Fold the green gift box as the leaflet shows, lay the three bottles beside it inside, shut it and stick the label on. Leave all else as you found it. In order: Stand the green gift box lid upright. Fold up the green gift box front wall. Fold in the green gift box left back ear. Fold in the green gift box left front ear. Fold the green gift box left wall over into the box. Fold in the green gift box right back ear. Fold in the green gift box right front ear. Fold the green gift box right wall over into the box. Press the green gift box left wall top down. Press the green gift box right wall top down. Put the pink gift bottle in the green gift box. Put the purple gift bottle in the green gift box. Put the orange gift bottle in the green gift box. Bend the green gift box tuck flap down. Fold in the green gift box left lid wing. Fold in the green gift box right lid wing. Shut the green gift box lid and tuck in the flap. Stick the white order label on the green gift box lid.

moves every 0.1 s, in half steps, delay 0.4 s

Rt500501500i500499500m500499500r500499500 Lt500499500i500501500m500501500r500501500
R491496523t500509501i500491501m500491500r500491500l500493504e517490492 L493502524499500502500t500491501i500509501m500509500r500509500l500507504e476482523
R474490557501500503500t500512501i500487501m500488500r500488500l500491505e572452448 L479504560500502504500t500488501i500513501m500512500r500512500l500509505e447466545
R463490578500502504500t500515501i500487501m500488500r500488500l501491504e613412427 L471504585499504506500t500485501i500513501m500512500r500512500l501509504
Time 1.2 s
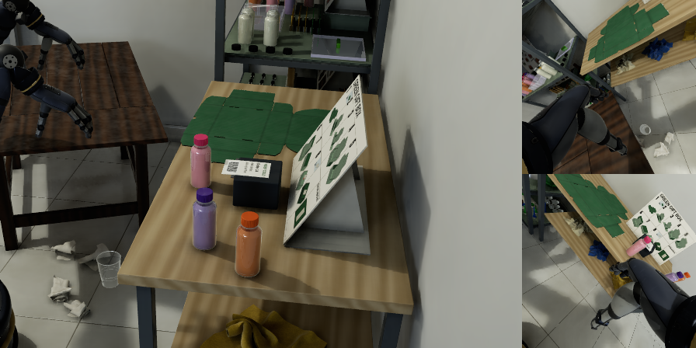C529 R383675605500600500597500525096t515488623i521606624m504606625r487607622l472604602e328689561 L354668705500600500403500475096t515512623i521394624m504394625r487393622l472396602e276674724

R456494586498504508500t500513500i500488500m500488500r500488500l501490504e617392459 L468504598499504506500t500487500i500512500m500512500r500512500l501510504
R453492591499504509500t500512500i500489500m500488500r500488500l500492502e600392510 L465506606499502506500t500488500i500511500m500512500r500512500l500508502
R451490594499504509500t500506500i500496500m500490500r500490500l500491501e578404546 L462506611499502506500t500494500i500504500m500510500r500510500l500509501
R451490599500504507500t500505500i500496500m500495500r500495500l500495500e555418571 L462506611498504508500t500495500i500504500m500505500r500505500l500505500
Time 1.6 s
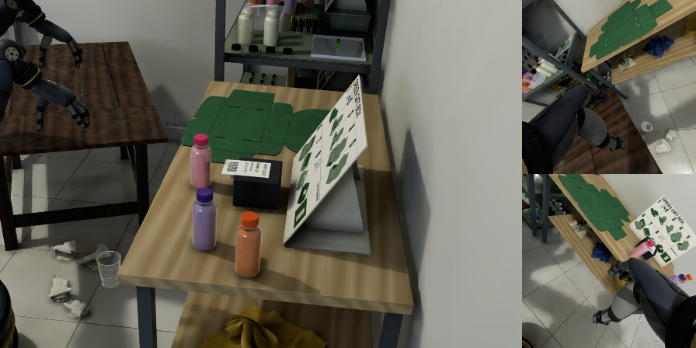C529 R380674613499600500597501525081t515499624i521594625m504596625r487596622l472597606e335685556 L351669713498600500403498476082t515502624i521406625m504404625r488404622l472403606e271670729

R451488599500504507500i500498500m500500499r500498500l500497500e536430586 L465506610499504509500i500502500m500499500r500503500l500503500
R451488599500502507500t500511499i500493499m500499499r500499500e523432592 L465506610500504507500t500489499i500507499m500501499r500501500
R451488599500502507500t500502500i500498500m500498500e516428592 L463506609500504507500t500498500i500502500m500502500
R452488597500502507500t500508499i500495499m500496500e507426591 L462506608500504507500t500492499i500505500m500505500
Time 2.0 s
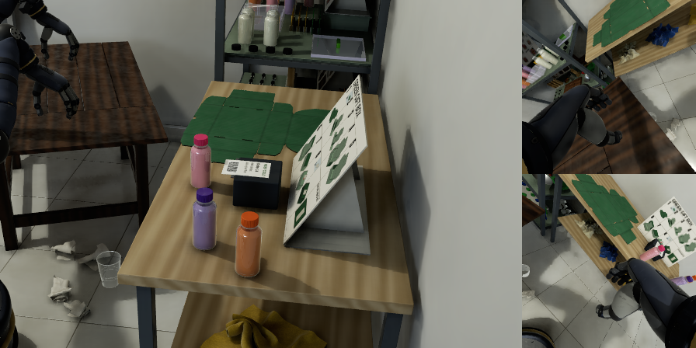C529 R369672633494600498597506522056t515511624i521583626m504582625r488582622l473585609e356663556 L343670736493600498403493478057t515489624i521417626m504418625r488418622l473415609e258665734

R452488597500502507500t500495500i500502500m500499500e497424592 L464506607499502509500t500505500i500498500m500501500
R454488598500504507500m500501500e486420595 L468504598500502507500
R454488598499504506500e477420591 L481502557
R456490586499502506500e471432578 L494500517
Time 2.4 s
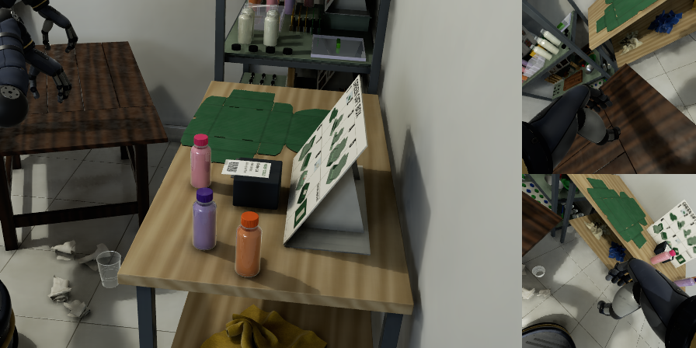C529 R358670655489599498597511520046t515518624i521578625m504580625r488581622l472583609e362647575 L335671760487599497403487482047t515482624i521422625m504419625r488419622l472417609e252659737

R474492550e480460544 L498500499500500500500
R493496515e493484515
hold
hold
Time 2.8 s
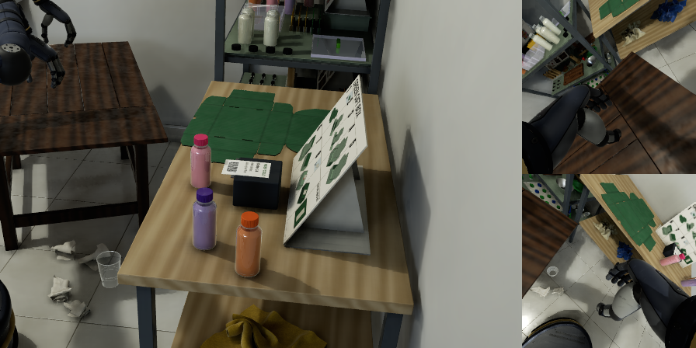C529 R347668678483599496597517517051t515514624i521580625m504580625r488581622l472583609e358626600 L329672777483598497403483483051t515486624i521420625m504420625r488419622l472417609e252653740

hold
hold
B504500497
B514500488
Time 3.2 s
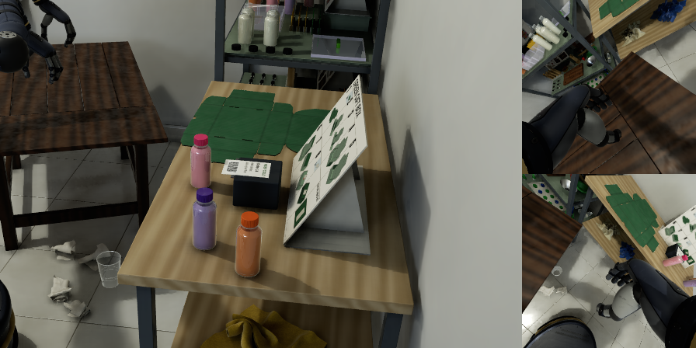C529 R346667680483598496597517517051t515514624i521580625m504581625r488581622l472583609e357624602 L329672777483598497403483483052t515486624i521420625m504420625r488419622l472417609e252653740

B527499476
L512504500 B539499465
R511504497 L513504498 B549498458
L507500497 B557498451
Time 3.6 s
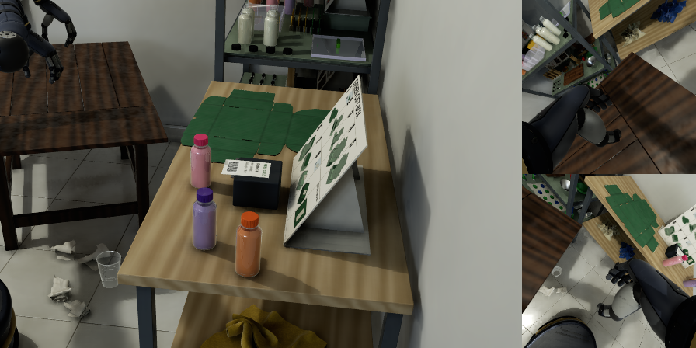C529 R348667680484599497597517516051t515514624i521580625m504581625r488581622l472583609e359624601 L333672776484599497403483484052t515487624i521420625m504420625r488419622l472417609e256653741

R502500497502502501500 B561497447
B562497446
R501500498500500500500 B560497448
R498498499 B555497453
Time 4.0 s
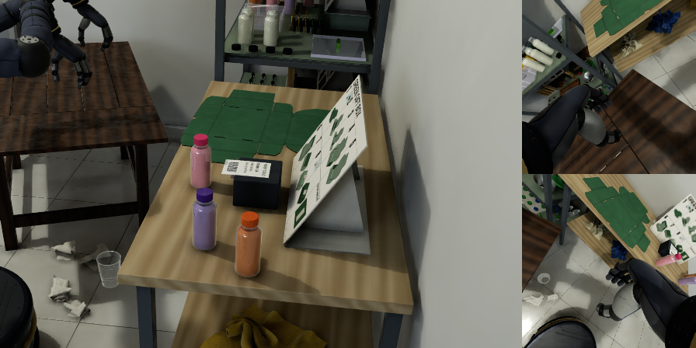C529 R373667673483599499598517505051t515514624i521580625m504581625r488581622l472583609e372624595 L368673771483599499402483495052t515487624i521420625m504420625r488419622l472417609e281653744

B547498460
B536499471
B523499481
L492496502 B511499491
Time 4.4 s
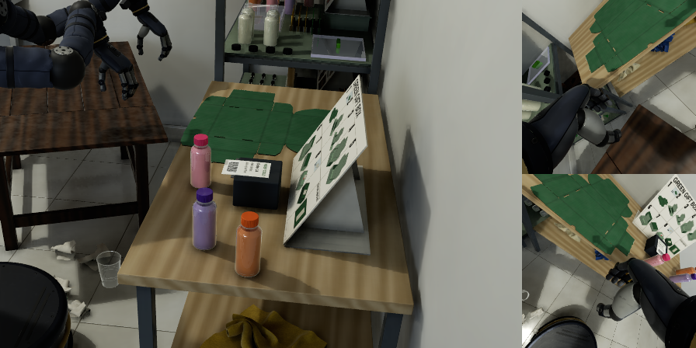C529 R409668658483598502598518489051t515514624i521580625m504581625r488581622l472583609e395625581 L420673755482598502402482511052t515487624i521420625m504420625r488419622l472417609e329653742

R492498502 L491496504 B508500499
R493498503 B517500503
B530500504
B542500505
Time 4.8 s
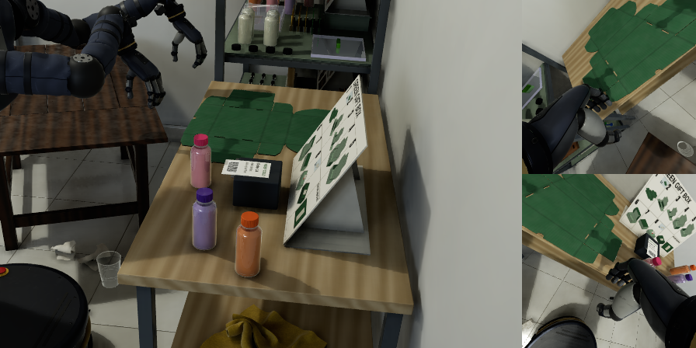C529 R426668648483598503597518481051t515514624i521580625m504581625r488581622l472583609e407624571 L445673744482598503403482519052t515487624i521420625m504420625r488419622l472417609e358653738

B552500507
B558500508
B561500509
B562500509
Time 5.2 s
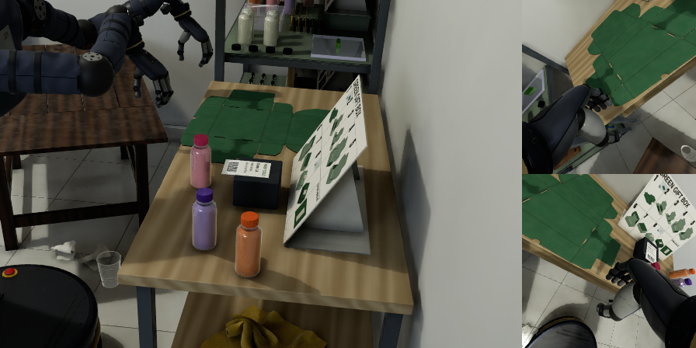C529 R433667648483599503597517482051t515514624i521580625m504581625r488581622l472583609e415624570 L452672744483599503403483518052t515487624i521420625m504420625r488419622l472417609e365653737

B559500509
B553500508
B544500506
B532500505
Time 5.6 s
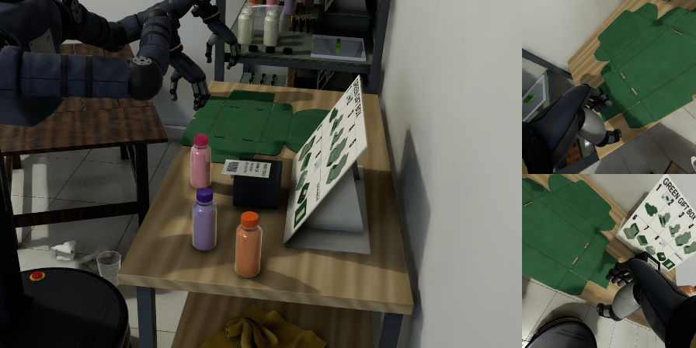C529 R462667648483599503597517484051t515514624i521580625m504581625r488581622l472583609e447624570 L478672745483598503403483516052t515487624i521420625m504420625r488419622l472417609e393653736

B519500503
hold
hold
hold
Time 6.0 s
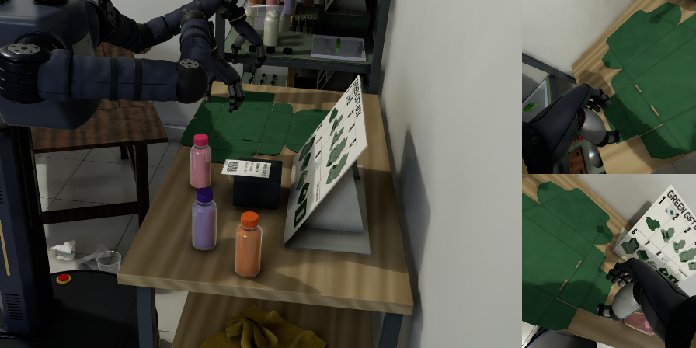C529 R480668649482598502597518486051t515514624i521580625m504581625r488581622l472583609e464624570 L494673745482598502403482514052t515487624i521420625m504420625r488419622l472417609e408653735

hold
hold
hold
hold
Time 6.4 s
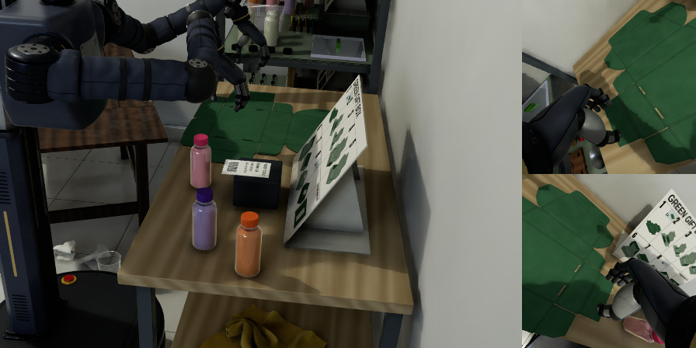C529 R482667649483598502598517486051t515514624i521580625m504581625r488581622l472583609e469624571 L495672746483598502402483513052t515487624i521420625m504420625r488419622l472417609e411653735

hold
hold
hold
R519526488e504494486 L522522502
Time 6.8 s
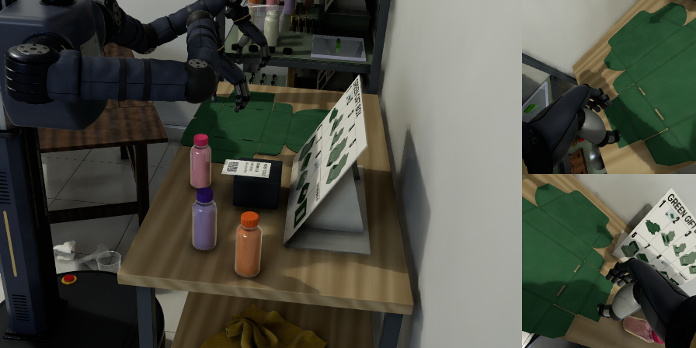C529 R483667649483598502597517486051t515514624i521580625m504581625r488581622l472583609e469624571 L496672746483598502402483514052t515487624i521420625m504420625r488419622l472417609e412653735

R540550478e507494474 L545542504
R550560472 L555550506
R549562474 L555550506
R544560475e499542476 L549550504
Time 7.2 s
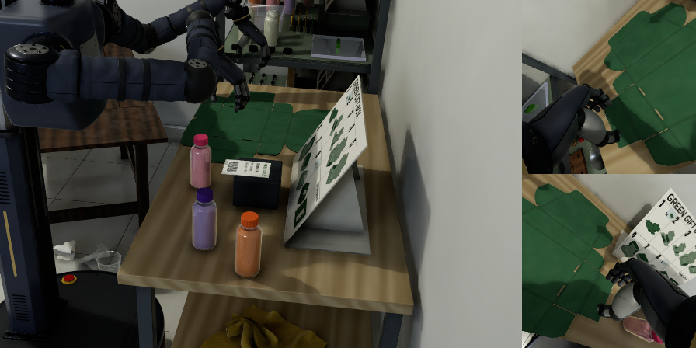C529 R484669648483599502598517486051t515514624i521580625m504581625r488581622l472583609e469624569 L498674746483599502402483514052t515487624i521420625m504420625r488419622l472417609e413653735

R541558476 L543548503
R533554481 L533544504
R523550486 L522540502
R511544493 L509538501
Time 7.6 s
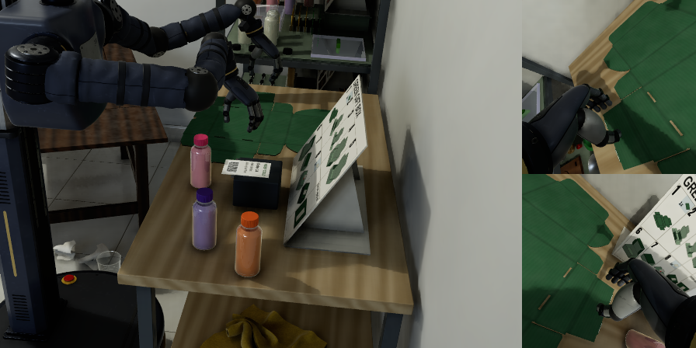C529 R493681643483598502597518486051t515514624i521580625m504581625r488581622l472583609e470627565 L508684747482598502403482514052t515487624i521420625m504420625r488419622l472417609e420654732

R502538497 L502532501
R498530499 L498528499
R500522500 L498520499
R500512500500498500500e496514500 L498510499
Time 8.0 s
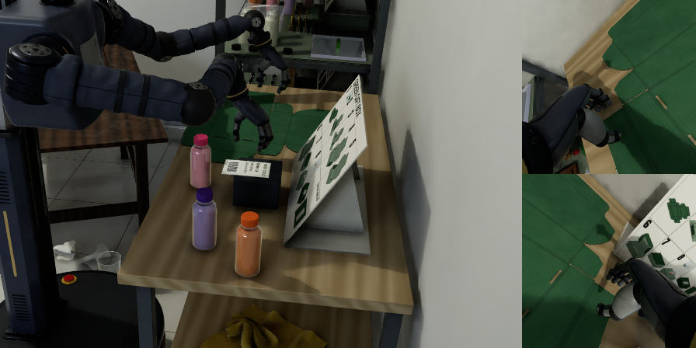C529 R500693639482598502597518486051t515514624i521580625m504581625r488581622l472583609e469634562 L515693748482598502403482514052t515487624i521420625m504420625r488419622l472417609e427657728

L500502500
L500500500
hold
R500500500
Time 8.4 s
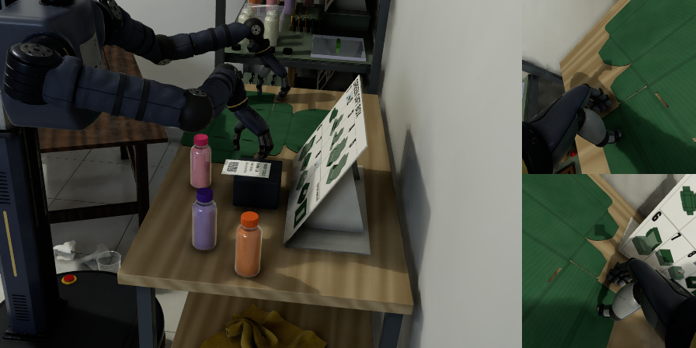C529 R500699639483598502598517486051t515514624i521580625m504581625r488581622l472583609e468638562 L515699748483598502402483514052t515487624i521420625m504420625r488419622l472417609e426659727

R500504500 L500504500
R500508500 L500508500
hold
hold
R493504515 L489504491
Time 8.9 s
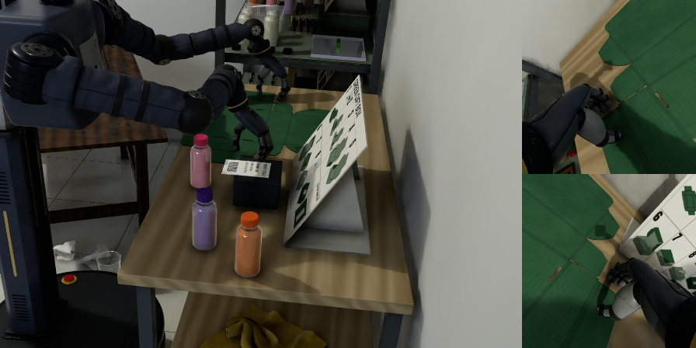C529 R500699639483598502598517487051t515514624i521580625m504581625r488581622l472583609e468639562 L515699748483598502402483514052t515487624i521420625m504420625r488419622l472417609e426659727

R483502527 L476502483
R463502522i501501501 L456502487499498502500
R447502510500498500500e495520497 L439502495
R440504498499496502500e492532490 L433502498502498501500i500500501
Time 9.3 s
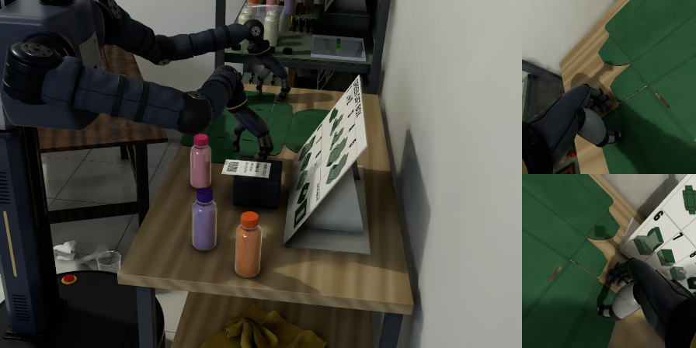C529 R500700640483599502598517487051t515514624i521580625m504581625r488581622l472583609e468640563 L514699747483599502402483514052t515487624i521420625m504420625r488419622l472417609e425659727

R439504495501496503500 L431502497501496503500m500500501
R439504495m500499501 L433504498
R441504497499496502500i499498500 L433504498499498502500
R442504495 L431504497499496502500i501501499
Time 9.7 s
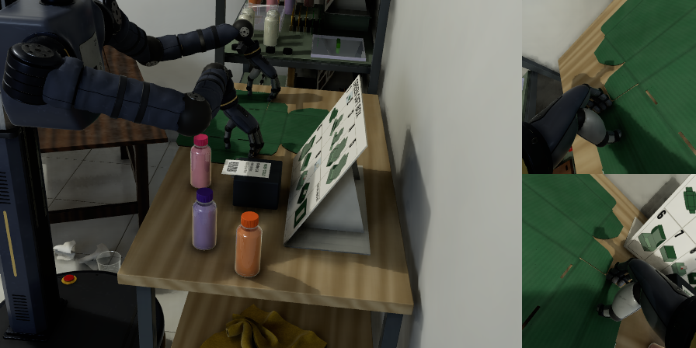C529 R492699643484599502598516488053t515513624i521582626m504581625r488581622l472583609e467641564 L505699745484599502402484512052t515487624i521419625m504419625r488419622l472417609e416661729

R445504490499498502500i499498499 L436504493
R460504470i500498499 L452504475i500501500
R477504453m500501500 L469502455
R486502442e508490449 L478502440
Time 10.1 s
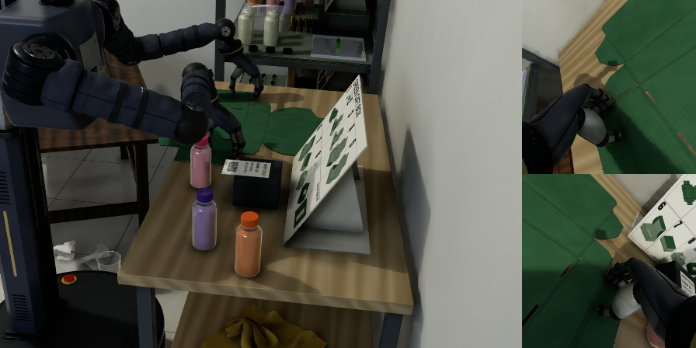C529 R479699642484599502598516490052t515513624i521581626m504580625r488581622l472583609e466646563 L490699745484599502402484510053t515487624i521419626m504419625r488419622l472417609e401662731

R490500444e510480450 L486502439
R501492463 L499494464
R510478483499498502500i500501500 L511480490i501499500
R499454497 L502454501
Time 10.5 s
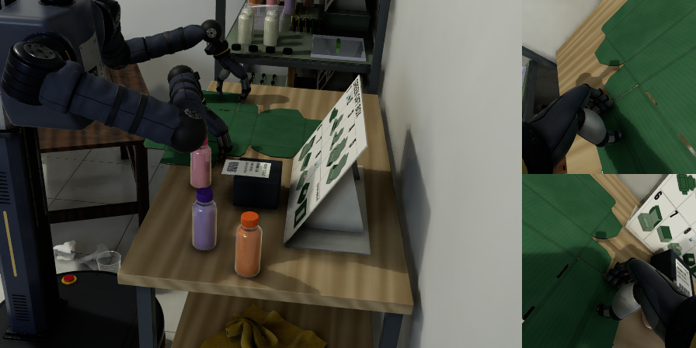C529 R472700635484599502598516491051t515513624i521579625m504580625r488581622l472583609e465648557 L481699739484599502402484509052t515487624i521421626m504419626r488419622l472417609e391665729

R481436505 L479436499
R467428515500494496500 L462428489498506496500
R460432527501484491500 L455432477496514491500
R456444545501472484500 L451444465495528485500e468524480
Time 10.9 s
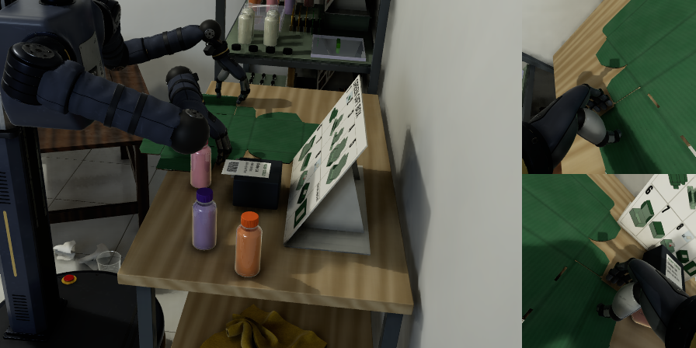C529 R472696628483599501598517492051t515513624i521579625m504581625r488581622l472583609e467645549 L481696733483598502402483509052t515487624i521420626m504419626r488419622l472417609e390666729

R454456559502462478500 L445456452492540479500
R452462567503452472500 L441462443491548473500
R452468567504452470500 L441468443491548473500
R469482542504470482500 L462482462494532482500
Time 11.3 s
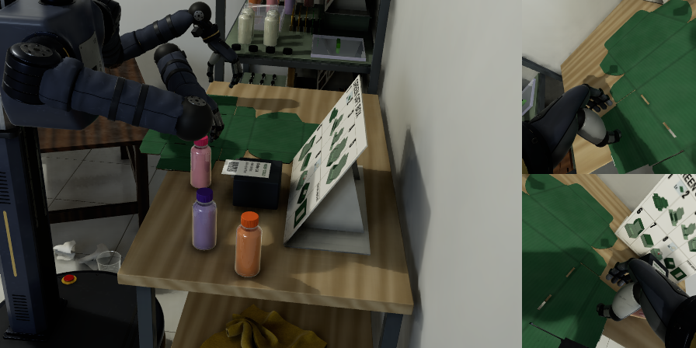C529 R465682633488599501599512500052t515513624i521580625m504581625r488581622l472583609e469639554 L473681729488599501402488517052t515487624i522420626m504419626r488419622l472417609e386665729

hold
R503500499500498500500 L502500497
hold
hold
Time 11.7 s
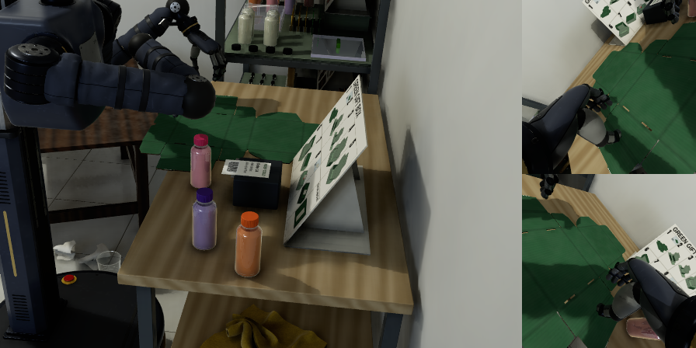C529 R455674647508600503594491533052t515513624i521580625m504581625r488581622l472583609e469631567 L461674717508600497413509549052t515487624i522420626m504419626r488419622l472417609e376674720

hold
R500500500 Lt516492501i500490499m500496501r500499500
Lt541472494i502471494m500483501r499489500l499497499
Lt551450478i504452484m500457497r498468497l495486496
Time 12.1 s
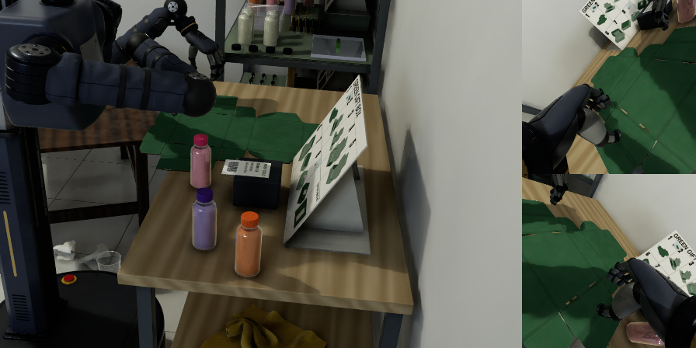C529 R455674647508600503594491534052t515513624i521580625m504581625r488581622l472583609e469631567 L462674717508600496414509550052t515487624i522420626m504419626r488419622l472417609e377673720

Lt535436462i504452476m500443484r496450485l491475489
Lt498435455i503473483m500454480r496456480l491471483
Lt484458470i501490491r498476485l493477482
Lt490483486i500497496m500490491r499490491l496487488
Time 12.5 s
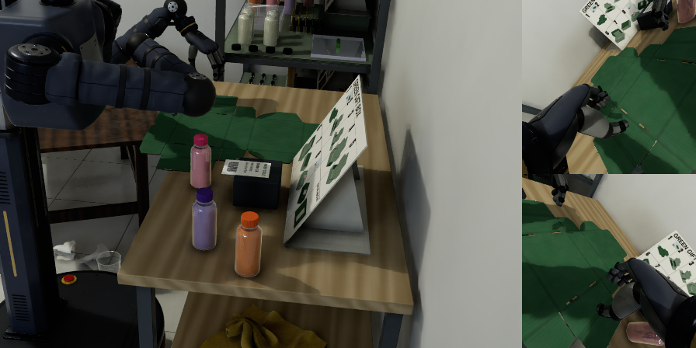C529 R455674647508600503594491534052t515513624i521580625m504581625r488581622l472583609e469631567 L462674717508600496414509550052t546470622i523399623m504407627r487411622l472415609e377673720

Lt494495497i500496495m500494493r499494494l498493493
Ri500501501 Lt497498500i501496495
Rt516508501i501511500m500504501r500501500 Lr500497497l500499499
Rt541528494i502529495m500517502r499511500l499503499 Lt498500501
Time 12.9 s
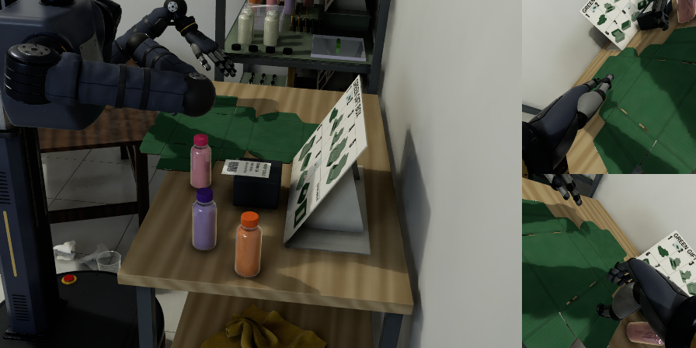C529 R455674647508600503594491534052t515513624i521580625m504581625r488581622l472583609e469631567 L462674717508600496414509550027t559398575i526361602m504351607r483361603l461380588e377673720

Rt552550478i504550481m500543497r498533497l495514496 Lt499500500
Rt535564462i504547475m500556484r496551485l491525489
Rt495566455i503526483m500545480r496544480l491529483
Rt484543469i502510492r498523485l493523482
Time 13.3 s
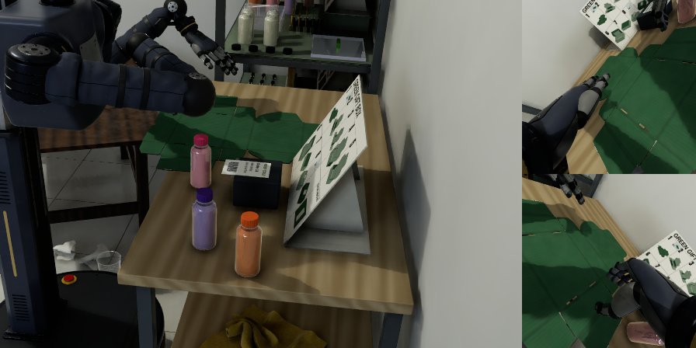C529 R455674647508600503594491534053t535523625i522594625m504587627r487584622l472584609e469631567 L462674717508600496414509550029t556396575i527357597m504347602r482356598l460377585e377673720

Rt489518486i501506494m500510491r499510491l496513488
Rt495504497m500507493r499507493l498507493
R498502499500496500500t497501501 L505504503498502499500
R486518496499476502500l500501499 L532522520495506497500
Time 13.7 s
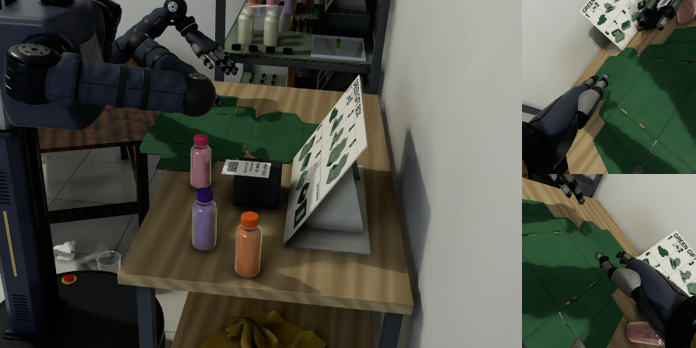C529 R455674647508600503594491534028t561600577i526639602m504646609r483638604l462616592e469631567 L462674717508600496414509550030t555396574i527357597m504347602r483356598l460377585e377673720

R475536494498454503500t499500500e497540458 L563540539494510494500
R471544494498444503500e488576448 L577548547494512491500
R468544494498442503500e479592442 L578550548495514490500
R466542493498442503500e475582445 L578550548495514490500
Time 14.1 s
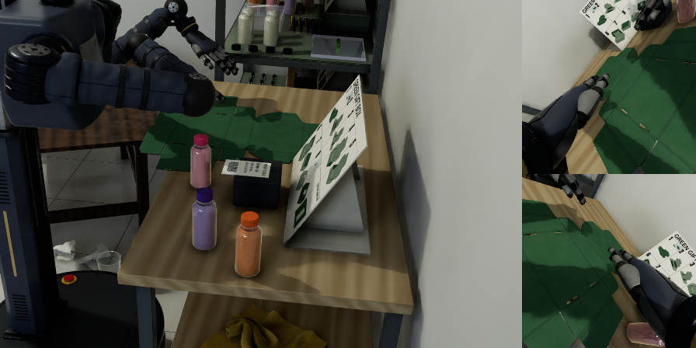C529 R455674647508600503592491537029t556604575i527643597m504653603r482644598l460623585e469631567 L463675718508600495414510551030t556396574i527357597m504347602r483356598l460377585e377674720

R466542493497444501500e484548450 L578550548493512489500
R468544494497444501500 L578550548493512489500
R468544494498444503500 L578550548495512490500
R469542493498444503500 L577550547495512490500
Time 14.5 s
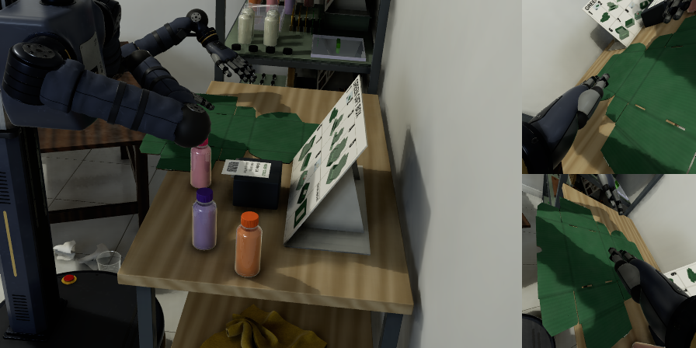C529 R447685646504600503565495576029t555604574i527643597m504653602r482645598l460623585e466648553 L482687729514598488421518559030t556396574i527357597m504347602r483356598l460377585e390672724

R469540493498446503500 L575546546495512490500
R478532494498458503500 L557534537495510492500
R486522496499472502500 L541524525499506494500
R488516497499478502500 L531520519499504494500
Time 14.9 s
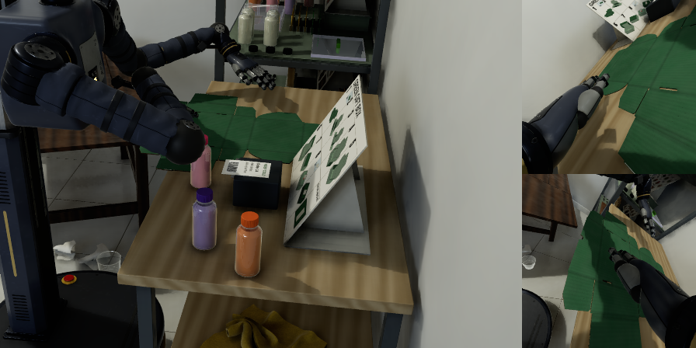C529 R440694644502600502528497596029t556604574i527643597m504653602r482645598l460623585e465650546 L499698739519596480429527565030t556396574i527357597m504347602r483356598l460377585e409668726

R488516497497480501500 L529518518499504494500
R489516498499480502500 L531518519499504497500
R491512499499484502500 L521512511499504497500
hold
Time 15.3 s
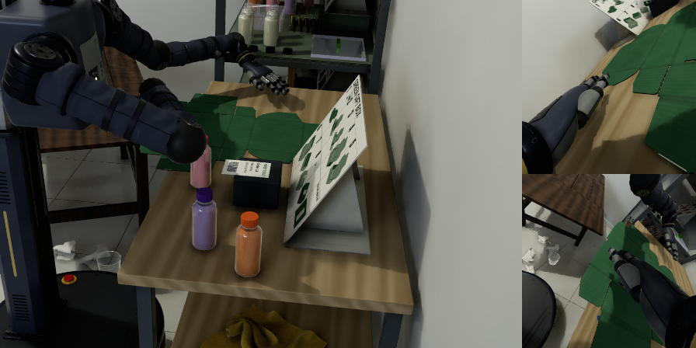C529 R436699644501600501504499600029t556604574i527643597m504653602r482645598l460623585e466648544 L508704745522595477433532568030t556396574i527357597m504347602r483356598l460377585e423663725

L499500502
hold
hold
hold
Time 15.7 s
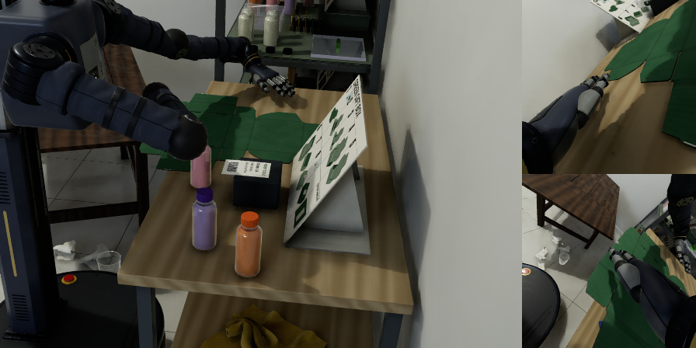C529 R434702643500600500491500600029t556604574i527643597m504653602r482645598l460623585e466646545 L514707748524594474437535569030t556396574i527357597m504347602r483356598l460377585e437653724

hold
R498516503 L499510497
R498534508e495516509 L501522494
R499538506e493518507 L502528492
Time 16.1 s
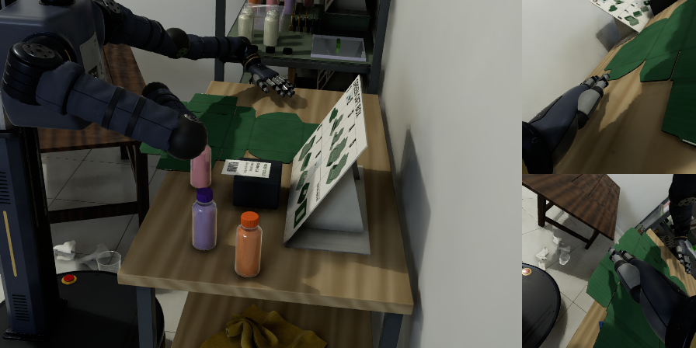C529 R434702643500600500492500600029t556604574i527643597m504653602r482645598l460623585e466646545 L513707748524594475436534569030t556396574i527357597m504347602r483356598l460377585e438652724

R499532502e493516500 L501526491
R501522498 L501514484
Rm501499501 L500504477
L499500471
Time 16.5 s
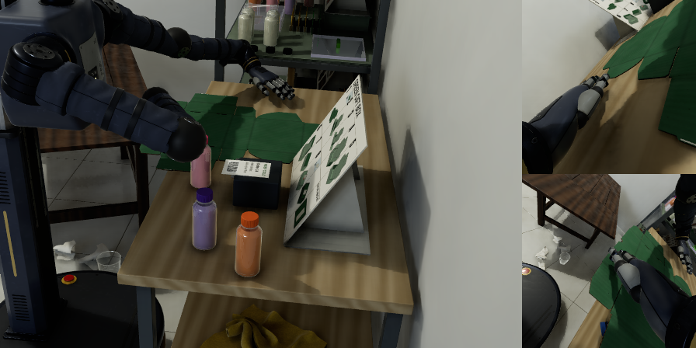C529 R434707644500600500492500600030t556604574i527643597m504653602r482645598l460623585e466648546 L514710747524594475436535569030t556396574i527357597m504347602r483356598l460377585e439651723

Rr500499501 L501500468499500502500
L502500459
L502500447
Rr500499502 L500502443
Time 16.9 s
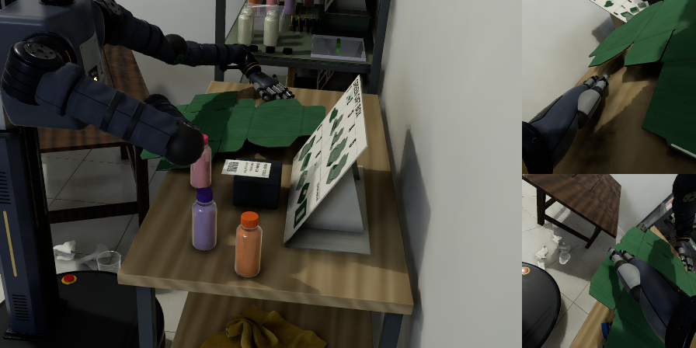C529 R434710644500600500492500600030t556604574i527643597m504654601r482646597l460623585e465650546 L514712743523594475436534569030t556396574i527357597m504347602r483356598l460377585e437656722

L498504447500502500500
L495504447
L492506448498504499500
L488506450
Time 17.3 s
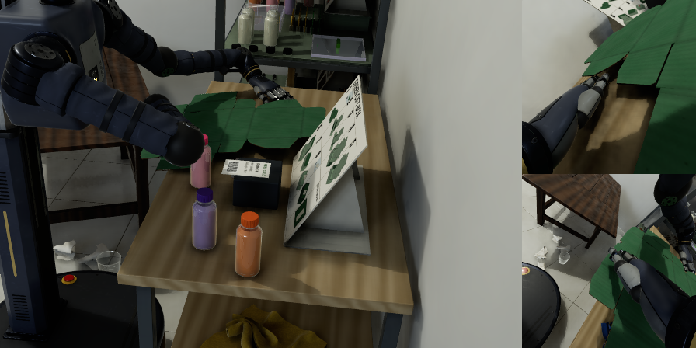C529 R434710644500600501492499600030t556604574i527643597m505654601r482646597l460623585e465650546 L514713733523594475436534569030t556396574i527357597m504347602r483356598l460377585e429666720

L491506454500504500500t499499500
L493506470
L497502489t500499500
Rr499499500
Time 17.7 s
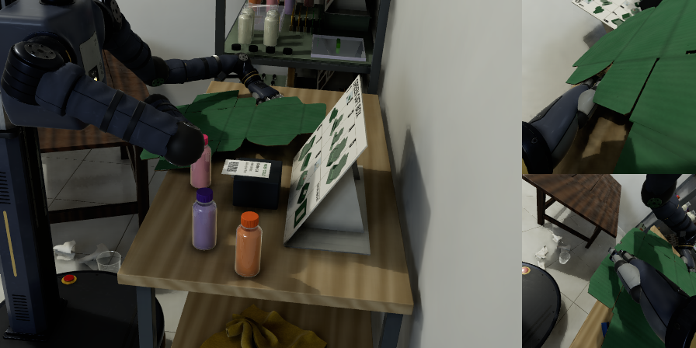C529 R434710644500600500492500600029t556604574i527643597m505653602r483645598l460623585e465650546 L512714721522594474438534570030t555396574i527357597m504347602r483356598l460377585e420675716

Lt501501500
R500498500r499500499
R506482499500502500500r499499500 Lt501500500
R514464497503504499500 Lt499499500
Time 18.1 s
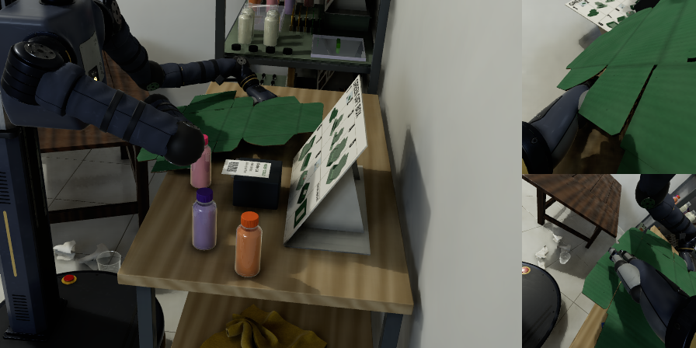C529 R434710644500600500492500600029t556604574i527643597m505653602r483645598l460623585e465650546 L512715717522594474438534571029t555396574i527357597m504347602r483356598l460377585e419676715

R522470490510510499500r500501500 Lt499500500
R528486485517520499500r501500500 Li499500500
R533506478524532499500r501500500 Lt498499500
R536520475530540497500 Lt499499500
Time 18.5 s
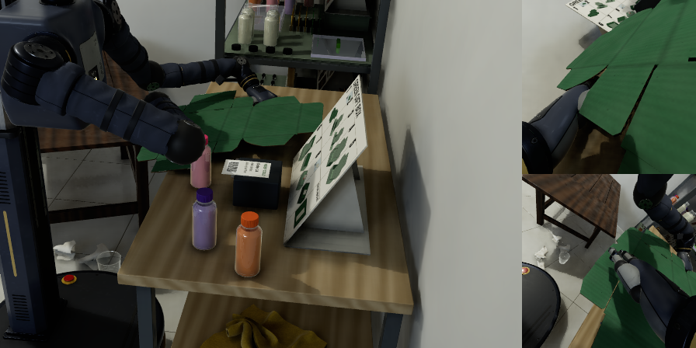C529 R435708644500600500493500600029t556604574i527643597m505653602r482644598l460623585e465649546 L512715717522594474439534571030t556396574i527357597m504347602r483356598l460377585e419676715

R533530478528534496500 Lt496498500
R525534482521524496500 Lt501500500
R515540491510514499500 Lt499500500
R509540496 L502498501500504500500i501500500
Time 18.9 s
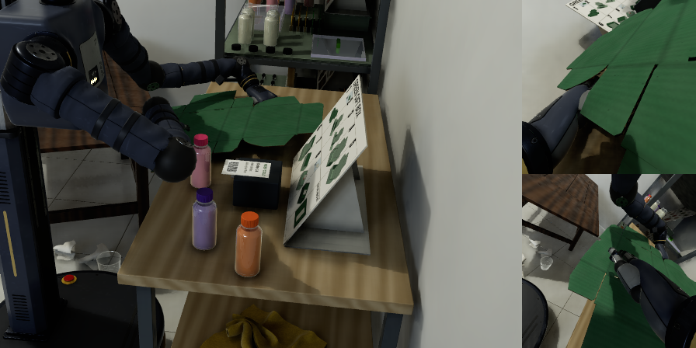C529 R442706641502599515511485598029t556604574i527643597m505653602r483644598l460623585e461654535 L512715717522594474439534571029t556396574i526357597m504347602r483356598l460377585e419676715

R506526499r500499501 L509478501500524500500t501500500
R503516499m499498502r499499502 L520454503500550500500
Rm498498503r498499502 L521440504503562499500
R501512498r498497503 L513434501504562500500
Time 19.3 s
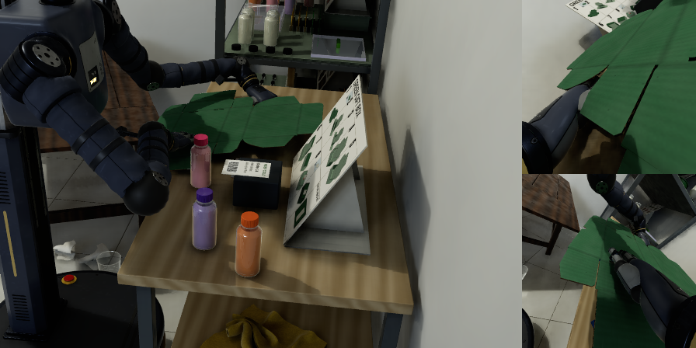C529 R447714639507596528525472592030t556604574i527643597m505655600r483646595l460623585e448669523 L512714717521594474439534572029t554396574i526357597m504347602r483356598l460377585e419676715

Rr499495506 L496430500508556502500i500500501
Rm499495506r499495506 L479426496510550504500
Ri500499501m499494507r499493509l500499501 L459434494512546503500e501474517
Rm498494508r499492510l500499501 L447446495513542501500i500499499e469486535
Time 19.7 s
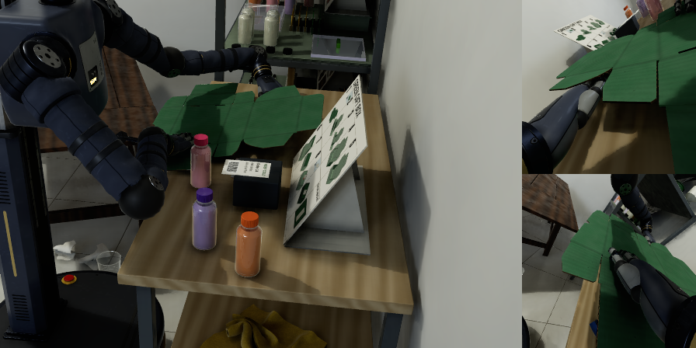C529 R447714639509595529525469592032t556604574i527644596m505658596r483649592l460624584e446670523 L514705717512594469469533589029t556396574i527357597m504347602r483356598l460377585e435665717

R504518498490502505500m498493509r498491512 L433464501513530501500i500498498e440492552
Rm497492510r497490512l500498503 L426480506512516500500t503501499e416490561
Rm495491510r496490512l500497504 L420496507512506500500t504501499e402480564
Rm494491511r495489513l500497504 L420510507512502500500t507502499e398466562
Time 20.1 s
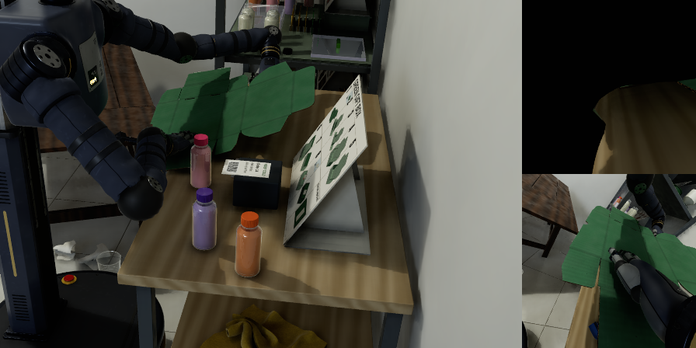C529 R446713639509595531524468592032t556604574i527643597m506658595r483650591l460624583e446670522 L508690716500597475504525597029t554396575i527357597m504347602r483356598l460377585e444654718

Rm494490511r494489513l500496504 L426526506508500498500e407464551
Rm493490511r494488513l499496505 L432538503506500499500t508502498
Rm491491509r493488513l498495505 L445546501t508502498
Rm490492508r493488512l498494506 L458552500
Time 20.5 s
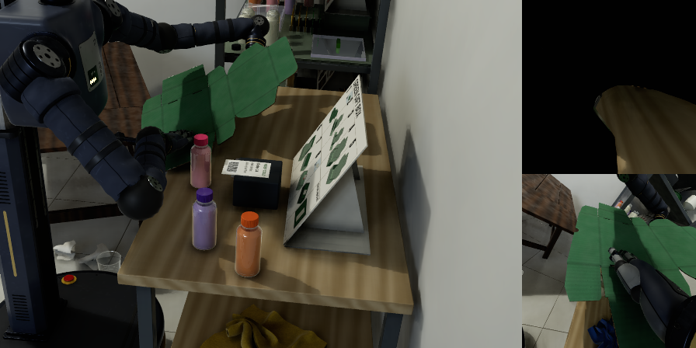C529 R445713640510594532521466592030t556604574i527643597m510655599r486650591l460626582e446670522 L491687718497599486514515598028t550395575i527356596m504347602r483356598l460377585e428650731

Rm489493507r492487512 L473550502
Rm489493507r492488511l500496504 L483544501501498498500t504500497
Rm488493507l500501499 L493526500
Rm491494506l501503498 L498510499
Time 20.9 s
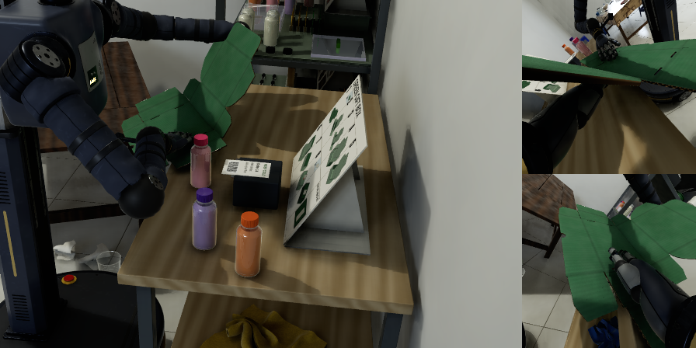C529 R445714640510594531520467592029t556604574i527643597m510652603r485645597l460622585e447670522 L476697719497599489515511598031t557397575i527356596m504347602r483356598l460377585e409644739

Rm494495505r496493506l500503497
Rm496495504r496494505
Rr497495504 L501502503
R505516496m497496504r497496504 L487504518498490499500
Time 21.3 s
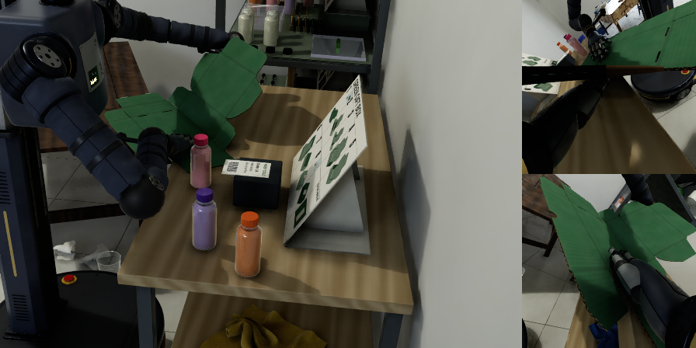C529 R446714639509595530523468592028t556604574i527643597m500651604r481640602l460621587e447670522 L474703720498599489515511598031t559397574i527356596m504347602r483356598l460377585e407645739

R505520496m497496504r497497503 L471506539497478498500t502500499
Rm498496504 L462506550496474500500t502500499
Rm499495505r498496503 L460506553496474500500t502500499
Rr498497503 L461508551494474499500
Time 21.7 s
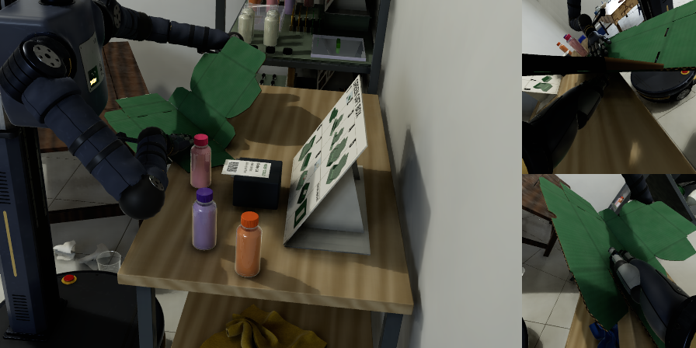C529 R446714639509595530523469592028t556604574i527643597m499651604r481641601l460622585e447670522 L473703720498599489514511598030t558397574i527356596m504347602r483356598l460377585e406645739

Rm500495506 L460508550494474499500
Rm501495506r499496504 L454508552496474500500
Rm501494506r499497504 L448508555496474500500e445518490
Rm502495506 L443506554496474500500t505501499
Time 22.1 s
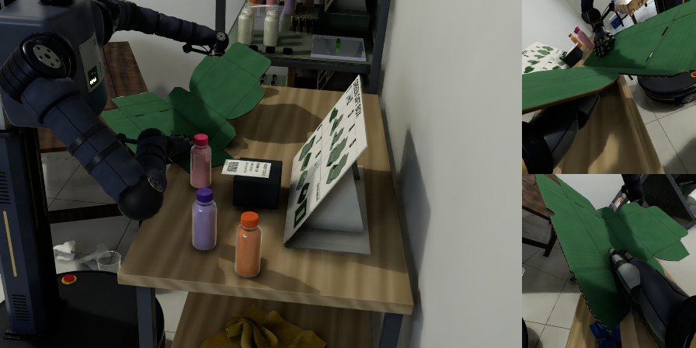C529 R446715639509595530523468592030t556604574i527644596m500654601r481643599l460622585e446670522 L464705731501599485493516599029t554395574i527356596m504347602r483356598l460377585e395637742

Rm501494506r499497503 L441504553497474501500
Rm501494507r499498502 L439502554500476500500t504502500
L438502555500478500500t505502500i500501500
Ri499499502m500493507r499497503 L436496554502480501500t499500501i500499498e458518481
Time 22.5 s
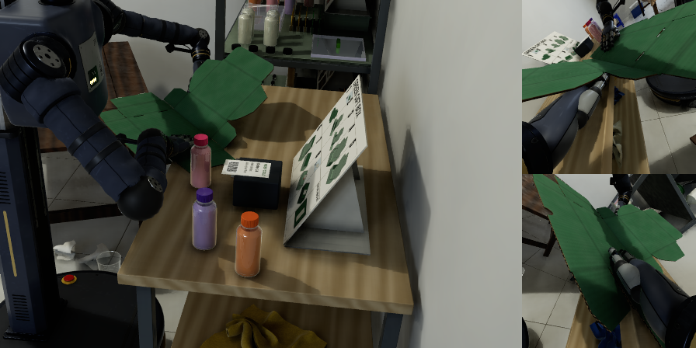C529 R446715639509595530524469592030t556604574i527644596m502654601r482644598l460622585e446670522 L455706741505598482475519595029t555395574i527356596m504347602r483356598l460377585e386641741

R504512498m500493507r499497503 L434492551503482502500t496499501m501500500e459514482
Ri499499501 L433486541508486502500i500498497e453512478
Ri499496504r499497503 L428480529514490504500m500499500e446512474
Ri499498501m500493508 L424474509517492506500e433518461
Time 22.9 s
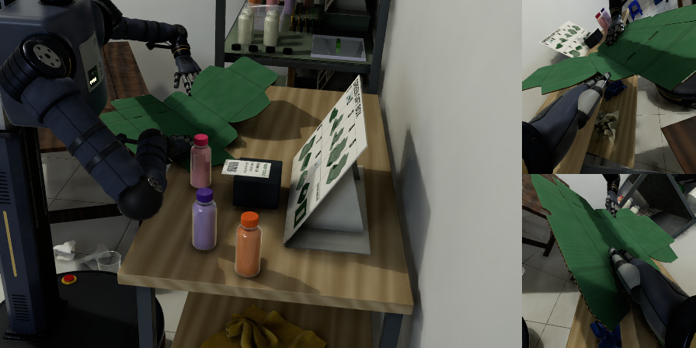C529 R446715639509595530524469592031t556604574i527644596m504654601r482645598l460622585e446670522 L439706754509598482457520588029t560397573i527358599m504347603r483356598l460377585e372645736

Ri499499500 L422466494522496506500e427522450
Ri499500499m500493507 L418464480525498509500i500498497m500499499e425520442
Ri499500499 L419464471525500509500m500499498e425508439
Ri499500499r499498502 L422470463524500507500e432516432
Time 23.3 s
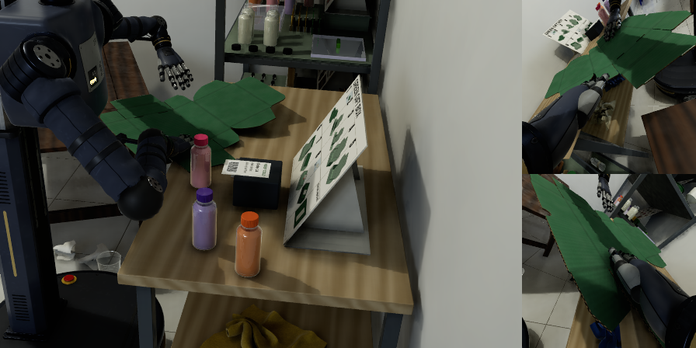C529 R447715639509595530524469592029t556604574i527643598m504653602r482644598l460622585e446670522 L423701761508599492449511585029t556396574i526359600m504346602r483356598l460377585e360649730

Ri500500498 L424478456522500506500m500499498e437520426
Ri500500498m500493508 L427486448520502505500m500499498e438510422
Ri500499498r499498502 L426490440517502506500m500498497
Ri500500497 L428496437516500505500
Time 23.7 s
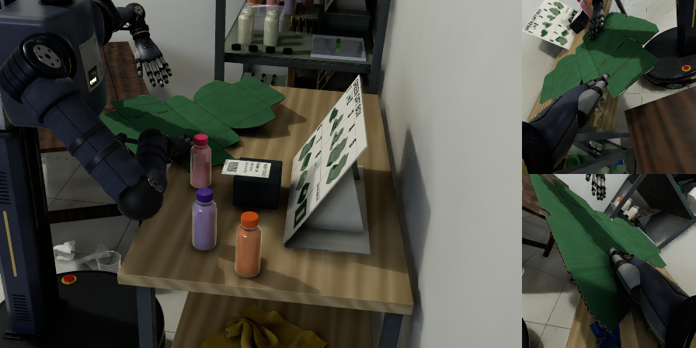C529 R446715639509595530524468592029t556604574i526643598m504653602r482644598l460622585e446670522 L405694756502599511448492585028t556396574i526359600m504347603r483356598l460377585e343652716

Ri499499498r499498502 L430500434516500505500m500497497
Rm499492508r499498502 L432502435514502504500
Ri500500501r499498502 L436504437511502505500e460482398
Ri500500502 L444512446511502505500m500498498e470482404
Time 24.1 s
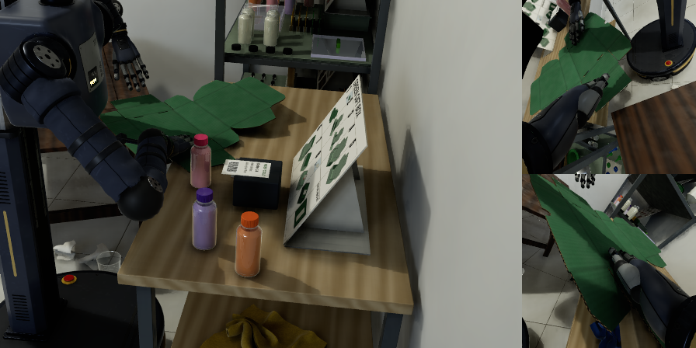C529 R447715639509595530524469592030t556604574i527643596m505654601r482644598l460622585e446670522 L390691745499597525449479583027t556396574i526359600m504349605r483356598l460377585e333654702

Ri500499503m499491509 L455520456510502504500m500499499
Rr499498503 L466530467506500501500m500499499
Ri501499502 L478540479504500500500
Rm499491510 L490552489502500501500
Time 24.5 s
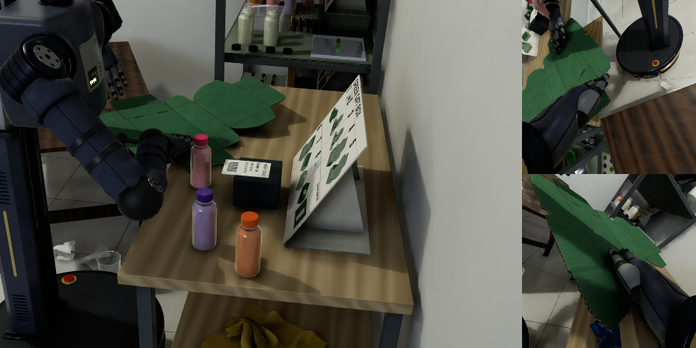C529 R447715639509595530524469592030t556604574i526644595m505654601r482645597l460622585e446670523 L374692731496593537451466580029t556396574i526359600m504346601r483356598l460377585e321651674

Rr499498502 L499558497e499500490
Rr499499501 L503560502e495490504
Rr499498501 L503558502e497494505
Rm498491509r499498502 L503538502e500500504
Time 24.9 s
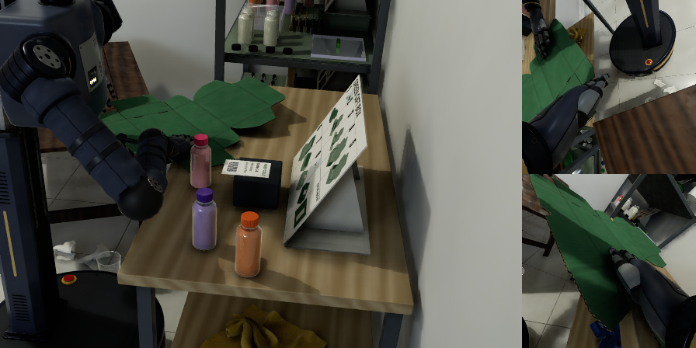C529 R447715639509595530524469592030t556604574i527644596m505654601r482645598l460622585e446670523 L368701725496591540452463579029t556396574i526359600m504345600r483356598l460377585e321653662

hold
hold
Rm498490510
hold
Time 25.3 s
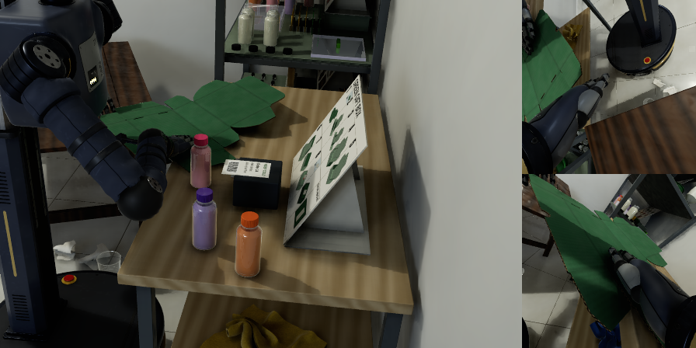C529 R447715639509595530524469592030t556604574i527644597m505654601r482645597l460622585e446670522 L369712725496592540451463579029t556396574i526359600m504345600r483356598l460377585e320651663

hold
Rr500497503 L502502501
L503502502502500501500l499500500
Rm498490510
Ri500499500 Ll499500499
Rm498489511r500497504
Ll500501500
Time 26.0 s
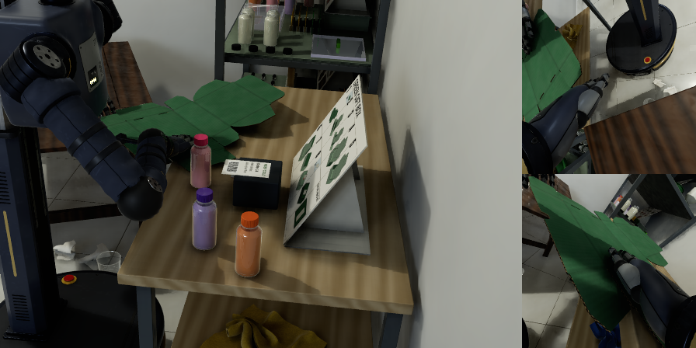C529 R447715639509595530524468592030t556604574i527643597m505654601r482645597l460622585e446670522 L369712726496592540451463579029t556396574i526359600m504345600r483356598l460377585e320651663

Ri500499502 L495500497500498500500
L483498490500494500500
Rr499497503 L482500484499492502500l500502502
Ri500500501 L494508482499494502500l500501501
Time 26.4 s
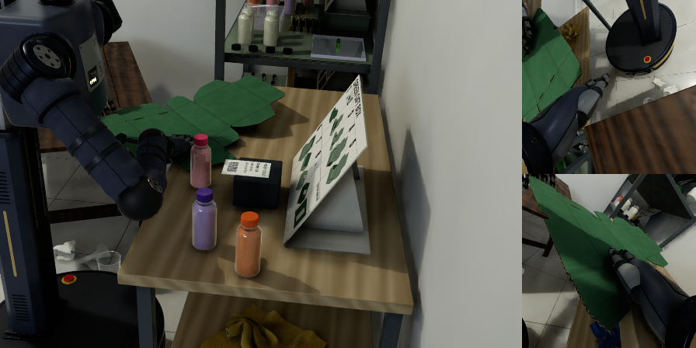C529 R447715639509595530524468592029t556604574i527643597m504654601r482645597l460622585e446670522 L369712726496591541452463579029t556396574i526359600m504345600r483356598l460377584e320652663

Rr500498502 L512514491500496500500l500499500
Ri500500499 L526512504e502506515
Ri500498502 L534506517500504500500e500504538
R505514496491504504500i500499501r500499502 L541500532500510500500e506512555
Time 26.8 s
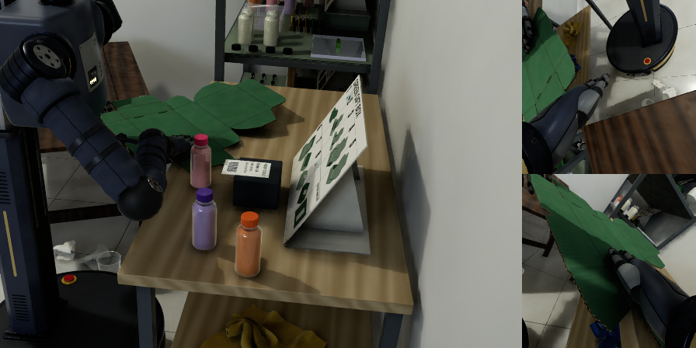C529 R447715639509595530524468592029t556604574i527643597m504653602r482644598l460622585e446670522 L366712723494591540449463577029t556396574i526359600m504345600r483356598l460378585e320650659

R508514495492506505500i500499500 L546500540500512500500e522538556
R507514497492506505500r500499501 L546500543500514500500e537558551
R508514495491506504500r500495504 L548500541500516500500e546564547
R508512495491506504500i500499502r500495505 L549498539499516502500e542548554
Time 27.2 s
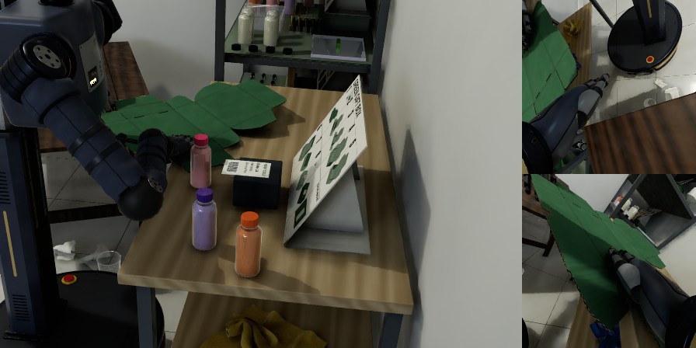C529 R447715639509595530525469592030t556604574i527644597m504653602r482645598l460622585e446671522 L373714726495591540450463578029t556396574i526359600m504345600r483356598l460377585e321653666

R505514496491506504500i500500501r499500499 L549498539502514501500
R505516496492506505500i500501500r499501498 L550500538502514501500l499501500
R506516494491506506500r499501497 L551500536500514500500
R508514495491506506500r499501497 L553498535500516500500
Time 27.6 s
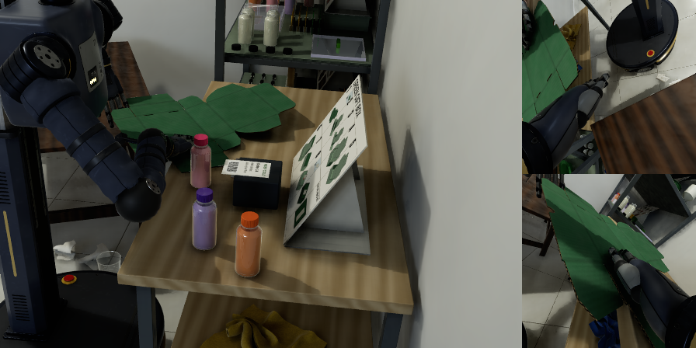C529 R448715639510595530528468591029t556604574i527643597m504653603r483643600l460622585e445671522 L383714735500592540460463584029t556396574i526359600m504345600r483356598l460377585e330665677

R508514495m499491509r499500497 L552498534500516500500
R508514495491506504500 L552498534500514500500l500499499
R505512496491506504500m500490509r499500497 L552500534500514500500
R505512496492506505500m499490510r498502496e509496508 L552500534500514500500
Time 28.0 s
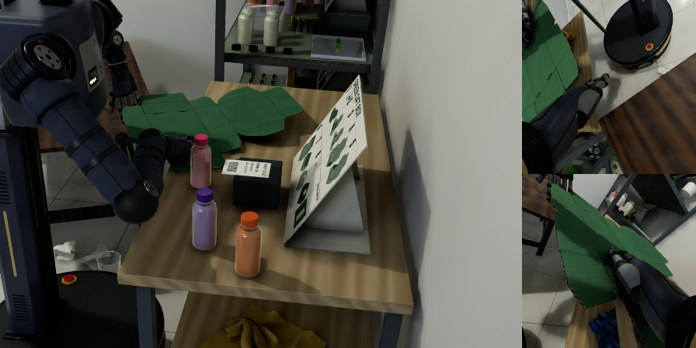C529 R449715639511595530530468590029t556604574i527644597m504653602r483643600l460622585e444673522 L394714743504591541470463588029t556396574i526359600m504345600r483356598l460378585e335666691

R507512497r500501500 L552498534500516500500l499499500
R507512497492506505500r500501500 L551498536500516500500e536486555
R505510496r501501501 L553500533500514500500l500501502
R505510496492504505500r501499502 L553500528500514500500l500501500
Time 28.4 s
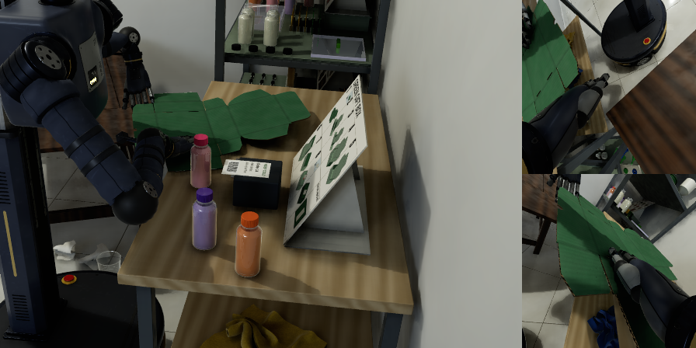C529 R449715638511595529533469589030t556604574i527644596m504654601r482644596l460622585e443673522 L404714750508591540478463590029t556396574i526359600m504345600r483356598l460377584e341666700

R505512496493506503500m499489511 L556498523500514500500l500501500
R507512497493506503500i500500499 L558498520500514500500l500501501
Rr500499501 L558498520500514500500l500499499
R507510497492506505500i499499500m498489512r500499502 L559498518500514500500l499498497
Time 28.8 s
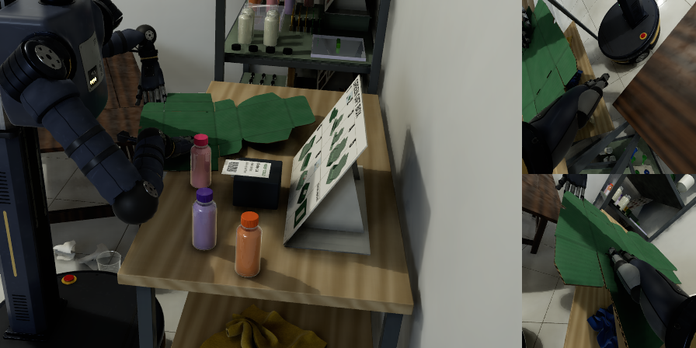C529 R450715638512595528535469588030t556604574i527644596m504654601r482646595l460622585e443673523 L415713757513591538489463592029t556396574i526359600m504345600r483356598l460377585e349664712

R507510497i500499501r500500501 L561500516501514498500
R505512496493504503500m499488512 L561500516501514498500l499499497
R505512496493504503500m499490510 L549498512500512500500l499498496
Rr499499501 L525498506
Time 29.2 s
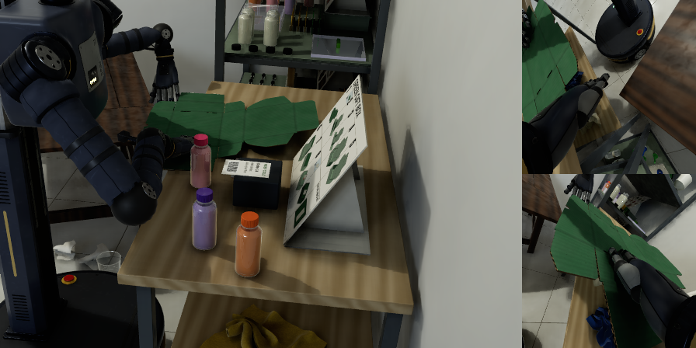C529 R451715638513595528539469587030t556604574i527644595m504654601r483645597l460622585e442674523 L430713762517592537501463593029t556396574i526359600m504345600r483356598l461378587e362662723

Rm499489510 Ll499498495
Rm499489511
Rm499488511r499500500 Ll500499496
Ll500497496
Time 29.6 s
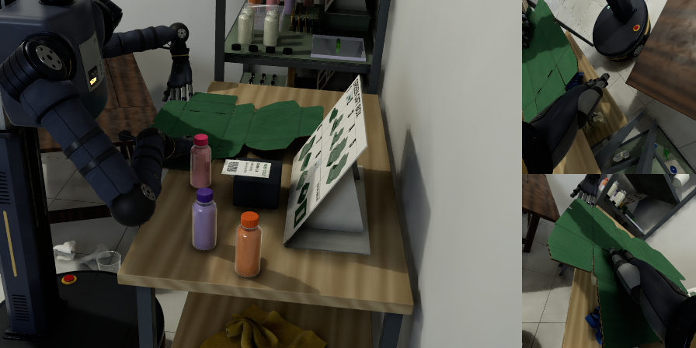C529 R452715638514595528540469586030t556604574i527644596m504654601r483645597l460622585e442675523 L440713764520591535508463592029t556396574i526359600m504345600r483356598l460379588e370661728

Ll500499499
Ri499500501r500499500 L502500497
Rm500488512 Ll500501501
Rr501500500 Ll499501501
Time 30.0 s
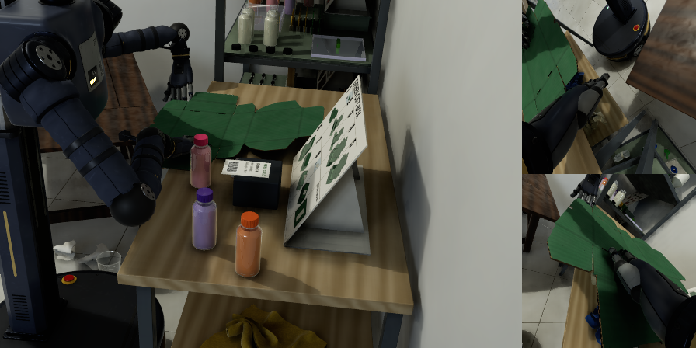C529 R452715638514595528540469586030t556604574i527644596m504653601r482645597l460622585e442675523 L439713764520591535508463592029t556396574i526359600m504345600r483356598l460376582e371660728

Ll499501501
Ri500500499 Ll499500501
R499510497 L497500501l500500501
R499500497i500499500 L483490501l500500501
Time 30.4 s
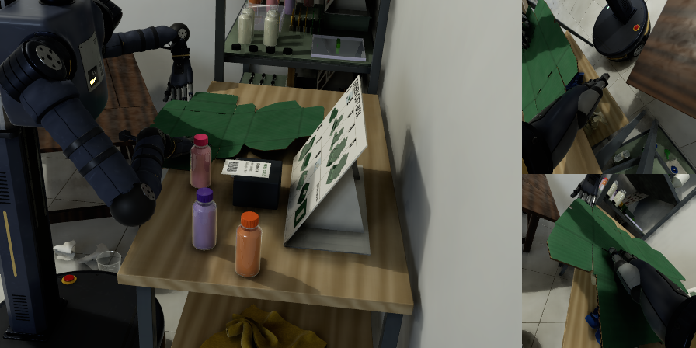C529 R452715638514595528540469586030t556604574i526644596m504654602r482645597l460622585e442675523 L440713764520591535508463592029t556396574i526359600m504345600r483356598l460377583e370660728

R499486497 L467476503l500501502
R497476498i500500501 L467458503493496500500l500500501
R494474499495498504500 L479440504488490500500e488476512
R491474504492492505500 L496428502483484501500e498462522
R483476508491486504500m500502498 L510428499480480502500e512464526
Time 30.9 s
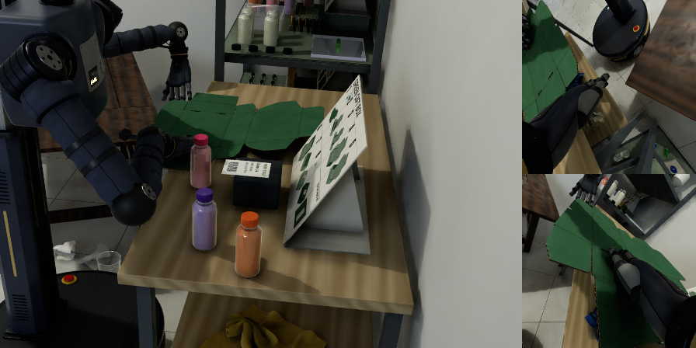C529 R452714638513595527541470586028t556604574i526643596m505651604r483645597l460622585e442674523 L437711764520591535508463592029t556396574i526359600m504345600r483356598l460377584e369660728

R474480512489480503500m500508493 L531444496477476502500e524462529
R467486515486476503500m501508492 L552464488476470504500m500501501e536468529
R463486517485472502500m501507492 L576486479475464506500m500500499e553480525
R463488517485472502500 L593504475472460507500m500500499e563490520
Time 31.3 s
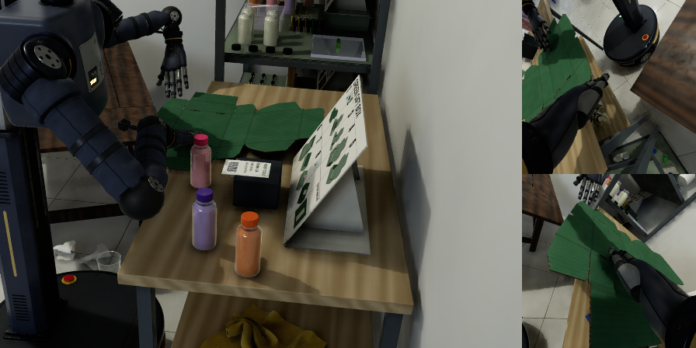C529 R451708638510597524538474589024t556604574i526644597m504642613r483645597l460622585e446671524 L434698764518595527499472596029t556396574i526359600m504345600r483356598l460377585e366656729

R464490516483472504500 L600512475472458504500m500501501e566492519
R466492514485474505500 L603516474473460502500
R468494513488478504500 L600520475475466499500e565508505
R472498511489480503500 L600522475477470495500e565518498
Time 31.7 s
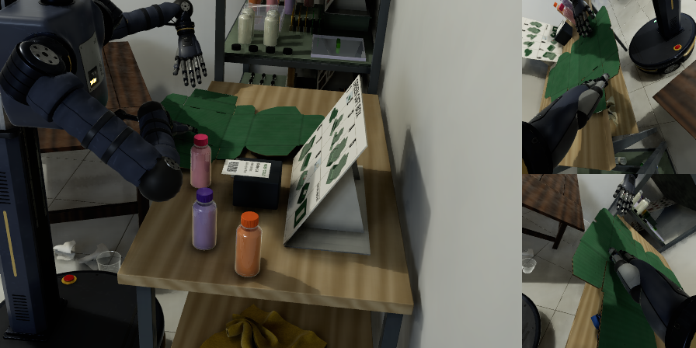C529 R443705641506599515521484597029t556604574i526644597m505652603r483645597l460622585e455664531 L447692760509599513476490597029t556396574i526359600m504346601r483356598l460377585e374649736

R478502510492484502500 L599526477477474491500
R484506507494488501500 L599530477480476487500
R488510504496492500500m500499502 L598534478481480486500
R493512503497494501500m500500501 L596536477483482485500
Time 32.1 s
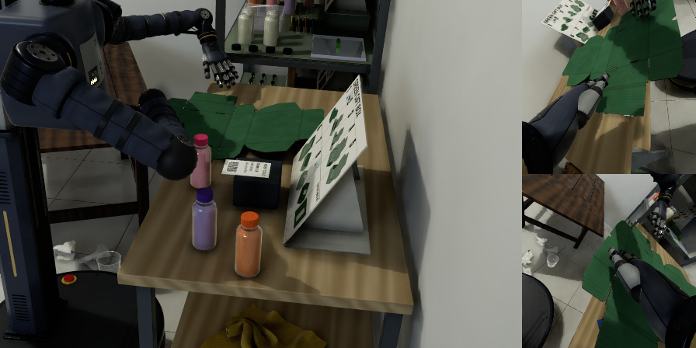C529 R436704644501600505503495600029t556604574i526644597m505653602r483645597l460622585e461656540 L468695754506600494450508586028t556396574i526359600m504347602r483356598l460377585e389648739

R496516502 L591536478485486486500
R498518499 L581538479488490488500
R498518499 L565540482495494492500
R500518500 L554540481
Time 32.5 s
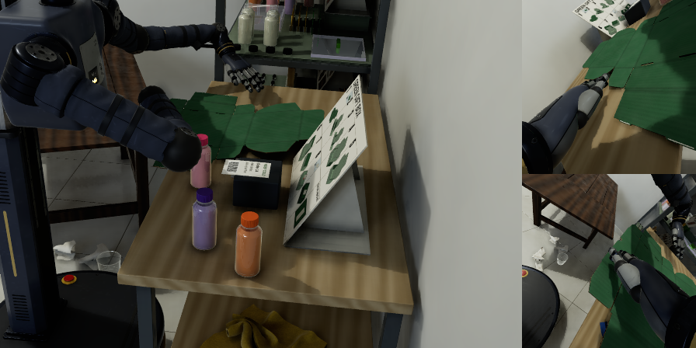C529 R432705645501600500494500600029t556604574i526644597m505653602r483645597l460622585e463654546 L490701749516597480438525574028t556396574i526359600m504347602r483356598l460377585e404654736

R500514500m500499501 L537524466501506498500
L524506446501514498500
Rm500499501 L516498439501518498500
L514500438500520500500
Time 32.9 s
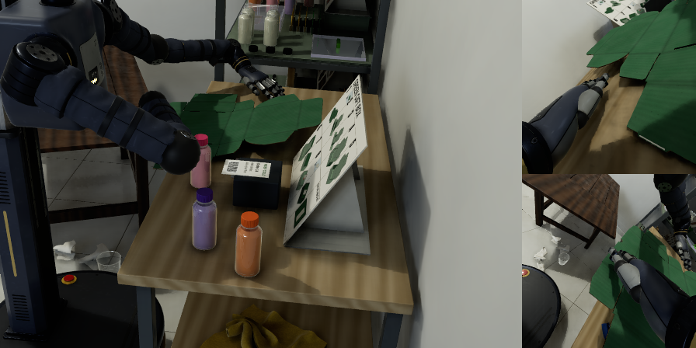C529 R432709645500600501493499600030t556604574i526644597m504654601r483645597l460622585e462655546 L506710745523594475435534568028t556396574i526359600m504347602r483356598l460377585e421659729

L516502439500522500500
Rr500499501 L520504442500526500500
L519506446500528500500
R500498500m500498502r499499501 L518506448500528500500
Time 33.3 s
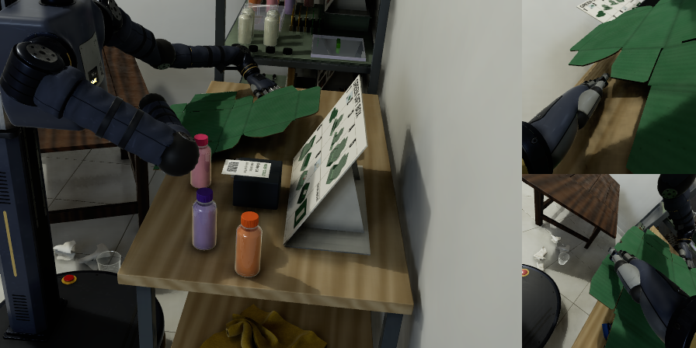C529 R432710645500600501493499600030t556604574i526644597m504654601r483646597l460622585e462656546 L511711734521594473442534574028t556396574i526359600m504347602r483356598l460377585e426662725

R506482499e510480504 L511504467500518500500
R513466498500502500500
R519468507506514499500
R520482517511526497500m500501499r501500500
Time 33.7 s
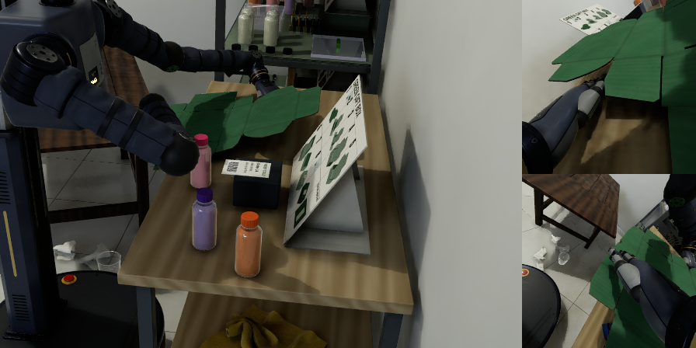C529 R432710645500600501493499600030t556604574i526644597m504654601r482645597l460622585e462656546 L516713720514594469460534585028t556396574i526359600m504347602r483356598l460377585e437661719

R522500525519538495500
R526512530525548494500
R525520532525550494500
R523524531522546495500
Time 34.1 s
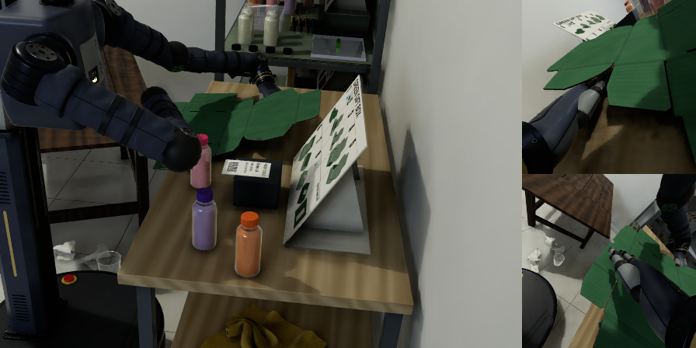C529 R435705646501600503500497600029t556604574i526644597m504652603r482645598l460622585e463654545 L516713719513594469462534586028t556396574i526359600m504347602r483356598l460377585e438661718

R519528523518534494500
R514534516512522496500
R510538506e475522499
R506540501e488510497
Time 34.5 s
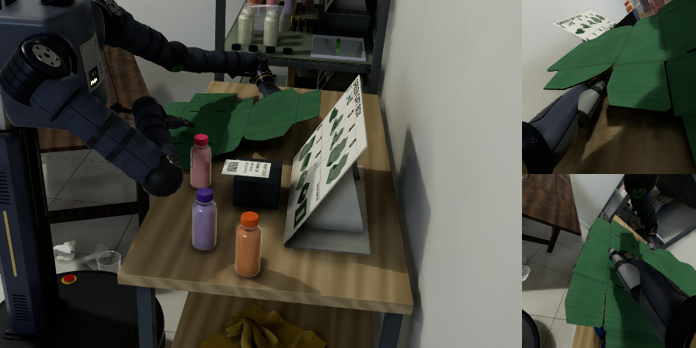C529 R441707654508598519533480592030t556604574i526644597m504653602r483645598l460622585e453669544 L516713719513594469462534586028t556396574i526359600m504347602r483356598l460377585e438661718

R504528498e493506496
Re497504498 L501500498
R501512498496502502500i500498502r499498503
hold
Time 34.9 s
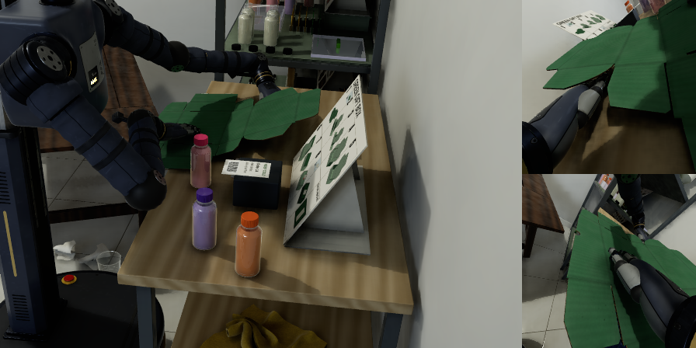C529 R444714657513596525545472585030t556604574i526644597m504655600r483645597l460622585e444679545 L516713719513594469462534586028t556396574i526359600m504347602r483356598l460377585e438661718

Ri500497503m500496505r499497504
Ri500497504r499496504 L500496500500504500500
R500512500493502503500m500495506r499496504 L501470494502518501500
R498516503493504503500i500496504m500495507r499496504 L501438487502536501500
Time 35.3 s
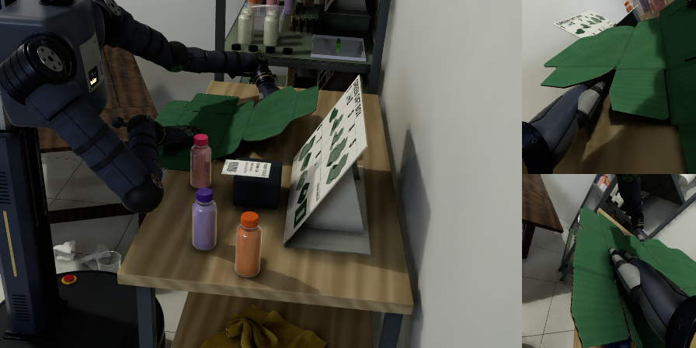C529 R444716657514595527545470584032t556604574i527645594m505656598r483647595l460622585e443680544 L516713719513594469462534586028t556396574i526359600m504347602r483356598l460377585e438661718

Ri500497503m500494507 L493422484506544501500
Ri501496504 L482422484511544502500
Rm500495506r500495506 L468430480511540502500
Ri501497504m500492509l501500501 L458440469511538502500e470498526
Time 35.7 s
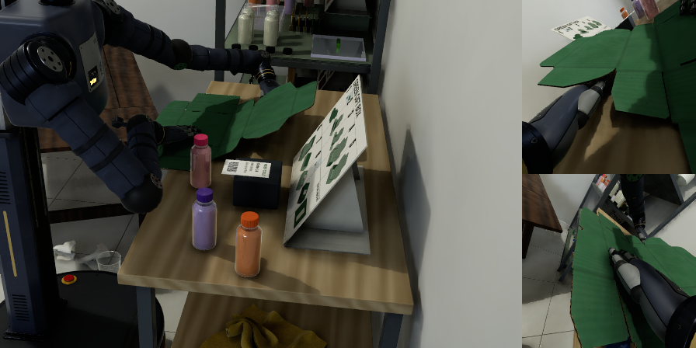C529 R444716657515595527546469583032t556604574i526645595m504656598r482647595l460622585e442680544 L516709718510594468471534589028t556396574i526359600m504347602r483356598l460377585e441659718

Ri500497504 L447454465512534500500e451496541
R501518498i500498503r499494508 L440466463510528499500e444492545
Rm499491510r499493508l500498503 L459482475504516500500e463492529
Rr499492509l500497503 L485494491501506503500t504501499
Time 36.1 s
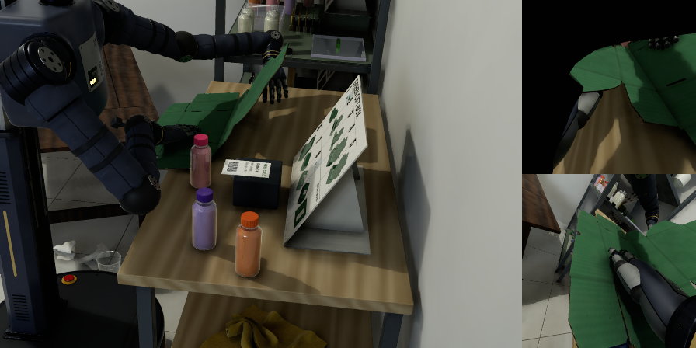C529 R444715658517595528546467583031t556604574i527643597m505656599r483648594l460624584e441681545 L511693713501596473501527596028t554396575i526359600m504347602r483356598l460377585e445653718

Ri500497502m499491510l501496504
Rm499491510r499493507l501497503
Ri499499501m498491509r499493507l500501498
Ri499498502m498492508l500503496
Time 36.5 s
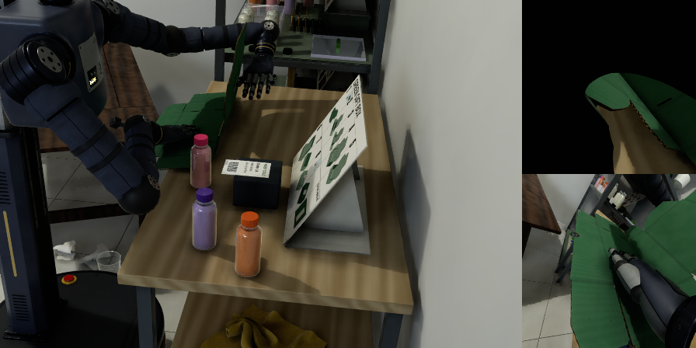C529 R444715658517594528545467583030t556604574i527642599m505655600r483647595l460623585e441681545 L500686707497598480517520597028t553395575i526359600m504347602r483356598l460377585e435651726

Ri499498502l499503495
Ri500499501m499491509l499503495 L500500504t504501499
Ri500498502r499495505 L489498526501502498500e488484516
Ri500498502l500502497 L477498549504502498500e476472527
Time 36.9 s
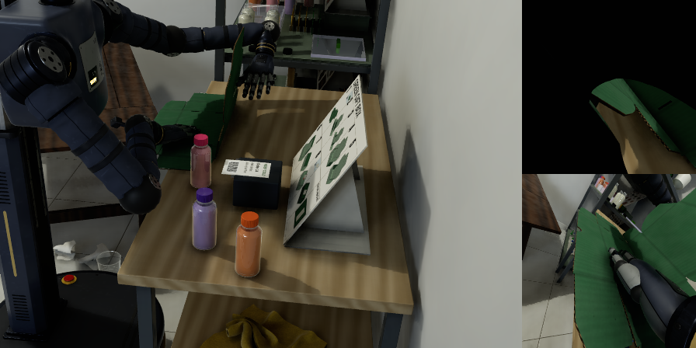C529 R444715658517595528545467583029t556604574i527643598m504654602r482644598l461620589e441681545 L501686707496598480517520596028t553396575i526359600m504347602r483356598l460377585e435651726

L460498550506500499500e458476533
L446504535507500500500e437480537
Ri500498503r500496505 L437512522508500498500
L435520514509502496500
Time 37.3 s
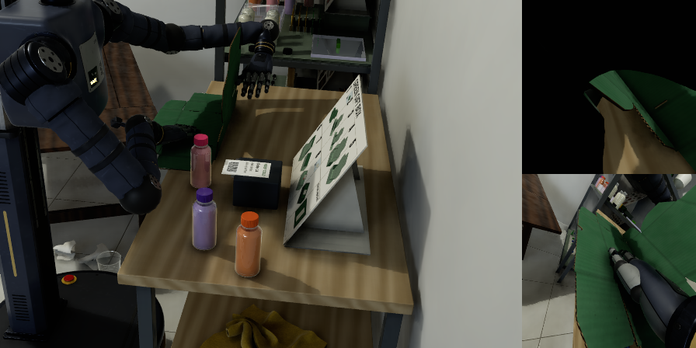C529 R444715658516595528545468583030t556604574i527643597m504654601r482644598l460621588e441681545 L499686711496598481517519597027t553395574i526359600m504347602r483356598l460377585e434650728

L440532510t505501500
Ri500498502r500496504 L446544507503502499500
Rm499490510r500495505 L458548507t504502501
R502518497491502506500r500497503 L468546506500500500500t504503501
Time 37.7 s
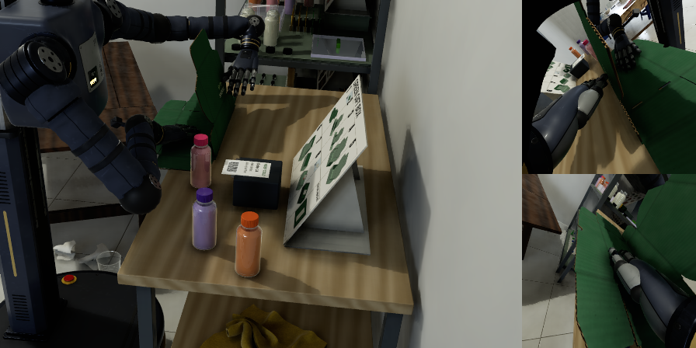C529 R444715658516595528545468583030t556604574i527643597m504654601r482645598l461621588e441681545 L487688718498599487517513598027t553395573i526359600m504347602r483356598l460377585e422645736

Rr500496504 L478544505
Ri500499502 L483542504t503503502
L492534502t507504503i503500499
Lt500502504i504501500
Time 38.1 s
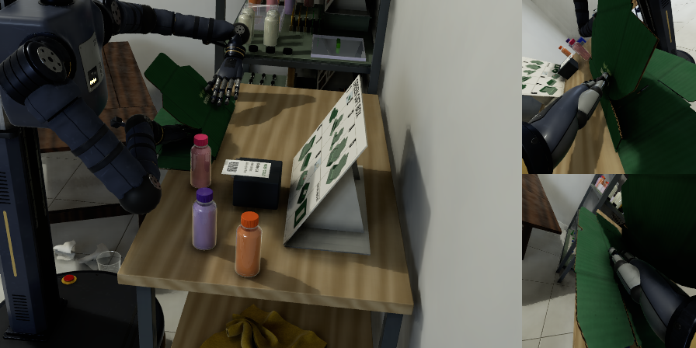C529 R444715658516595528545468583030t556604574i527643597m504654601r482644598l461621588e441681545 L476697719498599489518511598028t557396573i526358600m504347602r483356598l460377585e409639741

Ri500499501 Li504500500
Ri500498502r501497504 Lt500502504i505501501
Ri500499501 Lt496501504i505501500
Rm499489511 Lt498502504i506502501
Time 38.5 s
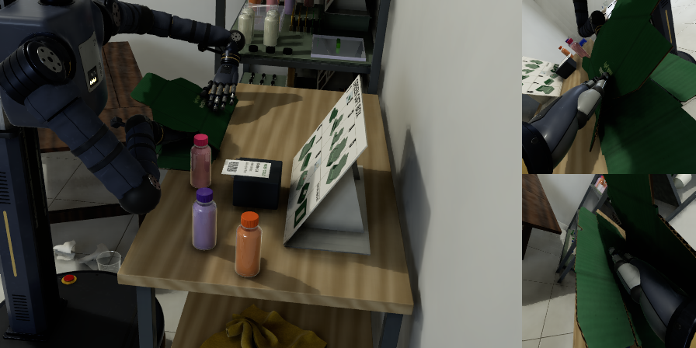C529 R444715658516595528546468583030t556604574i527644597m504654601r482644598l461621588e441681545 L474701719497599487516514598031t558396572i524355595m504347602r483356598l460377585e408640741

Rr500497503 Lt497502504i506502501
Rm499489511 Lt499502504i507502501
Rr500497502 Lt500502503i507502500
Rr500496503 Lt499502503i507501498
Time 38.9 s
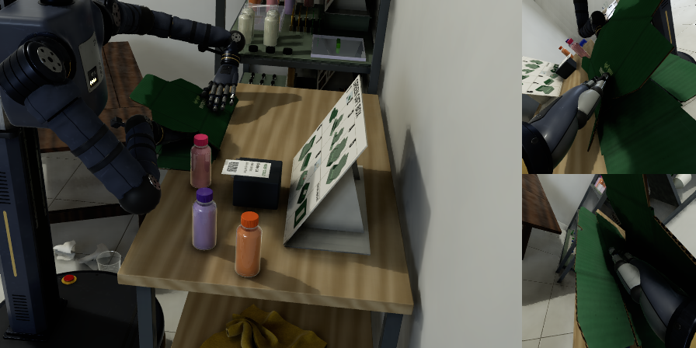C529 R444715658516595528546468583030t556604574i527644596m504654601r483645598l461621588e441681545 L474701719497599487517514598030t556396574i524355595m504347602r483356598l460377585e408640741

Lt497501503i507500498
Rr500495505 Lt499502503i507500497
Ri499499501 Lt493499504
Rm499488512 Lt500502504i504502501
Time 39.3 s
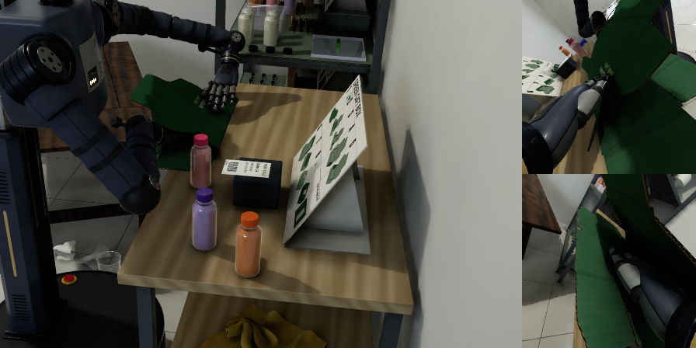C529 R444715658516595528546468583030t556604574i527644596m505654601r482645597l461621588e441681545 L474701719497599486516514598031t556397574i525355595m504347602r483356598l460377585e408640741

Lt498501503i502503503
Ri500498501 Lt495500503i501504504
Li500504505
R500518496i500498502 Li500504506m501500500
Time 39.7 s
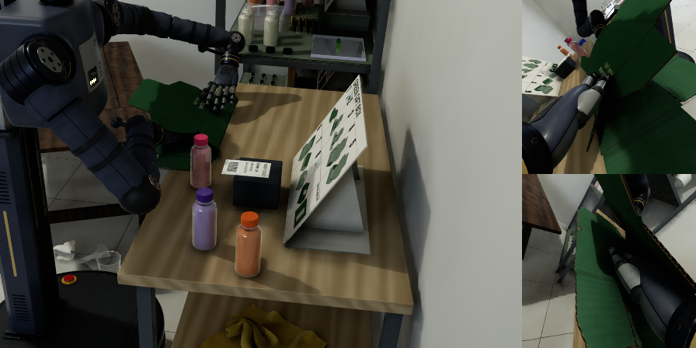C529 R444715658516595528546468583030t556604574i527644596m504654601r482644597l461621588e441681545 L473702719497599488517513598032t556396574i530352589m504347602r483356598l460377585e408640741

Ri500499501 Lt496500502i499504507
Rr500496505 Li499505507
Ri500499502 Li499505508
Ri500499501 Lt497500502i499506508
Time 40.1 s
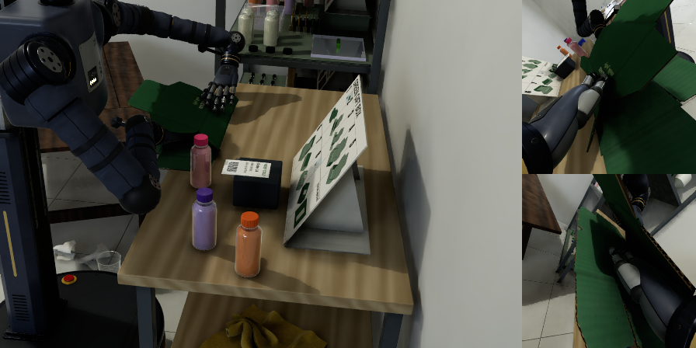C529 R444715658516595528546468583030t556604574i527643596m504654601r482644598l461621588e441681545 L473702719497599488517513598031t554396575i530353590m504347602r483356598l460377585e408640741

Ri500498502r500497504
Ri500498502m499487512 Li499506508m501500500
Lt500501501i499507508
Rm499487513r500498503 Li499507509
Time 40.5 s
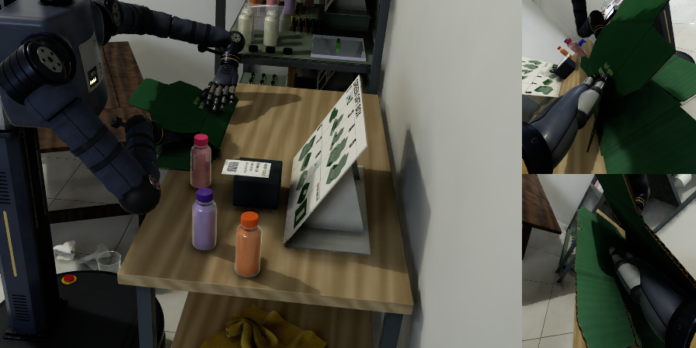C529 R444715658516595528546468583030t556604574i527644596m504654601r482644598l461621588e441681545 L473701719497599487517513598031t552395575i529352591m504347602r483356598l460377585e408640741

Ri500498503 Lt501501501i499508510
Rr501496504 Lt501501501i499509510
Rr501494506l500500499 Li499510512
Rr501495505 Li498511512
Rr500498502l500500499 Lt500501500i498512513m499500500
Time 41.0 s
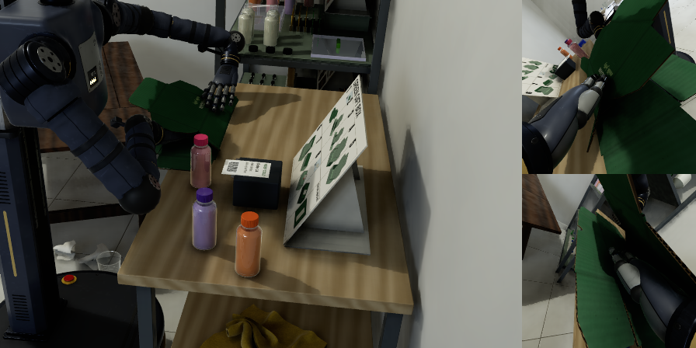C529 R444715658516595528546468583030t556604574i527643596m504654601r482645598l461621587e441681545 L473701719497599487518514597031t551395575i528353592m505346602r483356598l460377585e408640741

Rl499503496 Li498512513
Rr500499501 Lt500499500i498513514
Lt503500500i499514514
Lt500499500
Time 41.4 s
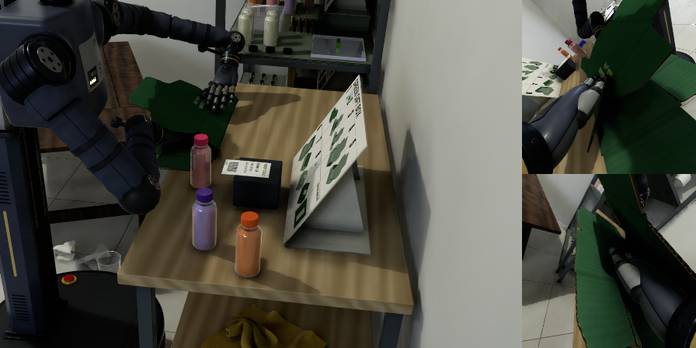C529 R444715658516595528546467583029t556604574i527643597m504653602r483644599l461620589e441681545 L473701719497599486518514597030t551395575i527354593m505346602r483356598l460377585e408640741

Lt500500499i499514515
Li498515515
Rm499487512 Lt501500500
Lt504501500i499516516
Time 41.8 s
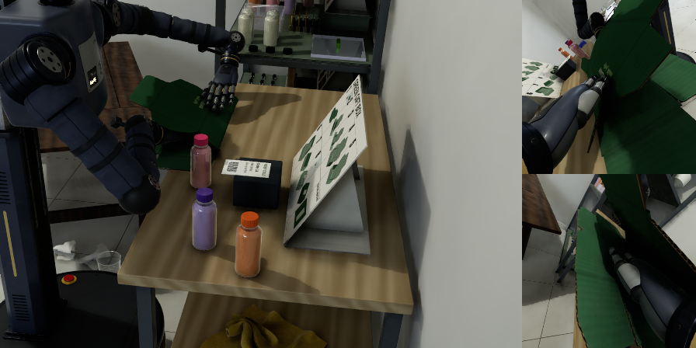C529 R444715658516595528546468583030t556604574i527643597m504654602r482645598l461620588e441681545 L473701719497599486518514597030t552395575i527354594m504346602r483356598l460377585e408640741

Ri500498502 Li499516515
Li499516515
Lt502501500
Lt502501500i499517515
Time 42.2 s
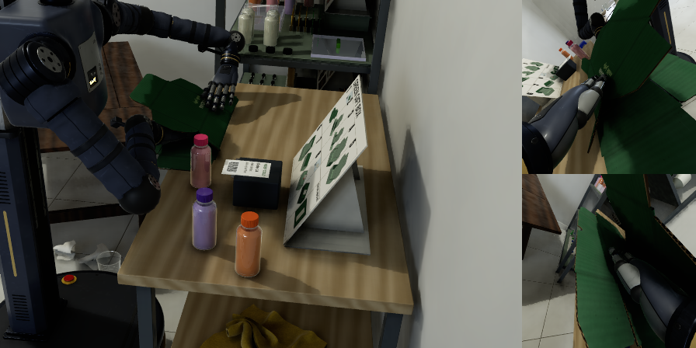C529 R444715658516595528546468583030t556604574i527643597m504654602r482645598l461621588e441681545 L473701719497599486518515597029t553395574i527355595m504346602r483356598l460377585e408640741

hold
Rm498486513 Li499517516
hold
hold
Li498518516
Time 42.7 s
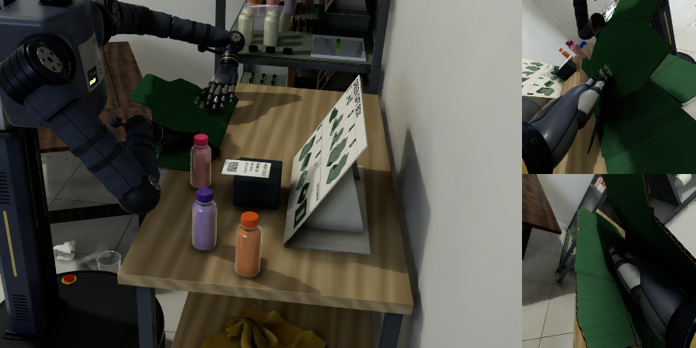C529 R444715658516595528546468583030t556604574i527643597m504654601r482645597l461621588e441681545 L473701719497599485518515597030t555396574i527355595m504346602r483356598l460377585e408640741

Rm499486513
Li498518517
hold
Lt499500500i499518517
Rr500498501 Li499518516
Ri500499502 Li499519517
L505514503
Rr500499501 L521484501i499518516
Ri500499501m499486514r500500501 L542452500
Ri500498502 L564440495506500499500i499513510
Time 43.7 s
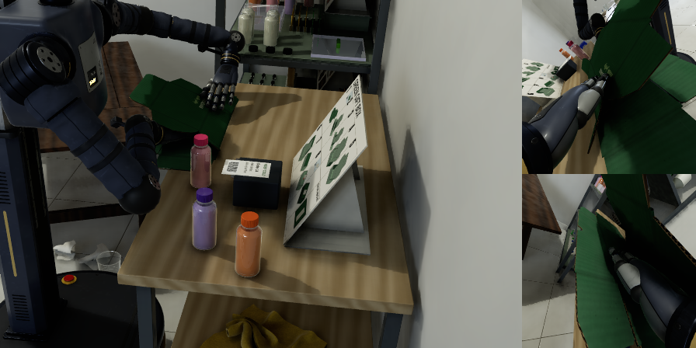C529 R444715658516595528546468583030t556604574i527644597m504654601r482644597l461621588e441681545 L473701719497599485518515597030t555396574i527356596m504346602r483356598l460377585e408640741

Rr500499502 L579444490497500501500i500504502
Ri500499501r500498502 L590464487492500502500i501490492
L597484487490498501500i501484487
Ri500500499 L598506490487488502500i501486488
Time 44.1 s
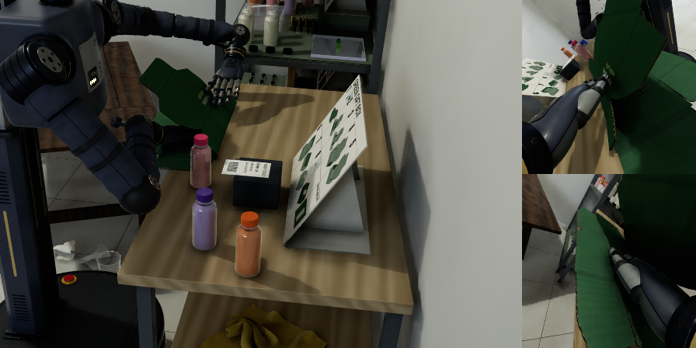C529 R444715658516595528546468583030t556604574i527644597m504654601r482645597l461621588e441681545 L479694719498599488518513598022t555396574i525372611m504346602r483356598l460377585e411641740

R500516496i500500499m499487512 L593522498487476502500i501493493
R496490495i500500499r501499502 L562516529493468500500
R489456495i500500499e524480517 L528498564498464499500i500499498
R483432501i500502496r500501499e530476523 L511488585501462498500i500500499
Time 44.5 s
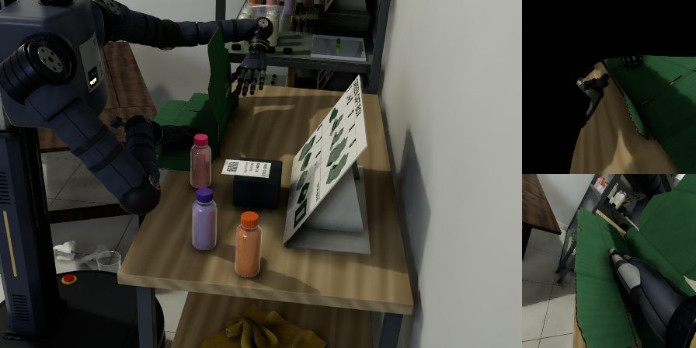C529 R444715658516595528546467583029t556604574i527643598m504653602r482644598l460621588e441681545 L501687716497598478514522597029t555396574i526359600m504346602r483356598l460377585e436648727

R482422503m500499500e525476527 L510484583501462498500
R483426501i500503496m501508493l500499500e521480527 L508486578501464498500
R487432499m501510491e518482525 L510488572501466498500
R488450500m501508492e513486520 L507492554502476501500
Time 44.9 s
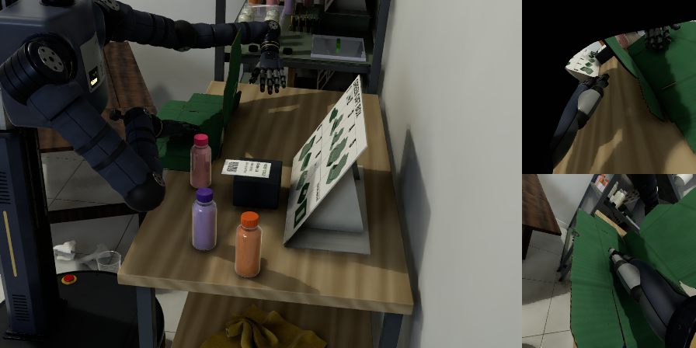C529 R442709657514596526547471583023t556604574i526641601m503642613r483643599l460621587e443680546 L510689724501597475492526596030t555396574i527357597m504346602r483356598l460377585e443646724

R494476501m500505495l499504495 L504494524502488501500e524466491
L501498503e498502503
Rm500501499 Le494508506
hold
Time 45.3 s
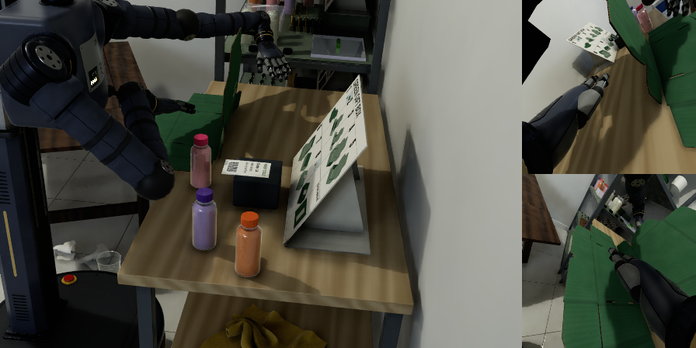C529 R439693658514596524547472584027t556604574i526641600m504651605r483645598l461618591e449675552 L512686742509597476466526590030t555396574i527357596m504346602r483356598l460377585e449633723

hold
hold
L491506504500494500500
L477504507499488497500
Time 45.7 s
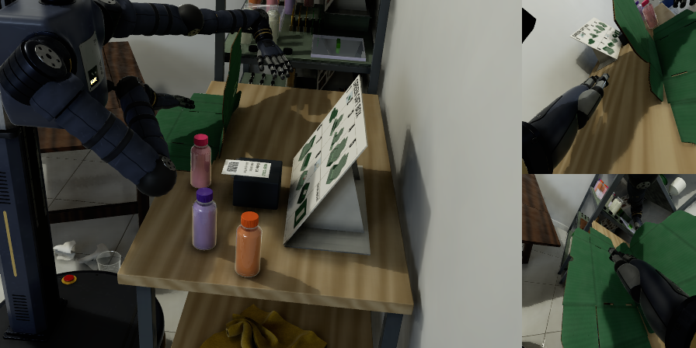C529 R439692658514596524547472584028t556604574i526641600m504653602r483645598l460621588e449674553 L512685743509597476465525590030t555396574i527357596m504346602r483356598l460377585e448633724

L468498511499486497500
L467496508498486499500
L470500503498486499500
Ri501503496 L472502504498486499500
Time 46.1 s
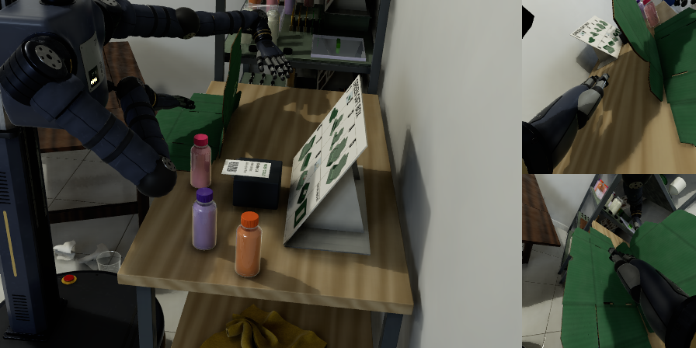C529 R439692658513596524547472584028t556604574i526641600m504653602r483645598l460621588e449674552 L511686743509597477462525589030t555396574i527357596m504346602r483356598l460377585e445636725

L471500505498486499500
L467500508498484499500e434490527
L463502507498484499500e431480528
L461502506498486499500
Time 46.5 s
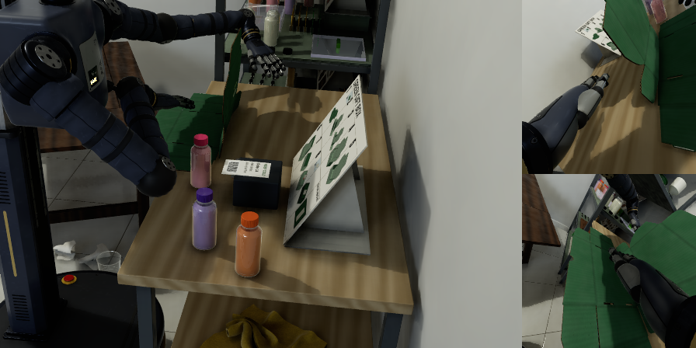C529 R439692658513596524547472584028t556604574i526641600m504653602r483645598l460621588e449674552 L503686745513597478452526584030t555396574i527357596m504346602r483356598l460377585e424644735

L461502506498486499500
L463504507500484500500e439486512
L454506507499486502500e438512502
L436510508497490501500
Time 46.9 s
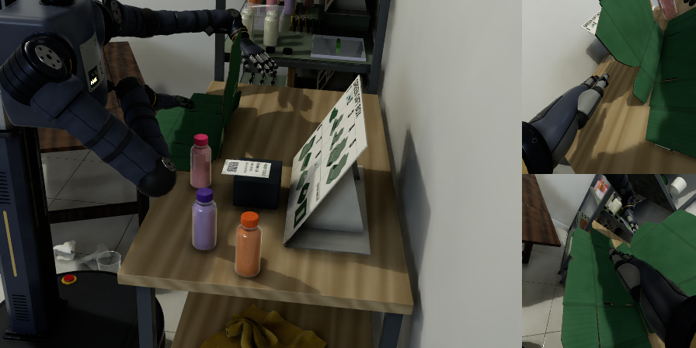C529 R439692658514596524547472584028t556604574i527641600m504653602r483645598l460621588e449674553 L497686746516596478444527578030t555396574i527357596m504346602r483356598l460377585e412642739

L426510513497494498500
L414514513497502498500
L404518507497512498500e439530481
Rl500499500 L406524489497520498500e445524483
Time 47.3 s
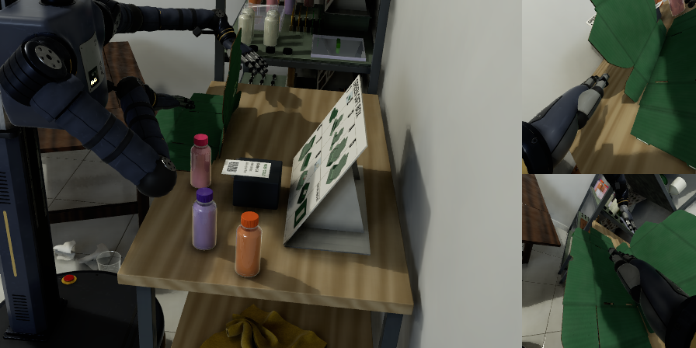C529 R439692658513596524547472584029t556604574i527641600m504653602r483645598l460621588e449674553 L488687748518596479436528571030t555396574i527357596m504346602r483356597l460377585e399639742

L412528467494528499500e453524481
L424530444492532498500e459524479
Rl499504495 L436532425492534498500e462522479
L439534416492536498500e464522478
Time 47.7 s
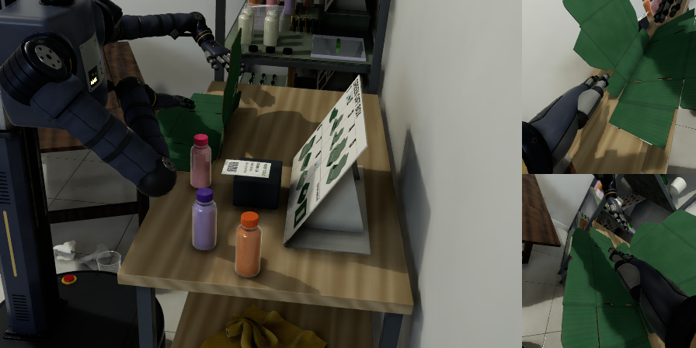C529 R439692658514596524547472584029t556604574i527642600m504653602r483645598l460621588e449674553 L468690749520595477439531573030t555396574i527357596m504346602r483356598l460377585e384647738

L439534413490536496500e466520479
L440534411489536498500
L441534412489536498500
L461524438494526499500
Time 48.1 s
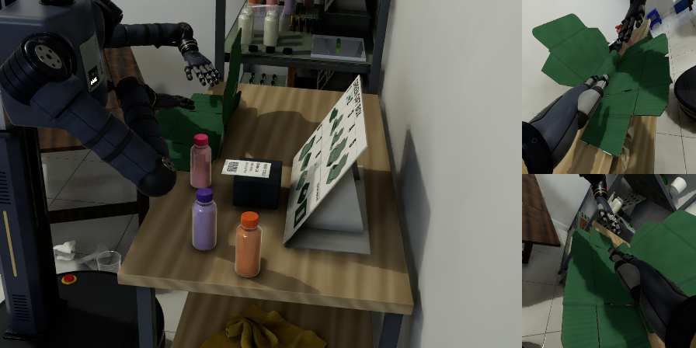C529 R439692658514596524547472584029t556604574i527642600m504653602r483645598l461619590e449674553 L452697736516593468458536584030t555396574i527357596m504346602r483356597l460377585e373652734

L484510473
L497502493497504501500
hold
hold
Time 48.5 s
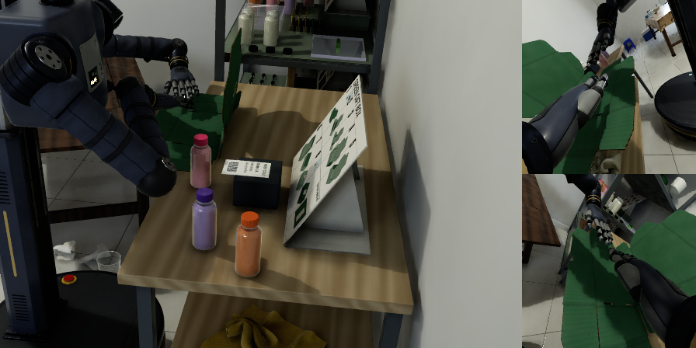C529 R439692658514596524547472584029t556604574i527642599m504653602r483645598l460620588e449674553 L439704717508591459483541589030t555396574i527357596m504346602r483356598l460377585e365657728

B494500503
L500500500 B480500510
B465500518
B456499523
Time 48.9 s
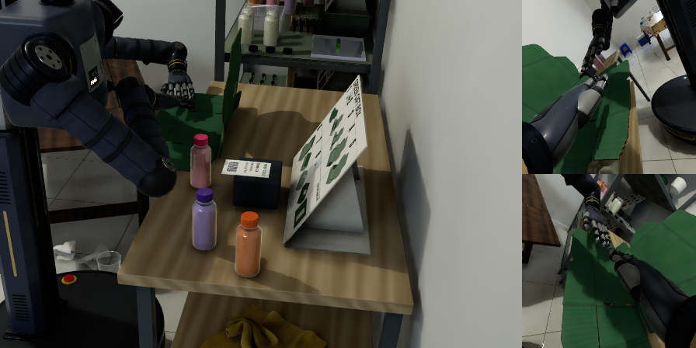C529 R439692658514596524547472584029t556604574i527642599m504653602r483645598l460621588e449674553 L438704716507591458484542589030t555396574i527357596m504346602r483356598l460377585e365657728

B456499524
Rl500502497 B464499518
B480500509
hold
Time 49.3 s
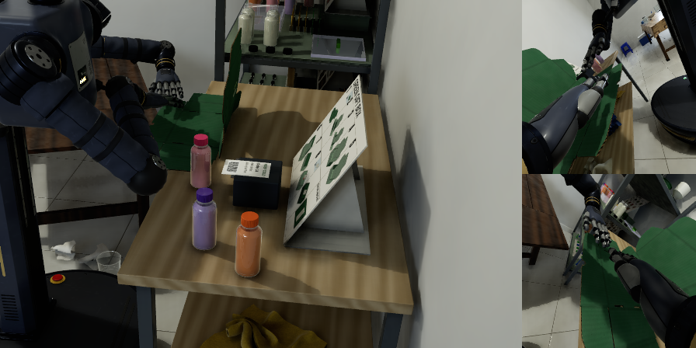C529 R427692660512596525544472585029t556604574i527642599m504653602r482645598l460621588e442674555 L425704718508591458481542589030t555396574i527357596m504346602r483356598l460377585e354657728

hold
hold
hold
hold
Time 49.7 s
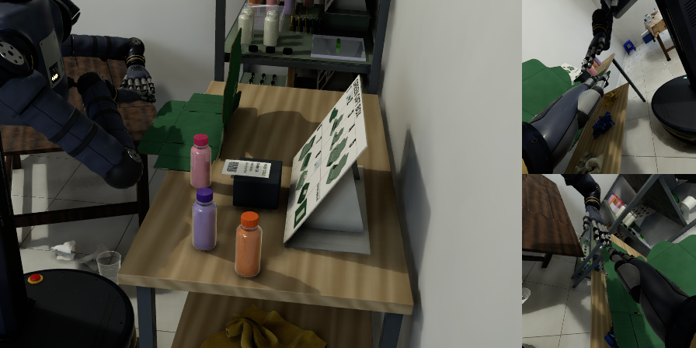C529 R411692663512596525540472587029t556604574i527642599m504653602r482645598l461620588e430674559 L406704721511590459477543587030t555396574i527357596m504346602r483356597l460377585e332657727

hold
hold
hold
R498500499
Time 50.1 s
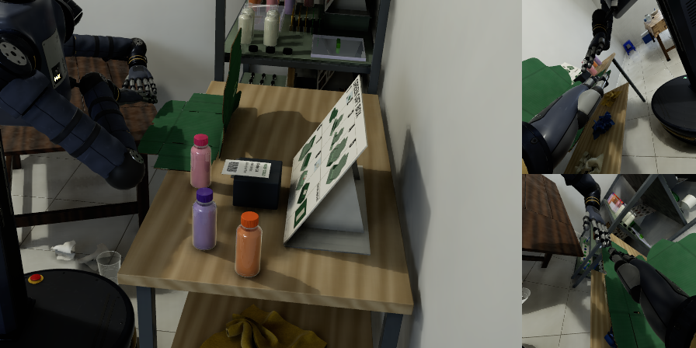C529 R411692663512596525540472587029t556604574i527642599m504653602r482645598l461620588e430674559 L407704721510590459477543588030t555396574i527357596m504346602r483356598l460377585e333657727

Ri500501499
R500500500t504498501i499499501
Rt520479513i498490510m500493507r500498503
Rt520450532i496477519m500481515r502488511l501500501
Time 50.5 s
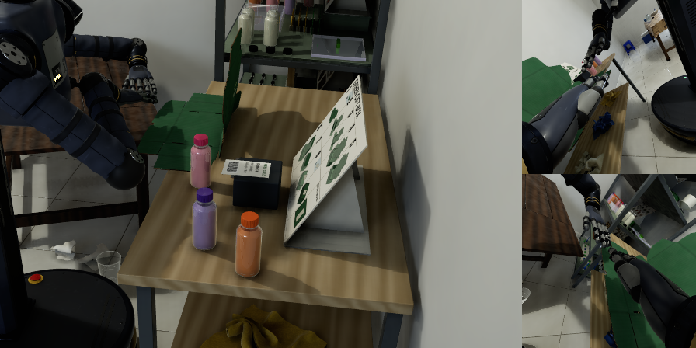C529 R412692663512596525540472587029t556604574i527642599m504653602r482645598l461620588e430674559 L407704721510591459477543588030t555396574i527357596m504346602r483356597l460377585e333657727

Rt495423545i496469521m500470518r503480516l506493508
Rt451411537i497478513m500463515r504471518l508490510
Rt443433517i498486506m500473508r503483510l509487511
Rt463464502r502484507l505492506
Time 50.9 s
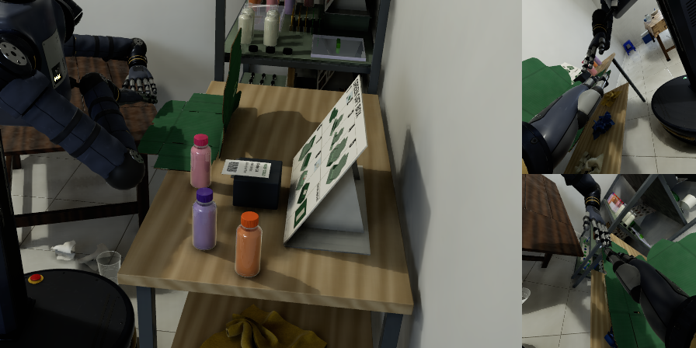C529 R411692663512596525540472587035t569592582i525636606m504649607r483643600l461621588e430674559 L407704721510591459477543588030t555396574i527357596m504346602r483356597l460377585e333657727

Rt487485497r501491503l503494504
Rt492495498
R530500504494494501500t494498499
R574498513489486503500
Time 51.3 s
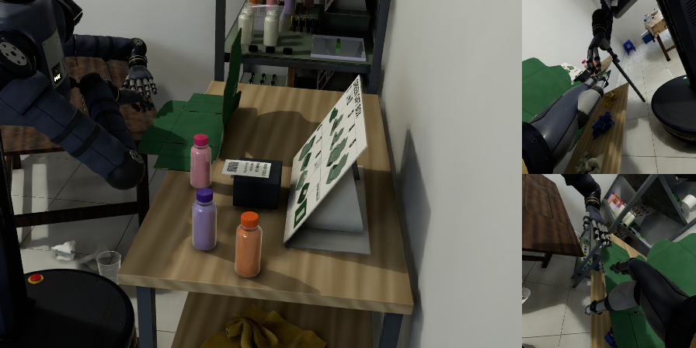C529 R411692663512596525540472587096t523493625i521603625m504607625r487613620l471607601e430674559 L407704721510591459477543588030t555396574i527357596m504346602r483356598l460377585e333657727

R606496518485480505500 L496520495
R612496520482478506500 L488550488
R612494520482480506500 L484568483
R610492521483480504500e542418519 L486574484
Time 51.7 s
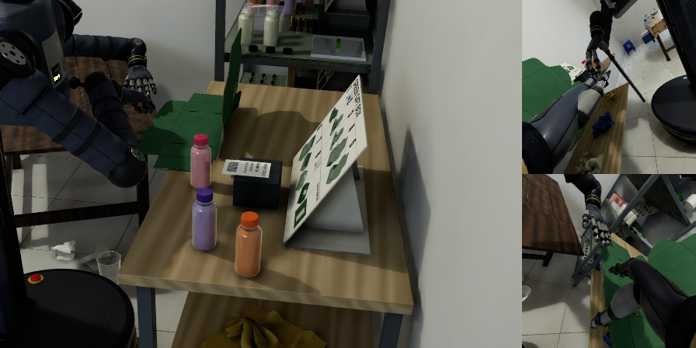C529 R419692664510597521536476590096t515488623i521601626m504606625r488607622l472604602e434670558 L407704721510591459477543588030t555396574i527357596m504346602r483356598l460377585e333657727

R608494519485478505500e540408530 L491572485501500498500
R611496519485480505500e527422540 L494568482
R586506513488486504500 L504562482
R547520508493492503500 L513552482
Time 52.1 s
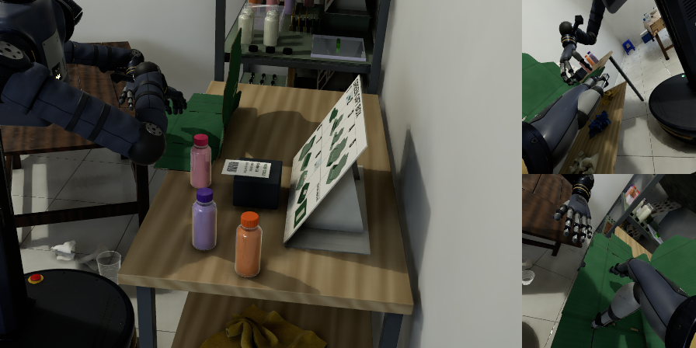C529 R443691668504600509521491597096t515488623i521601626m504606625r488607622l472604602e444653561 L404717718510590459477543588030t555396574i527357596m504346602r483356598l460377585e333662724

R518534502497496501500 L525536482
R504540500 L538522484
R500544500 L550510484
R500544500 L554502484e538510507
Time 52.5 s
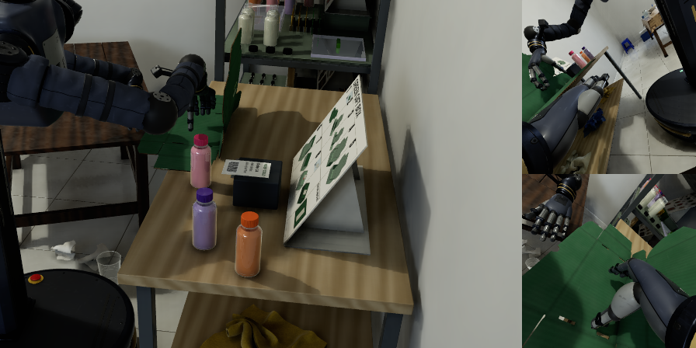C529 R460692671500600500511500599096t515488623i521601626m504606625r488607622l472604602e448643567 L404730715511590459477543588030t555396574i527357596m504346602r483356598l460377585e335667721

R498532499 L534480490
L499450497
Ri501505498m500501501 L482430503502500501500
Rm500501501 L482424506503500502500
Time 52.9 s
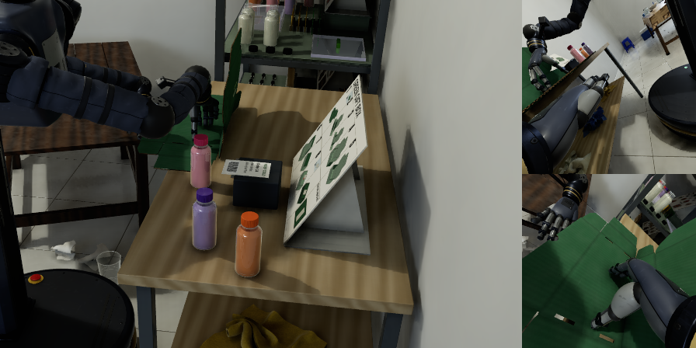C529 R461700672500600500510500600096t515488623i521601626m504606625r488607622l472604602e446647570 L413734711511590459477543588030t555396574i527357596m504346602r483356598l460377585e342672720

Ri501506498 L497424505508500502500
Rt501500500i500507498m500502502 L514422504512500503500
Ri500505498 L533424504515500502500l500500499
Ri500501500 L550434503518500504500l500500499e525466536
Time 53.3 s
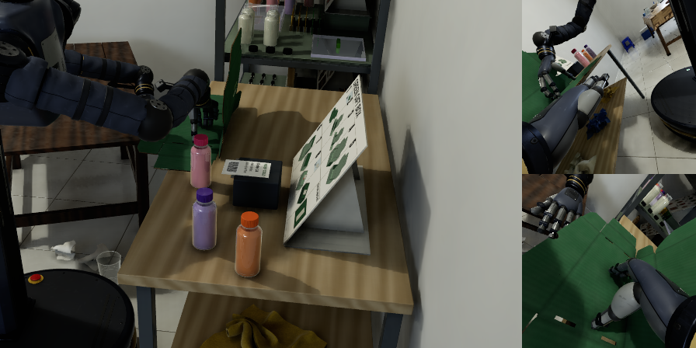C529 R461701672501600503510497599096t515488623i521602625m504605624r488607622l472604602e445648569 L413721710510592461477540589030t555396574i527357596m504346602r483356597l460377586e337666723

Ri500498501 L564448502520500505500l499499498e544464543
Ri500498501m500503501 L574462501523500505500e558464543
L581482498521500504500e569466540
Rt502500500 L581500498517500503500l495496495
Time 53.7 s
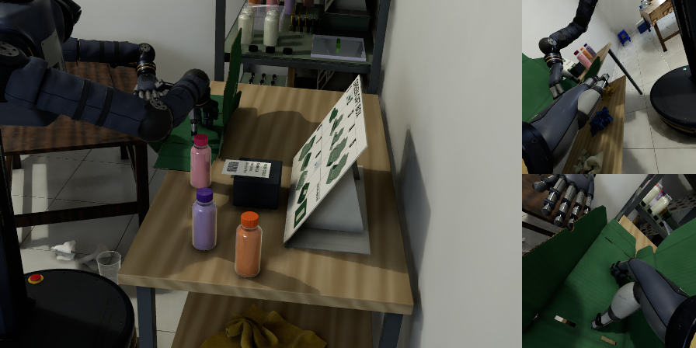C529 R461701672501600503510497599096t515488623i521608623m504605625r488607622l472604602e445648569 L417707711508595470476531592030t555396574i527357596m504346602r483356598l461380588e336661727

Rm501503501 L568518500512498503500l495496496
Rm501503501 L551528501l495498497
L531526500r499500501l495498497
Rt502500499 L516518501
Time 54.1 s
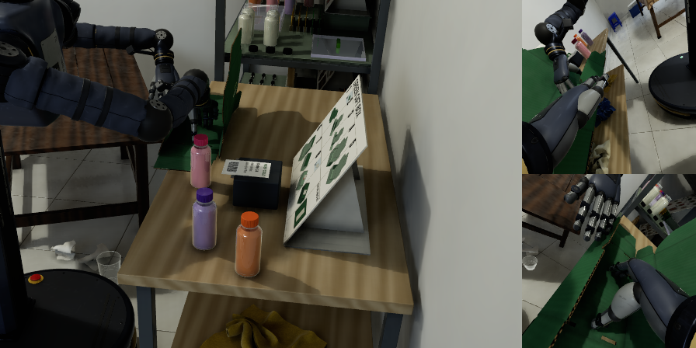C529 R461701672501600503510497599096t514488623i521606624m504606625r488607622l472604602e445648569 L434701711503599487476513596030t555396574i527357596m504346602r483356598l464379586e353651738

Rt502501500 Lr496501502
Rt502502500m502504501 Lr495502502l493501500
R499524497t503505502 Lr494502503l493502501
Rm503504501 Lr494502502l492502501
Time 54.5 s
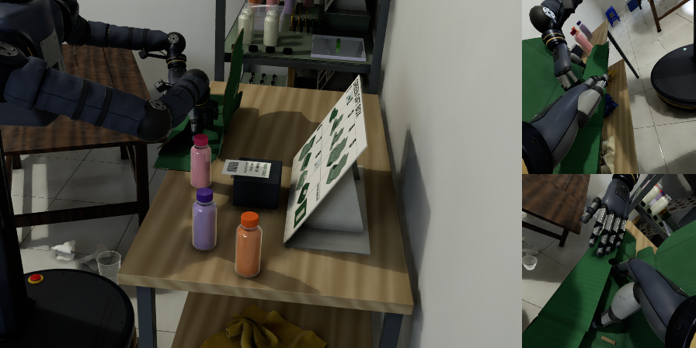C529 R461701672502600503510497599096t515488623i521606624m503606625r488607622l472604602e445648569 L440704711505599489477512597030t555396574i527357596m504346602r488354596l464374582e359651739

R500524500m503503500 Lr493501501l492503503
R499524502493498503500 Lr492500500l491504504
Rt501502500 Lr490502501
Lr488502502l497503503
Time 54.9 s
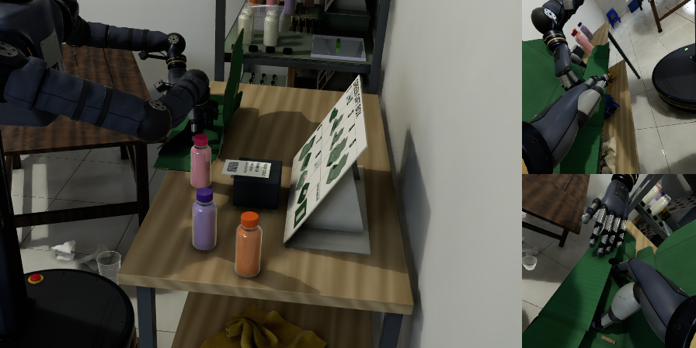C529 R461701671501600503510497599096t516489623i521606624m503607626r488607622l472604602e445648568 L440704711506599488477513596030t555396574i527357596m504346602r488354597l462374581e359652739

Lr487503503
Lr486503503l500501501
Rt500503501 Lr485504504l502500500
Lr485504504l503500500
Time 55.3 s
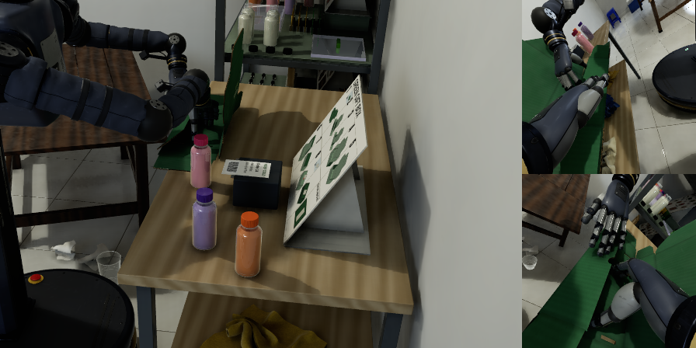C529 R462701672501600503510497599096t516489623i521606624m504607625r488607622l472604602e445648569 L441704711506599488477513596030t555396574i527357596m504346602r490354595l453378584e359652739

Rm502502501 Lr484504504l504500501
Rt500503500 Lr483505504l504500501
Ll505500502
Rt499504500 Lr482505504l505500501
Rt499503501 Lr481506505l506500501
Lr480506505l506500500
Rt499503501 Lr479506505l507501502
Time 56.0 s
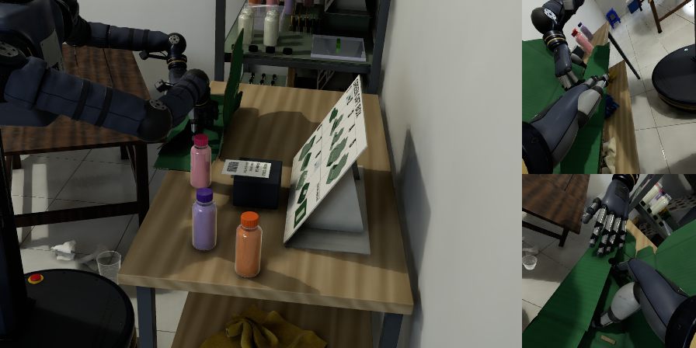C529 R462701672501600503510497599096t516489623i521606624m504607625r488607622l472604602e445648569 L440704711505599487477513596030t555396574i527357596m504346602r489354596l454378585e359652739

R498524499 Ll507501502
Lr478507504l508501503
Rm503502500 Lr477507504l508501503
Lr477507504l509502504
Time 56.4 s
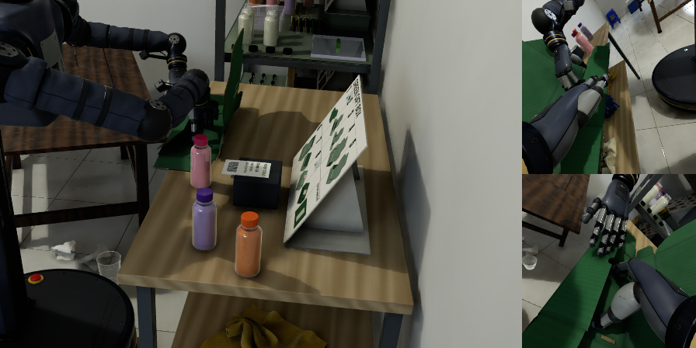C529 R462701672501600503510497599096t516489622i521606624m504607625r488607622l472604602e445648569 L440703711505599487478514597030t555396574i527357596m504346602r488355596l455377584e359652739

Lr476507504l509501502
Rt499503500 Lr476508504l507502503
Rm503499501 Ll499500500
Lr483509505l495499498
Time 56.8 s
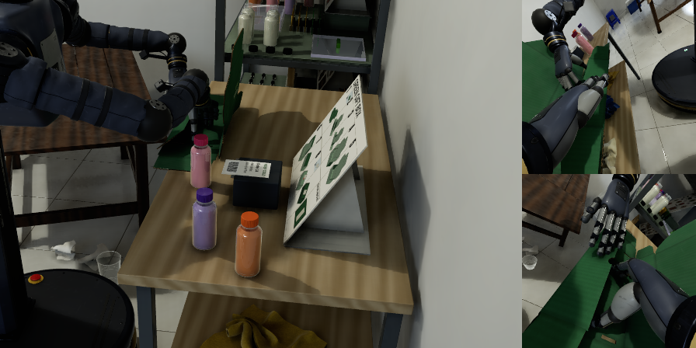C529 R461701671501600503510497599096t516489623i521606624m504607625r488607622l472604602e445648569 L440703711506599487478514597030t555396574i527357596m504346602r487355597l458375583e359652739

Rm503497502 Ll494498497
Ll496499499
Rt501503501m503496502 Lr484509506l498498498
Rm503495502 Lr485509506l499499498
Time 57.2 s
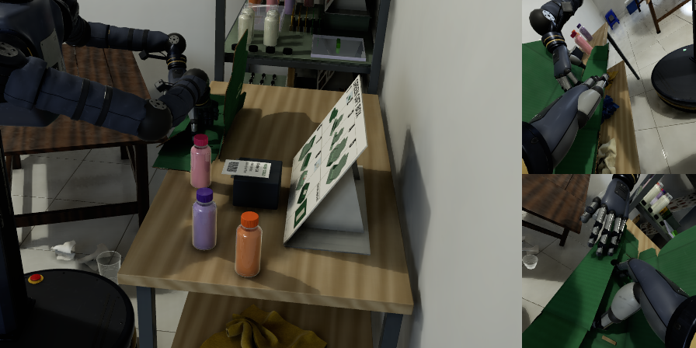C529 R461701671501600502510498599096t514489622i521606624m504610624r488607622l472604602e445648569 L440704711506599488479513597030t555396574i527357596m504346602r477355596l464378587e359652739

Lr486509506
Rt502503501m503495502 Lr486509507
Rm502494502 Lr487509507l500499499
hold
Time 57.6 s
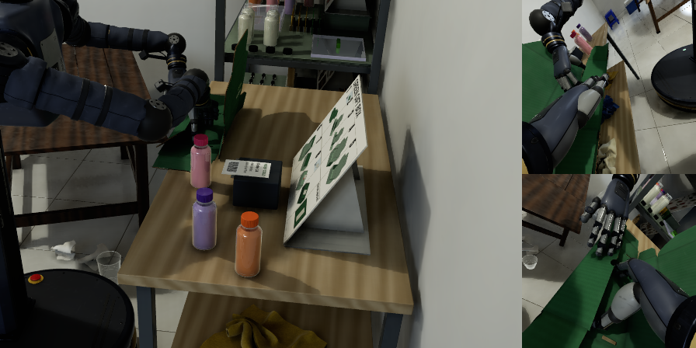C529 R461701672501600502510498599096t514489622i521606624m504609625r488607622l472604602e445648569 L440704711506599488479513597030t555396574i527357596m504346602r477355596l460377586e359652739

Lr488508505l499499498
Rt502503501m502493502 Lr488507505l499498497
Lr489508506
Rt503503501m502492502 Lr490509507l500499499
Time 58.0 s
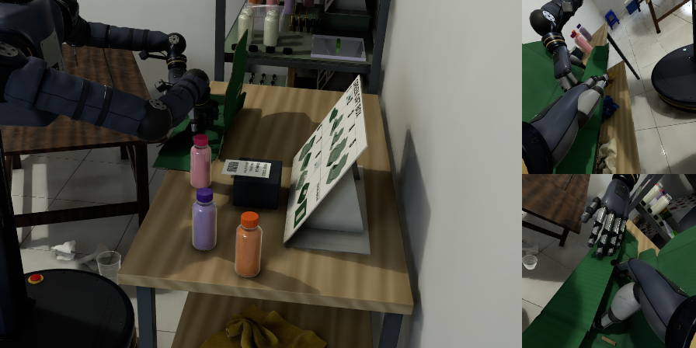C529 R461701672501600502510497599096t514489622i521606624m504609625r488607622l472604602e445648569 L440703711506599488479513597030t555396574i527357596m504346602r477355597l461378586e359652739

Lr490508506l500499499
Lr491509507
Rm502491502 Lr492509507l499498497
Lr492509508
Lr493509508
Lr494509509
Rm502490502 Lr494509509l499500500
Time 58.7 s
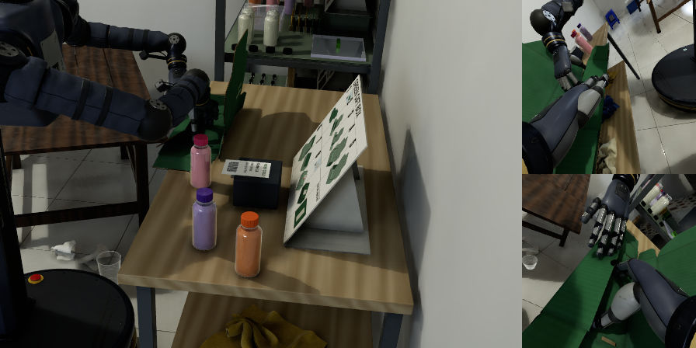C529 R462701672501600503510497599096t515489622i521606624m504608625r488607622l472604602e445648569 L440703711506599487478513597030t555396574i527357596m504346602r478355596l460376585e359652739

Lr494509509l500501500
Rt503504501 Lr494509509l500500499
Rm502489502 Lr494509509
Lr494509509l500501501
Lr494509509
hold
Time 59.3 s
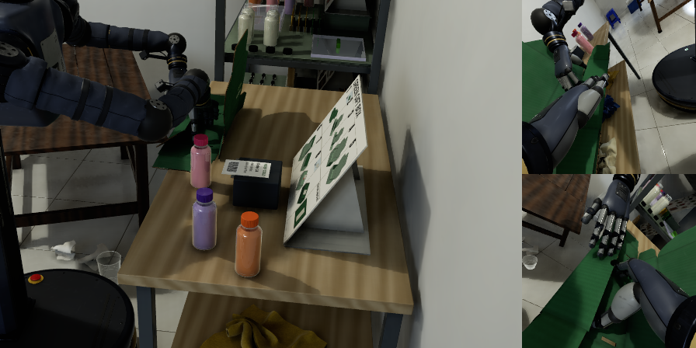C529 R462701672501600503510497599096t515488622i521606624m504608625r488607622l472604602e445648569 L441703711506599487478514597030t555396574i527357596m504346602r481355597l460377585e359652739

Rm502488502 Lr494508508
Rt503504501 Lr494509508l499501502
hold
Rm502487502 Lr494508508
Lr494509508l499500500
Ll499501501
Lr495509508
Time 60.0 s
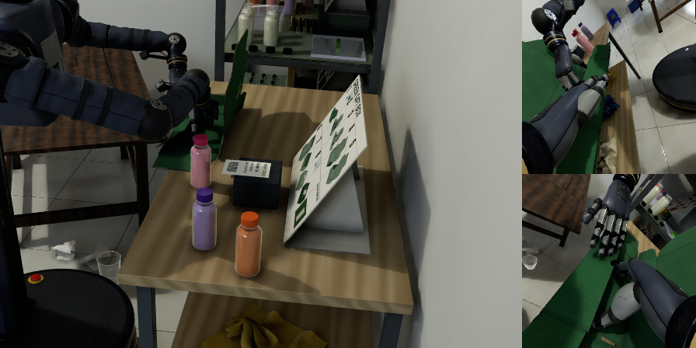C529 R462701672501600503510497600096t515488622i521606624m504608625r488607622l472604602e445648569 L441703711506599487477514596030t555396574i527357596m504346602r482355597l460377585e359652739

Rm502487502 Lr495509509l499501500
Rm502486502 L495508504505496508500l499501500
L464494506500496507500
L431484509495496504500l499502501
L410496508486498501500l500500501
L409510510478498498500r501500500l501501501
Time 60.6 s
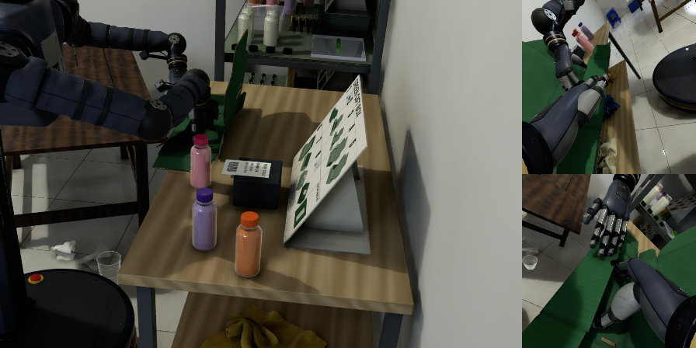C529 R462701672501600503510497600096t515488622i521606624m504607625r488607622l472604602e445648569 L440703711506599487477514596030t555396574i527357596m504346602r481355597l460377585e358652739

L430512522479500499500r504494494l501499500
Rm501486502 L454500537484500499500r505492493
L478476559r503494494l500499499e494484506
L493454573l500500499e512470522
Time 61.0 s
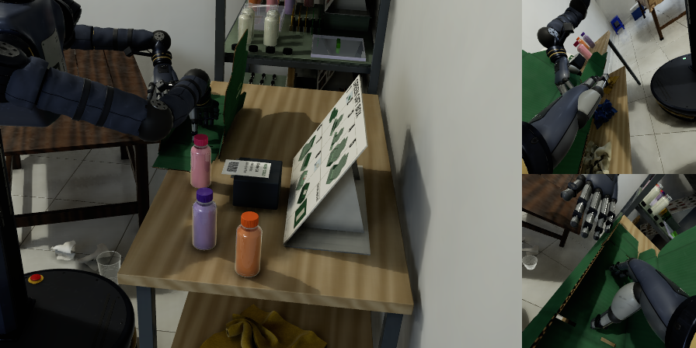C529 R462701672501600503509497600096t516488622i521606624m505607625r488607622l472604602e445648569 L426701712507598479476522595030t555396574i527357596m504346602r477363605l460378586e346654735

Rt502504501 L501444578e523466528
L503444579r501501500l499500500
Rt501505501 L503444579r500497496
Rm501486503 L503448572l500500501
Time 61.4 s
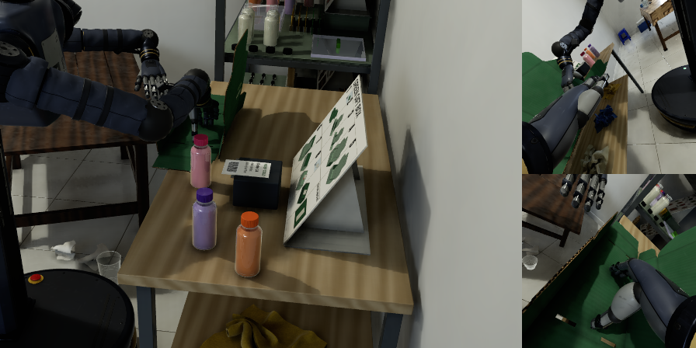C529 R462701672501600503509497600096t516488622i521606624m504607625r488607622l472604602e445648569 L418698721509595470476531592030t555396574i527357596m504346602r482356599l460377586e339656731

L502470543
hold
hold
Lr500501500
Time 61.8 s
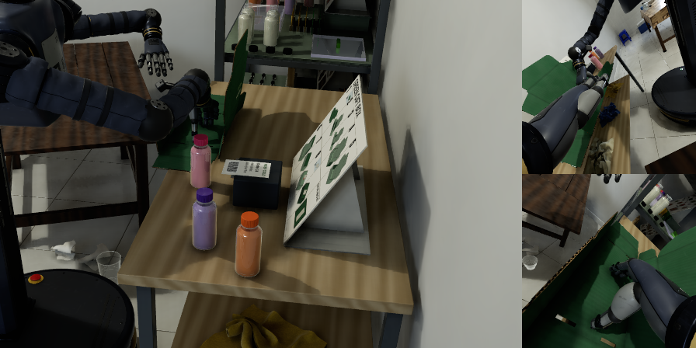C529 R462701672501600503509497600096t516488622i521606624m504607625r488607622l472604602e445648569 L418685738508595470476531592030t555396574i527357596m504346602r483359602l460377585e344649737

Lr500497496
Rt501504501
L503504502
hold
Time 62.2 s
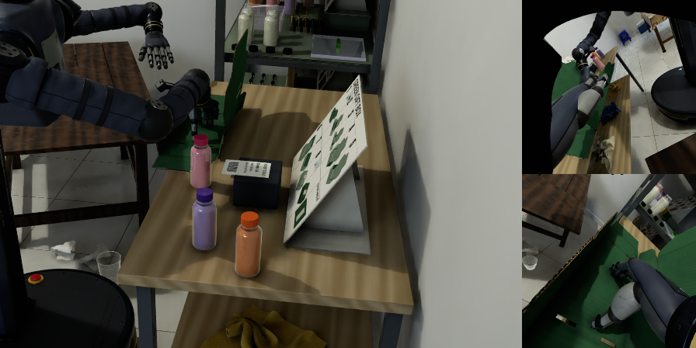C529 R462701672501600503509497600096t516489622i521606624m504607625r488607622l472604602e445648569 L418683741508595470476531592030t555396574i527357596m504346602r483359602l460377585e347647738

hold
hold
Lr500501500
Rt500505501 Lr499497496
hold
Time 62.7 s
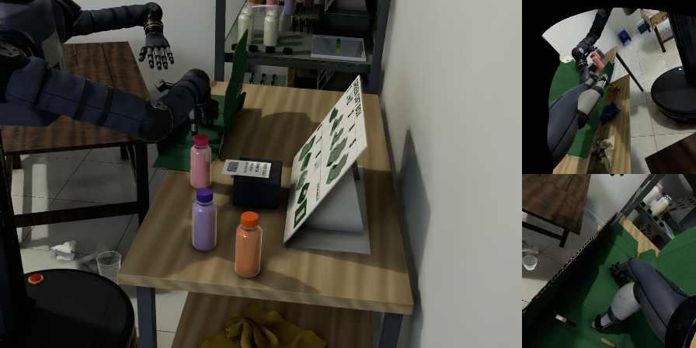C529 R462701672501600503509497600096t516488622i521606624m504606625r488607622l472604602e445648569 L418683742508595470476531592030t555396574i527357596m504346602r483358601l460377585e347647738

hold
Rm502486502
Lr500497496
Rt501504501
hold
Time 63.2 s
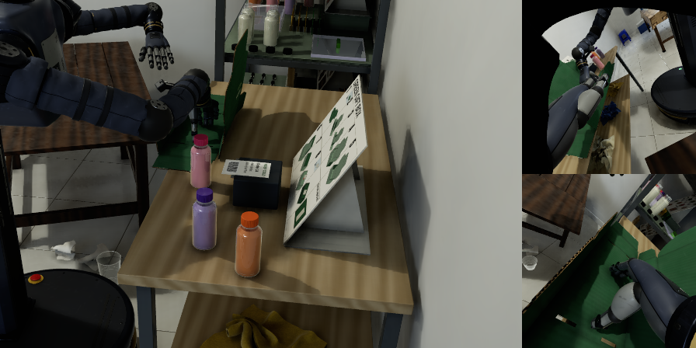C529 R462701672501600503510497599096t515489622i521606624m504606625r488607622l472604602e445648569 L418683742508595470476531592030t555396574i527357596m504346602r482358601l460377585e347647738

hold
hold
hold
hold
hold
hold
hold
hold
hold
Rm501487502
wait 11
Rm501487501
hold
hold
hold
Rm502487502
hold
Rm502487503
hold
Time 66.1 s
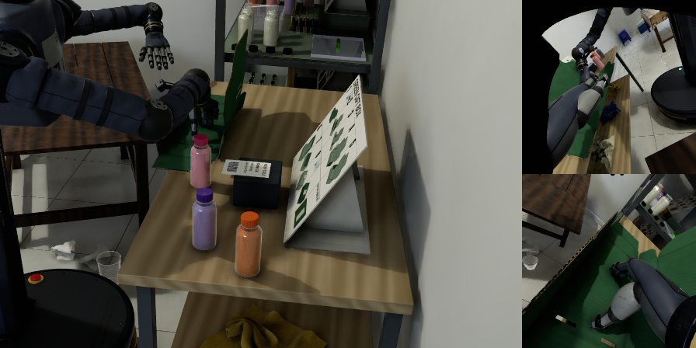C529 R462701672501600503509497600096t515488622i521606624m504606625r488607622l472604602e445648569 L418683742508595470476531592030t555396574i527357596m504346602r483358601l460377585e347647738

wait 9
Lr500496495l500498498
Lt505502502i499502503m500501501
Lt520521513i498511512m500508507r500497497
Lt521550531i496519518m500519515r501509508l502503504
Lt496577543i496527520m500528517r503524518l505506508
Lt452588537i497525516m500535515r504525517l508513513
Lt443567518i498517509m500526509r503523512l508513511
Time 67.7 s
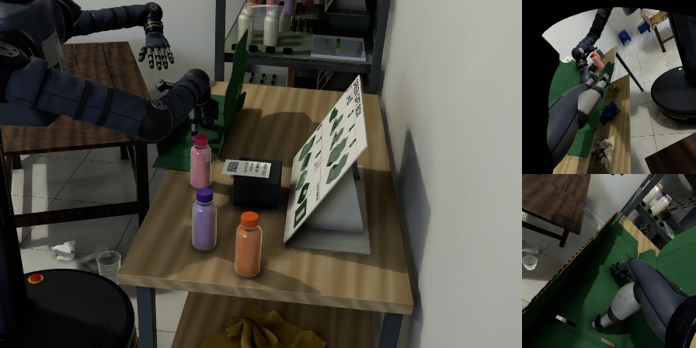C529 R462701672501600503510497599096t515488622i521606624m504606625r488607622l472604602e445648569 L418683742508595470476531592031t558398575i526358598m504347603r483357600l460376585e347647738

Lt458536502i499509504m500515503r502516506
Lt482515497l503504503
Lt493506498m500502500l502501501
Ll501501501
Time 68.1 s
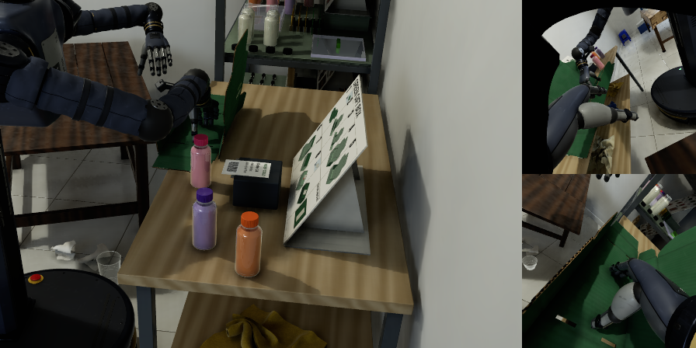C529 R462701672501600503510497599096t515488622i521606624m504606625r488607622l472604602e445648569 L418683742508595470476531592093t534497626i522390623m504388625r487384619l469389597e347647738

Ll501503502
hold
Lt500499500i500501500m500501500
L524506522502488501500t500491501i500509501m500509500r500509500l500507504
L558512550506472506500t500486501i500514501m500512500r500512500l500509505e538474519
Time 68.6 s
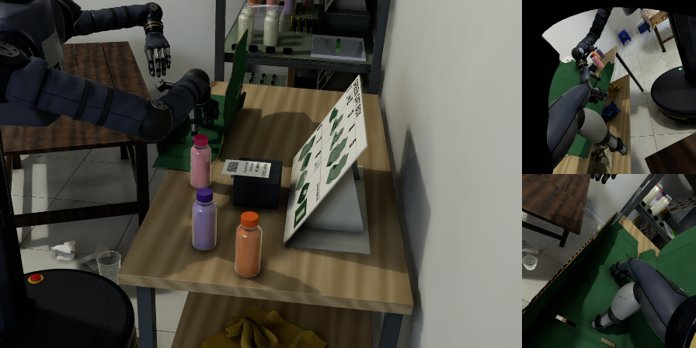C529 R462701672501600503510497599096t515488622i521606624m504606625r488607622l472604602e445648569 L418683742508595470476531592096t515512623i521394624m504393625r488393622l471393601e347647738

Rm501487503 L584516566508460510500t500485501i500514501m500512500r500511500e553460525
L591518566508456510500t500494500i500505500m500511500r500510500l501509504
L597518545509456508500t500495500i500504500m500505500r500504500l501504502
L607518514509456508500i500501500m500499500r500504500l500504502
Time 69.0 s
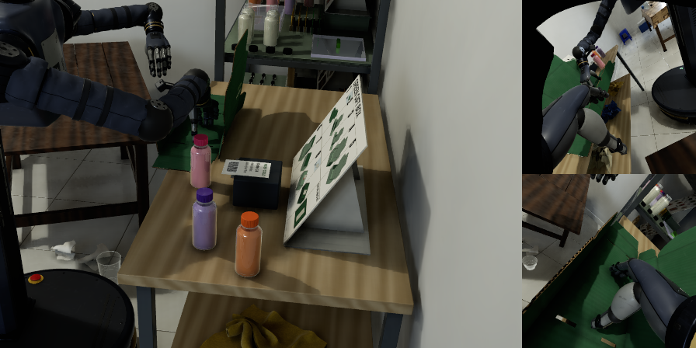C529 R462701672501600503510497599096t515489622i521606624m504607625r488607622l472604602e445648569 L419684743509595471473530591096t515509624i521398625m504396625r488396622l472397603e348646739

Rt502504501 L605520494509458508500t500492500i500503500m499500500l500502501e539472510
L593518489507464507500t500499500i500501500m500501500
Rm501488502 L583516490507468504500i500501500m500503500
L589518485507464504500
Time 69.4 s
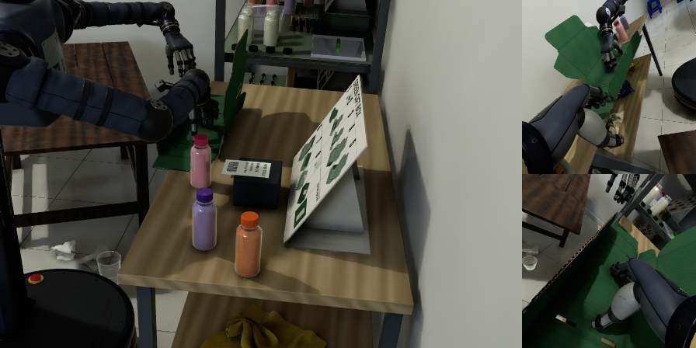C529 R462701672501600503510497599096t515489622i521606624m504606626r488607622l472604602e445648569 L441688756509598480441521578070t515495624i521411625m504411625r488410622l473408608e363637744

L599522472507458507500
L602520453509456508500
L598518433509454508500
L590516422509454508500
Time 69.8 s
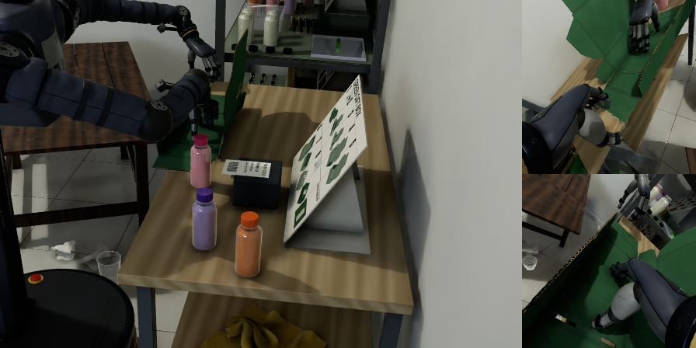C529 R462701672501600503509497600096t516489622i521606624m504606626r488607622l472604602e445648569 L458691755507599487423514562066t515492624i521412625m504411625r488412622l472410609e369633745

L586516414509456508500
Rm502488501 L557514420507470504500
L513514433503486499500
L480512452
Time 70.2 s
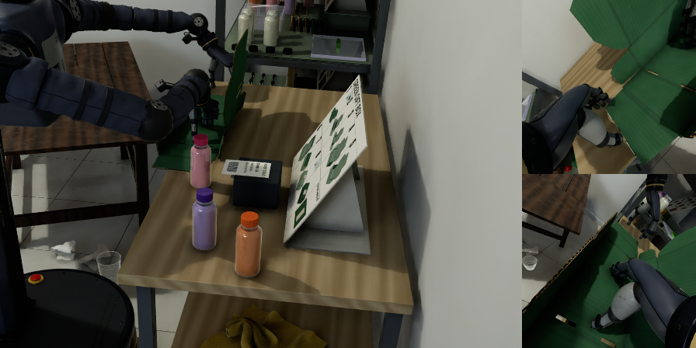C529 R462701672501600503509497600096t516489622i521606624m504606626r488607622l472604602e445648569 L478695746503600495406505535066t515493624i521412625m504412625r488412622l472411609e379640743

L464506471
Rm501488502 L453500488
L443494500
L437492496
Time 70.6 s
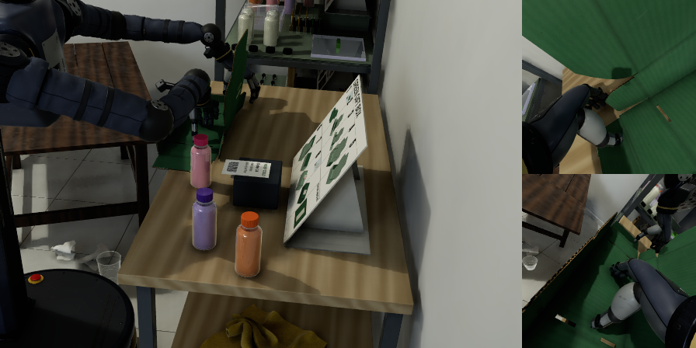C529 R462701672501600503509497600096t516488622i521606624m504606625r488607622l472604602e445648569 L488698728500600500401500513066t515493624i521412625m504412625r488412622l473411609e385645740

L438492483
L448494463i500502500
Rm501489503 L459496449500502500500
L474500439499502494500
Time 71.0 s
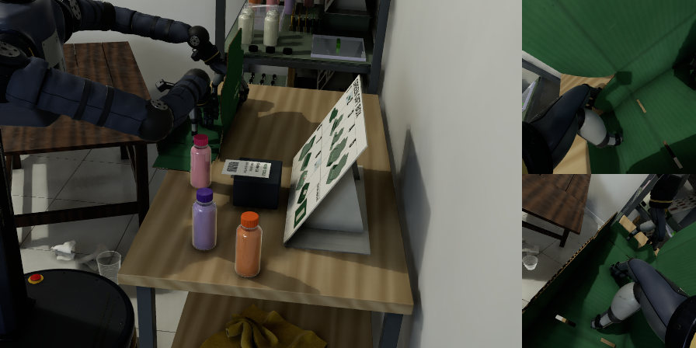C529 R462701672501600503509497600096t516488622i521606624m504606625r488607622l472604602e445648569 L477697726500600500401500513066t515493624i521412625m504412625r488412622l473411609e375632745

L489504434499500490500
L506508438497500489500
L521512443497500489500
L531514453497500489500i501500500
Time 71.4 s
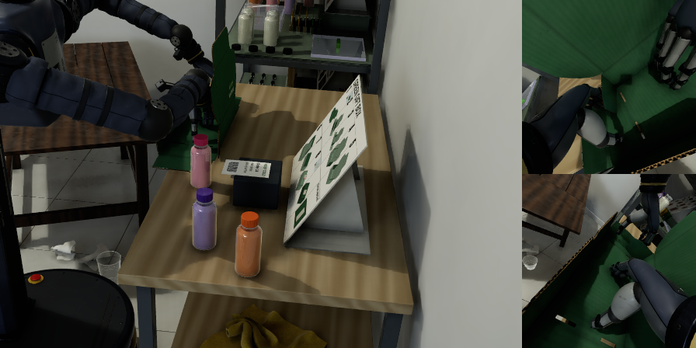C529 R462701672501600503509497600096t516488622i521606624m504606625r488607622l472604602e445648569 L467696719501600500401501513066t515493624i521413625m504412625r488412622l473411609e371621747

L535512465499500490500
L526508481500500493500
hold
L504502500
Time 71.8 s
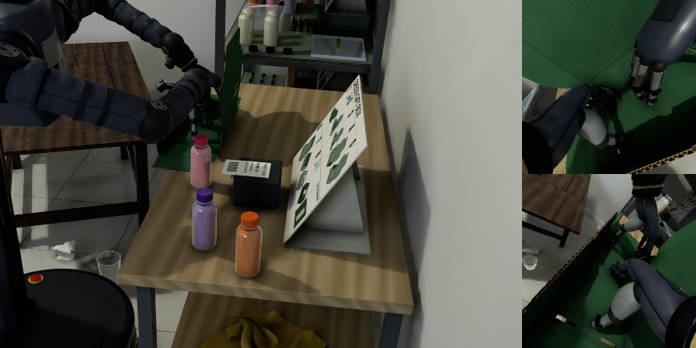C529 R462701672501600503509497600096t516489623i521606624m504606625r488607622l472604602e445648569 L467697705509600499401509513066t515493624i521413625m504412625r488412622l473411609e372627746

hold
Rm501489502
hold
hold
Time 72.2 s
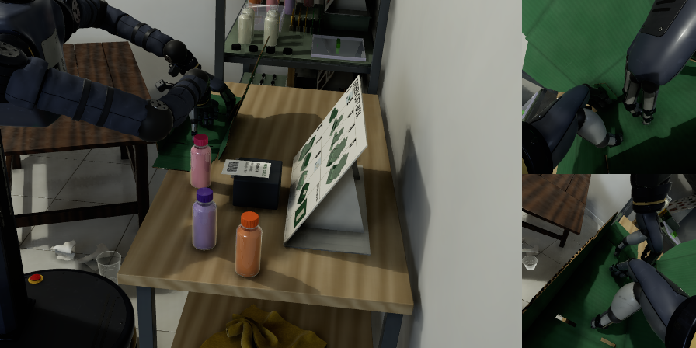C529 R462701672501600503509497600096t516489623i521606624m504606625r488607622l472604602e445648569 L472698700514599498402514513065t515494624i521413625m504413625r488412622l473411609e374637744

hold
Lm501498500
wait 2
Rt502504501
hold
Lm500498500
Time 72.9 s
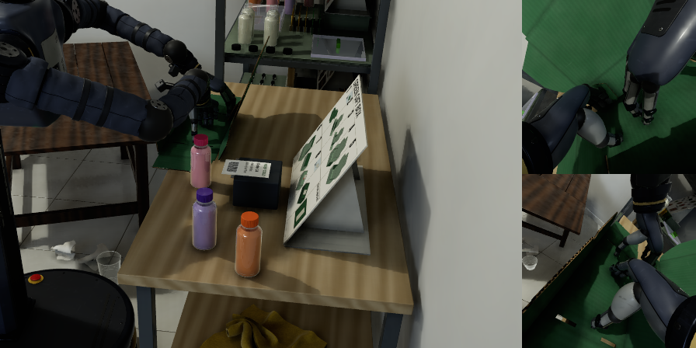C529 R462701672501600503509497600096t516489623i521606624m504606625r488607622l472604602e445648569 L472698700514599498402514513065t515494624i521413625m504413625r488412622l473411609e374637744

hold
hold
Rm501489501 Lm499499500
hold
hold
Rt503504501m501489502
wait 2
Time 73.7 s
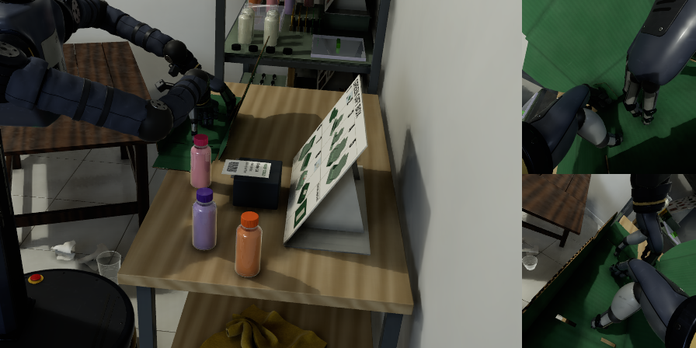C529 R462701672501600503509497600096t516489623i521606624m504606625r488607622l472604602e445648569 L472698700514599498402514513066t515494624i521413625m504412625r488412622l473411609e374637744

L485498521501500506500
L460490546502500513500
Rm501489503 L462488566501500517500i499499500
L481490577501500517500m500501500
L509496581502500513500
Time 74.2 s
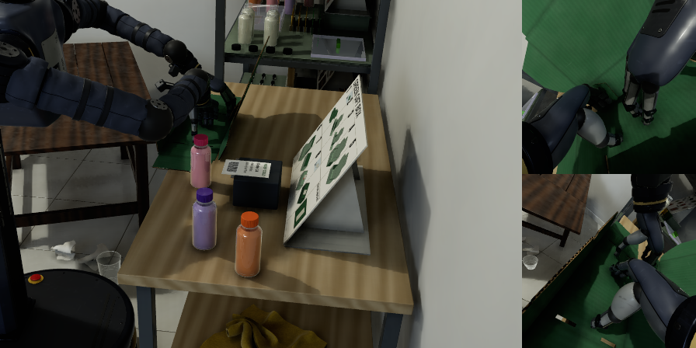C529 R462701672501600502509497600096t516489623i521606624m504606625r488607622l472604602e445648569 L472698701514599498402514513066t515494624i522413625m504412625r488412622l473411609e374637744

L534502578500500507500
L543504560486504508500
L540504534464510508500e516580489
L536502518454514507500e523592481
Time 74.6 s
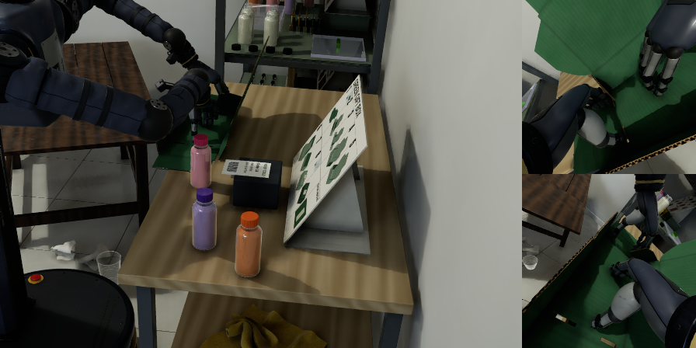C529 R462701672501600503509497600096t516489623i521606624m504607625r488607622l472604602e445648569 L466696718502600500401502513066t515494624i521413625m504412625r488412622l473411609e371620747

L535502515446516507500
L540500515444516508500
L540502511446516507500
L534506507456512506500
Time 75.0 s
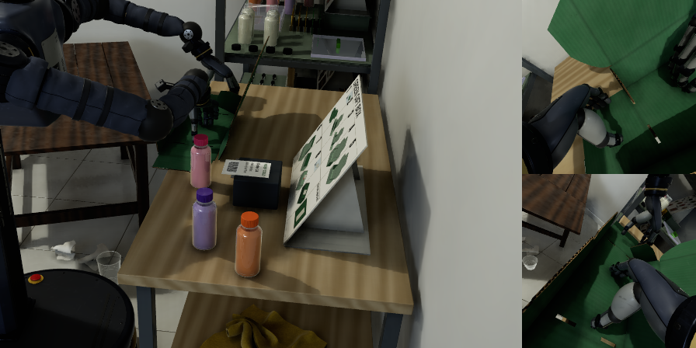C529 R462701672501600503509497600096t516489623i521606624m504606625r488607622l472604602e445648569 L474696726496598478402500519066t515494624i521413625m504412625r488412622l473411609e375636744

L526506507464510506500
Rm500489502 L525506506466510505500
L525512482474508505500
L525518456482506506500
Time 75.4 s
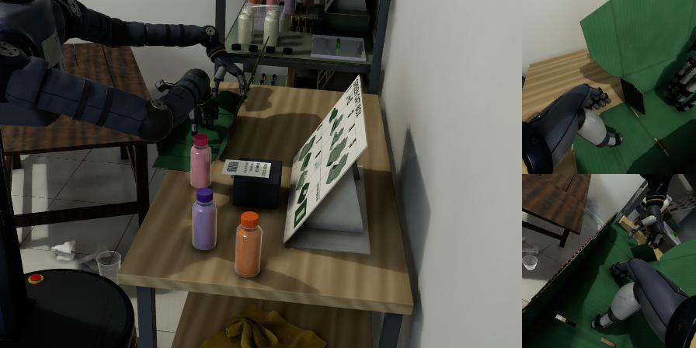C529 R462701672501600503509497600096t516489623i521606624m504606625r488607622l472604602e445648569 L481695727488584446404505529066t515494624i521413625m504412625r488412622l473411609e388650737

L514516447491502504500
L500508446
L484496464
L476486485
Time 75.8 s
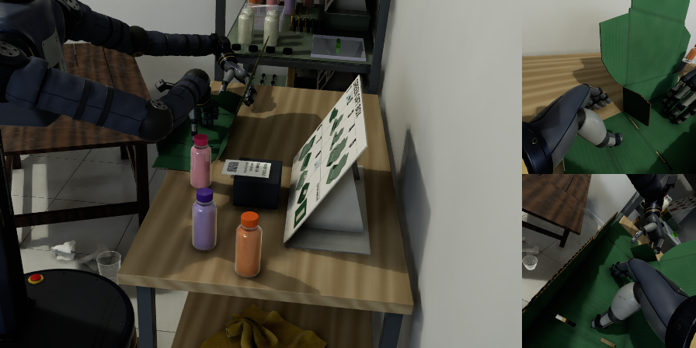C529 R462701672501600503509497600096t516489623i521606624m504606625r488607622l472604602e445648569 L486696723482569430406509533066t515494624i521413625m504412625r488412622l473411609e407653728

L471484501
L471488505e462492524
Rm501490502 L495498520i501501500
L526508537i501502500
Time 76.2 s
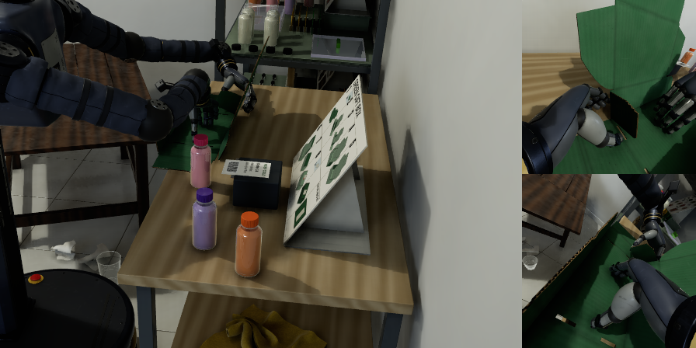C529 R462701672501600503509497600096t516489623i521606624m504606625r488607622l472604602e445648569 L485696714481567428406509534066t515494624i521413625m504412625r488412622l473411609e402658727

L532510543
L520506540
L508502540
L507502542
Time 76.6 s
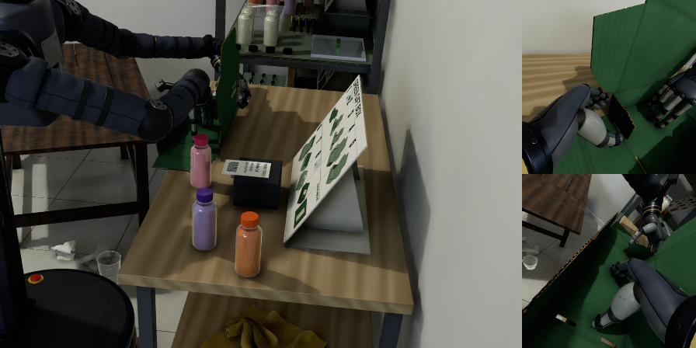C529 R461701672501600503509497600096t516489623i521606624m504606625r488607622l472604602e445648569 L481694717481567428406509533066t515494624i521412625m504412625r488412622l473411609e396657731

L507502535
hold
L502502504
hold
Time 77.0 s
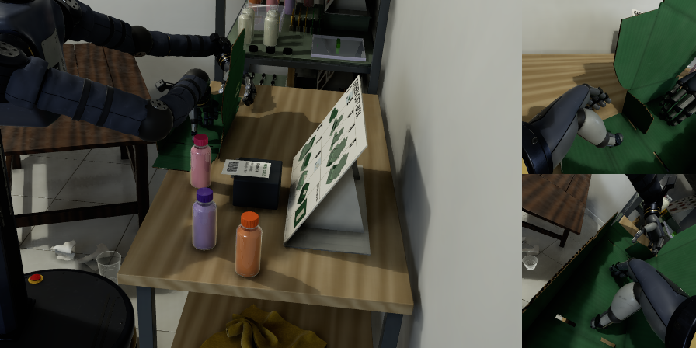C529 R462701672501600503509497600096t516489623i521606624m504606625r488607622l472604602e445648569 L485695727481567428406509533066t515494624i521413625m504412625r488412622l473411609e413650725

hold
hold
hold
hold
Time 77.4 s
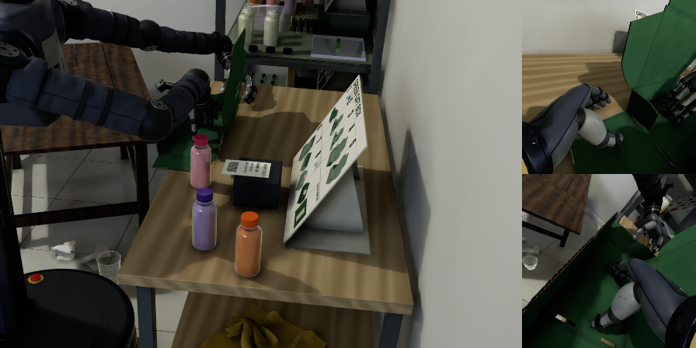C529 R462701672501600503509497600096t516489623i521606624m504606625r488607622l472604602e445648569 L486695729481567428406509534066t515494624i521413625m504412625r488412622l473411609e417647724

hold
hold
hold
Rm501491502
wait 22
Rm501492502
hold
hold
hold
hold
hold
hold
hold
hold
hold
hold
hold
hold
hold
Rm500492502
hold
hold
hold
hold
hold
Rm501492502
hold
hold
hold
hold
hold
hold
hold
hold
hold
hold
hold
hold
L490494520507496500500
L477484537514492499500
L468480544516490501500
L469478542516490501500
L460474553523486500500
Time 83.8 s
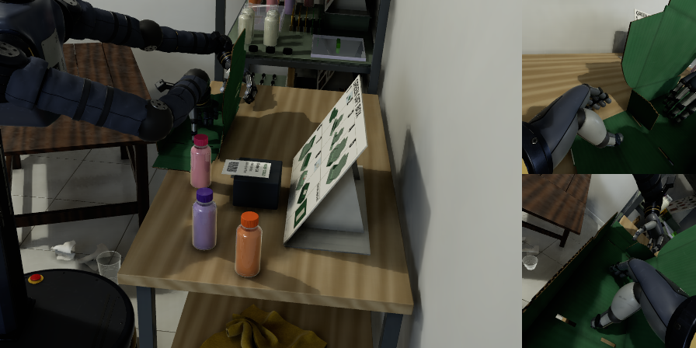C529 R462701672501600503509497600096t516489623i521606624m504607625r488607622l472604602e445648569 L485694730481568429406508533066t515494624i521413625m504412625r488412622l473411609e414648726

L447468566532482498500
L451474552526484500500
Rm500492501 L468490525514492499500
L481500507507496500500
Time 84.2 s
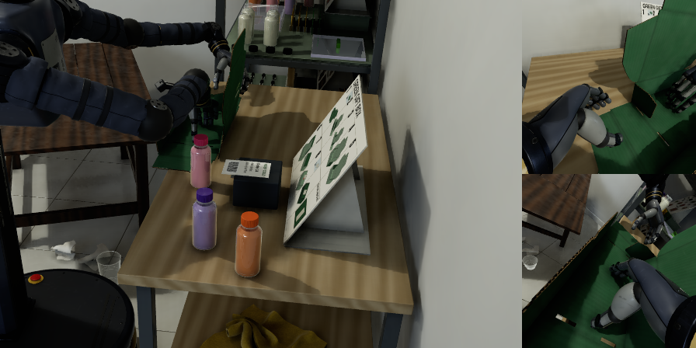C529 R462701672501600503509497600096t516489623i521606624m504606625r488607622l472604602e445648569 L479690739486576437404505527066t515494624i521413625m504412625r488412622l473411609e401649733

L484502507506496501500e464470513
Rm501492502 L481500507506496501500e467468512
L481500507507496500500
L481502507507496500500
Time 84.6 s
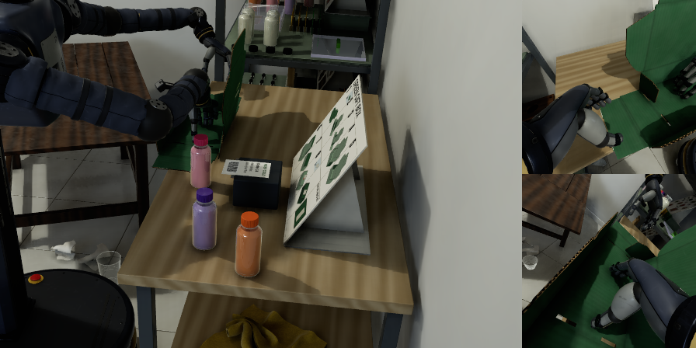C529 R461701672501600502509497600096t516489623i521606624m504606625r488607622l472604602e445648569 L469686748492586450402501518066t515494624i521413625m504412625r488412622l473411609e381642742

L482500506507496500500
L478500510507496500500e473462509
Rm501492503 L478500510506496501500
L485502502504496500500
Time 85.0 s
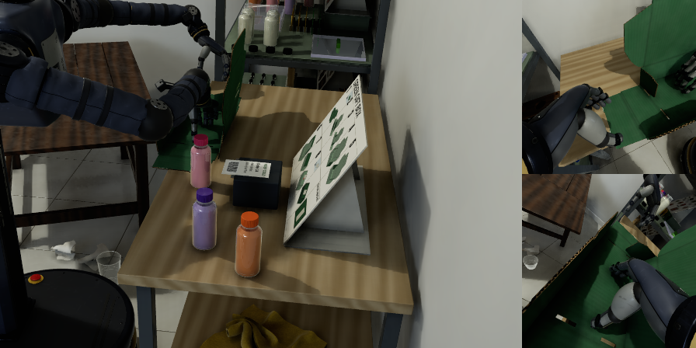C529 R462701672501600502509498600096t516489623i521606624m504607625r488607622l472604602e445648569 L465686750493589455401500515066t515494624i521413625m504412625r488412622l473411609e374635745

L486504496507498500500
L478504501509496501500e463512499
L472502507509494501500
L473502509509494501500
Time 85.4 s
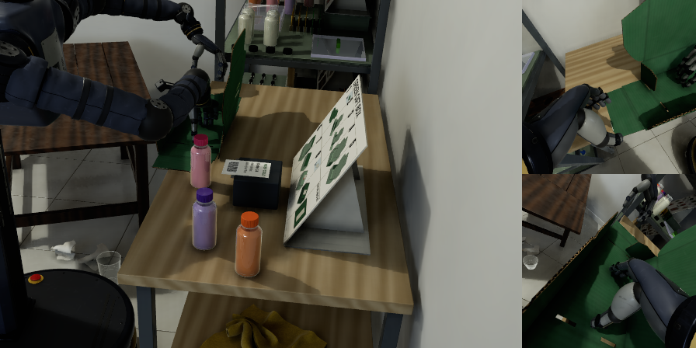C529 R462701672501600503509497600096t516489623i521606624m504607625r488607622l472604602e445648569 L461685751495591459401500512066t515494624i521413625m504412625r488412622l473411609e369628746

L476502509507496500500
L475502506509496501500
L474502505509496501500
L475504503509494501500
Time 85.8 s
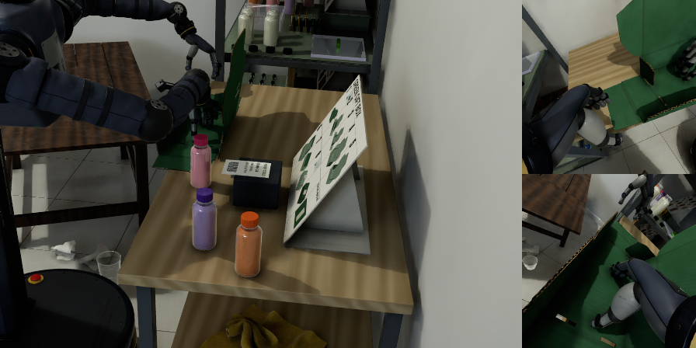C529 R462701672501600503509497600096t516489623i521606624m504607625r488607622l472604602e445648569 L455686752497594465400499508066t515494624i521413625m504412625r488412622l473411609e360631745

L458520484518490502500
L437536457529484502500e411564454
Rm500492502 L429546435535480500500e402582435
L436548425536480499500e413582423
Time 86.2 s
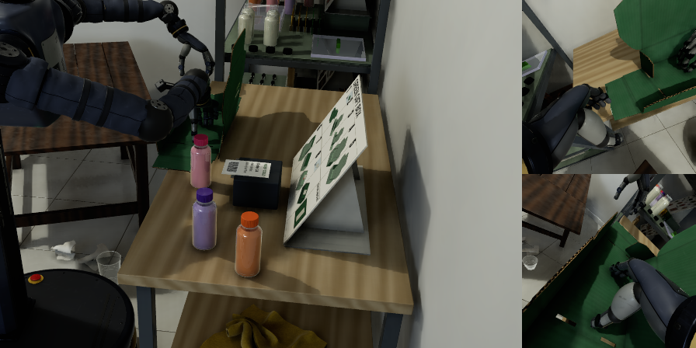C529 R462701672501600503509497600096t516489623i521606624m504607625r488607622l472604602e445648569 L450686753498596471400499505066t515494624i521413625m504412625r488412622l473411609e354636744

L456538426524488499500e442560438
L483524433510496499500e472530466
L509516451e503512495
L531508472e528504512
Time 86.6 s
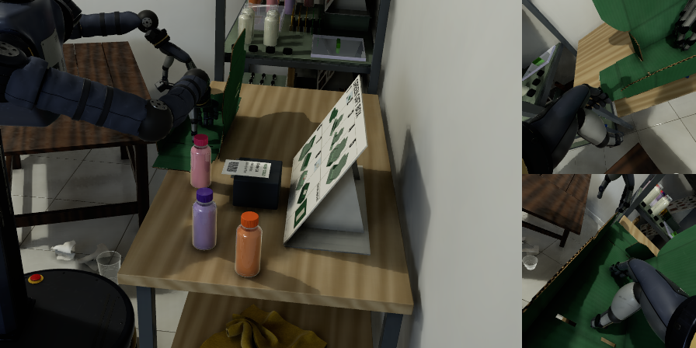C529 R461701672501600503509497600096t516489623i521606624m504607625r488607622l472604602e445648569 L434695741500600496401500490066t515494624i521413625m504412625r488412622l473411609e332652730

L553500483499506502500
L566494484499514502500m501500500
L565492474500526500500i500499500
L559492461500536500500
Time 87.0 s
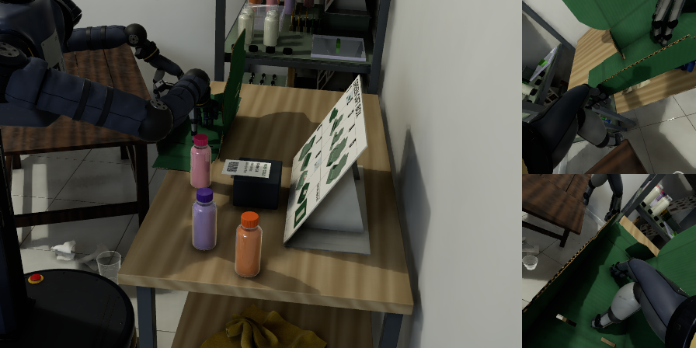C529 R461701672501600503509497600096t516489623i521606624m504607625r488607622l472604602e445648569 L434698730501600500401501488066t515494624i521413625m504413625r488412622l473411609e329657726

Rm501492501 L538494446500542500500
L517498435500546500500
L490502435498542499500
L468506445498534499500i500499500
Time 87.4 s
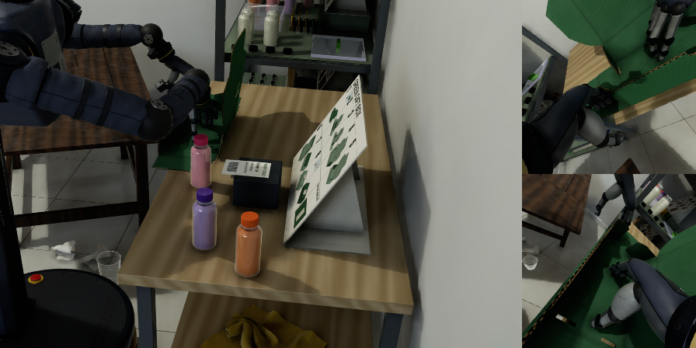C529 R461701672501600503509497600096t516489623i521606624m504606625r488607622l472604602e445648569 L447697725500600500400500502066t515494624i521414625m504412625r488412622l473411609e342654733

Rm501492502 L456508461500520500500
L456506475500508500500
L472506488
Rm501492503 L490504496i501501500
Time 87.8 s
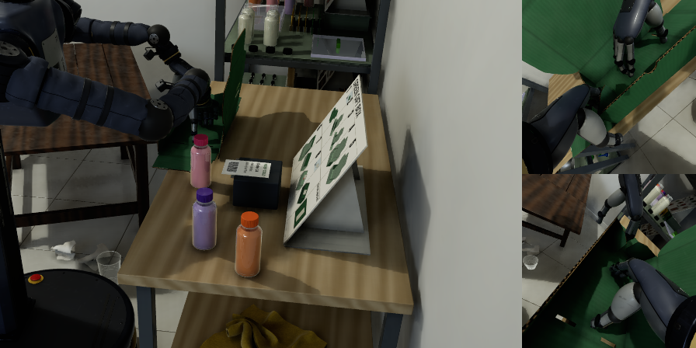C529 R462701672501600502509498600096t516489623i521606624m504606625r488607622l472604602e445648569 L448696712500600500406500533066t515494624i521412625m504412625r488412622l473411609e349649738

hold
Rm501491503
hold
Li500501500
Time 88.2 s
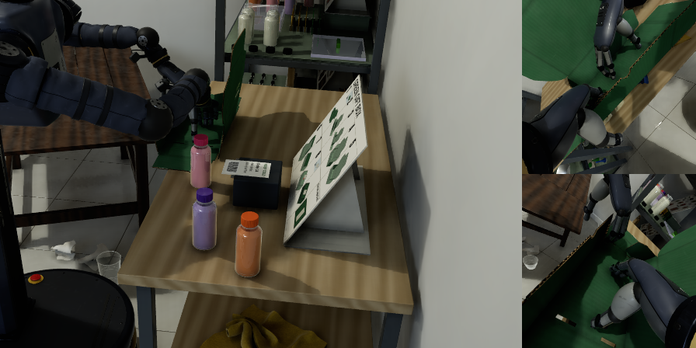C529 R462701672501600502509498600096t516489623i521606624m504607625r488607622l472604602e445648569 L440697707501600500408501539067t515494624i521411625m504412625r488412622l473411609e341651734

hold
hold
Li500501500
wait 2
Li500502500
hold
Rm501491502
hold
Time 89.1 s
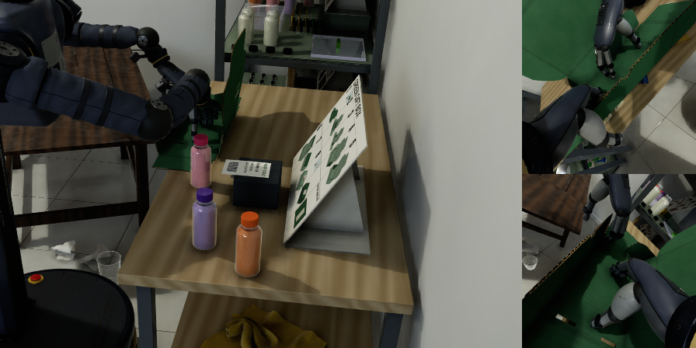C529 R462701672501600503509497600096t516489623i521606624m504606625r488607622l472604602e445648569 L440697707501600500408501539066t515494624i521412625m504412625r488412622l473411609e341651734

hold
hold
hold
Rm500492501
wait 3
L525498513499498502500i500501501
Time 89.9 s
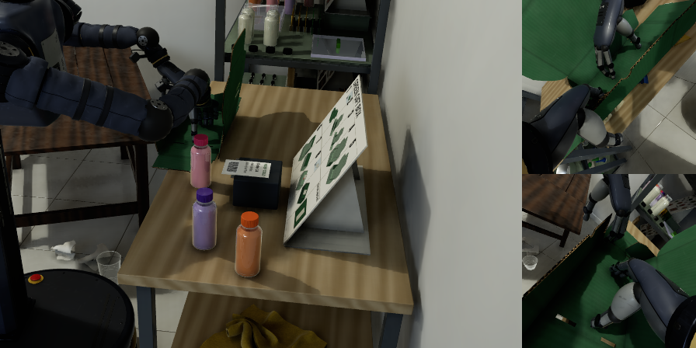C529 R462701672501600503509497600096t516489623i521606624m504606625r488607622l472604602e445648569 L440697707501600500408501539066t515494624i521413625m504412625r488412622l473411609e341651734

L553496528499494502500
Rm501491502 L556496546500480500500
L540496560500466500500i500500499e518494509
Rm501492503 L512500568500458500500i500499499
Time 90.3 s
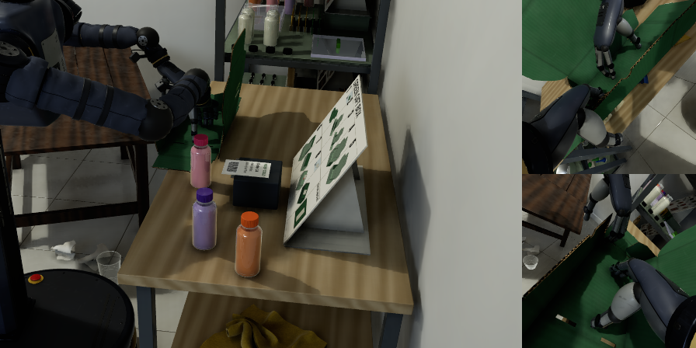C529 R461701672501600502509498600096t516489623i521606624m504607625r488607622l472604602e445648569 L442697708500600500408500538066t515494624i521413625m504412625r488412622l473411609e343651735

L486502569501456498500
L453498546494464494500
L426490518488474488500
L417492493490484489500
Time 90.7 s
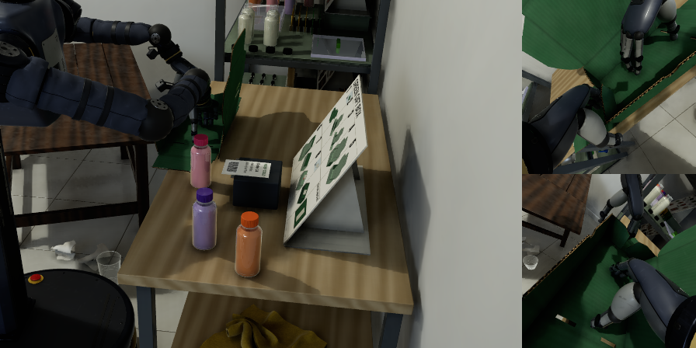C529 R462701672501600502509498600096t516489623i521606624m504606625r488607622l472604602e445648569 L450696718500600500402500521066t515494624i521414626m504412625r488412622l473411609e349649738

L422502478493490493500
L447508460495496497500
L476506448497498498500
L504496455
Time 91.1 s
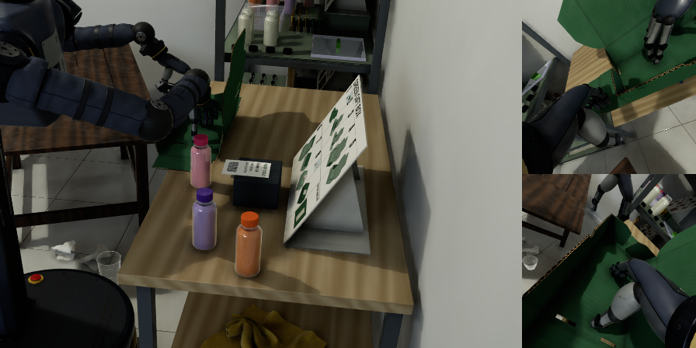C529 R461701672501600503509497600096t516489623i521606624m504606625r488607622l472604602e445648569 L436694725507600494400507495066t515494624i521413625m504412625r488412622l473411609e330658725

L523488474
L532484489
L535488496
L516498519
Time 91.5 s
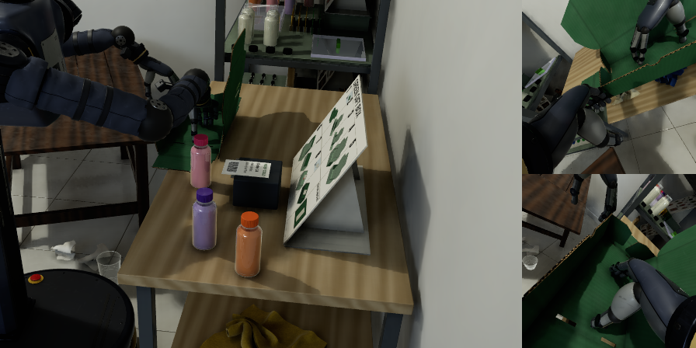C529 R461701672501600503509497600096t516490623i521606624m504607625r488607622l472604602e445648569 L429695715510599492401509492066t515494624i521413625m504412625r488412622l473411609e322661717

L489506548
L488510573
L501506585
L508502564
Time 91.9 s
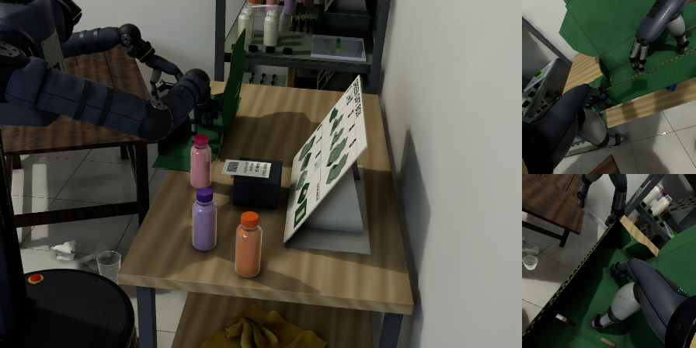C529 R462701672501600503509497600096t517489623i521606624m504606625r488607622l472604602e445648569 L435692715510599492401509493065t515494624i521414625m504412625r488412622l473411609e328661721

Rm501491501 L508502526
hold
hold
hold
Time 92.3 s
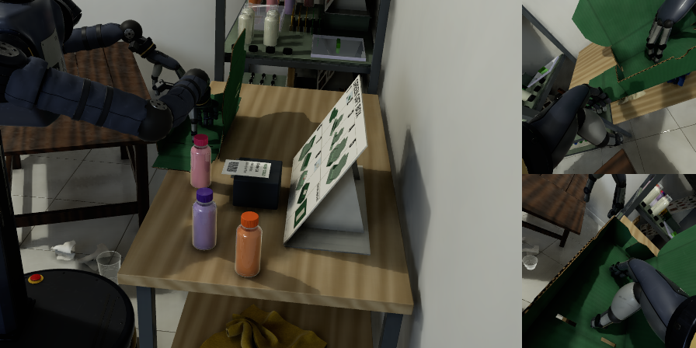C529 R462701672501600503509497600096t516489623i521606624m504606625r488607622l472604602e445648569 L433693729510599491401509493066t515494624i521413625m504412625r488412622l473411609e327659722

hold
Rm500492502
hold
Rm500491503
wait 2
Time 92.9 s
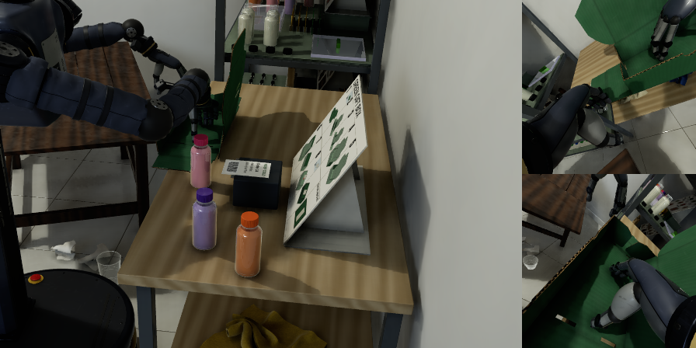C529 R461701672501600502509498600096t516489623i521606624m504606625r488607622l472604602e445648569 L434693731510599492401509493066t515494624i521413625m504412625r488412622l473411609e328659723

hold
L501502503
Rm501492502
hold
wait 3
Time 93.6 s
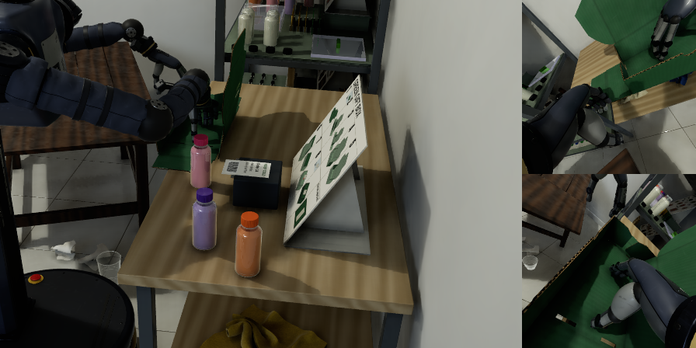C529 R461701672501600503509497600096t516489623i521606624m504606625r488607622l472604602e445648569 L434693731510599492401509493066t515494624i521413625m504412625r488412622l473411609e327659723

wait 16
Rm501492501
hold
hold
Rm501492502
hold
hold
hold
hold
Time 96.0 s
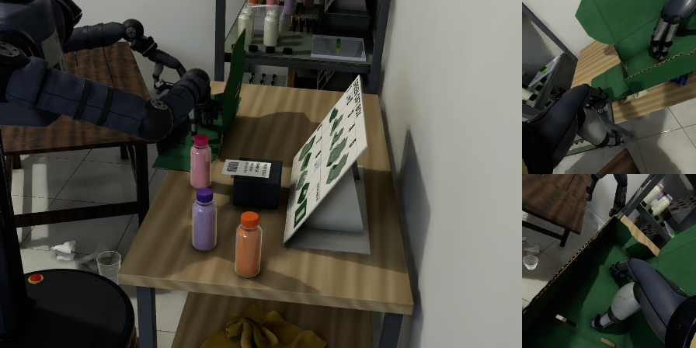C529 R461701672501600502509498600096t516489623i521606624m504606625r488607622l472604602e445648569 L434693731510599492401509493066t515494624i521413625m504412625r488412622l473411609e327659723

hold
Rm501492503
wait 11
Rm500492501
hold
hold
Rm501492502
hold
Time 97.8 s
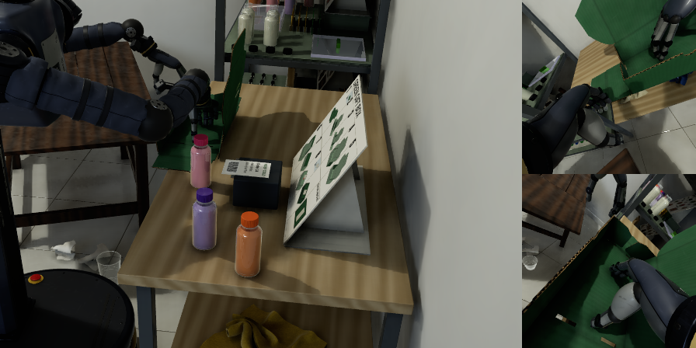C529 R462701672501600503509497600096t517489623i521606624m504606626r488607622l472604602e445648569 L434693731510599492401509493066t515494624i521413625m504412625r488412622l473411609e327659723

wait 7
Rm501492503
hold
hold
hold
hold
hold
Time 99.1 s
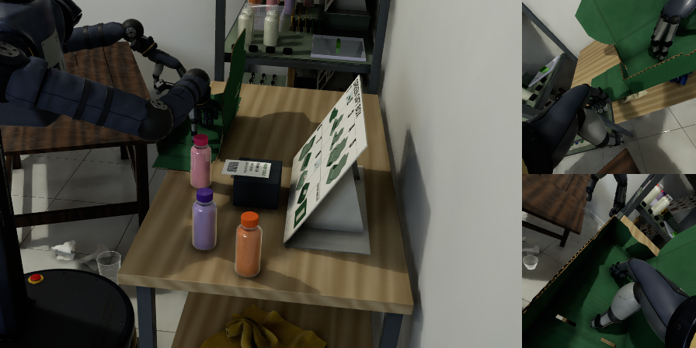C529 R461701672501600503509497600096t517489623i521606624m504606625r488607622l472604602e445648569 L434693731510599492401509493066t515494624i521413625m504412625r488412622l473411609e327659723

hold
hold
hold
Rm500492501
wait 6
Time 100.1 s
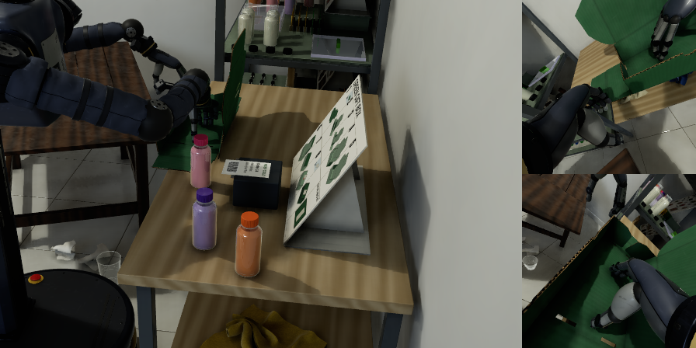C529 R461701672501600503509497600096t516489623i521606624m504606625r488607622l472604602e445648569 L434693731510599492401509493066t515494624i521413625m504412625r488412622l473411609e327659723

hold
Rm501492502
hold
hold
hold
Rm501492503
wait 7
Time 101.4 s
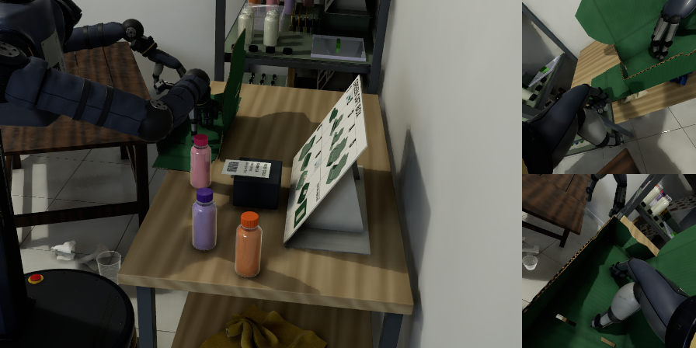C529 R462701672501600503509497600096t517489623i521606624m504606626r488607622l472604602e445648569 L434693731510599492401509493066t515494624i521413625m504412625r488412622l473411609e327659723

Rm501492501
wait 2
L518492520485508482500t500504500i500496500m500496500r500497500l500496499
L532484543468516464500t500512500i500488500m500488500r500489500l500492497
L536482555456520457500t500516499i500485500m500483500r500482500l500488495
L539484555449520457500t500514499m500486500
L538486549447518453500i500494499l499493496
L535486543447516449500
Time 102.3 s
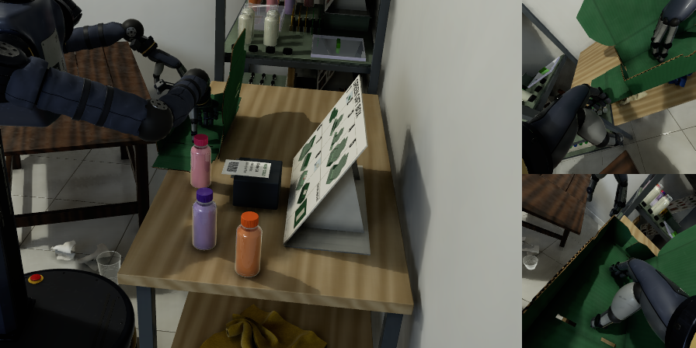C529 R462701672501600503509497600096t517489623i521606624m504607625r488607622l472604602e445648569 L435692732515598487401514495068t515494624i521412625m504412625r488411622l472410609e328659723

L531490541448510447500t500501500
Rm500493502 L529496537449504452500
L525510527455498463500
Rm500493503 L523526519464494475500
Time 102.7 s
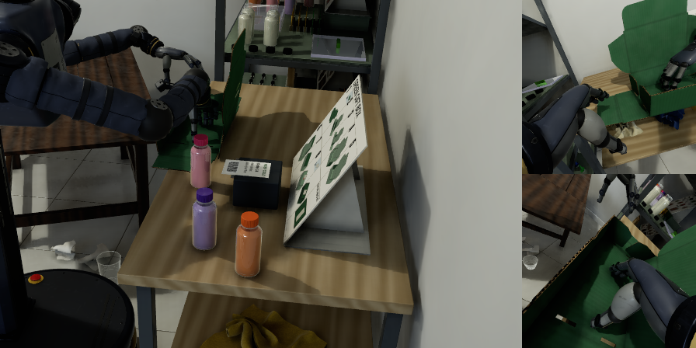C529 R462701672501600502509497600096t517489623i521606624m504606625r488607622l472604602e445648569 L445687743543573446413549497096t515512623i521396625m504394625r488393622l472399604e346673721

L521546511480494487500
L523556505493496496500
L529550502
L536536499
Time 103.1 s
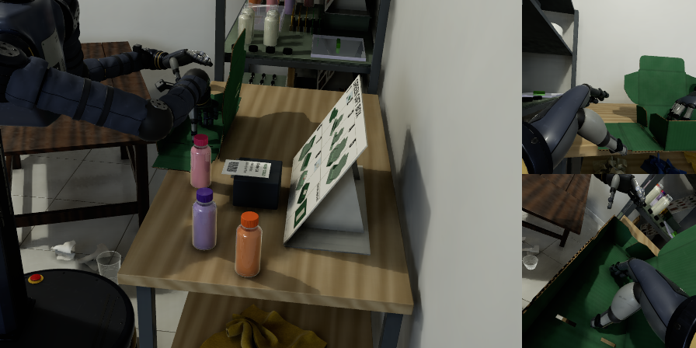C529 R461701672501600502509497600096t517489623i521606624m504606625r488607622l472604602e445648569 L450685749559536427432570479096t515512623i521395625m504393625r488393622l472399604e361679718

L544520497
L548504494500502504500
L539470494506504518500
Rm501493501 L525436490512508531500
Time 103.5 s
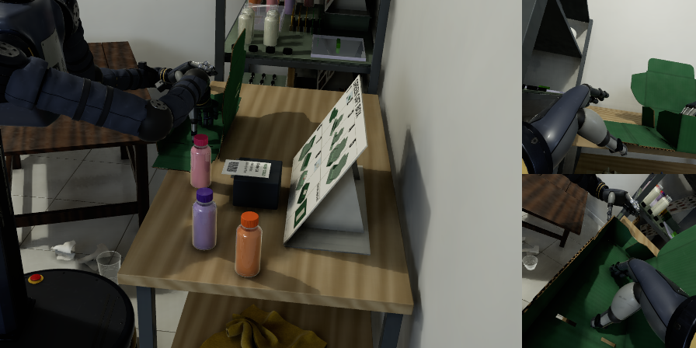C529 R461701672501600503509497600096t517489623i521606624m504606626r488607622l472604602e445648569 L456694750563525426437572471096t515512623i521395625m504393625r488393622l472399604e372681717

L519422477514510539500e439474535
Rt501503500 L518424467513510541500t499496501e444458545
L514432455513510541500
L512438446513510541500t500496502
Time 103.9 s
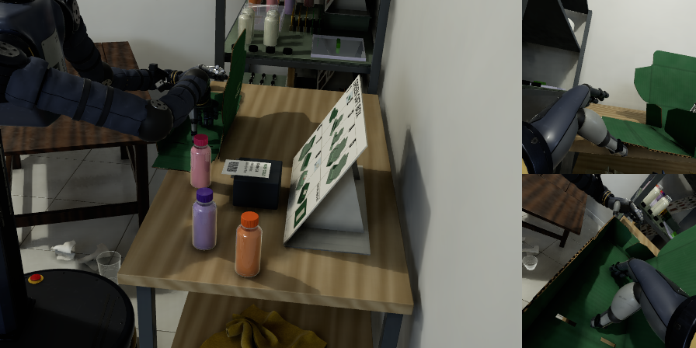C529 R462701672501600503509497600096t517489623i521606624m504606626r488607622l472604602e445648569 L464694748560529425433569473096t516514622i521395625m504393625r488393622l472399604e377679718

L508448437512510538500t502497501
L505460430510510537500
Rt501503501 L503476427510510537500t503498501
Rm502492502 L503490431510508537500t503499501
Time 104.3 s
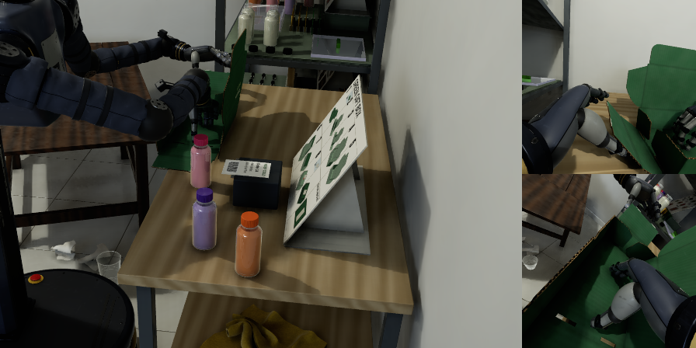C529 R462701672501600502509497600096t517489622i521606624m504607625r488607622l472604602e445648569 L467677739539555426411544487096t513512623i521395625m504393625r488393622l472399604e363667730

L503506453504500543500t503500500e508426536
L503520476499492551500t503501500
L502526492497488555500t503502500l500497498
Rm502492503 L503526499498488553500
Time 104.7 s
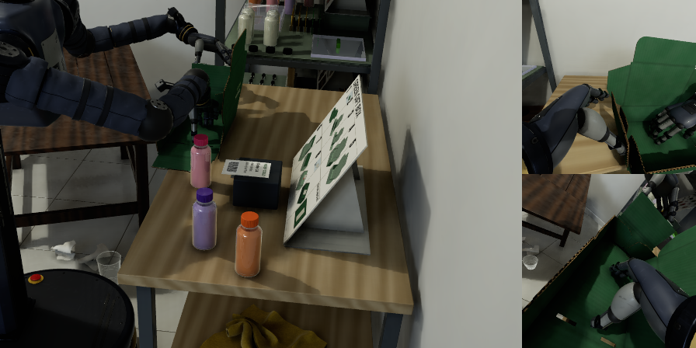C529 R462701672501600502509497600096t517489622i521606624m504607625r488607622l472604602e445648569 L467670726518568429402522496096t513510623i521395625m504393625r488393622l472399604e361658736

L502528501497486555500t501502500e546464509
L500530500494484555500e551508497
Rt500503501 L498534492492482554500
L492536486495478551500
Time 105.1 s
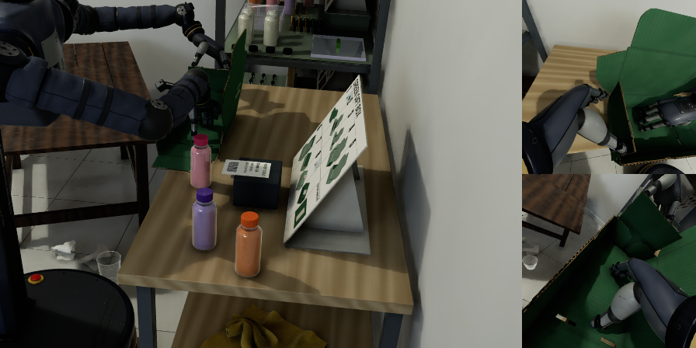C529 R462701672501600502510497600096t517489622i521606624m504607625r488607622l472604602e445648569 L466673719495571430401486493096t516511624i521395625m504393625r488393622l472399604e366641743

L493534481508478533500
L501530479527484502500
L507528481540498478500
Rm501493501 L513524487543514465500t500495502
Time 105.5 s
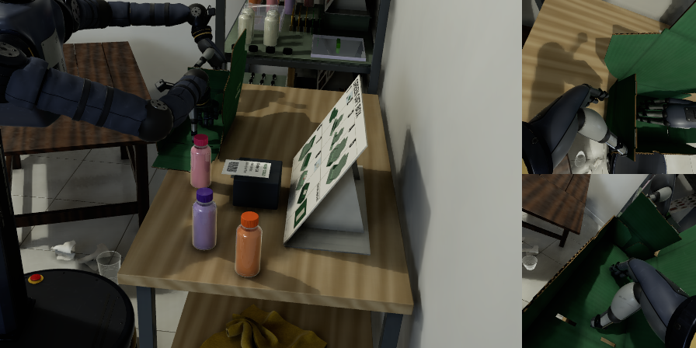C529 R462701672501600503510497599096t517489622i521606624m504606626r488607622l472604602e445648569 L465679718475561425417447484096t516513622i521395625m504393625r488393622l473399604e376638744

L516524493545522462500t499493503
Rt500503500 L513524494547522461500t497492503
L507524493546520463500t496491503
L504526493544520466500t495489504
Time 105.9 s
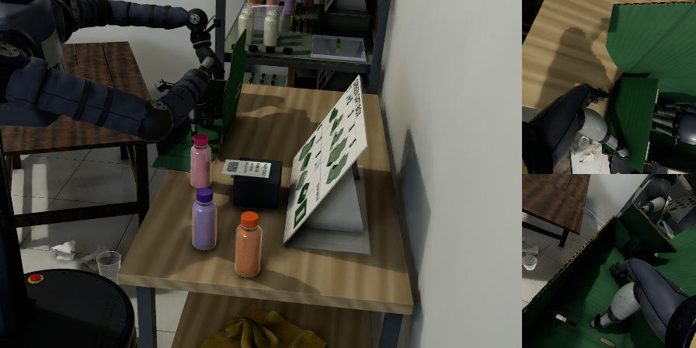C529 R462701672501600503510497599096t517489623i521606624m504606626r488607622l472604602e445648569 L464685714479571433423446467096t517517621i521395625m504393625r488393622l473399604e375635745

Rm502492502 L502524497537502478500t494488503
Rt500503501 L500514507529472495500t494489503
Rm503491502 L499508516524450503500t494490502
L499504521520440505500t495491502
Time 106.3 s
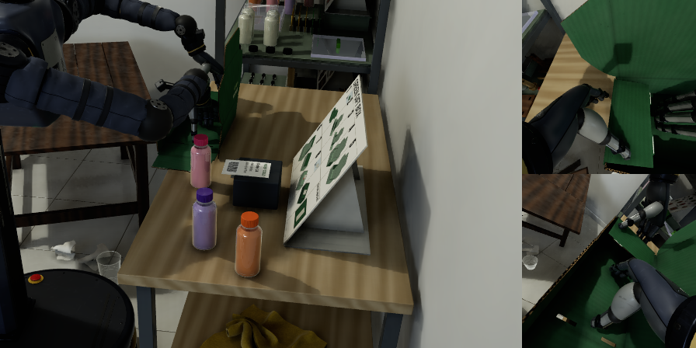C529 R461701672501600502510498599096t516490622i521606624m503607625r488607622l472604602e445648569 L467690714493593463408480467096t519518621i521395625m504393625r488393622l473399604e371626746

L499502521519440507500t495492501
L501502522521440508500t497494501e547582470
L501502517516454508500e546552474
Rm502491503 L504502509508478502500e525522487
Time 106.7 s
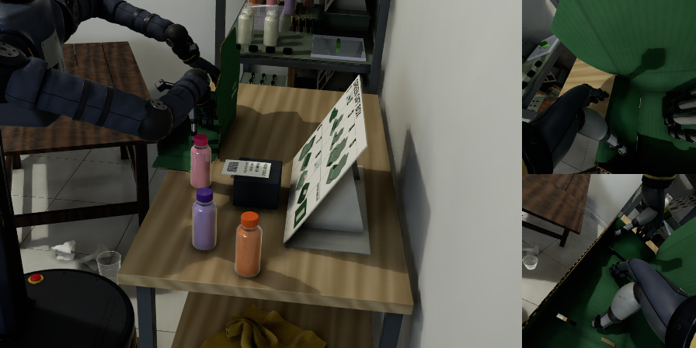C529 R461701672501600502510498599096t516490622i521606624m504607625r488607622l472604602e445648569 L466692715502599485414495450096t515512623i521395625m504393625r488393622l473399604e372632745

L501502506503494502500e507506497
Lt500493502
hold
Rt499503501 L504504505500500500500
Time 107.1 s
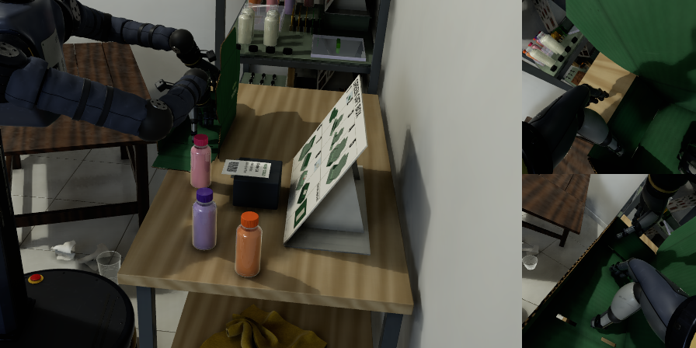C529 R462701672501600502510498599096t517490622i521606624m504607625r488607622l472604602e445648569 L465692719500600499443500418096t510512622i521395625m504393625r488393622l473399604e381648740

Rm502491502
Lt501494502
hold
Lt502494502
Lt503494502
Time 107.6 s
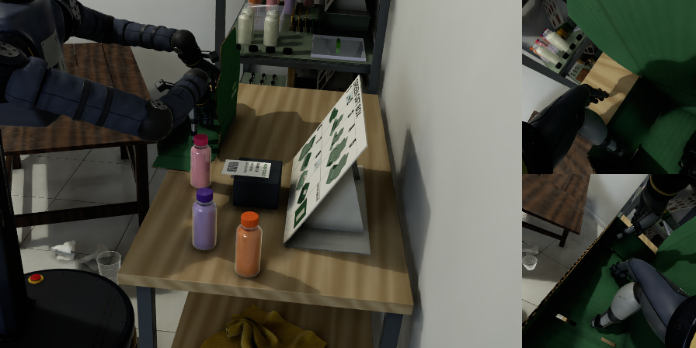C529 R462701672501600503510497599096t516490623i521606624m504607626r488607622l472604602e445648569 L465692719500600500444500417096t510512622i521395625m504393625r488393622l473398604e381649740

Rt498503500
Rm502491501
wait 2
Lt502494502
Lt502494501
hold
Lt502495501
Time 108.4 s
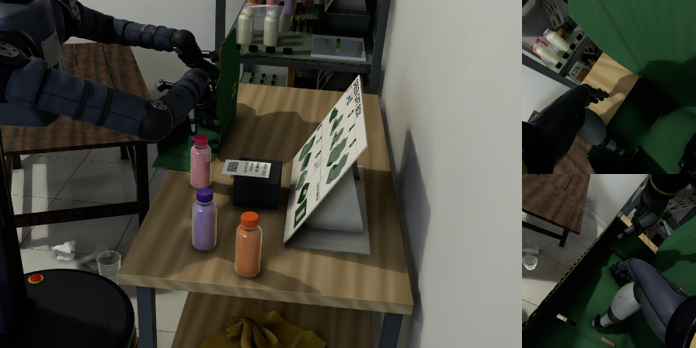C529 R462701672501600502510497599096t516490622i521606624m504607625r488607622l472604602e445648569 L465692719500600500444500417096t513512623i521395625m504393625r488393622l473398604e381649740

Rt498504501
hold
Rm503490503 Lt501496500
Lt501498500
Rt497504501
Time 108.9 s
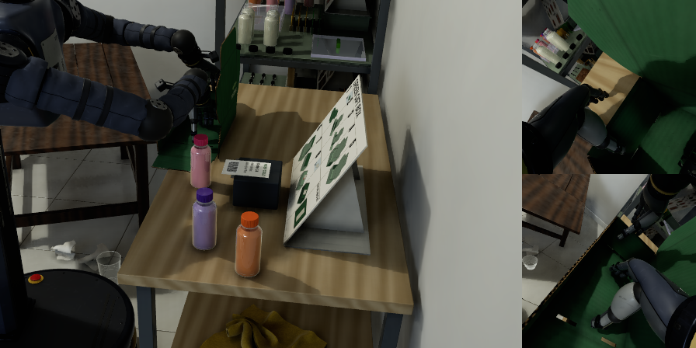C529 R461701672501600502510498599096t516489622i521606624m504607625r488607622l472604602e445648569 L465692719500600500444500417096t514510623i521395625m504393625r488393622l473398603e381649740

Lt501497501
Lt500496501
hold
hold
hold
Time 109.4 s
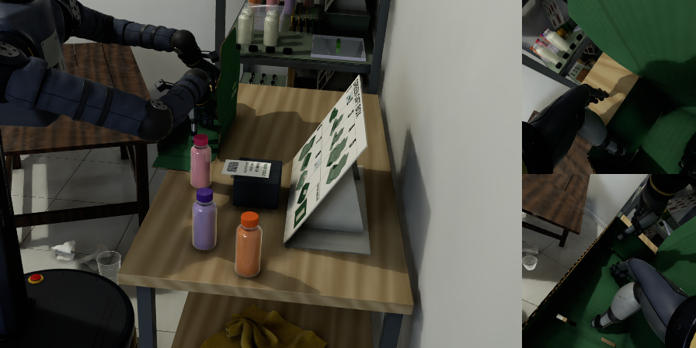C529 R462701672501600503510497599096t516489623i521606624m504606625r488607622l472604602e445648569 L465692719500600500444500417096t515511622i521395625m504393625r488393622l473398603e381649740

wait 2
Rt497504500 L502504501t500495501i500501500m500501500r500501500l499501501
Rm502491501 L498510492t500492503i500505501m500505500r500505500l500505502
L494516482t499493502l500504502
L493522481i500501499m500505500r500504500l500501501
Rt496504501 L495522485t499498500m500505500r500504500l500502501
L497522489i500496498m500505500r500504500l500502501
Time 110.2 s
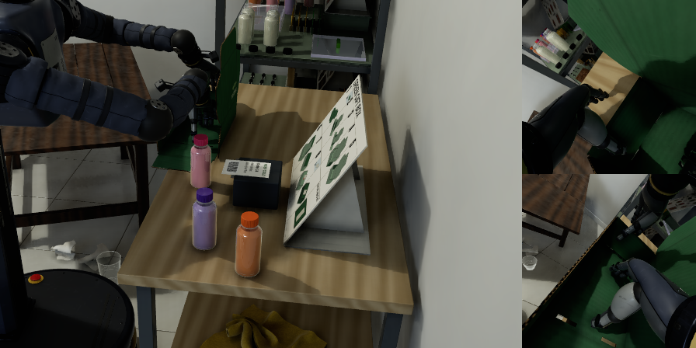C529 R461701672501600503510497599096t516490623i521606624m504607626r488607622l472604602e445648569 L465692719500600500444500417096t515510623i521398625m504394625r488394622l472398604e381649740

Rm503490502 L500522493i500496498m500505500r500504500l500505502
L502516497i500496498m500505500r500504500l500505502
Li500491498m500505500r500504500l500505502
Rm503490503 Lm500505500r500504500l500505501
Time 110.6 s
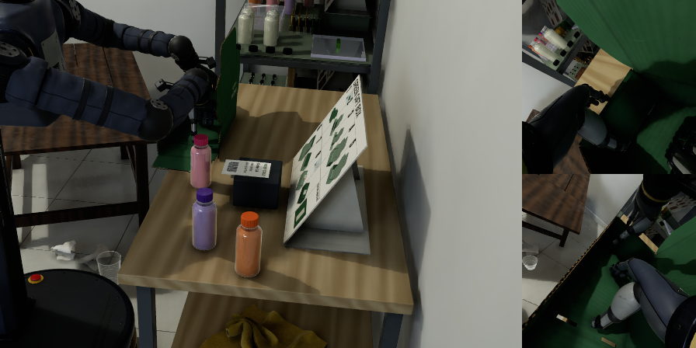C529 R461701672501600502510498599096t516489622i521606624m504606625r488607622l472604602e445648569 L463696715500600500444500417088t515506624i521405627m504402625r488401622l473405607e381652738

Lm499505500r500504500
Lm499505500r500504500l500503500
Lm500505500r500504500l499503500
Rm503491502 Lm500505500r500504500l499504500
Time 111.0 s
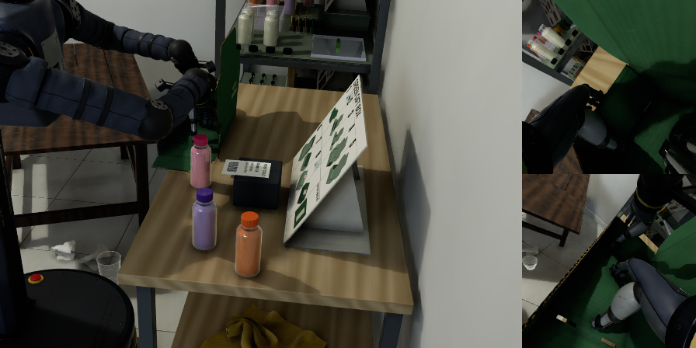C529 R461701672501600502510498599096t516489623i521606624m504606625r488607622l472604602e445648569 L463698714500600500444500417087t515507624i521402626m505408625r488406622l473411609e381653738

Lm500505500r500504500l500503500
Lm500505500r500504500l500503500
Lm500505500r500505500l500503500
Lm500505500r500505500l500503500
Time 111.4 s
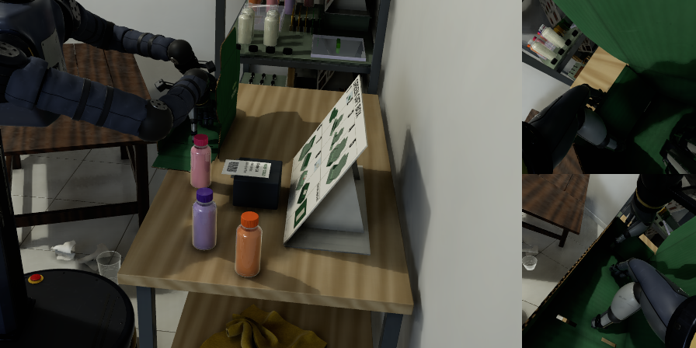C529 R461701672501600503510497599096t515489623i521606624m504606625r488607622l472604602e445648569 L463698714500600500444500417086t515507624i521398626m504414625r488411622l473416610e381653738

Lm500505500r500505500l500503500
Lm500505500r500505500l500503500
Lm500505500r500505500l500503500
Lm500505500r500505500l500504500
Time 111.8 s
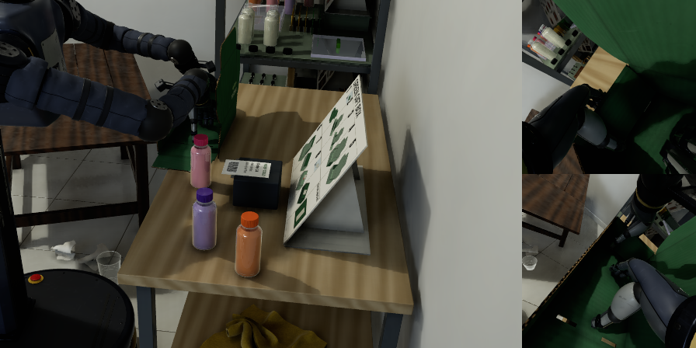C529 R461701672501600503510497599096t515489623i521606624m504606625r488607622l472604602e445648569 L463698714500600500444500417083t515507624i521398625m504420625r488416622l472421610e381653738

Lm500505500r500505500
Lm500505500r500505500l500504500
Lm500505500r500506500l500504500
Lm500505500r500506500l500504500
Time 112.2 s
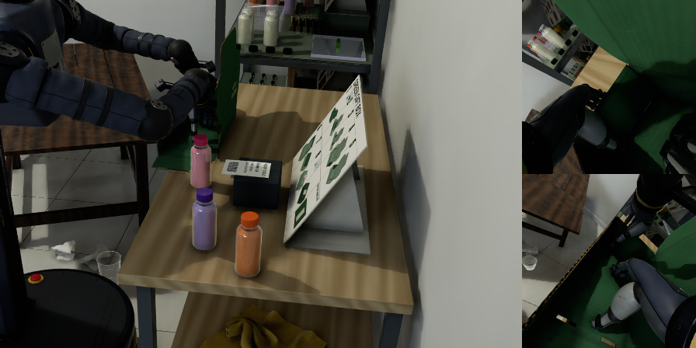C529 R461701672501600503510497599096t515490623i521606624m504606625r488607622l472604602e445648569 L463698714500600500444500417079t515507624i521398625m504427625r488423622l472424610e381653738

Lm500505500r500506500l500505500
Rm502491502 Lm500505500r500506500l500505500
Lm500505500r500506500l500506500
Lm500505500r500506500l500506500
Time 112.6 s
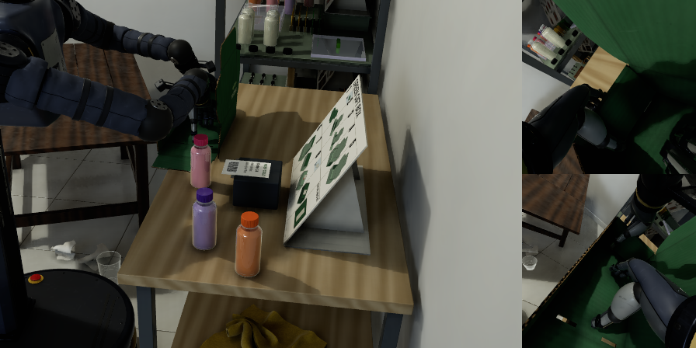C529 R461701672501600503510497599096t515490623i521606624m504606625r488607622l472604602e445648569 L463698714500600500444500417076t515507624i521398625m504434625r488431622l472430610e381653738

Lm500505500r500506500l500506500
Lm500506500r500506500l500506500
Lm500506500r500506500l501506500
Lm500506500r500506500l501506499
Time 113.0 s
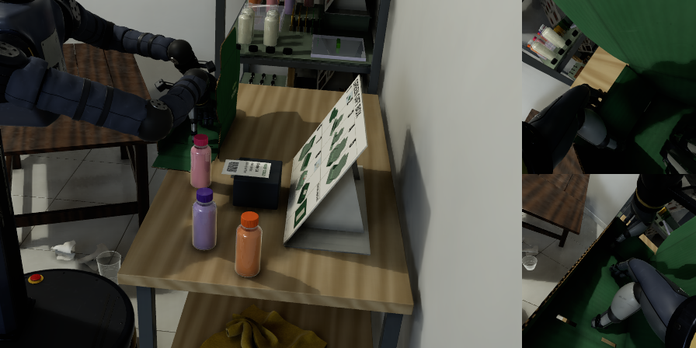C529 R461701672501600503510497599096t515490623i521606624m504606625r488607622l472604602e445648569 L463698714500600500444500417073t515507624i521398625m504441626r488438622l472437610e381653738

Lt500489502i500502501m500501499r500481499l500482500
Ll500479500
Lt500490501i500503501m500499499r500485499l501484499
hold
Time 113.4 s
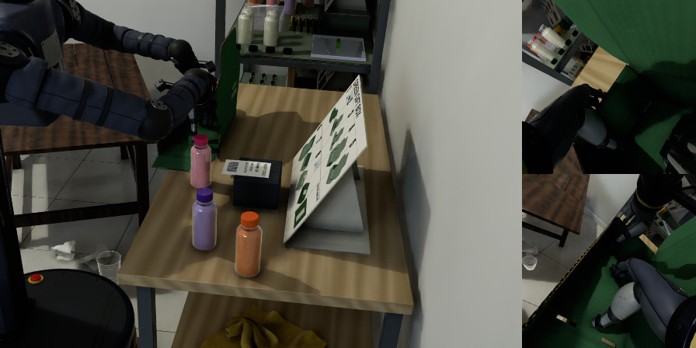C529 R461701672501600503510497599096t515490623i521606624m504606625r488607622l472604602e445648569 L463698714500600500444500417069t515507624i521398625m504447626r488445622l472444610e381653738

hold
Lt500495500m500501500
Lr500501500
Lt500495501i500501500m500501500l500501500
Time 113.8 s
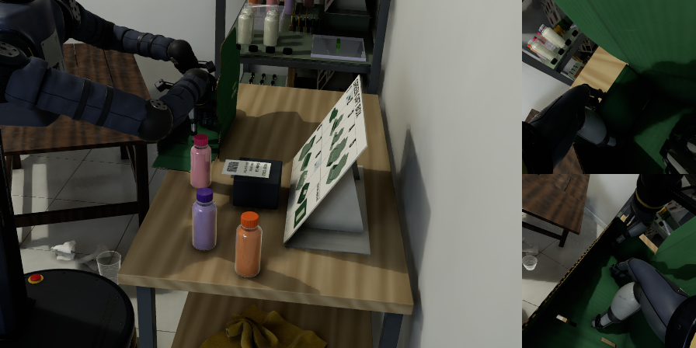C529 R461701672501600503510497599096t515490623i521606624m504606625r488607622l472604602e445648569 L463698714500600500444500417061t515500625i521401626m504448625r488427621l473425609e381653738

Rm503492501 Lt500495501m500501500r500502500l500502500
Li500501500
Lt500495500m500501500
hold
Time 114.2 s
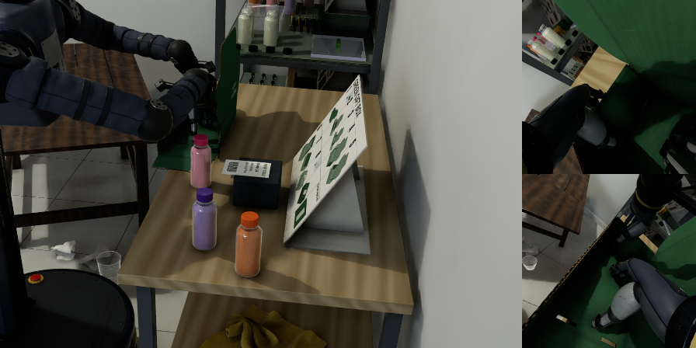C529 R461701672501600503510497599096t515490623i521606624m504606625r488607622l472604602e445648569 L463698714500600500444500417058t515498625i521402627m504448625r488428621l473425609e381653738

hold
Rm503491502 Lt500495500i500501500m500502500
Lt500493500i500502500m500502499r500501500l500501500
Rm503491503 L502500501t500491500i500503500m500503499
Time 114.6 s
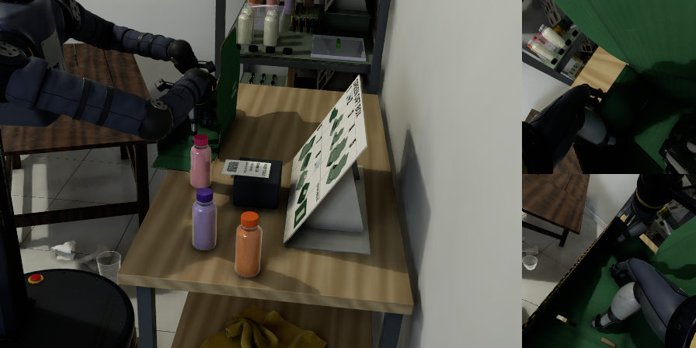C529 R461701672501600502510498599096t515489623i521606624m504606625r488607622l472604602e445648569 L463698714500600500444500417056t515497625i521403627m504449625r488429621l473427609e381653738

L502498504t500491500i500504500m500504499r500502500l500502500
L502496504t500490500i500505500m501506499r500503500l500503500
L502494504t499489500i500506500m501508498r500504500l500504500
L503494502t499487498i500506499r500505500l500505500
L503496502t499486498i500508499m501507496r500506500l500506500
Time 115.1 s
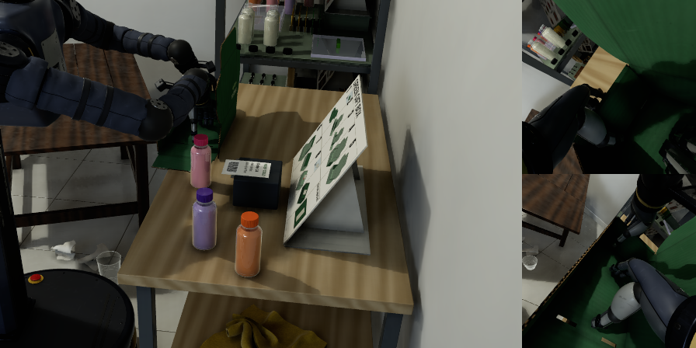C529 R461701672501600502510498599096t515489623i521606624m504606625r488607622l472604602e445648569 L463698714500600500444500417051t516494625i520405627m504450625r488430621l473428609e381653738

Rm503492502 Lt499484497i500508499m501508495r500507500l500507500
Lt499483498i500508500r500506500l500507500
L503498502t499482497i500507499m500510494r500506500l500506500
Lt499480497i500506499l500504500
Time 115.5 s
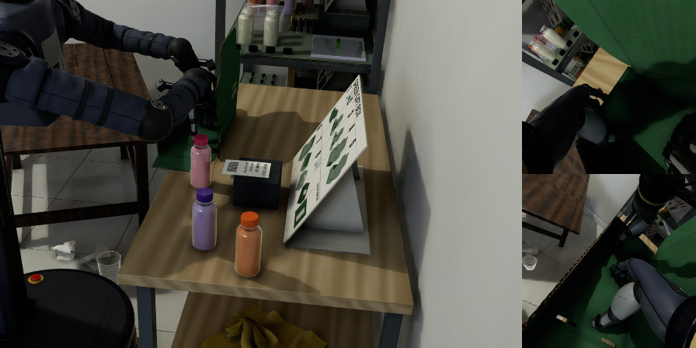C529 R462701672501600503510497599096t515490623i521606624m504606625r488607622l472604602e445648569 L463696715500600500444500417040t516488625i520413626m504452626r488434621l473432609e381652738

Lt499478496i500505499m500511493r500504500l500503500
Lt499477496m499512493l500502500
Rm502492502 Lt499476495i500504500r500503500l500503500
Lt500474495i500504500m503512493r500503500l500503500
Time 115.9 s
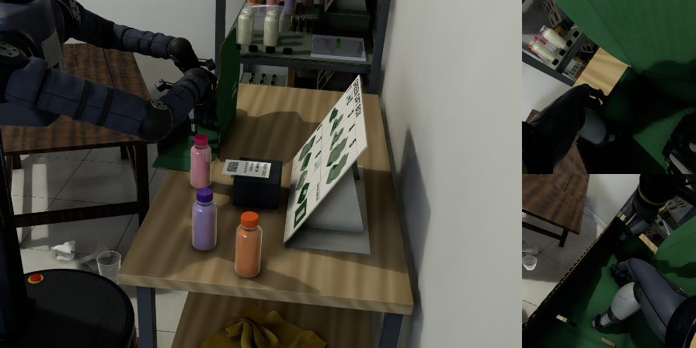C529 R462701672501600503511497599096t515490623i521606624m504606625r488607622l472604602e445648569 L463696714500600500444500417033t517485624i520423625m506452626r488442621l472441609e381652738

Lt500473494i500504499m502513492
Lt499472493i500504498m502514491r500502500l500502500
Lt499471493i500504499r500502500l500502500
Lt499470492m502515490
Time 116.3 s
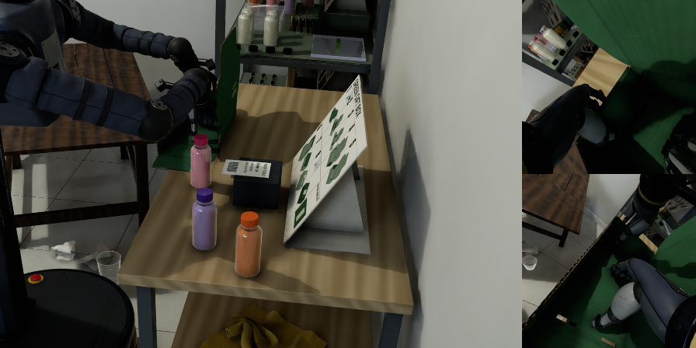C529 R461701672501600503511497599096t515490623i521606624m504606625r488607622l472604602e445648569 L463696714500600500444500417028t517484625i520429625m503452626r488446621l472444609e381652738

Lt500469492i500503500m503516490
Lt500468491i500503499r500501500l500501500
Lr500501500
Rm503491501 Lm502517489
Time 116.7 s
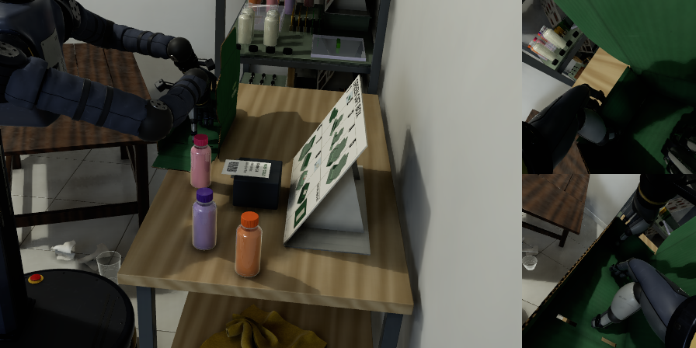C529 R461701672501600503510497599096t515490623i521606624m504607625r488607622l472604602e445648569 L463696714500600500444500417024t516482625i520435623m503451626r488450622l472448609e381652738

Lt499469491
hold
hold
hold
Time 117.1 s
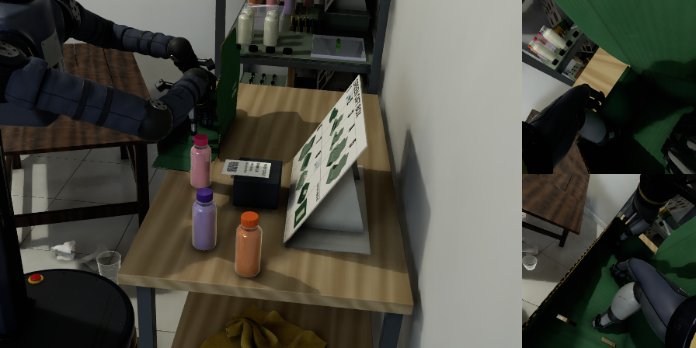C529 R461701672501600503510497599096t515490623i521606624m504607625r488607622l472604602e445648569 L463696714500600500444500417022t517481625i520438622m504451627r488451622l472449609e381652738

hold
Lt500470492i500501500m502518489r500501500l500501500
Rm502492502 Lr500502500l500502500
hold
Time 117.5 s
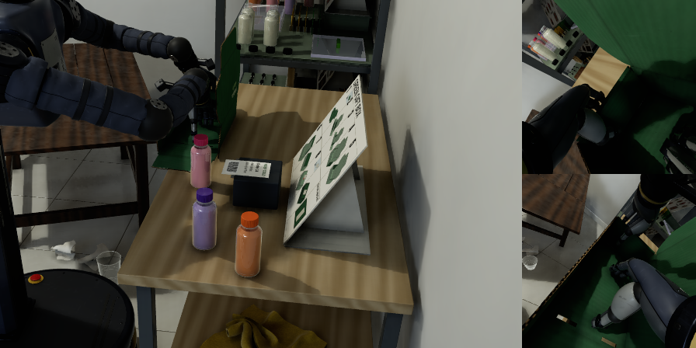C529 R461701672501600502510498599096t515490623i521606624m504606625r488607622l472604602e445648569 L463696714500600500444500417021t516480624i520438622m504451627r488451621l472449609e381652738

Rt498504501m502492503
Lt502474492i500501500m502517489
hold
hold
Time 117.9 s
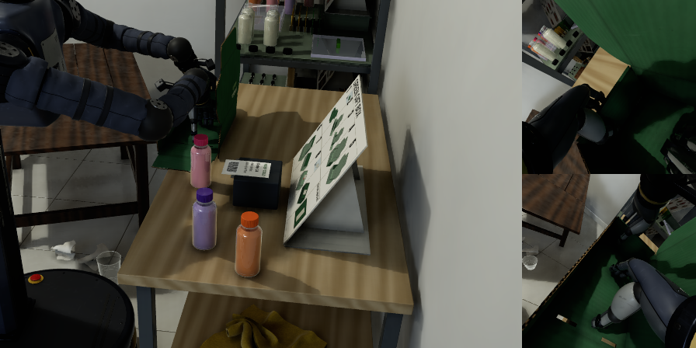C529 R461701672501600502510498599096t515490623i521606624m504606625r488607622l472604602e445648569 L463696714500600500444500417016t514476624i520439622m504452626r488452622l472450609e381652738

Rm502493502
Rt498503500
hold
Rt498503501
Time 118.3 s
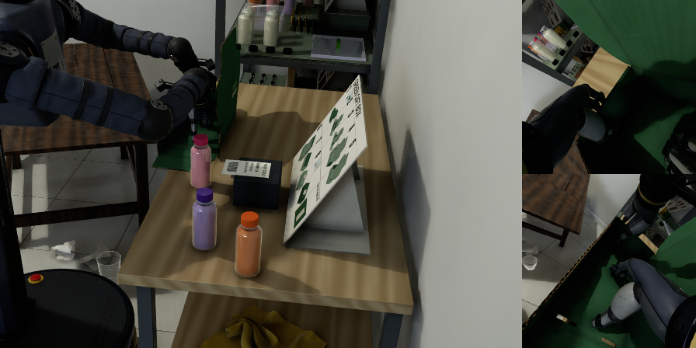C529 R461701672501600503510497599096t515490623i521606624m504606626r488607622l472604602e445648569 L463696714500600500444500417012t514473624i520440622m504452626r488453621l472451609e381652738

hold
Lt504476492i500501500m502517488
hold
Rt498503500
Rt498502500 Lm502517488
Rm502494501
Rt498503500
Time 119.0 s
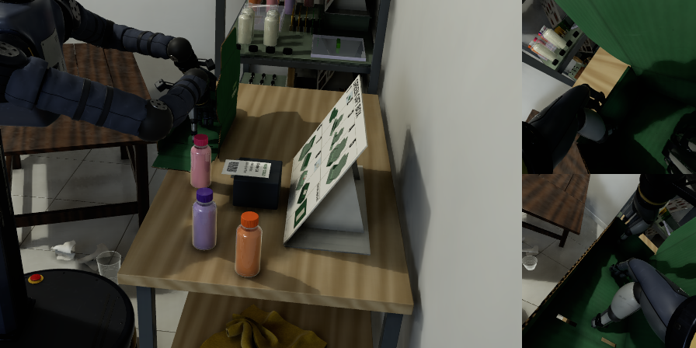C529 R461701672501600503510497599096t515490623i521606624m504606626r488607622l472604602e445648569 L463696714500600500444500417012t514473624i520440622m504452626r488453621l472451609e381652738

hold
L505500503
L503506502
L504512500
L504518500
Rm502493502 L503522499
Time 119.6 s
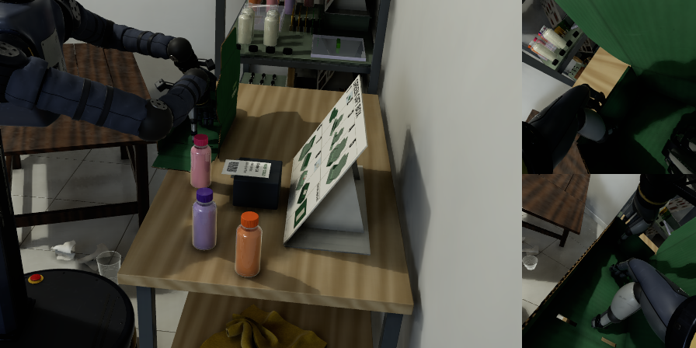C529 R461701672501600502510498599096t515490623i521606624m504606625r488607622l472604602e445648569 L463696714500600500444500417010t515472624i520441622m504453625r488453621l472451609e381652738

L503522499
Rt499502501
hold
hold
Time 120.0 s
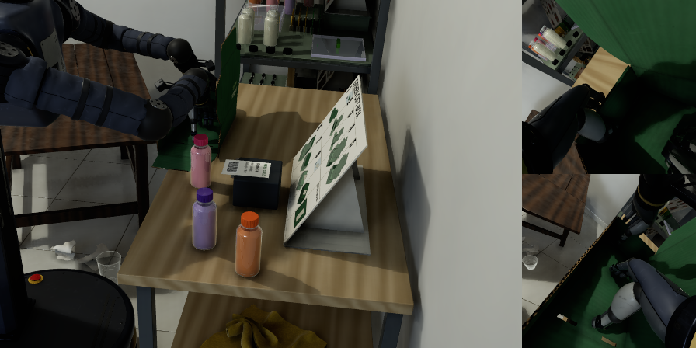C529 R461701672501600502510498599096t515490622i521606624m504607625r488607622l472604602e445648569 L463697714501600500444501417010t515472624i520441622m504453624r488453621l472451609e381652738

Rm502493502
Rt500502500
hold
hold
hold
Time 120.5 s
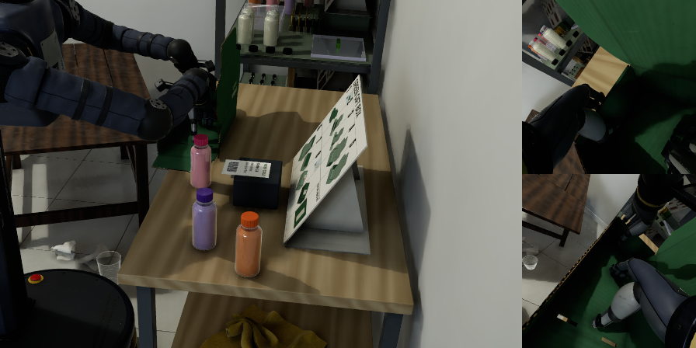C529 R461701672501600502510498599096t515490623i521606624m504607625r488607622l472604602e445648569 L463697714501600500444501417009t516472623i520441622m504454624r488453621l472451609e381653738

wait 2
Lt501479494
Rt500502501
Rm502493503
hold
Rt501502500
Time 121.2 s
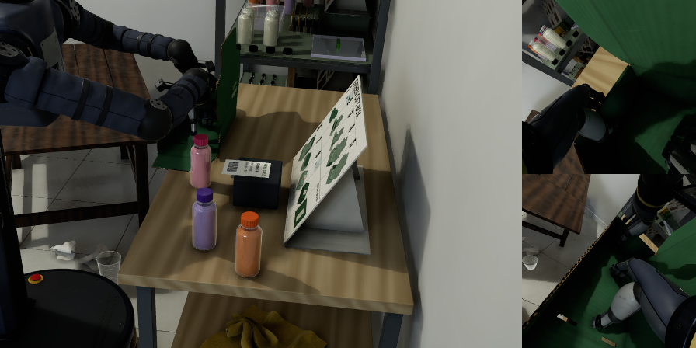C529 R461701672501600502510498599096t515490623i521606624m504607625r488607622l472604602e445648569 L463698715501600500444501417006t516469623i520441622m504455623r488453621l472451609e381653738

hold
hold
Rm502493501
hold
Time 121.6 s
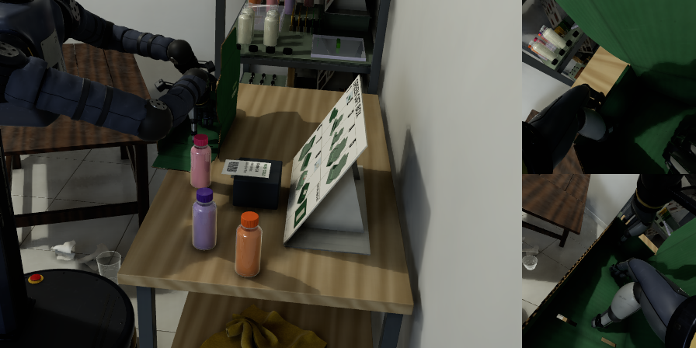C529 R461701672501600503510497599096t515490623i521606624m504606626r488607622l472604602e445648569 L463698715501600501444501417007t517469623i520441622m504455623r488453621l472451609e381653738

Rm502493501
hold
hold
hold
hold
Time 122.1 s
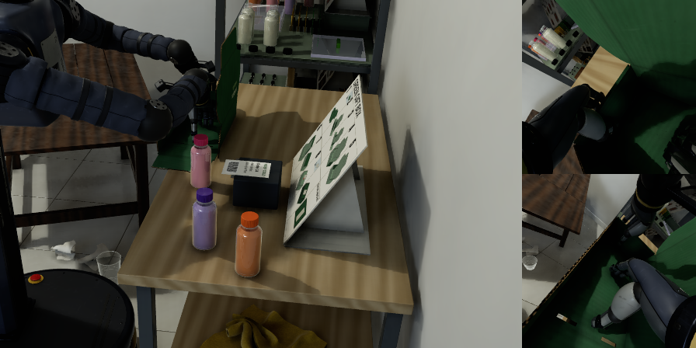C529 R461701672501600503510497599096t515490622i521606624m504606625r488607622l472604602e445648569 L463698715501600501444501417007t517469623i520441622m504455623r488453621l472451609e381653738

hold
hold
hold
Lt499481494
hold
hold
hold
hold
hold
hold
hold
hold
hold
hold
Rm501493502
hold
hold
hold
hold
hold
Lt498481493
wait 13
Rt501502501
Rm502494502
hold
Rm502494502
hold
hold
hold
hold
hold
hold
hold
hold
Lt497481493m502515491
Rt501502501
hold
Rt501502500
hold
hold
Rt501503501
hold
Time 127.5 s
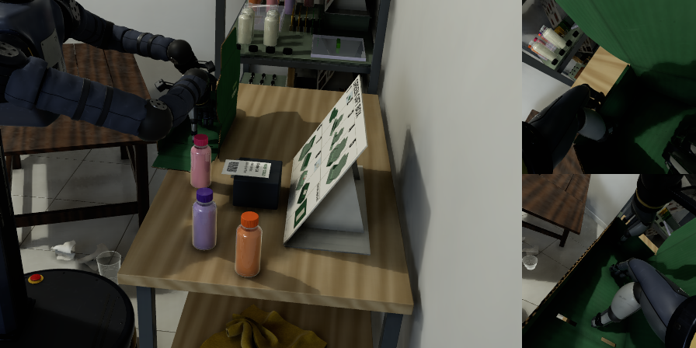C529 R461701672501600503510497599096t515490623i521606624m504606625r488607622l472604602e445648569 L463698715501600501444501417007t516469623i520441622m504455623r488453621l472451609e381653738

hold
Rm501494501
hold
hold
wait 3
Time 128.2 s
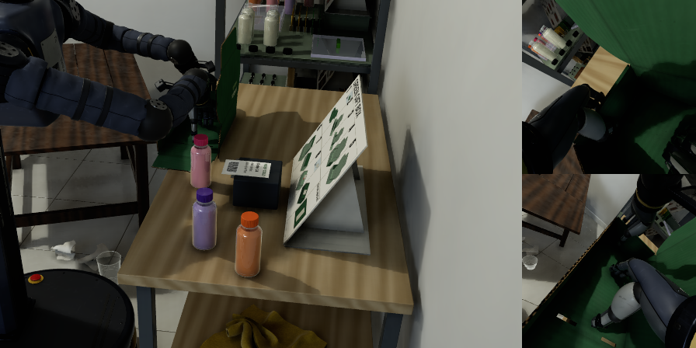C529 R461701672501600503510497599096t515490623i521606624m504606625r488607622l472604602e445648569 L463698715501600501444501417007t516469623i520441622m504455623r488453621l472451609e381653738

hold
Rt501502500
hold
Rt501503501
Rm502494502
hold
hold
hold
hold
Rt502502500
Rm502494503
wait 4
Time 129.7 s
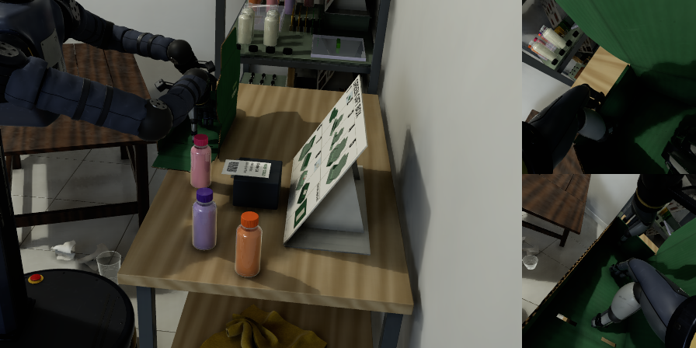C529 R461701672501600502510498599096t515490623i521606624m504606625r488607622l472604602e445648569 L463698715501600500444501417007t516469623i520441622m504455623r488453621l472451609e381653738

Rm501494501
Rt501502500
hold
Rt501502501
hold
Rt501502501
Lt496481493
hold
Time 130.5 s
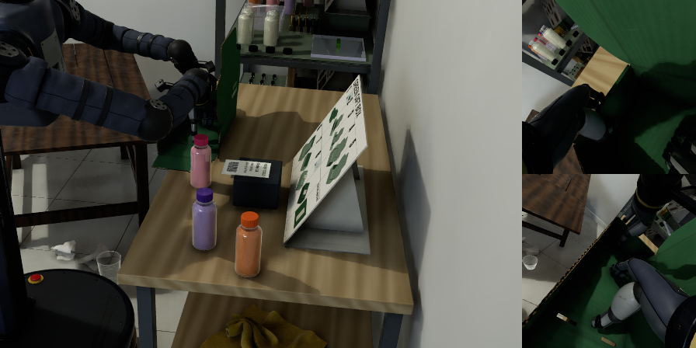C529 R461701672501600503510497600096t516490622i521606624m504607625r488607622l472604602e445648569 L463698715501600501444501417007t516469623i520441622m504455623r488453621l472451609e381653738

hold
hold
hold
hold
hold
hold
hold
hold
Rm501495502
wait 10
Rm501495501
hold
hold
hold
hold
hold
hold
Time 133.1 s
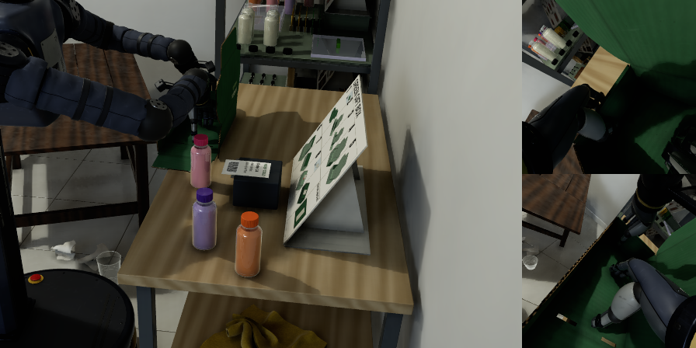C529 R461701672501600502510498600096t515490623i521606624m504606625r488607622l472604602e445648569 L463698715501600500444501417007t516469623i520441622m504455623r488453621l472451609e381653738

hold
Rm502495502
hold
hold
hold
hold
hold
Rt501502500
hold
Rm501495502
hold
hold
hold
Rm501494502
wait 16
Rm501493502
hold
hold
hold
hold
hold
hold
hold
hold
hold
Rm502493502
hold
hold
hold
hold
hold
Rm501493502
hold
hold
hold
hold
hold
hold
hold
hold
hold
hold
hold
hold
hold
Rt500502500
hold
hold
Rm501492502
hold
hold
hold
hold
Lt495481494
hold
hold
hold
Rt501502501
Lt496485495m501510494
Lt498494498m501505497
Lt500501500i500499500m500499500r500499500l500499500
Rt501502500 Lt500502500i500498500m500499500r500498500l500498500
Lt500503500i500496500m499498500r500496500l500496500
Lt500504500i500495501m499497500r500495500l500495500
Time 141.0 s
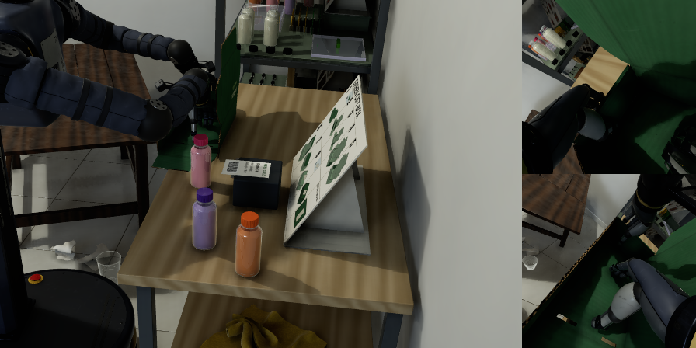C529 R461701672501600503510497600096t515490622i521606624m504606625r488607622l472604602e445648569 L463698715501600500444501417007t516469624i520441622m504454623r488453621l472451609e381653738

Rm501493502 Lt499511500i500486502m499479502r500481501l499483500
Lt499512500i500481502m499470500r500477501l500475500
Lt500508501i501486502m501479500r500483500l500480500
Li501495501m501490500r500491499l501488500
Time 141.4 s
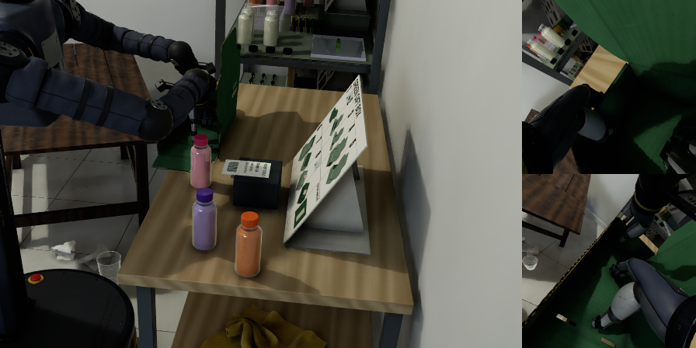C529 R461701672501600503510497600096t516489622i521606624m504606625r488607622l472604602e445648569 L463699714500600500444500417012t516472624i520439622m504451624r488451621l472449609e381653737

Li500502501r500494499
Li500504500r500495500l501498500
hold
hold
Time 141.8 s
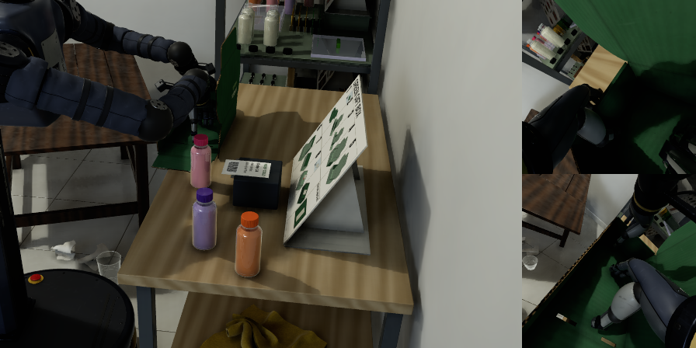C529 R461701672501600503509497600096t516490622i521606624m504606625r488607622l472604602e445648569 L463699714500600500444500417046t515483624i520420625m503425624r488429622l472425609e381653737

hold
L503490502
L503476502
L502470504
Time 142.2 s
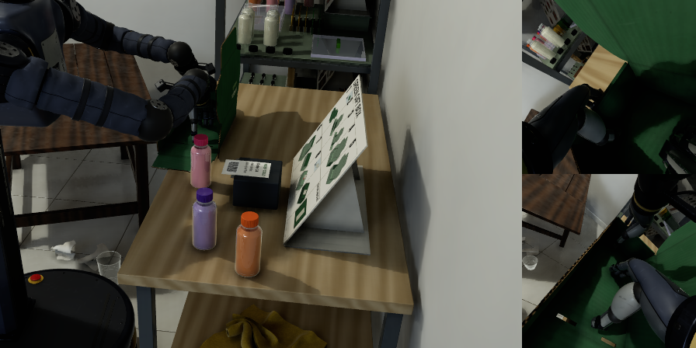C529 R461701672501600503509497600096t516490622i521606624m504606625r488607622l472604602e445648569 L463699714500600500444500417047t515484625i521423625m504422625r487422622l473420609e381653737

L501472503
L502482501
hold
Rm500493502
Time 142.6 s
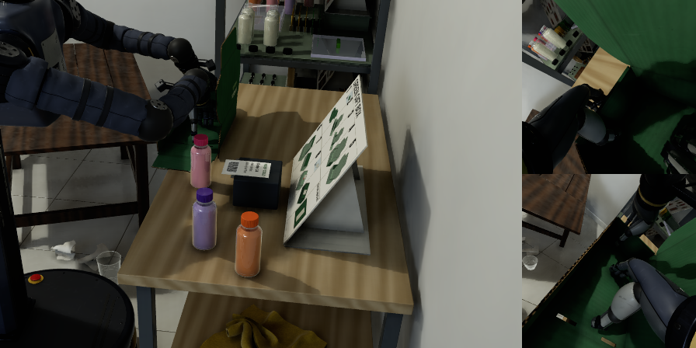C529 R461701672501600503509497600096t516490622i521606624m504606625r488607622l472604602e445648569 L463696714500600500444500417046t515484625i521423625m504422625r487422622l473420609e381653738

hold
hold
hold
Rm501494502
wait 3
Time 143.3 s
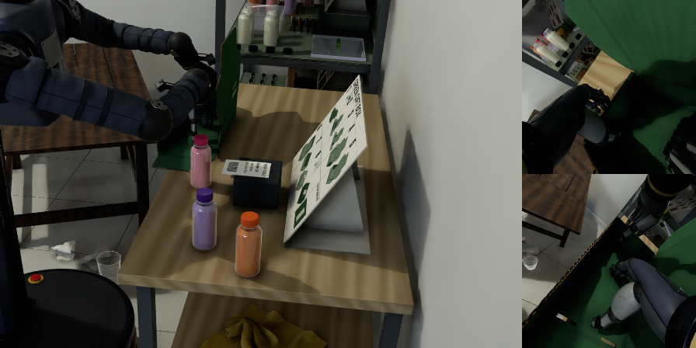C529 R461701672501600503509497600096t516490622i521606624m504606625r488607622l472604602e445648569 L463692714500600500444500417046t515484625i521423625m504422625r487422622l473420609e382651738

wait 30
Rm500494501
hold
hold
hold
hold
Rm501494502
hold
hold
Rm501494503
hold
hold
hold
hold
hold
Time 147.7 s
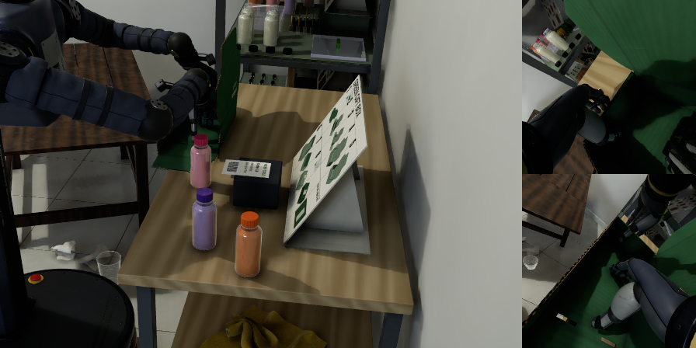C529 R461701672501600503509497600096t516490622i521606624m504606625r488607622l472604602e445648569 L463692714500600500444500417046t515484625i521423625m504422625r487422622l473420609e382651738

hold
hold
hold
hold
hold
Rm500495501
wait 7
Rm501495502
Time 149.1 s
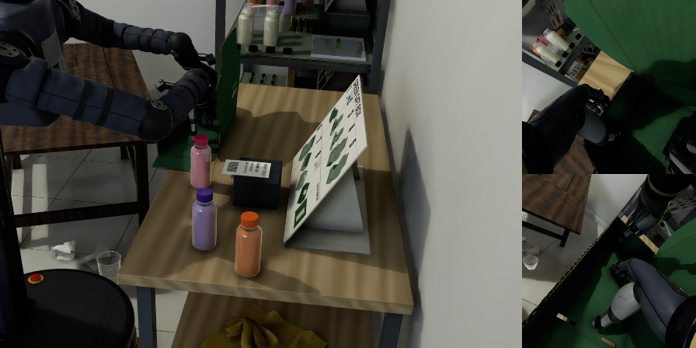C529 R461701672501600503509497600096t516490622i521606624m504606625r488607622l472604602e445648569 L463692714500600500444500417046t515484625i521423625m504422625r487422622l473420609e382651738

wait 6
Rm501494502
hold
hold
hold
hold
hold
Rt501502501
hold
hold
R500500496493502503500t500506503i500498501m500494502r500498500l500499501 L503488502
R502476497493506503500t500513503i500490502m500489501r500490500l500493504 L503474502
R503452495497506501500t499513501i500489501m500488500r500488500l500492505 L502466501
R500438488498504499500t499511500i500488500m500491499r500489500l500492504e516464486 L498464499
R497436475t499500499m500496499r500495500e517462476 L498464499
R494436464499502502500t500510500i500495500m500496499r500494500l501494502e520452463 L500466500
R495436459t500501500m500497500r500497500l501498501e521440454 L500466500
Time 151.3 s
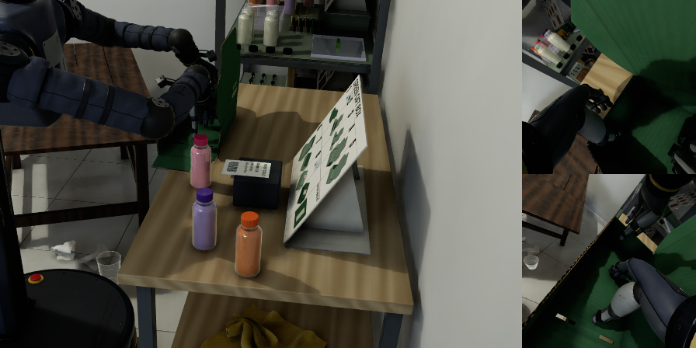C529 R462697672500600500512500599084t516499625i521599626m504598626r488600622l472600605e446647569 L464689715500600500444500417046t515484625i521423625m504422625r487422622l473420609e382650739

R494438464500506500500t500507500i500496500r500496500l500497501 L500468500500506500500
R487456502500532500500t501515499i500490500m500494500 L498478496500532500500
R483478539499560502500t500501500i500499500m500499500 L495490492500560500500e446420535
R479486534499574502500t500492500i500503500m500499500 L493496493500572500500e436382538
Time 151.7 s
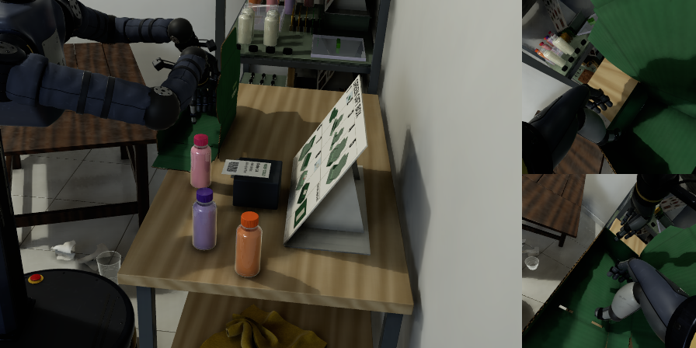C529 R461681665500600500514500599065t515509625i521589626m504590625r488590622l473592608e451635561 L464680715500600500444500417046t515484625i521423625m504422625r487422622l473420609e384648739

R477484502498578499500m500501500 L493496493500576500500
R479482466501578498500 L497494486498578499500
R479482442501576498500 L496492483498578499500
R483486433500576500500 L494494487497576501500
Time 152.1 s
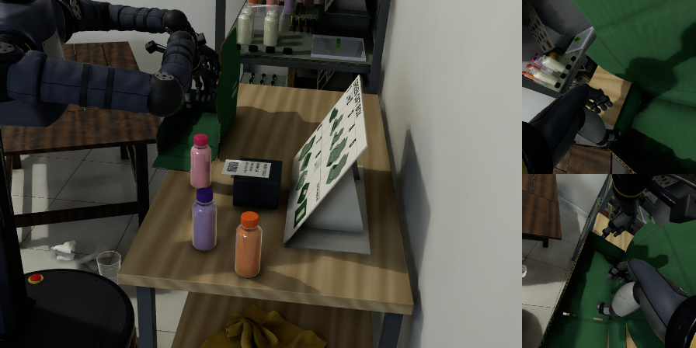C529 R458675667499600500543500590056t515515625i521584626m504587625r488588622l472590609e452630563 L463677714500600500422500438046t515484625i521423625m504422625r487422622l473420609e379639743

R486490435499576502500e501480506 L495496492497574501500
R492494441497570501500e502466508 L498496496498566499500
R497498444497562501500e501466510 L499494497499558497500
R500500443497560501500e499468506 L498496496498560499500e488552512
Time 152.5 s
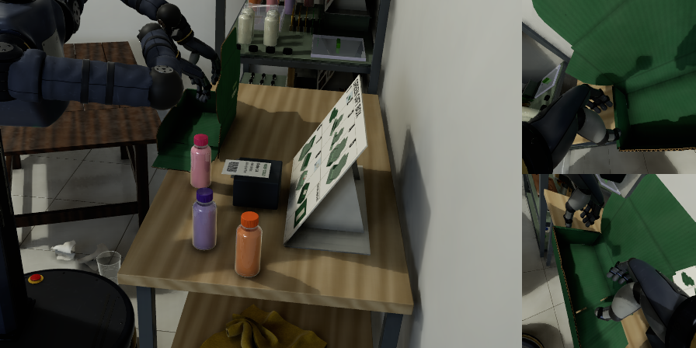C529 R454671659500600501586499552066t515506625i521587626m504587625r488588622l472590609e451628567 L462676711499600501400500491046t515484625i521423625m504422625r487422622l473420609e370607746

R499500436497566501500e501460506 L496496491498568499500
R500500443497562501500 L496494488498574499500
R501502468499536502500 L495496490500576500500
R500502488e499482502 L496496491500576500500e539618498
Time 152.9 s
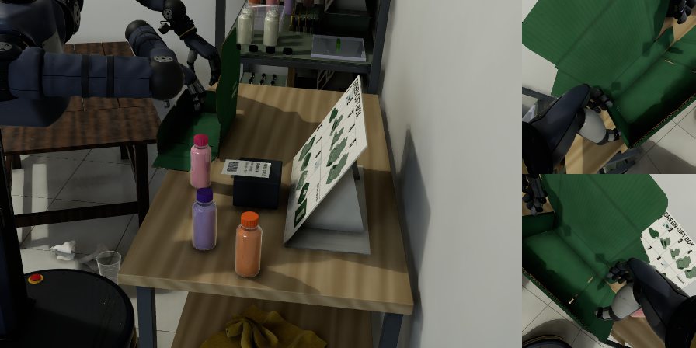C529 R453670646500600501600500503066t515506625i521587626m504587625r488588622l472590609e452623568 L461675710500600501407500538046t515484625i521423625m504422625r487422622l473420609e370597744

L496496491502576501500
L494496491502576501500
L494496491502576501500
L496496491502576501500
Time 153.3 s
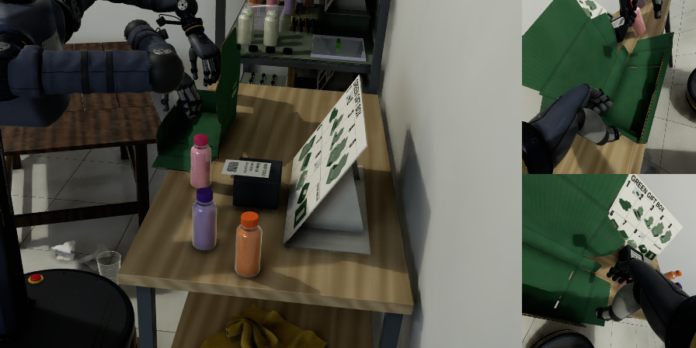C529 R453670637501600501595500469066t515506625i521587626m504587625r488588622l472590609e452617568 L460674707500600499447501585046t515484625i521423625m504422625r487422622l473420609e373623747

L496496491502576501500
R500500500 L495496492502564501500e559514477
L498498496502534501500e530498490
hold
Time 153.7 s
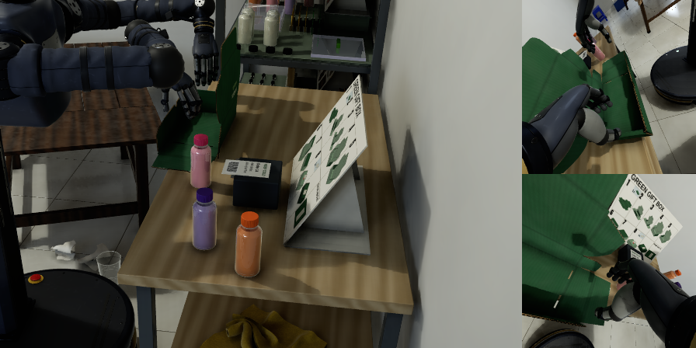C529 R452670637500600500595500469066t515506625i521587626m504587625r488588622l472590609e452616568 L459672706501600499495501600046t515484625i521423625m504422625r487422622l473420609e383638743

hold
L499500502502500501500
hold
hold
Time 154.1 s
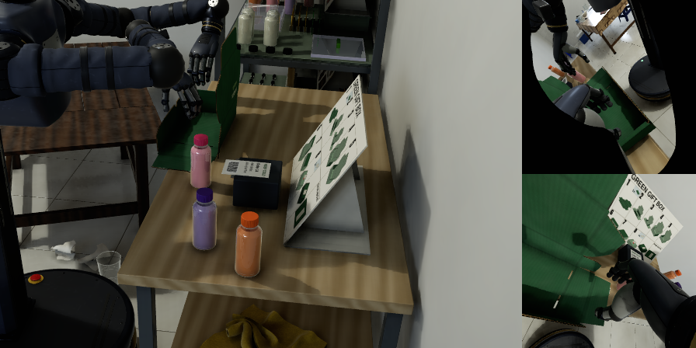C529 R453670637500600500595500469066t515506625i521587626m504587625r488588622l472590609e452616568 L459672704500600499531501595046t515484625i521423625m504422625r487422622l473420609e395642738

hold
hold
L498498499
hold
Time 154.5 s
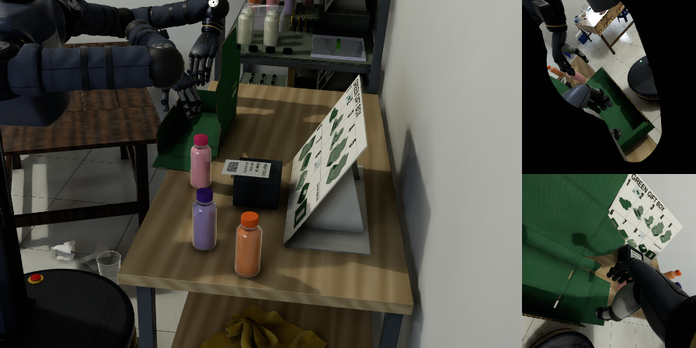C529 R452670637500600500595500469066t515506625i521587626m504587625r488588622l472590609e452616568 L458672704500600500531500595046t515484625i521423625m504422625r487422622l473420609e395642738

L498498499
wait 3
B496500507
B487500523
L494498501 B478499543
R491496504 B470498559
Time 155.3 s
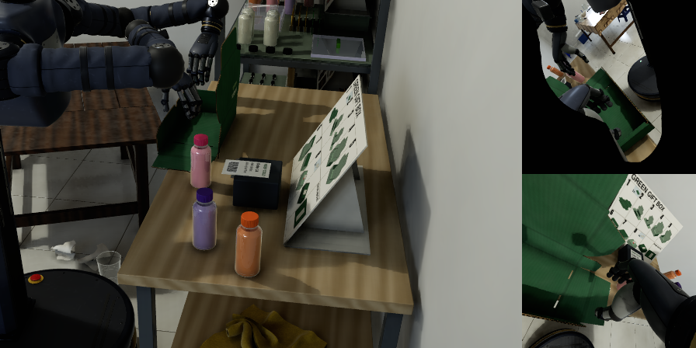C529 R453670637500600500595500469066t515506625i521587626m504587625r488588622l472590609e452616568 L458672704500600500531500595046t515484625i521423625m504422625r487422622l473420609e395642738

L490498505 B466498567
R496498502498500499500 B466498566
B470498560
L505500496 B476498548
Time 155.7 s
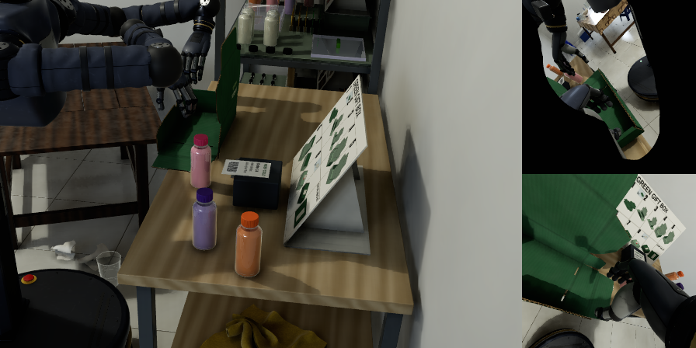C529 R447670642500600501597501474066t515506625i521587626m504587625r488588622l472590609e449616573 L448672709499600500526500597046t515484625i521423625m504422625r487422622l473420609e383642740

R504502498 B485499530
R504502498 L506500499
R507502497 L509502496
hold
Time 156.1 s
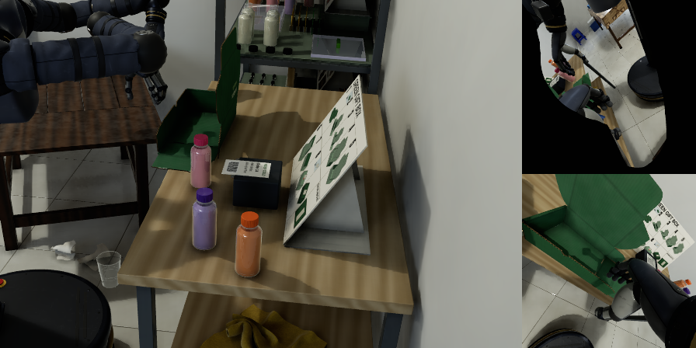C529 R421670659500600500600500494066t515506625i521587626m504587625r488588622l472590609e437616594 L409671726500600500506500600046t515484625i521423625m504422625r487422622l473420609e337642742

hold
R496498500
hold
hold
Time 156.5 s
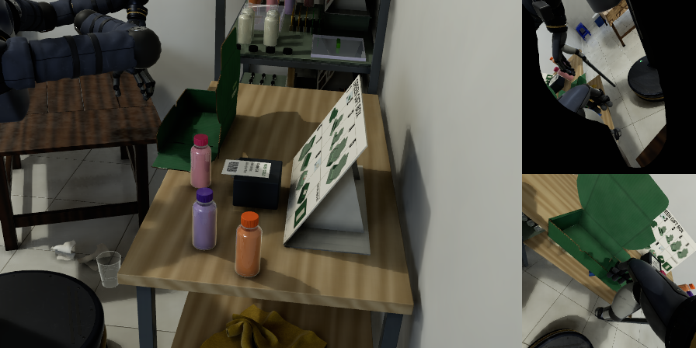C529 R417670661500600500600500498066t515506625i521587626m504587625r488588622l472590609e436616596 L402672727500600500502500600046t515484625i521423625m504422625r487422622l473420609e332642742

hold
hold
hold
R495508459500502500500 L534504479500502500500t500506500i500493500m500494500r500493500l500493500e533500497
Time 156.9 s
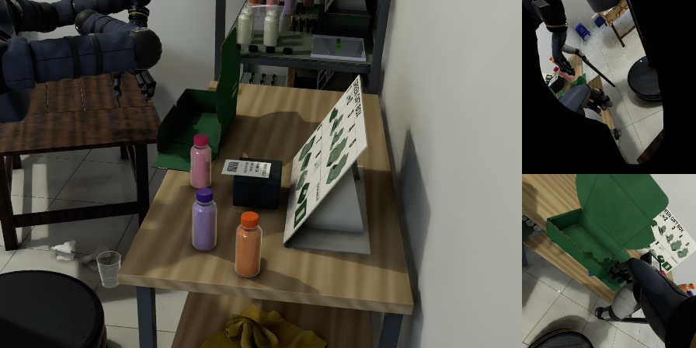C529 R417670661500600500600500498066t515506625i521587626m504587625r488588622l472590609e436616595 L403672727500600500503500600046t515484625i521423625m504422625r487422622l473420609e333642742

R498516419500504500500e525494447 L569510456500504500500t500510500i500490500m500490500r500490500l500490500e568510488
R524520411500504500500e527460434 L585510446500504500500i500491500
R552518424500506500500e525450426 L583510445500504500500e582512478
R569516437499506502500e523472418 L579510448500506500500e580500477
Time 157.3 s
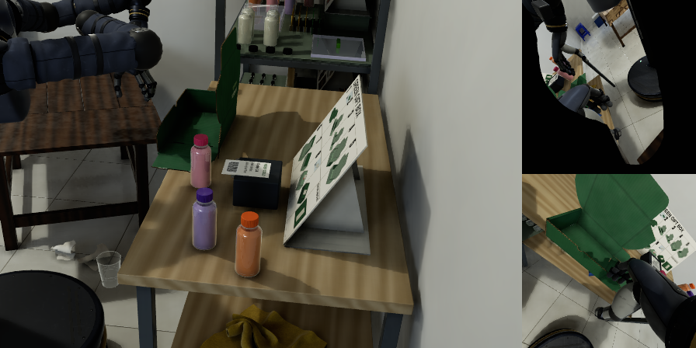C529 R417670660500600500600500498066t515506625i521587626m504587625r488588622l472590609e437616593 L404672727500600500503500600047t515484625i521423625m504422625r487422622l473420609e336642741

R580514446499504502500e520492414 L579512452501504498500e579500471
R588516449500504500500e515502418 L581512449501504498500
R592516451500506500500e511500422 L582510447501504498500
R592514461500506500500 L581510449501504498500
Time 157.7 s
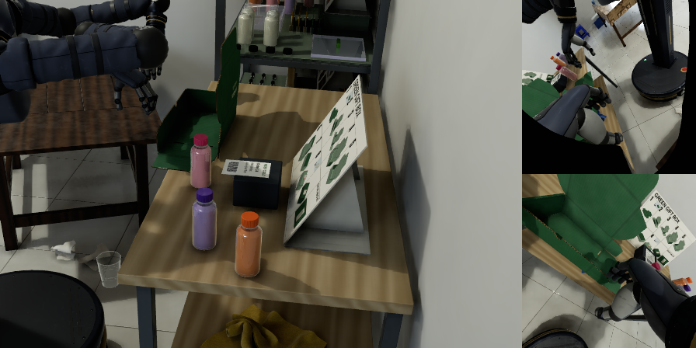C529 R422674644501600500600499494066t515506625i521587626m504587625r488588622l472590609e442610582 L420674717499600499506501600066t515493625i521413625m504413625r487412622l472410609e350645738

R596510474501504498500 L578510450501506498500
R598508485501504498500 L578510450
R601508489500506500500 L580512451500504500500
R602508490500506500500 L581512449500504500500
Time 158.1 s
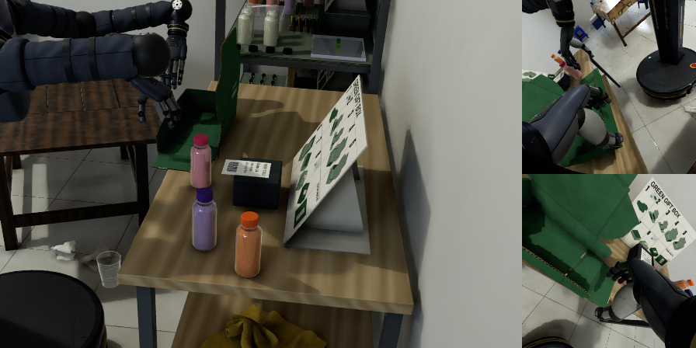C529 R441677633500600500600500491066t515506625i521587626m504587625r488588622l472590609e445609563 L437677706499600500509500600066t515494625i521413625m504413625r487412622l472410609e368645730

R595510491 L574514452501504498500
R558518494501502498500 L547534470
R517528499 L515556491
R498534503 L498566503
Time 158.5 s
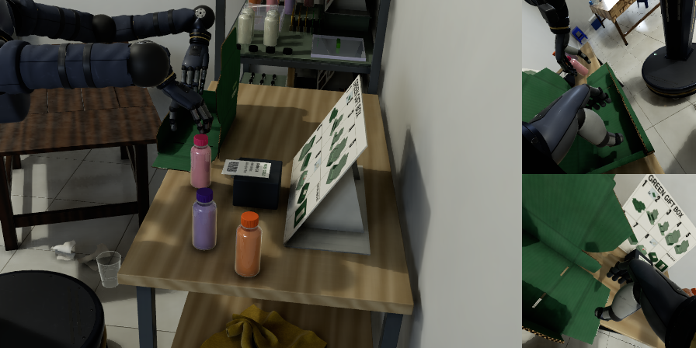C529 R462679629499600500599501487066t515506625i521587626m504587625r488588622l472590609e446611554 L455679695499600500513500599066t515494625i521413625m504413625r487412622l472410609e386643717

R497534505 L498564503
R499534502 L500556500
R499534497 L501546498
R498534499 L500538500
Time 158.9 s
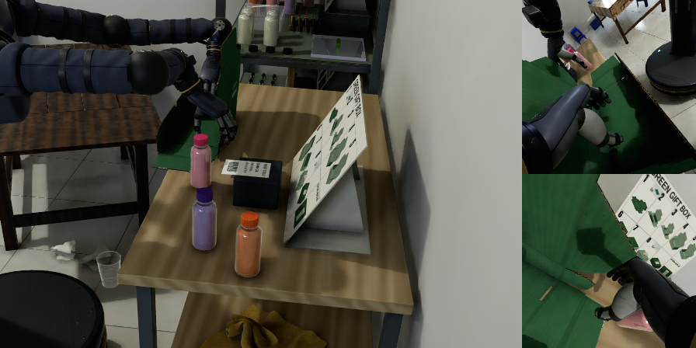C529 R476684627499600500599501485066t515506625i521587626m504587625r488588622l472590609e446614552 L466687688499600500514500599066t515494625i521413625m504413625r487412622l472410609e396640705

R499532506e500512512 L499530502
R498524527 L499524502
R497520547 Lt499499500
R485516547 Lm500499501
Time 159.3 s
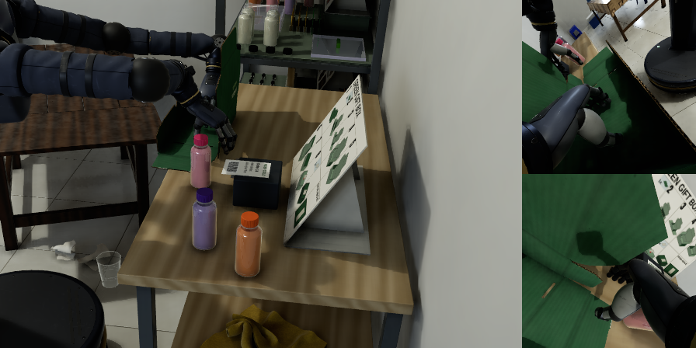C529 R475691627500600500599500485066t515506625i521587626m504587625r488588622l472590609e446619554 L465699688500600500514500599066t515494625i521413625m504413625r487412622l472410609e396644702

R472510534
R455502524
R444500519e498496522
R443498528 Lm500499501
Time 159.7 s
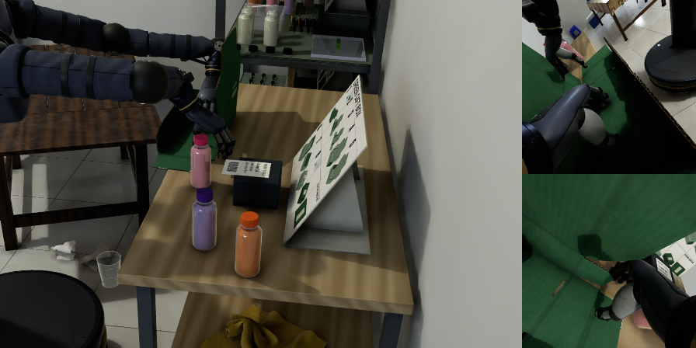C529 R474697632500600500599500485066t515506625i521587626m504587625r488588622l472590609e446622560 L465700688501600500515500599067t516495625i521413625m504413625r487412622l472410609e397644700

R449498541 Lt498498500
R463500557 Lm499498502
R479502565498500499500 Lt498497500
R497504569497500493500 Li499499501
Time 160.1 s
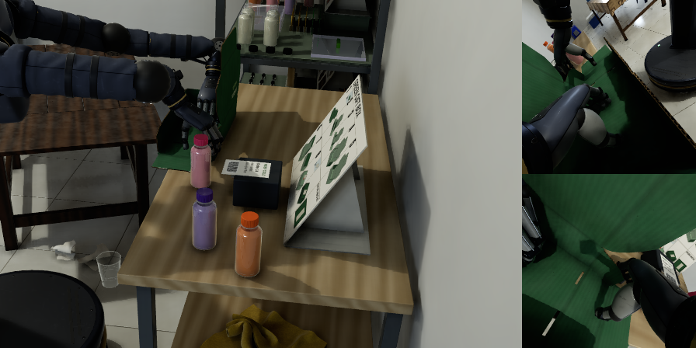C529 R465697638500600501599500485066t515506625i521588626m504587625r488588622l472590609e445623565 L465700688501600500515500599067t516495624i521413625m504413625r487412622l472410609e397644701

R515506568497500489500e478504566
R532508559498500487500e478510555 Lm499497501
R543508548498500487500e479528541
R547510534498500487500e483536524 Lm500498501
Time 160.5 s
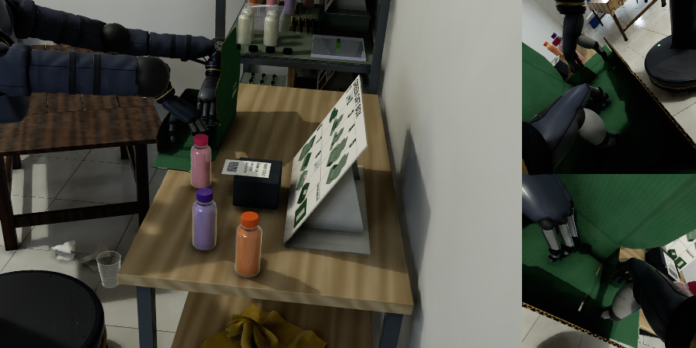C529 R456697649501600500599499485066t515506625i521588625m504587625r488588622l472590609e443625577 L465700688501600500515500599067t516495624i521413625m504413625r487412622l472410609e397644701

R543508522499498490500e488534512 Li500499499m500498501
R529506511
Rm500501500 L499524502
R509504501500500500500
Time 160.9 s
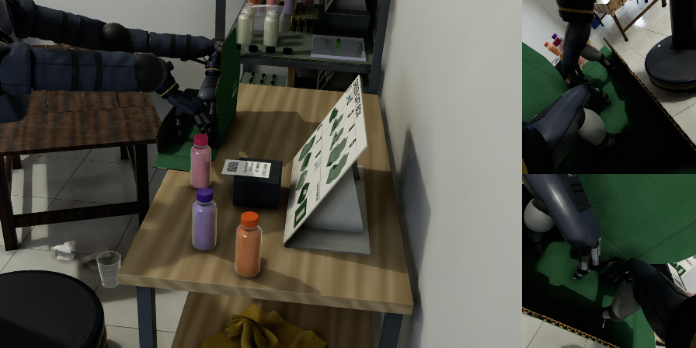C529 R462698663510599498598489485066t515506625i521587626m504587625r488588622l472590609e437631590 L465700688501600499515501599066t515494624i521413626m504413625r487412622l472410609e397644701

Rm501503500 L498524503501502503500
Lm502497501
Rm501504500 Lt497497499i500501500
Lt497497500m502497502
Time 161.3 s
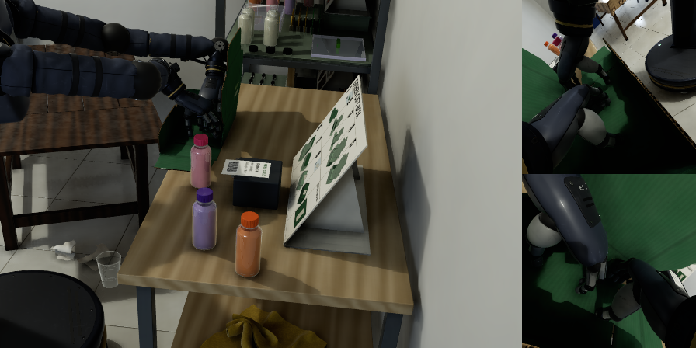C529 R466698664514599498598485485065t515506625i521587626m503585625r488588622l472590609e436633591 L466700688501600499514500599067t515494624i521412625m503413625r487412622l472410609e397644701

Lt497497500
Rm501504499
Rm501505499
Lt496497500
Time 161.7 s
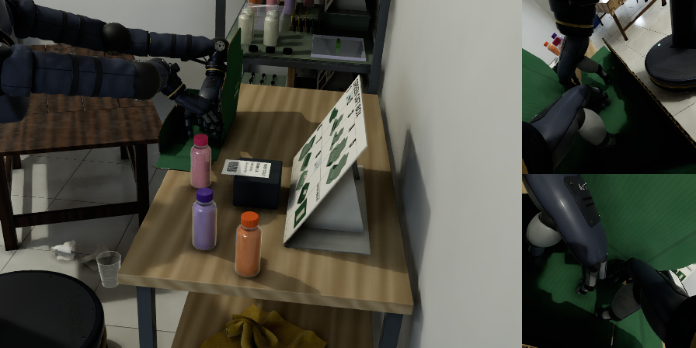C529 R466698664515599498598485485065t515506625i521587626m504586626r488588622l472590609e436633591 L466700688501600499515500599067t516494624i521412625m503412625r487412622l472410609e397644700

hold
R507502500m502505500
Lm502498501
Rm502505500
hold
Lm503498502
Rm501505500 Lt495497500
hold
Rm501506499
hold
R504502498 Lt496498501
R477498484500500507500
R451494465502500515500 Lm501498501
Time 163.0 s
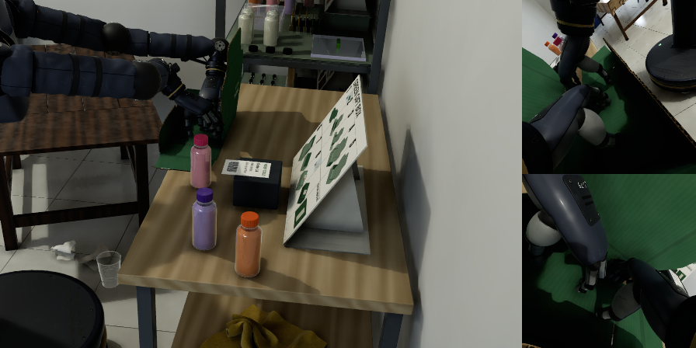C529 R466698664515599498598485485066t515506625i521587626m504587625r488588622l472590609e436633591 L466700688501600499514501599066t515494624i521413625m504412625r487412622l472410609e397644700

R450494443503498518500m500501500
R466496425501500517500m499497501e528490424 Lt498501499i500501500m500499500
R494500419501500514500m499496501e525490417 Lt500497500i500503501m499501500
R514502424m499496501e520490418 Lt500492500i500505501m499503500
R516504451m500498500 Lt500493500i500504500
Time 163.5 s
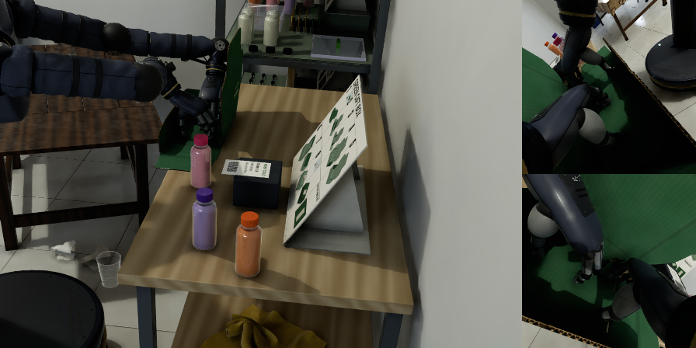C529 R460698661510600499598490485068t515506625i521587626m505592624r488588622l472590609e438633587 L466700688501600499514500599065t515493625i521413625m505412626r487412622l472410609e397644700

L496524502t500495500m500502500
R502502501 Li501503500
R501502503499500502500 Lt500496500i501502500
Lt500497500i501501500m500500501
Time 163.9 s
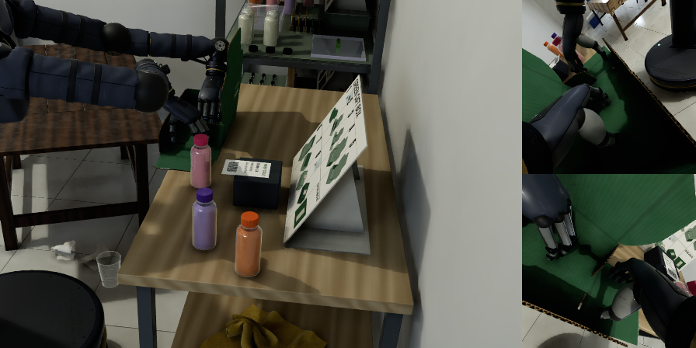C529 R458697643501600501599499485067t515506625i521587626m504588626r488588622l472590609e444632568 L466700688501600500515500599065t515493625i520413626m504413625r487412622l472410609e397644700

R501498494 Lt500498500
R494478461500506500500 Lt500499500i501500500
R482458426500512500500
R463454419499514502500e508474434
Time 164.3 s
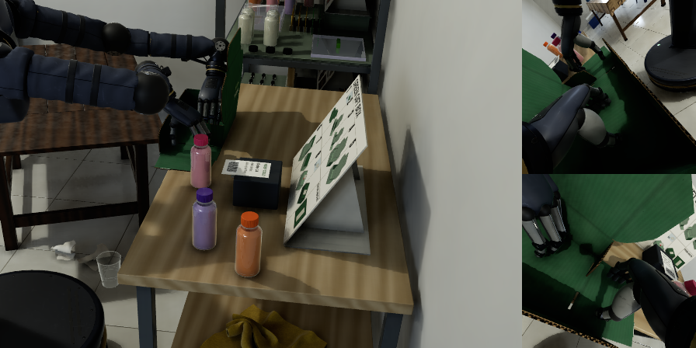C529 R458697642500600500599500485066t515506625i521587626m504588625r488588622l472590609e444632568 L466700688501600500515500599066t515494625i520413625m504413625r487412622l472410609e397644700

R446462431499514502500e504474460
R419478460499514502500e503462502
R399494489499514502500e503450549
R403516525497514501500e496452598 Lt500499500
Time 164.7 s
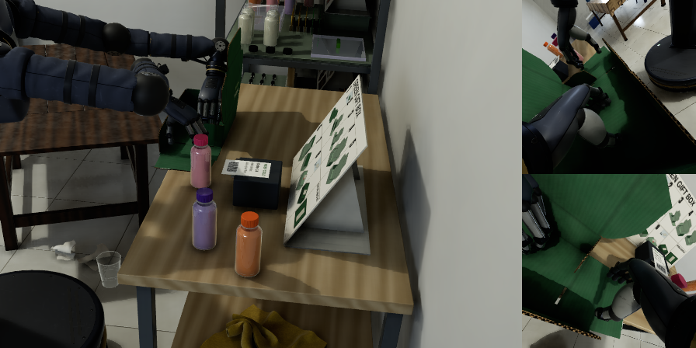C529 R454690631501600501598500479066t515506625i521587626m504588625r488588622l472590609e445628557 L466700688501600500515500599066t515494624i521414625m504413625r487412622l472410609e397644700

R415534554497514501500e485484620
R425544571497514501500e474524622 Le494506501
R434546577499512502500
R464536574499508502500e468558574
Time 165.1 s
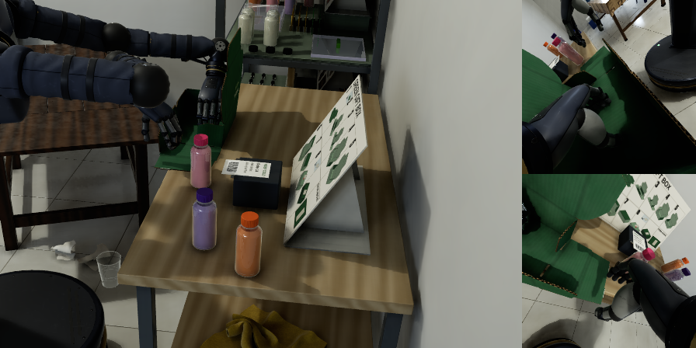C529 R438686623500600501596500471066t515506625i521587626m504588625r488588622l472590609e446621559 L466700688501600500515500599066t515494624i521414625m504414625r487412622l472410609e397644700

R498522564e476558539
R524514541e491546504
R542508519502498501500
R560502502502492501500
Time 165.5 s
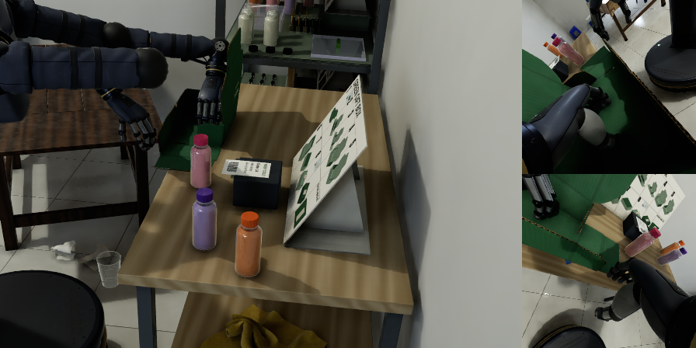C529 R420695639501600500592499460066t515506625i521587626m504588625r488588622l472590609e439627588 L466700688501600499515500599066t515494624i521414625m504413625r487412622l472410609e397644700

R571498499500484500500
R574498510500472500500
R568498528500462500500
R551498548500456500500
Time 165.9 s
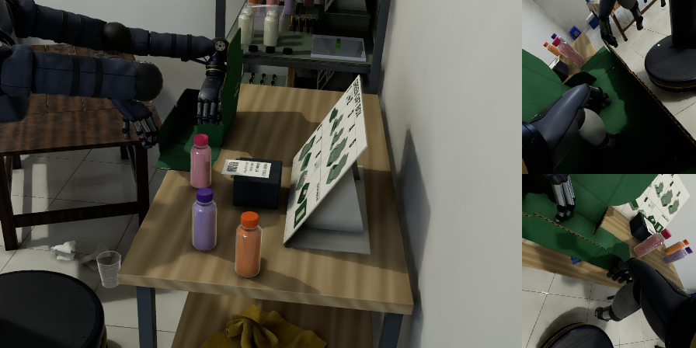C529 R426697646500600500592500461066t515506625i521587626m504588625r488588622l472590609e439632586 L466700688501600499515500599066t515494624i521414625m504413625r487412622l472410609e397644700

R531500564500456500500i500501500
R505502569502460501500
R482504564502468501500
R469506551500482500500e485520533
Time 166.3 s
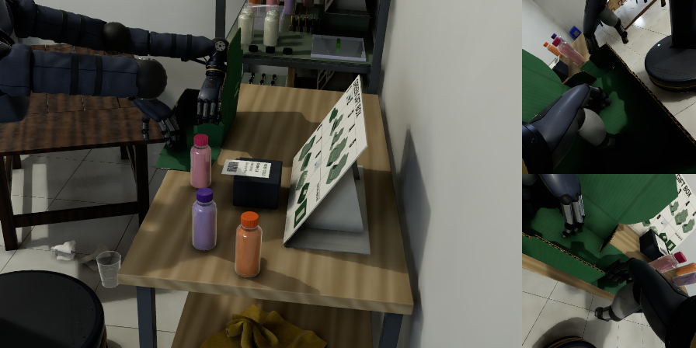C529 R440697650500600499598500483066t515506625i521587626m504588625r488588622l472590609e441627582 L466700688501600499515500599066t515494624i521414625m504414625r487412622l472410609e397644700

R466506536500494500500e483534527
R480504521i501500499e490524513
hold
hold
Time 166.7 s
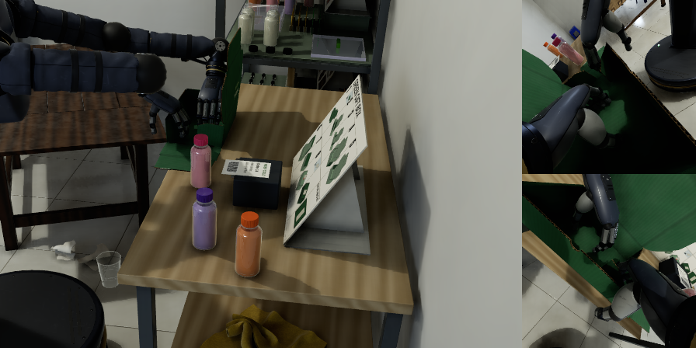C529 R440697662500600500600500508067t515506625i521588626m504588625r488588622l472590609e440627586 L466700688501600499515500599066t515494624i521414625m504414625r487412622l472410609e397644700

Ri501498500
Ri501497501
hold
R501502503500498500500i500496501
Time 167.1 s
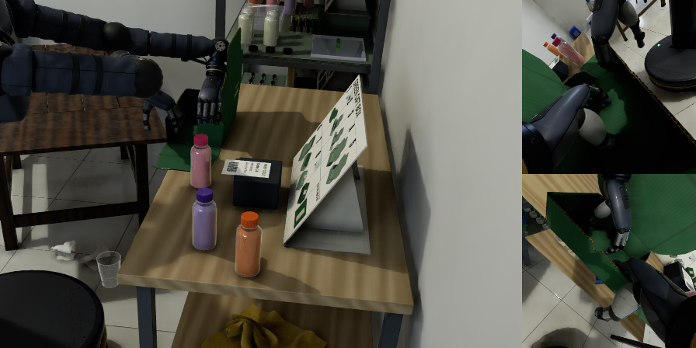C529 R435697666500600500599500511068t515506625i521590625m504588625r488588622l472590609e437631590 L466700688501600499515500599066t515494624i521414625m504414625r487412622l472410609e397643700

hold
hold
Ri500495500
hold
hold
Ri501495500
hold
Ri501494500
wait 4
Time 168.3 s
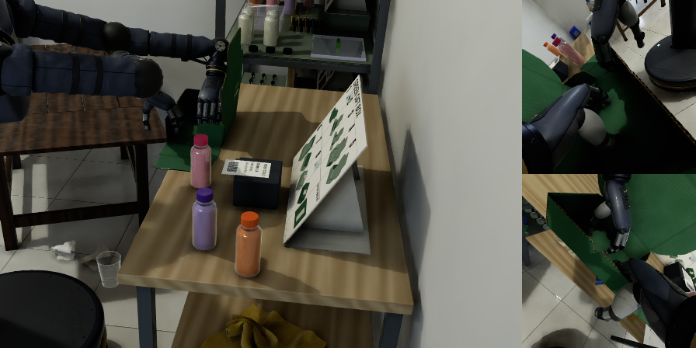C529 R435697666500600500599500511067t515506625i521589625m504588625r488588622l472590609e437631590 L466700688501600499515500599066t515494624i521414625m504414625r487412622l472410609e397643700

Ri500494500
hold
R504502498
R524500480500504500500
R542500458500510500500
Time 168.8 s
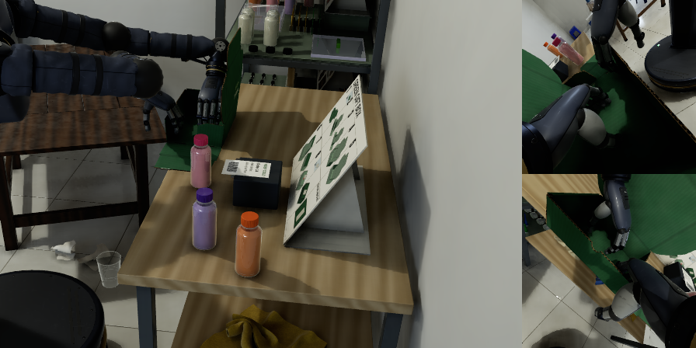C529 R436697666500600500599500511067t515506625i521588625m504588625r488588622l472590609e437631590 L466700688501600499515500599066t515494624i521414625m504414625r487412622l472410609e397643700

R539500440499522502500
R519500432499534502500i500502501e514496462
R489502434500542500500i500504500e507496481
R471504444498544499500i500504500e500506496
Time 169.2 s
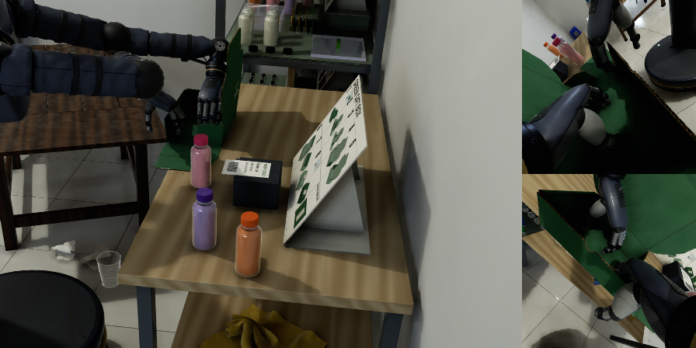C529 R440697662501600500600499508064t515506625i521583625m504588625r488588622l472590609e439631585 L466700688501600499515500599066t515494624i521414625m504413625r487412622l472410609e397643700

R478504467497528501500
R492504490499510502500
hold
hold
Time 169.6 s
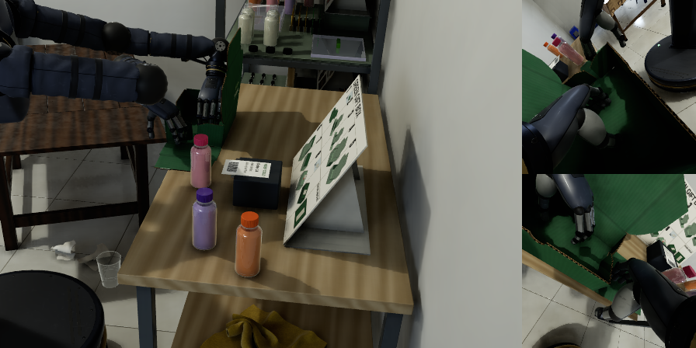C529 R440696649500600501599500483066t515506625i521586626m504588625r488588622l472590609e441631579 L466700688501600499515500599066t515494624i521414625m504414625r487412622l472410609e397644700

hold
hold
R504502505
R504504505
hold
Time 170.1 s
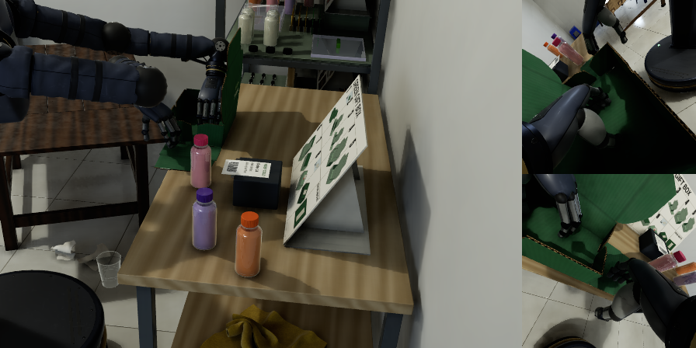C529 R437697646500600500597500475066t515506625i521587625m504588625r488588622l472590609e441632579 L466700688501600499515500599066t515494624i521414625m504414625r487412622l472410609e397644700

hold
hold
R500490488509482477500t500491500i500510500m500509500r500510500l500508497
R496476472521464454500t500483499i500518499m500518500r500516500l500512495
R493470465525458447500t500484498i500516498m500516500l500511495e514466462
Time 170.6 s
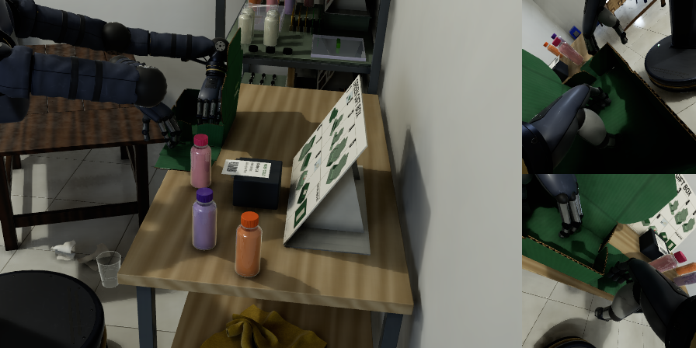C529 R437697646500600500597500475066t515506625i521587625m504588625r488588622l472590609e441632580 L466700688501600499515500599066t515494624i521414625m504414625r487412622l472410609e397644700

R494472468525456447500r500508499l500507496e510470469
R496474469524456446500r500504500e508498456
R495476466524456446500r500503500e506518445
R498478466525458447500e504526432
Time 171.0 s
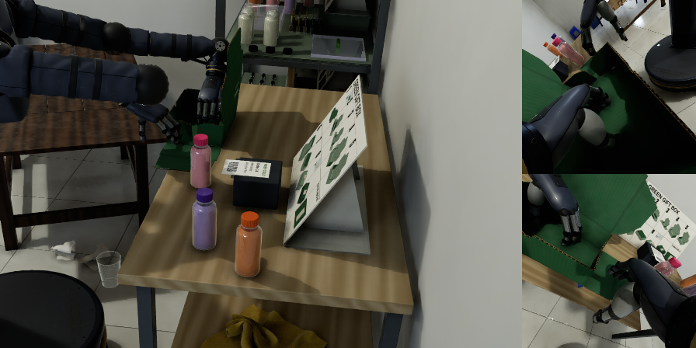C529 R437693643521597512598480490094t515493624i521602625m504601626r488601622l472600605e443630575 L466700688501600499515500599066t515494624i521414625m504413625r487412622l472410609e397644700

R498482468526460450500e501532423
R505504477518470464500e495536431
R512530484509482477500e490542447
R520548491505492489500e486552451
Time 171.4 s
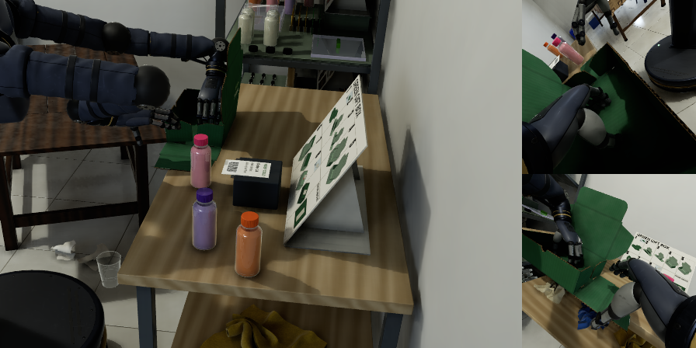C529 R437686636548578541581442514096t515488623i521606624m504606625r488607622l473602603e445628566 L466700688501600499515500599066t515494624i521414625m504414625r487412622l472410609e397644701

R525554494e481554451
R532542494e482540453
R539528494e487522457
R547516496e490508459
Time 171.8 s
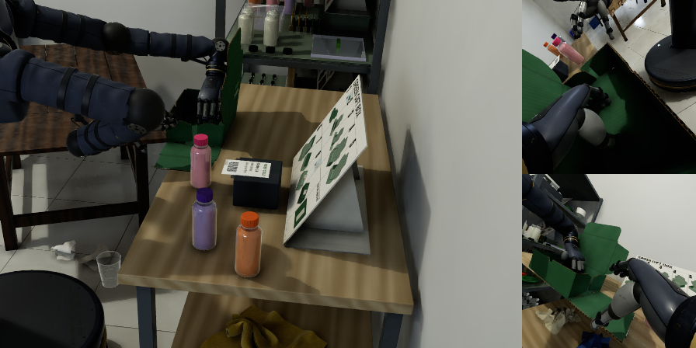C529 R438689632555559559561423520096t515487623i521606624m504606625r488607622l473602603e443638549 L466700688501600499515500599066t515495624i521414625m504414625r487412622l472410609e397644701

R549500497e491500457
R533468499e491494454
R516436505t498504501e496482460
R508422514e506468483
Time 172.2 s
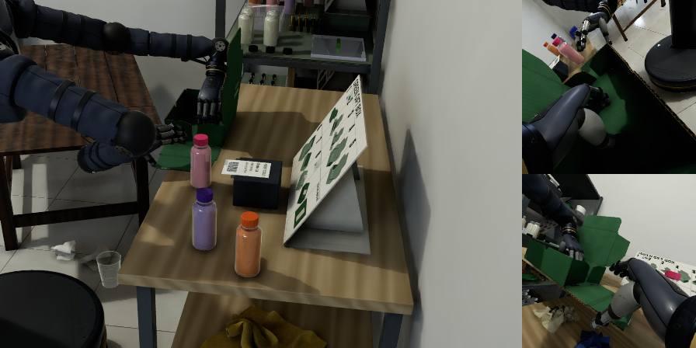C529 R445695631556559559560423520096t515487623i521606624m504606625r488607622l473602603e440644542 L466700688501600499515500599066t515495624i521414625m504414625r487412622l472410609e397644700

R507420523500500500500t497506502e512462500
R511428528505504508500t497506502e511468509
R516438527507510519500t497507502e509474515
R524452526514518534500t497507502e510482518
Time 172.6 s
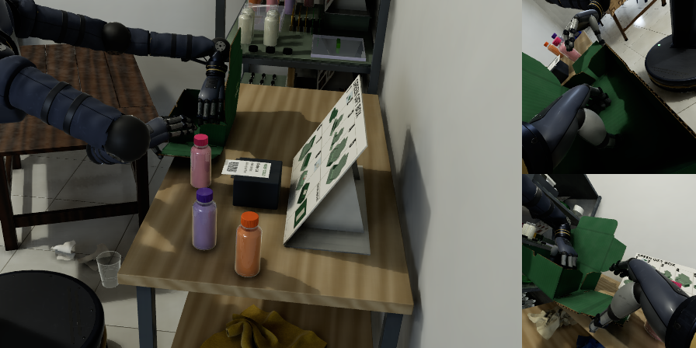C529 R450686631555559559561423520096t517484622i521606624m504606625r488607622l473602603e439642533 L466700688501600499515500599066t515495624i521414625m503414625r487412622l472410609e397644700

R528468527519524545500t498506502e509492524
R527478528522526551500e507500528
R525486532523528554500t501502501e506506532
R523496535521528553500e505512538
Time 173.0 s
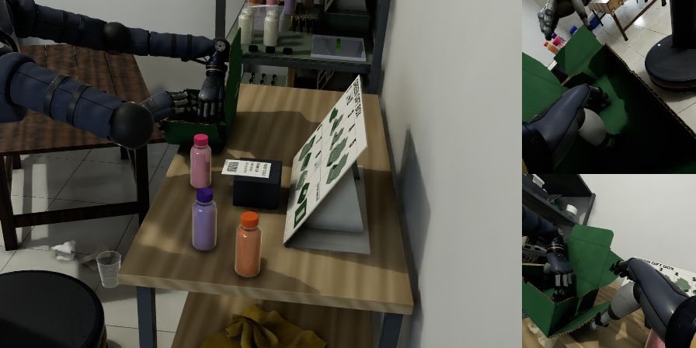C529 R452672636552562559569429513096t514488623i521606624m504606625r488607622l473602603e441636534 L466700688501600499515500599066t515495624i521414625m503414625r487412622l472410609e397643700

R519506538521526553500t503500500e503514542
R513516532520524555500t504499500
R510524522521522558500t504498500
R504530512521518558500
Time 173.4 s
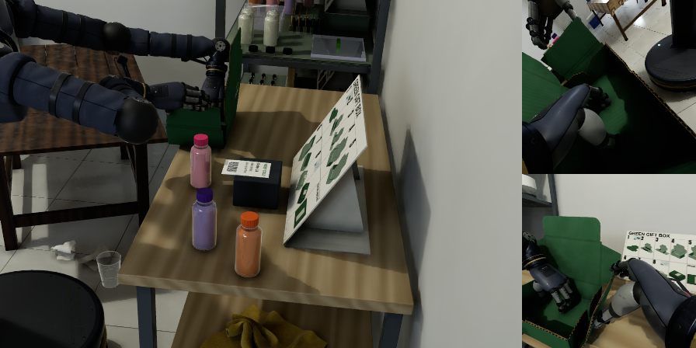C529 R457668642538569561591461487096t512491624i521606624m504606625r488607622l473602603e442636540 L466700688501600499515500599066t515495624i521414625m503414625r487412622l472410609e397644700

R501532506521514558500t503498500e491520488
R501532506521514558500
R500534507521516558500t502498500
R496536514523520554500t502499500
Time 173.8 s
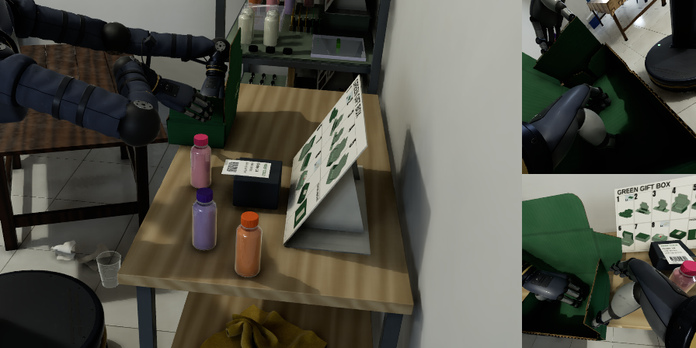C529 R458672648519571567594505468096t514490624i521606624m504606625r488607622l473603603e442640546 L466700688501600499515500599066t515495624i521414625m503414625r487412622l472410609e397644700

R496536521520522548500
R501534524497522528500
R509530524470516507500e515484575
R515526518452500489500e519466580
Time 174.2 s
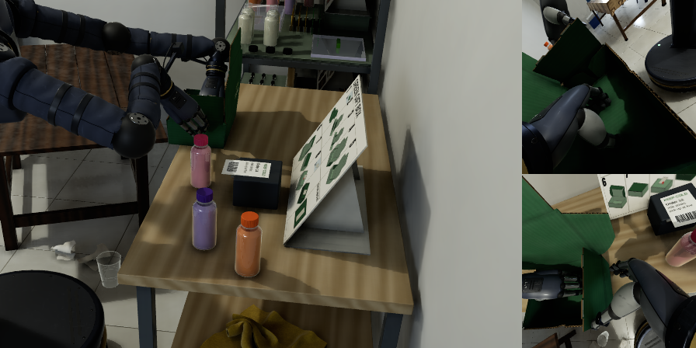C529 R457678649498563578578550462096t514487623i521606624m504606625r488607622l473603603e440646543 L466700688501600499515500599066t515495624i521414625m503414625r487412622l472410609e397644700

R518526509446484476500t502505502e516458573
R517526506443478474500t501507503
R513524506443478474500t499508503
R511524509444478477500t497509503e501456578
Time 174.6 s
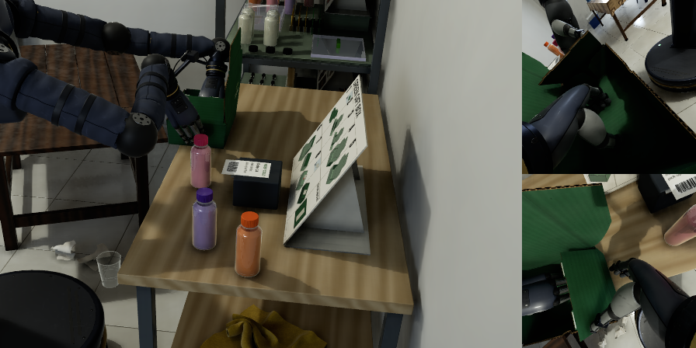C529 R457684653498568573564558449096t516483621i521606624m504606625r488607622l472603603e440649551 L466700688501600499515501599066t515495624i521414625m503414625r487412622l472410609e397644700

R509524508446484481500e495462577
R504520498462510493500t495510503e487486570
R497512489480540506500t495509503e484506553
R493510484489556514500e483514543
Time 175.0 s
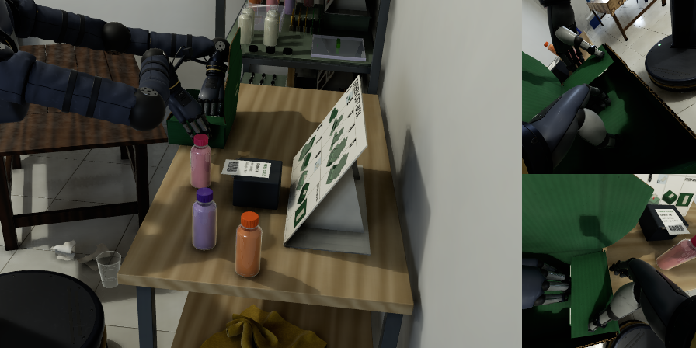C529 R459690654503591541580523444096t520483622i521606624m504606625r488607622l472603603e442641566 L466700688501600499515500599066t515495624i521414625m503414625r487412622l472410609e397643700

R493510481491560515500t496507502e482514536
R494510482493562515500e488496535
R496508483493558515500e493478531
R497504489495536509500e497482517
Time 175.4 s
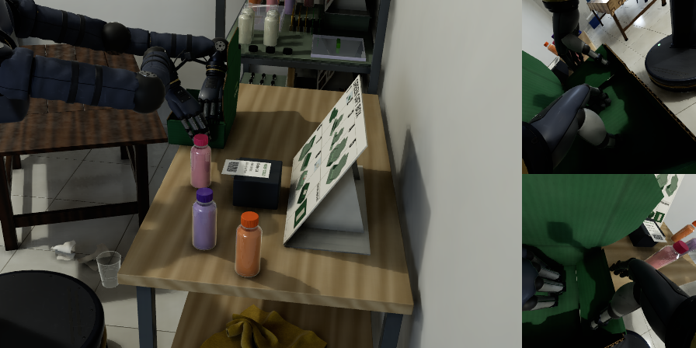C529 R459693651506598518566510426096t515488623i521606624m504606625r488607622l472603603e439637583 L466700688501600499515500599066t515495624i521413625m503414625r487412622l472410609e397644701

R503502495496514502500t501507502
hold
Rt502507502
R504504500t502503501i500492502m500496500r500496500l500496502
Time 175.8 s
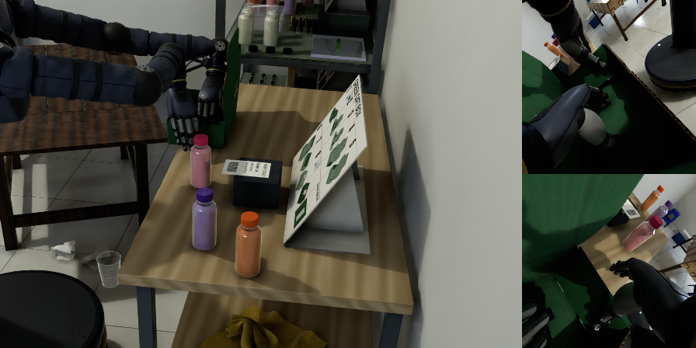C529 R457694648501599513534512407096t513488623i521606624m504606625r488607622l472603603e437636588 L466700688501600499515501599066t515495624i521413625m503414625r487412622l472410609e397644700

R504506509t502500501i500490502m500495500r500495500
R502510520t502500500m500495500r500496500l500495502
R500514523i500495500m500495500r500496500l499495502
R499516521i500496500m500495500r500496500l499495502
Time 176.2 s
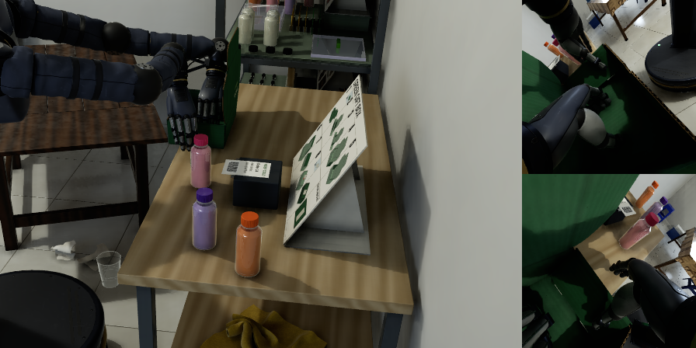C529 R456694648501599512531511406096t513488623i521606624m504606625r488607622l472603603e437635589 L466700688501600499515500599066t515495624i521413625m503414625r487412622l472410609e397644700

R502518515t500501501i500496500m500495500r500495500l499494502
R504518509i500496500m500495500r500495500l500496500
R504514505i500496500m500495500r500495500l500498500
Ri500496500m500495500r500495500l499501499
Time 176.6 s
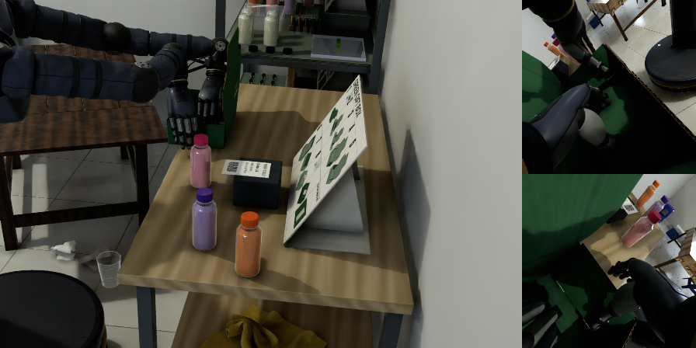C529 R456695652501599512531511406095t515487622i521595626m504599625r488600622l473592608e435636593 L466700688501600499515500599066t515495624i521413625m503414625r487412622l472410609e397644700

Ri500496500m500495500r500495500l499503498
Ri500496500m500495500r500495500
Ri500496500m500495500r500495500l499506498
Ri500496500m500495500r500495500l499508498
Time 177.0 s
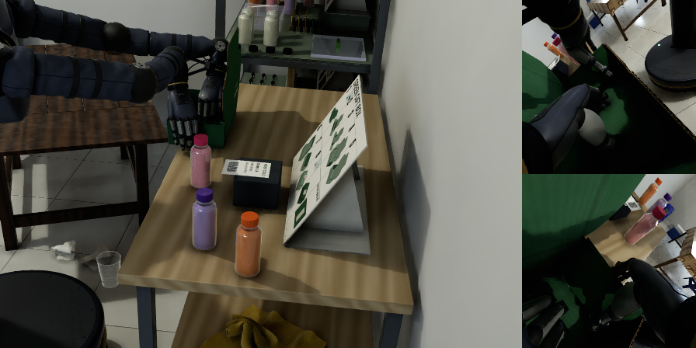C529 R456698653502599512531511406090t516486622i521589626m504592625r488594622l474583611e433637595 L466700688501600499515500599066t515495624i521413625m503414625r487412622l472410609e397644700

Ri500496500m500495500r500495500
Ri500495500m500495500r500495500
Ri500495500m500495500r500495500
Ri500495500m500495500r500495500
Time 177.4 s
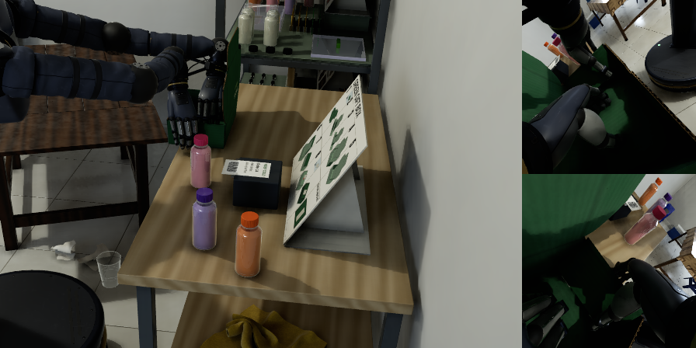C529 R456698653502599512531511406083t516486622i521584626m504585625r488586622l473585610e433637595 L466700688501600499515500599066t515495624i521413625m503414625r487412622l472410609e397644700

Ri500495500m500495500r500495500
Ri500494500m500495500r500495500
Ri500494500m499495500r499495500
Ri500494500m499495500r499495500
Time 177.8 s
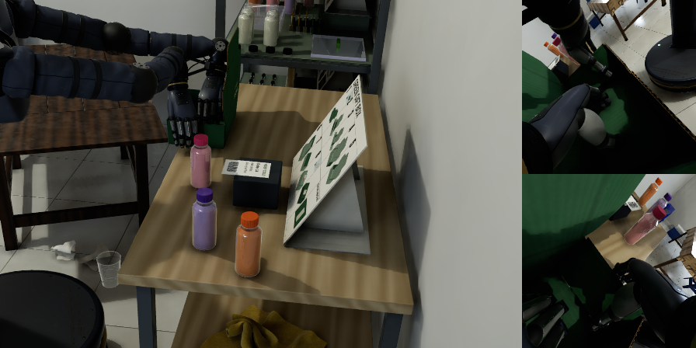C529 R456698653502599512531511406078t516486622i521578626m504580625r488581622l472590609e433637595 L466700688501600499515500599066t515495624i521413625m503414625r487412622l472410609e397644700

Ri500494500m500495500r500495500
Ri500494500m500495500r500495500
Ri500494500m500495500r500495500
Ri500494500m500495500r500495500
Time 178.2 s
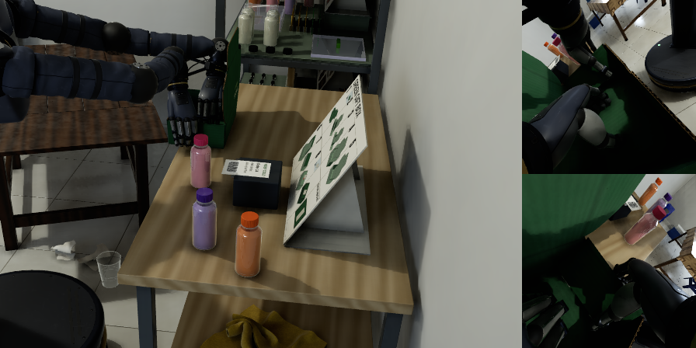C529 R456698653502599512531511406071t516486622i521571626m504573625r487575622l472590609e433637595 L466700688501600499515500599066t515495624i521413625m503414625r487412622l472410609e397644700

Ri500494500m500495500r500495500
Ri500499500m500495500r500495500
Ri500499499m500494500r500495500
Rm500494500r500495500
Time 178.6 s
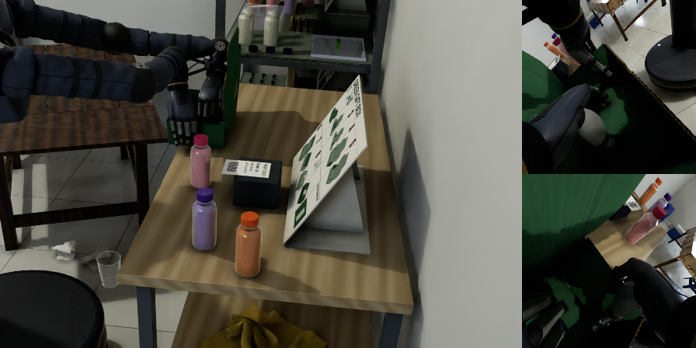C529 R456698653502599512531511406064t516486622i521564626m504567625r487568622l472590609e433637595 L466700688501600499515500599066t515495624i521413625m503414625r487412622l472410609e397644700

Rm500494500r500494500
Rm500494500r500494500
Rm500494500r500494500
Rt499513504i500496499m500498499
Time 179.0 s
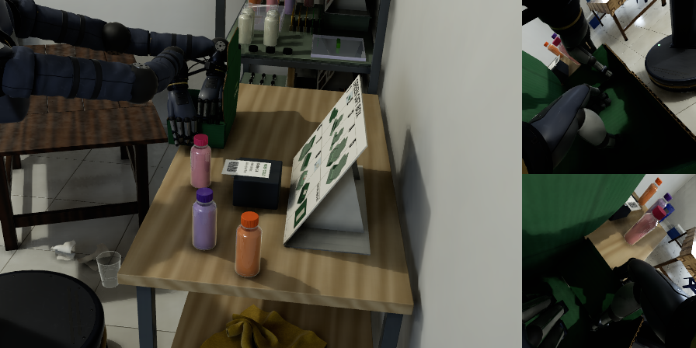C529 R456698653502599512531511406060t516486622i521563626m504559626r487561622l472590609e433637595 L466700688501600499515500599066t515495624i521413625m503414625r487412622l472410609e397644700

Rt500526505i500490497m501496497
Rt501537504i499485494m501493495l500499500
Rt501531502i499482493m501491495
Rm500491495l501499500
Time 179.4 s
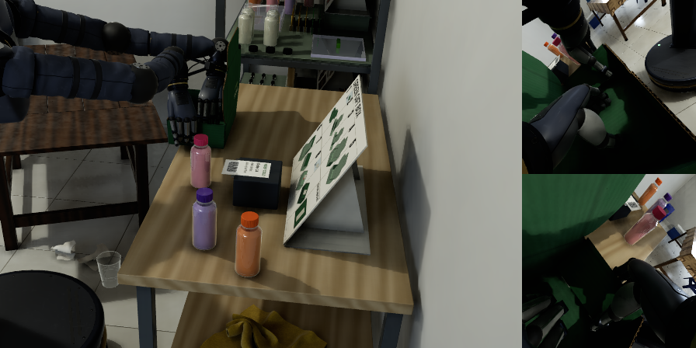C529 R456698653502599512531511406056t515487623i521562625m504554626r488554622l472590609e433637595 L466700688501600499515500599066t515495624i521413625m503414625r487412622l472410609e397644700

Rt500512498r500499500l501498501
Rm500494497
Rt500513498
Rt501526493i498478494m501487497r500495500l500501500
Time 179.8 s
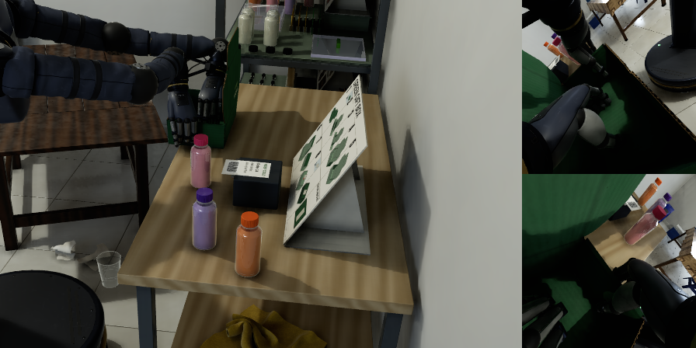C529 R457698653502599512531511406024t516515627i521558624m505551624r487553622l472589609e433637595 L466700688501600499515500599066t515495624i521414625m503414625r487412622l472410609e397644701

Rt501530490i498472491r500495500
hold
Lm501497501
Rt501524493
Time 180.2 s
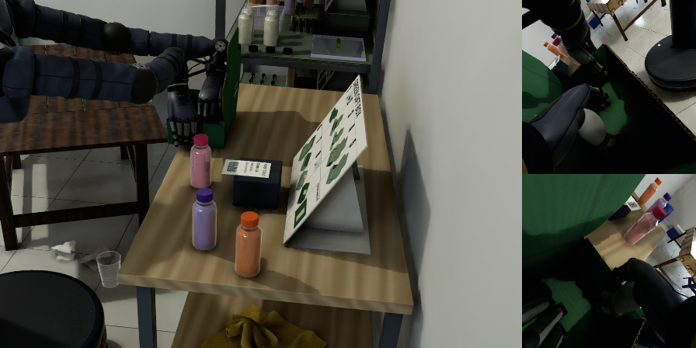C529 R456698653502599511531510405023t517515626i523557625m506550624r488551622l472588610e433637595 L466700688501600499515500599066t515496624i521414625m503415625r487412622l472410609e397644700

hold
hold
hold
hold
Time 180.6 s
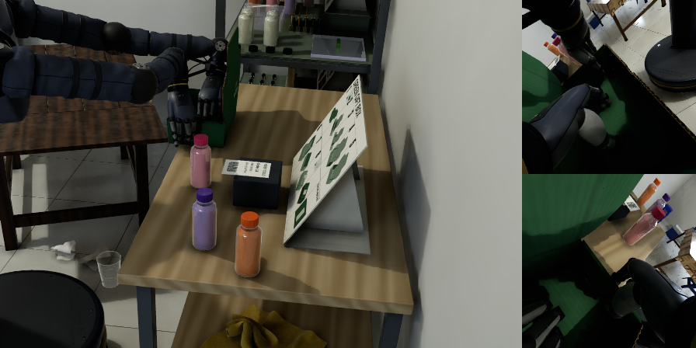C529 R456698652502599511531510405005t516527623i521549625m507545625r488547622l472588610e433637595 L466700688501600499515501599065t515497624i521416625m504417625r487412622l472410609e397643701

R501498510
R501494510
R502492508
R500490507
R500488507 L496522500502500501500
R501486506
hold
R503488507 L497524501
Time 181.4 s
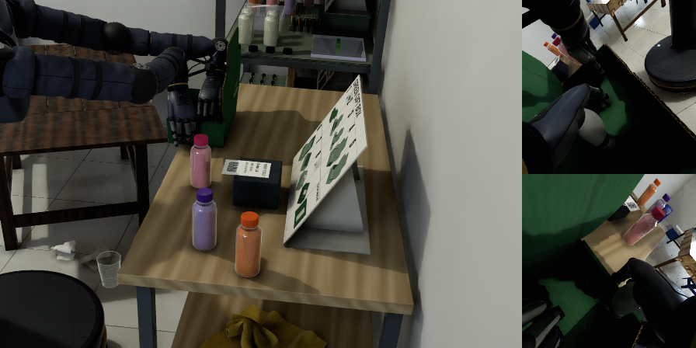C529 R456698652502599511531510405005t517527623i521550625m507545625r488547622l472588610e434637595 L466700688501600499515501599066t515497624i522416625m504417625r487412622l472410609e397643701

hold
Rt502520493i498481491m498492495
hold
hold
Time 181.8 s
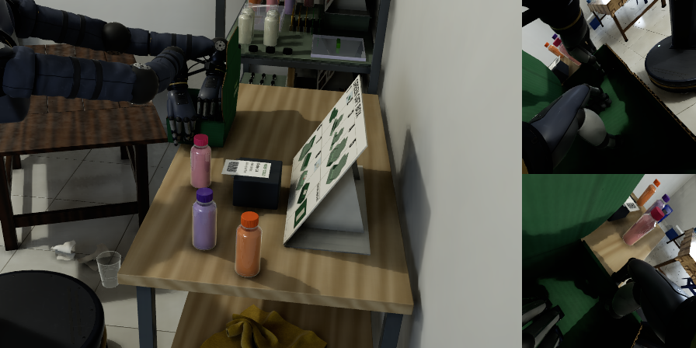C529 R456698652501599511531510405005t517527623i521549625m507545625r488547622l472588610e434637594 L466700688501600499515501599065t515497624i522416625m504417625r487412622l472410609e397644701

Rt501520493m500495497
Rm500496498
hold
hold
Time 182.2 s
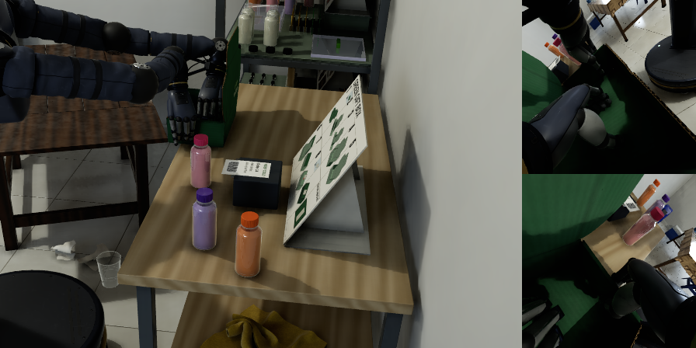C529 R456697652501599511531510405004t518527623i522550626m505544624r488547622l472588610e434637595 L466700688501600499515501599065t515497624i522416625m504417625r487412622l472410609e397643701

R503498507
R503504507
R502508508
R504512509
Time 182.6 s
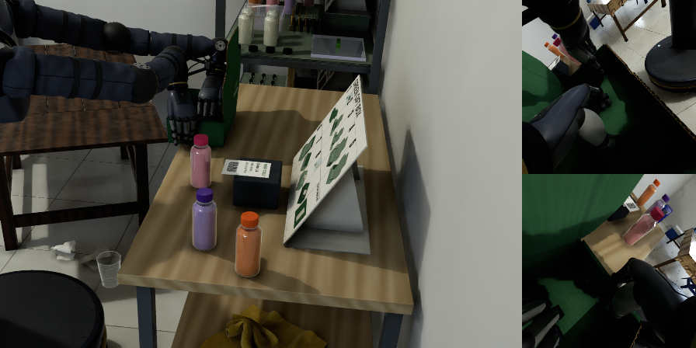C529 R456697652501599511531510405004t518527623i522550626m505544625r488547622l472588610e434637595 L466700688501600499515501599065t515497624i522416625m504417625r487412622l472410609e397643701

R504512509t500520493m500497498
hold
hold
R507506511502496501500 L501502510501498503500t501489501i500504501m500500501r500507500l500507500
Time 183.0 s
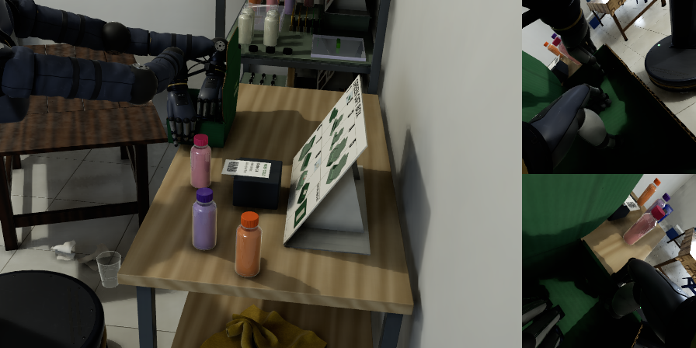C529 R456698653502599511531510405004t518528622i522550626m505544624r488547622l472588610e433637595 L466700688501600499515501599065t515497624i521416625m504417625r487412622l472410609e397644701

R512500515t499520493i497480490m500498499 L505482519501496503500t501478499i500509500m500503500
L508460526502496501500t502469496i500516499m500508499
R502500504500498500500 L505442526t502472494i500515498m500511499
L501432524501498498500t499511501i500494500m500500501
L503430525i500488501m500496501
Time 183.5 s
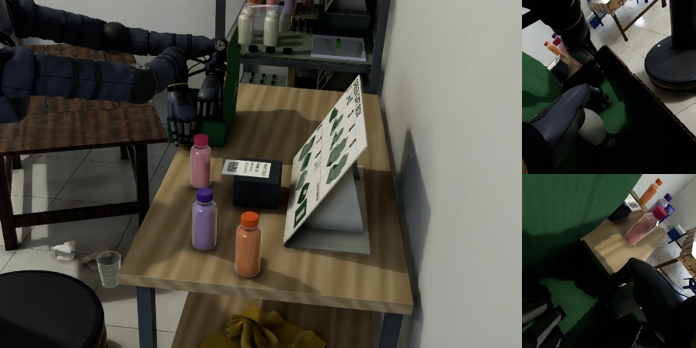C529 R457698654502599512532511406004t518527622i522549625m505544624r488547622l472588610e433637595 L466700689500600499514501599058t515490625i521418625m504416625r487416622l473416610e397643701

L504432528
L502438527500498500500
L490462517500484500500
L477488511502470501500
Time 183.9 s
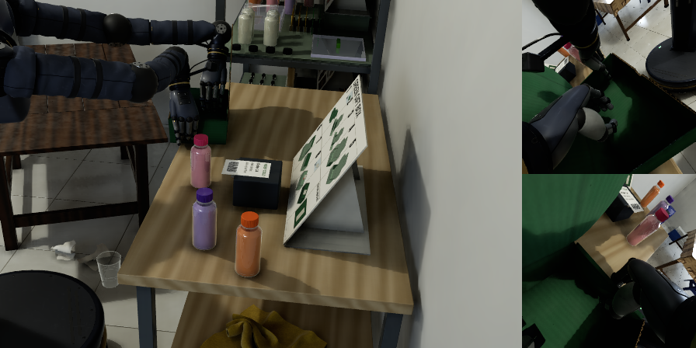C529 R458698655501599512533511406004t516527622i521548625m504544624r488547622l472588610e433637596 L467685696500600500512500599042t515479624i521423625m504422625r487419622l472417609e398636704

Ri497483492 L468504511499464502500e432546568
L463504510497458501500e427540568
L456504510500446500500
L446504511500436500500
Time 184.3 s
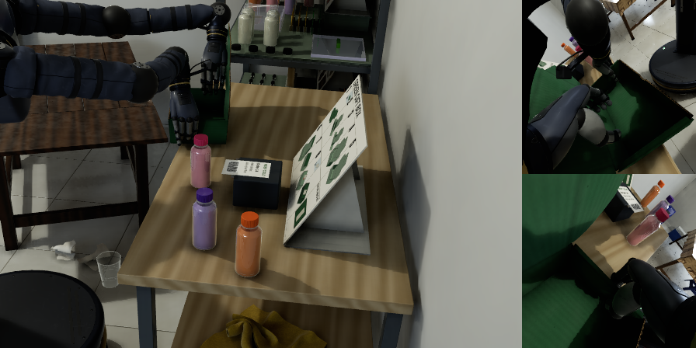C529 R458698654501599512533511406004t516527622i521548625m504545624r488547622l472588610e433637596 L466677700500600500504500600051t515486624i521420625m504420625r487419622l472417609e396633708

Rt502522492i497486493 L439504514498432499500
L447508514498436499500
L465522507498456499500
L483540501499476502500
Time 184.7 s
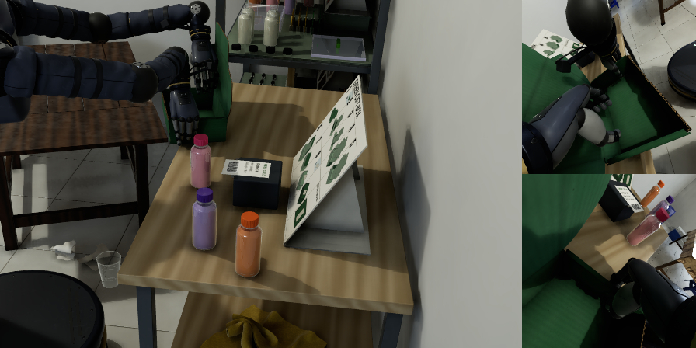C529 R458698655501599512533511406004t515527622i522546624m504546625r488547622l472588610e433637596 L457677702500600501468499595051t515486624i521420625m504420625r487419622l472417609e379643723

Ri498484492 L496554500499490502500
L506556499
L515540498
R503500495 L523524493
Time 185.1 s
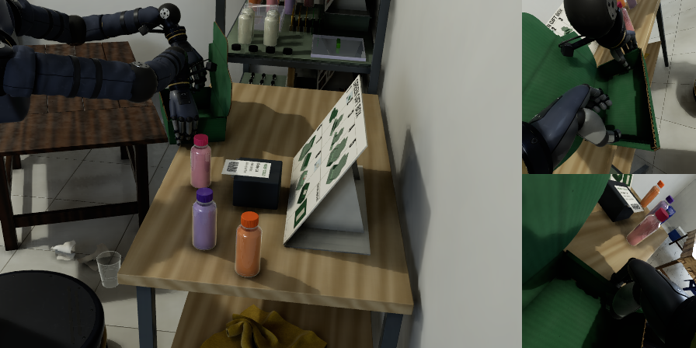C529 R457698655501599512533511406004t514527622i521547625m504546625r488547622l472588610e433637596 L447681705501600500433500575051t515486624i521420625m504420625r487419622l472417609e358649733

R515502479t504522493i497485493 L527512479t500501500
R527500465 L528504463500498500500
R530500460500498500500e521490459 L526498457
R530500460i497487494m500495498 L526498457
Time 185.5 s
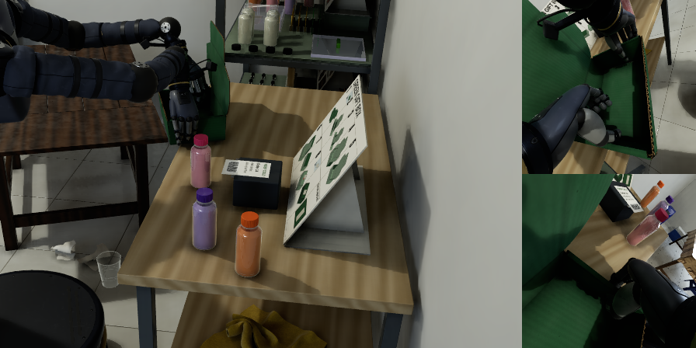C529 R458698654501599512533511406004t514527622i521547625m504546625r488547622l472588610e433637596 L450691704500600500432500573051t515486624i521420625m504420625r487419622l472417609e358653731

R530500460500498500500t504523492i497486493m501493497r499502501 L527498460500498500500
R530500460 L527500460
R528500458t505523492i498487494m501495498r500499500 L525500459501498498500
R528500458500498500500m500493497 L526500457
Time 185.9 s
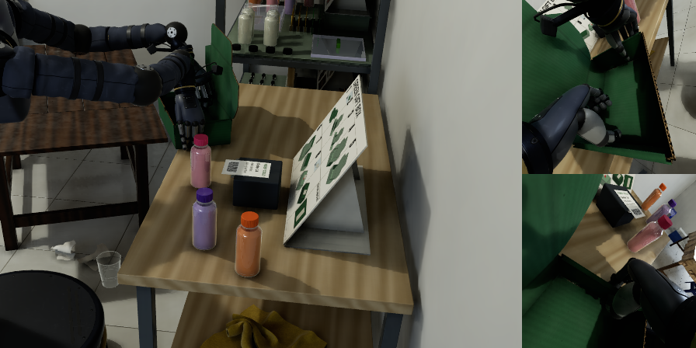C529 R463698647501599512534511406004t514527623i522546624m504546625r488547622l472588610e436636590 L455692697500600500431500572052t515487624i521420625m504420625r487419622l472417609e363654728

R529500461 L527498460500498500500
R525500466 L524500465e526492485
R514500481t505524491i498487493m499490494r500502500 L513500480e513494494
R504500493t505523492i498488495m499492495r500500499
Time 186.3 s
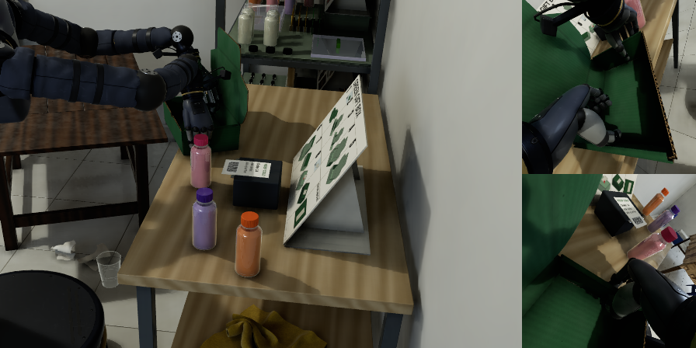C529 R470698638501599512535511407004t515527623i521545624m506546626r487547622l472588610e440635580 L462692687500600500430500571052t515487624i521420625m504420625r487419622l472417609e371656723

hold
hold
hold
L500500500
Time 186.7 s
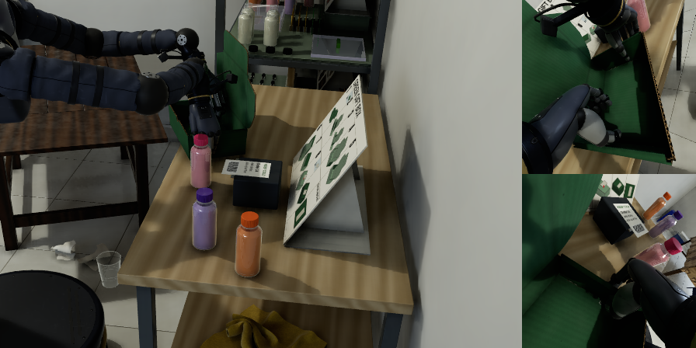C529 R474698633501599512536511407004t515527623i521546624m506546626r487548622l472588610e442635576 L465692682500600500429500571052t515487624i521420625m504420625r487419622l472417609e375655721

R498498499
hold
R498498499
hold
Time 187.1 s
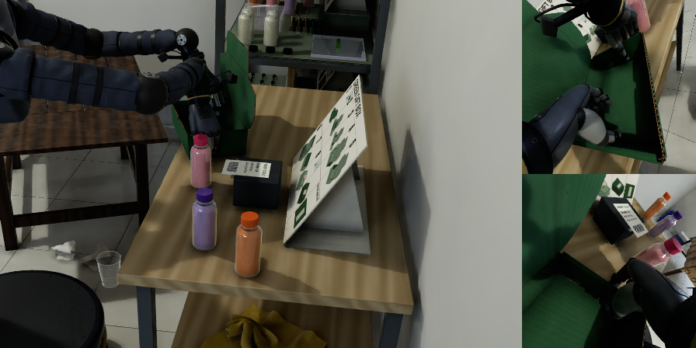C529 R474698633501599512535510407004t516527623i520546624m506546626r487547621l472588610e442635576 L465692682500600500429500571052t515487624i521420625m504420625r487419622l472417609e374655721

Rt504524492m499491495
hold
R510498495m500494496 L500488500
R525500490m501499499 L500472500
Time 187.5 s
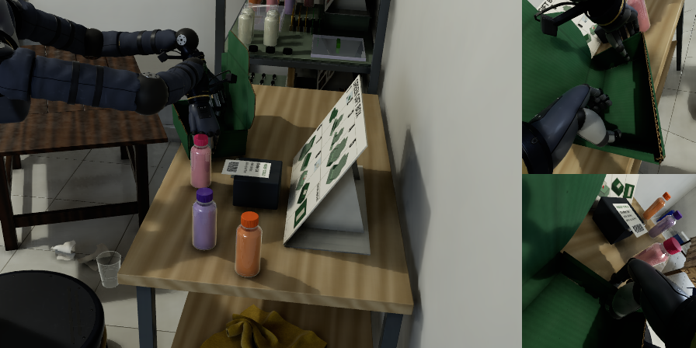C529 R473698633501599512535510407004t516527623i520546624m506546625r487547621l472588610e442635575 L465692682500600500429500571052t515487624i521420625m504420625r487419622l472417609e374655721

R536500487 L503460499
R538500484500500500500i499489495m500495498 L503456502t498504500
R539500479m501495498 L508454502t496507500
R538500484e500492496 L514456497t497506500
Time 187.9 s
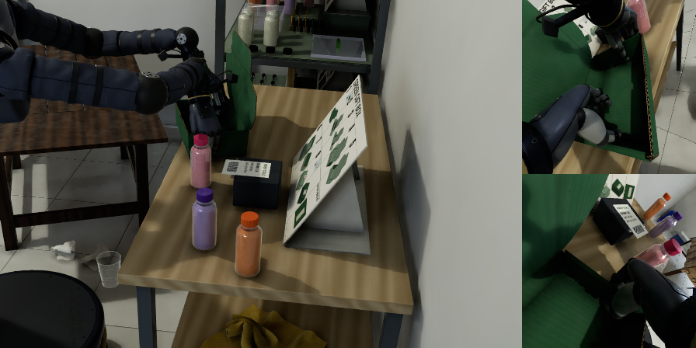C529 R475698632501599512536511407004t516526623i520546624m504545625r487547621l472588610e442635575 L465690682500600500429500571050t516485624i521420625m504420625r487419622l472417609e374655721

R539500482e502490501 L518454497t496510500
R539502479t504524491m501495497e502492501 L517452499t495514501
R528502482 L511464505t494519501
Ri499492496m500495497 Lt492523501
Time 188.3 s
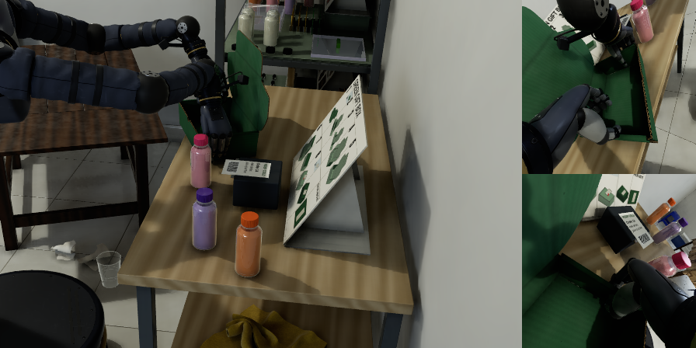C529 R482698630501599512536511407004t516526623i520545624m504546626r487547621l472588610e442634575 L466681681500600500429500571044t518478624i521420625m504420625r487419622l472417609e377651721

R508504486m500495497 Lt491527501
Rm500496498 Lt490529500
Ri500493497m500498499 Lt489532500
Lt489533499
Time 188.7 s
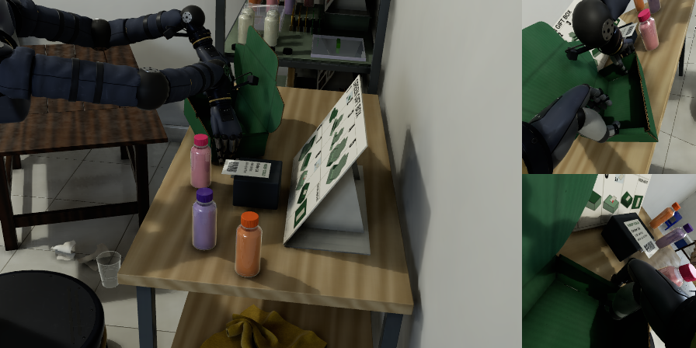C529 R488697629500599513537512408004t515524623i520543623m505544625r487547621l472588610e442632576 L470674679500600499429501571038t520472623i521420625m504420625r487419622l472417609e381647719

Rt502523493i499486492m501492494 L500504504t496513499
Rt500522494i496484492 L500520496t504489501
L500530496t505484501
Rm500493495 L502530497t504488500
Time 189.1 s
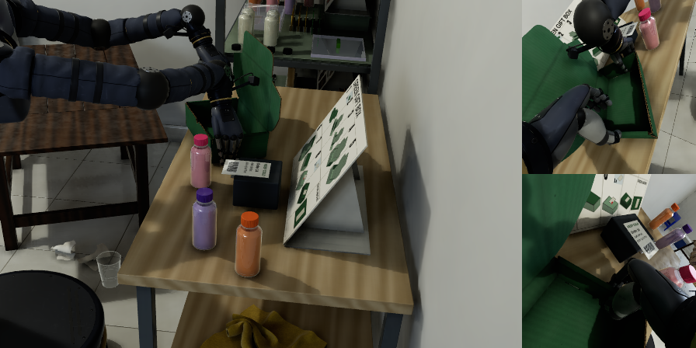C529 R489698627501599512536511407004t517526623i522544624m504545626r487547621l472588610e442633576 L470673681500600500429500571066t510501624i521420625m504420625r487419622l472417609e381646720

Rt502525492i498487493m500494496 L502530497t502494500
L500528496
L502528489500504500500
L505528484500510500500
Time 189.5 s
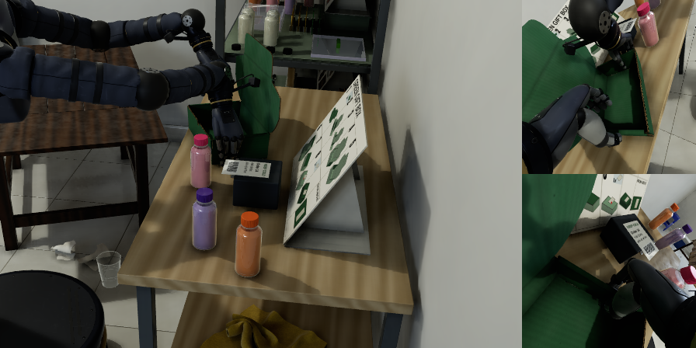C529 R489698627501599512536511407004t516524624i521542623m505543624r487547621l472588610e442633576 L470678680500600500429500571054t514489624i521420625m504420625r487419622l472417609e381649719

L510534476500518500500
L517548468500526500500t501494500
L522564469497532501500t502488501
L525582471496532500500t501481500
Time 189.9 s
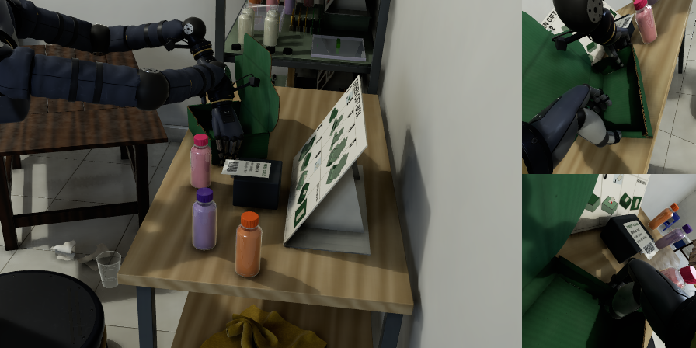C529 R489698627501599512536511407004t516524623i520543623m503544624r487547621l472588610e442633576 L470682679500600500431500572055t514490624i521420625m504420625r487419622l472417609e381651718

Ri498485492 L525598475494530499500t498472500
R510510504499500502500 L511510505499500502500t495462500
R511510505 L508506510496494500500t490456501
Rt501523493i498484491m502493496 Lt495459495
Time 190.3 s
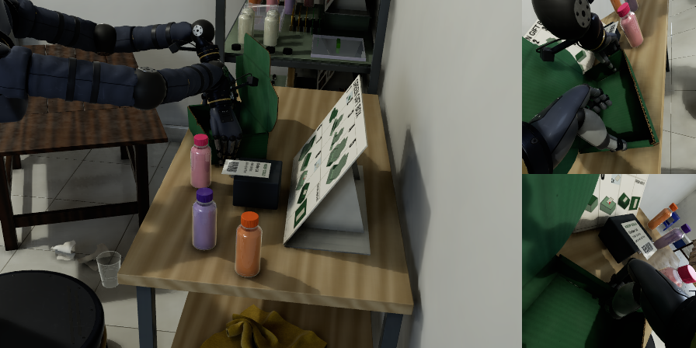C529 R488697627502599512536510407004t516525623i521543623m503544624r487547621l472588610e442633576 L473684673499600504446496584075t519509623i521420625m504420625r487419622l472417609e388649711

R499500502 L498508499t499499499
Lt500512502
Lt501516503
Rt501523493i498486492m501495497 Lt501504501i500501500m500501500r500501500l500501500
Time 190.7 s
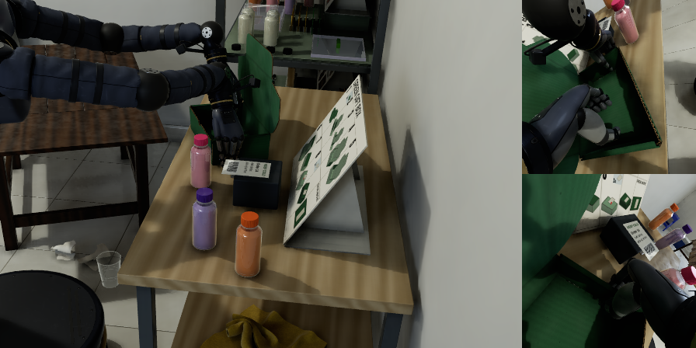C529 R490698627501599511535510407004t516525623i520543623m504544624r487547621l472588610e442633576 L477687673496600507450492586038t515473622i521420625m504420625r487419622l472417609e392647707

Rt500511498i499493497m500498499 Lt500496500i500505500m500505500r500505500l500505500
Rt500499500i500501500m499500500 Lt500495500r500505500l500505500
Rt500499500i500501501m499501500r500502500l500502499 Lt500496500i500505500m500505500r500505500l500505500
Rt500498500i501503501m500503500r500504500l500503499 Lt500497500i500505500m500505500r500505500l500505500
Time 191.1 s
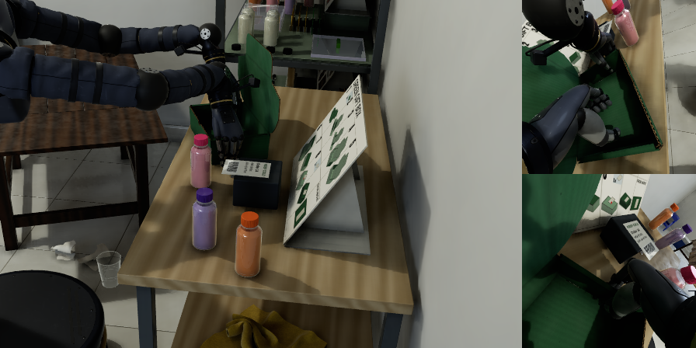C529 R489698627501599511536510407004t516524623i520543623m505544624r487547621l472588610e442633576 L476686673498600505450494586050t515484624i521420625m504420625r487419622l472417609e391648708

Rt500498500i500504501m500505500 L500500500t500497500i500504500m500505500r500505500l500505500
Rt500494500i500517502m500511501r499512500l501506498 Lt500497500i500504500m500505500r500505500l500505500
Rt500487500i500524502m500526501r499522501l499513494 Lt500497500i500504500m500505500r500505500l500505500
Rt499491501i501523501m500524502r499518501l500511495 Lt500497500i500504500m500505500r500506500l500505500
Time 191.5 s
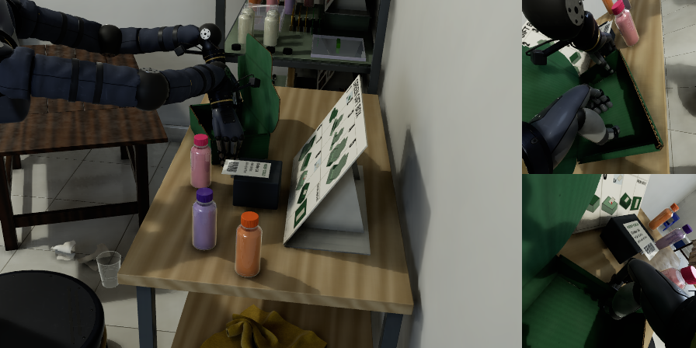C529 R489698627501599511536510407008t516522624i520544623m505545624r488548621l472588610e442633576 L476686673498600505450495586039t515479624i521425625m504426625r488425622l472424609e391648708

Rt499498500i501514500m500515500r500509500 Lt500497500i500504500m500505500r500506500l500505500
Rt500505500m500505500r501505500l501501499 Lt500497500i500504500m500505500r500506500l500505500
Rt500507500r501505500l501498501 Lt500497500i500504500m500505500r500506500l500505500
Rt500506500i500501500 Lt500496500i500505500m500505500r500506500l500505500
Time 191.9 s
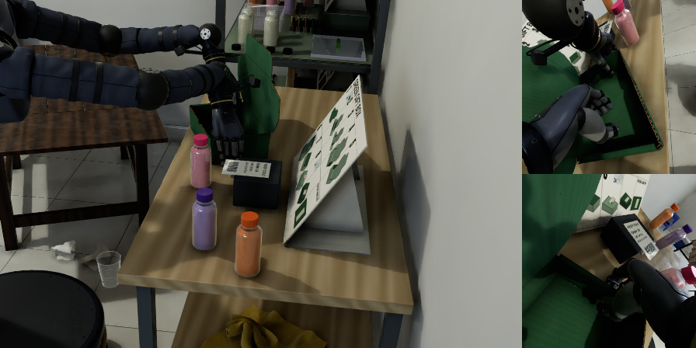C529 R489698627501599511536510407042t516511624i520568626m504569625r487568622l471599605e442633576 L476686673498600505450495586028t515475624i521432625m504433625r488433622l472431609e391648708

Rt500504500l500496502 Lt500496500i500505500m500505500r500506500l500505500
Rl500495503 Lt500496500i500505500m500505500r500506500l500505500
Rl500494503 Lt500496500i500505500m500505500r500506500l500505500
Rl501494502 Lt500496500i500505500m500505500r500505500l500505500
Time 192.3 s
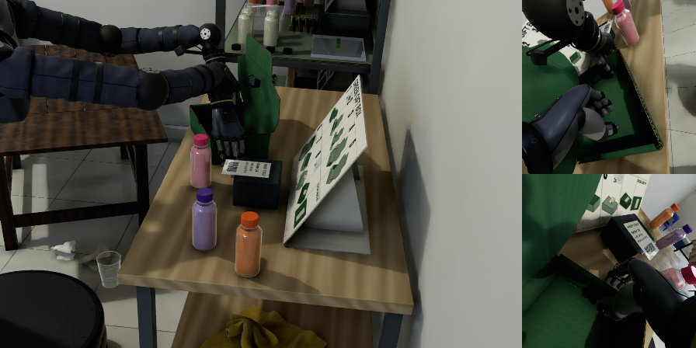C529 R489698627501599511536510407042t515516624i521574625m504574625r488573622l472600605e442633576 L476686673498600505450495586020t515472624i521436625m504439625r488440622l472437609e391648708

Rl500495502 Lt500496500i500505500m500505500l501505500
Rl500495501 Lt499496500i500505500
Rl500495501 Lt499496500i500505500
Rl500494500 Lt500495500
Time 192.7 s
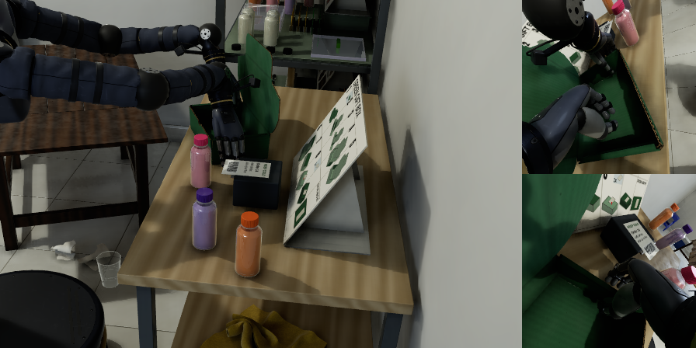C529 R489698627501599511536510407040t515519624i521574625m504574625r488575622l472592608e442633576 L476686673498600505450495586007t516467624i521443625m504446626r487448622l472444609e391648708

R498500503l500494500 Lt500495500
R495500509 Lt500495500
R494500513l500495500 Lt501495498i500504498m500502499
R496500514l500496500 Lt502487495i499508497m500504498
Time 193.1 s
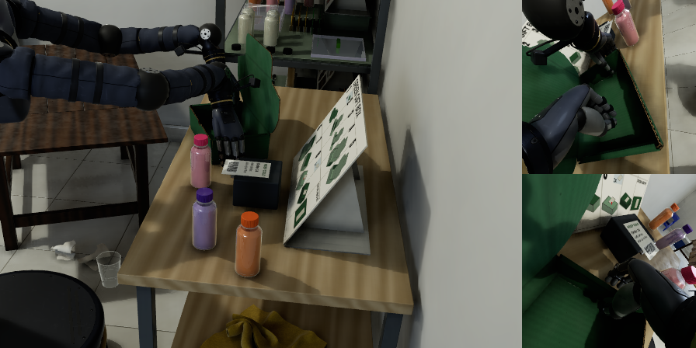C529 R489698627501599511536510407040t515519624i521574625m504574625r488575622l472586609e442633576 L476686673498600505450495586000t515462624i521448626m504449626r487449622l473447609e391648708

R494484510l500497500 L500490500t503477489i498514494m500506496
R489458503 L500476500t504471486i498517492m501507496
R486440496 L500466500
R484434492 L498464499
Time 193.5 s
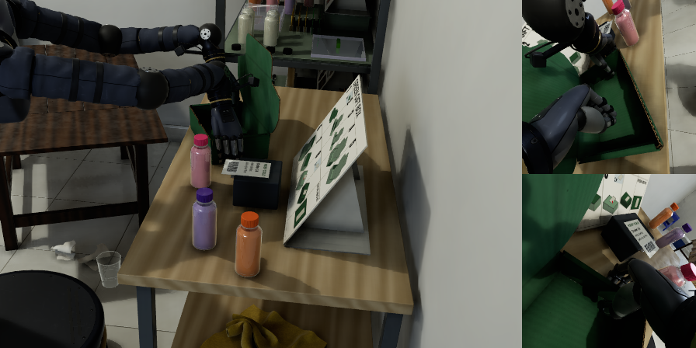C529 R489698629501599511536510407040t515519624i521574625m504574625r488575622l472578609e441633578 L476686673498600505450495586000t515458624i521449625m504450625r487449622l473447609e391648708

R481430493e509460477 L498464499t504475487m500507496
R478428494e510444480 L500466500
R484446495500480500500e509448470 L500474504
R498474499498452499500e509466463 L496488510
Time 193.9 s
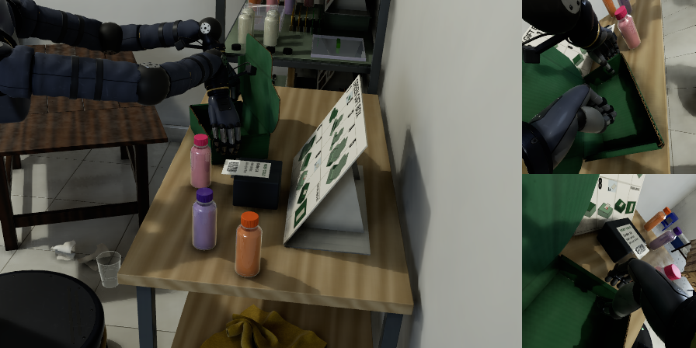C529 R486689630501599512536510407040t515519624i521574625m504574625r488575622l472577609e442630576 L476681673498600505450495586000t515454623i521449626m505451625r487449622l473447609e392646708

R509492501499434497500 L497496512
R511500502499428497500 L497502512498502499500
R510500504499428497500 L497502512
R509498505500428496500 L496500514
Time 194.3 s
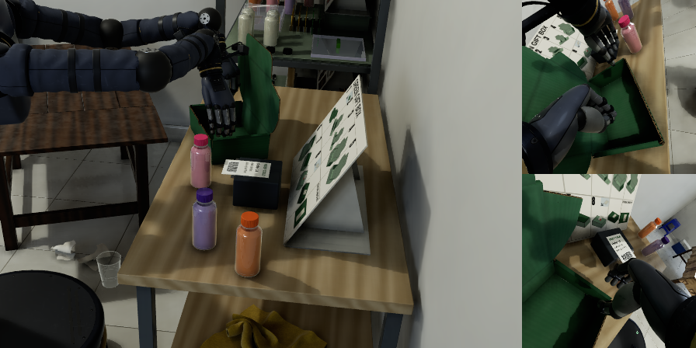C529 R483676628501599512546510412040t515519624i521574625m504574625r488575622l472577609e445620571 L476675674498600505450495586000t515454623i522449626m505451625r487449622l473447609e393643709

R508498502500430496500 L495498516498502499500
R508498502500430496500 L494498513
R510498504500428496500 L495500511
R510500504500428496500 L497500512497502501500
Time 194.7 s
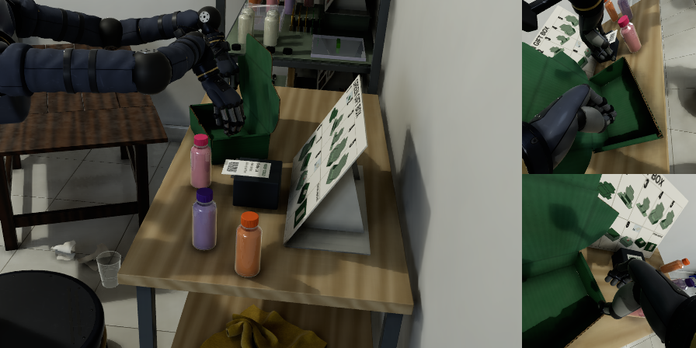C529 R485676629497599510585508448040t515519624i521574625m504574625r488575622l472577609e446617561 L475674676499600504450496587000t515454623i522449626m505451625r487449622l473447609e391643710

R508498502500428496500e493498454 L496500514
R508498502500428496500e495500459 L496500514
R510498504500430496500e495502466 L496498514498502499500
R510500504499430497500 L496498514
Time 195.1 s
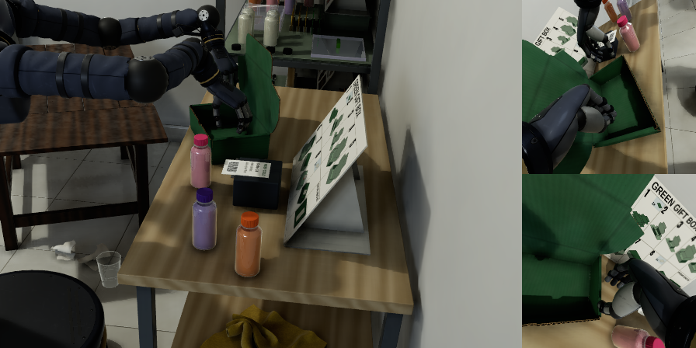C529 R487675630495600508600505499040t515519624i521574625m504574625r488575622l472577609e446617549 L474674679499600503451497587000t515454623i522449626m505451625r487449622l473447609e390643712

R510500504499428497500 L497500512498500499500
R510498504500428496500 L497500512
R508498502500428496500 L497498512498502499500
R508498502499428497500 L496498514
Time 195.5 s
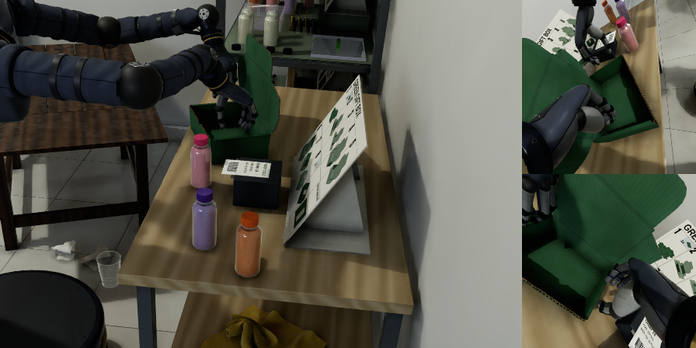C529 R488675630495600504586502551040t515519624i521574625m504574625r488575622l472577609e444617540 L473674682499600502453498588000t515454623i522449626m505451625r487449622l473447609e389643713

R507500504499428497500 L496500514498502499500
R509498505500428496500 L496500514
R509498505500428496500 L496500514
R508498502499428494500 L496498514498502499500
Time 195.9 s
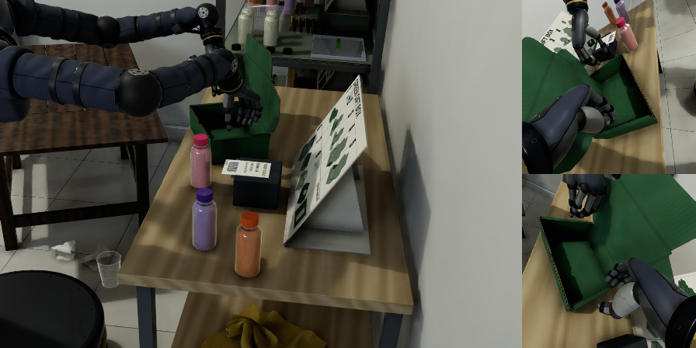C529 R491675631496600501541501591040t515519624i521574625m504574625r488575622l472577609e444621539 L473674685500600500453500588000t515454623i522449626m505451625r487449622l473447609e388643714

R503500502500446496500 L498498511
R502500501501474498500
L498500499
hold
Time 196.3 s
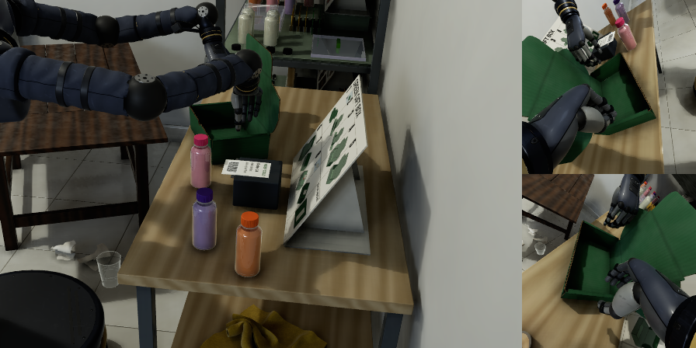C529 R492674632499600500495500600040t515519624i521574625m504574625r488575622l472577609e445626547 L472674688501600500454501589000t515454623i522449626m505451625r487449622l473447609e387643715

hold
hold
Rt500504500i500495500m500495500r500495500l500496500
hold
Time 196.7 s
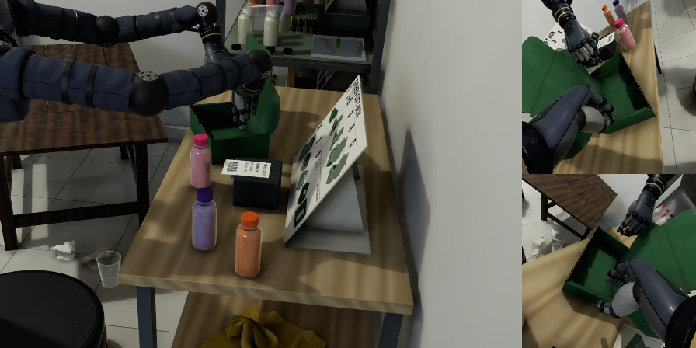C529 R493674632500600500477500597040t515519624i521574625m504574625r488575622l472577609e445627555 L472674689501600499455501589000t515454623i522449626m505451625r487449622l473447609e387643715

Rt500504500i500495500m500495500r500495500l500495500
Rt499504500i500495500m500495500r500495500l500495500
Rt499504500i500495500m500495500r500495500l500495500
Rt500504500i500494500m500495500r500495500l500495500
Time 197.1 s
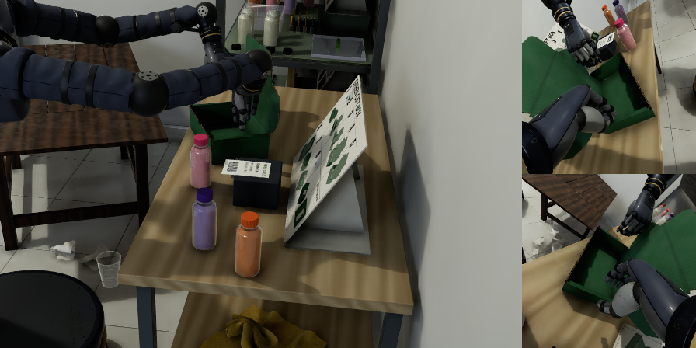C529 R493674632500600500477500597035t515521624i521571626m504571625r488572622l472575609e445627555 L472674689501600499455501589000t515454623i522449626m505451625r487449622l473447609e387643715

Rt500504500i500494500m500495500r500495500l501494500
Rt500504500i500494500m500495500r500495500l501494500
Rt500504500i500494500m500495500r500494500l500494500
Rt500505500i500494500m499495500r500494500l500495500
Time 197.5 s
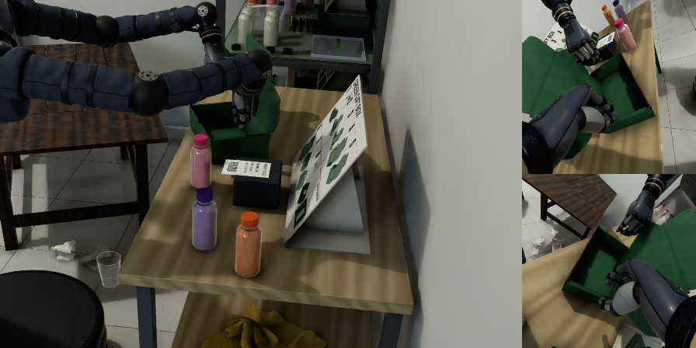C529 R493674632500600500477500597024t515526624i521565626m504565625r488565622l472569609e445627555 L472674689501600499455501589000t515454623i522449626m505451625r487449622l473447609e387643715

Rt500505500i500494500m499495500r500494500l500494500
Rt500505500i500494500m500495500r500494500l500494500
Rt500505500m500494500r500495500l500494500
Rt500505500
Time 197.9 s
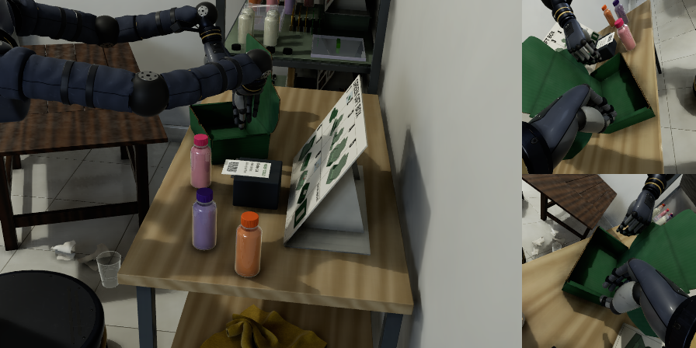C529 R493674632500600500477500597012t515530624i521557626m504558626r488559622l472561609e445627555 L472674689501600499455501589000t515454623i522449626m505451625r487449622l473447609e387643715

R500502500t500505500 L500502500
R501516498498502499500t500505500e502502501 L504516500
R504530498t500504499i500498499m500499499e501506503 L507530500
R504530498t501510496i499494497m501498498 L506532499
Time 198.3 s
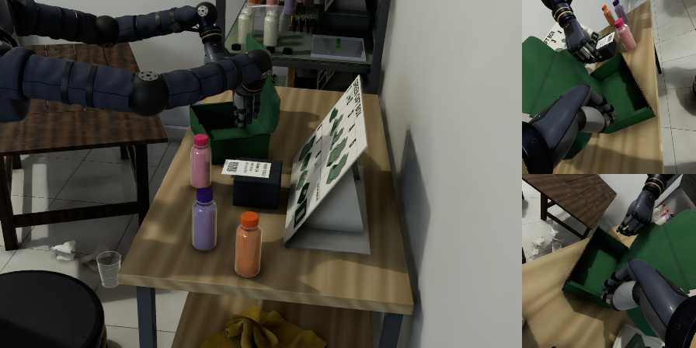C529 R493674632500600500477500597000t515537624i521551626m504552626r488552622l472554610e445627555 L472674689501600499455501589000t515454623i522449626m505451625r487449622l473447609e387643715

R501524498t502518493i499489496m501496498 L504526500502500501500
R498518499t504529485i498483492m501493496 L502520501
R500516500 L500516500
R500516500 L500516500
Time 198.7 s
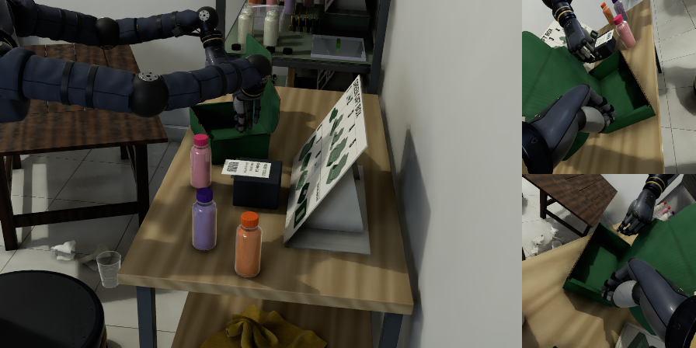C529 R493678632500600499478501598000t515541624i521551626m504550625r488551622l472553610e445627555 L473678689501600499455501589000t515454623i522449626m505451625r487449622l473447609e387644714

R500516500t504524487i497481491m500491496r500496500l500496500 L500514500
L499514502
hold
Ri498485492m501494496r500503499l501503500
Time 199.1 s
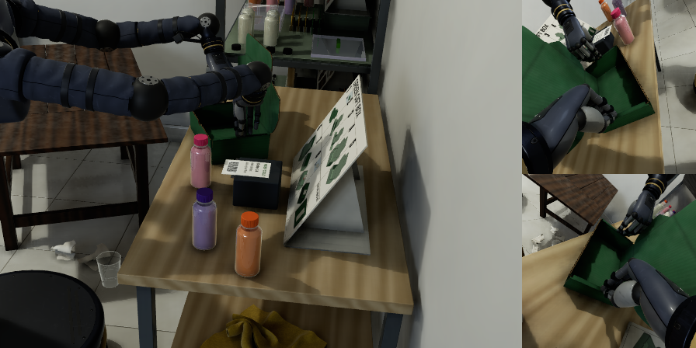C529 R493682632501600500478500598000t514546622i522550625m505549624r488551622l472553610e445630555 L473682689501600500455501589000t515454623i522449626m505451624r487449622l473447609e388646713

Rt505524488i498485493
Rt506525487r500503500
Ri497482492m502492497r500497500l500497500
hold
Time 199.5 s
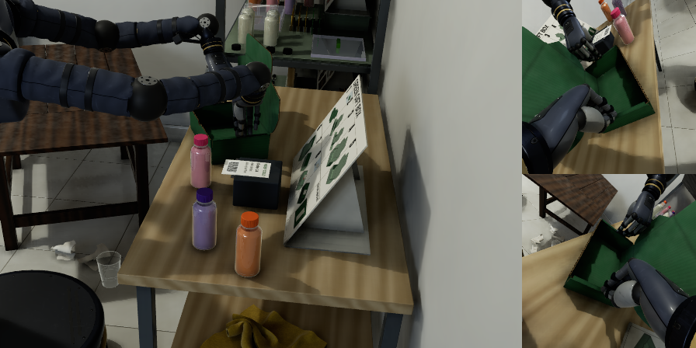C529 R493682632501600500478500598000t513545622i521549625m503548624r488547622l472549610e445630555 L473682689501600500455501589000t515454623i522449626m505452624r487449622l473447609e387646713

R501506498r500497500e500494500 L501504503e499488502
R499490497e498478499 L501488503e499472502
R499470497m501492496e499462497 L500468500e500460500
R498448499t503512495i497493497m500498498r500504500l500504500e501452498 L498448499e500452500
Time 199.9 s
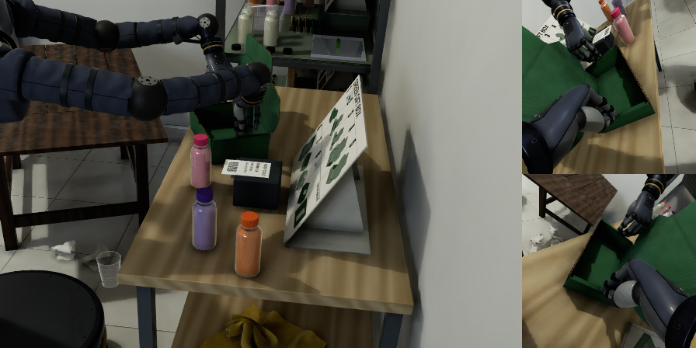C529 R493682632501600500478500598000t514546622i522548625m504547625r487548621l473550610e445630555 L473682689501600500455501589000t515454623i522449626m505452623r487449622l473447609e387646713

R498438499t503513495e501448498 L498438499e502448501
R500446500t503514494i498491496e500450500 L498446499e502452501
R502454501t505523488i499484492m501494496e500454500 L500454500e500456500
R502458501t505524488i499483492e500458500 L502458501e500458500
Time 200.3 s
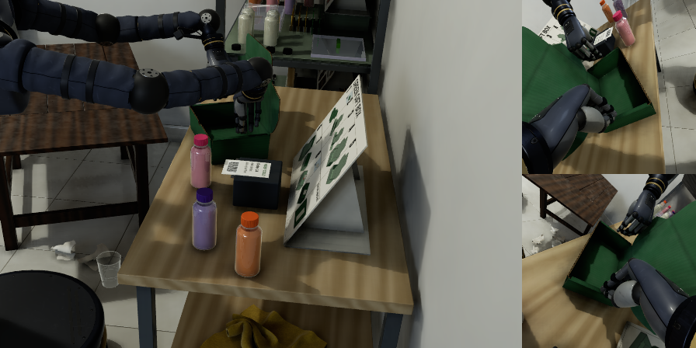C529 R493676632500600499478501598000t514545623i522549625m505548625r487548621l473550610e445623555 L473676689500600500455500589000t515454623i522449626m505451624r487449622l473447609e387638713

R500462500t505524487i499483492m501493496e500460500 L500462500e500460500
R498468499e499464502 L498468499e499462497
R500478500e499472502 L498478499e499470497
Rt505523488 L500492500
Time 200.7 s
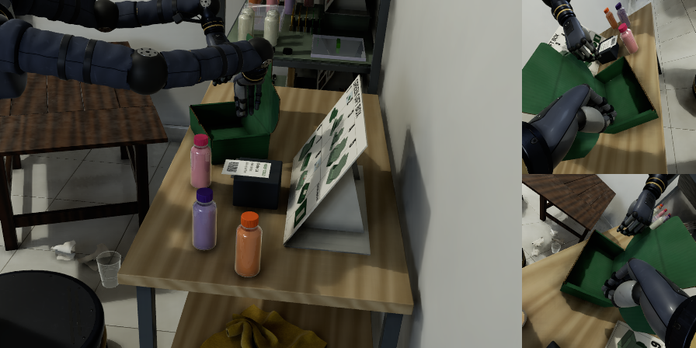C529 R494666632500600499478501598000t513546622i519552626m504549625r487551621l473553610e445615555 L473666689501600500455500589000t515454623i522449626m505451624r487449622l473447609e387630714

hold
hold
hold
hold
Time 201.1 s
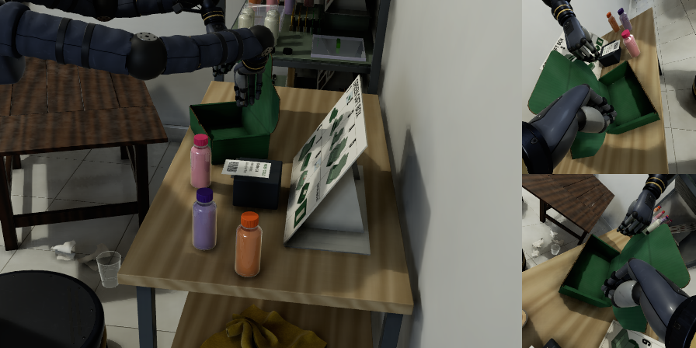C529 R494660631501600499478501598000t514547622i522551626m504549625r487551621l473553610e445607555 L473660689501600500455500589000t515454623i522449626m505451624r487449622l473447609e387622713

R485486474514524511500t504519490i498486493m500495497r500502501l499502500 L469490516497480498500t504478488i498516493m500505497r500499500l499499500
R474476451527550521500t502498500i500505500m499511501r500511502l497514502 L438484532494458494500t502493496i499503498m499495500r500492500l499493501
R467474435533560527500t501467504i502530502m499531503r499529502l497531501 L420480538494448491500t501516502i501488500m499484502r500484500l499483501
R461474434537562528500t501458504i500537501m499541502r500538500l501536497e452516353 L417474536492446490500t501525502i502483500m500479503r500480500l500481500
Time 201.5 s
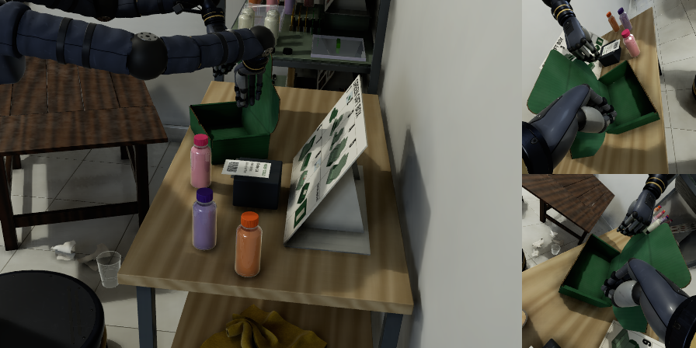C529 R494660632500600499478501598000t514548622i522551626m504550625r487551621l473553610e445607556 L473660689500600500455500589000t515454623i522449626m505451624r487449622l473447609e387622713

R463492430537564528500t501460501i499528499m501527499l501523496e439512359 L419476539492446490500i501482500m500486500r500488499l501489499
R462512432536564529500t500478499i498517498m501513498l502512496e432514378 L419480539491446492500m500491499r500492500l501492499
R461520434537562532500m501506498r500506498l502505498e427510394 L419480539491446492500m500495499
R460522435536562529500 L421480536493448493500r500498500l500497500
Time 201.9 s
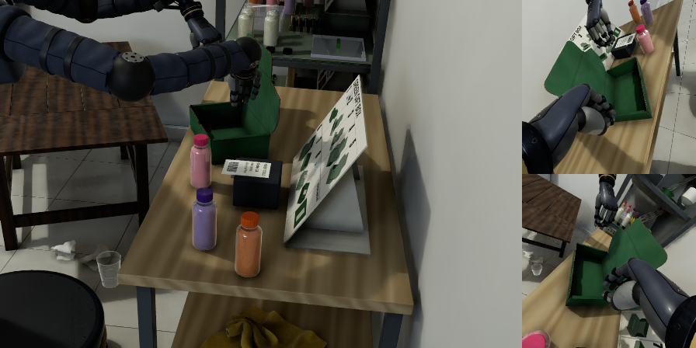C529 R488656622488597521515481597024t515530625i523570628m503571628r487572624l469576612e441610534 L460657695506600497430506571005t515461623i521442626m504440626r487438622l472435610e370628725

R466518448529550522500l501501500 L446486523496464495500
R475514464520536517500
R485514474515528514500 L502500501
R489512477514526511500 L506502501499500502500
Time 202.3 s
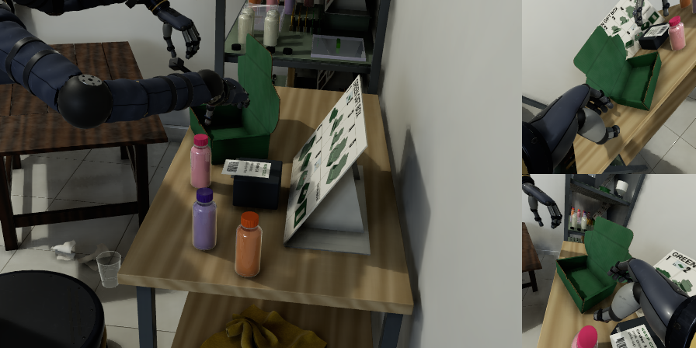C529 R480657609486584552563466570078t515500625i521594626m504593625r487594622l472594607e427612506 L443652704515599495408516537037t515479624i521427626m504427625r487426622l473424609e343627737

R481510474518528513500
R472518462523540519500l500501500
R464536447529556525500
R464548445534562528500
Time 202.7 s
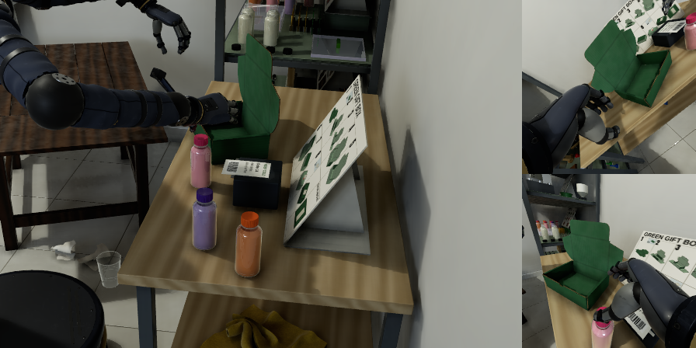C529 R475660601493573568583466545079t515500625i521594626m504594625r487595621l473595607e417608495 L439651706517598496405517526038t515479624i521427626m504426625r487426622l472424609e333624740

R464554447534564528500
R466554453534564528500
R468550461533558527500
R479532477521536515500
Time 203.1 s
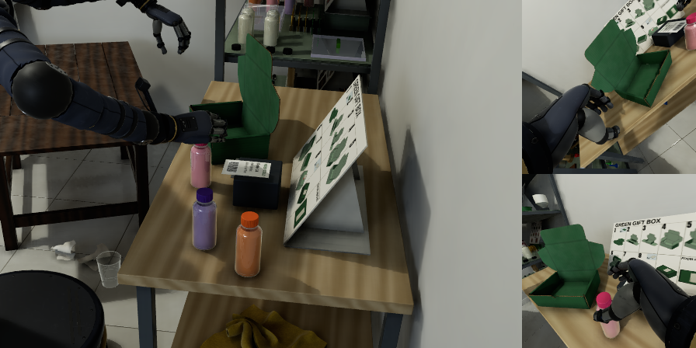C529 R468666591512556582598478500079t515500625i521594626m504594625r487595621l473594607e413603490 L438651706517598495405517526038t515479624i521427626m504426625r487426622l472424609e333624740

hold
R501502503502502501500
hold
hold
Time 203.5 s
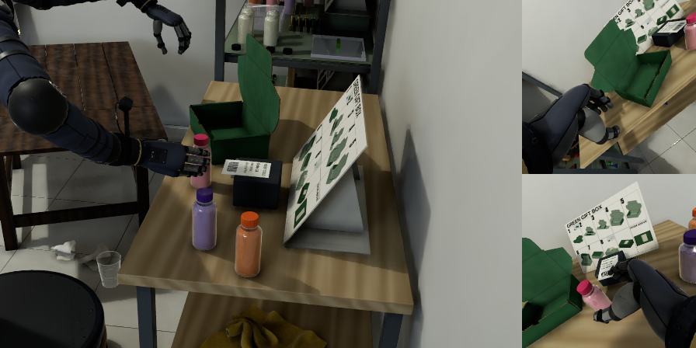C529 R462676582537542583591499459079t515500625i521594626m504594625r487595621l473594607e412610491 L439651706517598495405517526038t515479624i521427626m504426625r487426622l472424609e334624740

hold
hold
R513518525
R525536551
R527542559
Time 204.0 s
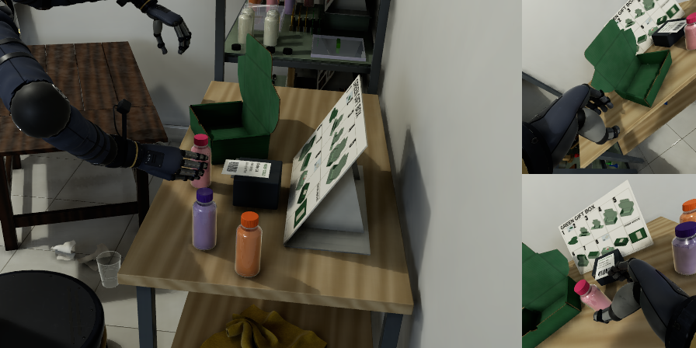C529 R462676583538542583591500458079t515500625i521594626m504594625r487595621l473594607e412611491 L439651706517598496405517526038t515479624i521427626m504426625r487426622l472424609e334624740

R524536552
R519528545
R515520537
R508512521
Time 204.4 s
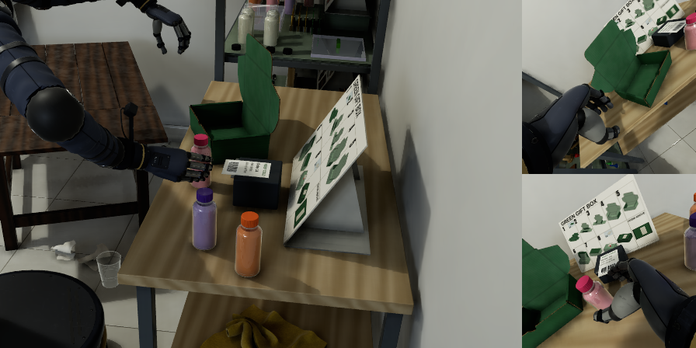C529 R466681590537542583591500459079t515500625i521594626m504594625r487595621l473594607e417615496 L439651706517598496405517526038t515479624i521427626m504426625r487426622l472424609e334624740

R503504507
hold
hold
hold
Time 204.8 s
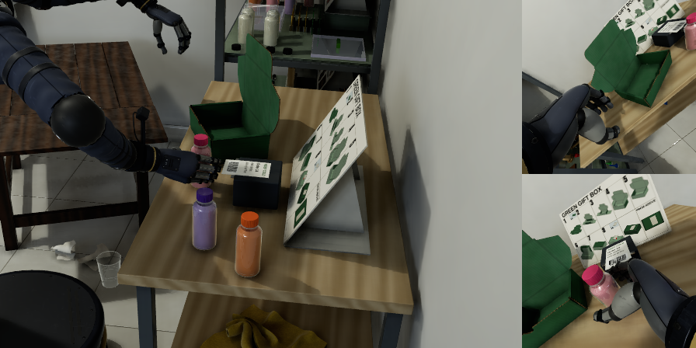C529 R470687599537542583591500459079t515500625i521594626m504594625r487595621l473594607e423622506 L439651706517598496405517526038t515479624i521427626m504426625r487426622l472424609e334624740

Rt500502499i500498499m500496500r500495500l500496502
Ri500497499m500495500r500494500l500495502
Rt500503500i500496500m500495500r500494500
Rt500506500i500494500m500495500r500494500l500494501
Rt500506500i500494500m500495500r500494500l500496500
Rt500505500i500495500m500495500r500495500l500497500
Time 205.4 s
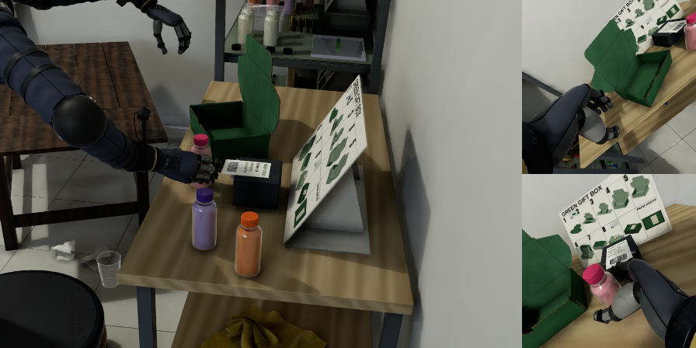C529 R470687599538542583591500459076t515501624i521593625m504592625r487592621l473592608e423622507 L439651706517598496405517526038t515479624i521427626m504426625r487426622l472424609e334624740

Rt500505500i500495500m500495500r500495500l500497500
Rt500505500i500495500m500495500r500495500l500496500
Rt500505500i500495500m500495500r500495500l500496500
Rt500505500i500495500m500495500r500495500l500497500
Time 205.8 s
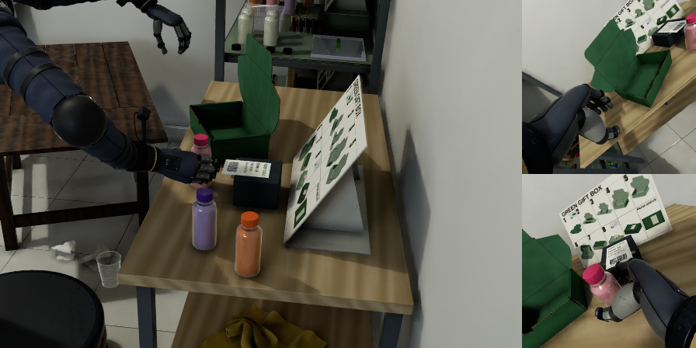C529 R470687599538542583591500459063t515507624i521586625m504585625r487584621l473585609e423622507 L439651706517598496405517526038t515479624i521427626m504426625r487426622l472424609e334624740

Rt500504500i500495500m500495500r500495500l500496500
Rt500504500i501495500m500501500r500501500
Rt500499500i501495500l500497500
Rt500501500i501500500m500499500r501500500l500496500
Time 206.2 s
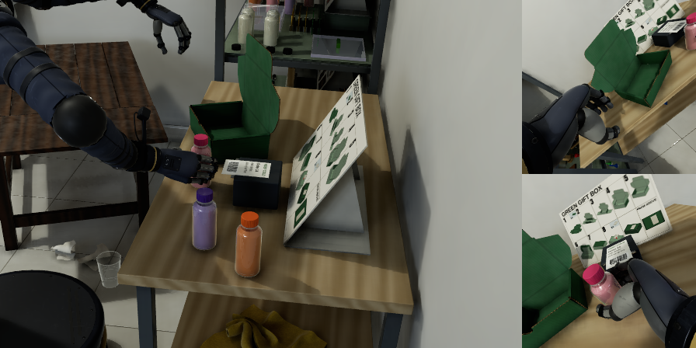C529 R470687599538542583591500459052t515513624i520580625m504579625r487578621l473581609e423622507 L439651706517598496405517526038t515479624i521427626m504426625r487426622l472424609e334624740

Rt501513498i499495499m500495499r500499500
Rt502525496i499489498m500492499r500497500
Rt503532492i499484497m500491498r500496500
R500496500i500483497
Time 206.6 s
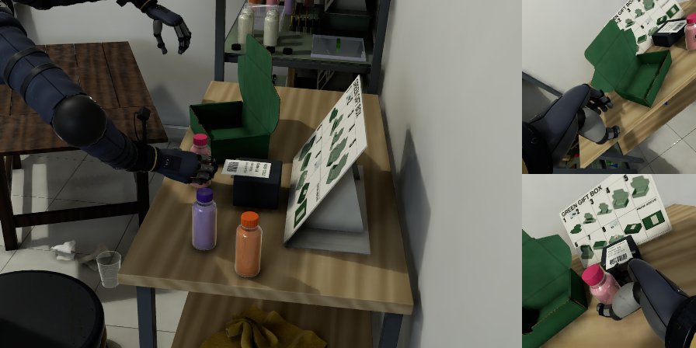C529 R470687599538542583591500459049t515513624i522575625m504579625r487578621l473576609e423622507 L439651706517598496405517526038t515479624i521427626m504426625r487426622l472424609e334624740

R501480498t502530492i500481496m500488497r500495499l500498500e503484495
R501462503499498497500
R503454518497488489500t502530492i499481496
R503456533497476482500i499482496
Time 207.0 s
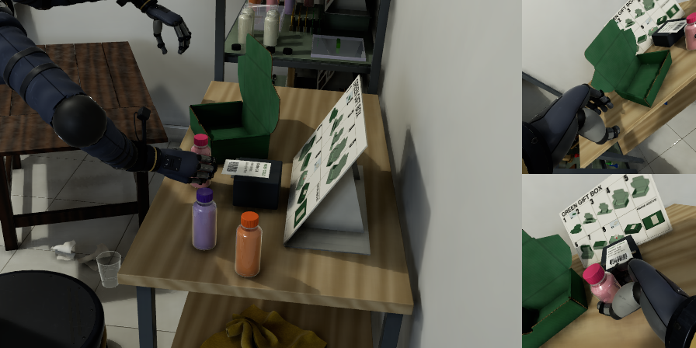C529 R470687599537542583591500459043t516518624i521576625m504577625r487577622l473574609e423622507 L439651706517598496405517526038t515479624i521427626m504426625r487426622l472424609e334624740

R506458536495472478500
R506460536493472477500
R504460535491472476500
R502464534490474478500
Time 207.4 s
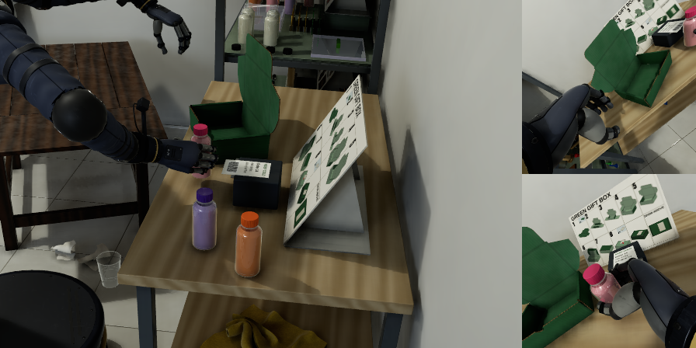C529 R470679602534541584593495464043t515517624i521575625m504576625r487576621l473572609e424619506 L439651706517598496405517526038t515479624i521427626m504426625r487426622l472424609e334624740

R503466533489476477500
R503466530484476476500t501531492m501490498r501496500e514478508
R504468528484476476500e515474509
R503468530484478476500
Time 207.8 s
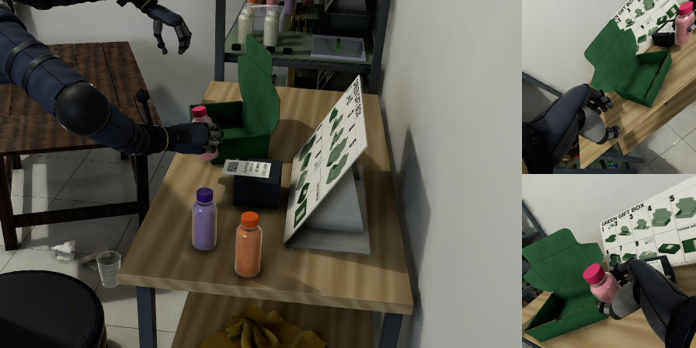C529 R471671610523541588596477486043t516517624i521575625m503576625r487576621l473572609e425616506 L439651706517599496405517526038t515479624i521427626m504426625r487426622l472424609e334624740

R502468532484478476500
R501468533485478474500
R502482539485480474500
R503498544486480473500
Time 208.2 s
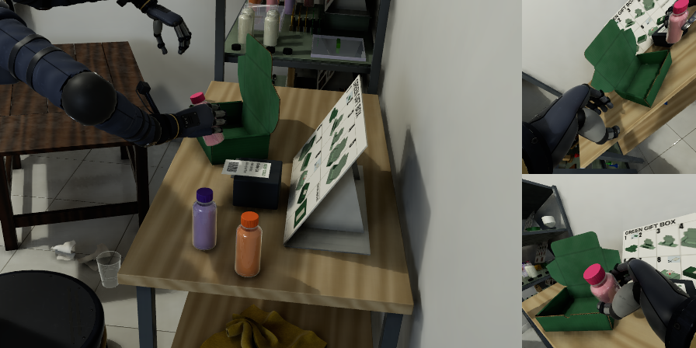C529 R472664617515549586590457509043t515517624i521575625m504576626r487576622l473572609e429610508 L439651706517599495405517526038t515479624i521427626m504426625r487426622l472424609e334624740

R503508549486480473500
R504510547486480473500
R503508544485480472500
R501508540485482472500e521492541
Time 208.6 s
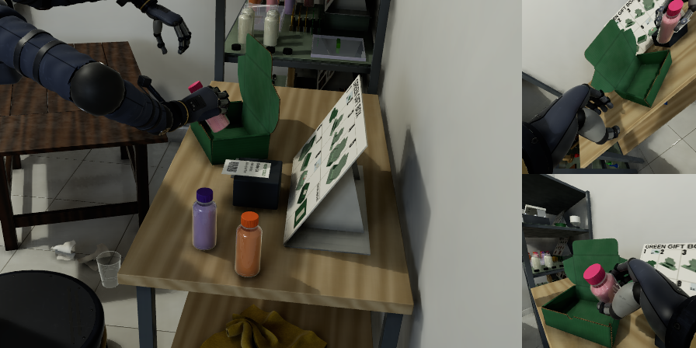C529 R472660626511556582577443528043t515517624i521575625m504576626r488576622l473572609e433608513 L439651706517598496405517526038t515479624i521427626m504426625r487426622l472424609e334624740

R501508540484482473500
R502508539482482475500
R500508538482482472500
R500506538482480472500
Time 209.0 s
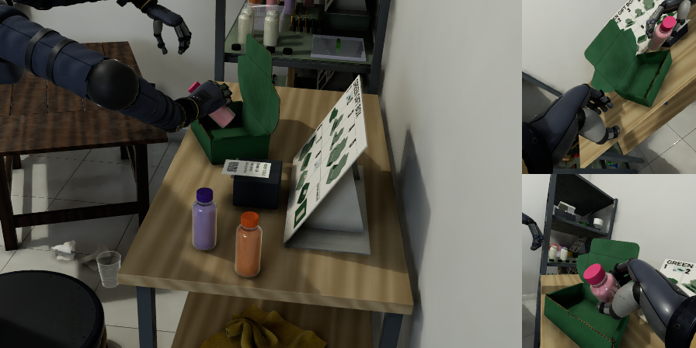C529 R473663636512563577558433546043t515517624i521575625m504576626r488576622l473572609e437609522 L439651706517599496405517526038t515479624i521427626m504426625r487426622l472424609e334624740

R500506538482480475500
R503506537484482473500t500531491r501495499
R500508538484482473500
R500508538482482472500e513480548
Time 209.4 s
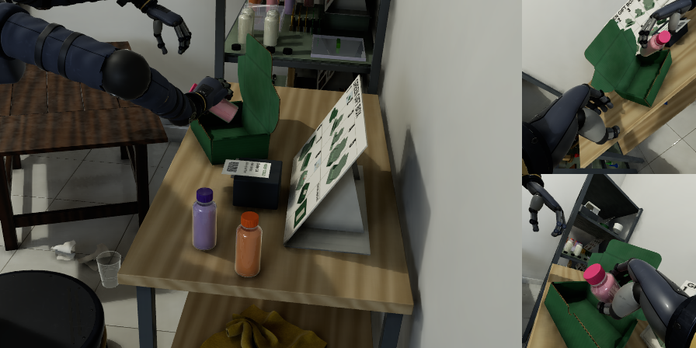C529 R473665643515569571539430560043t515517624i521575625m504576626r488576622l473572609e440607529 L439651706517599496405517526038t515479624i521427626m504426625r487426622l472424609e334623740

R500506538481482474500e512476550
R499508539482482475500e510476553
R501508540482482475500
R500508545480480476500
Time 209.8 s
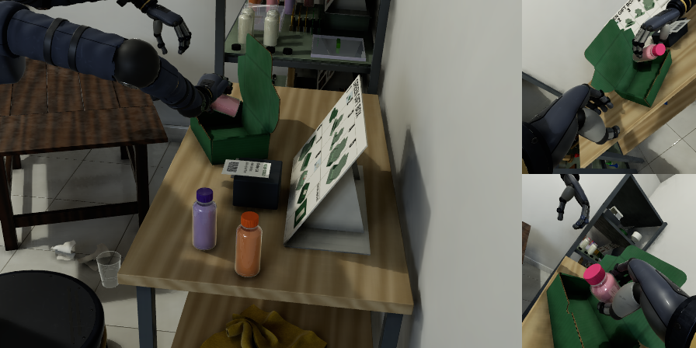C529 R473668651519575564516433573043t515517624i521574625m504576626r488576622l473572609e443605538 L439651706517599496405517526038t515479624i521427626m504426625r487426622l472424609e334624740

R502510550479480477500e504476578
R502512558477480481500e497476585
R503510560476478483500e491470598
R503502560476480485500e483468600
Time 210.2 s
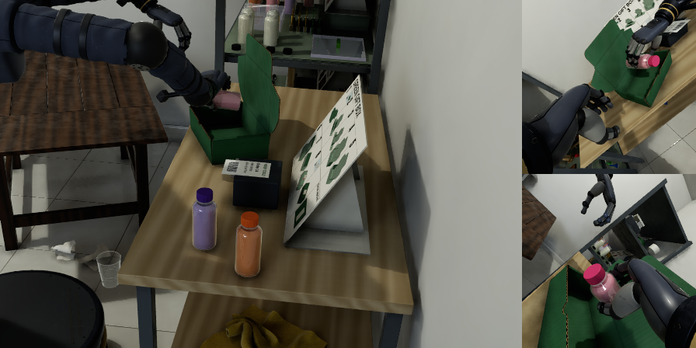C529 R474670660525579556493443582043t515517624i521574625m504576626r488576622l473572609e446600550 L439651706517599496405517526038t515479624i521427626m504426625r487426622l472424609e333623740

R502500539485488491500e486480564 Le499496502
Re494492522
hold
hold
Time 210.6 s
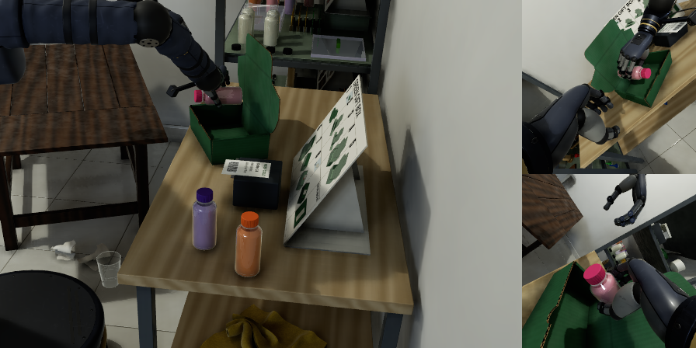C529 R475673673528584547471461588043t515517624i521575625m504576626r488576622l473572609e445594570 L439651706517599496405517526038t515479624i521427626m504426625r487426622l472424609e334624740

hold
hold
R497498501
R497498501
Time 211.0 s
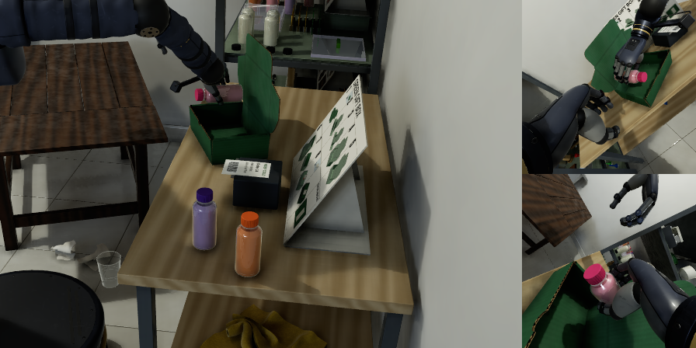C529 R475673676529585543468466588043t515517624i521575625m504576626r488576622l473572609e443591578 L439651706517598496405517526038t515479624i521427626m504426625r487426622l472424609e334624740

hold
hold
hold
R508524502e500530504 Le498500499
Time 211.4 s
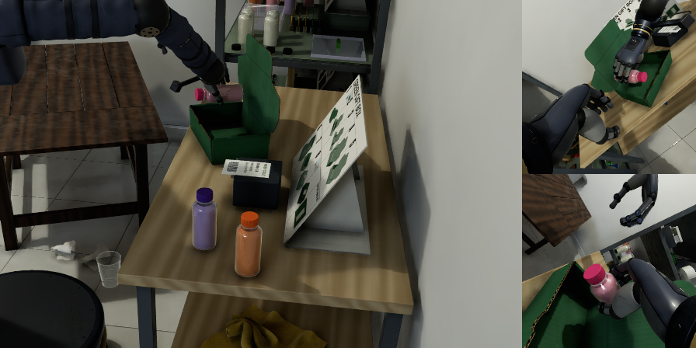C529 R475673676529585543468466588043t515517624i521575625m504576626r488576622l473572609e443591578 L439651706517598495405517526038t515479624i521427626m504426625r487426622l472424609e334624740

R514550504500502500500e498560511
R512564503e493572503
R507562500e492570505
R501560498e490566505
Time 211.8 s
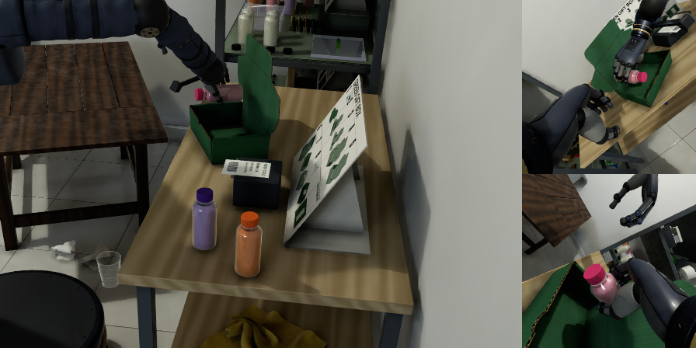C529 R475673676529585544468466588043t515517624i521575625m504576626r488576622l473572609e443591578 L439651706517598495405517526038t515479624i521427626m504426625r487426622l472424609e334624740

R498552499e489558507
R498544499e487548506
R500532500e488538504
R500518500
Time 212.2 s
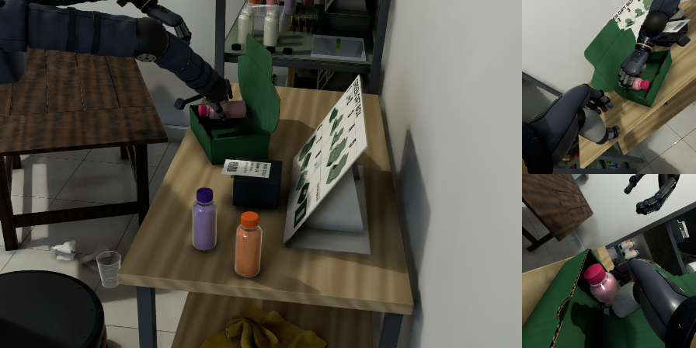C529 R477687676529585543469466589043t515517624i521575625m504576626r488576622l473572609e442605580 L439651706517599495405517526038t515479624i521427626m504426625r487426622l472424609e333623740

hold
hold
hold
hold
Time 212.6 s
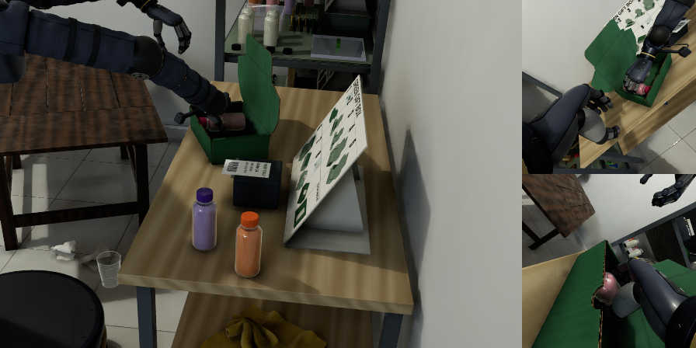C529 R477697676529585543469466589043t515517624i521575625m504576626r488576622l473572609e438617581 L439651706517599495405517526038t515479624i521427626m504426625r487426622l472424609e333623740

hold
R502498497
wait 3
Rt500516497i500491498m500495498r500498500
Rt500501500i500499500m500499500r500499500
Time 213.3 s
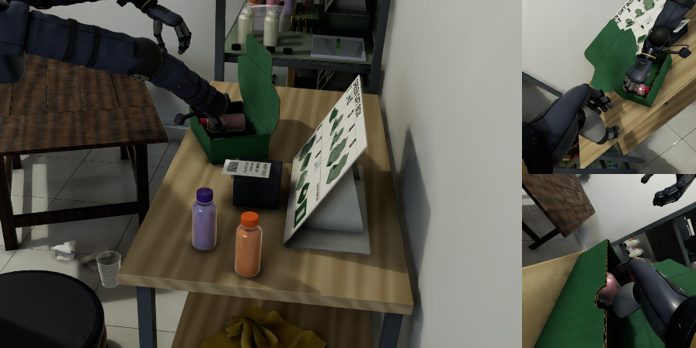C529 R477697676529585543469466589043t515517624i521575625m504576626r488576622l473572609e438617581 L439651706517599495405517526038t515479624i521427626m504426625r487426622l472424609e333623740

Rt500499500i500502500m500502500r500502500l500502500
Rt500498500i500503500m500503500r500503500l500503500
Rt500498500i500504500m500504500r500505500l500505500
Rt500494500i500507500m500507500r500507500l500512500
Ri500506500m500504500
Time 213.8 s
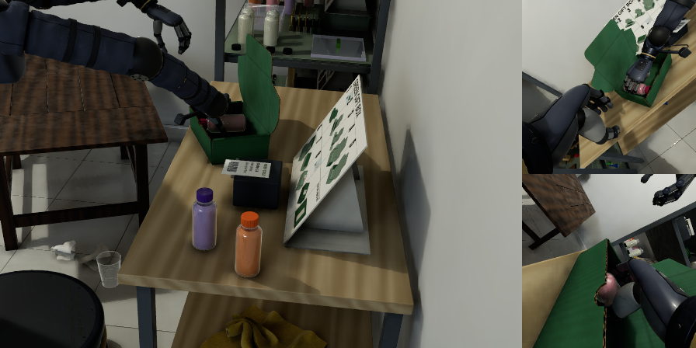C529 R477697676529585543469466589047t515514624i521576625m504577626r488576622l473572609e438617581 L439651706517598495405517526038t515479624i521427626m504426625r487426622l472424609e333623740

Rt500498500i500503500m500503500
Rm500502500
hold
Rt500501500m500503500
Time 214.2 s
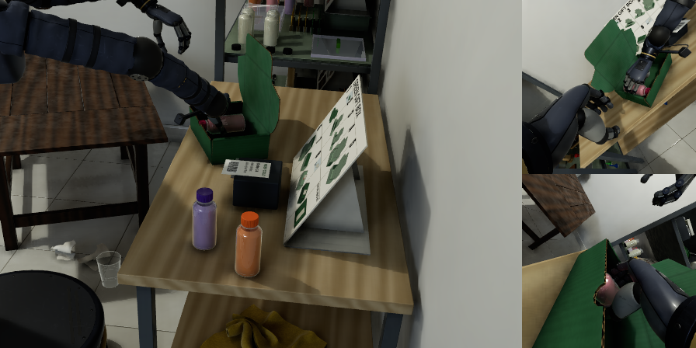C529 R478696676530585543469466589058t515509624i521583625m504582626r488583622l473584610e438617581 L439651706517598496405517526038t515479624i521427626m504426625r487426622l472424609e333623740

hold
R499488502
R497468501
R497448498e520464472
R493432496m500502499
R489418495m500499500
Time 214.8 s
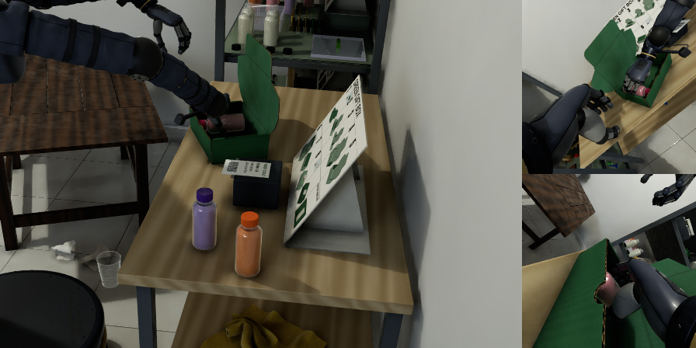C529 R477696676529585543469466589058t515510624i521583625m504583625r488584622l473585610e438617581 L439651706517598496405517526038t515479624i521427626m504426625r487426622l472424609e333623740

R483406494
R479426469506506509500
R478466425520516524500
R480496391529522532500
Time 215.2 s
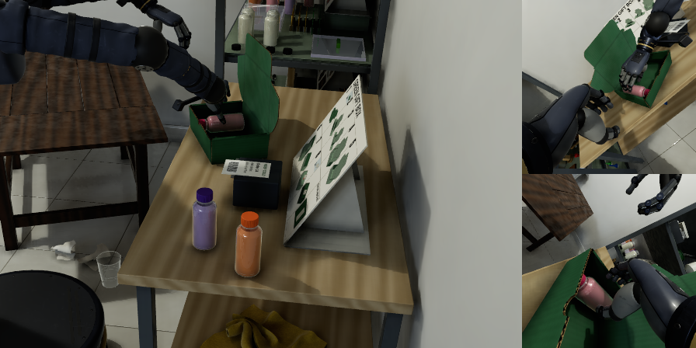C529 R476681676530585543469466589059t515510624i521583625m504585625r488584622l473586610e443605574 L439651706517598495405517526038t515479624i521427626m504426625r487426622l472424609e334624740

R480504380531526533500
R479504381526528530500
R475506388519528526500
R473506392511528523500
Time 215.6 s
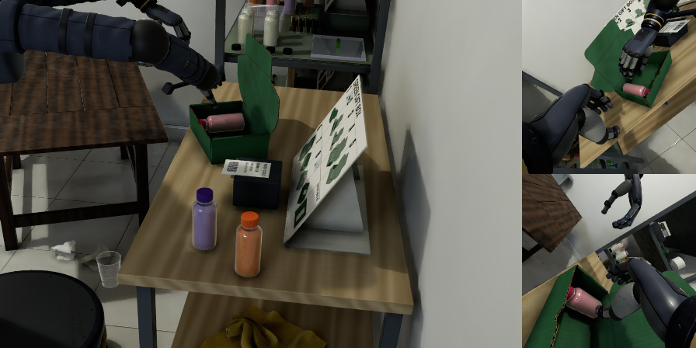C529 R471671666524584549480455587058t515510624i521583625m504584625r488584622l473586610e446602560 L438651707517598495405517526038t515479624i521427626m504426625r487426622l472424609e333624740

R474506390505530519500
R475504395503532518500
R479504405502532515500
R481504413502532515500
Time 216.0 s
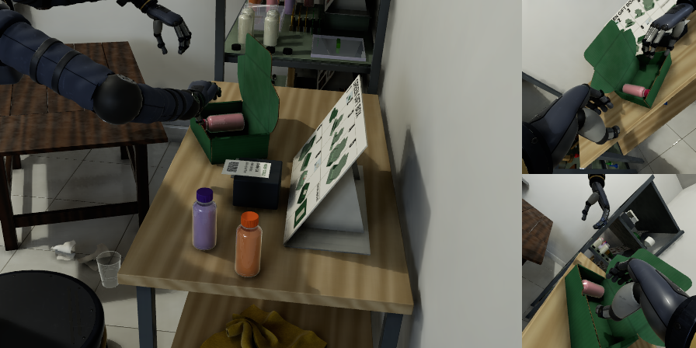C529 R466672641518579559509439579058t515510624i521583625m504584625r488584622l473586610e436619526 L439651706517598495405517526038t515479624i521427626m504426625r487426622l472424609e334624740

R485502418502532515500
R489502415503534514500
R494504411507536516500
R495504405511540521500
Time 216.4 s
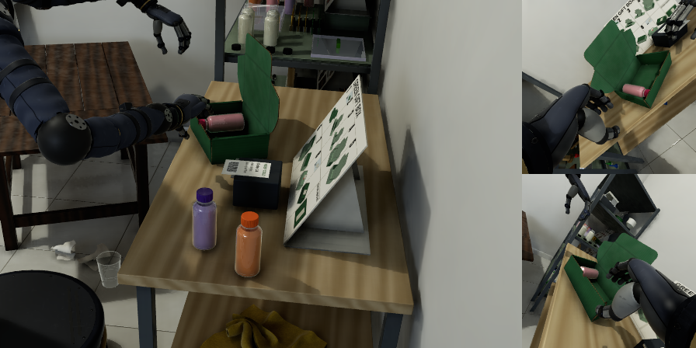C529 R461672616522580555538441571058t515510624i521583625m504584625r488584622l473586610e411632501 L439651706517598495405517526038t515479624i521427626m504426625r487426622l472424609e334624740

R496504399514542523500
R496506392522544525500e383514477
R497506387528546527500
R494506384528546527500
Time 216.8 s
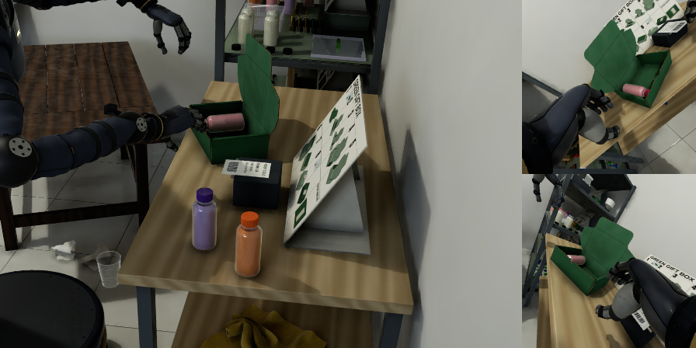C529 R459673599526581553560444557058t515510624i521583625m504584625r488584622l473586610e395637493 L439651706517598495405517526038t515479624i521427626m504426625r487426622l472424609e334624740

R494506384528544527500
R496508385529540525500
R496508385530538521500
R496508385531538519500
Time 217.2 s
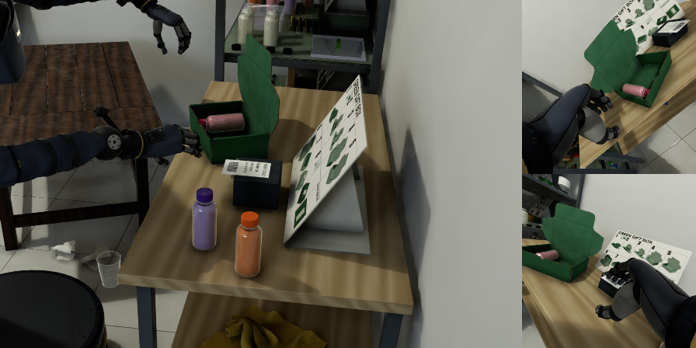C529 R458673576528577557584451525058t515510624i521583625m504584625r488584622l473586610e371638487 L439651706517598495405517526038t515479624i521427626m504426625r487426622l472424609e334623740

R498508386533540518500
R510510389541540518500
R526512394549542516500
R546514402552542515500
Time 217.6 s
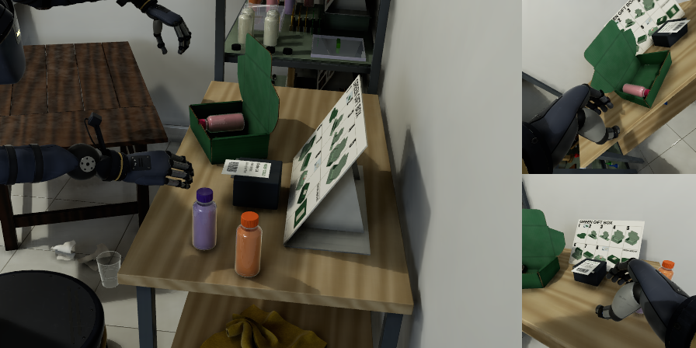C529 R457674551533569564593465490058t515510624i521583625m504584625r488584622l473586610e352633484 L439651706517598495405517526038t515479624i521427626m504426625r487426622l472424609e334623740

R554512416547538512500
R537506452528524508500
R511502486
hold
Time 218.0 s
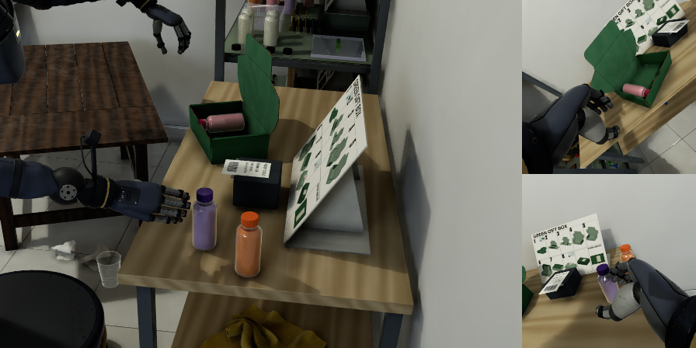C529 R461675528546552572588487454058t515510624i521583625m504584625r488584622l473586610e345629483 L438651706517598495405517526038t515479624i521427626m504426625r487426622l472424609e334623740

hold
hold
hold
R501502498
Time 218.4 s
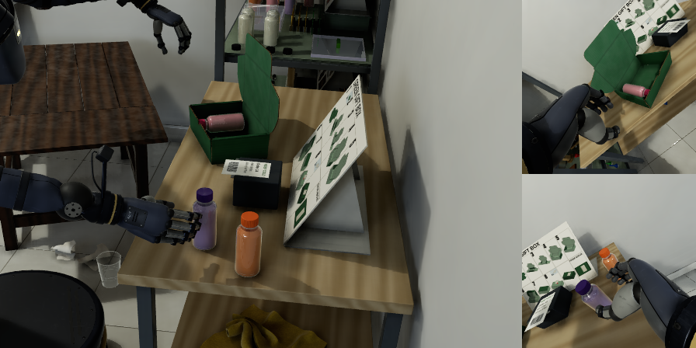C529 R468676519553542573581500441058t515510624i521583625m504584625r488584622l473586610e348631484 L439651706517599496405517526038t515479624i521427626m504426625r487426622l472424609e334623740

R500502500
hold
hold
R502504504t500499500i500501500m500501500r500501500l500501500
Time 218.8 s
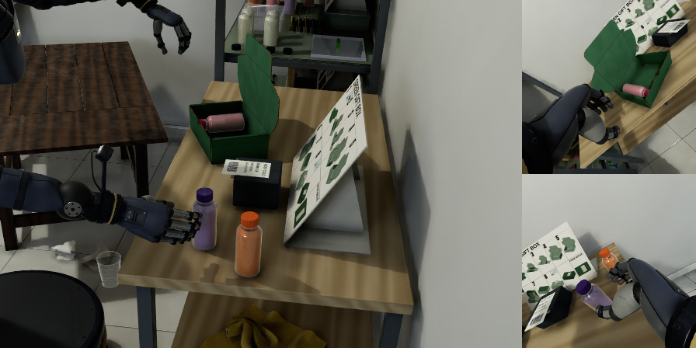C529 R468676519554542573581500441058t515510624i521583625m504584625r488584622l473586610e348631484 L439651706517598496405517526038t515479624i521427626m504426625r487426622l472424609e334623740

R515520521t500491500i500509500m500509500r500509500l500506499
R530536539t500490500i500511500m500510500r500510500l500507498
R534540547i500508500l500506498
R534538544l500504498
R528530538
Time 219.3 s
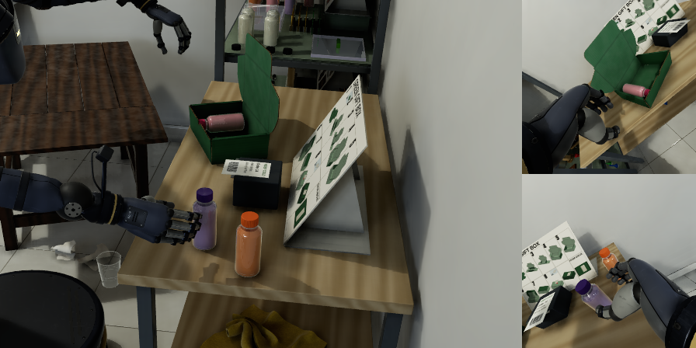C529 R468677520554542573581500441060t515509624i521584626m504585625r488585622l473587609e349635486 L439651706517598496405517526038t515479624i521427626m504426625r487426622l472424609e334623740

R522520533t500499500
R512510519
hold
hold
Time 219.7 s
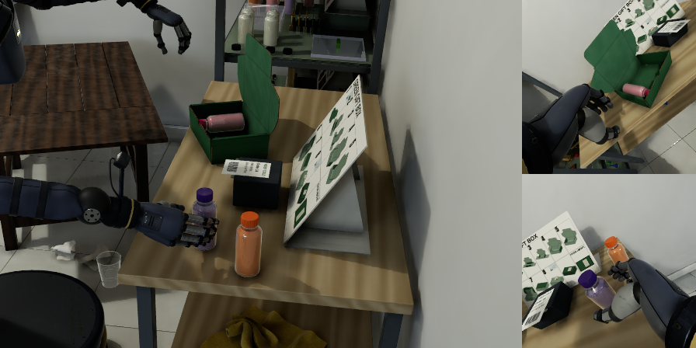C529 R476685530554542573581500441079t515500624i521594626m504594625r488594622l473592608e354648495 L439651706517599496405517526038t515479624i521427626m504426625r487426622l472424609e334623740

R500500500
Rt500504500i500497500m500496500r500497500l499495501
Rt500505500i500496500m500495500r500496500l499494501
Rt500505500i500496500m500495500r500496500l499496500
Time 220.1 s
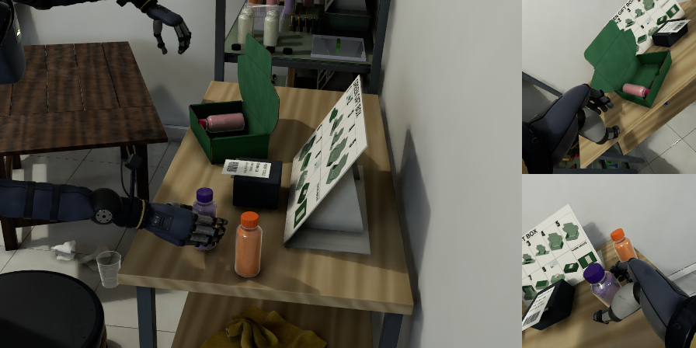C529 R478687533554542573581500441080t515499624i521594626m504594625r488594622l473592608e356651497 L439651706517598496405517526038t515479624i521427626m504426625r487426622l472424609e334623740

Rt500505500i500496500m500495500r500496500l499501499
Rt500505500i500496500m500495500r500496500l499503498
Rt500504500i500496500m500495500r500495500l499503498
Rt500504500i500496500m500495500r500495500l499508498
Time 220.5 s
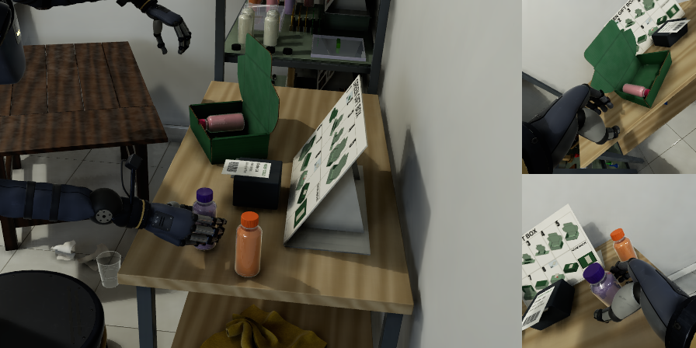C529 R478687533554542573581500441072t515503624i521591626m504590625r488591622l473584611e356651497 L439651706517598496405517526038t515479624i521427626m504426625r487426622l472424609e334623740

Rt500504500i500496500m500495500r500495500
Rt500504500i500496500m500495500r500495500
Rt500504500i500496500m500495500r500495500
Rt500504500i500495500m500500499r500495500
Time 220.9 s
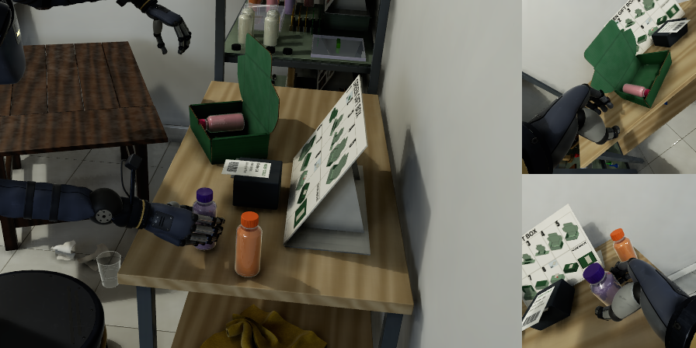C529 R478687533554542573581500441061t515508624i521586626m504584625r488586622l473583611e356651497 L439651706517598496405517526038t515479624i521427626m504426625r487426622l472424609e334623740

Rt500504500i500495500m500501500r500495500
Rt500504500i500495500r500495500
Rt500499500i500495500r499500500
Ri500494500
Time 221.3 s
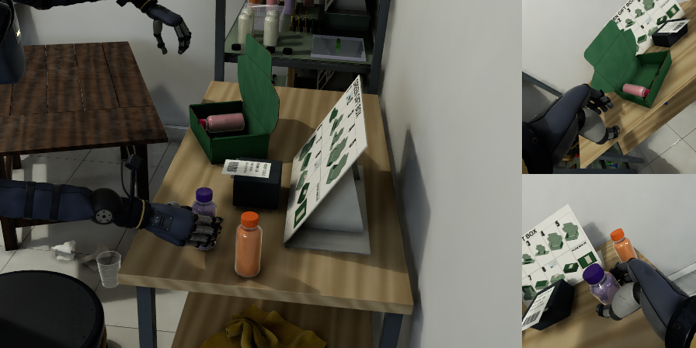C529 R478687533554542573581500441051t515513624i521581626m504579626r488579622l472591609e356651497 L439651706517598496405517526038t515479624i521427626m504426625r487426622l472424609e334623740

Rt500506499i500497499m500498499r500498499
Rt501520497i500492498m500495499l501499500
Rt502531493i499487497m500492498r500496499
Rt502531492i499484497m500492499l500498501
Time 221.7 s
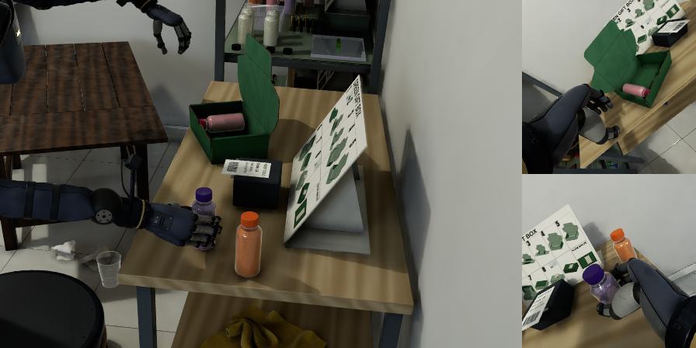C529 R478687533554542573581500441049t515513625i521575626m504580626r487578622l472591609e356651497 L439651706517598496405517526038t515479624i521427626m504426625r487426622l472424609e334623740

Rt502531492i499482496m500491498r500495499l500498501
Rm500490498
R498500499l500499500
R497500498t501530492l500501500
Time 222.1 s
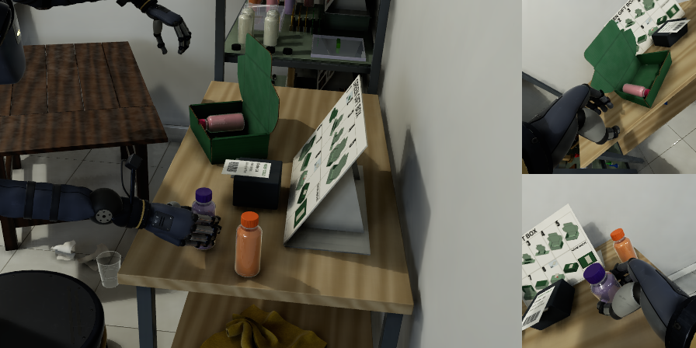C529 R478687533554542573581500441043t516518624i521575625m504578625r487578621l473589609e356651497 L439651706517598496405517526038t515479624i521427626m504426625r487426622l472424609e334623740

hold
hold
hold
Rt500516497i500491498m500495499r500498500l500501500
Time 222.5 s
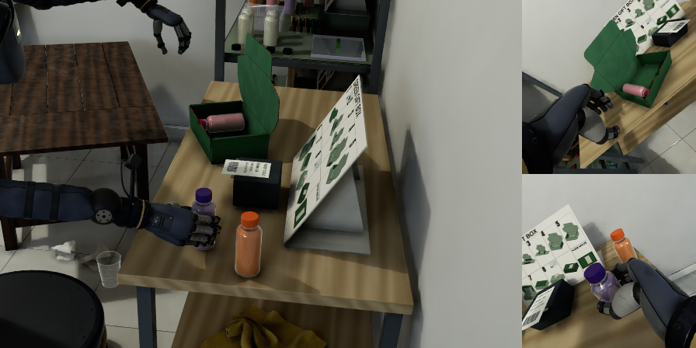C529 R478687533554542573581500441043t516518624i521575625m504578625r487577621l473586610e356651497 L439651706517598496405517526038t515479624i521427626m504426625r487426622l472424609e334623740

Rt500501500i500499500m500499500r500499500l500499500
Rt500499500i500502500m500502500r500502500l500501500
Rt500498500i500503500m500503500r500503500l500503499
Rt500498500i500504500m500504500r500504500
Rt500494500i500506500m500506500r500506500l500506498
Rt500494500m500502500r500503500l500504499
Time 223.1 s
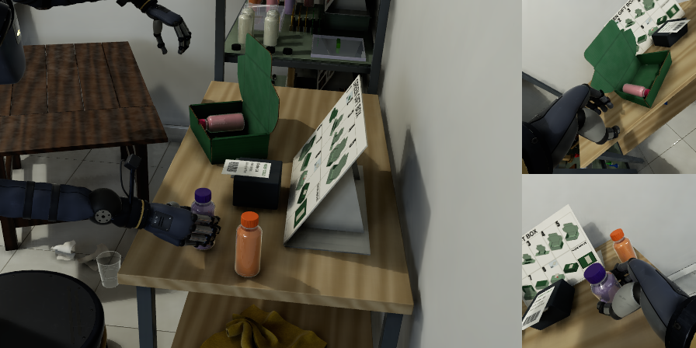C529 R478687533554542573581500441045t516517624i521575625m503578625r487578621l472588610e355651497 L439651706517598496405517526038t515479624i521427626m504426625r487426622l472424609e334623740

Rt500497500l500501500
Rr501500500l500498501
Rl500496501
R499500497t499501500l500499500
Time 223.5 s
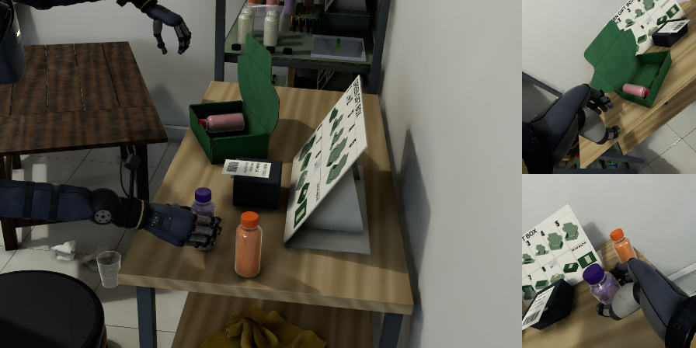C529 R477687533554542573581500441053t516513624i521580625m503583625r487582621l472592608e355651497 L439651706517598496405517526038t515479624i521427626m504426625r487426622l472424609e334623740

R494500491l500495501
R492500490l500497500
Rl500497500
Rm501500500l500499500
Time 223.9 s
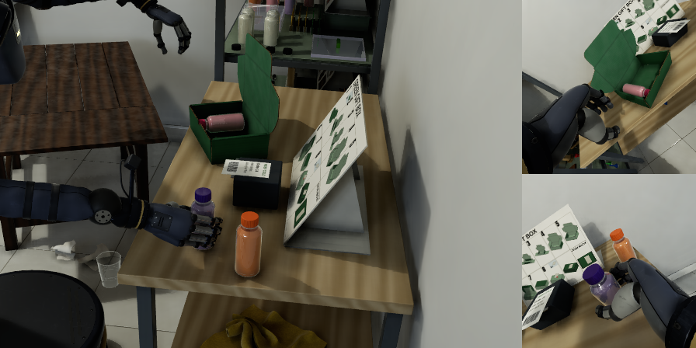C529 R477687533554542573581500441058t516510624i521583625m503583625r488584621l472590609e355651497 L439651706517598496405517526038t515479624i521427626m504426625r487426622l472424609e334623740

hold
hold
hold
Rt500504500i500496500m500496500r500496500l500496500
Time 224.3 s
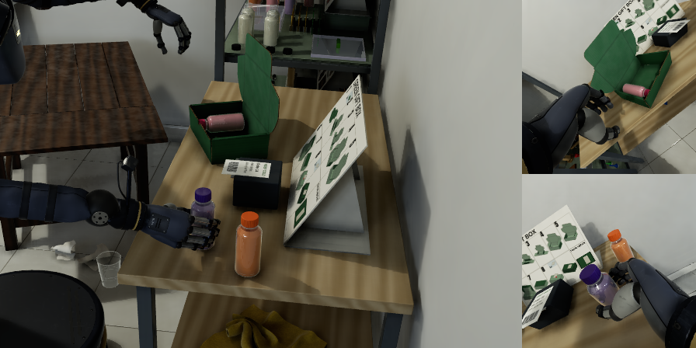C529 R476687532554542573581500441057t515510624i521583625m504583625r488584621l472586609e355650496 L439651706517598496405517526038t515479624i521427626m504426625r487426622l472424609e334623740

Rt500505500i500495500m500495500r500495500l500495500
Ri500495500m500495500r500495500l500495500
Rt500504500i500495500m500495500r500495500l500495500
Rt500499500i500495500m500498500r500495500l500495500
Rt501506500i500497500r500495500l500496500
Rt501519497i500492499m500496499
Rt502531493i500487497m500493498
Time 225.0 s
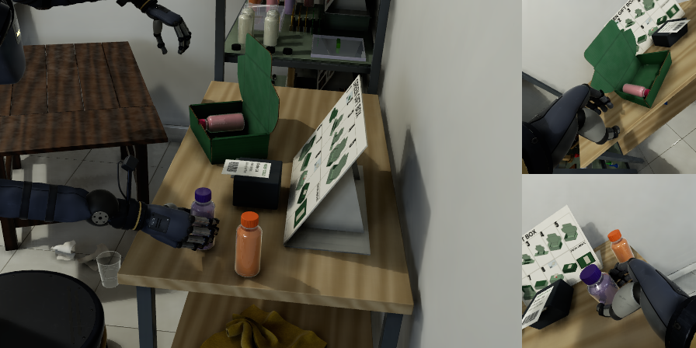C529 R476687532554542573581500441049t515514624i521578625m504578625r488579621l472580609e355650496 L439651706517598496405517526038t515479624i521427626m504426625r487426622l472424609e334623740

Rt502531492i500485497m500492498r500496499
Rt502532491i500482496m500489497r500495499l500497500
Ri499481496
hold
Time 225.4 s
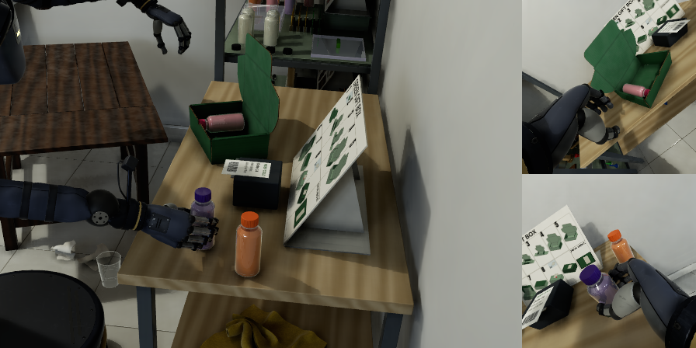C529 R476687532554542573581500441047t515515625i521577626m504578625r488574622l472576609e355650496 L439651706517598496405517526038t515479624i521427626m504426625r487426622l472424609e334623740

hold
R500480500
R499462502498500499500
R502462515489490495500
R503474530478482494500
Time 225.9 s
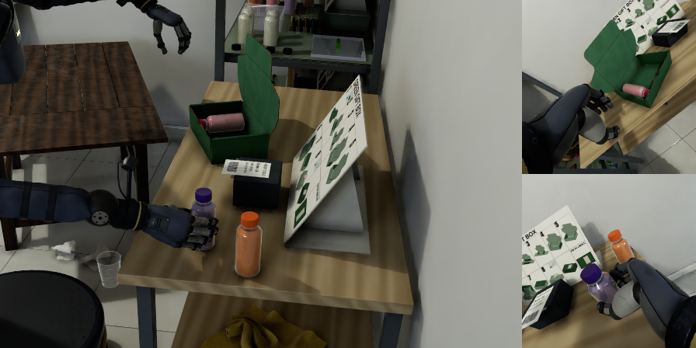C529 R476687532554542573581500441045t515517624i520577625m504577625r487574621l472573609e355650496 L439651706517598496405517526038t515479624i521427626m504426625r487426622l472424609e334623740

R506478536474478493500
R505478538474476493500
R505478538474476493500
R504478540475478491500
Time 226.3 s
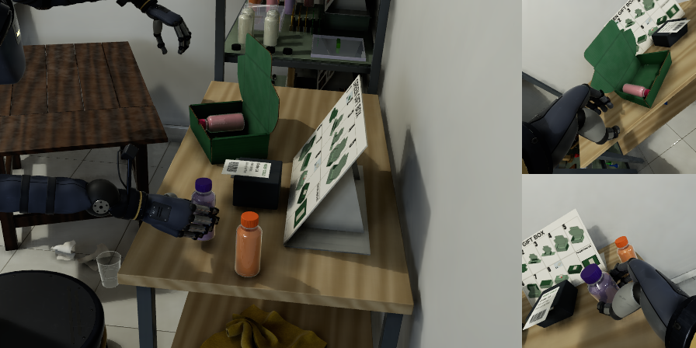C529 R477681535550547573584493447045t515517624i520577625m504577625r487574621l472573609e356648494 L439651706517598496405517526038t515479624i521427626m504426625r487426622l472424609e334623740

R504480540475478491500
R504480540474476493500
R504476543474476493500
R505476545475476491500e545468483
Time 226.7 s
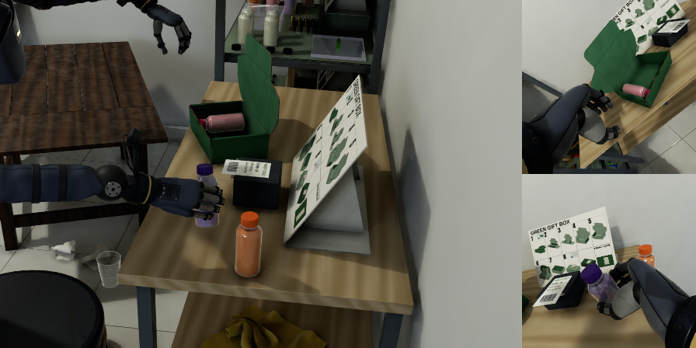C529 R477677543540559570591479465045t515517624i520577625m504577625r487574621l472573609e362642489 L439651706517598496405517526038t515479624i521427626m504426625r487426622l472424609e334623740

R505476550476476490500e548468487
R505476553476476490500e550470491
R504480554476476490500t501531492m500489498e551474497
R504486554476476490500
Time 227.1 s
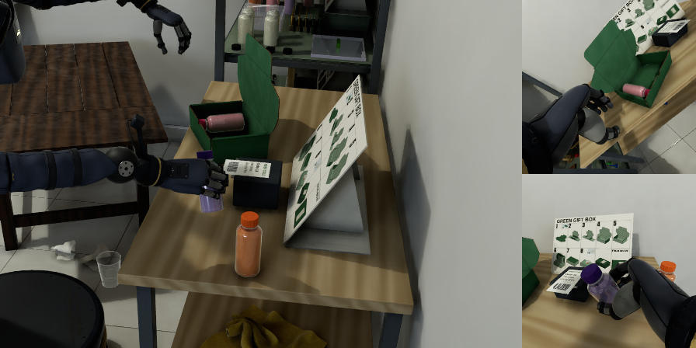C529 R478673551533569564594470484045t515517624i520577625m504577625r487574621l472573609e369637486 L439651706517599496405517526038t515479624i521427626m504426625r487426622l472424609e334623740

R503490551476476490500
R503492549476476490500
R502492546476476490500
R503492544477476488500
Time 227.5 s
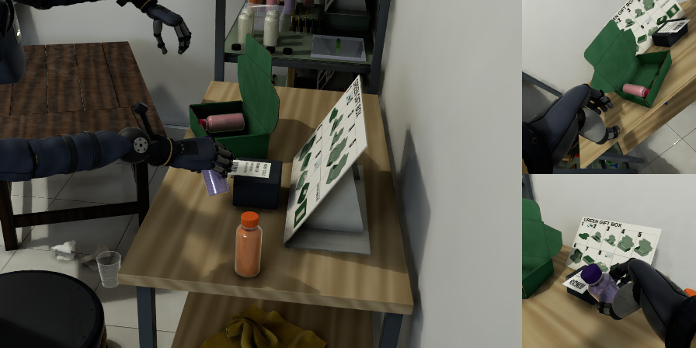C529 R479670563527578556592462508045t515517624i520577625m504577625r487574621l472573609e380631484 L439651706517599496405517526038t515479624i521427626m504426625r487426622l472424609e334623740

R503492544479476489500
R502494543476476490500t500532491
R502492543476476490500
R502492543477474488500
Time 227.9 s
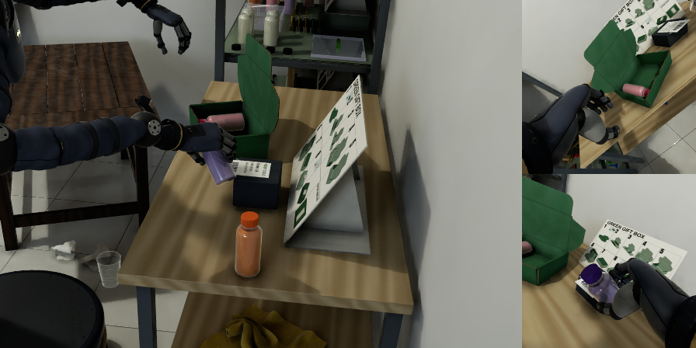C529 R480669573525586545585459531045t515517624i520577625m504577626r487574621l472573609e391627486 L439651706517599496405517526038t515479624i521427626m504426625r487426622l472424609e334623740

R503494544477474488500
R502494546479476489500
R500492545479476489500
R500494545477476488500
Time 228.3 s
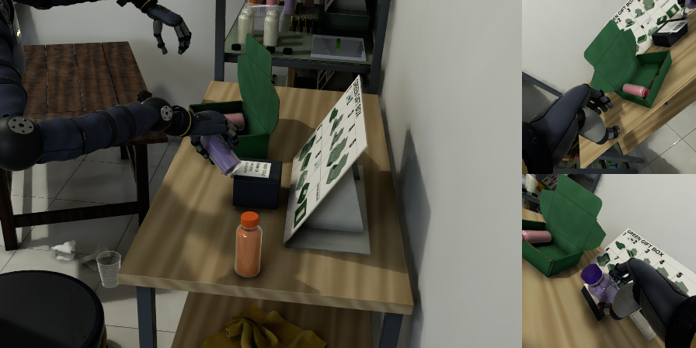C529 R480668582525591534574460554045t515517624i520577625m504577626r487574621l472573609e400626489 L439651706517599496405517526038t515479624i521427626m504426625r487426622l472424609e334623740

R500494545477476488500
R500494545479474489500
R502494546480474487500
R502494546478476486500
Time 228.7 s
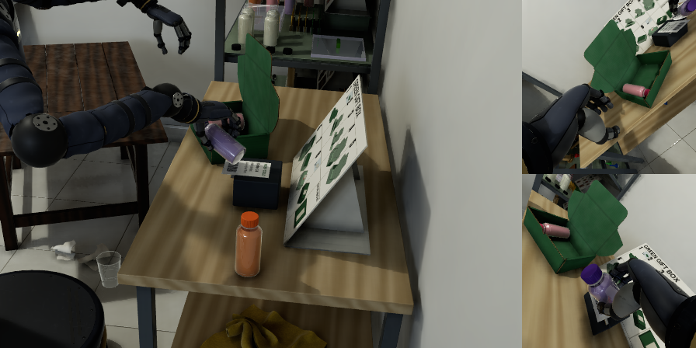C529 R481667593528594521557466575045t515517624i520577625m504577626r487574621l472573609e411628497 L439651706517599496405517526038t515479624i521427626m504426625r487426622l472424609e334623740

R501494548478476486500
R501494552480474487500
R501496555480472490500
R501496559480472490500
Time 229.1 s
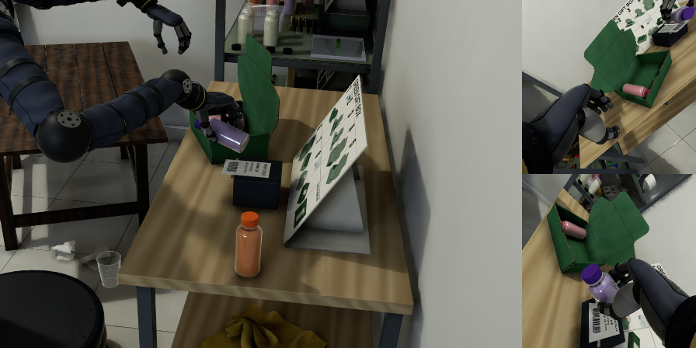C529 R482667601533594512541475588045t515517624i520577625m504577626r487574621l472573609e417628503 L439651706517599496405517526038t515479624i521427626m504426625r487426622l472424609e334623740

R502502562481472488500
R502508562481472488500
R502512558480472490500
R503512556478474494500
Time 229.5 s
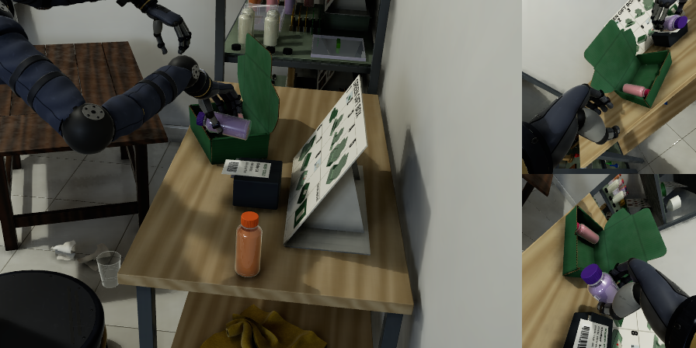C529 R483666614540592504517489598045t515517624i520577625m504577626r487574621l472573609e427629517 L439651706517599496405517526038t515479624i521427626m504426625r487426622l472424609e334623740

R502512553476476497500
R502510550476476497500
R503512549475476499500
R503512549473476498500
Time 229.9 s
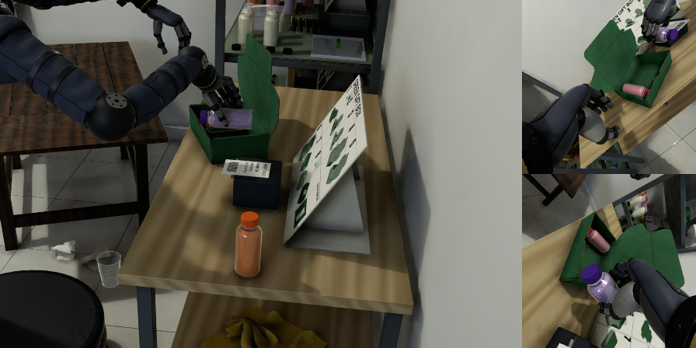C529 R483668625546589499498502600045t515517624i520577625m504577626r487574621l472573609e432629527 L439651706517599496405517526038t515479624i521427626m504426625r487426622l472424609e334623740

R502510550473476498500
R499510547475478499500
R499504528
R499500509496496500500t499531492m501489497
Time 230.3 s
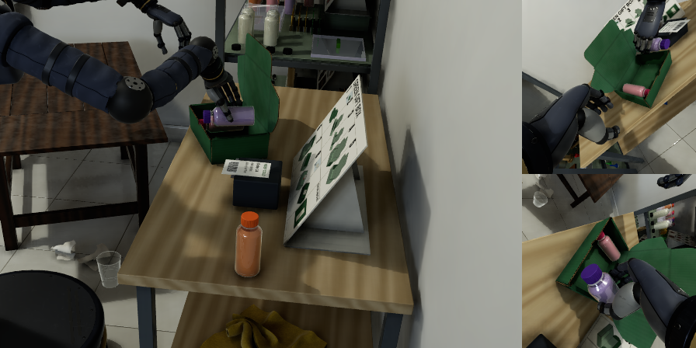C529 R484671636548587491480521596045t515517624i520577625m504577626r487574621l472573609e438626543 L439651706517599496405517526038t515479624i521427626m504426625r487426622l472424609e334623740

hold
hold
R509522505
R519548512503498499500e496512521
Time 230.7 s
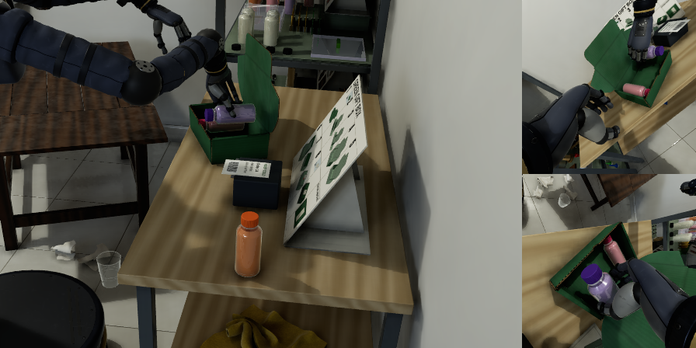C529 R485673644550585484469535588045t514517624i520577625m504577626r487574621l472573609e441622559 L439651706517598495405517526038t515479624i521427626m504426625r487426622l472424609e334623740

R515562509
R507562504
R499560502t502532492i500482497
R498552499
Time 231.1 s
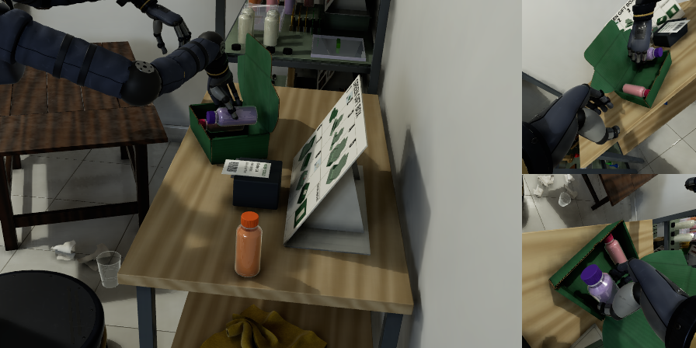C529 R487678645550585485468534589045t513517624i520576625m504577626r487574621l472573609e440624561 L439651706517598496405517526038t515479624i521427626m504426625r487426622l472424609e334623740

R498544499
R500534500
R500518500
hold
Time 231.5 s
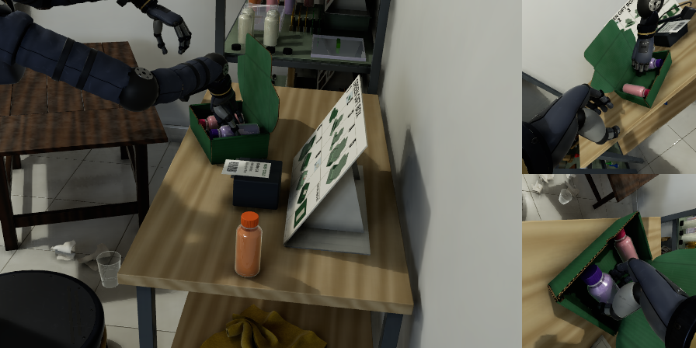C529 R488690646550585486468534589045t513516624i521576626m504577626r487574621l472573609e438628563 L439651706517599496405517526038t515479624i521427626m504426625r487426622l472424609e334623740

hold
hold
Rt501525495i500487498m500492498r500497500
Rt500509499i500496499m500497499r500499500
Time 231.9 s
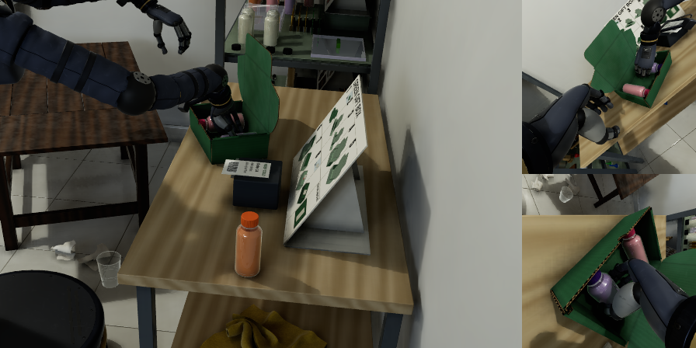C529 R488696646551585486468534589045t514516624i521576626m504577626r487574621l472573609e436631565 L439651706517598496405517526038t515479624i521427626m504426625r487426622l472424609e334623740

Rt500499500i500501500m500501500r500501500l500501500
Rt500498500i500502500m500502500r500502500l500503500
R501502498t500498500i500503500m500503500r500504500l500504500
Rt500497500i500504500m500504500r500505500l500505500
Rt501494500i500506500m500505500r500508500l501508500
Rt501496500i500504500l501507500
Rt501499500
Rt501501500i500503500l500503500
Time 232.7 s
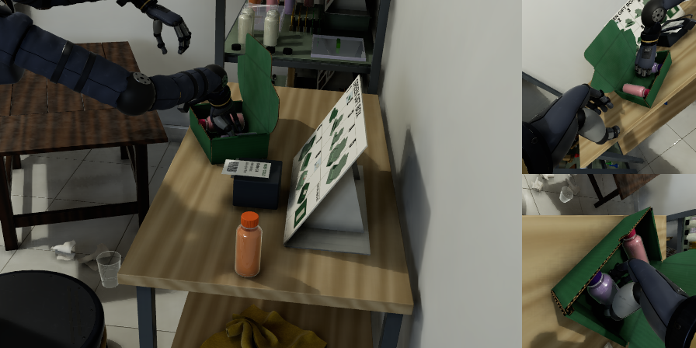C529 R488697646550585486468534589051t513513625i521578626m504579626r487576622l472575609e436631565 L439651706517598495405517526038t515479624i521427626m504426625r487426622l472424609e334623740

Rt501502500
hold
R500498500
R500480500
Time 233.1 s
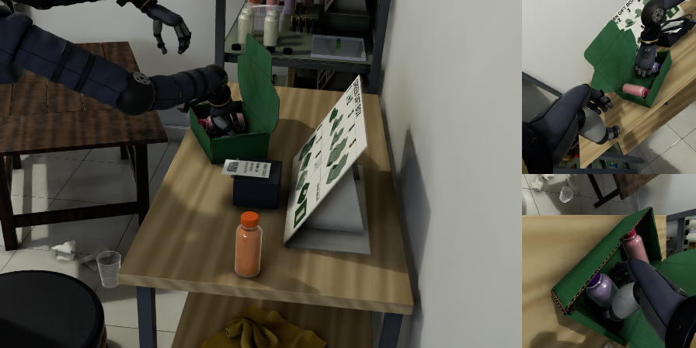C529 R488696646550585486468534589059t515509625i521583626m504584626r487584622l473585609e436631565 L439651706517598496405517526038t515479624i521427626m504426625r487426622l472424609e334623740

R498458499
R495438497i500499500
R490426496
R484412495
R481408486502504501500e517462466
R470442446514520499500e502488412
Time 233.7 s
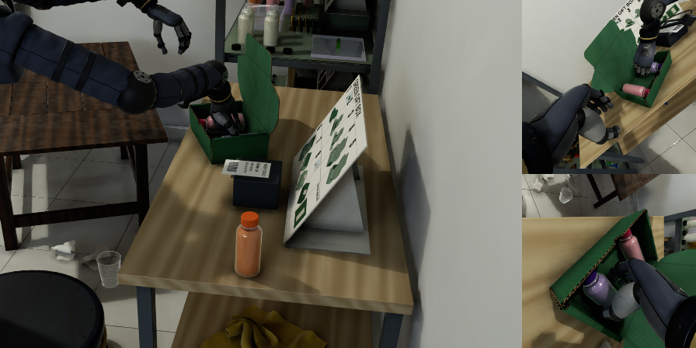C529 R488690646550585486468534589059t515510625i521585626m504584626r487584622l473586609e438628563 L439651706517598495405517526038t515479624i521427626m504426625r487426622l472424609e334623740

R462482406531536500500e478522360
R456502384538544503500
R457502379540548504500
R464502384538552507500
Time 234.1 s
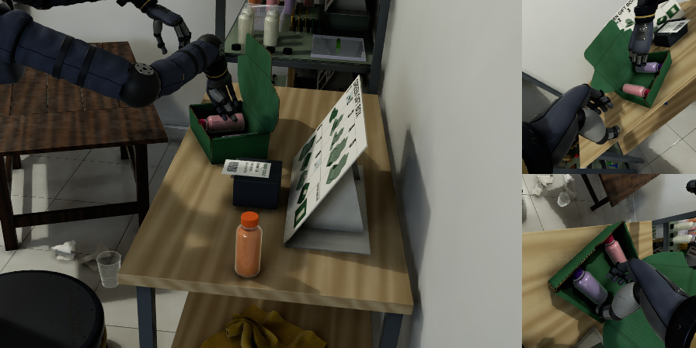C529 R485674644550585486469533589059t515510625i521584626m504584626r487584622l473586609e441623558 L439651706517598495405517526038t515479624i521427626m504426625r487426622l472424609e334623740

R476502387538554514500
R493504383538554519500
R503506377540554520500
R506506379546554521500
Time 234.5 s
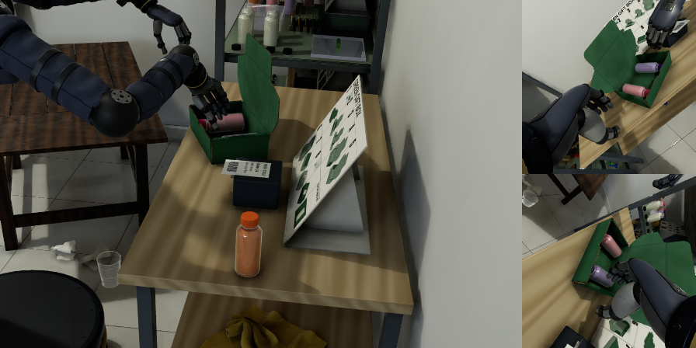C529 R475672618546589495503504600059t515510625i521584626m504584626r487584622l473586609e428629518 L439651706517598496405517526038t515479624i521427626m504426625r487426622l472424609e334623740

R508504385547554522500
R507504394546552521500
R504506402543548517500
R504506413538540514500e447458460
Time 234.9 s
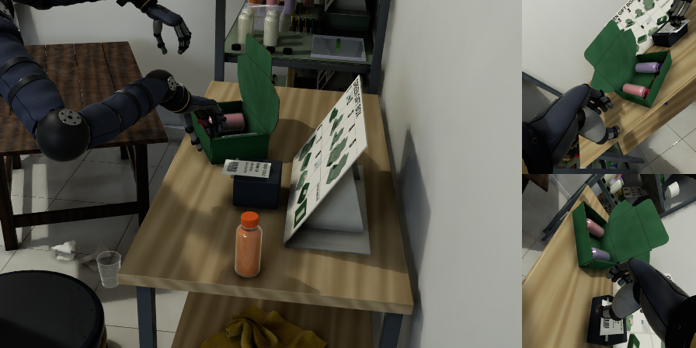C529 R473672593533594507544479587059t515510625i521584626m504584626r487584622l473586609e409625495 L439651706517598495405517526038t515479624i521427626m504426625r487426622l472424609e333623740

R504504429530532512500
R503504438526526511500
R502506440524526510500
R502506436524526510500
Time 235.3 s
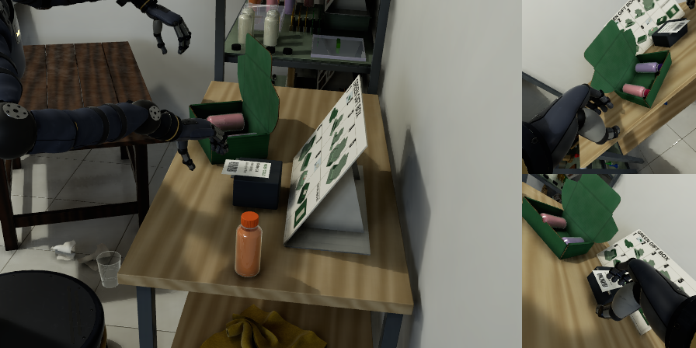C529 R473673574526593526572463559059t515510625i521584626m504584626r487584622l473586609e397617484 L439651706517598495405517526038t515479624i521427626m504426625r487426622l472424609e333623740

R500504427527528510500
R501504423529528511500
R502506409531532510500
R502506393538536511500
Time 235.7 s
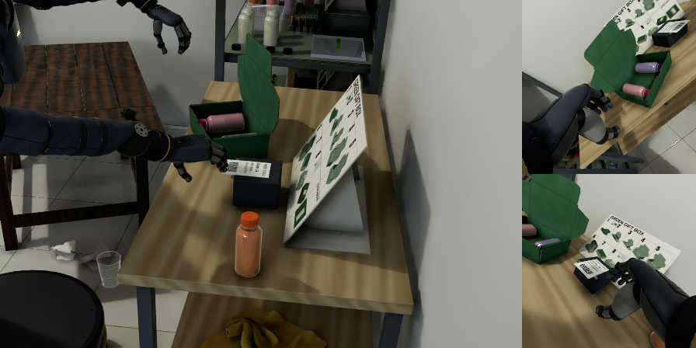C529 R474673560526588540585460533059t515510625i521584626m504584626r487584622l473586609e388613479 L439651706517598495405517526038t515479624i521427626m504426625r487426622l472424609e334624740

R504508380544540513500
R511508380547538512500
R522510384545536511500
R537510391545536511500
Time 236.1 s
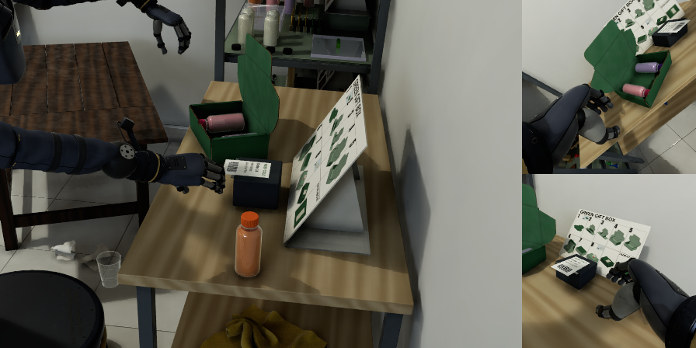C529 R475674540530578554593464500059t515510625i521584626m504584626r487584622l473586609e371617477 L439651706517598495405517526038t515479624i521427626m504426625r487426622l472424609e334624740

R550510397547536512500e530508504
R559512400547534512500e550508507
R551508421537528509500e551498505
R528502458e528498503
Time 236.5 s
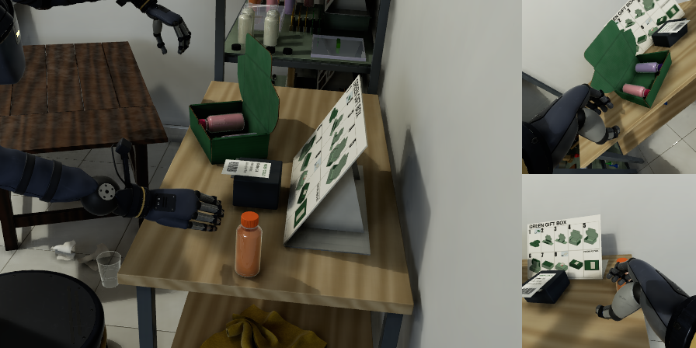C529 R477675518540562567592476468059t515510625i521584626m504584626r487584622l473586609e367617477 L438651706517598495405517526038t515479624i521427626m504426625r487426622l472424609e334624740

hold
R499500502499502502500
hold
R499500502500500500500
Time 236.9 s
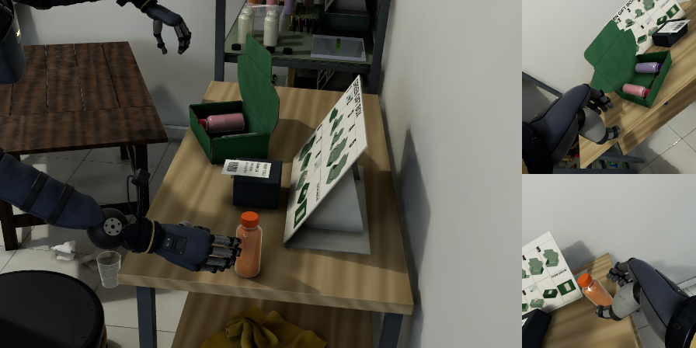C529 R490676496553542574581500441059t515510625i521584626m504584626r487584622l473586609e377617478 L439651706517599496405517526038t515479624i521427626m504426625r487426622l472424609e333623740

hold
R500500500
R508508510t500492500i500508500m500508500r500508500l500508498
R525524532t500489500i500510500m500510500r500511500l500510497
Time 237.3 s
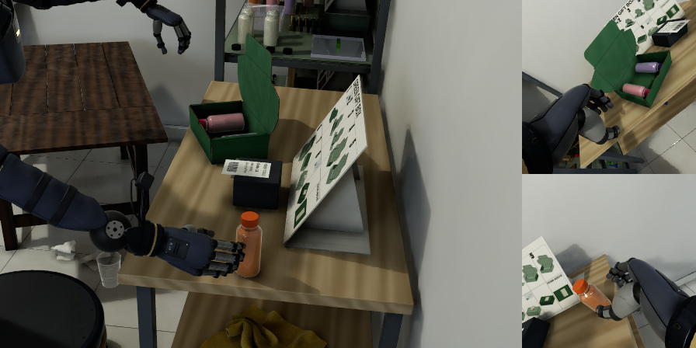C529 R490676496554542573580500440059t515510625i521584626m504584626r487584622l473586609e377617478 L438651706517598496405517526038t515479624i521427626m504426625r487426622l472424609e333623740

R537536546
R540538550l500503499
R535534545
R530526539
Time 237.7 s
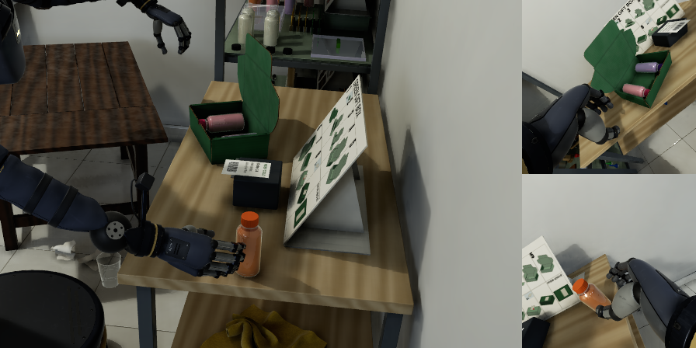C529 R491678498554542573581500441067t515506625i521589626m504588626r487589622l473591608e379621479 L438651706517598496405517526038t515479624i521427626m504426625r487426622l472424609e334623740

R520516529
R509508515
hold
R498500499
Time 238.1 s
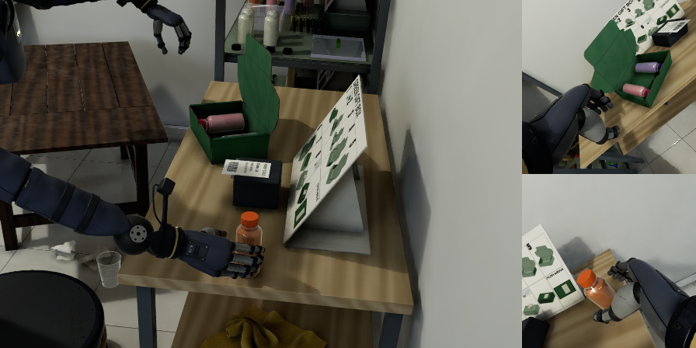C529 R499685507554542573581500441079t515499625i521594626m504594626r487595622l472596607e384629484 L439651706517599496405517526038t515479624i521427626m504426625r487426622l472424609e334623740

hold
Rt500504500i500497500m500495500r500495500l500488503
hold
Rt500504500i500497500m500495500r500495500l500491501
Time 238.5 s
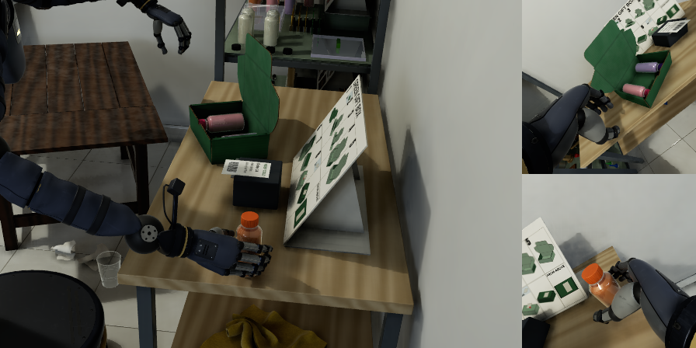C529 R502687511554542573581500441079t515499625i521594626m504594626r487595622l472596607e386632486 L439651706517598496405517526038t515479624i521427626m504426625r487426622l472424609e333623740

Rt500504500i500497500m500495500r500495500l500495500
Rt500504500i500496500m500495500r500495500l500496500
Rt500504500m500495500r500495500l500495500
Rt500504500i500496500m500495500r500495500l500495500
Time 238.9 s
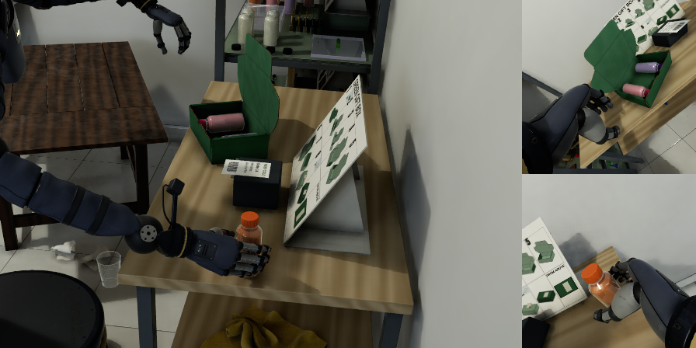C529 R502687511554542573581500441072t515502625i521591626m504589626r487590622l472585609e386632486 L439651706517598496405517526038t515479624i521427626m504426625r487426622l472424609e334623740

Rt500504500i500496500m500495500r500495500l500495500
Rt500504500i500496500m500495500r500495500l500495500
Rt500504500i500496500m500498500r500495500l500495500
Rt500504500i500496500m500500499r500495500l500495500
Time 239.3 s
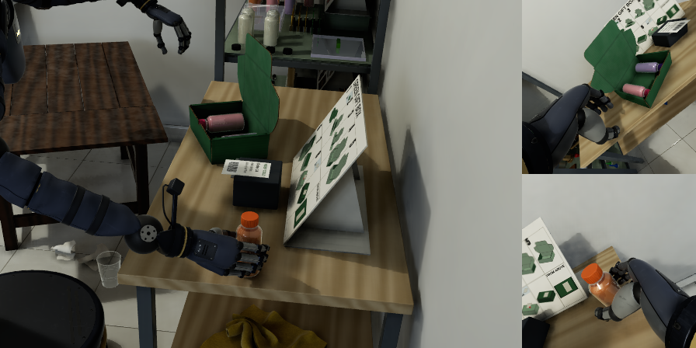C529 R501687511554542573581500441063t515507625i521587626m504583626r487584622l472578609e386632486 L439651706517598496405517526038t515479624i521427626m504426625r487426622l472424609e334623740

Rt500504500i500496500r500495500l500495500
Rt500505500i500495500r500499500l500495500
Rt500505500i500495500r500501500l500495500
Rt500500499i500498500l500495500
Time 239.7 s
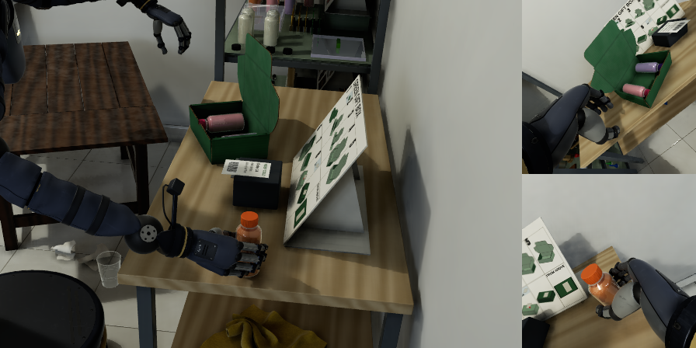C529 R502687511554542573581500441054t515511625i521582626m504579626r487578622l472573609e386632486 L439651706517598496405517526038t515479624i521427626m504426625r487426622l472424609e334623740

Rt501511498i500495499m500498500r500498500l500509500
Rt501523496i500488498m500494500
Rt502533492i500483497m500492499r500496499
Rt502531492i500483496r501495499
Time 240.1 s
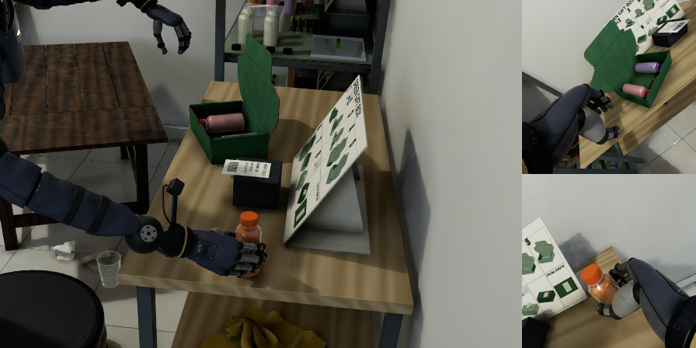C529 R502687511554542573581500441049t515515625i521578626m504580625r487577622l472566609e386632486 L439651706517598496405517526038t515479624i521427626m504426625r487426622l472424609e334623740

R500490500t502532491i500480496m500490498l500499500
R500472500
R500458512496494495500
R495458535490484489500m500491498
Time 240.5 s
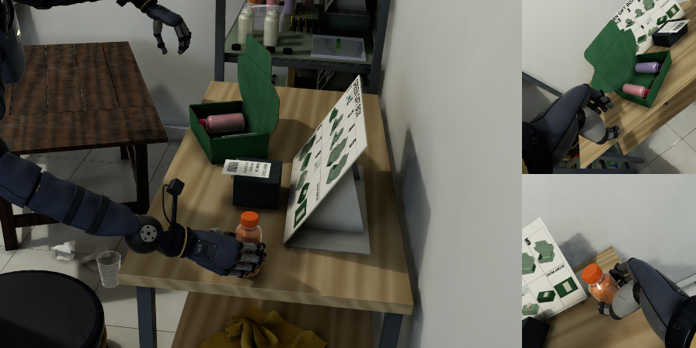C529 R501687511554542573581500441045t515517624i521577626m504579625r487576622l472575609e386632486 L439651706517598496405517526038t515479624i521427626m504426625r487426622l472424609e333623740

R492464554487476483500
R493468561487472480500
R493468561487472480500
R492466559484474481500
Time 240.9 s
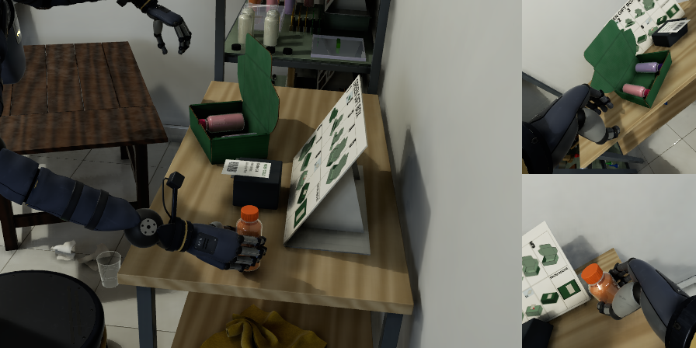C529 R501682512553542573581499442045t515517624i521577625m504578625r488576622l472574609e385629485 L439651706517599496405517526038t515479624i521427626m504426625r487426622l472424609e334623740

R491466560484472481500
R492466563485472482500
R493468561485472482500
R493468561484472483500
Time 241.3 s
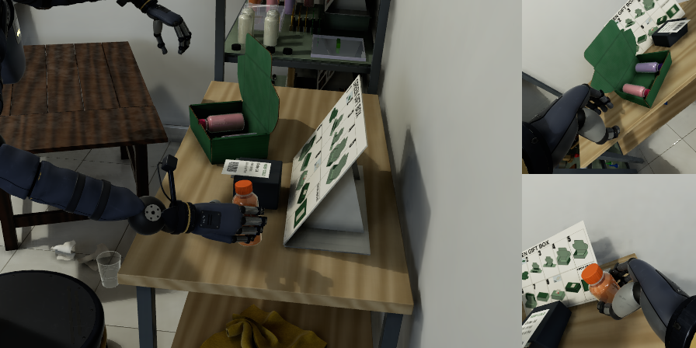C529 R499675526543544579590480462045t515517624i521577625m504578625r488576622l472574609e386628484 L439651706517599496405517526038t515479624i521427626m504426625r487426622l472424609e334623740

R492468563483474482500
R490470562483474482500
R491472560483472482500
R493476561483472482500
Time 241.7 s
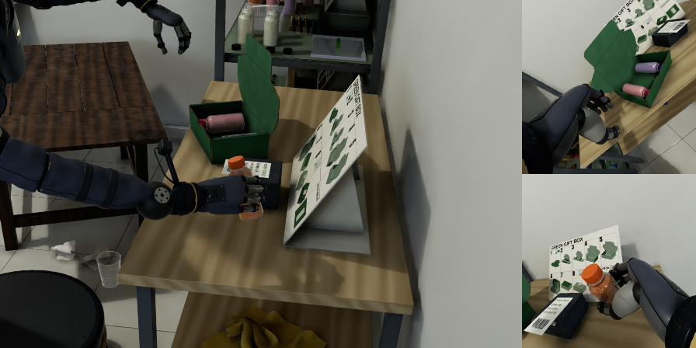C529 R498669538534548581592465482045t515517624i521577625m504578625r488576622l472574609e389626484 L439651706517598496405517526038t515479624i521427626m504426625r487426622l472424609e334623740

R492484563483474482500
R491490565483474482500
R491496565483474482500
R491500565483474482500
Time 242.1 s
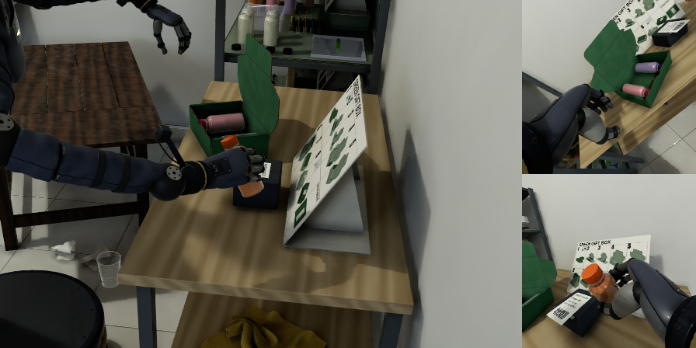C529 R495662553523555580587451509045t515517624i521577625m504578625r488576622l472574609e396622486 L439651706517598496405517526038t515479624i521427626m504426625r487426622l472424609e334623740

R492504563483474482500
R492504566483474482500
R491506565481476481500
R491506565481476481500
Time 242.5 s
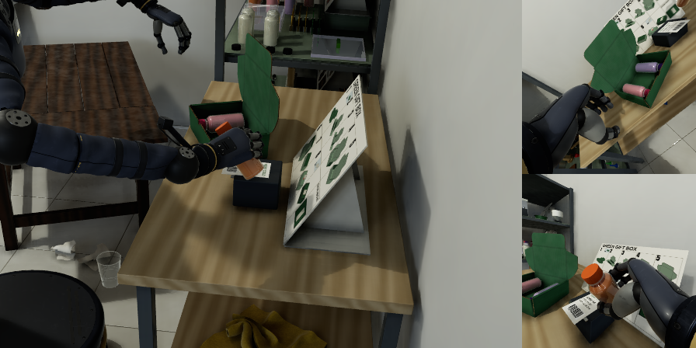C529 R493661566516562577577444530045t515517624i521577625m504578625r488576622l472574609e401622488 L439651706517599496405517526038t515479624i521427626m504426625r487426622l472424609e334623740

R491504565481476481500
R491504565481476481500
R489504564482476480500
R489506564482476480500
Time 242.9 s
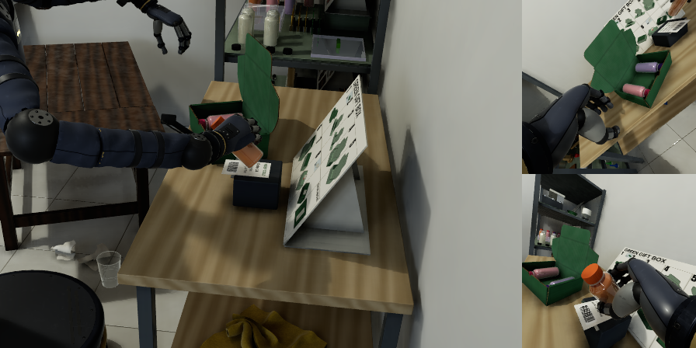C529 R491663580511571570561440551045t515517624i521577625m504578625r488576622l472574609e408624494 L439651706517599496405517526038t515479624i521427626m504426625r487426622l472424609e334623740

R490506566482476480500
R490504566482476480500e534504540
R489504568482478480500
R489506568482478480500
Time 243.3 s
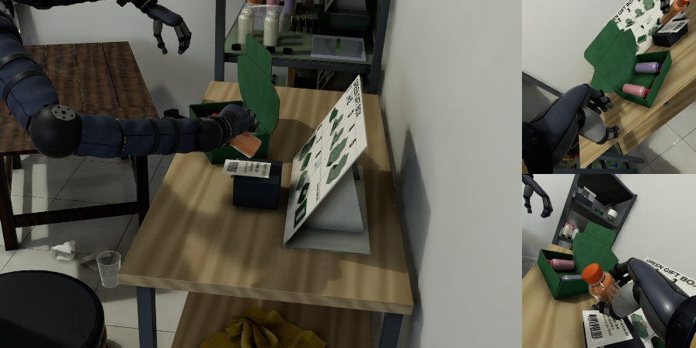C529 R489665596510579560538441572045t515517624i521577625m504578625r488576622l472574609e418624502 L439651706517599496405517526038t515479624i521427626m504426625r487426622l472424609e334623740

R487506570480478478500
R486506572481478477500
R486506572481480477500
R486508572481480477500
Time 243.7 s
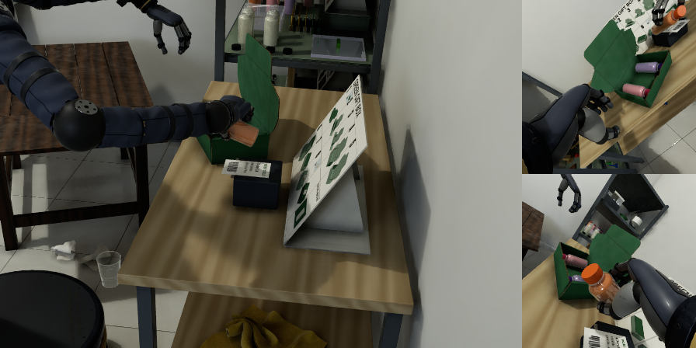C529 R487667610513585550516448584045t515517624i521577625m504578625r488576622l472574609e426624512 L439651706517599496405517526038t515479624i521427626m504426625r487426622l472424609e334623740

R486506576481480477500
R486508580479482477500
R485508585476484478500
R482508590474486481500
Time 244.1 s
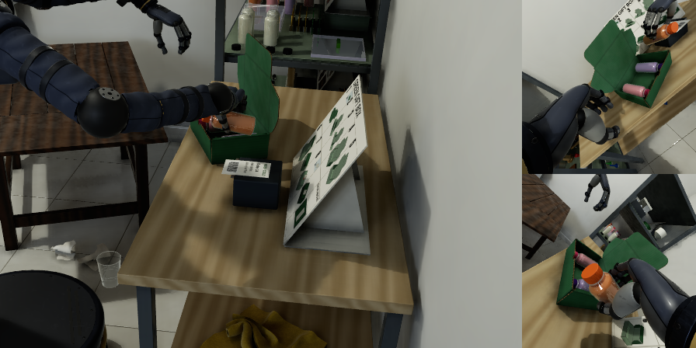C529 R485669624519589541496459591045t516517624i521577625m504578625r488576622l472574609e432622520 L439651706517599496405517526038t515479624i521427626m504426625r487426622l472424609e334623740

R483508593472486480500
R483504593472486480500t503532491i499481496m501490497r500496499
R484498575479490485500
R491496537489494491500
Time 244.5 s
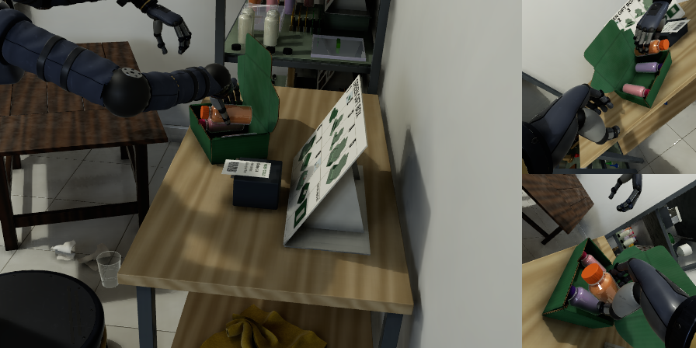C529 R482672641529591530477476594045t516517624i521577625m504578625r488576622l472574609e440617536 L439651706517599496405517526038t515479624i521427626m504426625r487426622l472424609e334623740

hold
hold
hold
R511524505502502501500t500532491m500491498r500497500
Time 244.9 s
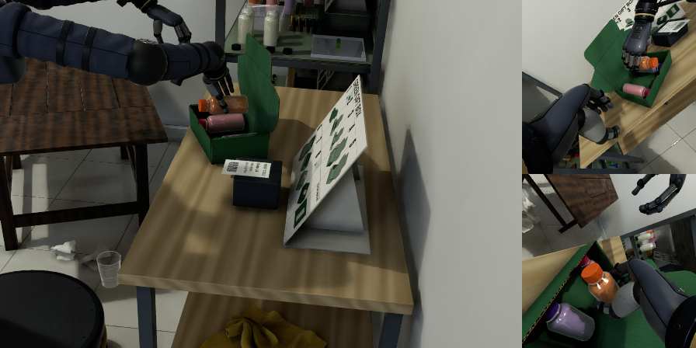C529 R479673659539591515466498594045t517517624i521577625m505578625r488575621l472574609e444610558 L439651706517599496405517526038t515479624i521427626m504426625r487426622l472424609e334623740

R524550507
R518564504
R509562501
R500558500
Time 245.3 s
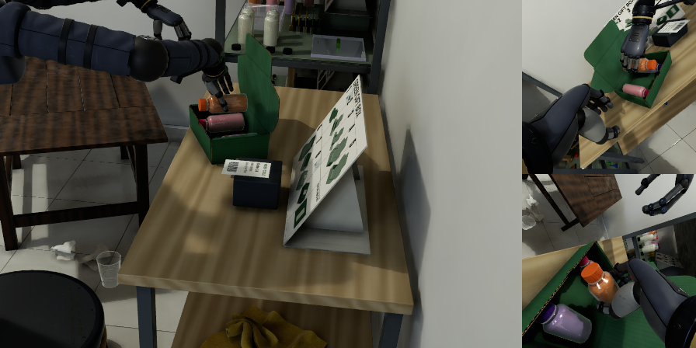C529 R479673660540591514465500594045t517517624i521577625m505578625r488575621l472574609e444609559 L439651706517599496405517526038t515479624i521427626m504426625r487426622l472424609e334623740

R498552499
R497544501
R500534500
R500518500
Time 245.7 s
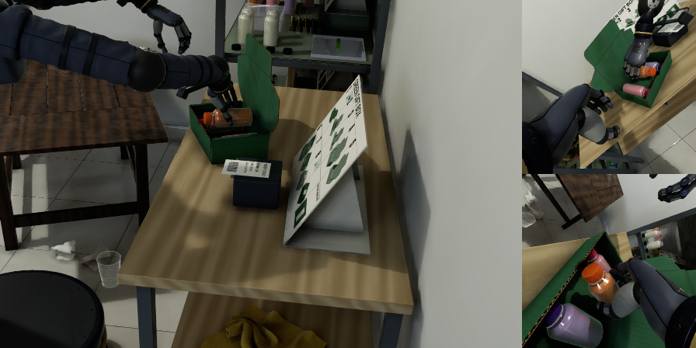C529 R483686661539591514466500594045t517517624i521577625m505578625r487575622l472574609e442618564 L439651706517599495405517526038t515479624i521427626m504426625r487426622l472424609e334623740

R498506499
hold
hold
R500502500t499525494i499485497m500493498
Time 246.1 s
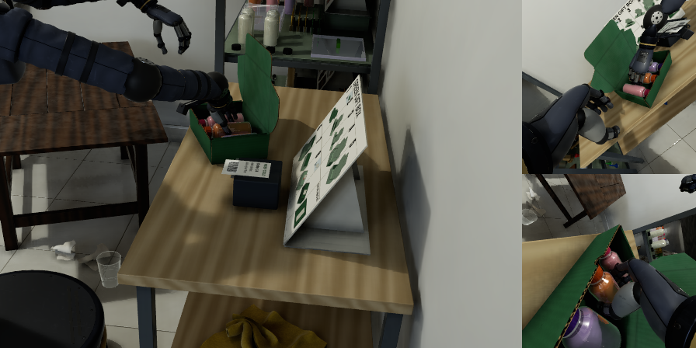C529 R483696661539591515466500594045t516517624i521577625m505578625r487575622l472574609e439625567 L439651706517598495405517526038t515479624i521427626m504426625r487426622l472424609e334623740

Rt500508499i500495500m500498500r500499500
Rt500499500i500501500m500501500r500501500l500501500
Rt500498500i500502500m500502500r500502500l500503500
Rt500497500i500503500m500503500r500504500l500504500
Rt500497500i500504500m500504500r500505500l500505500
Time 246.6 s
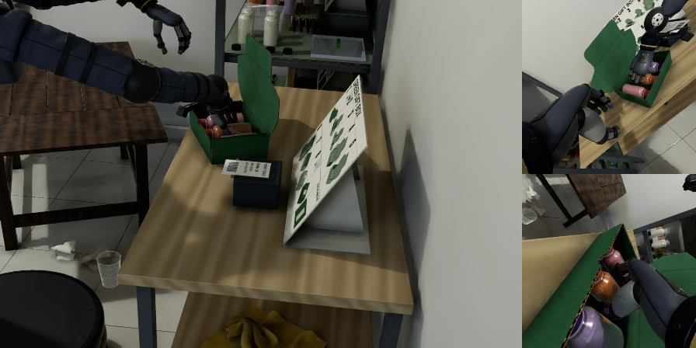C529 R483697661540591515466499594046t516516624i521577626m504578625r487575622l472574609e439625567 L439651706517598496405517526038t515479624i521427626m504426625r487426622l472424609e334623740

Rt500493500i500505500m500508500r500507500l501507500
Rt499493500i500502500m500508500
Rm500506500l500505500
Rm500499500l500503500
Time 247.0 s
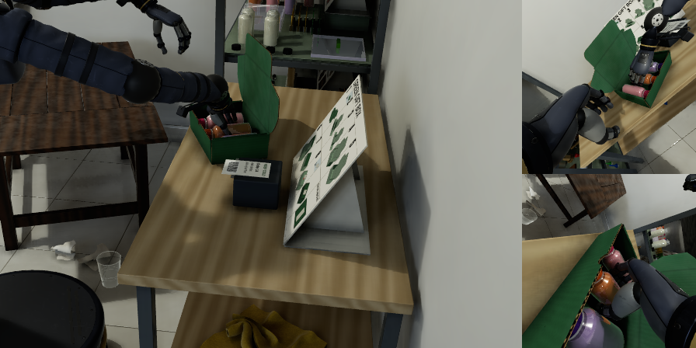C529 R483697661540591515466500594052t516514625i521581626m504581625r487579622l472578609e439625567 L439651706517598495405517526038t515479624i521427626m504426625r487426622l472424609e334623740

Rm500495500
Rt499500499
R500496500t499501499
R500478500
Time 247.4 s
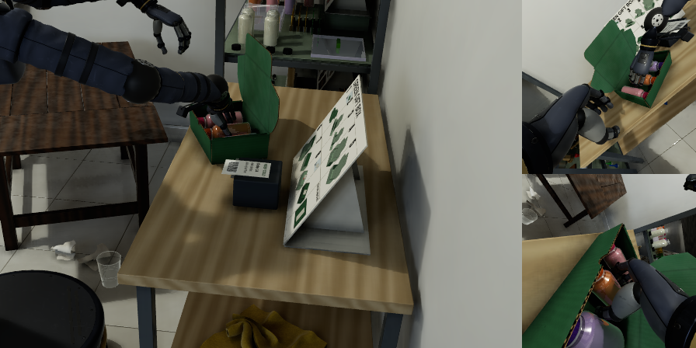C529 R483697661540591514466500594063t515508625i521583626m504589625r487584622l472585609e439625567 L439651706517598495405517526038t515479624i521427626m504426625r487426622l472424609e334623740

R499458497t500502500
R495438497
R489426495
R484412495
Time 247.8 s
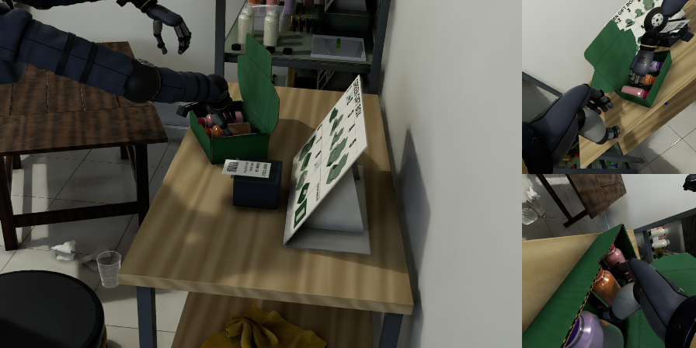C529 R483696661540591514466500594060t514508624i521583626m504584625r487584622l473586609e439625567 L439651706517598495405517526038t515479624i521427626m504426625r487426622l472424609e334623740

R484410492499502502500 L505496496500498500500
R494442480498504508500 L533482478499490497500
R506482468496504514500 L564468457499482497500
R513504463497506517500 L582462447499478497500
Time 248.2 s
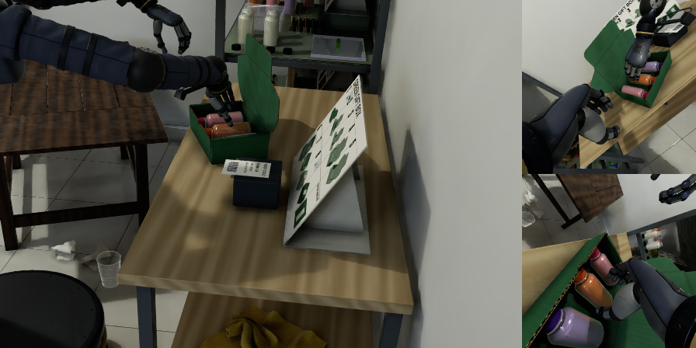C529 R481679660540590515466500594058t515510624i521583626m504584625r487584622l473586609e443614561 L439651706517598495405517526038t515479624i521427626m504426625r487426622l472424609e334623740

R514508462497506517500 L585460446502478497500
R513504463495506516500 L579460448502478497500
R510502464495506516500 L577458447500476496500
R510502464497506517500 L579460448501476494500
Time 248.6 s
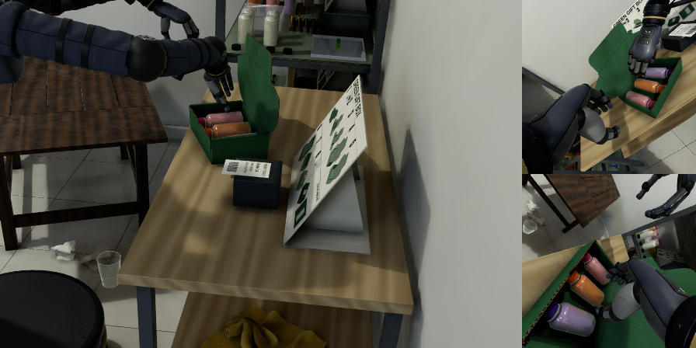C529 R480672654533594511470499595058t515510624i521583626m504584625r487584622l473586609e444609556 L450645699519598497403519515038t515480624i521427626m504426625r487426622l472424609e348628735

R511504462497508517500 L581462449501478494500
R511506462495508516500 L582462447500478496500
R513504463495506516500 L579460448500478496500
R513504463495506516500 L577460447500476496500e581462430
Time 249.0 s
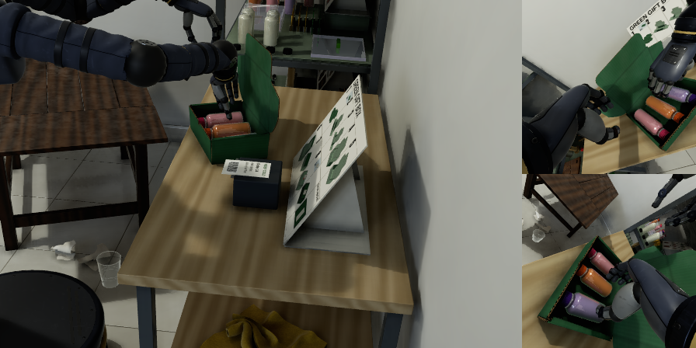C529 R483673647523597508474499596058t515510624i521583626m504584625r487584622l473586609e444610553 L466638689521598500402521500038t515480624i521427626m504426625r487426622l472424609e366630727

R510504464495506516500 L579460448500476496500
R510504464496506514500 L581460449501478494500
R512504465496506514500 L574464452503480495500
R506502478498504511500 L544478471502486497500
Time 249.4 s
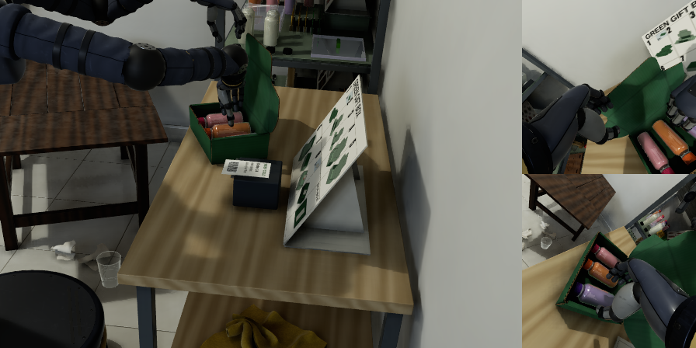C529 R485674639511599504479499598058t515510624i521583626m504584625r487584622l473586609e444611551 L484629678524597504404524483038t515480624i521427626m504426625r487426622l472424609e386626713

L514492492
L500500504
hold
hold
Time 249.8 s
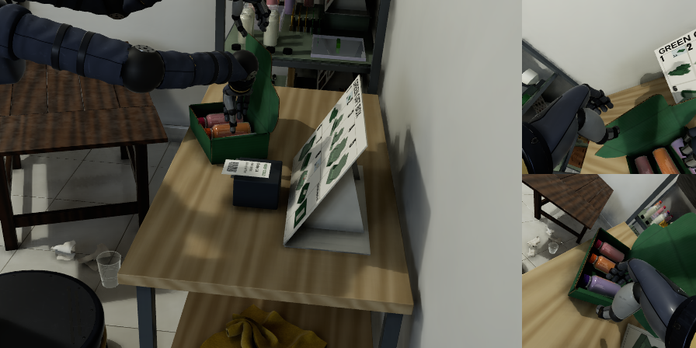C529 R487675631501600500483500599058t515510624i521583626m504584625r487584622l473586609e444611549 L500621667525596509409527469038t515479624i521427626m504426625r487426622l472424609e401615696

hold
R501500498 L502500497
R503500499 L501500498
L500500500
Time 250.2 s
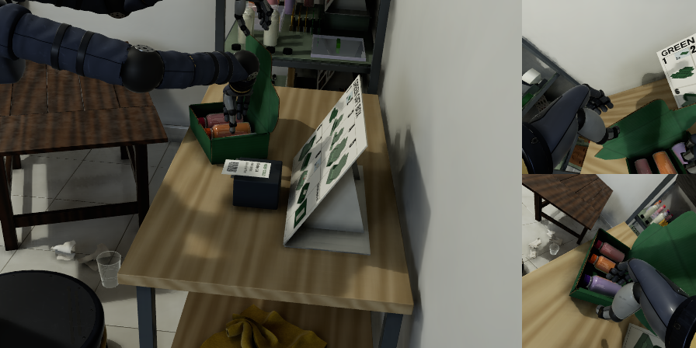C529 R487675631500600500484500599058t515510624i521583626m504584625r487584622l473586609e444612549 L500621667526596509409527468038t515479624i521427626m504426625r487426622l472424609e403614693

hold
hold
R500526500t500505500i500496499m500496500r500496500l500497500 L497524498500500496500
R499552502t500513500i500489499m500488500r500488500l500489500 L495548497502500492500
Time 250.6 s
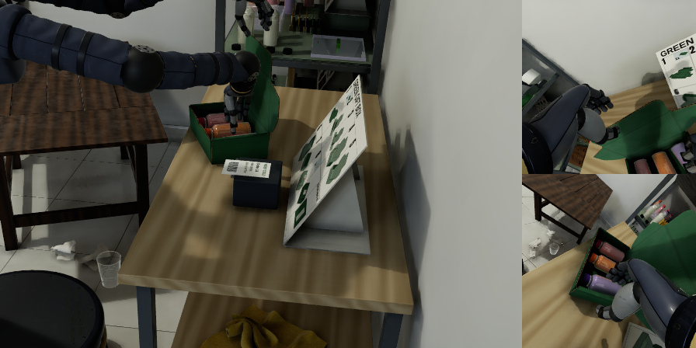C529 R487675631500600501484499599058t515510624i521583626m504584625r487584622l473586609e444612549 L501621667526596509409527468038t515480624i521427626m504426625r487426622l472424609e403614693

R499564502498500499500i500488500m500488500r500488500l500489500 L503560502
R502556501t501504500i500498500m499500500r500495500l500495500 L511552505
R500534500t501512498i500494499m500498499r500497500l500497500 L510530504501500498500
Rt500502500i500498500m500497500 L503510499
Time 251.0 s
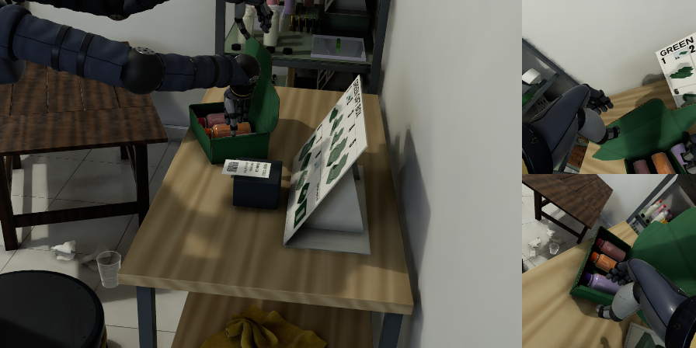C529 R487679631500600500483499599053t515513624i521580625m504581625r487582622l473583610e444613550 L500624666528596510410529468038t515480624i521427626m504426625r487426622l472424609e402616694

Ri500499500m500499500
Rt501510498i500494499m500496499
Rt500498500i500501500m500501500
R501500498t500505499i500498500m500498500
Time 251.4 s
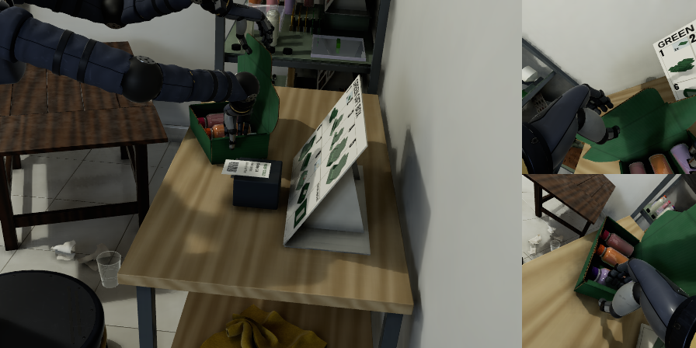C529 R487689631500600500483500599031t515526623i521571625m504574625r487572622l472574610e442618554 L502633667530595511411531468038t515479624i521427626m504426625r487426622l472424609e400622694

Rt499493502i500503501m500500501 L499498502
hold
L499498502
hold
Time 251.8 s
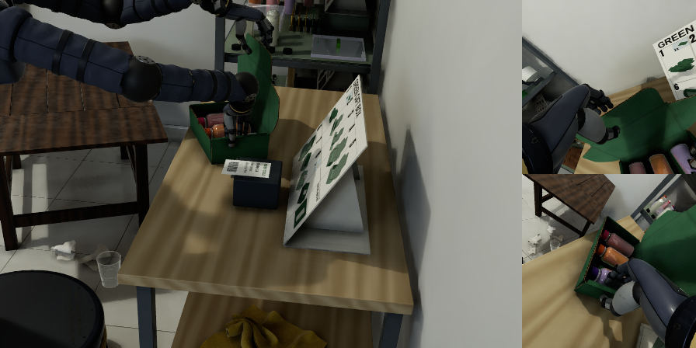C529 R487689631500600500483500599026t515528623i521569625m504571625r487571622l472573610e442618553 L502633667530595511411532468038t515480624i521427626m504426625r487426622l472424609e400622694

hold
hold
Rt500506500i500495500m500495500r500495500l500496500 Lt500494500i500506500m500505500r500505500l500505500
hold
Rt500506500i500495500m500495500r500495500l500495500 Lt500495500i500506500m500505500r500505500l500504500
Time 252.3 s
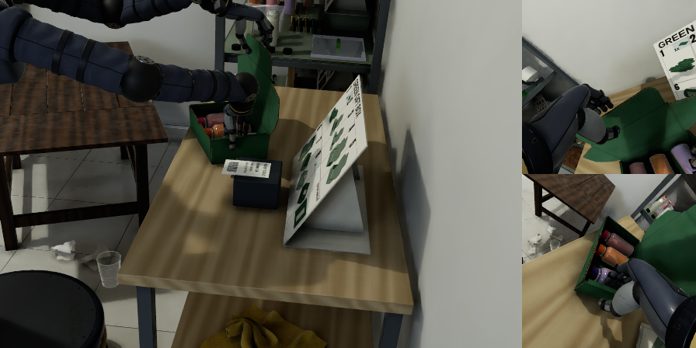C529 R487689631500600500483500599032t515523625i521570625m504571625r487571622l472573610e442618553 L502633667530595511411532468038t515479624i521427626m504426625r487426622l472424609e400622694

Rt500505500i500495500m500495500r500495500l500495500 Lt500496500i500506500m500505500r500505500l500505500
Rt500505500i500495500m500495500r500495500l500494500 Lt500496500i500506500m500505500r500505500l500505500
Rt500505500i500495500m500495500r500495500l500494500 Lt500496500i500506500m500505500r500505500l500505500
Rt500505500i500495500m500495500r500495500l500494500 Lt500496500i500506500m500505500r500505500l500505500
Ri500495500m500495500r500499500l500499499 Lt500496500i500506500m500505500r500505500l500506500
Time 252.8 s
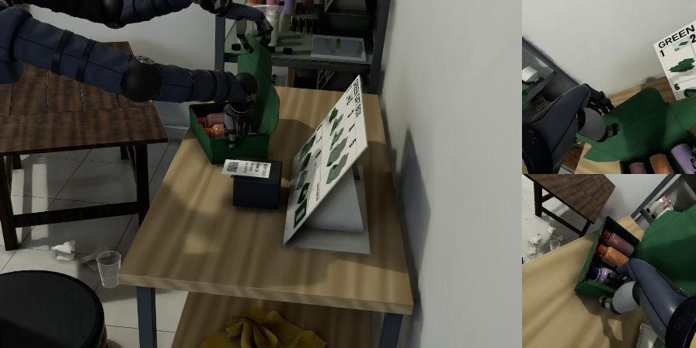C529 R487689631500600500483500599021t515529625i521565625m504566625r487566622l472569610e442618553 L502633667530595511411532468027t515474624i521433626m504431625r487431622l472429609e400622694

Rt500501499i500495500m500494500 Lt500496500i500507500m500505500r500505500l500506500
Ri500495500m500499499 Lt500495500i500507500m500505500r500505500l500506500
Ri500494500 Lt500495500m500505500r500505500l500506500
Rt501511497i500497498m500496498r500498499 Lt500495500m500506500r500505500l500506500
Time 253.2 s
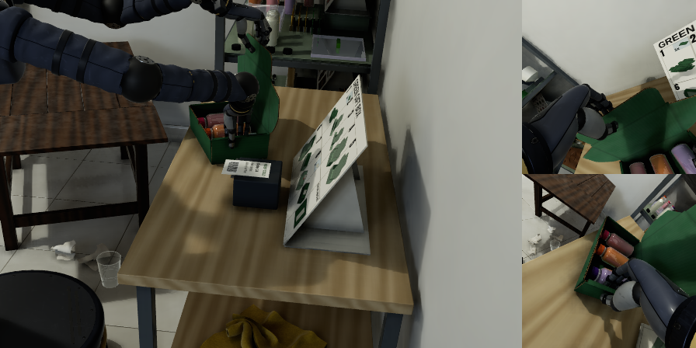C529 R487688631500600500483500599010t515534625i521559625m504559626r487561622l472563610e442618553 L502633667530595511411532468015t515469624i521441626m504438625r487438622l472435609e400622694

Rt502519494i499493496m500493498r501497499 Lt500500499m500505500r500505500
Rt503524491i499490494m500492497r501497499 Lt501492497i499508497m500501499r500507500l501502499
Lt502483494i499511496m500501498l501502499
Rt503522492r500497499 Lt503476491i499512495m500502497r501504498
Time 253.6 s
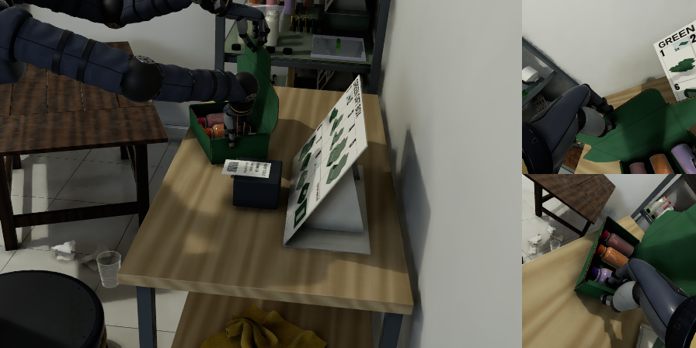C529 R487688631500600500483500599008t515533625i521554627m504558625r487561622l472563609e442618553 L502633668530595511411532468003t515464625i521447626m504445626r487445622l472444610e400622694

Rm501492497l500499500 Lr501505498l501501500
Lt502477491m500503499
Lr501505498
Lt502478491m501502499
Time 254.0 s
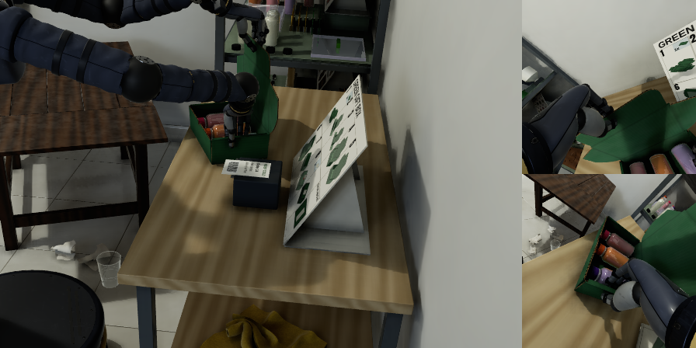C529 R487689631500600500483500599005t514536624i521554625m503557626r488561622l472563609e442619553 L502633667530595511411532468000t515464624i521450625m504448624r487450623l472446609e400622694

Lr501506497
hold
hold
R499498502
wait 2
R499496502 L489504495505500480500
L478508494514500459500e463548534
L472512492516498451500e457554532
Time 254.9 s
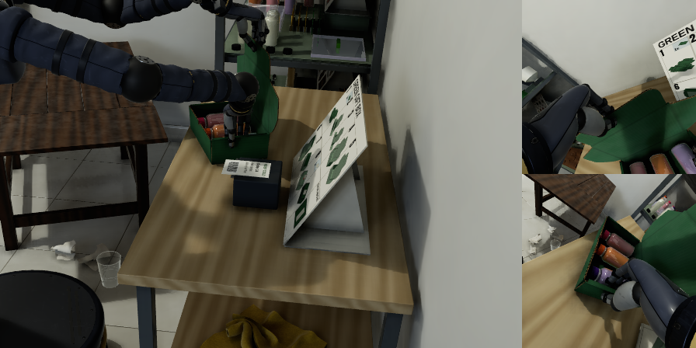C529 R487689631500600500483500599005t514536624i521554625m504557626r487561622l472563609e442618553 L502633668530595511410531468000t515463624i523450625m505449624r486450623l472446609e400622694

L475518491517498449500
L476524493519498450500i497512495r502507497l500502499
R501498503 L476532493518498452500
L480542495516500451500
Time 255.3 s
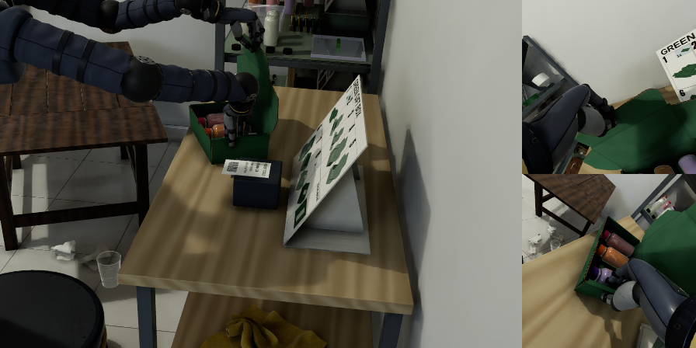C529 R487689631500600500483500599005t514536624i521554625m504557626r487561622l472563609e442618553 L500633667547587517418550471000t515463624i523450625m505449624r486450623l472446610e396627698

L483548497516500451500e462550493
L489554498516498451500e472540485
L494552499514498455500t503480492r502509496
L496538500509500470500
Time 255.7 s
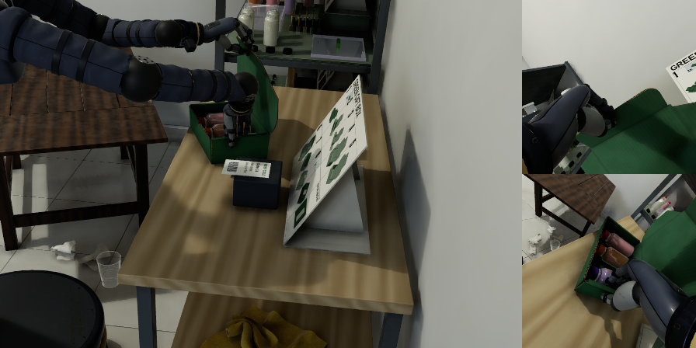C529 R487688631500600500483500599005t514536624i521554625m504557626r487561622l472563609e442618554 L495636665577557527446582481000t515462624i521449626m505448624r487449623l472445609e384641701

L498520499
hold
L502508501499500502500
L502510501t502485494i499510496r502507497
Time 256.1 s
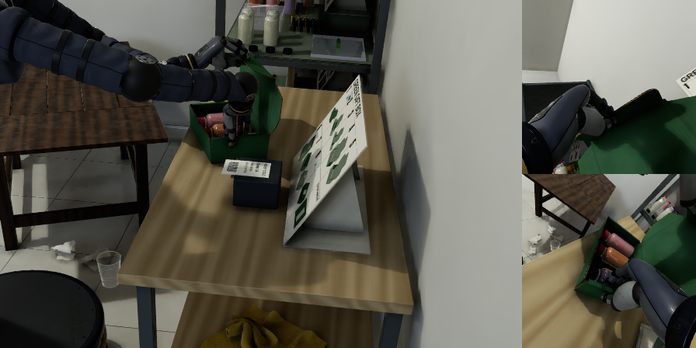C529 R487688631500600500483500599005t514536624i521554625m504557626r487560622l472563609e442618554 L493643664590528532474596491000t515462624i521449626m505448624r487449623l472447609e380648698

L498524499499500497500t501495499i500503499m500501500r501502499
L494538499500500496500t500501500i500499500m500499500r500499500l500499500
Rt504522492i499491497r500497499l501498500 L494546499t500502500i500498500m500498500r500498500l500497500
L497548498501500498500t500503500i500495501m500496500r500496500l500496500
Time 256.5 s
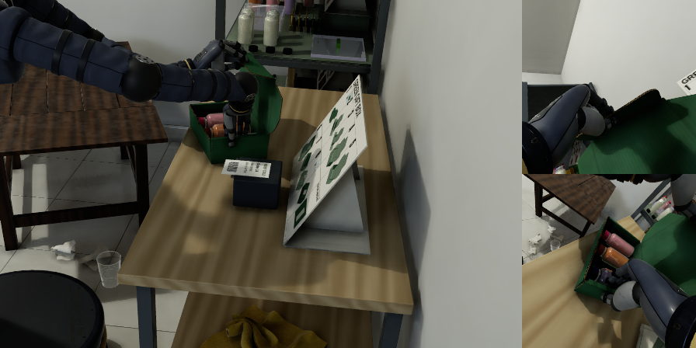C529 R487688631500600500483500599005t514536624i521554625m504557626r487560622l472563609e442618554 L493643664591527532474596491000t515462624i521449626m505448624r487449623l472447609e380648697

L502548501t500504500i500496500m500496500r500496500l500495500
L506546501t500512500i499491498m500488500r500485499l500490500
L511544505t500512500i500485498m500489499r500483498l500487500
L513540506t500507500i499483498m500487500r501489498l499489500
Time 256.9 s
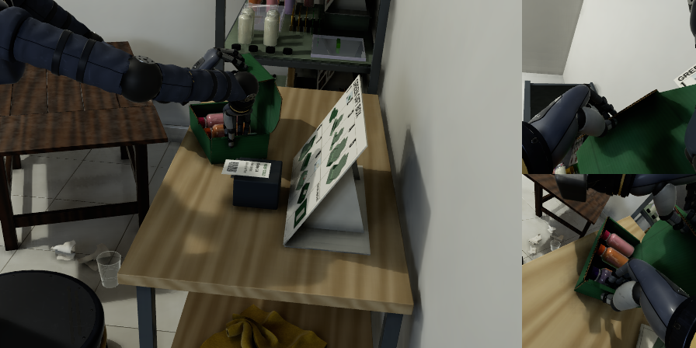C529 R487688631500600500483500599005t514535624i520554625m504557626r487560622l473562609e442618554 L492651664592524532477597492006t515465624i522444627m505444624r487446623l473444609e379650695

L511526505t500501500i499491497m500492500l500493500
hold
Li500505500m499502500r500502500
Li500506502m499504500
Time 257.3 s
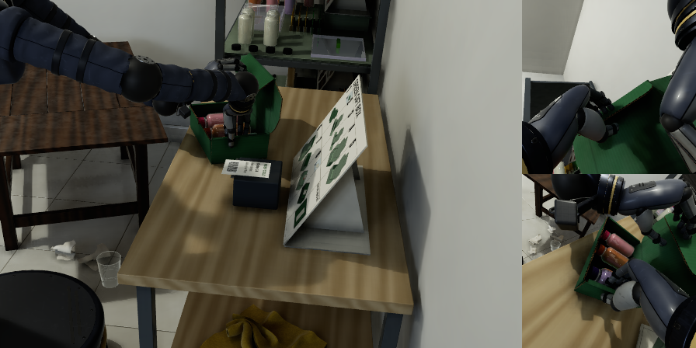C529 R487688631500600500483500599005t514535625i520554625m504557626r487560622l473562609e442618554 L493658664592523532478597492032t515476624i522430626m504429625r487431622l473433609e379652693

Ri500491496l499498500 Li500506502m500505500r500503500
Li500505501m500506500r500503500
Li500506500m500506499r500501500
Rl500497499 Lm500506499
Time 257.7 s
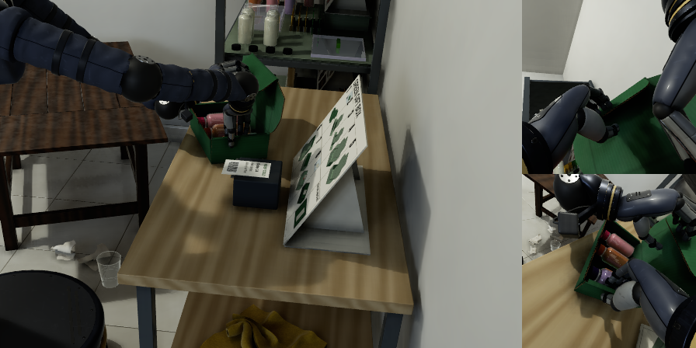C529 R487688631500600500483500599005t514535625i520554625m504557626r487560622l473562609e442618554 L494660664592524532478597492036t515476624i521426624m504423625r487428621l473428609e380652691

Li500505499r500499500
Lm501505499
hold
hold
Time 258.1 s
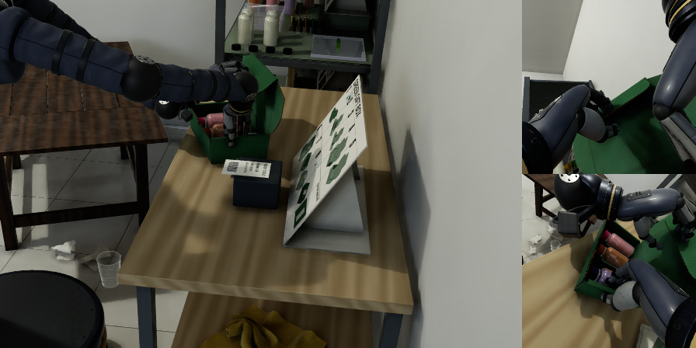C529 R487688631500600500483500599005t515535625i521554625m504557626r487560622l472562609e442618554 L494660664592524532478597492032t515476624i521430626m504428625r487431621l473428609e380652691

Li501503500m500504500
hold
hold
hold
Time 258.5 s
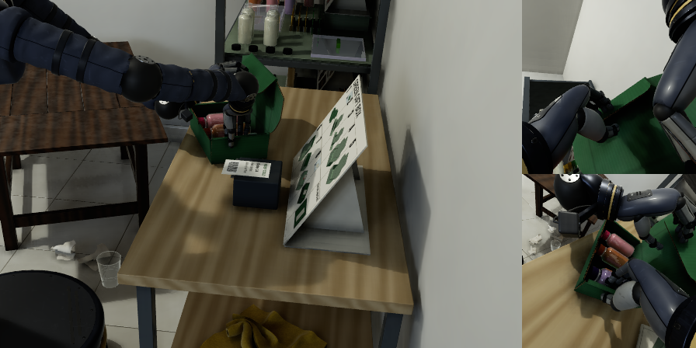C529 R487688631500600500483500599005t515535625i521554625m504557626r487560622l472561609e442618554 L494660664592524532478597492030t515476624i521431625m504429625r487430621l473428609e380652691

Li500501499
L497502501
L484486495i499500499m500503499
L472466492
R500498500 L477450495i499499500e492494528
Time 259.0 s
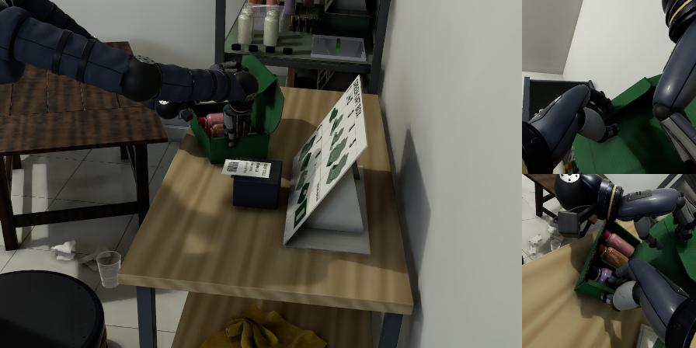C529 R487688631500600500483500599005t515535625i521554625m504557626r487560622l472561609e442618554 L494660664592524532478597492029t515476624i522432626m504430626r487430621l473428609e380652691

L491442499i500499501m500501499e501486524
L489444498i500499501
L473454490m500499500
L446466481
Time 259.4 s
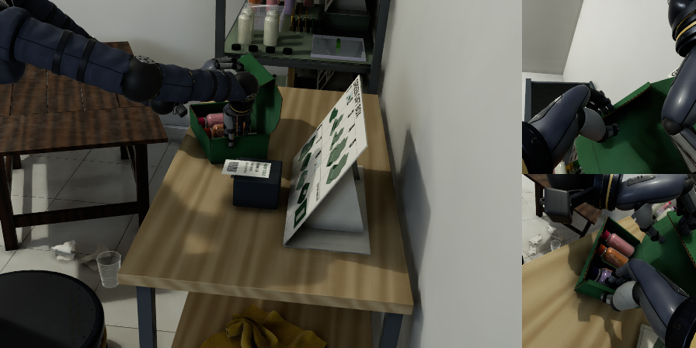C529 R487688631500600500483500599005t515535625i521554625m504557626r487560622l472561609e442618554 L490655663592524532477597492029t515476624i521432625m504432625r487430621l473428609e378652694

L430474476m500498501
L453486485m500499501
L484496495
hold
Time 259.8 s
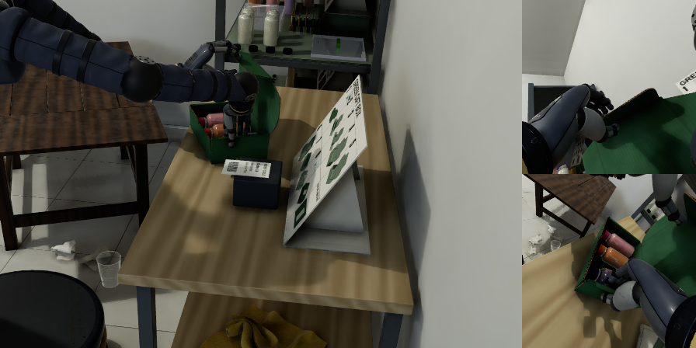C529 R487688631500600500483500599005t515535625i521554625m504557626r487560622l472561609e442618554 L485644662591524532477597492029t515476624i521431626m504432624r487430621l473428609e377651698

hold
Rt502511497i500496499m500496499r500499500l501499500
Rt500499500i500499500m500499500r500499500l500499500
Rt500499500i500501500m500501500r500502500l500501500
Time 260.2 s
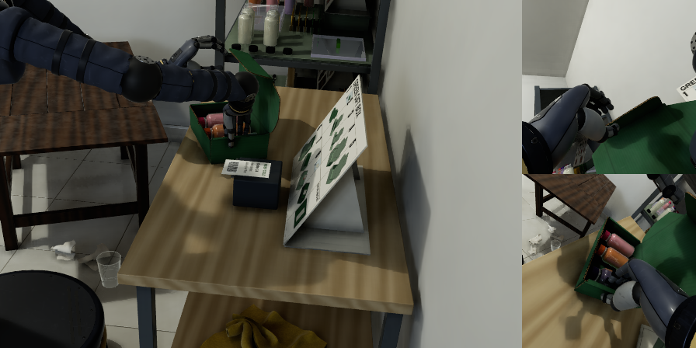C529 R487688631500600500483500599005t515535625i521554625m504557626r487560622l472561609e442618554 L477641659591524532477597492030t515476624i521431626m504431625r487430621l473428609e372653701

Rt500498500i500503500m500503500r500503500l500502500
Rt500497499i500504499m500504499r500505500l500503500
Rt500493499i500509500m500508499r500508500l499508500
Rt500491499i500513500m500511499r500509500l500509500
Rt500493500r500505500l500507500
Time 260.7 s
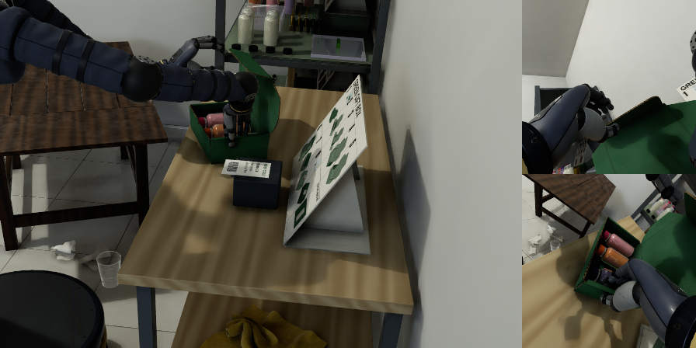C529 R487688631500600500483500599009t515532625i521556625m504559626r487562622l472563609e442618553 L477641659591524532477597492030t515476624i521431626m504431625r487430621l473428609e372653701

hold
Rm500501500
R500486500 L488500509
R500460500 L467500527e476496532
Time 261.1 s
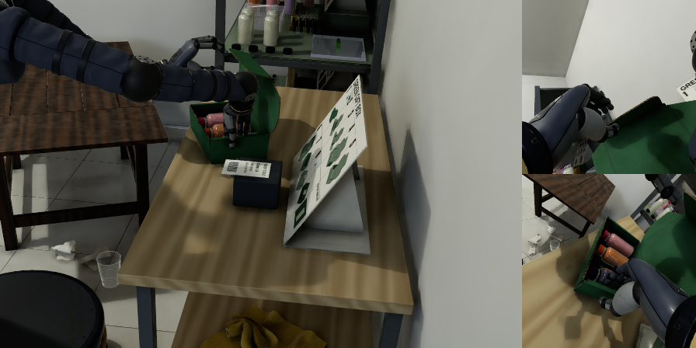C529 R487688631500600500483500599029t514524624i521568625m504569625r487571622l472572609e442618553 L477641659591524532477597492030t515476624i521431626m504431625r487430621l473428609e372653700

R497442501 L451500541e462494547
R494438501 L448498543e454494547
R497452501t501501500 L459498531e465494535
R500476500 L482500515
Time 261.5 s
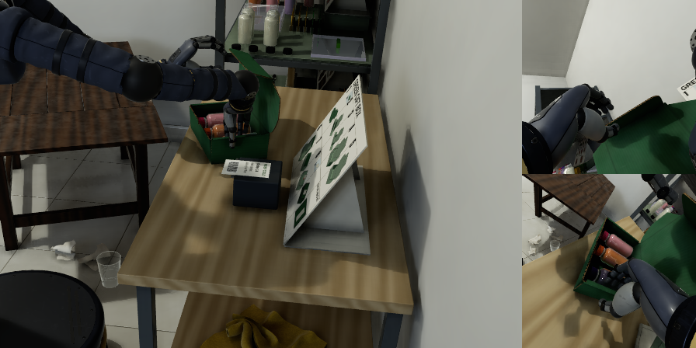C529 R487686631500600500483500599032t514523624i521570625m504570625r487571622l472573609e442618553 L476641660591524532477597492030t515476624i521431626m504431625r487430621l473428609e371653701

hold
hold
hold
R508496484527518505500t500491500i500509500m500509500r500509500l500508500 L514484530469506497500t500508500i500492500m500492500r500492500l500493500
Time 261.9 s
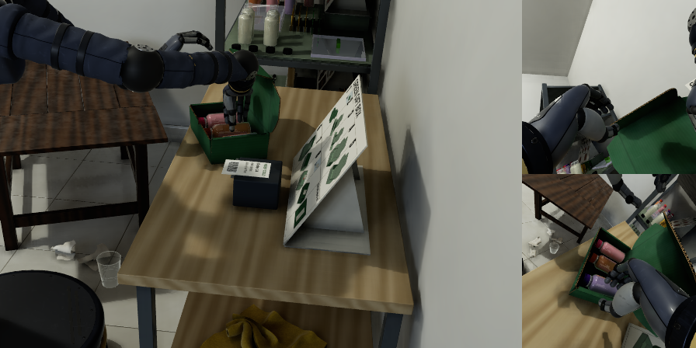C529 R486675632501600500483500599032t515523624i521570625m504570625r487571622l472573609e444611549 L466641668592524532477597492030t515476624i521431626m504431625r487430621l473428609e362651711

R519494465554534512500t500482500i500518500m500516500r501513500l500517500 L529474560439510495500t500517500i500483500m500485500r500484500l500484500
R527494449563542516500t500476500i500523500m500519501r501521500l500519498 L536480567430512495500t500523500i500477500m500478500r500483501l500482499
R527494449563544516500t500478500i500523500m500525500r500521500l501518494 L537494565430514495500t500524500i500475500m500475500r500475500l500482496e491490518
R530494448559548518500t500484499i500516499m500520499r500521499l500514494 L537512570429514494500t500519499i500480498m500478499r500478500l500485495e490492517
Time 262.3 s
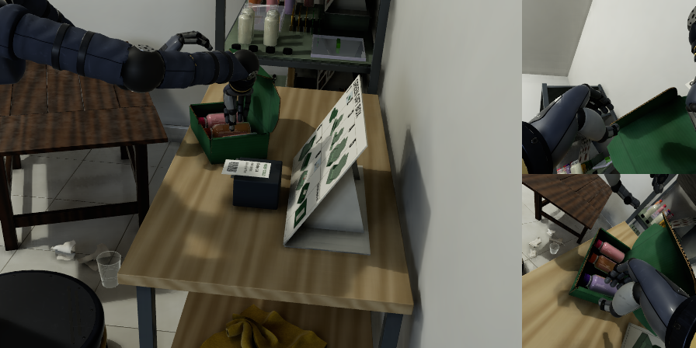C529 R487674632500600503485497599032t515523624i521570625m504571625r487571622l472573609e444611549 L467641668592525531477597489030t515476624i521431626m504430625r487430621l473428609e362652711

R530494451556550523500t500489498m500513499 L535524573429512494500t500512498m500487499r500485499e486496510
R529494452554548526500i500505499 L533532572429512496500l499494497e487500506
R529494457555546529500r500502500l499504498 L533532568430512495500t500503499e490500505
R533490473554546534500i500501500 L532538562430512495500e492506498
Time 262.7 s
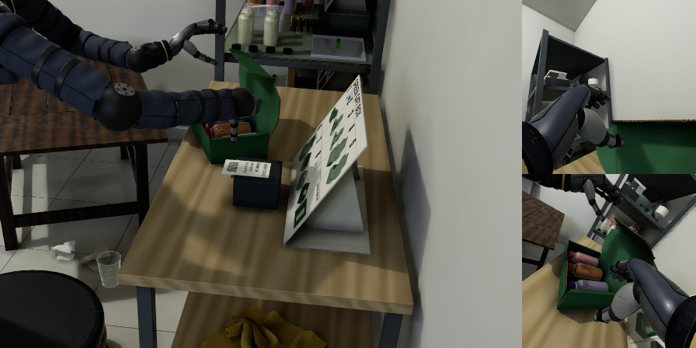C529 R493672622498585552523450583092t515494624i521601625m504602626r488600622l473598606e433628527 L476639684595531503477576439093t515506625i521398625m504399626r487399622l472402605e360649715

R537484490553546535500 L529546556430512495500l500499499e489526477
R542478497551546536500 L519562538428514495500e484550450
R541474502550546538500 L509572520434512497500e481558436
R532474520550546540500 L500550507460506496500
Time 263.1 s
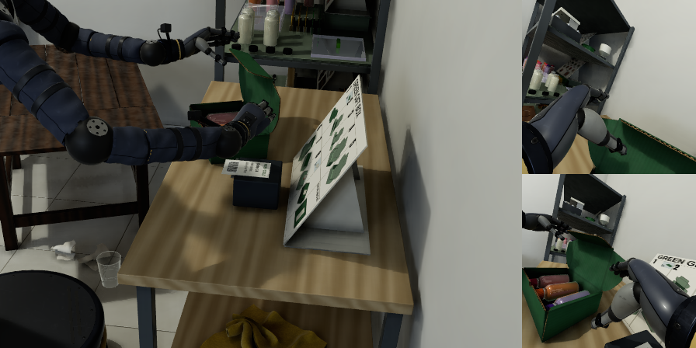C529 R499670615504562578555433550096t515488623i521606624m504606625r488607621l472603603e423639522 L482645696595524482473542413096t515512623i521398625m504394625r487393622l472396603e358649716

R521478539549544542500
R508484552547542546500
R502488558545540549500
R498488557544538551500
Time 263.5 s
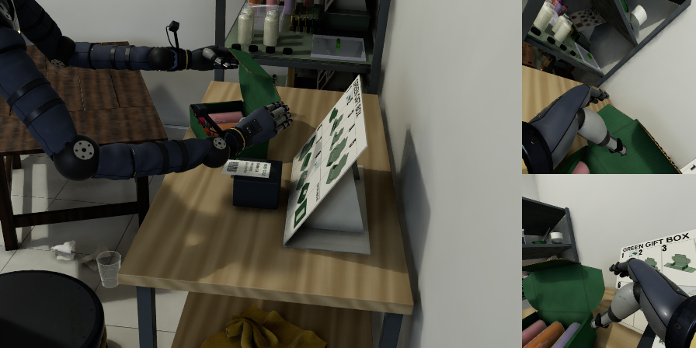C529 R509662616523529593584446496096t515488623i521606624m504607625r488607621l472605602e412655531 L486658703593506464465495407096t515512623i521398625m504394625r487393622l473399604e354659706

R497490550542534550500
R498496529527522533500
hold
hold
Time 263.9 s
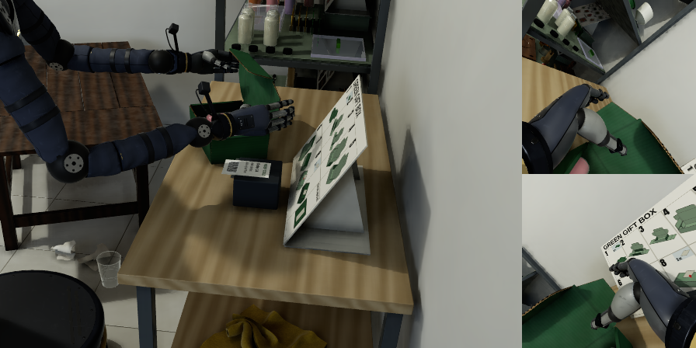C529 R511658628543509590590487458096t515488623i521606624m504606625r488607621l472605602e400668556 L486658703593506465465495406096t515512623i521398625m504394625r487393622l473399604e354660705

hold
hold
R498498503
R497498505 L499500502
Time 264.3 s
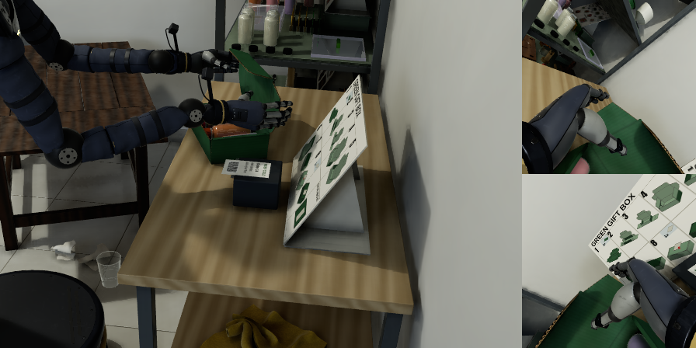C529 R511658631551506586586505449096t515488623i521606624m504606625r488607621l472605602e394669569 L486658703593506465465495406096t515512623i521398625m504394625r487393622l473399604e354660705

R498500503 L499500502
hold
L500500500
hold
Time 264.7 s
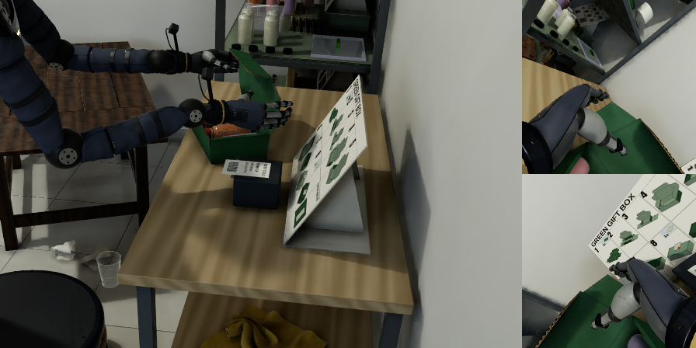C529 R511658632551506586586505449096t515488623i521606624m504606625r488607621l472605602e394669570 L486658703593506465465495406096t515512623i521398625m504394625r487393622l473399604e354660705

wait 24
R528502508499500502500e532486494 L528502508499500502500e527500484
R554504515e559472499 L556504516e552498466
R563508516501500503500e558468512 L562504517499500502500e555494464
R551510513e543472517 L550506514e547494470
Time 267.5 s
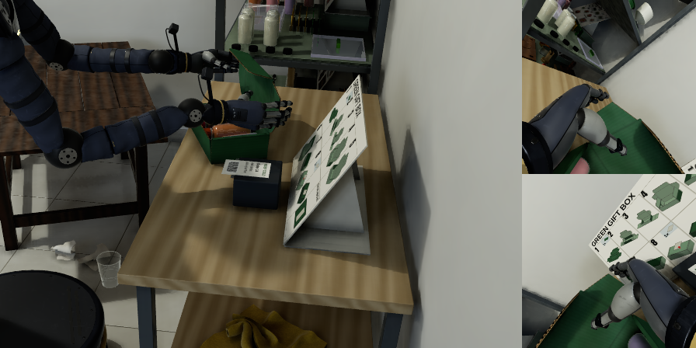C529 R511658632551506586586505449096t515488623i521606624m504606625r488607621l472605602e394669570 L486658703593506465465495406096t515512623i521398625m504394625r487393622l473399604e354660705

R525500509499500502500e523484512 L525502509e528496482
Re507494504 Le509498494
hold
hold
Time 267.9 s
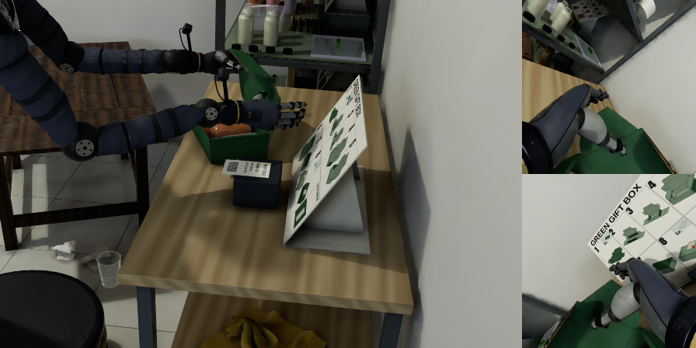C529 R522659635551506586586506449096t515488623i521606624m504606625r488607621l472605602e403664571 L497659706593506464465494407096t515512623i521398625m504394625r487393622l473399604e362659700

R501502498 L502502497499500502500
L501500498
R501502498
R502502497
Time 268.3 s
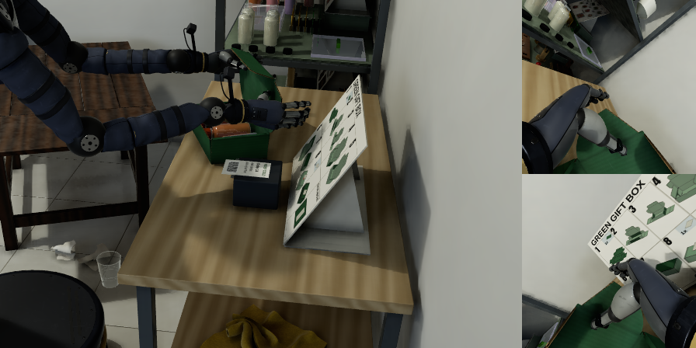C529 R523659635551507586586506449096t515488623i521606624m504606625r488607621l472605602e407662572 L498659707593506465465494407096t515512623i521398625m504394625r487393622l473399604e366658697

R504502498
hold
hold
Rt500502500 L499500502
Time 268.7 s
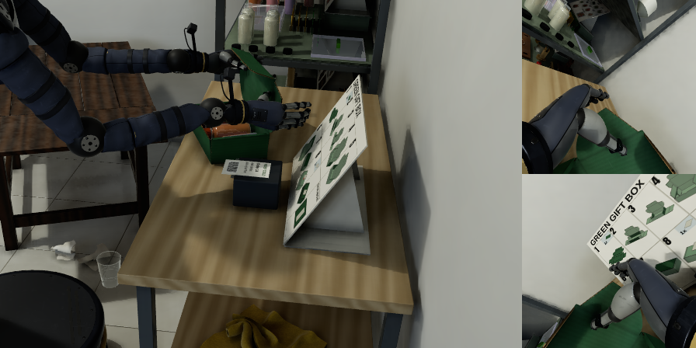C529 R524659635551507586586506449096t515487623i521606624m504606625r488607621l472605602e407662572 L498659707593507464465494407096t515513623i521398625m504394625r487393622l473399604e366658698

hold
Rt500502500
R501500498t500503501
Rt500504501
Li501494498m500510501r500506501l500509504
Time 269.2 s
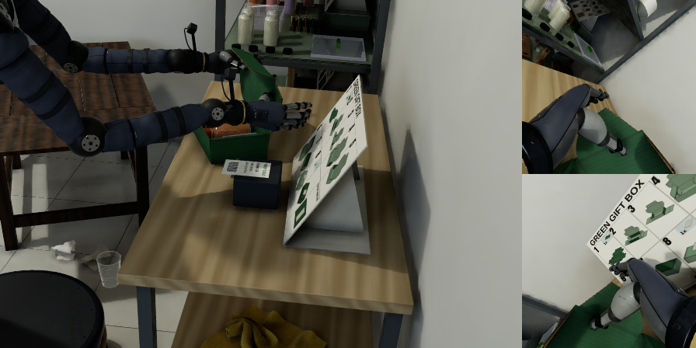C529 R524659635551507586586506449096t515487622i521606624m504606625r488607621l472605602e407662572 L498659707593507465465494407096t515513623i521398625m504394625r487393622l473399604e366658698

Li501504501m500513501r499513503l495508504
Li502513503m499513501r497514502l497512505
Li504514503m499513499r496514502l498512504
Li503514502m500513499r498514501l498512503
Li501514501m501513498r500513500l499512502
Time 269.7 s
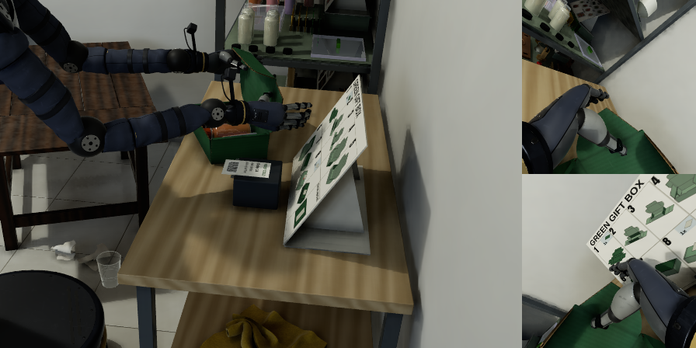C529 R524659635551507586586506449096t515490623i521606624m504606625r488607621l472605602e407662572 L498659707593507465465494407096t515513623i521396625m504396625r487395622l473402606e366658698

Li499514500m501513497r501513499l500512501
Li499513499m500512497r502513498l501512501
Li499513498m500512496r502513498l502512500
Li499513498m500512496r502512497l503511499
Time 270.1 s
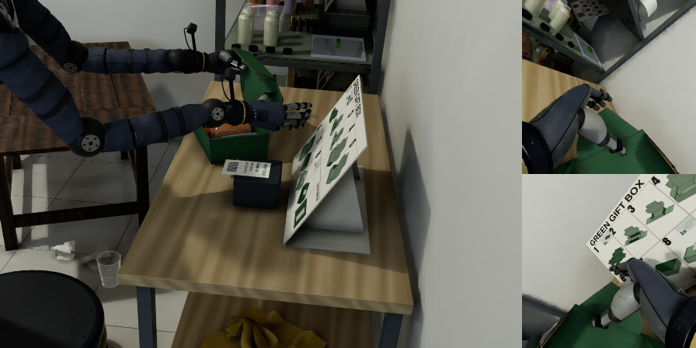C529 R524659635551507586586506449096t515490623i521606624m504606625r488607621l472605602e407662572 L498659707593507465465493407082t515513623i525413628m503417625r484416625l469421612e366658698

Li498513497m501511495r502512496l504511499
Li498513496m501511494r502512496l505510498
Li498512496m500510494r501511495l503507498
Li499512495m500510493r501511494l501501499
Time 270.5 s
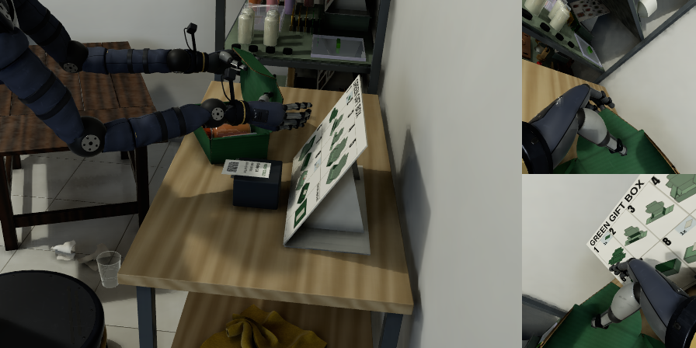C529 R524659635551507586586506449096t515490623i521606624m504606625r488607621l472605602e407662572 L498659707593507465465493407067t515513623i524429627m504431621r486431623l470434613e366658698

Li499512494m500509493r501511494l501502499
L501500498i499510494m501509492r502510493l501504498
Li499507495m500508492r502510493l502504498
Li500504496m500507492r501509492l501503498
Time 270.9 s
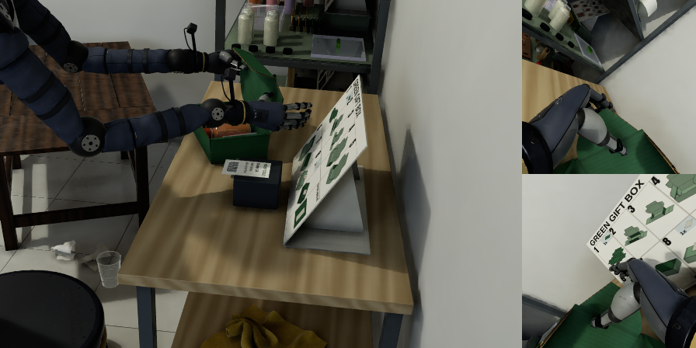C529 R524659635551507586586506449096t515490623i521606624m504606625r488607621l472605602e407662572 L498659707593507465465493407051t515513623i521446623m505446614r488447618l475448611e366658698

Li500503497m500507492r501509492l502503498
Li500502497m501506491r501506493l501503498
L500500500i500502497m501506491r501506492l502503498
Li500502497m502505491r501506492l502503498
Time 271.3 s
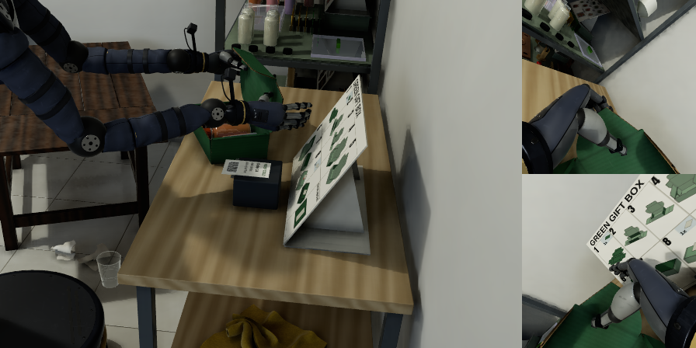C529 R524659635551507586586506449096t515490623i521606624m504606625r488607621l472605602e407662572 L498659707593507465465494407038t515512623i520461615m505459603r490462608l477452608e366658698

Rt499502500 Li500502497m501505491r501505492l502502498
Li499502497m500504491l501502498
Rt500503501i500502499m500491500r500494501l501493504 Li499501497m499503492r500501497l501502498
Rt500503501i501494502m500487501r499487503l498489505 Li500501497m498501494l502502498
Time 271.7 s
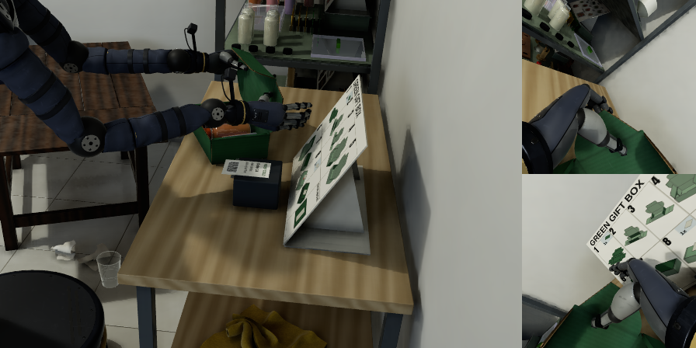C529 R524659635551507586586506449096t515490623i521606624m504606625r488607621l472605602e407662572 L499659707593507465465494407033t515513623i520464611m506465595r491469600l478455606e366658698

Ri501487504m499487501r497486502l497488506 Li500501497m498499496r500501497l502502498
Ri503487504m499487500r496486502l497488504 Li500501497m499497498l502502498
R500500500i503486503m500487499r497486501l498488504
Ri502486502m501487499r500487500l498488503 Li500501496m502499504l502501498
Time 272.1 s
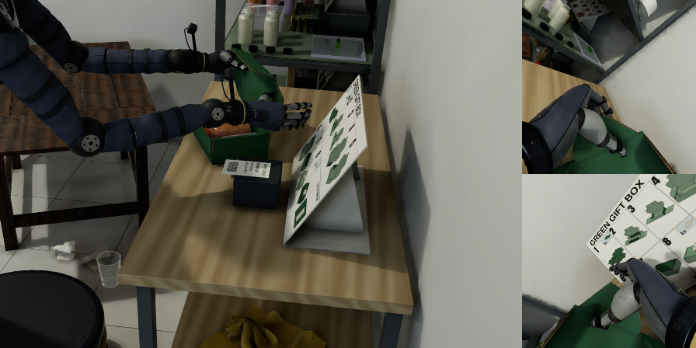C529 R524659635551507586586506449096t515490623i521606624m504604625r488605622l472603603e407662572 L499659707593507464465494407032t515514622i519466607m506469587r492473593l478458604e366658698

Ri500486501m501487498r501487499l499488502 Ll502501498
Ri499486500m501488497r502487498l500488501 Li500501496m501500502l502502497
Ri498486499m500488496r502487498l502488501 Li500501496l502502497
Ri498487499m500488496r502488497l503489500 Li500501496l502502497
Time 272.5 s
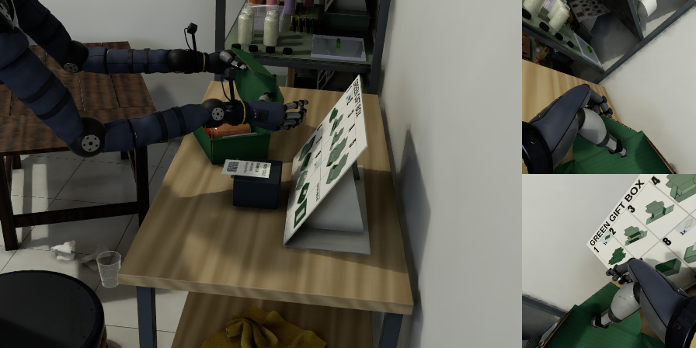C529 R524659635550507586586506449081t515491623i524590629m503586626r484586625l469586610e407662572 L499659707593507464465494407032t515514622i519467603m504466584r492473592l479460602e366658698

Ri498487497m500489495r502488496l504489499 Li500501496l503502497
Ri499487497m501489494r501488496l504489498
Rm501490494r501489495l504490498
R502500501500496500500i499492497m500490493r501489494l504490497
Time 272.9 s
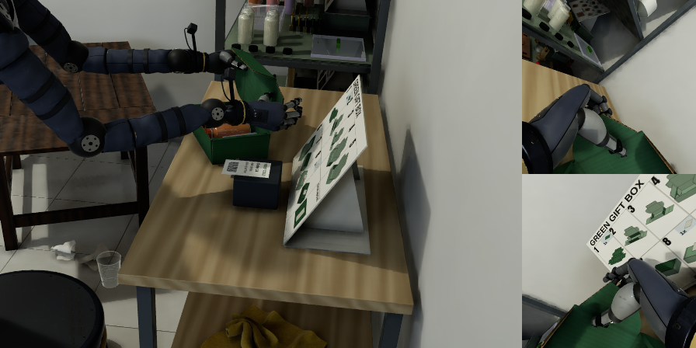C529 R524659635550507586586506449061t515491623i523569629m504567622r486567623l469569613e407662572 L499659707593507464465494407031t515514622i519469597m506466587r492473592l479462599e366658698

R507500507501486498500m500491493r502489494l504490496
R510500506502480501500i499496498m500491493r502490493l503493497
Ri500496498m501492492r501490493l503494497
R503502499500496500500i500496498m500492492r501491492l502496497
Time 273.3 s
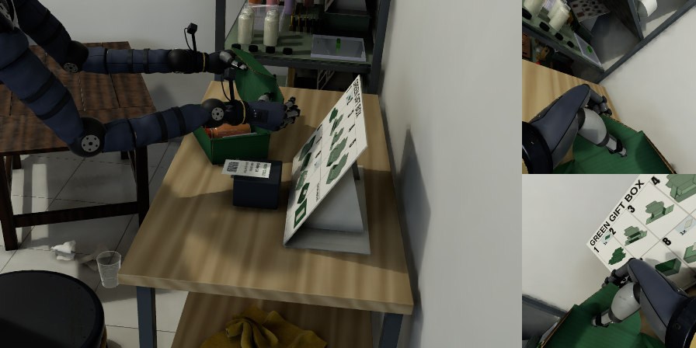C529 R524659635550507586586506449048t515492623i522555626m505555615r488553618l473556611e407662572 L499659707593507464465494407031t515514622i519469594m506466587r492473592l480464597e366658698

R499500502i500497498m500493492r500491492
Ri500498498m500493491r501494493l501498498
Rm501494491r501497495l500501499
Ri500498498m501495491r501498495l502498497
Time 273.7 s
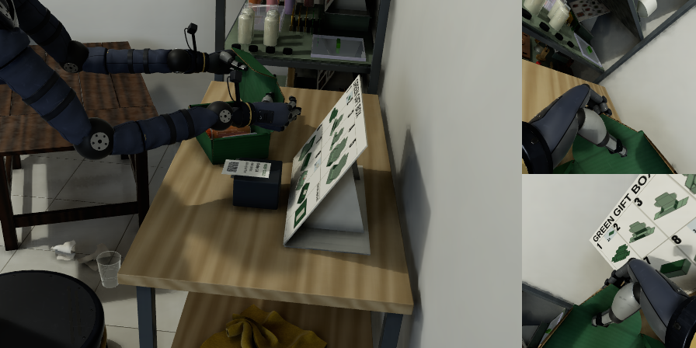C529 R525659636542506591590507458038t515492623i521548623m505543606r490540609l478546607e414658563 L499659707593507464465494407031t515514622i519469594m506466587r492473592l480464597e366658698

Ri499497497m501495490r500498495l502497497
Ri499497497m501495490r500499495l502496496
Ri500497497r500499496l502497497
Ri500497497m500499493r500500496l502498497
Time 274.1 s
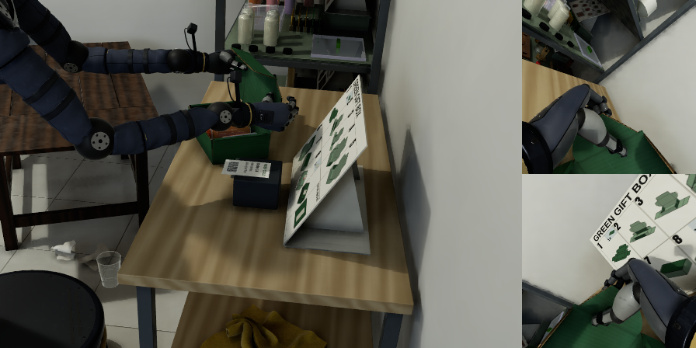C529 R525659636541506591591506459032t515492623i521545620m505534595r491532600l478542603e414658563 L499659707593507464465494407031t515514622i519469594m506466587r492473592l480464597e366658698

Ri500497497m499501496r500500496l502498497
hold
hold
hold
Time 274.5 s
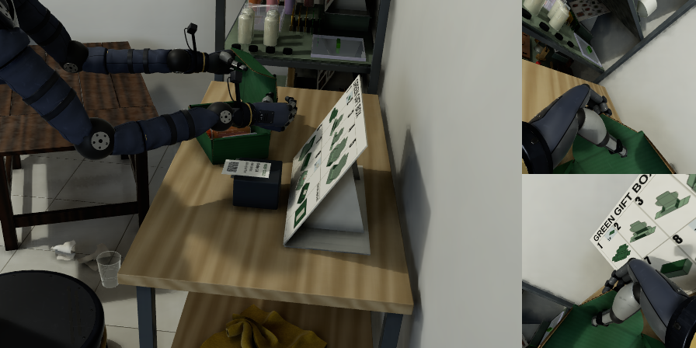C529 R525659636541506591591506459029t515492623i520541617m506530588r491530594l479539599e414658563 L499659707593507464465494407031t515514622i519469594m506466587r492473592l480464597e366658698

hold
Re503498495
Re507496488
Re508494486
Re511492486
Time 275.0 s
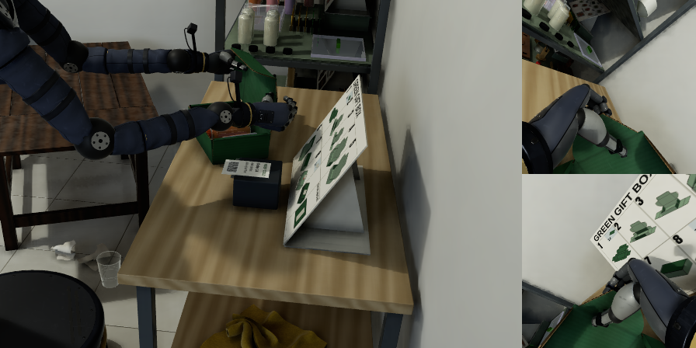C529 R525659636541506591591506459028t515492623i520538614m505532586r491530590l480537597e414658563 L499659707593507464465494407031t515514622i519469594m506466587r492473592l480464597e366658698

Re512492484
Re512490484
Re514488481
Re517486480
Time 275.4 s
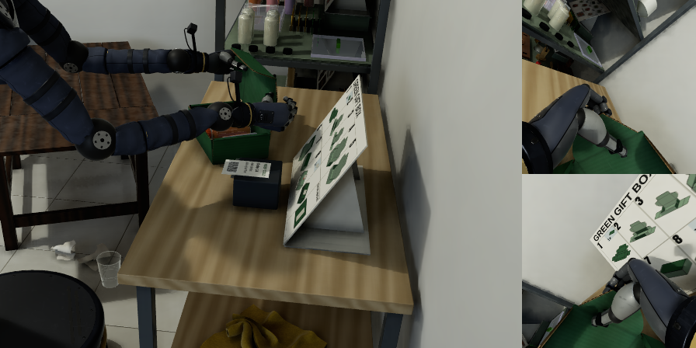C529 R525659636541506591591506459028t516492623i520538614m505532586r491530590l480537597e416657560 L499659707593507464465494407031t515514622i519469594m506466587r492473592l480464597e366658698

Re518484478
R497500498500508500500e508490486 L498498499502494501500e500512477
R490500494498522499500e490508501 L490498496502482501500e500526446
R485498491497532501500 L484498495502472501500e500530432
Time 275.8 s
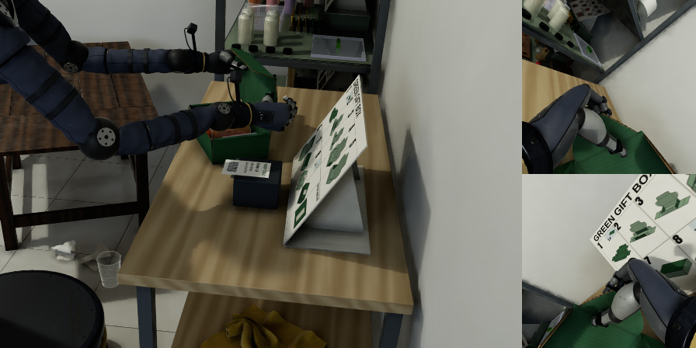C529 R525659636541506591591506459028t516492623i520538614m505532586r491530590l480537597e420654555 L499659707593507464465494407031t515514622i519469594m506466587r492473592l480464597e366658698

R483498490497538501500 L482498496504466500500e504524429
R483498490498538499500 L484498495504466500500i500500497l502501497e508518430
R483498490497538498500 L484498495502466501500
R482498491496540500500 L483498494502466501500i500500497l502501497
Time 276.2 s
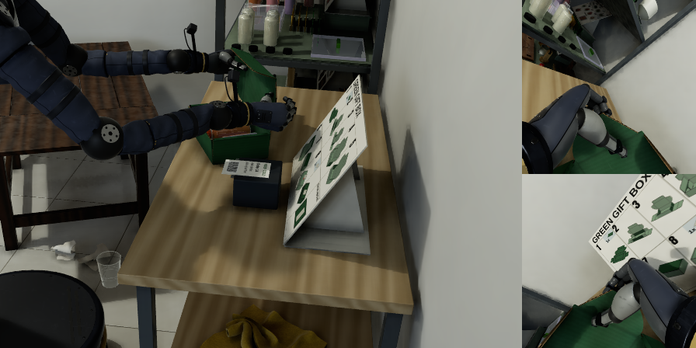C529 R524659635550507586586505450028t516491623i520538614m505532586r491530590l480537597e419655554 L497659707596508472472494404032t515515622i519469594m506466587r491473592l480464597e366662690

R482498491497540501500i500498497m501502501r500500496l502499497 L484498492502466501500i500500497l502501497e515500453
R481498493498538499500m501502502 L485498493503466502500i500500497l502501497e518494471
R481498493497538498500i500498497m501503502r500500496l502499497 L485498493504466500500t499497501l502501497e521492485
R484498495498530499500i500499497m500500501r500499494l502499496 L488498493503472499500e520492491
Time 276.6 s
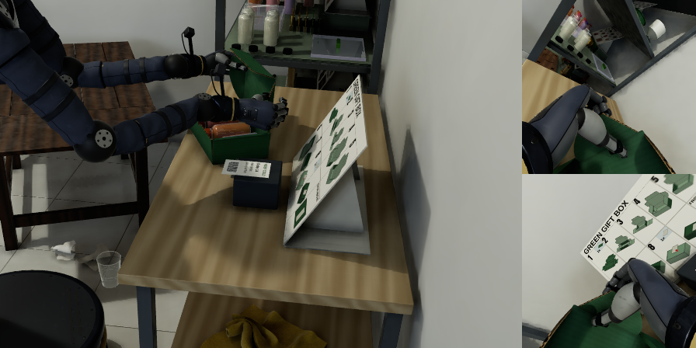C529 R521659632569508572572504430028t515492623i520538614m505532586r491530590l480537597e414658560 L494659707599509492493496400033t515515622i519470591m506466587r491472593l480464595e367665679

R492500498500516500500i499499497m499499499r501498493
Ri499499497r501497492l502498496
hold
hold
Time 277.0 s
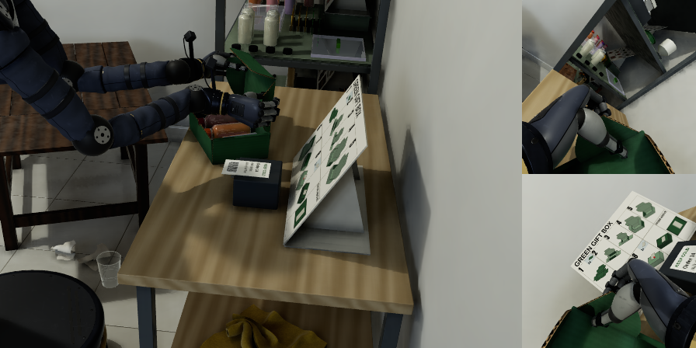C529 R518659630588509547547501412029t515491623i520535610m506535588r491531588l480536594e410659573 L490659707598509519519499402033t515516622i519469588m506466587r491473593l480466592e370664672

L500498500
hold
R493500500500492504500t500516503i502527518m499522533r497521532l493531519 L496500495498504503500t500489503i502479529m498471535r496469529l494469517
R483502501501478510500t500528503i502523517m499530538r496533540l492528520 L488502488493520507500t500484503i502459537m498462538l492460518
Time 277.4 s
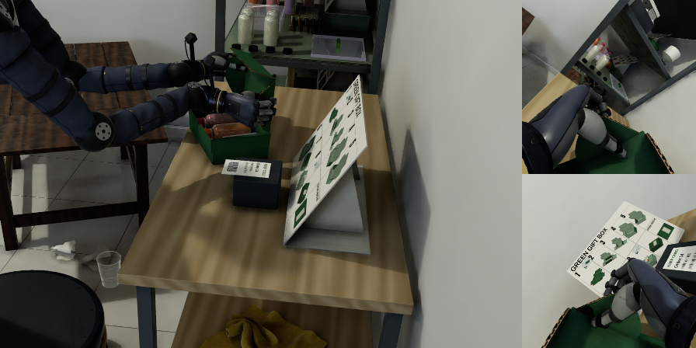C529 R517659629590509543543501410029t515490623i519534607m505534587r491530582l480533590e410659574 L490658707597509522522499402034t515516621i519469588m506466587r492473593l480466591e371664672

R475504503502466515500t501538501i500511509m499524527r497529530 L481504481489534510500t500486502l494467511
R470502503502460515500i499495498m500507506r499512509 L479502480488538512500t500488500
R471502505502460515500t501518497i499491497m500495499r500500501l500499500 L480500478488540512500t500491499e456506564
R472502507502460515500t501506497m500493498 L483502478491540511500t500490500e459494585
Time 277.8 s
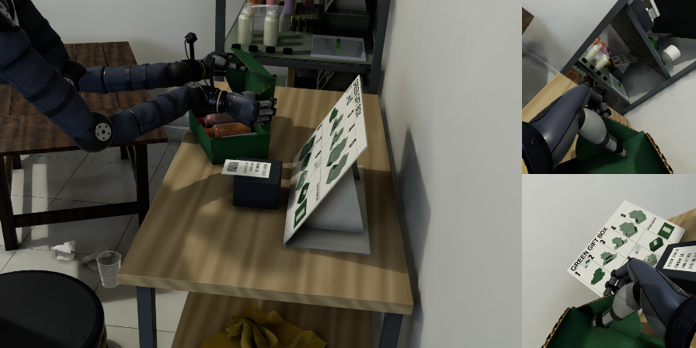C529 R516659630588511547547502412033t515497624i521549619m505543609r490539603l476549603e409661570 L489659706598511518519497402039t515510623i520459608m505453611r489458612l476449604e368666673

R478502510502466513500t501509495i500487499m500484498 L485506482492532509500t500487500
R487500506t500500498i500489500m500488500 L492504490494518506500t501494500r500496500
Rt499492501i499495500m500493501r500501500 Lt501487498i500506499m500503499r500488499
Rt500492502m500497501 Lt502478496i499512498m500506499
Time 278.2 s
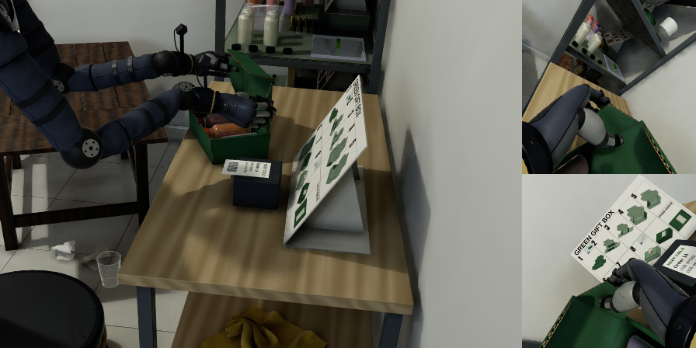C529 R510660631572519567567509426009t516530625i520550621m505558623r488559621l472562609e407664560 L486659701598518492494490401051t515495624i521429625m504429625r487441622l472426609e360668681

Rt500498501i499500500 Lt502474494i499513497m500507498r500498499l500501500
Rt500500501i501502501r500501501 Lt499503502i500494501m500497501r500498500l500501500
R498500503500500500500t499506500i501520503m499517500r500504501l500505500
Rt499497501i502535501m500531501r500512500l500512500 L497498501
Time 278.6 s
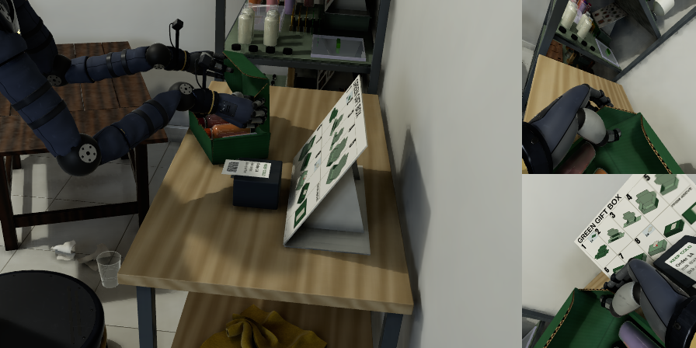C529 R507660632560522577576514437001t516528623i521543623m504547624r488558621l473560609e408663552 L484660698595522477480486403039t515483624i521430625m504429625r487434622l472426609e356666690

Ri500532498m500526498r500512500l499512500
Rt500495500i499513499m501513499l499509500 Lt500501500
R501500498i499499501m501500500l500505500
R500500496i500495502m500497501l501503500 L501500498
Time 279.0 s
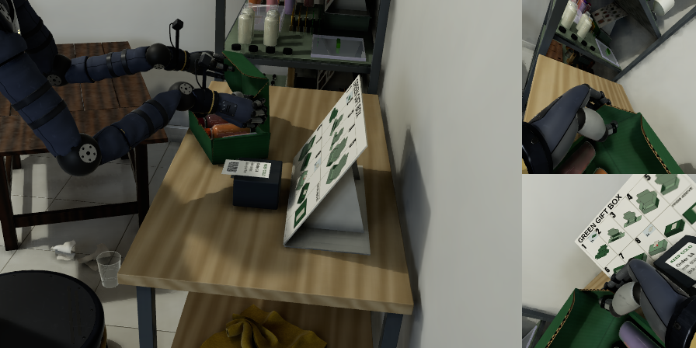C529 R507660632559522577577514437012t515528624i521553625m503556625r488562622l473563609e408663552 L484660698595522477480486403031t515476624i521430625m504429625r487428621l472426609e356666690

Rm500497500l501500500 Ll501501501
Rm500498500r499499500
R500500500l500498500
Rt500503500i500496500m500497500l500497500 Lt500496500i500502500m500503500r500503500l500499500
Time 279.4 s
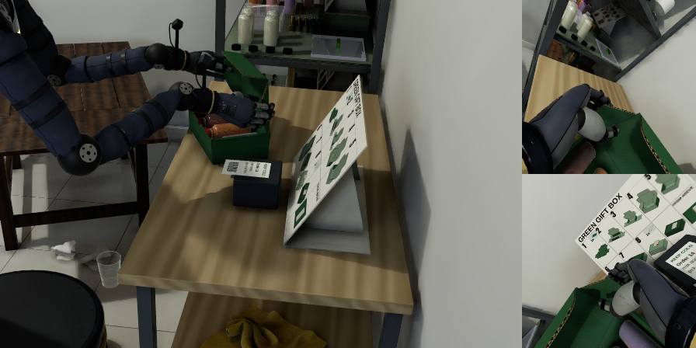C529 R507660633559522577577514437036t515523624i521573625m504574625r488572622l472575609e408663552 L484660698595522477480486403034t515477625i521429625m504429625r487428621l472426609e356666690

Rt500504500i500495500m500495500r501500500l499495500 Lt500494500i500504500m500505500r500504500l499497499
Rt500504500i500494500m500495500l500495500 Li500504500m500505500r500505500
Rt500504500i500494500m500495500l500495500 Lt500495500i500504500m500505500r500504500
R499498502t500504500i500494500m500495500l500495500 L497500501t500495500i500504500m500505500r501500500
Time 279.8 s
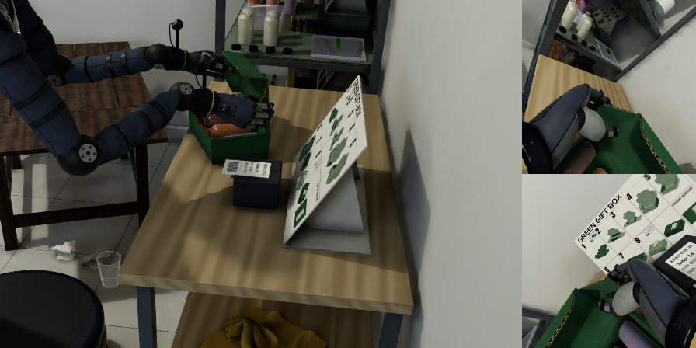C529 R507660632560522577577514437032t515523624i521570626m504571625r487572622l473574609e408663552 L484660698595522477480486403032t515477625i521429625m504429625r487429621l473425610e356666690

Rt500504500i500494500m500495500r499500500l500495500 Li500504500m500505500r500499500
Rt500504500i500494500m500501500l500495500 Lt500495500i500504500m500505500
Rt500503500i500494500l501494500 Lt500496500i500504500m500501500
Rt500504500i500494499l501494500 Lt500495500i500504500
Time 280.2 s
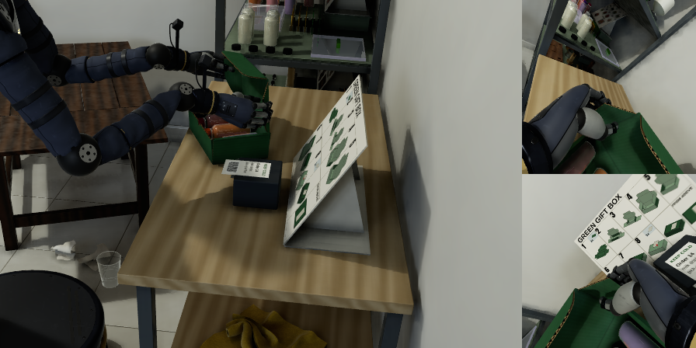C529 R507661632560522577576514437021t515528624i521564626m504565625r488572622l472569609e408663552 L484660698595522477480486403021t515470625i521434625m504435625r487432622l472423609e356666690

Rt500504500i500499499l501494500 Lt500495500i500504500m500500499
Rt500504500l501493499 Lt500495500i500505500
Rt500504500l501493499 Lt500495500i500505500
Rt500504500l502493499 Li500502500l500501500
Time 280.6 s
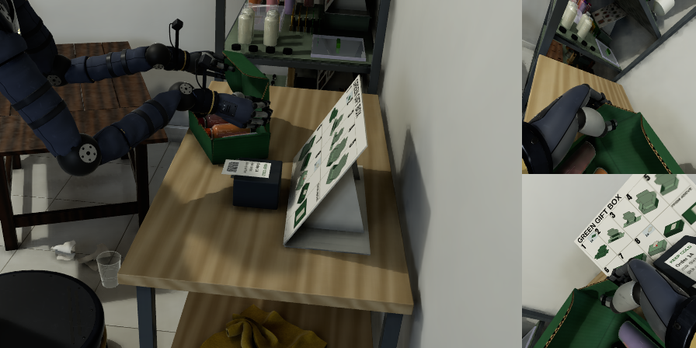C529 R507660632560522577576514437013t515533624i521556626m504566626r487572622l471563610e408663552 L484660698595522477480486403011t515464625i521440625m504438626r487431622l472422609e356666690

Rt500504500i500501500 Lt500497498i500502499m500502499r500501500
Rt500504500 Lt501492496i500504498m500503499l500502500
Rt500504500l500499500 Lt502487494i499507497m500504498r500502499
Rt500501500m500499500r500499500l500505500 Lt502488495l500502500
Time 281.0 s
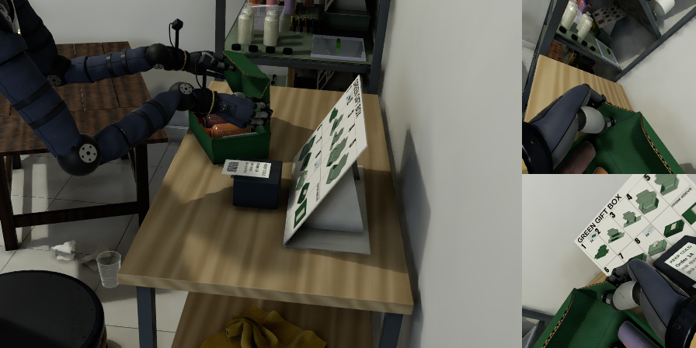C529 R507660632560522577576514437009t515538624i521558625m504566626r487572622l472555609e408663552 L484660698595522477480486403004t515459625i521443626m504437625r487431622l472423609e356666690

Rt500505498i499496499m500497499 Lt502488495i500507497m500504499r500502500l500502500
Rt501509496i499493498m500496499r500498499 Lt502488495i500507497l500502500
Rt500504498i500496499m500498499
Rt500504498i500495498 Lr500502499
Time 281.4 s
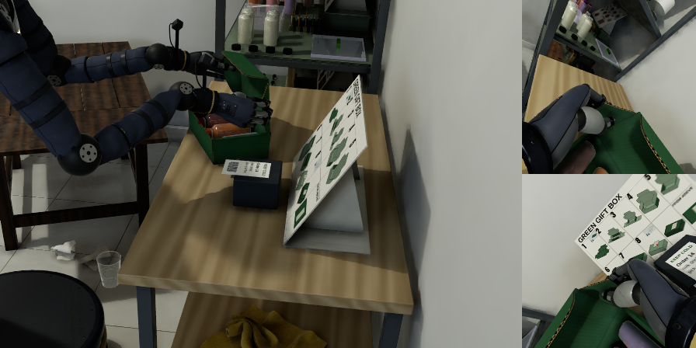C529 R507660632560522577576514437005t516542624i521559625m504566626r487572622l473553609e408663552 L484660698595522477480486403001t515457623i521444625m504439625r487432621l472424609e356667690

Rt501506497i500495498
Rt501507497m500498499
Ri500495498
R498500499t501507497
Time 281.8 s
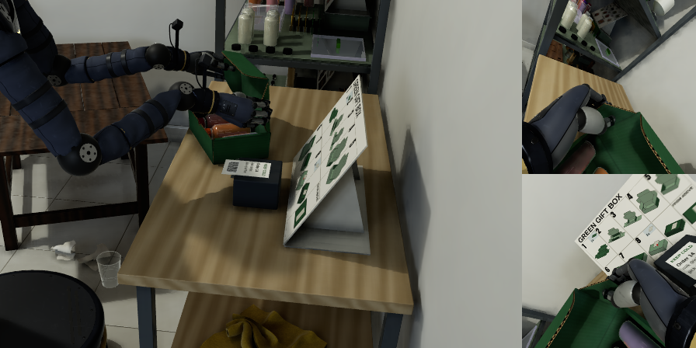C529 R507660633560522577577514437002t515544623i521558625m504564625r487571621l473558609e408663552 L484660698595522477480486403000t515457623i521445625m504439625r487432622l472424609e356666690

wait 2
R488500512498510496500e491506523 L498500485504488498500e507504481
R479500522497522493500e480514548 L498500468507478497500e514508459
R474500531498524492500t501507498i499493498 L499498460505478496500e519510446
R478500536498520492500t501507498i499490497m500497499 L506498457505480496500t502491497i499509497m500504498l500502500e520508442
R484500542499512494500t501506498i499487496m500495499 L513500456505488496500t502492497i499511496
R488500542499504497500i499484494m500494498 L517500461502494497500t501492497
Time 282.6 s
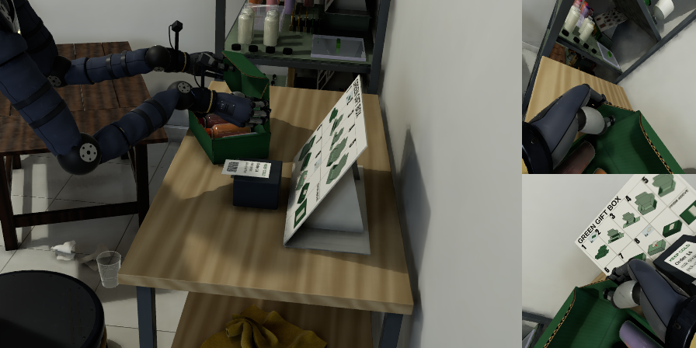C529 R505660634566521572572511431000t516546622i522558625m504564624r487570621l473558609e406664557 L483660696597522485488489401000t515455622i521443625m504439625r487433621l472425609e357667686

R492502532t500503498i498486495l501506502 L513500471i500511497l500501500
Ll500501500
Rt500508496m500498499l501501500 Lt500492497
Rl500499500
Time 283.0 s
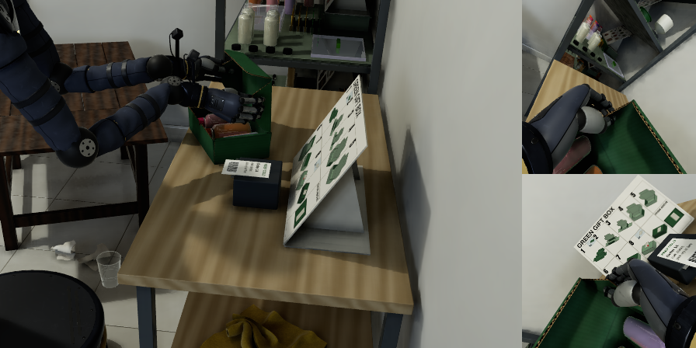C529 R502660639575520564564508423000t516549621i522563627m504565625r487570621l472553607e403665565 L484660690598520497498493400001t516455623i521439626m504439625r487434621l472427609e360668678

R494502506t500509497m501499500 L504502486
R483510501501498498500 L491508480
R470518496 L477516476499504497500
R464522494502496497500 L470522477500504496500
R465526492 L470526479502504497500t500493497i499513495m501505498l500501500
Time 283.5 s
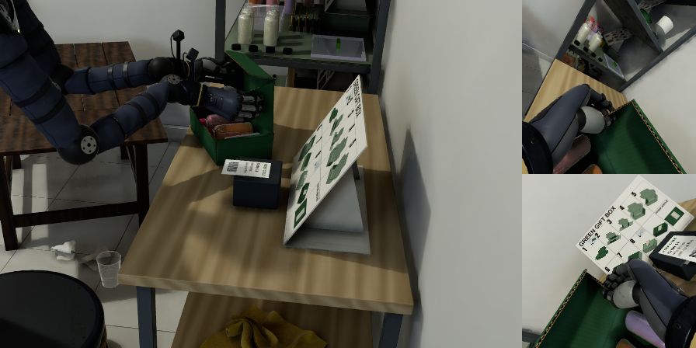C529 R502660641575519563563507423003t516544622i521563626m504563624r487570621l472558609e403665568 L485660689598520498500493400001t516455623i521439626m504439625r487434621l472428609e361668676

R469530493501496498500 L473532483501504498500
R471532494501498498500t502508497i499484495e480510478 L475534487499504497500e466508505
R474536493501498498500t502507497i499485495m500498499 L476538490i498514495l500501500
R478534494501496498500 L477538491500502500500
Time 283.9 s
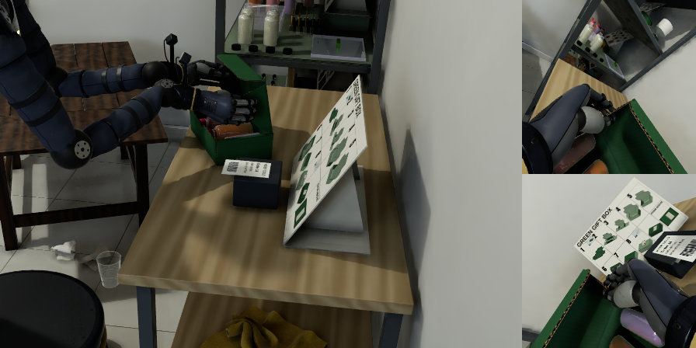C529 R497663639576517563563506423003t515545623i521563626m504563625r487570621l472558609e399667566 L480662687598517498499493400001t516455623i522439626m504438625r487434621l472428609e356670675

R488522497i499484494 L488526493
L498514496
R499502506
hold
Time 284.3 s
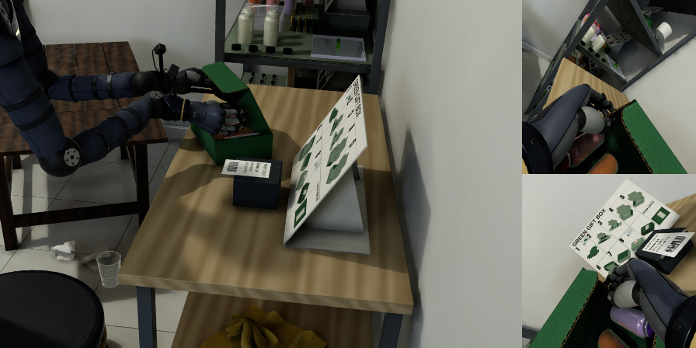C529 R490670636576515564563506423002t514544623i521562626m505561624r487570621l472558609e393670560 L473669685599514498498494400001t515456623i522442625m504440624r487434621l473429609e347673675

L502508497t501490496m500501499l500501500
R497506505500498500500 L500512496
R492510505 L496516495500502500500
R494510506 L498516496
L500512496499502502500
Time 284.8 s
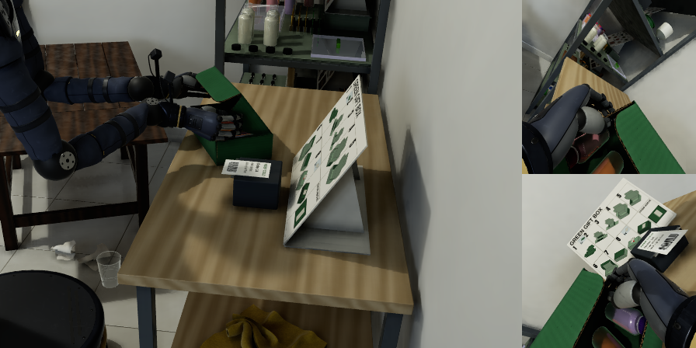C529 R489672635576514564564506423002t514544623i520561625m505561624r487570621l472558609e392671559 L472670685599514498499495400000t515457623i521442625m505441624r487434621l473429609e347673675

L502508497
hold
Rt503509497i500486495 Lt501493497i499509497m500501500
Lt500498499i500503499
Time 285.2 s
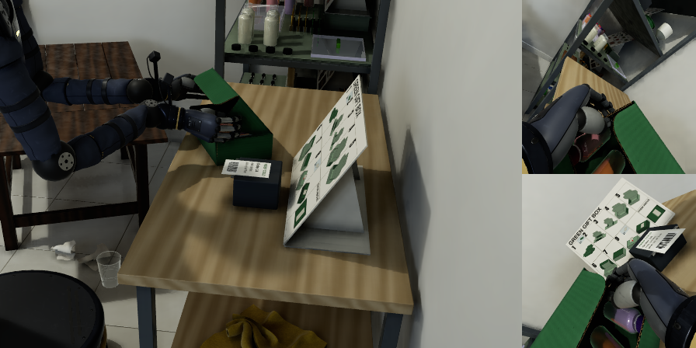C529 R489673635576514564564506423002t514544623i520560625m505561624r487570621l472558609e391671559 L471672684599513498498495400001t515457623i521442625m505441623r487434621l473430609e346673674

R499500506 Lt500501500i500499500m500499500r500499500l500499500
Lt500502500i500498500m500498500r500498500l500497500
Lt500503500i500497500m500496500r500496500l500496500
Lt500504500i500497500m500496500r500495500l500495500
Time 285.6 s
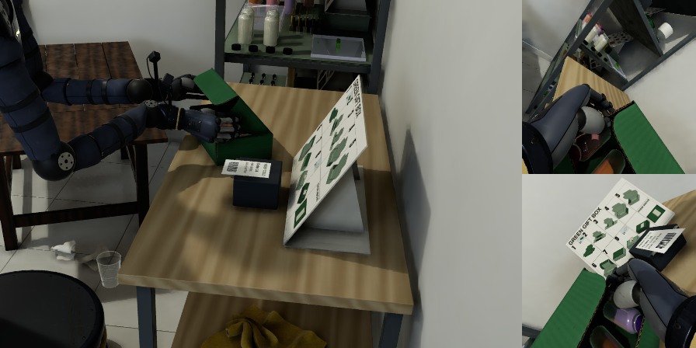C529 R489673635576514564564506423002t514544623i520560625m505561624r487570621l473558609e391671559 L471672684599514498498495400001t515457623i521442625m505440624r487434621l473430609e346673674

Lt500516501i499488500m500486501r500488501l500490500
Lt500517501i499486499m500486501l500493500
Lt500514501m500492501r500495500
Lt500507500i500498500m500501500r500502500l500502500
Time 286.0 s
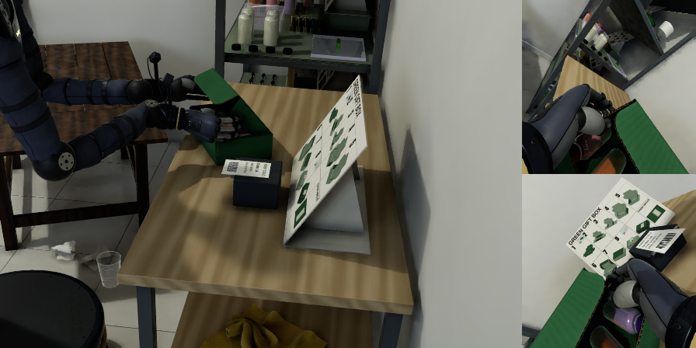C529 R489673635576514564564506423001t515544623i521560625m505561624r487570621l473558609e391671559 L471672684599514497498495400008t515460623i522438625m504437624r487431621l473427609e346673674

L496500502r500505500l500504500
L476498497t500502500l500505500
L451494491i500501500
L437490492e444508508
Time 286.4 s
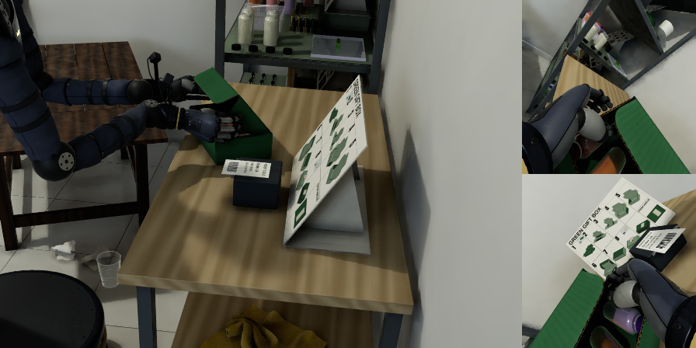C529 R489673635576514564564506423001t516544623i521560625m505561624r487570621l472558609e391671559 L471673684599514497498495400037t515476624i521425625m504424625r487421622l473419609e346673674

Rt501507497i499486495 L432488496e438506513
L424482505e429502515
L421478510e426498518
L450484509
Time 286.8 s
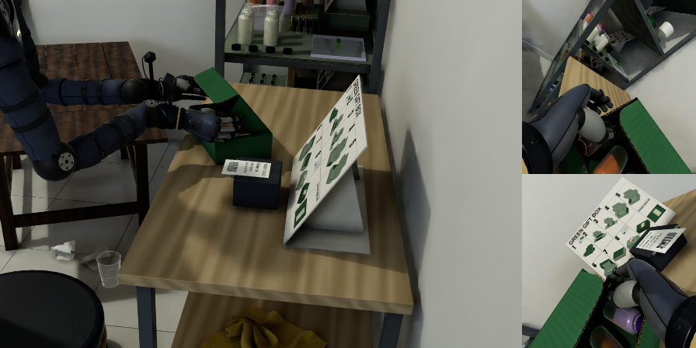C529 R489673635575514564564506423001t516544623i521560625m505561624r487570621l472558609e391671559 L466672683599515497498494400038t515479624i521426625m504427625r487426622l473424609e341674674

L483494504
hold
Rt502508497
hold
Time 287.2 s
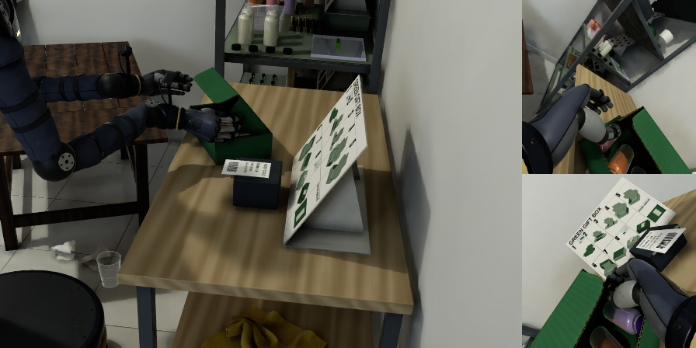C529 R489673635575514564564506423001t516544623i520560625m505561624r487570621l472558609e391671559 L450668683599515497498494400038t515479624i521426625m504427625r487426622l473424609e326675677

hold
L502502501
Rt501508497
hold
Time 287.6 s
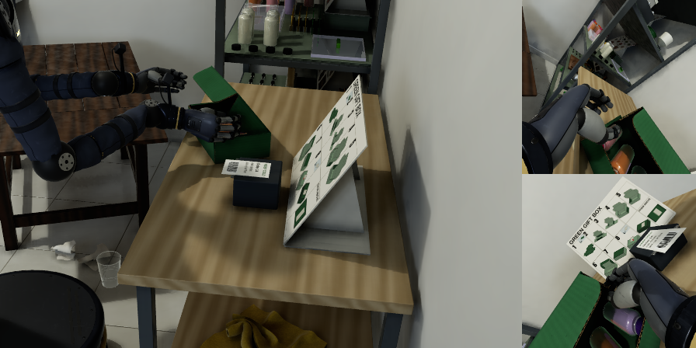C529 R488673635575514564564506424001t515543623i520558625m505561624r487570621l472558609e391671559 L447667684599514497498494400038t515479624i521426625m504427625r487426622l473424609e324675678

hold
L513468501508520521500t500510500i500491500m500490500r500491500l500491500e516488550
L527436498517540541500t500518500i500483500m500483500r500483500l500485500e543472606
L533420497522550549500t500518500i500483500m500482500r500484500l500485499e572452634
L533422492522552551500r500489500e593434630
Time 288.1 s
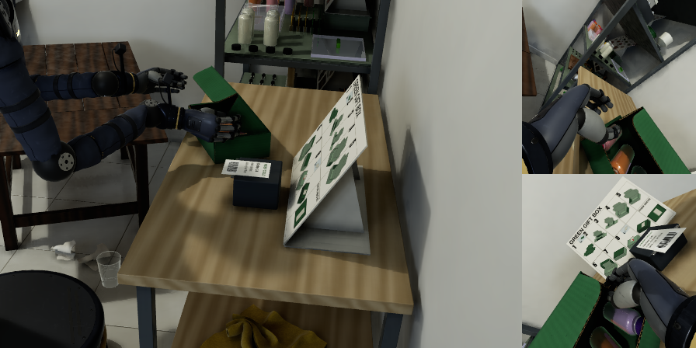C529 R488673635575514564564506424001t515543623i520558625m505561624r487570621l472558609e391671559 L448668684599514497498494400038t515479624i521426625m504427625r487426622l473424609e324675678

L535422489525554555500l500496498
L539426486524556557500
L551450482524556557500
L564480476525556555500l499497499
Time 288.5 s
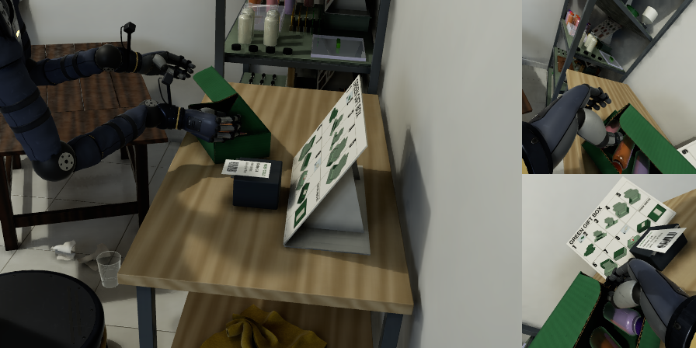C529 R488673635575514564564506424001t515543623i520558625m505561624r487570621l472558609e391671559 L452657682590538477475501403069t515495624i521411625m504411625r487411622l472409609e333669696

L574502471525556555500
L579512467523554554500
L575514466521550550500
L567512468519544545500
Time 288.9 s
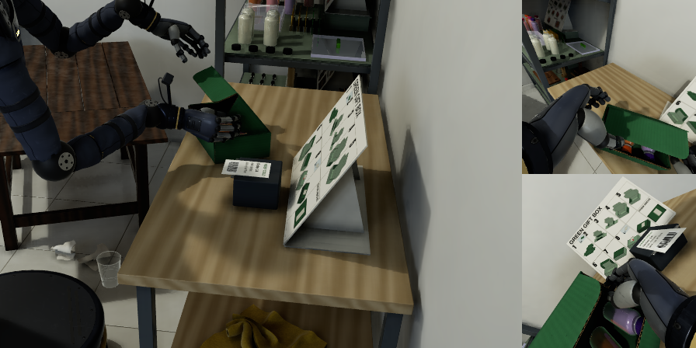C529 R488673635575514564564506424001t515543623i520558625m505561624r487570621l472558609e391671559 L459645678552574458438499421078t515500624i521407625m504407625r487406622l473408608e359650715

L557510472517538537500
L534506483512522522500
L512504496505506508500
hold
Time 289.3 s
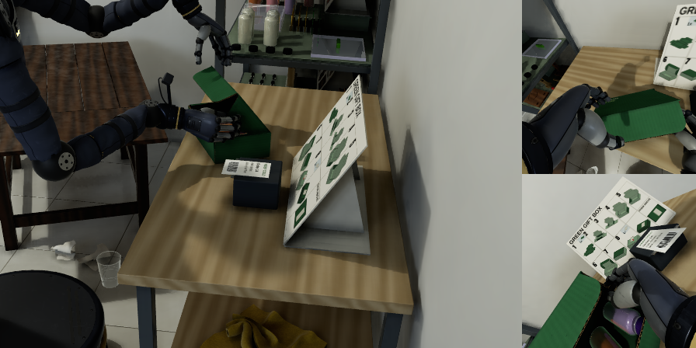C529 R488673635575514564564506424001t515543623i520558625m505561624r487570621l472558609e391671559 L475647671495593463414477454078t515500624i521407625m504407625r487406622l472405607e391628705

L501500503
hold
hold
hold
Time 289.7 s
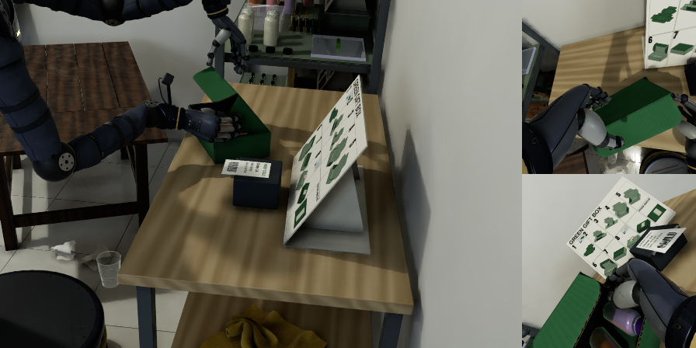C529 R488673635575514564564506424001t515543623i520558625m505561624r487570621l472558609e391671559 L480648668477593472413467464078t515500624i521407625m504407625r487406622l472405607e398621699

hold
hold
L494528494
L487554487501500498500
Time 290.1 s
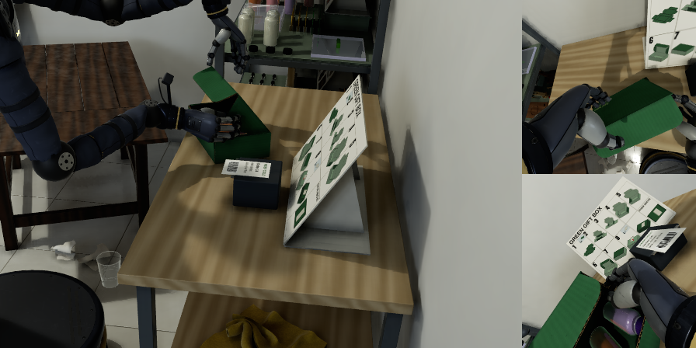C529 R488673635575514564564506424001t515543623i520558625m505561624r487570621l472558609e391671559 L481648668477593472413468463078t515500624i521407625m504407625r487406622l472405607e398621699

L483560485502500497500
L487548487
L491528492
hold
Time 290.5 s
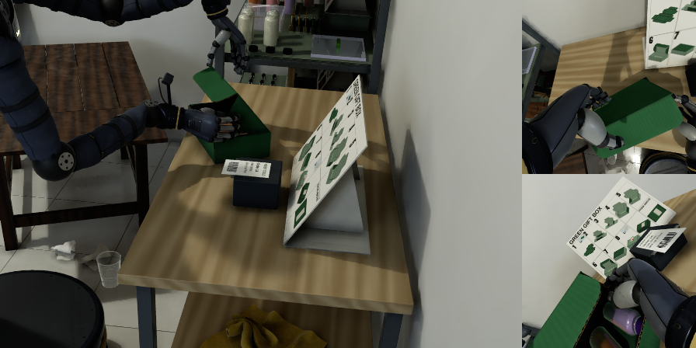C529 R488673635575514564564506424001t515543623i520558625m505561624r487570621l472558609e391671559 L480650668478593472413468463078t515500624i521407625m504407625r487406622l472405607e397623699

L498506499500500500500m499502501
hold
Rt500506498i500491497
Rt500502499i500497499
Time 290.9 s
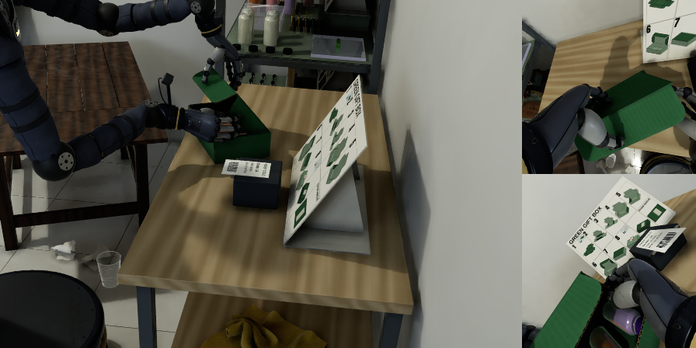C529 R488673635575514564564506424001t515543623i520558625m505561624r487570621l472558609e391671559 L477660665479594473412470463079t515500624i521407625m504405625r487406622l472405607e394629699

Rt500499500i500501500m500501500r500501500l500501500 Lm500503501
Rt500498500i500502500m500502500r500502500l500503500
Rt500497500i500503500m500504500r500504500l500504500
Rt500496500i500504500m500505500r500505500l500505500
Rt500483501i500513500m500513501r500512500l500511500
Rt500482501i500515500r500509501
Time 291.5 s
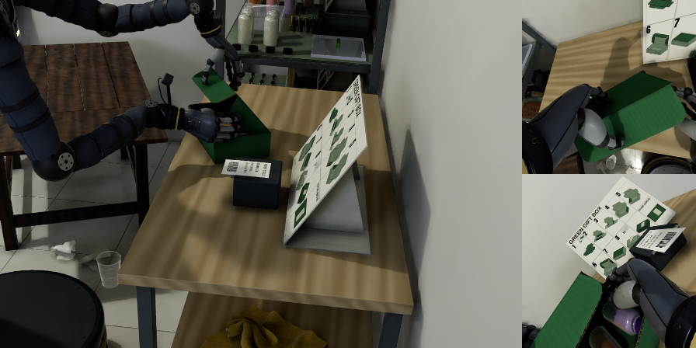C529 R488673635575514565564506424004t515542623i520560625m505562624r487571621l473559609e391671559 L478660665480594473412471463078t515500624i521407625m504406625r487406622l472405607e393630699

Ri500509500m500505501r500504501l500510500 L498502499m499502500
R501500498t500493500i500501500r500497500
R498500496r500495500
R481498488r500494500 L498502499
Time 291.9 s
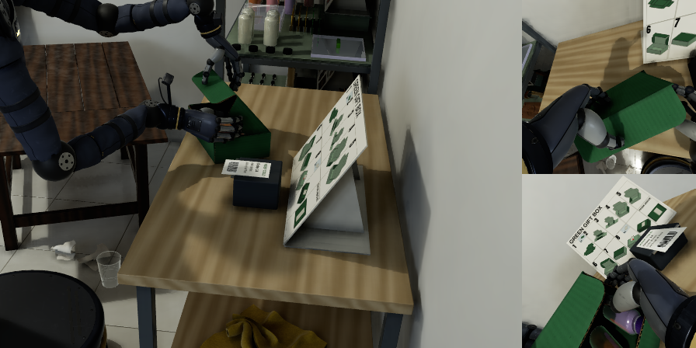C529 R488673636575514565565506424024t515531624i520570625m504572624r487581621l473568609e391671559 L478660665480594473412471463078t515500624i521407625m504407626r487406622l472405607e393630699

R466496479r500494500
R460494473
R461492469 L498502499499500502500
R461490460e474504454 L497502501m500502500
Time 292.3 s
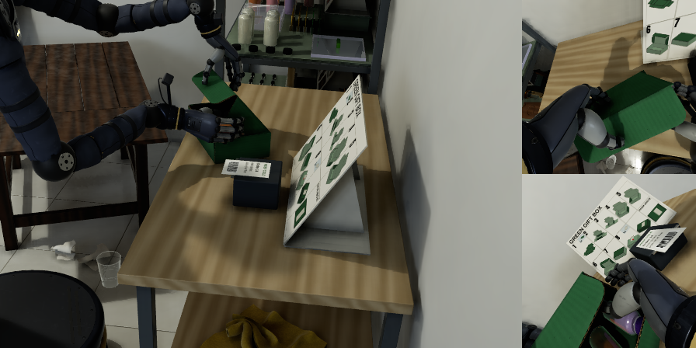C529 R488673635575514565565506424037t515521624i520574625m504574625r487579622l473575609e391671559 L478660665480594473412471463078t515500624i521407625m504407625r487406622l472405607e393630699

R466486448e476502443
R468484438e473498437
R471480433e473494434 L498504499500500500500
R482470437e483490440 L494516499505500489500
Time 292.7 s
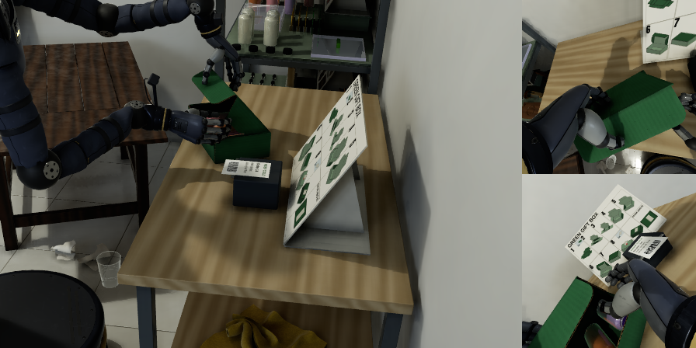C529 R479672628575515565565506424038t515521624i520574625m504573625r487574622l473576609e385673553 L478660665480594473412471463078t515500624i521407625m504407625r487406622l472405607e393630699

R494462449e494490452 L490530496510498476500
R498474473 L492540498511498471500
R500492493 L494542499510500473500
L494542499511500474500t500498500
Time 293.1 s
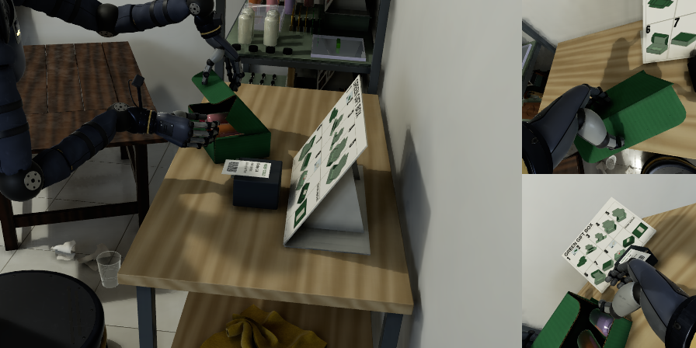C529 R473667615575515565565506424038t515521624i520574625m504573625r487574622l473576609e379673539 L477661665481595473411472463078t515500624i521407625m504407625r487406622l472405607e393630699

L492542498512500472500
R500500500 L489540495513500471500m500500501e458534514
L487538494512500472500t500497501
L490524496506500483500t500496501
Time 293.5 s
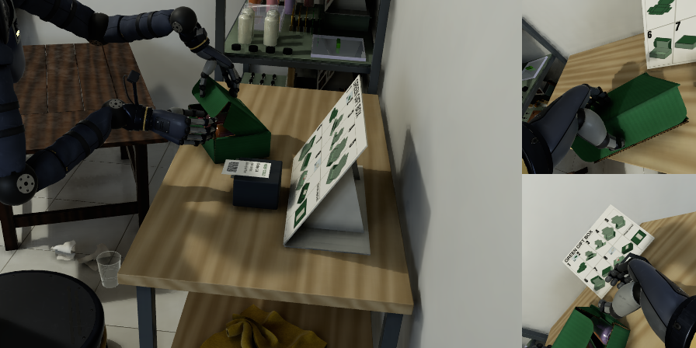C529 R472663610575514565565506424038t515521624i520574625m504573625r487574622l473576609e378671532 L476669665504598483408497461079t515502624i521407625m504408625r487406622l472405607e383640704

hold
L502506501t499496501m500501500
L502506501500500500500
L502504501m500502499
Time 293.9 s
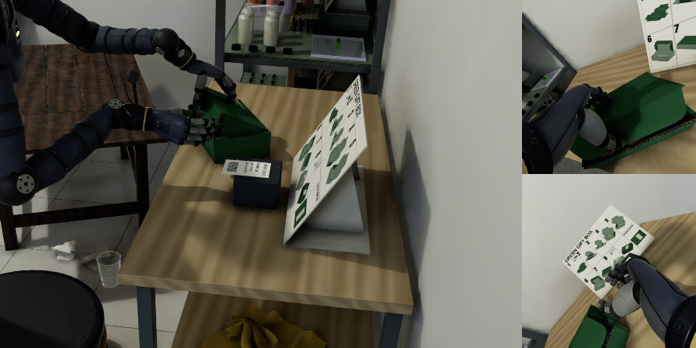C529 R472663610575514565565506424038t515521624i520574625m504573625r487574622l473576609e378671532 L475676664521597490409516462080t515501624i521407625m504406626r487406622l472405607e377645706

Lt500498500i500501500m500500499r500503500l500502501
Lt500495501i500504501m500501500r500506500l500505502
R502500501 Lt500493500i500505500m500502500
Li500504500r501500500
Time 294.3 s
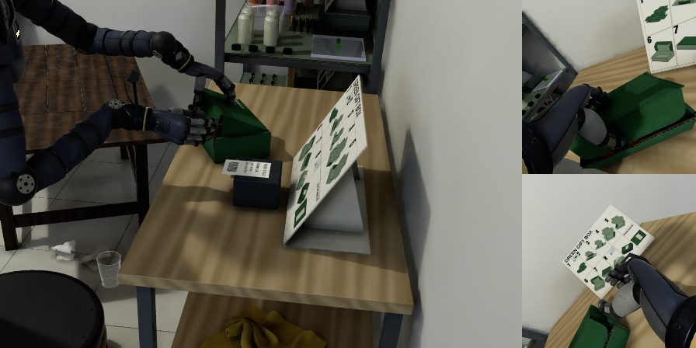C529 R472663610575514565565506424038t515521624i520574625m504573625r487574622l473576609e378671532 L474676664523597491409518462079t515500625i521407625m504406626r487406622l472405607e376646706

Lm500503500r500501500
Li500502500l500502500
Lt500497500i500501500
Lt500498500
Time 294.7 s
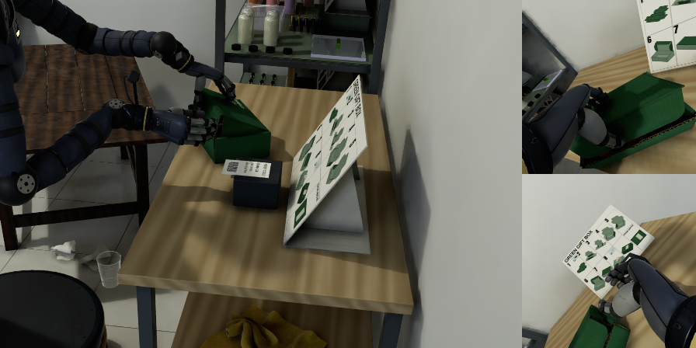C529 R472663610575514565565506424038t515521624i520574625m504573625r487574622l473576609e378671533 L475676664523597491409518462075t515498625i521411625m504407625r487409622l472410609e376646706

R502498489503498507500t501501500r500497500l500497500 L498506499500500500500t500499500i500499500m500502500
R504496467509492520500t501510499i500495500m500498500 L495512497501500498500
R505494458505484522500t500502500i500499500m499500500 L492516498t500499500
R504492463491478511500t501511498i500494499m500496499e528458421 L492518498499500502500r500501500
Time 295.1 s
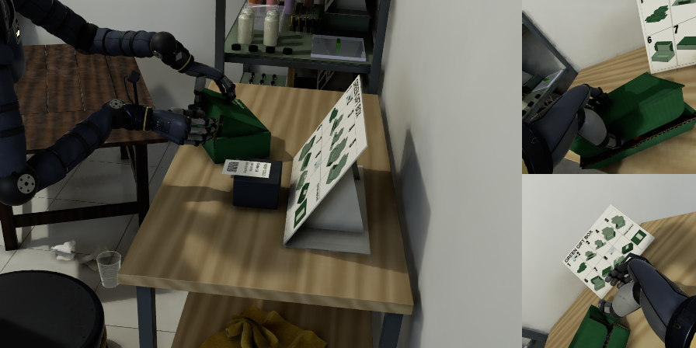C529 R472663610575514565565506424038t515521624i520574625m504573625r487574622l473576609e378671533 L475676664523597491409518462074t515498624i521412625m504407625r487409622l473412609e376646706

R506492471477474500500t500497501i501499500m500498500 L491516495497500505500r500501500
R506494475468472492500t500503500i500498500m500499500 L491510492495500511500
R505496477466472486500t499494501i500502501m500500501 L492502490493500515500i500501500l500501500
R503494476467474485500 L490496489493500515500t500501500i500496500m500502500r500499500l500493498
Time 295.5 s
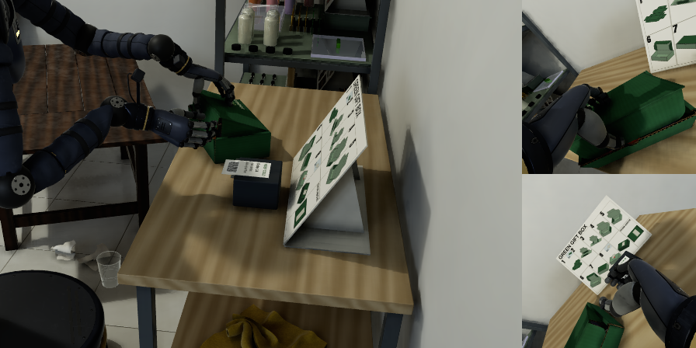C529 R472662604567521571570515430031t515526624i520571625m504573625r487571622l473573609e380668525 L474678663525597491410520462077t515500624i521410625m504406625r487408621l472412609e374647706

R502494473469474481500e519440439 L488496488493500515500i500496500m500503501r500499500
R502494471470474477500 L488498488493500515500m500505501
R504494467472478473500 L488498488492500516500
R504494467474480470500 L488496488492500516500m500508501
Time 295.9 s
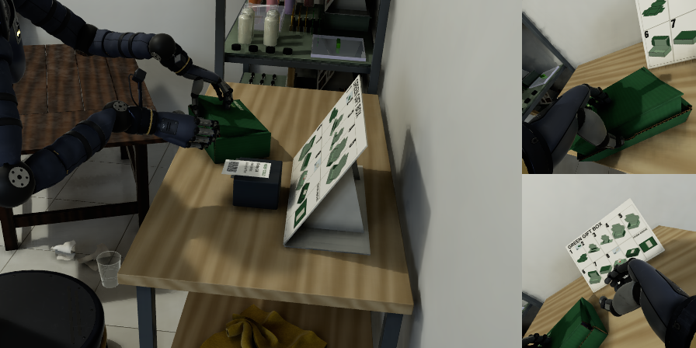C529 R473661598553536577584492446030t515525624i521570626m504571625r487571622l473573609e387654505 L472678662517598488408511461077t515499624i521410625m504404625r487407621l472411609e375647705

R501496468476484466500 L488496488493500515500m500508500
R500496469475486464500e472492485 L487500490495500516500m500509500
R501496472475488464500 L488502493494500517500
R501496472475492464500 L490504494491500518500
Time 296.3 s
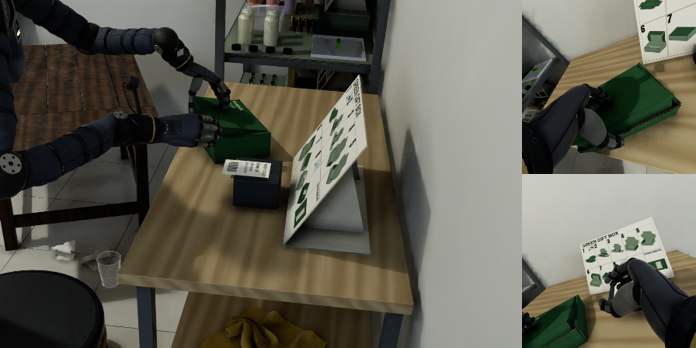C529 R474660592547542577588468464032t515523624i521571626m504570625r487571622l473573609e388645497 L470677660508598484408501461080t515499624i521407625m504403625r487406621l472405607e377646704

R501498472474496465500e471508498 L490508494492502516500
R498498473473498464500e484496492 L489510495493502515500
R498496468474506465500e485494491 L491510495494500513500m500501501
R500494462478516467500e480498495 L491512495495500511500m500500501
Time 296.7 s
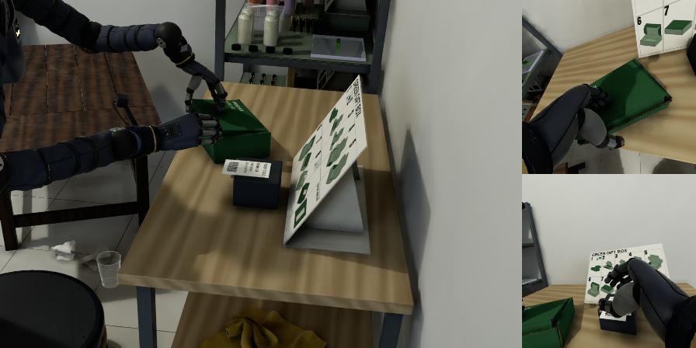C529 R474659584552543573576437483032t515523624i521571626m504570625r487571622l473573609e380644492 L467677658496598479409488461077t515500624i521407625m504409625r487406621l472405607e380644703

R499496467484516476500e482502498 L492512498498500508500m500499501
R499498483493510489500e491502499 L496508500m500499500
Re497502501 Lm500499500
Lm500499500
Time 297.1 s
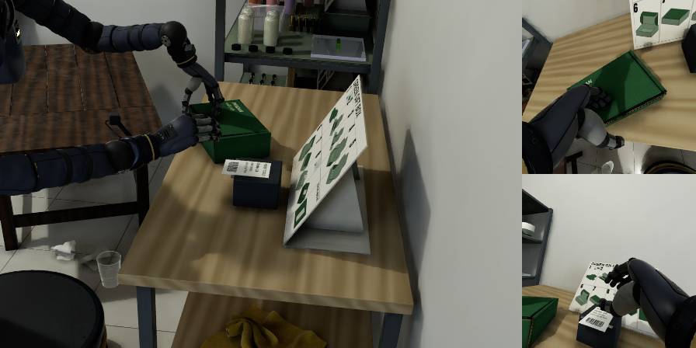C529 R474659578564543564560420494032t515523624i521571626m504570625r487571622l473573609e377643491 L464678657487596476410479462076t515500624i521407625m504410625r487406621l472405607e381644702

Lm500498500
hold
Lm499497500
hold
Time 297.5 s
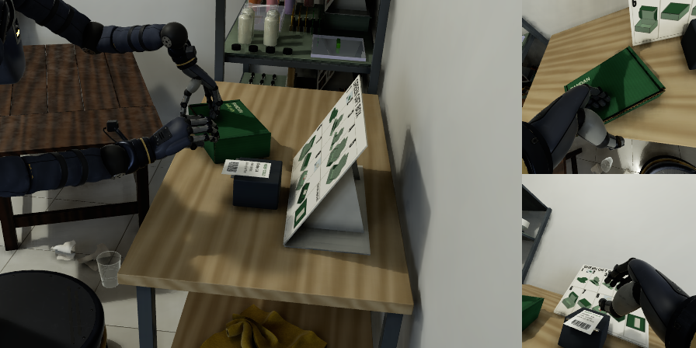C529 R474658574571540558553415494032t515523624i521571626m504570625r487571622l473573609e375643491 L464680656485596475410476463077t515500624i521407625m504409625r487406621l472405607e381644701

Lm499496500
hold
L499492502
L499474502m500496500
L492452502m500499500
L477434502m501501500e504480521
L465424507e499476528
L460416508
L465434507m500501500
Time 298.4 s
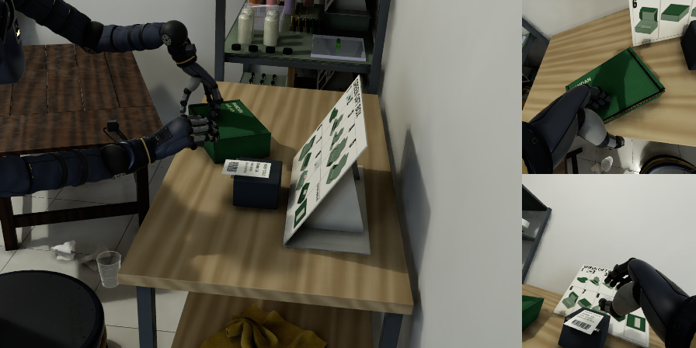C529 R474658574571540558553415494032t515523624i521571626m504570625r487571622l473573609e375643491 L463676656485596475410476463079t515500624i521407625m504405625r487406621l472405607e382643702

L485468502
L497494501
hold
hold
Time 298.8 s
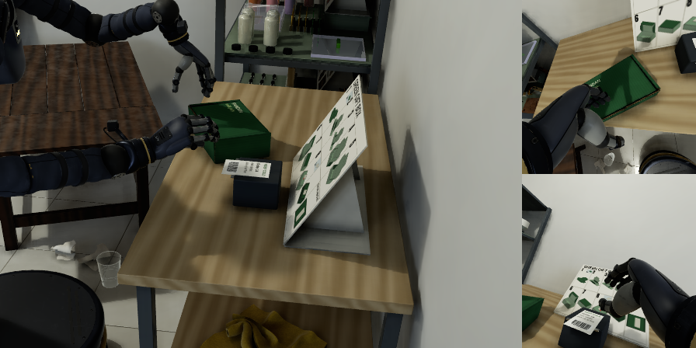C529 R474658574571540558553415494032t515523624i521571626m504570625r487571622l473573609e375643491 L457661658485596475410477462078t515500624i521407625m504406625r487406621l472405607e382639707

R502532504
R505566510
R508580514500498500500
R508578514
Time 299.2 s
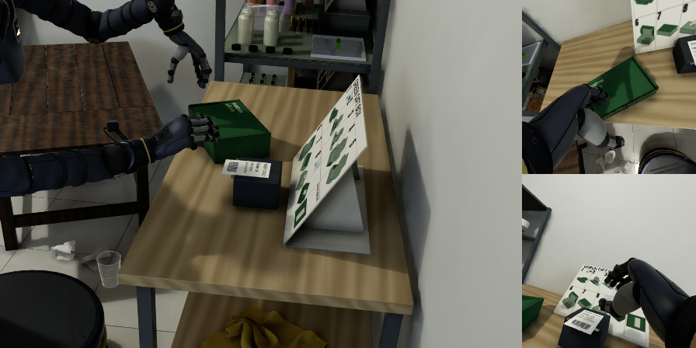C529 R474658574571540558553415494032t515523624i521571626m504570625r487571622l473573609e375643491 L455657658485596475410476463078t515500624i521407625m504407625r487406621l472405607e382638708

R515566518
R523552524
R530538528
R534526528
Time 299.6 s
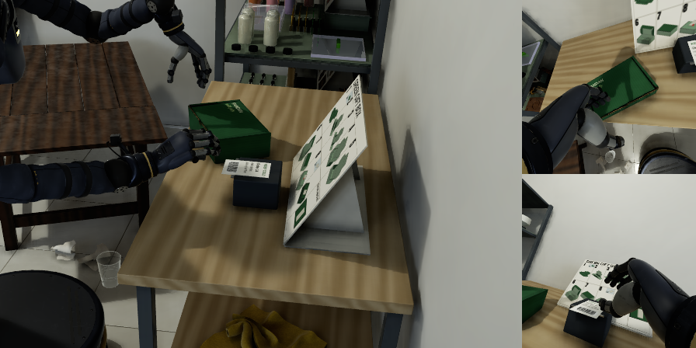C529 R476672576571540558553415495032t515523624i521571626m504570625r487571622l473573609e377649497 L455657658485596475410476463078t515500624i521407625m504407625r487406621l472405607e382638708

R534520525
R527516521497500501500
R513508513
hold
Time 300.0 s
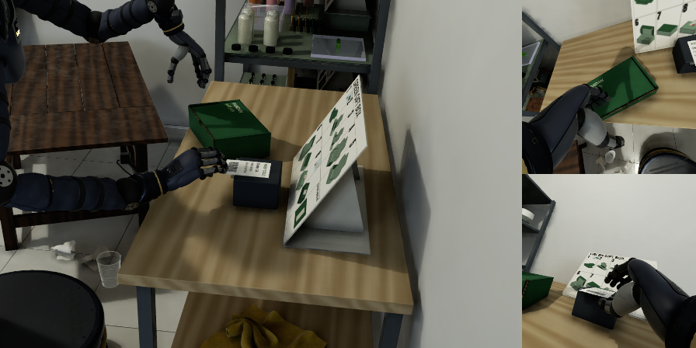C529 R480682581571540558553415495032t515523624i521571626m504570625r487571622l473573609e382654503 L455657658485596475410476463078t515500624i521407625m504407625r487406621l472405607e382638708

hold
hold
hold
hold
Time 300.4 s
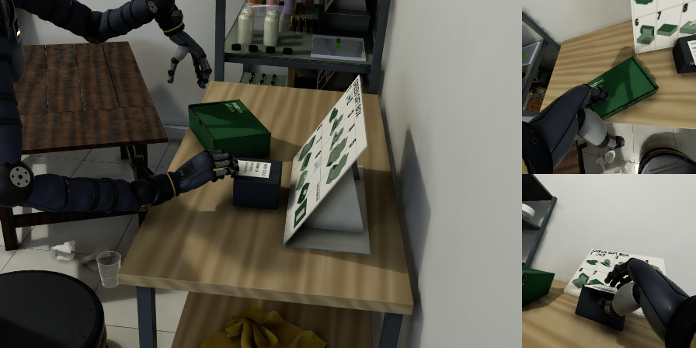C529 R486685585570541558553415496032t515523624i521571626m504570625r487571622l473573609e386657508 L455657658485596475410476463078t515500624i521407625m504407625r487406621l472405607e382638708

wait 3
Rt500505500i500494500m500495500r500495500l500496500
hold
Ri500494500m500495500r500495500l500495500
Rt500503500i500494500m500495500r500495500l500495500
Rt500503500i500494500m500495500r500495500l500495500
Rt500503501i500493500m500495500r501500500l500494500
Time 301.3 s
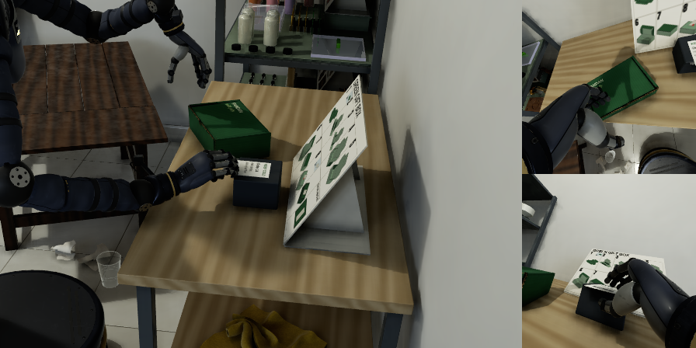C529 R486685585570541558553415496027t515526624i521567626m504568625r487568622l473570609e386657508 L455657658485596475410476463078t515500624i521407625m504407625r487406621l472405607e382638708

R498500499t500504501i500493500m500495500l500494500
Rt500505500i500493500m500495500l500494500
Rt500507499i500494499m500499499l500500499
Rt500507499m500500499
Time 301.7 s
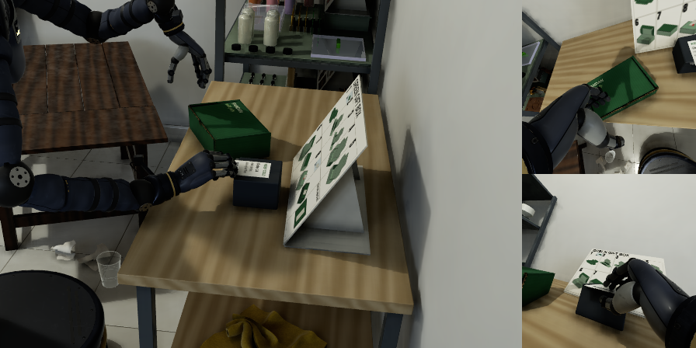C529 R486685585571541558553415496015t515530624i521560626m504561625r487564622l473564609e386657508 L455657658485596475410476463078t515500624i521407625m504407625r487406621l472405607e382638708

Rt500505500
Rt500501500
Rt501505498i500495498m500497499r500499500l500501500
Rt501511495i499492497m500495498r500498499
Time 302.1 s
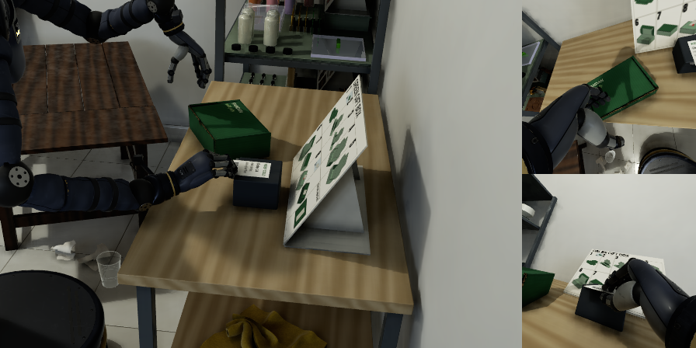C529 R486685585571541558553415496004t515536624i521552626m504559626r488565622l473561609e386657508 L455657658485596475410476463078t515500624i521407625m504407625r487406621l472405607e382638708

Rt502515494i499490496m500494497
Rr500498499
hold
Rt502512495m500494498
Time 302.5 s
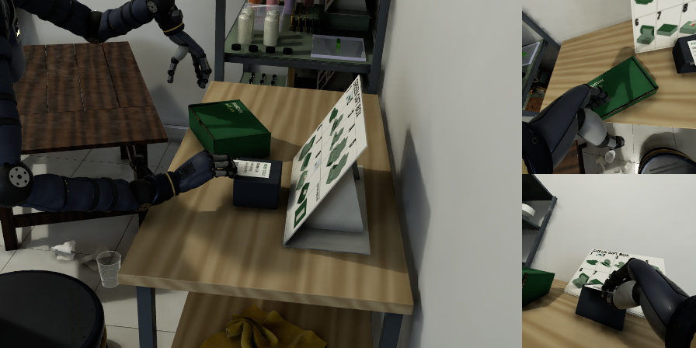C529 R486685585571541558553415496001t515540624i521551625m504560626r488564622l473562609e386657508 L455657658485596475410476463078t515500624i521407625m504407625r487406621l472405607e382638708

hold
Ri499490496
hold
R498498499
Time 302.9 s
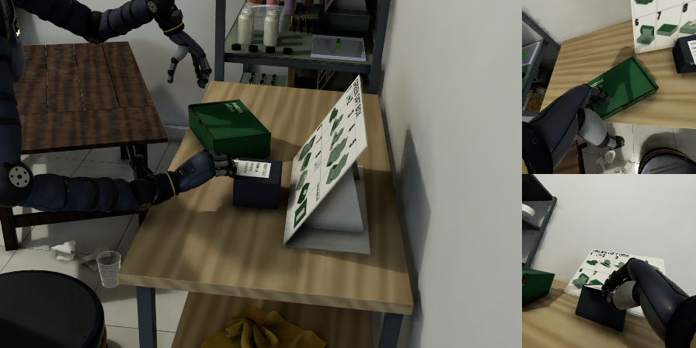C529 R486685585571541558552415496000t515540623i521551625m504559625r488563621l473562609e386657508 L455657658485596475410476463078t515500624i521407625m504407625r487406621l472405607e382638708

R496486500
R494472499
R497460498e487498490 L498498499
R504452498t502508497m501500500
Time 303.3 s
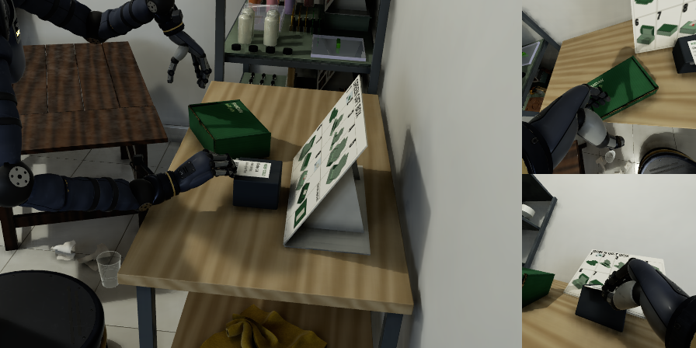C529 R486685585571540558552415496000t515540623i520551625m504559625r488563621l473562609e386657508 L455657658485596475410476463078t515500624i521407625m504407625r487406621l472405607e382638708

R511448493t502505499i500493497m500501501r500501501l500501500
R518442490
R520438487
R517432484t502503499i500494498r500499500l499501500
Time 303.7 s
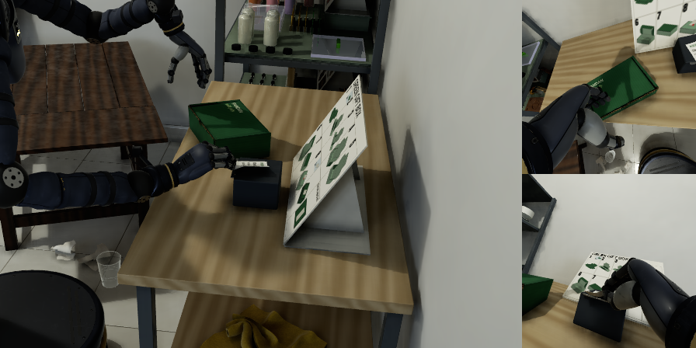C529 R485678585570541558553415496000t514542622i520550625m504555624r488562621l473562609e384656506 L455657658485596475410476463078t515500624i521407625m504407625r487406621l472405607e382638708

R514424485t502501500i499495499
R508436491i499495498e493502500
R502470497
R500494500t502503499i500496498
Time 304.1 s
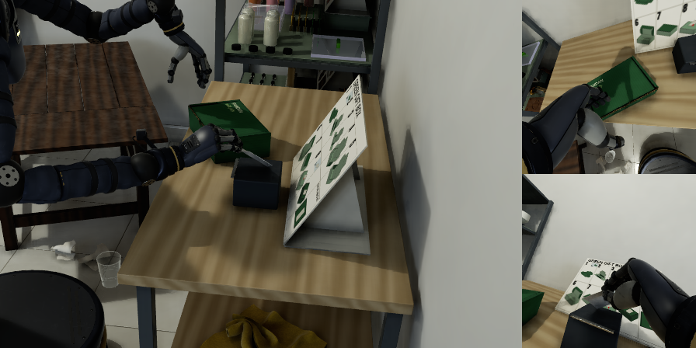C529 R489665583570541558553415496000t514542623i521550625m504556625r488563622l473563609e384654504 L455657658485596475410476463078t515500624i521407625m504407625r487406621l472405607e382638708

Rt502504499
hold
R495500520502500501500 L507500507500508496500t500494500i500505500m500505500r500506500l500510502
R487502555501498503500 L521502520502524489500
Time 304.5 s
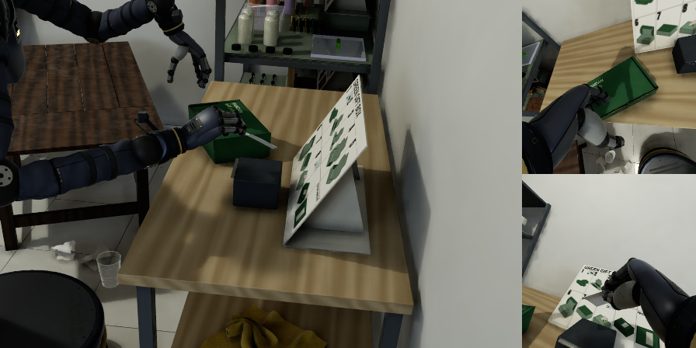C529 R490655581570541558553415496000t514540623i521550625m504556625r488562621l472564609e383654503 L455657658485596475410476463078t515500624i521407625m504407625r487406621l472405607e382638708

R480502582497494505500e522516530 L530504531503536483500t500494500i500505500m500505500r500506500l500509501
R479502591493488507500e545494511 L535506535504538482500t500495500i500505500m500505500r500505500l500506500
R481504587494482510500t502504499i499494498 L534506533504538482500t500495500i500505500m500505500r500505500l500505500
R482506583500480512500t502506498i499493497m500499499r500499500 L533504530506538483500t500495500i500505500m500505500r500505500l500505500
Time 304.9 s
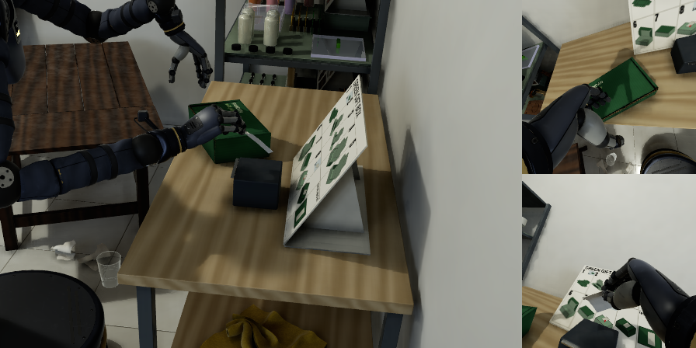C529 R489655584570541558553416495000t515541623i521550625m504556625r488562621l472564609e383655504 L456657659486596476408478467072t515497624i521410625m504409625r487410621l473412609e382638708

R480506582506478509500t503508497i499492497m500498499 L533504530506540483500t500495500i500505500m500505500r500505500l500506500
R478506585511476505500t503506498i499493497m500499499 L532504532504540482500t500496500i500505500m500505500r500505500l500505500
R480502582513476498500t503504499i499494498 L530504531503536483500t500496500i500505500m500505500r500505500l500505500
R485502570510480495500t503506498i499493497 L525504527502530485500t500496500i500505500m500505500r500505500l500505500
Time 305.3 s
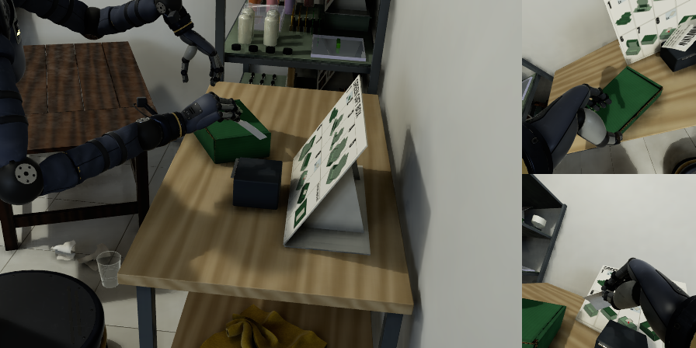C529 R485656604561547564559419504000t515541623i521550625m504556625r488562621l472564609e391656509 L464659666493598483400492495059t515490624i521416625m504416625r487416621l473420609e378636713

R486508562510482495500t503508497i500492497m500499500r500499500 L523504524503528488500t500496500i500505500m500505500r500505500l500505500
R483510565514486492500t503510497i500491497e421562663 L526504526504532486500t500496500i500505500m500505500r500505500l500505500
R479510576517490492500t503512496i499490496m500498500e432536663 L532504529503536483500t500496500i500505500m500505500r500505500l500505500
R477504587519496495500t503513495i498489495m500498499r500498500e454512636 L531506533504538482500t500496500i500505500m500505500r500505500l500505500
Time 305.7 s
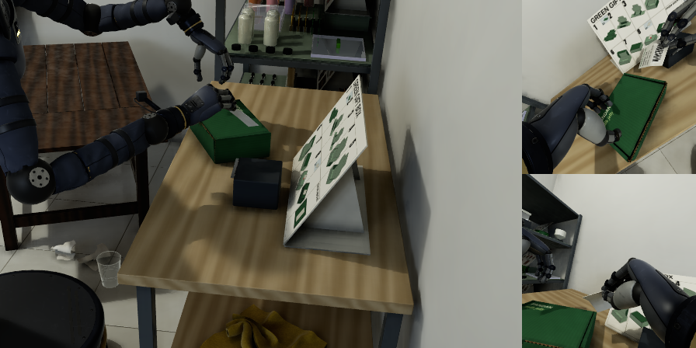C529 R480657622548543577559419508000t515540623i520550625m504555624r488561621l472564609e392663521 L471660673500599487403503523048t515485624i521422625m504422625r487423621l473427609e377635716

R479506588518502502500e469500600 L532506532504538482500t500496500i500505500m500505500r500505500l500505500
R484504561511504505500t504510497i499490496 L522504521503526488500t500496500i500505500m500505500r500505500l500505500
R493502524t504507498i499491497m500499500 L510502506501512494500t500496500i500505500m500505500r500505500l500505500
Rr500499500 Lt500495500i500505500m500505500r500505500l500505500
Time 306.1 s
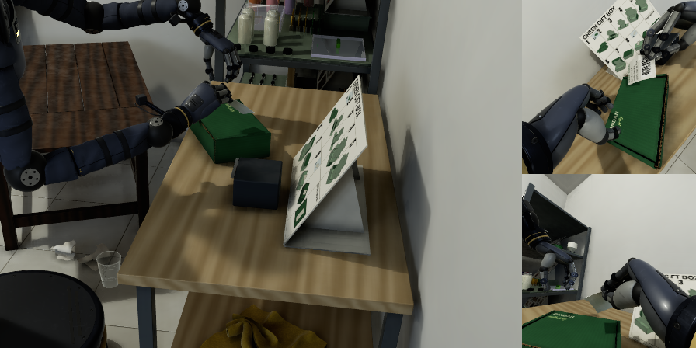C529 R475658641542530586554416503000t514541623i521549625m504555624r488560621l472564609e375675559 L478661680510599489414514550035t515479624i521430625m504429625r487430621l473434609e379633716

Lt500495500i500505500m500505500r500505500l500505500
Rt504509497i500492497 Lt500495500i500505500m500505500r500505500l500505500
Lt500495500i500505500m500505500r500505500l500505500
Lt499495500i500505500m500505500r500505500
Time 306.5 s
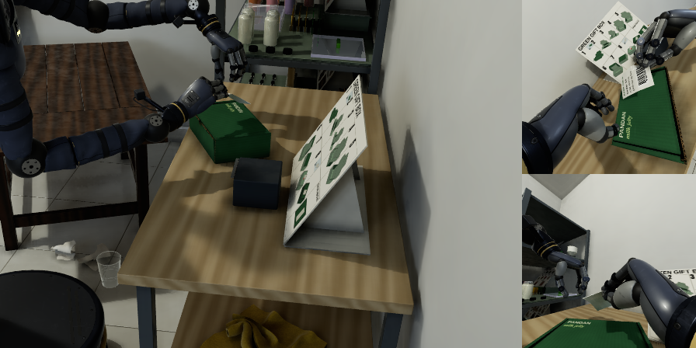C529 R474659649543526586556417497000t514541624i520549625m504555624r488559621l472564609e373675567 L482662683514598489422518560025t515475624i521435625m504435625r487435621l473440609e380632715

Lt499495500i500506500m500505500r500505500
Lt500495500i500506500m500506500r500505500
Lt500495500i500506500m500506500r500505500
Lt500495500
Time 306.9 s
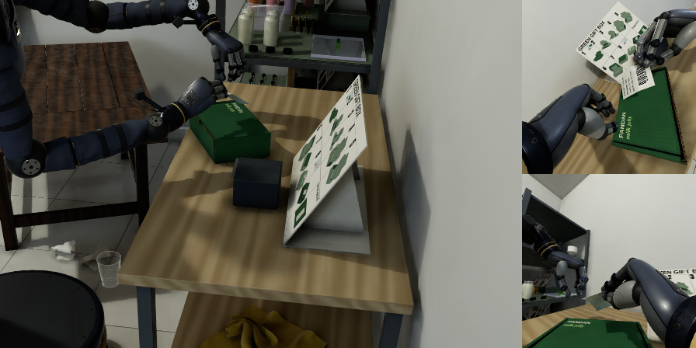C529 R473659649543526586556417497000t514540624i521549625m504554624r488558621l472564609e373675567 L482662683514598489422518560013t516469624i521442626m504441626r487442621l473446609e380632714

R508518502 Lt500495500
R515540507e509496520 Lt500495500
R515548507e511496516 Lt501494498i500504498m500502499
R511546505e512498512 Lt501488495i499507497m500503498
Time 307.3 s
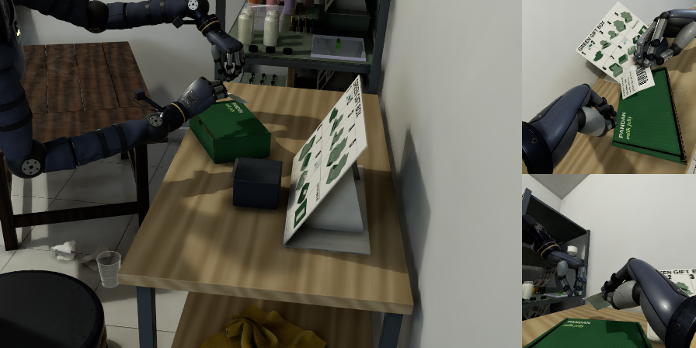C529 R473659648543526586556417497000t514540624i521548625m504554624r488558621l472564609e373675567 L482661683514598489422518560000t515462624i521449626m504449626r487449622l473447609e380632714

R506540501e509498505 Lt502479491i499512495m500505497
R498536499t505509497i499493497m500498499r500499500e507500497 Lt504471485i498517492m500507496
R495534497e502500492
R493532496e502502492 Lt504475487m501507496
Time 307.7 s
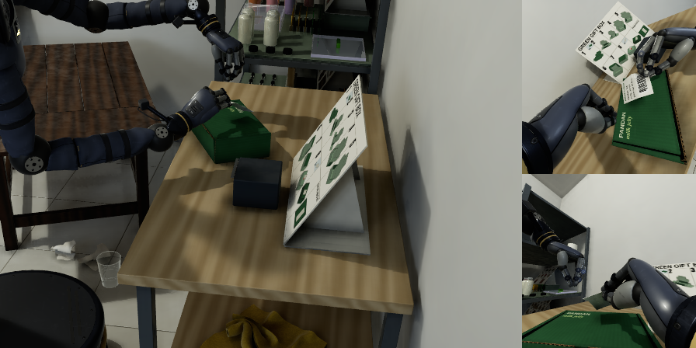C529 R476668650543526586555417497000t514540624i521548625m504554624r488558621l472564609e375674571 L482662683514598489422518560000t515458624i521450625m504450625r487449622l473447609e380632715

R495520497
hold
hold
L516514474
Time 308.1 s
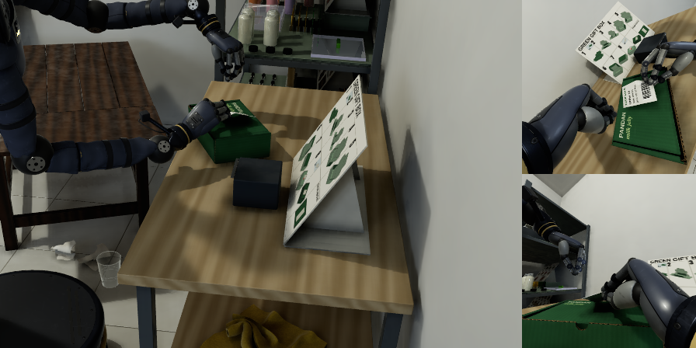C529 R476676649543526586555417497000t514540624i521548625m504554624r488557621l472564609e375674570 L482661683514598489422518560000t513454622i521449626m504451625r487449622l473447609e380632715

L533530450502500501500
L539536440
L538534441
Rt506511496i499495498 L534536446
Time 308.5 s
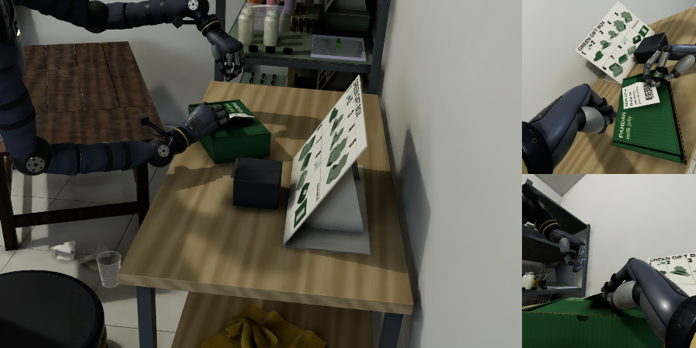C529 R475677649543526586555417497000t514540624i521547625m504554624r488557621l472564609e375674570 L483663681514598489422518560000t514454622i521449626m505451625r487449621l473447609e382632713

L530538455
L520542472
L508544486
L500540496
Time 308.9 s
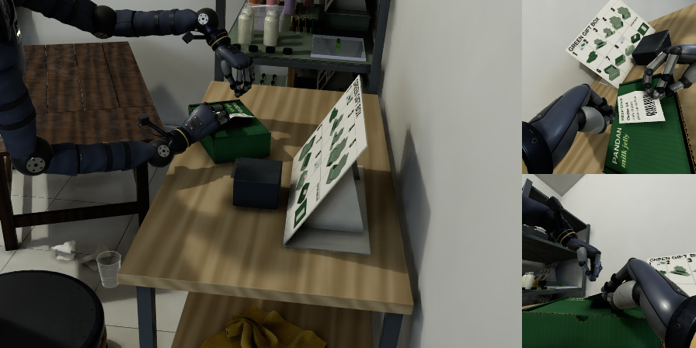C529 R476677649543526586556417497000t514540624i521548625m504554624r488557621l472564609e375674570 L490670670513599489422517560000t514454622i521449626m505451625r487449622l473447609e388633705

L500530500
L500514500
hold
hold
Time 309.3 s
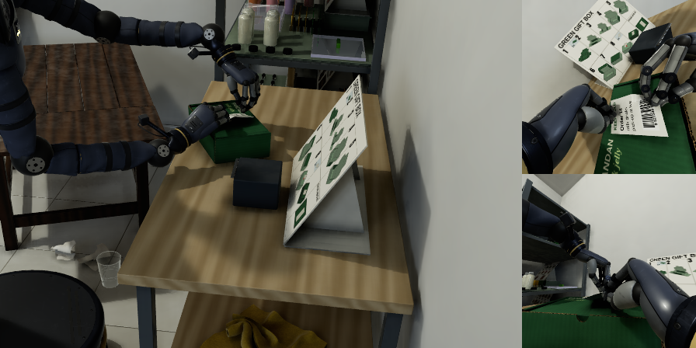C529 R476677649543526586556417497000t514540624i520548625m504553624r488557621l472564609e375674570 L494679664513599490422517560000t514454622i521449626m505451625r487449622l473447609e392634697

hold
hold
Re512502481 L500502500
Re521502466
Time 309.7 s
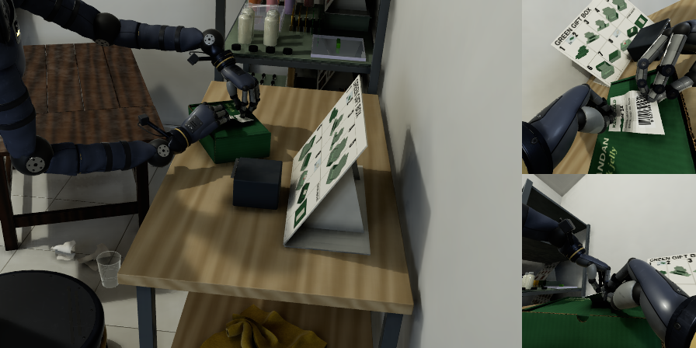C529 R475677649543526586556417497000t514540624i520548625m504553624r488557621l472564609e375674570 L494682664514598490422517560000t514454622i521449626m505451625r487449622l473447609e392636695

Re525500464
Re525498466
Re524498468
Re525498471
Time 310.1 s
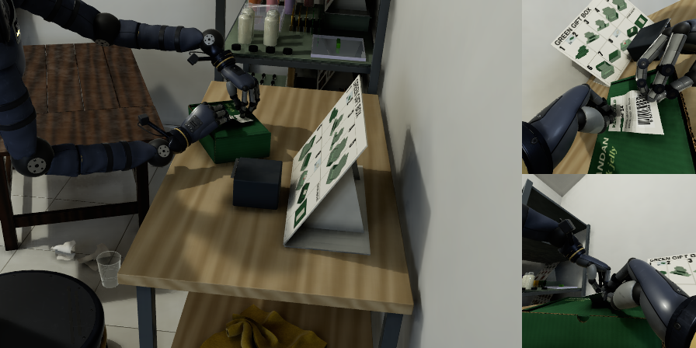C529 R475677649543526586556417497000t514540624i520548625m504553624r488557621l472564609e376674568 L494682664514598489422517560000t514454622i521449626m505451625r487449622l473447609e392636695

Re525496471
Re527494472
Re527492475
R500500500500498500500e527492475
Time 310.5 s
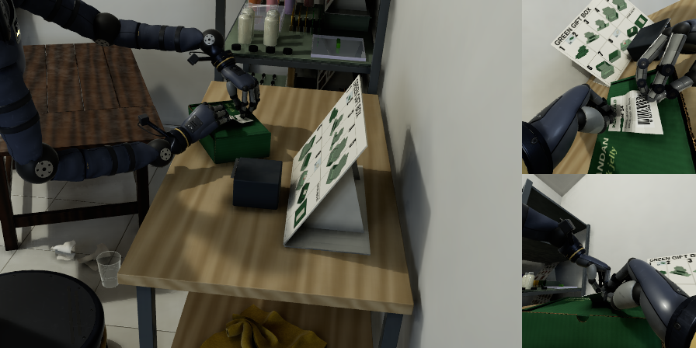C529 R475677649543526586556417497000t514540624i520548625m504553624r488557621l472564609e381674560 L494682664514598489422517560000t514454622i521449626m505451625r487449622l473447609e392636695

Re529490476
Re529488476
Re532486475
Re534486476
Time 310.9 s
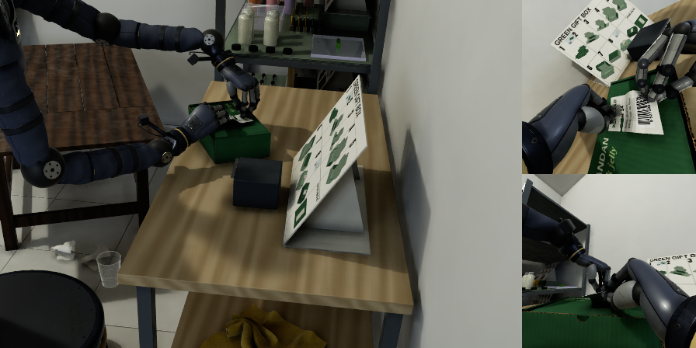C529 R475677649543526586556417497000t514540624i520548625m504553624r488557621l472564609e386673554 L494682664514598490422517560000t514454622i521449626m505451625r487449622l473447609e392636695

Re538482476
Re540480478
R498500503500504500500t507512496m500499499r500499500e523488489
R491500511500516500500e482510517
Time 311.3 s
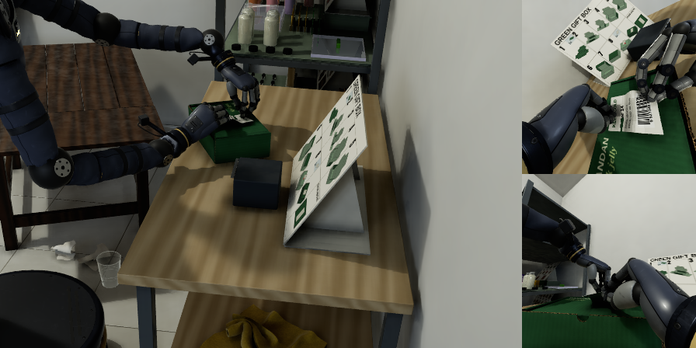C529 R475677649543526586555417498000t514540624i520548625m504553624r488557621l472564609e395669548 L494682664514598490422517560000t514454622i521449626m505451625r487449622l473447609e392636695

R486500515500520500500t506511497
R489500510500512500500t506511496
L499504502
L501512498
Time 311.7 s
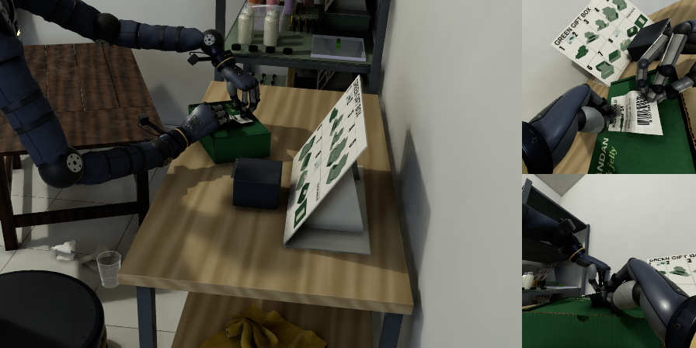C529 R475677649545526585555417496000t515540624i520548625m504553623r488557621l472564609e400667545 L494682664514598490422517560000t514454622i521449626m505451625r487449622l473447609e392636695

Rt506511497 L501518498
Rt505509497i500495498m500501501
Rt505510497
Rt505512496i500493498r500499500
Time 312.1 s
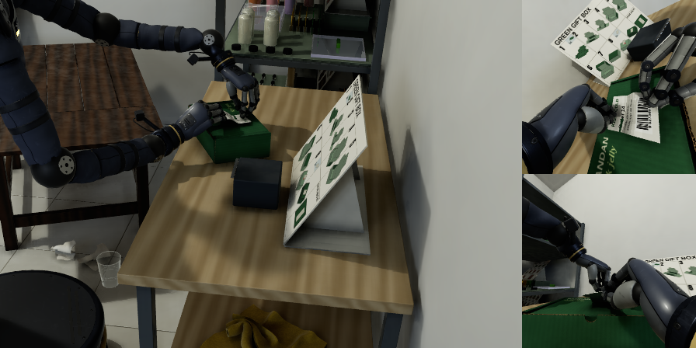C529 R474677651552526581555417492000t515540624i520549625m504553623r488556621l472564609e394670549 L494682664514598489422517560000t514454622i521450625m505451625r487449622l473447609e392636695

Rt505513495i499493497
Rt505515495i499491497m501499500
Rt505514495i499489496r500499499 L499516502
Ri499488495m500498499
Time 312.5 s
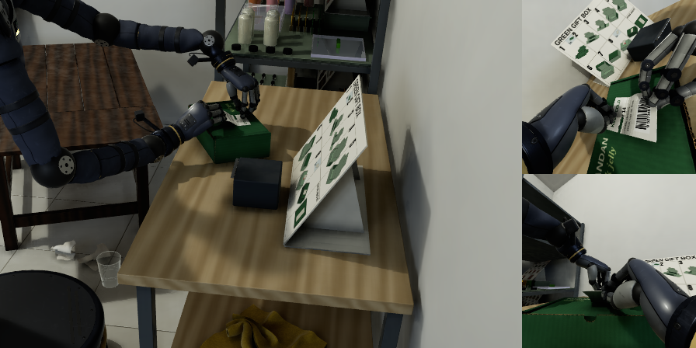C529 R474677651552526581555417492000t515540624i521549625m504553624r488556621l472564609e394670549 L494682664514598489422518560000t513454622i521450625m505451624r487449622l473447609e392636695

Ri498486494
hold
Rt504515494i498489495
L499514502
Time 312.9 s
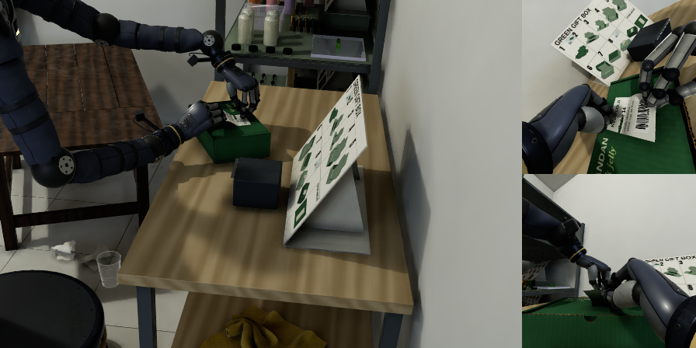C529 R474677651552526581555417492000t516541624i522550625m504553624r488554620l472564609e394670549 L494682664515598489422518560000t513454622i521450625m505451624r487449622l473447609e392636695

L499506502
R502500497500496500500 L499500502
R507500488500486500500t504510497i498489496m500500501r500501501
R510500483500480500500
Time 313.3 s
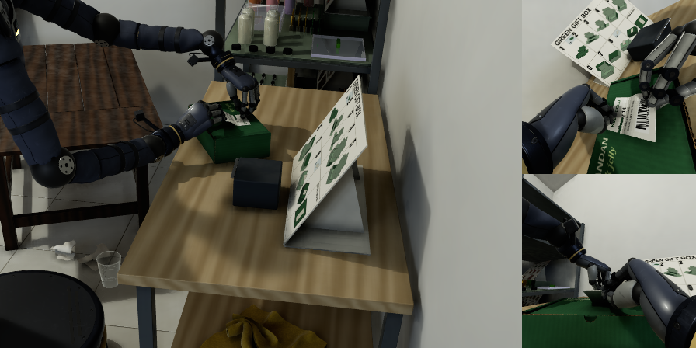C529 R474677651552526581555417492000t516541624i522550626m504553623r488554620l472564609e394670549 L494682664515598489422518560000t513454622i521450625m505451624r487449622l473447609e392636695

Rt504509497i499489496
R502500497500496500500i500490496m500499499 L501502498
L500508500
L500510500
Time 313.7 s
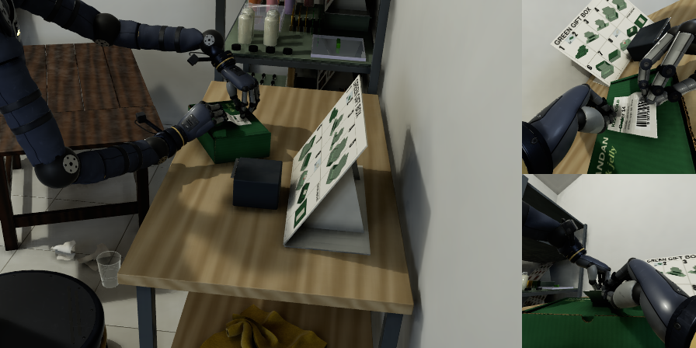C529 R475677650546526585555417495000t515541624i520551626m504553624r488555621l472564609e397668547 L494682664514598490422517560000t514454622i521450625m505450625r487449622l473447609e392636695

Rt504510497i499493498 L500512500
Rt504512496
Rt504513495i499492497r500499500
Rt504514495i499489496m500499500
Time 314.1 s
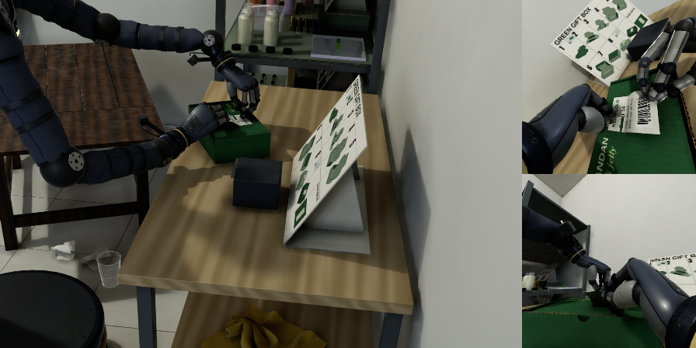C529 R475677649543526586555417497000t515540624i521549625m504552624r488555621l472564609e401666544 L494682664514598489422518560000t513454622i521450625m505450625r487449622l473447609e392636695

Rt504514495i499487495
Rr500499499
Rt503509497i499493497r500499500
Rt500502500i499499500m500500499r500501500
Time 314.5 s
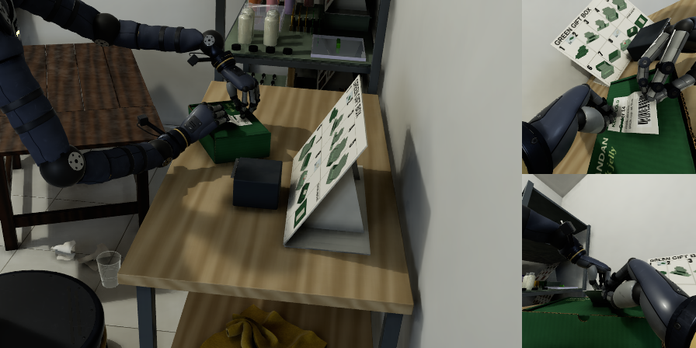C529 R475677649543526586555417497000t515541624i521551626m504553624r488555621l472564609e401666544 L494682664514598489422518560000t513454622i521450625m505451624r487449622l473447609e392636695

Rt500499500i499502501m500502500r500502501l500501500
Rt500498499i500505501m500503500r500504500l500503500
Rt501497500i500505501m500504501r500504500l500504500
Rt501494500i500509500m500507501r500506500l500507500
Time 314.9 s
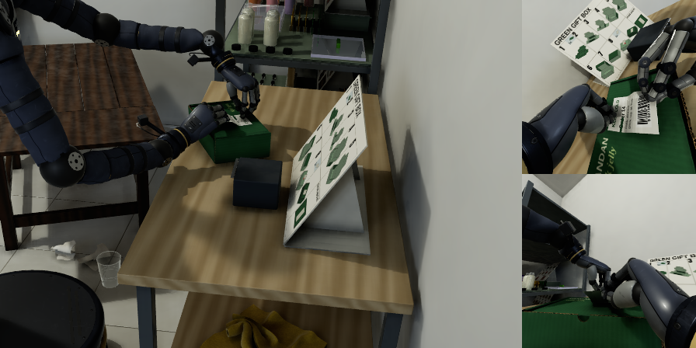C529 R475677649543526586555417497000t515540624i522549625m504552624r488554621l472564609e401666544 L494682664514598489422518560000t513454622i521450625m505451624r487449622l473447609e392636695

Rt501488500i499513500m500510501r500509500l500509500
Rt501487500m500507501r500506500l500505500
Rt502489500i500506500m500504501l500499500
Rt503493500i500501499l500496500
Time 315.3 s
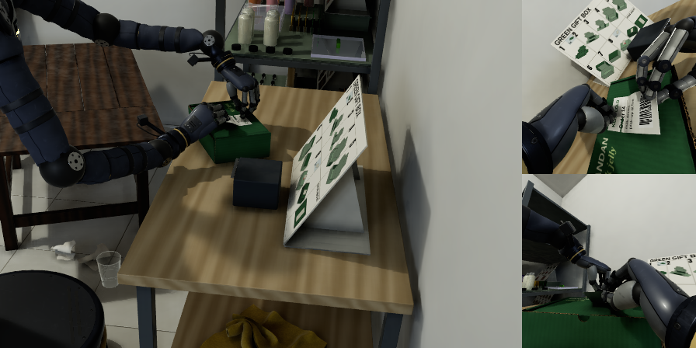C529 R475676649543526586555417497005t514536624i521556626m504557624r488559621l472569609e401666544 L494682664514598489422518560000t513454622i521450625m505451624r487449622l473447609e392636695

R498502496r499501500l500494500 L499510502
R491500488t503499500
R483498478t503501500
R479496473t504502500
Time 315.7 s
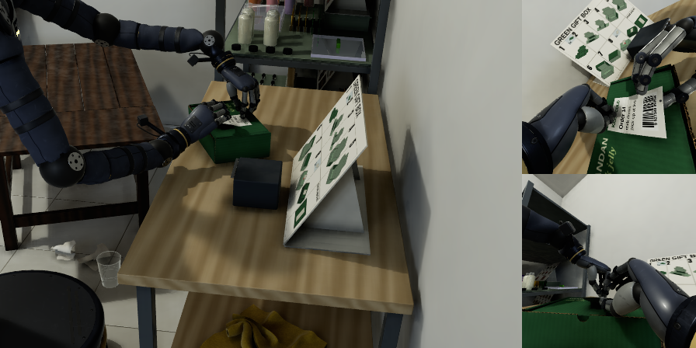C529 R475677649543526586555417497026t514524624i521566626m504565625r488565621l472573609e401666544 L494682664514598489422518560000t513454622i521450625m505451624r487449622l473447609e392636695

R478496467t503503500
R476494462t503503500
R475490456t499505500
R474486451t498504500
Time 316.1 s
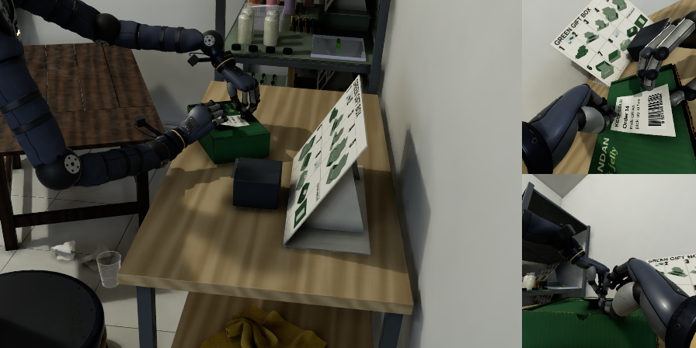C529 R473676646543526586555417497028t514522624i521565625m504565626r487566621l472568609e400666541 L494682664514598489422518560000t514453622i521450625m505450625r487449622l473447609e392636695

R475480442
R476472436
R481462432
R484454427
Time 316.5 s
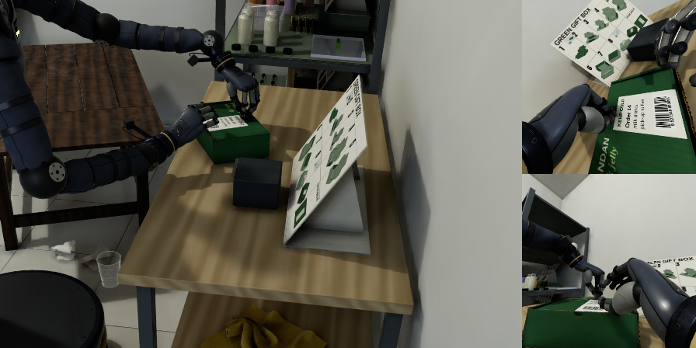C529 R467674637543526586555417497023t516527624i521565625m504565626r487566621l472568609e394666532 L494682664514598489422518560000t513453622i521450625m505450625r487449622l473447609e392636695

R486448423e486456421
R489446423
R490454435
R495476466
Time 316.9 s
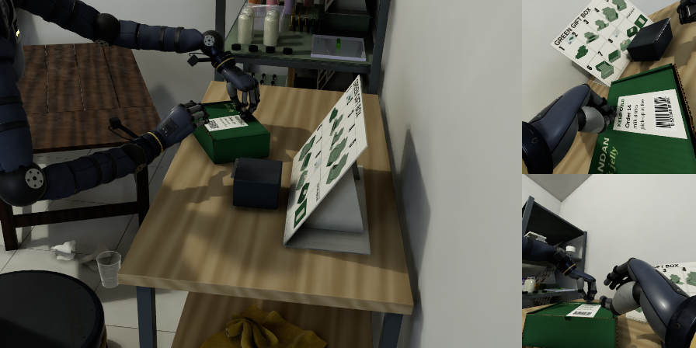C529 R462666621543526586555417498021t515528624i521565625m504565626r487566621l472568609e387661514 L494682664514598489422518560000t513453622i521450625m505450625r487449622l473447609e392636695

hold
hold
hold
hold
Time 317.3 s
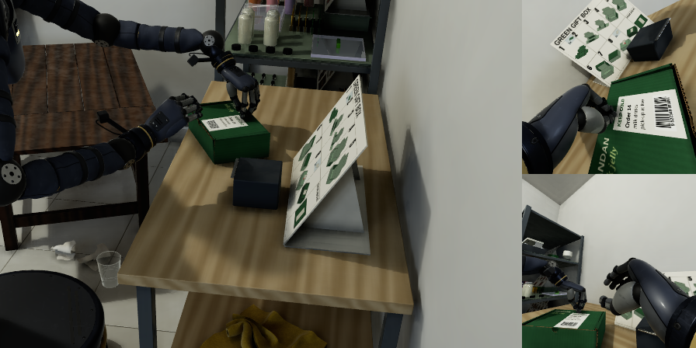C529 R459657607543526586555417498021t515528624i521565625m504565626r487566621l472568609e384651501 L494682664514598489422518560000t513453622i521450625m505450625r487449622l473447609e392636695

hold
R502502501
R504502500
hold
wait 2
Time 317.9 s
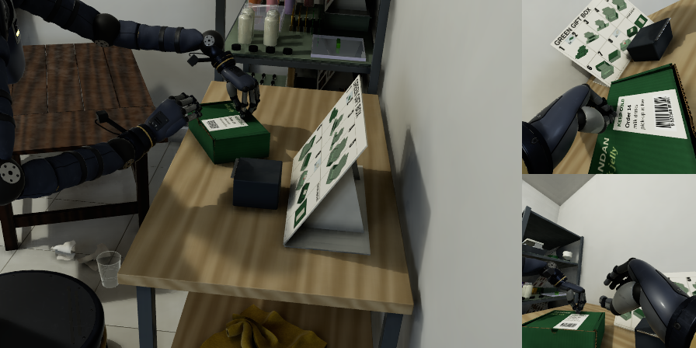C529 R459657607543526586555417497021t515528624i521565625m504565626r487566621l472568609e385652501 L494682664514598489422518560000t513453622i521450625m505450625r487449622l473447609e392636695

L499498502
L498486499
L489484484e492498516
L476492471
L479506477
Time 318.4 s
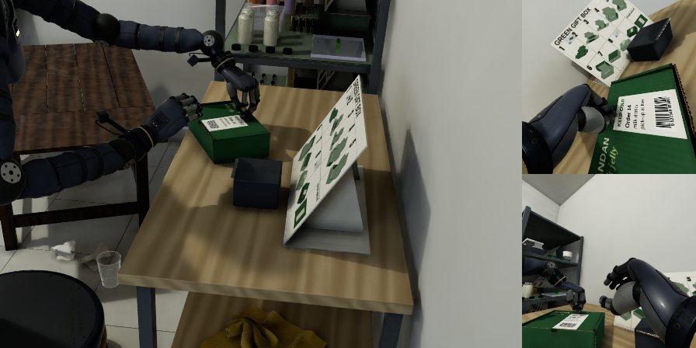C529 R460657607543526586555417497021t515528624i521565625m504565626r487566621l472568609e385652501 L494682664514598489422518560000t514453622i521450625m505450625r487449622l473447609e392636695

L491516492
L501514498
hold
L505502503
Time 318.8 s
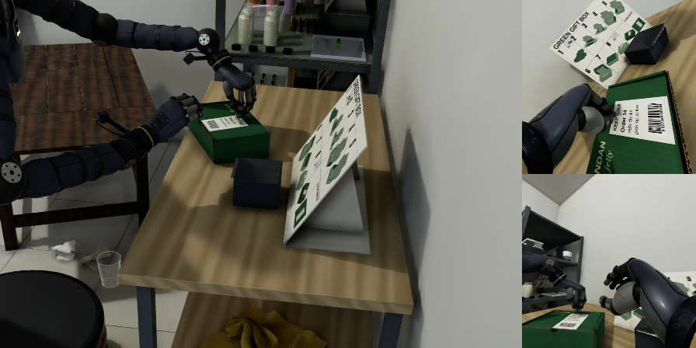C529 R460657607543526586555417497021t515528624i521565625m504565626r487566621l472568609e385651501 L490680660514599490422517560000t513453622i521450625m505450625r487449622l473447609e390637698

L511502509
L515502509
L514502508
L507502507
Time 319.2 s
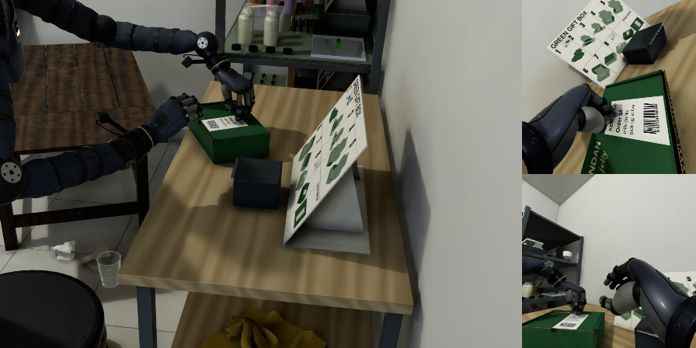C529 R460657607543526586555417497021t515528624i521565625m504565626r487566621l472568609e385651501 L490682660514598490422517560000t514453622i521450625m505451624r487449622l473447609e389638698

hold
hold
hold
L495490497
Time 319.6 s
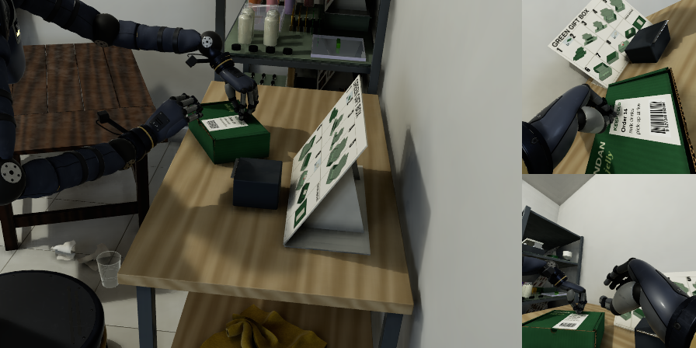C529 R460657607543526586555417497021t515528624i521565625m504565626r487566621l472568609e385651501 L493682662514598489422517560000t514453622i521450625m505450625r487449622l473447609e391636696

L485480493
L466476486
L447482479
L439488474
L435496472
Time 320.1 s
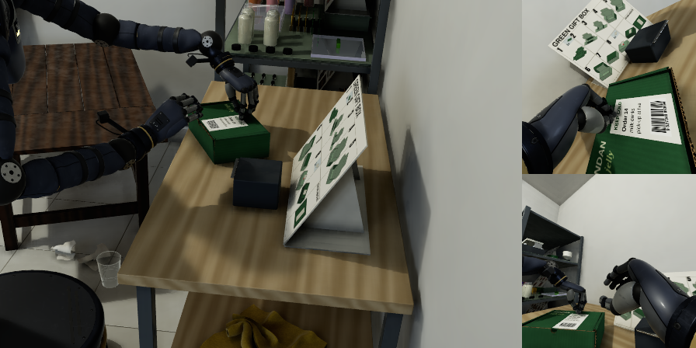C529 R460657607543526586555417497021t515528624i521565625m504565626r487566621l472568609e385651501 L492681661514599490422517560000t513453622i521450625m505450625r487449622l473447609e390636697

L435506472
L440512475
L465516485
L489520495
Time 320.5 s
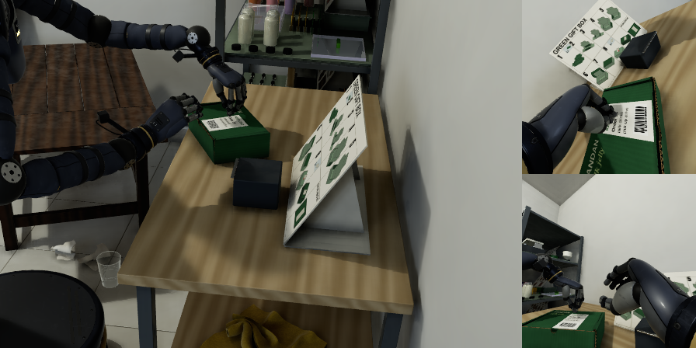C529 R460657608543526586555417497021t515528624i521565625m504565626r487566621l472568609e385651501 L483678657514598490422517560000t513453622i521450625m505450625r487449622l473447609e384640703

L500522500
L500520500
L498512499
hold
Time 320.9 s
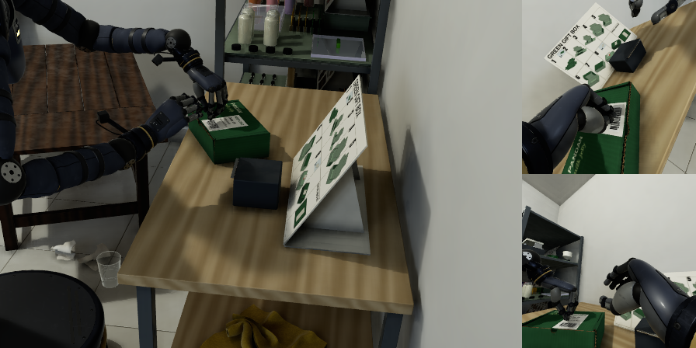C529 R460657607543526586555417497021t515528624i521565625m504565626r487566621l472568609e385651501 L471680652514598490422517560000t513453622i521450625m505450625r487449622l473447609e376645707

hold
hold
hold
L502492501
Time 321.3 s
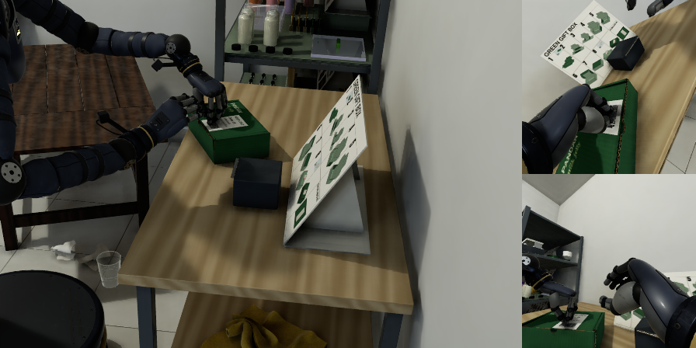C529 R460657607543526586555417497021t515528624i521565625m504565626r487566621l472568609e385651501 L471683652514598490422518560000t514453622i521450625m505450624r487449622l473447609e375646707

L509480505
L537478516
L561488523
R500500500 L548510518
L519528507
L501522503
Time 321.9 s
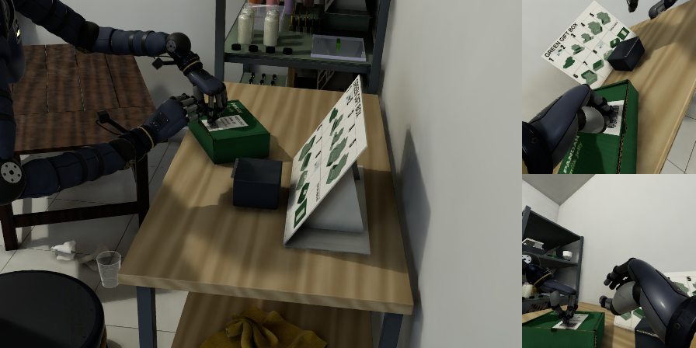C529 R460657608543526586555417497021t515528624i521565625m504565626r487566621l472568609e385651501 L472681653514598490422517560000t513453622i521450625m504450625r487449622l473447609e376645707

L497508501
L497508501
L497506501
L499494502
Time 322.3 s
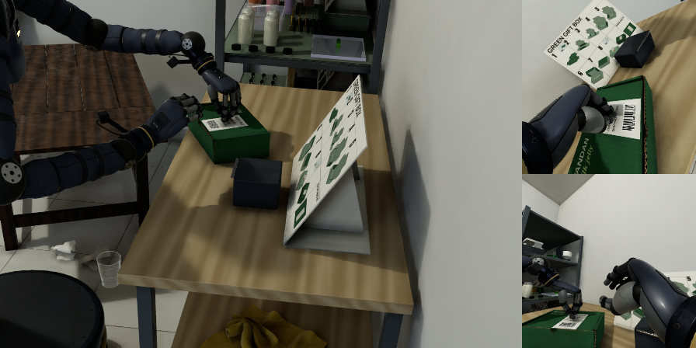C529 R460657607543526586555417497021t515528624i521565625m504565626r487566621l472568609e385651501 L481683656514599489422517560000t513453622i521450625m505451624r487449622l473447609e382643703

L507482504
L534478514
L555488522t505477488
L542510516
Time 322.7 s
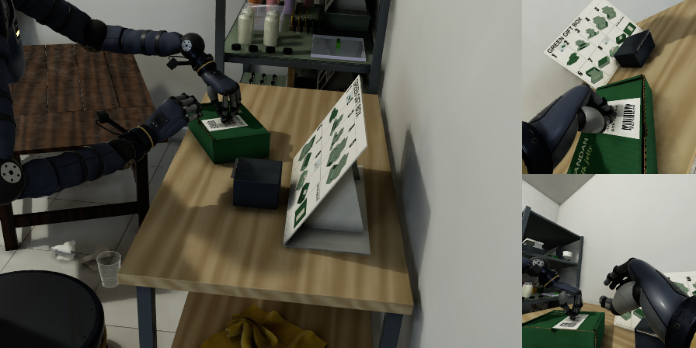C529 R460657607543526586555417497021t515528624i521565625m504565626r487566621l472568609e385651501 L481683656514598490422518560000t513453622i521450625m504450624r487449622l473447609e382643703

L517526506
L501522503
hold
hold
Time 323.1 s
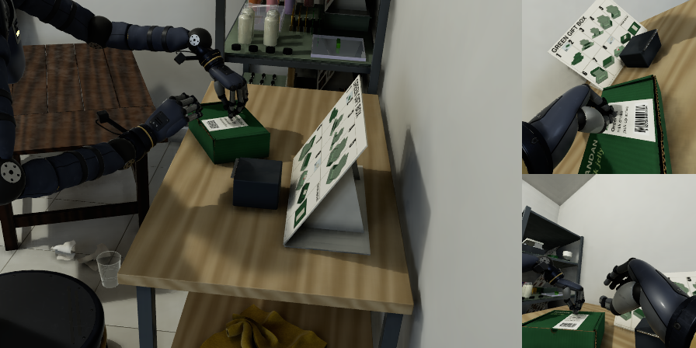C529 R460657607543526586555417497021t515528624i521565625m504565626r487566621l472568609e385651501 L488680660514598489422517560000t513453622i521449625m504450625r487449622l473447609e388638699

L499506502
L497490505
L492468509
L482450522e486486538
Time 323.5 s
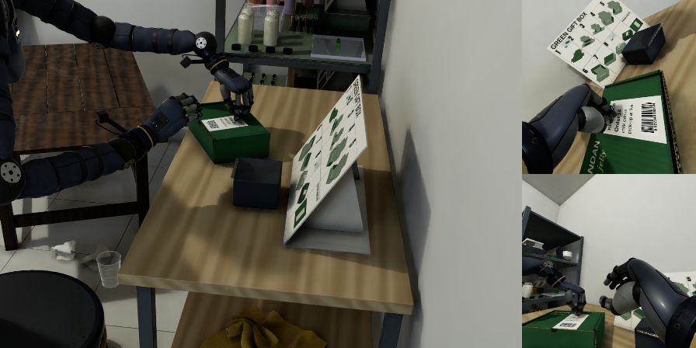C529 R460657607543526586555417497021t515528624i521565625m504565626r487566621l472568609e385651501 L489682660514598489422518560000t513453622i521449625m504450625r487449621l473447609e388639698

L468446537
L457446546
L457448546
L472468530
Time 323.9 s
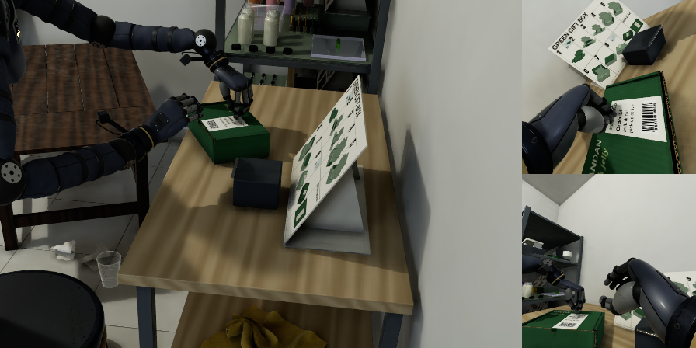C529 R460657607543526586555417497021t515528624i521565625m504565626r487566621l472568609e385651501 L489679661514598490422517560000t513453622i521449626m504450625r487449621l473447609e388638700

hold
hold
hold
hold
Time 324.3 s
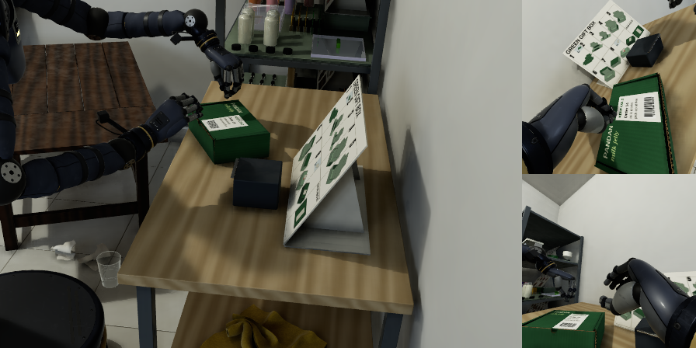C529 R460657608543526586555417497021t515528624i521565625m504565626r487566621l472568609e385652501 L480667671514598490422518560000t513453622i521449625m504450625r487449621l473447609e380635712

L499500502
R494492494t500491500i500509500m500509500r500508500l500509500 L485484509t504484492i499511495m500502498r500495502l498495501
R483478482t500483500i500517500m500517500r500515500l500517500 L463456522t502512504i501485503m499479504r499479505l496481503
R475468473t500476500i500523500m500522500r501521501l500520500 L442440533t500541505i503457502m499455503r498457503l497459498
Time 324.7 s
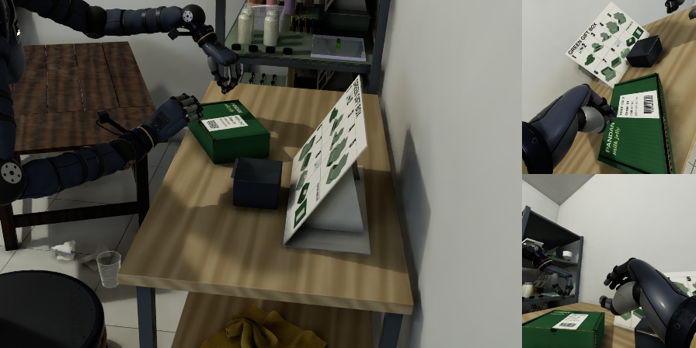C529 R460657607543526586555417497021t515528624i521565625m504565626r487566621l472568609e385652501 L480666671514598490422517560000t513453622i521449626m504450625r487449621l473447609e380635712

R473466472t500474500i500523500m500524500r500525500l500519497 L430438534t498556502i501451499m500453501r500456499l501462495
R475464473t500477499i500520500m500522500r500522500l500517494 L422446534t501546497i498465496r502471496l503472491
R476466471t500485498m500517499r500514499l500512495 L413454534i497484496m501484497r502487497
R476466471t500493498i500506499r500508499l500507496 L405458536r501493498l501493496
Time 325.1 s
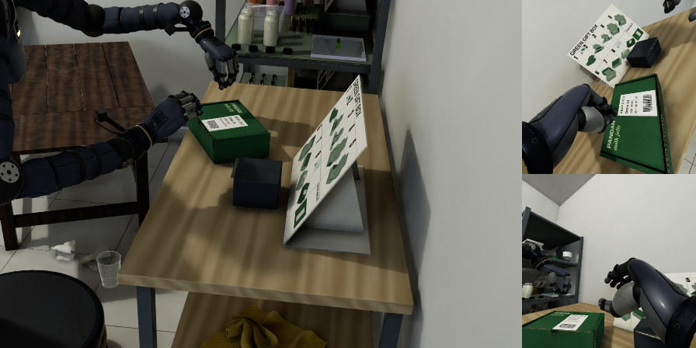C529 R458654605543526586555417497046t515516624i521578625m504578626r487578622l472581609e382648497 L475660674514598490422517560003t514457624i522441627m504438627r486435626l469433612e375634719

R475466473i500504499r500505500l500504498 L401458535m500496499
R479472480r500503500 L420468526
R490486489t500499500 L462486512
hold
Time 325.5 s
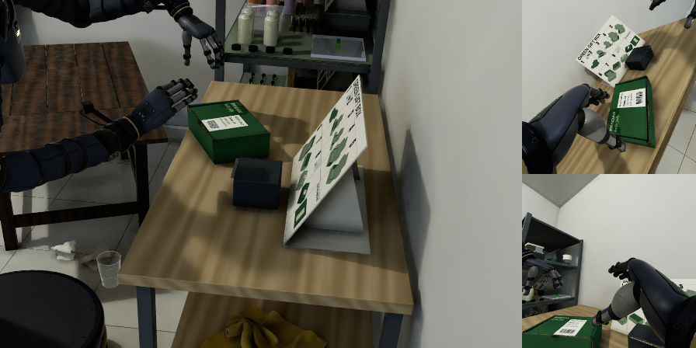C529 R453647599543526586555417498096t515491624i521602625m504602626r487602622l472601604e379643492 L459650681514598490422518560096t515510624i521397625m504398627r488397623l471399604e364631727

hold
R502502501
hold
hold
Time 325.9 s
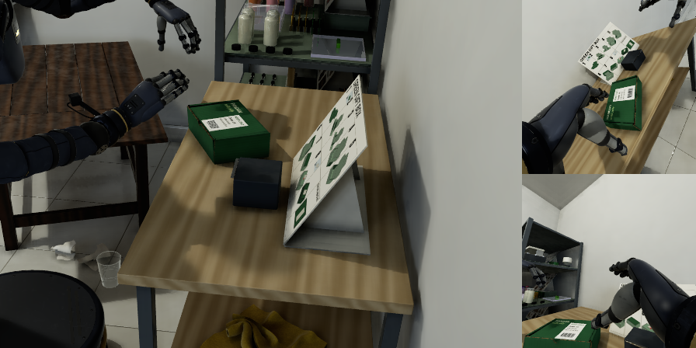C529 R448642595543526586555417498096t515488623i521606624m504606625r487607622l472604602e377636486 L443644686515598490422518560096t515512623i521395624m504394626r488393622l472398603e350628735

R497498501 L497498501
R497498501
hold
L498500499
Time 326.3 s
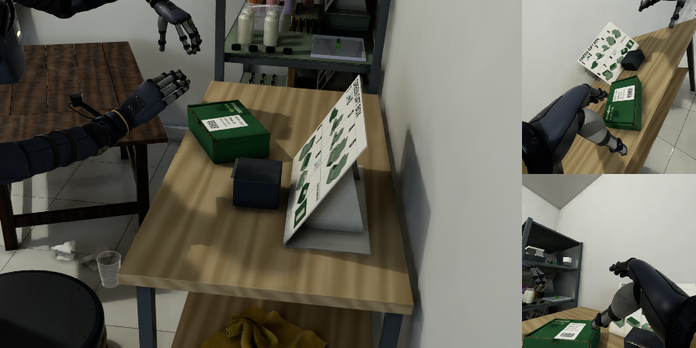C529 R449642595543526586555417497096t515487623i521606624m504606625r487607622l472605602e377636486 L444644686514598490422517560096t515512623i521395624m504394626r488393622l472398603e351628735

hold
hold
hold
hold
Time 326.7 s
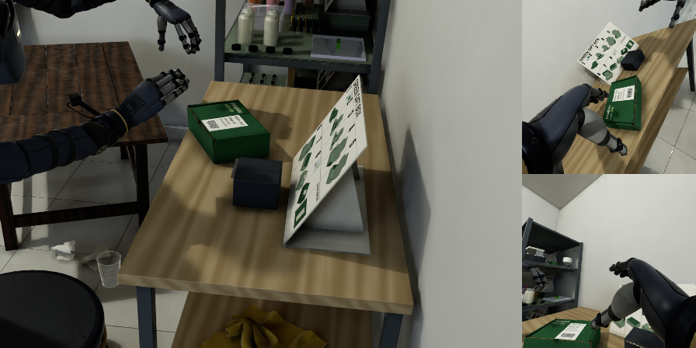C529 R448642595543526586555417497096t515487623i521606624m504606625r487607622l472605602e377636486 L443644686514598490422517560096t515512623i521395624m504394626r488393622l472398603e350628735

hold
hold
hold
hold
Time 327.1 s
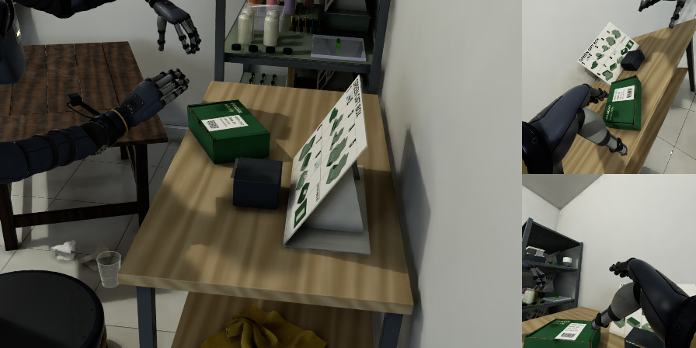C529 R448642595543526586555417497096t515487623i521606624m504606625r487607622l472605602e377636486 L443644686514598490422517560096t515512623i521395624m504394626r488393622l472398603e350628735

hold
hold
hold
hold
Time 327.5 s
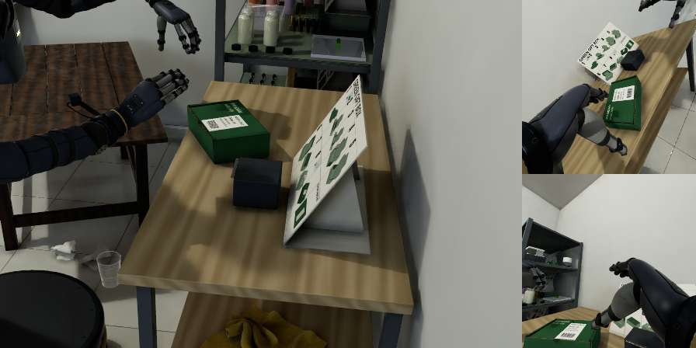C529 R448642595543526586555417497096t515487623i521606624m504606625r487607622l472605602e377636486 L443644686514598490422517560096t515512623i521395624m504394626r488393622l472398603e350628735

hold
hold
hold
hold
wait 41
done
